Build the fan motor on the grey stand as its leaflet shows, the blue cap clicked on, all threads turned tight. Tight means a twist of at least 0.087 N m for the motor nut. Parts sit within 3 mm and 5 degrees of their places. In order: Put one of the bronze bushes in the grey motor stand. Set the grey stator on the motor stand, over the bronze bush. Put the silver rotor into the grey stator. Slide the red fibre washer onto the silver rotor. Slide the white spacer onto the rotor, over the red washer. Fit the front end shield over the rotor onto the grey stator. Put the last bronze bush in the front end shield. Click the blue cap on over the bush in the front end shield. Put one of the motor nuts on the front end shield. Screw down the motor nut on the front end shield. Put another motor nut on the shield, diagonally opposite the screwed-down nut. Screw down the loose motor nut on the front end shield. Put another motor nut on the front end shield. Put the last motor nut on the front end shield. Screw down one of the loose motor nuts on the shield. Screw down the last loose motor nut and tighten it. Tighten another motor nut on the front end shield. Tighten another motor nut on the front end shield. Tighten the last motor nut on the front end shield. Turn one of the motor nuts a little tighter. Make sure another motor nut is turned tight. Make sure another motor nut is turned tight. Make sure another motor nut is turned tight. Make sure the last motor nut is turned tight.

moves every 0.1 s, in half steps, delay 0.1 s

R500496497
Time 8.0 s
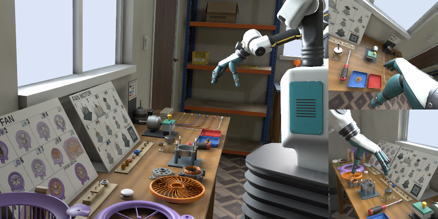C513 R571558661500600500418500557096t515488623i521606624m504606625r487607622l472604602e667489623

R501492496
R501478496e504488501
R501462496502500501500e504468498
R502446497e500448493
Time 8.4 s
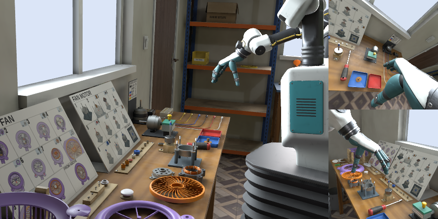C513 R571556661500600500418500557096t515488623i521606624m504606625r487607622l472604602e667488623

R501440496e495438487
R500442497e492436487
R498444499e492440490
R500452497e496448495
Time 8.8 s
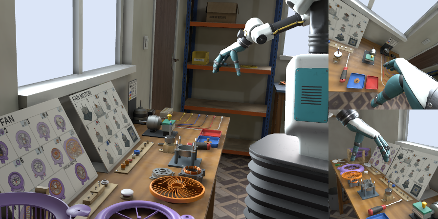C513 R571545661499600500418499557096t515488623i521606624m504606625r487607622l472604602e665475619

R500454497e497450498
R500452497e495448497
R498452499e495450497
R497454498e496454499
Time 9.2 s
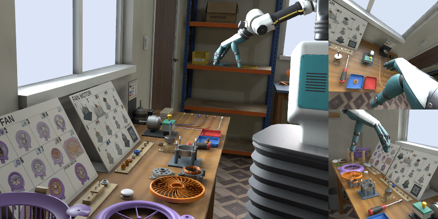C513 R571534661499600500418500557096t515488623i521606624m504606625r487607622l472604602e663460617

R498458496e497454500
R498454499e497454500
R498458499e498456503
R498468499500500500500e499464512
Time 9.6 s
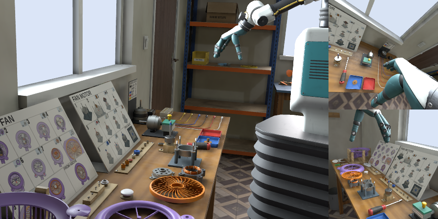C513 R571526661500600500418500557096t515488623i521606624m504606625r487607622l472604602e661451616

R500484497e502480514
R500494497
hold
hold
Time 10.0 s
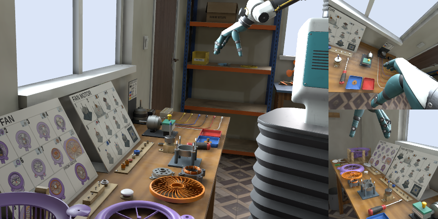C513 R571525661500600500418500557096t515488623i521606624m504606625r487607622l472604602e661448617

hold
hold
B500500501
B499500508
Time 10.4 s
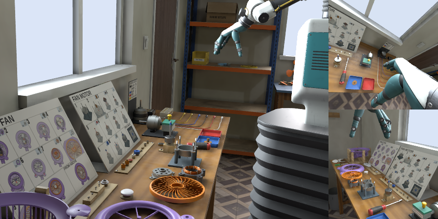C513 R571525661500600500418500557096t515488623i521606624m504606625r487607622l472604602e662448617

B496500520
B494501533
B492501544
B490501555
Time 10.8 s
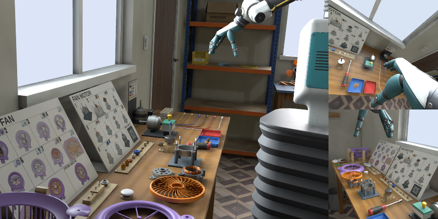C513 R562525656500600500414500550096t515488623i521606624m504606625r487607622l472604602e655448619

B487500565
B486500572
B486500578
B486501581
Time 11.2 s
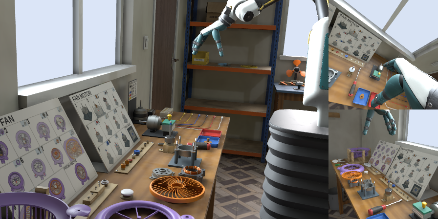C513 R542525638500600500405500532096t515488623i521606624m504606625r487607622l472604602e641448621

B485501582
R498496496 B485501580
B486500578
B487500574
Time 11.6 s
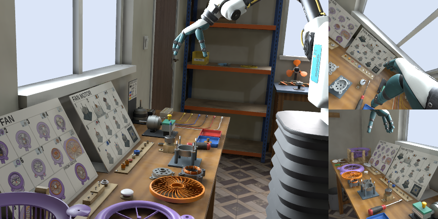C513 R524525617500600500401500512096t515488623i521606624m504606625r487607622l472604602e627448620

B488500567
B489501557
B491501546
B493501534
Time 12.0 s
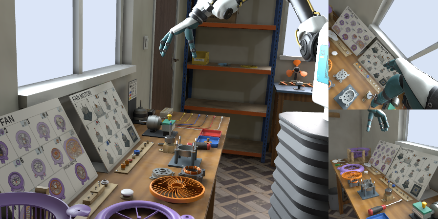C513 R513525593500600500400500493096t515488623i521606624m504606625r487607622l472604602e611448616

B496500522
B498500510
hold
hold
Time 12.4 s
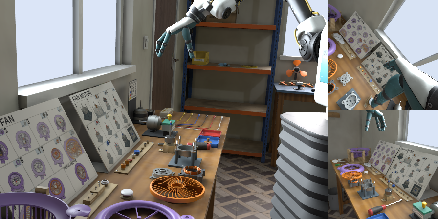C513 R511525588500600500401500489096t515488623i521606624m504606625r487607622l472604602e608448615

hold
hold
hold
Rr500499500
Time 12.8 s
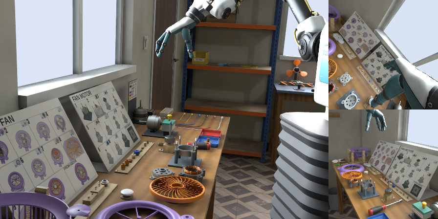C513 R511525588500600500401500489096t515488623i521606624m504606625r487607622l472604602e608448615

Ri501500500m501500500r500480501l501492504
Ri502500500m502500500r501448487l503463506
Rr502437457l507439486
Ri502500500r502457447l506445457
Rr502484459l505472452
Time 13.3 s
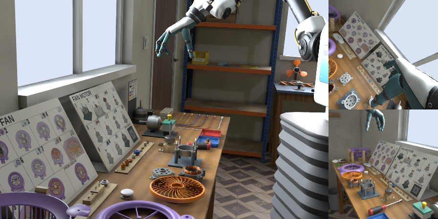C513 R511525588500600500401500489096t515488623i523605624m506606625r489546596l475553601e608448615

Rr501498486l501496471
Rr500500498l500501491
Rr500500498l500501497
R501500498r500501497
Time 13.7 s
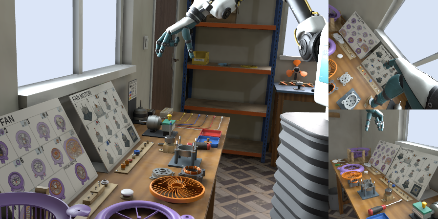C513 R511525588500600500401500489096t515488623i524605624m506606625r490540569l479539561e608448615

R500504500501502498500r500500498l500500499
R499512502504504498500r500500498
R497520505505506496500r500500499
R497528505507508497500
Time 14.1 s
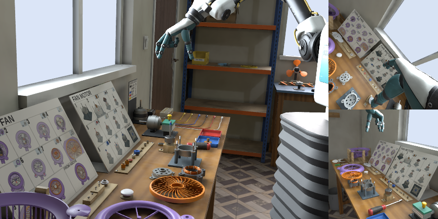C513 R511527589501600502400501491096t515488623i524605624m506606625r490540566l479539560e607449615

R494534508507510497500
R494540508509512497500
R494546508511514498500
R493550507512514501500
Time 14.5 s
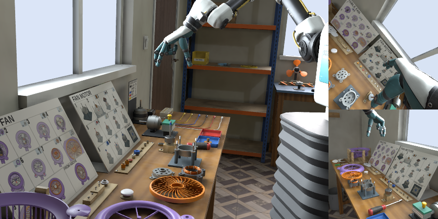C513 R510535592504600507400504499096t515488623i524605624m506606625r490540566l479539560e601452616

R492552504509514504500
R492554504508514506500
R494554501507514507500
R495552497506512512500
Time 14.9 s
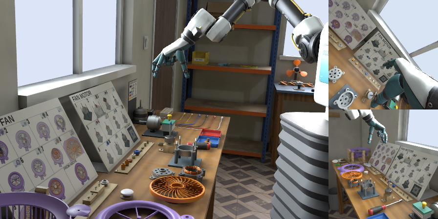C513 R508545593502599512400501508096t515488623i524605624m506606625r490540566l479539560e596456618

R496550492504510515500
R496548488501508516500
R499544484499508516500
R501540481497506518500
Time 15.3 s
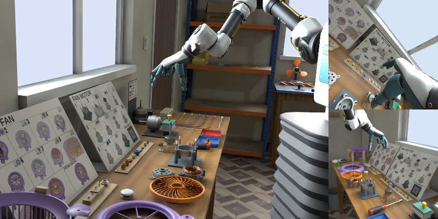C513 R506555592494599515401492514096t515488623i524605624m506606625r490540566l479539560e590463620

R503536478495504518500
R504532476493504517500
R507526476491502516500
R507522476491500513500
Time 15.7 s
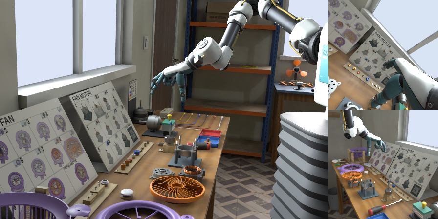C513 R506563587482598511404480518096t515488623i524605624m506606625r490540566l479539560e585471622

R508518479492500511500
R507512483491500509500
R508508486494500508500
R504502491
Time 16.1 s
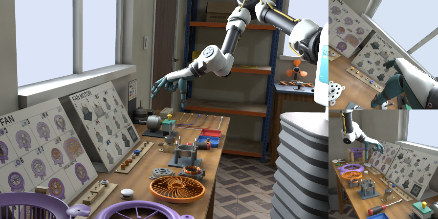C513 R507567584476597506405475519096t515488623i524605624m506606625r490540566l479539560e583474623

R503500495499500502500
hold
R501496498
hold
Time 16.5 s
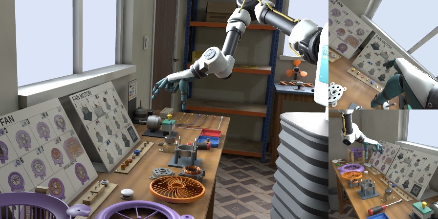C513 R507567584475597505405474520096t515488623i524605624m506606625r490540566l479539560e583475623

hold
hold
hold
R503494495
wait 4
R501496506500506500500
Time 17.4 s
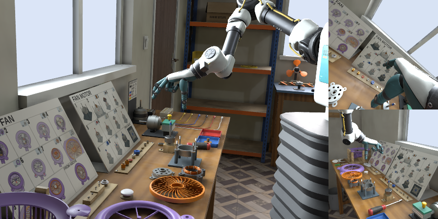C513 R508567583475597505405474520096t515488623i524605624m506606625r490540566l479539560e583474623

R503496524500522500500
R508496545500538500500
R514498549500542500500
R512498535500530500500
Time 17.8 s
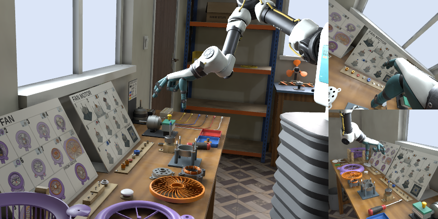C513 R509567591476597510411474538096t515488623i524605624m506606625r490540566l479539560e583474623

R507496515
hold
hold
hold
R503498500502502501500
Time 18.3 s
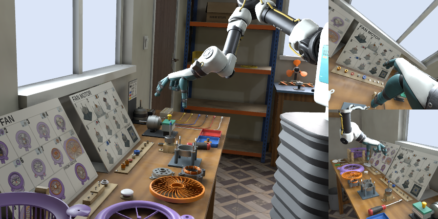C513 R509567593477597511414475543096t515488623i524605624m506606625r490540566l479539560e583474623

R504498512500510500500
R505498531500526500500
R508496547500538500500
R511496547503538500500
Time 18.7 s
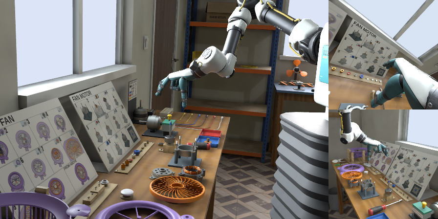C513 R510567597478597513419474553096t515488623i524605624m506606625r490540566l479539560e583473622

R511496530501526498500
hold
R503496500
R502496497502500501500
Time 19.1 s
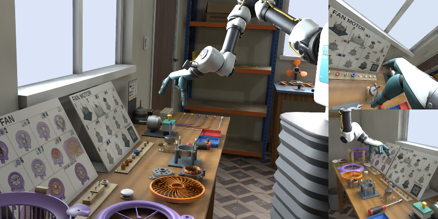C513 R511567603481597517428475564096t515488623i524605624m506606625r490540566l479539560e582472621

hold
hold
R499498492500496500500
R497498476498484499500
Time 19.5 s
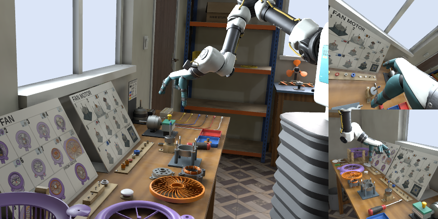C513 R511567602481597517427474564096t515488623i524605624m506606625r490540566l479539560e582472620

R496500453497468498500
R498500430494452498500
R503500412496438499500
R511498403497430500500
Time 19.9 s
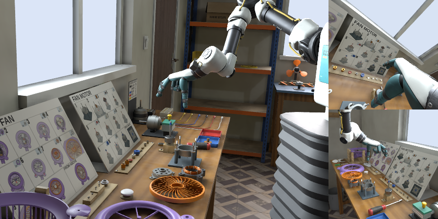C513 R510567593479597510414477546096t515488623i524605624m506606625r490540566l479539560e583473622

R520496402500430503500
R523492414502438504500
R524492431502450504500
R518494457500466503500
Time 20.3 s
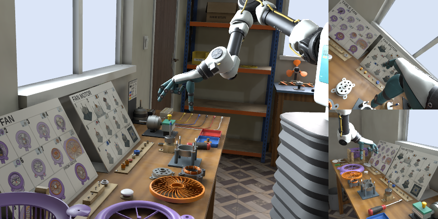C513 R514567574475597501403475501096t515488623i524605624m506606625r490540566l479539560e586477626

R510496478
hold
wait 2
R500496500
R499496509500508500500
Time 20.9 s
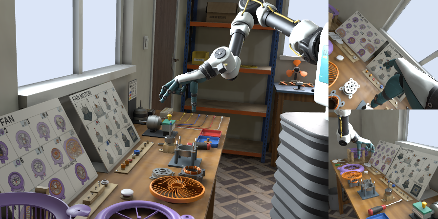C513 R515567571475597498403474495096t515488623i524605624m506606625r490540566l479539560e587478628

R496496527497524500500
R497496547496544499500
R499496568496560499500
R509498582498568499500
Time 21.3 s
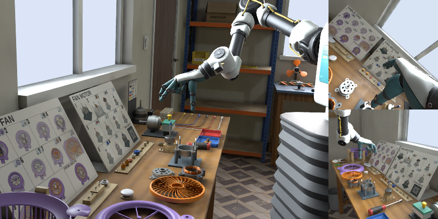C513 R515567576475597500404475509096t515488623i524605624m506606625r490540566l479539560e587478628

R520498587501570498500
R529498584504566498500
R533498572506556499500
R529498549506538499500
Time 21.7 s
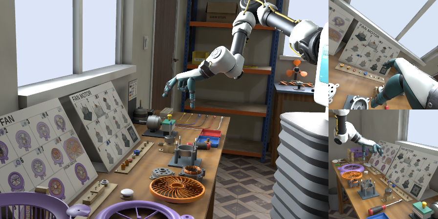C513 R518567595479597512420476554096t515488623i524605624m506606625r490540566l479539560e588478628

R518496527506522499500
hold
hold
hold
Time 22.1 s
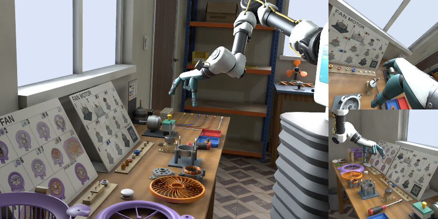C513 R521567601481597517428474564096t515488623i524605624m506606625r490540566l479539560e588477628

hold
hold
R498498496
R487498494499496502500
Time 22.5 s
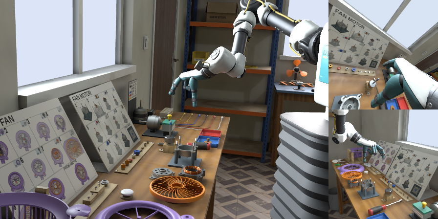C513 R521567601481597517428474564096t515488623i524605624m506606625r490540566l479539560e588477628

R472496491497490505500
R456494489494484505500
R443492487494478505500
R433488485494474505500
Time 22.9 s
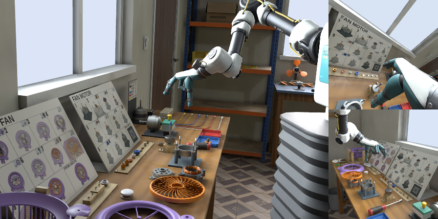C513 R515566599477597513424474559096t515488623i524605624m506606625r490540566l479539560e587477627

R428484481494468508500
R424480479495464507500
R429480480498460506500
R433478480502458504500
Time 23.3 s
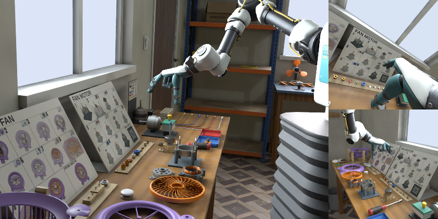C513 R500564596472596504414473542096t515488623i524605624m506606625r490540566l479539560e585475625

R443480484503458502500
R451480486506460499500
R462482488507462497500
R471486492507468497500
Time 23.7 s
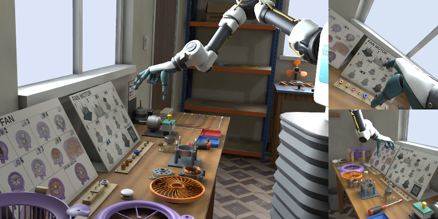C513 R488561593472596499405472513096t515488623i524605624m506606625r490540566l479539560e582473622

R481488496507474497500
R488490499507480497500
R494492498504486498500
hold
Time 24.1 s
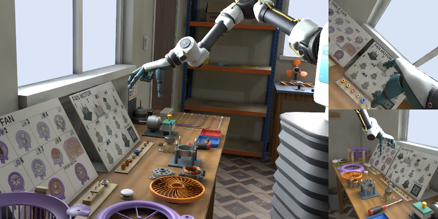C513 R485559592474597499403474498096t515488623i524605624m506606625r490540566l479539560e581473621

hold
R504496498500500500500
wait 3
R504496501t500501500i500499500m500499500
R518496513497502500500t500512501i500485501m500488500
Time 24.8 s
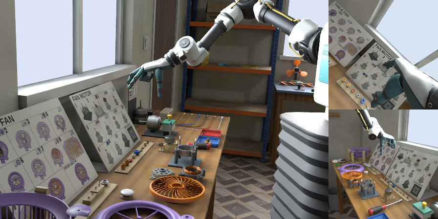C513 R485559593474597499403474497096t515488623i524605624m506606625r490540566l479539560e581473621

R534498524494504501500
R544500531492506501500t500514501i500487500m500488500
R544502531491506503500t500511500i500489500m500488500
R541502526492504504500t500512500i500488500m500488500
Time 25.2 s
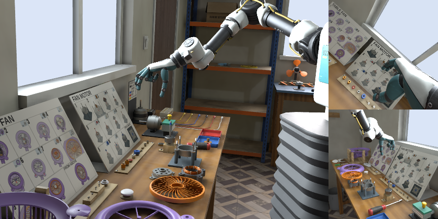C513 R491560598473596495404473502071t515504625i524588625m506591625r490540566l479539560e591481631

R537502521493504503500t500513500i500488500m500488500
R533502518495504504500t500512500i500488500m500488500
R532502517495504504500t500510500i500495500m500488500
R529502518495504507500t500508500i500495500m500495500
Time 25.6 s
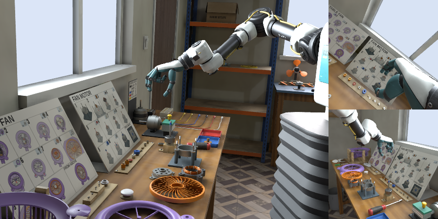C513 R498561602470595491405471505042t515518624i524573625m506576625r490540566l479539560e603494641

R525504513494504505500t500502500i500497500m500495500
R522506510495506507500t500503500
R519506508497506505500t500503499i500498499m500496499
R514508508498504506500t501513497i499494499m500493498r500500497l500500498
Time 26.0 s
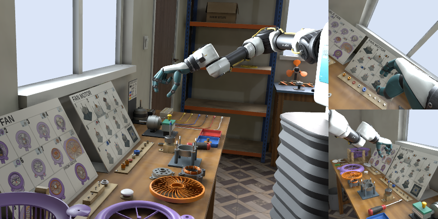C513 R502562605467594489406468509034t515521624i524571625m506571625r490540566l479539560e611508644

R509510501498502503500t500503500i500498500m500498500r500500499l501500500e532632486
R506514499498504503500t501508498i499496499m500496499r500500498l500500498e520602482
R501512498498506503500t499494502i500503501m501503501r500500502l500500501
R496514502500506503500
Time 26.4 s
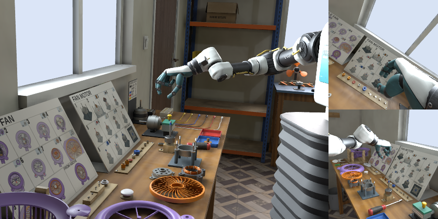C513 R504565606464592488407465513022t516529623i523567624m506567624r490540565l479539558e618535642

R491516499499504502500
R486520492500504500500
R480522486498504499500t500499500
R475524483498504496500
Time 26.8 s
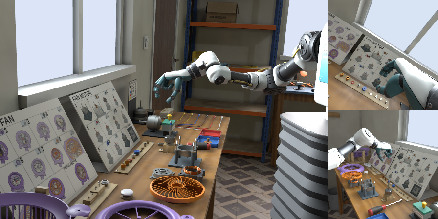C513 R501569605463592489408465516031t515523625i523570626m507570625r490540566l478539559e615556631

R472528481499506494500
R467530474499506492500
R460532467500504490500
R454534461499502487500
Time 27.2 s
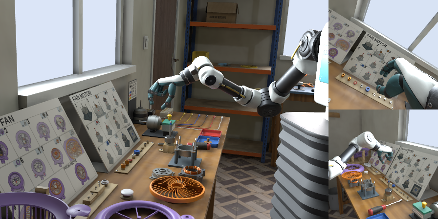C513 R495575601468594488406470519031t515523625i523570626m507570625r490540566l478539559e605573612

R450536453499504484500
R446536445500504483500
R443536438502502480500
R444534437503502478500
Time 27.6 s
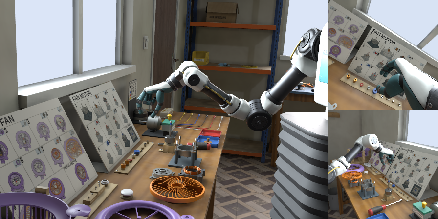C513 R486582592477597488404480521031t515523625i523570626m507570625r490540566l478539559e593578595

R449530440505502479500
R455524446509504480500
R458522451511504481500
R462516456514504483500
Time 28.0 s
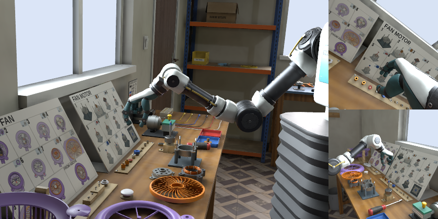C513 R476589581492599492403494522031t515523625i523570626m507570625r490540566l478539559e579575575

R468514465515502486500
R480506479
hold
R503496500502500501500
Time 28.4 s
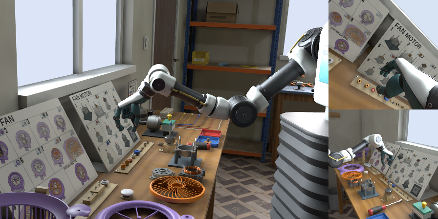C513 R471592576500600500403500523031t515523625i523570626m507570625r490540566l478539559e570568564

R503496500
hold
hold
R501518498
R501542498
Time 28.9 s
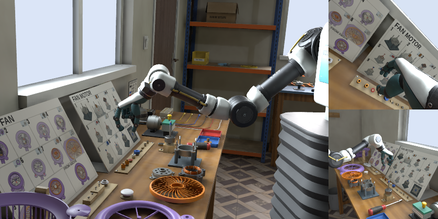C513 R471592576500600500403500523031t515523625i523570626m507570625r490540566l478539559e570568564

R504568498
R502576497
R504572498
R501554498
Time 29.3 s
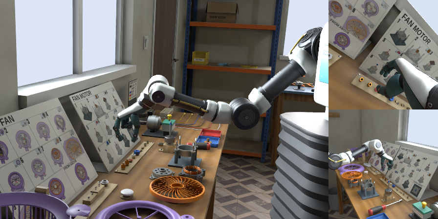C513 R471606576500600500403500523031t515523625i523570626m507570625r490540566l478539559e573571563

R501528498
R504510498
R503498500
hold
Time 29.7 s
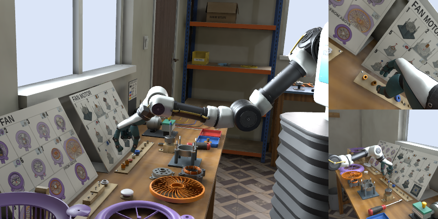C513 R471612576500600500403500523031t515523625i523570626m507570625r490540566l478539559e574572563

hold
R503518495
R505540493
R506552492
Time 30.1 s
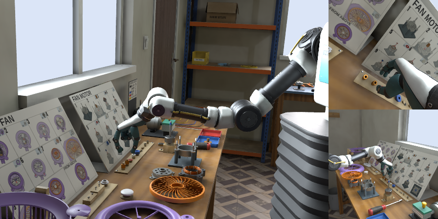C513 R471616575500600500403500523031t515523625i523570626m507570625r490540566l478539559e574572563

R503542495
R502526497
hold
hold
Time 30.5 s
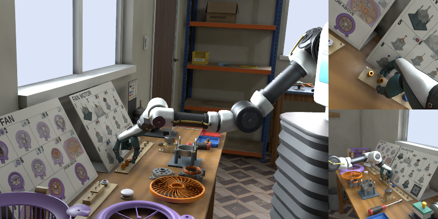C513 R471622575500600500403500523031t515523625i523570626m507570625r490540566l478539559e575573563

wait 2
Rt500506500i500494500m500495500
hold
Rt500506500i500494500m500495500
Rt500505500i500494500m500495500
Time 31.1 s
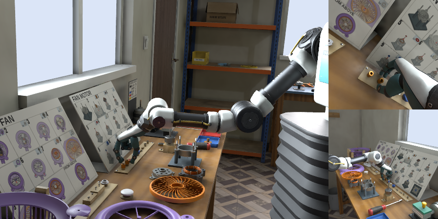C513 R471622575500600500403500523022t515528625i523565626m507566625r490540566l478539559e575573563

Rt500505500i500494500m500495500
Rt500505500i500494500m500495500
Rt500505500i500493500m500495500
Rt500501500i500493500m500495500
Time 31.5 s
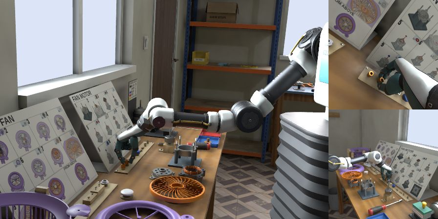C513 R471622575500600500403500523012t515533625i523559626m507561625r490540566l478539559e575573563

Rt500504499i500497499m499499500
Rt501510497i499497498m499497498r500500498l501500499
Rt502517494i499496497m499496497r500500497l501500497
Rt502514495
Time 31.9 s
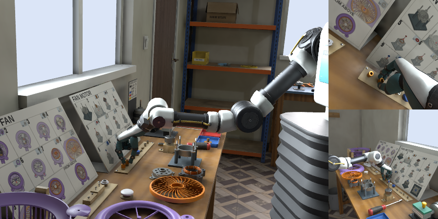C513 R471622575500600500403500523008t515534625i524556626m506559625r490540566l479539559e575573563

Rt502513496i499493498m500494498r500500497
Ri498492497m500493497r500500497l501500498
Rm500492497l501500498
Rr500500497l500500498
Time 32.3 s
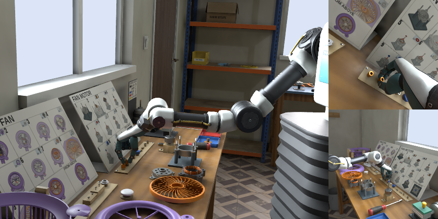C513 R471622575500600500403500523007t515536624i524556625m506559625r490540562l479539556e575573563

Rt502513496r500500497l500500498
Rt502514496l500500498
R506482499t502515495r500501497l500501498
R507458500
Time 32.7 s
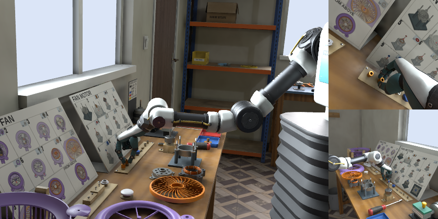C513 R471622575500600500403500523007t515535624i524556625m506558625r490540559l479539553e575573563

R526440508500504500500l500501499
R556438517500506500500
R585442525500510500500r499501499l500501499
R594448529500510500500
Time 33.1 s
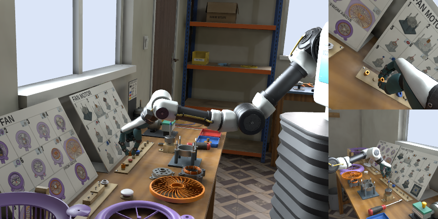C513 R478612577499600500403499525007t515536624i524556625m506559625r490541557l479540552e582578565

R598452531501510498500
R596454530500510497500r500502499l500501499
R599456530500510497500
R599460530500510500500
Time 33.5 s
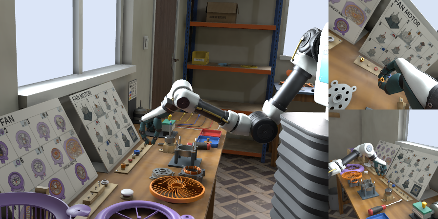C513 R496603583499600500405499532007t515536624i524556625m506559625r490542556l478542551e595585572

R602468532500510500500
R606478533501512498500
R600498531500510497500
R587522526500510497500
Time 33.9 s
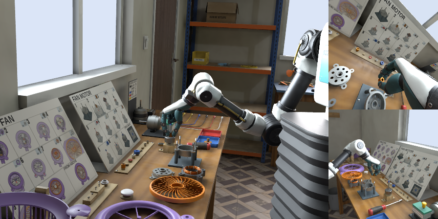C513 R516598590499600500408499539007t515536624i524556625m506559625r490543556l478542550e611588583

R562540519
R531548507500504500500
R507538500
R500520497
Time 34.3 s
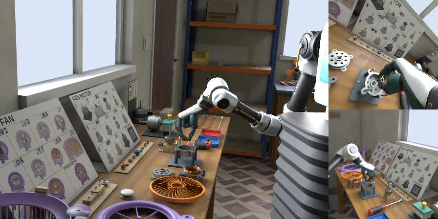C513 R526604593500600500409500542007t515536624i524556625m506559625r490543556l478542550e622589588

R500504497501500498500
hold
hold
hold
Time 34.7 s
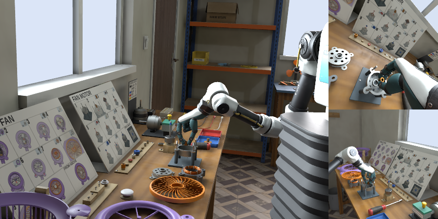C513 R526607593500600500409500543007t515536624i524556625m506559625r490543556l478542550e623589587

hold
R500498500
R498498499
hold
hold
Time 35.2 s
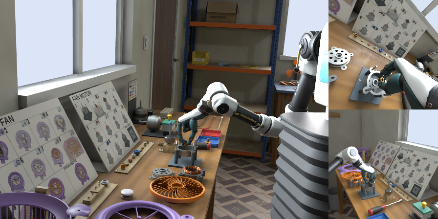C513 R526607593500600500409500543007t515536624i524556625m506559625r490543556l478542550e623589587

hold
R503508495m500492496
R504520491
R504526491
R502522494
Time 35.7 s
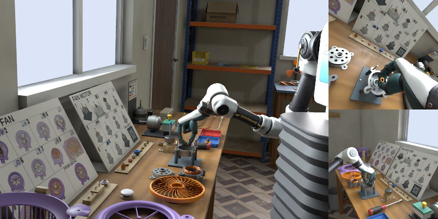C513 R526609593500600500409500543007t515536624i524556625m507559625r490543556l478542550e623589586

hold
hold
hold
R501498498
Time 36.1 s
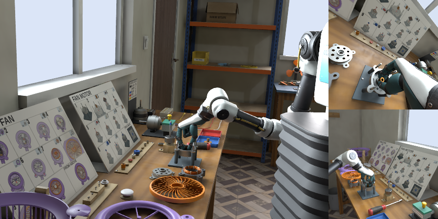C513 R527612592500600500409500542007t515535624i524556625m507559625r490543556l478542550e625590585

R501502498
R501504498
R500506497
R500506497
hold
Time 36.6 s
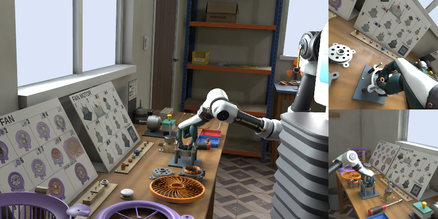C513 R527613592500600500409500543007t515535624i524556625m507558625r490543556l478542550e625590584

hold
Rt501511496i499495498m499494497
Rt500504499i500498499m500498499
Rt500499500i500501500m500501500
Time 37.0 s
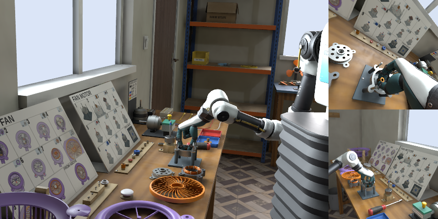C513 R527614592500600501409499542007t515535624i524556625m507558625r490543556l478542550e625590584

Rt500497500i500504500m500504500
Rt500496500i500506500m500506500
Rt500495500i500508500m500508501r500498504l500498504
Rt500497500m500510502r500499504l500499503
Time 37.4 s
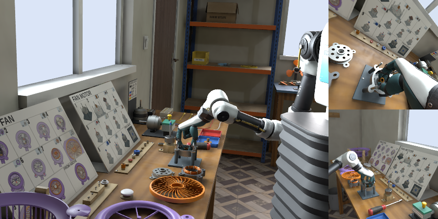C513 R527614592500600500409500542013t515531625i524560625m506558623r490543556l478542551e625590584

Ri500503501m500511503r500498507l501498506
Rm500512503l501499502
R497500500m500512503r500500504l501498503
Rt501500500m500513504r500500502l501499503
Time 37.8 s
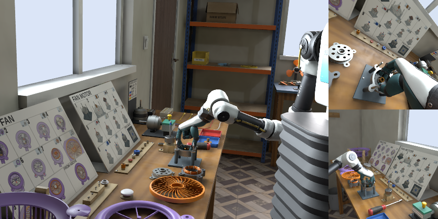C513 R527614592500600500409500542018t515529624i524565626m506560623r490541562l478540556e625590584

Rm500514504r500500502l500500504
Rm500515504r500500502l500500502
Rm500516503r500500502l500500501
Rm500516503
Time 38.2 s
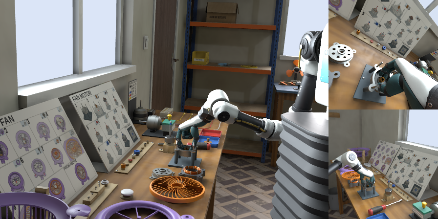C513 R527614592500600500409500542018t515530624i524565626m506561624r490541565l479539559e626590584

Rm500517504
Rt500498500m500518504
R496492502
R496472502m500519504
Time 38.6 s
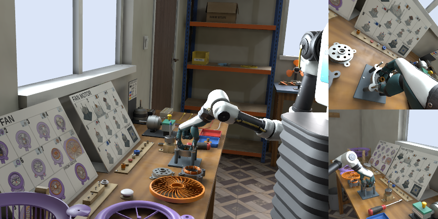C513 R527614592500600500409500542017t515531624i524565626m506562624r490541566l479539559e626590584

R494452501
R496442499
R498446499t500500501m500495500
R502466497t500501500m500486498
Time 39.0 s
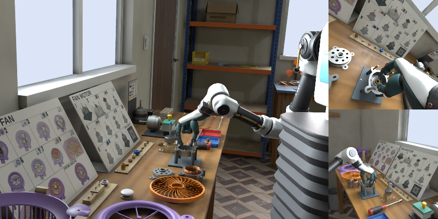C513 R527605592500600500410500543029t515529624i524565626m506580628r490541566l479539559e622589587

Rt500501500m500486497
Rm500491498
hold
R500496497t500496500i500504499m500503500
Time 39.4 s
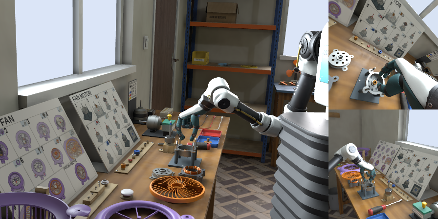C513 R527603592500600500409500542020t515530624i524565626m506565625r490541566l479539559e621589587

R500482493500496500500t500484500i500516499m500515500
R502464487500492500500t500472500i499525500m500526500
R500462478500480500500t500472500i500527500m500524500
R502476470500468500500m500518500
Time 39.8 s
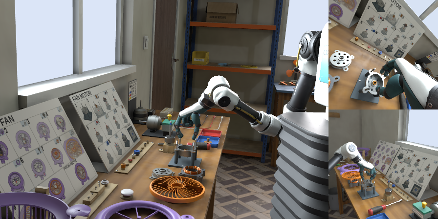C513 R527599591500600500408500539058t515510625i524584626m506584626r490541566l479539559e619589587

R501490467500460500500
R504496466500458500500
R504498466500458500500
R504500463499458502500
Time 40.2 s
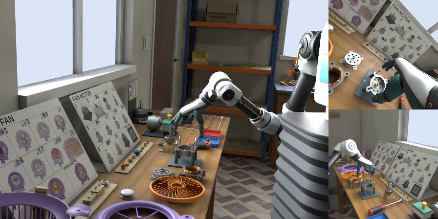C513 R527597585500600500401500514084t515497624i524596625m506596626r490541566l479539559e620588590

R502500462499458502500
R502498465500458500500
R502498465500458500500
R502498465500458500500
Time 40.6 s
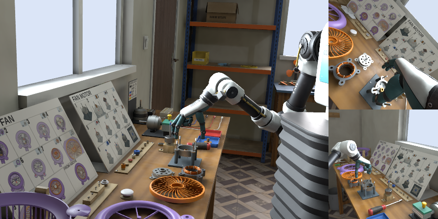C513 R528598579500600500401500489084t515497624i524596625m506596626r490541566l479539559e621587592

R502500465500458500500
R502500465500458500500
R502500465498460499500
R502500465498460499500
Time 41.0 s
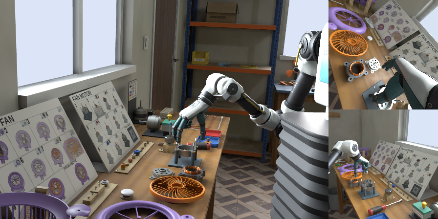C513 R528598572499600501409500458084t515497624i524596625m506596626r490541566l479539559e618586594

R502502465500458500500
R502504465500458500500
R502504465500458500500
R501506467500458500500
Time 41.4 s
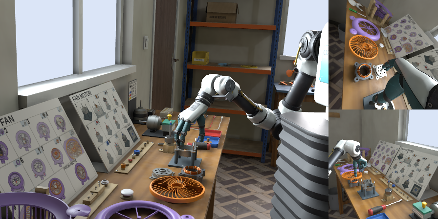C513 R529599565500600500425500434084t515497624i524596625m506596626r490541566l479539559e615586593

R501508467500458500500
R501510467500458500500
R503510468500458500500
R503510468500458500500
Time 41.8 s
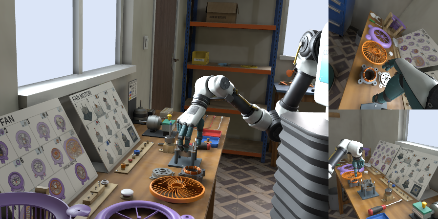C513 R529601560500600500444500417084t515497624i524596625m506596626r490541566l479539559e611587589

R503512468500460500500
R503512468498460499500
R502516472498462499500
R502520477500466500500
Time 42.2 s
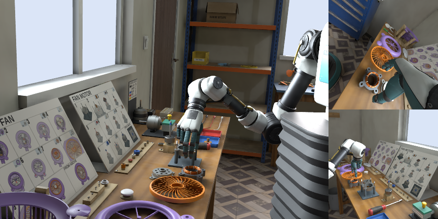C513 R529604554500600500469500405084t515497624i524596625m506596626r490541566l479539559e606587583

R501516484500478500500
hold
hold
hold
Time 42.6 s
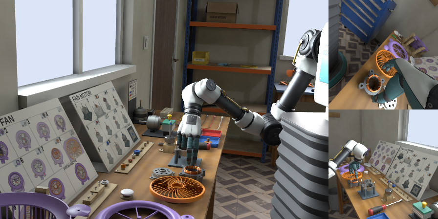C513 R529607551500600500485500401084t515497624i524596625m506596626r490541566l479539559e603587578

hold
R503518500
R503540500
R504558501
R503558500
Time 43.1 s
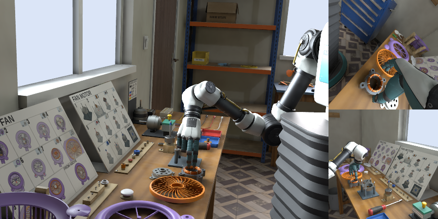C513 R529612551500600500485500401084t515497624i524596625m506596626r490541566l479539559e605588577

R501550498
R501540498
R501522498502500501500
hold
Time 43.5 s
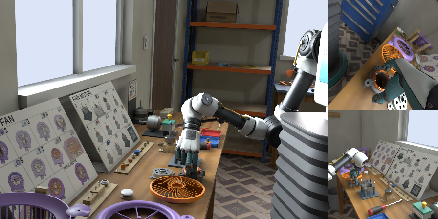C513 R529621551500600500485500401084t515497624i524596625m506596626r490541566l479539559e607589576

Rm500500499
hold
hold
Rt500501500i499499500m500499500
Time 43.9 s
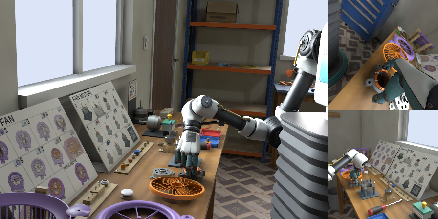C513 R530622551500600500485500401084t515497624i524596625m506596625r490541566l479539559e607589576

Rt500505500i499495500m500494500
Ri500495500
Rt500505500i500495500m500495500
Rt500504500i500495500m500495500
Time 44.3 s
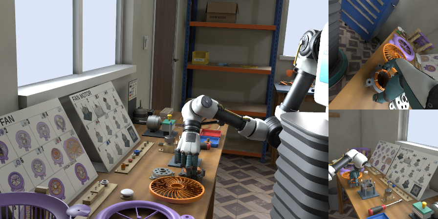C513 R530622551500600500485500401076t515501625i523592625m506592625r490541566l479539559e607589576

Rt500504500i500495500m500495500
Rt500501500i500499500m500500501
Rt500514500i500493500m500494499r500500498l500500499
Rt501528498i499487500m500487498r500500497l501500497
Rt502538495i499481500m500482497
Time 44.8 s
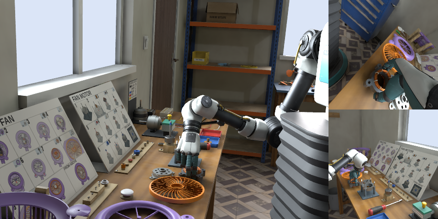C513 R530622551500600500485500401070t515504624i524589625m506589625r490541565l479539559e607589576

Ri498481499r500500497l501501497
Rt503538494i498479499m500481497r500500497l501500497
hold
Rr500500497l500500498
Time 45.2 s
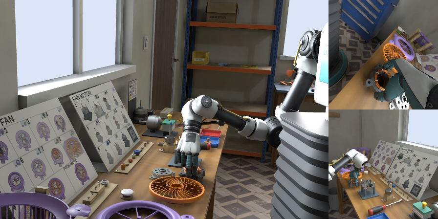C513 R530622551500600500485500401068t515506625i524588625m506588625r490540561l479539555e607589576

hold
Rt503538493r500501497l500501498
R501490498
R502464501
R500436503499504502500r499501498l500501499
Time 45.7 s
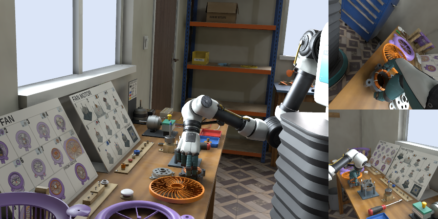C513 R530621551500600500485500401067t515506625i524589626m506588625r490541558l479540552e607589576

R500426507499516502500
R502434511500530500500
R502444518500540500500r500501499l500501499
R500448522500542500500
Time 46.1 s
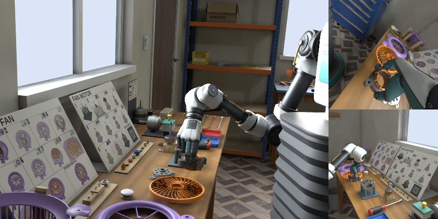C513 R529610553500600500472500404067t515506625i524589626m506588625r490542557l479541552e607588580

R499454526500542500500
R498456528500542500500
R499458529500542500500
R499458529500542500500
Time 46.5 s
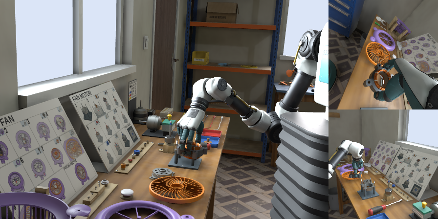C513 R529601560500600500443500418067t515506625i524589626m506588625r490543556l478542551e611587589

R500460532500542500500
R500466534500540500500
R500474539502540501500
R497478542502542501500
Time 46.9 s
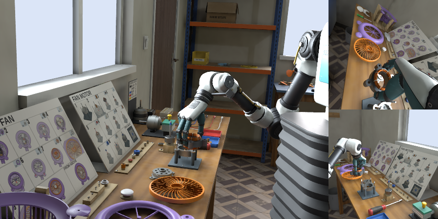C513 R529595567500600500422500437067t515506625i524589626m506588625r490543556l478542551e615584597

R496484544500542500500
R498490545500542500500
R498492545500542500500
R498492545502542501500
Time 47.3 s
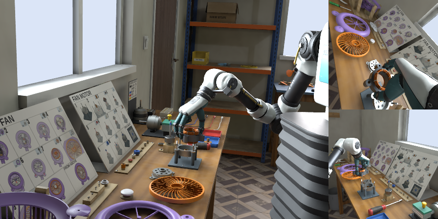C513 R528594575500600500409500458067t515506625i524589626m506588625r490543556l478542551e618582602

R498492545500542500500
R498494545500540500500
R497494547501542498500
R496494544503540500500
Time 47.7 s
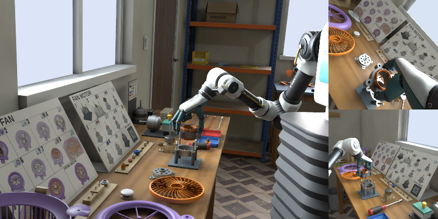C513 R527594584500600499401500486067t515506625i524589626m506588625r490543556l478542551e621579608

R497498539502538501500
R499502533502530501500
R501500520500520500500
R501496506
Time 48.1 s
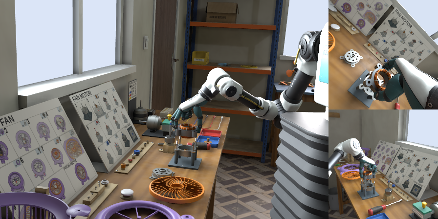C513 R527595593500600500401500511067t515506625i524589626m506588625r490543556l478542551e622578610

hold
hold
Rt504537493
hold
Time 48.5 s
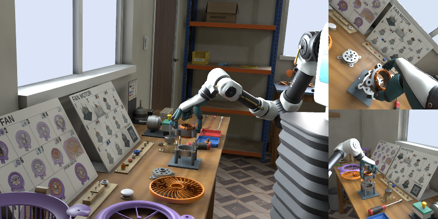C513 R527595593500600500401500511067t515506625i524589626m506588625r490543556l478542551e622578609

R500496497
R501506498
R501516498
R502520497
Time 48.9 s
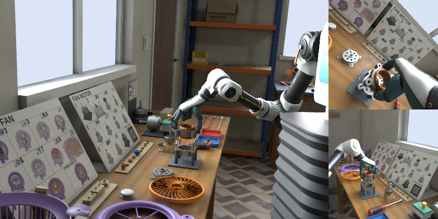C513 R527596593500600500401500511067t516506625i524589626m506588625r490543556l478542551e622579609

R500514497
hold
hold
R502494497
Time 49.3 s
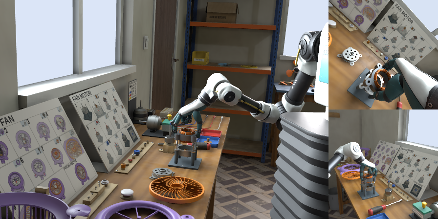C513 R527600593500600500401500511067t516506624i524589626m506588625r490543556l478542551e624580607

Rt501537494
hold
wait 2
R500498497
R500504497
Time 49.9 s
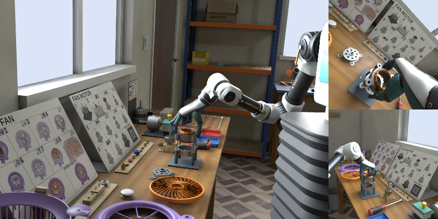C513 R527600593500600500401500511067t516506625i524589626m506588625r490543556l478542551e624580607

R501506498
R501506498
R501506498
R500508497
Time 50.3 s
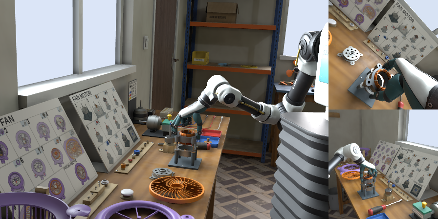C513 R527602593500600500401500511067t515506625i524589626m506588625r490543556l478542551e625581606

R501506498
R501506496
R502506497
R500506497
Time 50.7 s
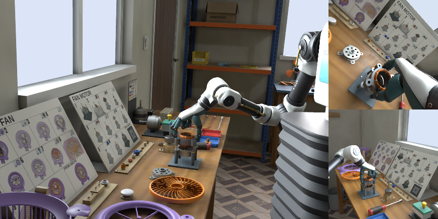C513 R527605593500600500401500511067t515506625i524589626m506588625r490543556l478542551e626582604

R501506498
R500506497
R501506498
R500506497
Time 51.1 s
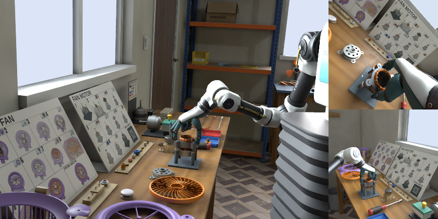C513 R527607593500600500401500511067t515506625i524589626m506588625r490543556l478542551e626583603

R501506498
R502506497
R501500498
hold
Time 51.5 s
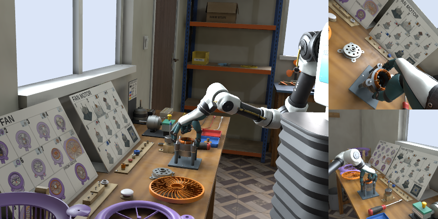C513 R527609593500600500401500511067t515506625i524589626m506588625r490543556l478542551e627583602

hold
R500498497t501527497i499486499m500487498
Rt500508500i500496500m500496500
Rt500499500i500501500m500501500
R501498498t500497500i500504500m500503500
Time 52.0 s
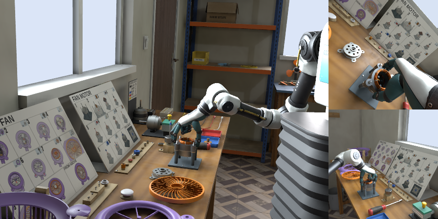C513 R527609593500600500401500511070t515504624i524589625m506589625r490543556l478542551e627583602

Rt500494500i500505500m500505500
Rt500493500i500508500m500508500r500498503l500499501
Rt500496500i500503500m500505500r500498506l501498505
Rt500499500i499500500m500501500r500499505l500498504
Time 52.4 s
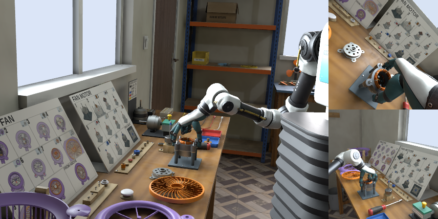C513 R527609593500600500401500511084t515497624i524597625m506596625r490541559l478541552e627583602

R500494497t500502500r500500503l501498504
R500476497i500499500r500500502l501498503
R500456497r500500502
R501440498r500500502l500500502
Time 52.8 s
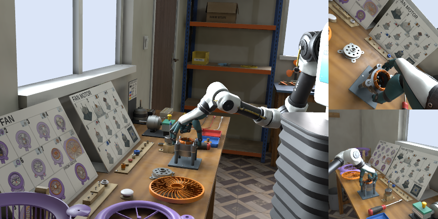C513 R527607593500600500401500511081t515499624i524595625m506595625r490541562l479538557e627583603

R501440498r500500502
R500458497r500500502
Rr500500502l500501501
hold
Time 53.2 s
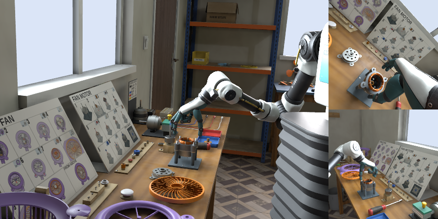C513 R527598593500600500401500511081t515499624i524595625m506595625r490541565l479539558e623579608

Rl500500501
hold
Ri499500500m500498500
Rt500497500i497504500m499484496
Rt500493500i494508500m498464482
Rt500490499i493509499m499454460
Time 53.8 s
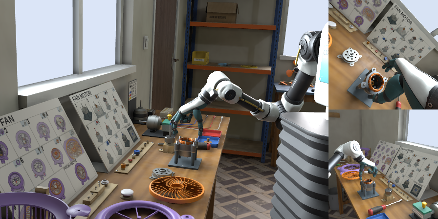C513 R527598593500600500401500511077t515496625i521599625m505577620r490541566l478539559e623580608

Rt500492498i494507498m501467455
Rt500496499i497503499m501485468
hold
Rm500499496
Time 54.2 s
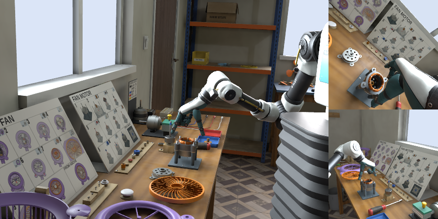C513 R527598593500600500401500511071t515488623i515605624m506544577r490541566l478539559e623580608

Rt500502501i500499500
R498484503500502500500t500512501i499489501
R494466513500506500500t500512501i499488501
R481458538500512500500t500513501i499485496
R469468566501522498500i500486488
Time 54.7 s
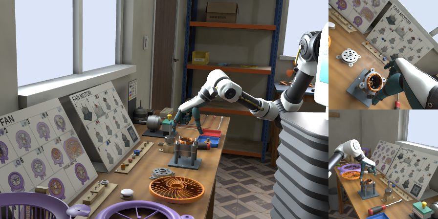C513 R526594595500600500401500513055t515499626i515594625m506544575r490541566l478539559e621575614

R459478586501528498500t500503498i501486483
R456482591500530500500t501505493i502489487
R456484591502530501500t501509486i502490494
R458486592502532501500t500511483i501490498
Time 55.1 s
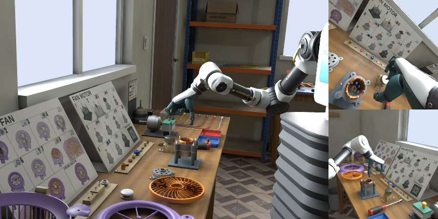C513 R518590612501600500405501531038t516507622i516576608m506544575r490541566l478539559e615565624

R463496577502528501500t500511487i500495500
R475510553502518501500t501510494i501495500
R486516527502510501500t501510498i500496500
R496508509t500504499i500498499
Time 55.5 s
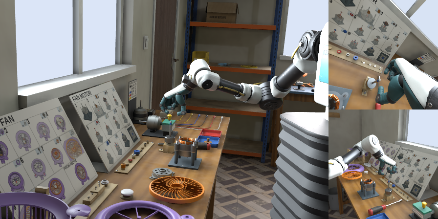C513 R512591626501600500411500546020t516521607i517569608m506544574r490541566l478539559e611564623

R500500500t500505498i501492497m501500498r500500498l501501499
Rt500502500i500499500m501500500r500499500l501500500
R501498498500500500500
Rt501501501i500501501m500500501r500500501l500500501
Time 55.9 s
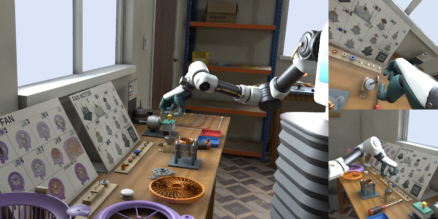C513 R511592626500600500412500547012t517526605i518563606m506543573r490540565l479539559e611565623

Rt501506498i501493497m500500498r500501499l500501499
R502500497t501500500i500499500m499500500r500501500l500501500
R502514497t500501500i499502501r500500501
R502530497i499505502l500499501
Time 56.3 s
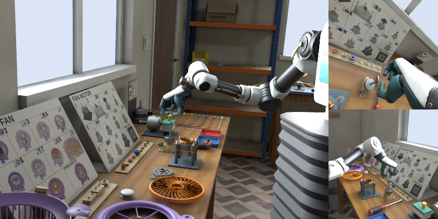C513 R511592626500600500412500547009t518529606i518562606m506543573r490541565l479540559e611565622

R500544497m500500501
R500546497
R501540498
R501530498
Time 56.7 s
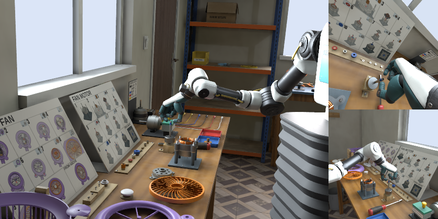C513 R511601626500600500412500547011t517529606i517566608m506543574r490540566l479539560e612570618

hold
hold
R501496498
hold
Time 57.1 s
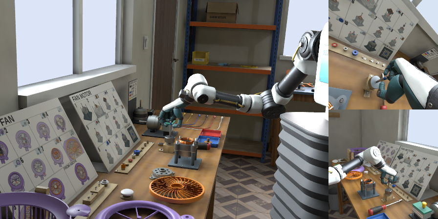C513 R511604626500600500412500547011t517529606i517566608m506543574r490540566l479539560e612571617

Rt500501500i500499500
Rt500505500i501495500
hold
Ri500495500
Ri500495500
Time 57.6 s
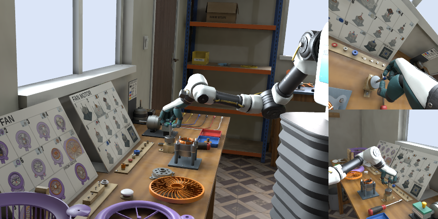C513 R511604626500600500412500547004t517533606i518561608m506543574r490540566l479539560e613571617

Ri500495500
Rt500496500i501495500
Ri501495500
Ri501495499
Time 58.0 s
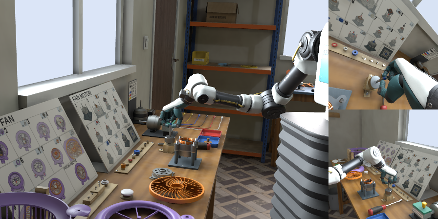C513 R511604626500600500412500547003t517531606i519556608m506543574r490540566l479539560e613571617

Rt501500500i500499499
Rt500504499i500498498m500500499r500500499l500501499
Rt500505500i500497500m500501500l500501500
Rt500505500
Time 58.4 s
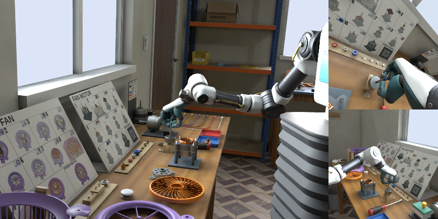C513 R511604626500600500412500547000t518533606i519553607m506543574r490540566l478539559e613571617

Rt500501500i500499500
Rt500502498i500498497m500500499r500500499l501500499
Rt501505497i501495496m500500497r500500497l501500497
Ri501495497
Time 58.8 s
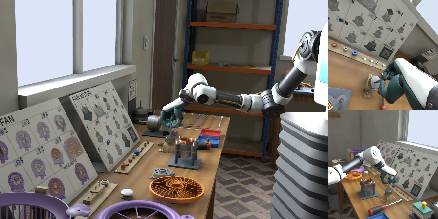C513 R511604626500600500412500547000t518534606i519553607m506544573r490540565l479540558e613571617

Rt500505498i501494497m500500497r500500497
Rm500500497r500500497l500500498
Rm500500497l500500498
Rm500500497r500500497l500500498
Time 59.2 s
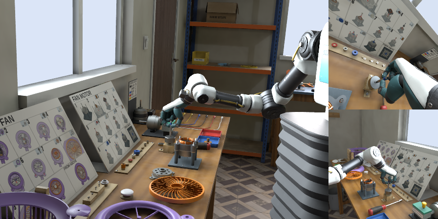C513 R511604626500600500412500547000t518535606i519553607m506544569r490540561l479540555e613571617

Rm500500497r500500497l500501498
hold
R501494498m500500497r500501498l500501498
R501488498
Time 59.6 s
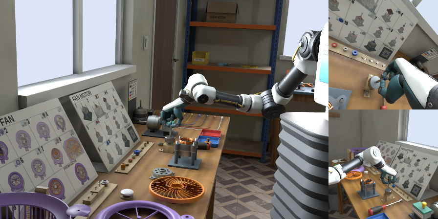C513 R511604626500600500412500547000t518535606i519553608m506544566r491540558l479541553e613571617

R501482498m500500497r499501498l500501498
R501470498
R501450496
R502428494m500501499r500502499
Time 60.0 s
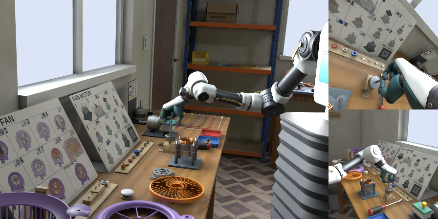C513 R511601627500600500412500547000t518535606i519553608m506544563r490541556l478542552e612570618

R505406489
R510398478
R522408452t501506497i502493496
R534430426
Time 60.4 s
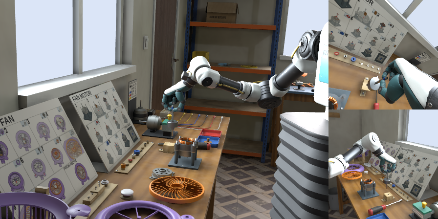C513 R513582622500600501412500547000t517535606i519553608m506545562r490543556l478542551e610561626

R544454406
R545468400
R544482399
R541490402
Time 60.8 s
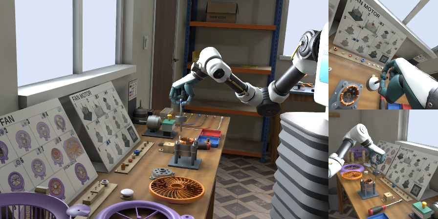C513 R522576604499600500412499547000t517535606i522552608m506545562r490543556l478542551e607574612

R532502422
R522508447
R513508475
hold
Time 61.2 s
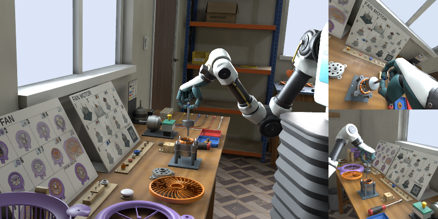C513 R526577594500600500412500547000t517535606i522552608m506545562r490543556l478542551e604583593

hold
hold
R501496496
hold
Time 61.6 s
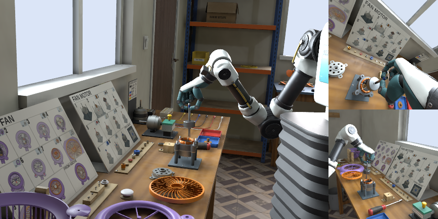C513 R527577593500600500412500547000t517535606i522552608m506545562r490543556l478542551e605584591

hold
R501496496t502506497
hold
R501496496
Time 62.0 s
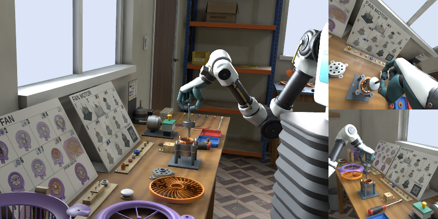C513 R527578593500600500412500547000t518535606i522552608m506545562r490543556l478542551e605584590

hold
hold
R502498497
R501510498503500502500
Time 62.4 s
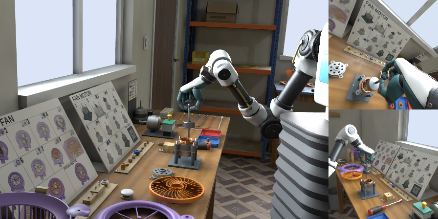C513 R526578593500600500412500547000t518534606i522552608m506545562r490543556l478542551e605585590

R498526499508500503500
R498538499509500504500
R500540497509500504500
R502534497507500505500
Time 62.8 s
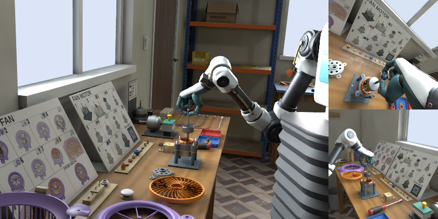C513 R526584593498600505412496547000t518534606i522552608m506545562r490543556l478542551e608587586

R502528497505500503500
R501514498
R501502498
hold
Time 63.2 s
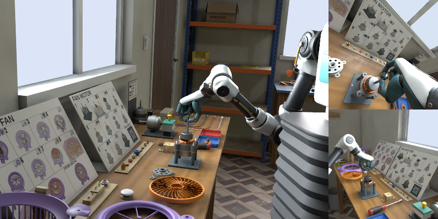C513 R526589594497600508412493547000t518534606i522552608m506545562r490543556l478542551e614589583

hold
hold
hold
R501494498
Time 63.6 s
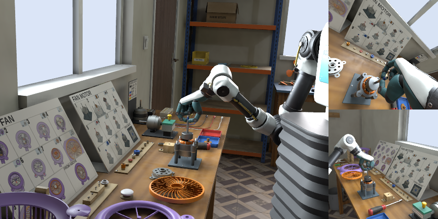C513 R526589594497600508412493547000t518534606i522552608m506545562r490543556l478542551e614589583

hold
hold
R501498498
R500502500
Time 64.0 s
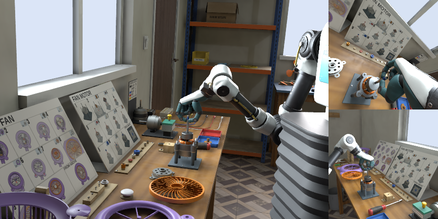C513 R526589594496600507412493547000t518534606i522552608m506545562r490543556l478542551e614589583

R500506500
R501508498
R502508497
R501508496
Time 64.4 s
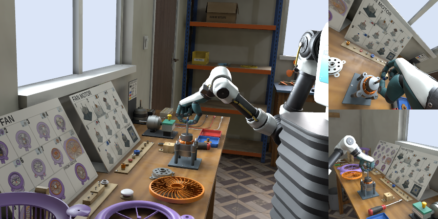C513 R526591594497600508412493547000t518534606i522552608m506545562r490543556l478542551e615589584

R500508497
R501508498
R501508498
R501508498
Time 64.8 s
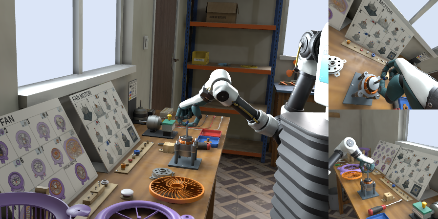C513 R526594594497600508412493547000t518534606i522552608m506545562r490543556l478542551e617589583

R501508496
R502508497
R502508497
R501508498
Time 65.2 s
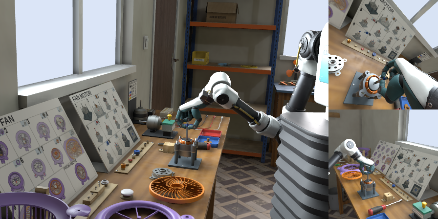C513 R526596594497600508412493547000t518534606i522552608m506545562r490543556l478542551e618590583

R500508497
R500508497
R501504498
R501500498
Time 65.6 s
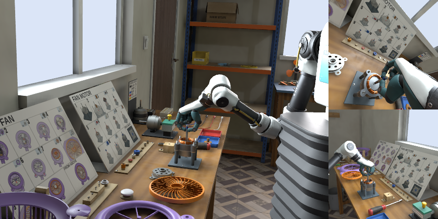C513 R526598594497600508412493547000t518534606i522552608m506545562r490543556l478542551e619590582

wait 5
R501498498
hold
hold
Rt501503499i499496498
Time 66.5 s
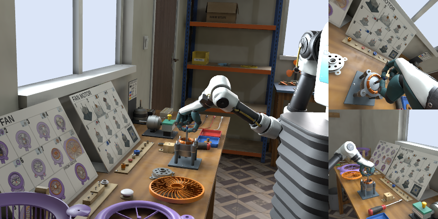C513 R526599594496600507412493547000t518534606i522552608m506545562r490543556l478542551e619590583

Rt500500501i500499500
Rt500498500i500502500
Rt500495501i501504500
Rt500492499i501512499m500499503r500499502l500499501
Rt499492500i498512500m500499506r500497503l500500503
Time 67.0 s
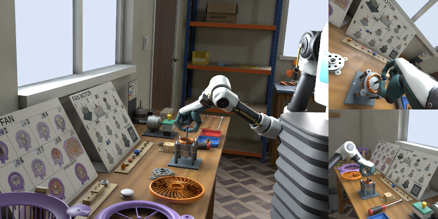C513 R526599594496600507412493547006t518529607i522557608m506545563r490543556l478542551e619590583

Rt499498499i497508500r500498506l501498505
Rt499503500i497502500m500500506r500499504l500499503
R500484497i498500500m500500506r500500503l501497504
R500460497i498499500r500500502l501499503
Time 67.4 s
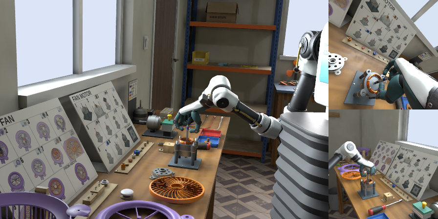C513 R526599594497600507412493547012t517528607i519565608m506544570r490540561l478540556e619590583

R492434497t500497500i498504500m500500503r500500502
R477420494500496500500r500500502
R452440491498492499500r500500502l500500501
R426486487497490498500i500501500r500500502l500500501
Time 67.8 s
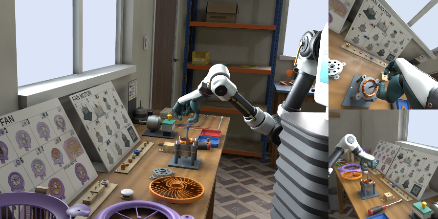C513 R523587593496600507411493545015t517526607i517568608m506544574r490540564l479539558e612589583

R413530485498488496500r500500502l500500501
R408548485497488498500
R408554485497488498500
R408554485497488500500
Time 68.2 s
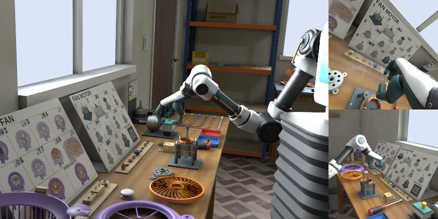C513 R504593591499600504407497538016t517526607i517569608m506544574r490540566l479539559e597585578

R409556483497486500500
R411556484497486500500
R412556487496486499500
R413554485496488499500
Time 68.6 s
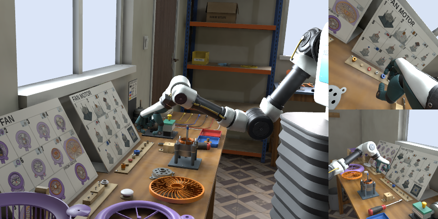C513 R486605588500600502404499529016t517526607i517569608m506544574r490540566l479539559e585580574

R424550486497490500500
R445546488499492502500
R467534494499494502500
R488516496
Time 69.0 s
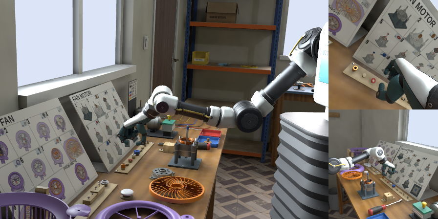C513 R474614586501600500403501523016t517526607i517569608m506544574r490540566l479539559e576574571

R498502499
hold
hold
R502514497
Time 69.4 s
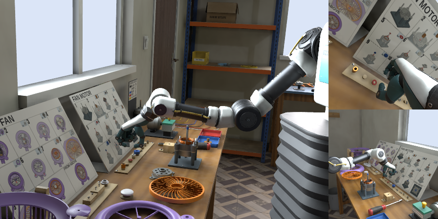C513 R473615586500600500403500523016t517526607i517569608m506544574r490540566l479539559e576573571

R502532494
R503546495
R503544495
R504540498
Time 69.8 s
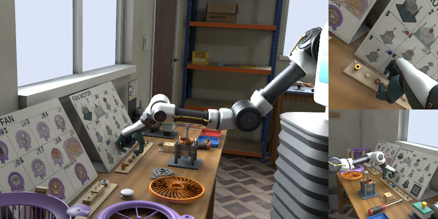C513 R473623586500600500403500523016t517526607i517569608m506544574r490540566l479539559e576574570

R502530497
R503516500
hold
hold
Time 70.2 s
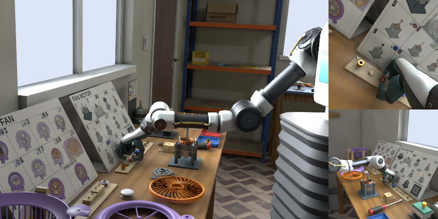C513 R473628585500600500403500523016t517526607i517569608m506544574r490540566l479539559e576574569

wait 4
R503494500
hold
hold
R501496498
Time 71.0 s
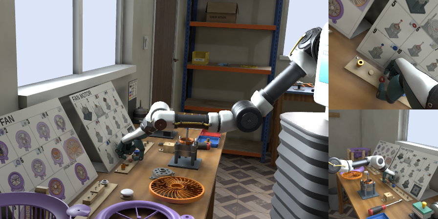C513 R473627586500600500403500523016t517526607i517569608m506544574r490540566l479539559e576574570

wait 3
R502496497t500505500i500495500
hold
Ri500495500
Ri501495500
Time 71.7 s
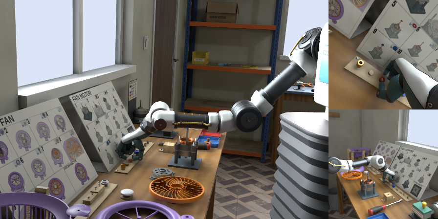C513 R473627586500600500403500523010t517530607i517565608m506544574r490540566l479539559e576574569

Rt500501500i501495500
Rt500501500i501495500
Rt500503500i500495500
Rt500500499i500499499
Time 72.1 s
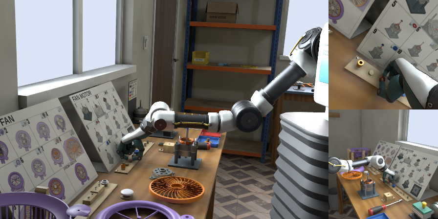C513 R473627586500600500403500523006t517531607i518560608m506544574r490540566l479539559e576574569

Rt500503498i500497498m500500498r500500498l500500499
Rt501503497m500500497r500500497l501500497
Rt501505498i501495498m500500497
Rt500504498m500500497r500500497
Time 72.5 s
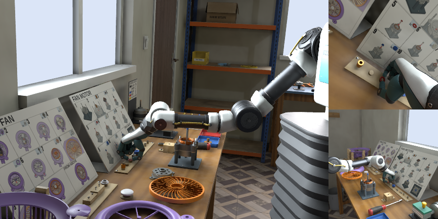C513 R473627586500600500403500523006t518531607i518560608m507544572r490540564l479539558e576574569

Rm500500497r500500497l500500497
Rm500500497
Rm500500497r500500497
Rm500500497r500501498l500501498
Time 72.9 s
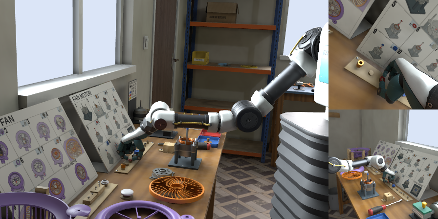C513 R473627586500600500403500523005t518532607i518560608m507544568r490540561l479539555e576574569

R504494498
R504490498
R501486498m500501499r499501499l500501499
R501480498
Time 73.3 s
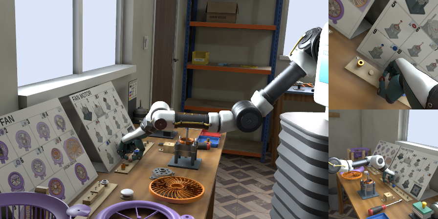C513 R473627585500600500403500523005t518532607i518560609m507544566r490541559l479540553e577574569

R504464498
R508442499
R529428503500504500500
R560420508500508500500
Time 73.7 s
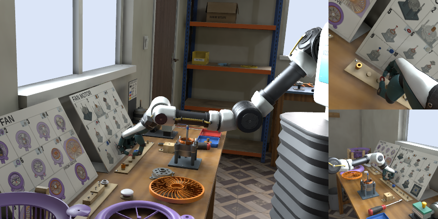C513 R474619586500600500403500523006t518532607i518560609m507545565r490541558l478541552e578575571

R588424510500512500500
R598426513500514500500
R601430512501516498500
R601430512501514498500
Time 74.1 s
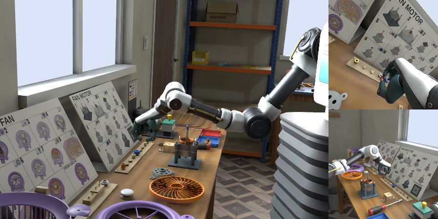C513 R488606588499600500405499530006t518532607i518560609m507545565r490541558l478541552e588581574

R601432512500514497500
R600432514498514499500
R603436513498514499500
R605442514501514498500
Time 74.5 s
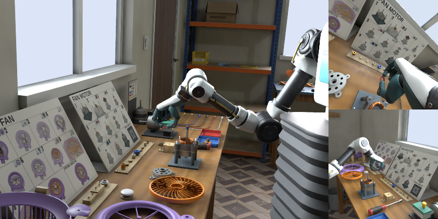C513 R510592591499600500408499540006t518532607i518560609m507545565r490541558l478541552e602586583

R591466512500512497500
R565498509500510497500
R537516504
R514512500
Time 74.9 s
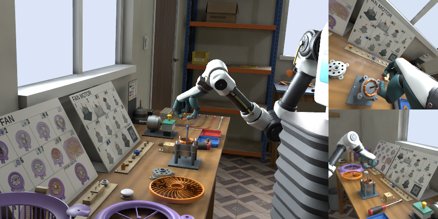C513 R526588593500600500412500547006t518532607i518560609m507545565r490541558l478541552e612587589

hold
R500498497500500500500
Rt499503498i501494497r500501499
R500500497
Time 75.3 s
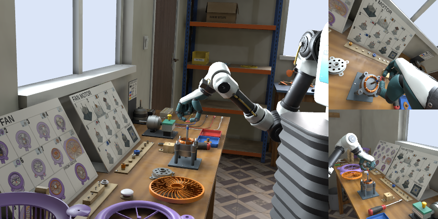C513 R527589593500600500412500547006t518532607i518560609m507545565r490541558l478541552e613587590

R501508498
R501516498
R501512498
hold
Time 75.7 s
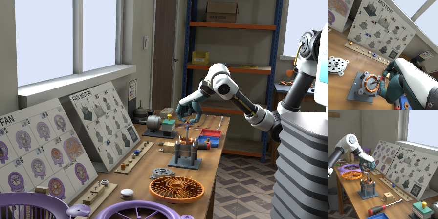C513 R527591594500600500412500547006t518532607i518560609m507545565r490542557l478541552e614587590

hold
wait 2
R501498496
hold
hold
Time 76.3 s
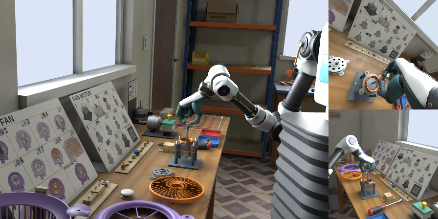C513 R527591593500600500412500547006t518532607i518560609m507545565r490542557l478541552e614587590

hold
R500498497
R498502499
R498506499
R501508498
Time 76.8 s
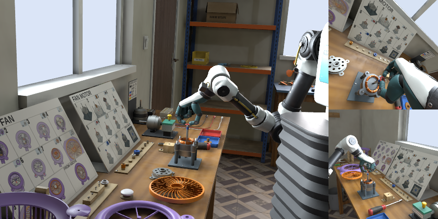C513 R526592593500600500412500547006t518532607i518560609m507545565r490542557l478541552e615587589

R501506498
R501506498
hold
R500498497
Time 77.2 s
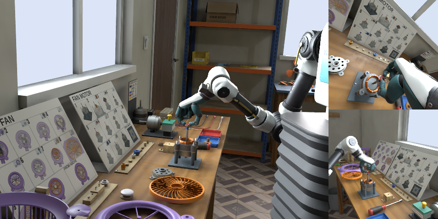C513 R526593594500600500412500547005t518532606i518560609m507545565r490542557l478541552e615587589

Rt499501500
hold
hold
hold
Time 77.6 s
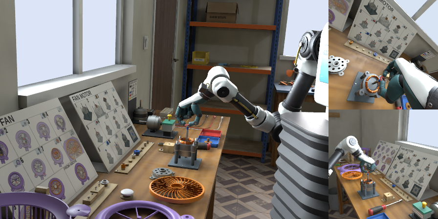C513 R526593593500600500412500547005t517532606i518560609m507545565r490542557l478541552e615587589

hold
R501500498
R503500500
hold
R502500497
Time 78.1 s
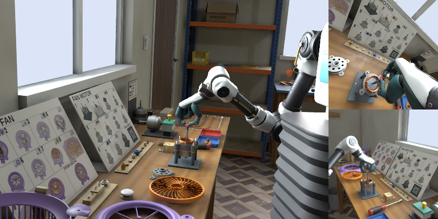C513 R526593594500600500412500547005t517532606i518560609m507545565r490542557l478541552e615587590

hold
R502500494
R502500497
R504500498
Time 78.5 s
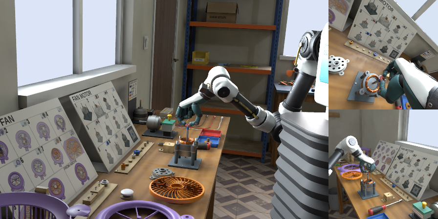C513 R527593593500600500412500547005t517532606i518560609m507545565r490542557l478541552e615587589

hold
R502500501
R499500502
hold
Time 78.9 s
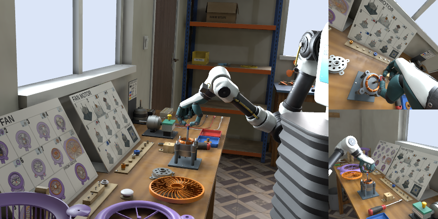C513 R527593594500600500412500547005t517532606i518560609m507545565r490542557l478541552e616587590

R497500498
hold
R498500496
R499500494
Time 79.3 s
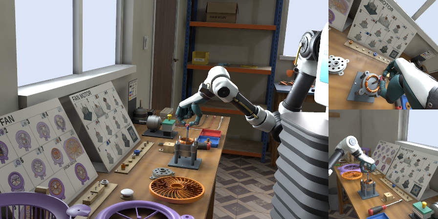C513 R526593594500600500412500547005t517532606i518560609m507545565r490542557l478541552e615587590

R501500496
R504500498
hold
hold
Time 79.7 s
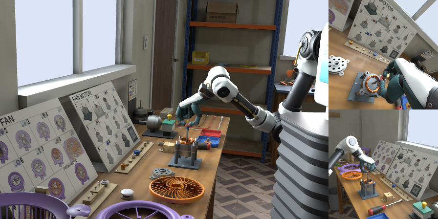C513 R527593593500600500412500547005t517532606i518560609m507545565r490542557l478541552e615587590

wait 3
R500502497
R500504497
R501506498
R501506498
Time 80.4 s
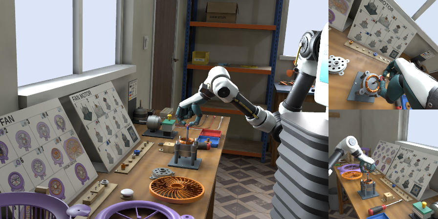C513 R527593593500600500412500547005t517532606i518560609m507545565r490542557l478541552e615587589

hold
hold
R501488498
R501472498
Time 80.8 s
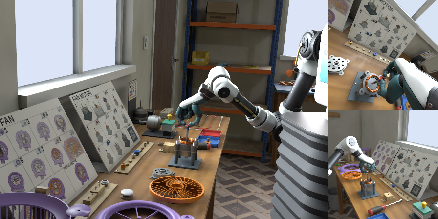C513 R527593594499600500412500547005t517533605i518561609m507545565r490542557l478541552e615587590

R500472497t500501500
Rt500500499i501496497m500499501r500500501l500500501
Rm500499502r500499502
Rt500501499i501496498l501500502
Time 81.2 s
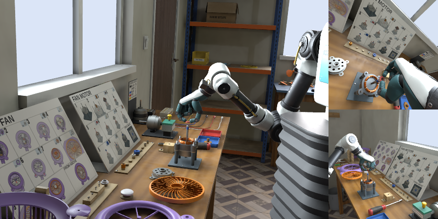C513 R527589593500600500412500547005t517531607i518559608m507544565r490542558l478541553e613587590

R501496498m500500502
R501502498
R500510500
R501512498
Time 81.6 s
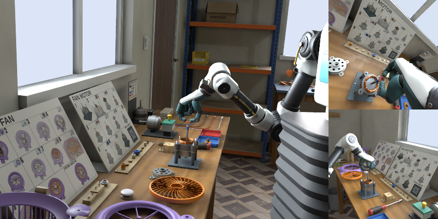C513 R527590594500600500412500547005t518531607i518559608m507544567r490541560l479541554e614587590

R501506498
hold
hold
hold
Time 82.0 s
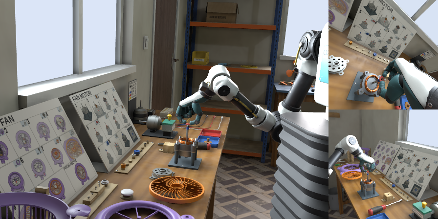C513 R527591594500600500412500547005t518531607i518559608m507544568r490541560l479541554e615587590

R501500498
R501504498
R501506498
R500508497
R500506497
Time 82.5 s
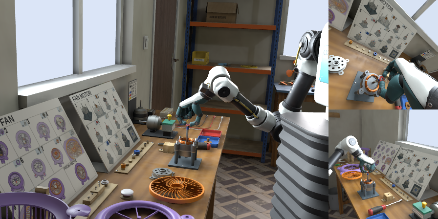C513 R527593594500600500412500547005t518531607i518559608m507544568r490541560l479541554e616587590

hold
hold
hold
R501522498
R501544498
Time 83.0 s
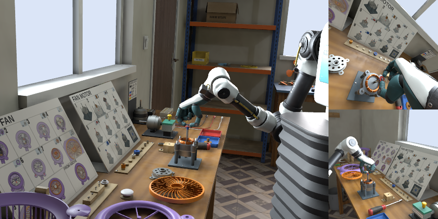C513 R527595594500600500412500547005t518531607i518559608m507544568r490541560l479541554e617588590

R501556498
R500546497
R500528497
hold
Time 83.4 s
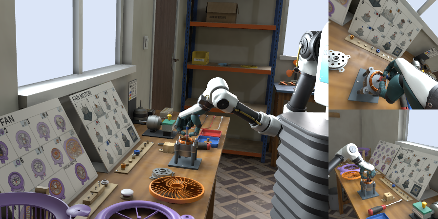C513 R527604594500600500412500547005t518531607i518559608m507544568r490541560l479541554e621589587

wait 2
Rt500501499i500498499
Rt500500499i500499500
Rt500498500i500502500
Rt500495502i500505500
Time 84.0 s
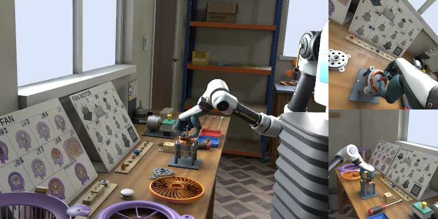C513 R527605594500600500412500547005t518531606i518560608m507544568r490541560l479541554e621589587

Rt499494501i499508500m500500502r500500502l500499501
Rt500497500i499506500m500499504l500498503
R501498498t500500499m500499505
Rt500501499r500500502l501499503
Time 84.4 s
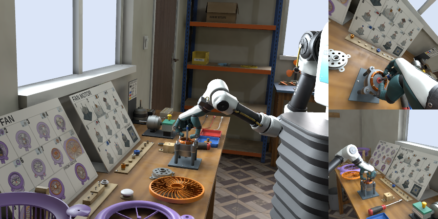C513 R527604594500600500412500547014t517526607i517567608m507544570r490541561l478539556e621589587

R501486498m500500503r500500502
R500468497r500500502
R500442497r500500502l500500501
R501424498r500500502l500500501
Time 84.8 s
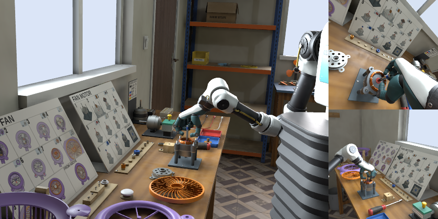C513 R527602594500600500412500547013t517527607i517567608m507543574r490541563l479539558e621589588

R501416498
R501422498r500499501
R501442496r500499501
R500470497
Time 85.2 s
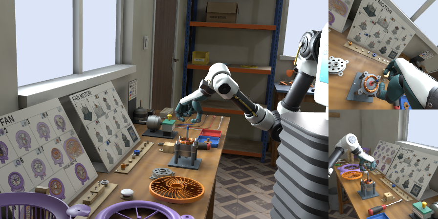C513 R527586594500600500412500547013t517527607i517567608m507543574r490541565l479539559e611586592

R500490497
R501496498
hold
hold
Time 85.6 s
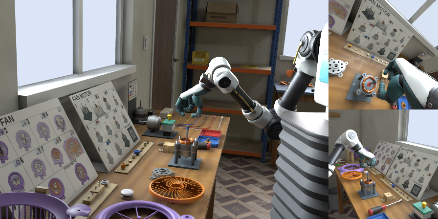C513 R527584594500600500412500547013t517527607i517567608m507543574r490540566l479539559e610585592

Rt501498504i499504505m499500504
Rt501488514i500515515m499502521
Rt500475517i501530516m498522542
Rt499467512i506530510m500555545
Rt499474504i505522502m501554530
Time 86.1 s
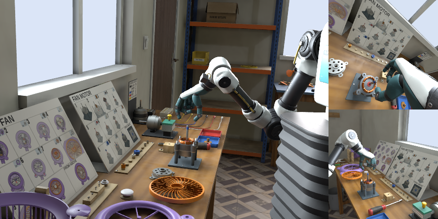C513 R527584594500600500412500547060t518504624i518596625m504563616r490540566l479539559e610585592

Rt498485499i505509499m502542509
Rt498493499i503504499m501519500
hold
hold
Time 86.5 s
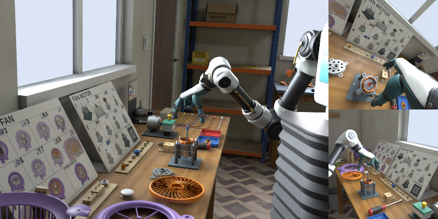C513 R527584594500600500412500547096t515488623i524606624m506606625r490540566l479539559e610585592

R490486498t500510502i500492502m500494500
R472480498t500517502i500484502m500488500
R444500500i500485501m500488500
R422530499t500511500i500490500m500488500
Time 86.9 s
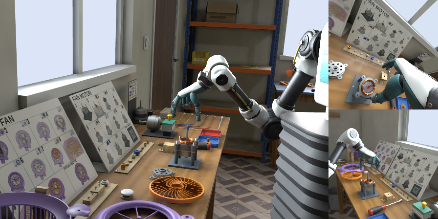C513 R523582594500600500412500547081t515500625i524594626m506598625r490540566l479539559e607585591

R410550500t500509499i500492499m500488500
R408554499t500510500i500490500m500488500
R410554500t500512500i500490500m500488500
R411554501t500511500i500488500m500488500
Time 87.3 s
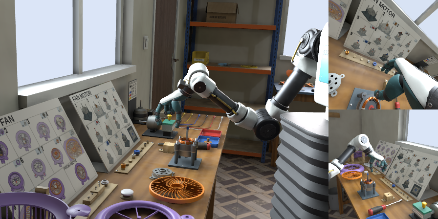C513 R504593594501600500412501547052t515514625i524581626m506581626r490540566l479539559e595583581

R410554503t500509500i500489500m500488500
R411552501t500504500i500494500m500495500
R411552501t500503500i500496500m500496500
R417550500t500499500m500499500
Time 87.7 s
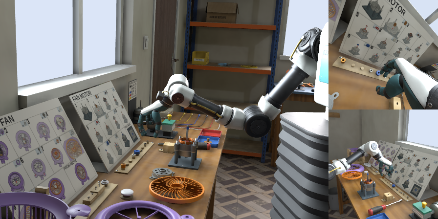C513 R486604595501600500412501547035t515521625i524571626m506572626r490540566l479539559e584578576

R434546500t500504499i500496499m500496499r500500499
R456538501t500501500i500499500m500499500r500500501
R478524500t500505499i500498499m500498499r500500499
Rt500501500i500501500m500501500r500500501
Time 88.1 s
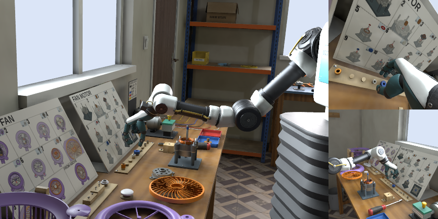C513 R476612595501600500412501547030t515523624i524568625m506569625r490540566l479539559e577574573

hold
hold
R501496498
R501500498
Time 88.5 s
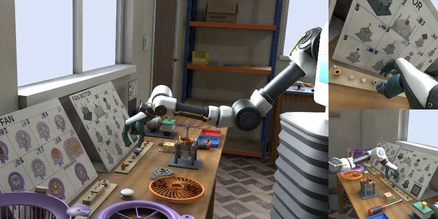C513 R476613595500600500412500547029t515525624i524569625m506570625r490540566l479539559e576573573

R501520498
R502542497
R505552496
R504544498
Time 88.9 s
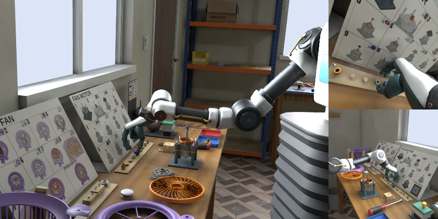C513 R476620595500600500412500547030t515525624i524569625m506570625r490540566l479539559e577574572

R503524500
R501508498
R501496498
hold
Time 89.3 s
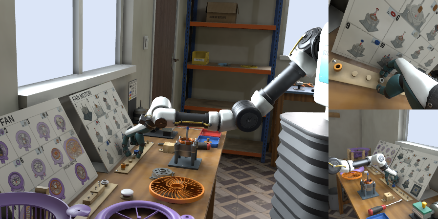C513 R476624595500600500412500547030t515525624i524569625m506570625r490540566l479539559e577574572

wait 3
R503496500
R504494501
hold
R503496500
hold
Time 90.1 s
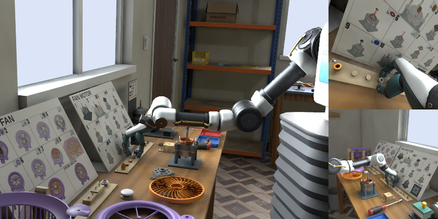C513 R476623595500600500412500547030t515525624i524569625m506570625r490540566l479539559e577574572

hold
Rt500504500i500496500m500496500
hold
Rt500504500i500496500m500496500
Rt500504500i500496500m500496500
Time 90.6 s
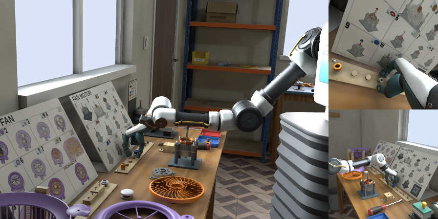C513 R476623595500600500412500547024t515527624i524566625m506567625r490540566l479539559e577574572

Ri500496500m500496500
Rt499503500i500496500m500496500
Rt499504500i500496500m500496500
Ri500496500m500496500
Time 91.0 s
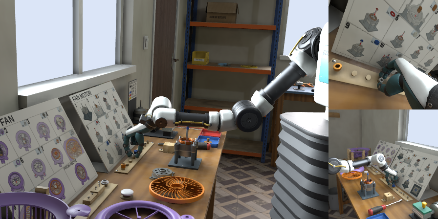C513 R476623595500600500412500547015t515531624i524561625m506562625r490540566l479539559e577574572

Rt500504500i500495500m500496500
Rt500504500i500495500m500495500
Rt501500500i500499500m500495500
Ri500501500m500495500
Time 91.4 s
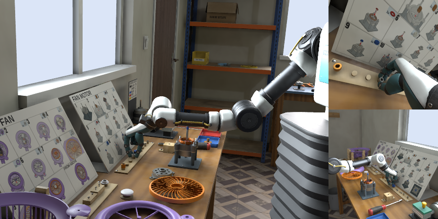C513 R476623595500600500412500547008t515534625i524557626m506558625r490540566l479539559e577574572

Rt501505499i499497499m500500499r500500499
Rt501511497i499495498m500499498r500500497l500501499
Rt500509498i499495499m500500499l501500497
Rt500508498m500497499r500500497
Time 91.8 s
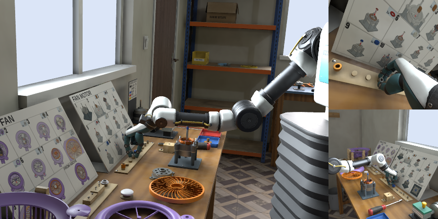C513 R476623595500600500412500547007t515535625i524557626m506556625r490540565l479539559e577574572

Rt501508498i499495499r500500497l501501497
Rm500496498r500500497l501500497
Rr500500497
Rt501509497i499494498r500500497l500500498
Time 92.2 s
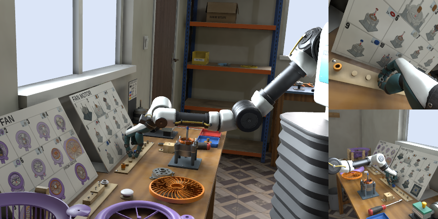C513 R476623595500600500412500547006t515536624i524557626m506556625r490540562l479540555e577574572

Rl500500498
R501492498r500501497l500501498
R504468498
R511440498l500501499
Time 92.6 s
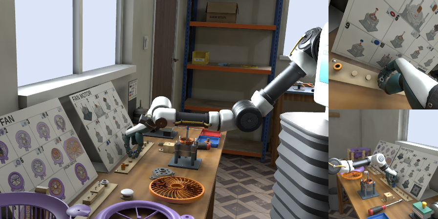C513 R476623595500600500412500547006t515536624i525557626m506556625r490540558l479540552e577574572

R538422497t501510497r499501499l500501499
R567420495
R588426493500500500500t502511497i498493498m499495498r499501499l500501499
R595428493r500502499
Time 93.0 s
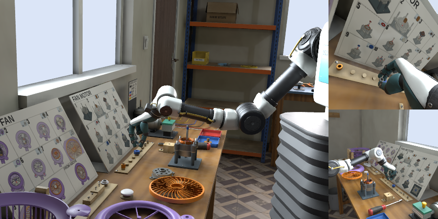C513 R484609595499600500412499547005t514536624i525557626m506557625r490541557l479541551e586580576

R598432493i498493497
R597432494
R597432494
R595434493
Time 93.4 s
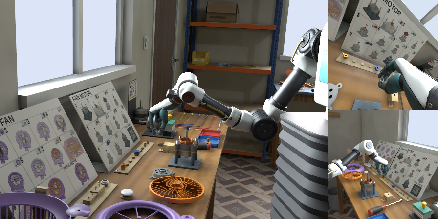C513 R501598594499600500412499547005t514536624i524556626m506556625r490543556l478542551e595584580

R598438493
R595448493
R579470494
R558490494
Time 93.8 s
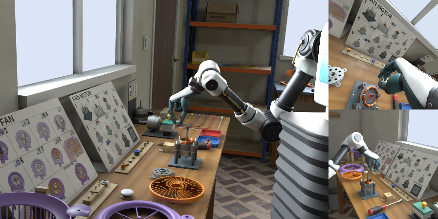C513 R521585593499600500412499547005t514536624i524556625m506556625r490543556l478542551e607586588

R532500496
hold
hold
hold
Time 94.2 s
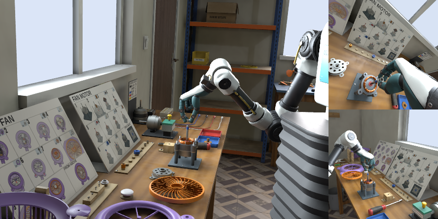C513 R527585593499600500412500547005t514536624i524556625m506556625r490543556l478542551e611586589

R500498497
hold
R498500496
hold
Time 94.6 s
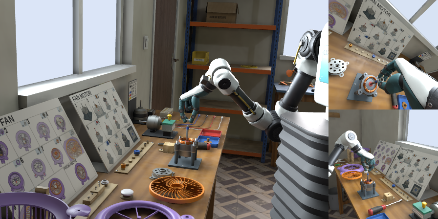C513 R527585593500600500412500547005t514536624i524556625m506556625r490543556l478542551e611586589

hold
hold
R502504497
R505512496
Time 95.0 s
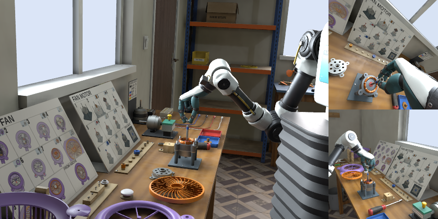C513 R526586593500600500412500547005t514536624i524556625m506556625r490543556l478542551e610587589

hold
R502502497
hold
hold
R500500497
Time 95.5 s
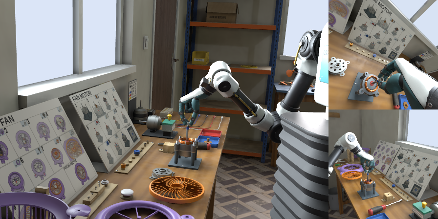C513 R527588592500600500412500547005t514536624i524556625m506556625r490543556l478542551e612587588

R500504497
R500508497
R500510497
R500508497
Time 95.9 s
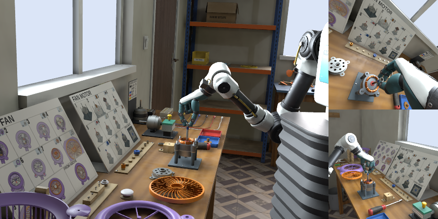C513 R527589592500600500412500547005t514536624i524556625m506556625r490543556l478542551e613588588

R501504498
hold
hold
hold
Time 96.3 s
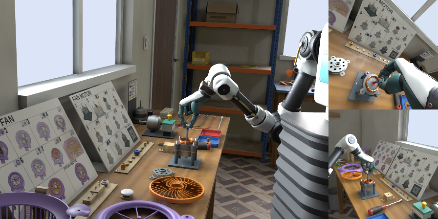C513 R527590592500600500412500547005t514536624i524556625m506556625r490543556l478542551e614588588

hold
hold
R500494497t501511496m501497498
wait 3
R501516498
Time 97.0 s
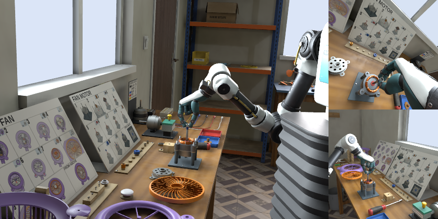C513 R527590592500600500412500547005t514536624i524556625m507557625r490543556l478542551e613588588

R501534498
R502548497
R502548497
R501542498
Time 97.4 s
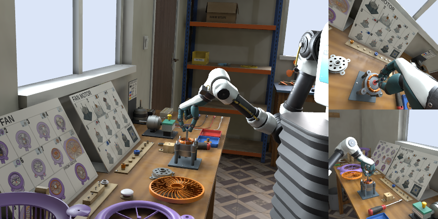C513 R527596592500600500412500547005t514536624i524556625m507557625r490543556l478542551e617588587

R501532498
R500516497
hold
Rt503511497
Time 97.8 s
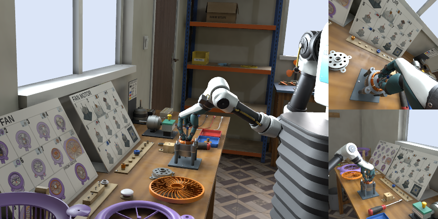C513 R527603592500600500412500547005t514536624i524556625m507557625r490543556l478542551e620589585

hold
hold
R501498498t501506499i499496499m500498500
Rt499500500i500499500m500500501
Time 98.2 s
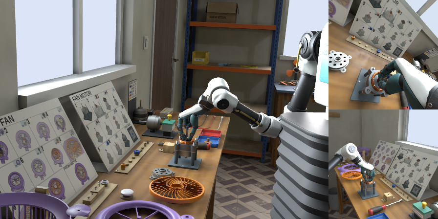C513 R527603592500600500412500547005t514536624i524556625m507557625r490543556l478542551e620589585

Rt500498500i500502500m500502500
Rt500496499i500504499m500504499
Rt500495499i500507499m500506499r500499502l500499501
Rt501495500i500507500m500506500r500497503l500498505
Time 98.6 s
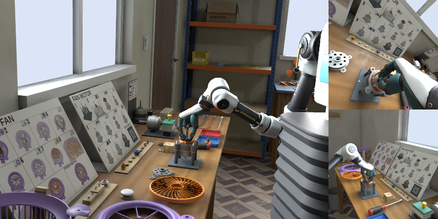C513 R527603592500600500412500547011t514533624i524559625m507560625r490543556l478542551e621589585

Rt501498500i499504500m500503500r500498506l500499504
Rm500501501r500499504l501498504
R500482497l501499504
R500454497r500500502l501499504
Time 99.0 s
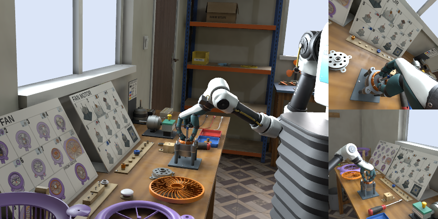C513 R527603592500600500412500547019t515530624i523564625m507564625r490540561l478539556e620589585

R498426496500498500500t500487501i500512501m499513500r500500502l500501503
R497410493500494500500t500475501i500524501m499521500r500500502l500500502
R494420488501484498500t500469500i500530500m500528500r500500502
R489444480501472498500m500522499r500500502
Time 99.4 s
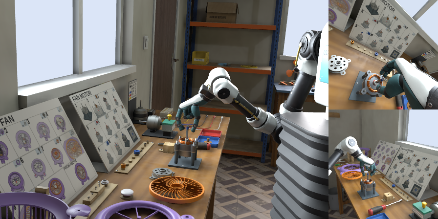C513 R526591592500600500411500546040t515519625i523575626m506575626r490541563l478539559e614588587

R484470474500464500500m500513499r500500502
R483486469500460500500
R481496467500460500500m500501500
R480500466500460500500
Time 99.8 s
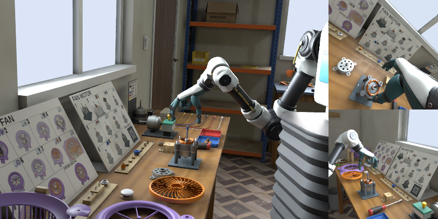C513 R523584587500600500402500522084t515497624i523596625m506596625r490540566l478539560e608585591

R480502466500460500500
R480504466499460502500
R481508467499460502500
R482512470500460500500
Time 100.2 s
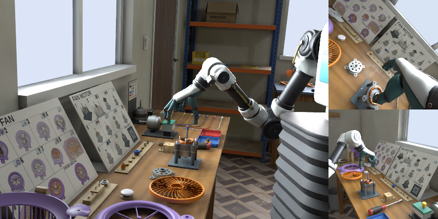C513 R519585581500600500400500495084t515497624i523596625m506596625r490540566l478539560e606584592

R482514470500460500500
R483516471500460500500
R485520472499460502500
R486522475499460502500
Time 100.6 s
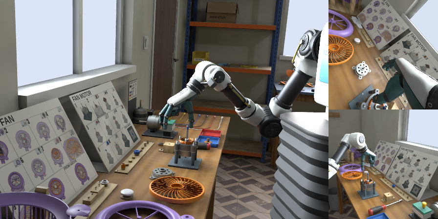C513 R516588576500600501404500471084t515497624i523596625m506596625r490540566l478539560e604584592

R486524475500460500500
R486522475500460500500
R486522475500460500500
R486522475500460500500
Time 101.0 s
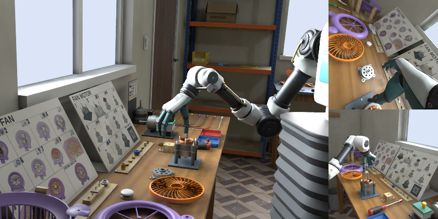C513 R512594571500600500418500443084t515497624i523596625m506596625r490540566l478539560e600582591

R486524475500460500500
R487522474500460500500
R487522476500460500500
R487522476499460502500
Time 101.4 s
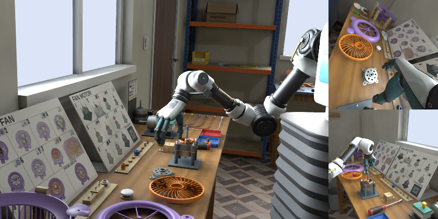C513 R510598567500600500434500425084t515497624i523596625m506596625r490540566l478539560e596582588

R487524476499460502500
R487522476500460500500
R487522476501460498500
R486522475500460500500
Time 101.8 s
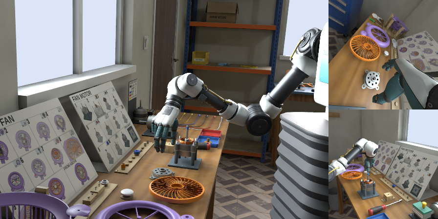C513 R506604562500600500460500409084t515497624i523596625m506596625r490540566l478539560e587579582

R489526478500462500500
R491528481500466500500
R495522487500476500500
hold
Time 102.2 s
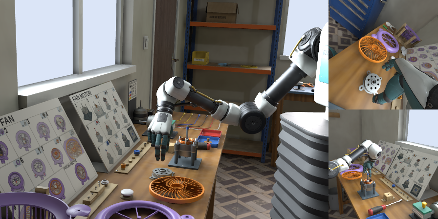C513 R504609559500600500481500402084t515497624i523596625m506596625r490540566l478539560e582577578

R501500498500496503500
hold
hold
hold
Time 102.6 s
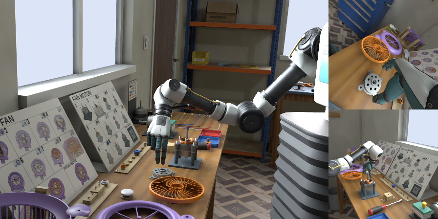C513 R504611558500600500487500401084t515497624i523596625m506596625r490540566l478539560e581576577

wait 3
R503496500
hold
hold
R503516500
R504538498
R504554498
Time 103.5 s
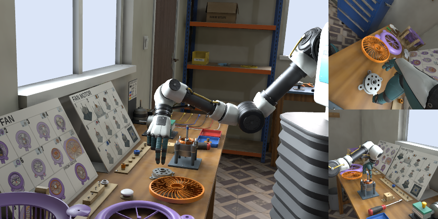C513 R504612558499600500486500401084t515497624i523596625m506596625r490540566l478539560e581576577

R504552498500500500500
R503546500
R502536497
R501520498
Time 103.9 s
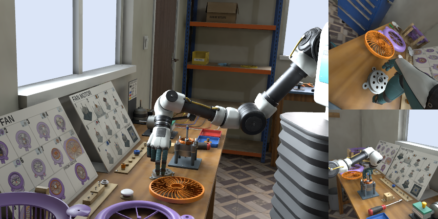C513 R504622558500600500486500401084t515497624i523596625m506596625r490540566l478539560e582577576

hold
hold
hold
Rt500506500i500494500m500495500
hold
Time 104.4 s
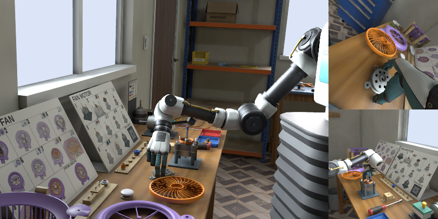C513 R504625558500600500486500401084t515497624i523596625m506596625r490540566l478539560e582578575

Rt500506500i500494500m500495500
Rt500506500i500494500m500495500
Rt500506500i500494500m500495500
Rt500506500i500495500m500495500
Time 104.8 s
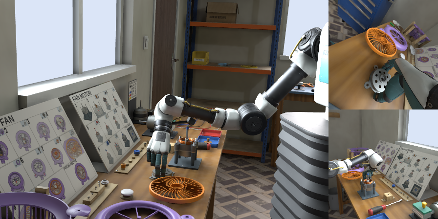C513 R504625558500600500486500401071t515504624i523589625m506590625r490540566l478539560e582578575

Rt500501500i500499500m500495500
Rm500495500
Rt500506500i500497500m500498500
Rt501519499i500491500m500494499r500500498l501501498
Rt502530496i499486499m500489498r500500497
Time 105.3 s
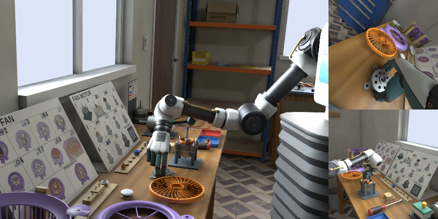C513 R504625558500600500486500401065t515506624i523586625m506585625r490540566l478539560e582578575

Rt502531495i499485499m500487497l501500497
Rt502531495i499483499m500485497r500500497l501500497
Rm500484497r500500497
Rl500500498
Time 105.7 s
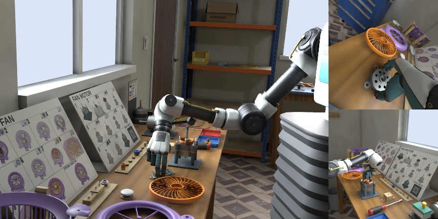C513 R504625558500600500486500401061t515509624i524586625m506586625r490540563l479539557e582578575

Rr500500497l500500498
hold
Rr500501497l500501498
R503484500500502500500
R504462501500504500500
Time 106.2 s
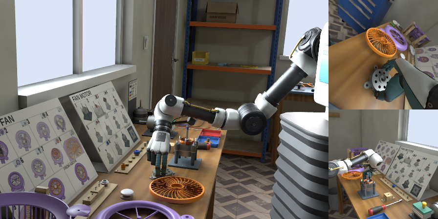C513 R504625558500600500486500401061t515509624i524585625m506585625r490541558l479540553e583578575

R507444505500514500500r499501498l500501498
R510442510500526500500
R514448515500536500500
R515452520500540500500r500502499l500501499
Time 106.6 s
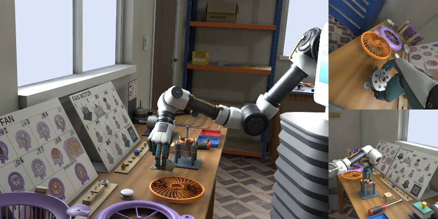C513 R505615560500600500471500404061t515509624i524585625m506585625r490542556l478541551e587580579

R517454521500542500500
R517454521500542500500
R516454519500540500500
R516454519500540500500
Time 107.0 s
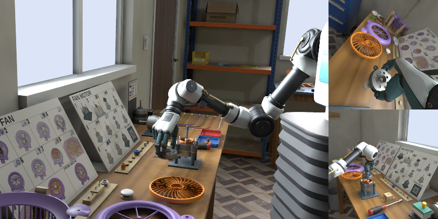C513 R508608564500600500449500414061t515509624i524585625m506585625r490543556l478542550e593582584

R516454519500540500500
R517454521500540500500
R517456521500540500500
R518456523501540498500
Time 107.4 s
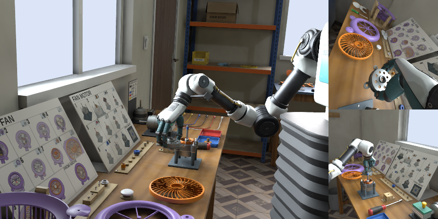C513 R511598569500600500425499434061t515509624i524585625m506585625r490543556l478542550e600583591

R518456523500540500500
R520458524500540500500
R519460525500542500500
R521460527501540498500
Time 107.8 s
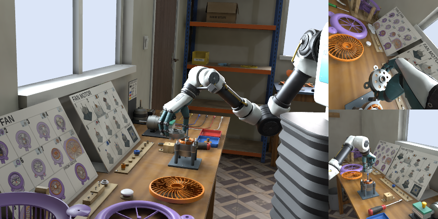C513 R514591574500600500412499453061t515509624i524585625m506585625r490543556l478542550e603583594

R521462529501540498500t504531495i498483498
R523466530502540501500
R526476533502540501500
R528482537500540500500
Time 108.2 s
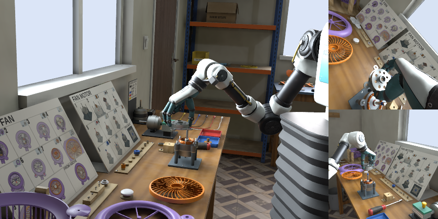C513 R518585580499600500402499479061t516509624i524585625m506585625r490543556l478542550e606582597

R529488539500540500500
R527492538501540498500
R527496538501540498500
R526496536500538500500t501532494m500485497
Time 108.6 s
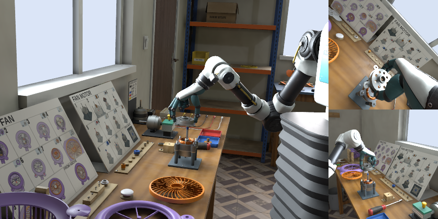C513 R524583588500600500400500507061t516509624i524585625m506585625r490543556l478542550e611580603

R522498528500530500500
hold
R503496502
hold
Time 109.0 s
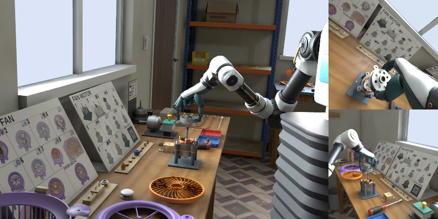C513 R527583593500600500403500523061t515509624i524585625m506585625r490543556l478542550e615579608

hold
hold
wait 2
R499498494
hold
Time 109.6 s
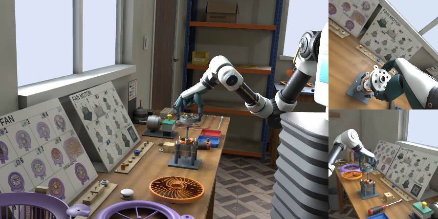C513 R527583593500600500403500523061t515509624i524585625m506585625r490543556l478542550e615578608

hold
hold
R498510499
R500520500502498501500
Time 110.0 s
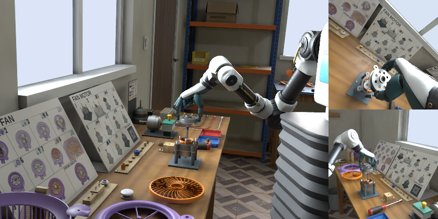C513 R527584593500600500403500523061t515509624i524585625m506585625r490543556l478542550e615579607

R500526500
R500518497500498500500
R500510497
hold
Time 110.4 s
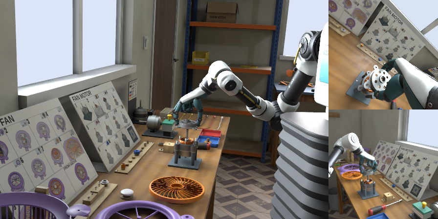C513 R527588593500600500402500522061t515509624i524585625m506585625r490543556l478542550e618580606

hold
hold
R501498496
R501502496
R501506496t501531495
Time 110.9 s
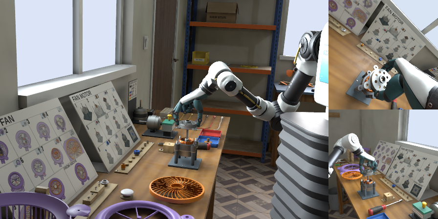C513 R527589593500600500402500522061t515509624i524585625m506585625r490543556l478542550e618580606

R500508497
R500508497
R500508497
R500510497
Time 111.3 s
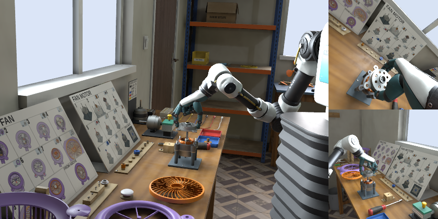C513 R527591593500600500402500522061t514509624i524585625m506585625r490543556l478542550e619581605

R501510498
R501510498
R500508497
R500508497
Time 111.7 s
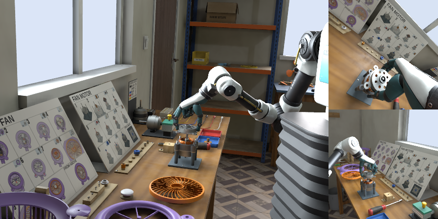C513 R527594593500600500402500522061t514509624i524585625m506585625r490543556l478542550e620582604

R500508497
R501510498
R501510498
R501510498
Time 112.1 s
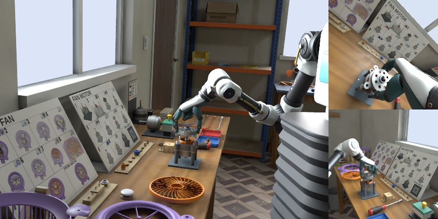C513 R527596593500600500402500522061t514509624i524585625m506585625r490543556l478542550e621582603

R500508497
R501508496
R501508496
R500508497t503531495i498483499
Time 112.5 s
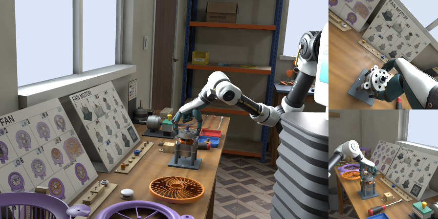C513 R527598593500600500402500522061t514509624i524585625m506585625r490543556l478542550e622583601

R498508499
R501508498
R501510498
R501510498
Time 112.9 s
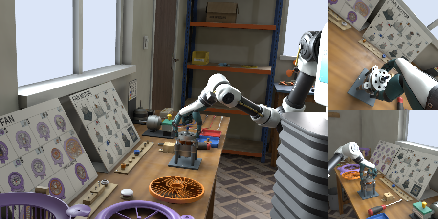C513 R527600593500600500402500522061t515509624i524585626m506585625r490543556l478542550e623584601

R500510497
R501508496
R500508497
R501508498
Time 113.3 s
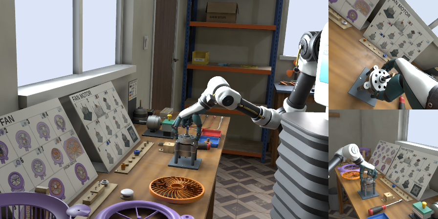C513 R527603593500600500402500522061t515509624i524585626m506585625r490543556l478542550e624584599

hold
hold
R500498497
hold
hold
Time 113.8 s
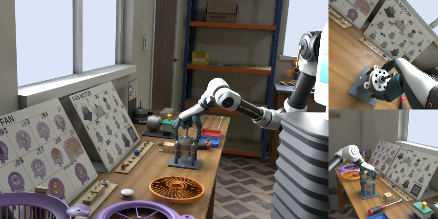C513 R527604593500600500402500522061t515509624i524585626m506585625r490543556l478542550e625585599

Rt501516499i499491500m500492499
Rt500499500i500499500m500499500
Rt500498500i500502500m500502500
Rt500496500i500504500m500505500
Rt500492500i500509500m500509500r500499502l500499501
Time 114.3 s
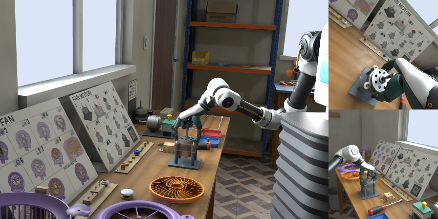C513 R527604593500600500402500522065t515506624i524587626m506586625r490543556l478542550e625585599

Ri500508500m500507500r500496504l501498505
Rt500496500i500503500m500503500r500499505l500498504
Rt500501500i500499500r500499503l501498506
R501482498m500499500r500500506
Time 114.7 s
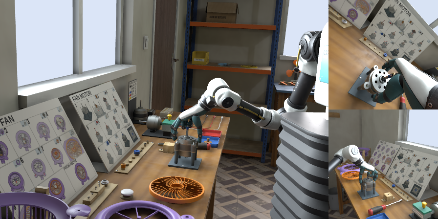C513 R527604593500600500402500522079t515499624i524593626m506593625r490541560l478540555e625585599

R501456498l501500504
R500426497502498501500t500511500i500490500m500489500r500499505
R496404495t500512500m500488500l500500502
R478412487t500511500i500490500m500488500r500500501
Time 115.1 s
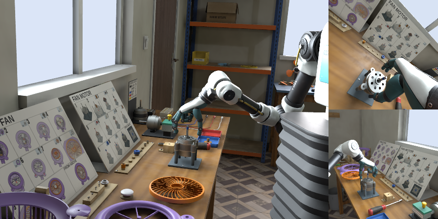C513 R527595593499600501402499521067t515506625i524588626m506588626r490540566l479539559e622583602

R445448474t500510500i500490500m500488500
R419492458498502499500t500510500i500489500m500489500
R408522450t500509500i500490500m500494500
R408538450t500503500m500496500
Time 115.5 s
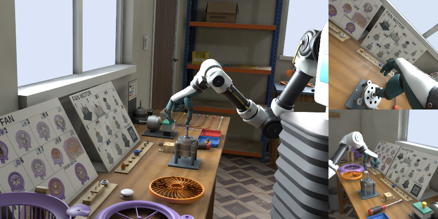C513 R513588586500600500402500522038t515520625i524573626m506572626r490540566l478539560e602585585

R410544454t500503500
R410544457i500497499m500497499
R410544457t501510498i499494498m500495498r500500498l501500498
R409544456502502501500t500501500i500500499m500500499r499500500l501500500
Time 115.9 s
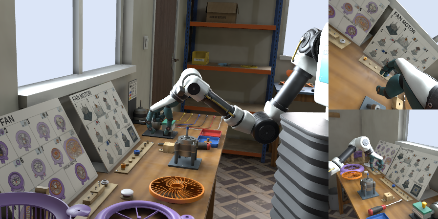C513 R497595579501600500402501522032t515522625i524569625m506570625r490540566l478539560e593584572

R407544455i500502500m500502500r500500501
R409544456m500503501r500500501l500500501
R412544458
R423542463
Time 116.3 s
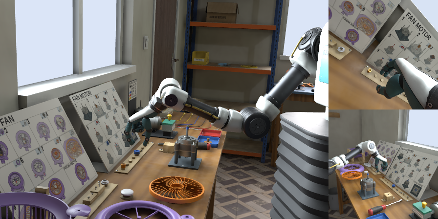C513 R477605569501600500402501522032t515523625i524570625m506571625r490540566l479539560e578575559

R442540472
R467530484
R487516494
hold
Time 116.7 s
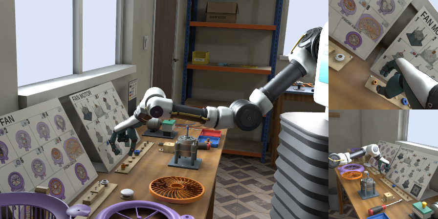C513 R469612565501600500402501522032t515523625i524570625m506571625r490540566l479539560e572570556

hold
hold
R503498500
hold
R503498502
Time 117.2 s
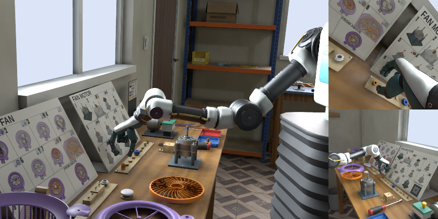C513 R468612565500600500403500522032t515523625i524570625m506571625r490540566l479539560e572570556

hold
hold
hold
R503518495
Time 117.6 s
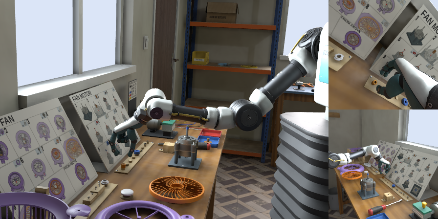C513 R469612566500600500403500522032t515523625i524570625m506571625r490540566l479539560e572570557

R505540493
R505552493
R502542497
R501526498
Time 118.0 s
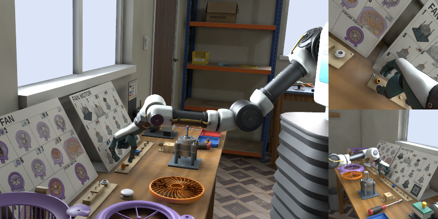C513 R469619565500600500403500522032t515523625i524570625m506571625r490540566l479539560e573570556

hold
hold
hold
hold
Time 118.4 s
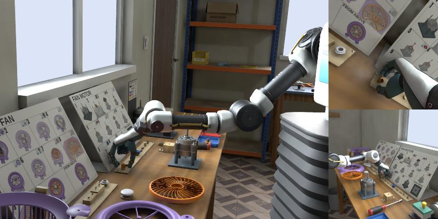C513 R469623565500600500403500522032t515523625i524570625m506571625r490540566l479539560e573570556

hold
R501494498
hold
hold
R504496498
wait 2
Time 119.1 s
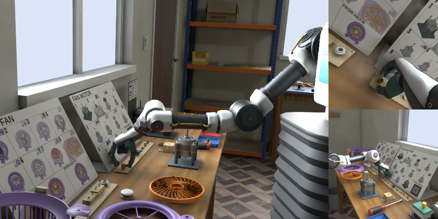C513 R469622565500600500403500522032t515523625i524570625m506571625r490540566l479539560e573570556

hold
R503498500t500506500i500497500m500495500
hold
R503498500t500506500i500497500
Rt500505500i500497500m500495500
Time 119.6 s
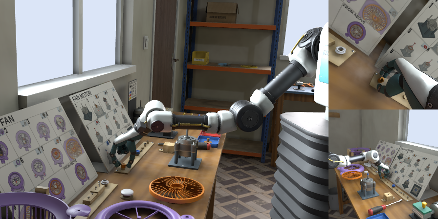C513 R469623565500600500403500522024t515528625i524568625m506567625r490540566l479539560e573571556

Rt500504500i500497500
Rt500504500i500497500m500495500
Rt500505500i500497500m500495500
Rt500505500i500497500m500495500
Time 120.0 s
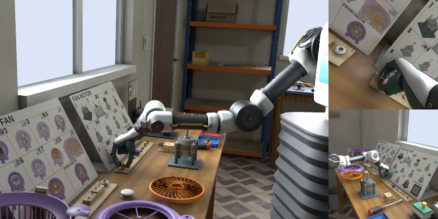C513 R469623565500600500403500522014t515533625i524564625m506561625r490540566l479539560e573571556

Rt500505500i500497501m500495500
Rt500500499i500496501m501500500
Ri500498500m500501500
Rt500507498m500497499r500500499l500500499
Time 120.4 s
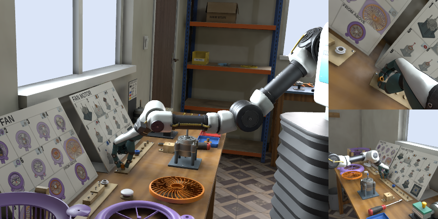C513 R469623565500600500403500522010t515535625i524562626m507559626r490540566l479539560e573571556

Rt501513497i499497498m499494498r500500497l500500497
Rt501510498i499498499m500495499l501500497
Rt501509497i499495498m500496498r500500497
Rt501509497m500495498r500500497l501501497
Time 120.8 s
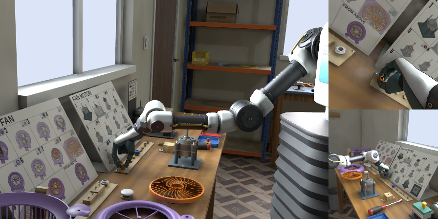C513 R469623565500600500403500522007t515538624i524562626m506558626r490540563l479539557e573571556

hold
Rr500500497
Rt500509497r500500497l500500498
hold
Rr500501497l500500498
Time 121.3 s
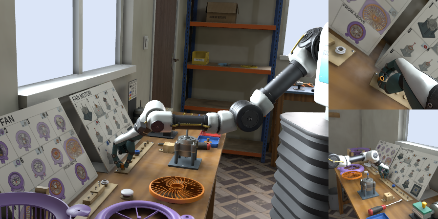C513 R469623565500600500403500522007t516537624i524562625m506557625r490540560l479540554e573571556

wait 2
Rr500501499l500501499
hold
R507486500500502500500
R517466504r499501499l500501499
R534446514500504500500
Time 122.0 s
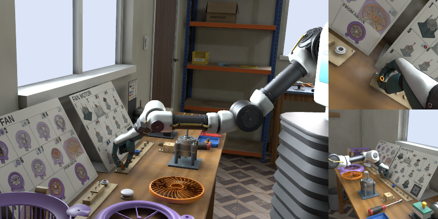C513 R470621565500600500403500523007t515537624i524562625m506557625r490542557l478541551e574572557

R558438526500508500500
R580438536500512500500
R589438540500512500500t500511496i499494498m499495497r500501500
R591440541500512500500t500512496i499493498m499494497
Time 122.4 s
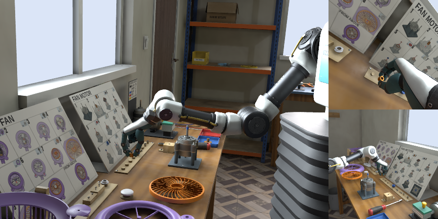C513 R479612569500600500404500527007t515537624i524562625m506557625r490542556l478542551e581578559

R587440539501512498500t501513496
R587442539500512497500
R587440539501510498500t501512496i498492498
R589440540500510500500i498491497
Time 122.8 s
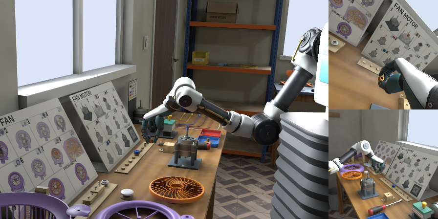C513 R496600578499600500406499535005t515539624i524562625m505555624r490543556l478542551e592584565

R589440540501512498500
R589442540500512497500
R589450540500512497500
R583460538501510498500
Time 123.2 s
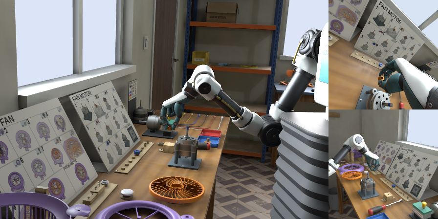C513 R515588587500600500410500543005t515539624i524562625m505555624r490543556l478542551e603587578

R567476530501508498500
R545488519
R524496507t500509497i498492497m501498499
Rt500507498m501500500
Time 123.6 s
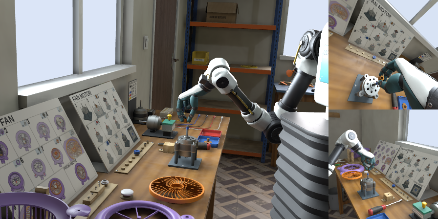C513 R527584592500600501412500547005t515539624i524562625m505555624r490543556l478542551e610587588

hold
Ri499493498
hold
hold
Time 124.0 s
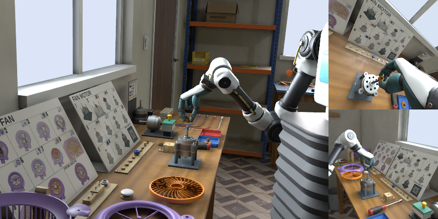C513 R527585592500600500412500547006t514538624i524562625m506556625r490543556l478542551e610587588

R500498500500502500500t501509497i499493498m500497499
R498498499t502510497i498492498
hold
hold
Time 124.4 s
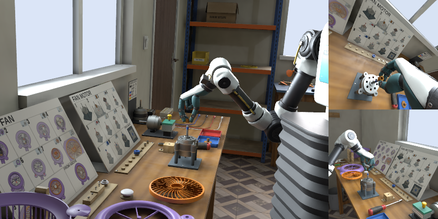C513 R527585593500600500412500548006t514538624i524562625m506556625r490543556l478542551e610587588

Rt502511496
hold
R501498498i499491497
R504504498
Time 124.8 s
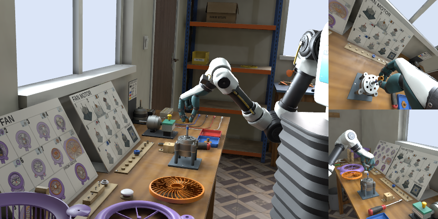C513 R527585592500600500412500548006t514538624i523562626m506555625r490543556l478542551e610587588

R508512499m500497499
Rt502512496
Ri498491497
Ri498490497
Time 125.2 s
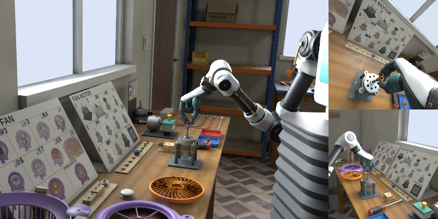C513 R528587593500600500412500547005t514538624i524562625m506555625r490543556l478542551e612587588

Rt503513496
R501498498
R501500498
R500502497
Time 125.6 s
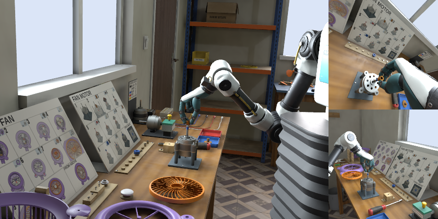C513 R528587593500600500412500547005t515538624i524562626m506555625r490543556l478542551e612587589

R498506499
R500506497
R501506498
R501506498
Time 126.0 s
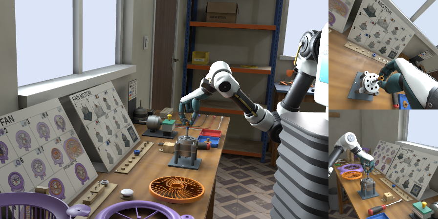C513 R528588593500600500412500547005t515538624i524562626m506555625r490543556l478542551e613587589

R501506498
hold
hold
hold
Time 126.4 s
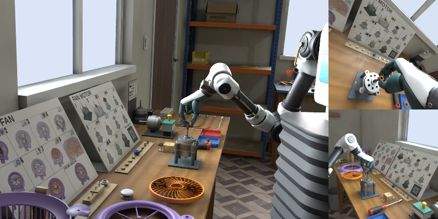C513 R528590593500600500412500547005t515538624i524562626m506555625r490543556l478542551e614587588

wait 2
R501496496
Rt503512496i498489496
hold
R500496497
hold
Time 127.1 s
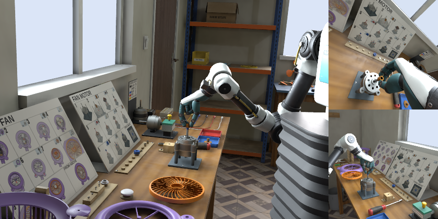C513 R528589593500600500412500547005t515538624i524562625m506555625r490543556l478542551e614588588

hold
R501520498
R501542498
R502550497
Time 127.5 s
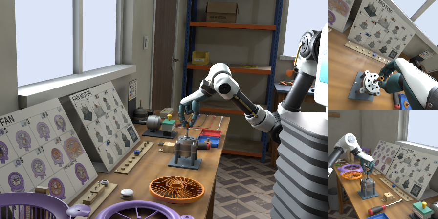C513 R528592593500600500412500547005t515538624i524561625m506555625r490543556l478542551e616588587

R501540496
R500524497
R501510498t504512496
hold
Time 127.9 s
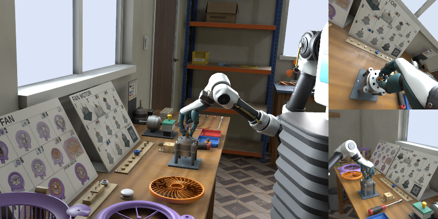C513 R528599592500600500412500547005t514538624i524561625m506555624r490543556l478542551e619589586

R501502498500500500500
hold
hold
R500498497
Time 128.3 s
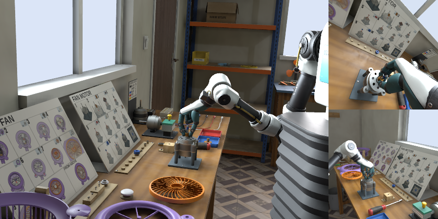C513 R528599593499600500412499547005t515538624i524561625m506555624r490543556l478542551e619589586

hold
hold
hold
R500498497
hold
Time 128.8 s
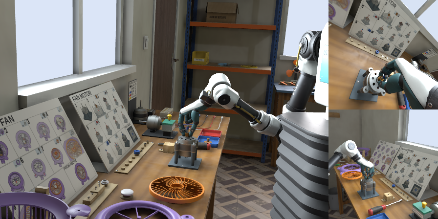C513 R528599593500600500412500547005t515538624i524561625m506555625r490543556l478542551e619589586

Rt505513495m500499499
hold
Rt503510497i498493498m500499500
Rt501503499i499498499m500499500
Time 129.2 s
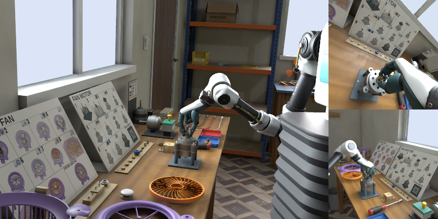C513 R528599593500600500412500547006t515537624i524561625m506555624r490543556l478542551e619589586

Rt500499500i500501500m500501500
Rt500497500i500503500m500503500
Rt500494500i500505500m500507500
Rt500490500i500509500m500512501r500500503l500499501
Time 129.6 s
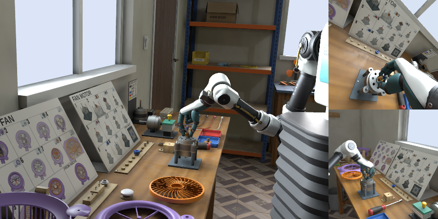C513 R527599593500600500412500547010t515535624i524564625m506557624r490543556l478542551e619589586

Rt500492500i500505500m500512501r500499504l501498505
Rt500496500i500499500m500511501r500498507l500498504
R501492498m500503500l501498504
R501470498m500498500r500500503l500499505
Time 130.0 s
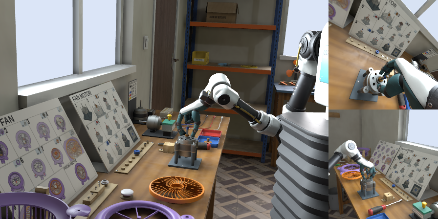C513 R527599592500600500412500547027t515527624i524569625m506569625r490542560l478540554e619589586

R501446498m500496500r500500502l501500504
R501426498r500500502
R501426498
R501448498l500500501
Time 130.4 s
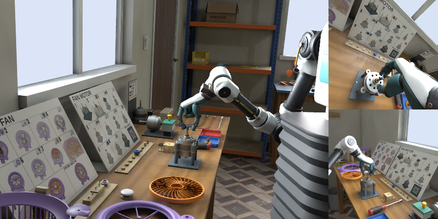C513 R528589593500600500412500547024t515527624i524566625m506567625r490541565l479539559e612587588

Rr500499501
hold
hold
Ri500501500
R500496497t500495501i499507502m500495497
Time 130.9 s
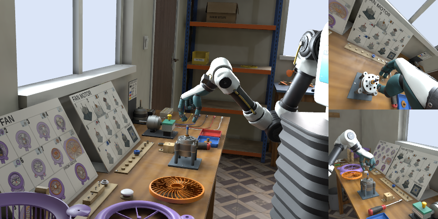C513 R528584593500600500412500547024t515527624i524566625m506566625r490540566l478539560e611587589

Rt500483502i497520503m499483484
Rt500471501i496531501m499477466
R502498497t500468498i493530497m499484461
Rt500476496i494520495m500495469
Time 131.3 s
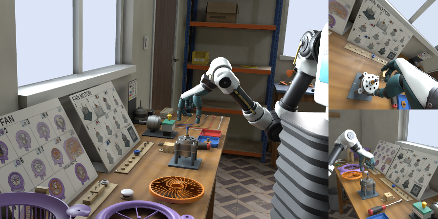C513 R528584593500600500412500547054t515501626i520597627m505544593r490540566l478539560e610587589

Rt500487497m501499484
Rm501498493
Ri499504499m501499495
hold
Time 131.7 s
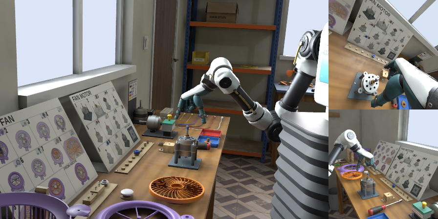C513 R528584593500600500412500547069t515488623i516602625m506542576r490540566l478539560e610587589

R497494498t500512501i499493500m500501498
R487484501t500517501i499488501
R472480505500502500500t500515501i500484501
R445502513500508500500t500513500i500487500
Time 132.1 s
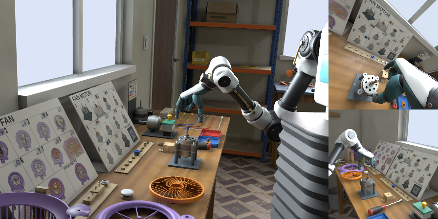C513 R525582593500600500412500548050t515503624i515592625m506543574r490540566l478539560e607586589

R424532518500512500500t500514500i500487500
R411552519500514500500t500514500i500488500
R413554520499514502500t500503500i500497500
R412556521500514503500t501506500i501493500m500500498r500500499l500500498
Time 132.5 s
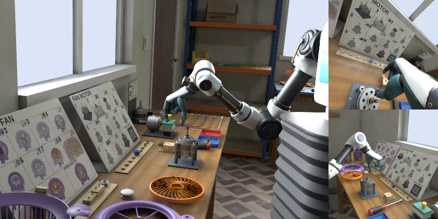C513 R509591597501600499416501555029t515517624i515578625m506543574r490540566l478539560e598584584

R412554521500514503500t500502500i500496500m500501500r500500501l501500500
R412554521502514501500m500500501r500500501
R413554520502514501500t500502500i500497500m500500501r500500501
R413554520502514501500t501508499i501491499m500500498r500500498l500500499
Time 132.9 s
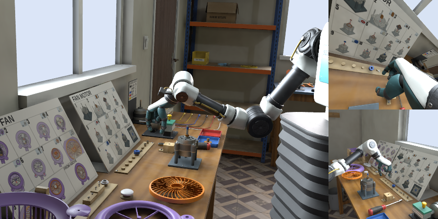C513 R494601601501600499421501562025t515518624i515575625m506544574r490540566l479539560e590581581

R419552519500512503500t500503500i500496500m500500499r500500499l500500499
R438546515500510503500t500499500i500502500m500500501l499500500
R459538510r500500501l500500501
R481520503500504503500m500500501
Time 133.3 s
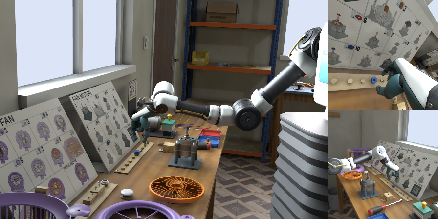C513 R479612605501600499426501567022t515521624i515573625m506543574r490540566l478539559e576573576

hold
hold
hold
hold
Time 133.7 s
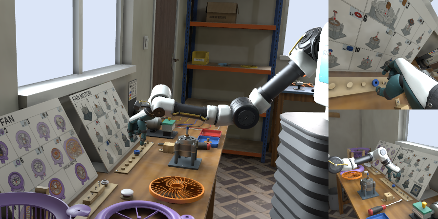C513 R478613605500600500427500568024t515520624i515574625m506543574r490540566l479539560e576572576

hold
hold
R503496500
hold
hold
R503496500
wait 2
R502510497
R504534498
R505550496
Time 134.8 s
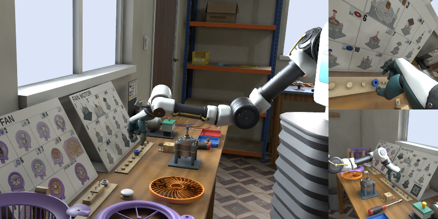C513 R478614605499600500427500568024t515520624i515574625m506543574r490540566l479539560e576572576

R504548498
R502532497
hold
hold
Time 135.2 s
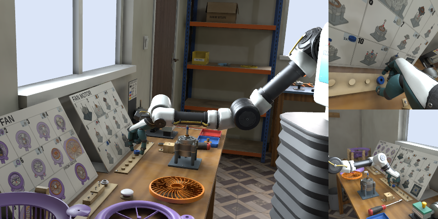C513 R478623605500600499427500568024t515520624i515574625m506543574r490540566l479539560e576573575

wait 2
Rt500505500i500496500
hold
Rt500505500i500496500
Rt500504500i500496500
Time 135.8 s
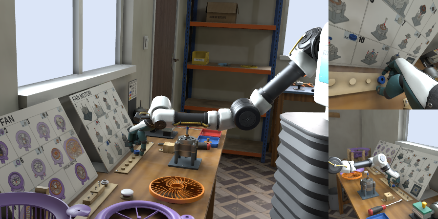C513 R478624605500600500427500568020t515523624i516572625m506543574r490540566l479539560e576573575

Rt500504500i500496500
Rt500504500i500496500
Rt500504500i500496500
Rt500504500i500496500
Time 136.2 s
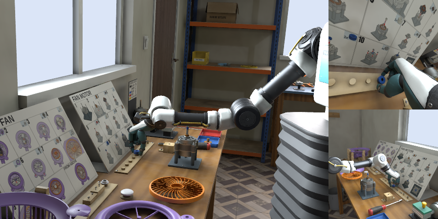C513 R478624605500600500427500568012t515528624i516567625m506543574r490540566l479539560e576573575

Rt499500500i500499500
Rt500506498i500493498m500500499r500500499l500500499
Rt501513496i501487496m500500497r500500497l501500497
Rt502517495i502484495
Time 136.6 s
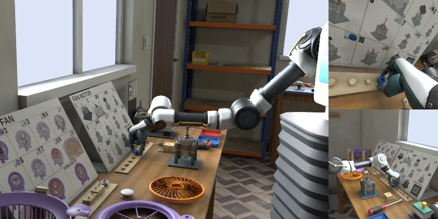C513 R478624605500600500427500568010t515529624i515565625m506543573r490540565l479539559e576573575

Rm500500497r500500497
Rt501511497i502489497m500500497r500500497l501500497
Rt500506499i501494499m500500497
Rm500500497r500500497
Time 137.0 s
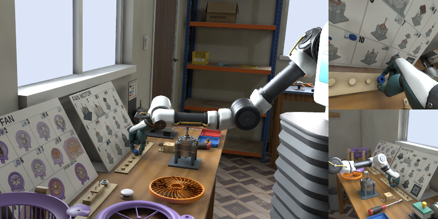C513 R478624605500600500427500568009t515530624i515565625m506544569r490540561l479539555e576573575

Ri501493498m500500497r500500497l500500498
Rt501507498m500500497
hold
Rm500501498r500501499l500501499
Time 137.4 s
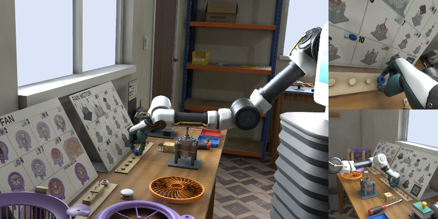C513 R478624605500600500427500568010t515529624i516565625m506544566r490540559l479539553e576573575

hold
hold
Rm500500499r499501499l500501499
R507484497
R515460496501498498500
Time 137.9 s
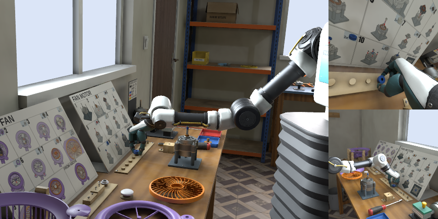C513 R479623605500600500427500568010t515529624i516565625m506544564r490541558l478541552e577573575

R534438490500494500500r500502499l500501500
R557428484500490500500
R578426479500488500500t501508498
R584426478500486500500t501510498i501491498l500500499
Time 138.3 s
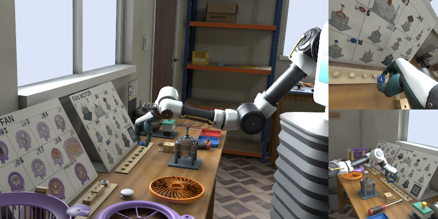C513 R488611603499600500423500564010t515530624i516565625m506544564r490543557l478542552e586579578

R585424476500486500500t501512497i501489497m500501499r500500499
R585424476501486498500t501513496i502487496
R585424476500486497500t501514496i502485496
R586424477500486497500t501516495i503484495
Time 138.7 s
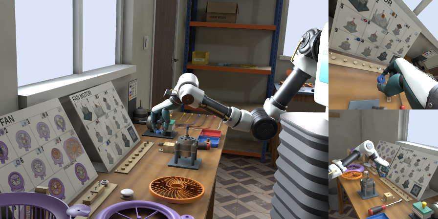C513 R502598599499600501418499558009t515531624i515565625m507545563r490543556l478541551e595583581

R586430477498486499500
R590440475498486499500
R585458476498488499500
R567482481500492497500
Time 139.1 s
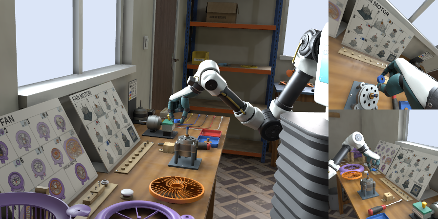C513 R521585594499600500413499549009t515531624i516565625m506545563r490543556l478541551e606586589

R544498486501494498500
R520502492
Rt502510497i501489497
R500498497498500499500t501506498i500493498
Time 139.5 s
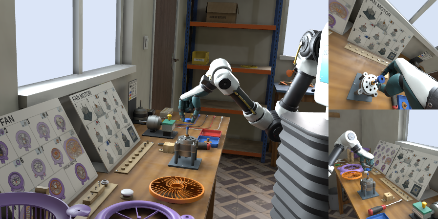C513 R527585593500600500412499547009t515531624i516565625m506545563r490543556l478541551e611586590

hold
Ri500494498
hold
hold
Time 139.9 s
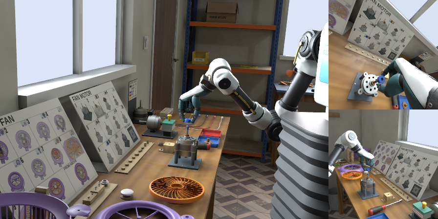C513 R527585593500600500412500547010t515530624i515565625m507545563r490543556l478541551e611586590

hold
R500498497
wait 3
R503506495
R503514495
R503512495
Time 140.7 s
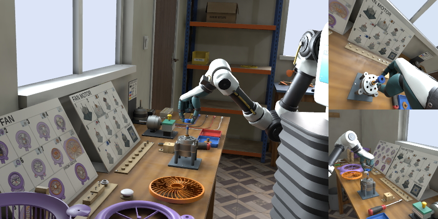C513 R527587593500600499412500547010t515530624i515565625m507545563r490543556l478541551e612587589

hold
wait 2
R501500498
R500504500
R498508499
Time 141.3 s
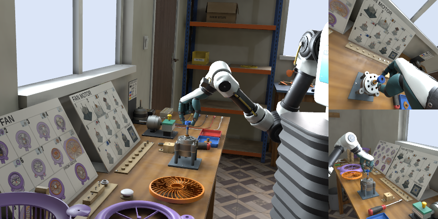C513 R527588593500600499412500547010t515530624i515565625m507545563r490543556l478541551e613587589

R500510497t499506499i501493499m500499501r500500501l501500501
R501508496
hold
hold
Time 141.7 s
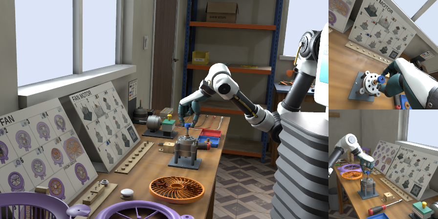C513 R527590593500600499412500547010t514530624i515565625m507544564r490543557l478541552e614587589

hold
R501518498
R501536498
R501544498
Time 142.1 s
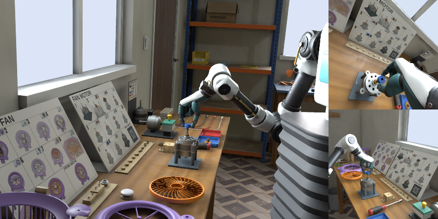C513 R527591593500600500412500547010t514530624i515565625m507544564r490543557l479541552e614588588

R500534497
R500518497t501507498i501493498
R501506498
hold
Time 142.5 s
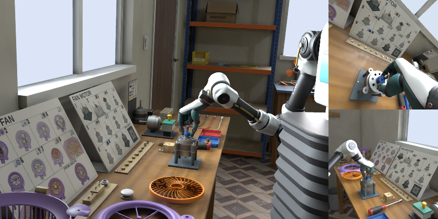C513 R527599593500600499412500547010t514530624i515565625m507544564r490543557l479541552e619589587

hold
hold
Rt501503499i501496499
Rt499500500i500499500
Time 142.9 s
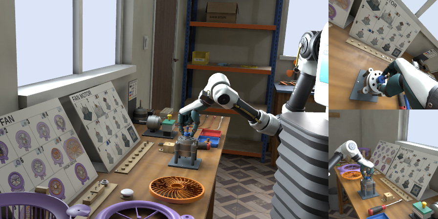C513 R527599593500600499412500547010t514530624i515565625m507544564r490543557l479541552e619589587

Rt500498500i500502500
Rt500496500i500504500
Rt500497500
Rm500500501r500500501l500500501
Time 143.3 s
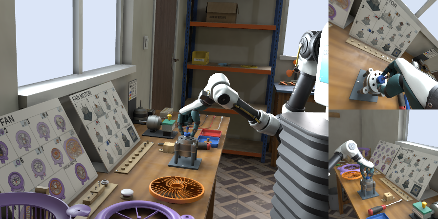C513 R527599593500600500412500547015t514526624i515568625m507544564r490543557l479541552e619589587

Rt501498500m500499505r500500503l500500503
Rm500500506r500500504l500499503
R500490497502500501500m500500506r500498506l501498505
R498474496m500500506
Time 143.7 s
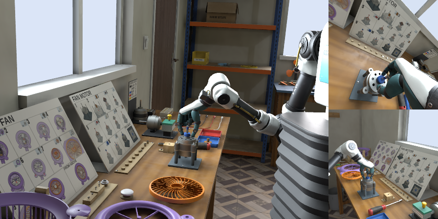C513 R527598593500600500412500547017t515524624i515569625m507544569r490542561l478540555e619589587

R498470496t500511500i501489500r500498505l500499504
R498480496t500503500i500497500r500499502
Ri500497500r500500502l500500502
Rt500503500i500495500
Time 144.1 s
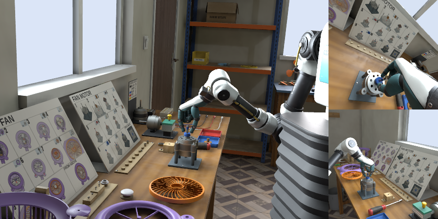C513 R527595592500600500412500547009t515530624i516564625m507543574r490540566l478539559e617588587

R501496498t500503500i500495500
Ri500494500
Rt500503501
Rt500503500i500499500
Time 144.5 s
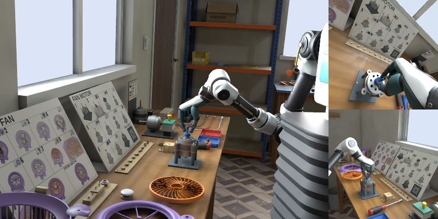C513 R527595593500600500412500547004t515532624i516559626m507544574r490540566l479539560e616588587

Rt499500500i500498500
Rt500502500i500500499
Ri500501500
Ri500501500
hold
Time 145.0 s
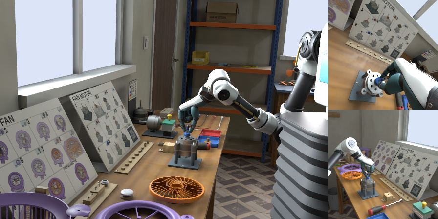C513 R527595593500600500412500547001t515535625i516558625m507544574r490540566l479539560e616588587

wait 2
R500498497
R500502497
R500504497500502500500
R501506498
R501506498
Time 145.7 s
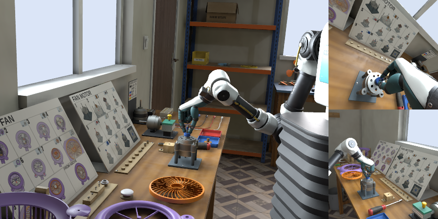C513 R526596593500600500412500547001t515535625i516558626m507544574r490540566l479539560e617589586

R501508498
R501510498
R501512498
R501516498
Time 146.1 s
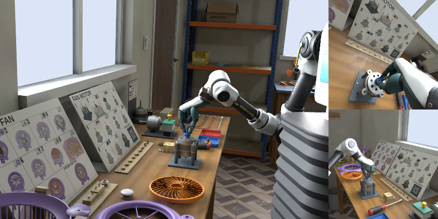C513 R526596593499600500412499547001t515535625i516558625m507544574r490540566l479539560e617589587

R501518498
R501522498
R501524498
R501526498
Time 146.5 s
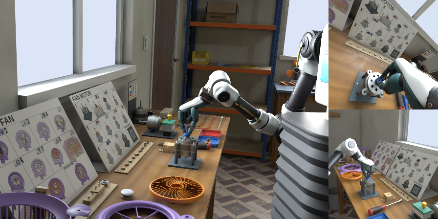C513 R526596592498600500412498547001t515535624i516558625m507544574r490540566l479539560e617589587

R497500498500500500500
R498500499500500497500
R498500499
hold
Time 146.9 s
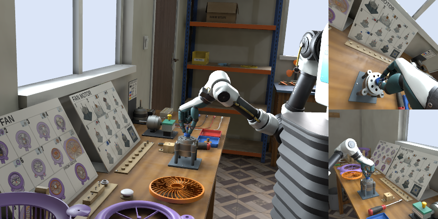C513 R526596593498600500412499548001t515535625i516558625m507544574r490540566l479539560e617589587

Rt500501499
hold
Rt500500499i499501500
R502498497501498498500t500492500i499509500
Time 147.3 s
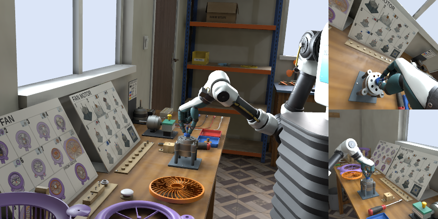C513 R526596593499600500412499547001t515535624i516558626m507544574r490540566l479539560e617589587

R505496496501498496500t500490500i499511500
R504478498t501489500i499511500
R501450498t500496500i499504500
R486438512504492501500t500501500i500499500
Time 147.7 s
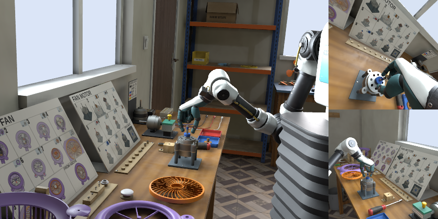C513 R527592593501600500412501547017t515525624i515569625m507544574r490540566l479539560e614588587

R467452530508482499500i500497500
R447484551513472499500
R436518560516468499500
R434542564516464499500
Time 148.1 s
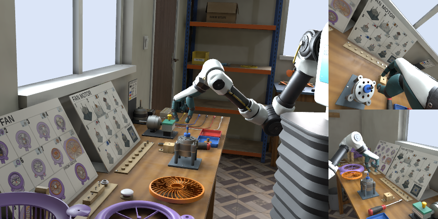C513 R518588602501600508405499532013t515527624i515567625m507543574r490540566l479539560e609581601

R435548562516464499500
R434550564517464500500
R434552564517464500500
R435554565517462500500
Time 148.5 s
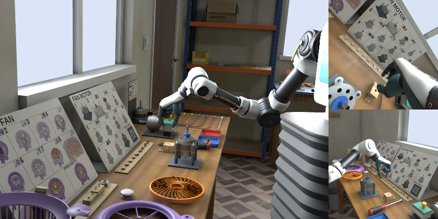C513 R505598615500598519400498508013t515527624i515567625m507543574r490540566l479539560e605577606

R434552566516462501500
R435552565516462501500
R435552565516464501500
R445550554516468501500
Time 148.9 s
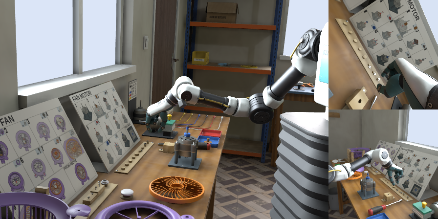C513 R492609628495596528401500483013t515527624i515567625m507543574r490540566l479539560e595573606

R458546539513474502500
R476534520509484501500
R491516509504492501500
hold
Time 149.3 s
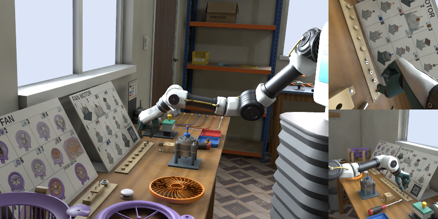C513 R486616634491594533404501471013t515527624i515567625m507543574r490540566l479539560e589570604

hold
hold
hold
R501500498
R500514500500504500500
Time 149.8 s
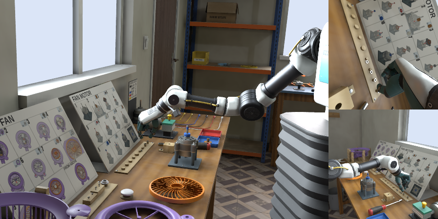C513 R486616634491594533404501470013t515527624i515567625m507543574r490540566l479539560e589570604

R500530500500506500500
R501538498
R501530498
R501516498
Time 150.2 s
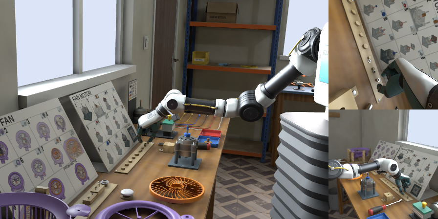C513 R485623635492594533404501473013t515527624i515567625m507543574r490540566l479539560e587571601

hold
hold
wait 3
R504494501
hold
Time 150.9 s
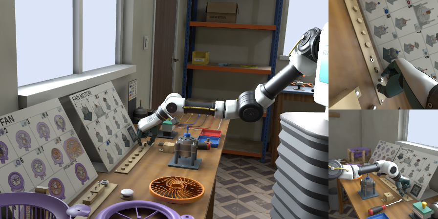C513 R485624635492594533404501473013t515527624i515567625m507543574r490540566l479539560e587571600

hold
R502496497
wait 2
R502496497500500503500
R501496496t500503500i501495500
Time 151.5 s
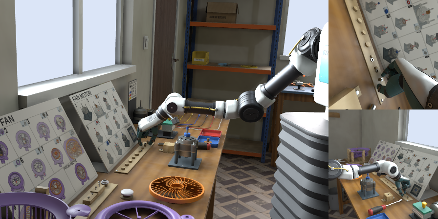C513 R486624635491594533404501473013t515527624i515567625m507543574r490540566l479539560e588571601

hold
Ri501495500
Rt500503500i500495500
Ri500495500
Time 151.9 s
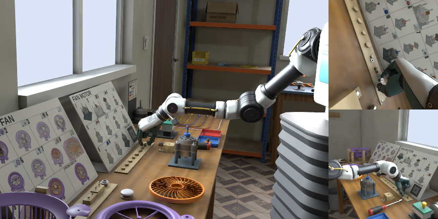C513 R485624635491594533404500473007t515530624i516561626m507543574r490540566l479539560e588572601

Rt500503500i500495500
Rt500503500i501494500
Rt500503501i500499500
Rt500503500
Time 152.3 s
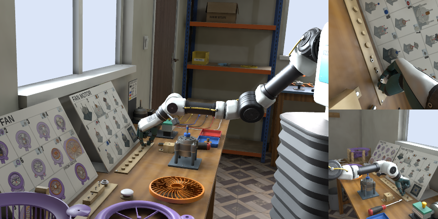C513 R485624634490594533404500473002t515533624i516557626m507543574r490540566l479539560e588571601

Rt500504500
Rt500502499i501496499
Rt500505499i501491498m500500499r500500499l500500499
Rt500508497i502488496m500500497r500500497l501500497
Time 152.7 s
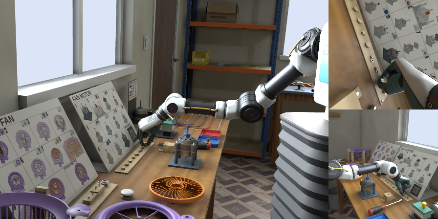C513 R485624635491594533404500473000t515535624i516557626m507544574r490540566l479539560e588571601

hold
Ri502489496m500500497r500500497
Rt501508498m500500497r500500497l501500498
Rm500500497r500500497l500500498
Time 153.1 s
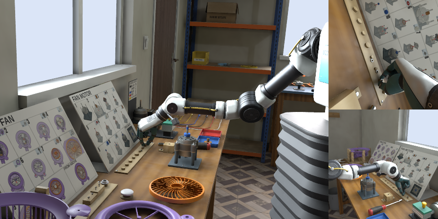C513 R485624634491594533404500473000t515536624i516556626m507544570r490540563l479539557e588571601

Rm500500497r500500497l500500498
R503492500m500500497r500500497l500500498
R503484500
R504476498m500500497r500501497l500501498
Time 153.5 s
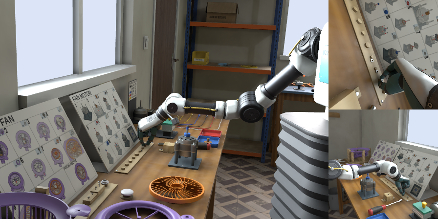C513 R485623635491594533404500473000t515535624i516556626m507544566r490540559l479539554e588571601

R502474497
R506470492500504500500
R511462484500512500500t502509497i501491497m500501498r499501499l500501498
R519458469500522500500
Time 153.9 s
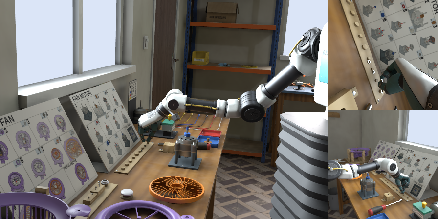C513 R486618634492594534403500476000t515535624i516555626m507544564r490541557l479541552e590572602

R526460455500532500500
R532466447500538500500r500501499
R533470445500542500500
R532470447500542500500
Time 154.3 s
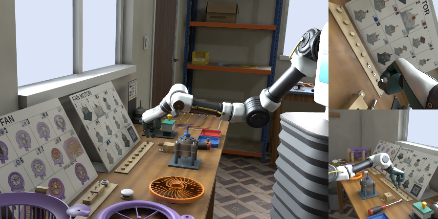C513 R492612624500594534400500500000t516535624i516556626m507545563r490542556l478541551e594577597

R532472447500542500500
R532472447500540500500
R532472447501540498500
R532470447501540498500
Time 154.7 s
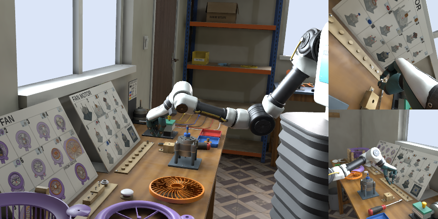C513 R498607616507594533403499524000t516535624i516556626m507545563r490542556l478541551e594581589

R532470447500540500500
R535470446500540500500
R535472446500542500500
R534474448500540497500
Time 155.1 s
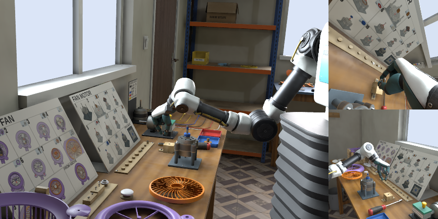C513 R505602604517594529415499553000t516535624i516556626m507545563r490542556l478541551e592584573

R532476447500540497500
R535478446501540498500
R536482445500540500500
R534488448500538500500
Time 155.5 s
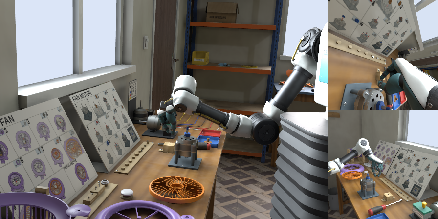C513 R512598593525594523432500574000t516535624i516556626m507545563r490542556l478541551e590583561

R530494453500536500500
R524498466501526498500
R514500480
hold
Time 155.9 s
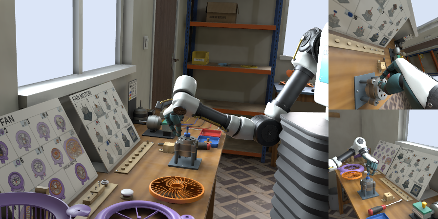C513 R516598587529594519447499584000t516535624i516556626m507545563r490542556l478541551e589582555

hold
hold
hold
R501508498
R501518498
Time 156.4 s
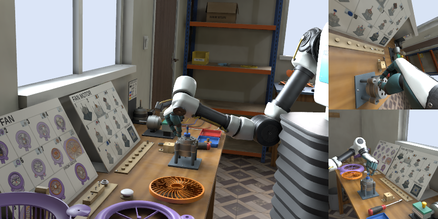C513 R516598586529594519447500585000t516535624i516556626m507545563r490542556l478541551e589582554

R503522500500502500500
R503516500
R501508498499500502500
hold
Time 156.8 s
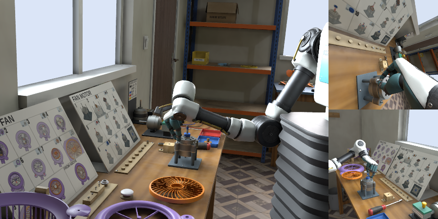C513 R516602586529594518447500585000t516535624i516556626m507545563r490542556l478541551e591583554

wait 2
R503496500
R503498500
R503500500
hold
R501500498
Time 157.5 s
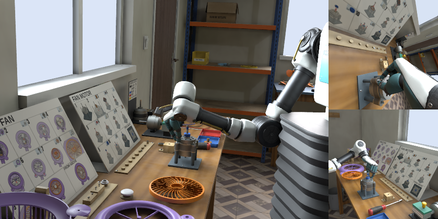C513 R516603586529594518447500585000t516535624i516556626m507545563r490542556l478541551e591583555

hold
hold
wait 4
R503498500
R503500500
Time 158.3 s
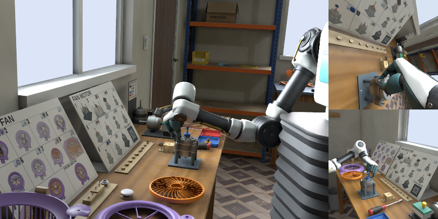C513 R516603587529594518447500585000t516535624i516556626m507545563r490542556l478541551e591583555

R503502500
Rt500506498i501492497
Rt500502499i500498499
Rt500499500i500501500
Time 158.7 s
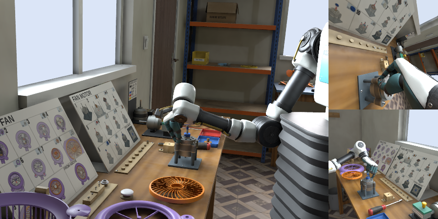C513 R516604587529594518447500585000t515535624i516555626m507545563r490542556l478541551e591583555

Rt500497500i499504500
Rt500496500i499505500
Rt500496500
Rt500499500i499505500m500500502r500498502l500499502
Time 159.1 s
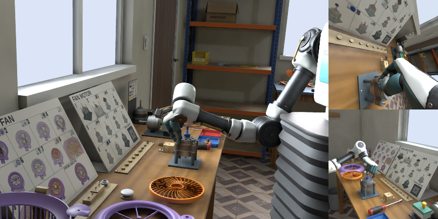C513 R516604587529594518447500585006t515531624i516559626m507545563r490542556l478541551e591583555

Ri500503500m500499507r500498506l500498505
Rm500499505
Rm500497505
Rm500498504r500500502l501500502
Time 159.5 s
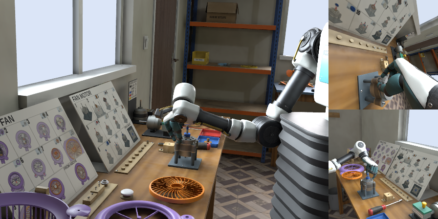C513 R516604587529594518447500585008t515531624i515563626m507544568r490540561l478539555e591583555

Rr500500502
Rr500500502l501500502
Rm499501502r500500502
R503498485r500500502l500500502
R505498465r500500502l500500502
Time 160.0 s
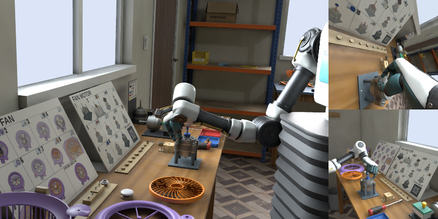C513 R516604587529594518447500585007t515531624i516563626m507542572r490540564l479539558e591583555

R505498462m500501501
R505498482m500501501
R509498501i500496499
R512498511i500494499
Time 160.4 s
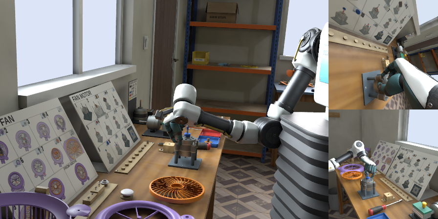C513 R517604582529594518447500585009t515531624i515567626m506543574r490540566l479539559e592583550

R515498510
R518498510i499494499
R513498516
R497498532i500492498
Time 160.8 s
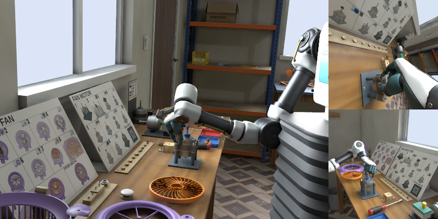C513 R517604584528594518447500585009t515531624i515567627m506543574r490540566l479539559e593584552

R484498533i501492497
R480498518i500497499
R484498499t500501500i500502501
R485496494i499504501
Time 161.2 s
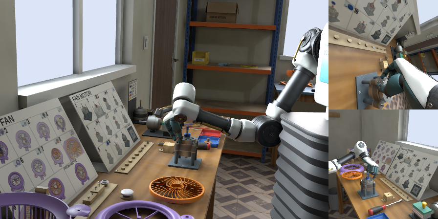C513 R516604589529594518447500585009t514527625i516559624m506543574r490540566l479539559e591583557

R485496497t502506499
R487496501t502507499
R499496487t502509498
R521496459t502509498
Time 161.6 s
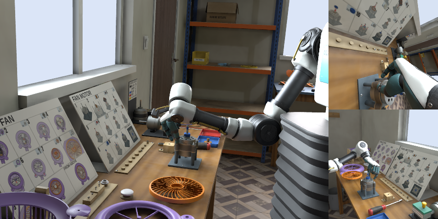C513 R513604588529594518447500585012t514526625i515562625m506544574r490540566l479539559e588582556

R532498451t501508498
R527496472t499500500
R513496499t499497501
R512500511
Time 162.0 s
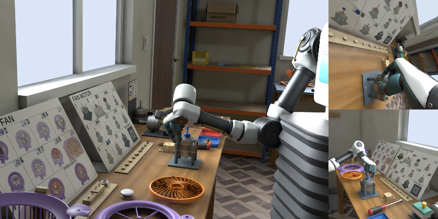C513 R517604582528594518447500585005t516534623i515565626m506544574r490540566l479539559e592583551

R515500513i500497500
R520500509
R513500519t500499500
R502500536
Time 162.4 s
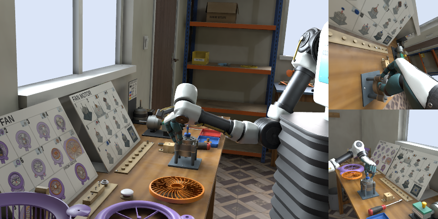C513 R517604583528594518446500584007t515532624i516564626m506543574r490540566l479539559e593584552

R488498535i499494499
R481496516
R482498497i500500499
R485498494t501504500i500501500
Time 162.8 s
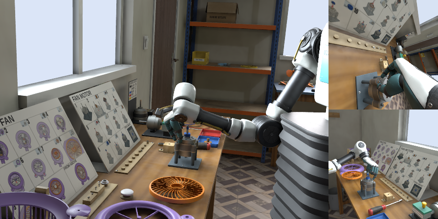C513 R516604589529594518447500585010t514527625i515562626m506543574r490540566l479539559e590583556

R485496497t502505499
R484496501t502507499
R499496487t502508498
R521496459t502509498
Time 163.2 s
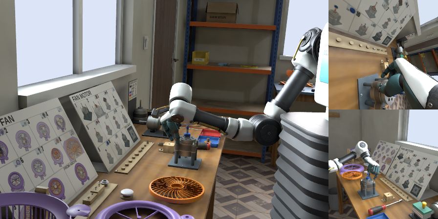C513 R513604588529594518447500585012t515526625i515562626m506544574r490540566l479539559e588582556

R533496452t501507499
R524496473t499500500
R513496499t499497501
R510500510i500496499
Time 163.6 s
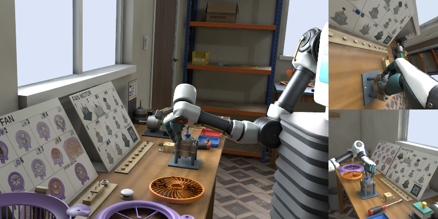C513 R517604582528594518447500585006t516534624i515566626m506544574r490540566l479539559e592583551

R515500510i500496499
R519500511i500496499
R515498518t500499500i499495499
R497498532i499492498
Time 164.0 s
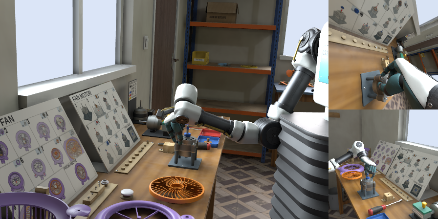C513 R518604584528594518447500585009t515531624i516568626m506544574r490540566l479539559e593584553

R483498532i500492498
R479498517
R483498500i500501500
R486496495t501504499i499503501
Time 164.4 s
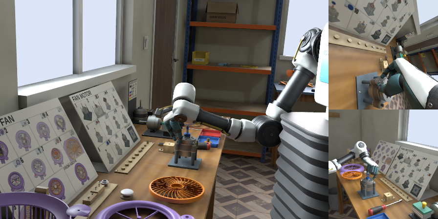C513 R516604589529594518447500585010t513527625i516559624m506543574r490540566l479539559e590583556

R485496497t502506499
R486496500t502507499
R498496486t503509498i500501500
R521496459t502509498
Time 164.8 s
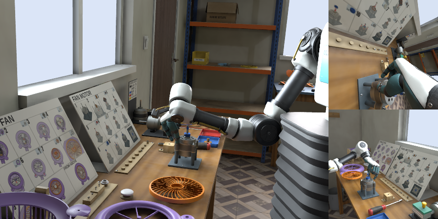C513 R513604588529594518447500585012t514526625i515562625m506543574r490540566l479539559e588582556

R533496452t501507498
R526496474t499500500
R513496499t499497501
R510500510
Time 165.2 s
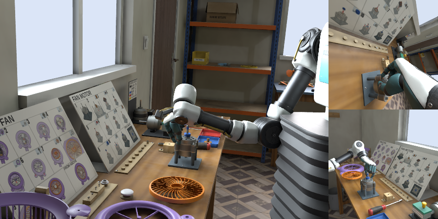C513 R517604582528594518447500585005t516535623i515565626m506544574r490540566l479539559e592583550

R514500512i499497500
R519500511
R515500520i499498500
R502500536i499497499
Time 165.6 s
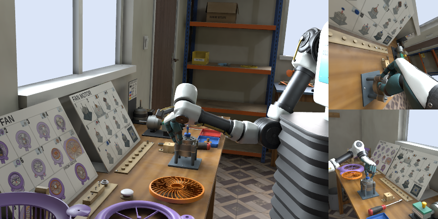C513 R517604583528594518446500584009t515531624i515567627m506543574r490540566l479539559e593584553

R486498534i500494498
R481498516i500497499
R484498499i500501500
R485498494
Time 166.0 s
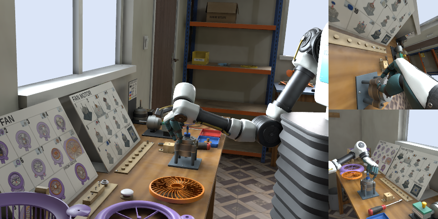C513 R516604589529594518447500585010t514527625i516561625m506543574r490540566l479539559e590583556

R483496496t502505499
R484496501t502506499
R499496487t502508498
R521496459t501508498
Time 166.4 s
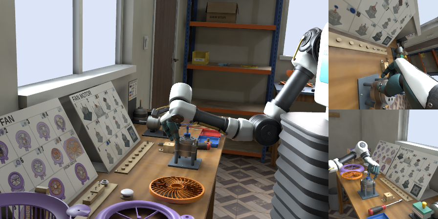C513 R513604588529594518447500585011t515526625i516562625m506543574r490540566l479539559e588582556

R532496451t500507498
R524496473t499500500
R513496499t499497501
R512500511
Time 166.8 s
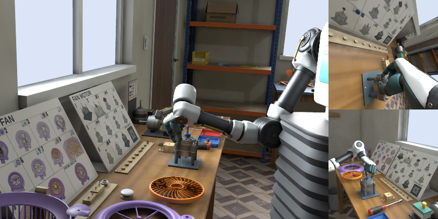C513 R517604582528594518447500585006t515534623i515566626m506544574r490540566l479539559e592583551

R515500513
R519500511i499498499
R521500508i498498500
hold
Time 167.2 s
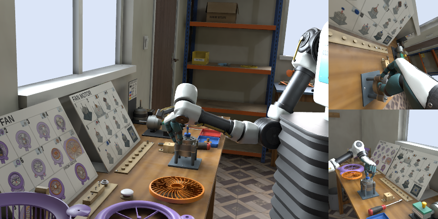C513 R517604583528594518446500584009t515531624i516567626m506544574r490540566l479539559e593584552

Ri499492499
Ri500491498
R502500497
R500500500i501490498
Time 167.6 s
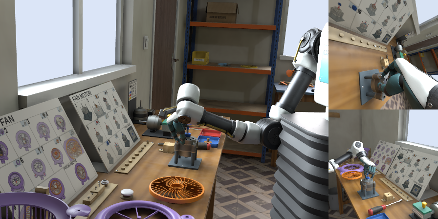C513 R519604584528594518447500585010t515531624i514568627m506543574r490540566l479539559e594584552

R490500518i501489497
R480498532i501489497
R479498527i501491498
R483496507i499501500
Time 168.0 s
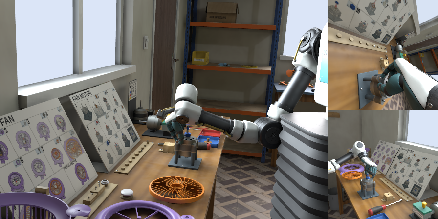C513 R517604587529594518447500585005t515531624i516558624m506543574r490540566l479539559e592584555

R486498495i499505502
R486496495t502505499i499506501
R487496498t503506499
R488496496t504508499
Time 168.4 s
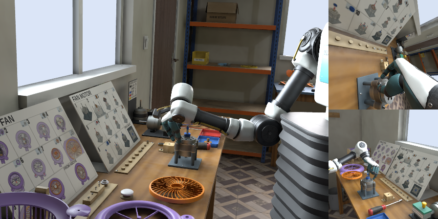C513 R514604588529594518447500585011t513526625i516561625m506544574r490540566l479539559e589582556

R508496474t503509499
R529496452t502509498
R531498458t500504499i500501501
R519496487t499498500
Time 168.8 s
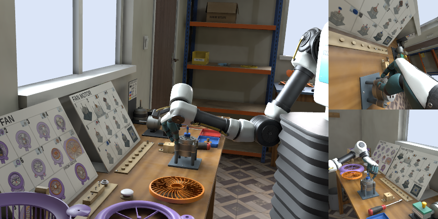C513 R515604584529594518447500585004t517533624i515562625m506544574r490540566l479539559e590583552

R513498506
R514500512i500496499
R516500511i499496499
R518500513t499499500
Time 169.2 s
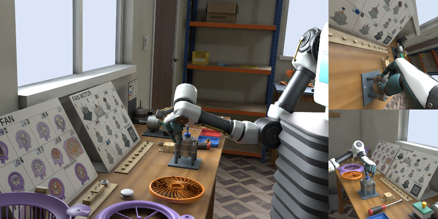C513 R517604583528594518446500584008t516532624i516566626m506544574r490540566l479539559e593584552

R506498523i499493498
R487498532i500492498
R479498527i500494498
R481498509i499500500
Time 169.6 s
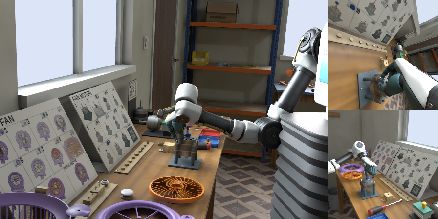C513 R518604587529594518447500585006t515531624i515561625m506543574r490540566l479539559e592584555

R486498495i500502501
R486496495t502505500
R484496499t504507499i500502500
R490496498
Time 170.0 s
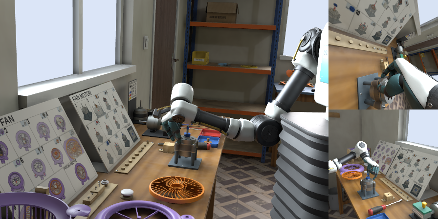C513 R514604588529594518447500585012t514526625i516562626m506543574r490540566l479539559e589582556

R509496472t503509499
R530496450t501509498
R531498458t500504499
R518496488t499498500
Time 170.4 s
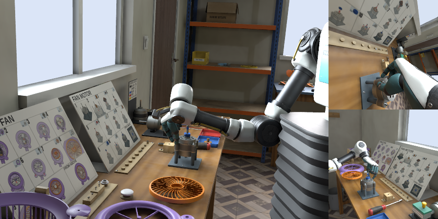C513 R516604582529594518447500585005t517534624i516564625m506544574r490540566l479539559e592583550

R511498508
R514500512t499497501i500495500
R518500510i499496500
R516498511t499499500i499495499
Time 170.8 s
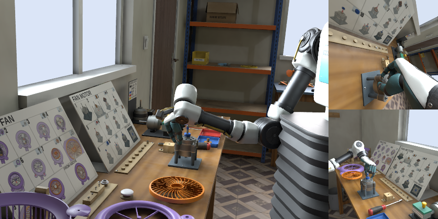C513 R517604583528594518447500584008t516532624i516567626m506543574r490540566l479539559e593584552

R504498525i499492498
R488498535i500491498
R479498527i500493499
R481498506i500499500
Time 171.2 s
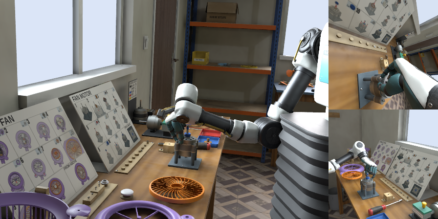C513 R517604588529594518447500585007t515530624i516560625m506543574r490540566l479539559e591583556

R486498495i500503501
R486496495t503505499
R484496499t503506499
R490496498t502508499
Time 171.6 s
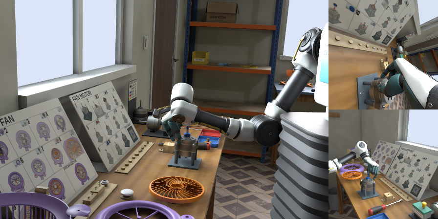C513 R514604588529594518447500585011t514526625i516561626m506544574r490540566l479539559e589582556

R510496475t502509499
R530496450
R531498458t500504499
R518496485t499499500
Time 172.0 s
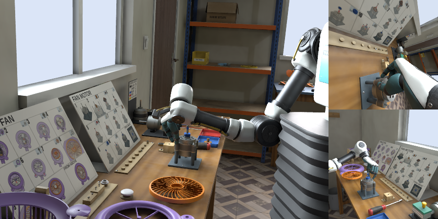C513 R515604584529594518447500585004t516533624i516562626m506544574r490540566l479539559e590583552

R511498508t499497500i500496498
R514500512i499495498
R518500510i499495498
R518498510
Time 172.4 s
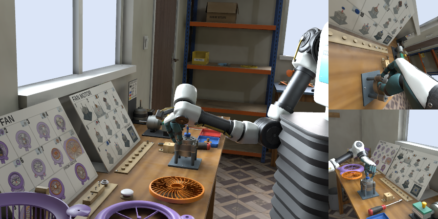C513 R517604583528594518446500584008t515532624i516566626m506544574r490540566l479539559e593584552

R504498522i500492498
R488498535i501491498
R479496527i500493499
R481496509i500500501
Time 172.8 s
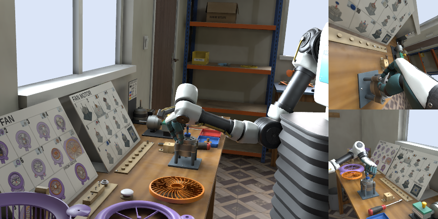C513 R518604587529594518447500585006t515531624i516561624m506543574r490540566l479539559e592584555

R486498495i499503501
R486498495
R484496499t503506499
R490496498t502507499i500501500
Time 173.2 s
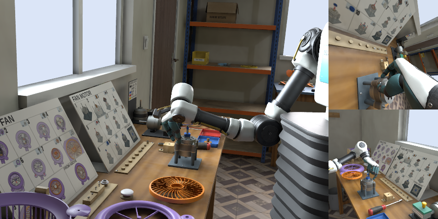C513 R514604588529594518447500585011t514526625i515562625m506544574r490540566l479539559e589582556

R508496474t502508499
R529496452t501508499
R531498458t500504499
R519496487t499499500
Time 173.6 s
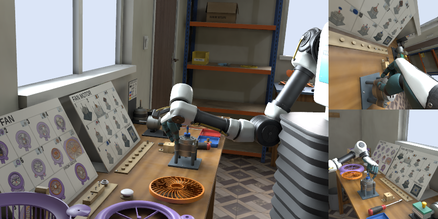C513 R515604584529594518447500585005t516533624i516562625m506544574r490540566l479539559e590582552

R513500506t499497500
R514500512i500495499
R516500511
R516500511i499495499
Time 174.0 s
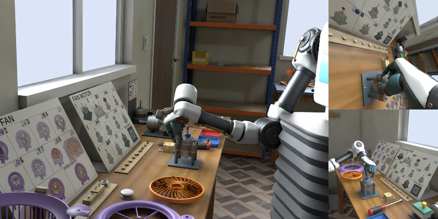C513 R517604583528594518446500584008t515531624i516566626m506544574r490540566l479539559e593584552

R506498523i499493499
R489498534i500492498
R479498527i500494499
R481498509i500499500
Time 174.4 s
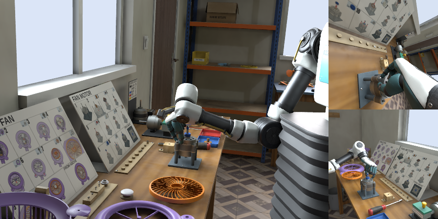C513 R517604588529594518447500585007t515530624i516560625m506543574r490540566l479539559e591583556

R486498495i499502501
R486496495t502505500i500503501
R484496499t503506499
R486496502t503507499
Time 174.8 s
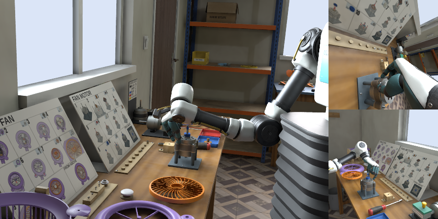C513 R514604588529594518447500585012t514526625i515562626m506543574r490540566l479539559e589582556

Rt502509499
Rt501509499
Rt500509499
Rt499509498
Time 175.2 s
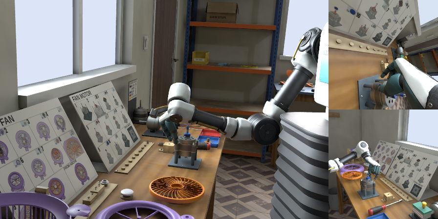C513 R512604588529594518447500585009t517528626i516562626m506543574r490540566l479539559e588582556

Rt499509498
R510498485t499510497
R529498459t498510497
R535496454
R526496474t499498500
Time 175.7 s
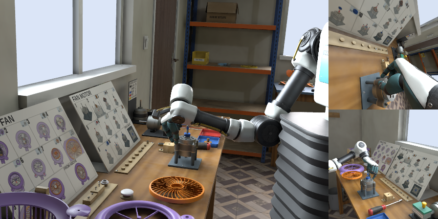C513 R515605584529594518447500585001t515537623i516562626m506543574r490540566l479539559e590582554

R513496499t500494501
R511500508i499495498
R515500510t500496501i499495498
R520500509i499495498
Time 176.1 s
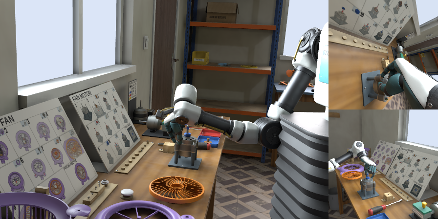C513 R517604583528594518446500584008t515532624i516566626m506543574r490540566l479539559e593584552

R513498516i499494498
R495498531i500491498
R482498533
R480498518
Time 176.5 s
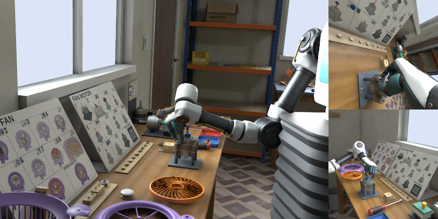C513 R517604588529594518447500585007t514530624i516560624m506543574r490540566l479539559e592584556

R484498501i500502501
R486498495t502504500
R485496497i500503501
R484496499t505507499
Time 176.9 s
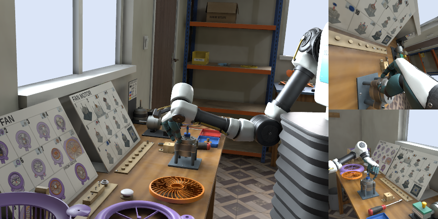C513 R514604588529594518447500585012t513525625i516562625m506543574r490540566l479539559e589582556

R498496486t504509498
R521496459t503510498
R532498451t501508498
R525496471t499500500
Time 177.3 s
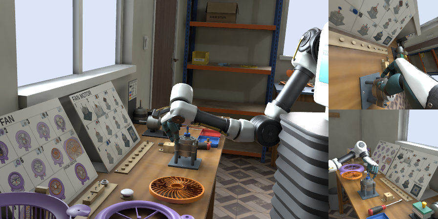C513 R515604584529594518447500585004t517534624i516562625m506543574r490540566l479539559e590582554

R513496499t498497501
R512498511i499495499
R514500512i499494499
R519500508t500499500
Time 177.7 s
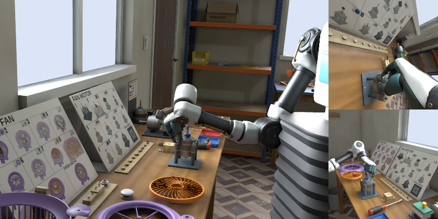C513 R517604583528594518447500585009t515531625i515567626m506543574r490540566l479539559e593584552

R511498515i500492498
R494498530i501491498
R482498533i501491498
R480498518i500496499
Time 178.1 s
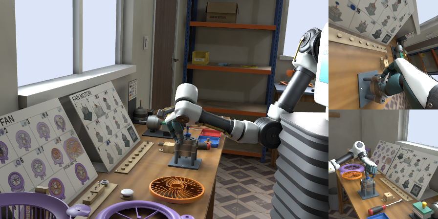C513 R517604588529594518447500585007t515530625i516560625m506543574r490540566l479539559e591583556

R486498500i499502501
R487498494i499504501
R485496497t502505499
R484496501t503507499
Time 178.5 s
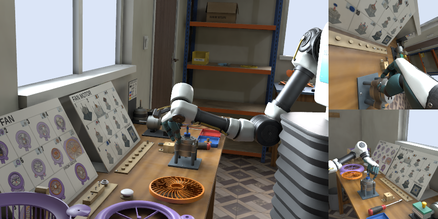C513 R515604588529594518447500585011t514526625i515561625m506543574r490540566l479539559e590583556

R498496489i500501500
R521496459t502509498
R533498452t501507498
R524496473t499501500
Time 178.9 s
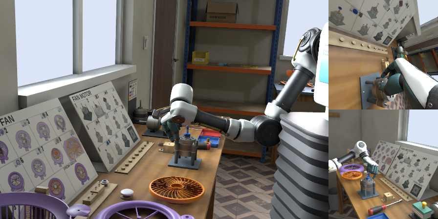C513 R515604584529594518447500585005t516533624i515562625m506544574r490540566l479539559e590582554

R513496499t499497501
R513500509
R515500510i500495499
R520500509
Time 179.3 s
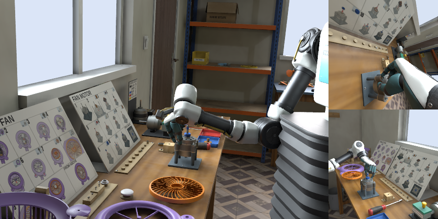C513 R517604583528594518446500584008t515531624i516566626m506544574r490540566l479539559e593584552

R513500516i499494499
R495498531i500492498
R482498533i500492498
R480498518i500496499
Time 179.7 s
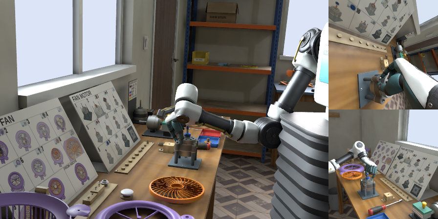C513 R517604588529594518447500585007t515530625i516560625m506543574r490540566l479539559e592584556

R484498501i500501500
R486498495t501504499i500503501
R485496497t502505499
R486496500t502507499
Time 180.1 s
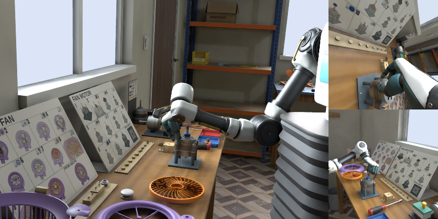C513 R514604588529594518447500585012t514526625i516562625m506544574r490540566l479539559e589582556

R498496486t502508498
R520496460t502509498
R532498451t501508498
R526496474t500501500
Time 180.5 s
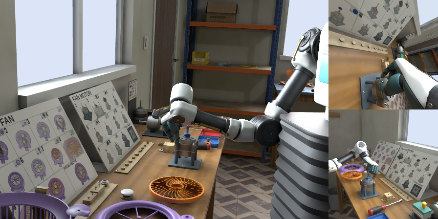C513 R515604584529594518447500585004t516533624i516562626m506544574r490540566l479539559e590582554

R514496498t499497501
R512498511i499494498
R515500510
R519500511i499495498
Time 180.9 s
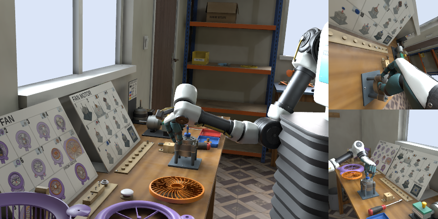C513 R517604583528594518447499585008t515531624i515565626m506544574r490540566l479539559e593583552

R513502516i499495499
R495502531i500493499
R480502532
R479498517
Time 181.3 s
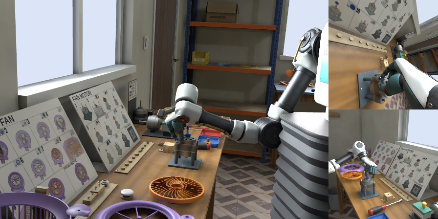C513 R518604587529594518447500585006t515531625i516561625m506543574r490540566l479539559e593584554

R486498500i499501500
R487498494t502504499i500503500
R485496497t503505499i500503501
R486496500t504506499
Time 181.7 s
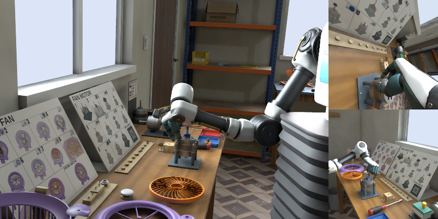C513 R514604588529594518447500585012t513526625i516562625m506544574r490540566l479539559e589582556

R498496486t504508499
R520498460t502509498
R533498452
R527496472t499500500
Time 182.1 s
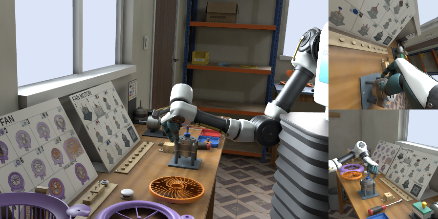C513 R516605583529594518447500585005t517534624i516564626m506544574r490540566l479539559e591583551

R513494499t499497501
R512498511i499494498
R515498510i499494498
R519500508t499499500i499494498
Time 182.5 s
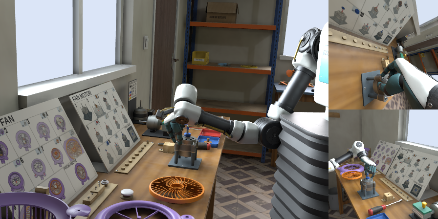C513 R517604583528594518446500584008t516531624i516565626m506544574r490540566l479539559e593584552

R520500507
hold
Ri500493499
Ri500493499
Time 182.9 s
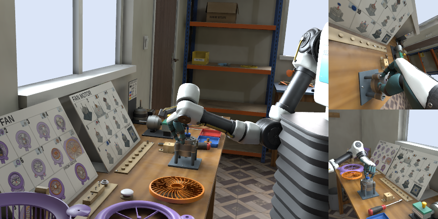C513 R519604584528594518447499585008t515531624i515565625m506544574r490540566l479539559e594584552

Ri500492499
R500504500
R491504516i501492498
R481504531i501492498
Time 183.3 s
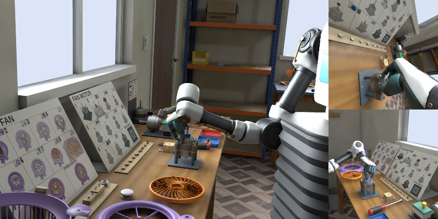C513 R519604585528594518447499585007t515531624i515563626m506543574r490540566l479539559e593584553

R477500526
R481496509i499499500
R488498496i499504501
R486496495t502505499i499505501
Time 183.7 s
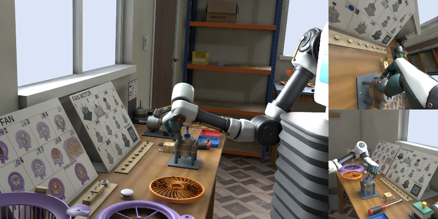C513 R515604588529594518447500585009t513527625i516558625m506543574r490540566l479539559e590583556

R484496499t503506499i499505501
Rt504507499
R508496496t503508498
R528496488t501507499i500501500
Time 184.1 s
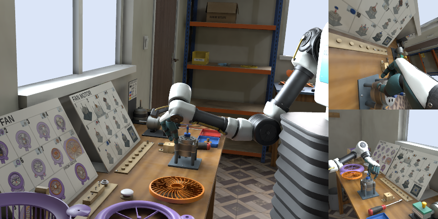C513 R513604588529594518447500585009t516529625i515562625m506544574r490540566l479539559e588582556

R529498486t500506499
R517498493t498503500
Rt498499500
Rt498496500
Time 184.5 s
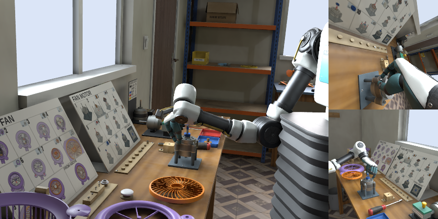C513 R517604586529594518447500585003t516535624i515562625m506544574r490540566l479539559e592583554

R501496498
R500482500t499494501i499504500
R500456503
R493446517500492500500
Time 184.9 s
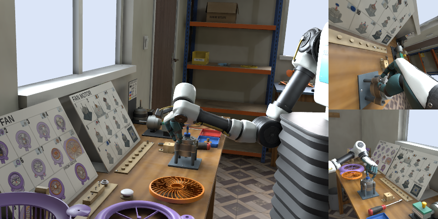C513 R517601587529594518447500585010t515529624i515565625m506544574r490540566l479539559e590583555

R484460537500476500500
R475482553500464500500i500501500
R473496559500460500500
R472502561500460500500
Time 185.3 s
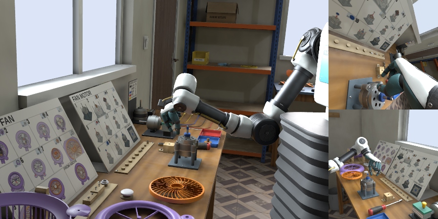C513 R512597596525594523431500573012t515528625i515566625m506544574r490540566l479539559e589583563

R472508561502460501500
R472512558502462501500
R474516558502460501500
R474516558499460502500
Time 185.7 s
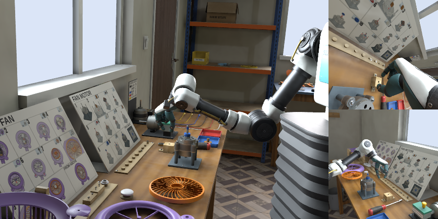C513 R506600608518594529415500552012t515528625i515566625m506544574r490540566l479539559e592583577

R474518558499460502500
R474518558499462502500
R474520558502460501500
R474520558502460501500
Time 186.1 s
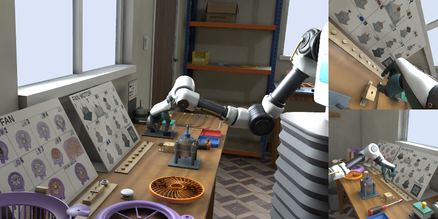C513 R500604620510594533404501527012t515528625i515566625m506544574r490540566l479539559e595580592

R474518558499460502500
R474518558499462502500
R476518559499462502500
R474518558502462501500
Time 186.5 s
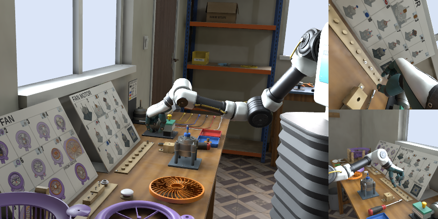C513 R495608630502594534400500504012t515528625i515566625m506544574r490540566l479539559e596576601

R474518558502460501500
R476522552499462502500
R481526545499468502500
R487520532499478502500
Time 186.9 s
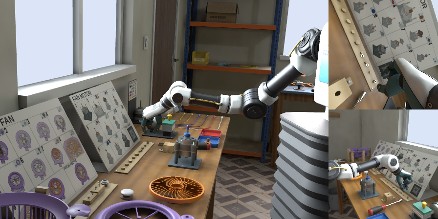C513 R489614643492594533403500476012t515528625i515566625m506544574r490540566l479539559e591568609

R495508514502488501500
R500498503
hold
hold
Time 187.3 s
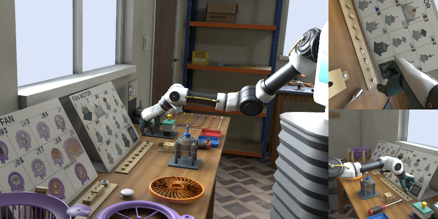C513 R488615645490594533404500471012t515528625i515566625m506544574r490540566l479539559e590567609

hold
hold
R502516497500496500500
R504534498500492500500
R504542498
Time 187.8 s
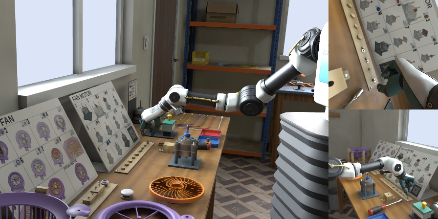C513 R488619645489594532405500468012t515528625i515566625m506544574r490540566l479539559e589567608

R501532498500496500500
R501518496
hold
hold
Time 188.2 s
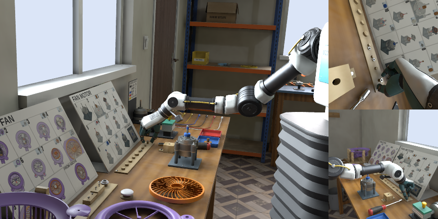C513 R488624645489594532406500467012t515528625i515566625m506544574r490540566l479539559e588567607

hold
R504494501
Rt500507499i500495500
hold
R503496500t500506500
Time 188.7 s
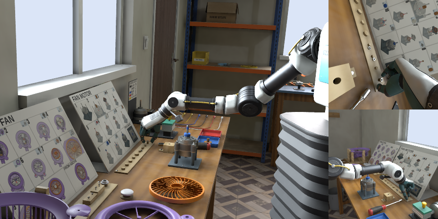C513 R488624645489594532406500467008t515530624i515564625m506543574r490540566l479539559e588567607

Rt501504500i501495500
Rt500503500i500495500
Rt500504500i500495500
Rt500504500i500499500
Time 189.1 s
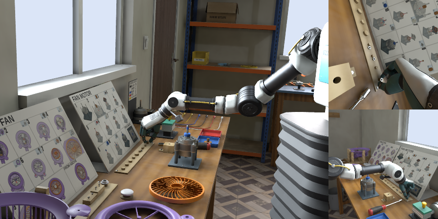C513 R488624645489594532406500467001t515535624i516559626m506543574r490540566l479539559e588567607

Rt500501499i500497499
Rt501505498i501492498m500500498r500500498l500500499
Rt501507497i502490496m500500497r500500497l501500497
Ri502491497m500500497
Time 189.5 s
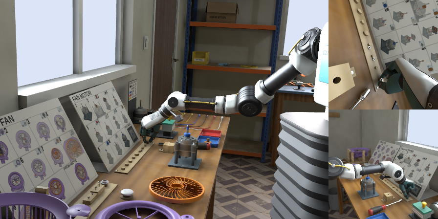C513 R488624645489594532406500467000t515536624i516558626m506544574r490540566l479539559e588567607

Rt501508498i502491497m500500497r500500497l501501497
Rm500500497r500500497l501500497
Rm500500497
Rm500500497r500500497l500500498
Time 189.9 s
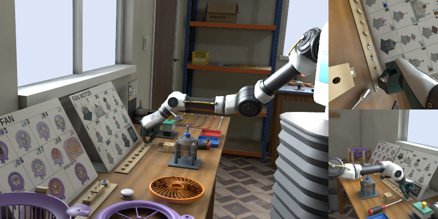C513 R488624645489594532406500467000t515537624i517558626m506544569r490540561l479540555e588567607

hold
R504492498m500500497r500501497l500500498
R504484498
R504478498i501490497m500500497l500501498
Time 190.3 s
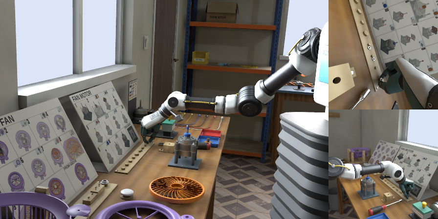C513 R488624645489594532406500467000t515537624i517558626m506544566r490541558l479540553e588567607

R501474498r499501498
R507468490
R518458474500498500500t502508497i501491497m500501498r499501499l500501499
R535450454500496500500
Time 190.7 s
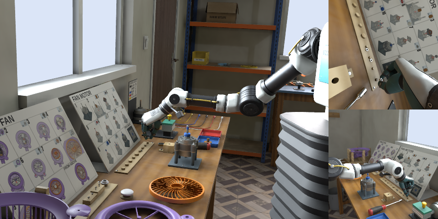C513 R489619644489594532406500467000t515537624i516557626m506544564r490542556l478541551e589567609

R549444434500494500500r500502499
R558442421500492500500
R561442416500492500500
R561442416498492499500
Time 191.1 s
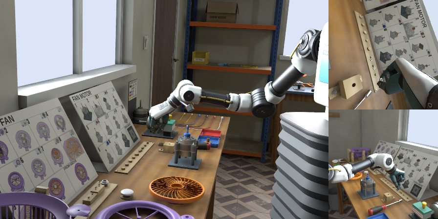C513 R499607629487594532407500462000t516537624i516557626m506545562r490543556l478541551e606570616

R561444416498492499500
R561442416498492499500
R561442416498492499500
R558442416498492499500
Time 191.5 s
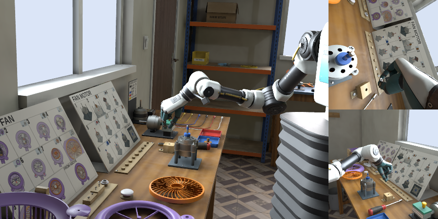C513 R510598615485594531409500458000t516537624i516557626m506545562r490543556l478541551e614568621

R558444416500492500500
R561452413500490500500
R563464410498490499500
R562490411500492497500
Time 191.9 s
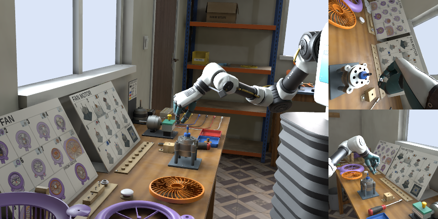C513 R523588597483594530412499452000t516537624i516557626m506545562r490543556l478541551e622567623

R558518414500492497500
R545542429500494500500
R529554455500494500500
R515546479
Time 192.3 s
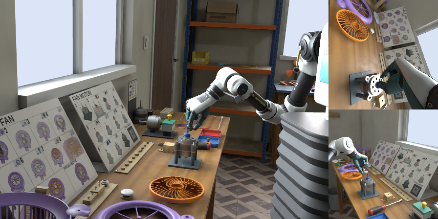C513 R532594583482594529415499448000t516537624i516557626m506545562r490543556l478541551e629584600

R505526493
hold
hold
hold
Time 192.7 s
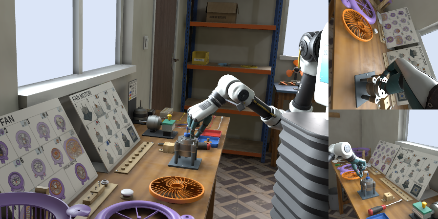C513 R533598583482594529415500447000t516537624i516557626m506545562r490543556l478541551e631586597

hold
hold
R498498496
hold
hold
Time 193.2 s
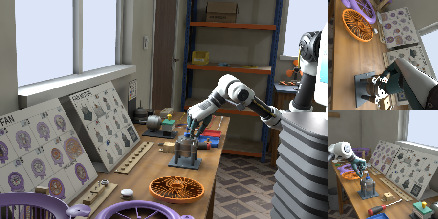C513 R533598583482594529415500447000t516537624i516557626m506545562r490543556l478541551e630586596

R498498499
hold
R500498497
R500500497
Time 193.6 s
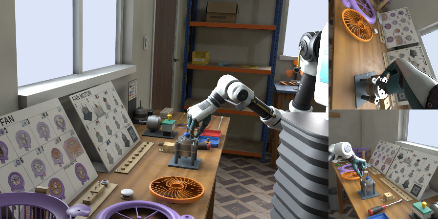C513 R533598583482594529415500447000t516537624i516557626m506545562r490543556l478541551e630586597

R500508497
R500518497
R501522498
R500518497
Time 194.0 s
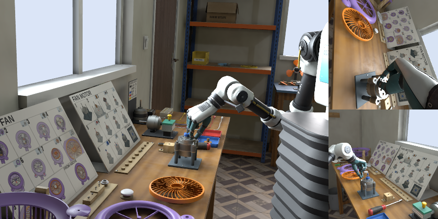C513 R533600583482594529415500447000t516537624i516557626m506545562r490543556l478541551e632586595

R500510497
hold
Rt500508498
hold
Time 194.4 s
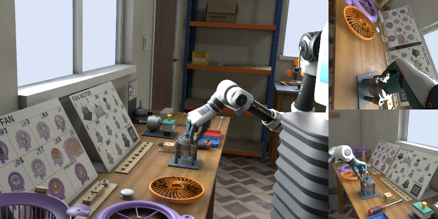C513 R532602583482594529415500447000t516537624i516557626m506545562r490543556l478541551e632587594

hold
R501498498
hold
R501500498
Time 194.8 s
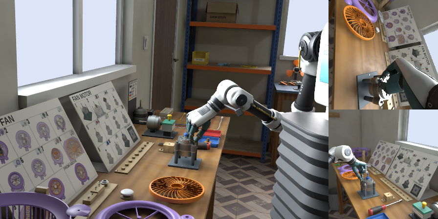C513 R533602583482594529415500447000t515536624i516557626m506545562r490543556l478541551e632587594

hold
R500502497
hold
R500500497
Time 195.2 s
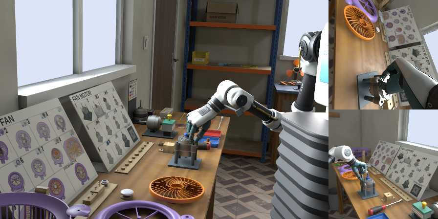C513 R533603583482594529415500447000t515536624i516557626m506545562r490543556l478541551e633587594

hold
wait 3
R501500498
hold
R500502497
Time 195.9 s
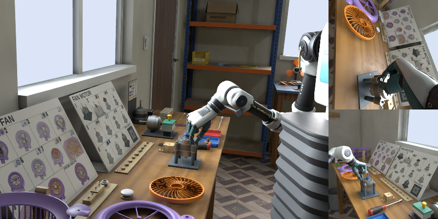C513 R533603583482594529415500447000t515536624i516557626m506545562r490543556l478541551e633587594

Rt501506498i501494498
R500500497t500502499i500498499
Rt500499500i500501500
Rt500497500i500503500
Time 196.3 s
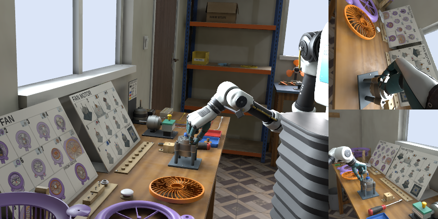C513 R533604583482594529415500447001t515535624i516558626m506545562r490543556l478541551e633587594

Rt500495500i499505500
hold
Rt500498500m500500502r500499502l500499501
Rm500497504r500496504l501498505
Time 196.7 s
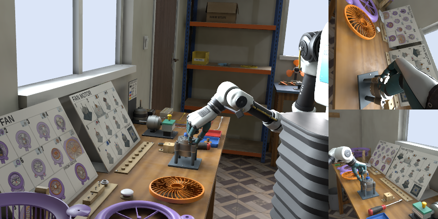C513 R533604583482594529415500447008t515531624i515562626m506545563r490543556l478541551e633587594

Rm500500506r500499505l500499504
Rm500498506r500499503l500499503
Rm500501507r500501505l501499505
Rl501499504
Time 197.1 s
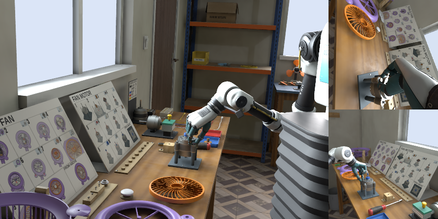C513 R533604583482594529415500447007t515531624i515563626m506543570r490541561l478539556e633587594

Rl501500504
Rm500500502r500500502
R511498498
R530498499r500499501
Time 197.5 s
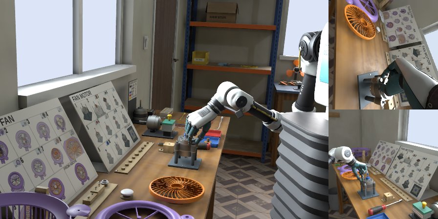C513 R533604583482594529415500447007t515531624i515563626m507543573r490541565l479539560e633587594

R533500498r500499501
R516500499
R498500503i501493498
R490498508i501493498
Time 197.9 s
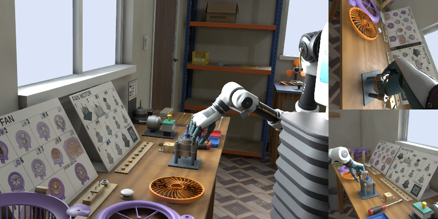C513 R537604583482594528415499447009t515531624i515567626m507543574r490540566l479539560e638585596

R489498512i500493498
R490498515i500492498
R483498507
R468498490i501490498
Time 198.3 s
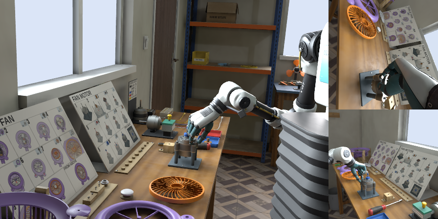C513 R535604585482594529415500447009t515531624i515567626m507543574r490540566l479539560e636584600

R468498475i501491498
R482498473i500497500
R498498479t500501500i499503501
R503498482i499505501
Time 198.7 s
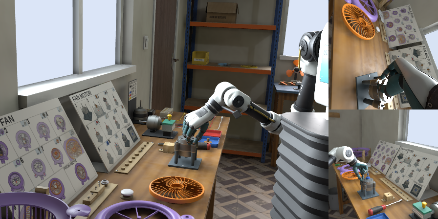C513 R531604582482594529415500447008t513527625i516558624m507543574r490540566l479539560e630588590

R501496484t503505499
R498496482t504507499
R512498494t505509498
R539498517t503510498
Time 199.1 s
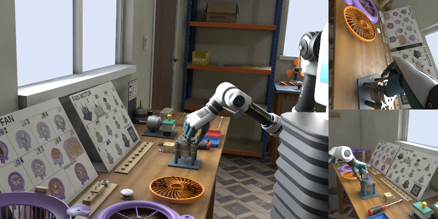C513 R532604579482594529415500447010t516528625i515562625m507543574r490540566l479539560e631590585

R545498529t502508498
R525498520t499500500
R499498509t498497501
R488500506
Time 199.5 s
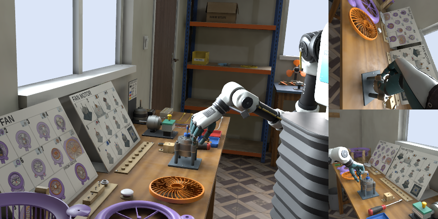C513 R537604583482594528415499447005t517534623i515566626m507543574r490540566l479539560e638585596

R486500510503500500500i500496500
R488500514
R481498509t500499500i500494499
R468498490i500492498
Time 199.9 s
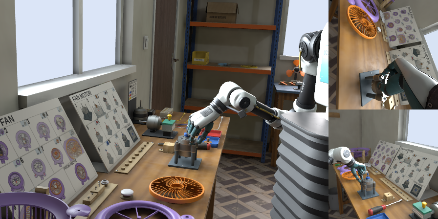C513 R535604584482594529415500447009t515531624i515568627m507543574r490540566l479539560e636584599

R467498477i500492498
R481498475
R498498482i500501501
R503498482i499503501
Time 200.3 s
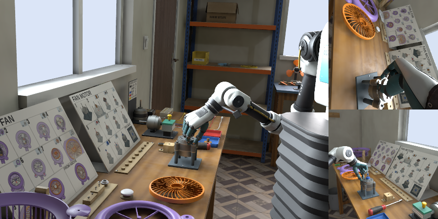C513 R531604582482594529415500447009t513527625i516559625m507543574r490540566l479539560e630588591

R501498481t502506499
R498496482t502507499i500502500
R512498494t502508499
R538498519t502509498
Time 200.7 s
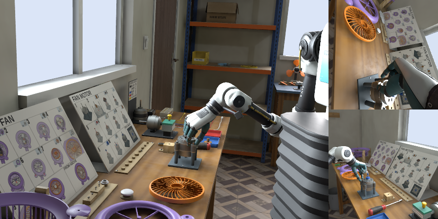C513 R532604579482594529415500447010t515528625i515562625m507543574r490540566l479539560e631590585

R545498529t501508498
R525498520t499500500
R500498507t499497501
R488498506i500495499
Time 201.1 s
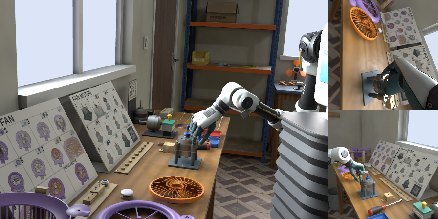C513 R537604583481594529415499447006t516534624i516567626m507543574r490540566l479539560e638585596

R486498510i499494498
R488500514i499493498
R484500506i500492498
R468498490i501491499
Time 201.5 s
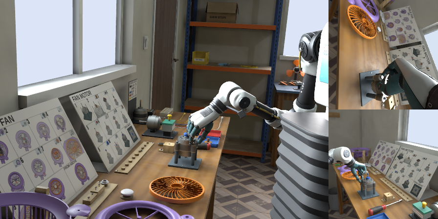C513 R535604585482594529415500447009t515531625i515567626m507543574r490540566l479539560e636584599

R466498476i501492499
R481498475
R498500482i500502500
R504498483i499504501
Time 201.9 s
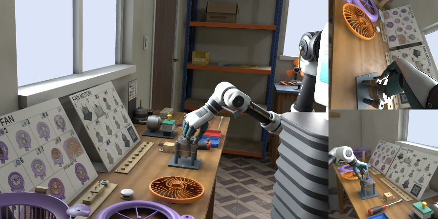C513 R531604582482594530415500447010t513526625i516559625m507543574r490540566l479539560e631589589

R503498482t503506499
R499496480t503507498
R510498492t504508498i500501500
R537498516t503509498
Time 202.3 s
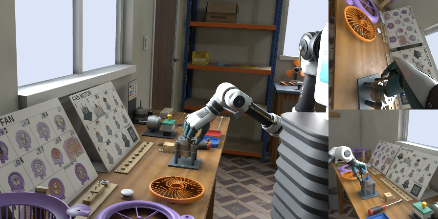C513 R531604579482594529415500447011t515526625i515562626m507543574r490540566l479539560e630590585

R545498529t501508498
R527498521t499501500
R499498509t499497501
R488500506t499496501i500495499
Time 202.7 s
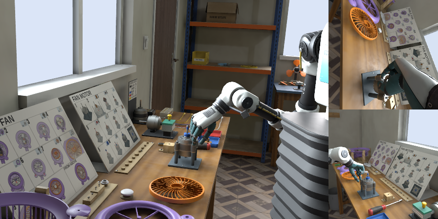C513 R537604583481594529415499447006t516534624i516567626m507543574r490540566l479539560e638585597

R486498510t499497501i499494499
R488500514i499494498
R483500507i500492498
R468500490i501491498
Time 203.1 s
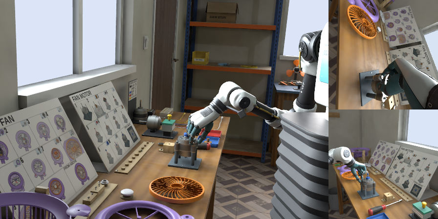C513 R535604585482594529415500447010t515531625i515567626m507543574r490540566l479539560e636584599

R467498477i501492498
R481498475
R497498481i499502500
R503498482t501504499i499504501
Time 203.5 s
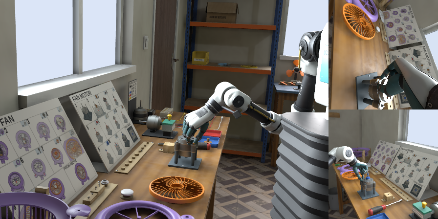C513 R531604582482594529415500447009t513527625i516558624m507543574r490540566l479539560e631588591

R501498481t503506499
R499498480t504508498
R512496494
R537496516t503510498
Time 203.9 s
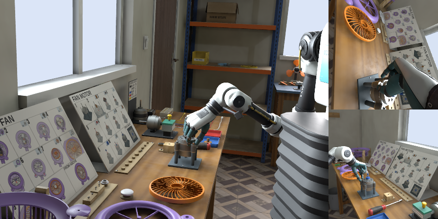C513 R532604579482594529415500447009t516528625i515562625m507543574r490540566l479539560e631590585

R544498528
R525500520t499500500
R500498510t499497501
R488500506
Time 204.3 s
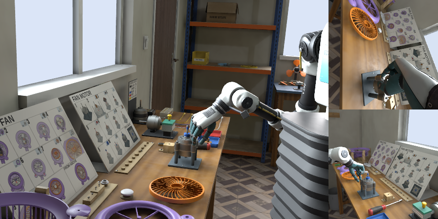C513 R537604583481594529415499447006t516534624i515566626m507543574r490540566l479539560e638585596

R488500511i500495499
R487500515t499499500
R492498514i500493499
Ri501492499
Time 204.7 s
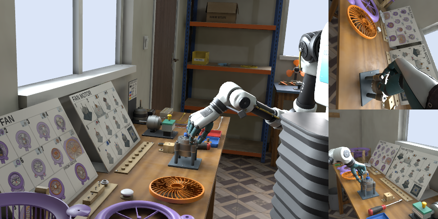C513 R535604585482594529415500447009t515531624i515567626m507543574r490540566l479539560e636584599

Ri501491498
hold
Ri501490498
Ri501489498
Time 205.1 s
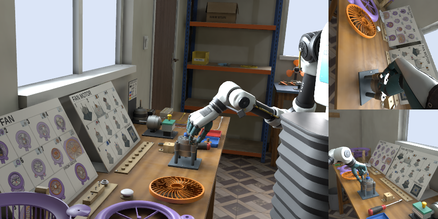C513 R534604585481594529415500447009t515531624i515566626m507543574r490540566l479539560e636583601

R498500499
R482500487i501489497
R467500477i501489497
R474500474i501492497
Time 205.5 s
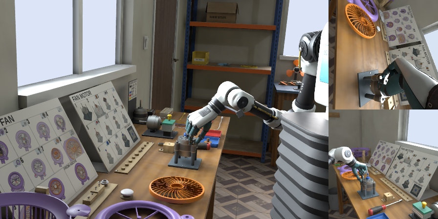C513 R532604583482594529415500447004t515531624i516557624m507543574r490540566l479539560e632587594

R490498479i499501500
R503498482i499507502
R503496482t503504499
R501496481t504506499i499505501
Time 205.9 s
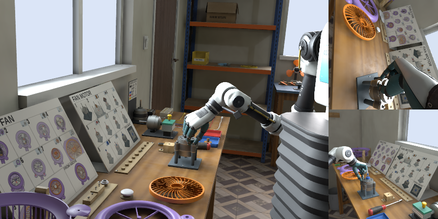C513 R531604581482594529415500447011t512526625i516560625m507543574r490540566l479539560e631589587

R503498485t505508499
R527498507t504509499
R546498525t502509498
R536498525t500504499
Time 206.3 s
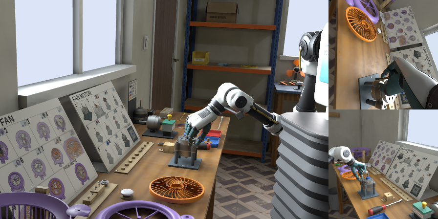C513 R535604581482594529415500447004t517533624i515562625m507543574r490540566l479539560e636587592

R508496513t499498500
R490498508t498496501
R486498510i500495499
R489500512i500493499
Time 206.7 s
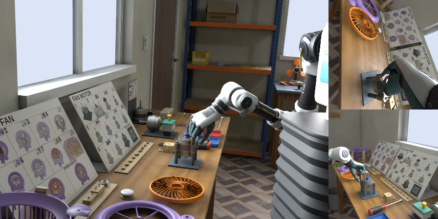C513 R536604583482594529415500447009t516531624i515568626m507543574r490540566l479539560e637585598

R488500511i500492499
R476500496i501491498
R465498480i501491498
R474500474i501494499
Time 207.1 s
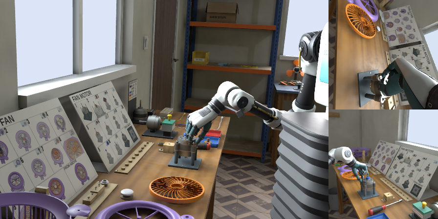C513 R533604584482594529415500447006t515531624i515561625m507543574r490540566l479539560e634585598

R489498478i500501500
R501498481i500504501
R503496482t502505499i499504501
R501496481t503507499
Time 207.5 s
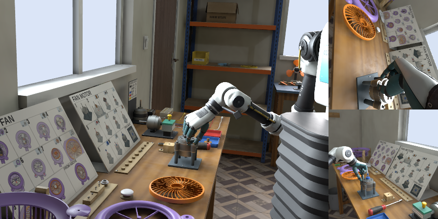C513 R531604581482594529415500447012t512525625i516561625m507543574r490540566l479539560e631589587

R503498485t504508499
R527498507t504509498i500501500
R545498526t503509498
R535498527t501504499
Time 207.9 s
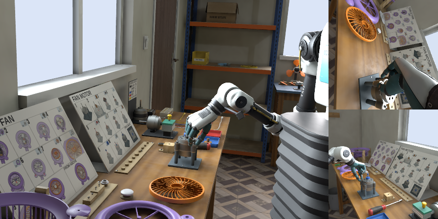C513 R535604581482594529415500447005t516533624i515562626m507543574r490540566l479539560e636587592

R508496513t499499501
R491498506t498497501i500495499
R487500508i500493499
R489500512t499498500i500493498
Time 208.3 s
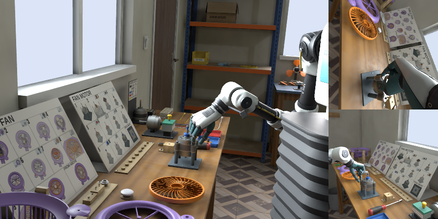C513 R536604583482594529415500447008t515532624i515568626m507543574r490540566l479539560e637585598

R488500511i500492498
R473500496i500491498
R463498479i501490498
R474498474
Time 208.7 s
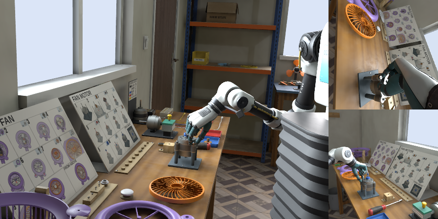C513 R532604583482594529415500447006t515530624i516559625m507543574r490540566l479539560e632587594

R490498479i499501500
R501498484i499504501
R503498482t503505499
R501498481t504507499
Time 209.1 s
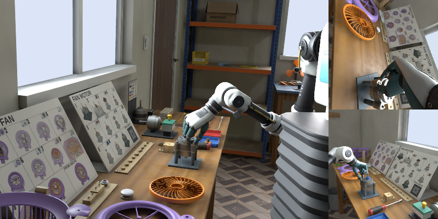C513 R531604581482594529415500447012t512526625i515561625m507543574r490540566l479539560e631589587

R503498485t505508499i500502500
R527496507t504510498
R546498525t503510498
R536498525t501504499
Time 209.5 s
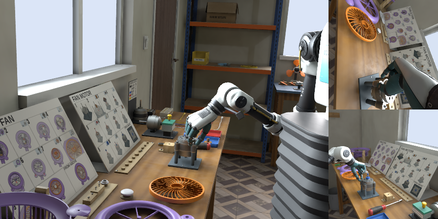C513 R534604581482594530415500447005t516533624i516562625m507543574r490540566l479539560e632589587

R508498513t499498500
R491498506t498496501i500495499
R487500508
R489500512i500493499
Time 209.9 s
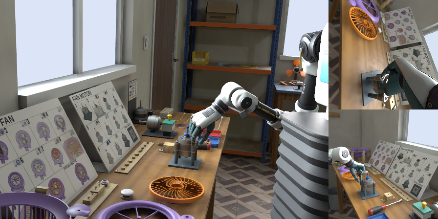C513 R536604583481594529415500447008t516532624i515567626m507543574r490540566l479539560e637585597

R488500511i500492499
R475498497i500491499
R464498482i500490498
R473500476
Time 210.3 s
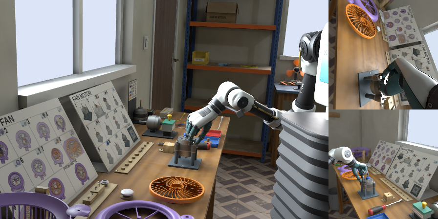C513 R532604584482594529415500447006t515531624i516559625m507543574r490540566l479539560e632587594

R490498479i500501500
R501500481i499504501
R501498481
R499498480t504506499i500503500
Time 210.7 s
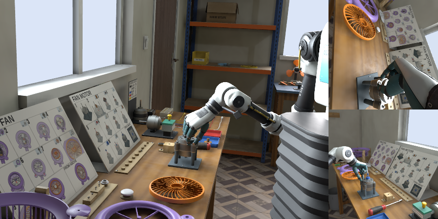C513 R531604581482594529415500447012t512525625i515561625m507543574r490540566l479539560e631589587

R503496485t504508499
R527498507t503509498i500501500
R545498526t502510498
R537498528t500504499
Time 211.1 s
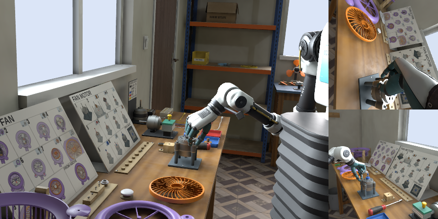C513 R535604581482594529415500447005t516533624i516563625m507543574r490540566l479539560e636587592

R510496514t499499500
R491498506t499497501
R487500508t499497501i500493499
R489500512i500493498
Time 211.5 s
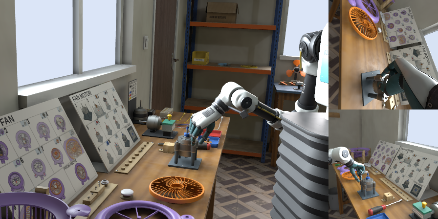C513 R536604583481594529415500447009t516532624i515568626m507543574r490540566l479539560e637585598

R488500511i500492498
R473500496i500491498
R463498479i501490498
R474498474i500494499
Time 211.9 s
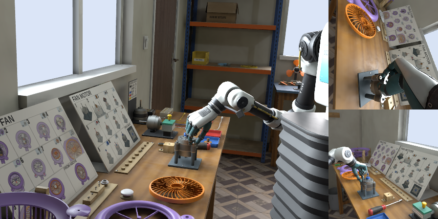C513 R532604584482594529415500447007t515530625i516559625m507543574r490540566l479539560e632587594

R490498479i499500500
R501500484i499504501
R503498482t502505499i499505501
R499498480t503506499
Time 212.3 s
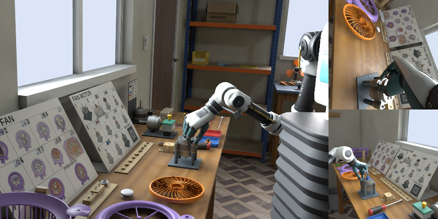C513 R531604581482594530415500447011t512526625i515561625m507543574r490540566l479539560e631589587

R497496481t504508498
R496498485t504509498
Rt502510498
R495498497t501509498
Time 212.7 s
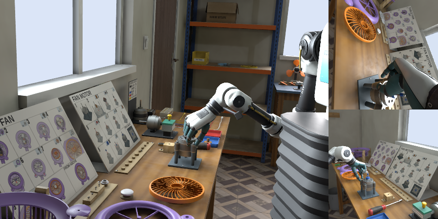C513 R531604578482594530415500447010t516528625i515562625m507543574r490540566l479539560e630590583

hold
Rt500509498
R513498509t500510498
R541500526t499510498
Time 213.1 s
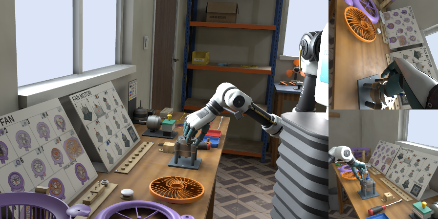C513 R531604579482594529415500447009t517529625i515562625m507543574r490540566l479539560e630590583

R544500531
R522498518t499498500
R497498508t499494501
R487500508t499493502i500494499
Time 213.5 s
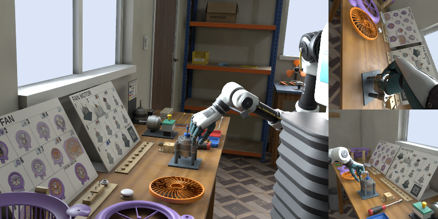C513 R537604583481594529415500447005t515535623i515567626m507543574r490540566l479539560e637585597

R488500511i500494499
R488500514
R481500506i500492498
R466500489i501491498
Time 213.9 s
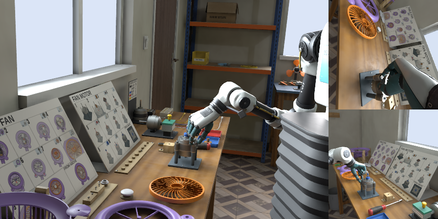C513 R534604585481594529415500447009t515531625i515565626m507543574r490540566l479539560e635584599

R467500477i501492498
R483498476
R498500482t501503499i500502501
R503500482i499504501
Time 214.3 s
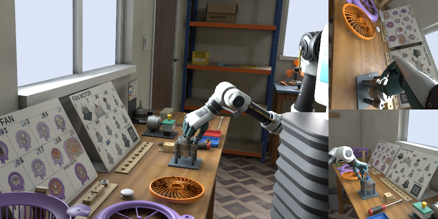C513 R531604582482594529415500447008t513527625i516558624m507543574r490540566l479539560e631588590

R501498481t503505498i499504501
R497496481t504507498
R512496496t503508498
R540498520t502509498i500501500
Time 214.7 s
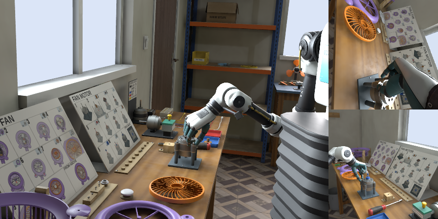C513 R532604579482594529415500447009t516529624i515562625m507543574r490540566l479539560e631590585

R544498528t501507499
R522498518t499500501
R497498508t498497501
R488500506i500495499
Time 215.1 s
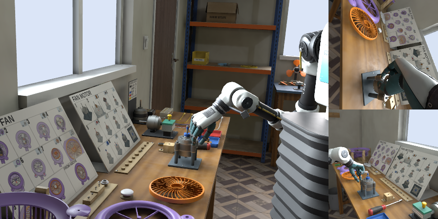C513 R537604583481594529415499447007t516534624i515567626m507543574r490540566l479539560e638585596

R488500511i500494499
R490500515i500493499
R482498505i500492498
R468500487i500490498
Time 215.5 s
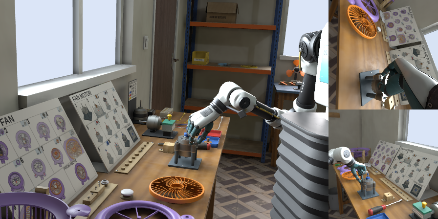C513 R534604585481594529415500447008t515531624i515566626m507543574r490540566l479539560e636584600

R467500474i500491498
R481498475
R498498482i499502500
R501498484i499504501
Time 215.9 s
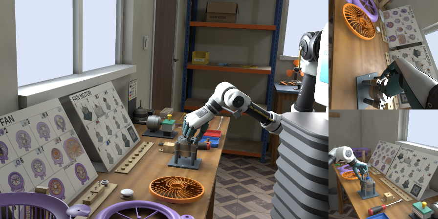C513 R531604581482594530415500447009t512527625i516558624m507543574r490540566l479539560e631589589

R500498483t503505500i499505501
R498498482t505507500
R515498493t505509499
R542498517t506511498
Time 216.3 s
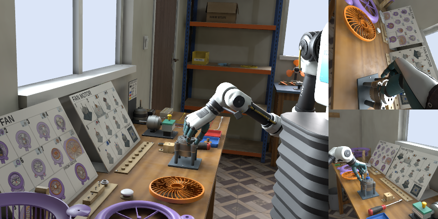C513 R531604579482594529415500447013t513525626i515562625m507543574r490540566l479539560e630590585

R544498528t503509498
R521498519t500500499
R497498508t498497501
R488500506t498496501i500495499
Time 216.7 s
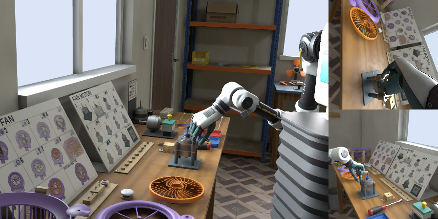C513 R537604583481594529415500447007t517533624i515567626m507543574r490540566l479539560e637585597

R488500511i500494499
R488500514
R481500506i500492499
R466500489i501491498
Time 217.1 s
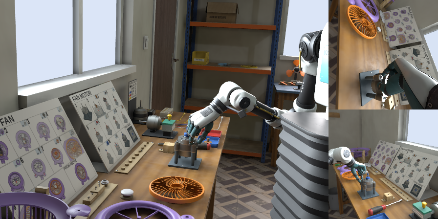C513 R535604585482594529415500447009t515531625i515567626m507543574r490540566l479539560e636584600

R468500475i501492498
R483500476
R498500482i500502500
R501498484i499504501
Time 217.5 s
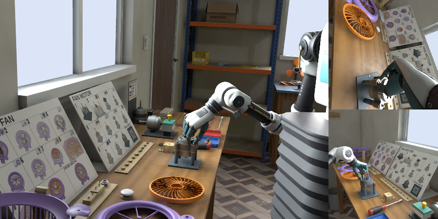C513 R531604582482594530415500447008t513527625i516558624m507543574r490540566l479539560e631588590

R501498481t502505499
R497498481t503507499i499503501
R513498495t503508498
R540498520t503509498i500501500
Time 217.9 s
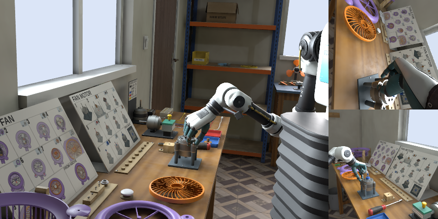C513 R531604579482594529415500447012t514526625i515562625m507543574r490540566l479539560e631590585

R544498528t502508498
R522496518t499500500
R497498508t499497501
R487500508i500495499
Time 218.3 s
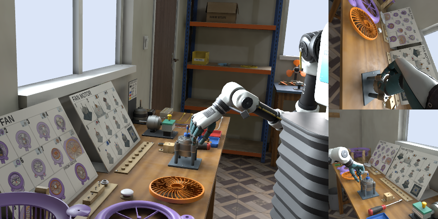C513 R537604583481594529415499447007t516533624i515567626m507543574r490540566l479539560e638585597

R488500511i500494499
R491500513i500493499
R482500505i500492499
R468500487i501490498
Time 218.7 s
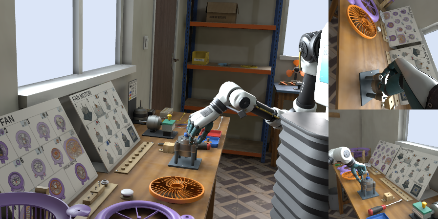C513 R535604585481594529415500447009t515531624i515568626m507543574r490540566l479539560e636584600

R466500476
R481500475i500497499
R497500481i499502500
R503498482t501504499i499504501
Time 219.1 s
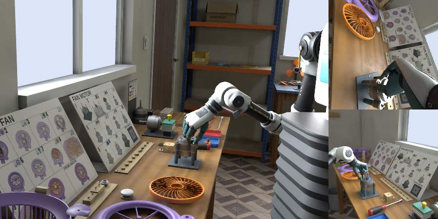C513 R531604582482594530415500447009t513527625i516558624m507543574r490540566l479539560e630588590

R500498483
R498498482t504507499
R513498495t505509498
R542498517t505510498i500501500
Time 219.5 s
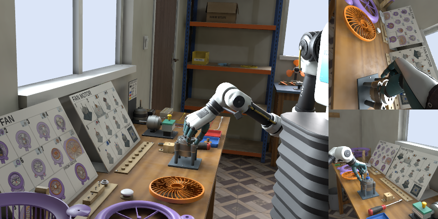C513 R531604579482594529415500447012t513525625i515562625m507543574r490540566l479539560e630590585

R545498526t503509498
R522498518t499500500
R497498508t498497501
R487500508i500495499
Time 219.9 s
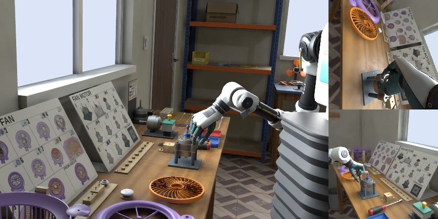C513 R537604583481594529415499447007t516533624i515567626m507543574r490540566l479539560e638585597

R486500510i500495499
R488500514i500494499
R494502513
R499502509i500492498
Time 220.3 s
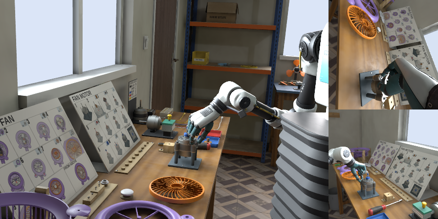C513 R535604584481594529415499447009t515531624i515567626m507543574r490540566l479539560e636584599

hold
Ri501491498
Ri501490498
R497500498i501490498
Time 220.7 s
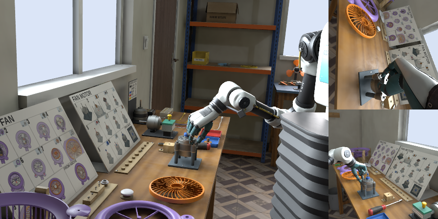C513 R535604585481594529415499447009t515531624i515566626m507543574r490540566l479539560e636583601

R479502488i501489498
R467502477i501489497
R474500474
R490498479i499501500
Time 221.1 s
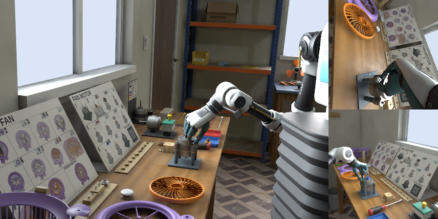C513 R531604583482594529415500447006t514529625i516556624m507543574r490540566l479539560e632587594

R501498484i499506502
R503498482t502504499i499507502
R499498480t503506499i499505501
Rt504507499
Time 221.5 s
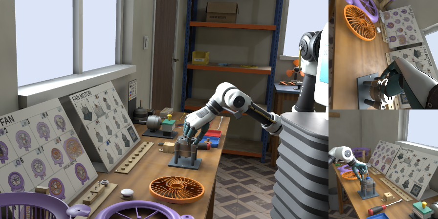C513 R531604580482594530415500447011t513526625i516561625m507543574r490540566l479539560e631589587

R504498505t504509498
R510498524t503510498i500501500
R510498524
Rt499504499
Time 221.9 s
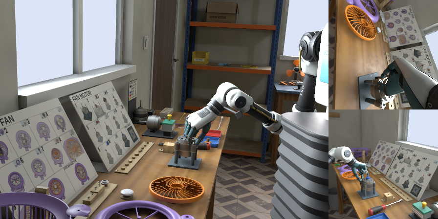C513 R533604582482594530415500447004t518533624i515562625m507543574r490540566l479539560e632588590

Rt498499500
Rt498496501
hold
R500486497t499497501
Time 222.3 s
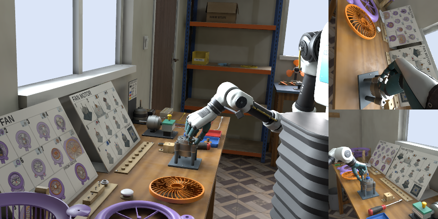C513 R533604583482594529415500447005t516533624i515562625m507543574r490540566l479539560e633587593

R498466499
R498442499
R500424497
R501420496
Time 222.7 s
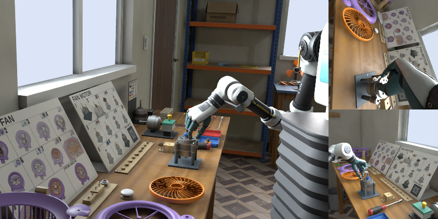C513 R533595583482594529415500447007t515531624i515562625m507543574r490540566l479539560e629585598

R500424497
R500446497
hold
R501492496
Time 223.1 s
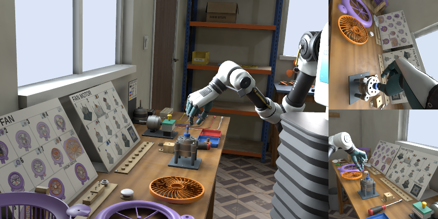C513 R533584583482594529415500447007t515531624i515562625m507543574r490540566l479539560e623582603

hold
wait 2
R500498497t499495501i499508502
Rt499481502i498522502
Rt500468501i499532501
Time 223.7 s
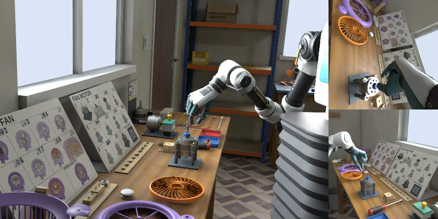C513 R533584583482594529415500447011t515528625i515567626m507543574r490540566l479539560e623582603

Rt501464498i500532498
Rt501473496i502523496
Ri501512497
hold
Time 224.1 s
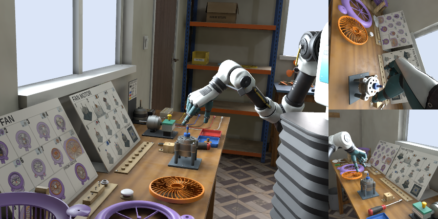C513 R533584583482594529415500447067t515491624i515602625m507543574r490540566l479539560e623582603

hold
hold
R487482508498504499500t500514502i500487502
R471474524496508499500t500517500i500483500
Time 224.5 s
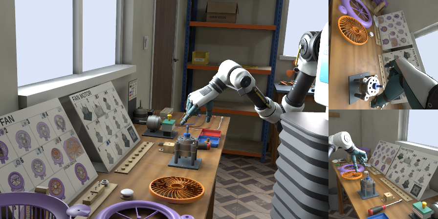C513 R533584583482594529415500447072t515488623i515605624m507543574r490540566l479539560e623582603

R445486547492514497500t500516497i500485497
R427514563488520496500t500511491i500488488
R415536573485524497500t501512484i501488484
R416546571485526497500t500511486i501489487
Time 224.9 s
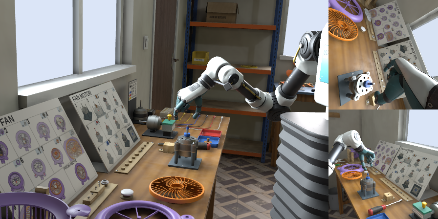C513 R522584593487596525410499456040t516508618i515583618m507543574r490540566l479539560e617573616

R420554569485526497500t500512490i501490493
R423558568485526497500t500511496i501491498
R423562568485526497500t501512499i501489500
R423562568485526497500t500500499i500499500l500500499
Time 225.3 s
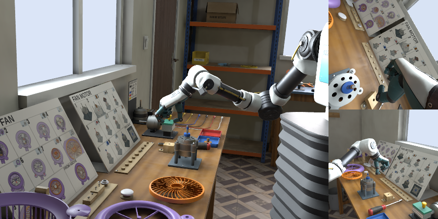C513 R506595607494598516404498473019t516523606i517570608m507543574r490540566l479539560e609572615

R424562567487526498500t500498500i500496500l500500499
R426560568487524498500t500500501i500499500l501500500
R429558563487524498500t500498500i501495499m500500499r500500499l500500499
R436556557488522499500t500502500i500498500m500500501r500500501l500500501
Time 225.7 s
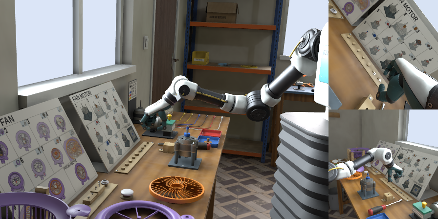C513 R492608621499600506401499490015t516524607i517566608m507543574r490540566l479539559e596572608

R451558542491518499500t501505500m500500501r500500501
R471558524494512498500t501505500r500500501l500500501
R488542506497506500500t501505500
R498520499t500500499i500497499m500500499r500500499l500500499
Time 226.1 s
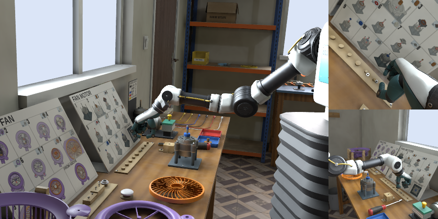C513 R483620629501600499400501501010t517529606i517565608m507543575r490540567l478539560e581566601

Rt500499500i500499500m499500500
Rt500500499i500498499
Rt500501500i500501500l501500500
hold
R501496498
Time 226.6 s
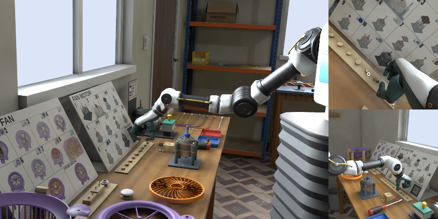C513 R483621628500600500400500502009t517529606i518563607m506543574r490540566l479539559e581567601

R503494500
hold
hold
hold
R504504498500512500500
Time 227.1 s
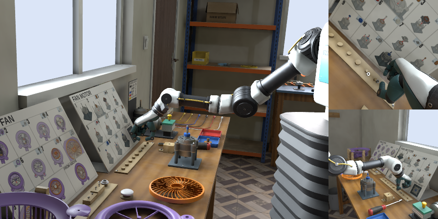C513 R483621629500600500400500501009t517529606i518564608m506543574r490540566l479539559e581567601

R504514498500524500500
R504522498500532500500
R503520500502530501500
R503522500502518501500
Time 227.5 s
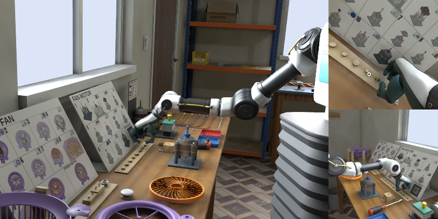C513 R483624629500600500401500517009t517529606i518564608m506543574r490540566l479539559e582569598

R504524498
R503516500
R502504497500500500500
hold
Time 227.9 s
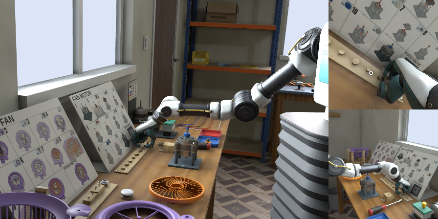C513 R483629629500600500403500522009t517529606i518564608m506543574r490540566l479539559e581570596

R502494497
hold
R503498500
R503500500
R503502500
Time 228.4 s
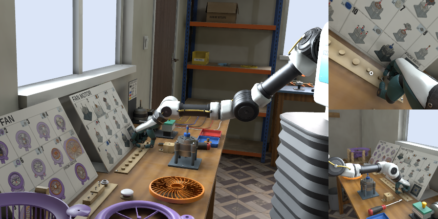C513 R483629629500600500403500522009t517529606i518564608m506543574r490540566l479539559e581570596

hold
R502498497
hold
Rt500505500i500496500
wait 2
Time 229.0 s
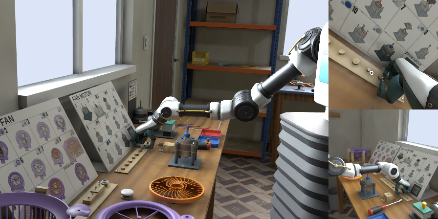C513 R483629629500600500403500522008t517530606i518563607m506543574r490540566l479539559e581569596

Ri500496500
Rt500501500i500496500
Rt500497500
Ri500496500
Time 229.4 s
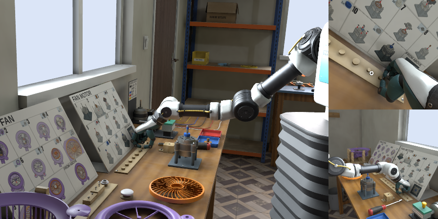C513 R483629629500600500403500522001t517535606i518559607m506543574r490540566l479539559e581569596

Ri500496500
Ri500496501
Ri500496500
Ri500496500
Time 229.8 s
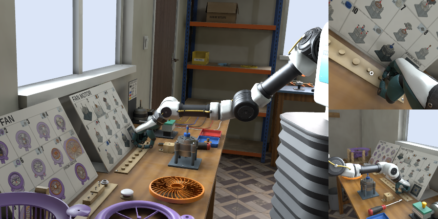C513 R483629629500600500403500522003t517532606i519556607m506543574r490540566l479539559e581569596

Rt500501500i500499500
Rt501504499i501498499m501501498r500500499l500500499
Ri501497498m501500497r500500497l500500497
Rt501504498m500500497
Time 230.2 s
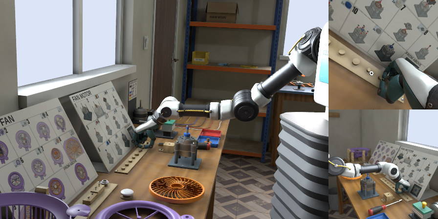C513 R483629629500600500403500522001t518533606i519555608m506543573r490540565l479539559e581569596

Rm500500497r500500497
Rm500500497r500500497l501501498
Rt500502499m500500497l501501498
Rm500500497r500500497l500501498
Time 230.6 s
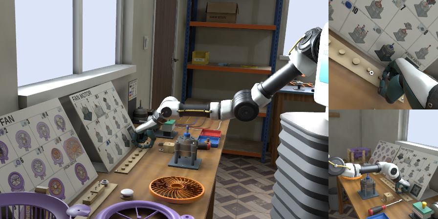C513 R483629629500600500403500522000t518534606i519555608m506543569r490540561l479540556e581569596

R501498498
R501494498m500500497r500501498l500500498
R501488498
R503482500
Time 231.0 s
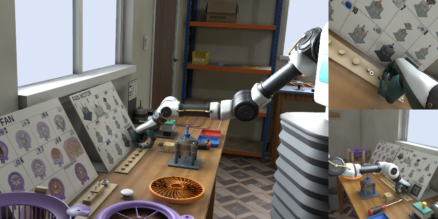C513 R483629629500600500403500522000t518534606i519555608m506543565r490541559l479540553e581569596

R503476500i500495498m500501499r499501499l500501499
R502472497t500503498i500495498
R502472497r500501499
Rr500501499
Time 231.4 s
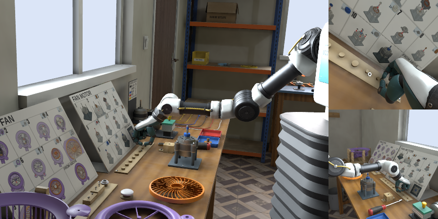C513 R483625628500600500403500522000t518534606i519554608m506544564r490542558l478541552e582570597

R503490500
hold
Rt500502499
Rt500501499i501497498m500500501r500500501l500500501
R508482496500504500500m500500502r500499502l500499502
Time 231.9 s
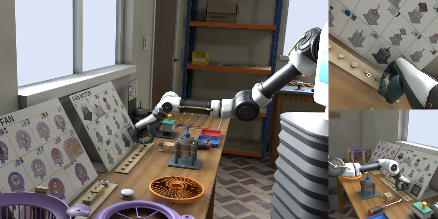C513 R483624629500600500403500522000t518534606i519554608m506544564r490542557l478541552e582570597

R519458491500512500500m500500503
R539440479500522500500r500500502
R564438464500530500500
R584444454500536500500
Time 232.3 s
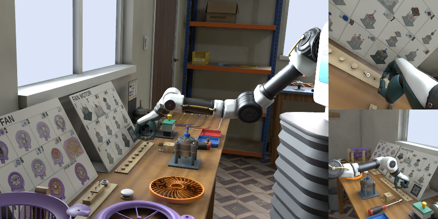C513 R488617626500600500405500532000t518534606i519554608m506544567r490542560l478540554e591574600

R592444449500538500500t499502499i500496498
R593444448501538498500r500500499l501500500
R593446448500538497500i501495498m500500499l501500499
R593450448498540499500t500503498m500500498r500500498
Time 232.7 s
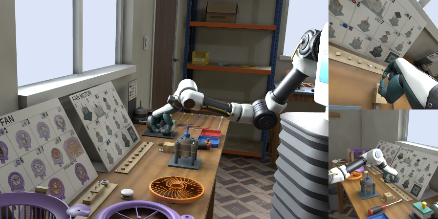C513 R503608618499600501414499552000t517534606i519554608m506544567r490542560l478540554e602579601

R597456445498540499500i501495497l500501499
R598468444500538497500m500500498l500501499
R601480443500538497500r500501499
R590494448500534497500
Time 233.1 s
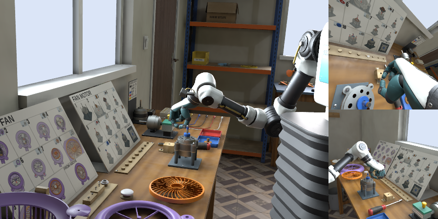C513 R524599607499600500433499575000t517534607i519554608m506544565r490542558l478541553e614587591

R572506460501528498500
R547512472501518498500
R523510484
hold
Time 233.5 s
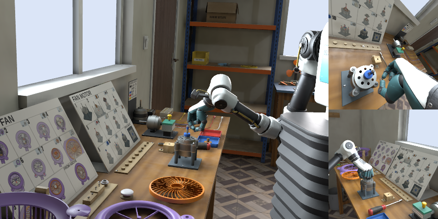C513 R537600600499600501447499585000t517534607i519554608m506544564r490543558l478541552e620591580

R500500497500500497500
hold
hold
hold
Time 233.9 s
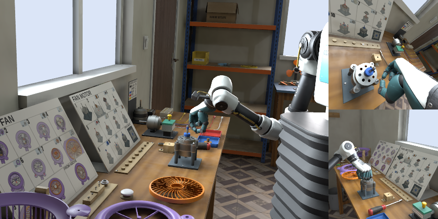C513 R537600600501600500447500585000t517534607i519554608m506544564r490543558l478541552e620591580

R501496498
R501502498
R500512500499500502500
R501520498
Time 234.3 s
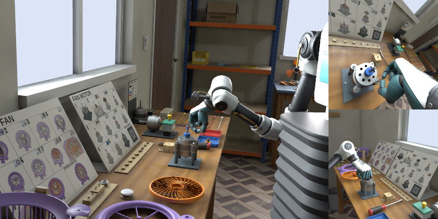C513 R537601600501600500447500585000t517534607i519554608m506544564r490543558l478541552e620591580

R501518498
R501514498
hold
hold
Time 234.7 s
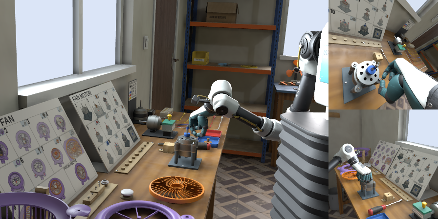C513 R537605600500600500447500585000t517534607i519554608m506544564r490543558l478541552e623591581

hold
R500498497
hold
R500500497
R501500498
R501502498
hold
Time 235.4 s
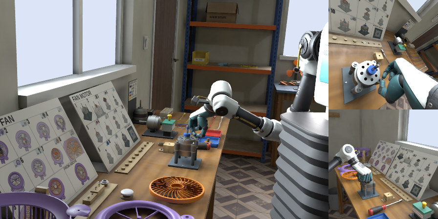C513 R537605600500600500447500585000t517534607i519554608m506544564r490543558l478541552e623591580

hold
hold
hold
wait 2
R500500497
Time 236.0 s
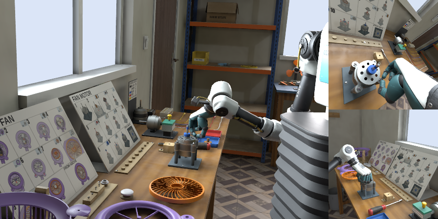C513 R537606600500600500447500585000t517534607i519554608m506544564r490543558l478541552e623591580

hold
R501502498
R501500498502500501500
hold
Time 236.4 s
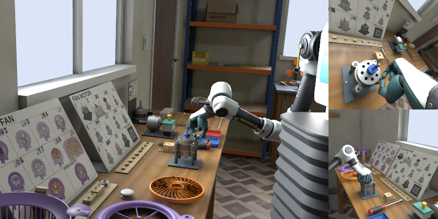C513 R537606600500600500447500585000t517534607i519554608m506544564r490543558l478541552e623591580

hold
Rt500502499i501497498
Rt500501499m500500502r500499501l500499501
R498500499r500499502
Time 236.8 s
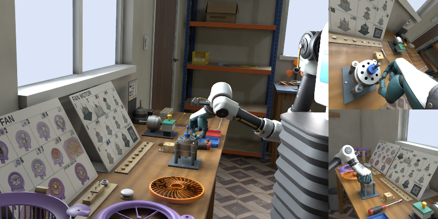C513 R537606600500600500447500585000t517534607i519554608m506544565r490542558l478541553e623591580

Rm500500503l501499502
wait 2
Ri500498499
Rt500501500i500500501m500500499l499500499
Rt500498500i500502500
Rt500495500i500505500
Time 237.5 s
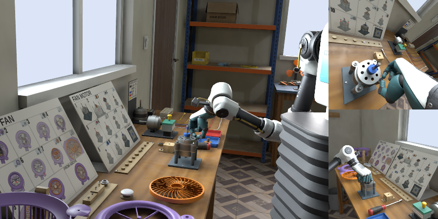C513 R537607600499600500447500585001t517534607i519554608m507544567r490542560l478540554e623591580

Rt500493500i499509500m500500502r500499501l501500501
Rt500497500i499507500m500499504r500499503l501499504
Rt500501500m500500505r500499505
Rm500500505l500499504
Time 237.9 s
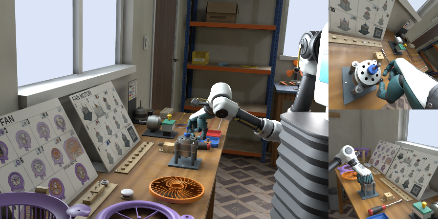C513 R537607600500600500447500585010t517528607i518562608m507544570r490541562l479539556e623591580

hold
Rr500500502
Rm500500501l501500501
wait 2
R500470497
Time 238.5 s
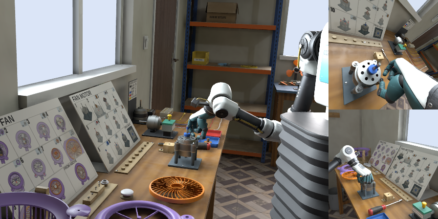C513 R537607600500600500447500585008t517531607i518563608m507544574r490540566l479539559e623591580

R496444499500498500500t500499500i499501500
R470438508500488500500
R444456517500474500500
R424476525500466500500
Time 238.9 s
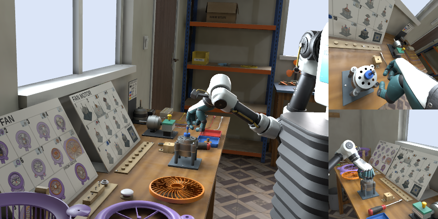C513 R533598601500600500443500582009t517530607i518564608m507544574r490540566l479539559e619590582

R417492528500462500500
R416504527500462500500
R416512527500460500500
R418520526500460500500
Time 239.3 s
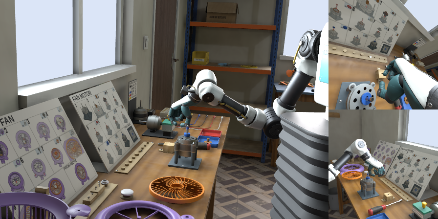C513 R515598607501600500422500563009t517530607i518564608m507544574r490540566l479539559e607583595

R421530526500460503500
R424536525500460503500
R427540525500460503500
R427540525500460503500
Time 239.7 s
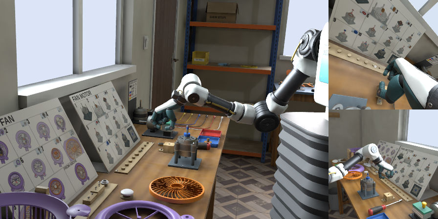C513 R500605613501600500408500539009t517530607i518564608m507544574r490540566l479539559e599579599

R428540523500462503500
R428542523502462501500
R432544521500462500500
R451550514500470500500
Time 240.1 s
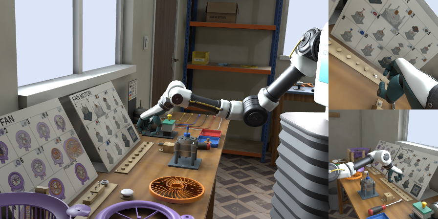C513 R486614618501600500401501514009t517530607i518564608m507544574r490540566l479539559e587573597

R473550508500480503500
R493536500
R500512497
hold
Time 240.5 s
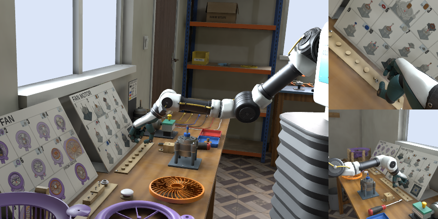C513 R482621619500600500400500506009t517530607i518564608m507544574r490540566l479539559e583571595

hold
hold
R501514496
R501532496500498500500
R502540494
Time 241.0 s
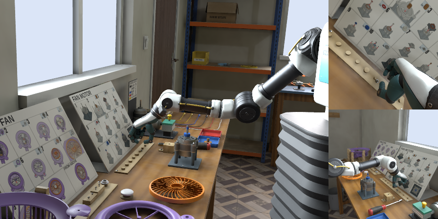C513 R481622619500600500400500506009t517530607i518564608m507544574r490540566l479539559e582571595

R502530497500500500500
R502516497
hold
hold
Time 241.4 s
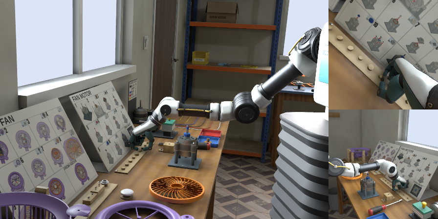C513 R481629618500600500400500505009t517530607i518564608m507544574r490540566l479539559e581571593

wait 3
R504494498
hold
hold
R503496500
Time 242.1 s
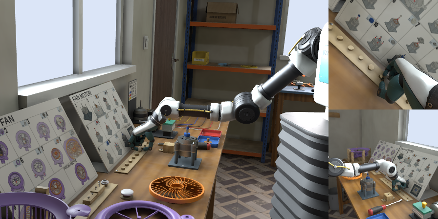C513 R482629618500600500400500505009t517530607i518564608m507544574r490540566l479539559e581571593

hold
hold
R501498498
R501502498
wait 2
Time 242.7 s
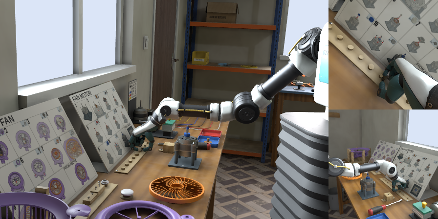C513 R481629618500600500400500505009t517530607i518564608m507544574r490540566l479539559e581571593

R504498498
Rt500505500i500495500
hold
Ri501495500
Rt500502500i500495500
Ri500495500
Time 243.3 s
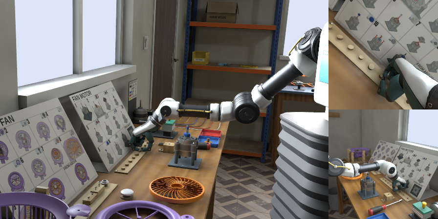C513 R482629618500600500400500505002t517534607i518559608m507544574r490540566l479539559e581571593

Rt500497500
Rt500499499i500499499r500500499
Rt501503497i501498498m500500497r500500497l500501498
Rl500500497
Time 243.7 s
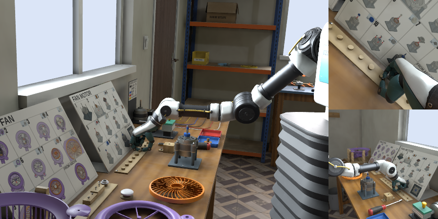C513 R482629618500600500400500505002t517533607i519556608m507544574r490540566l479539559e581571593

Rt500504498i500497499m500500497r500500497
Rt500503500i500497499m500500497r500500497l501500498
Rt500502500m500500497r500500497l501501498
Rm500500497r500500497l501501498
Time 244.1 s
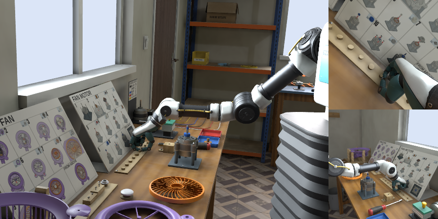C513 R482629618500600500400500505000t518535605i519556607m507544570r490540562l479539556e581571593

Rm500500497r500500497l500500498
R501492498m500500497r500501498l500501498
R501488498m500500497
R501480498t500502500i501496499r499501499l500501499
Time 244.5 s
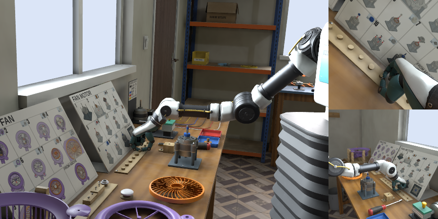C513 R482629618500600500400500505000t518535605i519556608m507544566r491540559l479540554e581571593

R504476498t500501500i501497499m499500500
R504472498m500500502r499501501l500500501
R504476498t500502499i500498499r500500501
R501480498m500500502
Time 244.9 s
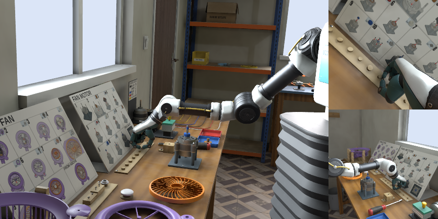C513 R482625618500600500400500505000t518535606i519555608m506544566r490542559l479541553e582571594

hold
hold
hold
hold
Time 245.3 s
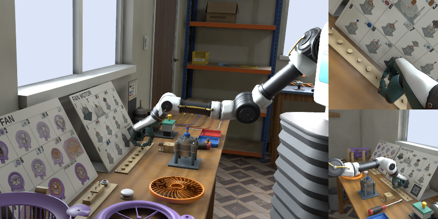C513 R482624618500600500400500505000t518535606i519555608m506544567r490541560l479541554e582571594

R515478493500494500500
R531458487500486500500
R554444479500474500500
R569440470500468500500
R579438467500464500500
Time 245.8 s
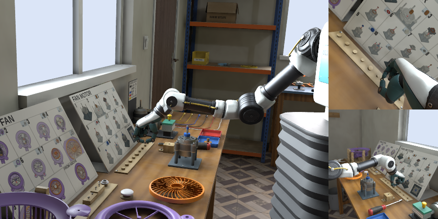C513 R488617616500600500400500494000t518535606i519555608m506544567r490541560l479541554e593574602

R577438466500462500500t500503499i500497498
R577438466498462499500t500504499
R578440464498462499500i501496498m500500499r500501499
R583448465498464499500m500501498l500500499
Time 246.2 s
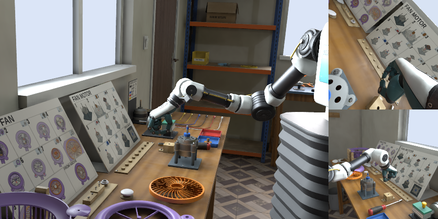C513 R503605610499600501405500470000t518535607i519555607m506544567r490541560l479541554e606569617

R583460465498464499500r500501498
R571480469498470499500
R552500475498478499500t500505497m500500499
R526508484
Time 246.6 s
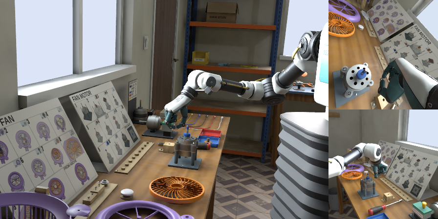C513 R518599604499600501414500450000t517535607i519555607m506545565r490542558l478541553e617556631

R510504492498496499500
R500498497
hold
hold
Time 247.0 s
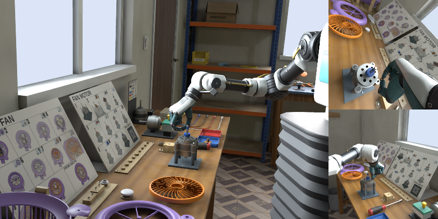C513 R520600602499600500415500447000t517535607i519555608m506545565r490542558l478541553e618555632

hold
Rt501504498l500501499
R498498499
hold
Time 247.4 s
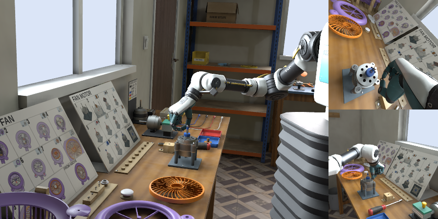C513 R520600602500600500415500447000t517535607i519555608m506545565r490542558l478541552e618555632

hold
hold
R500508500
R500518500
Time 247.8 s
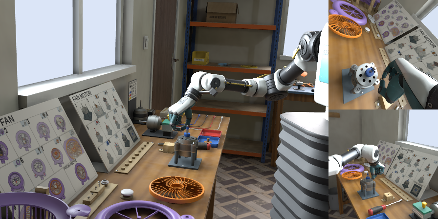C513 R520601602500600500415500447000t518535607i519555608m506545565r490542557l478542552e618555632

R498522499
R500516497
hold
hold
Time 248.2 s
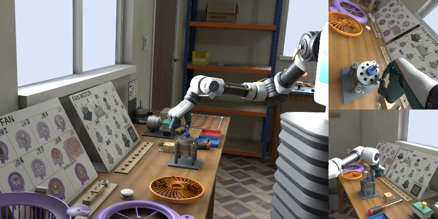C513 R519605603500600500415500447000t518535607i519555608m506545565r490542557l478542552e618559629

R501498498
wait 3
R500500497501500498500
hold
R500500497
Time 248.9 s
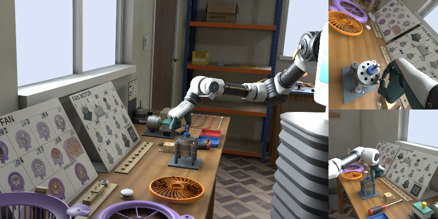C513 R519605603500600500415500447000t518535607i519555608m506545565r490542557l478542552e618560628

R501500498
hold
R501500498
hold
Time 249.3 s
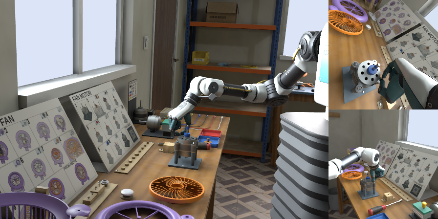C513 R519606603500600500415501447000t518535607i519555608m506545565r490542557l478542552e618561628

hold
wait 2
R500498497
R500500497
hold
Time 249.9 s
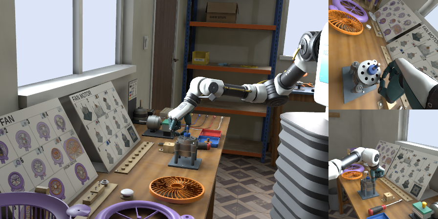C513 R519606603500600500415500447000t518535607i519555608m506545565r490542557l478542552e618561628

R501500498
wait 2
Rt500502499i500498499
Rt500500501i500499500
Rt500498500i500502500
Rt500495501i500505500
Rt500494500i499509500m500500502r500500502l500500501
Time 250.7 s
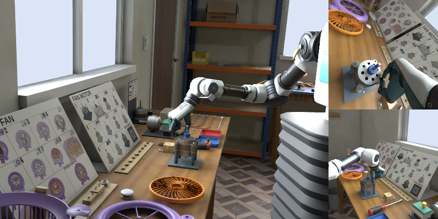C513 R519606603500600500415500447000t518534607i519555608m506545565r490542557l478542552e618561628

R500498497t500498499i499507500m500499505r500500503l501499504
Rt500500499m500500506r500500504l500499503
Rm500500506r500500504l501498505
Rm500500505r500500502
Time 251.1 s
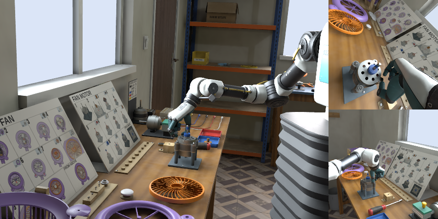C513 R519607603500600500415500447008t518531606i518563608m506544570r490542561l478541555e618562627

Rr500500502
Rr500500502l500500502
hold
Rr500499501
R501494498r500499501
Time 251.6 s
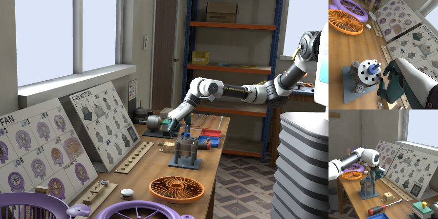C513 R519607603500600500415500447008t518531606i518563608m506544574r490542564l478539559e618561627

R502474497
R502452497r500499501
R500424497
R500412497r500499501
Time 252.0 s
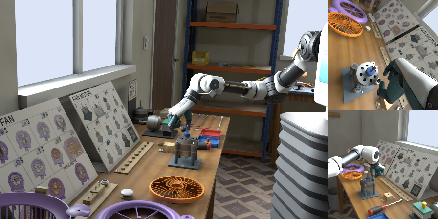C513 R519599603500600501415500447008t518531606i518563608m506544574r490541566l478539559e617555632

R500410497
R502424497
R501452498
R500478497
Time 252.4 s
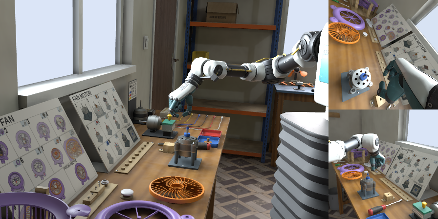C513 R520585603500600501415501447008t518531606i518563608m506544574r490540566l478539559e615536641

R500496497
hold
hold
Rt500499501i499501502
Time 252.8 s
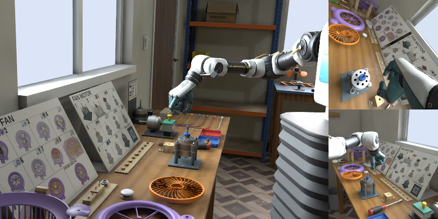C513 R519584603500600500415500447008t518530607i518564608m506544574r490540566l478539559e615536641

Rt501494508i498509511
Rt501481516i497525517
Rt500468517i497534514
Rt497465509i499528506
Rt498476501
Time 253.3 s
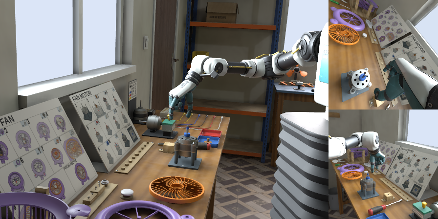C513 R519584603500600500415500447056t518500625i514599626m506544574r490540566l478539559e615536641

Rt497488498i501507498
hold
hold
R500500497t500501500i500499500
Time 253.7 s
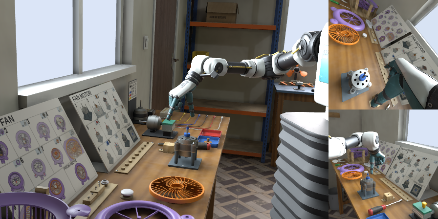C513 R519584603500600500415500447070t515488623i515604624m506544574r490540566l478539559e615536641

R502516497t500513501i500488501
R502536497t500516501i500488501
R504550498t500514501i500490500
R502552497t500512500i500491499
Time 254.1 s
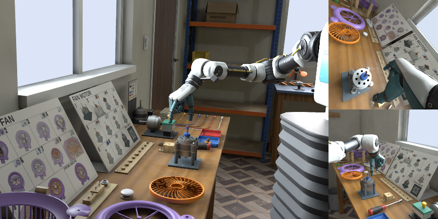C513 R520589603500600500415500447051t515501624i515592626m506544574r490540566l478539559e616541639

R502552497500500500500t500513500i500489500
R503552495t500513500i500489500
R502546497t500511500i500488500
R502538497t500509500i500488500
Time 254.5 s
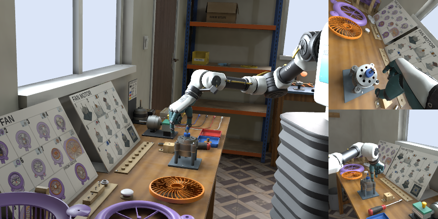C513 R520601602500600500415500447029t515517625i515578626m506544574r490540566l478539559e618555632

R501522498t500508500i500488500
Rt500509500i500489500
Rt500509500i500494500
Rt500504500i500495500
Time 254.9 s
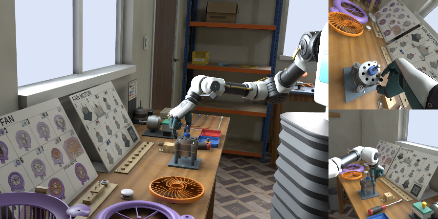C513 R520604602500600500415500447012t515527625i515565626m506544574r490540566l478539559e619558630

hold
R508496499t501504498i501493498m500500499r500500499l501500499
R520496502t500502500i500499500m500500501r499500500l501500500
R523496506i500501500
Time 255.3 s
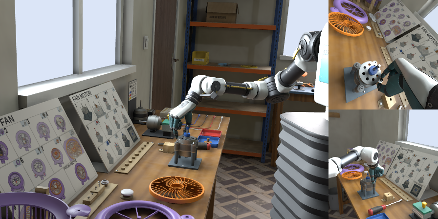C513 R521604602500600500415500447006t515531624i516561625m506544573r490540566l479539559e619558630

R511496508m500500501
R500498510
R496500512i500494499r501500500
R500498514500500500500i500493499
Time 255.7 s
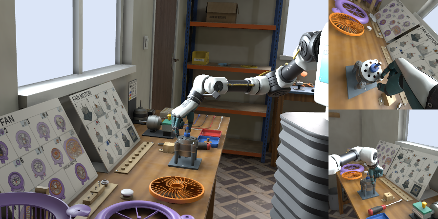C513 R523604604500600500415500447010t515531625i515568626m506544575r490540566l479539559e620552635

R504498515
R491498503i501492498
R464500482i501492498
R454498465i501494498
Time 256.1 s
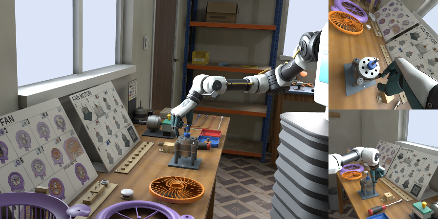C513 R521604606500600500415500447007t515531625i515562625m506544575r490540566l479539559e620550635

R472496471i500501500
R498496486i499503501
R513496492
R514498490t503503499i500502501
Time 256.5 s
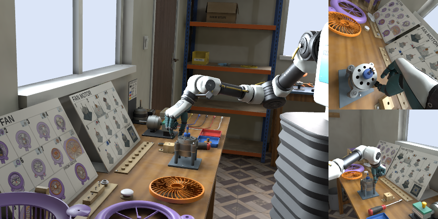C513 R517604602500600500415500447009t512529625i515561625m506544575r491540566l479539559e615563626

R512498486t504503499i500501500
R517496490t506503499
R533496506
R537496516t507506499
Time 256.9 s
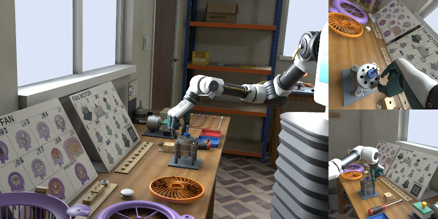C513 R521604601500600500415500447008t515530624i516562625m506544575r491540566l479539559e619559630

R522498518t502503500
R504498512t499500501
R495500514t497498501i500495499
R496498517i500494499
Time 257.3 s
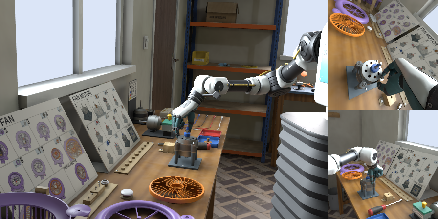C513 R523604604500600500415500447009t516532625i515568626m506544575r491540566l479539559e621551635

R501498516i501493499
R493498507i501492499
R467498484i501492498
R454498468
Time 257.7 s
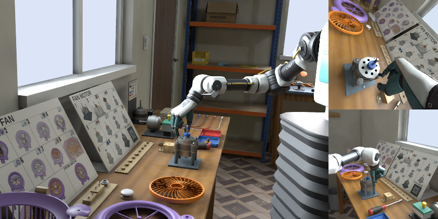C513 R522604606500600500415500447007t515531625i515562626m506544575r491540566l479539559e620550635

R470498469i500500499
R497498483i499503501
R511496491i499504501
R514496490t503502499
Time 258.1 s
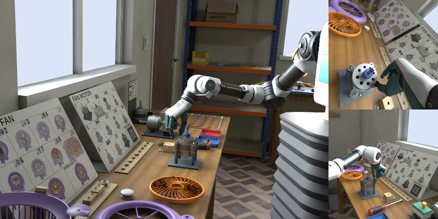C513 R517604602500600500415500447008t512529625i515561625m506544575r491540566l479539559e615562626

R512498486t504503499
R517498490t505503499
R531498505t506504499
R537496516t507506499
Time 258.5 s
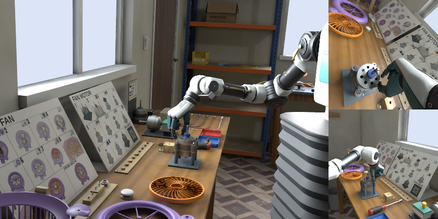C513 R520604601500600500415500447010t513528624i515562625m506544575r491540566l479539559e617562627

R523496519t503503500
R504498512t499500501i500499500
R495500514i501495499
R497498515t498498500i501493499
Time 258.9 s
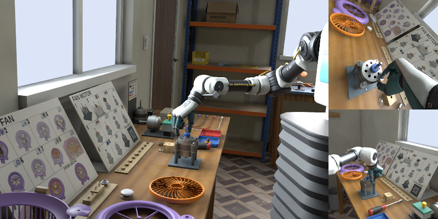C513 R523604604500600499415500447009t516532625i515568626m506544575r491540566l479539559e621552635

R501498516
R494498508i501492498
R469498488t499500500i501491498
R453498470
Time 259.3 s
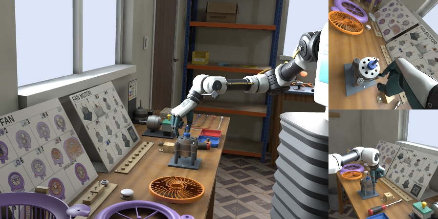C513 R521604606500600500415500447007t516530624i516561625m506544575r491540566l479539559e619554633

R467496467i500499500
R495496482i499503501
R511496491i499504501
R514498490t503502500
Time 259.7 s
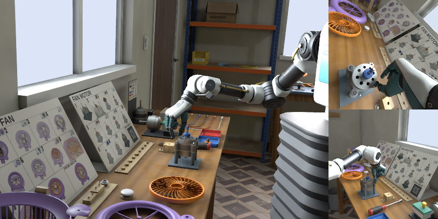C513 R517604602500600500415500447008t512529624i516561625m506544575r491540566l479539559e615563626

R512498486t504502500
R515496489t506502500
R529498503
R536498515t507505499
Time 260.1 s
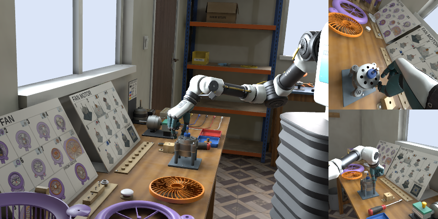C513 R520604601500600500415500447009t515529625i515562626m506544575r491540566l479539559e618559629

R523498519t503503500
R507496515t499500500
R498498513
R497498515i501494499
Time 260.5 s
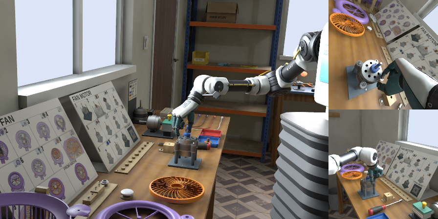C513 R523604603500600500415500447009t517532624i515568626m506544575r491540566l479539559e621552635

R500498514t499499500i501492498
R496498509i501492498
R474498489t499500500i501492498
R453498470i501493498
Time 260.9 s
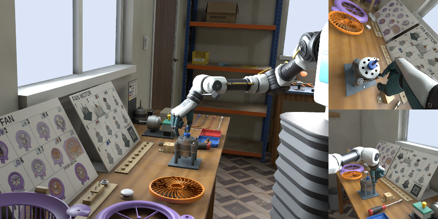C513 R521604606500600500415500447007t516531624i515561625m506544575r491540566l479539559e619553633

R464496468i500498500
R491498481i500502501
R511498491i499504501
R514498490t502502500
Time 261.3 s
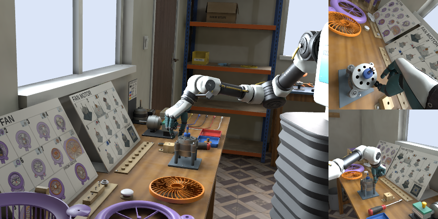C513 R517604602500600500415500447008t513529625i516560625m506544575r491540566l479539559e615563626

R512496486t504502500
R514496488
R526498501t507503499
R537498514t507505499
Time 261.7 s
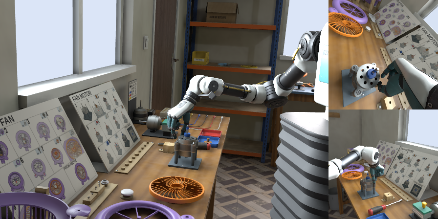C513 R520604601500600500415500447009t514529625i515562625m506544575r491540566l479539559e618560629

R526496518
R509496516t499500500
R498500513
R497500515t498499500i501494499
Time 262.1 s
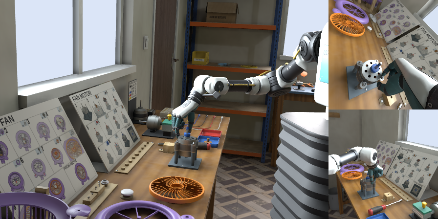C513 R523604603500600500415500447009t517532624i515568626m506544575r491540566l479539559e621552635

R500498514i501492499
R502498514t499499500
R504498508i501491498
R503498502i501491498
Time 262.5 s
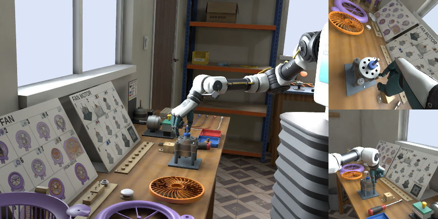C513 R523604607500600500415500447008t515531624i515564626m506544575r491540566l479539559e621549636

hold
hold
R475498483
R452498467
R458496463i500499499
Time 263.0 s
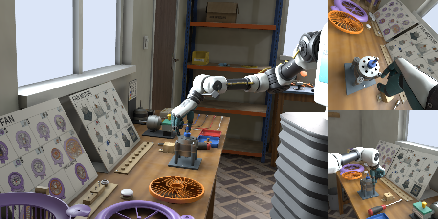C513 R520604606500600500415500447005t515531624i516558625m506544575r491540566l479539559e617558630

R486496478i500503500
R508498489i499505501
R514498490t501503500
R512498486t503503500
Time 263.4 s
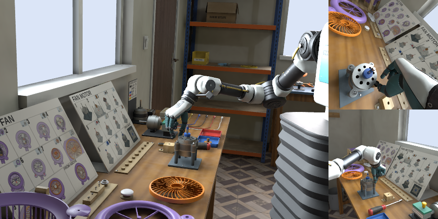C513 R517604602500600500415500447008t513528624i516560624m506544575r491540566l479539559e615562626

R510496485t505504500
R524496497
R537498514t507506499
R531498519t505506499
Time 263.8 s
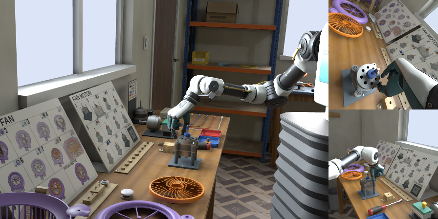C513 R521604601500600500415500447008t515530625i515562625m506544575r491540566l479539559e620556632

R511498515t500501500
R498498513t498498500
R494498515i501494499
R499498516i501493498
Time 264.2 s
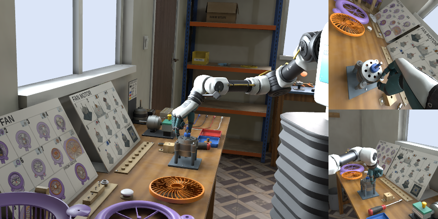C513 R523604603500600499415500447008t517533624i515568626m506544575r491540566l479539559e621551635

R500498514i501492498
R481498496i501491498
R455498474
R458496463i500497500
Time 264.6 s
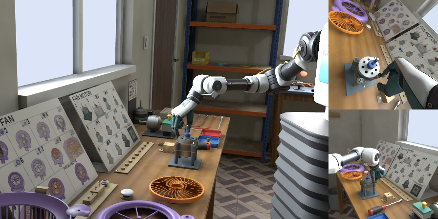C513 R520604606500600500415500447006t516531624i516560625m506544575r491540566l479539559e617558630

R483496476i499502501
R507498490t500501500i499504501
R514498490
R514498488t503504500
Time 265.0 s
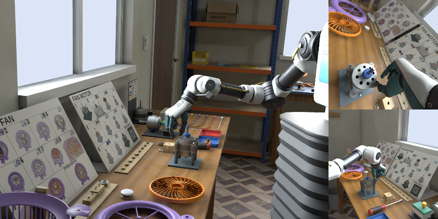C513 R517604602500600500415500447009t513528624i515561625m506544575r491540566l479539559e615563626

R512496486i500501500
R522496496t506504500
R536498511t507506500
R532498517t506506499
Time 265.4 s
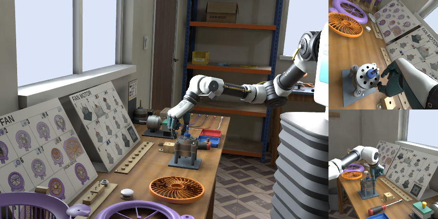C513 R520604601500600500415500447008t515530625i515562625m506544575r491540566l479539559e620557631

R513498516t501501500
R498498513t498498500
R497498515i500495499
R499498516i500494499
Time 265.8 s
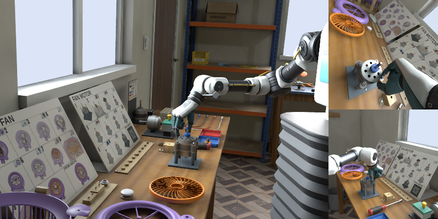C513 R523604603500600499415500447008t517533624i515567626m506544575r491540566l479539559e621552634

R501498516i500492499
R482498497
R457498475i501492498
R456498465i500498499
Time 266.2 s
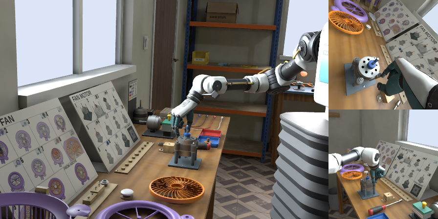C513 R521604606500600500415500447006t515531625i515561625m506544575r491540566l479539559e617558630

R481498475i500502500
R505498489i499504501
R514496490
R514496488
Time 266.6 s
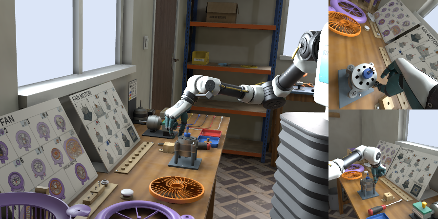C513 R517604602500600500415500447008t512529625i515562625m506544575r491540566l479539559e616562626

R513498485t505502500i500501500
R521498495
R536498511t507505499
R533498518t506506499
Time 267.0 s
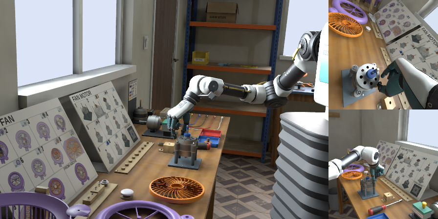C513 R520604601500600500415500447009t514529625i515562625m506544575r491540566l479539559e619557631

R516498516t501501500
R501498513t498499500
R497498515i500495499
R499498516i500493499
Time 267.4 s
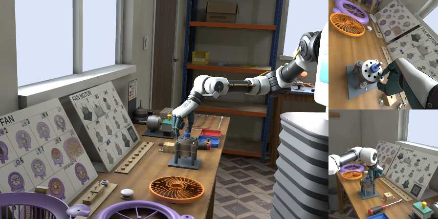C513 R523604603500600499415500447009t517532624i515568626m506544575r491540566l479539559e621552635

R501498516i500492498
R486498500i501491498
R457498477i501492498
R455498464i501495499
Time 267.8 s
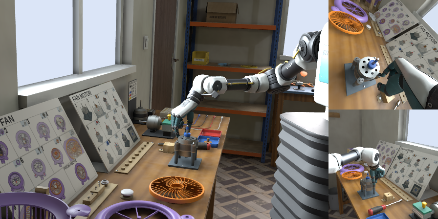C513 R522604607500600500415500447007t515531624i515563625m506544575r491540566l479539559e620551635

R478496472i500501500
R504498488i499503501
R513496492i499504501
R512498489t503503500
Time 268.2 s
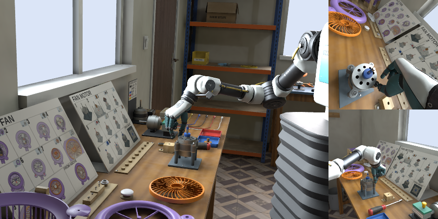C513 R517604602500600500415500447008t513529624i516560625m506544575r491540566l479539559e615563626

R512498486t505503500
R520498492
R536498508t507504500
R535498517t507505499
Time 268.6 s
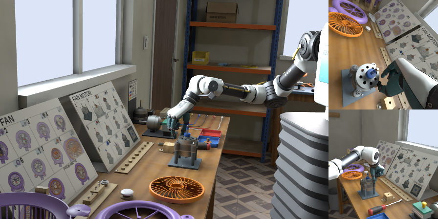C513 R520604601500600500415500447009t514529625i515562625m506544575r491540566l479539559e619558630

R517498517t502502500
R501498513t498500500
R497498515t497499500
R497498518i501494499
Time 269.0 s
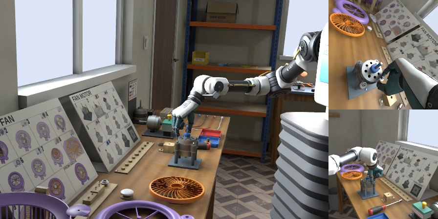C513 R523604603500600499415500447008t517532624i515567626m506544575r491540566l479539559e621551635

R503498517t499499500i501493499
R489498502i501492498
R462498478i501492498
R454498465
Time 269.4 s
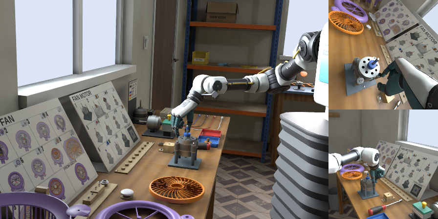C513 R522604607500600500415500447007t515531624i515564626m506544575r491540566l479539559e620550635

R475498473i500501500
R502498487i499503501
R514496490i499504501
R514496490t503502500
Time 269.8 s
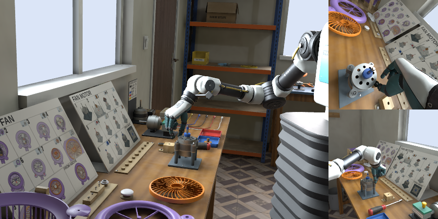C513 R517604602500600500415500447008t512529625i516561625m506544575r491540566l479539559e616562626

R510498485t505502500
R506498485
R505498486t507504499
Rt508506499
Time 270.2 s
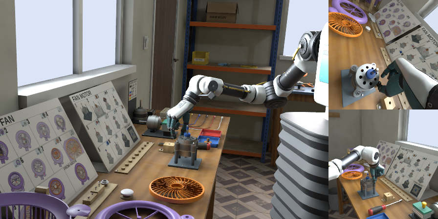C513 R518604601500600500415500447012t511527625i515563625m506544575r491540566l479539559e616563626

Rt507508498
Rt504509498
Rt502509498
R503498500t501509498
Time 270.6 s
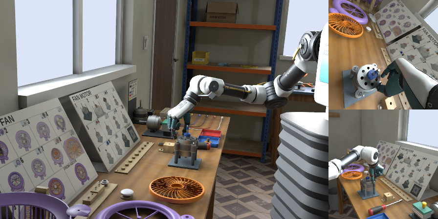C513 R519604600500600500415500447011t518528625i515563625m506544575r491540566l479539559e617563626

R521498512t501509498
R534498521t500509498
R525496520
R508498513t498498501
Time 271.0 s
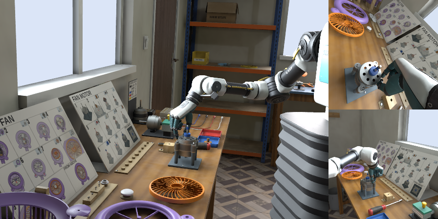C513 R523604603500600500415500447004t518536623i515565626m506544575r491540566l479539559e621552634

R498500513t497495501i500495499
R497500515i501494499
R500498517i501493499
R498498510t499498501i501492499
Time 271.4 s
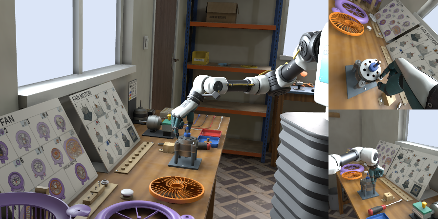C513 R523604605500600500415500447008t516533624i515568626m506544575r491540566l479539559e621551635

R476498493i501491498
R454498468
R461496465i500499499
R489496478i499503501
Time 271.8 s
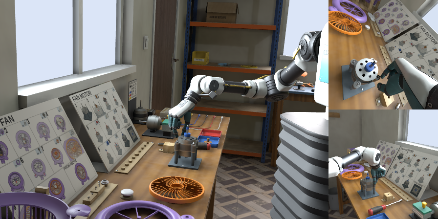C513 R518604604500600499415500447006t515531625i516559625m506544575r491540566l479539559e617559629

R510498492i499504501
R516498491t503502500
R514498488
R512496486t506502499i500501500
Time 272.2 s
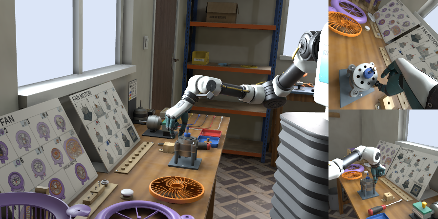C513 R518604602500600500415500447008t511530625i515562625m506544575r491540566l479539559e616562627

R526498498t507503499
R537498514t508505499
R531498519
R510498517t499500500
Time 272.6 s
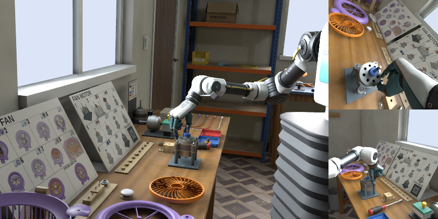C513 R522604602500600500415500447007t517531624i515562625m506544575r491540566l479539559e620556632

R498500513t497499500
R494498515i500494499
R499498516i500493499
R498498513i500492498
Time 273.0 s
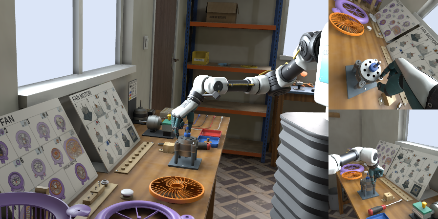C513 R523604604500600500415500447009t516531624i515568626m506544575r491540566l479539559e621551635

R479500492i501492498
R455498471i501494498
R461496465i500499500
R486496478i500503501
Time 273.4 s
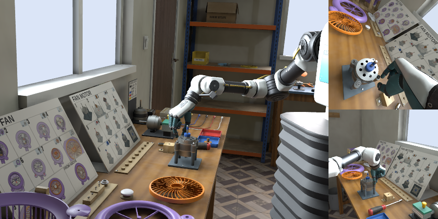C513 R517604603500600499415500447005t515531624i516559624m506544575r491540566l479539559e615562626

R508498489
R514498490
R514498488t504502500
R512498486i499501500
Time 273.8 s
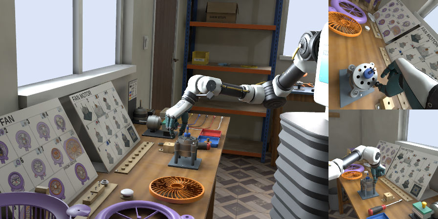C513 R517604602500600500415500447008t511530624i516562625m506544575r491540566l479539559e616562626

R523498499t506503500
R537500514t507504500
R531498519t505504500
R511498515t500501500
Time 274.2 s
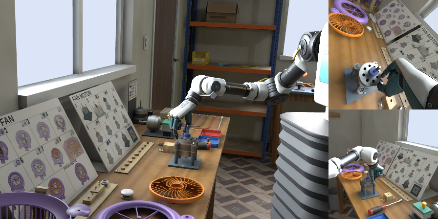C513 R523604602500600500415500447008t517531624i515564626m506544575r491540566l479539559e621553634

R498498513t498499500
R495498514t497499500i501494499
R499498516i501493499
R500500514i501492499
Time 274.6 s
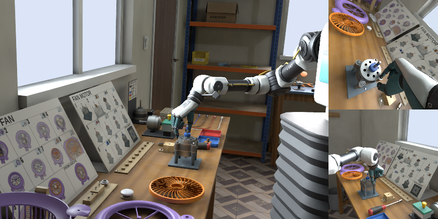C513 R523604604500600500415500447010t516531624i515568626m506544575r491540566l479539559e621551635

R481500496i501492499
R456498472i501493499
R458496463i500498499
R483496476i500502500
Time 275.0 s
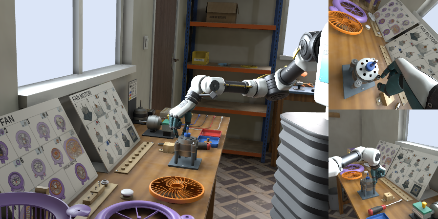C513 R518604603500600499415500447005t515531624i516559625m506544575r491540566l479539559e615562626

R507498490i500504501
R515496493i499503501
R514498488t504502500
R513498485t506501500
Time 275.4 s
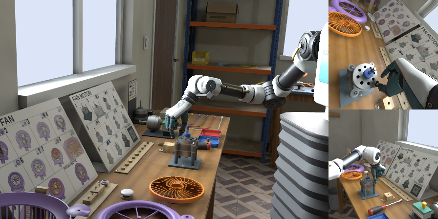C513 R518604602500600500415500447008t511530624i515562626m506544575r491540566l479539559e616562627

R522498496
R538500512t509503500
R532500520t506504499
R513498516t500501500
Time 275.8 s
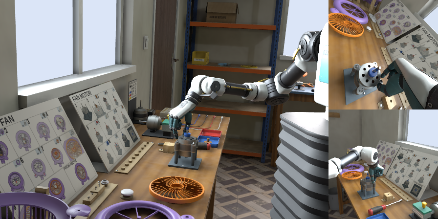C513 R523604602500600500415500447008t517531624i515564626m506544575r491540566l479539559e621553634

R498498513t497500500
R497498515i501494498
R500498514i501493498
R502500514
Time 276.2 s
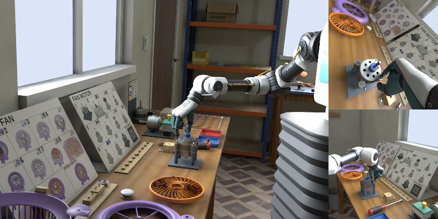C513 R522604605500600500415500447009t515531624i515567626m506544575r491540566l479539559e621550635

R483500496i501493498
R457498475i501493498
R456496465
R481496475i500501501
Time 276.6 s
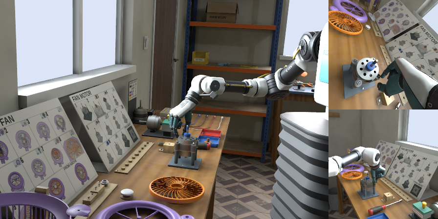C513 R518604604500600499415500447005t515531624i516559624m506544575r491540566l479539559e615562626

R505498489i499503501
R513498492i499503501
R512498489t503502500
R513498485t505501500
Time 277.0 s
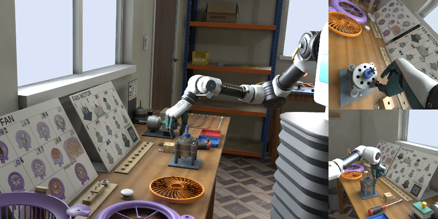C513 R517604602500600500415500447008t512530624i515561625m506544575r491540566l479539559e616562626

R522498493i500501500
R538498509t508502500
R533498518t506504499
R515498518t501501500
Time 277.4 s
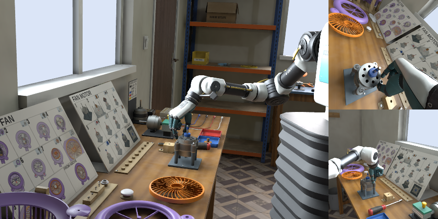C513 R521604601500600500415500447008t516530625i515562625m506544575r491540566l479539559e619558631

R500500514t498500500
R495500514i500495499
R499498516i500494499
R502498514i500492499
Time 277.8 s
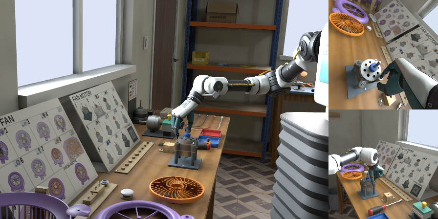C513 R522604605500600500415500447010t516531624i515568626m506544575r491540566l479539559e621551635

R505498511i501492499
Ri501493499
hold
hold
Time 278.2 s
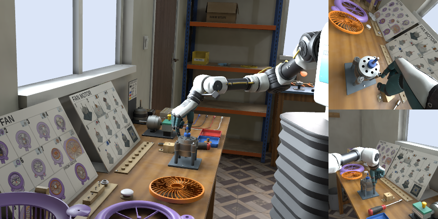C513 R523604607500600500415500447006t515531624i516560625m506544575r491540566l479539559e621548636

Ri500502500
Ri499504500
hold
R482498487i499504501
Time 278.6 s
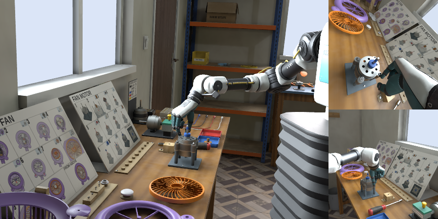C513 R523604607500600500415500447006t515531624i516560625m506544575r491540566l479539559e621548636

R455498471i499504501
R452498464
R478496475i500501500
R505498489i500499500
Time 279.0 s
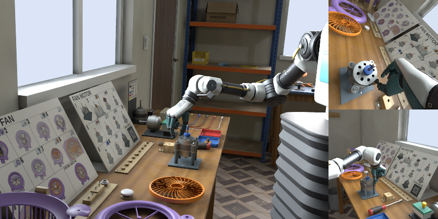C513 R517604603500600499415500447008t515530624i515564626m506544575r491540566l479539559e615562626

R516496491
R514498488
R510498485t504502500
R511498491t505503500
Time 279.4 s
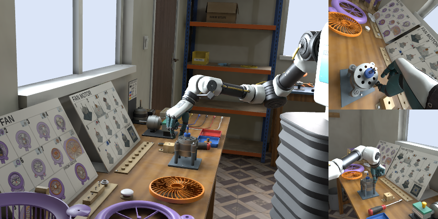C513 R518604601500600500415500447009t511529624i515563626m506544575r491540566l479539559e616562626

R517500504t507504500
R515500510t508505500
Rt505504499
Rt499500500
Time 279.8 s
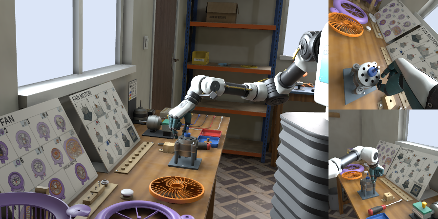C513 R520604602500600500415500447006t517532625i515563626m506544575r491540566l479539559e619558630

R501498498
Rt497498500
R501492498
R501470498500504500500t499499500
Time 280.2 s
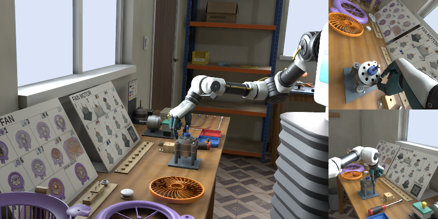C513 R521604602500600500415500447007t516532624i515563626m506544575r491540566l479539559e619558630

R504452498500510500500
R505452496500522500500
R508462496500534500500
R509470494500540500500
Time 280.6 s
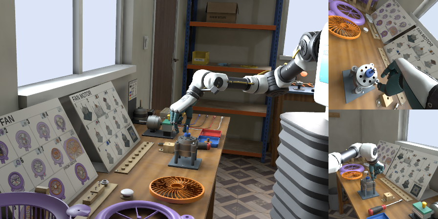C513 R521597602500600500410500456007t515531624i515563626m506544575r491540566l479539559e620549636

R509470494500542500500
R509472494500542500500
R511472495500542500500
R513474495500542500500
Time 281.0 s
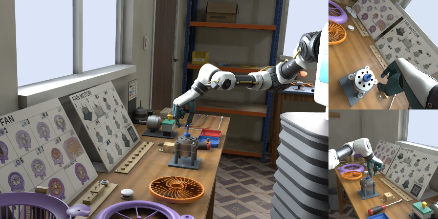C513 R523592602500600500402500482007t515531624i515563626m506544575r491540566l479539559e622547637

R513476495500542500500
R516478494500542500500
R517480493500540500500
R523486492501540498500
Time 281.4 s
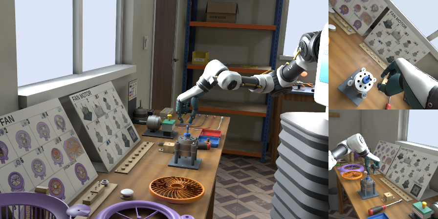C513 R526587601499600499401499511007t515531624i515563626m506544575r491540566l479539559e623555633

R524496490501540498500
R524504490501542498500
R521510490500542500500
R519516494501542498500
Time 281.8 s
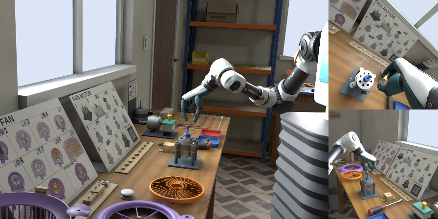C513 R531587600500600499407500538007t515531624i515563626m506544575r491540566l479539559e622575615

R516522494501542498500
R515524493501542498500
R512524494503540500500
R511524495503540500500
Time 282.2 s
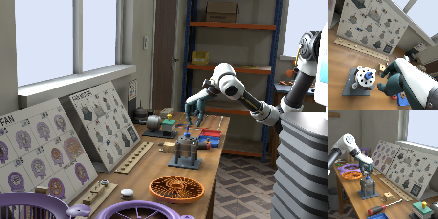C513 R534591599500600499420500560007t515531624i515563626m506544575r491540566l479539559e620585598

R509524497501540498500
R511526495500540500500
R508526496500536500500
R505530496500522500500
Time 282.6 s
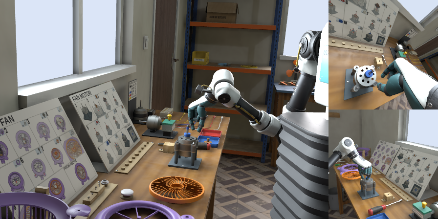C513 R536596599500600499439500579007t515531624i515563626m506544575r491540566l479539559e619590583

R501532498
R501530498
R501522498
R501510498
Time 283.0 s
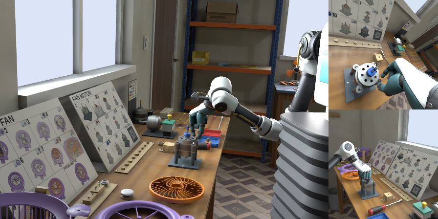C513 R536603598500600499447500585007t515531624i515563626m506544575r491540566l479539559e621591579

hold
R500498497
hold
hold
R502496490
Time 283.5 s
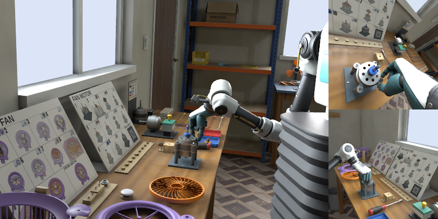C513 R536604598500600499447500585007t515531624i515563626m506544575r491540566l479539559e621591579

R505498479
R508498479
R510498490503500500500
R513498499
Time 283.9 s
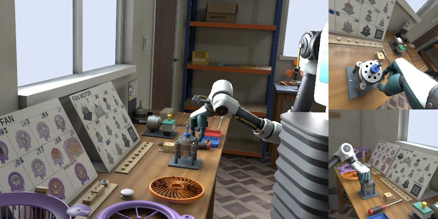C513 R537604596500600500447500585010t515531624i514568626m506544575r491540566l479539559e622592574

R516500501i501494499
R517500500i501493498
R518498495i501491498
R504498512498502499500i501491498
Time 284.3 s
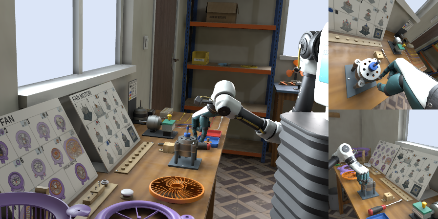C513 R540604597500600501447499585010t515531624i515567626m506544575r491540566l479539559e625592575

R480498540i501490498
R471498545
R480496522i500501500
R492498494i499504501
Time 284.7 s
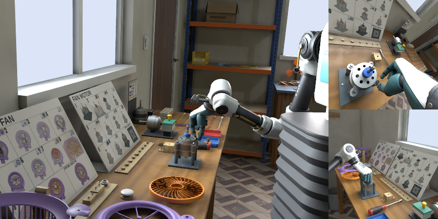C513 R537604603500600500448500585006t514529625i516558624m506544575r491540566l479539559e622590584

R491496484
R489496485t503503500i500503501
R486496488
R495498479t506504499i500501500
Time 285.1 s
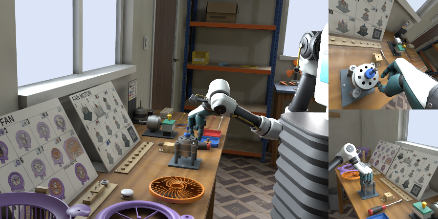C513 R535604601500600500448500585010t511528625i516562625m506544575r491540566l479539559e621590582

R511498464t507505499
R521498463t507506499
R521498480t501502500
R517498497t498499500
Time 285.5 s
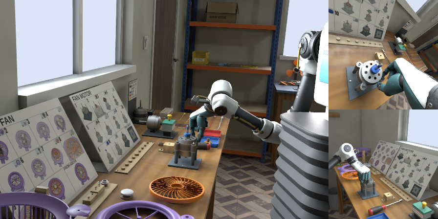C513 R537604596500600500448500585008t518532624i515566626m506544575r491540566l479539559e621592574

R518500503i500495499
R519498501i500493498
R519498497i500492498
R504498512i501491498
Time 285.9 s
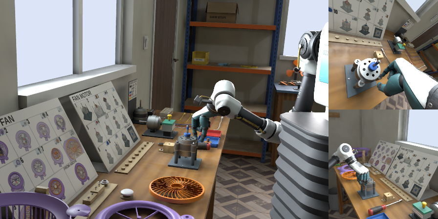C513 R539604597500600500448500585009t515531624i515567626m506544575r491540566l479539559e624592575

R480498540i501491498
R469498544
R478498521i500501500
R489498495i499504501
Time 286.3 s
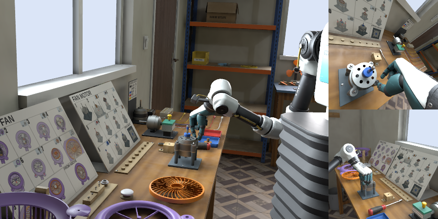C513 R536604603501600500448501585008t514529624i516559624m506544575r491540566l479539559e622590585

R491496484
R490496486t503503500
R488498486t505503500
R495498479
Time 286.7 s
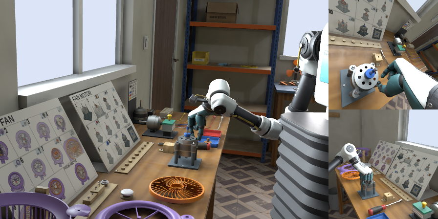C513 R535604601500600500448500585010t510528624i515562625m506544575r491540566l479539559e621590582

R511498464t508505500
R521498463t507506499
R519498479t502502500
R517498497t498499500
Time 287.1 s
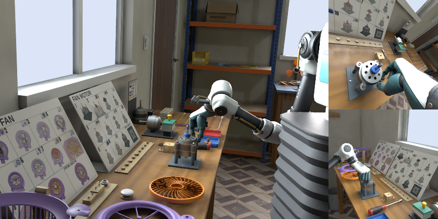C513 R537604596500600500447500585008t518533624i515567626m506544575r491540566l479539559e622592574

R518498503i501495499
R520498502i501493499
R519498497t499499500i501492499
R504498512i501491499
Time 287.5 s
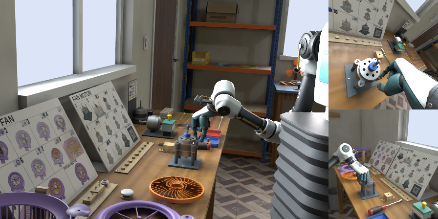C513 R539604597500600500448500585009t516531624i515567626m506544575r491540566l479539559e624592575

R480498540i501491498
R469498544
R478498521i500501500
R490498493i499504501
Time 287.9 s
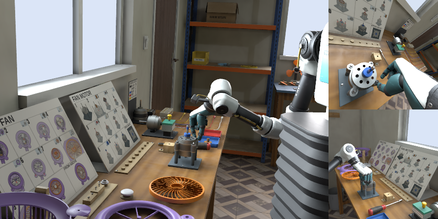C513 R536604603500600500448500585008t514528625i516559624m506544575r491540566l479539559e622590585

R493496483
R490496486t503503500
R486498488
R495498479t506504500
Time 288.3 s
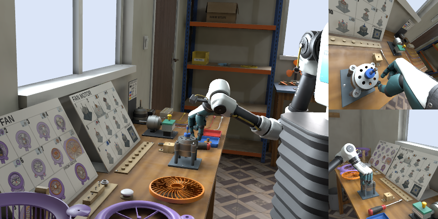C513 R535604601500600500448500585010t511527625i515562625m506544575r491540566l479539559e620590582

R511498464t507506499
R521498463
R521498480t501502499
R517498497t498499500
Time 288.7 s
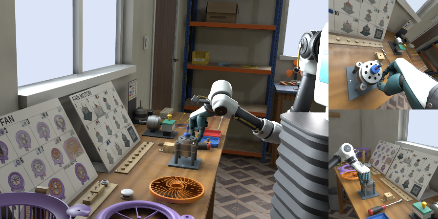C513 R537604596500600500447500585008t517533624i515567626m506544575r491540566l479539559e622592574

R518500503
R519500501i501493498
R519498497t499499500i501492498
R504498512i501491498
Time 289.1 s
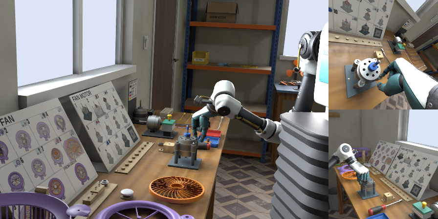C513 R540604597500600500448500585009t515532624i515567626m506544575r491540566l479539559e624592575

R480498540
R469498544i501494498
R478496521i500501500
R490498493i499503501
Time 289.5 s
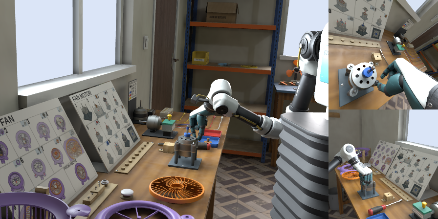C513 R536604603501600500448500585007t513529624i516559624m506544575r491540566l479539559e622590585

R493496483t502502500i499504501
R490496486t504502500
R486498488t505502500
R495498479t506503500
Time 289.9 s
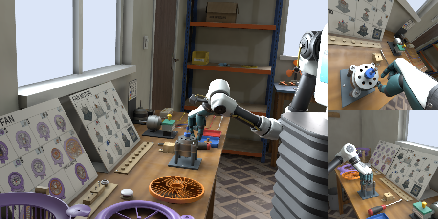C513 R535604601500600500448500585011t511527625i515562625m506544575r491540566l479539559e620590582

R511498464t507505500
R521498463t507506499
R521498480t501502500
R517498497t498500500i500498500
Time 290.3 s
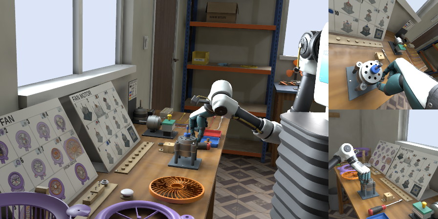C513 R537604596500600500447500585008t518532624i515567626m506544575r491540566l479539559e621592574

R518498503t497499500
R519498501t498499500i501493499
R519498497i501491499
R513498495i501491498
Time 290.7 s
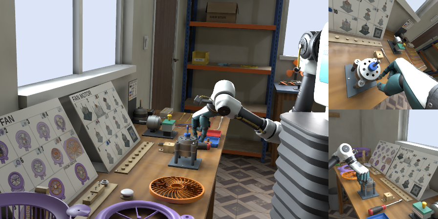C513 R539604597500600500448500585009t515531624i515568626m506544575r491540566l479539559e624592575

Ri501491498
R501498496i501493498
hold
hold
R480498525
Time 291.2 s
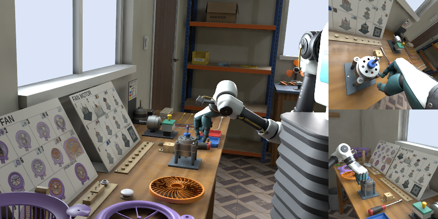C513 R541604596500600500448500585007t515531624i515562625m506544575r491540566l479539559e625592575

R467498548
R467496540i500499500
R483498510i500503501
R492496487i499504501
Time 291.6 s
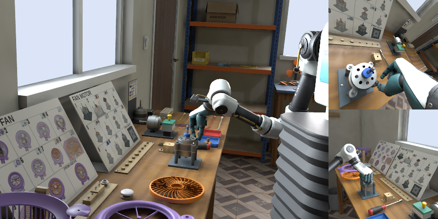C513 R536604603501600500448501585007t513529625i516558624m506544575r491540566l479539559e622590585

R493496483i499504501
R488498486t504502500
R489498488t506503499
R501498474t507504499
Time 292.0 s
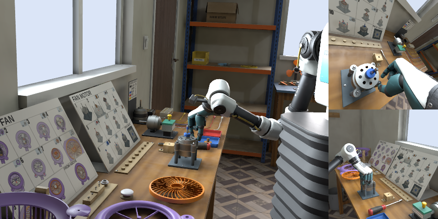C513 R535604601500600500448500585010t511527625i515562625m506544575r491540566l479539559e620590582

R516498463t507506499
R521498470
R518496488t499500500
R517498500
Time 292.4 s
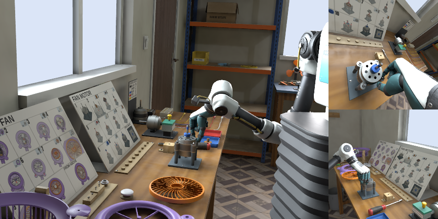C513 R537604596500600500447500585008t518533624i515567626m506544575r491540566l479539559e622592574

R518500503t498498501i501494499
R520500499i501492498
R514498500t499500500i501491498
R494498523t499500500i501491498
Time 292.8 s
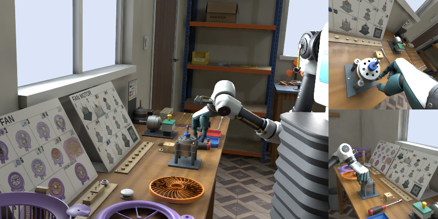C513 R540604597500600500448500585010t516530625i515567626m506544575r491540566l479539559e624592575

R474498545i501491498
R473498539
R486498510i500502500
R494496488i499504501
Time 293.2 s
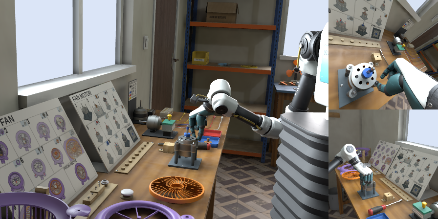C513 R536604603500600500448500585007t513529625i516558624m506544575r491540566l479539559e622590585

R491496484t502503499
R488498486
R488498486t505502499i500501500
R501498474t507504500i500501500
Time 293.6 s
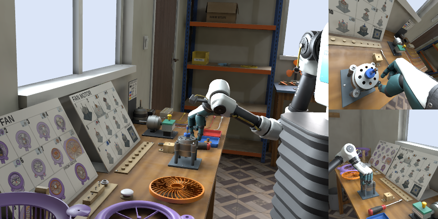C513 R535604601500600500448500585010t510528624i515562625m506544575r491540566l479539559e620590582

R515496461t508505499
R522498469t506505499
R518498488t500501500
R516500501t497499501
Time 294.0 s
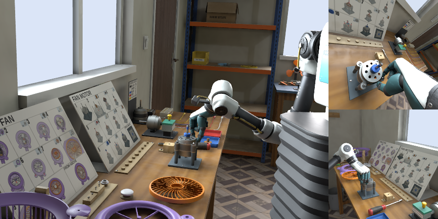C513 R537604596500600500447500585008t518533624i515568626m506544575r491540566l479539559e622592574

R518500503t497498501i500494499
R520500499i500493499
R517498500i500492499
R496498524i501491498
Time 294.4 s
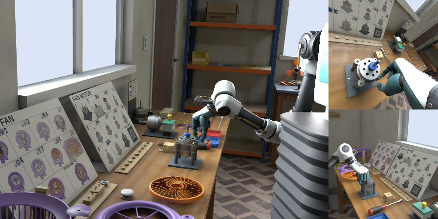C513 R540604597500600500448500585009t516531625i515567626m506544575r491540566l479539559e625592575

R474498545i501491498
R471498538
R483498510i500502501
R492496490
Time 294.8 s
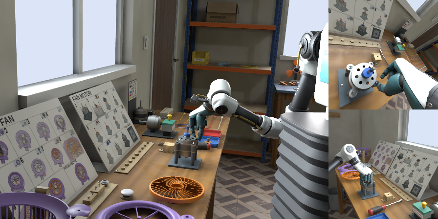C513 R536604603500600500448501585007t513529625i516559625m506544575r491540566l479539559e622590585

R491496484i499504501
R489498485t503502499
R489498485t505503500
R501498474t507504500
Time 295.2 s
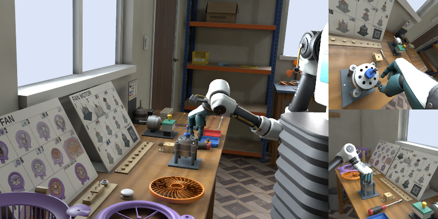C513 R535604600500600500448500585010t511528625i515562626m506544575r491540566l479539559e620590581

R515498461
R522498469t506505499
R518496488t500501500
R516498501t498499500
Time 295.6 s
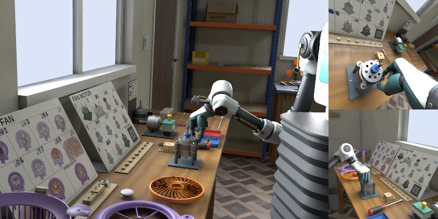C513 R537604596500600500447500585008t518532624i515567627m506544575r491540566l479539559e621592574

R518500503i501494498
R520500499i501493498
R516498499i501492498
R495498521i501491498
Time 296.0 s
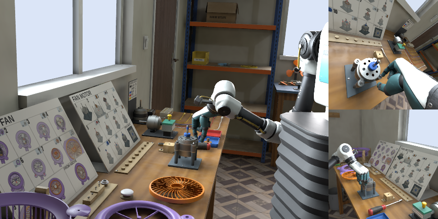C513 R540604597500600500448500585009t516531625i515567626m506544575r491540566l479539559e624592575

R474498545i501491498
R473498539
R485498511i500502501
R492496490i500504501
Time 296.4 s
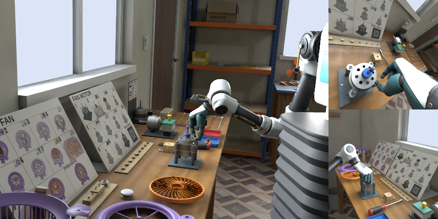C513 R536604603500600500448501585007t514529625i516559624m506544575r491540566l479539559e622590585

R490496483i499504501
R488498486
R489498485t505502499
R501498474t507504499
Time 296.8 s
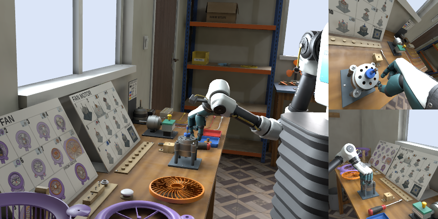C513 R535604601500600500448500585010t510528625i515562625m506544575r491540566l479539559e620590582

R515498461t508505499
R520498468t505505499
R518498488t500501500
R516498501t498499501
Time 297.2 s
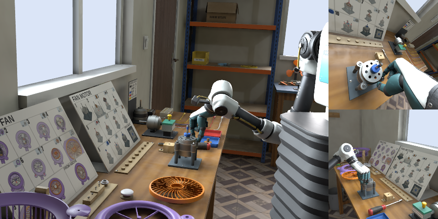C513 R537604596500600500447500585008t518532624i515567626m506544575r491540566l479539559e621592574

R519500504t497498501i500494499
R520500499i501493499
R516498499i501492499
R495498521i501491498
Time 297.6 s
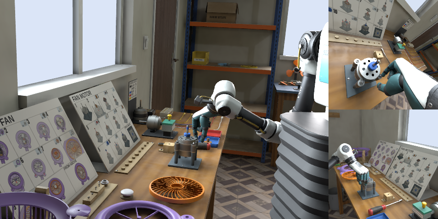C513 R540604597500600500448500585010t515531625i515567626m506544575r491540566l479539559e624592575

R474498545
R471498538i501495499
R483498510i500502501
R494498488i499504501
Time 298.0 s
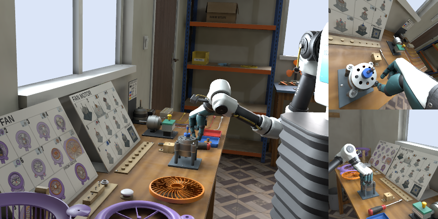C513 R536604603500600500448500585007t513529625i516558625m506544575r491540566l479539559e622590585

R493496483t502503499
R488498486t504502500
R485498490t506502500i500501500
R487498494t507503500
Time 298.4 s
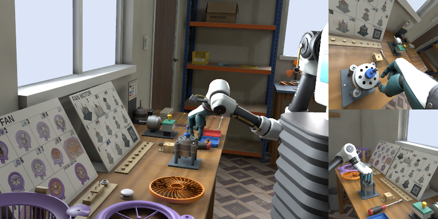C513 R535604601501600500448500585011t510527625i515562625m506544575r491540566l479539559e620590581

Rt508506499
Rt508508499
Rt508509498
Rt506510498
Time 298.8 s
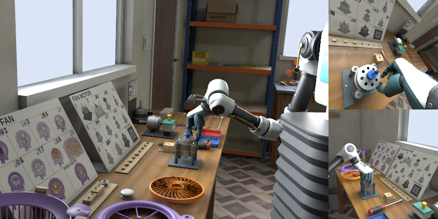C513 R534604600500600500448501585011t517527625i515562625m506544575r491540566l479539559e619590581

hold
R508498486t503510498
R518498467t502511498
R524498466t501510498
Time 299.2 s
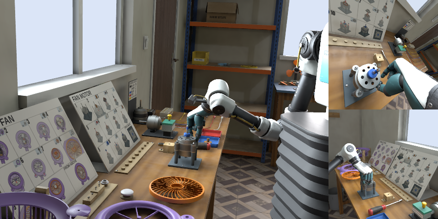C513 R535604599500600500448500585006t518532624i515562625m506544575r491540566l479539559e619591580

R519498479t500504499
R517498497t498498500
R518500503t497494501i500495499
R519500501t497493502i500493499
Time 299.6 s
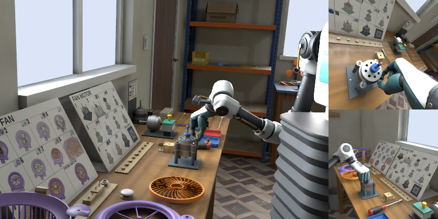C513 R538604596500600500447500585005t517536623i515568626m506544575r491540566l479539559e623592575

R519500497t498495501i500492498
R504498512i501491498
R483498539t499499500i501491498
R470498543i501493498
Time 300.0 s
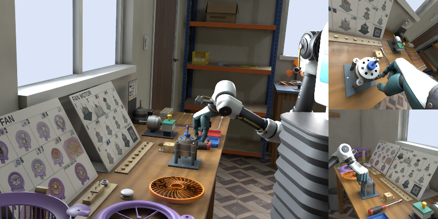C513 R539604599500600500448500585006t515531624i516560625m506544575r491540566l479539559e624591580

R478498521i500501500
R489498495i499503501
R493496485t502502500i499504501
R490496486
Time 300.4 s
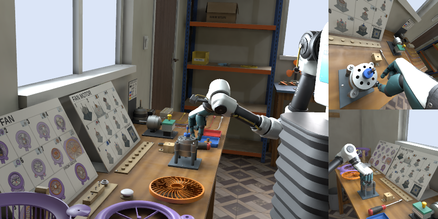C513 R536604602500600500448500585008t511530624i515561625m506544575r491540566l479539559e621590583

R488498486t505502500
R496498478t507503500
R511498464t508504499
R518498464t507505499
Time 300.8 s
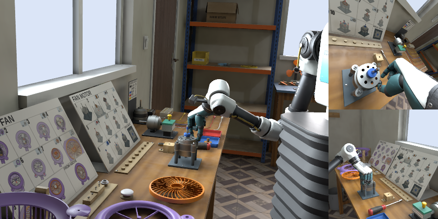C513 R535604598500600500448500585007t516531625i515562625m506544575r491540566l479539559e620591577

R518498481t501501499
R517498497t498499500
R518500503
R522500500t498499501i501494499
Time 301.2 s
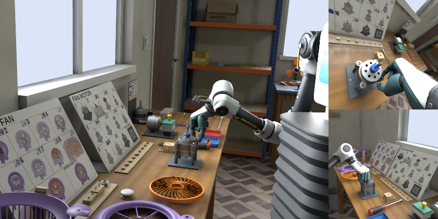C513 R538604596500600500447500585009t516531624i515568626m506544575r491540566l479539559e623592575

R519500497i501492499
R504498512t499500500i501491498
R480498540i501491499
R469498544i501493499
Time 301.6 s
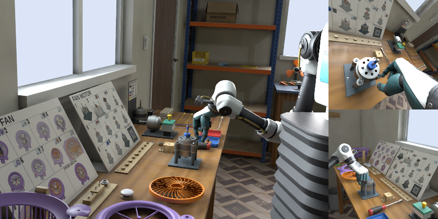C513 R539604599500600500448500585006t515531624i516560625m506544575r491540566l479539559e624591580

R480498522i500501500
R492498494i499503500
R493496483i499504501
R489496485t503502500
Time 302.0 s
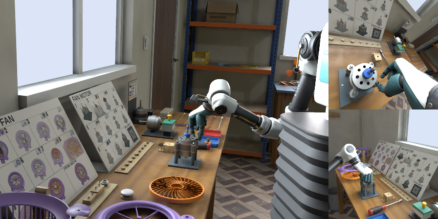C513 R536604602500600500448500585007t512530624i516561625m506544575r491540566l479539559e622590584

R486498488
R497500481t506503500
R511500464t507504500
R520498465t506505500
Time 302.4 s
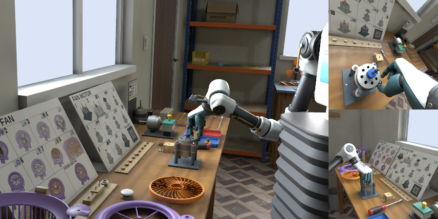C513 R535604598500600500448500585008t516531624i515562626m506544575r491540566l479539559e620591577

R520498482t501501500
R517498497t498499500i500498499
R518500503i501495498
R519500501i501493498
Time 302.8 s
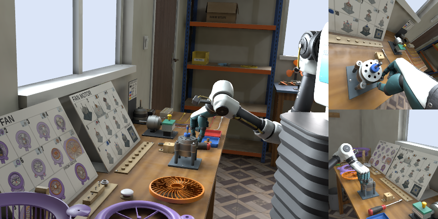C513 R537604596500600500447500585010t516531625i515568627m506544575r491540566l479539559e622592574

R521500498i501492498
R504498512i501491498
R480498540i501490498
R469498544
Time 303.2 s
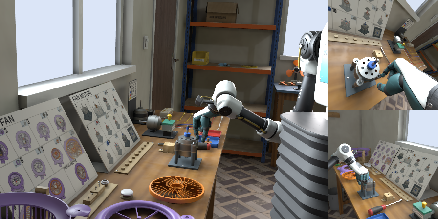C513 R540604598500600500448500585007t515531624i515562625m506544575r491540566l479539559e625592576

R480498522i499500500
R492498494i499504501
R493496483
R489496485t503502500
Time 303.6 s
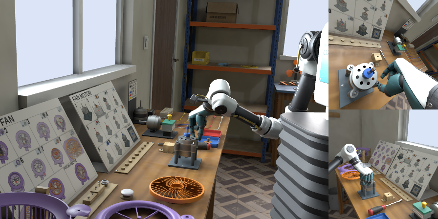C513 R536604602500600500448500585007t512530624i515561625m506544575r491540566l479539559e621590583

R486498488t505502500
R495498479
R511500464t508504499
R520500465t507505499
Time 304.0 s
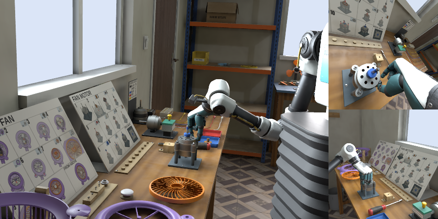C513 R535604599500600500447500585008t514529625i515562625m506544575r491540566l479539559e620591580

R520498482t501501500
R517498497t498499501
R518500503t497499500
R520500499t498499500i501493499
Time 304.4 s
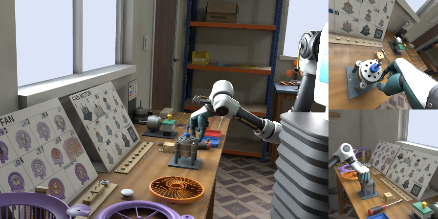C513 R538604596500600500447500585009t517531625i515568626m506544575r491540566l479539559e622592574

R519500497i501492499
R504498512i501491498
R480498540i501491498
R469498544
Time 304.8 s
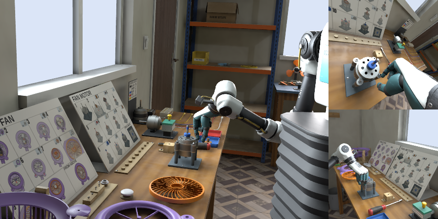C513 R539604599500600500448500585006t515531624i516560625m506544575r491540566l479539559e624591580

R477498523i500501500
R489498495i500504501
R493496483
R491496484t503503500i499503501
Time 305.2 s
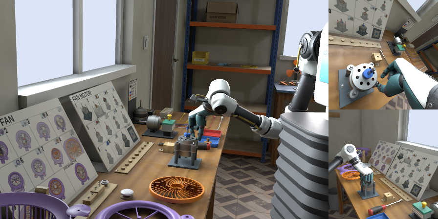C513 R536604602501600500448500585009t512529625i516561625m506544575r491540566l479539559e621590584

R486498488t504504499
R497500481t505504499
R511500464t506506499
R521500463t506506499
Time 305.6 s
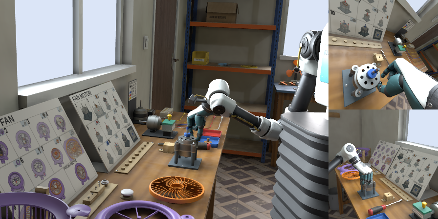C513 R535604599500600500448500585009t514529624i515563626m506544575r491540566l479539559e620590580

R518498481t501501500
R517498497t499499500
R518498503t498498501i501494499
R522498500i501492498
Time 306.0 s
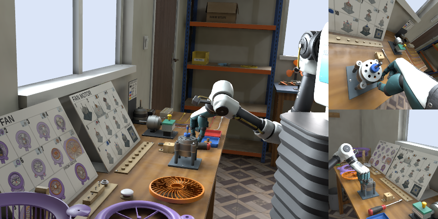C513 R538604596500600500447500585009t516532624i515568627m506544575r491540566l479539559e623592575

R519500497i501491498
R513498495i501490498
R506498495i501492498
Ri501494498
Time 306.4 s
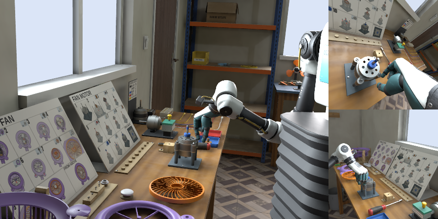C513 R541604596500600500448500585008t516531625i515563626m506544575r491540566l479539559e625592575

hold
hold
R481498523
R467498548
R467498540i500499500
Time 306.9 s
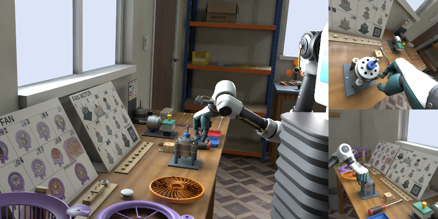C513 R538604601500600500448500585005t515531625i516558624m506544575r491540566l479539559e623590582

R483498510i499503501
R492496487t501502499i499504501
R491496484i499504501
R488498486t504503499
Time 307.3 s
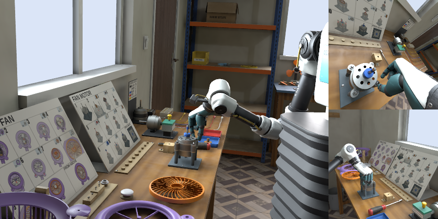C513 R536604602500600500448500585009t512528625i515561625m506544575r491540566l479539559e621590583

R488498489t505504499
R498498486
R509498484t507507499
R512500486t505507499
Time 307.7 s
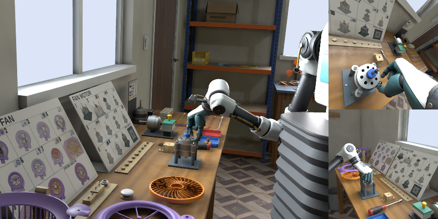C513 R535604599500600500448500585007t516530624i515562625m506544575r491540566l479539559e620591579

hold
Rt499499500
Rt497497501
hold
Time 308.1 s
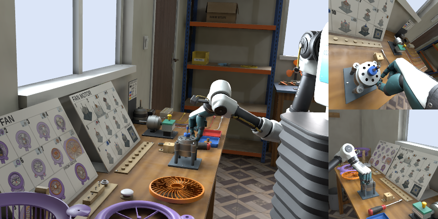C513 R536604599500600500448500585005t517533624i515562625m506544575r491540566l479539559e621591578

hold
hold
R501498496
hold
hold
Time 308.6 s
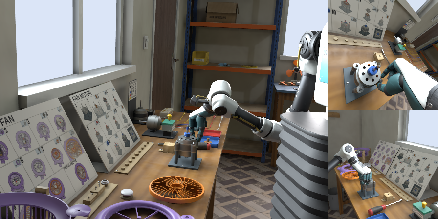C513 R536605598500600500448500585007t515531625i515562625m506544575r491540566l479539559e621591578

hold
R501478498
R501456498
R500430497
R500418497
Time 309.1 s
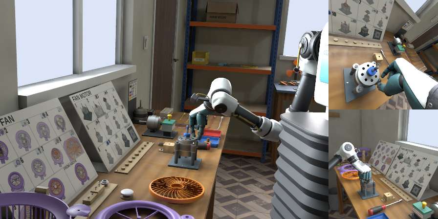C513 R536600598500600500448500585007t515531625i515562625m506544575r491540566l479539559e618591579

R500418497
R501430498
R501456498
hold
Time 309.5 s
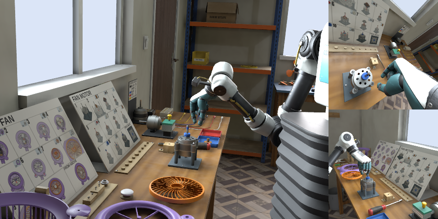C513 R536586598500600500448500585007t515531625i515562625m506544575r491540566l479539559e610589579

hold
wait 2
Rt500496501i500507502
Rt500485502i499521503
Rt500469501i498531501
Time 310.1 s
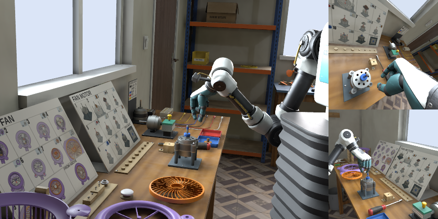C513 R536584598500600500448500585009t515530625i515563626m506544575r491540566l479539559e609589580

Rt500465498i499534497
Ri501523496
Rt501486498i502513497
Rt500492498
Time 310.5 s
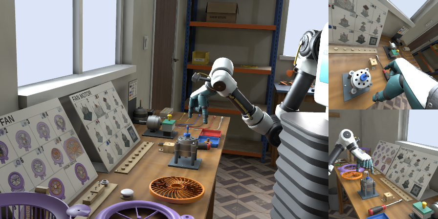C513 R536584598500600500448500585062t515496625i514601625m506544575r491540566l479539559e609589580

hold
hold
R501514498t500513501i500492501
R501534498t500516500i499488501
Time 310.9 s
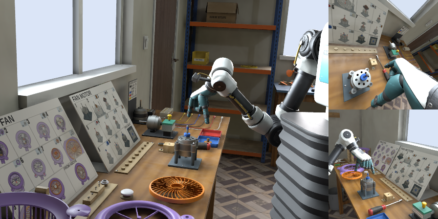C513 R536585598500600500448500585068t515490623i516603625m506544575r491540566l479539559e609589580

R503548500t500516497i499488500
R503548500t500511491i500493499
R501548498t500512484i500492489
R501548498t501510486i501488482
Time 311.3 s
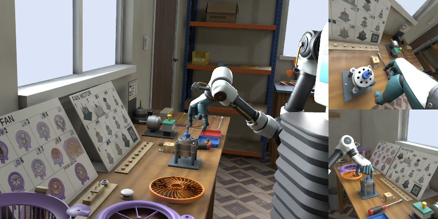C513 R536595599500600500448500585040t516510616i515588624m506544575r491540566l479539559e616590579

R501548498t501512491i501489484
R503548500502498501500t501511496i501491491
R501542498t501512499i501490498
R501534498t501509500i502488500
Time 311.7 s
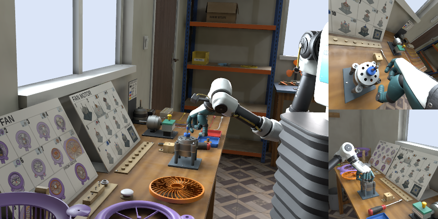C513 R537604599500600500447500585022t517523607i516575608m506544575r491540566l479539559e621591579

R500520497i501490500
Ri501495500
Rt500498500i500499500
Rt499496499i500497499m500500498r500500499l500500499
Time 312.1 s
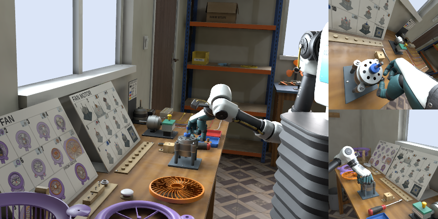C513 R536608599500600500447500585009t518530607i518565608m506544575r491540566l479539559e624591578

Rt500500499i500499500m499500500r499500500l500499500
Rt500500499i500498499m500499500
R502496494t501504500i500500501m500500501l500500501
R503496482t500501499i500498499
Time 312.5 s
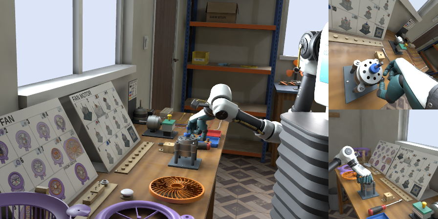C513 R537608599500600500447500585009t517529606i518563608m506543574r490540566l479539559e624591578

R505496482t500502500i500500501
R509496491i500500499
R512498501i500499500
R515500503i500498499
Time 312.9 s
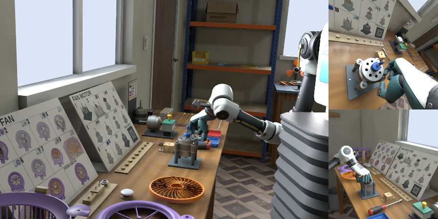C513 R537607597500600501447499585009t517531606i518565608m506544574r490540566l479539560e624592575

R516500501i500497499
R517498497
R506498509
R485498531i501496499
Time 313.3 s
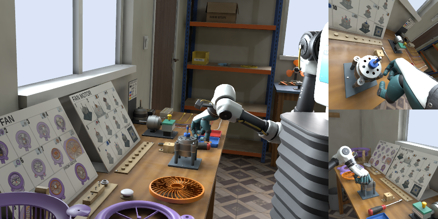C513 R540608598500600500447500585008t517531606i518563608m506544574r490540566l479539560e627592577

R475498539i500499500
R479498520
R489498495i499501500
R491496484i500501500
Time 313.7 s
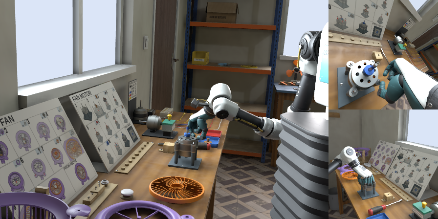C513 R537608603500600500447500585007t515531606i518562608m506544574r490540566l479539560e624590584

R488496482
R484496484t504499501
R489496478
R502496465t509498502
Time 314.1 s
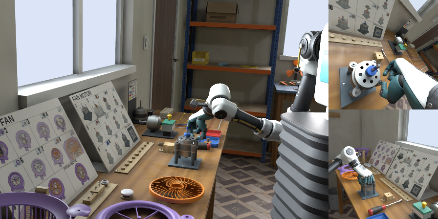C513 R536608601500600501447499585005t511533605i518563608m506544574r490540566l479539560e623591581

R510496461t510497502
R509496472t511495502
R511496495500502500500t501499500
R514500505t497500500
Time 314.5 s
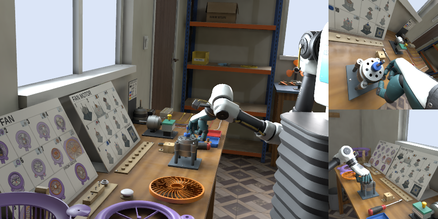C513 R537607596500600501447499585009t521530607i517566609m506544574r490540566l479539560e624592575

R518500503i500496499
R520500499t498500500i500496499
R506498509
R485498531i501496499
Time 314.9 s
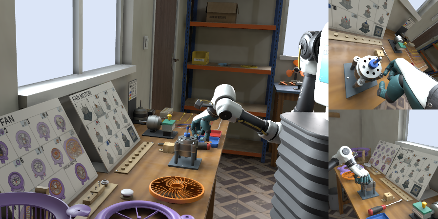C513 R540608598500600500447500585008t518530607i517564608m506544574r490540566l479539560e626592577

R474496538
R482496519i500501500
R491498496
R490498486t501503498
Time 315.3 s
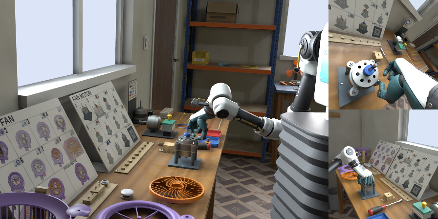C513 R537608603500600500447500585009t516529608i518562608m506544574r490540566l479539560e624590585

R486496485
R482496487t504502498
R488496489
R500496486t506503498
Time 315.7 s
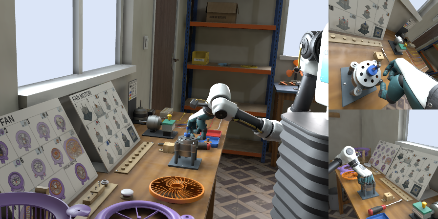C513 R536608601500600500447500585009t514529607i518563608m506544574r490540566l479539560e623591581

R508498489497494505500t503503498i500498499
R509500494490486510500t500504499i500496499m500500497r500500497l500500497
R506498499486478517500l501500497
R504498501482474519500t499499501i500501501m500500501r500500501l500500501
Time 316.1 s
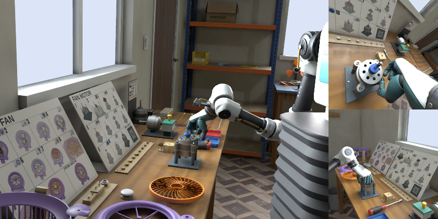C513 R536608599494600495440501580003t518533605i518560607m506544572r490540564l479539558e629589586

R503498500482472519500t500498501m500500502r500500502l500500502
R500498500482472519500
R498498499482474519500
R500500500482474519500
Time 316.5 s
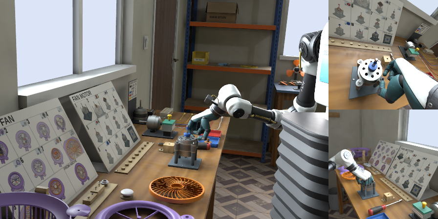C513 R536608599484597481427501568006t518532606i518562608m506544574r490540566l478539559e640578609

R501500498487478515500
R501498496491488509500
hold
hold
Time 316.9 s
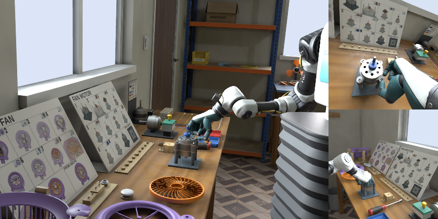C513 R536608599479594472420500560006t518532606i518562608m506544574r490540566l478539559e643567621

hold
hold
hold
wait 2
Rt500505500i501495500
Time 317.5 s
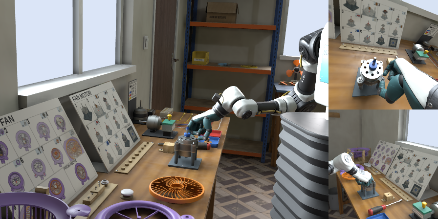C513 R536608599479594472420500561006t518532606i518562608m506544574r490540566l478539559e643567622

R498500499
Ri500495500
Rt500497500i500495500
Ri500495500
Ri500497500
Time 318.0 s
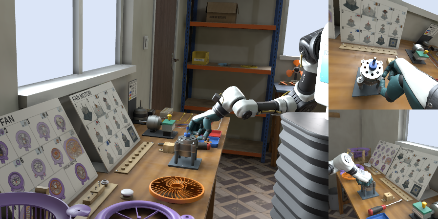C513 R536608599479594473420500561001t518534606i519556608m506544574r490540566l478539559e643567622

R498498496501512498500t500503498i501497497m500500499r500500499l501500499
R501498496500524500500m500500498r500501498
R500498493500532500500t500505499i501497498l501500498
R500498493502534501500m500500498r500501498
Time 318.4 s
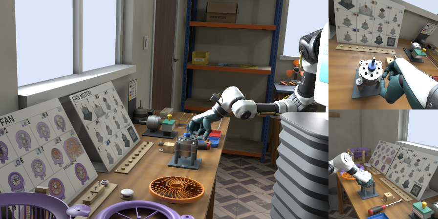C513 R536608599477594474425500566000t518534606i519555607m506544573r490540565l479539559e643572616

R499500494500536500500i500495498
R499500494500534500500t501504498m500500498r500500498l500500499
R501500496501534498500i501494497l500500498
R501500496501534498500
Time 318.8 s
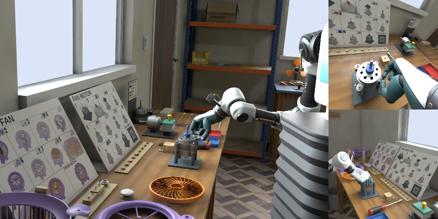C513 R536608599472594480442500582000t517535606i519555608m506544571r490541563l479539557e642583600

R501502496500536500500t502505498i502492496m500500499r500501499
R499500494500536500500
R499500494500534500500t502507497i501491495m500500498r500501499l500501499
R497500493500532500500
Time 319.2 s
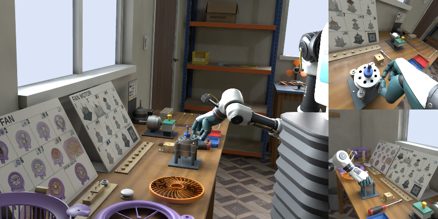C513 R536608599468594488466500594000t517535606i520555608m507544569r490541562l479539556e636590583

R499500494500522500500t502508496i501490494r500500498
hold
hold
Rt502510495i502488493m500500499l501500499
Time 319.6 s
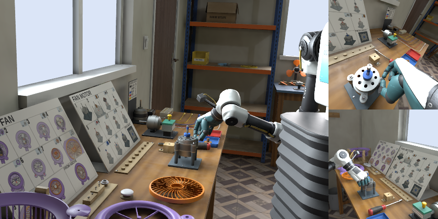C513 R536608599466594492478500597000t517535606i519556608m507544568r490541560l478540555e634591579

hold
Rt502511495i502487492m500501498r500501499
hold
Rt502512494i499486491r500501499l500501499
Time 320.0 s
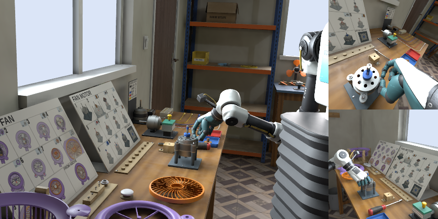C513 R536608599466594492478500597000t517535606i521555608m507544566r490542559l479540554e633591579

hold
Rt504513493i503485490m500500499r500500499
R498502496
R500498497t504514492i502484489m500500499r500500499l500500499
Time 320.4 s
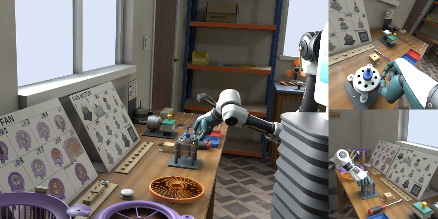C513 R536608599466594492478500597000t517535606i519555608m507545565r490542558l479541553e633591579

hold
Rt504516491i504483488m500500499r500501499
hold
Rt504517490i504482487m500500499r499501499l500500499
hold
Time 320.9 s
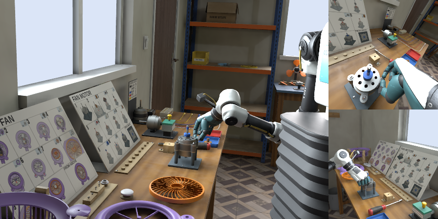C513 R536608599466594492477500597000t517535606i519555609m507545564r490543557l478541552e633591579

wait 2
Rt503513493i503487491m500500499r500500499
Rt501504498i501496498m500500499r500500499
Rt500499500i500501500m500500501r500500501
Rt500496500i500503500m500500501r500500501
Rt500494500i499505500
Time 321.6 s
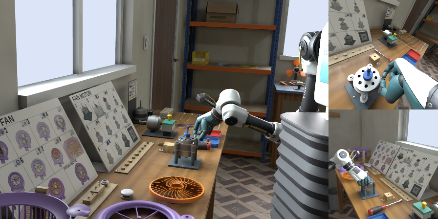C513 R536608599466594492477500597000t517535606i519556608m507545564r490543557l478541551e633591579

Rt500497500
R500496500i499505500m500499503r500500502l501499502
Ri500503499m500500506l501498505
R500496500500496500500m500499507r500497504l500499504
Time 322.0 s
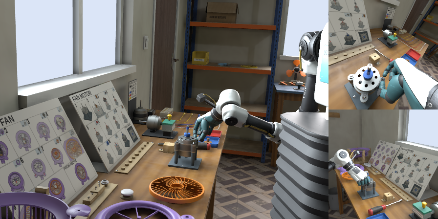C513 R536608599467594492477500597007t517531606i518561609m507544565r490543558l478541552e633591579

R498500499500482500500m500500506r500499503l500499503
R498502499500468500500m500500504l500500502
R498502499503462500500i500499500r500500502
R498500499502460501500m500500502r500500502l501500502
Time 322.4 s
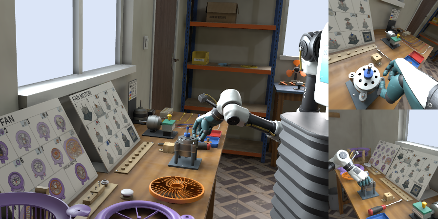C513 R536608599468594488464500593007t517531606i518563608m507544573r490542562l478539557e637589587

R498498499500458500500t501501500r500500502
R497498500500458500500r500500502l501500502
R497496500500458500500
R498498499500460500500t500501500
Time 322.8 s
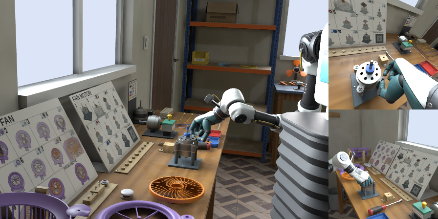C513 R536609599473594480440499580007t518531606i518562608m507544574r490541564l479539559e642581604

R498498499500458500500t500501500r500499501
R497498498500462500500
R497496498500476500500r500499501
hold
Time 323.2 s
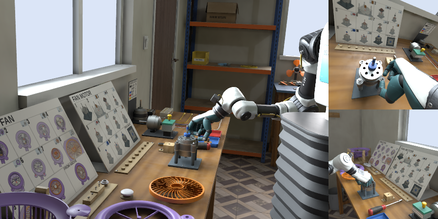C513 R536609599479594474421500561006t518532607i518562608m507544574r490540565l479539559e643568620

hold
R500498497500500500500
hold
Rt500501500i500499500
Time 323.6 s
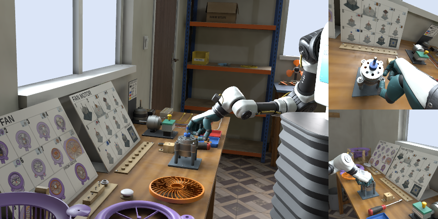C513 R536608599479594473420500560006t518532606i518562608m507544574r490540566l479539559e643568621

Rt500505500i501495500
Rt499500500
Ri501495500
Rt500504498i500496498
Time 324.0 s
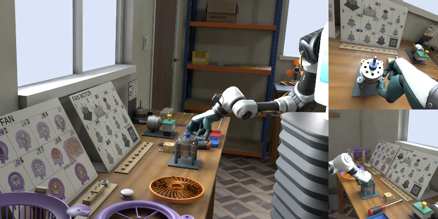C513 R536608599479594473420500560004t518532607i519559608m507544574r490540566l479539559e643568621

Rt501512494i501490494m500500497r500500498l500500498
Rt503519489i503485489r500500497
R500498497500508500500t503520488i504483488m500500497l501500497
R500498497500522500500t503521488i504482488m500500497r500500497
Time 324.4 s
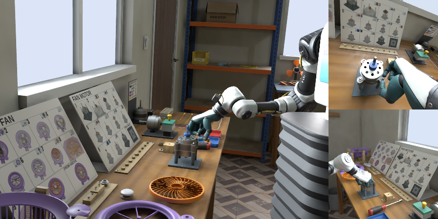C513 R536608599479594473420500560004t517532607i518559608m507544572r490540564l479539557e643568620

R500498497500532500500m500500497r500500497l501501498
R501498496500536500500m500500497l500500498
R500498497500536500500m500500497r500500497l500500498
R500498497500538500500m500500497l500500498
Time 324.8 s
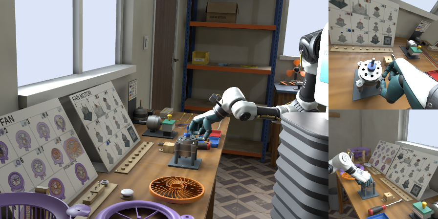C513 R536608599474594478434500575002t516533607i519557607m507544568r490540561l479540555e643580605

R498498496500528500500m500500497r500501497l500501498
Rm500500497l500501498
Rr500501498l500501498
R498498499500500500500t505518489m500501498r500501499
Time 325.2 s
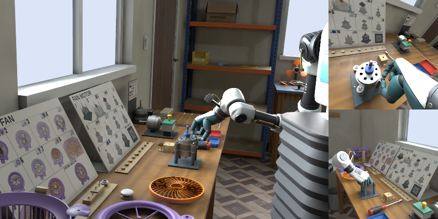C513 R536608599471594482447500585000t515535606i519557607m507544565r490541558l478541552e641585597

Rr500501499l500501499
Rr500501499
Rr500501499
Rr499501499
hold
Rt505519489i504483489
R495498497503498500500r500501500
hold
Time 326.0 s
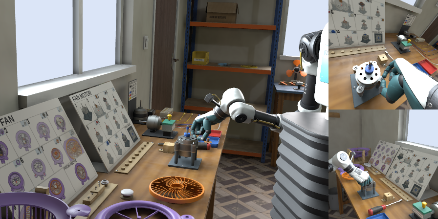C513 R536608599471594481447501585000t516536606i519556607m507545563r490542556l478542551e641585597

hold
hold
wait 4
R496500495500512500500
R496500495500524500500
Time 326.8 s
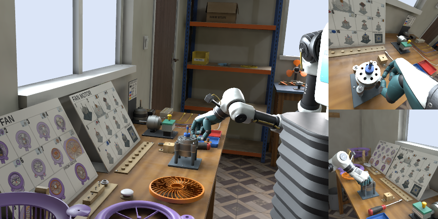C513 R536608599471594482447500585000t516535606i519556608m507545563r490543556l478542551e640586595

R497500493500532500500
R496500495500532500500
R496500495500534500500
R496500495500530500500
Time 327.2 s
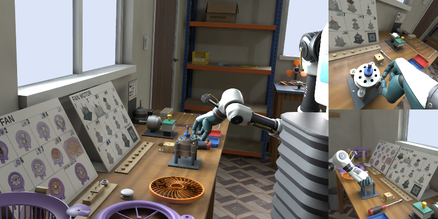C513 R536608599468594488463500593000t514536606i519556608m507545563r490543556l478542551e637589586

R495500494500520500500
R495500497500510500500
R495500497
hold
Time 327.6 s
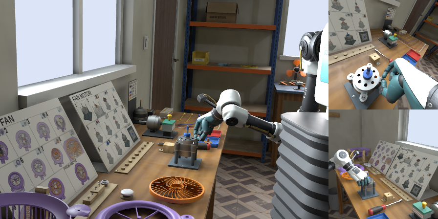C513 R537608599467594492477500597000t514536606i519556608m507545563r490543556l478542551e634591579

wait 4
R497498498
Rt507518489i504483487
hold
hold
Rt505512493i503488492
R497498498t501503499i500497499
Rt500498500i500502500
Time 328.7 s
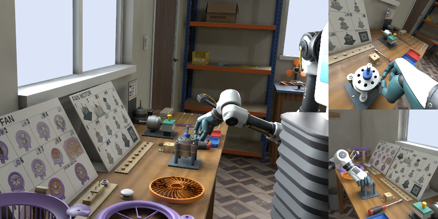C513 R537608599467594492477500597000t514536606i519556608m507545563r490543556l478542551e634591579

Rt500496500i500504500
Rt500494501i500505500
Rt500497500i499505500m500500502r500499501l500499501
Rt502499500m500499505r500500503l500500503
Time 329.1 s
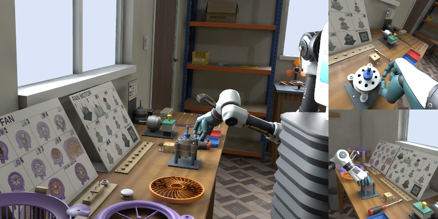C513 R536608599467594492477500597006t514532607i519560608m507545563r490543556l478542551e634591579

Rm500500506r500498506l501498505
R501498498500496500500t503500500m499500506r500499503l501499503
R498498499500482500500m499500506r500497504l501498505
R496500499500468500500t501500500m500500502r500498504
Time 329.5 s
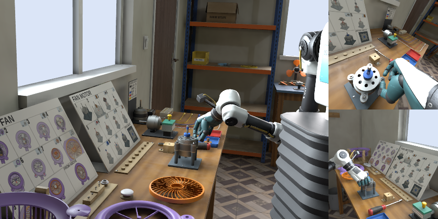C513 R536608599467594492476500597006t516532606i518562608m507544569r490541561l478540555e634591579

R496498499500458500500m500500502l500499504
R498498499500458500500m500500502
R498498499500458500500m500500502r500501501
R498498499500458500500r500501501
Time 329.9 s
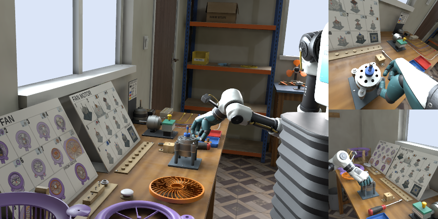C513 R536608599470594484451500587007t517531606i518562608m506544573r490539565l478539560e640586595

R498498499500458500500m500500501
R498498499500458500500
R498498499500460500500
R497496498500464500500
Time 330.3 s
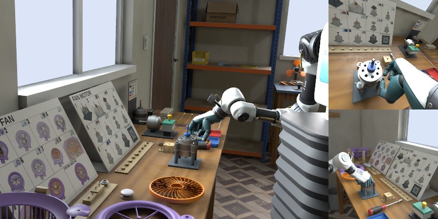C513 R536609599476594476428500570006t517532606i518562608m506544574r490540566l478539560e643574614

R497496498500478500500
hold
R500498497
hold
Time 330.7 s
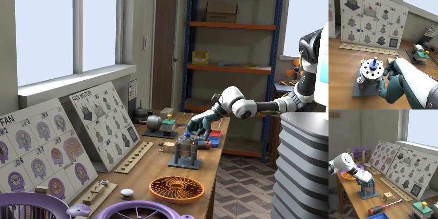C513 R536608599480594473420500560007t517531606i518562608m506544574r490540566l478539560e643568621

Rt500502500i500498500
Rt500505500i500495500
R500498497500502500500
Rt500500499i501495500
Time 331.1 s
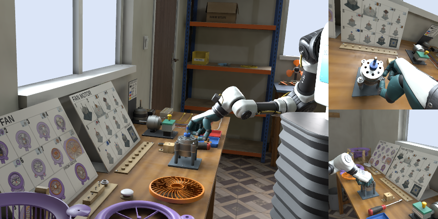C513 R536608599479594473420500560004t517533607i518560608m506544574r490540566l478539560e643568621

Rt501504497i501495497l501500499
Rt501511493i502489493m500500497r500500498l501501498
R500498497t502519489i503483488r500500497l501500497
R501498498500510500500t502520489i504482488m500500497l501500497
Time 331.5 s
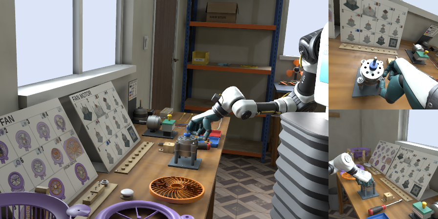C513 R536608599479594473420500560004t517532607i518559608m506544573r490540565l479539558e643568620

R501498498500522500500m500500497r500500497l501500497
R501498496500532500500t502520488i503481487m500500497r500500497
R501498496500536500500m500500497l500500498
R501498496500536500500m500500497r500500497l500500498
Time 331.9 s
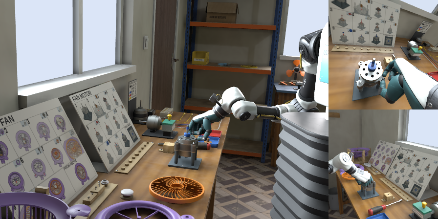C513 R536608599475594476430500572002t516533606i519557607m506544569r490540561l479539555e643575612

R500498497500536500500i503484489m500500497l500500498
R500498497500526500500t504519489m500500497r500501497l500501498
R500498497500514500500i503483489m500500497l500501498
hold
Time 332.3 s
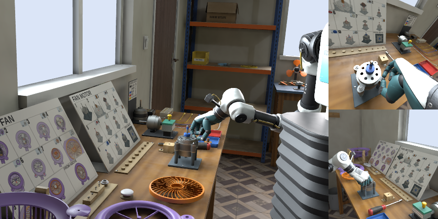C513 R536608599471594482447500585000t516535606i519557608m506544565r490541558l479540552e641585596

Rt504516491i503484490m500501498r500501499l500501499
R500498497t504518489i503483488
Rr499501499l500501499
R498500499t504516490i503484489r499501499l500501499
Rt503512493i502488492m500501499
Rt503508495i501491494r500501499
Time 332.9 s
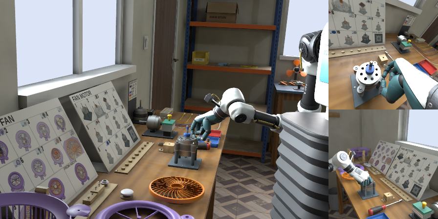C513 R536608599471594482447500585000t516535606i519556608m506545563r490542556l478542551e641585596

Rt503510495i501489493r500501499
Rt503511494i501489492
Rt503514493i503488492m500499501r500501500
Rt503515491i503486490
Rt503517490i503484489
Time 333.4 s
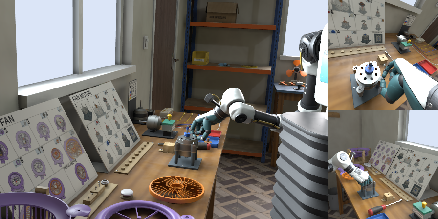C513 R536608599471594482447500585001t516535606i519556607m506545562r490543555l478542550e641585597

Rt503515492i503486491
Rt504517490i504485489
Rt504518489i504484488
hold
R498500496500506500500
R498498496500516500500
R499498494500528500500
R499500494501532498500
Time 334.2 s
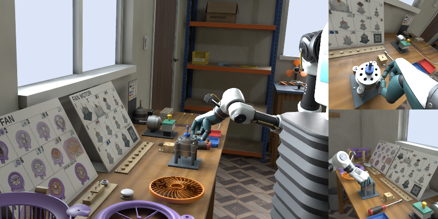C513 R536608599470594483451500587000t516535606i519556607m506545563r490543556l478542550e640586594

R499500494501534498500
R498500496500534500500
R498498496500528500500
hold
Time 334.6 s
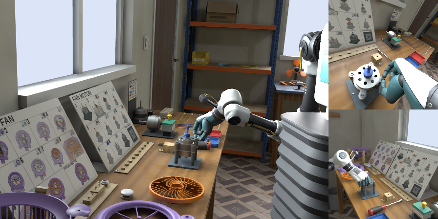C513 R536608599467594490471500596000t515536605i519556607m506545563r490543556l478542550e635590582

hold
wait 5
Rt503510495i502490494
Rt500501500i500499500
Rt500498500i500502500
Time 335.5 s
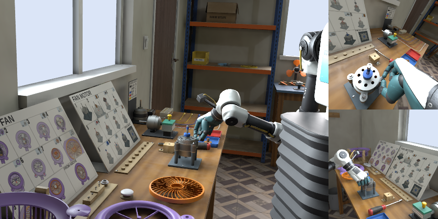C513 R537608599467594492477500597000t515536606i519556607m506545563r490543556l478542550e634591579

Rt500495501i499504500
hold
R500498497t501498500i500504500m500499503r500499502l500499501
Rm500499506r500496504l501498505
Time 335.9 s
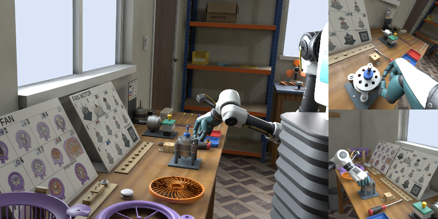C513 R536608599467594492477500597005t515532606i518559607m506545563r490543556l478542550e633591579

Rt502501500r500499505l500499504
R500498500500494500500i500501501m500500506r500499503l501498506
R499498502500480500500m500500506r500501505
R499498502500466500500l501499504
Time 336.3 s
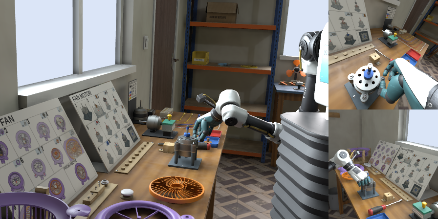C513 R536608599467594491475500597005t517532606i518562608m506544570r490541561l478539556e635591581

R499496502500460500500
R500498500500458500500r500500502
R498496499500458500500
R497498498500458500500r500499501
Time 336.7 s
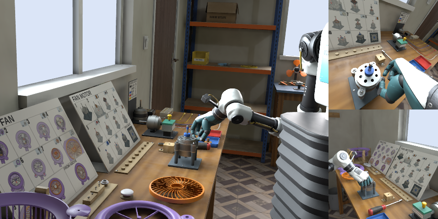C513 R536608599470594484453500588006t517532607i518562608m506544574r490541564l479539559e639587592

R496496499500458500500
R498498499499458502500
R498496499499458502500
R498498499500466500500
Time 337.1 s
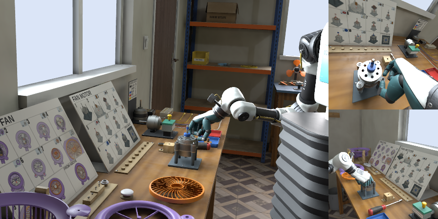C513 R536609599476594475428500569006t517532606i518562608m506544574r490540565l479539559e643572616

R497496498500482500500
R498498496500494500500r500500501
hold
hold
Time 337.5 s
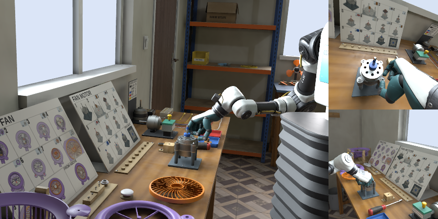C513 R536608599480594473420500560006t517532606i518562608m506544574r490540565l479539559e643568621

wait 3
R498498499
hold
Rt501500500
hold
hold
Ri500495500m500500501
hold
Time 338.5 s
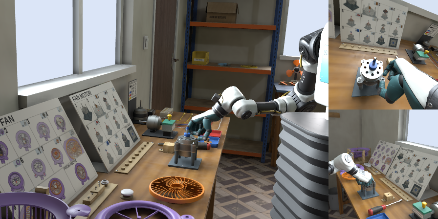C513 R536608599480594473420500560006t518532607i518562608m506544574r490540566l479539559e643567621

Ri500495500
Ri500499499
Rt500508496i501493495m500500498r500500498l500500499
R500498497500502500500t501515492i503486491m500500497r500500497l500500498
R500498497500514500500t502520489i504482488m500500497l501500497
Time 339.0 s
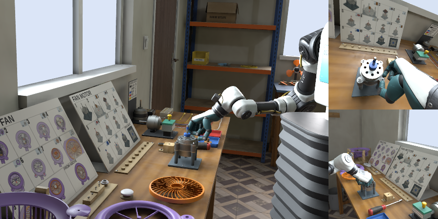C513 R536608599479594473420500560004t518532607i518559608m506544573r490540565l479539558e643568621

R500498497500526500500m500500497r500500497
R499498494500534500500t502520488i504481487m500500497r500500497l501501497
R501498496500536500500m500500497
R501498496500536500500m500500497r500500497l500500498
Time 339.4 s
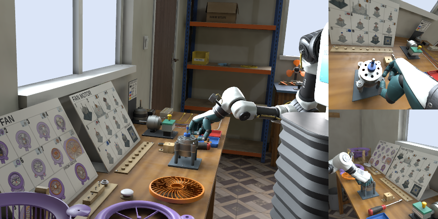C513 R536608599474594477434500575002t516533606i519556607m507544569r490540561l479540555e643579608

R500498497500534500500t504520489i504484489m500500497r500500497l500500498
R500498497500524500500m500500497l500500498
Rm500500497r500501497l500501498
Rm500500497
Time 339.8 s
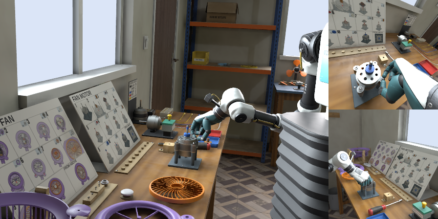C513 R536608599471594481448501585000t515534606i519556607m507544565r490540558l479540552e641585597

Rm500501498l500501499
Rr499501499l500501499
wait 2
R498500496503512500500m500501499r500502499
R498500496503524500500
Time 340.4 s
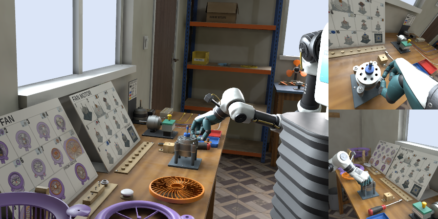C513 R536608599471594482448501585001t516534606i519556607m507545563r490542556l478541551e641585597

R497500493500532500500
R498500496500532500500
R498500496500532500500
R498500496500530500500
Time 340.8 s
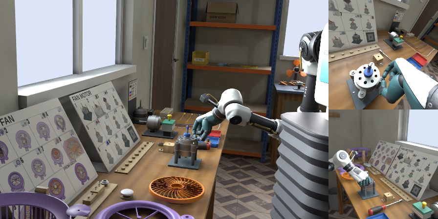C513 R536608599468594488466500594000t515535606i519556607m507545562r490543556l478541551e637589586

R496500495500520500500
hold
hold
hold
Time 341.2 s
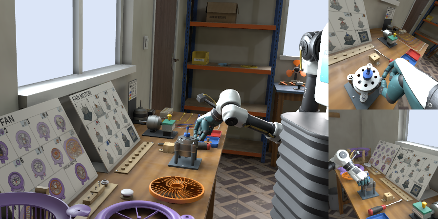C513 R536608599467594492477500597000t514536606i519556607m507545562r490543556l478541551e633591579

hold
hold
hold
R498498499
hold
hold
hold
R500498497
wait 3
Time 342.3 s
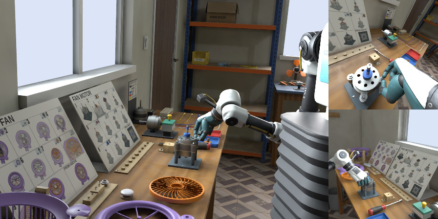C513 R537608599467594492477500597000t515535606i519555607m507545562r490543556l478541551e634591579

Rt505513493i503488493
Rt502504498i501496498
Rt500499500i500501500
Rt500496500i500504500
Rt500495501
R498498499t500497500i499505500m500499502r500499501l500499501
Rt501499500m500498506r500499502l501498503
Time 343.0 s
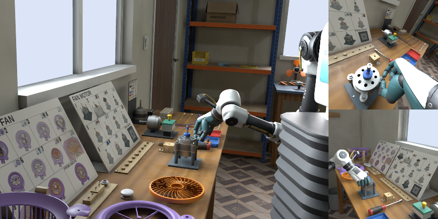C513 R536608599467594492477500597004t515532606i519558607m507545562r490543556l478541551e634591579

Rt502500500m500498507r500498506l500498505
Rt502500500m500499507r500499504
Rm500500506r500499507
Rt501500500i500501501r500499505l501500502
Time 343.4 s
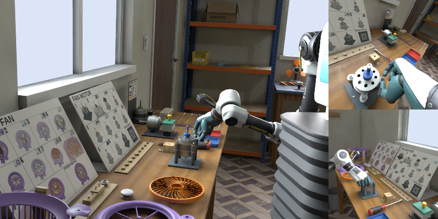C513 R536608599467594492477500597006t517532606i518561607m507543570r490541561l478539556e634591579

Rr500498503
Rm500500501r500500502l501500502
Rr500500501l500500502
R500498497500490500500
R497498498500476500500l500500502
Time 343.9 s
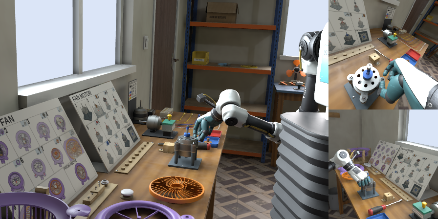C513 R536608599467594492477500597006t517532606i518562608m507543573r490540566l479539558e634591579

R497500500500464500500
R497498500500460500500
R499498502500458500500
R498496499500458500500
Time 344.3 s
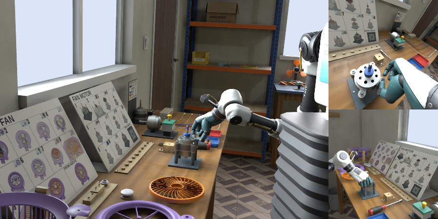C513 R536609599470594485455500590007t517531607i518562608m507543574r490540566l479539560e639587593

R498498499500458500500t500501500
R497496498500460500500
R497498500500458500500
R497496498500458500500
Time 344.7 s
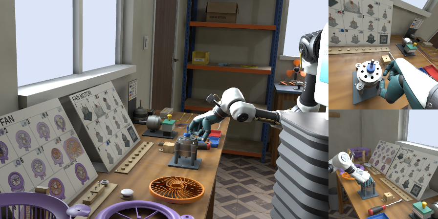C513 R536608599475594477432500573006t517531607i518562608m507543574r490540566l479539560e643576611

R498498499500470500500
R498496496499484502500
hold
hold
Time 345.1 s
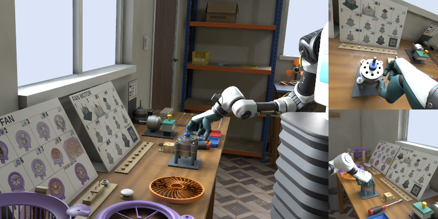C513 R536608599479594472420500560006t517532607i518562608m507543574r490540566l479539560e643567621

hold
hold
Rt500505500i500495500
hold
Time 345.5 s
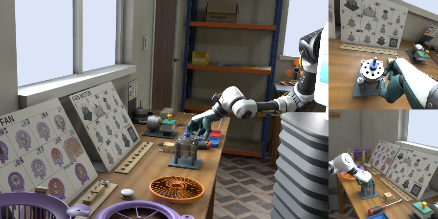C513 R536608599479594472420500560006t517532607i518562608m507543574r490540566l479539560e643567621

R501498498t500500499i501494499
Ri500498499
R498500499t501508495i502491495m500500499r500500498l500500498
Rt502515492i503486491m500500497r500500497
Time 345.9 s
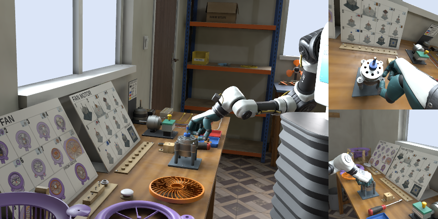C513 R536608599479594472420500560004t517532607i518559609m507543574r490540566l479539560e643567622

Rt502520489i504482488l501500497
Rm500500497r500500497l501501497
Rt502520488i504481487m500500497r500500497
Rm500500497r500500497l501500498
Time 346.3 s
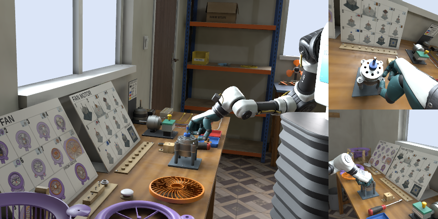C513 R536608599479594472420500560004t518533607i518559609m507543570r490540562l479540556e643567622

Rm500500497r500500497l500500498
hold
Rt502520489m500500497r500501497l500500498
hold
Rm500500497l500501498
hold
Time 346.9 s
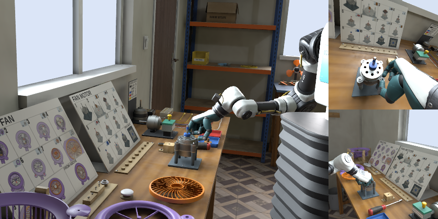C513 R536608599479594472420500560003t518533607i519559609m507543565r490541558l479540553e643567622

Rm500501498r499501499
Rt502519489
Rt501510496i502490495
Rt500499500i500501500m500499501r501499500
Rt500497501i500503500
hold
Rt500499500i499503500m500500502r500500502l500499501
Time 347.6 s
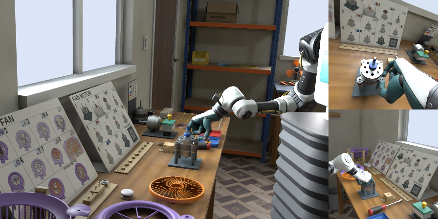C513 R536608599479594472420500560006t518531608i519561609m507543564r491541557l478541552e643567622

Rt500501499m500500506r499500504l500499504
Ri499500499r499499504l500499503
R500496497t500502499i500498499m499501508r500500506l501499506
Rt499505499i500494499r500500506l501499505
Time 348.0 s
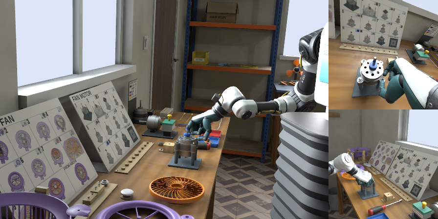C513 R536608599479594472420500560006t518532607i518562608m507543570r490540562l478539556e643567622

R500496497
Rt500499500i501495500m500500502
Ri500495500
Ri500495500
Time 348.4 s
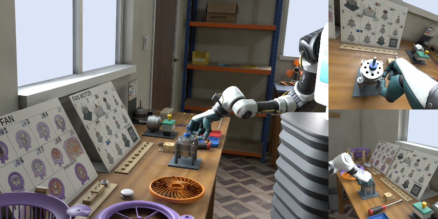C513 R536608599479594472420500560002t518533606i519556608m506543574r490540566l479539560e643567622

Rt500499500i500499500
Rt500504498i501497497m500500499r500500499l500500499
Rt500505498i501497497m500500497r500500497l500501498
Ri501496498
Rt500504499m500500497l500501498
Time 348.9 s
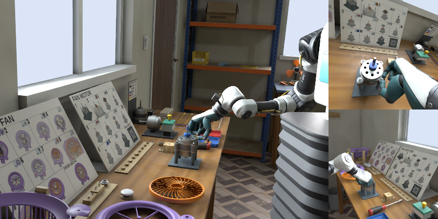C513 R536608599479594472420500560000t518534606i519556608m506543572r490540564l479539558e643567622

Rt500505498i501494497r500501498l500500498
Ri501493497m500500498
Rt500506497i501492496
Rt500507497r500500499
Rt501508496i502491495m500500499l501500499
Rr500500499
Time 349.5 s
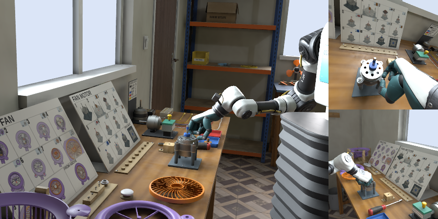C513 R536608599479594472420500560000t517535606i519555608m506543569r490541562l478540556e643567622

Rt501509496i502490494m500500499r500500499l500501499
hold
Rt501511495i499489493m500500499r500501499l500501499
hold
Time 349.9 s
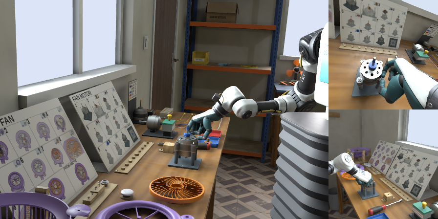C513 R536608599479594472420500560000t518535606i523554608m506543568r490541561l478540555e643566622

Rt501512494i498488493m500501498r500500499
Rt503513493i501487492r499500499l500500499
R500500497501504498500
R501500496501514498500t504514492i502486491m500500499r500500499
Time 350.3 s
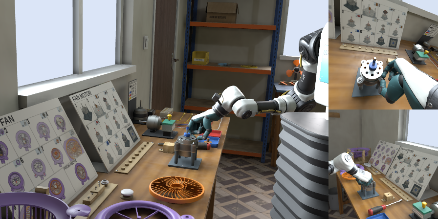C513 R536608599479594472420500560000t517535607i519555609m506544566r490542560l478541554e643567622

R501500496500522500500
R501500496500526500500t503515491i503485490m500500499r500501499l501500499
R501500496500522500500
R501500496501514498500t504516490i504484489m500500499r500501499
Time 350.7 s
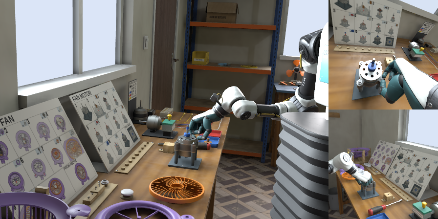C513 R536608599476594476429500571000t516535607i519555609m506544566r490542559l479541553e643576611

hold
Rt504517489i503483488m500500499r500500499l500501499
hold
Rt504519488i504482487m500500499r500500498
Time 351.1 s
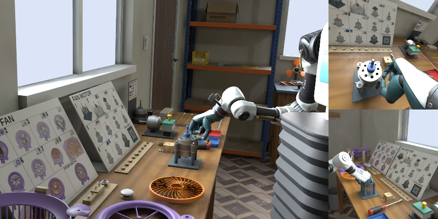C513 R536608599475594477432500573000t517535606i519555609m506544564r490542558l479541552e643577609

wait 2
R500500497500510500500
R501500496500520500500
R501500496500526500500
R501500496500524500500t505520488i504481487m500501499r499501499l500500499
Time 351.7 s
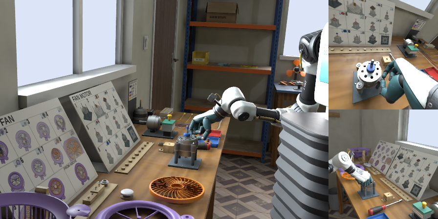C513 R536608599474594478436500577000t517535607i519555609m506544564r490542556l478542552e642580605

R501500496500516500500
hold
R500500497498504499500
hold
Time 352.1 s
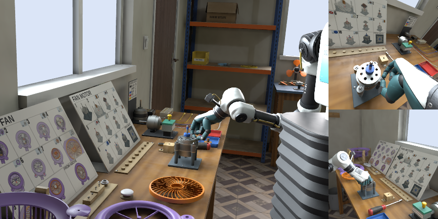C513 R536608599471594482445500583000t516535607i519555609m506545563r490543556l478542551e641584598

hold
hold
hold
R500500497500510500500
R501500496500520500500
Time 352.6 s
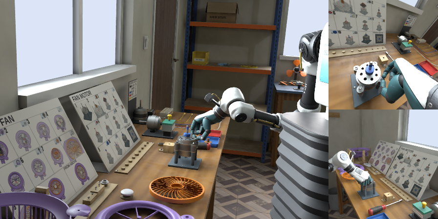C513 R536608599471594482447500585000t516535607i519555609m506545563r490543556l478542551e640585597

R501502496500526500500
R499502494501524498500
R499502494501518498500
hold
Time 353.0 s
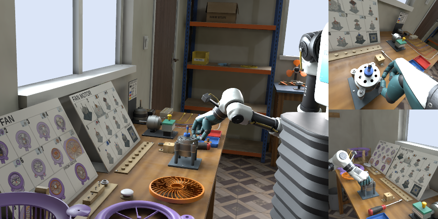C513 R536608599469594487460500592000t516535607i519556609m506545563r490543556l478542551e638589588

R500502497
hold
hold
hold
hold
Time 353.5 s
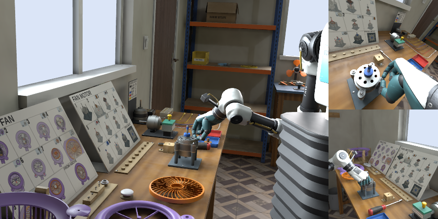C513 R536608599468594487461500592000t516535607i519555609m506545563r490543556l478542551e637589587

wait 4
R498502496500510500500
R498502496500520500500
R498502496500526500500
R498502496500524500500
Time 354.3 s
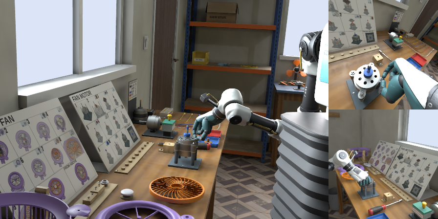C513 R536608599468594489466500594000t516535607i519555609m506545563r490543556l478542551e636590584

R498502496498516499500
hold
hold
R498502496501502498500
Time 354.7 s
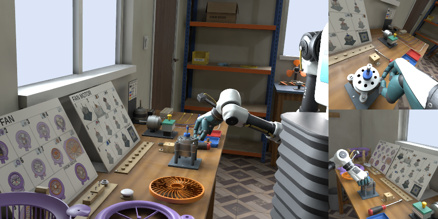C513 R536608599466594492477500597000t515535607i519555609m506545563r490543556l478542551e634591579

Rt508520487
hold
R497502498500500500500
hold
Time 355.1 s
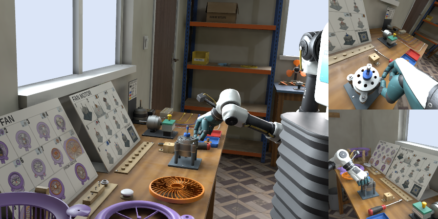C513 R537608599467594493478500597000t516535607i519555609m506545563r490543556l478542551e633591579

hold
hold
hold
hold
hold
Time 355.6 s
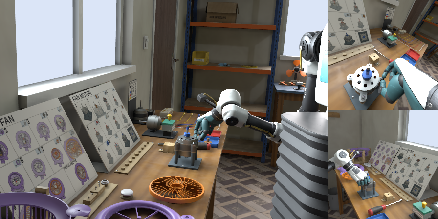C513 R537608599467594492478500597000t517535607i518555609m506545563r490543556l478542551e634591579

hold
hold
hold
hold
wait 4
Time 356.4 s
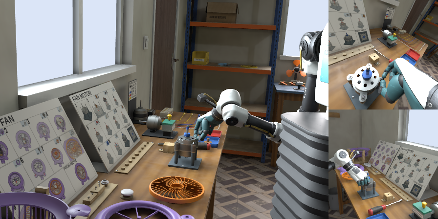C513 R537608599467594492478500597000t517535607i518555609m506545563r490543556l478542551e634591579

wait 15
R497498498
hold
hold
R497498498
R500498497
hold
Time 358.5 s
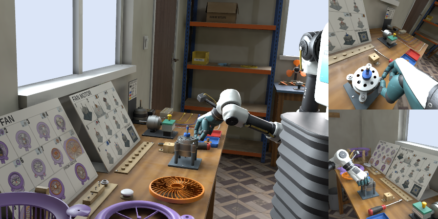C513 R537608599467594492478500597000t517535607i518555609m506545563r490543556l478542551e634591579

hold
hold
R500498497
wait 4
Rt503511495i502490494
Rt499500500i500499500
Rt500498500i500502500
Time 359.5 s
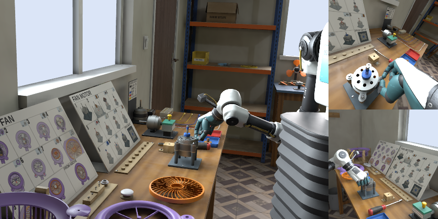C513 R537608599467594492478500597000t518535607i518555609m506545563r490543556l478542551e634591579

Rt500495500i499504500
Rt500493501i499509499m500500502r500499502l500499501
Rt500498500i499507499m500499506r501497503l501497503
Ri500503499r500499505l500499504
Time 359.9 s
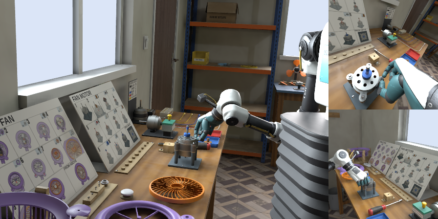C513 R537608599467594492478500597008t518530607i518561609m506545564r490542557l478541551e634591579

Rt500502499m500500506r500499504l501499503
Rm500500505r500501505l500501504
Rm500499505r500499505l501499504
Rm500500502l501499504
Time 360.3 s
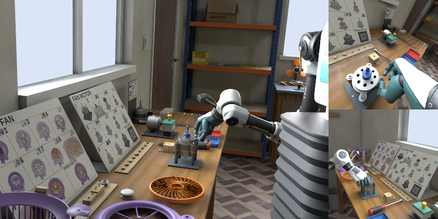C513 R537608599467594492478500597007t518531607i518563608m506544571r490541561l478540555e634591579

Rm500500502r500499503
Rm500500501
R500492497
R497472498
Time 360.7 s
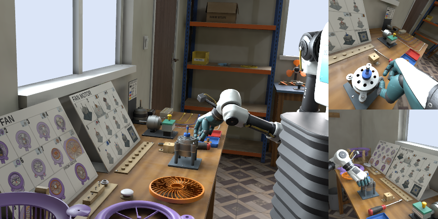C513 R537608599467594492478500597006t518532606i518563608m506544574r490540566l479539559e634591579

R492448497501498498500
R489434495505492493500
R489434492510484485500
R487438491512478479500
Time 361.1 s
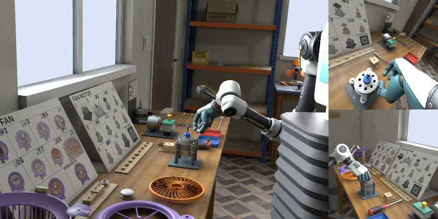C513 R536597599471596494473498596006t518532606i518563608m506544574r490540566l479539559e626591579

R484444489514474476500
R474452484516474477500
R466462479516474477500
R458474473516474477500
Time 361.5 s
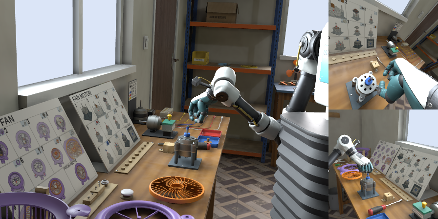C513 R532589597485599499458495591006t518532606i518563608m506544574r490540566l479539559e616591576

R453486470514474476500
R452498467514474476500
R451502468516474477500
R459514471516474477500
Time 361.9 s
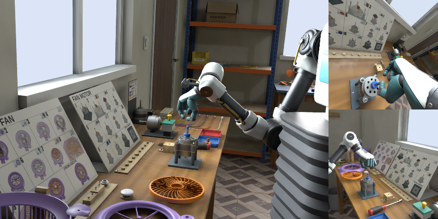C513 R524587592501600508442495581006t518532606i518563608m506544574r490540566l479539559e602588565

R464526475516474477500
R477540481515474479500
R485548487515474479500
R495552494513476482500
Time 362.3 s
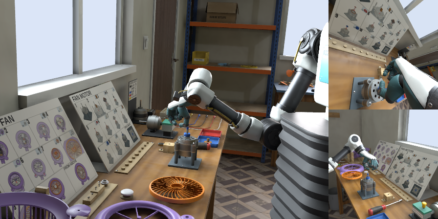C513 R517594588516596521426497567006t518532606i518563608m506544574r490540566l479539559e597586557

R497554493510480485500
R501548496506488492500
R502540497
R501528498
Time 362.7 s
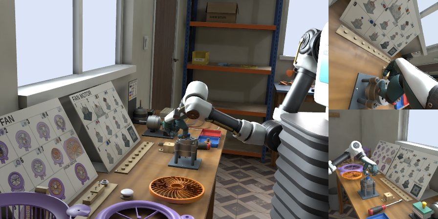C513 R517604588521594527420500560006t518532606i518563608m506544574r490540566l479539559e600587557

R501522498
R501512498
hold
hold
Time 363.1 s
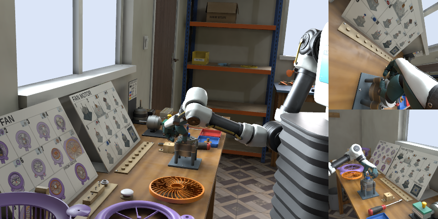C513 R517608587520594527420500560006t518532606i518563608m506544574r490540566l479539559e602588557

hold
hold
hold
R503494500
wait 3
R504496498501500498500t500505500i501495500
hold
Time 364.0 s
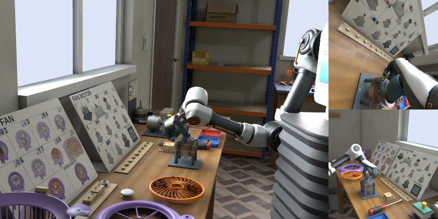C513 R517608588520594527420500560006t518532606i518563608m506544574r490540566l479539559e602588557

Ri501494500
Rt500497500i500497500
Rt500502497i500495497m500500499r500500499
Rt501509494i502489493m500500497r500500497l500501498
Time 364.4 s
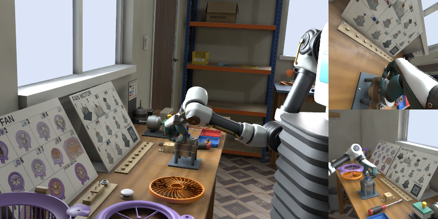C513 R517607588521594527420500560002t518534606i518558609m506544574r490540566l479539559e601588557

Rt502516491i503484489l501500497
R502496497500502500500t502517490i503485490m500500497r500500497
R502496497500512500500t503519489i503483489m500500497r500500497l501500497
R502496497500524500500m500500497r500500497
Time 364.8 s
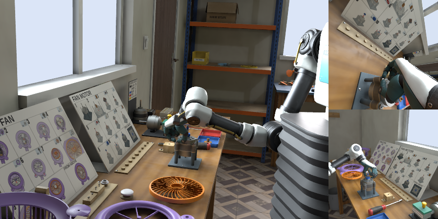C513 R517607588522594527422501562000t516535606i519556607m506544570r490540562l479539556e601588557

R504496498502530501500m500500497r500500497l500500498
R503496500502530501500t504519488m500500497r500500497l500500498
R503496500500530500500m500500497l500500498
R503496500500530500500
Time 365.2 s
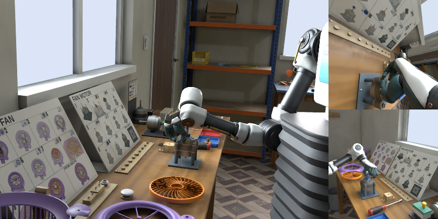C513 R517607587527594522436500577000t516535607i519556608m507544566r490540559l479539553e596586555

R503496500500520500500m500500497r500501498l500501498
hold
hold
Rm500501499r499501499l500501499
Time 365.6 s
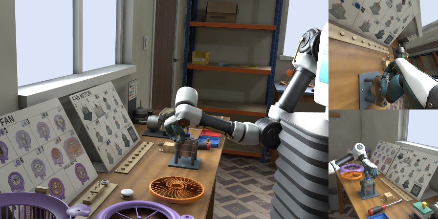C513 R518607587529594520443500582000t517535607i519556608m507544563r490541557l478540551e594585555

hold
hold
Rr500502499l500501500
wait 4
R504498498502502501500
R504498498502512501500
R504498498500520500500
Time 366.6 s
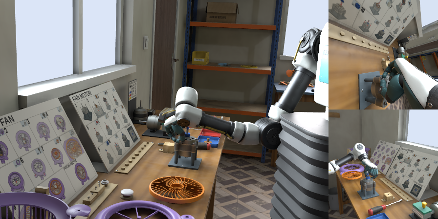C513 R518607587529594520443500582000t517535607i519556608m507545563r490543556l478542551e594585555

R503498500500526500500
R503496500500528500500
R504496498500530500500
R504496498500530500500
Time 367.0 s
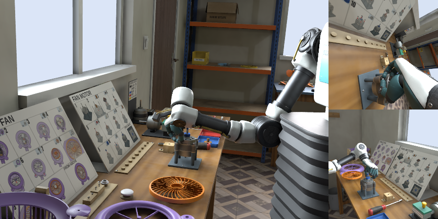C513 R518607587532594514459500591000t517535607i519556608m507545563r490543556l478542551e589582555

R504496498500528500500
R504496498500526500500
R502496497500518500500
hold
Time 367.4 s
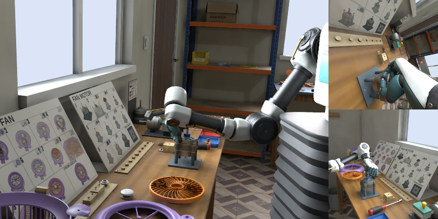C513 R518607587534594508476500597000t517535607i519556608m507545563r490543556l478542551e585580556

hold
hold
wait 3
Rt502510494i502491495
Rt500500499i500499500
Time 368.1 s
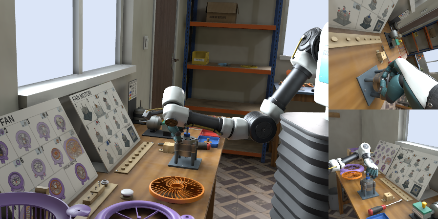C513 R518607587534594507478500598000t517535607i519556608m507545563r490543556l478542551e585580556

Rt500498500i500502500
R502498497t500495501i499504500
Rt500495501i499505500
Rt500497500i499505500m500499502r500499502l500499501
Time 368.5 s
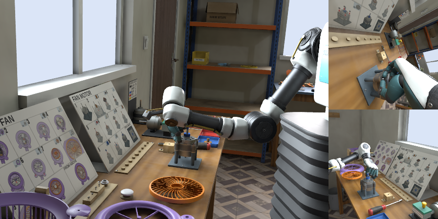C513 R518607587534594507478500598004t517533607i519558608m507545563r490543556l478542551e585580556

Rt500500499m500499506r500498504l500498504
Rm500498507r500499503l501497504
R501496498502492501500m500499507r500499506l501499505
R501496498502476501500m500500506
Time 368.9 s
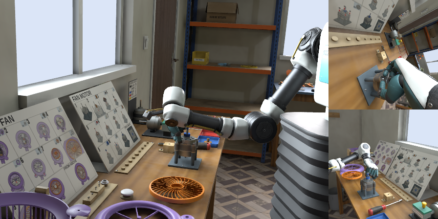C513 R518607587534594508477500597006t517532606i518562608m507543570r490541560l478539555e585580556

R502496497500464500500r500500504l501500503
R502496497500458500500r500500502l500500502
R501496498500458500500r500500502l500500502
R501498498500460500500
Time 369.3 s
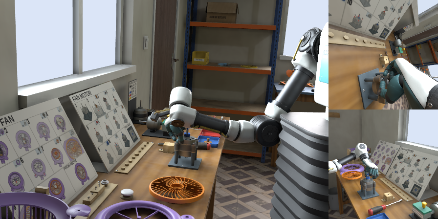C513 R518607587531594516455500590006t517532606i518562608m507543574r490541564l479539558e590583555

R501498498500460500500
R502498497500460500500r500499501
R504498498500458500500
R504496498499458502500
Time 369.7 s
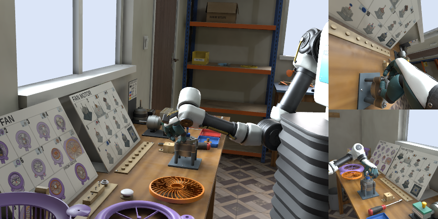C513 R518608587525594524430500572006t517532606i518562608m507543574r490540566l478539559e598586556

R503496500499466502500
hold
hold
hold
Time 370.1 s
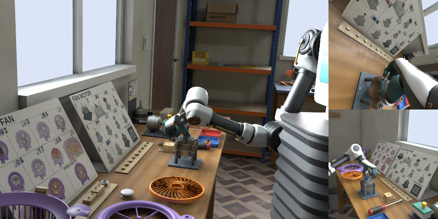C513 R518608587521594527420500560006t517532606i518562608m507543574r490540566l478539559e602588557

R500496497502500501500t501505500i501495500
R498496499
Ri501495500
Rt500499500i500495500
Rt500497500i500495500
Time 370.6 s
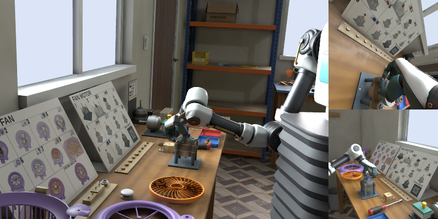C513 R517607587521594528420500560001t518535607i519558608m507543574r490540566l478539559e602588557

R501498498i501495500
Rt500503498i501497497
R502498497500502500500t501513494i502490493m500500498r500500497l501500498
R502498497500512500500t502519490i503485488m500500497
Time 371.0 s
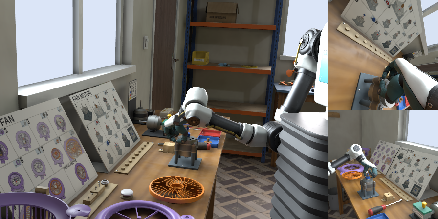C513 R517607588520594528420499560001t518533606i519554609m507543574r490540566l478539559e602588557

R502498497500524500500t502519489i503482487m500500497r500500497l501500497
R501498498500530500500t502519489m500500497r500500497
R501498498500530500500t502519488m500500497r500500497l500500498
R501498498500532500500m500500497r500500497l500500498
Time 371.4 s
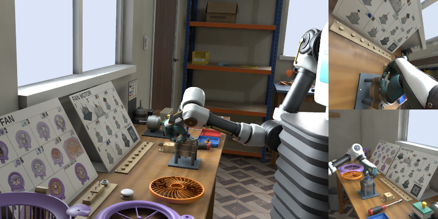C513 R517607588524594524430500572000t518535606i519555609m507543570r490540562l479539556e598586556

R501498498500530500500m500500497r500500497l500500498
R501498498500520500500
Ri504481486m500500497r500501497l500501498
hold
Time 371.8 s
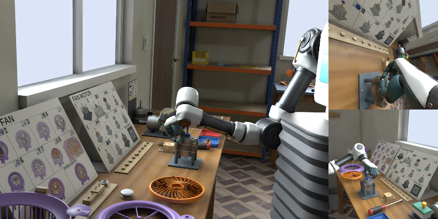C513 R517607587528594520443500582000t518535606i519555609m507543567r490540559l479540554e594585555

hold
Rm500501498r500501499l500501498
hold
hold
R501498498500510500500m500501499r499501499
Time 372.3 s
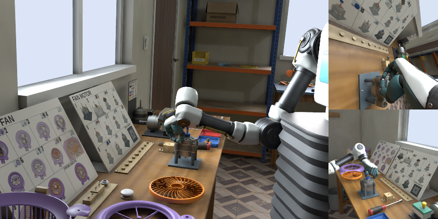C513 R517607587528594520443500582000t518535606i519555609m507544564r490541557l479541551e594585555

R501498498500522500500
R501498498500528500500
R502498497502528501500
R504498498502528501500
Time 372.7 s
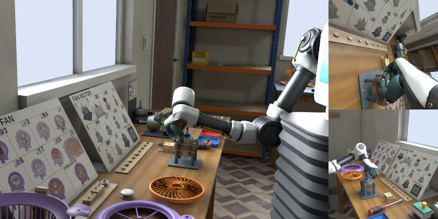C513 R517607587530594515455500589000t517535607i519555609m507545563r490542556l478541551e590583555

R502498497500528500500
R502498497500528500500
R502498497500526500500
R502498497500518500500
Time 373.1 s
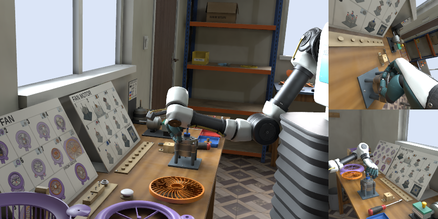C513 R518607587533594510472499596000t517535607i519556609m507545563r490542556l478541551e586580556

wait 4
R502498497
hold
hold
Rt501510495i502490494
Rt500499500i500499500
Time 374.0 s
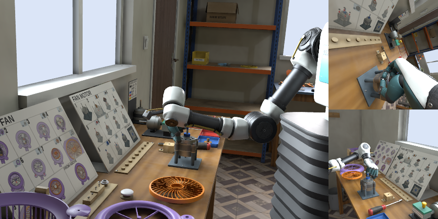C513 R518607587533594508478500597000t517535607i519555609m507545563r490542556l478541551e585580556

Rt500498500i500502500
Rt500495500i499505500
Ri499508499m500499503r500499503l500499502
Rt500498500m500499506r500499505l500499504
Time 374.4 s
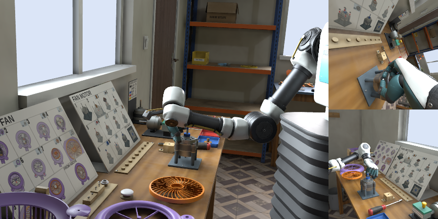C513 R518608587533594508478500597003t517533606i518557608m507545563r489542556l479541551e585580556

Ri500503500r501498507l501498505
Rm500500506r500499506l500498505
R501496498500492500500i500499500m500500505r500500502l500500502
R501496498500478500500m500499505r500500502l500500502
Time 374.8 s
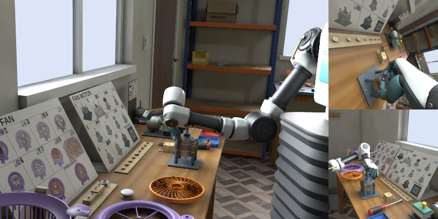C513 R518608587533594508477500597007t517531606i518563608m507544570r490540563l479539557e585580556

R502496497500464500500r500500502l500500502
R502496497500458500500l500500502
R502496497500458500500r500500502l500500502
R503496500502460501500
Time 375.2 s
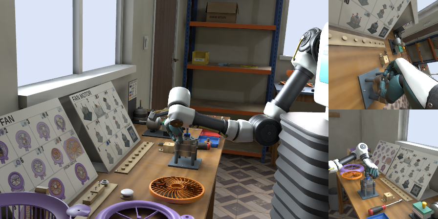C513 R517607587531594514459500591006t517531606i518563608m507543574r490540565l478539558e590583555

R503498500502460501500
R502498497500458500500
R502496497500458500500
R502496497500458500500
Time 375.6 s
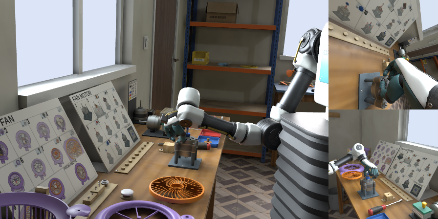C513 R517608587525594523433500574006t517531606i518563608m507543574r490540566l478539560e598586556

R503496500502468501500
hold
R501498498500496500500
hold
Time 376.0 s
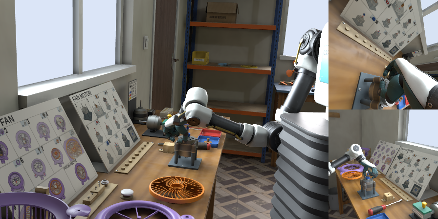C513 R517607587521594528421499561006t517531606i518563608m507543574r490540566l478539560e602588556

hold
Rt501505500i501495500
R502496501
Rt500504500i500495500
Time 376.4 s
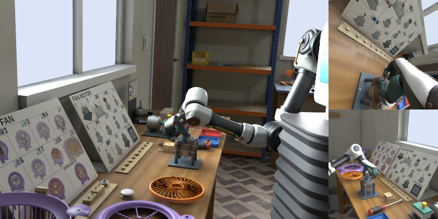C513 R517608587521594528420500561005t517532606i518562608m507543574r490540566l478539560e602588556

R502496501499498502500t500498500i501495500
Ri501495500
R501498498500500500500i501495499
Rt500503498i500497498
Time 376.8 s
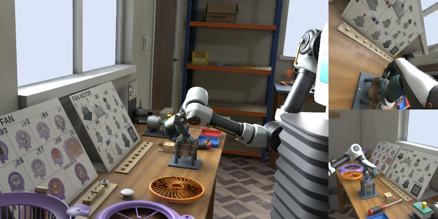C513 R517607588520594527420500560001t518533607i519555608m507543574r490540566l478539560e602588557

R502498497500502500500t501512494i502490493m500500498r500500497l500500498
R502498497500512500500t502518490i503484489m500500497l501500497
R501498498500524500500t502519489i504482487r500500497
R501498498500532500500t503520488i505481486m499500497r500500497l501501497
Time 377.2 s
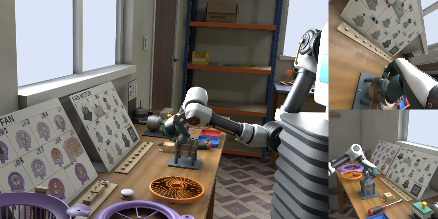C513 R517607588521594527422500562000t517534606i519555609m507543572r490540564l478539558e601588557

R503498500500532500500m500500497r500500497
R503498500500522500500m500500497r500500497l501501498
Rm500500497r500500497l500500498
Rm500500497l500500498
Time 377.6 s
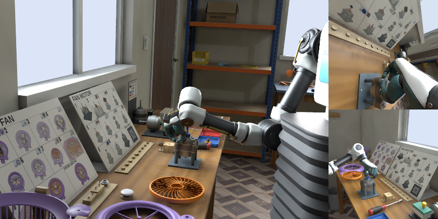C513 R517607587526594522436500577000t516534607i519555609m507543568r490540561l479540555e596586556

Rm500500497r500501497l500500498
hold
Rm500501498l500501498
hold
Rm500501498r500501499
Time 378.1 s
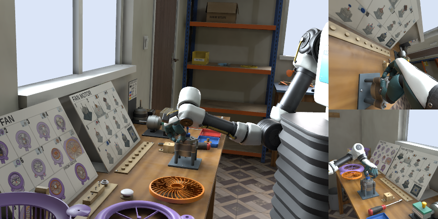C513 R517607587526594522436500577000t516534607i519555609m507544564r490541557l478541551e596586556

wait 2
R503498500500510500500r499501499l500501500
R503498500500520500500
R503498500500526500500
R503498500500524500500
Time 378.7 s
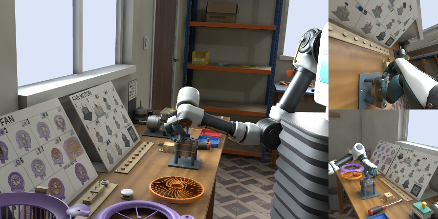C513 R517607587528594520441500580000t516534607i519555609m507544563r490542556l478542551e595585556

R503498500500516500500
hold
hold
hold
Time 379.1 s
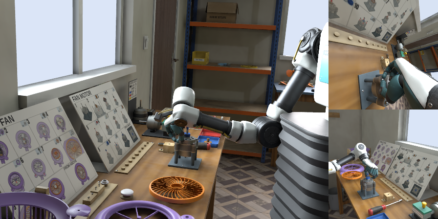C513 R517607588530594517450500587000t516534607i519555608m507544563r490542556l478542551e592584556

hold
R502498497
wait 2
R502498497500510500500
R501498498500518500500
R503498500500526500500
R502498497502524501500t506520487i504482487m500501500
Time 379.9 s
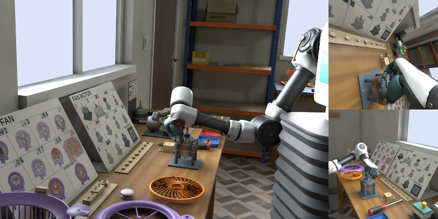C513 R517607588531594514457500590000t515534607i519554608m507544563r490542556l478542551e590583556

R502498497502516501500
R502498497
hold
hold
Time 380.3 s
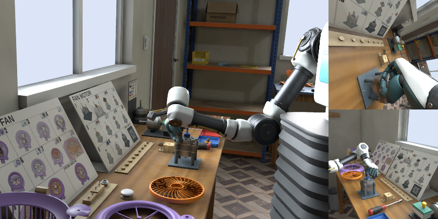C513 R518607588532594512466500594000t515535607i519554608m507545563r490542556l478542551e588582556

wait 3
R502498497500510500500
R502498497500518500500
R502498497500522500500
R502498497500522500500
hold
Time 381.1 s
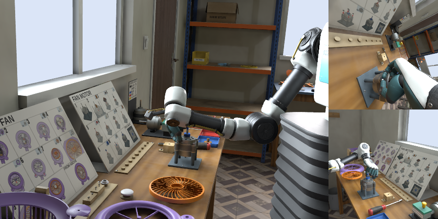C513 R518607587533594508476500597000t515535607i519554608m507545563r490542556l478542551e585580556

hold
Rt507521486i504482488
hold
hold
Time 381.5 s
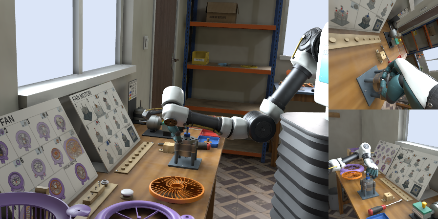C513 R518607587534594507481500598000t515535607i519554608m507545563r490542556l478542551e584579556

hold
hold
R502498497502510504500
R502498497503520509500
R502498497506526512500
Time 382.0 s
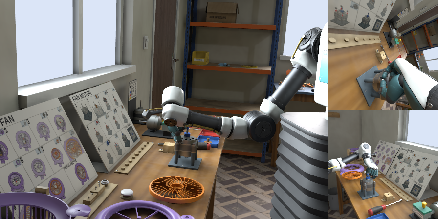C513 R518607587533594506484499599000t516535607i519555609m507545563r490542556l478542551e584579556

R502498497506524512500
R501500496505516506500
R501500496502508504500
hold
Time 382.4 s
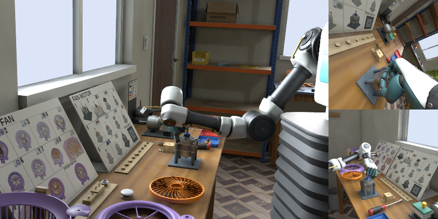C513 R518607587528596506498495600000t518537606i519553608m507545563r490543556l478542551e583578556

hold
hold
hold
hold
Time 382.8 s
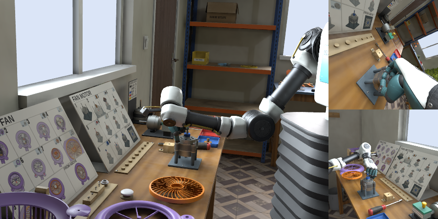C513 R518607587527596505499495600000t518537606i519553608m507545563r490543556l478542551e583579556

R500502497498490496500
R500500497494480491500
R500500497494472488500
R500500497495472489500t504515491i503487492
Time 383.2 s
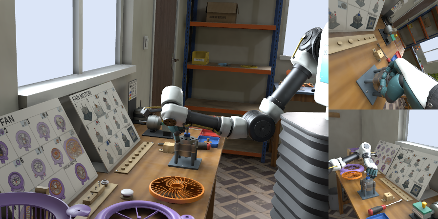C513 R518607587531595506488498599000t518537606i519553608m507545563r489543556l478542551e584579556

R500500497497480493500t501505498i501495498
Rt500499500i500501500
Rt499496500i499503500
Rt499494500i499506500
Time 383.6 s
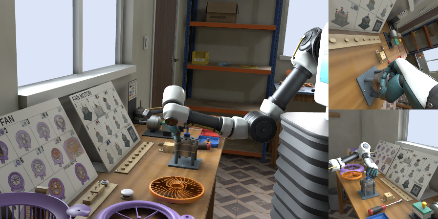C513 R518607587533594507480500598000t518537606i519553607m507545563r489543556l478542551e584580556

Ri499510501m500500502r500500503l500498503
Rt500498500i499510500m500498507r500499504l500499503
Ri499505500m500499508r501498507l500499504
R503494500500498500500i500501500m500499508r500499504
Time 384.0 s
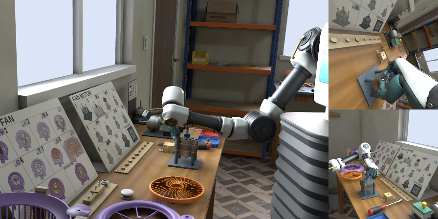C513 R518607587533594507480500598007t518532606i518563607m507544567r490542559l478541554e585580556

R501494498500486500500i500498500m499500505r500501504l501498504
R501496498500472500500r500500502
R502498497500464500500t500500501i500499500m500500502r500500502l501499503
R502498497500464500500m500500501
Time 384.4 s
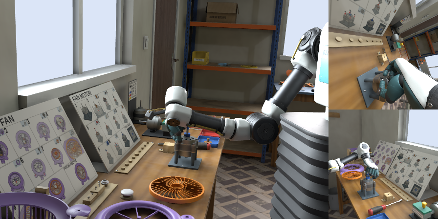C513 R518607587532594512465500594006t518532606i518562608m506544573r490541564l479539558e588582556

R501496498500464500500r500500502
R501498498500464500500r500499501l500500501
R501498498500462500500r500499501
R502498497499464502500
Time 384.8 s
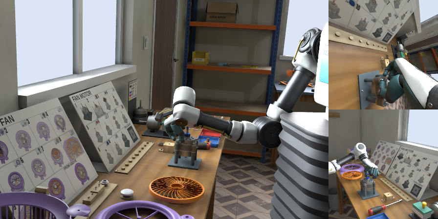C513 R517607587529594519443500582006t518532607i518562608m506543574r490540566l479539560e594585556

R502496497500464503500
R501496498502464501500
R501498498500464500500
R503498500500464500500
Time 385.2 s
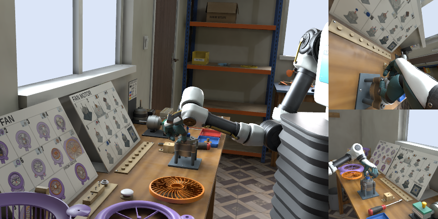C513 R517607588523594526425500566006t518532607i518562608m506543574r490540566l478539560e600587556

R504498498500464500500
R502498497500464500500
R501496498500476500500
R501498498
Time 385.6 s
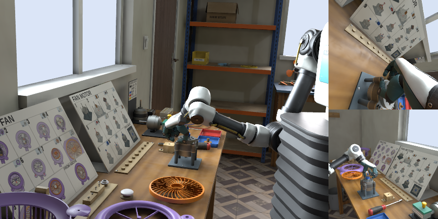C513 R517607588517594530412500547006t518532607i518562608m506544574r490540566l478539560e605589559

hold
hold
Rt499500499
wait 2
Rt500505500i501495500
hold
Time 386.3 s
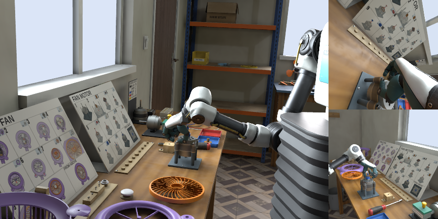C513 R517608588516594530412500547006t518532606i518562608m506544574r490540566l478539560e605589559

hold
R500498500t499498500i500495500
R500498500i500495500
Ri500495500
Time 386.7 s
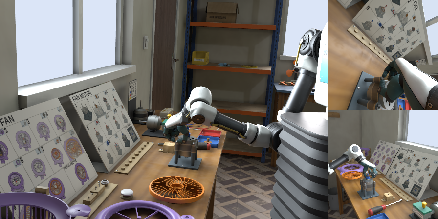C513 R517608588516594530412500547001t518534606i519556608m506544574r490540566l478539560e605589559

Rt500499500i500499500
Rt501508497i502494496m500500499r500500499l500500499
Rt502515492i503488491m500500497r500500497l501500497
Rt502519489i504484487
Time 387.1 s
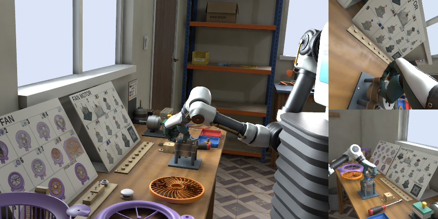C513 R517608588517594530412500547001t518533606i519554608m506543574r490540566l478539560e605589559

Rt502516491i503485489m500500497r500500497l501501497
Rt502515492i503485490m500500497r500500497l501501497
Rt502517491i504484489m500500497
Rt502518489i504482487m500500497r500500497l500500498
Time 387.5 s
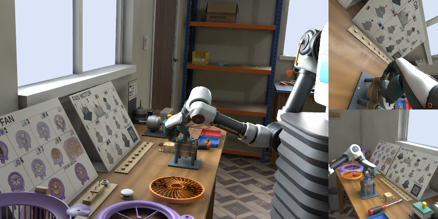C513 R517607588516594530412500547000t518534606i519555608m506544570r490540562l479540556e605589559

Rt502519488i504481486m500500497r500501497l500500498
Rm500500497l500500498
R503498500500506500500m500500497r500501498l500501498
R503500500500518500500m500500497r500501498
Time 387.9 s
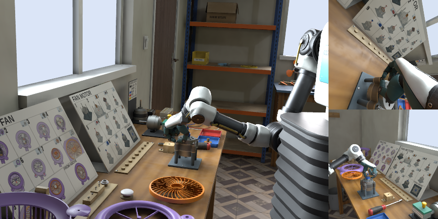C513 R517607588516594530412500547000t518534606i519555609m506544566r490541558l479540553e604589559

R502500501500522500500
hold
Rm500501499r499501499l500501499
hold
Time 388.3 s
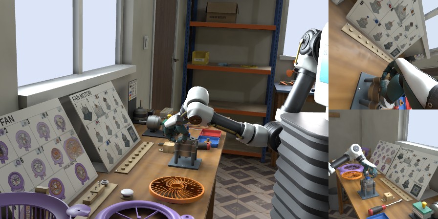C513 R517607588519594528417501556000t517534607i519555609m506544563r490542557l478541552e602588558

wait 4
R503500500502508501500
R503500500502516501500
R503500500500522500500
R502500501500520500500
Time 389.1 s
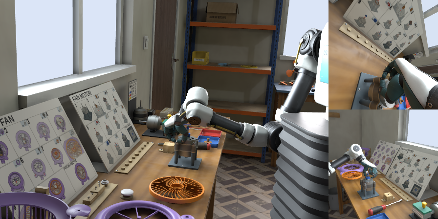C513 R517607588521594527421500561000t517534607i519555609m506545563r489542556l478542551e601588557

R503500500500514500500
hold
hold
hold
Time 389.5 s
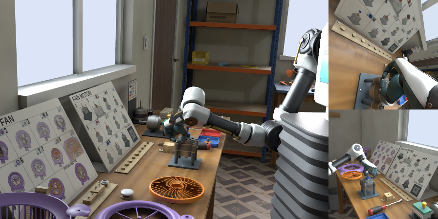C513 R517607588523594525426500567000t517534607i519555609m506545563r489542556l478542551e600587557

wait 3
R503500500500508500500
R503500500500516500500
R502500501500522500500
R503500500500522500500
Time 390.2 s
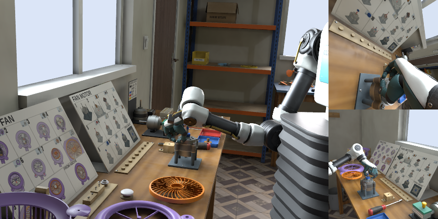C513 R517607588524594524429500570000t517534607i519555609m506545563r489542556l478542551e598587556

hold
hold
Rt505519487r500501500
hold
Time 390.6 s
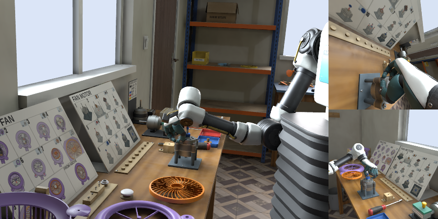C513 R517607587526594522435500576000t516534607i519555609m506545563r489542556l478542551e596586556

R503500500
hold
hold
R503500500502510501500
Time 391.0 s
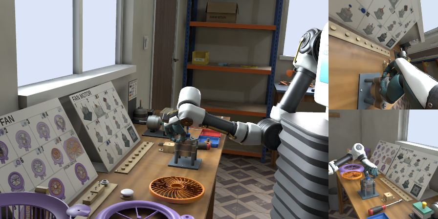C513 R517607588526594522435500576000t517534607i519555609m506545563r490543556l478542551e596586556

R503500500502516501500
R503500500500522500500
R503500500500520500500
R503500500501514498500
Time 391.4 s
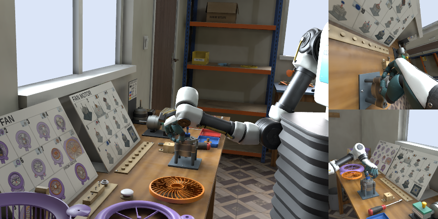C513 R517607588528594519443500582000t517534607i519555609m506545563r490543556l478542551e594585556

hold
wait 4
Rt505520487i504482487
hold
hold
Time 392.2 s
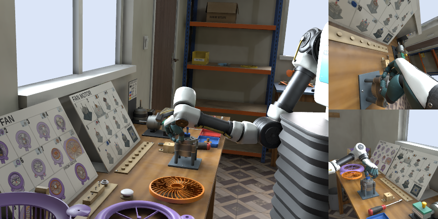C513 R517607587529594518447500585000t516534607i519555609m506545563r490543556l478542551e593584556

R503498500t503510494i502490494
Rt499500500i501500500
Rt499498500i500502500
Rt500495500i500505500
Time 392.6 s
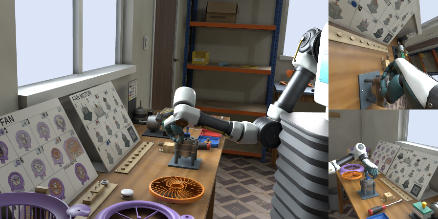C513 R517607588529594518447500585000t517534607i519555609m506545563r490543556l478542551e593584556

Rt500495500i499508500m500499503r500499502l500499502
R501496498t501499500i499508500m500499506r500499505l500498505
Ri499503500m500500507r500498506l500499504
Rm500500506r500500504
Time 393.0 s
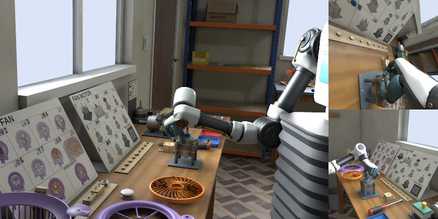C513 R517608588529594518447500585008t517530607i518563608m506544567r490542559l478540554e593584556

Ri500499500m500500506r500500502l501498503
R501480498m500499504r500500502l501498503
R501452498m500500502r500500502
R504436498499492502500m500500501r500500502l500500502
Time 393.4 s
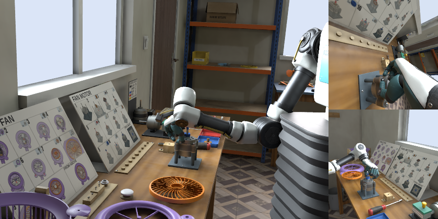C513 R517606588529594518447500585006t517531607i518562608m506543573r490542563l479539558e592584555

R505448496499478502500
R508464496500466500500r500499501
R508472496500460500500
R505474496500458500500r500499501
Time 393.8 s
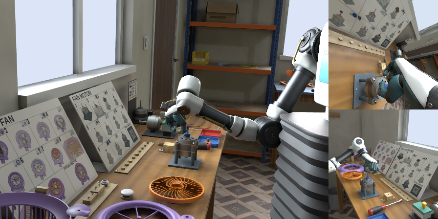C513 R518597587526594522434500575006t517532607i518562608m506543574r490541565l478539559e594585555

R507476497502458501500
R508474496502458501500
R509474494500460500500
R509474494500460500500
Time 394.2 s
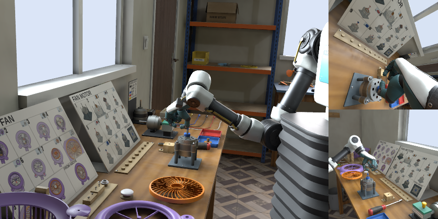C513 R519592587518594529416500554006t517532607i518562608m506543574r490541566l478539559e598587556

R511476495500460500500
R513478495500458500500
R516478494500458500500
R520484492500460500500
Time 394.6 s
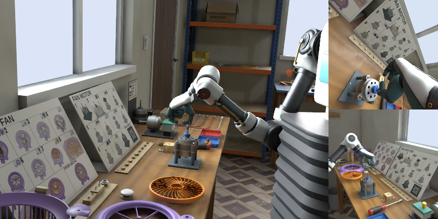C513 R520588587510594533404500528006t517532607i518562608m506543574r490541566l478539559e602588560

R523486492500460500500
R526492491500460500500
R525494493500458500500
R523500492500458500500
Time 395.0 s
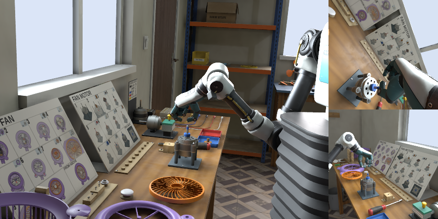C513 R524586585500594534400500501006t517532607i518562608m506543574r490541566l478539559e609590567

R523502492500460500500
R523508492498460499500
R520512492498458499500
R516516494500458500500
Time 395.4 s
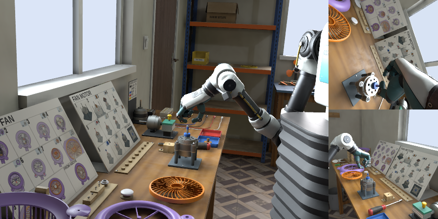C513 R528588584491594533404500473006t517532607i518562608m506543574r490541566l478539559e617590581

R513518495500460500500
R511518495497460500500
R508518496497460500500
R507520497500458500500
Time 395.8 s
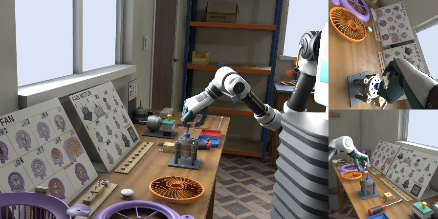C513 R530591584482594529415500448006t517532607i518562608m506543574r490541566l478539559e625583602

R507520497500458500500
R507520497500458500500
R505520496498460499500
R504524498499462502500
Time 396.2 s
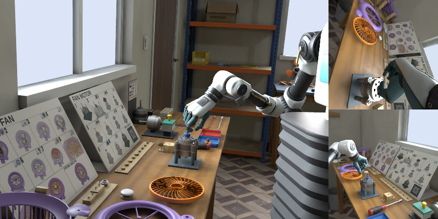C513 R531595584476594524430501428006t517532607i518562608m506543574r490541566l478539559e628573617

R501528498499466502500
R501534498500476500500
R500536497
R501534496500496500500
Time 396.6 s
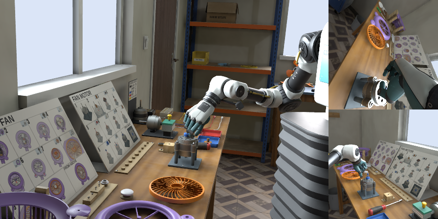C513 R531602583471594518449500414006t517532607i518562608m506543574r490541566l478539559e630567624

R501528496
R500518497500500500500
R500508497
hold
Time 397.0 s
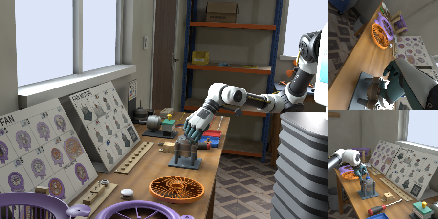C513 R532607583470594517450500413006t517532607i518562608m506543574r490541566l478539559e631570620

hold
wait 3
R497498498
hold
hold
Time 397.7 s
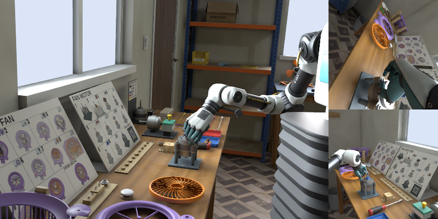C513 R531608583470594517450500414006t517531607i518562608m506543574r490541566l478539559e631571620

hold
Rt500505500i500494500
hold
Ri501494499
R500498497t500498499
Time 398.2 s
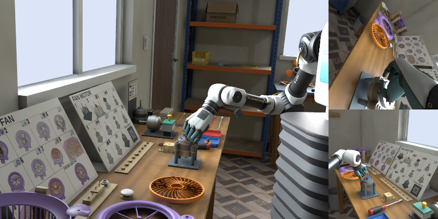C513 R531607583470594517450500414001t518534607i518558609m506543574r490541566l478539559e631571620

R500500497t501505496i502492495m500500499r500500499l500501499
Rt501510494i502488493m500500497r500500497l501501498
Rl501501497
Rt501512494i502489494m500500497r500500497
Rt501510495i502491495m500500497r500500497l500500498
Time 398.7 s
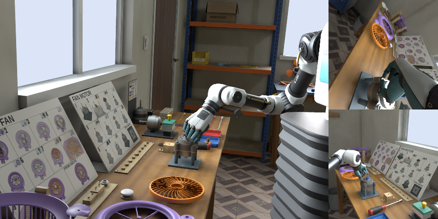C513 R531608583470594517450500414000t518534606i519556608m506543571r490541563l479540557e631571620

Rt501509495m500500497l500500498
Rt501511494i500489494m500500497r500500497l500500498
Rt502513492i502488492m500500497l500501498
R500500497500506500500t502512494i500489494m500500497r500501497l500501498
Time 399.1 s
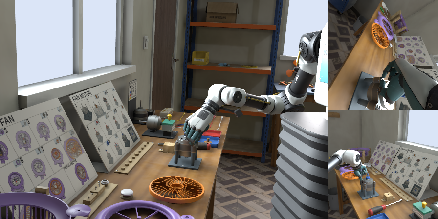C513 R531607583470594517450500414000t517534607i523555608m506543568r490541560l479540554e631571620

R498502499500516500500t502510494i498492495m500500497r500501497l500501498
R497500500500526500500t502511494i502489493m500500497l500501498
R498502499500532500500t502513493i502488492m500501498r500501498l500501498
R498502499500532500500t502514492i501486491
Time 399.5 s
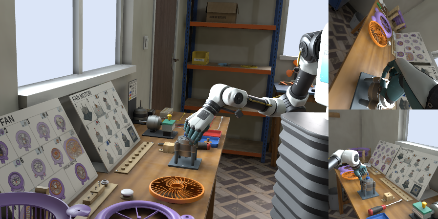C513 R531607583472594519442500418000t517535606i521555607m506543564r490541557l478541552e632574616

R497500498500532500500t502516491i503484489m500501499r500502499
R498500499501532498500t502517490i503483488
R498502499501532498500
R498500499500524500500i503483487
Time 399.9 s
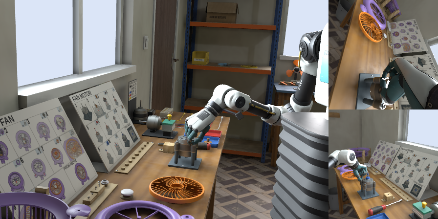C513 R532607583477594525426500433000t517535606i519555608m506545563r490543556l478542551e634582605

R498500499500514500500
hold
hold
hold
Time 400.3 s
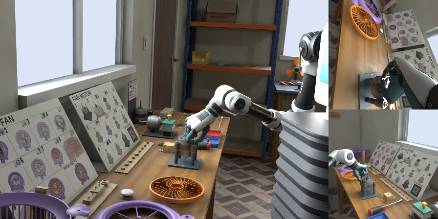C513 R532607583480594527419500441000t516535606i519555608m506545563r490543556l478542551e634585598

hold
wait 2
R498500499500512500500
R497502500500524500500
R497502500500530500500
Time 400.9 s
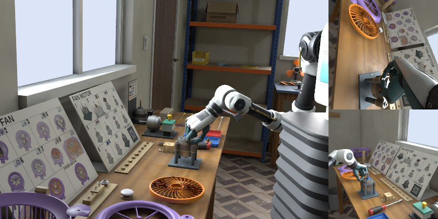C513 R532607583482594528415500447000t516535606i519555608m506545563r490543556l478542551e633587593

R497500500500530500500
R497500500500530500500
R497502500503532500500
R497502500503532500500
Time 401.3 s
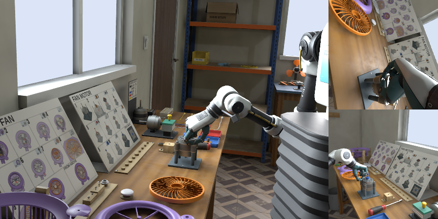C513 R532607584488594532406500466000t516535606i519555608m506545563r490543556l478542551e632591581

R498500499501530498500
R498500499500520500500
hold
Rt501517490i503482487
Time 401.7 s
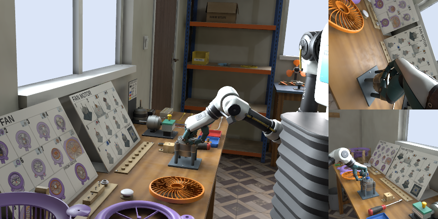C513 R532607584493594533402500479000t516535606i519555608m506545563r490543556l478542551e630592574

hold
hold
hold
hold
R500498497
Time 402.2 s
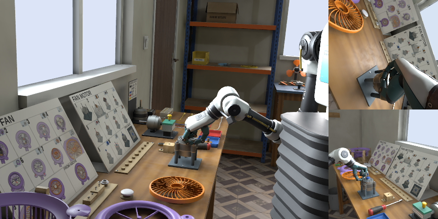C513 R532607584493594533402500479000t516535606i519555608m506545563r490543556l478542551e630592573

hold
hold
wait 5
Rt500512493i502487491
R498498499t500504498i501496497
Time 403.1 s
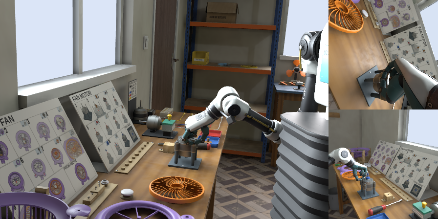C513 R532607584493594533402500479000t516535606i519555608m506545563r490543556l478542551e630592573

R499500502t500499500i500501500
Rt500496501i499504500
Rt500494501i499505500
Rt500495500
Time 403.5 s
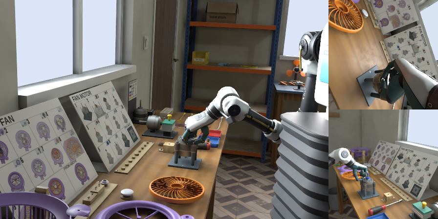C513 R532608584493594533402500479005t516531607i519558608m506545563r490543555l478542551e630592574

Rt501500499i500504500m500499504r500498504l500499501
Rm500499505
R501496496500496500500r500498503
R501496496500484500500r500500501l500500501
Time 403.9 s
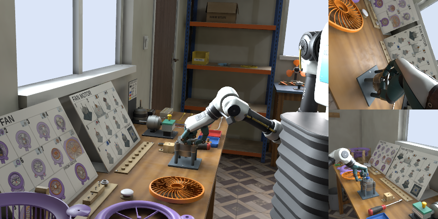C513 R532608584493594533402500479006t517531606i519562608m506544567r490541559l478541552e630592574

R501496498500470500500i499500500m500500503r500500502l501498503
R500498500500462500500m500500504l501499505
R501498498500460500500t501500500m500500505l500500504
R502496497500462500500m500500504r500500502l500500502
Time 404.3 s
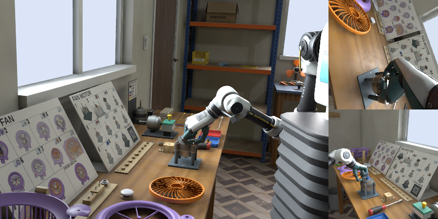C513 R531608584487594532408500460006t517531606i518562608m506543570r490541561l479539556e632590582

R502496497500462500500l500500502
R501498496498462499500m500500502r500500502
R500498497498460499500r500500502l500500502
R501498498500460500500
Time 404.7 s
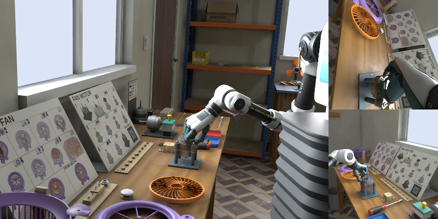C513 R531608583479594527422500438006t517531606i518562608m507543574r490541563l478540558e633585598

R501498498499460502500r500500502
R500498497499462502500
R501498498500464500500r500499501l501499501
R500498497500478500500r500499501
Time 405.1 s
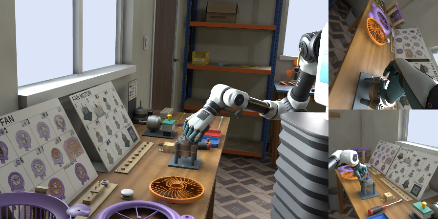C513 R531608583472594520443500418006t517531606i518562608m507543574r490541565l478539559e632574616

hold
hold
R498498499500500500500
hold
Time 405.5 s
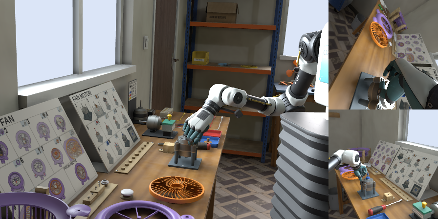C513 R531608583471594518447500415006t517531606i518562608m507543574r490540566l479539560e631572618

hold
Rt500501500i500499500
Rt500505500i501495500
R501498496
Ri501495500
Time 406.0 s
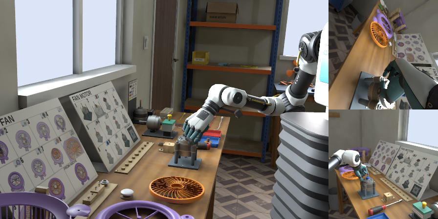C513 R531608583471594518447500415002t518534606i519559608m507543574r490540566l479539560e631572618

Rt500498500i500499500
R500498497t501505497i501493496m500500498r500500499l500501499
Rt502513492i502487491m500500497r500500497l501500497
Rt502513493i502489493m500500497l501500497
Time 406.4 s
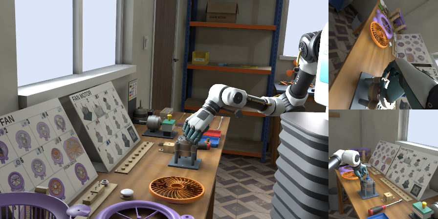C513 R531608583471594518447500415000t518534606i520556607m507543573r490540565l479539559e631572618

Rt501514492i501487492m500500497r500500497l501500497
R501498496500510500500t501515492i500487492m500500497r500500497l500500497
R501500496500520500500i499486492m500500497
R500500497500526500500t501516491i500486491m500500497r500500497l500500498
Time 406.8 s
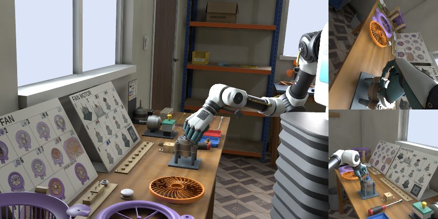C513 R531608583472594520442500419000t518535606i520556608m507543569r490540561l479539555e632574615

R500500497500526500500t502517490i502485490m500500497l500501498
R500500497501528498500
R500500497501526498500t502518489i502484489m500500497r499501498
R498500499500518500500i503483488m500501498l500501499
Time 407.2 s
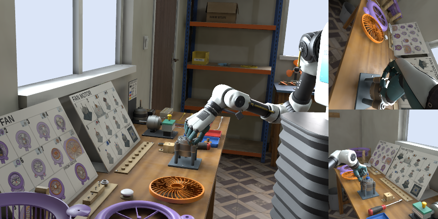C513 R532608583477594525428500431000t518535606i519556608m507543566r490540559l479540553e633581606

Rt502519488m500501498
Rm500501498r500501498l500501499
hold
hold
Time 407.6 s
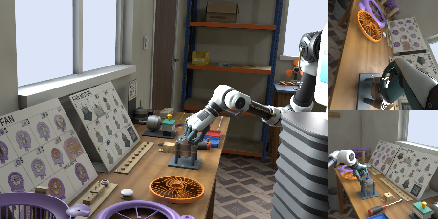C513 R532608583477594525426500433000t517535606i519556608m507545563r490542557l479541552e634582605

Rt503519488r500501499l500501499
hold
hold
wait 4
R498500499500510500500
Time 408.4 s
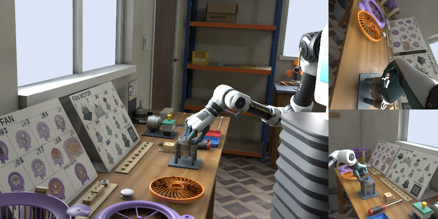C513 R532608583477594525426500433000t518535606i519556608m507545563r490542556l478542551e634582605

R497500498500522500500
R497500498501528498500
R497500498501528498500
R498500499500528500500
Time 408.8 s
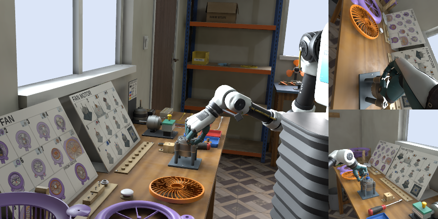C513 R532608583482594528416500445000t517535606i519556608m507545563r490542556l478542551e633587594

R498500499500526500500
R498500499500518500500
hold
hold
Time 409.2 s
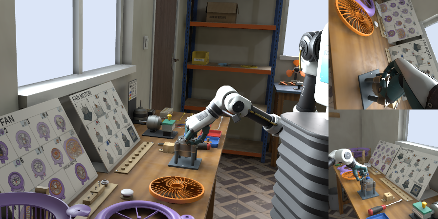C513 R532608584485594530410500456000t517535606i519556608m507545563r490542556l478542551e633589587

hold
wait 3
R498500499500510500500
R498500499500518500500
R497500498502524501500
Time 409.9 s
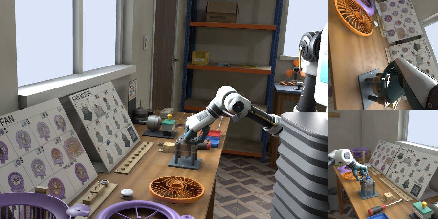C513 R532608584486594531408500460000t518535606i519556608m507545563r490542556l478542551e632590584

R497500498502526501500
R498500499500526500500
R498500499500524500500
R498500499501516498500
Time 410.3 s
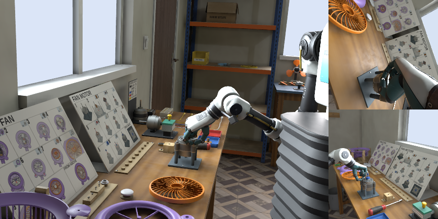C513 R532608584491594533403500475000t517535606i519556608m507545563r490542556l478542551e631592574

hold
R498500499500502500500
hold
hold
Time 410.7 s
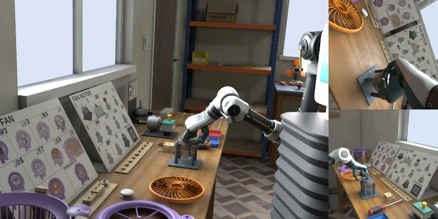C513 R532608584494594533402500481000t517535607i519556608m507545563r490542556l478542551e630592572

hold
hold
Rt501510495i501490495
Rt500501500i500499500
Rt500498500i500502500
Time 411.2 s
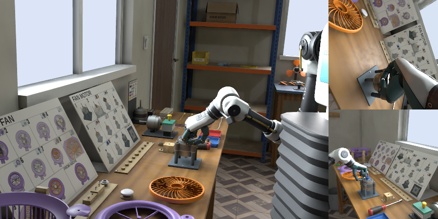C513 R532608584493594533402500481000t517535607i519556608m507545563r490543556l478542551e630592572

Rt500495500i500505500
Rt500496500i500507500m500500501r500499501l500500501
Rt500498500m500499503r500499503l500499502
R500496497m500499505r500499505l501498504
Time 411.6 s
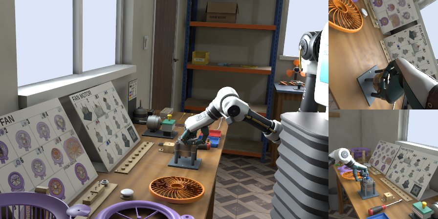C513 R532608584494594533402500481007t517531607i519562608m507544564r490542557l478542552e630592573

Rm500499505r500499502
R500496497500492500500r500500502
R501496498500478500500r500500501l500500501
R501496498500466500500i499500500m500500502r500500502l500500502
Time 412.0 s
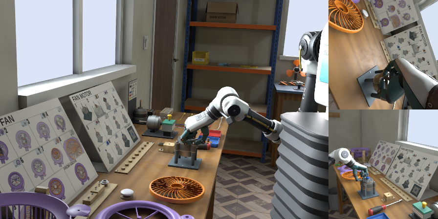C513 R532608584492594533403500477006t517531606i519562608m507543569r490541560l479540555e630592573

R501496498500460500500m500500503r500500502
R501498498500458500500m500500504r500500502
R501498498500460500500m500500504r500500502l500500502
R502498497500460500500r500500502
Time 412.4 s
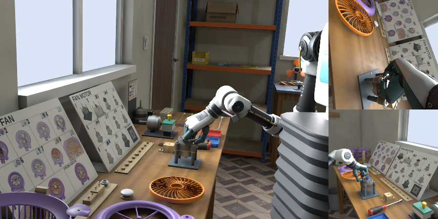C513 R531608584483594530414500450006t517531606i518562608m507543573r490541563l479540557e633588591

R502496497500460500500r500500502
R501496496498460499500r500500502l500500501
R500498497498460499500
R500498497499460502500r500499501
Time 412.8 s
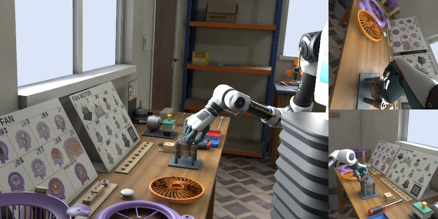C513 R531608583476594524430501428006t517531606i518562608m507543574r490541565l478540559e633580607

R501498498499460502500r500499501l501499501
R501498498500468500500
hold
hold
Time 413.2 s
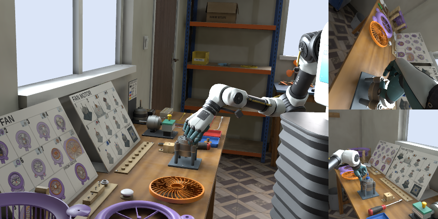C513 R532608583471594519446500416006t517531606i518562608m507543574r490540566l479539560e632573617

hold
Rt500505500i500495500
R500498497500498500500
Ri500495500
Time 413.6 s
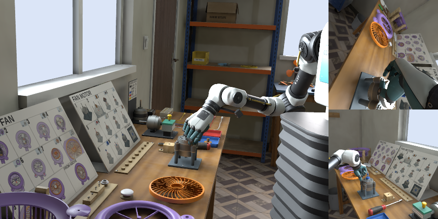C513 R531608583471594518447500415002t517534607i518559608m507543574r490540566l479539560e631572618

Rt501498500i501495500
Rt500497500i500495500
Ri501495500
R498500499t500503498i501497498
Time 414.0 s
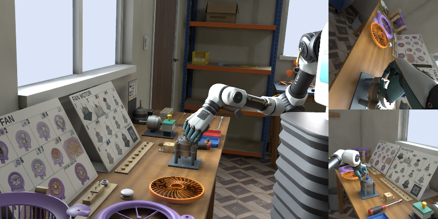C513 R531607583471594518448500415002t518533607i519555608m507543574r490540566l479539560e631572618

R500502500500502500500t501512494i502491493m500500497r500500498l500500498
R500502500500512500500t502519490i503485489r500500497l500500497
R501500498500522500500t503520489i504482488m500500497l501500497
R500500497500528500500m500500497r500500497l501500497
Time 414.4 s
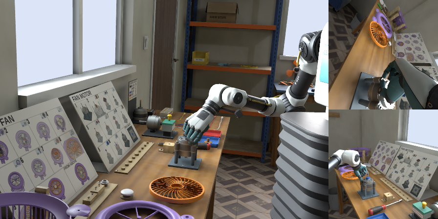C513 R531608583472594519444500417000t517534606i519555608m507544572r490540564l479539558e631573617

R500502497500530500500i504482487m500500497r500500497
R500502497500532500500t502519488m500500497l500500498
R500502497500532500500m500500497r500500497l500500498
R500502497500530500500
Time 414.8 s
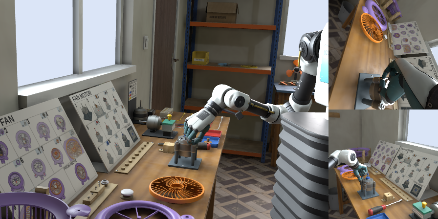C513 R531607583476594525427499432000t518534607i519555609m507544568r490540561l479539554e633581605

R500502497501528498500m500500497r500501497l500501498
R500502497501520498500
Rm500500497r500501498
Rm500501498l500501499
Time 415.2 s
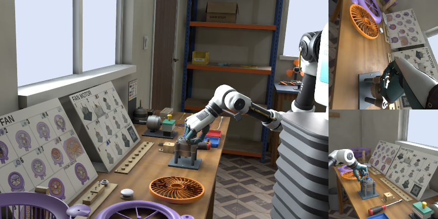C513 R531607583480594528418500442000t517534607i519555609m507544565r490541558l479540553e633585597

hold
Rm500501499r499501499l500501499
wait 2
R501502498500512500500r500501499l500501499
R500502497500524500500
R500502497500530500500
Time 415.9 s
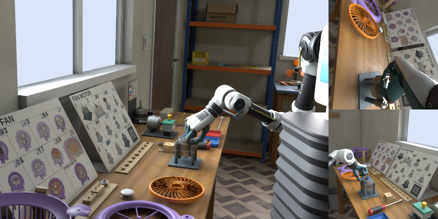C513 R531607583481594528417500444000t517534607i519555609m507545563r490542557l478541551e633586595

R500502497500532500500
R498502499500532500500
R498502499500532500500
R500502500500532500500
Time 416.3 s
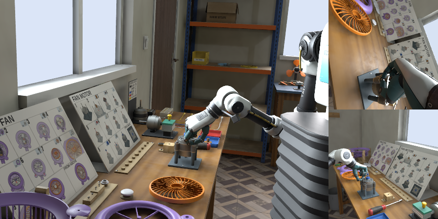C513 R532607584488594532406500465001t516534607i519555609m507545563r490542556l478542551e632591580

R500502500500530500500
R500502500501520498500
hold
hold
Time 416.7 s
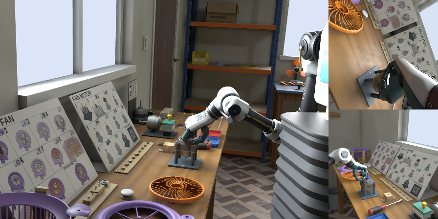C513 R532607584493594533402500480001t515534607i519555608m507545563r490542556l478542551e630592573

hold
hold
Rt506520486r500501500
hold
hold
R500498497
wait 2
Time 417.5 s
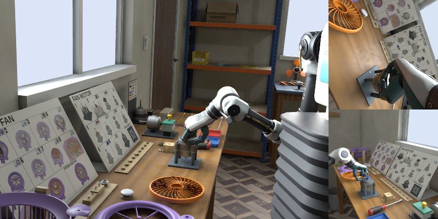C513 R532607584494594533402500480001t515534607i519555608m507545563r490543556l478542551e630592572

hold
Rt504513492i502489493
R501500498t501502499i501498499
Rt500498500i500502500
Rt500496501i499504500
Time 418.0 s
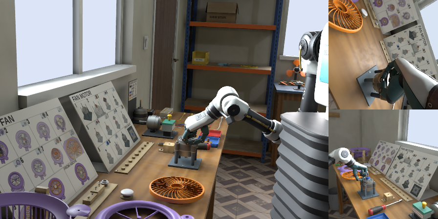C513 R532607584493594533402500480001t515534607i520555608m507545563r490543556l478542551e630592573

Rt500493501i499508500m500500502r500499502l500499501
Rt501498499i499507500m500499506r500498505l501499504
Rt502501499i499504500m500498507r500497506l500499504
Rm499499507r500497504l500499504
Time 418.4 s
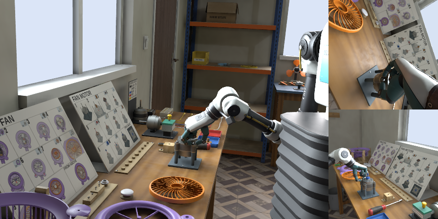C513 R532608584494594533402500480009t515529608i519561608m507544565r490542558l478541552e630592572

R498496499500496500500m499500506r500498503l501497504
R500496497500482500500r500500502l501498503
R501496498500470500500r500500502l501499504
R501498498500464500500r500500502l500500502
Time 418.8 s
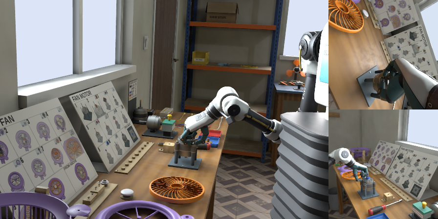C513 R531608584492594533403500476006t517531607i518562608m506543573r490539563l479538557e630592575

R501498498499464502500r500500502
R502496497499464502500m500500501
R502496497500462500500r500501501
R500498497500462500500l500501501
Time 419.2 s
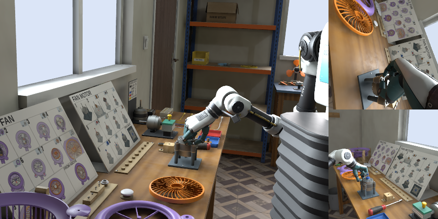C513 R532608584483594530413500451006t517532607i518563608m506543574r490539565l479538559e633587593

R500498497500464500500
R501498498498464499500
R501498498498464499500
R500498497500464500500
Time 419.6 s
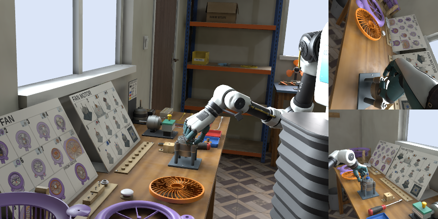C513 R531608583477594525426500433006t517532607i518563608m506543574r490540566l479539560e633582604

R500498497500468500500
R500498497
hold
hold
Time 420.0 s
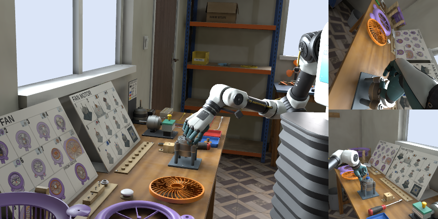C513 R531608583473594520441500419006t517532607i518563608m506543574r490540566l479539560e632575615

hold
Rt500505500i500495500
R500498497
Ri500494500
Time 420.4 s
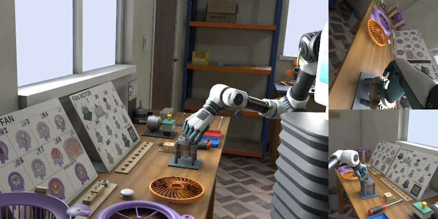C513 R531608583473594520441500419004t517533607i518561609m506543574r490540566l479539560e632575615

Rt501499499i501494499
Rt501497499i501494499
R500500497i501494499
Rt500505498i501496498m500500499r500500499l500500499
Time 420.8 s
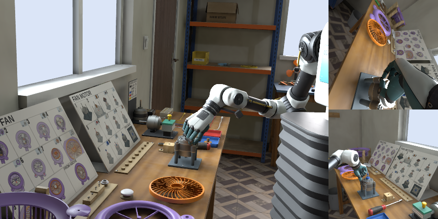C513 R531608583473594520441500419001t518533606i519554608m506544575r490540566l479539560e632575615

Rt501513494i502490493m500500497r500500497l500500497
R503500500500508500500t502520489i503484488l501500497
R501502498500518500500t502520488i503483487m500500497r500500497
R500502497500526500500i504482486m500500497r500500497l501501498
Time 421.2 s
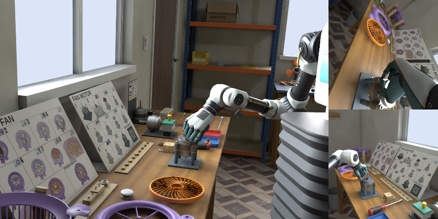C513 R531607583474594521437500422000t517534607i519554608m506544572r490540563l479539557e632577613

R500502497500526500500t503520488m500500497l500500498
Rm500500497r500500497l500500498
Ri504482487m500500497r500500497l500500498
R500502500500502500500
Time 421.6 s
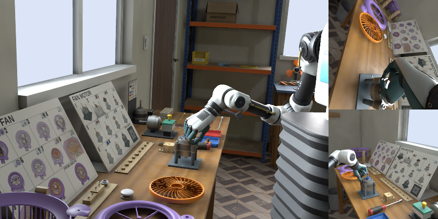C513 R531608583476594524429500430000t516534607i519554608m506544568r491540560l479540555e633581606

Rm500500497r500501497l500501498
hold
Rm500500497l500501498
Rm500501498r499501499l500501498
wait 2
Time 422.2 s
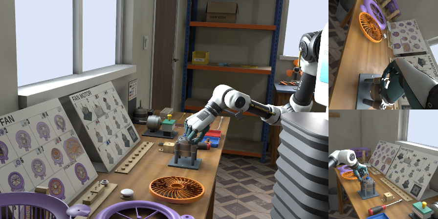C513 R531607583476594524428499431000t516534607i519554608m506545563r490542556l478542551e634581606

R500502500500508500500m500501499r500502499
R500502500500516500500
R500502500501520498500
R500500500501520498500
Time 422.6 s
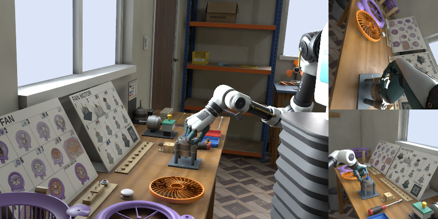C513 R531607583477594525424499435001t516534607i519554608m506545563r490543556l478542551e634582604

hold
hold
R500502500502502501500
hold
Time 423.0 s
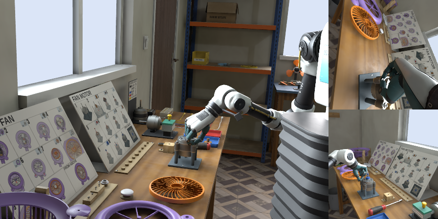C513 R531607583480594527420500441001t516534607i519554608m506546563r490543556l478542551e634585598

hold
hold
hold
R500502500500508500500
R500502500500516500500
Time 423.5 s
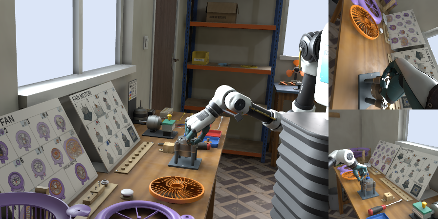C513 R531607583480594528418500442001t516534607i519554608m506546563r490543556l479542551e634586597

R500502500500520500500t505521486
R500502500500520500500
R500502500500514500500
hold
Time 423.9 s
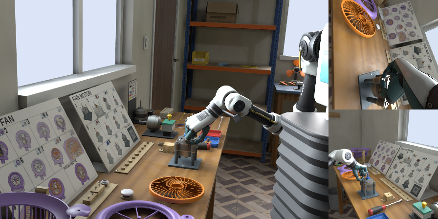C513 R531607583483594529412499452001t516534607i519554608m506546563r490543556l479542551e633588591

hold
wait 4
R500502500501508498500
R500502500501516498500
R500500500500522500500
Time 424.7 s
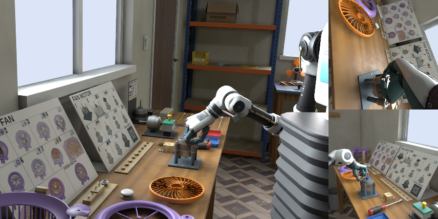C513 R531607583484594530411499454001t516534607i519554608m506546563r490543556l479542551e633589588

R500500500500522500500
hold
Rt506521486i504483488
R500502500500502500500
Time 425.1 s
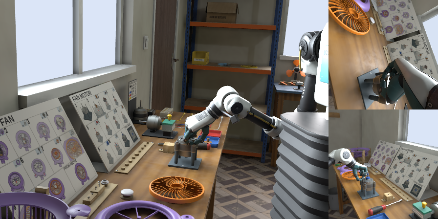C513 R532607583488594532406500465001t516534607i519554608m506546563r490543556l479542551e632591581

hold
hold
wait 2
R500500500500510500500
R500500500500518500500
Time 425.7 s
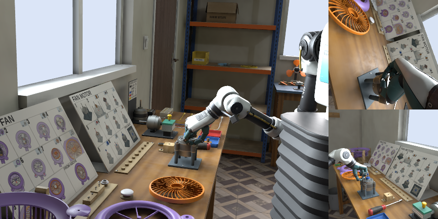C513 R532608583488594532406500465001t516534607i519554608m506546563r490543556l479542551e632591580

R500500500500518500500
hold
hold
hold
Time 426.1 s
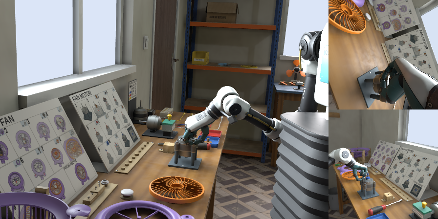C513 R532608583491594532404500474001t515534607i519554608m506546563r490543556l479542551e631592576

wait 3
Rt504512494i502491495
Rt500501500i500499500
Rt500498500i500502500
R501500498t499495501i499505500
Rt501494500i499508499m500499503r500499502l500499502
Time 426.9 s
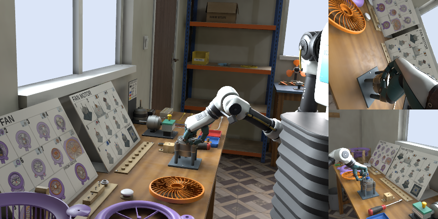C513 R532607583491594532403500474001t516534607i519555608m506546563r490543556l478542551e631592576

Rt501498499m500498507r500498506l501498505
R500496497502500501500t502501499m500498507r500497505
R500496497m500499507r500498506l500499503
Rm500500505r500499505l500500502
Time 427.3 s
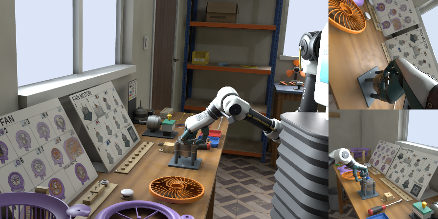C513 R532608584491594533403500474007t517531607i518563607m506543569r490541561l479540555e631592575

R500482500
R500454500i500499500m500500502l500500502
R497434500495494497500r500500501
R496432502489484492500r500500501l500500502
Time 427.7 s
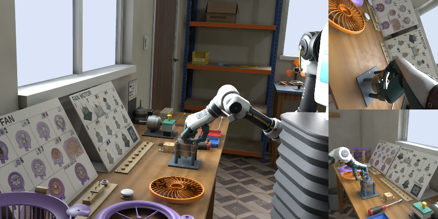C513 R532604584491594533403500474007t517531607i518563607m506543573r490540565l478540557e630592576

R495438507483476486500
R496448509481474485500
R493454510481476485500
R490462515481476485500
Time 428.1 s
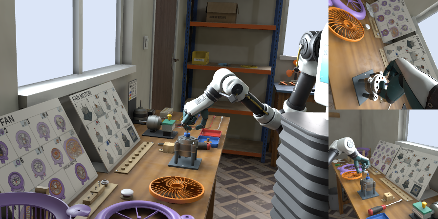C513 R531592585495597522409504459006t517531607i518562608m506543574r490540566l478540559e621579608

R485470519480478486500l501499501
R482478526480478486500
R474486533479476485500
R469494542478472482500
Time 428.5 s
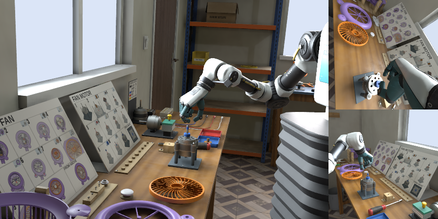C513 R529587589501599511416507447006t517531607i518562608m506543574r490540566l479539560e618559629

R465500546477472484500
R466510545477472484500
R472522537477472484500
R479536527477470484500
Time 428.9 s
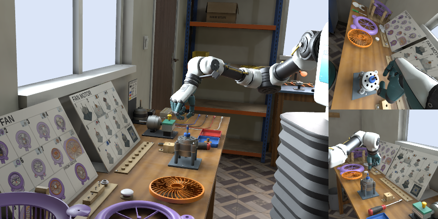C513 R523587597511599498428507431006t517531607i518562608m506543574r490540566l479539560e610550634

R486544517477470484500
R491550509480472483500
R495552504483476486500
R499552502490482490500
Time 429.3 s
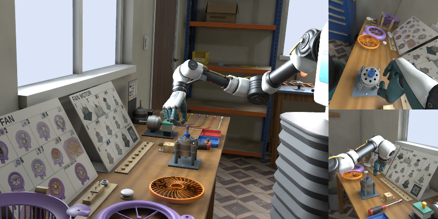C513 R520596601524596486443502418006t517531607i518562608m506543574r490540566l479539560e598559623

R500544500495492497500
R503534500498498499500
R503526500
R503518500
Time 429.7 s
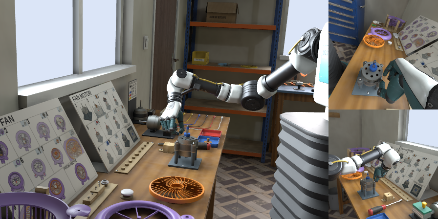C513 R520606601530594482450499413006t517531607i518562608m506543574r490540566l479539560e593563615

R501508498
hold
hold
Rt500501500
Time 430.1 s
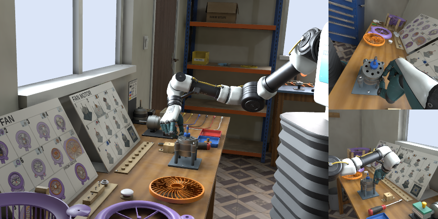C513 R520608602530594482450500413006t517531607i518562608m506543574r490540566l479539560e592564615

hold
hold
hold
hold
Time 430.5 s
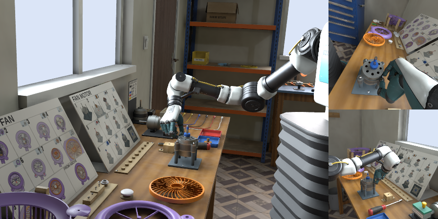C513 R520608602530594482450500413005t518532607i518562608m506543574r490540566l479539560e592564615

hold
hold
hold
hold
hold
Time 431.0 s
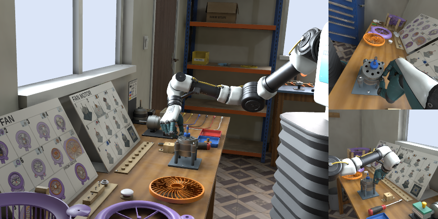C513 R520608602530594482450500413005t518532607i518562608m506543574r490540566l479539560e592564615

hold
hold
hold
hold
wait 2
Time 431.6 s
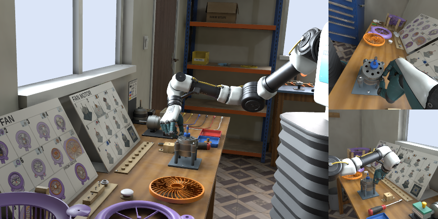C513 R520608602530594482450500413005t518532607i518562608m506543574r490540566l479539560e592564615

hold
hold
hold
hold
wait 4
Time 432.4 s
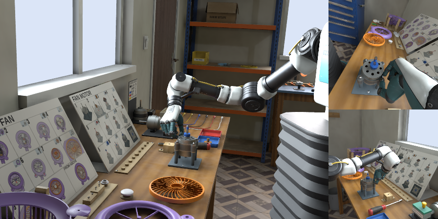C513 R520608602530594482450500413005t518532607i518562608m506543574r490540566l479539560e592564615

hold
hold
R503496500502510501500
R504496501502518501500
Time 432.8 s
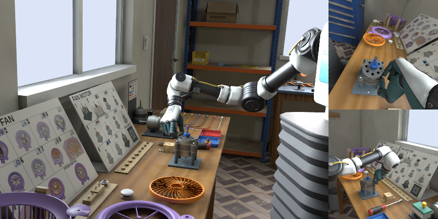C513 R520608601530594482450500414005t518532607i518562608m506543574r490540566l479539560e593564615

R506496502
R504496501500506500500
R501496498500502500500
hold
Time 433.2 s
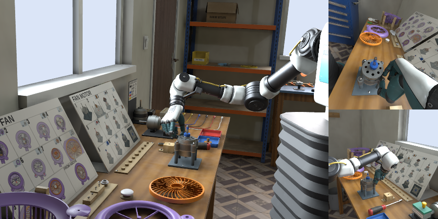C513 R520608602528594481443500418005t517532607i518562608m506543574r490540566l479539560e596564617

hold
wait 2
R504496498
R506496499
hold
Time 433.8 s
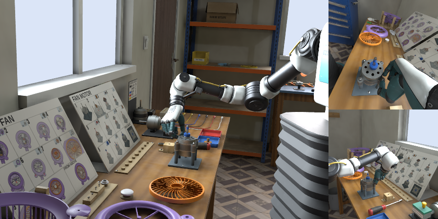C513 R520608602528594481443500418005t517532607i518562608m506543574r490540566l479539560e597564618

hold
hold
Rt500504500i500495501
hold
Rt500504500i500495500
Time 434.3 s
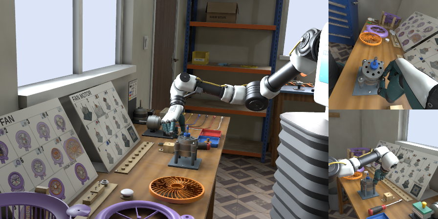C513 R521608602528594481443500418001t517535607i518559609m506543574r490540566l479539560e597564618

Ri501494499
Rt500498499i500499499
Rt500501497i501496497m500500499r500500499l500501499
Rr500500498l500501498
Rt501503499i501495498m500500498
Rt501504499m500500498r500501498l500500498
Ri501494497m500500498r500501498l500500498
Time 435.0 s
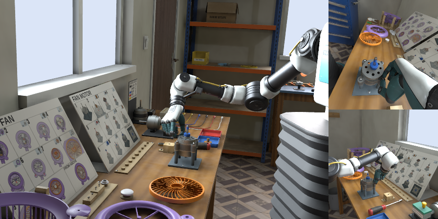C513 R520608602528594480443500418000t518535606i519556608m506543571r490541563l479540557e597564618

Rt500506498i501493497m500501498r500501498
R503498500i501492496l500500498
R503498500500502500500t501507497m500500498r500500498
R503500500500514500500i502491495
R503500502500526500500t501508496
R503500502500534500500
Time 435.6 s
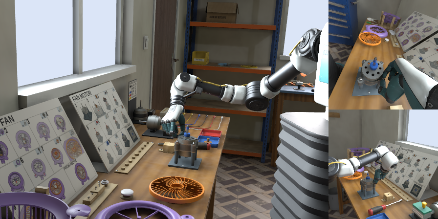C513 R520608602527594480440500420000t517535606i518556608m506544569r490541561l479540555e598563619

R504500501502536501500t501509495i502489494m500500499r499500499l500501499
R504498501502538501500
R504498501500536500500t502510495i501488493m500501498r500501499
R506498499500524500500
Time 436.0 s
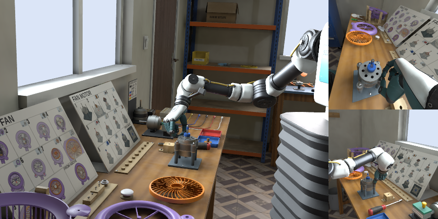C513 R520608602521594474421500438000t516536605i522555609m506543568r490541560l478540554e608560626

R504498498500510500500t503511495i499488492r500501499l501500499
hold
Rt503512493i502486491m500500499r500500499
hold
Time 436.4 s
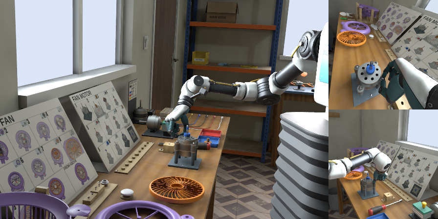C513 R520608602519594472417500444000t516536606i520556609m506544567r490542559l479540554e610560627

Rt504513493i502485490m500500499r500500499l500501499
Rt504514492m500500499
hold
Rt504515491i503484489m500500499r500501499l500500499
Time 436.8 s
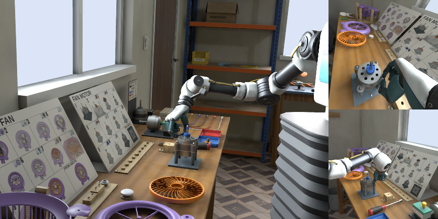C513 R520608602519594472417500444000t516536606i519556608m506544565r490542558l478541553e610560627

hold
Rt504517490i503483488m500500499r500501498
hold
Ri504482487m500501499
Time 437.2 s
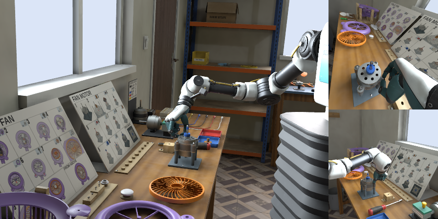C513 R520608602519594472417500444000t517536606i519556608m506544565r490543557l478541552e610560627

Rt505518489l500501499
hold
hold
R503500500500512500500
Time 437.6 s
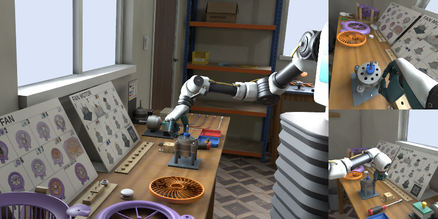C513 R520608602519594472417500444000t517536606i519556608m506545564r490543556l478542551e610560627

R504500501500524500500
R504500501500532500500
R504500501500532500500
R506500499500534500500
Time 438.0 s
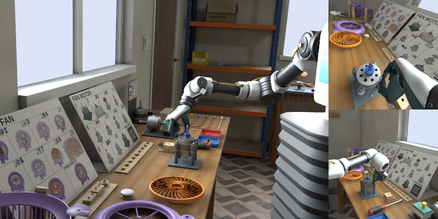C513 R520608602514594469410500457000t517536606i519556608m506545564r490543556l478542551e615557630

R506500499500534500500
R506500499500532500500
R504500498500530500500
R504498498500520500500
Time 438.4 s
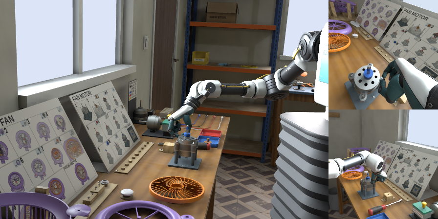C513 R520608602508594467403500475000t517536606i519556608m506545564r490543556l478542551e619555632

hold
hold
hold
hold
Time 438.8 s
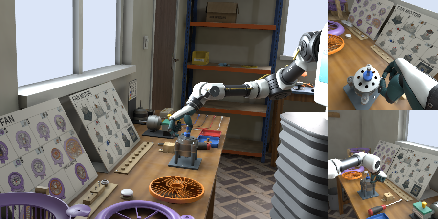C513 R520608603505594467401500484000t518536606i519556608m506545564r490543556l478542551e621555633

hold
hold
hold
hold
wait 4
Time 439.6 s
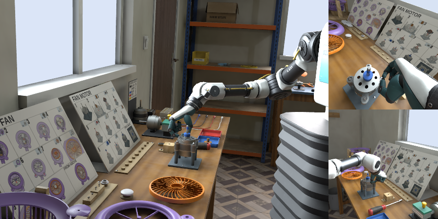C513 R520608603505594467401500484000t518536606i519556608m506545564r490543556l478542551e621555633

hold
hold
hold
hold
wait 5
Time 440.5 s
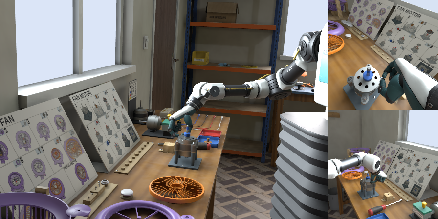C513 R520608603505594467401500484000t518536606i519556608m506545564r490543556l478542551e621555633

hold
hold
hold
hold
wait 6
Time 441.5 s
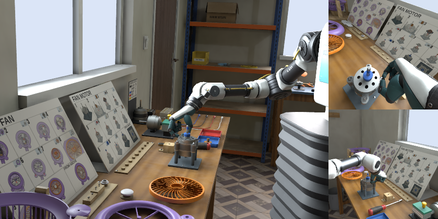C513 R520608603505594467401500484000t518536606i519556608m506545564r490543556l478542551e621555633

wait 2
R504498498500510500500
R504498498500520500500
R504498498500526500500
R504498498500524500500
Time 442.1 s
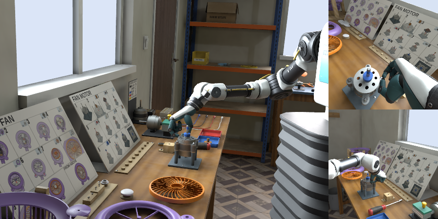C513 R520608603503594466400500490000t518536606i519556608m506545564r490543556l478542551e623555633

R502498497500516500500
R502498497500508500500
hold
hold
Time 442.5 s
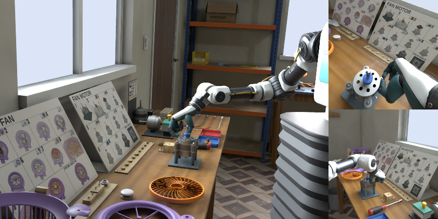C513 R520608603499594466400500502000t518536606i519556608m506545564r490543556l478542551e625556632

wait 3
Rt502510495i502490494
Rt500501500i500499500
Rt500498500i500502500
Rt500495500i499504500
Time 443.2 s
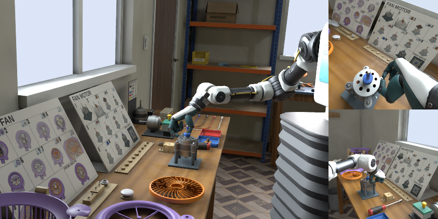C513 R520608603499594466400500502000t518536606i519556608m506545564r490543556l478542551e625556632

Ri499505500
Rt500497500i499505500m500500501r500500501l500500501
Rm500499505r500498505l501499504
Rm500498507r500497506
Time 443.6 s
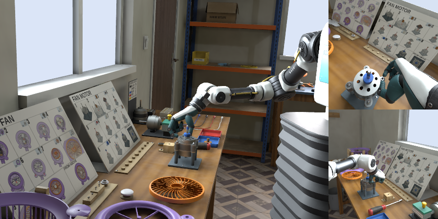C513 R521608603499594466400500502007t517531606i518562608m506545565r490542558l478542552e625556632

Rm500499508r500498507l501499504
R500496497500498500500l501499504
R498496499500488500500m500500504r499500503
R497496498500474500500l501498503
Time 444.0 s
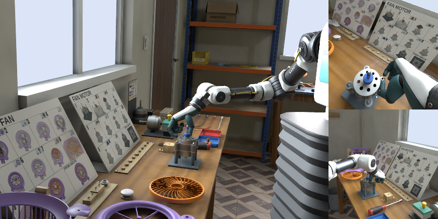C513 R521608603500594466400500499007t517531606i518563608m507544573r490540565l478540557e624555633

R497496498500464500500r500500501
R498496496500462500500r500500501l500499501
R500496497500462500500l500500501
R501496496500460500500
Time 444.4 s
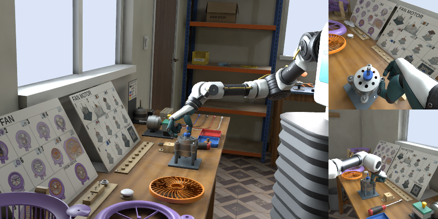C513 R520608602509594467403500475006t517531606i518562608m507543574r490540566l479539559e619555632

R500496497500460500500
R500498497502460501500
R500498497502460501500
R501498496501460498500
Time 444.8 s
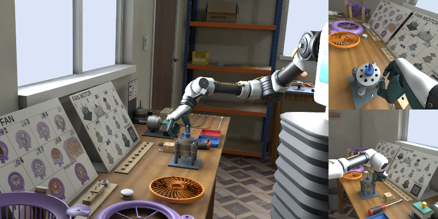C513 R521608602516594470412500453006t517531606i518562608m507543574r490540566l479539560e614557630

R499496494501460498500
R498496496500460500500
R500498497500460500500
R500498497500460500500
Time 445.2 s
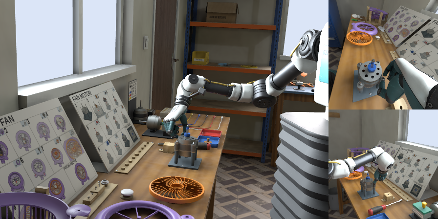C513 R520608602523594476428500431006t517531606i518562608m507543574r490540566l479539560e605561624

R501496496500470500500
R502496497500484500500
hold
hold
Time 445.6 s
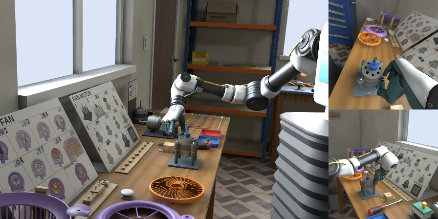C513 R520608602527594480441500419006t517531606i518562608m507543574r490540566l479539560e598563619

R501496498
hold
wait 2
Rt500505500i501494499
R500496497
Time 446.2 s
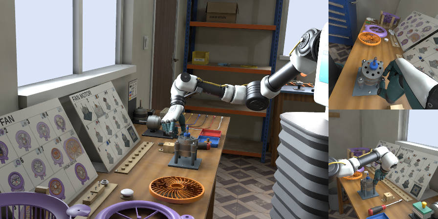C513 R520608602527594480441500419006t517531606i518562608m507543574r490540566l479539560e598563619

Ri501495500
Ri500495500
Rt500497500i500495500
Rt500497500i500499500
Rt501505497i502494496m500500499r500500499l500500499
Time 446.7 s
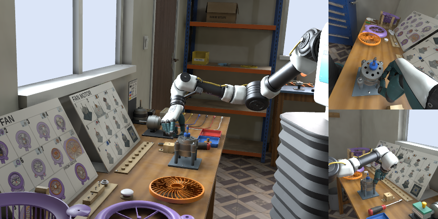C513 R520608602527594480441500419000t517534606i519555609m507543574r490540566l479539560e597563618

R503498500t502514493i503488491m500500497r500500497l501500497
R503498500500508500500t501513493i502489492
R503498500500518500500t501514493i502487492m500500497r500500497
R503498500500526500500t501514492i503486491m500500497r500500497l500500498
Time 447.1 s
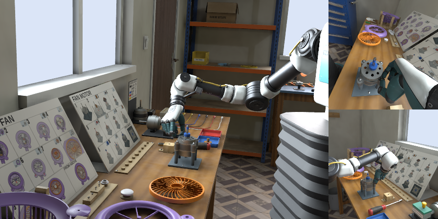C513 R520608602527594479438500421000t518535606i519555608m507543571r490540564l479539557e599563620

R504498498500524500500t501515492m500500497l500500498
R504498498502516501500t502515491i503485490m500500497r500500497l500500498
Rt502516490i504484489m500500497r500500497l501501498
R501500498500502500500
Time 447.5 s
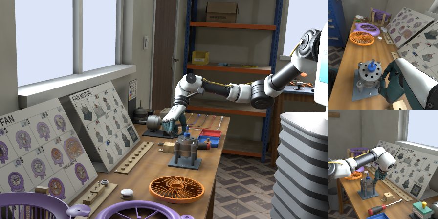C513 R520608602524594476429500430000t517535606i519555608m507543568r490540561l479539555e603562622

Rt502517490i504483488m500500497r500501498l500501498
hold
Rt502518489i504482487m500501498r500501498l500501498
hold
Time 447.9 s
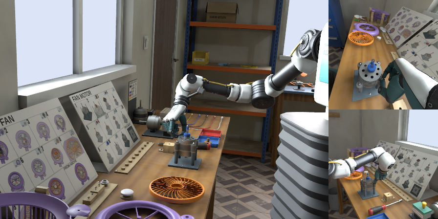C513 R520608602523594476428500431000t518535606i519555608m507544564r490541558l479541552e603562623

hold
R504498498500508500500m500501499r500501499l500501499
R503498500500518500500
R503500500500522500500
R503500500500522500500t502519488r499501499
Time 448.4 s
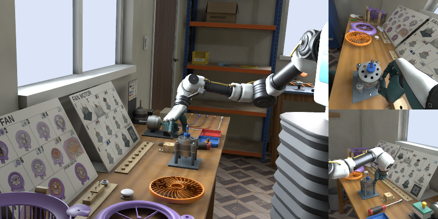C513 R520608602521594473422500437000t517535606i519555608m507545563r490542556l478542551e607561625

R503500500500514500500
hold
hold
hold
hold
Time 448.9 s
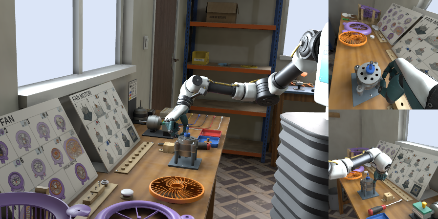C513 R520608602519594472418500442000t517535606i519555608m507545563r490542556l478542551e609560626

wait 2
R501500498500510500500
R503500500500518500500
R503500500500524500500
R503500500500522500500
hold
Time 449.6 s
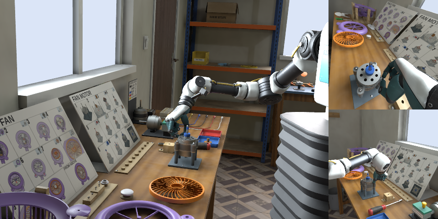C513 R520608602517594470413500450000t517535606i519555609m507545563r490542556l478542551e612559628

R501500498502506501500
hold
hold
hold
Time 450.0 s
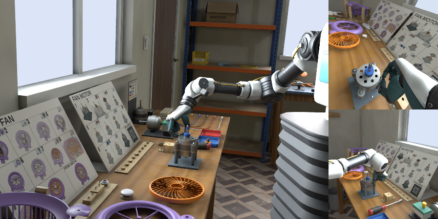C513 R520608602514594470410499456000t517535606i519555609m507545563r490542556l478542551e614558630

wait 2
R501500498501508498500
R503500500501518498500
R503500500500524500500
R503500500500522500500
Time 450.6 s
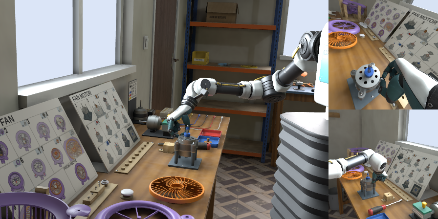C513 R520608602512594468406500465000t517535606i519555609m507545563r490542556l478542551e617556631

R501500498500514500500
hold
R501500498500502500500
hold
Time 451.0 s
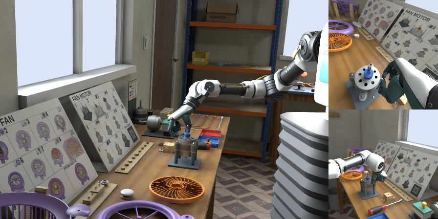C513 R520608602510594468404500470000t516535606i519555609m507545563r490542556l478542551e618556632

hold
hold
Rt504518489i504481486r500501500
hold
hold
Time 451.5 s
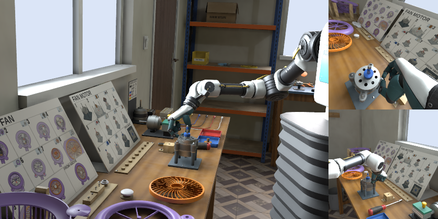C513 R520608602509594467404499471000t517535606i519555609m507545563r490543556l478542551e618556632

R501500498500510500500
R503500500500518500500
R503500500500522500500
R503500500501522498500
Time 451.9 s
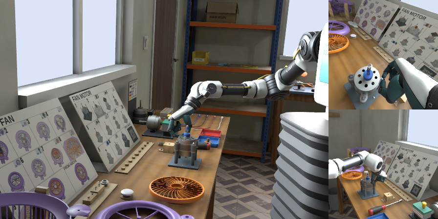C513 R520608602506594467402499480000t517535606i519555609m507545563r490543556l478542551e620555632

hold
R501500498500508500500
R501500498500502500500
hold
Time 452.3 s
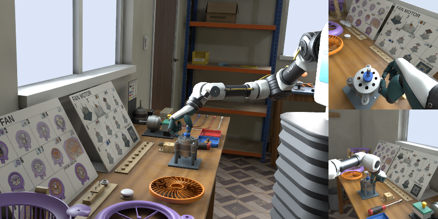C513 R520608602504594466401500486000t517535606i519555609m507545563r490543556l478542551e622555633

hold
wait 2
R501500498500510500500
R503500500500518500500
R503500500500524500500
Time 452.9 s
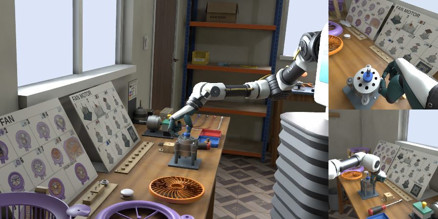C513 R520608602504594466401500487000t517535606i519555609m507545563r490543556l478542551e622555633

R503500500500522500500
R501500498500514500500
hold
R501500498501502498500
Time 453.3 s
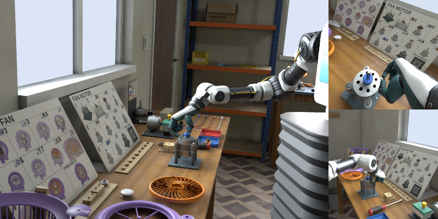C513 R520608602499594466400499501000t517535606i519555609m507545563r490543556l478542551e625556632

hold
hold
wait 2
Rt502510495i502490494
R501498498t500499500i500499500
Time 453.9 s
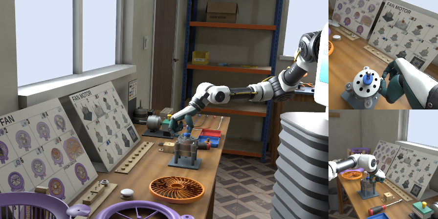C513 R520608602499594466400500501000t517535606i519555609m507545563r490543556l478542551e625556632

Rt500498500i500502500
Rt499495500i498504500
Rt500495501i499508500m500499503r500499502l500499501
Rt500498500i498506499m500499506r500500504l501497503
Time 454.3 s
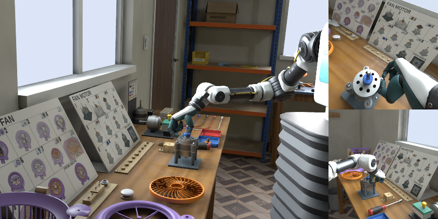C513 R520608603500594466400500502002t517533606i519557609m507545563r490543556l478542551e625556632

Ri499503499m500498508r500499505l500499505
Rm500499507r500499505l501499505
Rm500500505r500499505l501499505
R498496499500498500500t501500500r500499504l501499504
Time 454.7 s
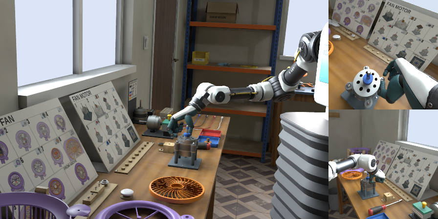C513 R520608603499594466400500502006t517531606i518562608m507543572r490542562l478540556e625556632

R498496499500496500500r500499503
Rm499500501
hold
hold
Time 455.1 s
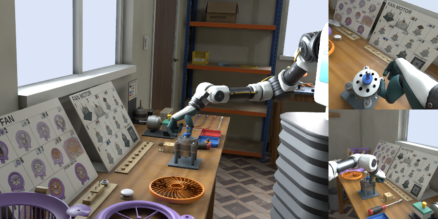C513 R520608603500594466400500500006t518532606i518562608m506543574r490540566l479539559e624556632

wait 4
R498498496
hold
hold
hold
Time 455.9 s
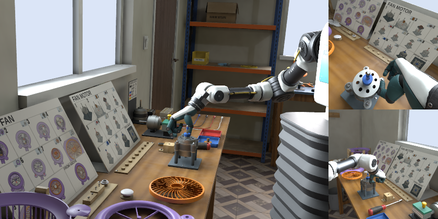C513 R520608602500594466400500500006t518532606i518562608m506543574r490540566l479539559e624557632

R501498496500486500500
R501498496500470500500
R500496497500460500500
R498496499500460500500
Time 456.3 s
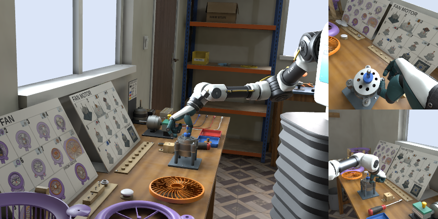C513 R520608602504594466401500487006t518532606i518562608m506543574r490540566l479539559e622556632

R498496499500460500500
R500496497500460500500
R498496496500460500500
R499498494500460500500
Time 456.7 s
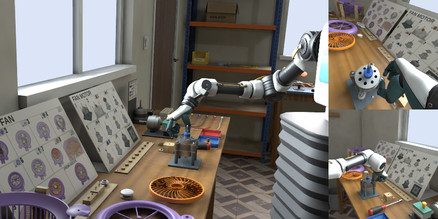C513 R520608602514594469409500458006t518532606i518562608m506543574r490540566l479539559e614558630

R499498494502460501500
R501498496502458501500
R500496497501458498500
R500496497501460498500
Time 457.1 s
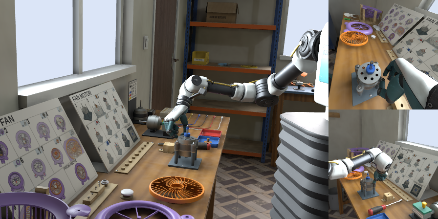C513 R520608602522594474424500435006t518532606i518562608m506543574r490540566l479539559e606562624

R500498497500460500500
R501498496500462500500
R502496497500476500500
hold
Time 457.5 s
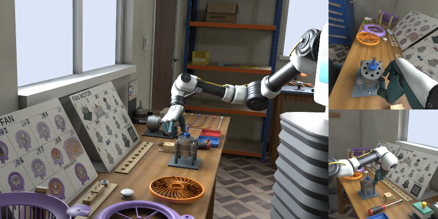C513 R520608602528594480442500419006t518532606i518562608m506543574r490540566l479539559e596564618

R503496500
hold
hold
Rt500505500i501495500
hold
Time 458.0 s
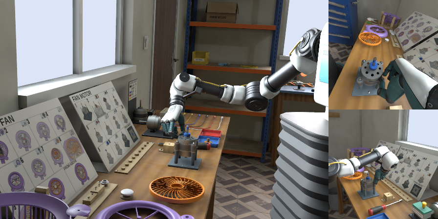C513 R520608602528594480442500418006t518532606i518562608m506543574r490540566l479539559e596564618

Ri501495500
R504498498500498500500t500498500i500495500
R502498497i500495500
Ri500495500
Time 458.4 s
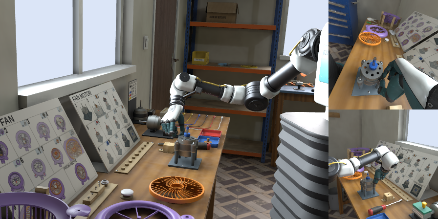C513 R520608602528594480443500418001t518534607i519556608m506543574r490540566l479539559e596564617

Rt500502499i500498499
Rt500504498i500498497m500500499r500500499l500500499
Rt500505498i501496497m500500498r500500498l500500498
Rt500505498m500500497
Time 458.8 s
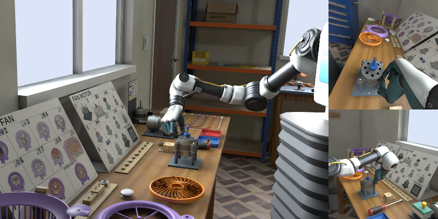C513 R520608602528594481443500418000t518534606i519555608m506543573r490540565l479539559e596564617

Ri501494497r500500498l500501498
Rt500506498i501493497m500500498r500501498
Rt500506497i501493496m500500498r500501498l501501498
Rt501507497i502492496
Rt501508496i502492495r500500499
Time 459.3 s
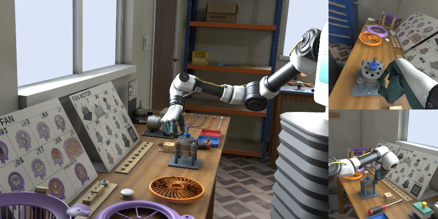C513 R520608602528594481443500418000t518534606i519555608m506543570r490541562l479540556e596564617

hold
R504498498500502500500t500509495i501490494m500500499r500500499l500500499
R504498498500508500500
R503498500502516501500t500511495i501489494m500501498r500501498
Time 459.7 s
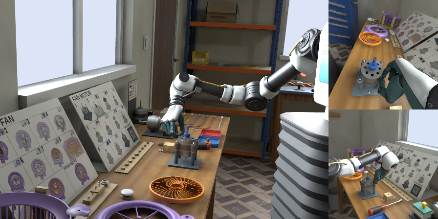C513 R520608602528594480442500418000t518534606i519555608m506543569r490541561l479540555e596564617

R503500500502520501500
R503500500500520500500t501512494i501488493l500500499
Rt501513493i499488492m500500499
R505500496500506500500t502514493r500500499
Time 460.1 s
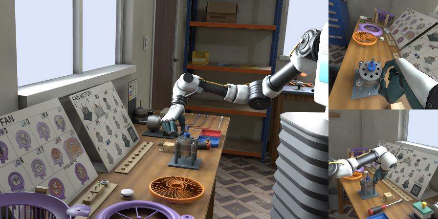C513 R520608602525594477432500426000t516535606i522554608m506544567r490542559l479540554e601563621

Rt503514492i500487491m500500499
Rt504515492i502486490l500501499
Ri503485489m500500499
R503502500
Rt504516491i503484489m500500499r500501499l500500499
Rt504517490i504483488m500500499
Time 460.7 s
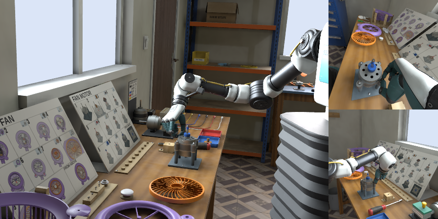C513 R520608602525594477432500427000t515535606i519554609m506544565r490543558l478541552e601563621

hold
Rt504518490i504482487m500500499r499500499
hold
R503502500500504500500t504519489i504481486m500501499r500500499l500501499
R503502500500512500500
R503502500501518498500
R503502500501522498500
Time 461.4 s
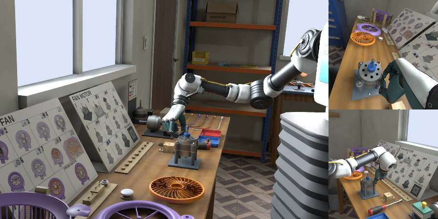C513 R520608602524594476430500429000t515535607i519554609m506545564r490543557l478542552e602562622

R503502500500518500500
Rt504519488i504480484m500500499r499501499
R503502500500504500500
hold
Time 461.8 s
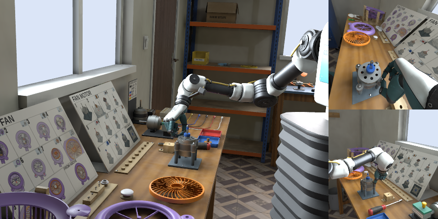C513 R520608602521594474423500437000t514535606i519555609m506545563r490543556l478542551e606561625

hold
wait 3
R503502500500508500500
R503502500500516500500
R503502500500522500500
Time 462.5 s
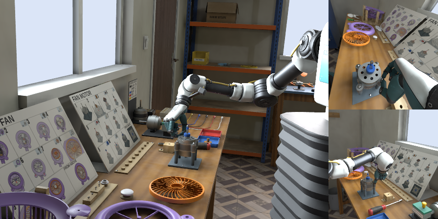C513 R520608602520594473421500439000t514535606i519555609m506545563r489544556l478542551e608560626

R503502500501520498500t504516491
R503502500500514500500
Ri504480483
hold
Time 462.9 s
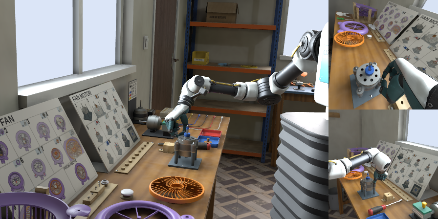C513 R520608602517594471414500448000t514537605i519554609m506545563r489544556l478542551e611559628

Rt504516492
R501498498
Ri504480483
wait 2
R501498498
Rt503514493i504481486
Rt501507497i501491494
R504502498t500499500i500501500
R504502498500490500500t500497500i500503500
R502502497500478500500t500495500i500505500
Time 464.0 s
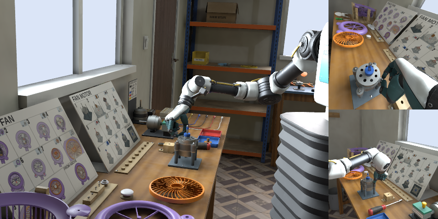C513 R520607602517594471414500449000t514537605i519554609m506545563r489544556l478542551e611559628

R501498496500468500500t501492501i500509499m500499504r500499502l500499501
R499496494500464500500t502496501i499507499m500498507r500498506l501497503
R499496494500464500500t502499501i499504499m500498507r500499505l500499504
R499498494500464500500t502501501i499500500m500500506r500499505l500499505
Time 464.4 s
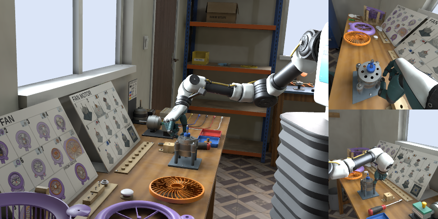C513 R520608602523594475427500431008t516530606i518563608m506543568r489542560l478540553e603562622

R501498496500474500500i500499500m500500505l500500503
R501496498500486500500m500500502l500500503
Rm500500502r500500502
Rr501499503l501499502
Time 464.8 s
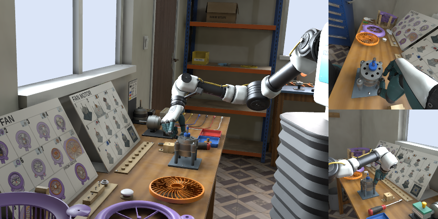C513 R520608602527594478438499421006t517531606i518563608m506543573r489541563l478540557e598563619

Rl501499502
Rl501500501
Rl500500501
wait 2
R504496498
hold
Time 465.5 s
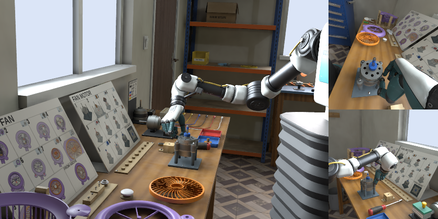C513 R520608602527594478438499421006t517532606i518563608m506543574r490540566l478539560e598563619

hold
hold
Rt500505500i500495500
R501496498503500500500
Ri501495500
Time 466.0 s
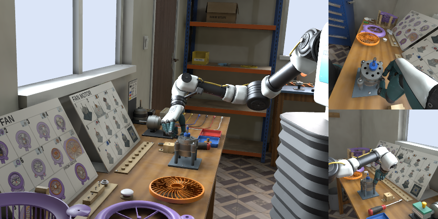C513 R520608602527594478438499421003t517534607i518561608m506543574r490540566l478539560e599563619

R501496498t500501500i501494500
Rt500497500
Ri500495500
Rt501502498i501496497l501500499
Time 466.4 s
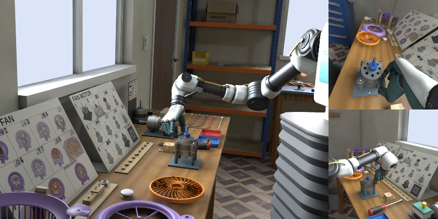C513 R520608602527594479438500421000t517534607i519556609m506543574r490540566l478539560e598563619

R503500500500502500500m500500499r500500498l501500498
R504500501500514500500t500505498i501496497m500500498
R504498501500524500500t500505498i501495497m500500497r500500497l500500498
R503498500500520500500i500494497l500500498
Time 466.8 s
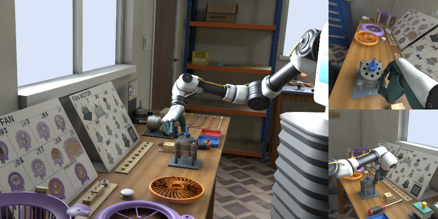C513 R520608602526594478434500425000t518535606i519555608m506543572r491540564l479539558e599563620

Rt501506498i501493496m500500498r499501498
Ri501492496m500500498l500501498
Rt502507497r500501498
Ri502491495
R503500500t502508496m500500499
hold
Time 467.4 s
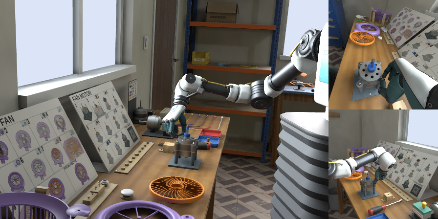C513 R520608602524594476430500429000t518535606i520555608m506543569r490541561l479540555e602563622

Rt501510496i501490494m500501499r500500499l500500499
hold
Rt501511495i502489493m500500499
hold
R503500500500508500500t502512494i503487492m500500498r499501499l500500499
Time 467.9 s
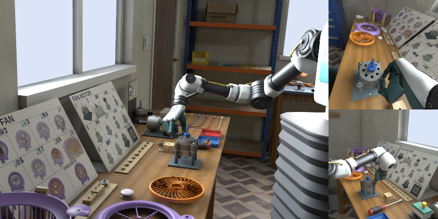C513 R520608602524594476430500429000t517535606i519555608m506544568r490541560l478540554e602562622

R503500500500522500500
R503500500500526500500t502513493i503486491r500501498
hold
Rt503514492m500500499r500500499l501501499
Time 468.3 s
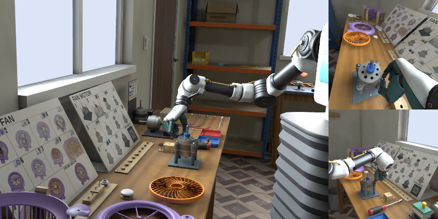C513 R520608602521594473422500438000t517535606i519556609m506544566r490542559l478540554e606561624

Rt503515492i503485490
Rt503516491i503484489r500500499
hold
Rt503517490i503483488m500501499l500500499
hold
Rt503518489i503482487m500501499r500501499
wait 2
R504500498500514500500
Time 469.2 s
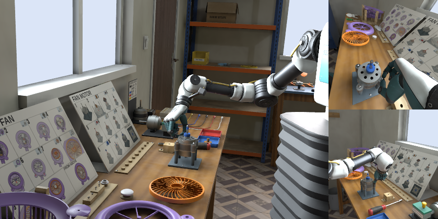C513 R520608602521594473421500438000t517535606i519555609m506545564r490543557l478541552e607561625

R504500498500526500500
R504500498500522500500
Rt504519489i504481486m500500499r499500499l500501499
hold
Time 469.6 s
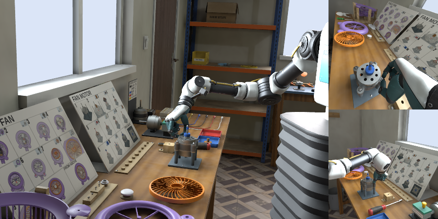C513 R520608602518594471415500448000t516535606i519556609m506545564r490543557l478541552e611559628

hold
hold
R501500498500502500500
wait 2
R501502498500512500500
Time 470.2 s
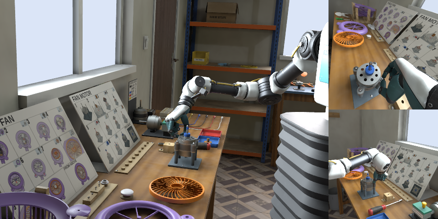C513 R520608602517594470414500448000t516535606i518556609m506545563r489543556l478542551e611559628

R503502500501522498500
R504502498501520498500
hold
R502502497500502500500
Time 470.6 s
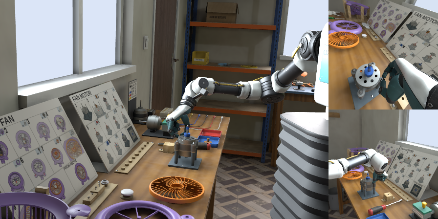C513 R520608602515594469409500458000t516535606i518556609m506545563r489543556l478542551e614558629

hold
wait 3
R502502497500512500500
R504502498500522500500
R504502498500520500500
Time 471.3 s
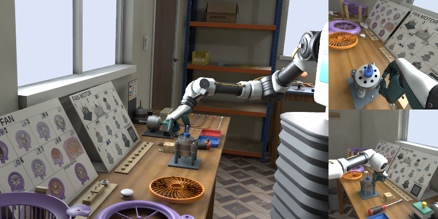C513 R520608602513594468408500462000t516535606i518556609m506545563r489543556l478542551e615557630

R502502497
hold
hold
Rt506519489
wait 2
R502500497t503510495i502490494
R501498496502498501500t499500500i500499500
R501498496502488501500t500498500i500502500
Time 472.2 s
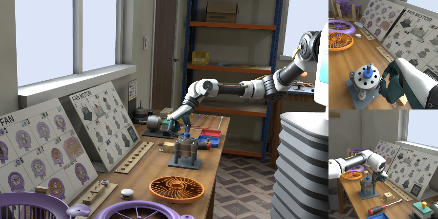C513 R520608603511594468405500467000t516535606i518555609m506545563r489543556l478542551e617556631

R501498496500478503500t500495500i500505500
R501498496498470503500t500494501i499505500
R501496496498468503500t500499500i499506500m500499502r500499502l500499501
R500494497498468503500t501501500i499503499m500499505r500497503l501498503
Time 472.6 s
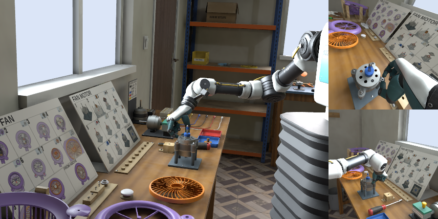C513 R520608602514594469411498453007t515530606i518560609m506545563r490543556l478542551e613558629

R500496497498468503500m500500506r500498506l501498506
R500496497498468503500i500500499m500500506r500500505l500499504
R501498496498468503500t501500500m500500506r500500503l500500502
R501498496498468503500m500499504r500500502l500500502
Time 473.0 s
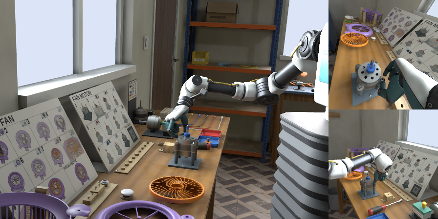C513 R520608602519594471424495436006t516532606i518562608m506544570r490541562l478540556e607560625

R501498496496470502500m500499503r500500502
R500496497499480502500
R501496498r500500502l501500502
hold
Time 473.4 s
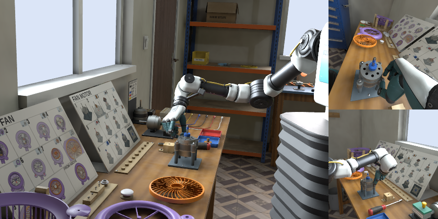C513 R520608602522594473436493424006t517532606i518562608m506543574r490541564l478540558e601562622

R504496498500500500500
Rr500499501l500499501
hold
hold
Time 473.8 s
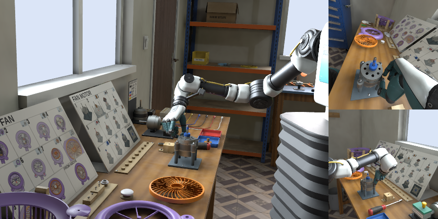C513 R520608602522594473436493424006t517532606i518562608m506543574r490540566l478539560e602562622

R500498500t501505500i501495500
hold
Rt500504500
R501498498t500499500i501495500
Rt500497500i500495500
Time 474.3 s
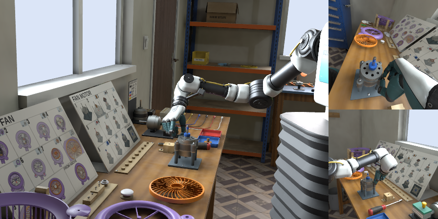C513 R520608602522594473436493424000t518535606i519557608m506543574r490540566l478539560e601562622

Ri500495500
Rt500499500i500499499
R503498500500502500500t500508496i501493495m500500499r500501499l501501498
R504498501500510500500t501516492i503487491m500500497r500500497
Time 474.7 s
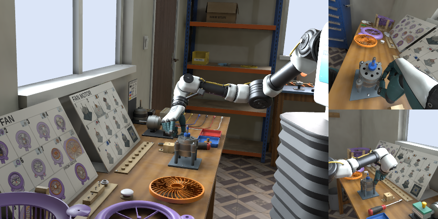C513 R520608602522594473436493424001t518533606i519555608m507543574r490540566l478539560e601562622

R504498501500518500500t502520489i504483488l501500497
R504498501500522500500m500500497r500500497l501500497
R503498500500520500500i504482487m500500497r500500497
R504500498500514500500m500500497r500500497l500500498
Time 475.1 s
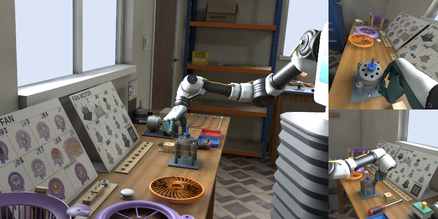C513 R520608602518594471427493432000t517535606i519555609m507544570r490540562l479539556e606560625

Rm500500497r500500497l500500498
R502500497i504481486m500500497l500500498
Rm500500497r500501497l500501498
hold
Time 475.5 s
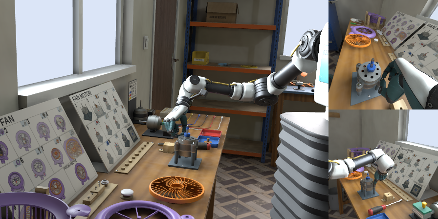C513 R520608602517594470425493434000t517535606i519555609m507544567r490540560l479539554e607560626

Rm500500497r500501498l500501498
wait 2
R503500500500514500500m500501499r500501499l500501499
R503500500500526500500
R503500500500524500500
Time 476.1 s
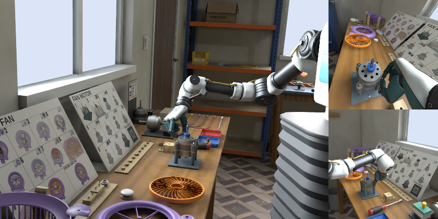C513 R520608602517594470423493436000t517535606i519555609m507544563r490541557l478541552e608560626

Rt504519488r500501499
hold
hold
hold
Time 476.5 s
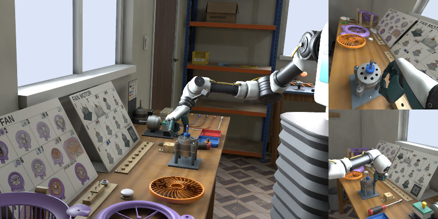C513 R520608602514594468417493444000t516535606i519556609m507545563r490542556l478542551e612558629

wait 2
R501500498500510500500
R502500497500518500500
R502500497500516500500
Rt505519489i504481485r499501500
hold
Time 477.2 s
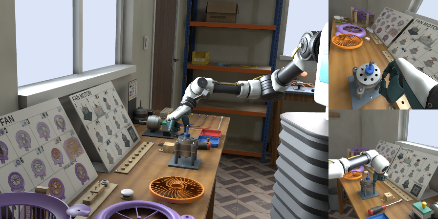C513 R520608602511594467413493451000t515535606i519556609m507545563r490542556l478542551e614556631

hold
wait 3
R501500498500512500500
R502500497500520500500
R502500497
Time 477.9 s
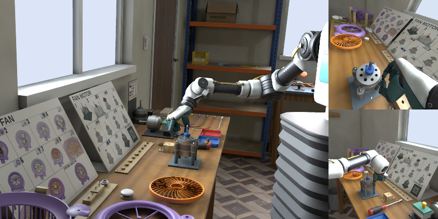C513 R520608602510594466412493453000t516535606i519556609m507545563r489543556l478542551e615556631

R501500496500508500500
R501500496t507518489
hold
hold
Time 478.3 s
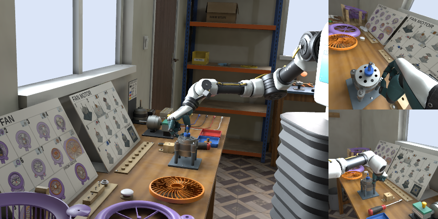C513 R520608603508594466409493460000t516535606i519555609m507545563r489543556l478542551e617555632

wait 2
Rt503510495i502489493
R502498494t499500500i500499500
Rt500498500i500502500
Rt500495500i499504500
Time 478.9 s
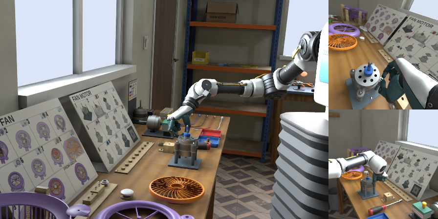C513 R520608603508594466409493460000t516535606i519555609m507545563r489543556l478542551e617555632

Rt501493501i499509499m500499503r500499502l500499501
Rt501497500i499506499m500500506r500500504l501497503
Rt501501500m500500506r500499505l501498505
Rm500500506r500499503l501499503
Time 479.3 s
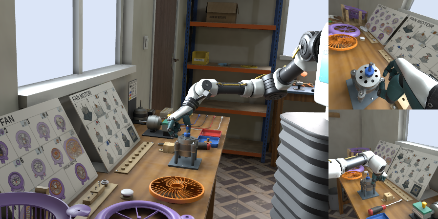C513 R520608602508594466409493460009t517530607i518563608m507544567r490542559l478540553e617555632

Ri500499500m500500505r501497504l500500502
Rm500499504r500499504l500500504
Rm499500503r500499504
Rr500500503
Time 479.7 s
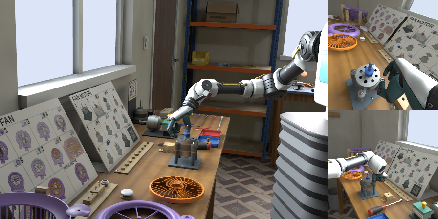C513 R520608602508594466409493460006t517532606i518562608m507543573r490540564l478539557e617555632

Rm500500501
hold
hold
hold
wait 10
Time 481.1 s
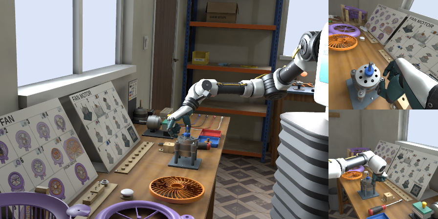C513 R520608602508594466409493460006t517532606i518562608m507543574r490540566l478539559e617555632

hold
hold
hold
hold
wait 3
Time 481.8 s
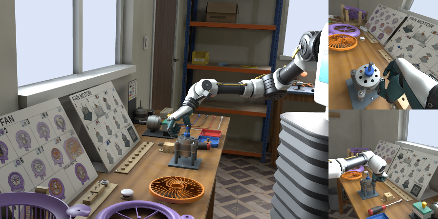C513 R520608602508594466409493460006t517532606i518562608m507543574r490540566l478539559e617555632

hold
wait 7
R501496498508490503500
R501496496514480505500
R501496496519474508500
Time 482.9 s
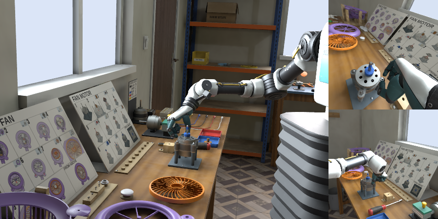C513 R520608602508594467409493458006t517532606i518562608m507543574r490540566l478539559e617555632

R501496496519474508500
R501496496518474510500
R501496496515474510500
R501496496516474511500
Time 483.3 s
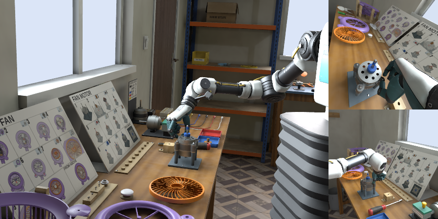C513 R520608602507598482420494440006t517532606i518562608m507543574r490540566l478539559e614558629

R501498496515476510500
R501496496510484507500
hold
hold
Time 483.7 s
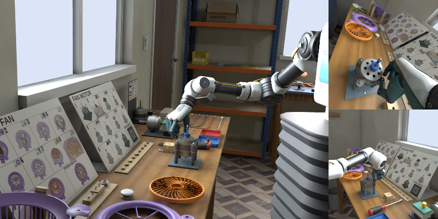C513 R520608602503599490429495430006t517532606i518562608m507543574r490540566l478539559e614559628

hold
hold
R502498497t500505500i500495500
hold
Ri501495500
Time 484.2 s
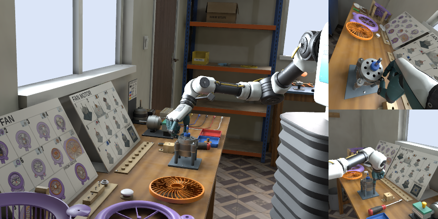C513 R520608602503599490429495430002t517534606i518560608m507543574r490540566l478539559e614559628

R500498497499500502500t500497500i501494500
R500498497
Rt501501498i501497498
Rt501504498i501497497m500500498r500500498l501500499
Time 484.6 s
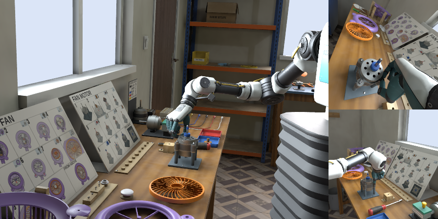C513 R520608602502599490429494430001t517533607i519555609m507543574r490540566l478539559e614559629

R503498500501502498500t501506498i501496497m500500497l501500498
R501498498500508500500i500495497r500500497
R501498498500516500500t500505498i500494497m500500497l500501498
R501498498500522500500t501506497i501493496r500501498
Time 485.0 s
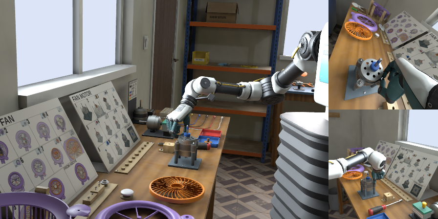C513 R520608602502599490426494433000t518534606i519556608m507543571r490540563l479539557e615559629

R501498498500522500500t501507497m500500498r500501498l500501498
R501498498500516500500i502492496
Rt501508496i501491495m500500499r500501498
Ri501490495m500500499
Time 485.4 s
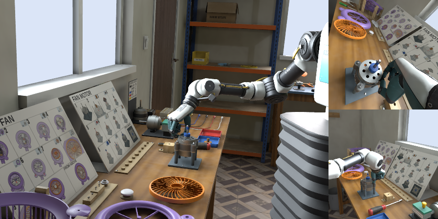C513 R520608602501599490419495442000t517535606i519556608m507543569r490541562l479540555e617558630

Rt502509495i502490494
hold
Rt502511494i502489493m500501499r500500499l500500499
hold
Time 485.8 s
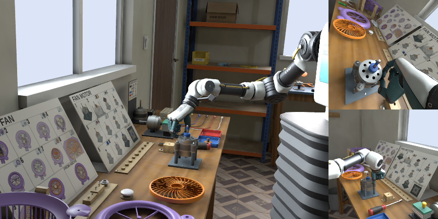C513 R520608602501599490419495442000t518534606i522555608m507543568r490542561l479540555e617558630

hold
R503504495500508500500t501513494i497489493m500500499r499500499
R503504495500518500500m500500498l500500499
Rt502512494i498490494r500501499
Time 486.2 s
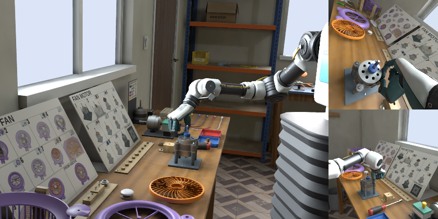C513 R520607602500599489417494445000t517537604i523552607m507544567r490541559l478540554e617558630

R502504497t503512494i499489493r500501499
Ri500488493
Rt504513493i501487491m500500499r500500499l501501499
hold
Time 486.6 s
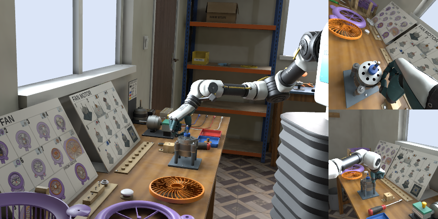C513 R520607602500599489415494448000t515537605i519553607m507544566r490542558l478540553e619557631

Rt504514492i503486490r500500499
hold
Rt504515492i503485490m500500499r500501499l500500499
hold
R501504498501506498500t505517491i504484489m500501499r500501499
R500504500501516498500
R501506498500518500500
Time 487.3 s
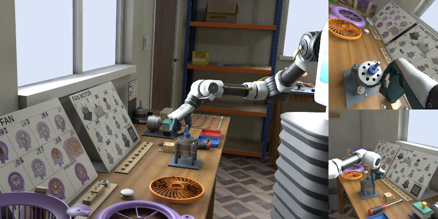C513 R520607602500599490413495450000t516537605i519553607m507545564r490543557l479541552e619557631

hold
R501506498500504500500
hold
hold
hold
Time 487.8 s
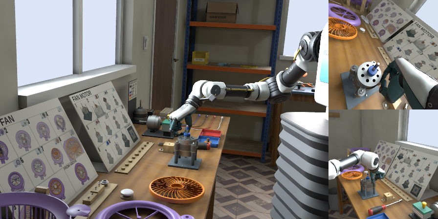C513 R520607602498599489410494456000t516537605i519553607m507545564r490543557l479541551e621558631

R501506498501510498500
R501506498501518498500t504517491i504483488m500500499r500500499l500501499
R501506498500516500500
R501506498500508500500
hold
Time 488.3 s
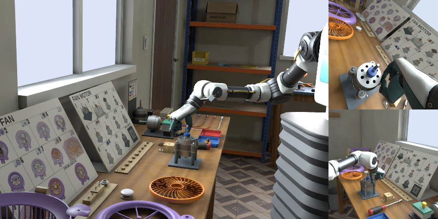C513 R520607602497599490407494464000t515537605i519553607m507545563r490543556l478542551e622559630

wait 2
R501504498t502509496i502491495
R501502498t500501500i500499500
Rt500498500i500502500
R501502498498500499500t500495500i500504500
R500502500486496495500t501492502i499509500m500500502r500499502l500499501
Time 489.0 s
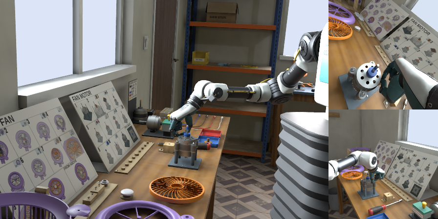C513 R520607602498599490407494464000t515537605i519554607m507545563r490543556l478542551e622559630

R499500502472492491500t501494501i498510500m500499506r500500504l501497503
R498500503465490488500t502498501i498510501r500497505l500498504
R497498500466492489500i499503501m500500506r500498507l501498506
R498496499479494492500i500499500m499500506
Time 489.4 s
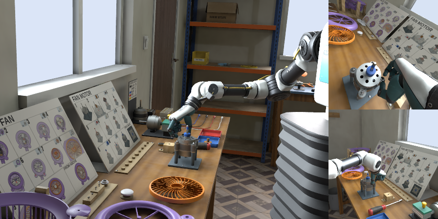C513 R520608602505596472408494461009t517531606i518565607m507544568r490541560l478540554e618555632

Ri500497500r500500504l500500504
Rt500501500m500500502l500500502
R502498497500500500500m500500502r500500502l500500502
hold
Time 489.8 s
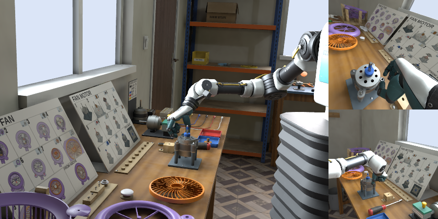C513 R520608602508594466409493460007t517531606i518563608m506544573r490541565l479539559e617555632

hold
hold
R501498498500488500500
R500498497500474500500
R498496496500466500500
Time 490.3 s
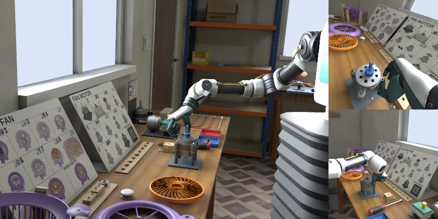C513 R520608602509594466411493455006t517532606i518562608m506544574r490540566l479539560e615556631

R498496496500466500500
R500496497500466500500
R500498497500468500500
R500496497500478500500
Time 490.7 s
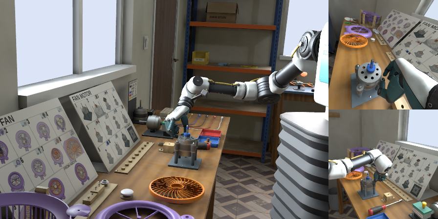C513 R520608602517594469423493436006t517532606i518562608m506544574r490540566l479539560e607560626

hold
hold
hold
hold
R504498498t500504500i500495500
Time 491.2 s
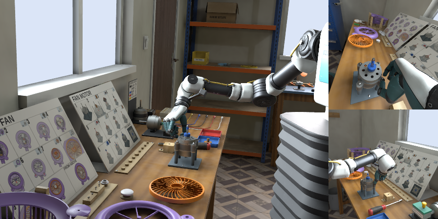C513 R520608602519594470428493431006t517532606i518562608m506544574r490540566l479539560e605561625

hold
hold
Rt500502500i500495500
Ri500495500
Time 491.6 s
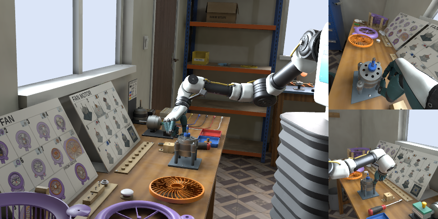C513 R520608602519594471428493431000t517535606i518557608m506544574r490540566l479539560e606561625

Rt500497500
Rt501505497i501494496m500499499r500500498l500500499
R501500498t502514493i503487491m500500497r500500497l500500497
R503500500500508500500t503520489i504482487l501500497
R503500500500516500500m500500497r500500497
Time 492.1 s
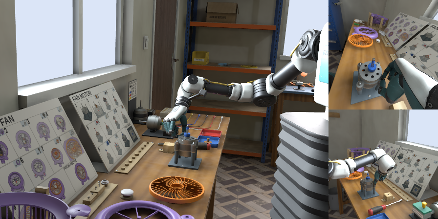C513 R520608602519594470428493431000t517535606i519555609m506544573r490540565l479539559e606561625

R503500500500520500500m500500497r500500497l501501498
R503500500501520498500i504481486m500500497l500500498
Rm500500497r500500497l500500498
Rm500500497r500500497l500500498
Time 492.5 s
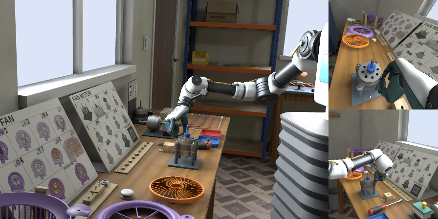C513 R520608602515594468420493440000t517535606i519556609m506544569r490540561l479540555e610559628

R501500498502502501500
Rm500500497r500501497l500501498
hold
Rm500500497l500501498
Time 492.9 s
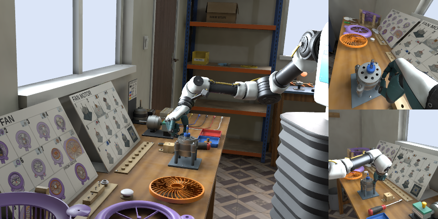C513 R520608602515594469419493441000t516535606i519556609m506544566r491540559l479540553e611559628

Rm500501498r499501499
hold
hold
R501500498500514500500m500500499r500501499l500501499
R503500500500522500500
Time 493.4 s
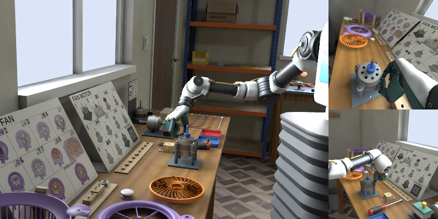C513 R520608602515594469419493441000t517535606i519556609m506545563r490542557l478541551e611559628

R503500500500520500500
hold
hold
hold
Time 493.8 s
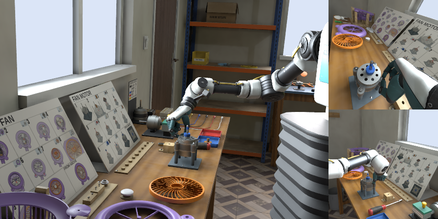C513 R520608602511594467414493450000t516536606i519556610m506545562r490542556l478542551e614557630

hold
R501500498500510500500
R501500498500518500500
R501500498500516500500
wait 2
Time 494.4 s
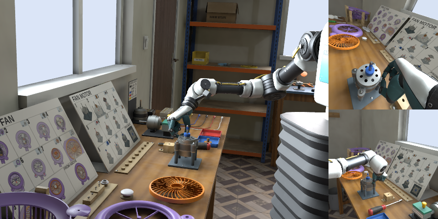C513 R520608602509594466410493457000t515536606i519556610m506545562r490542556l478542551e616555632

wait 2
Rt503510495i502489493
Rt500499500i500499500
Rt500498500i500502500
R501498498t500495501i499505500
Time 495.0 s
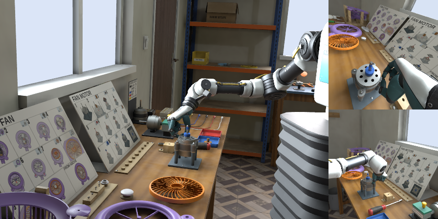C513 R520608602509594466410493457000t516535606i519556610m506545562r490542556l478542551e617555632

R501496498500502500500t500494501i499508499m500499503r500499502l500499502
R501494498t501497500i499506499m500499507r500499505l500499504
Rt502500500i500502499m500498507r500498507l501498506
Ri500500499m500499507
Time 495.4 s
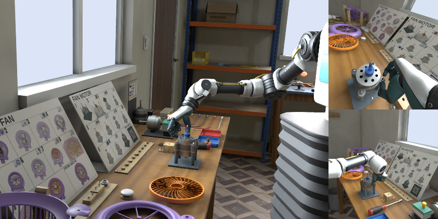C513 R520608602508594466409493458008t516530607i518563609m506544565r490542558l478541552e617555632

Rt501501500m500500505r500500503l500500503
Rm500501504r500500502l500500502
Rr500500502
R501492498r500500502l500500502
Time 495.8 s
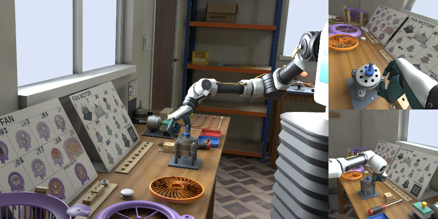C513 R520608602508594466409493458006t517531607i518563608m506543573r490541563l478540557e617555632

R501484498i500499500r500500502l500500501
R504482501506506502500
R508486506517518504500l501499501
R514492508524528507500
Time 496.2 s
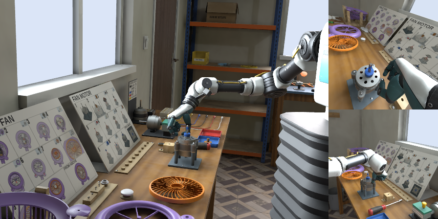C513 R520606603507594468408493460006t517532606i518562608m506544574r490541566l478540559e619551635

R517494507525530510500
R519494504523530509500
R518496503521530505500
R517496500519530504500
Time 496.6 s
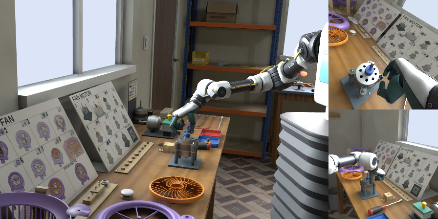C513 R523605605497599483403493478006t517532606i518562608m506544574r490540566l479539560e626546638

R517498500518530503500
R519496501516530501500
R519496501512530501500
R518496498507530500500
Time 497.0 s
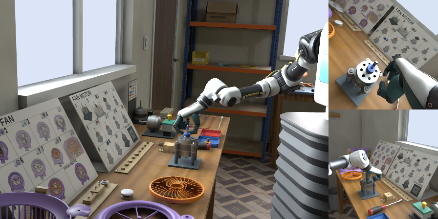C513 R527605606493600495400493498006t517532606i518562608m506544574r490540566l479539560e631553635

R518498495504530501500
R519498494500528500500
R519498491497528500500
R517500490493528500500
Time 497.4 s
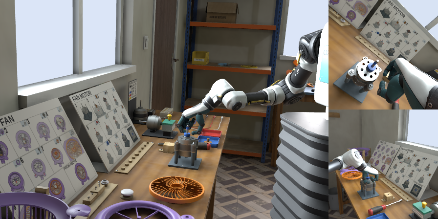C513 R531605606492600498402493518006t517532606i518562608m506544574r490540566l479539560e635560629

R515500489489528502500
R515498489487526505500
R514500488483526507500
R513500485481528509500
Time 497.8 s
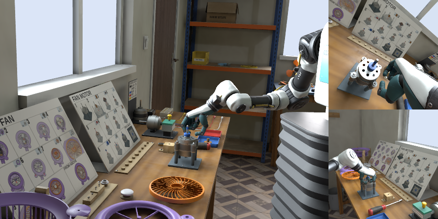C513 R533605604490599493406493534006t517532606i518562608m506544574r490540566l479539560e637563626

R511500484479528510500
R510500482478528511500
R509500484478526514500
R506504485482520512500
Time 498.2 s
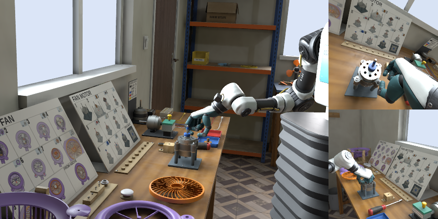C513 R535605601481597482415493552006t517532606i518562608m506544574r490540566l479539560e642565624

R502508490
R499512494
R498510499
R498508499
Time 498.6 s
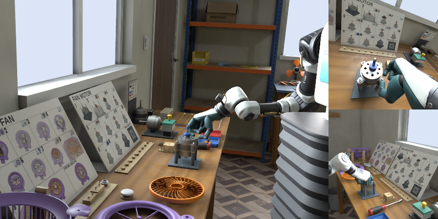C513 R536607599474594476420493560006t517532606i518562608m506544574r490540566l479539560e646568620

hold
hold
R500498497
hold
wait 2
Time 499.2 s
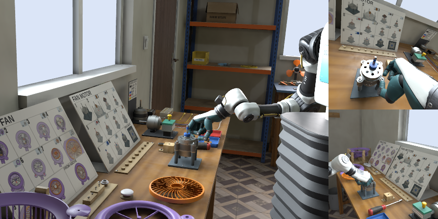C513 R536608599474594477420493560006t517532606i518562608m506544574r490540566l479539560e646569619

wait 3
R496500495
hold
R497500498500502500500
hold
hold
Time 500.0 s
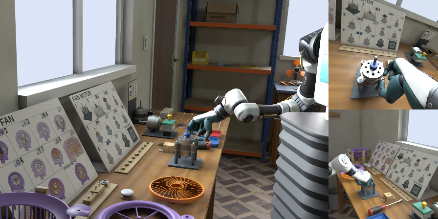C513 R536608599474594477420493560006t517532606i518562608m506544574r490540566l479539560e646570617

hold
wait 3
R498496496t500501500i500499500
Rt500505500i500495500
hold
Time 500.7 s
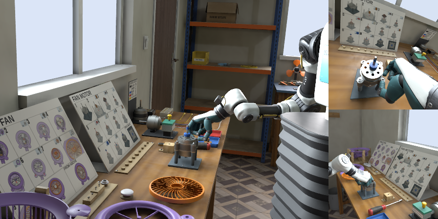C513 R536608599474594477421493561006t517532607i518562608m506544574r490540566l479539560e646571617

R500498497500498500500t500500499i500495500
Rt500498500i501495500
Ri501495500
Rt500499500i500499499
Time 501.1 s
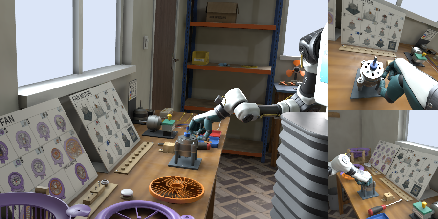C513 R536608599474594477420493560002t517533606i519556608m506544574r490540566l479539560e646570618

Rt501505498i501495497m500500499r500500499l500500499
R501500496500502500500t501506498i501495497m500500497r500500497l500500498
R501498496500514500500t501506498i501494497
R501498496500524500500m500500497r500500497l500500498
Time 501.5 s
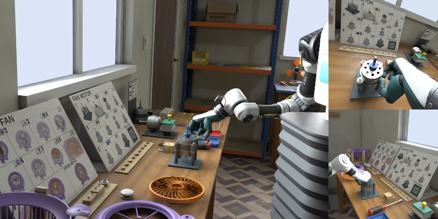C513 R536608599473594477422493562000t518534606i519555608m506544572r490540564l479539558e646572616

R499500494500522500500t500506497i501493496m500500498l500501498
Rt501507496i502492495m500500498r500501498
Ri502491495m500500498l500501498
hold
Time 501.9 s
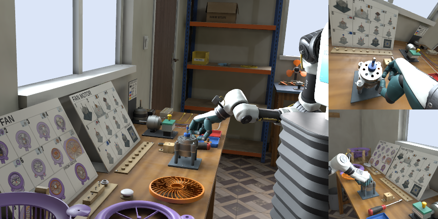C513 R536608599471594480428493570000t518535606i520555608m506544570r490541562l479540556e646577609

Rt501508496i501490494r500500499
hold
Rt501510495i499488493m500500499r500500498l500500499
Rt501510495i497492495m500500498
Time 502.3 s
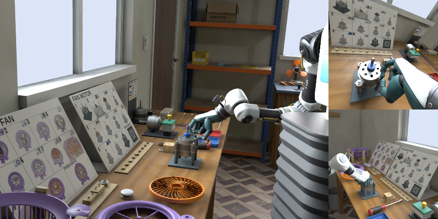C513 R536608599471593480429493570000t518537605i524552607m506544568r490541561l478540555e646577609

Ri497492495
Rt503510495i501489493l501501499
R500504497501506498500i503488492m500500499
R500504497501516498500t503511495i503487492r499501499
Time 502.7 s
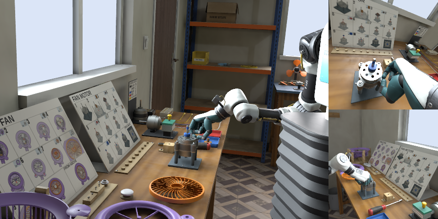C513 R536607599471594480428493569000t516537604i519553607m506544567r490541559l479541554e645577609

R501504496500516500500
R498504496500510500500t503512494i503486491m500500499l500500499
R498504496
Rt503513493i504485489r500500499
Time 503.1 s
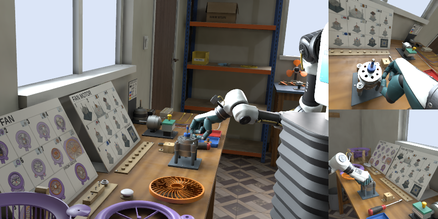C513 R536607599469594483435492575000t516537605i519553608m507544566r490542559l479541553e645581603

hold
Rt503514492i504484488m500501499r500501499l500500499
hold
Rt503515491i504483487m500501498r500501499
hold
R498504496500502497500
R500504497500510497500
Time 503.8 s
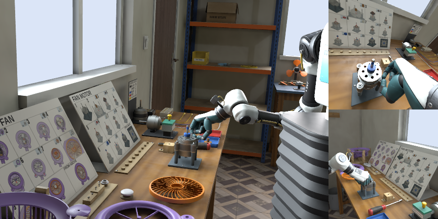C513 R536607599469594483435493576000t516537605i519553608m507545563r490543557l478541552e645581602

R500504497500518500500
hold
Rt502516491i504482486r500500499l500501499
R498504496
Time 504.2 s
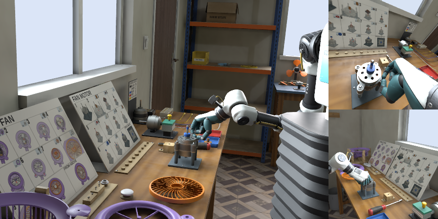C513 R536607599468593485441493580000t516537605i519553608m507545563r490543557l478541552e644584597

hold
hold
R500504497501510498500
R500504497501518498500
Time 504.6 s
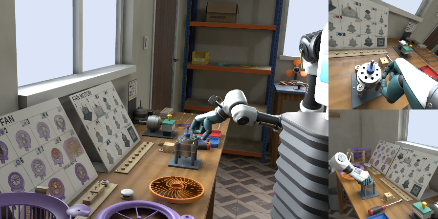C513 R536607599468594486442493581000t516537605i519553608m507545563r490543556l478542551e643585596

R500504497501518498500
hold
hold
hold
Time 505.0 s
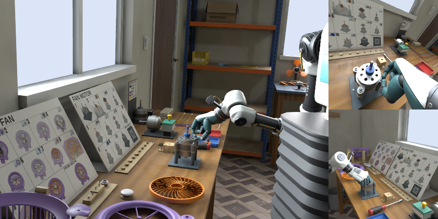C513 R536607599467594489449492586000t515537605i519553608m507545563r490543556l478542551e642587591

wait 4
Rt502515492i504482485
hold
R500504497498508499500
R500504497498518499500
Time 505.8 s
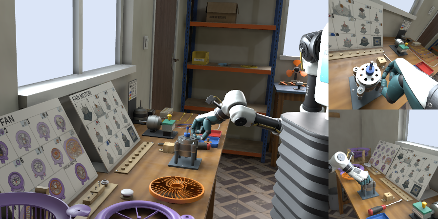C513 R536607599467594489450493586000t515537605i519553608m507545563r490543556l478542551e641587590

R500504497500516500500
hold
R500504497
hold
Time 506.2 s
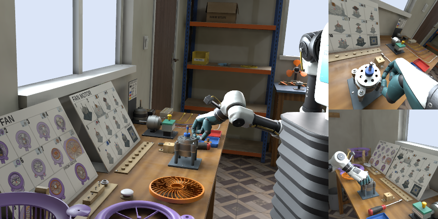C513 R536607599466593491456493590000t515537605i519553608m507545563r490543556l478542551e640589586

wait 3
Rt501515492i504481484
Rt501514493i504482486
Rt500507497i502490494
R500502497t500499500i499500500
Rt500497500i500502500
R500502497t500495501i500505500
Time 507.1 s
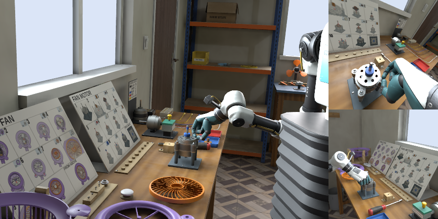C513 R536607599466594491456493590000t515537605i519553608m507545563r490543556l478542551e640589586

R500500497500492500500t501494501i499510500m500499503r500499502l501499502
R498500499500480500500t502494502i499511501m500499506r500497504l500499503
R499498502500468500500t502499501r500498506l501498506
R499498502501464498500i500501500m500500506r500499503l500499503
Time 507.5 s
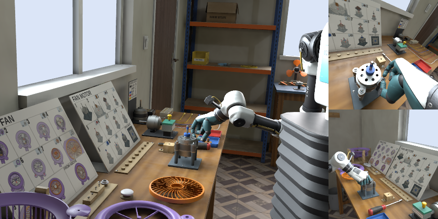C513 R536608599467594488449493586008t516531606i518563608m507544567r490541559l478541553e642586593

R498496499500464500500t501501500i500498500m500500505r500500502
R497498498500464500500m500499505r500500502l500500502
R497498498500464500500
R498498499500464500500r500500502
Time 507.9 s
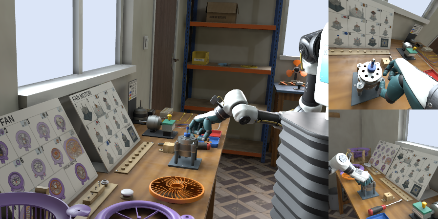C513 R536608599471594481429493570006t517532606i518562608m507544573r490540563l478540557e645577610

R500498497500472500500r500500502l501500502
R500498497r500500502
Rr500500502
Rl500499501
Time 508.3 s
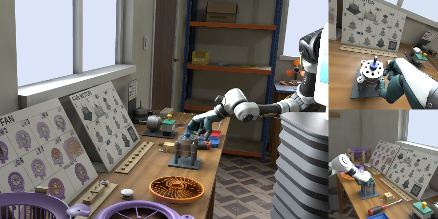C513 R536608599475594476419493559006t517532606i518562608m507543574r490540565l479540559e646569619

hold
hold
R498498499500498500500
R497498500500492500500
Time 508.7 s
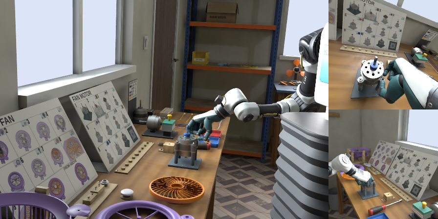C513 R536608599475594476419493559006t517532606i518562608m507543574r490540566l478539560e646569619

R499500502500486500500
hold
hold
hold
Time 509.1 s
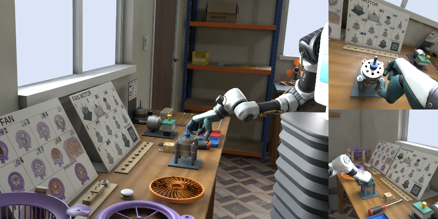C513 R536608600476594475416493553006t517532606i518562608m507543574r490540566l478539560e645564624

Rt500505500i500495500
R498498496
Ri500495500
Rt500498500i500495500
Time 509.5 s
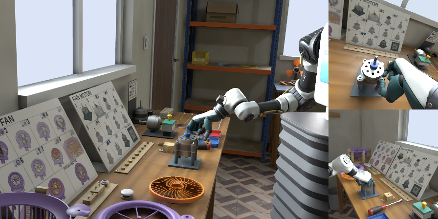C513 R536608599476594475416493553001t517534606i518558608m507543574r490540566l478539560e645564624

Ri501495500
Ri501495500
Rt501504499i501496498
Rt501506498i501496497m500500498r500500498l501501498
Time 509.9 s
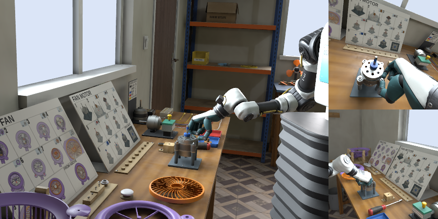C513 R535608600476594475416493553001t517532606i519553609m507543574r490540566l478539560e645564624

Rt501507497i501495496m500500497r500500497
Rt501507497i501494496m500500497l501500497
Rt501507497i501492496m500500497r500500497l500500498
Rt501508496i501492495m500500497r500501498l500500498
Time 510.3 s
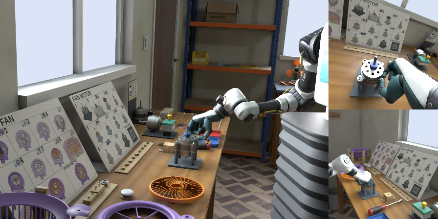C513 R536608599476594475416493553000t518534606i519554608m507543572r490540563l479539557e645564624

Rt501509496i502491495r500501498
Ri502490494m500500498l500501499
hold
R496506495501506498500t501509496r500500499l500501499
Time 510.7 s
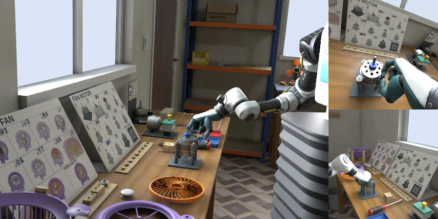C513 R536607600475594475416492554000t518537605i524552608m507543569r490541561l479540556e645563625

R497506493501514498500t501509496i497492495m500500499
R497506493500518500500t501510495r500500498l500500499
R497506493500518497500t502510495i498491494m500501499
R500506497500514497500t503510495i501488493m500501499r500501499l500500499
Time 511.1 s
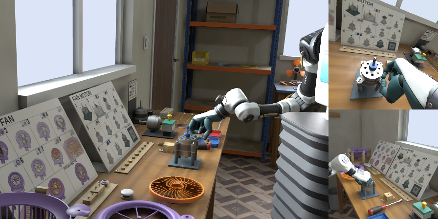C513 R536607599473593477421492561000t516537605i519553607m507544568r490541560l478541555e646569619

hold
Rt504511495i503487492m500500499r500501499
hold
Rt503513494i502486491m500500499l501500499
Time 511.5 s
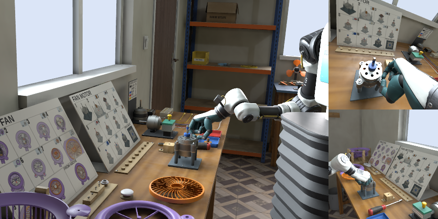C513 R536607599472594478424493564000t516537605i519552607m507544566r490542559l478541554e646572615

hold
Rt503514493i503485490m500500499r499500499
hold
Rt503515492i503484489m500500499l500501499
R498504496t501508497i501491495
R498502496t501500500i500499500m500500501r501500500l501500500
Rt500498500i500502500m500500501l500499501
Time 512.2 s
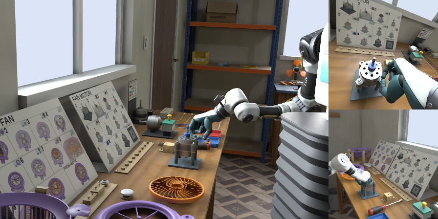C513 R536607600473594478424493564000t516537605i522552608m507544565r490542558l478541552e646572615

Rt500495501i498504500
R498500496498496499500t500492502i499510500m500500502r500500502l500500502
R497500498496488495500t501491503i498511501m500499505l500500502
R497500498496484495500t501494502i497508501m500500506r500497504
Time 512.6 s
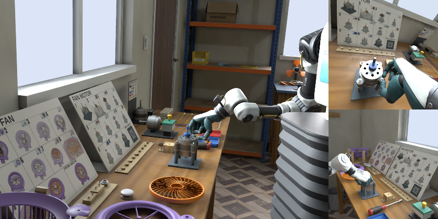C513 R536608599474594477423494563005t516532606i520559607m507544567r491542559l478541554e646572616

R498500499498482496500t501501500i498502500m499500505r500497504l500500502
R500498497498486499500m499500504r500498504
Rt500503499i500498500m500500502l500500502
Rm500500502r500500502
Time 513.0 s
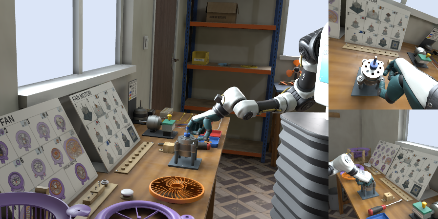C513 R536608599479594472416497554007t517531606i518563608m506543573r491539564l478541556e644563625

Rt500501500r499501502l501499503
hold
Rl501499502
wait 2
R498498499503500500500t500504500i500495500
hold
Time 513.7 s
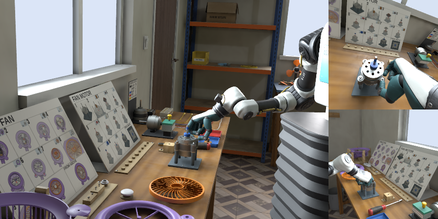C513 R536608599479594472416497555006t517532606i518562608m506544574r490540566l479539559e644563625

R497498498t500504500i501495500
Rt500498500i501494500
Ri501494500
Ri501494499
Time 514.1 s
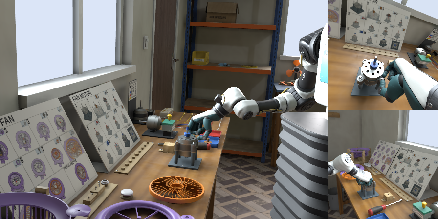C513 R536608599479594473416496555001t517534607i519556609m506544574r490540566l479539559e644564625

Rt501501499i500499498
Rt501504498i500498497m500500497r500500497l500500498
hold
Ri500497499m500500497l500500497
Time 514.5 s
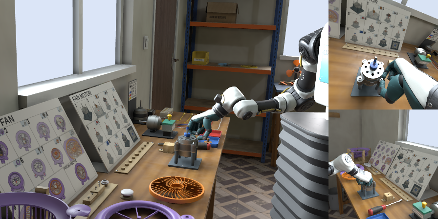C513 R536608599479594473416497554000t518534606i519555608m506544573r490540565l479539558e644564625

Rt500501499m500500497r500500497
Rt500503499i501495498m500500497l500500498
R500500497t500505498i501494497m500500497r500501497l501501498
R500502497t500507497i501493496m500500497l501501498
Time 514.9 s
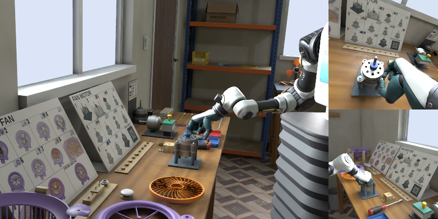C513 R536608599479594473416496554000t518534606i519555608m506544570r490540562l478540556e644564625

Ri501492496m500500497r500501498l500501498
Rt501508496i502491495r500501498
Rt500509496
R500502497500506500500i502490494r500501499
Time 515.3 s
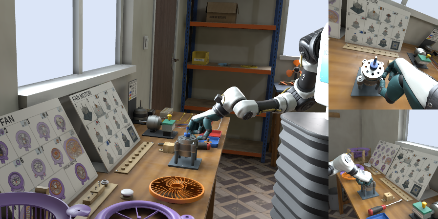C513 R536608599479594473416496554000t518534606i519555608m506544566r490541559l478541553e644564625

R501502496500518500500t500510495
R501502496500522500500t500511495i501489494
Rt500511494i501488493
Rt501512494
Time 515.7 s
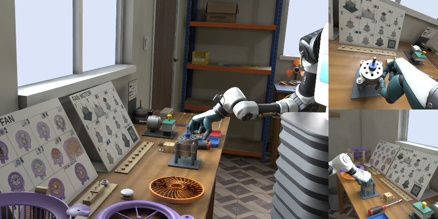C513 R536608599476594476422496563000t517534606i520555608m506544566r490542558l478541553e645570618

Ri501487492
Rt501513493
Rt501514492i501486491
hold
Rt501515492i501485490
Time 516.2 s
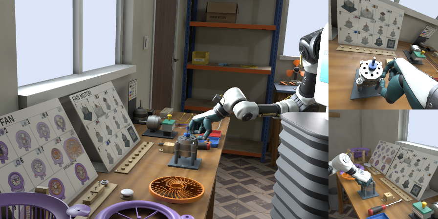C513 R536608599476594476422496563000t518534606i520554608m506544566r490542558l478541553e645570618

hold
R498502496500502500500t502516491i502484489m500501499r500501499l500500499
R498502496500510500500
R501502496500518500500t502517490i503483488m500501498
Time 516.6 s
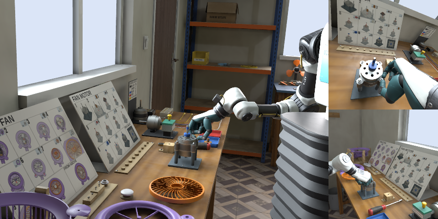C513 R536608599475594476423496563000t517534607i519554608m506544565r490542558l478541553e645571617

R501502496501516498500
Rt502518489i503482487r500500499l501501499
hold
Rt503519488i504481486m500500499
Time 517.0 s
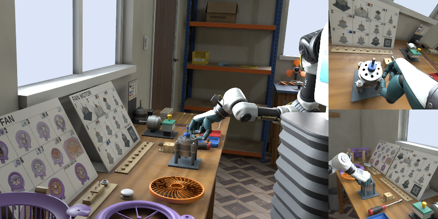C513 R536608599474594479428496569000t517534607i519555609m506545564r490542557l478541552e644576611

hold
hold
R500502497498510499500
R501502496498518499500
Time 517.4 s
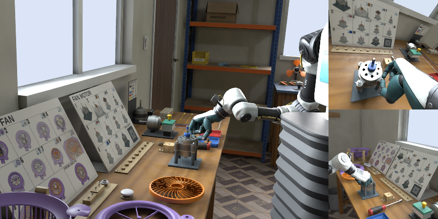C513 R536608599474594479428496569000t517534607i519554609m506545563r490542557l479542552e644576611

R501502496500516500500
R500502497500508500500
R500502497
hold
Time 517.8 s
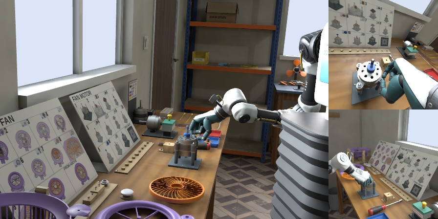C513 R536608599472594480434496575000t517535607i519554609m506545563r490542557l479542552e644580605

hold
R500502497501510498500
R501502496501518498500
R501502496500518500500
hold
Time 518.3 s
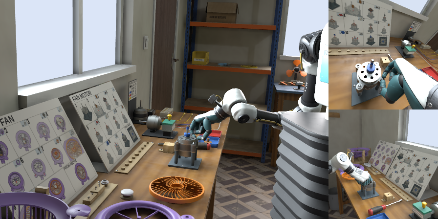C513 R536608599470594483440496580000t517535607i519555609m506545563r490542557l479542552e643583599

hold
hold
hold
R500502497500510497500
R501502496500518497500
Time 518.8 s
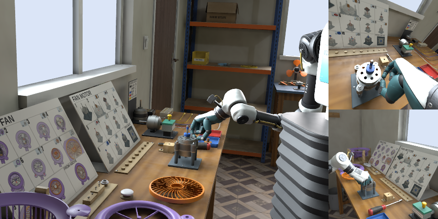C513 R536608599470594483442495581000t517535607i519555609m506545563r490542557l479542552e642584598

R501502496500516500500
R500502497500508500500
R500502497
hold
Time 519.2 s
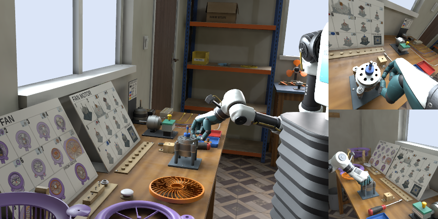C513 R536608599468594486448496585000t517535607i519555609m506545563r490542557l479542552e641586594

hold
R500504497503512502500
R501504496506522502500
R499504494506520502500
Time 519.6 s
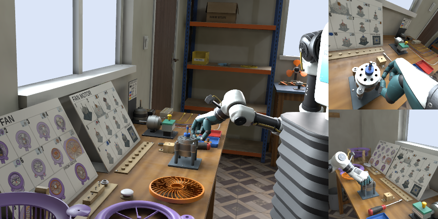C513 R536608599467594488452494588000t517535607i519555609m506545563r490542557l479542552e641587592

hold
hold
hold
hold
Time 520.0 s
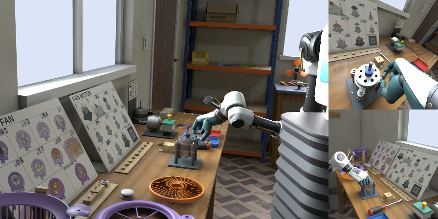C513 R536608599466594492458492590000t516535606i519555609m506545563r490542557l479542552e640589585

R500504497498512499500
R501504496498522499500
R499504494500520497500
hold
hold
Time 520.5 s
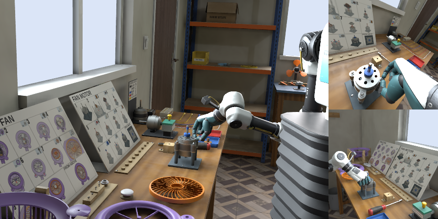C513 R536608599465594495466492594000t516535606i519555609m506545563r490542557l479542552e638591580

R500504497500502500500
hold
hold
R500504497500512500500
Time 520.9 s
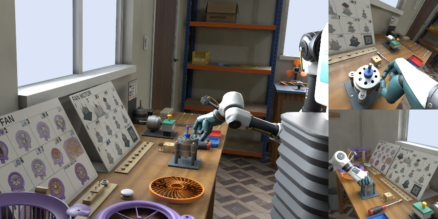C513 R536608599465594496468492594000t516535606i519555609m506545563r490542557l479542552e637591579

R498504496500522500500
R499504494498520499500
hold
hold
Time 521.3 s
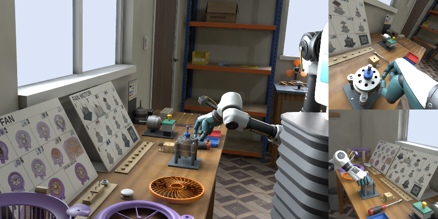C513 R536608599465594499477492597000t516535606i519555609m506545563r490542557l479542552e635592575

hold
hold
R500504497501512498500
R500504497501522498500
R499504494500520500500
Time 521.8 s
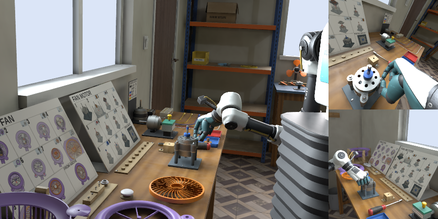C513 R536608599465594502483492598000t515535606i519555609m506545563r490542557l479542552e633592572

hold
hold
hold
R500504497500502497500
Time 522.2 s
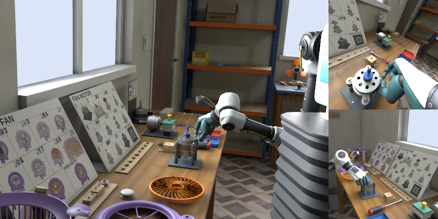C513 R536608599464593503487492599000t515535606i519555610m506545563r490542557l479542552e632592571

hold
Rt506519489r499501499l500500499
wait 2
R500506497500510500500
R500506497500518500500
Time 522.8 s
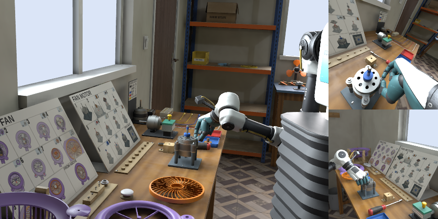C513 R536608599465594503488492599000t515535606i519555609m506545563r489543556l478542551e632592571

R498504496498516499500
hold
hold
R498504496501502498500
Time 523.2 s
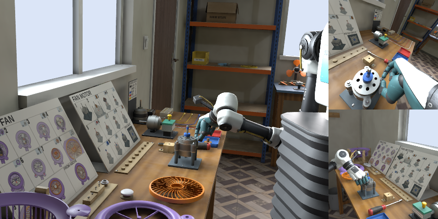C513 R536608599465594505496493600000t515535606i519555609m506545563r489543556l478542551e629593569

hold
hold
hold
R498506496498508499500
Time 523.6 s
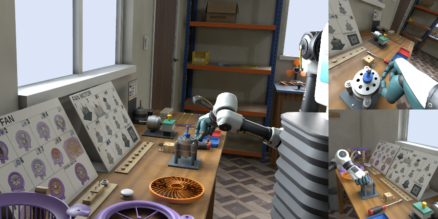C513 R536608599465594506497492600000t515535606i519555609m506545563r489543556l478542551e629593568

R498506496498514499500
R498504496500514500500
hold
hold
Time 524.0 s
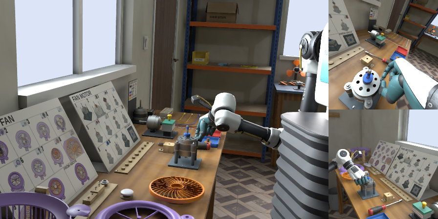C513 R537608599465593508503492600000t515535606i519555609m506545563r489543556l478542551e627593567

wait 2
R497504498497500498500t504510496i502489493
R498502499496500499500t499500500i500499500
R497500500496496499500t500498500i500502500
R497500500496492499500t500495501i500505500
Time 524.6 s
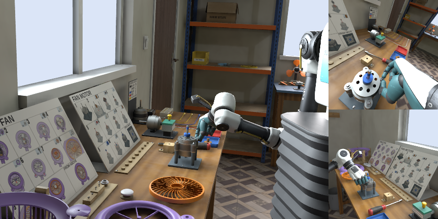C513 R536608599465594507503494600001t515534607i519555609m506545563r489543556l478542551e627593568

R497500500496480499500t501494500i499510499m500499503r500499502l500499501
R500498500498472499500t502496500i499507499m500499507r500499505l501498505
R501496498500466500500t502500500i499503499m500498507l501497506
R501496498500466500500t502503500m500499507r501497504l500499504
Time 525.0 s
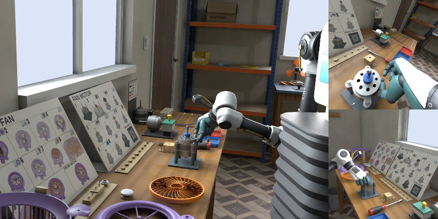C513 R536608599466594500489496599010t516529607i518563608m506544567r490542559l479540553e631592574

R500496497500476500500m500500505r501498504l500500502
Rl500500502
Rr500501503
Rr500500502
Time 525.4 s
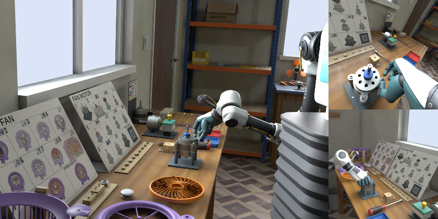C513 R536608599466594495476496597006t517532607i518563608m506543573r491540564l478539557e634591577

Rm500500501r500500502l501500502
hold
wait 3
R500498500
hold
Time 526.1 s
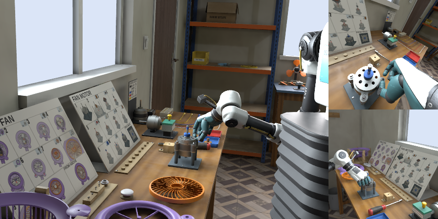C513 R536608599466594495476496597006t517532607i518563608m506543574r491540566l479539559e634591577

hold
hold
R500498500500484500500
R500496500500470500500
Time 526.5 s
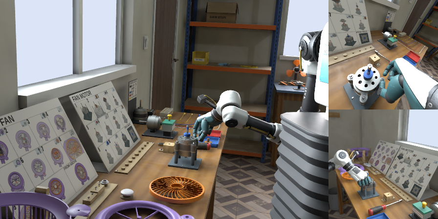C513 R536608599466594494473496596006t517532607i518563608m506543574r491540566l479539559e635591579

R500496500502460501500
R500496500500460500500
R498498499500458500500
R497498500500458500500
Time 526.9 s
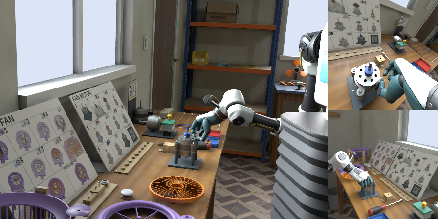C513 R536608600469594487451496587006t517532607i518563608m506543574r491540566l479539560e640588589

R496498499500458500500
R497496500500460500500
R498498499500460500500
R498498499500462500500i500499500
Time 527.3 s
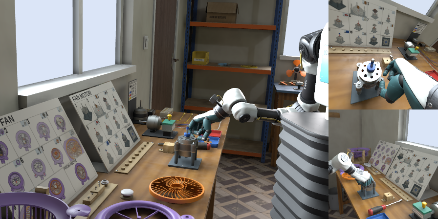C513 R536608600474594478427496568006t517532607i518563608m506543574r491540566l479539560e644574613

R498498496500474500500
hold
hold
hold
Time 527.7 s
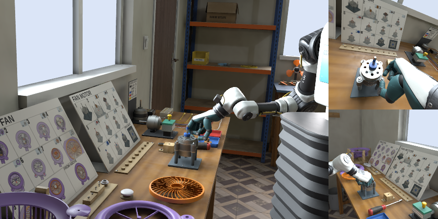C513 R536608600477594475419496559006t517532607i518562608m506543574r491540566l479539560e644567621

hold
hold
R498498499500514500500
R500498497500526503500
R500498493502536504500
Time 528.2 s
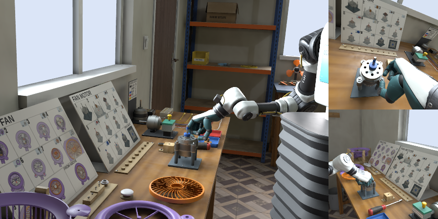C513 R536608600476594476423496563006t517532607i518562608m506543574r491540566l479539560e645572616

R502498494503536502500
R501498496503534502500
R500498497502530501500
R500500497502520501500
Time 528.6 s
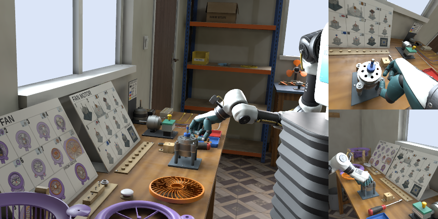C513 R536608599470594483437494578006t517532607i518562608m506543574r491540566l479539560e644582601

hold
hold
hold
Rt500504500i501494500
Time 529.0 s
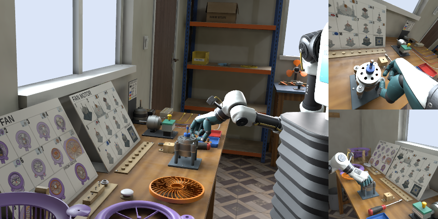C513 R536608599468594486445493583006t517532607i518562608m506543574r491540566l479539560e643585595

hold
Rt500504500i501494500
Rt500499499i500494499
Rt500498499i500494499
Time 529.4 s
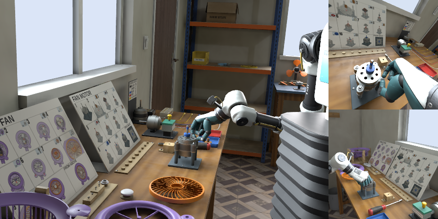C513 R536608599468594486444493583000t517534607i519555608m506543574r491540566l479539560e643585595

Rt500501498i500498498m500500499
R500498497t501505498i501497497m500500497r500500497l500500498
Rl500500497
Ri501496498m500500497
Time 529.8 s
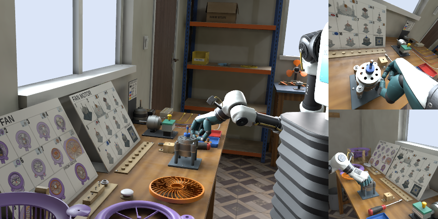C513 R536608599468594486444493583000t517534606i519554608m506543573r491540565l479539559e643585595

Rm500500497r500500497l501500497
Rm500500497
Rm500500497r499500497l500500498
Rm500500497r499500497l500500498
hold
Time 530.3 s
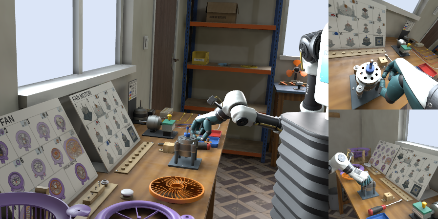C513 R536608599468594486444493583000t518534606i519555608m507544568r490540560l479539554e643585595

Rm500500497r500501497l500501498
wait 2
Rm500501498r500501499l500501499
hold
Rt500507496i501493496m500501499r500502499
Rt501513492i502487491m500500501r500501500
R498500499t502518489i503483488m500500501
Rm500501500r499501500
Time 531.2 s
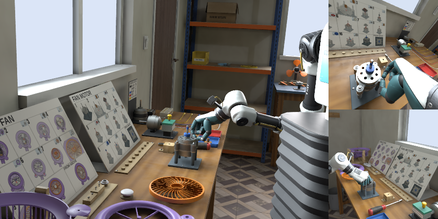C513 R536608599468594486444493583000t518534606i519555608m507545563r490542557l478541552e643585595

Rt502520488i503482487r499501499l500501499
Rm500500499
R497502498500504500500
R500502497500518500500
R500502497501524498500
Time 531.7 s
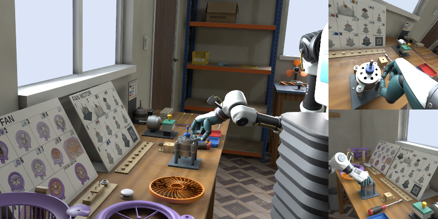C513 R536608599467594487446493584000t517534607i519554608m507545563r489543556l478542551e642586592

R498502496501518498500
hold
hold
hold
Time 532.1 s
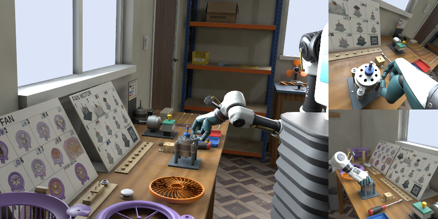C513 R536608599466594491455493589000t517535606i519555609m507545563r489543556l478542551e641588587

hold
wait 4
R500502497500510500500
R500502497500518500500
R500502497500516500500
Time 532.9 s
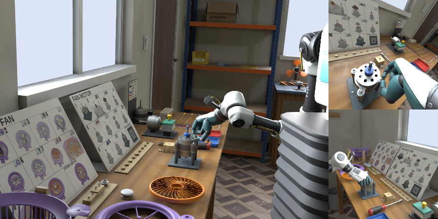C513 R536608599465594492460493591000t516535606i519555609m507545563r489543556l478542551e639589584

R500502497
hold
hold
hold
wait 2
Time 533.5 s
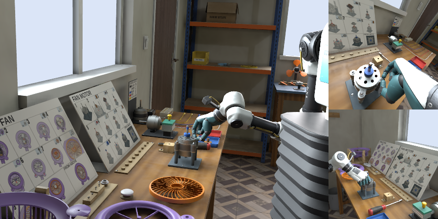C513 R536608599465594493462492592000t516535606i519555609m507545563r489543556l478542551e639590582

hold
R500502497498510499500
R500502497498520499500
hold
R500502497501508498500
hold
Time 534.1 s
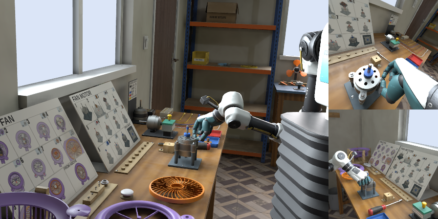C513 R536608599465594496470493595000t515535606i519555609m507545563r489543556l478542551e637591579

Rt506520488i504481486
hold
hold
hold
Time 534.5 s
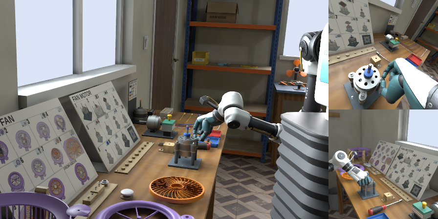C513 R536608599465594496470493595000t516535606i519555609m507545563r489543556l478542551e636591578

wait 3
R500502497500512500500
R500502497500520500500
hold
R498502496498508499500
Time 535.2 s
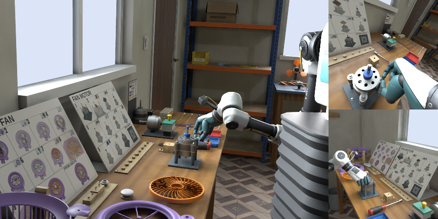C513 R536608599465594499478492597000t516535607i519555609m507545563r489543556l478542551e634592575

hold
hold
hold
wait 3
R500502497500510500500
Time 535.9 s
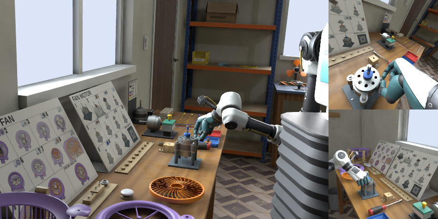C513 R536608599465594499479493598000t516535607i519555609m507545563r489543556l478542551e634592575

R500502497500518500500
R498502496501518498500
R498502496
hold
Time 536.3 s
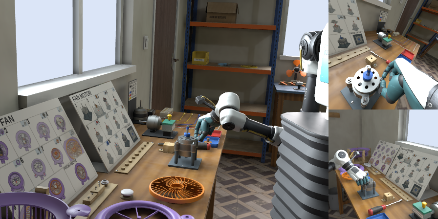C513 R536608599465594503488492599000t516535607i519555609m507545563r489543556l478542551e632592572

hold
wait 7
R498502499498500499500t506517490i504484488
R498500499497500500500t503508497i502493496
Rt500499500i500501500
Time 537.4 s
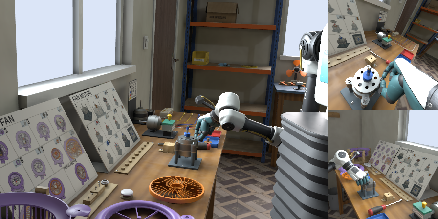C513 R537608599465594502487493599000t516534607i519555609m507545563r489543556l478542551e632592572

Rt500497500i500503500
R497498498498496499500t499495500i498505500
R497490498498490499500t500494500i498509500m500499504r500499503l501499503
R498466499t501498500i499506499m500498507r500498506l501497505
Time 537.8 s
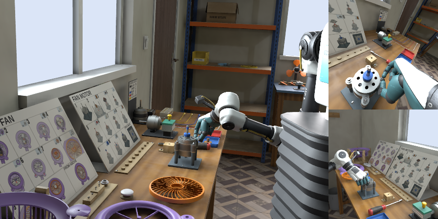C513 R536608599465594501487494599004t516532606i519557609m507545563r489543556l478542551e632592572

R501444498501494498500t502502500i500503499m500498507l500499504
R496432495504490491500m500500506r500500502l500499502
R491434491509482484500i500499500m500501504r500500502l500500502
R485438490512476479500m500501503
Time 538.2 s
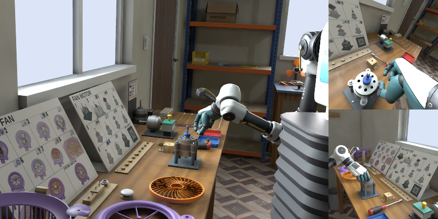C513 R536600599467594499481494598007t517531607i518563608m507543571r490541562l478540555e628592574

R481446489514474476500r500500502
R473454483514474476500m500500501r500500502l500500502
R464464478514474476500r500500502
R458476473514474476500
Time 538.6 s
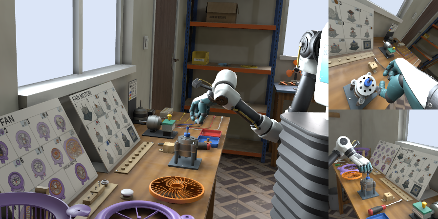C513 R533589598482598503463490593006t518532607i518562608m507543573r490541563l478540557e616591572

R453486470514472476500l501500501
R452496467514472476500r500499501
R454504468514472476500
R459516471514474476500
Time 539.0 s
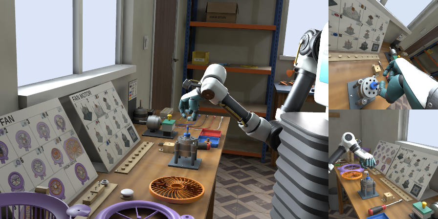C513 R524587592499599512443489582006t518532607i518562608m507543574r490541565l479540559e601588560

R466528476513474478500
R477540484513474478500
R486548488513474478500
R493552493511476481500
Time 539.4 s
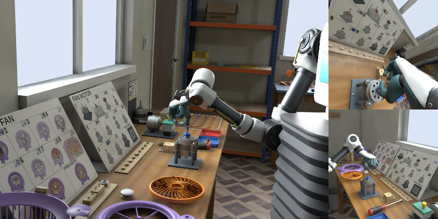C513 R518592588510597521430492571006t518532607i518562608m507543574r490540566l479540559e598587557

R497552493509480484500
R500546497506488492500
R501538498
R501528498
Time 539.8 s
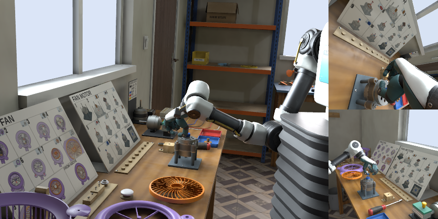C513 R517602588518594529420497560006t518532607i518562608m507543574r490540566l479540559e601587556

R501518498
R501510498500500500500
R503506500
hold
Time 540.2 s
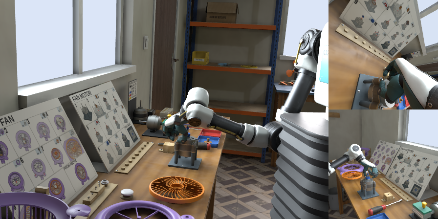C513 R517607588518594529420497560006t518532607i518562608m507543574r490540566l479540559e603588556

R501498498
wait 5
R504496498
hold
hold
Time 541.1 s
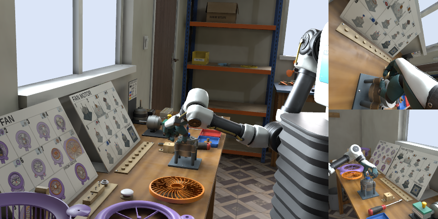C513 R517608588518594529420497560006t518532607i518562608m507543574r490540566l479540559e603588556

hold
R501496498500512500500
R501496498502522501500
R501496498502520501500
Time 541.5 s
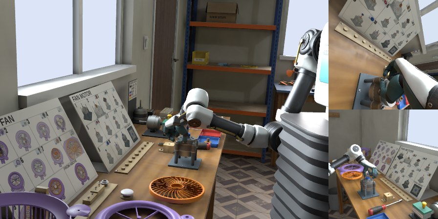C513 R517607588520594528425496566006t518532607i518562608m507543574r490540566l479540559e601588556

hold
hold
R502496497
Rt500505500i501495500
hold
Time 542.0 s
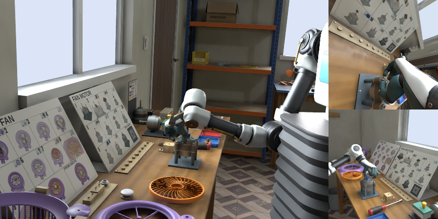C513 R517607588521594527427496569005t518532607i518561608m507543574r490540566l479540559e601587555

Ri501494500
Rt500498500i500494500
Ri500495499
Rt500499499i500499499
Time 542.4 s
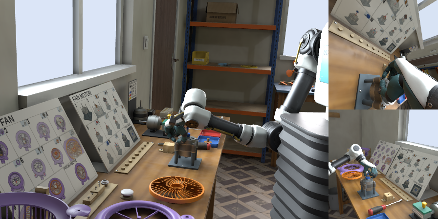C513 R517607588521594528427496568001t517534607i518555609m507543574r490540566l479540559e601587555

Rt501502498i501497497m500500499r500500499l500500499
Rt501505498i501496497m500500497r500500497l500500497
hold
Ri501494497m500500497r500500497
Rm500500497r500500497l501501498
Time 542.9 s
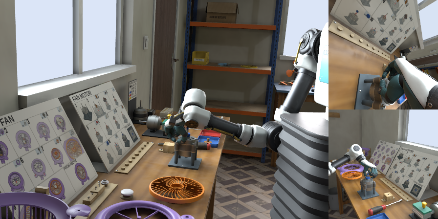C513 R517607588521594527427496568000t518534606i519556608m507544571r490540563l479540556e601587555

Rm500500497l501501498
Rm500500497r500500497l501501498
Rm500500497r500501497l500500498
hold
Rm500500497r500501497l500500498
hold
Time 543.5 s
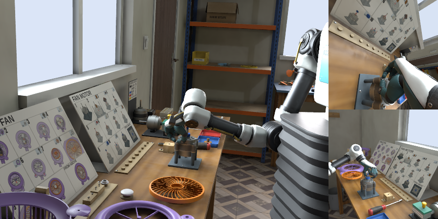C513 R517607588521594527427496568000t518534606i519555608m507544566r490541558l479540553e601587555

hold
R501498498t501509495i502490494m500501500r500501500l500501500
Rt501515492i503485490
Rt502519489i504482487m500501500
R501500498m500500499r500501499l500500499
Rt502520488i504481486
R501500498500502500500m500500499
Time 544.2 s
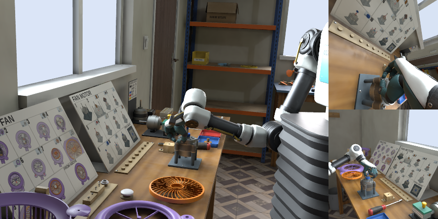C513 R517607588521594527427496568001t518534606i519555608m507545564r490543557l478541551e601587555

R501500498500514500500
R501500498500524500500
R501500498501520498500
R503500500501510498500
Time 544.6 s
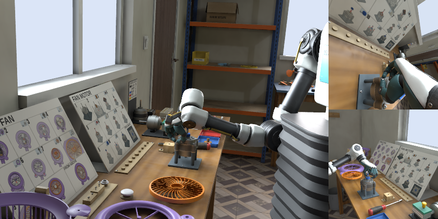C513 R517607587524594525435496576001t517534607i519556608m507545563r490543556l478541551e598586555

hold
hold
hold
R503500500500510500500
R503500500500518500500
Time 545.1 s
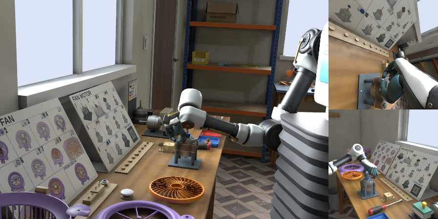C513 R517607587525594524437496578001t517534607i519556608m507545563r490543556l478541551e597586555

R503500500500516500500
hold
hold
hold
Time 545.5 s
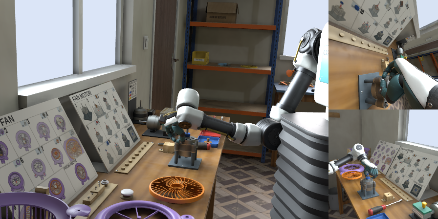C513 R517607587526594522442496582001t516534607i519556608m507545563r490543556l478541551e595585555

hold
R503500500500512500500
R503500500500520500500
hold
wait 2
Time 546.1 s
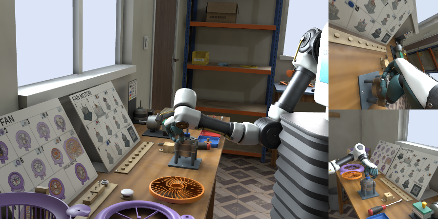C513 R517607587528594520450497586001t516534607i519555608m507545563r490543556l478541551e593584555

R503500500500502500500
hold
hold
R503500500503510500500t505520487i504481487
R504500501503518500500
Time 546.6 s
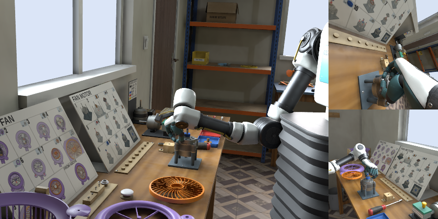C513 R517607587528594519450497587001t515534607i519555608m507545563r490543556l478541551e593584555

R503498500500516500500
R503498500500508500500
hold
hold
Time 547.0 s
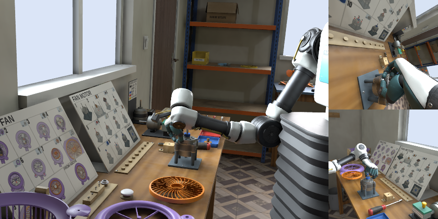C513 R517607587529594517458497591001t515534607i519555608m507545563r490543556l478541551e591583555

hold
R503500500500510500500
R503498500500518500500
R503498500500516500500
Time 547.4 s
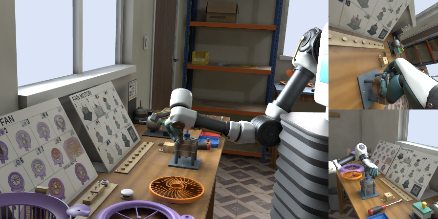C513 R517607587530594516463496593001t515534607i519555608m507545563r490543556l478541551e589582555

hold
Rt506520486
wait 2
R503500500497514498500
R503500500494526498500
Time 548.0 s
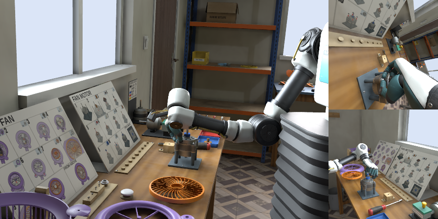C513 R518607587531594515466497594001t516534607i519555608m507545563r490543556l478541551e589582555

R501500498494522498500
hold
hold
hold
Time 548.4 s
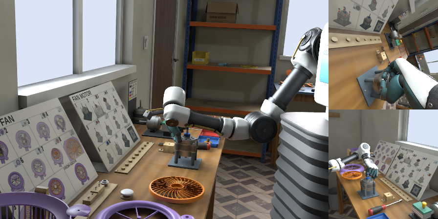C513 R518608587533594508478500597000t516535607i519555608m507545563r490543556l478541551e585580556

hold
R501500498500510500500
R501500498500518500500
R501500498500516500500t504520487i504481487
hold
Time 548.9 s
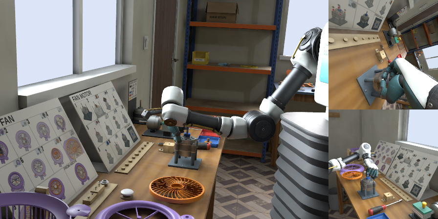C513 R518608587534594505485500599000t516535607i519555608m507545563r490543556l478541551e584579557

hold
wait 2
R500500497500508500500
hold
R500502497500506500500
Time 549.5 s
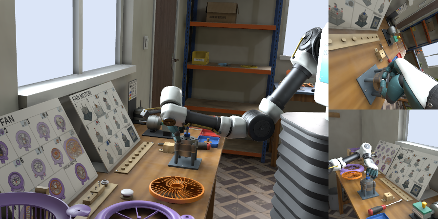C513 R518608587534594504490500599000t516535607i519554608m507545563r490543556l478541551e582578557

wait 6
R498502499
hold
hold
R498504496t503511494i502490494
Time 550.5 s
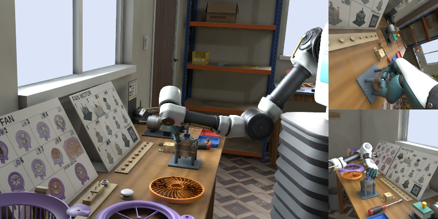C513 R518608587534594503491500600000t516535607i519555608m507545563r490543556l478541551e582578557

Rt500501500i500499500
Rt500498500i500502500
R498504496501498498500t500494501i499506500m500500501
R499502494501494498500t501495501i499508500m500499505r500498504l501499504
R501500496501492498500t501498499m500500506r500499505l501498505
Rt502501499i500503500m499500506r500499505l501498506
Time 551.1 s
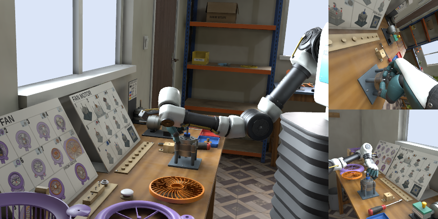C513 R517608587534594504489500599007t516530608i518561608m507544566r490542558l478541553e582578557

Rm499500506l500499502
Rt501501500r500500502l500500502
Rm500499503r500500502l500500502
hold
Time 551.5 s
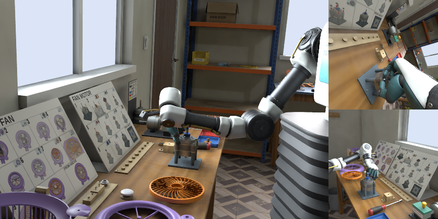C513 R517608587534594505487500599007t517531607i518562608m506544573r490541563l478539557e583578556

Rm500500501r500500502
Rr500500502l501500501
hold
Rr500499501
R503494500r500499501
R503490500
R503488500499498502500
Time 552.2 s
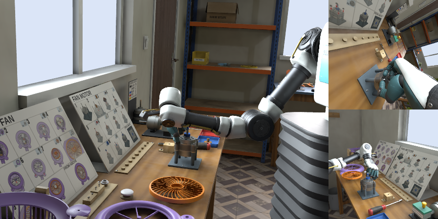C513 R517608587534594505487500599006t518532607i518562608m506543574r490540566l479539559e582578556

R504492501499494502500
R504496501499486502500
R504496501502476501500
R504496498502466501500
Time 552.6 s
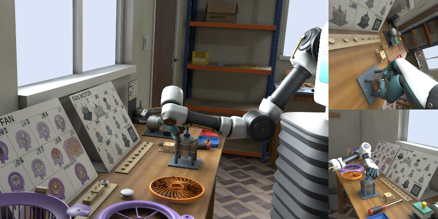C513 R518607587533594507479500598006t518532607i518562608m506543574r490540566l479539559e585580556

R502496497500462500500
R501496496500462500500
R500496497500462500500
R502498497500460500500
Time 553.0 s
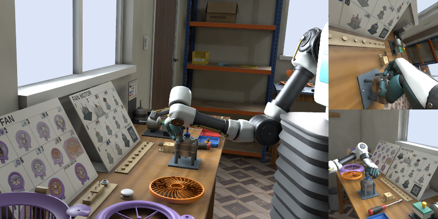C513 R518607587530594516454500589006t518532607i518562608m506543574r490540566l479539559e591583556

R501498498500460500500
R504498498502462501500
R504498498502462501500
R502498497500462500500
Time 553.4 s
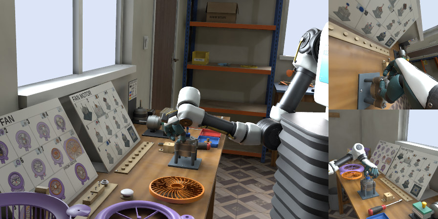C513 R517607588526594523435500576006t518532607i518562608m506543574r490540566l479539559e596586556

R501498498500462500500
R501498498499464502500
R501498498499464502500
R501498498500472500500
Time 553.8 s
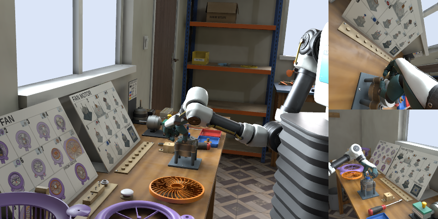C513 R517607588518594529416500554006t518532607i518562608m506543574r490540566l479539559e603589558

R501498498500484500500
hold
hold
hold
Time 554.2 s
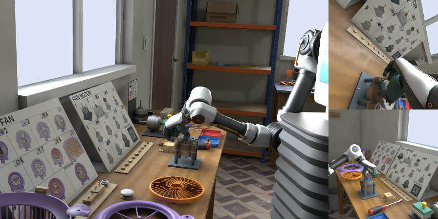C513 R517608588516594530412500548006t518532607i518562608m506544574r490540566l479539559e605589559

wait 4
Rt500501500i500499500
R504496498t500505500i500495500
hold
R504498498503502500500i500495500
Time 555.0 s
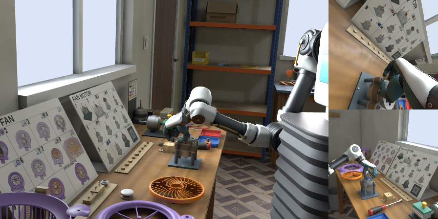C513 R517607588516594530412500548002t518534607i518559608m506544574r490540566l479539559e605589559

Rt500498499i501495500
R500500500500500500500i501495500
Ri501495500
Rt500501500i500499499
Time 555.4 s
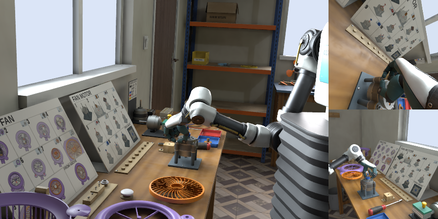C513 R517607588517594530413500549001t518533606i519555608m506544574r490540566l479539559e605589558

Rt500505499i500497498m500500498r500500498l500500498
Rt500506498i500496497m500500497r500500497
Rm500500497l501500497
Rm500500497r500500497
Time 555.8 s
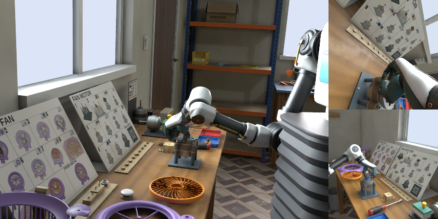C513 R517607588516594530413500549000t518534606i519555608m506544571r490540563l480539556e605589558

Rt501509495i502490494m500500497r500500497l500500498
Rt502516491i503485490m500500497l500500498
R504500498t502519489i504482487m500500497r500500497l500500498
Rm500500497l500501498
R502500497500504500500t502519488m500500497r500500497l500501498
R501500498500512500500i504481486m500500497r499501498l500501498
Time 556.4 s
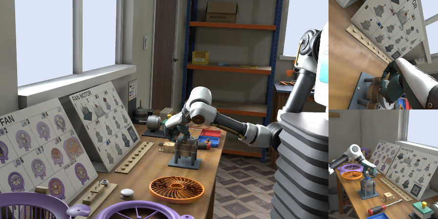C513 R517607588516594530413500549000t518535606i519555608m506544567r491540559l479540554e605589558

R501500498500518500500m500500497
R501500498500520500500
R503500500500516500500m500501498r500501499l500501499
hold
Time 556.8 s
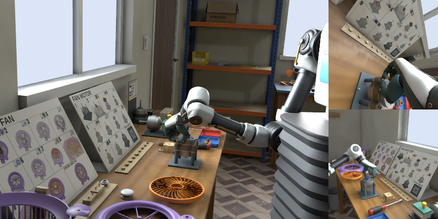C513 R517607588519594528419500558000t517535607i519555608m506544563r490541558l479540552e602588557

hold
Rr500501499l500501499
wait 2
R504500498501514498500
R503500500500522500500
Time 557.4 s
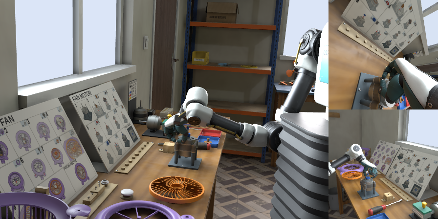C513 R517607588520594527420500560000t517535607i519555608m506545562r490542556l478542551e602588557

R503500500500520500500
hold
hold
hold
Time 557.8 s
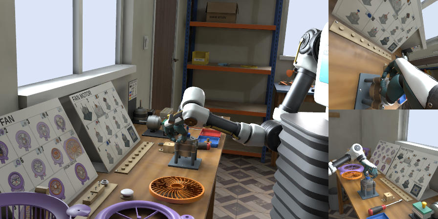C513 R517607588523594525427500568000t517535607i519555608m506545562r490542556l478542551e599587556

hold
R504500498500512500500
R503500500500522500500
R503500500501520498500
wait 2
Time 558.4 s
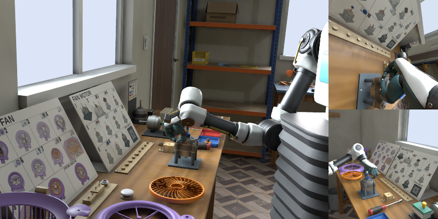C513 R517607588525594523434500575000t517535607i519555608m506545562r490542556l478542551e597586556

hold
hold
R504500498502512501500
R503500500502522501500
R503500500500520500500
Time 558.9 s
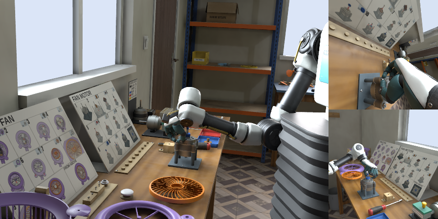C513 R517607588527594521439499580000t516535607i519555608m506545562r490542556l478542551e595585555

hold
hold
Rt504520488i504481487r500501499
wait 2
R504500498500512500500
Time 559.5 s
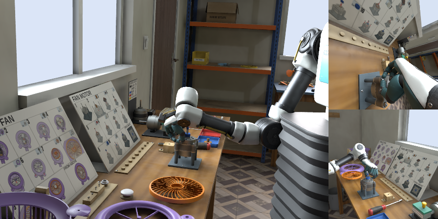C513 R517607588528594520442500582000t516535607i519555608m506545562r490543555l478542551e594585556

R504500498500522500500
R503500500500520500500
hold
hold
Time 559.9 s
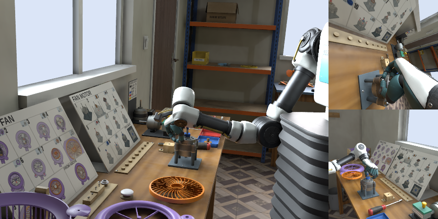C513 R517607588530594517451500587001t516534607i519555608m506545562r490543555l478542551e592584556

hold
hold
R506500499500514500500t506520487
R506500499500522500500
R504500498500520500500
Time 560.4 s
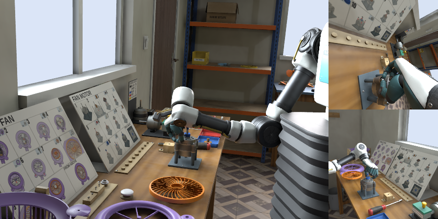C513 R518607588530594515455500590001t516534607i519555608m506545562r490543555l478542551e591583556

hold
hold
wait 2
Rt503511494i502490494
Rt499500500i500499500
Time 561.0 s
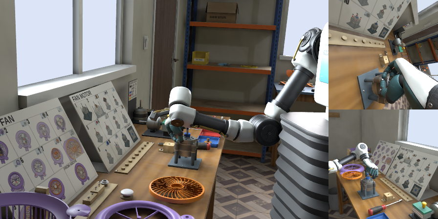C513 R518607588531594513461500592001t516534607i519555609m506545562r490543555l478542551e589582556

Rt500498500i500502500
R501500498500498500500t499495500i499504500
R501498498500486500500t501496500i499508499m500499503r500499503l500499502
R501496498502474501500t501499500m500499506r500498506l500499504
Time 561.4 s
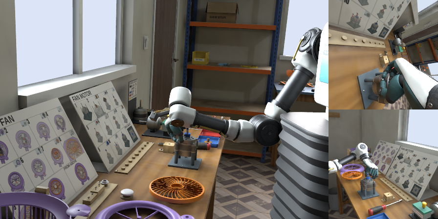C513 R518608588531594513460500592005t516531607i519557608m506545563r490543555l478542551e590583556

R502496497502466501500i499504500m500500507r500498508l500499504
R502496497502464501500m500500506r500498506l500499505
R501496498500464500500m500500505r500499505
R501498498500466500500i500499500m500499504r500500502
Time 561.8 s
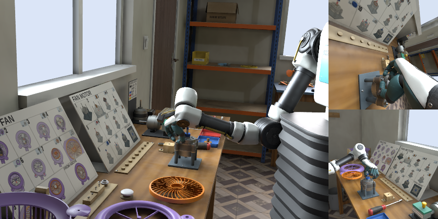C513 R518608588527594521440499580007t517531607i518563608m506544570r490540564l478540556e596586556

R503498500500478500500r500500502l501499503
Rm500500502
Rl501500501
Rl500500501
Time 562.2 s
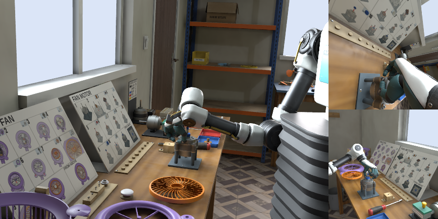C513 R518608588524594524430500572006t517531607i518562608m506543573r490540566l479539559e598587556

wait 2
Rt500505500i500495500
R500498497
Ri500495500
Ri501494500
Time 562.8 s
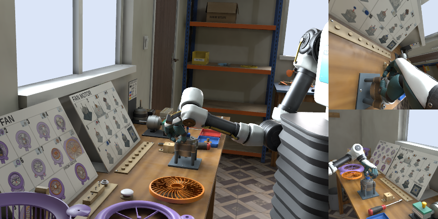C513 R517608588524594524431500572001t517534607i518558608m506544574r490540566l478539560e598587556

R501498498t501498499
Rt501500498i501498498l500500499
Rt501504497i501496497m500500497r500500497l500500498
Rl501500497
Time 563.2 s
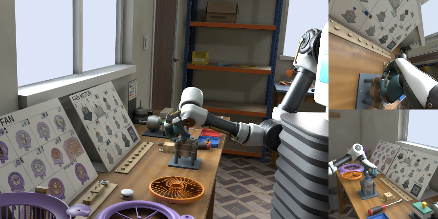C513 R517608588524594524431500572001t517533606i519555608m506544574r490540566l478539559e598586556

Rm500500497r500500497
Rm500500497r500500497l501501497
Rm500500497r500500497
Rt501509496i501492496m500500497l500500498
Rt502515492i503486492m500500497r500501498l500500498
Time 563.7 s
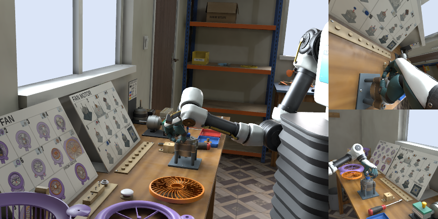C513 R517608588524594524431500572000t517534606i519555608m506544569r490540561l479540555e598587556

R503500500t502519489i503483488m500500497r500501498l500500498
Rt503519488m500500497r500501498l500500498
R503500500500504500500t503520487i504482487m500500497r500501498l500501498
R503500500500512500500r499501498
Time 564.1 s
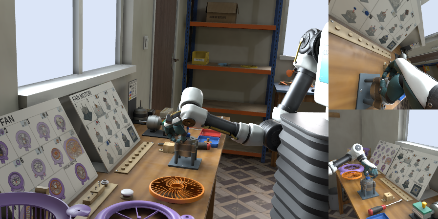C513 R517608588524594524431500572000t517535607i519555608m506544566r490541559l479540553e598586556

R503500500500518500500m500501498
R503500500500520500500r499501498l500501499
R503500500501516498500
R504500498501510498500
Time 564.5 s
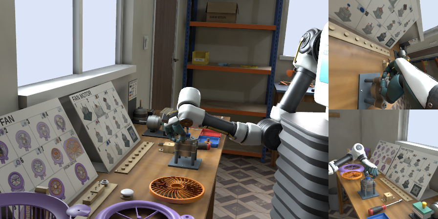C513 R517608588527594521439500579000t517535607i519555608m506545563r490542557l479542552e595585556

hold
hold
hold
hold
R504500498500510500500
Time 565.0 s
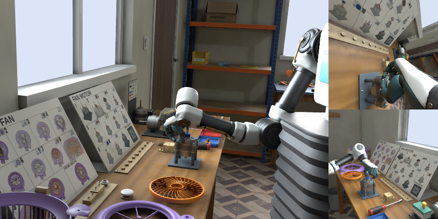C513 R517608588528594520441500581000t516535607i519555608m506545563r490542556l478542551e595585555

R503500500500518500500
R503500500500516500500
hold
hold
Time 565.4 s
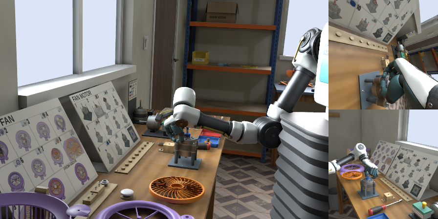C513 R517608587529594518448500586000t516535607i519555608m506545563r490542556l478542551e593584555

hold
hold
R504500498500510500500
R506500499500520500500
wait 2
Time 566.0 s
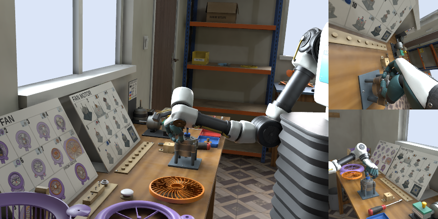C513 R517608587531594515455500590001t515535607i519555608m506545563r490542556l478542551e590583556

hold
R506500499500502500500
hold
Rt506521486i504482488r500501500
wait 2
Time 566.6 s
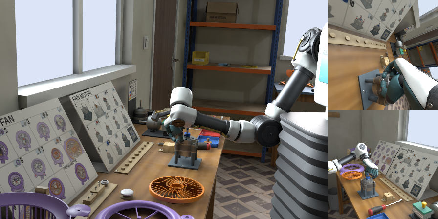C513 R517608587531594515456500590001t515535607i519555608m506545563r490543556l478542551e590583556

R506500499502510501500
R506500499502518501500
R506500499500518500500
hold
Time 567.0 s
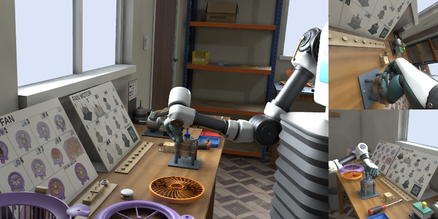C513 R517608587531594513462500593001t514534607i519555608m506545563r490543556l478542551e589582556

hold
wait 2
R506498499t504512494i502491495
Rt500501500i500499500
Rt500498500i500502500
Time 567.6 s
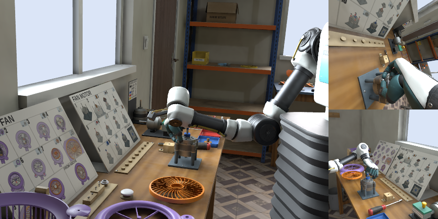C513 R517608587532594512464500593001t515534608i519555608m506545563r490543556l478542551e588582556

Rt499495501i499505500
R504494498t501495500i499507500m500499503r500499502l500499502
R502486497t502498499m500499506r500498506l500499504
R502460497m500498507r501497504l500499503
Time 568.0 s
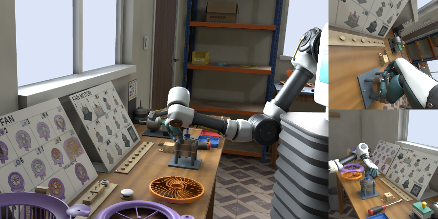C513 R518607587532594512465500594008t515530607i518561608m506544566r490542558l478541553e588582556

R502440497502496501500t502502499m500499507r501497504l500498505
R504438498502484501500m500500505r500498503
R505456496501470498500r500499503l500499504
R507468497501462498500
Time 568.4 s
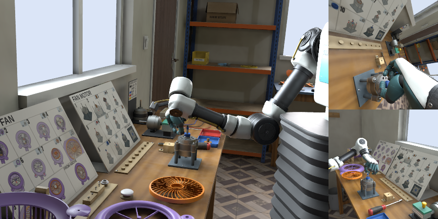C513 R518597587531594515456500590006t517532606i518562608m506543573r490539563l478539558e588581555

R505470496500460500500m500500501r500500502l501500502
R508470496500458500500r500501501
R509472494500458500500r500501501
R511472495500460500500r500501501
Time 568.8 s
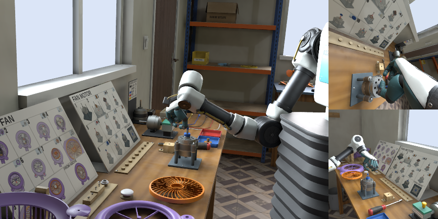C513 R519593587526594522435500576006t517532606i518562608m506543574r490540565l479539560e591583554

R511472495500460500500
R515474493500460500500
R520478492500458500500
R523482492500460500500
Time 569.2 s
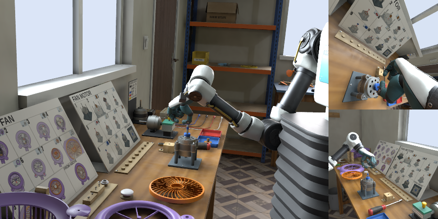C513 R521588586518594529415500552006t517532606i518562608m506543574r490540566l479539560e598586554

R526486491500460500500
R528492491500460500500
R530498492500460500500
R528504491500460500500
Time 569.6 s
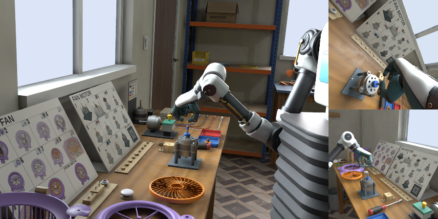C513 R526586585510594533404500527006t517532606i518562608m506543574r490540566l479539560e605589556

R527508492500460500500
R522514493500460500500
R518518495500460500500
R515522496500458500500
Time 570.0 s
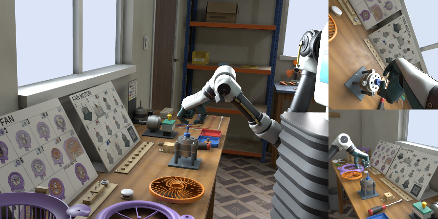C513 R529589584501594535400500503006t517532606i518562608m506543574r490540566l479539560e612591561

R511522495499458502500
R509522497499458502500
R507522497500460500500
R507524497500460500500
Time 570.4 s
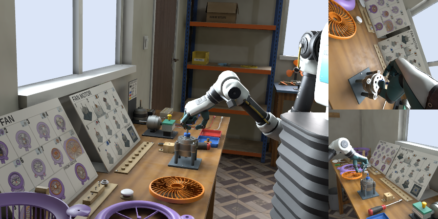C513 R531594584491594534403500475006t517532606i518562608m506543574r490540566l479539560e622592574

R505524496500462500500
R507530497498464499500
R504534498498472499500
R502536497500482500500
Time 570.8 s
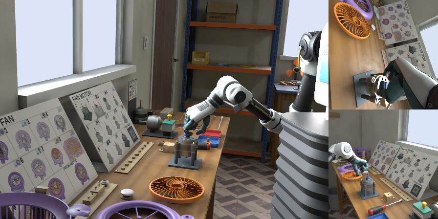C513 R532600584483594530413500450006t517532606i518562608m506543574r490540566l479539560e630587594

R500534497
R500528497
R500520497
R500510497
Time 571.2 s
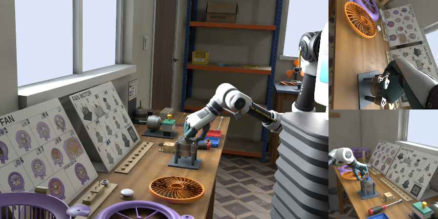C513 R532606584482594529415500447006t517532606i518562608m506543574r490540566l479539560e633587594

R501508498
hold
hold
hold
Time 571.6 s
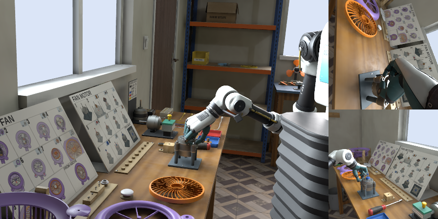C513 R532608584482594530415500447006t517532606i518562608m506543574r490540566l479539560e634587593

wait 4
R497498498
hold
hold
hold
R501498496498488499500
R501496496498478499500
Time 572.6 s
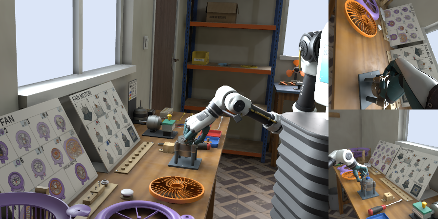C513 R532608584482594529415500447006t517532606i518562608m506543574r490540566l479539560e634587594

R501496498500476500500
R501498498500482500500
R501498498500490500500
hold
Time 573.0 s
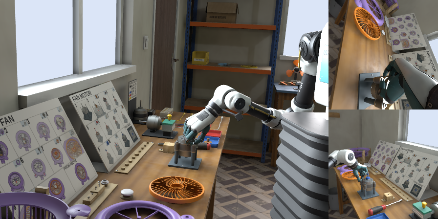C513 R532608583478594526424500435006t517532606i518562608m506543574r490540566l479539560e634583602

hold
R500498497t500505500i500495500
hold
Ri500495500
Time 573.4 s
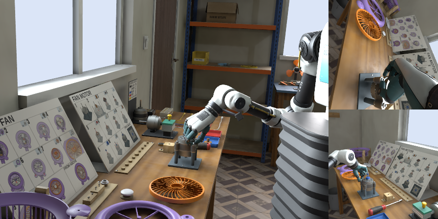C513 R532608583478594526424500435005t517533606i518562608m506543574r490540566l479539560e634583603

R500498497t501498500i501494500
Ri501494500
Rt500499499i500499499
Rt500504498i500497497m500500499r500500499l500500498
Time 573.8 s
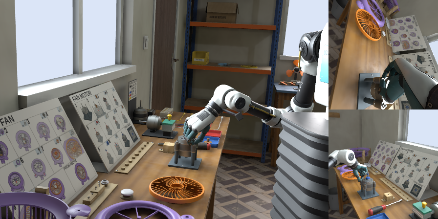C513 R531607583477594526424500435001t518533607i519554609m507544574r490540566l479539560e634583602

Rt500505498i501496497m500500497r500500497l500500497
Ri501496498
Rm500500497r500500497l501500497
Rm500500497r500500497
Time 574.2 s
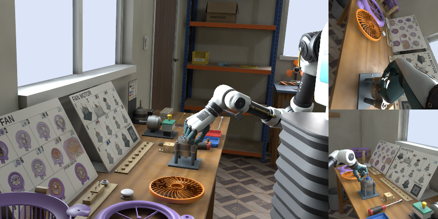C513 R532608583478594526424500435000t518535606i519555608m507544572r490540563l479539557e634583602

Rm500500497l500500498
Rm500500497r500500497l500500498
hold
Rm500500497r500501498l500501498
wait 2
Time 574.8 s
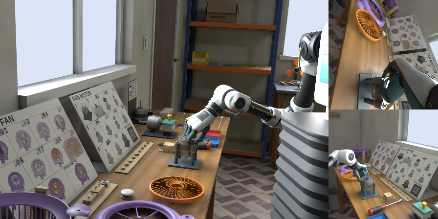C513 R532608583478594526424500435000t517535606i519555608m507544566r491541559l479540553e634583603

Rt501509496i501491496r499501499l500501500
Rt502515492i503486491
R498500499t503519489i504482488m500501499r499501499l500501499
Rt502520488i504482487m500501498r500501499
R500502500500508500500r500501498
R498502499500516500500l500501499
R498502499500520500500t503520488i504481487m500500499
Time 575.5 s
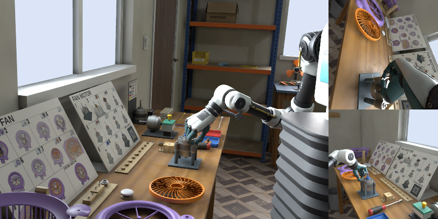C513 R532607583479594527421500438000t517535607i519555608m507545564r490543556l479541552e634584600

R498502499500520500500
hold
hold
R500502500
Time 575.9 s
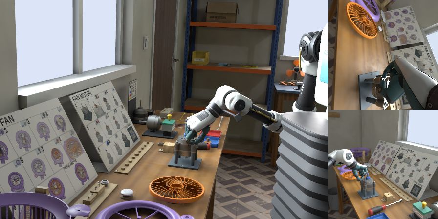C513 R532607583481594528416500445000t517535607i519555608m507545563r490543556l478542551e634587594

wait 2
R500502500500510500500
R498502499500518500500
R498502499500518500500
hold
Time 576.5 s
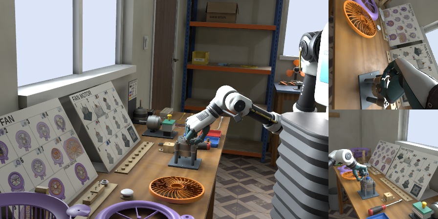C513 R532607583482594529413499450000t516535607i519555608m507545563r490543556l478542551e634588591

hold
hold
hold
R500502500501510498500
R500502500501518498500
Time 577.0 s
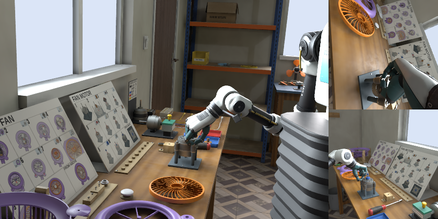C513 R532607583483594530412499453000t516535607i519555608m507545563r490543556l478542551e633589588

R500502500500516500500
R500502500500508500500
hold
hold
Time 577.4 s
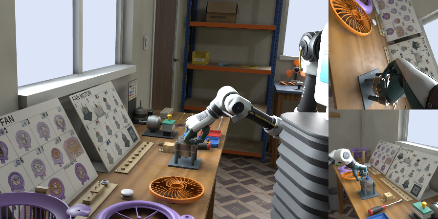C513 R532607583486594531408500461000t516535607i519555608m507545563r490543556l478542551e633590584

hold
R499502502500510500500
R499502502500520500500
Rt506521486
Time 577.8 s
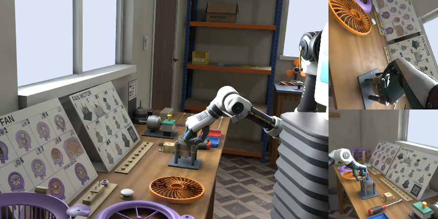C513 R532607583488594532406500466000t516535607i519555608m507545563r490543556l478542551e632591580

hold
R500502500500502500500
hold
hold
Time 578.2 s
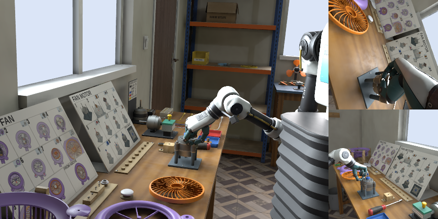C513 R532607583489594532405500469000t516535607i519555608m507545563r490543556l478542551e632591579

R500502500500512500500
R500502500500520500500
hold
R500502500500508500500i504482488
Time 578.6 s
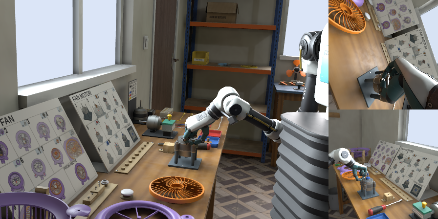C513 R532607583492594533403500476000t515535607i519555608m507545563r490543556l478542551e631592574

hold
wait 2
R500500500t504511494i502490495
R499498502t501500500i500499500
Rt500498500i500502500
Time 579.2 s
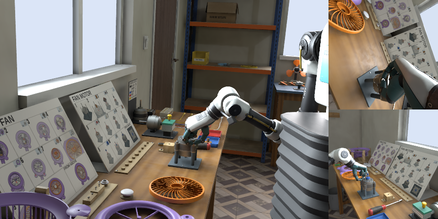C513 R532607583492594533403500477000t516535607i519555608m507545563r490543556l478542551e631592574

R500498500t499495501i499505500
R501496498t500494501i499508500m500499503r500499502l500499501
R500486497t501496500i499506500m500499506r500499504l500498505
R500464497t502501499l500499503
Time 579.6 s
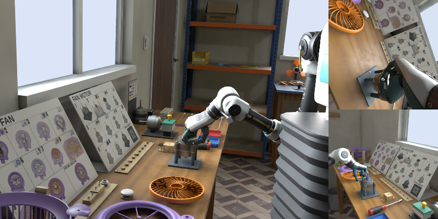C513 R532607584492594533403500478006t515530608i519559608m507544563r490543556l478542551e631592574

R497442498498500499500m500500506r500499506l501498505
R491426499488496496500m500500506l501499504
R483420503475492494500r500499505
R472424505467488492500r500499503
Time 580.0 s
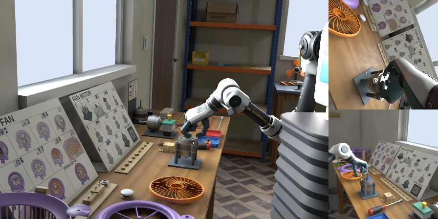C513 R531597583493596528403500476007t517531607i518563608m507543572r490541563l479539558e623590585

R462438505465488490500i500499499r500500502l500500501
R448472508464488489500r500500501
R441508515462488491500
R448530532462488491500
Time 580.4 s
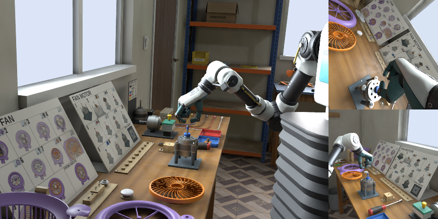C513 R523588585498600506405500468006t517532607i518562608m507544574r490540566l479539559e614575613

R465536551461488493500
R487534567461490493500
R506532572461490493500
R514536564467492494500
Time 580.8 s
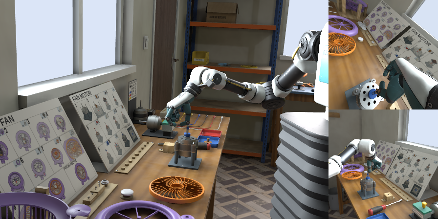C513 R517595594505598481408497461006t517532607i518562608m507544574r490540566l479539559e616555632

R514542549473494496500
R509544526484496499500
R503538509
R501528498
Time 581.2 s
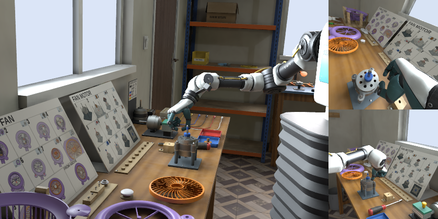C513 R520603602508594466410493458006t517532607i518562607m507544574r490540566l479539559e617551634

R501520498
R502512497
R501506498
hold
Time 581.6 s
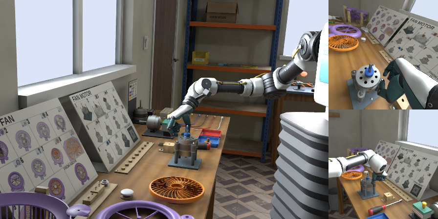C513 R520607602508594466410492458006t517532607i518562607m507544574r490540566l479539559e617554632

hold
R500498497
hold
hold
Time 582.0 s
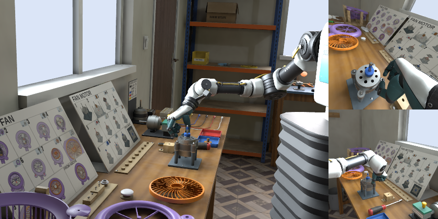C513 R520608602508594466410493458006t517532607i518562607m507544574r490540566l479539559e617555632

hold
R501496498501488498500
R501496498501474498500
R498498499500464500500
R500500497500464500500
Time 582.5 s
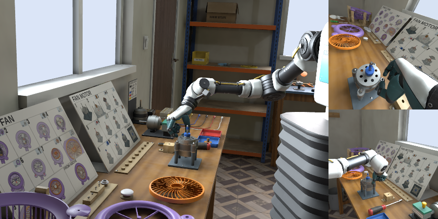C513 R520608602512594467415493448006t517532607i518562607m507544574r490540566l479539559e612557629

R498498496500466500500
R501498496500468500500
R501498496500474500500
R502498497500482500500
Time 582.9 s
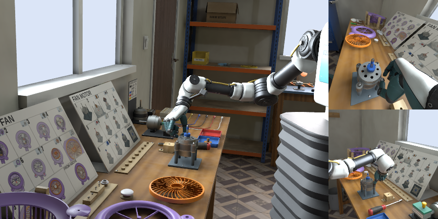C513 R520608602518594470427493432006t517532607i518562607m507544574r490540566l479539559e606560625

R501496498500490500500
hold
hold
hold
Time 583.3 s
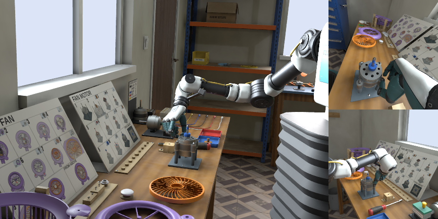C513 R520608602521594472433493426006t517532607i518562607m507544574r490540566l479539559e603562623

Rt500505500i500495501
hold
hold
Rt500499500i501494500
Rt500497499i501494499
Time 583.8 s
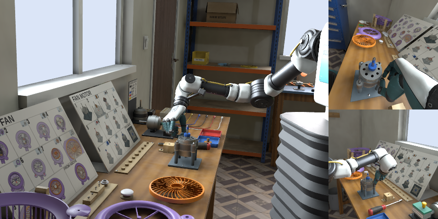C513 R520608602521594472433493426000t517535607i518557609m507544574r490540566l479539559e603561623

Rt500498499i500497499
Rt500502499i500498498r500500499
Rt501504498i501497497m500500497r500500497l500500497
hold
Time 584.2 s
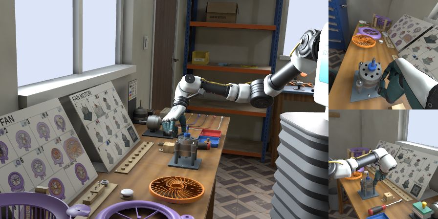C513 R520608602521594472433493426000t517534606i519554608m507544574r490540566l479539559e603562623

Rt501504498i501495497m500500497r500500497l501500497
Rt500503499m500500497r500500497l501501498
Rm500500497l501501498
Rm500500497r500500497l500500498
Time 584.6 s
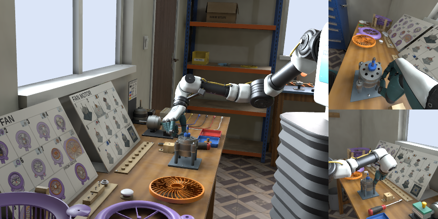C513 R520608602521594472433493426000t517535606i519555608m507544570r490540562l479540555e603562623

Rm500500497l500500498
hold
Rm500500497r500501498l500501498
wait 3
Rm500501500r500502499
R503496500
hold
hold
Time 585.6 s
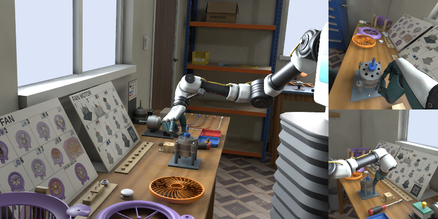C513 R520608602521594472433493426000t517535606i519555608m507545565r490542558l478541552e603562623

R503498500t501508496i502491494m500500501r500499501l500500501
Rt502514492i503485490
Rt502516492i504484489r499500500
Rt502516491i504483488m500500499
R503498500500508500500t502517491i504482488l500501499
R504500501500516500500t502517490i504482487
R504500501501520498500t502518489i504481486m500500499r500501499
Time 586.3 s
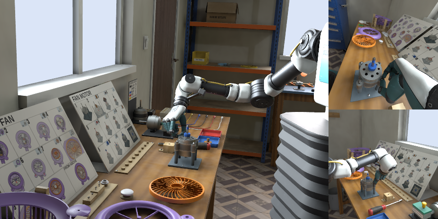C513 R520608602520594471431493428000t517535606i519555609m507545564r490542558l478541552e605561624

R504500501501520498500
R503500500500514500500
hold
hold
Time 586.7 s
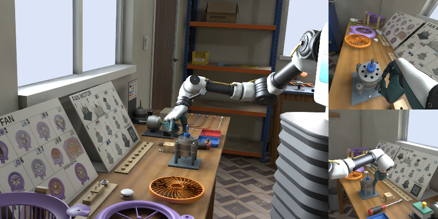C513 R520608602517594469424493436000t517535606i519556609m507545564r490543557l478542552e608560626

hold
hold
R504500498500510500500
R504500498500518500500
R504500498500516500500
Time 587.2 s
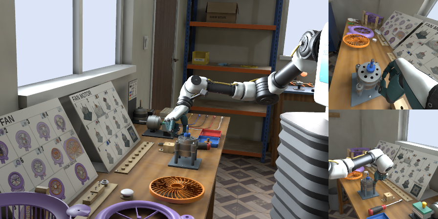C513 R520608602515594468420493440000t517535606i519556609m507545564r490543557l478542552e610559628

hold
hold
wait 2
R504500498501510498500
R504500498501520498500
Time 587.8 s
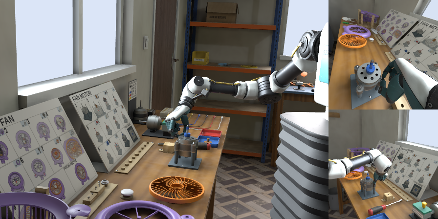C513 R520608602514594468418493443000t516535606i519556609m507545564r490543557l478542552e611558629

hold
R503500500500508500500
hold
Rt504518489i504480484m500500499r500500499l500500499
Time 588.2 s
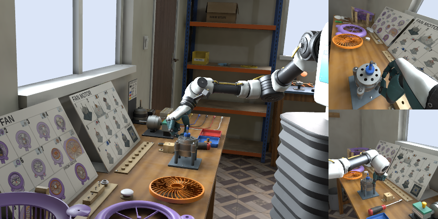C513 R520608602512594467414493450000t516535606i519556609m507545564r490543557l478542552e614556630

hold
hold
R503500500500510500500
R503500500500518500500
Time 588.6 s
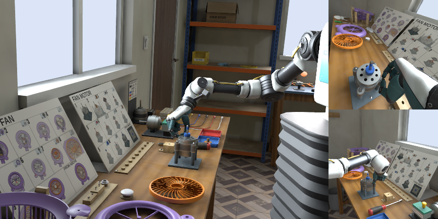C513 R520608602511594467414493450000t516535606i519556609m507545563r490543556l478542551e614556631

R503500500500516500500
hold
hold
R501500498500502500500
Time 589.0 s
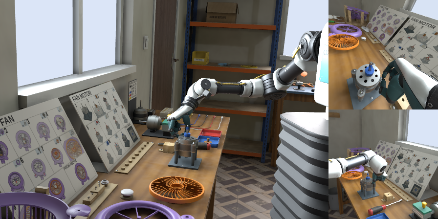C513 R520608602509594466410493457000t515535606i519556609m507545563r490543556l478542551e616555632

hold
hold
R503500500501512498500t505518489
R503500500501520498500
R503500500500516500500
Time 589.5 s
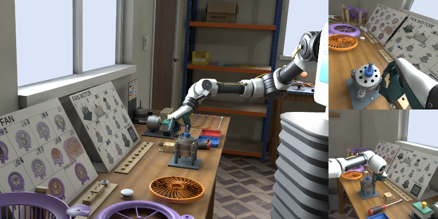C513 R520608602507594466407493463000t516535606i519556609m507545563r490543556l478542551e618554633

hold
hold
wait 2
R504500498501510498500
R504500498501518498500
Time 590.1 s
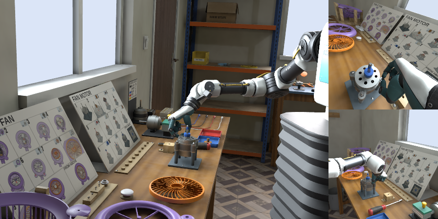C513 R520608602505594465406493466000t516535606i519556609m507545563r490543556l478542551e619553634

R504500498500516500500
Rt506518490
R502500497
R502500497500502500500
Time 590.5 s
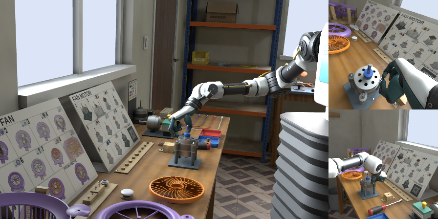C513 R520608603503594465404493474000t516535606i519556609m507545563r490543556l478542551e621552634

hold
hold
Rt504514493i503484489
R502498497t502505498i501494497
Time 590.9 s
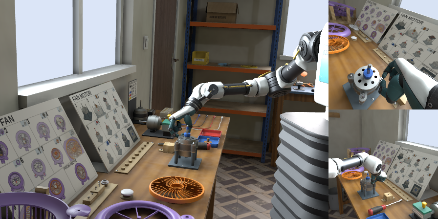C513 R520608603502594465404493474000t516535606i519556609m507545563r490543556l478542551e621552634

Rt500499500i500501500
R502498497500498500500t500496501i500503500
R502498497500486500500t500494501i499506500
R500496497500474500500t501496500i499508499m500499505r500498503l501498502
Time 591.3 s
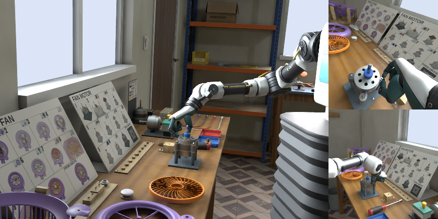C513 R520608603503594465404493472004t516532607i519558609m507545563r490543556l478542551e621552634

R498496496500464500500t501500500m500498507r500497504l501497504
R498496496500460500500i500502499m500498508r500498506l500499504
R498498496500458500500i500499500m499500506l500499503
R498498496500460500500i500498500m499501504r500500503
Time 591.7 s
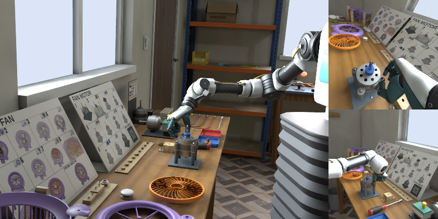C513 R520608602511594467413493451006t517532607i518564608m507542570r490540561l478540555e616555632

R499498494500460500500m499501503r500500502l501500502
R501496496500464500500r500500502l501500502
R501496496500476500500m500500501r500500503l501500504
hold
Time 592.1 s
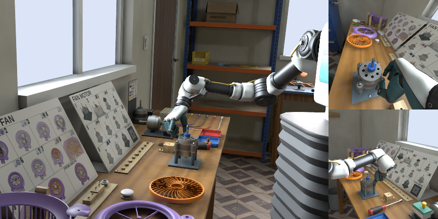C513 R520608602519594470429492430006t517532607i518562608m506543574r490540564l479539558e605561625

hold
hold
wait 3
Rt500502499i500497499
R501498498t501505499i501494499
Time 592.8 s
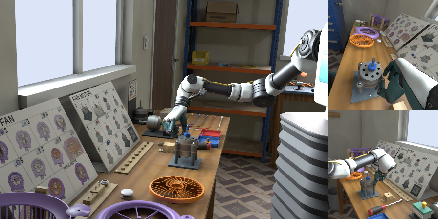C513 R520608602520594471429493430006t517532607i518562608m506543574r490540566l479539560e605561624

R501498498503500500500t501503500
Rt500499500i500495500
Rt500497500i500495500
hold
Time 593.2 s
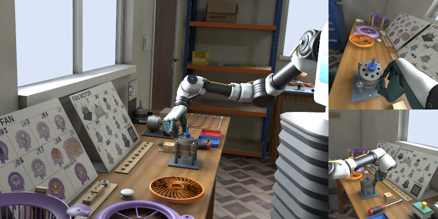C513 R520608602520594472429494430001t517533606i519556608m506543574r490540566l479539560e605561624

Rt500501499i500499499l500500499
Rt501504498i501497497m500500498r500500498l500500498
Rm500500497r500500497l501500497
Rt500503499i501496498m500500497r500500497
Rm500500497r500500497l501500497
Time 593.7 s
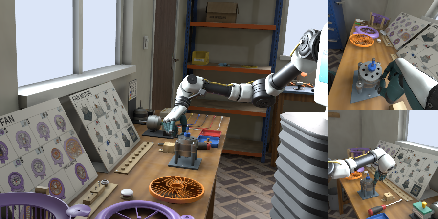C513 R520608602520594472429494430000t518535605i519556608m506543572r490540564l479539558e605561624

Rt500507497i501492495m500500497r500500497
R501498498t501513493i502486491m500500497l500500498
Rt502518490i504482488m500500497r500500497l500500498
Rm500500497l500500498
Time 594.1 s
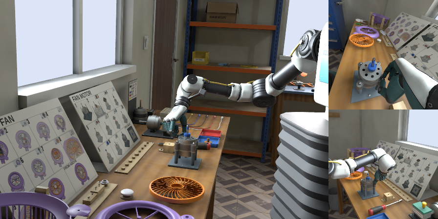C513 R520608602520594472429494430000t518535605i519556608m506543568r490540561l479539555e605561624

R503500500500504500500i504481487m500500497r500501497l500501498
R503500500500512500500t502518489i504481487m500500497l500501498
R502500501500518500500m500501498
R502500501500522500500m500501498r500501499l500501499
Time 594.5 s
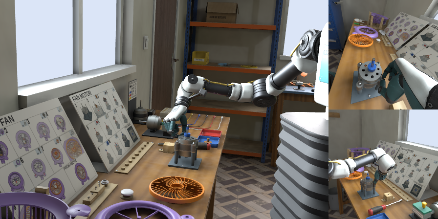C513 R520608602518594471426494433000t517535606i519555609m506544564r490541558l479540552e607560626

R502500501500518500500
hold
Ri504481486r499501499l500501499
hold
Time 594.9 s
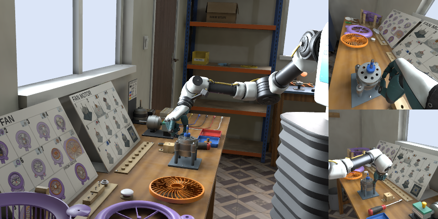C513 R520608602515594469420493440000t517535606i519555609m506545563r490541557l478541552e610559627

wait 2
R503500500500510500500
R503500500500518500500
R503500500500516500500
hold
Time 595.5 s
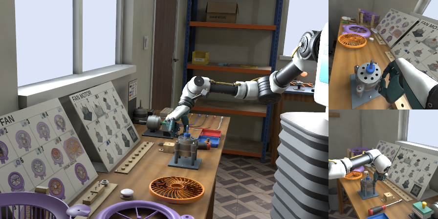C513 R520608602513594468416493446000t517535606i519555609m506545563r490542556l478542551e613558629

hold
R501500498500502500500
hold
hold
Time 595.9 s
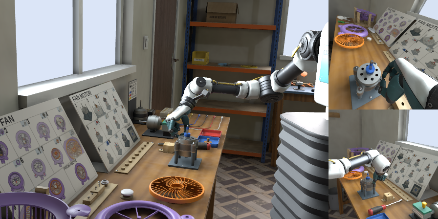C513 R520608602512594468415493447000t517535606i519555609m506545563r490542556l478542551e613557630

R503500500500510500500
R503500500500518500500
R503500500500516500500
hold
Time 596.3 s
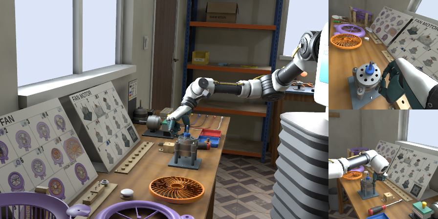C513 R520608602510594467412493454000t516535606i519556609m506545563r490542556l478542551e615556631

hold
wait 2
R501502498501512498500
R502502501501520498500
R503502500500518500500
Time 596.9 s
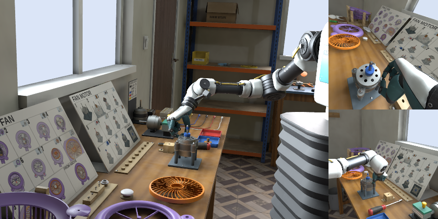C513 R520608602509594467410493456000t516535606i519556609m506545563r490542556l478542551e616555632

hold
R501502498
Rt505518489i504480484r500501499
hold
hold
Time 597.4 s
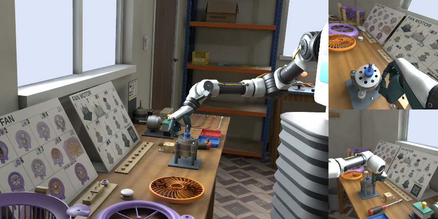C513 R520608602506594466407493463000t517535606i519556609m506545563r490543556l478542551e618554633

R501502498501510498500
R501502498501518498500
R502500497500516500500
R502500497
hold
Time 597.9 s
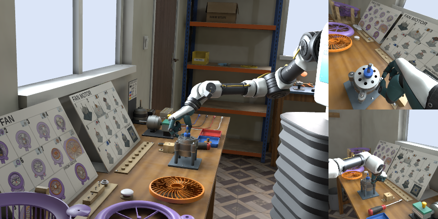C513 R520608603504594466405493470000t517535606i519556609m506545563r490543556l478542551e620553634

hold
hold
R502502497500514500500
R502502497500524500500
R502500497500520500500
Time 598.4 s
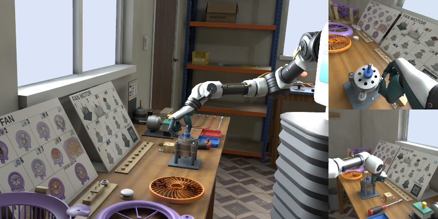C513 R520608603503594466404493473000t517535606i519555609m506545563r490543556l478542551e621553634

hold
hold
hold
hold
R502502497500512500500
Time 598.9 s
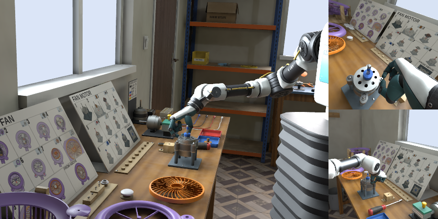C513 R520608603500594466402493481000t517535606i519555609m506545563r490543556l478542551e623553634

R502502497500522500500
R503500495498520499500
hold
Rt506518490
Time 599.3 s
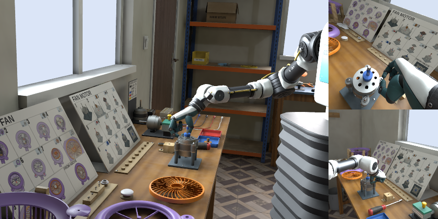C513 R520608603496594466401493491000t516535606i519556609m506545563r490543556l478542551e625553634

hold
hold
R499498494501500498500t503510496i502489493
Rt499500500i500499500
R499496494t500498500i500502500
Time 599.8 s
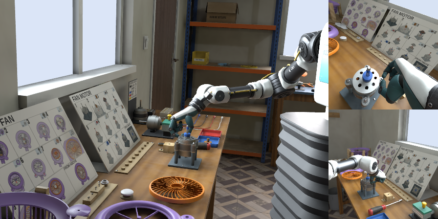C513 R520608603497594466401494491000t517535606i519555609m506545563r490543556l478542551e625553634

Rt500496500i499505500
R499494494500496500500t501493501i499509499m500499503r500499502l500499501
R500490497500494500500t501498500i499506499m500500506r500498506l501497503
R501484498500492500500m500498507r500499504l500499504
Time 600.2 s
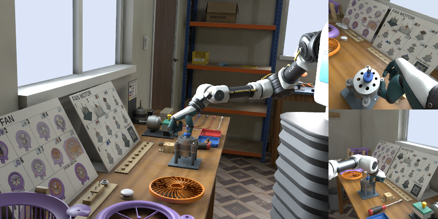C513 R520608602498594466401494490008t517530606i518562609m506544564r490542557l478541551e624553634

R503484500502496501500m500500506r500497504l501499503
R509486501512506501500t500501500i500499499m500500505r500499505l500501504
R514490505523516502500i500499500m500501504l501499505
R518494505528522502500i500499500
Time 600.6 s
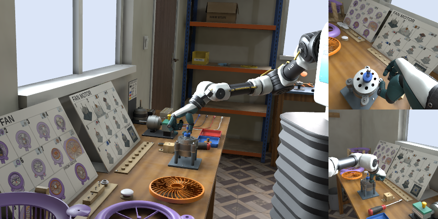C513 R521605604497596473401494492007t517531606i518563608m506543573r490540564l478540557e625550636

R517494504526524501500r500500502
R517496504524524500500r500500501
R518496505524524497500
R520496502521524498500
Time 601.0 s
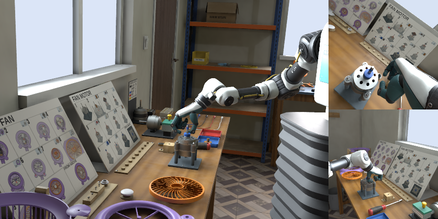C513 R524605605493599488400494505006t517532606i518562608m506544574r490540566l479539559e629554634

R520496499517524497500
R521498498511524498500
R519498497507524497500
R521498495501522498500
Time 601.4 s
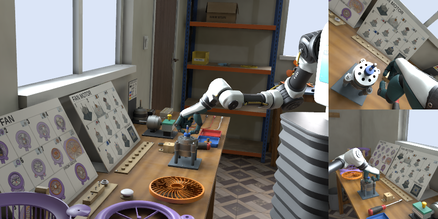C513 R529605606494600499403495523006t517532606i518562608m506544574r490540566l479539559e632565625

R519498491497522500500
R520498489493522500500
R518498488489522502500
R516498487485522504500
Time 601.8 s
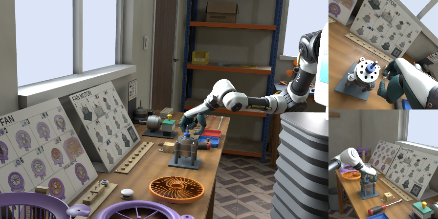C513 R532605605494600497407495536006t517532606i518562608m506544574r490540566l479539559e634568622

R515500486483520507500
R514500483479520510500
R513500482478520511500
R511500481475522514500
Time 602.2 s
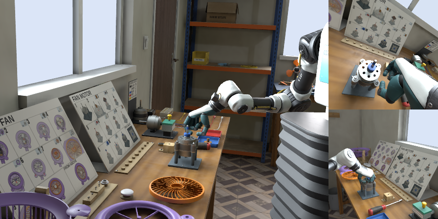C513 R535605602487598485413496549006t517532606i518562608m506544574r490540566l479539559e638566623

R508500481475520514500
R506506487483512510500
R502512494
R500514497500502500500
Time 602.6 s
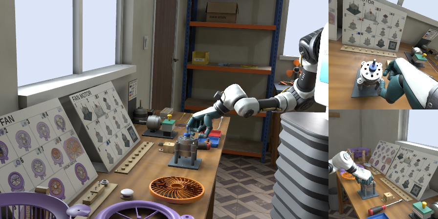C513 R536606599477594474419497559006t517532606i518562608m506544574r490540566l479539559e644564624

R497508498
R497504498
R498502499
hold
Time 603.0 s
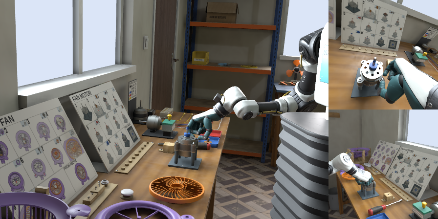C513 R536608599477594475420496559006t517532606i518562608m506544574r490540566l479539559e644567621

hold
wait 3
R498498496
R496500495
hold
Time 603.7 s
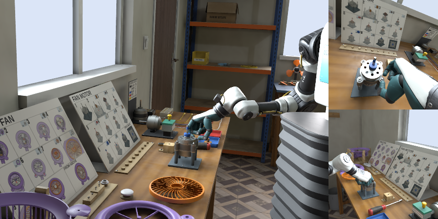C513 R536608599477594475420496559006t517532606i518562608m506544574r490540566l479539559e644568621

hold
hold
R500496497500514503500
R500496497500528503500
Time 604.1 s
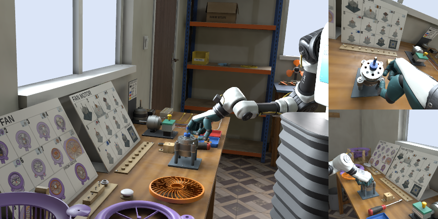C513 R536608599477594475420497559006t517532606i518562608m506544574r490540566l479539559e644568620

R502498494502538504500
R502498494503538502500
R501500496503538502500
R500498497502536501500
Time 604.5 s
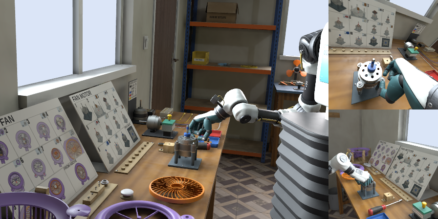C513 R536608599470594482437494577006t517532606i518562608m506544574r490540566l479539559e644583599

R500500497503528500500
R500498497501516498500
R500498497
R501498498
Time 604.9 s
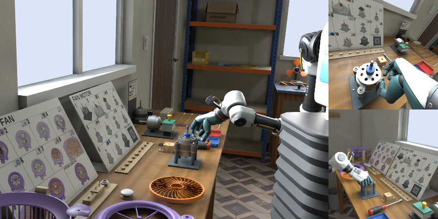C513 R536608599467594488450493586006t517532606i518562608m506544574r490540566l479539559e641587590

hold
Rt500505500i500495500
hold
Ri501495499
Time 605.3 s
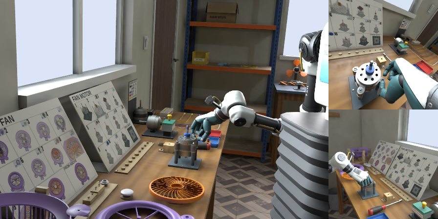C513 R536608599467594488450493586003t517534606i518560608m506544574r490540566l479539559e641587590

Rt501498500i501494500
hold
Rt500497500i500495500
Rt500501499i500499498
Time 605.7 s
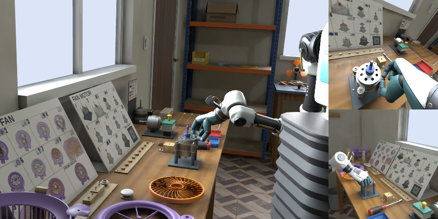C513 R536608599467594488450493586001t518533606i519555609m506544574r490540566l479539559e641587590

Rt500504498i500497497m500500497r500501498l500500498
Rr500500497l501500497
Rt500504499i501496498m500500497
Rt500503499m500500497r500500497l501501497
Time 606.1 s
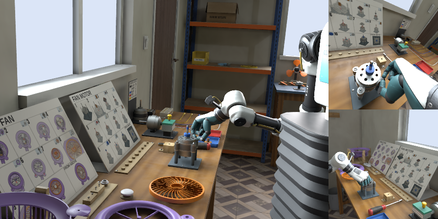C513 R536608599467594488450493586000t518534606i519555608m506544572r490540564l479539558e641587590

Rm500500497r500500497
Rm500500497l500500498
Rm500500497r500500497l500500498
hold
Rm500500497r500501498l500501498
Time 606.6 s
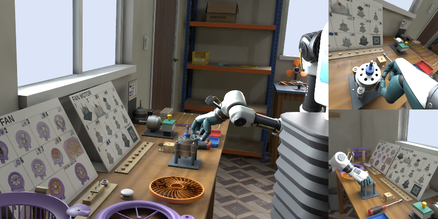C513 R536608599467594488450493586000t518535606i519555608m506544567r490540559l479540554e641587590

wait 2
Rt501507496i502491495m500500501r500502500
R500500497t502514493i503486491m500500501
Rt502518489i503482487m500501500r500501499
R498500496502502501500m500501498r499501498l500501499
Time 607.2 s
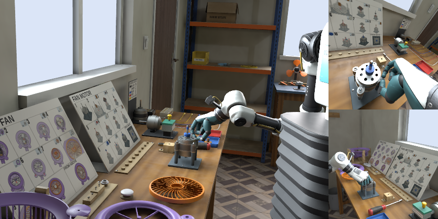C513 R536608599467594488450493586000t517535606i519555608m506544565r490542558l478541552e641587590

R500502497500508500500t503519489i504481487
R500502497500516500500m500500498
R500502497500520500500
R501502496501520498500
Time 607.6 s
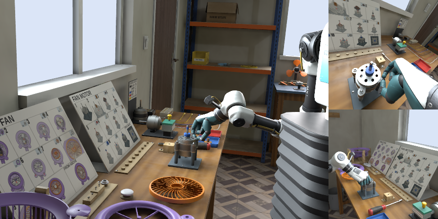C513 R536608599466593491458493590000t516535606i519555609m506545563r489543557l478542551e640589585

R500502497501514498500
R501502498
R501502498500502500500
hold
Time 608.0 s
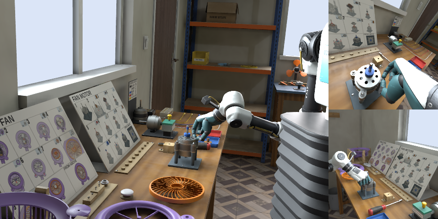C513 R536608599465594493463493593000t516535606i519555609m506545563r489543557l478542551e638590582

hold
R501502498500508500500
R502502497500514500500
R502502497501514498500
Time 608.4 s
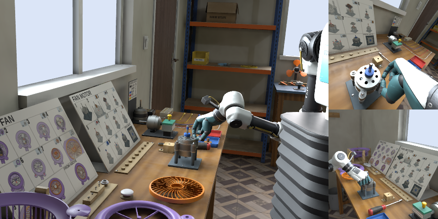C513 R536608599465593494465493593000t516535606i519555609m506545563r489543557l478542551e638590581

hold
hold
R501502498
hold
hold
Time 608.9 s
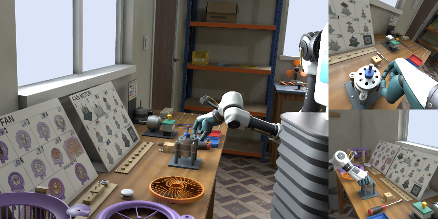C513 R536608599465594496469492595000t516535606i519555609m506545563r489543557l478542551e637591578

R501502498498508499500
R502502497498516499500
hold
hold
hold
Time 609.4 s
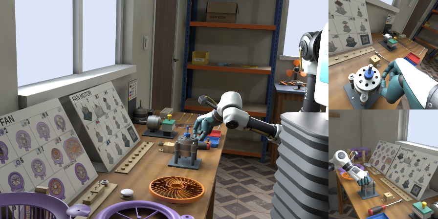C513 R536608599465594498475493597000t515535606i519555609m506545563r489543557l478542551e635592576

Rt506519489l500500499
hold
hold
R501502498500510500500
R502502497500516500500
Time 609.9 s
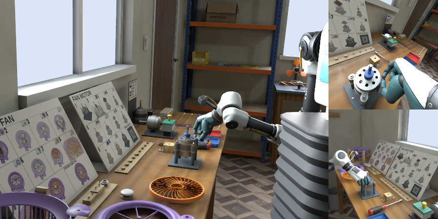C513 R536608599465594498475493597000t516535606i519555609m506545563r489543556l478542551e634592575

R502502497500514500500
hold
hold
hold
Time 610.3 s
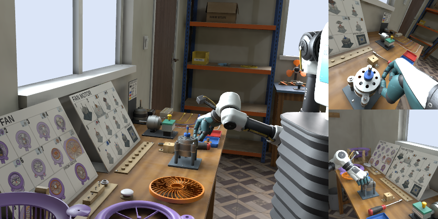C513 R536608599464593500482493598000t515535606i519555609m506545563r489543556l478542551e633592573

hold
R501502498500502497500t504510495i502490493
R501500498t500499500i500499500
R501500498498502499500t500498500i500502500
Rt500495501i500504500
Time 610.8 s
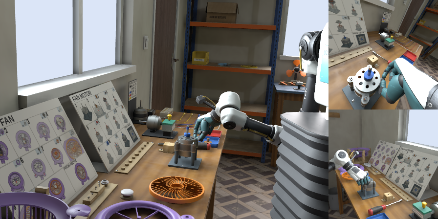C513 R536608599465594500482493598001t516534606i519555609m506545563r489543556l478542551e633592573

R501494498498498499500t500494500i499509499m500499503r500500502l500499501
R500490497498494499500t501497500i499507499m500499506r500499505l501498505
R498490499500494500500t501501500i499503499r501497507l501498507
Rt502502500m500500506r501498506
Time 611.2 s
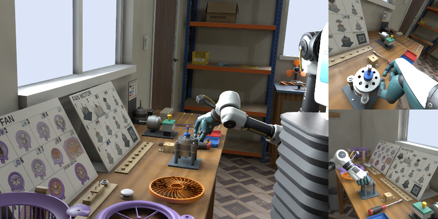C513 R536607599466594498481495598009t516529606i518562608m506544566r489542558l478540552e633592574

Rt501502500i500499500m500500506r500499504l500500504
Rr500500502l500500502
Rr500500502
R501484498l501500501
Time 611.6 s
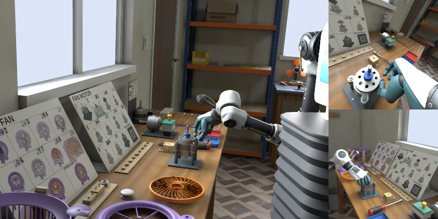C513 R536607599466594498480494598006t517532606i518563608m506543573r490540565l478539559e633592575

R501464498
R500436497
R500416497
R500408497m500500501
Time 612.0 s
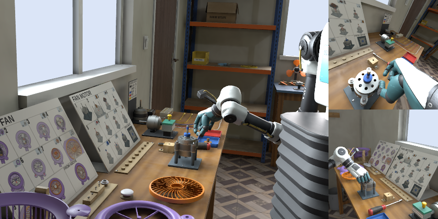C513 R536601599465594498480495598006t517532606i518562608m506543574r490540566l479539559e631592575

R500416497
R495436504504494501500t500488501i499512499
R484462516515486503500t497480507i497522508
R477486526525478506500t497481508
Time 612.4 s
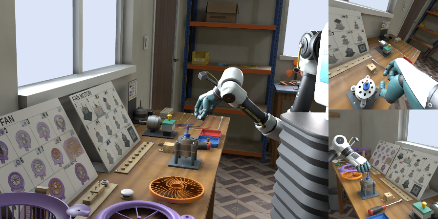C513 R535584600465594499477493597014t517526607i517568608m507543574r490540566l479539559e621591579

R474496531530476506500t498488506
R474496531531474507500t499494503
R472496529529476508500
R472494529529474508500
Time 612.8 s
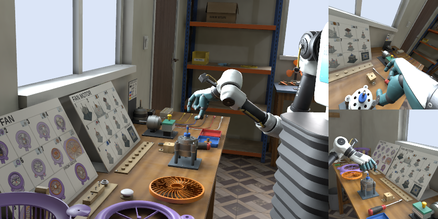C513 R531584606461592510464475590038t515511615i515584616m506543574r490540566l479539559e625590585

R472496529529474508500
R474496531531474507500
R475496529529476508500
R474494531529476508500
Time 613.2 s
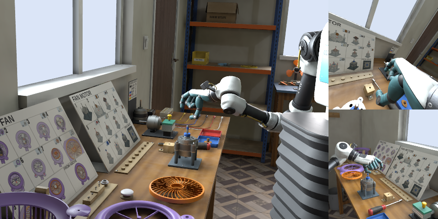C513 R524583613454586522450455574039t514509615i515584616m506543574r490540566l479539559e632584601

R474496531529474508500
R474496531531474507500
R474496531531474507500
R472496529529476508500
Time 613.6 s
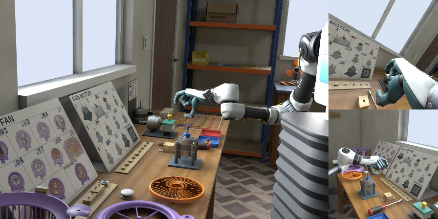C513 R519582620445578529441439553039t514509615i515584616m506543574r490540566l479539559e636574616

R473496528527476507500
R480496522521482505500
R490496510510490502500
hold
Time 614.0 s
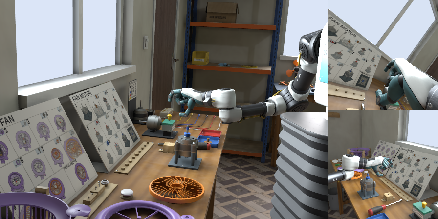C513 R514582626438571533438430535039t514509615i515584616m506543574r490540566l479539559e636566624

hold
hold
hold
hold
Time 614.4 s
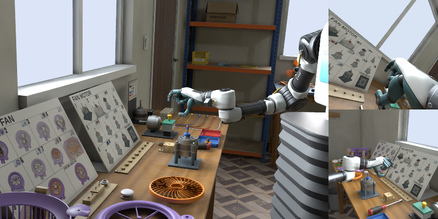C513 R514582626438571533438429533039t514509615i515584616m506543574r490540566l479539559e636564626

hold
hold
hold
hold
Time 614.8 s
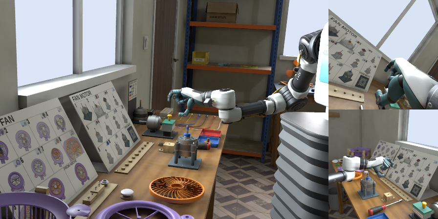C513 R514582626438571533438429534039t514509615i515584616m506543574r490540566l479539559e636564626

hold
hold
hold
hold
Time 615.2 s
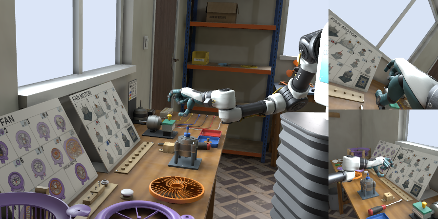C513 R514582626438571533438429534039t514509615i515584616m506543574r490540566l479539559e636564626

done
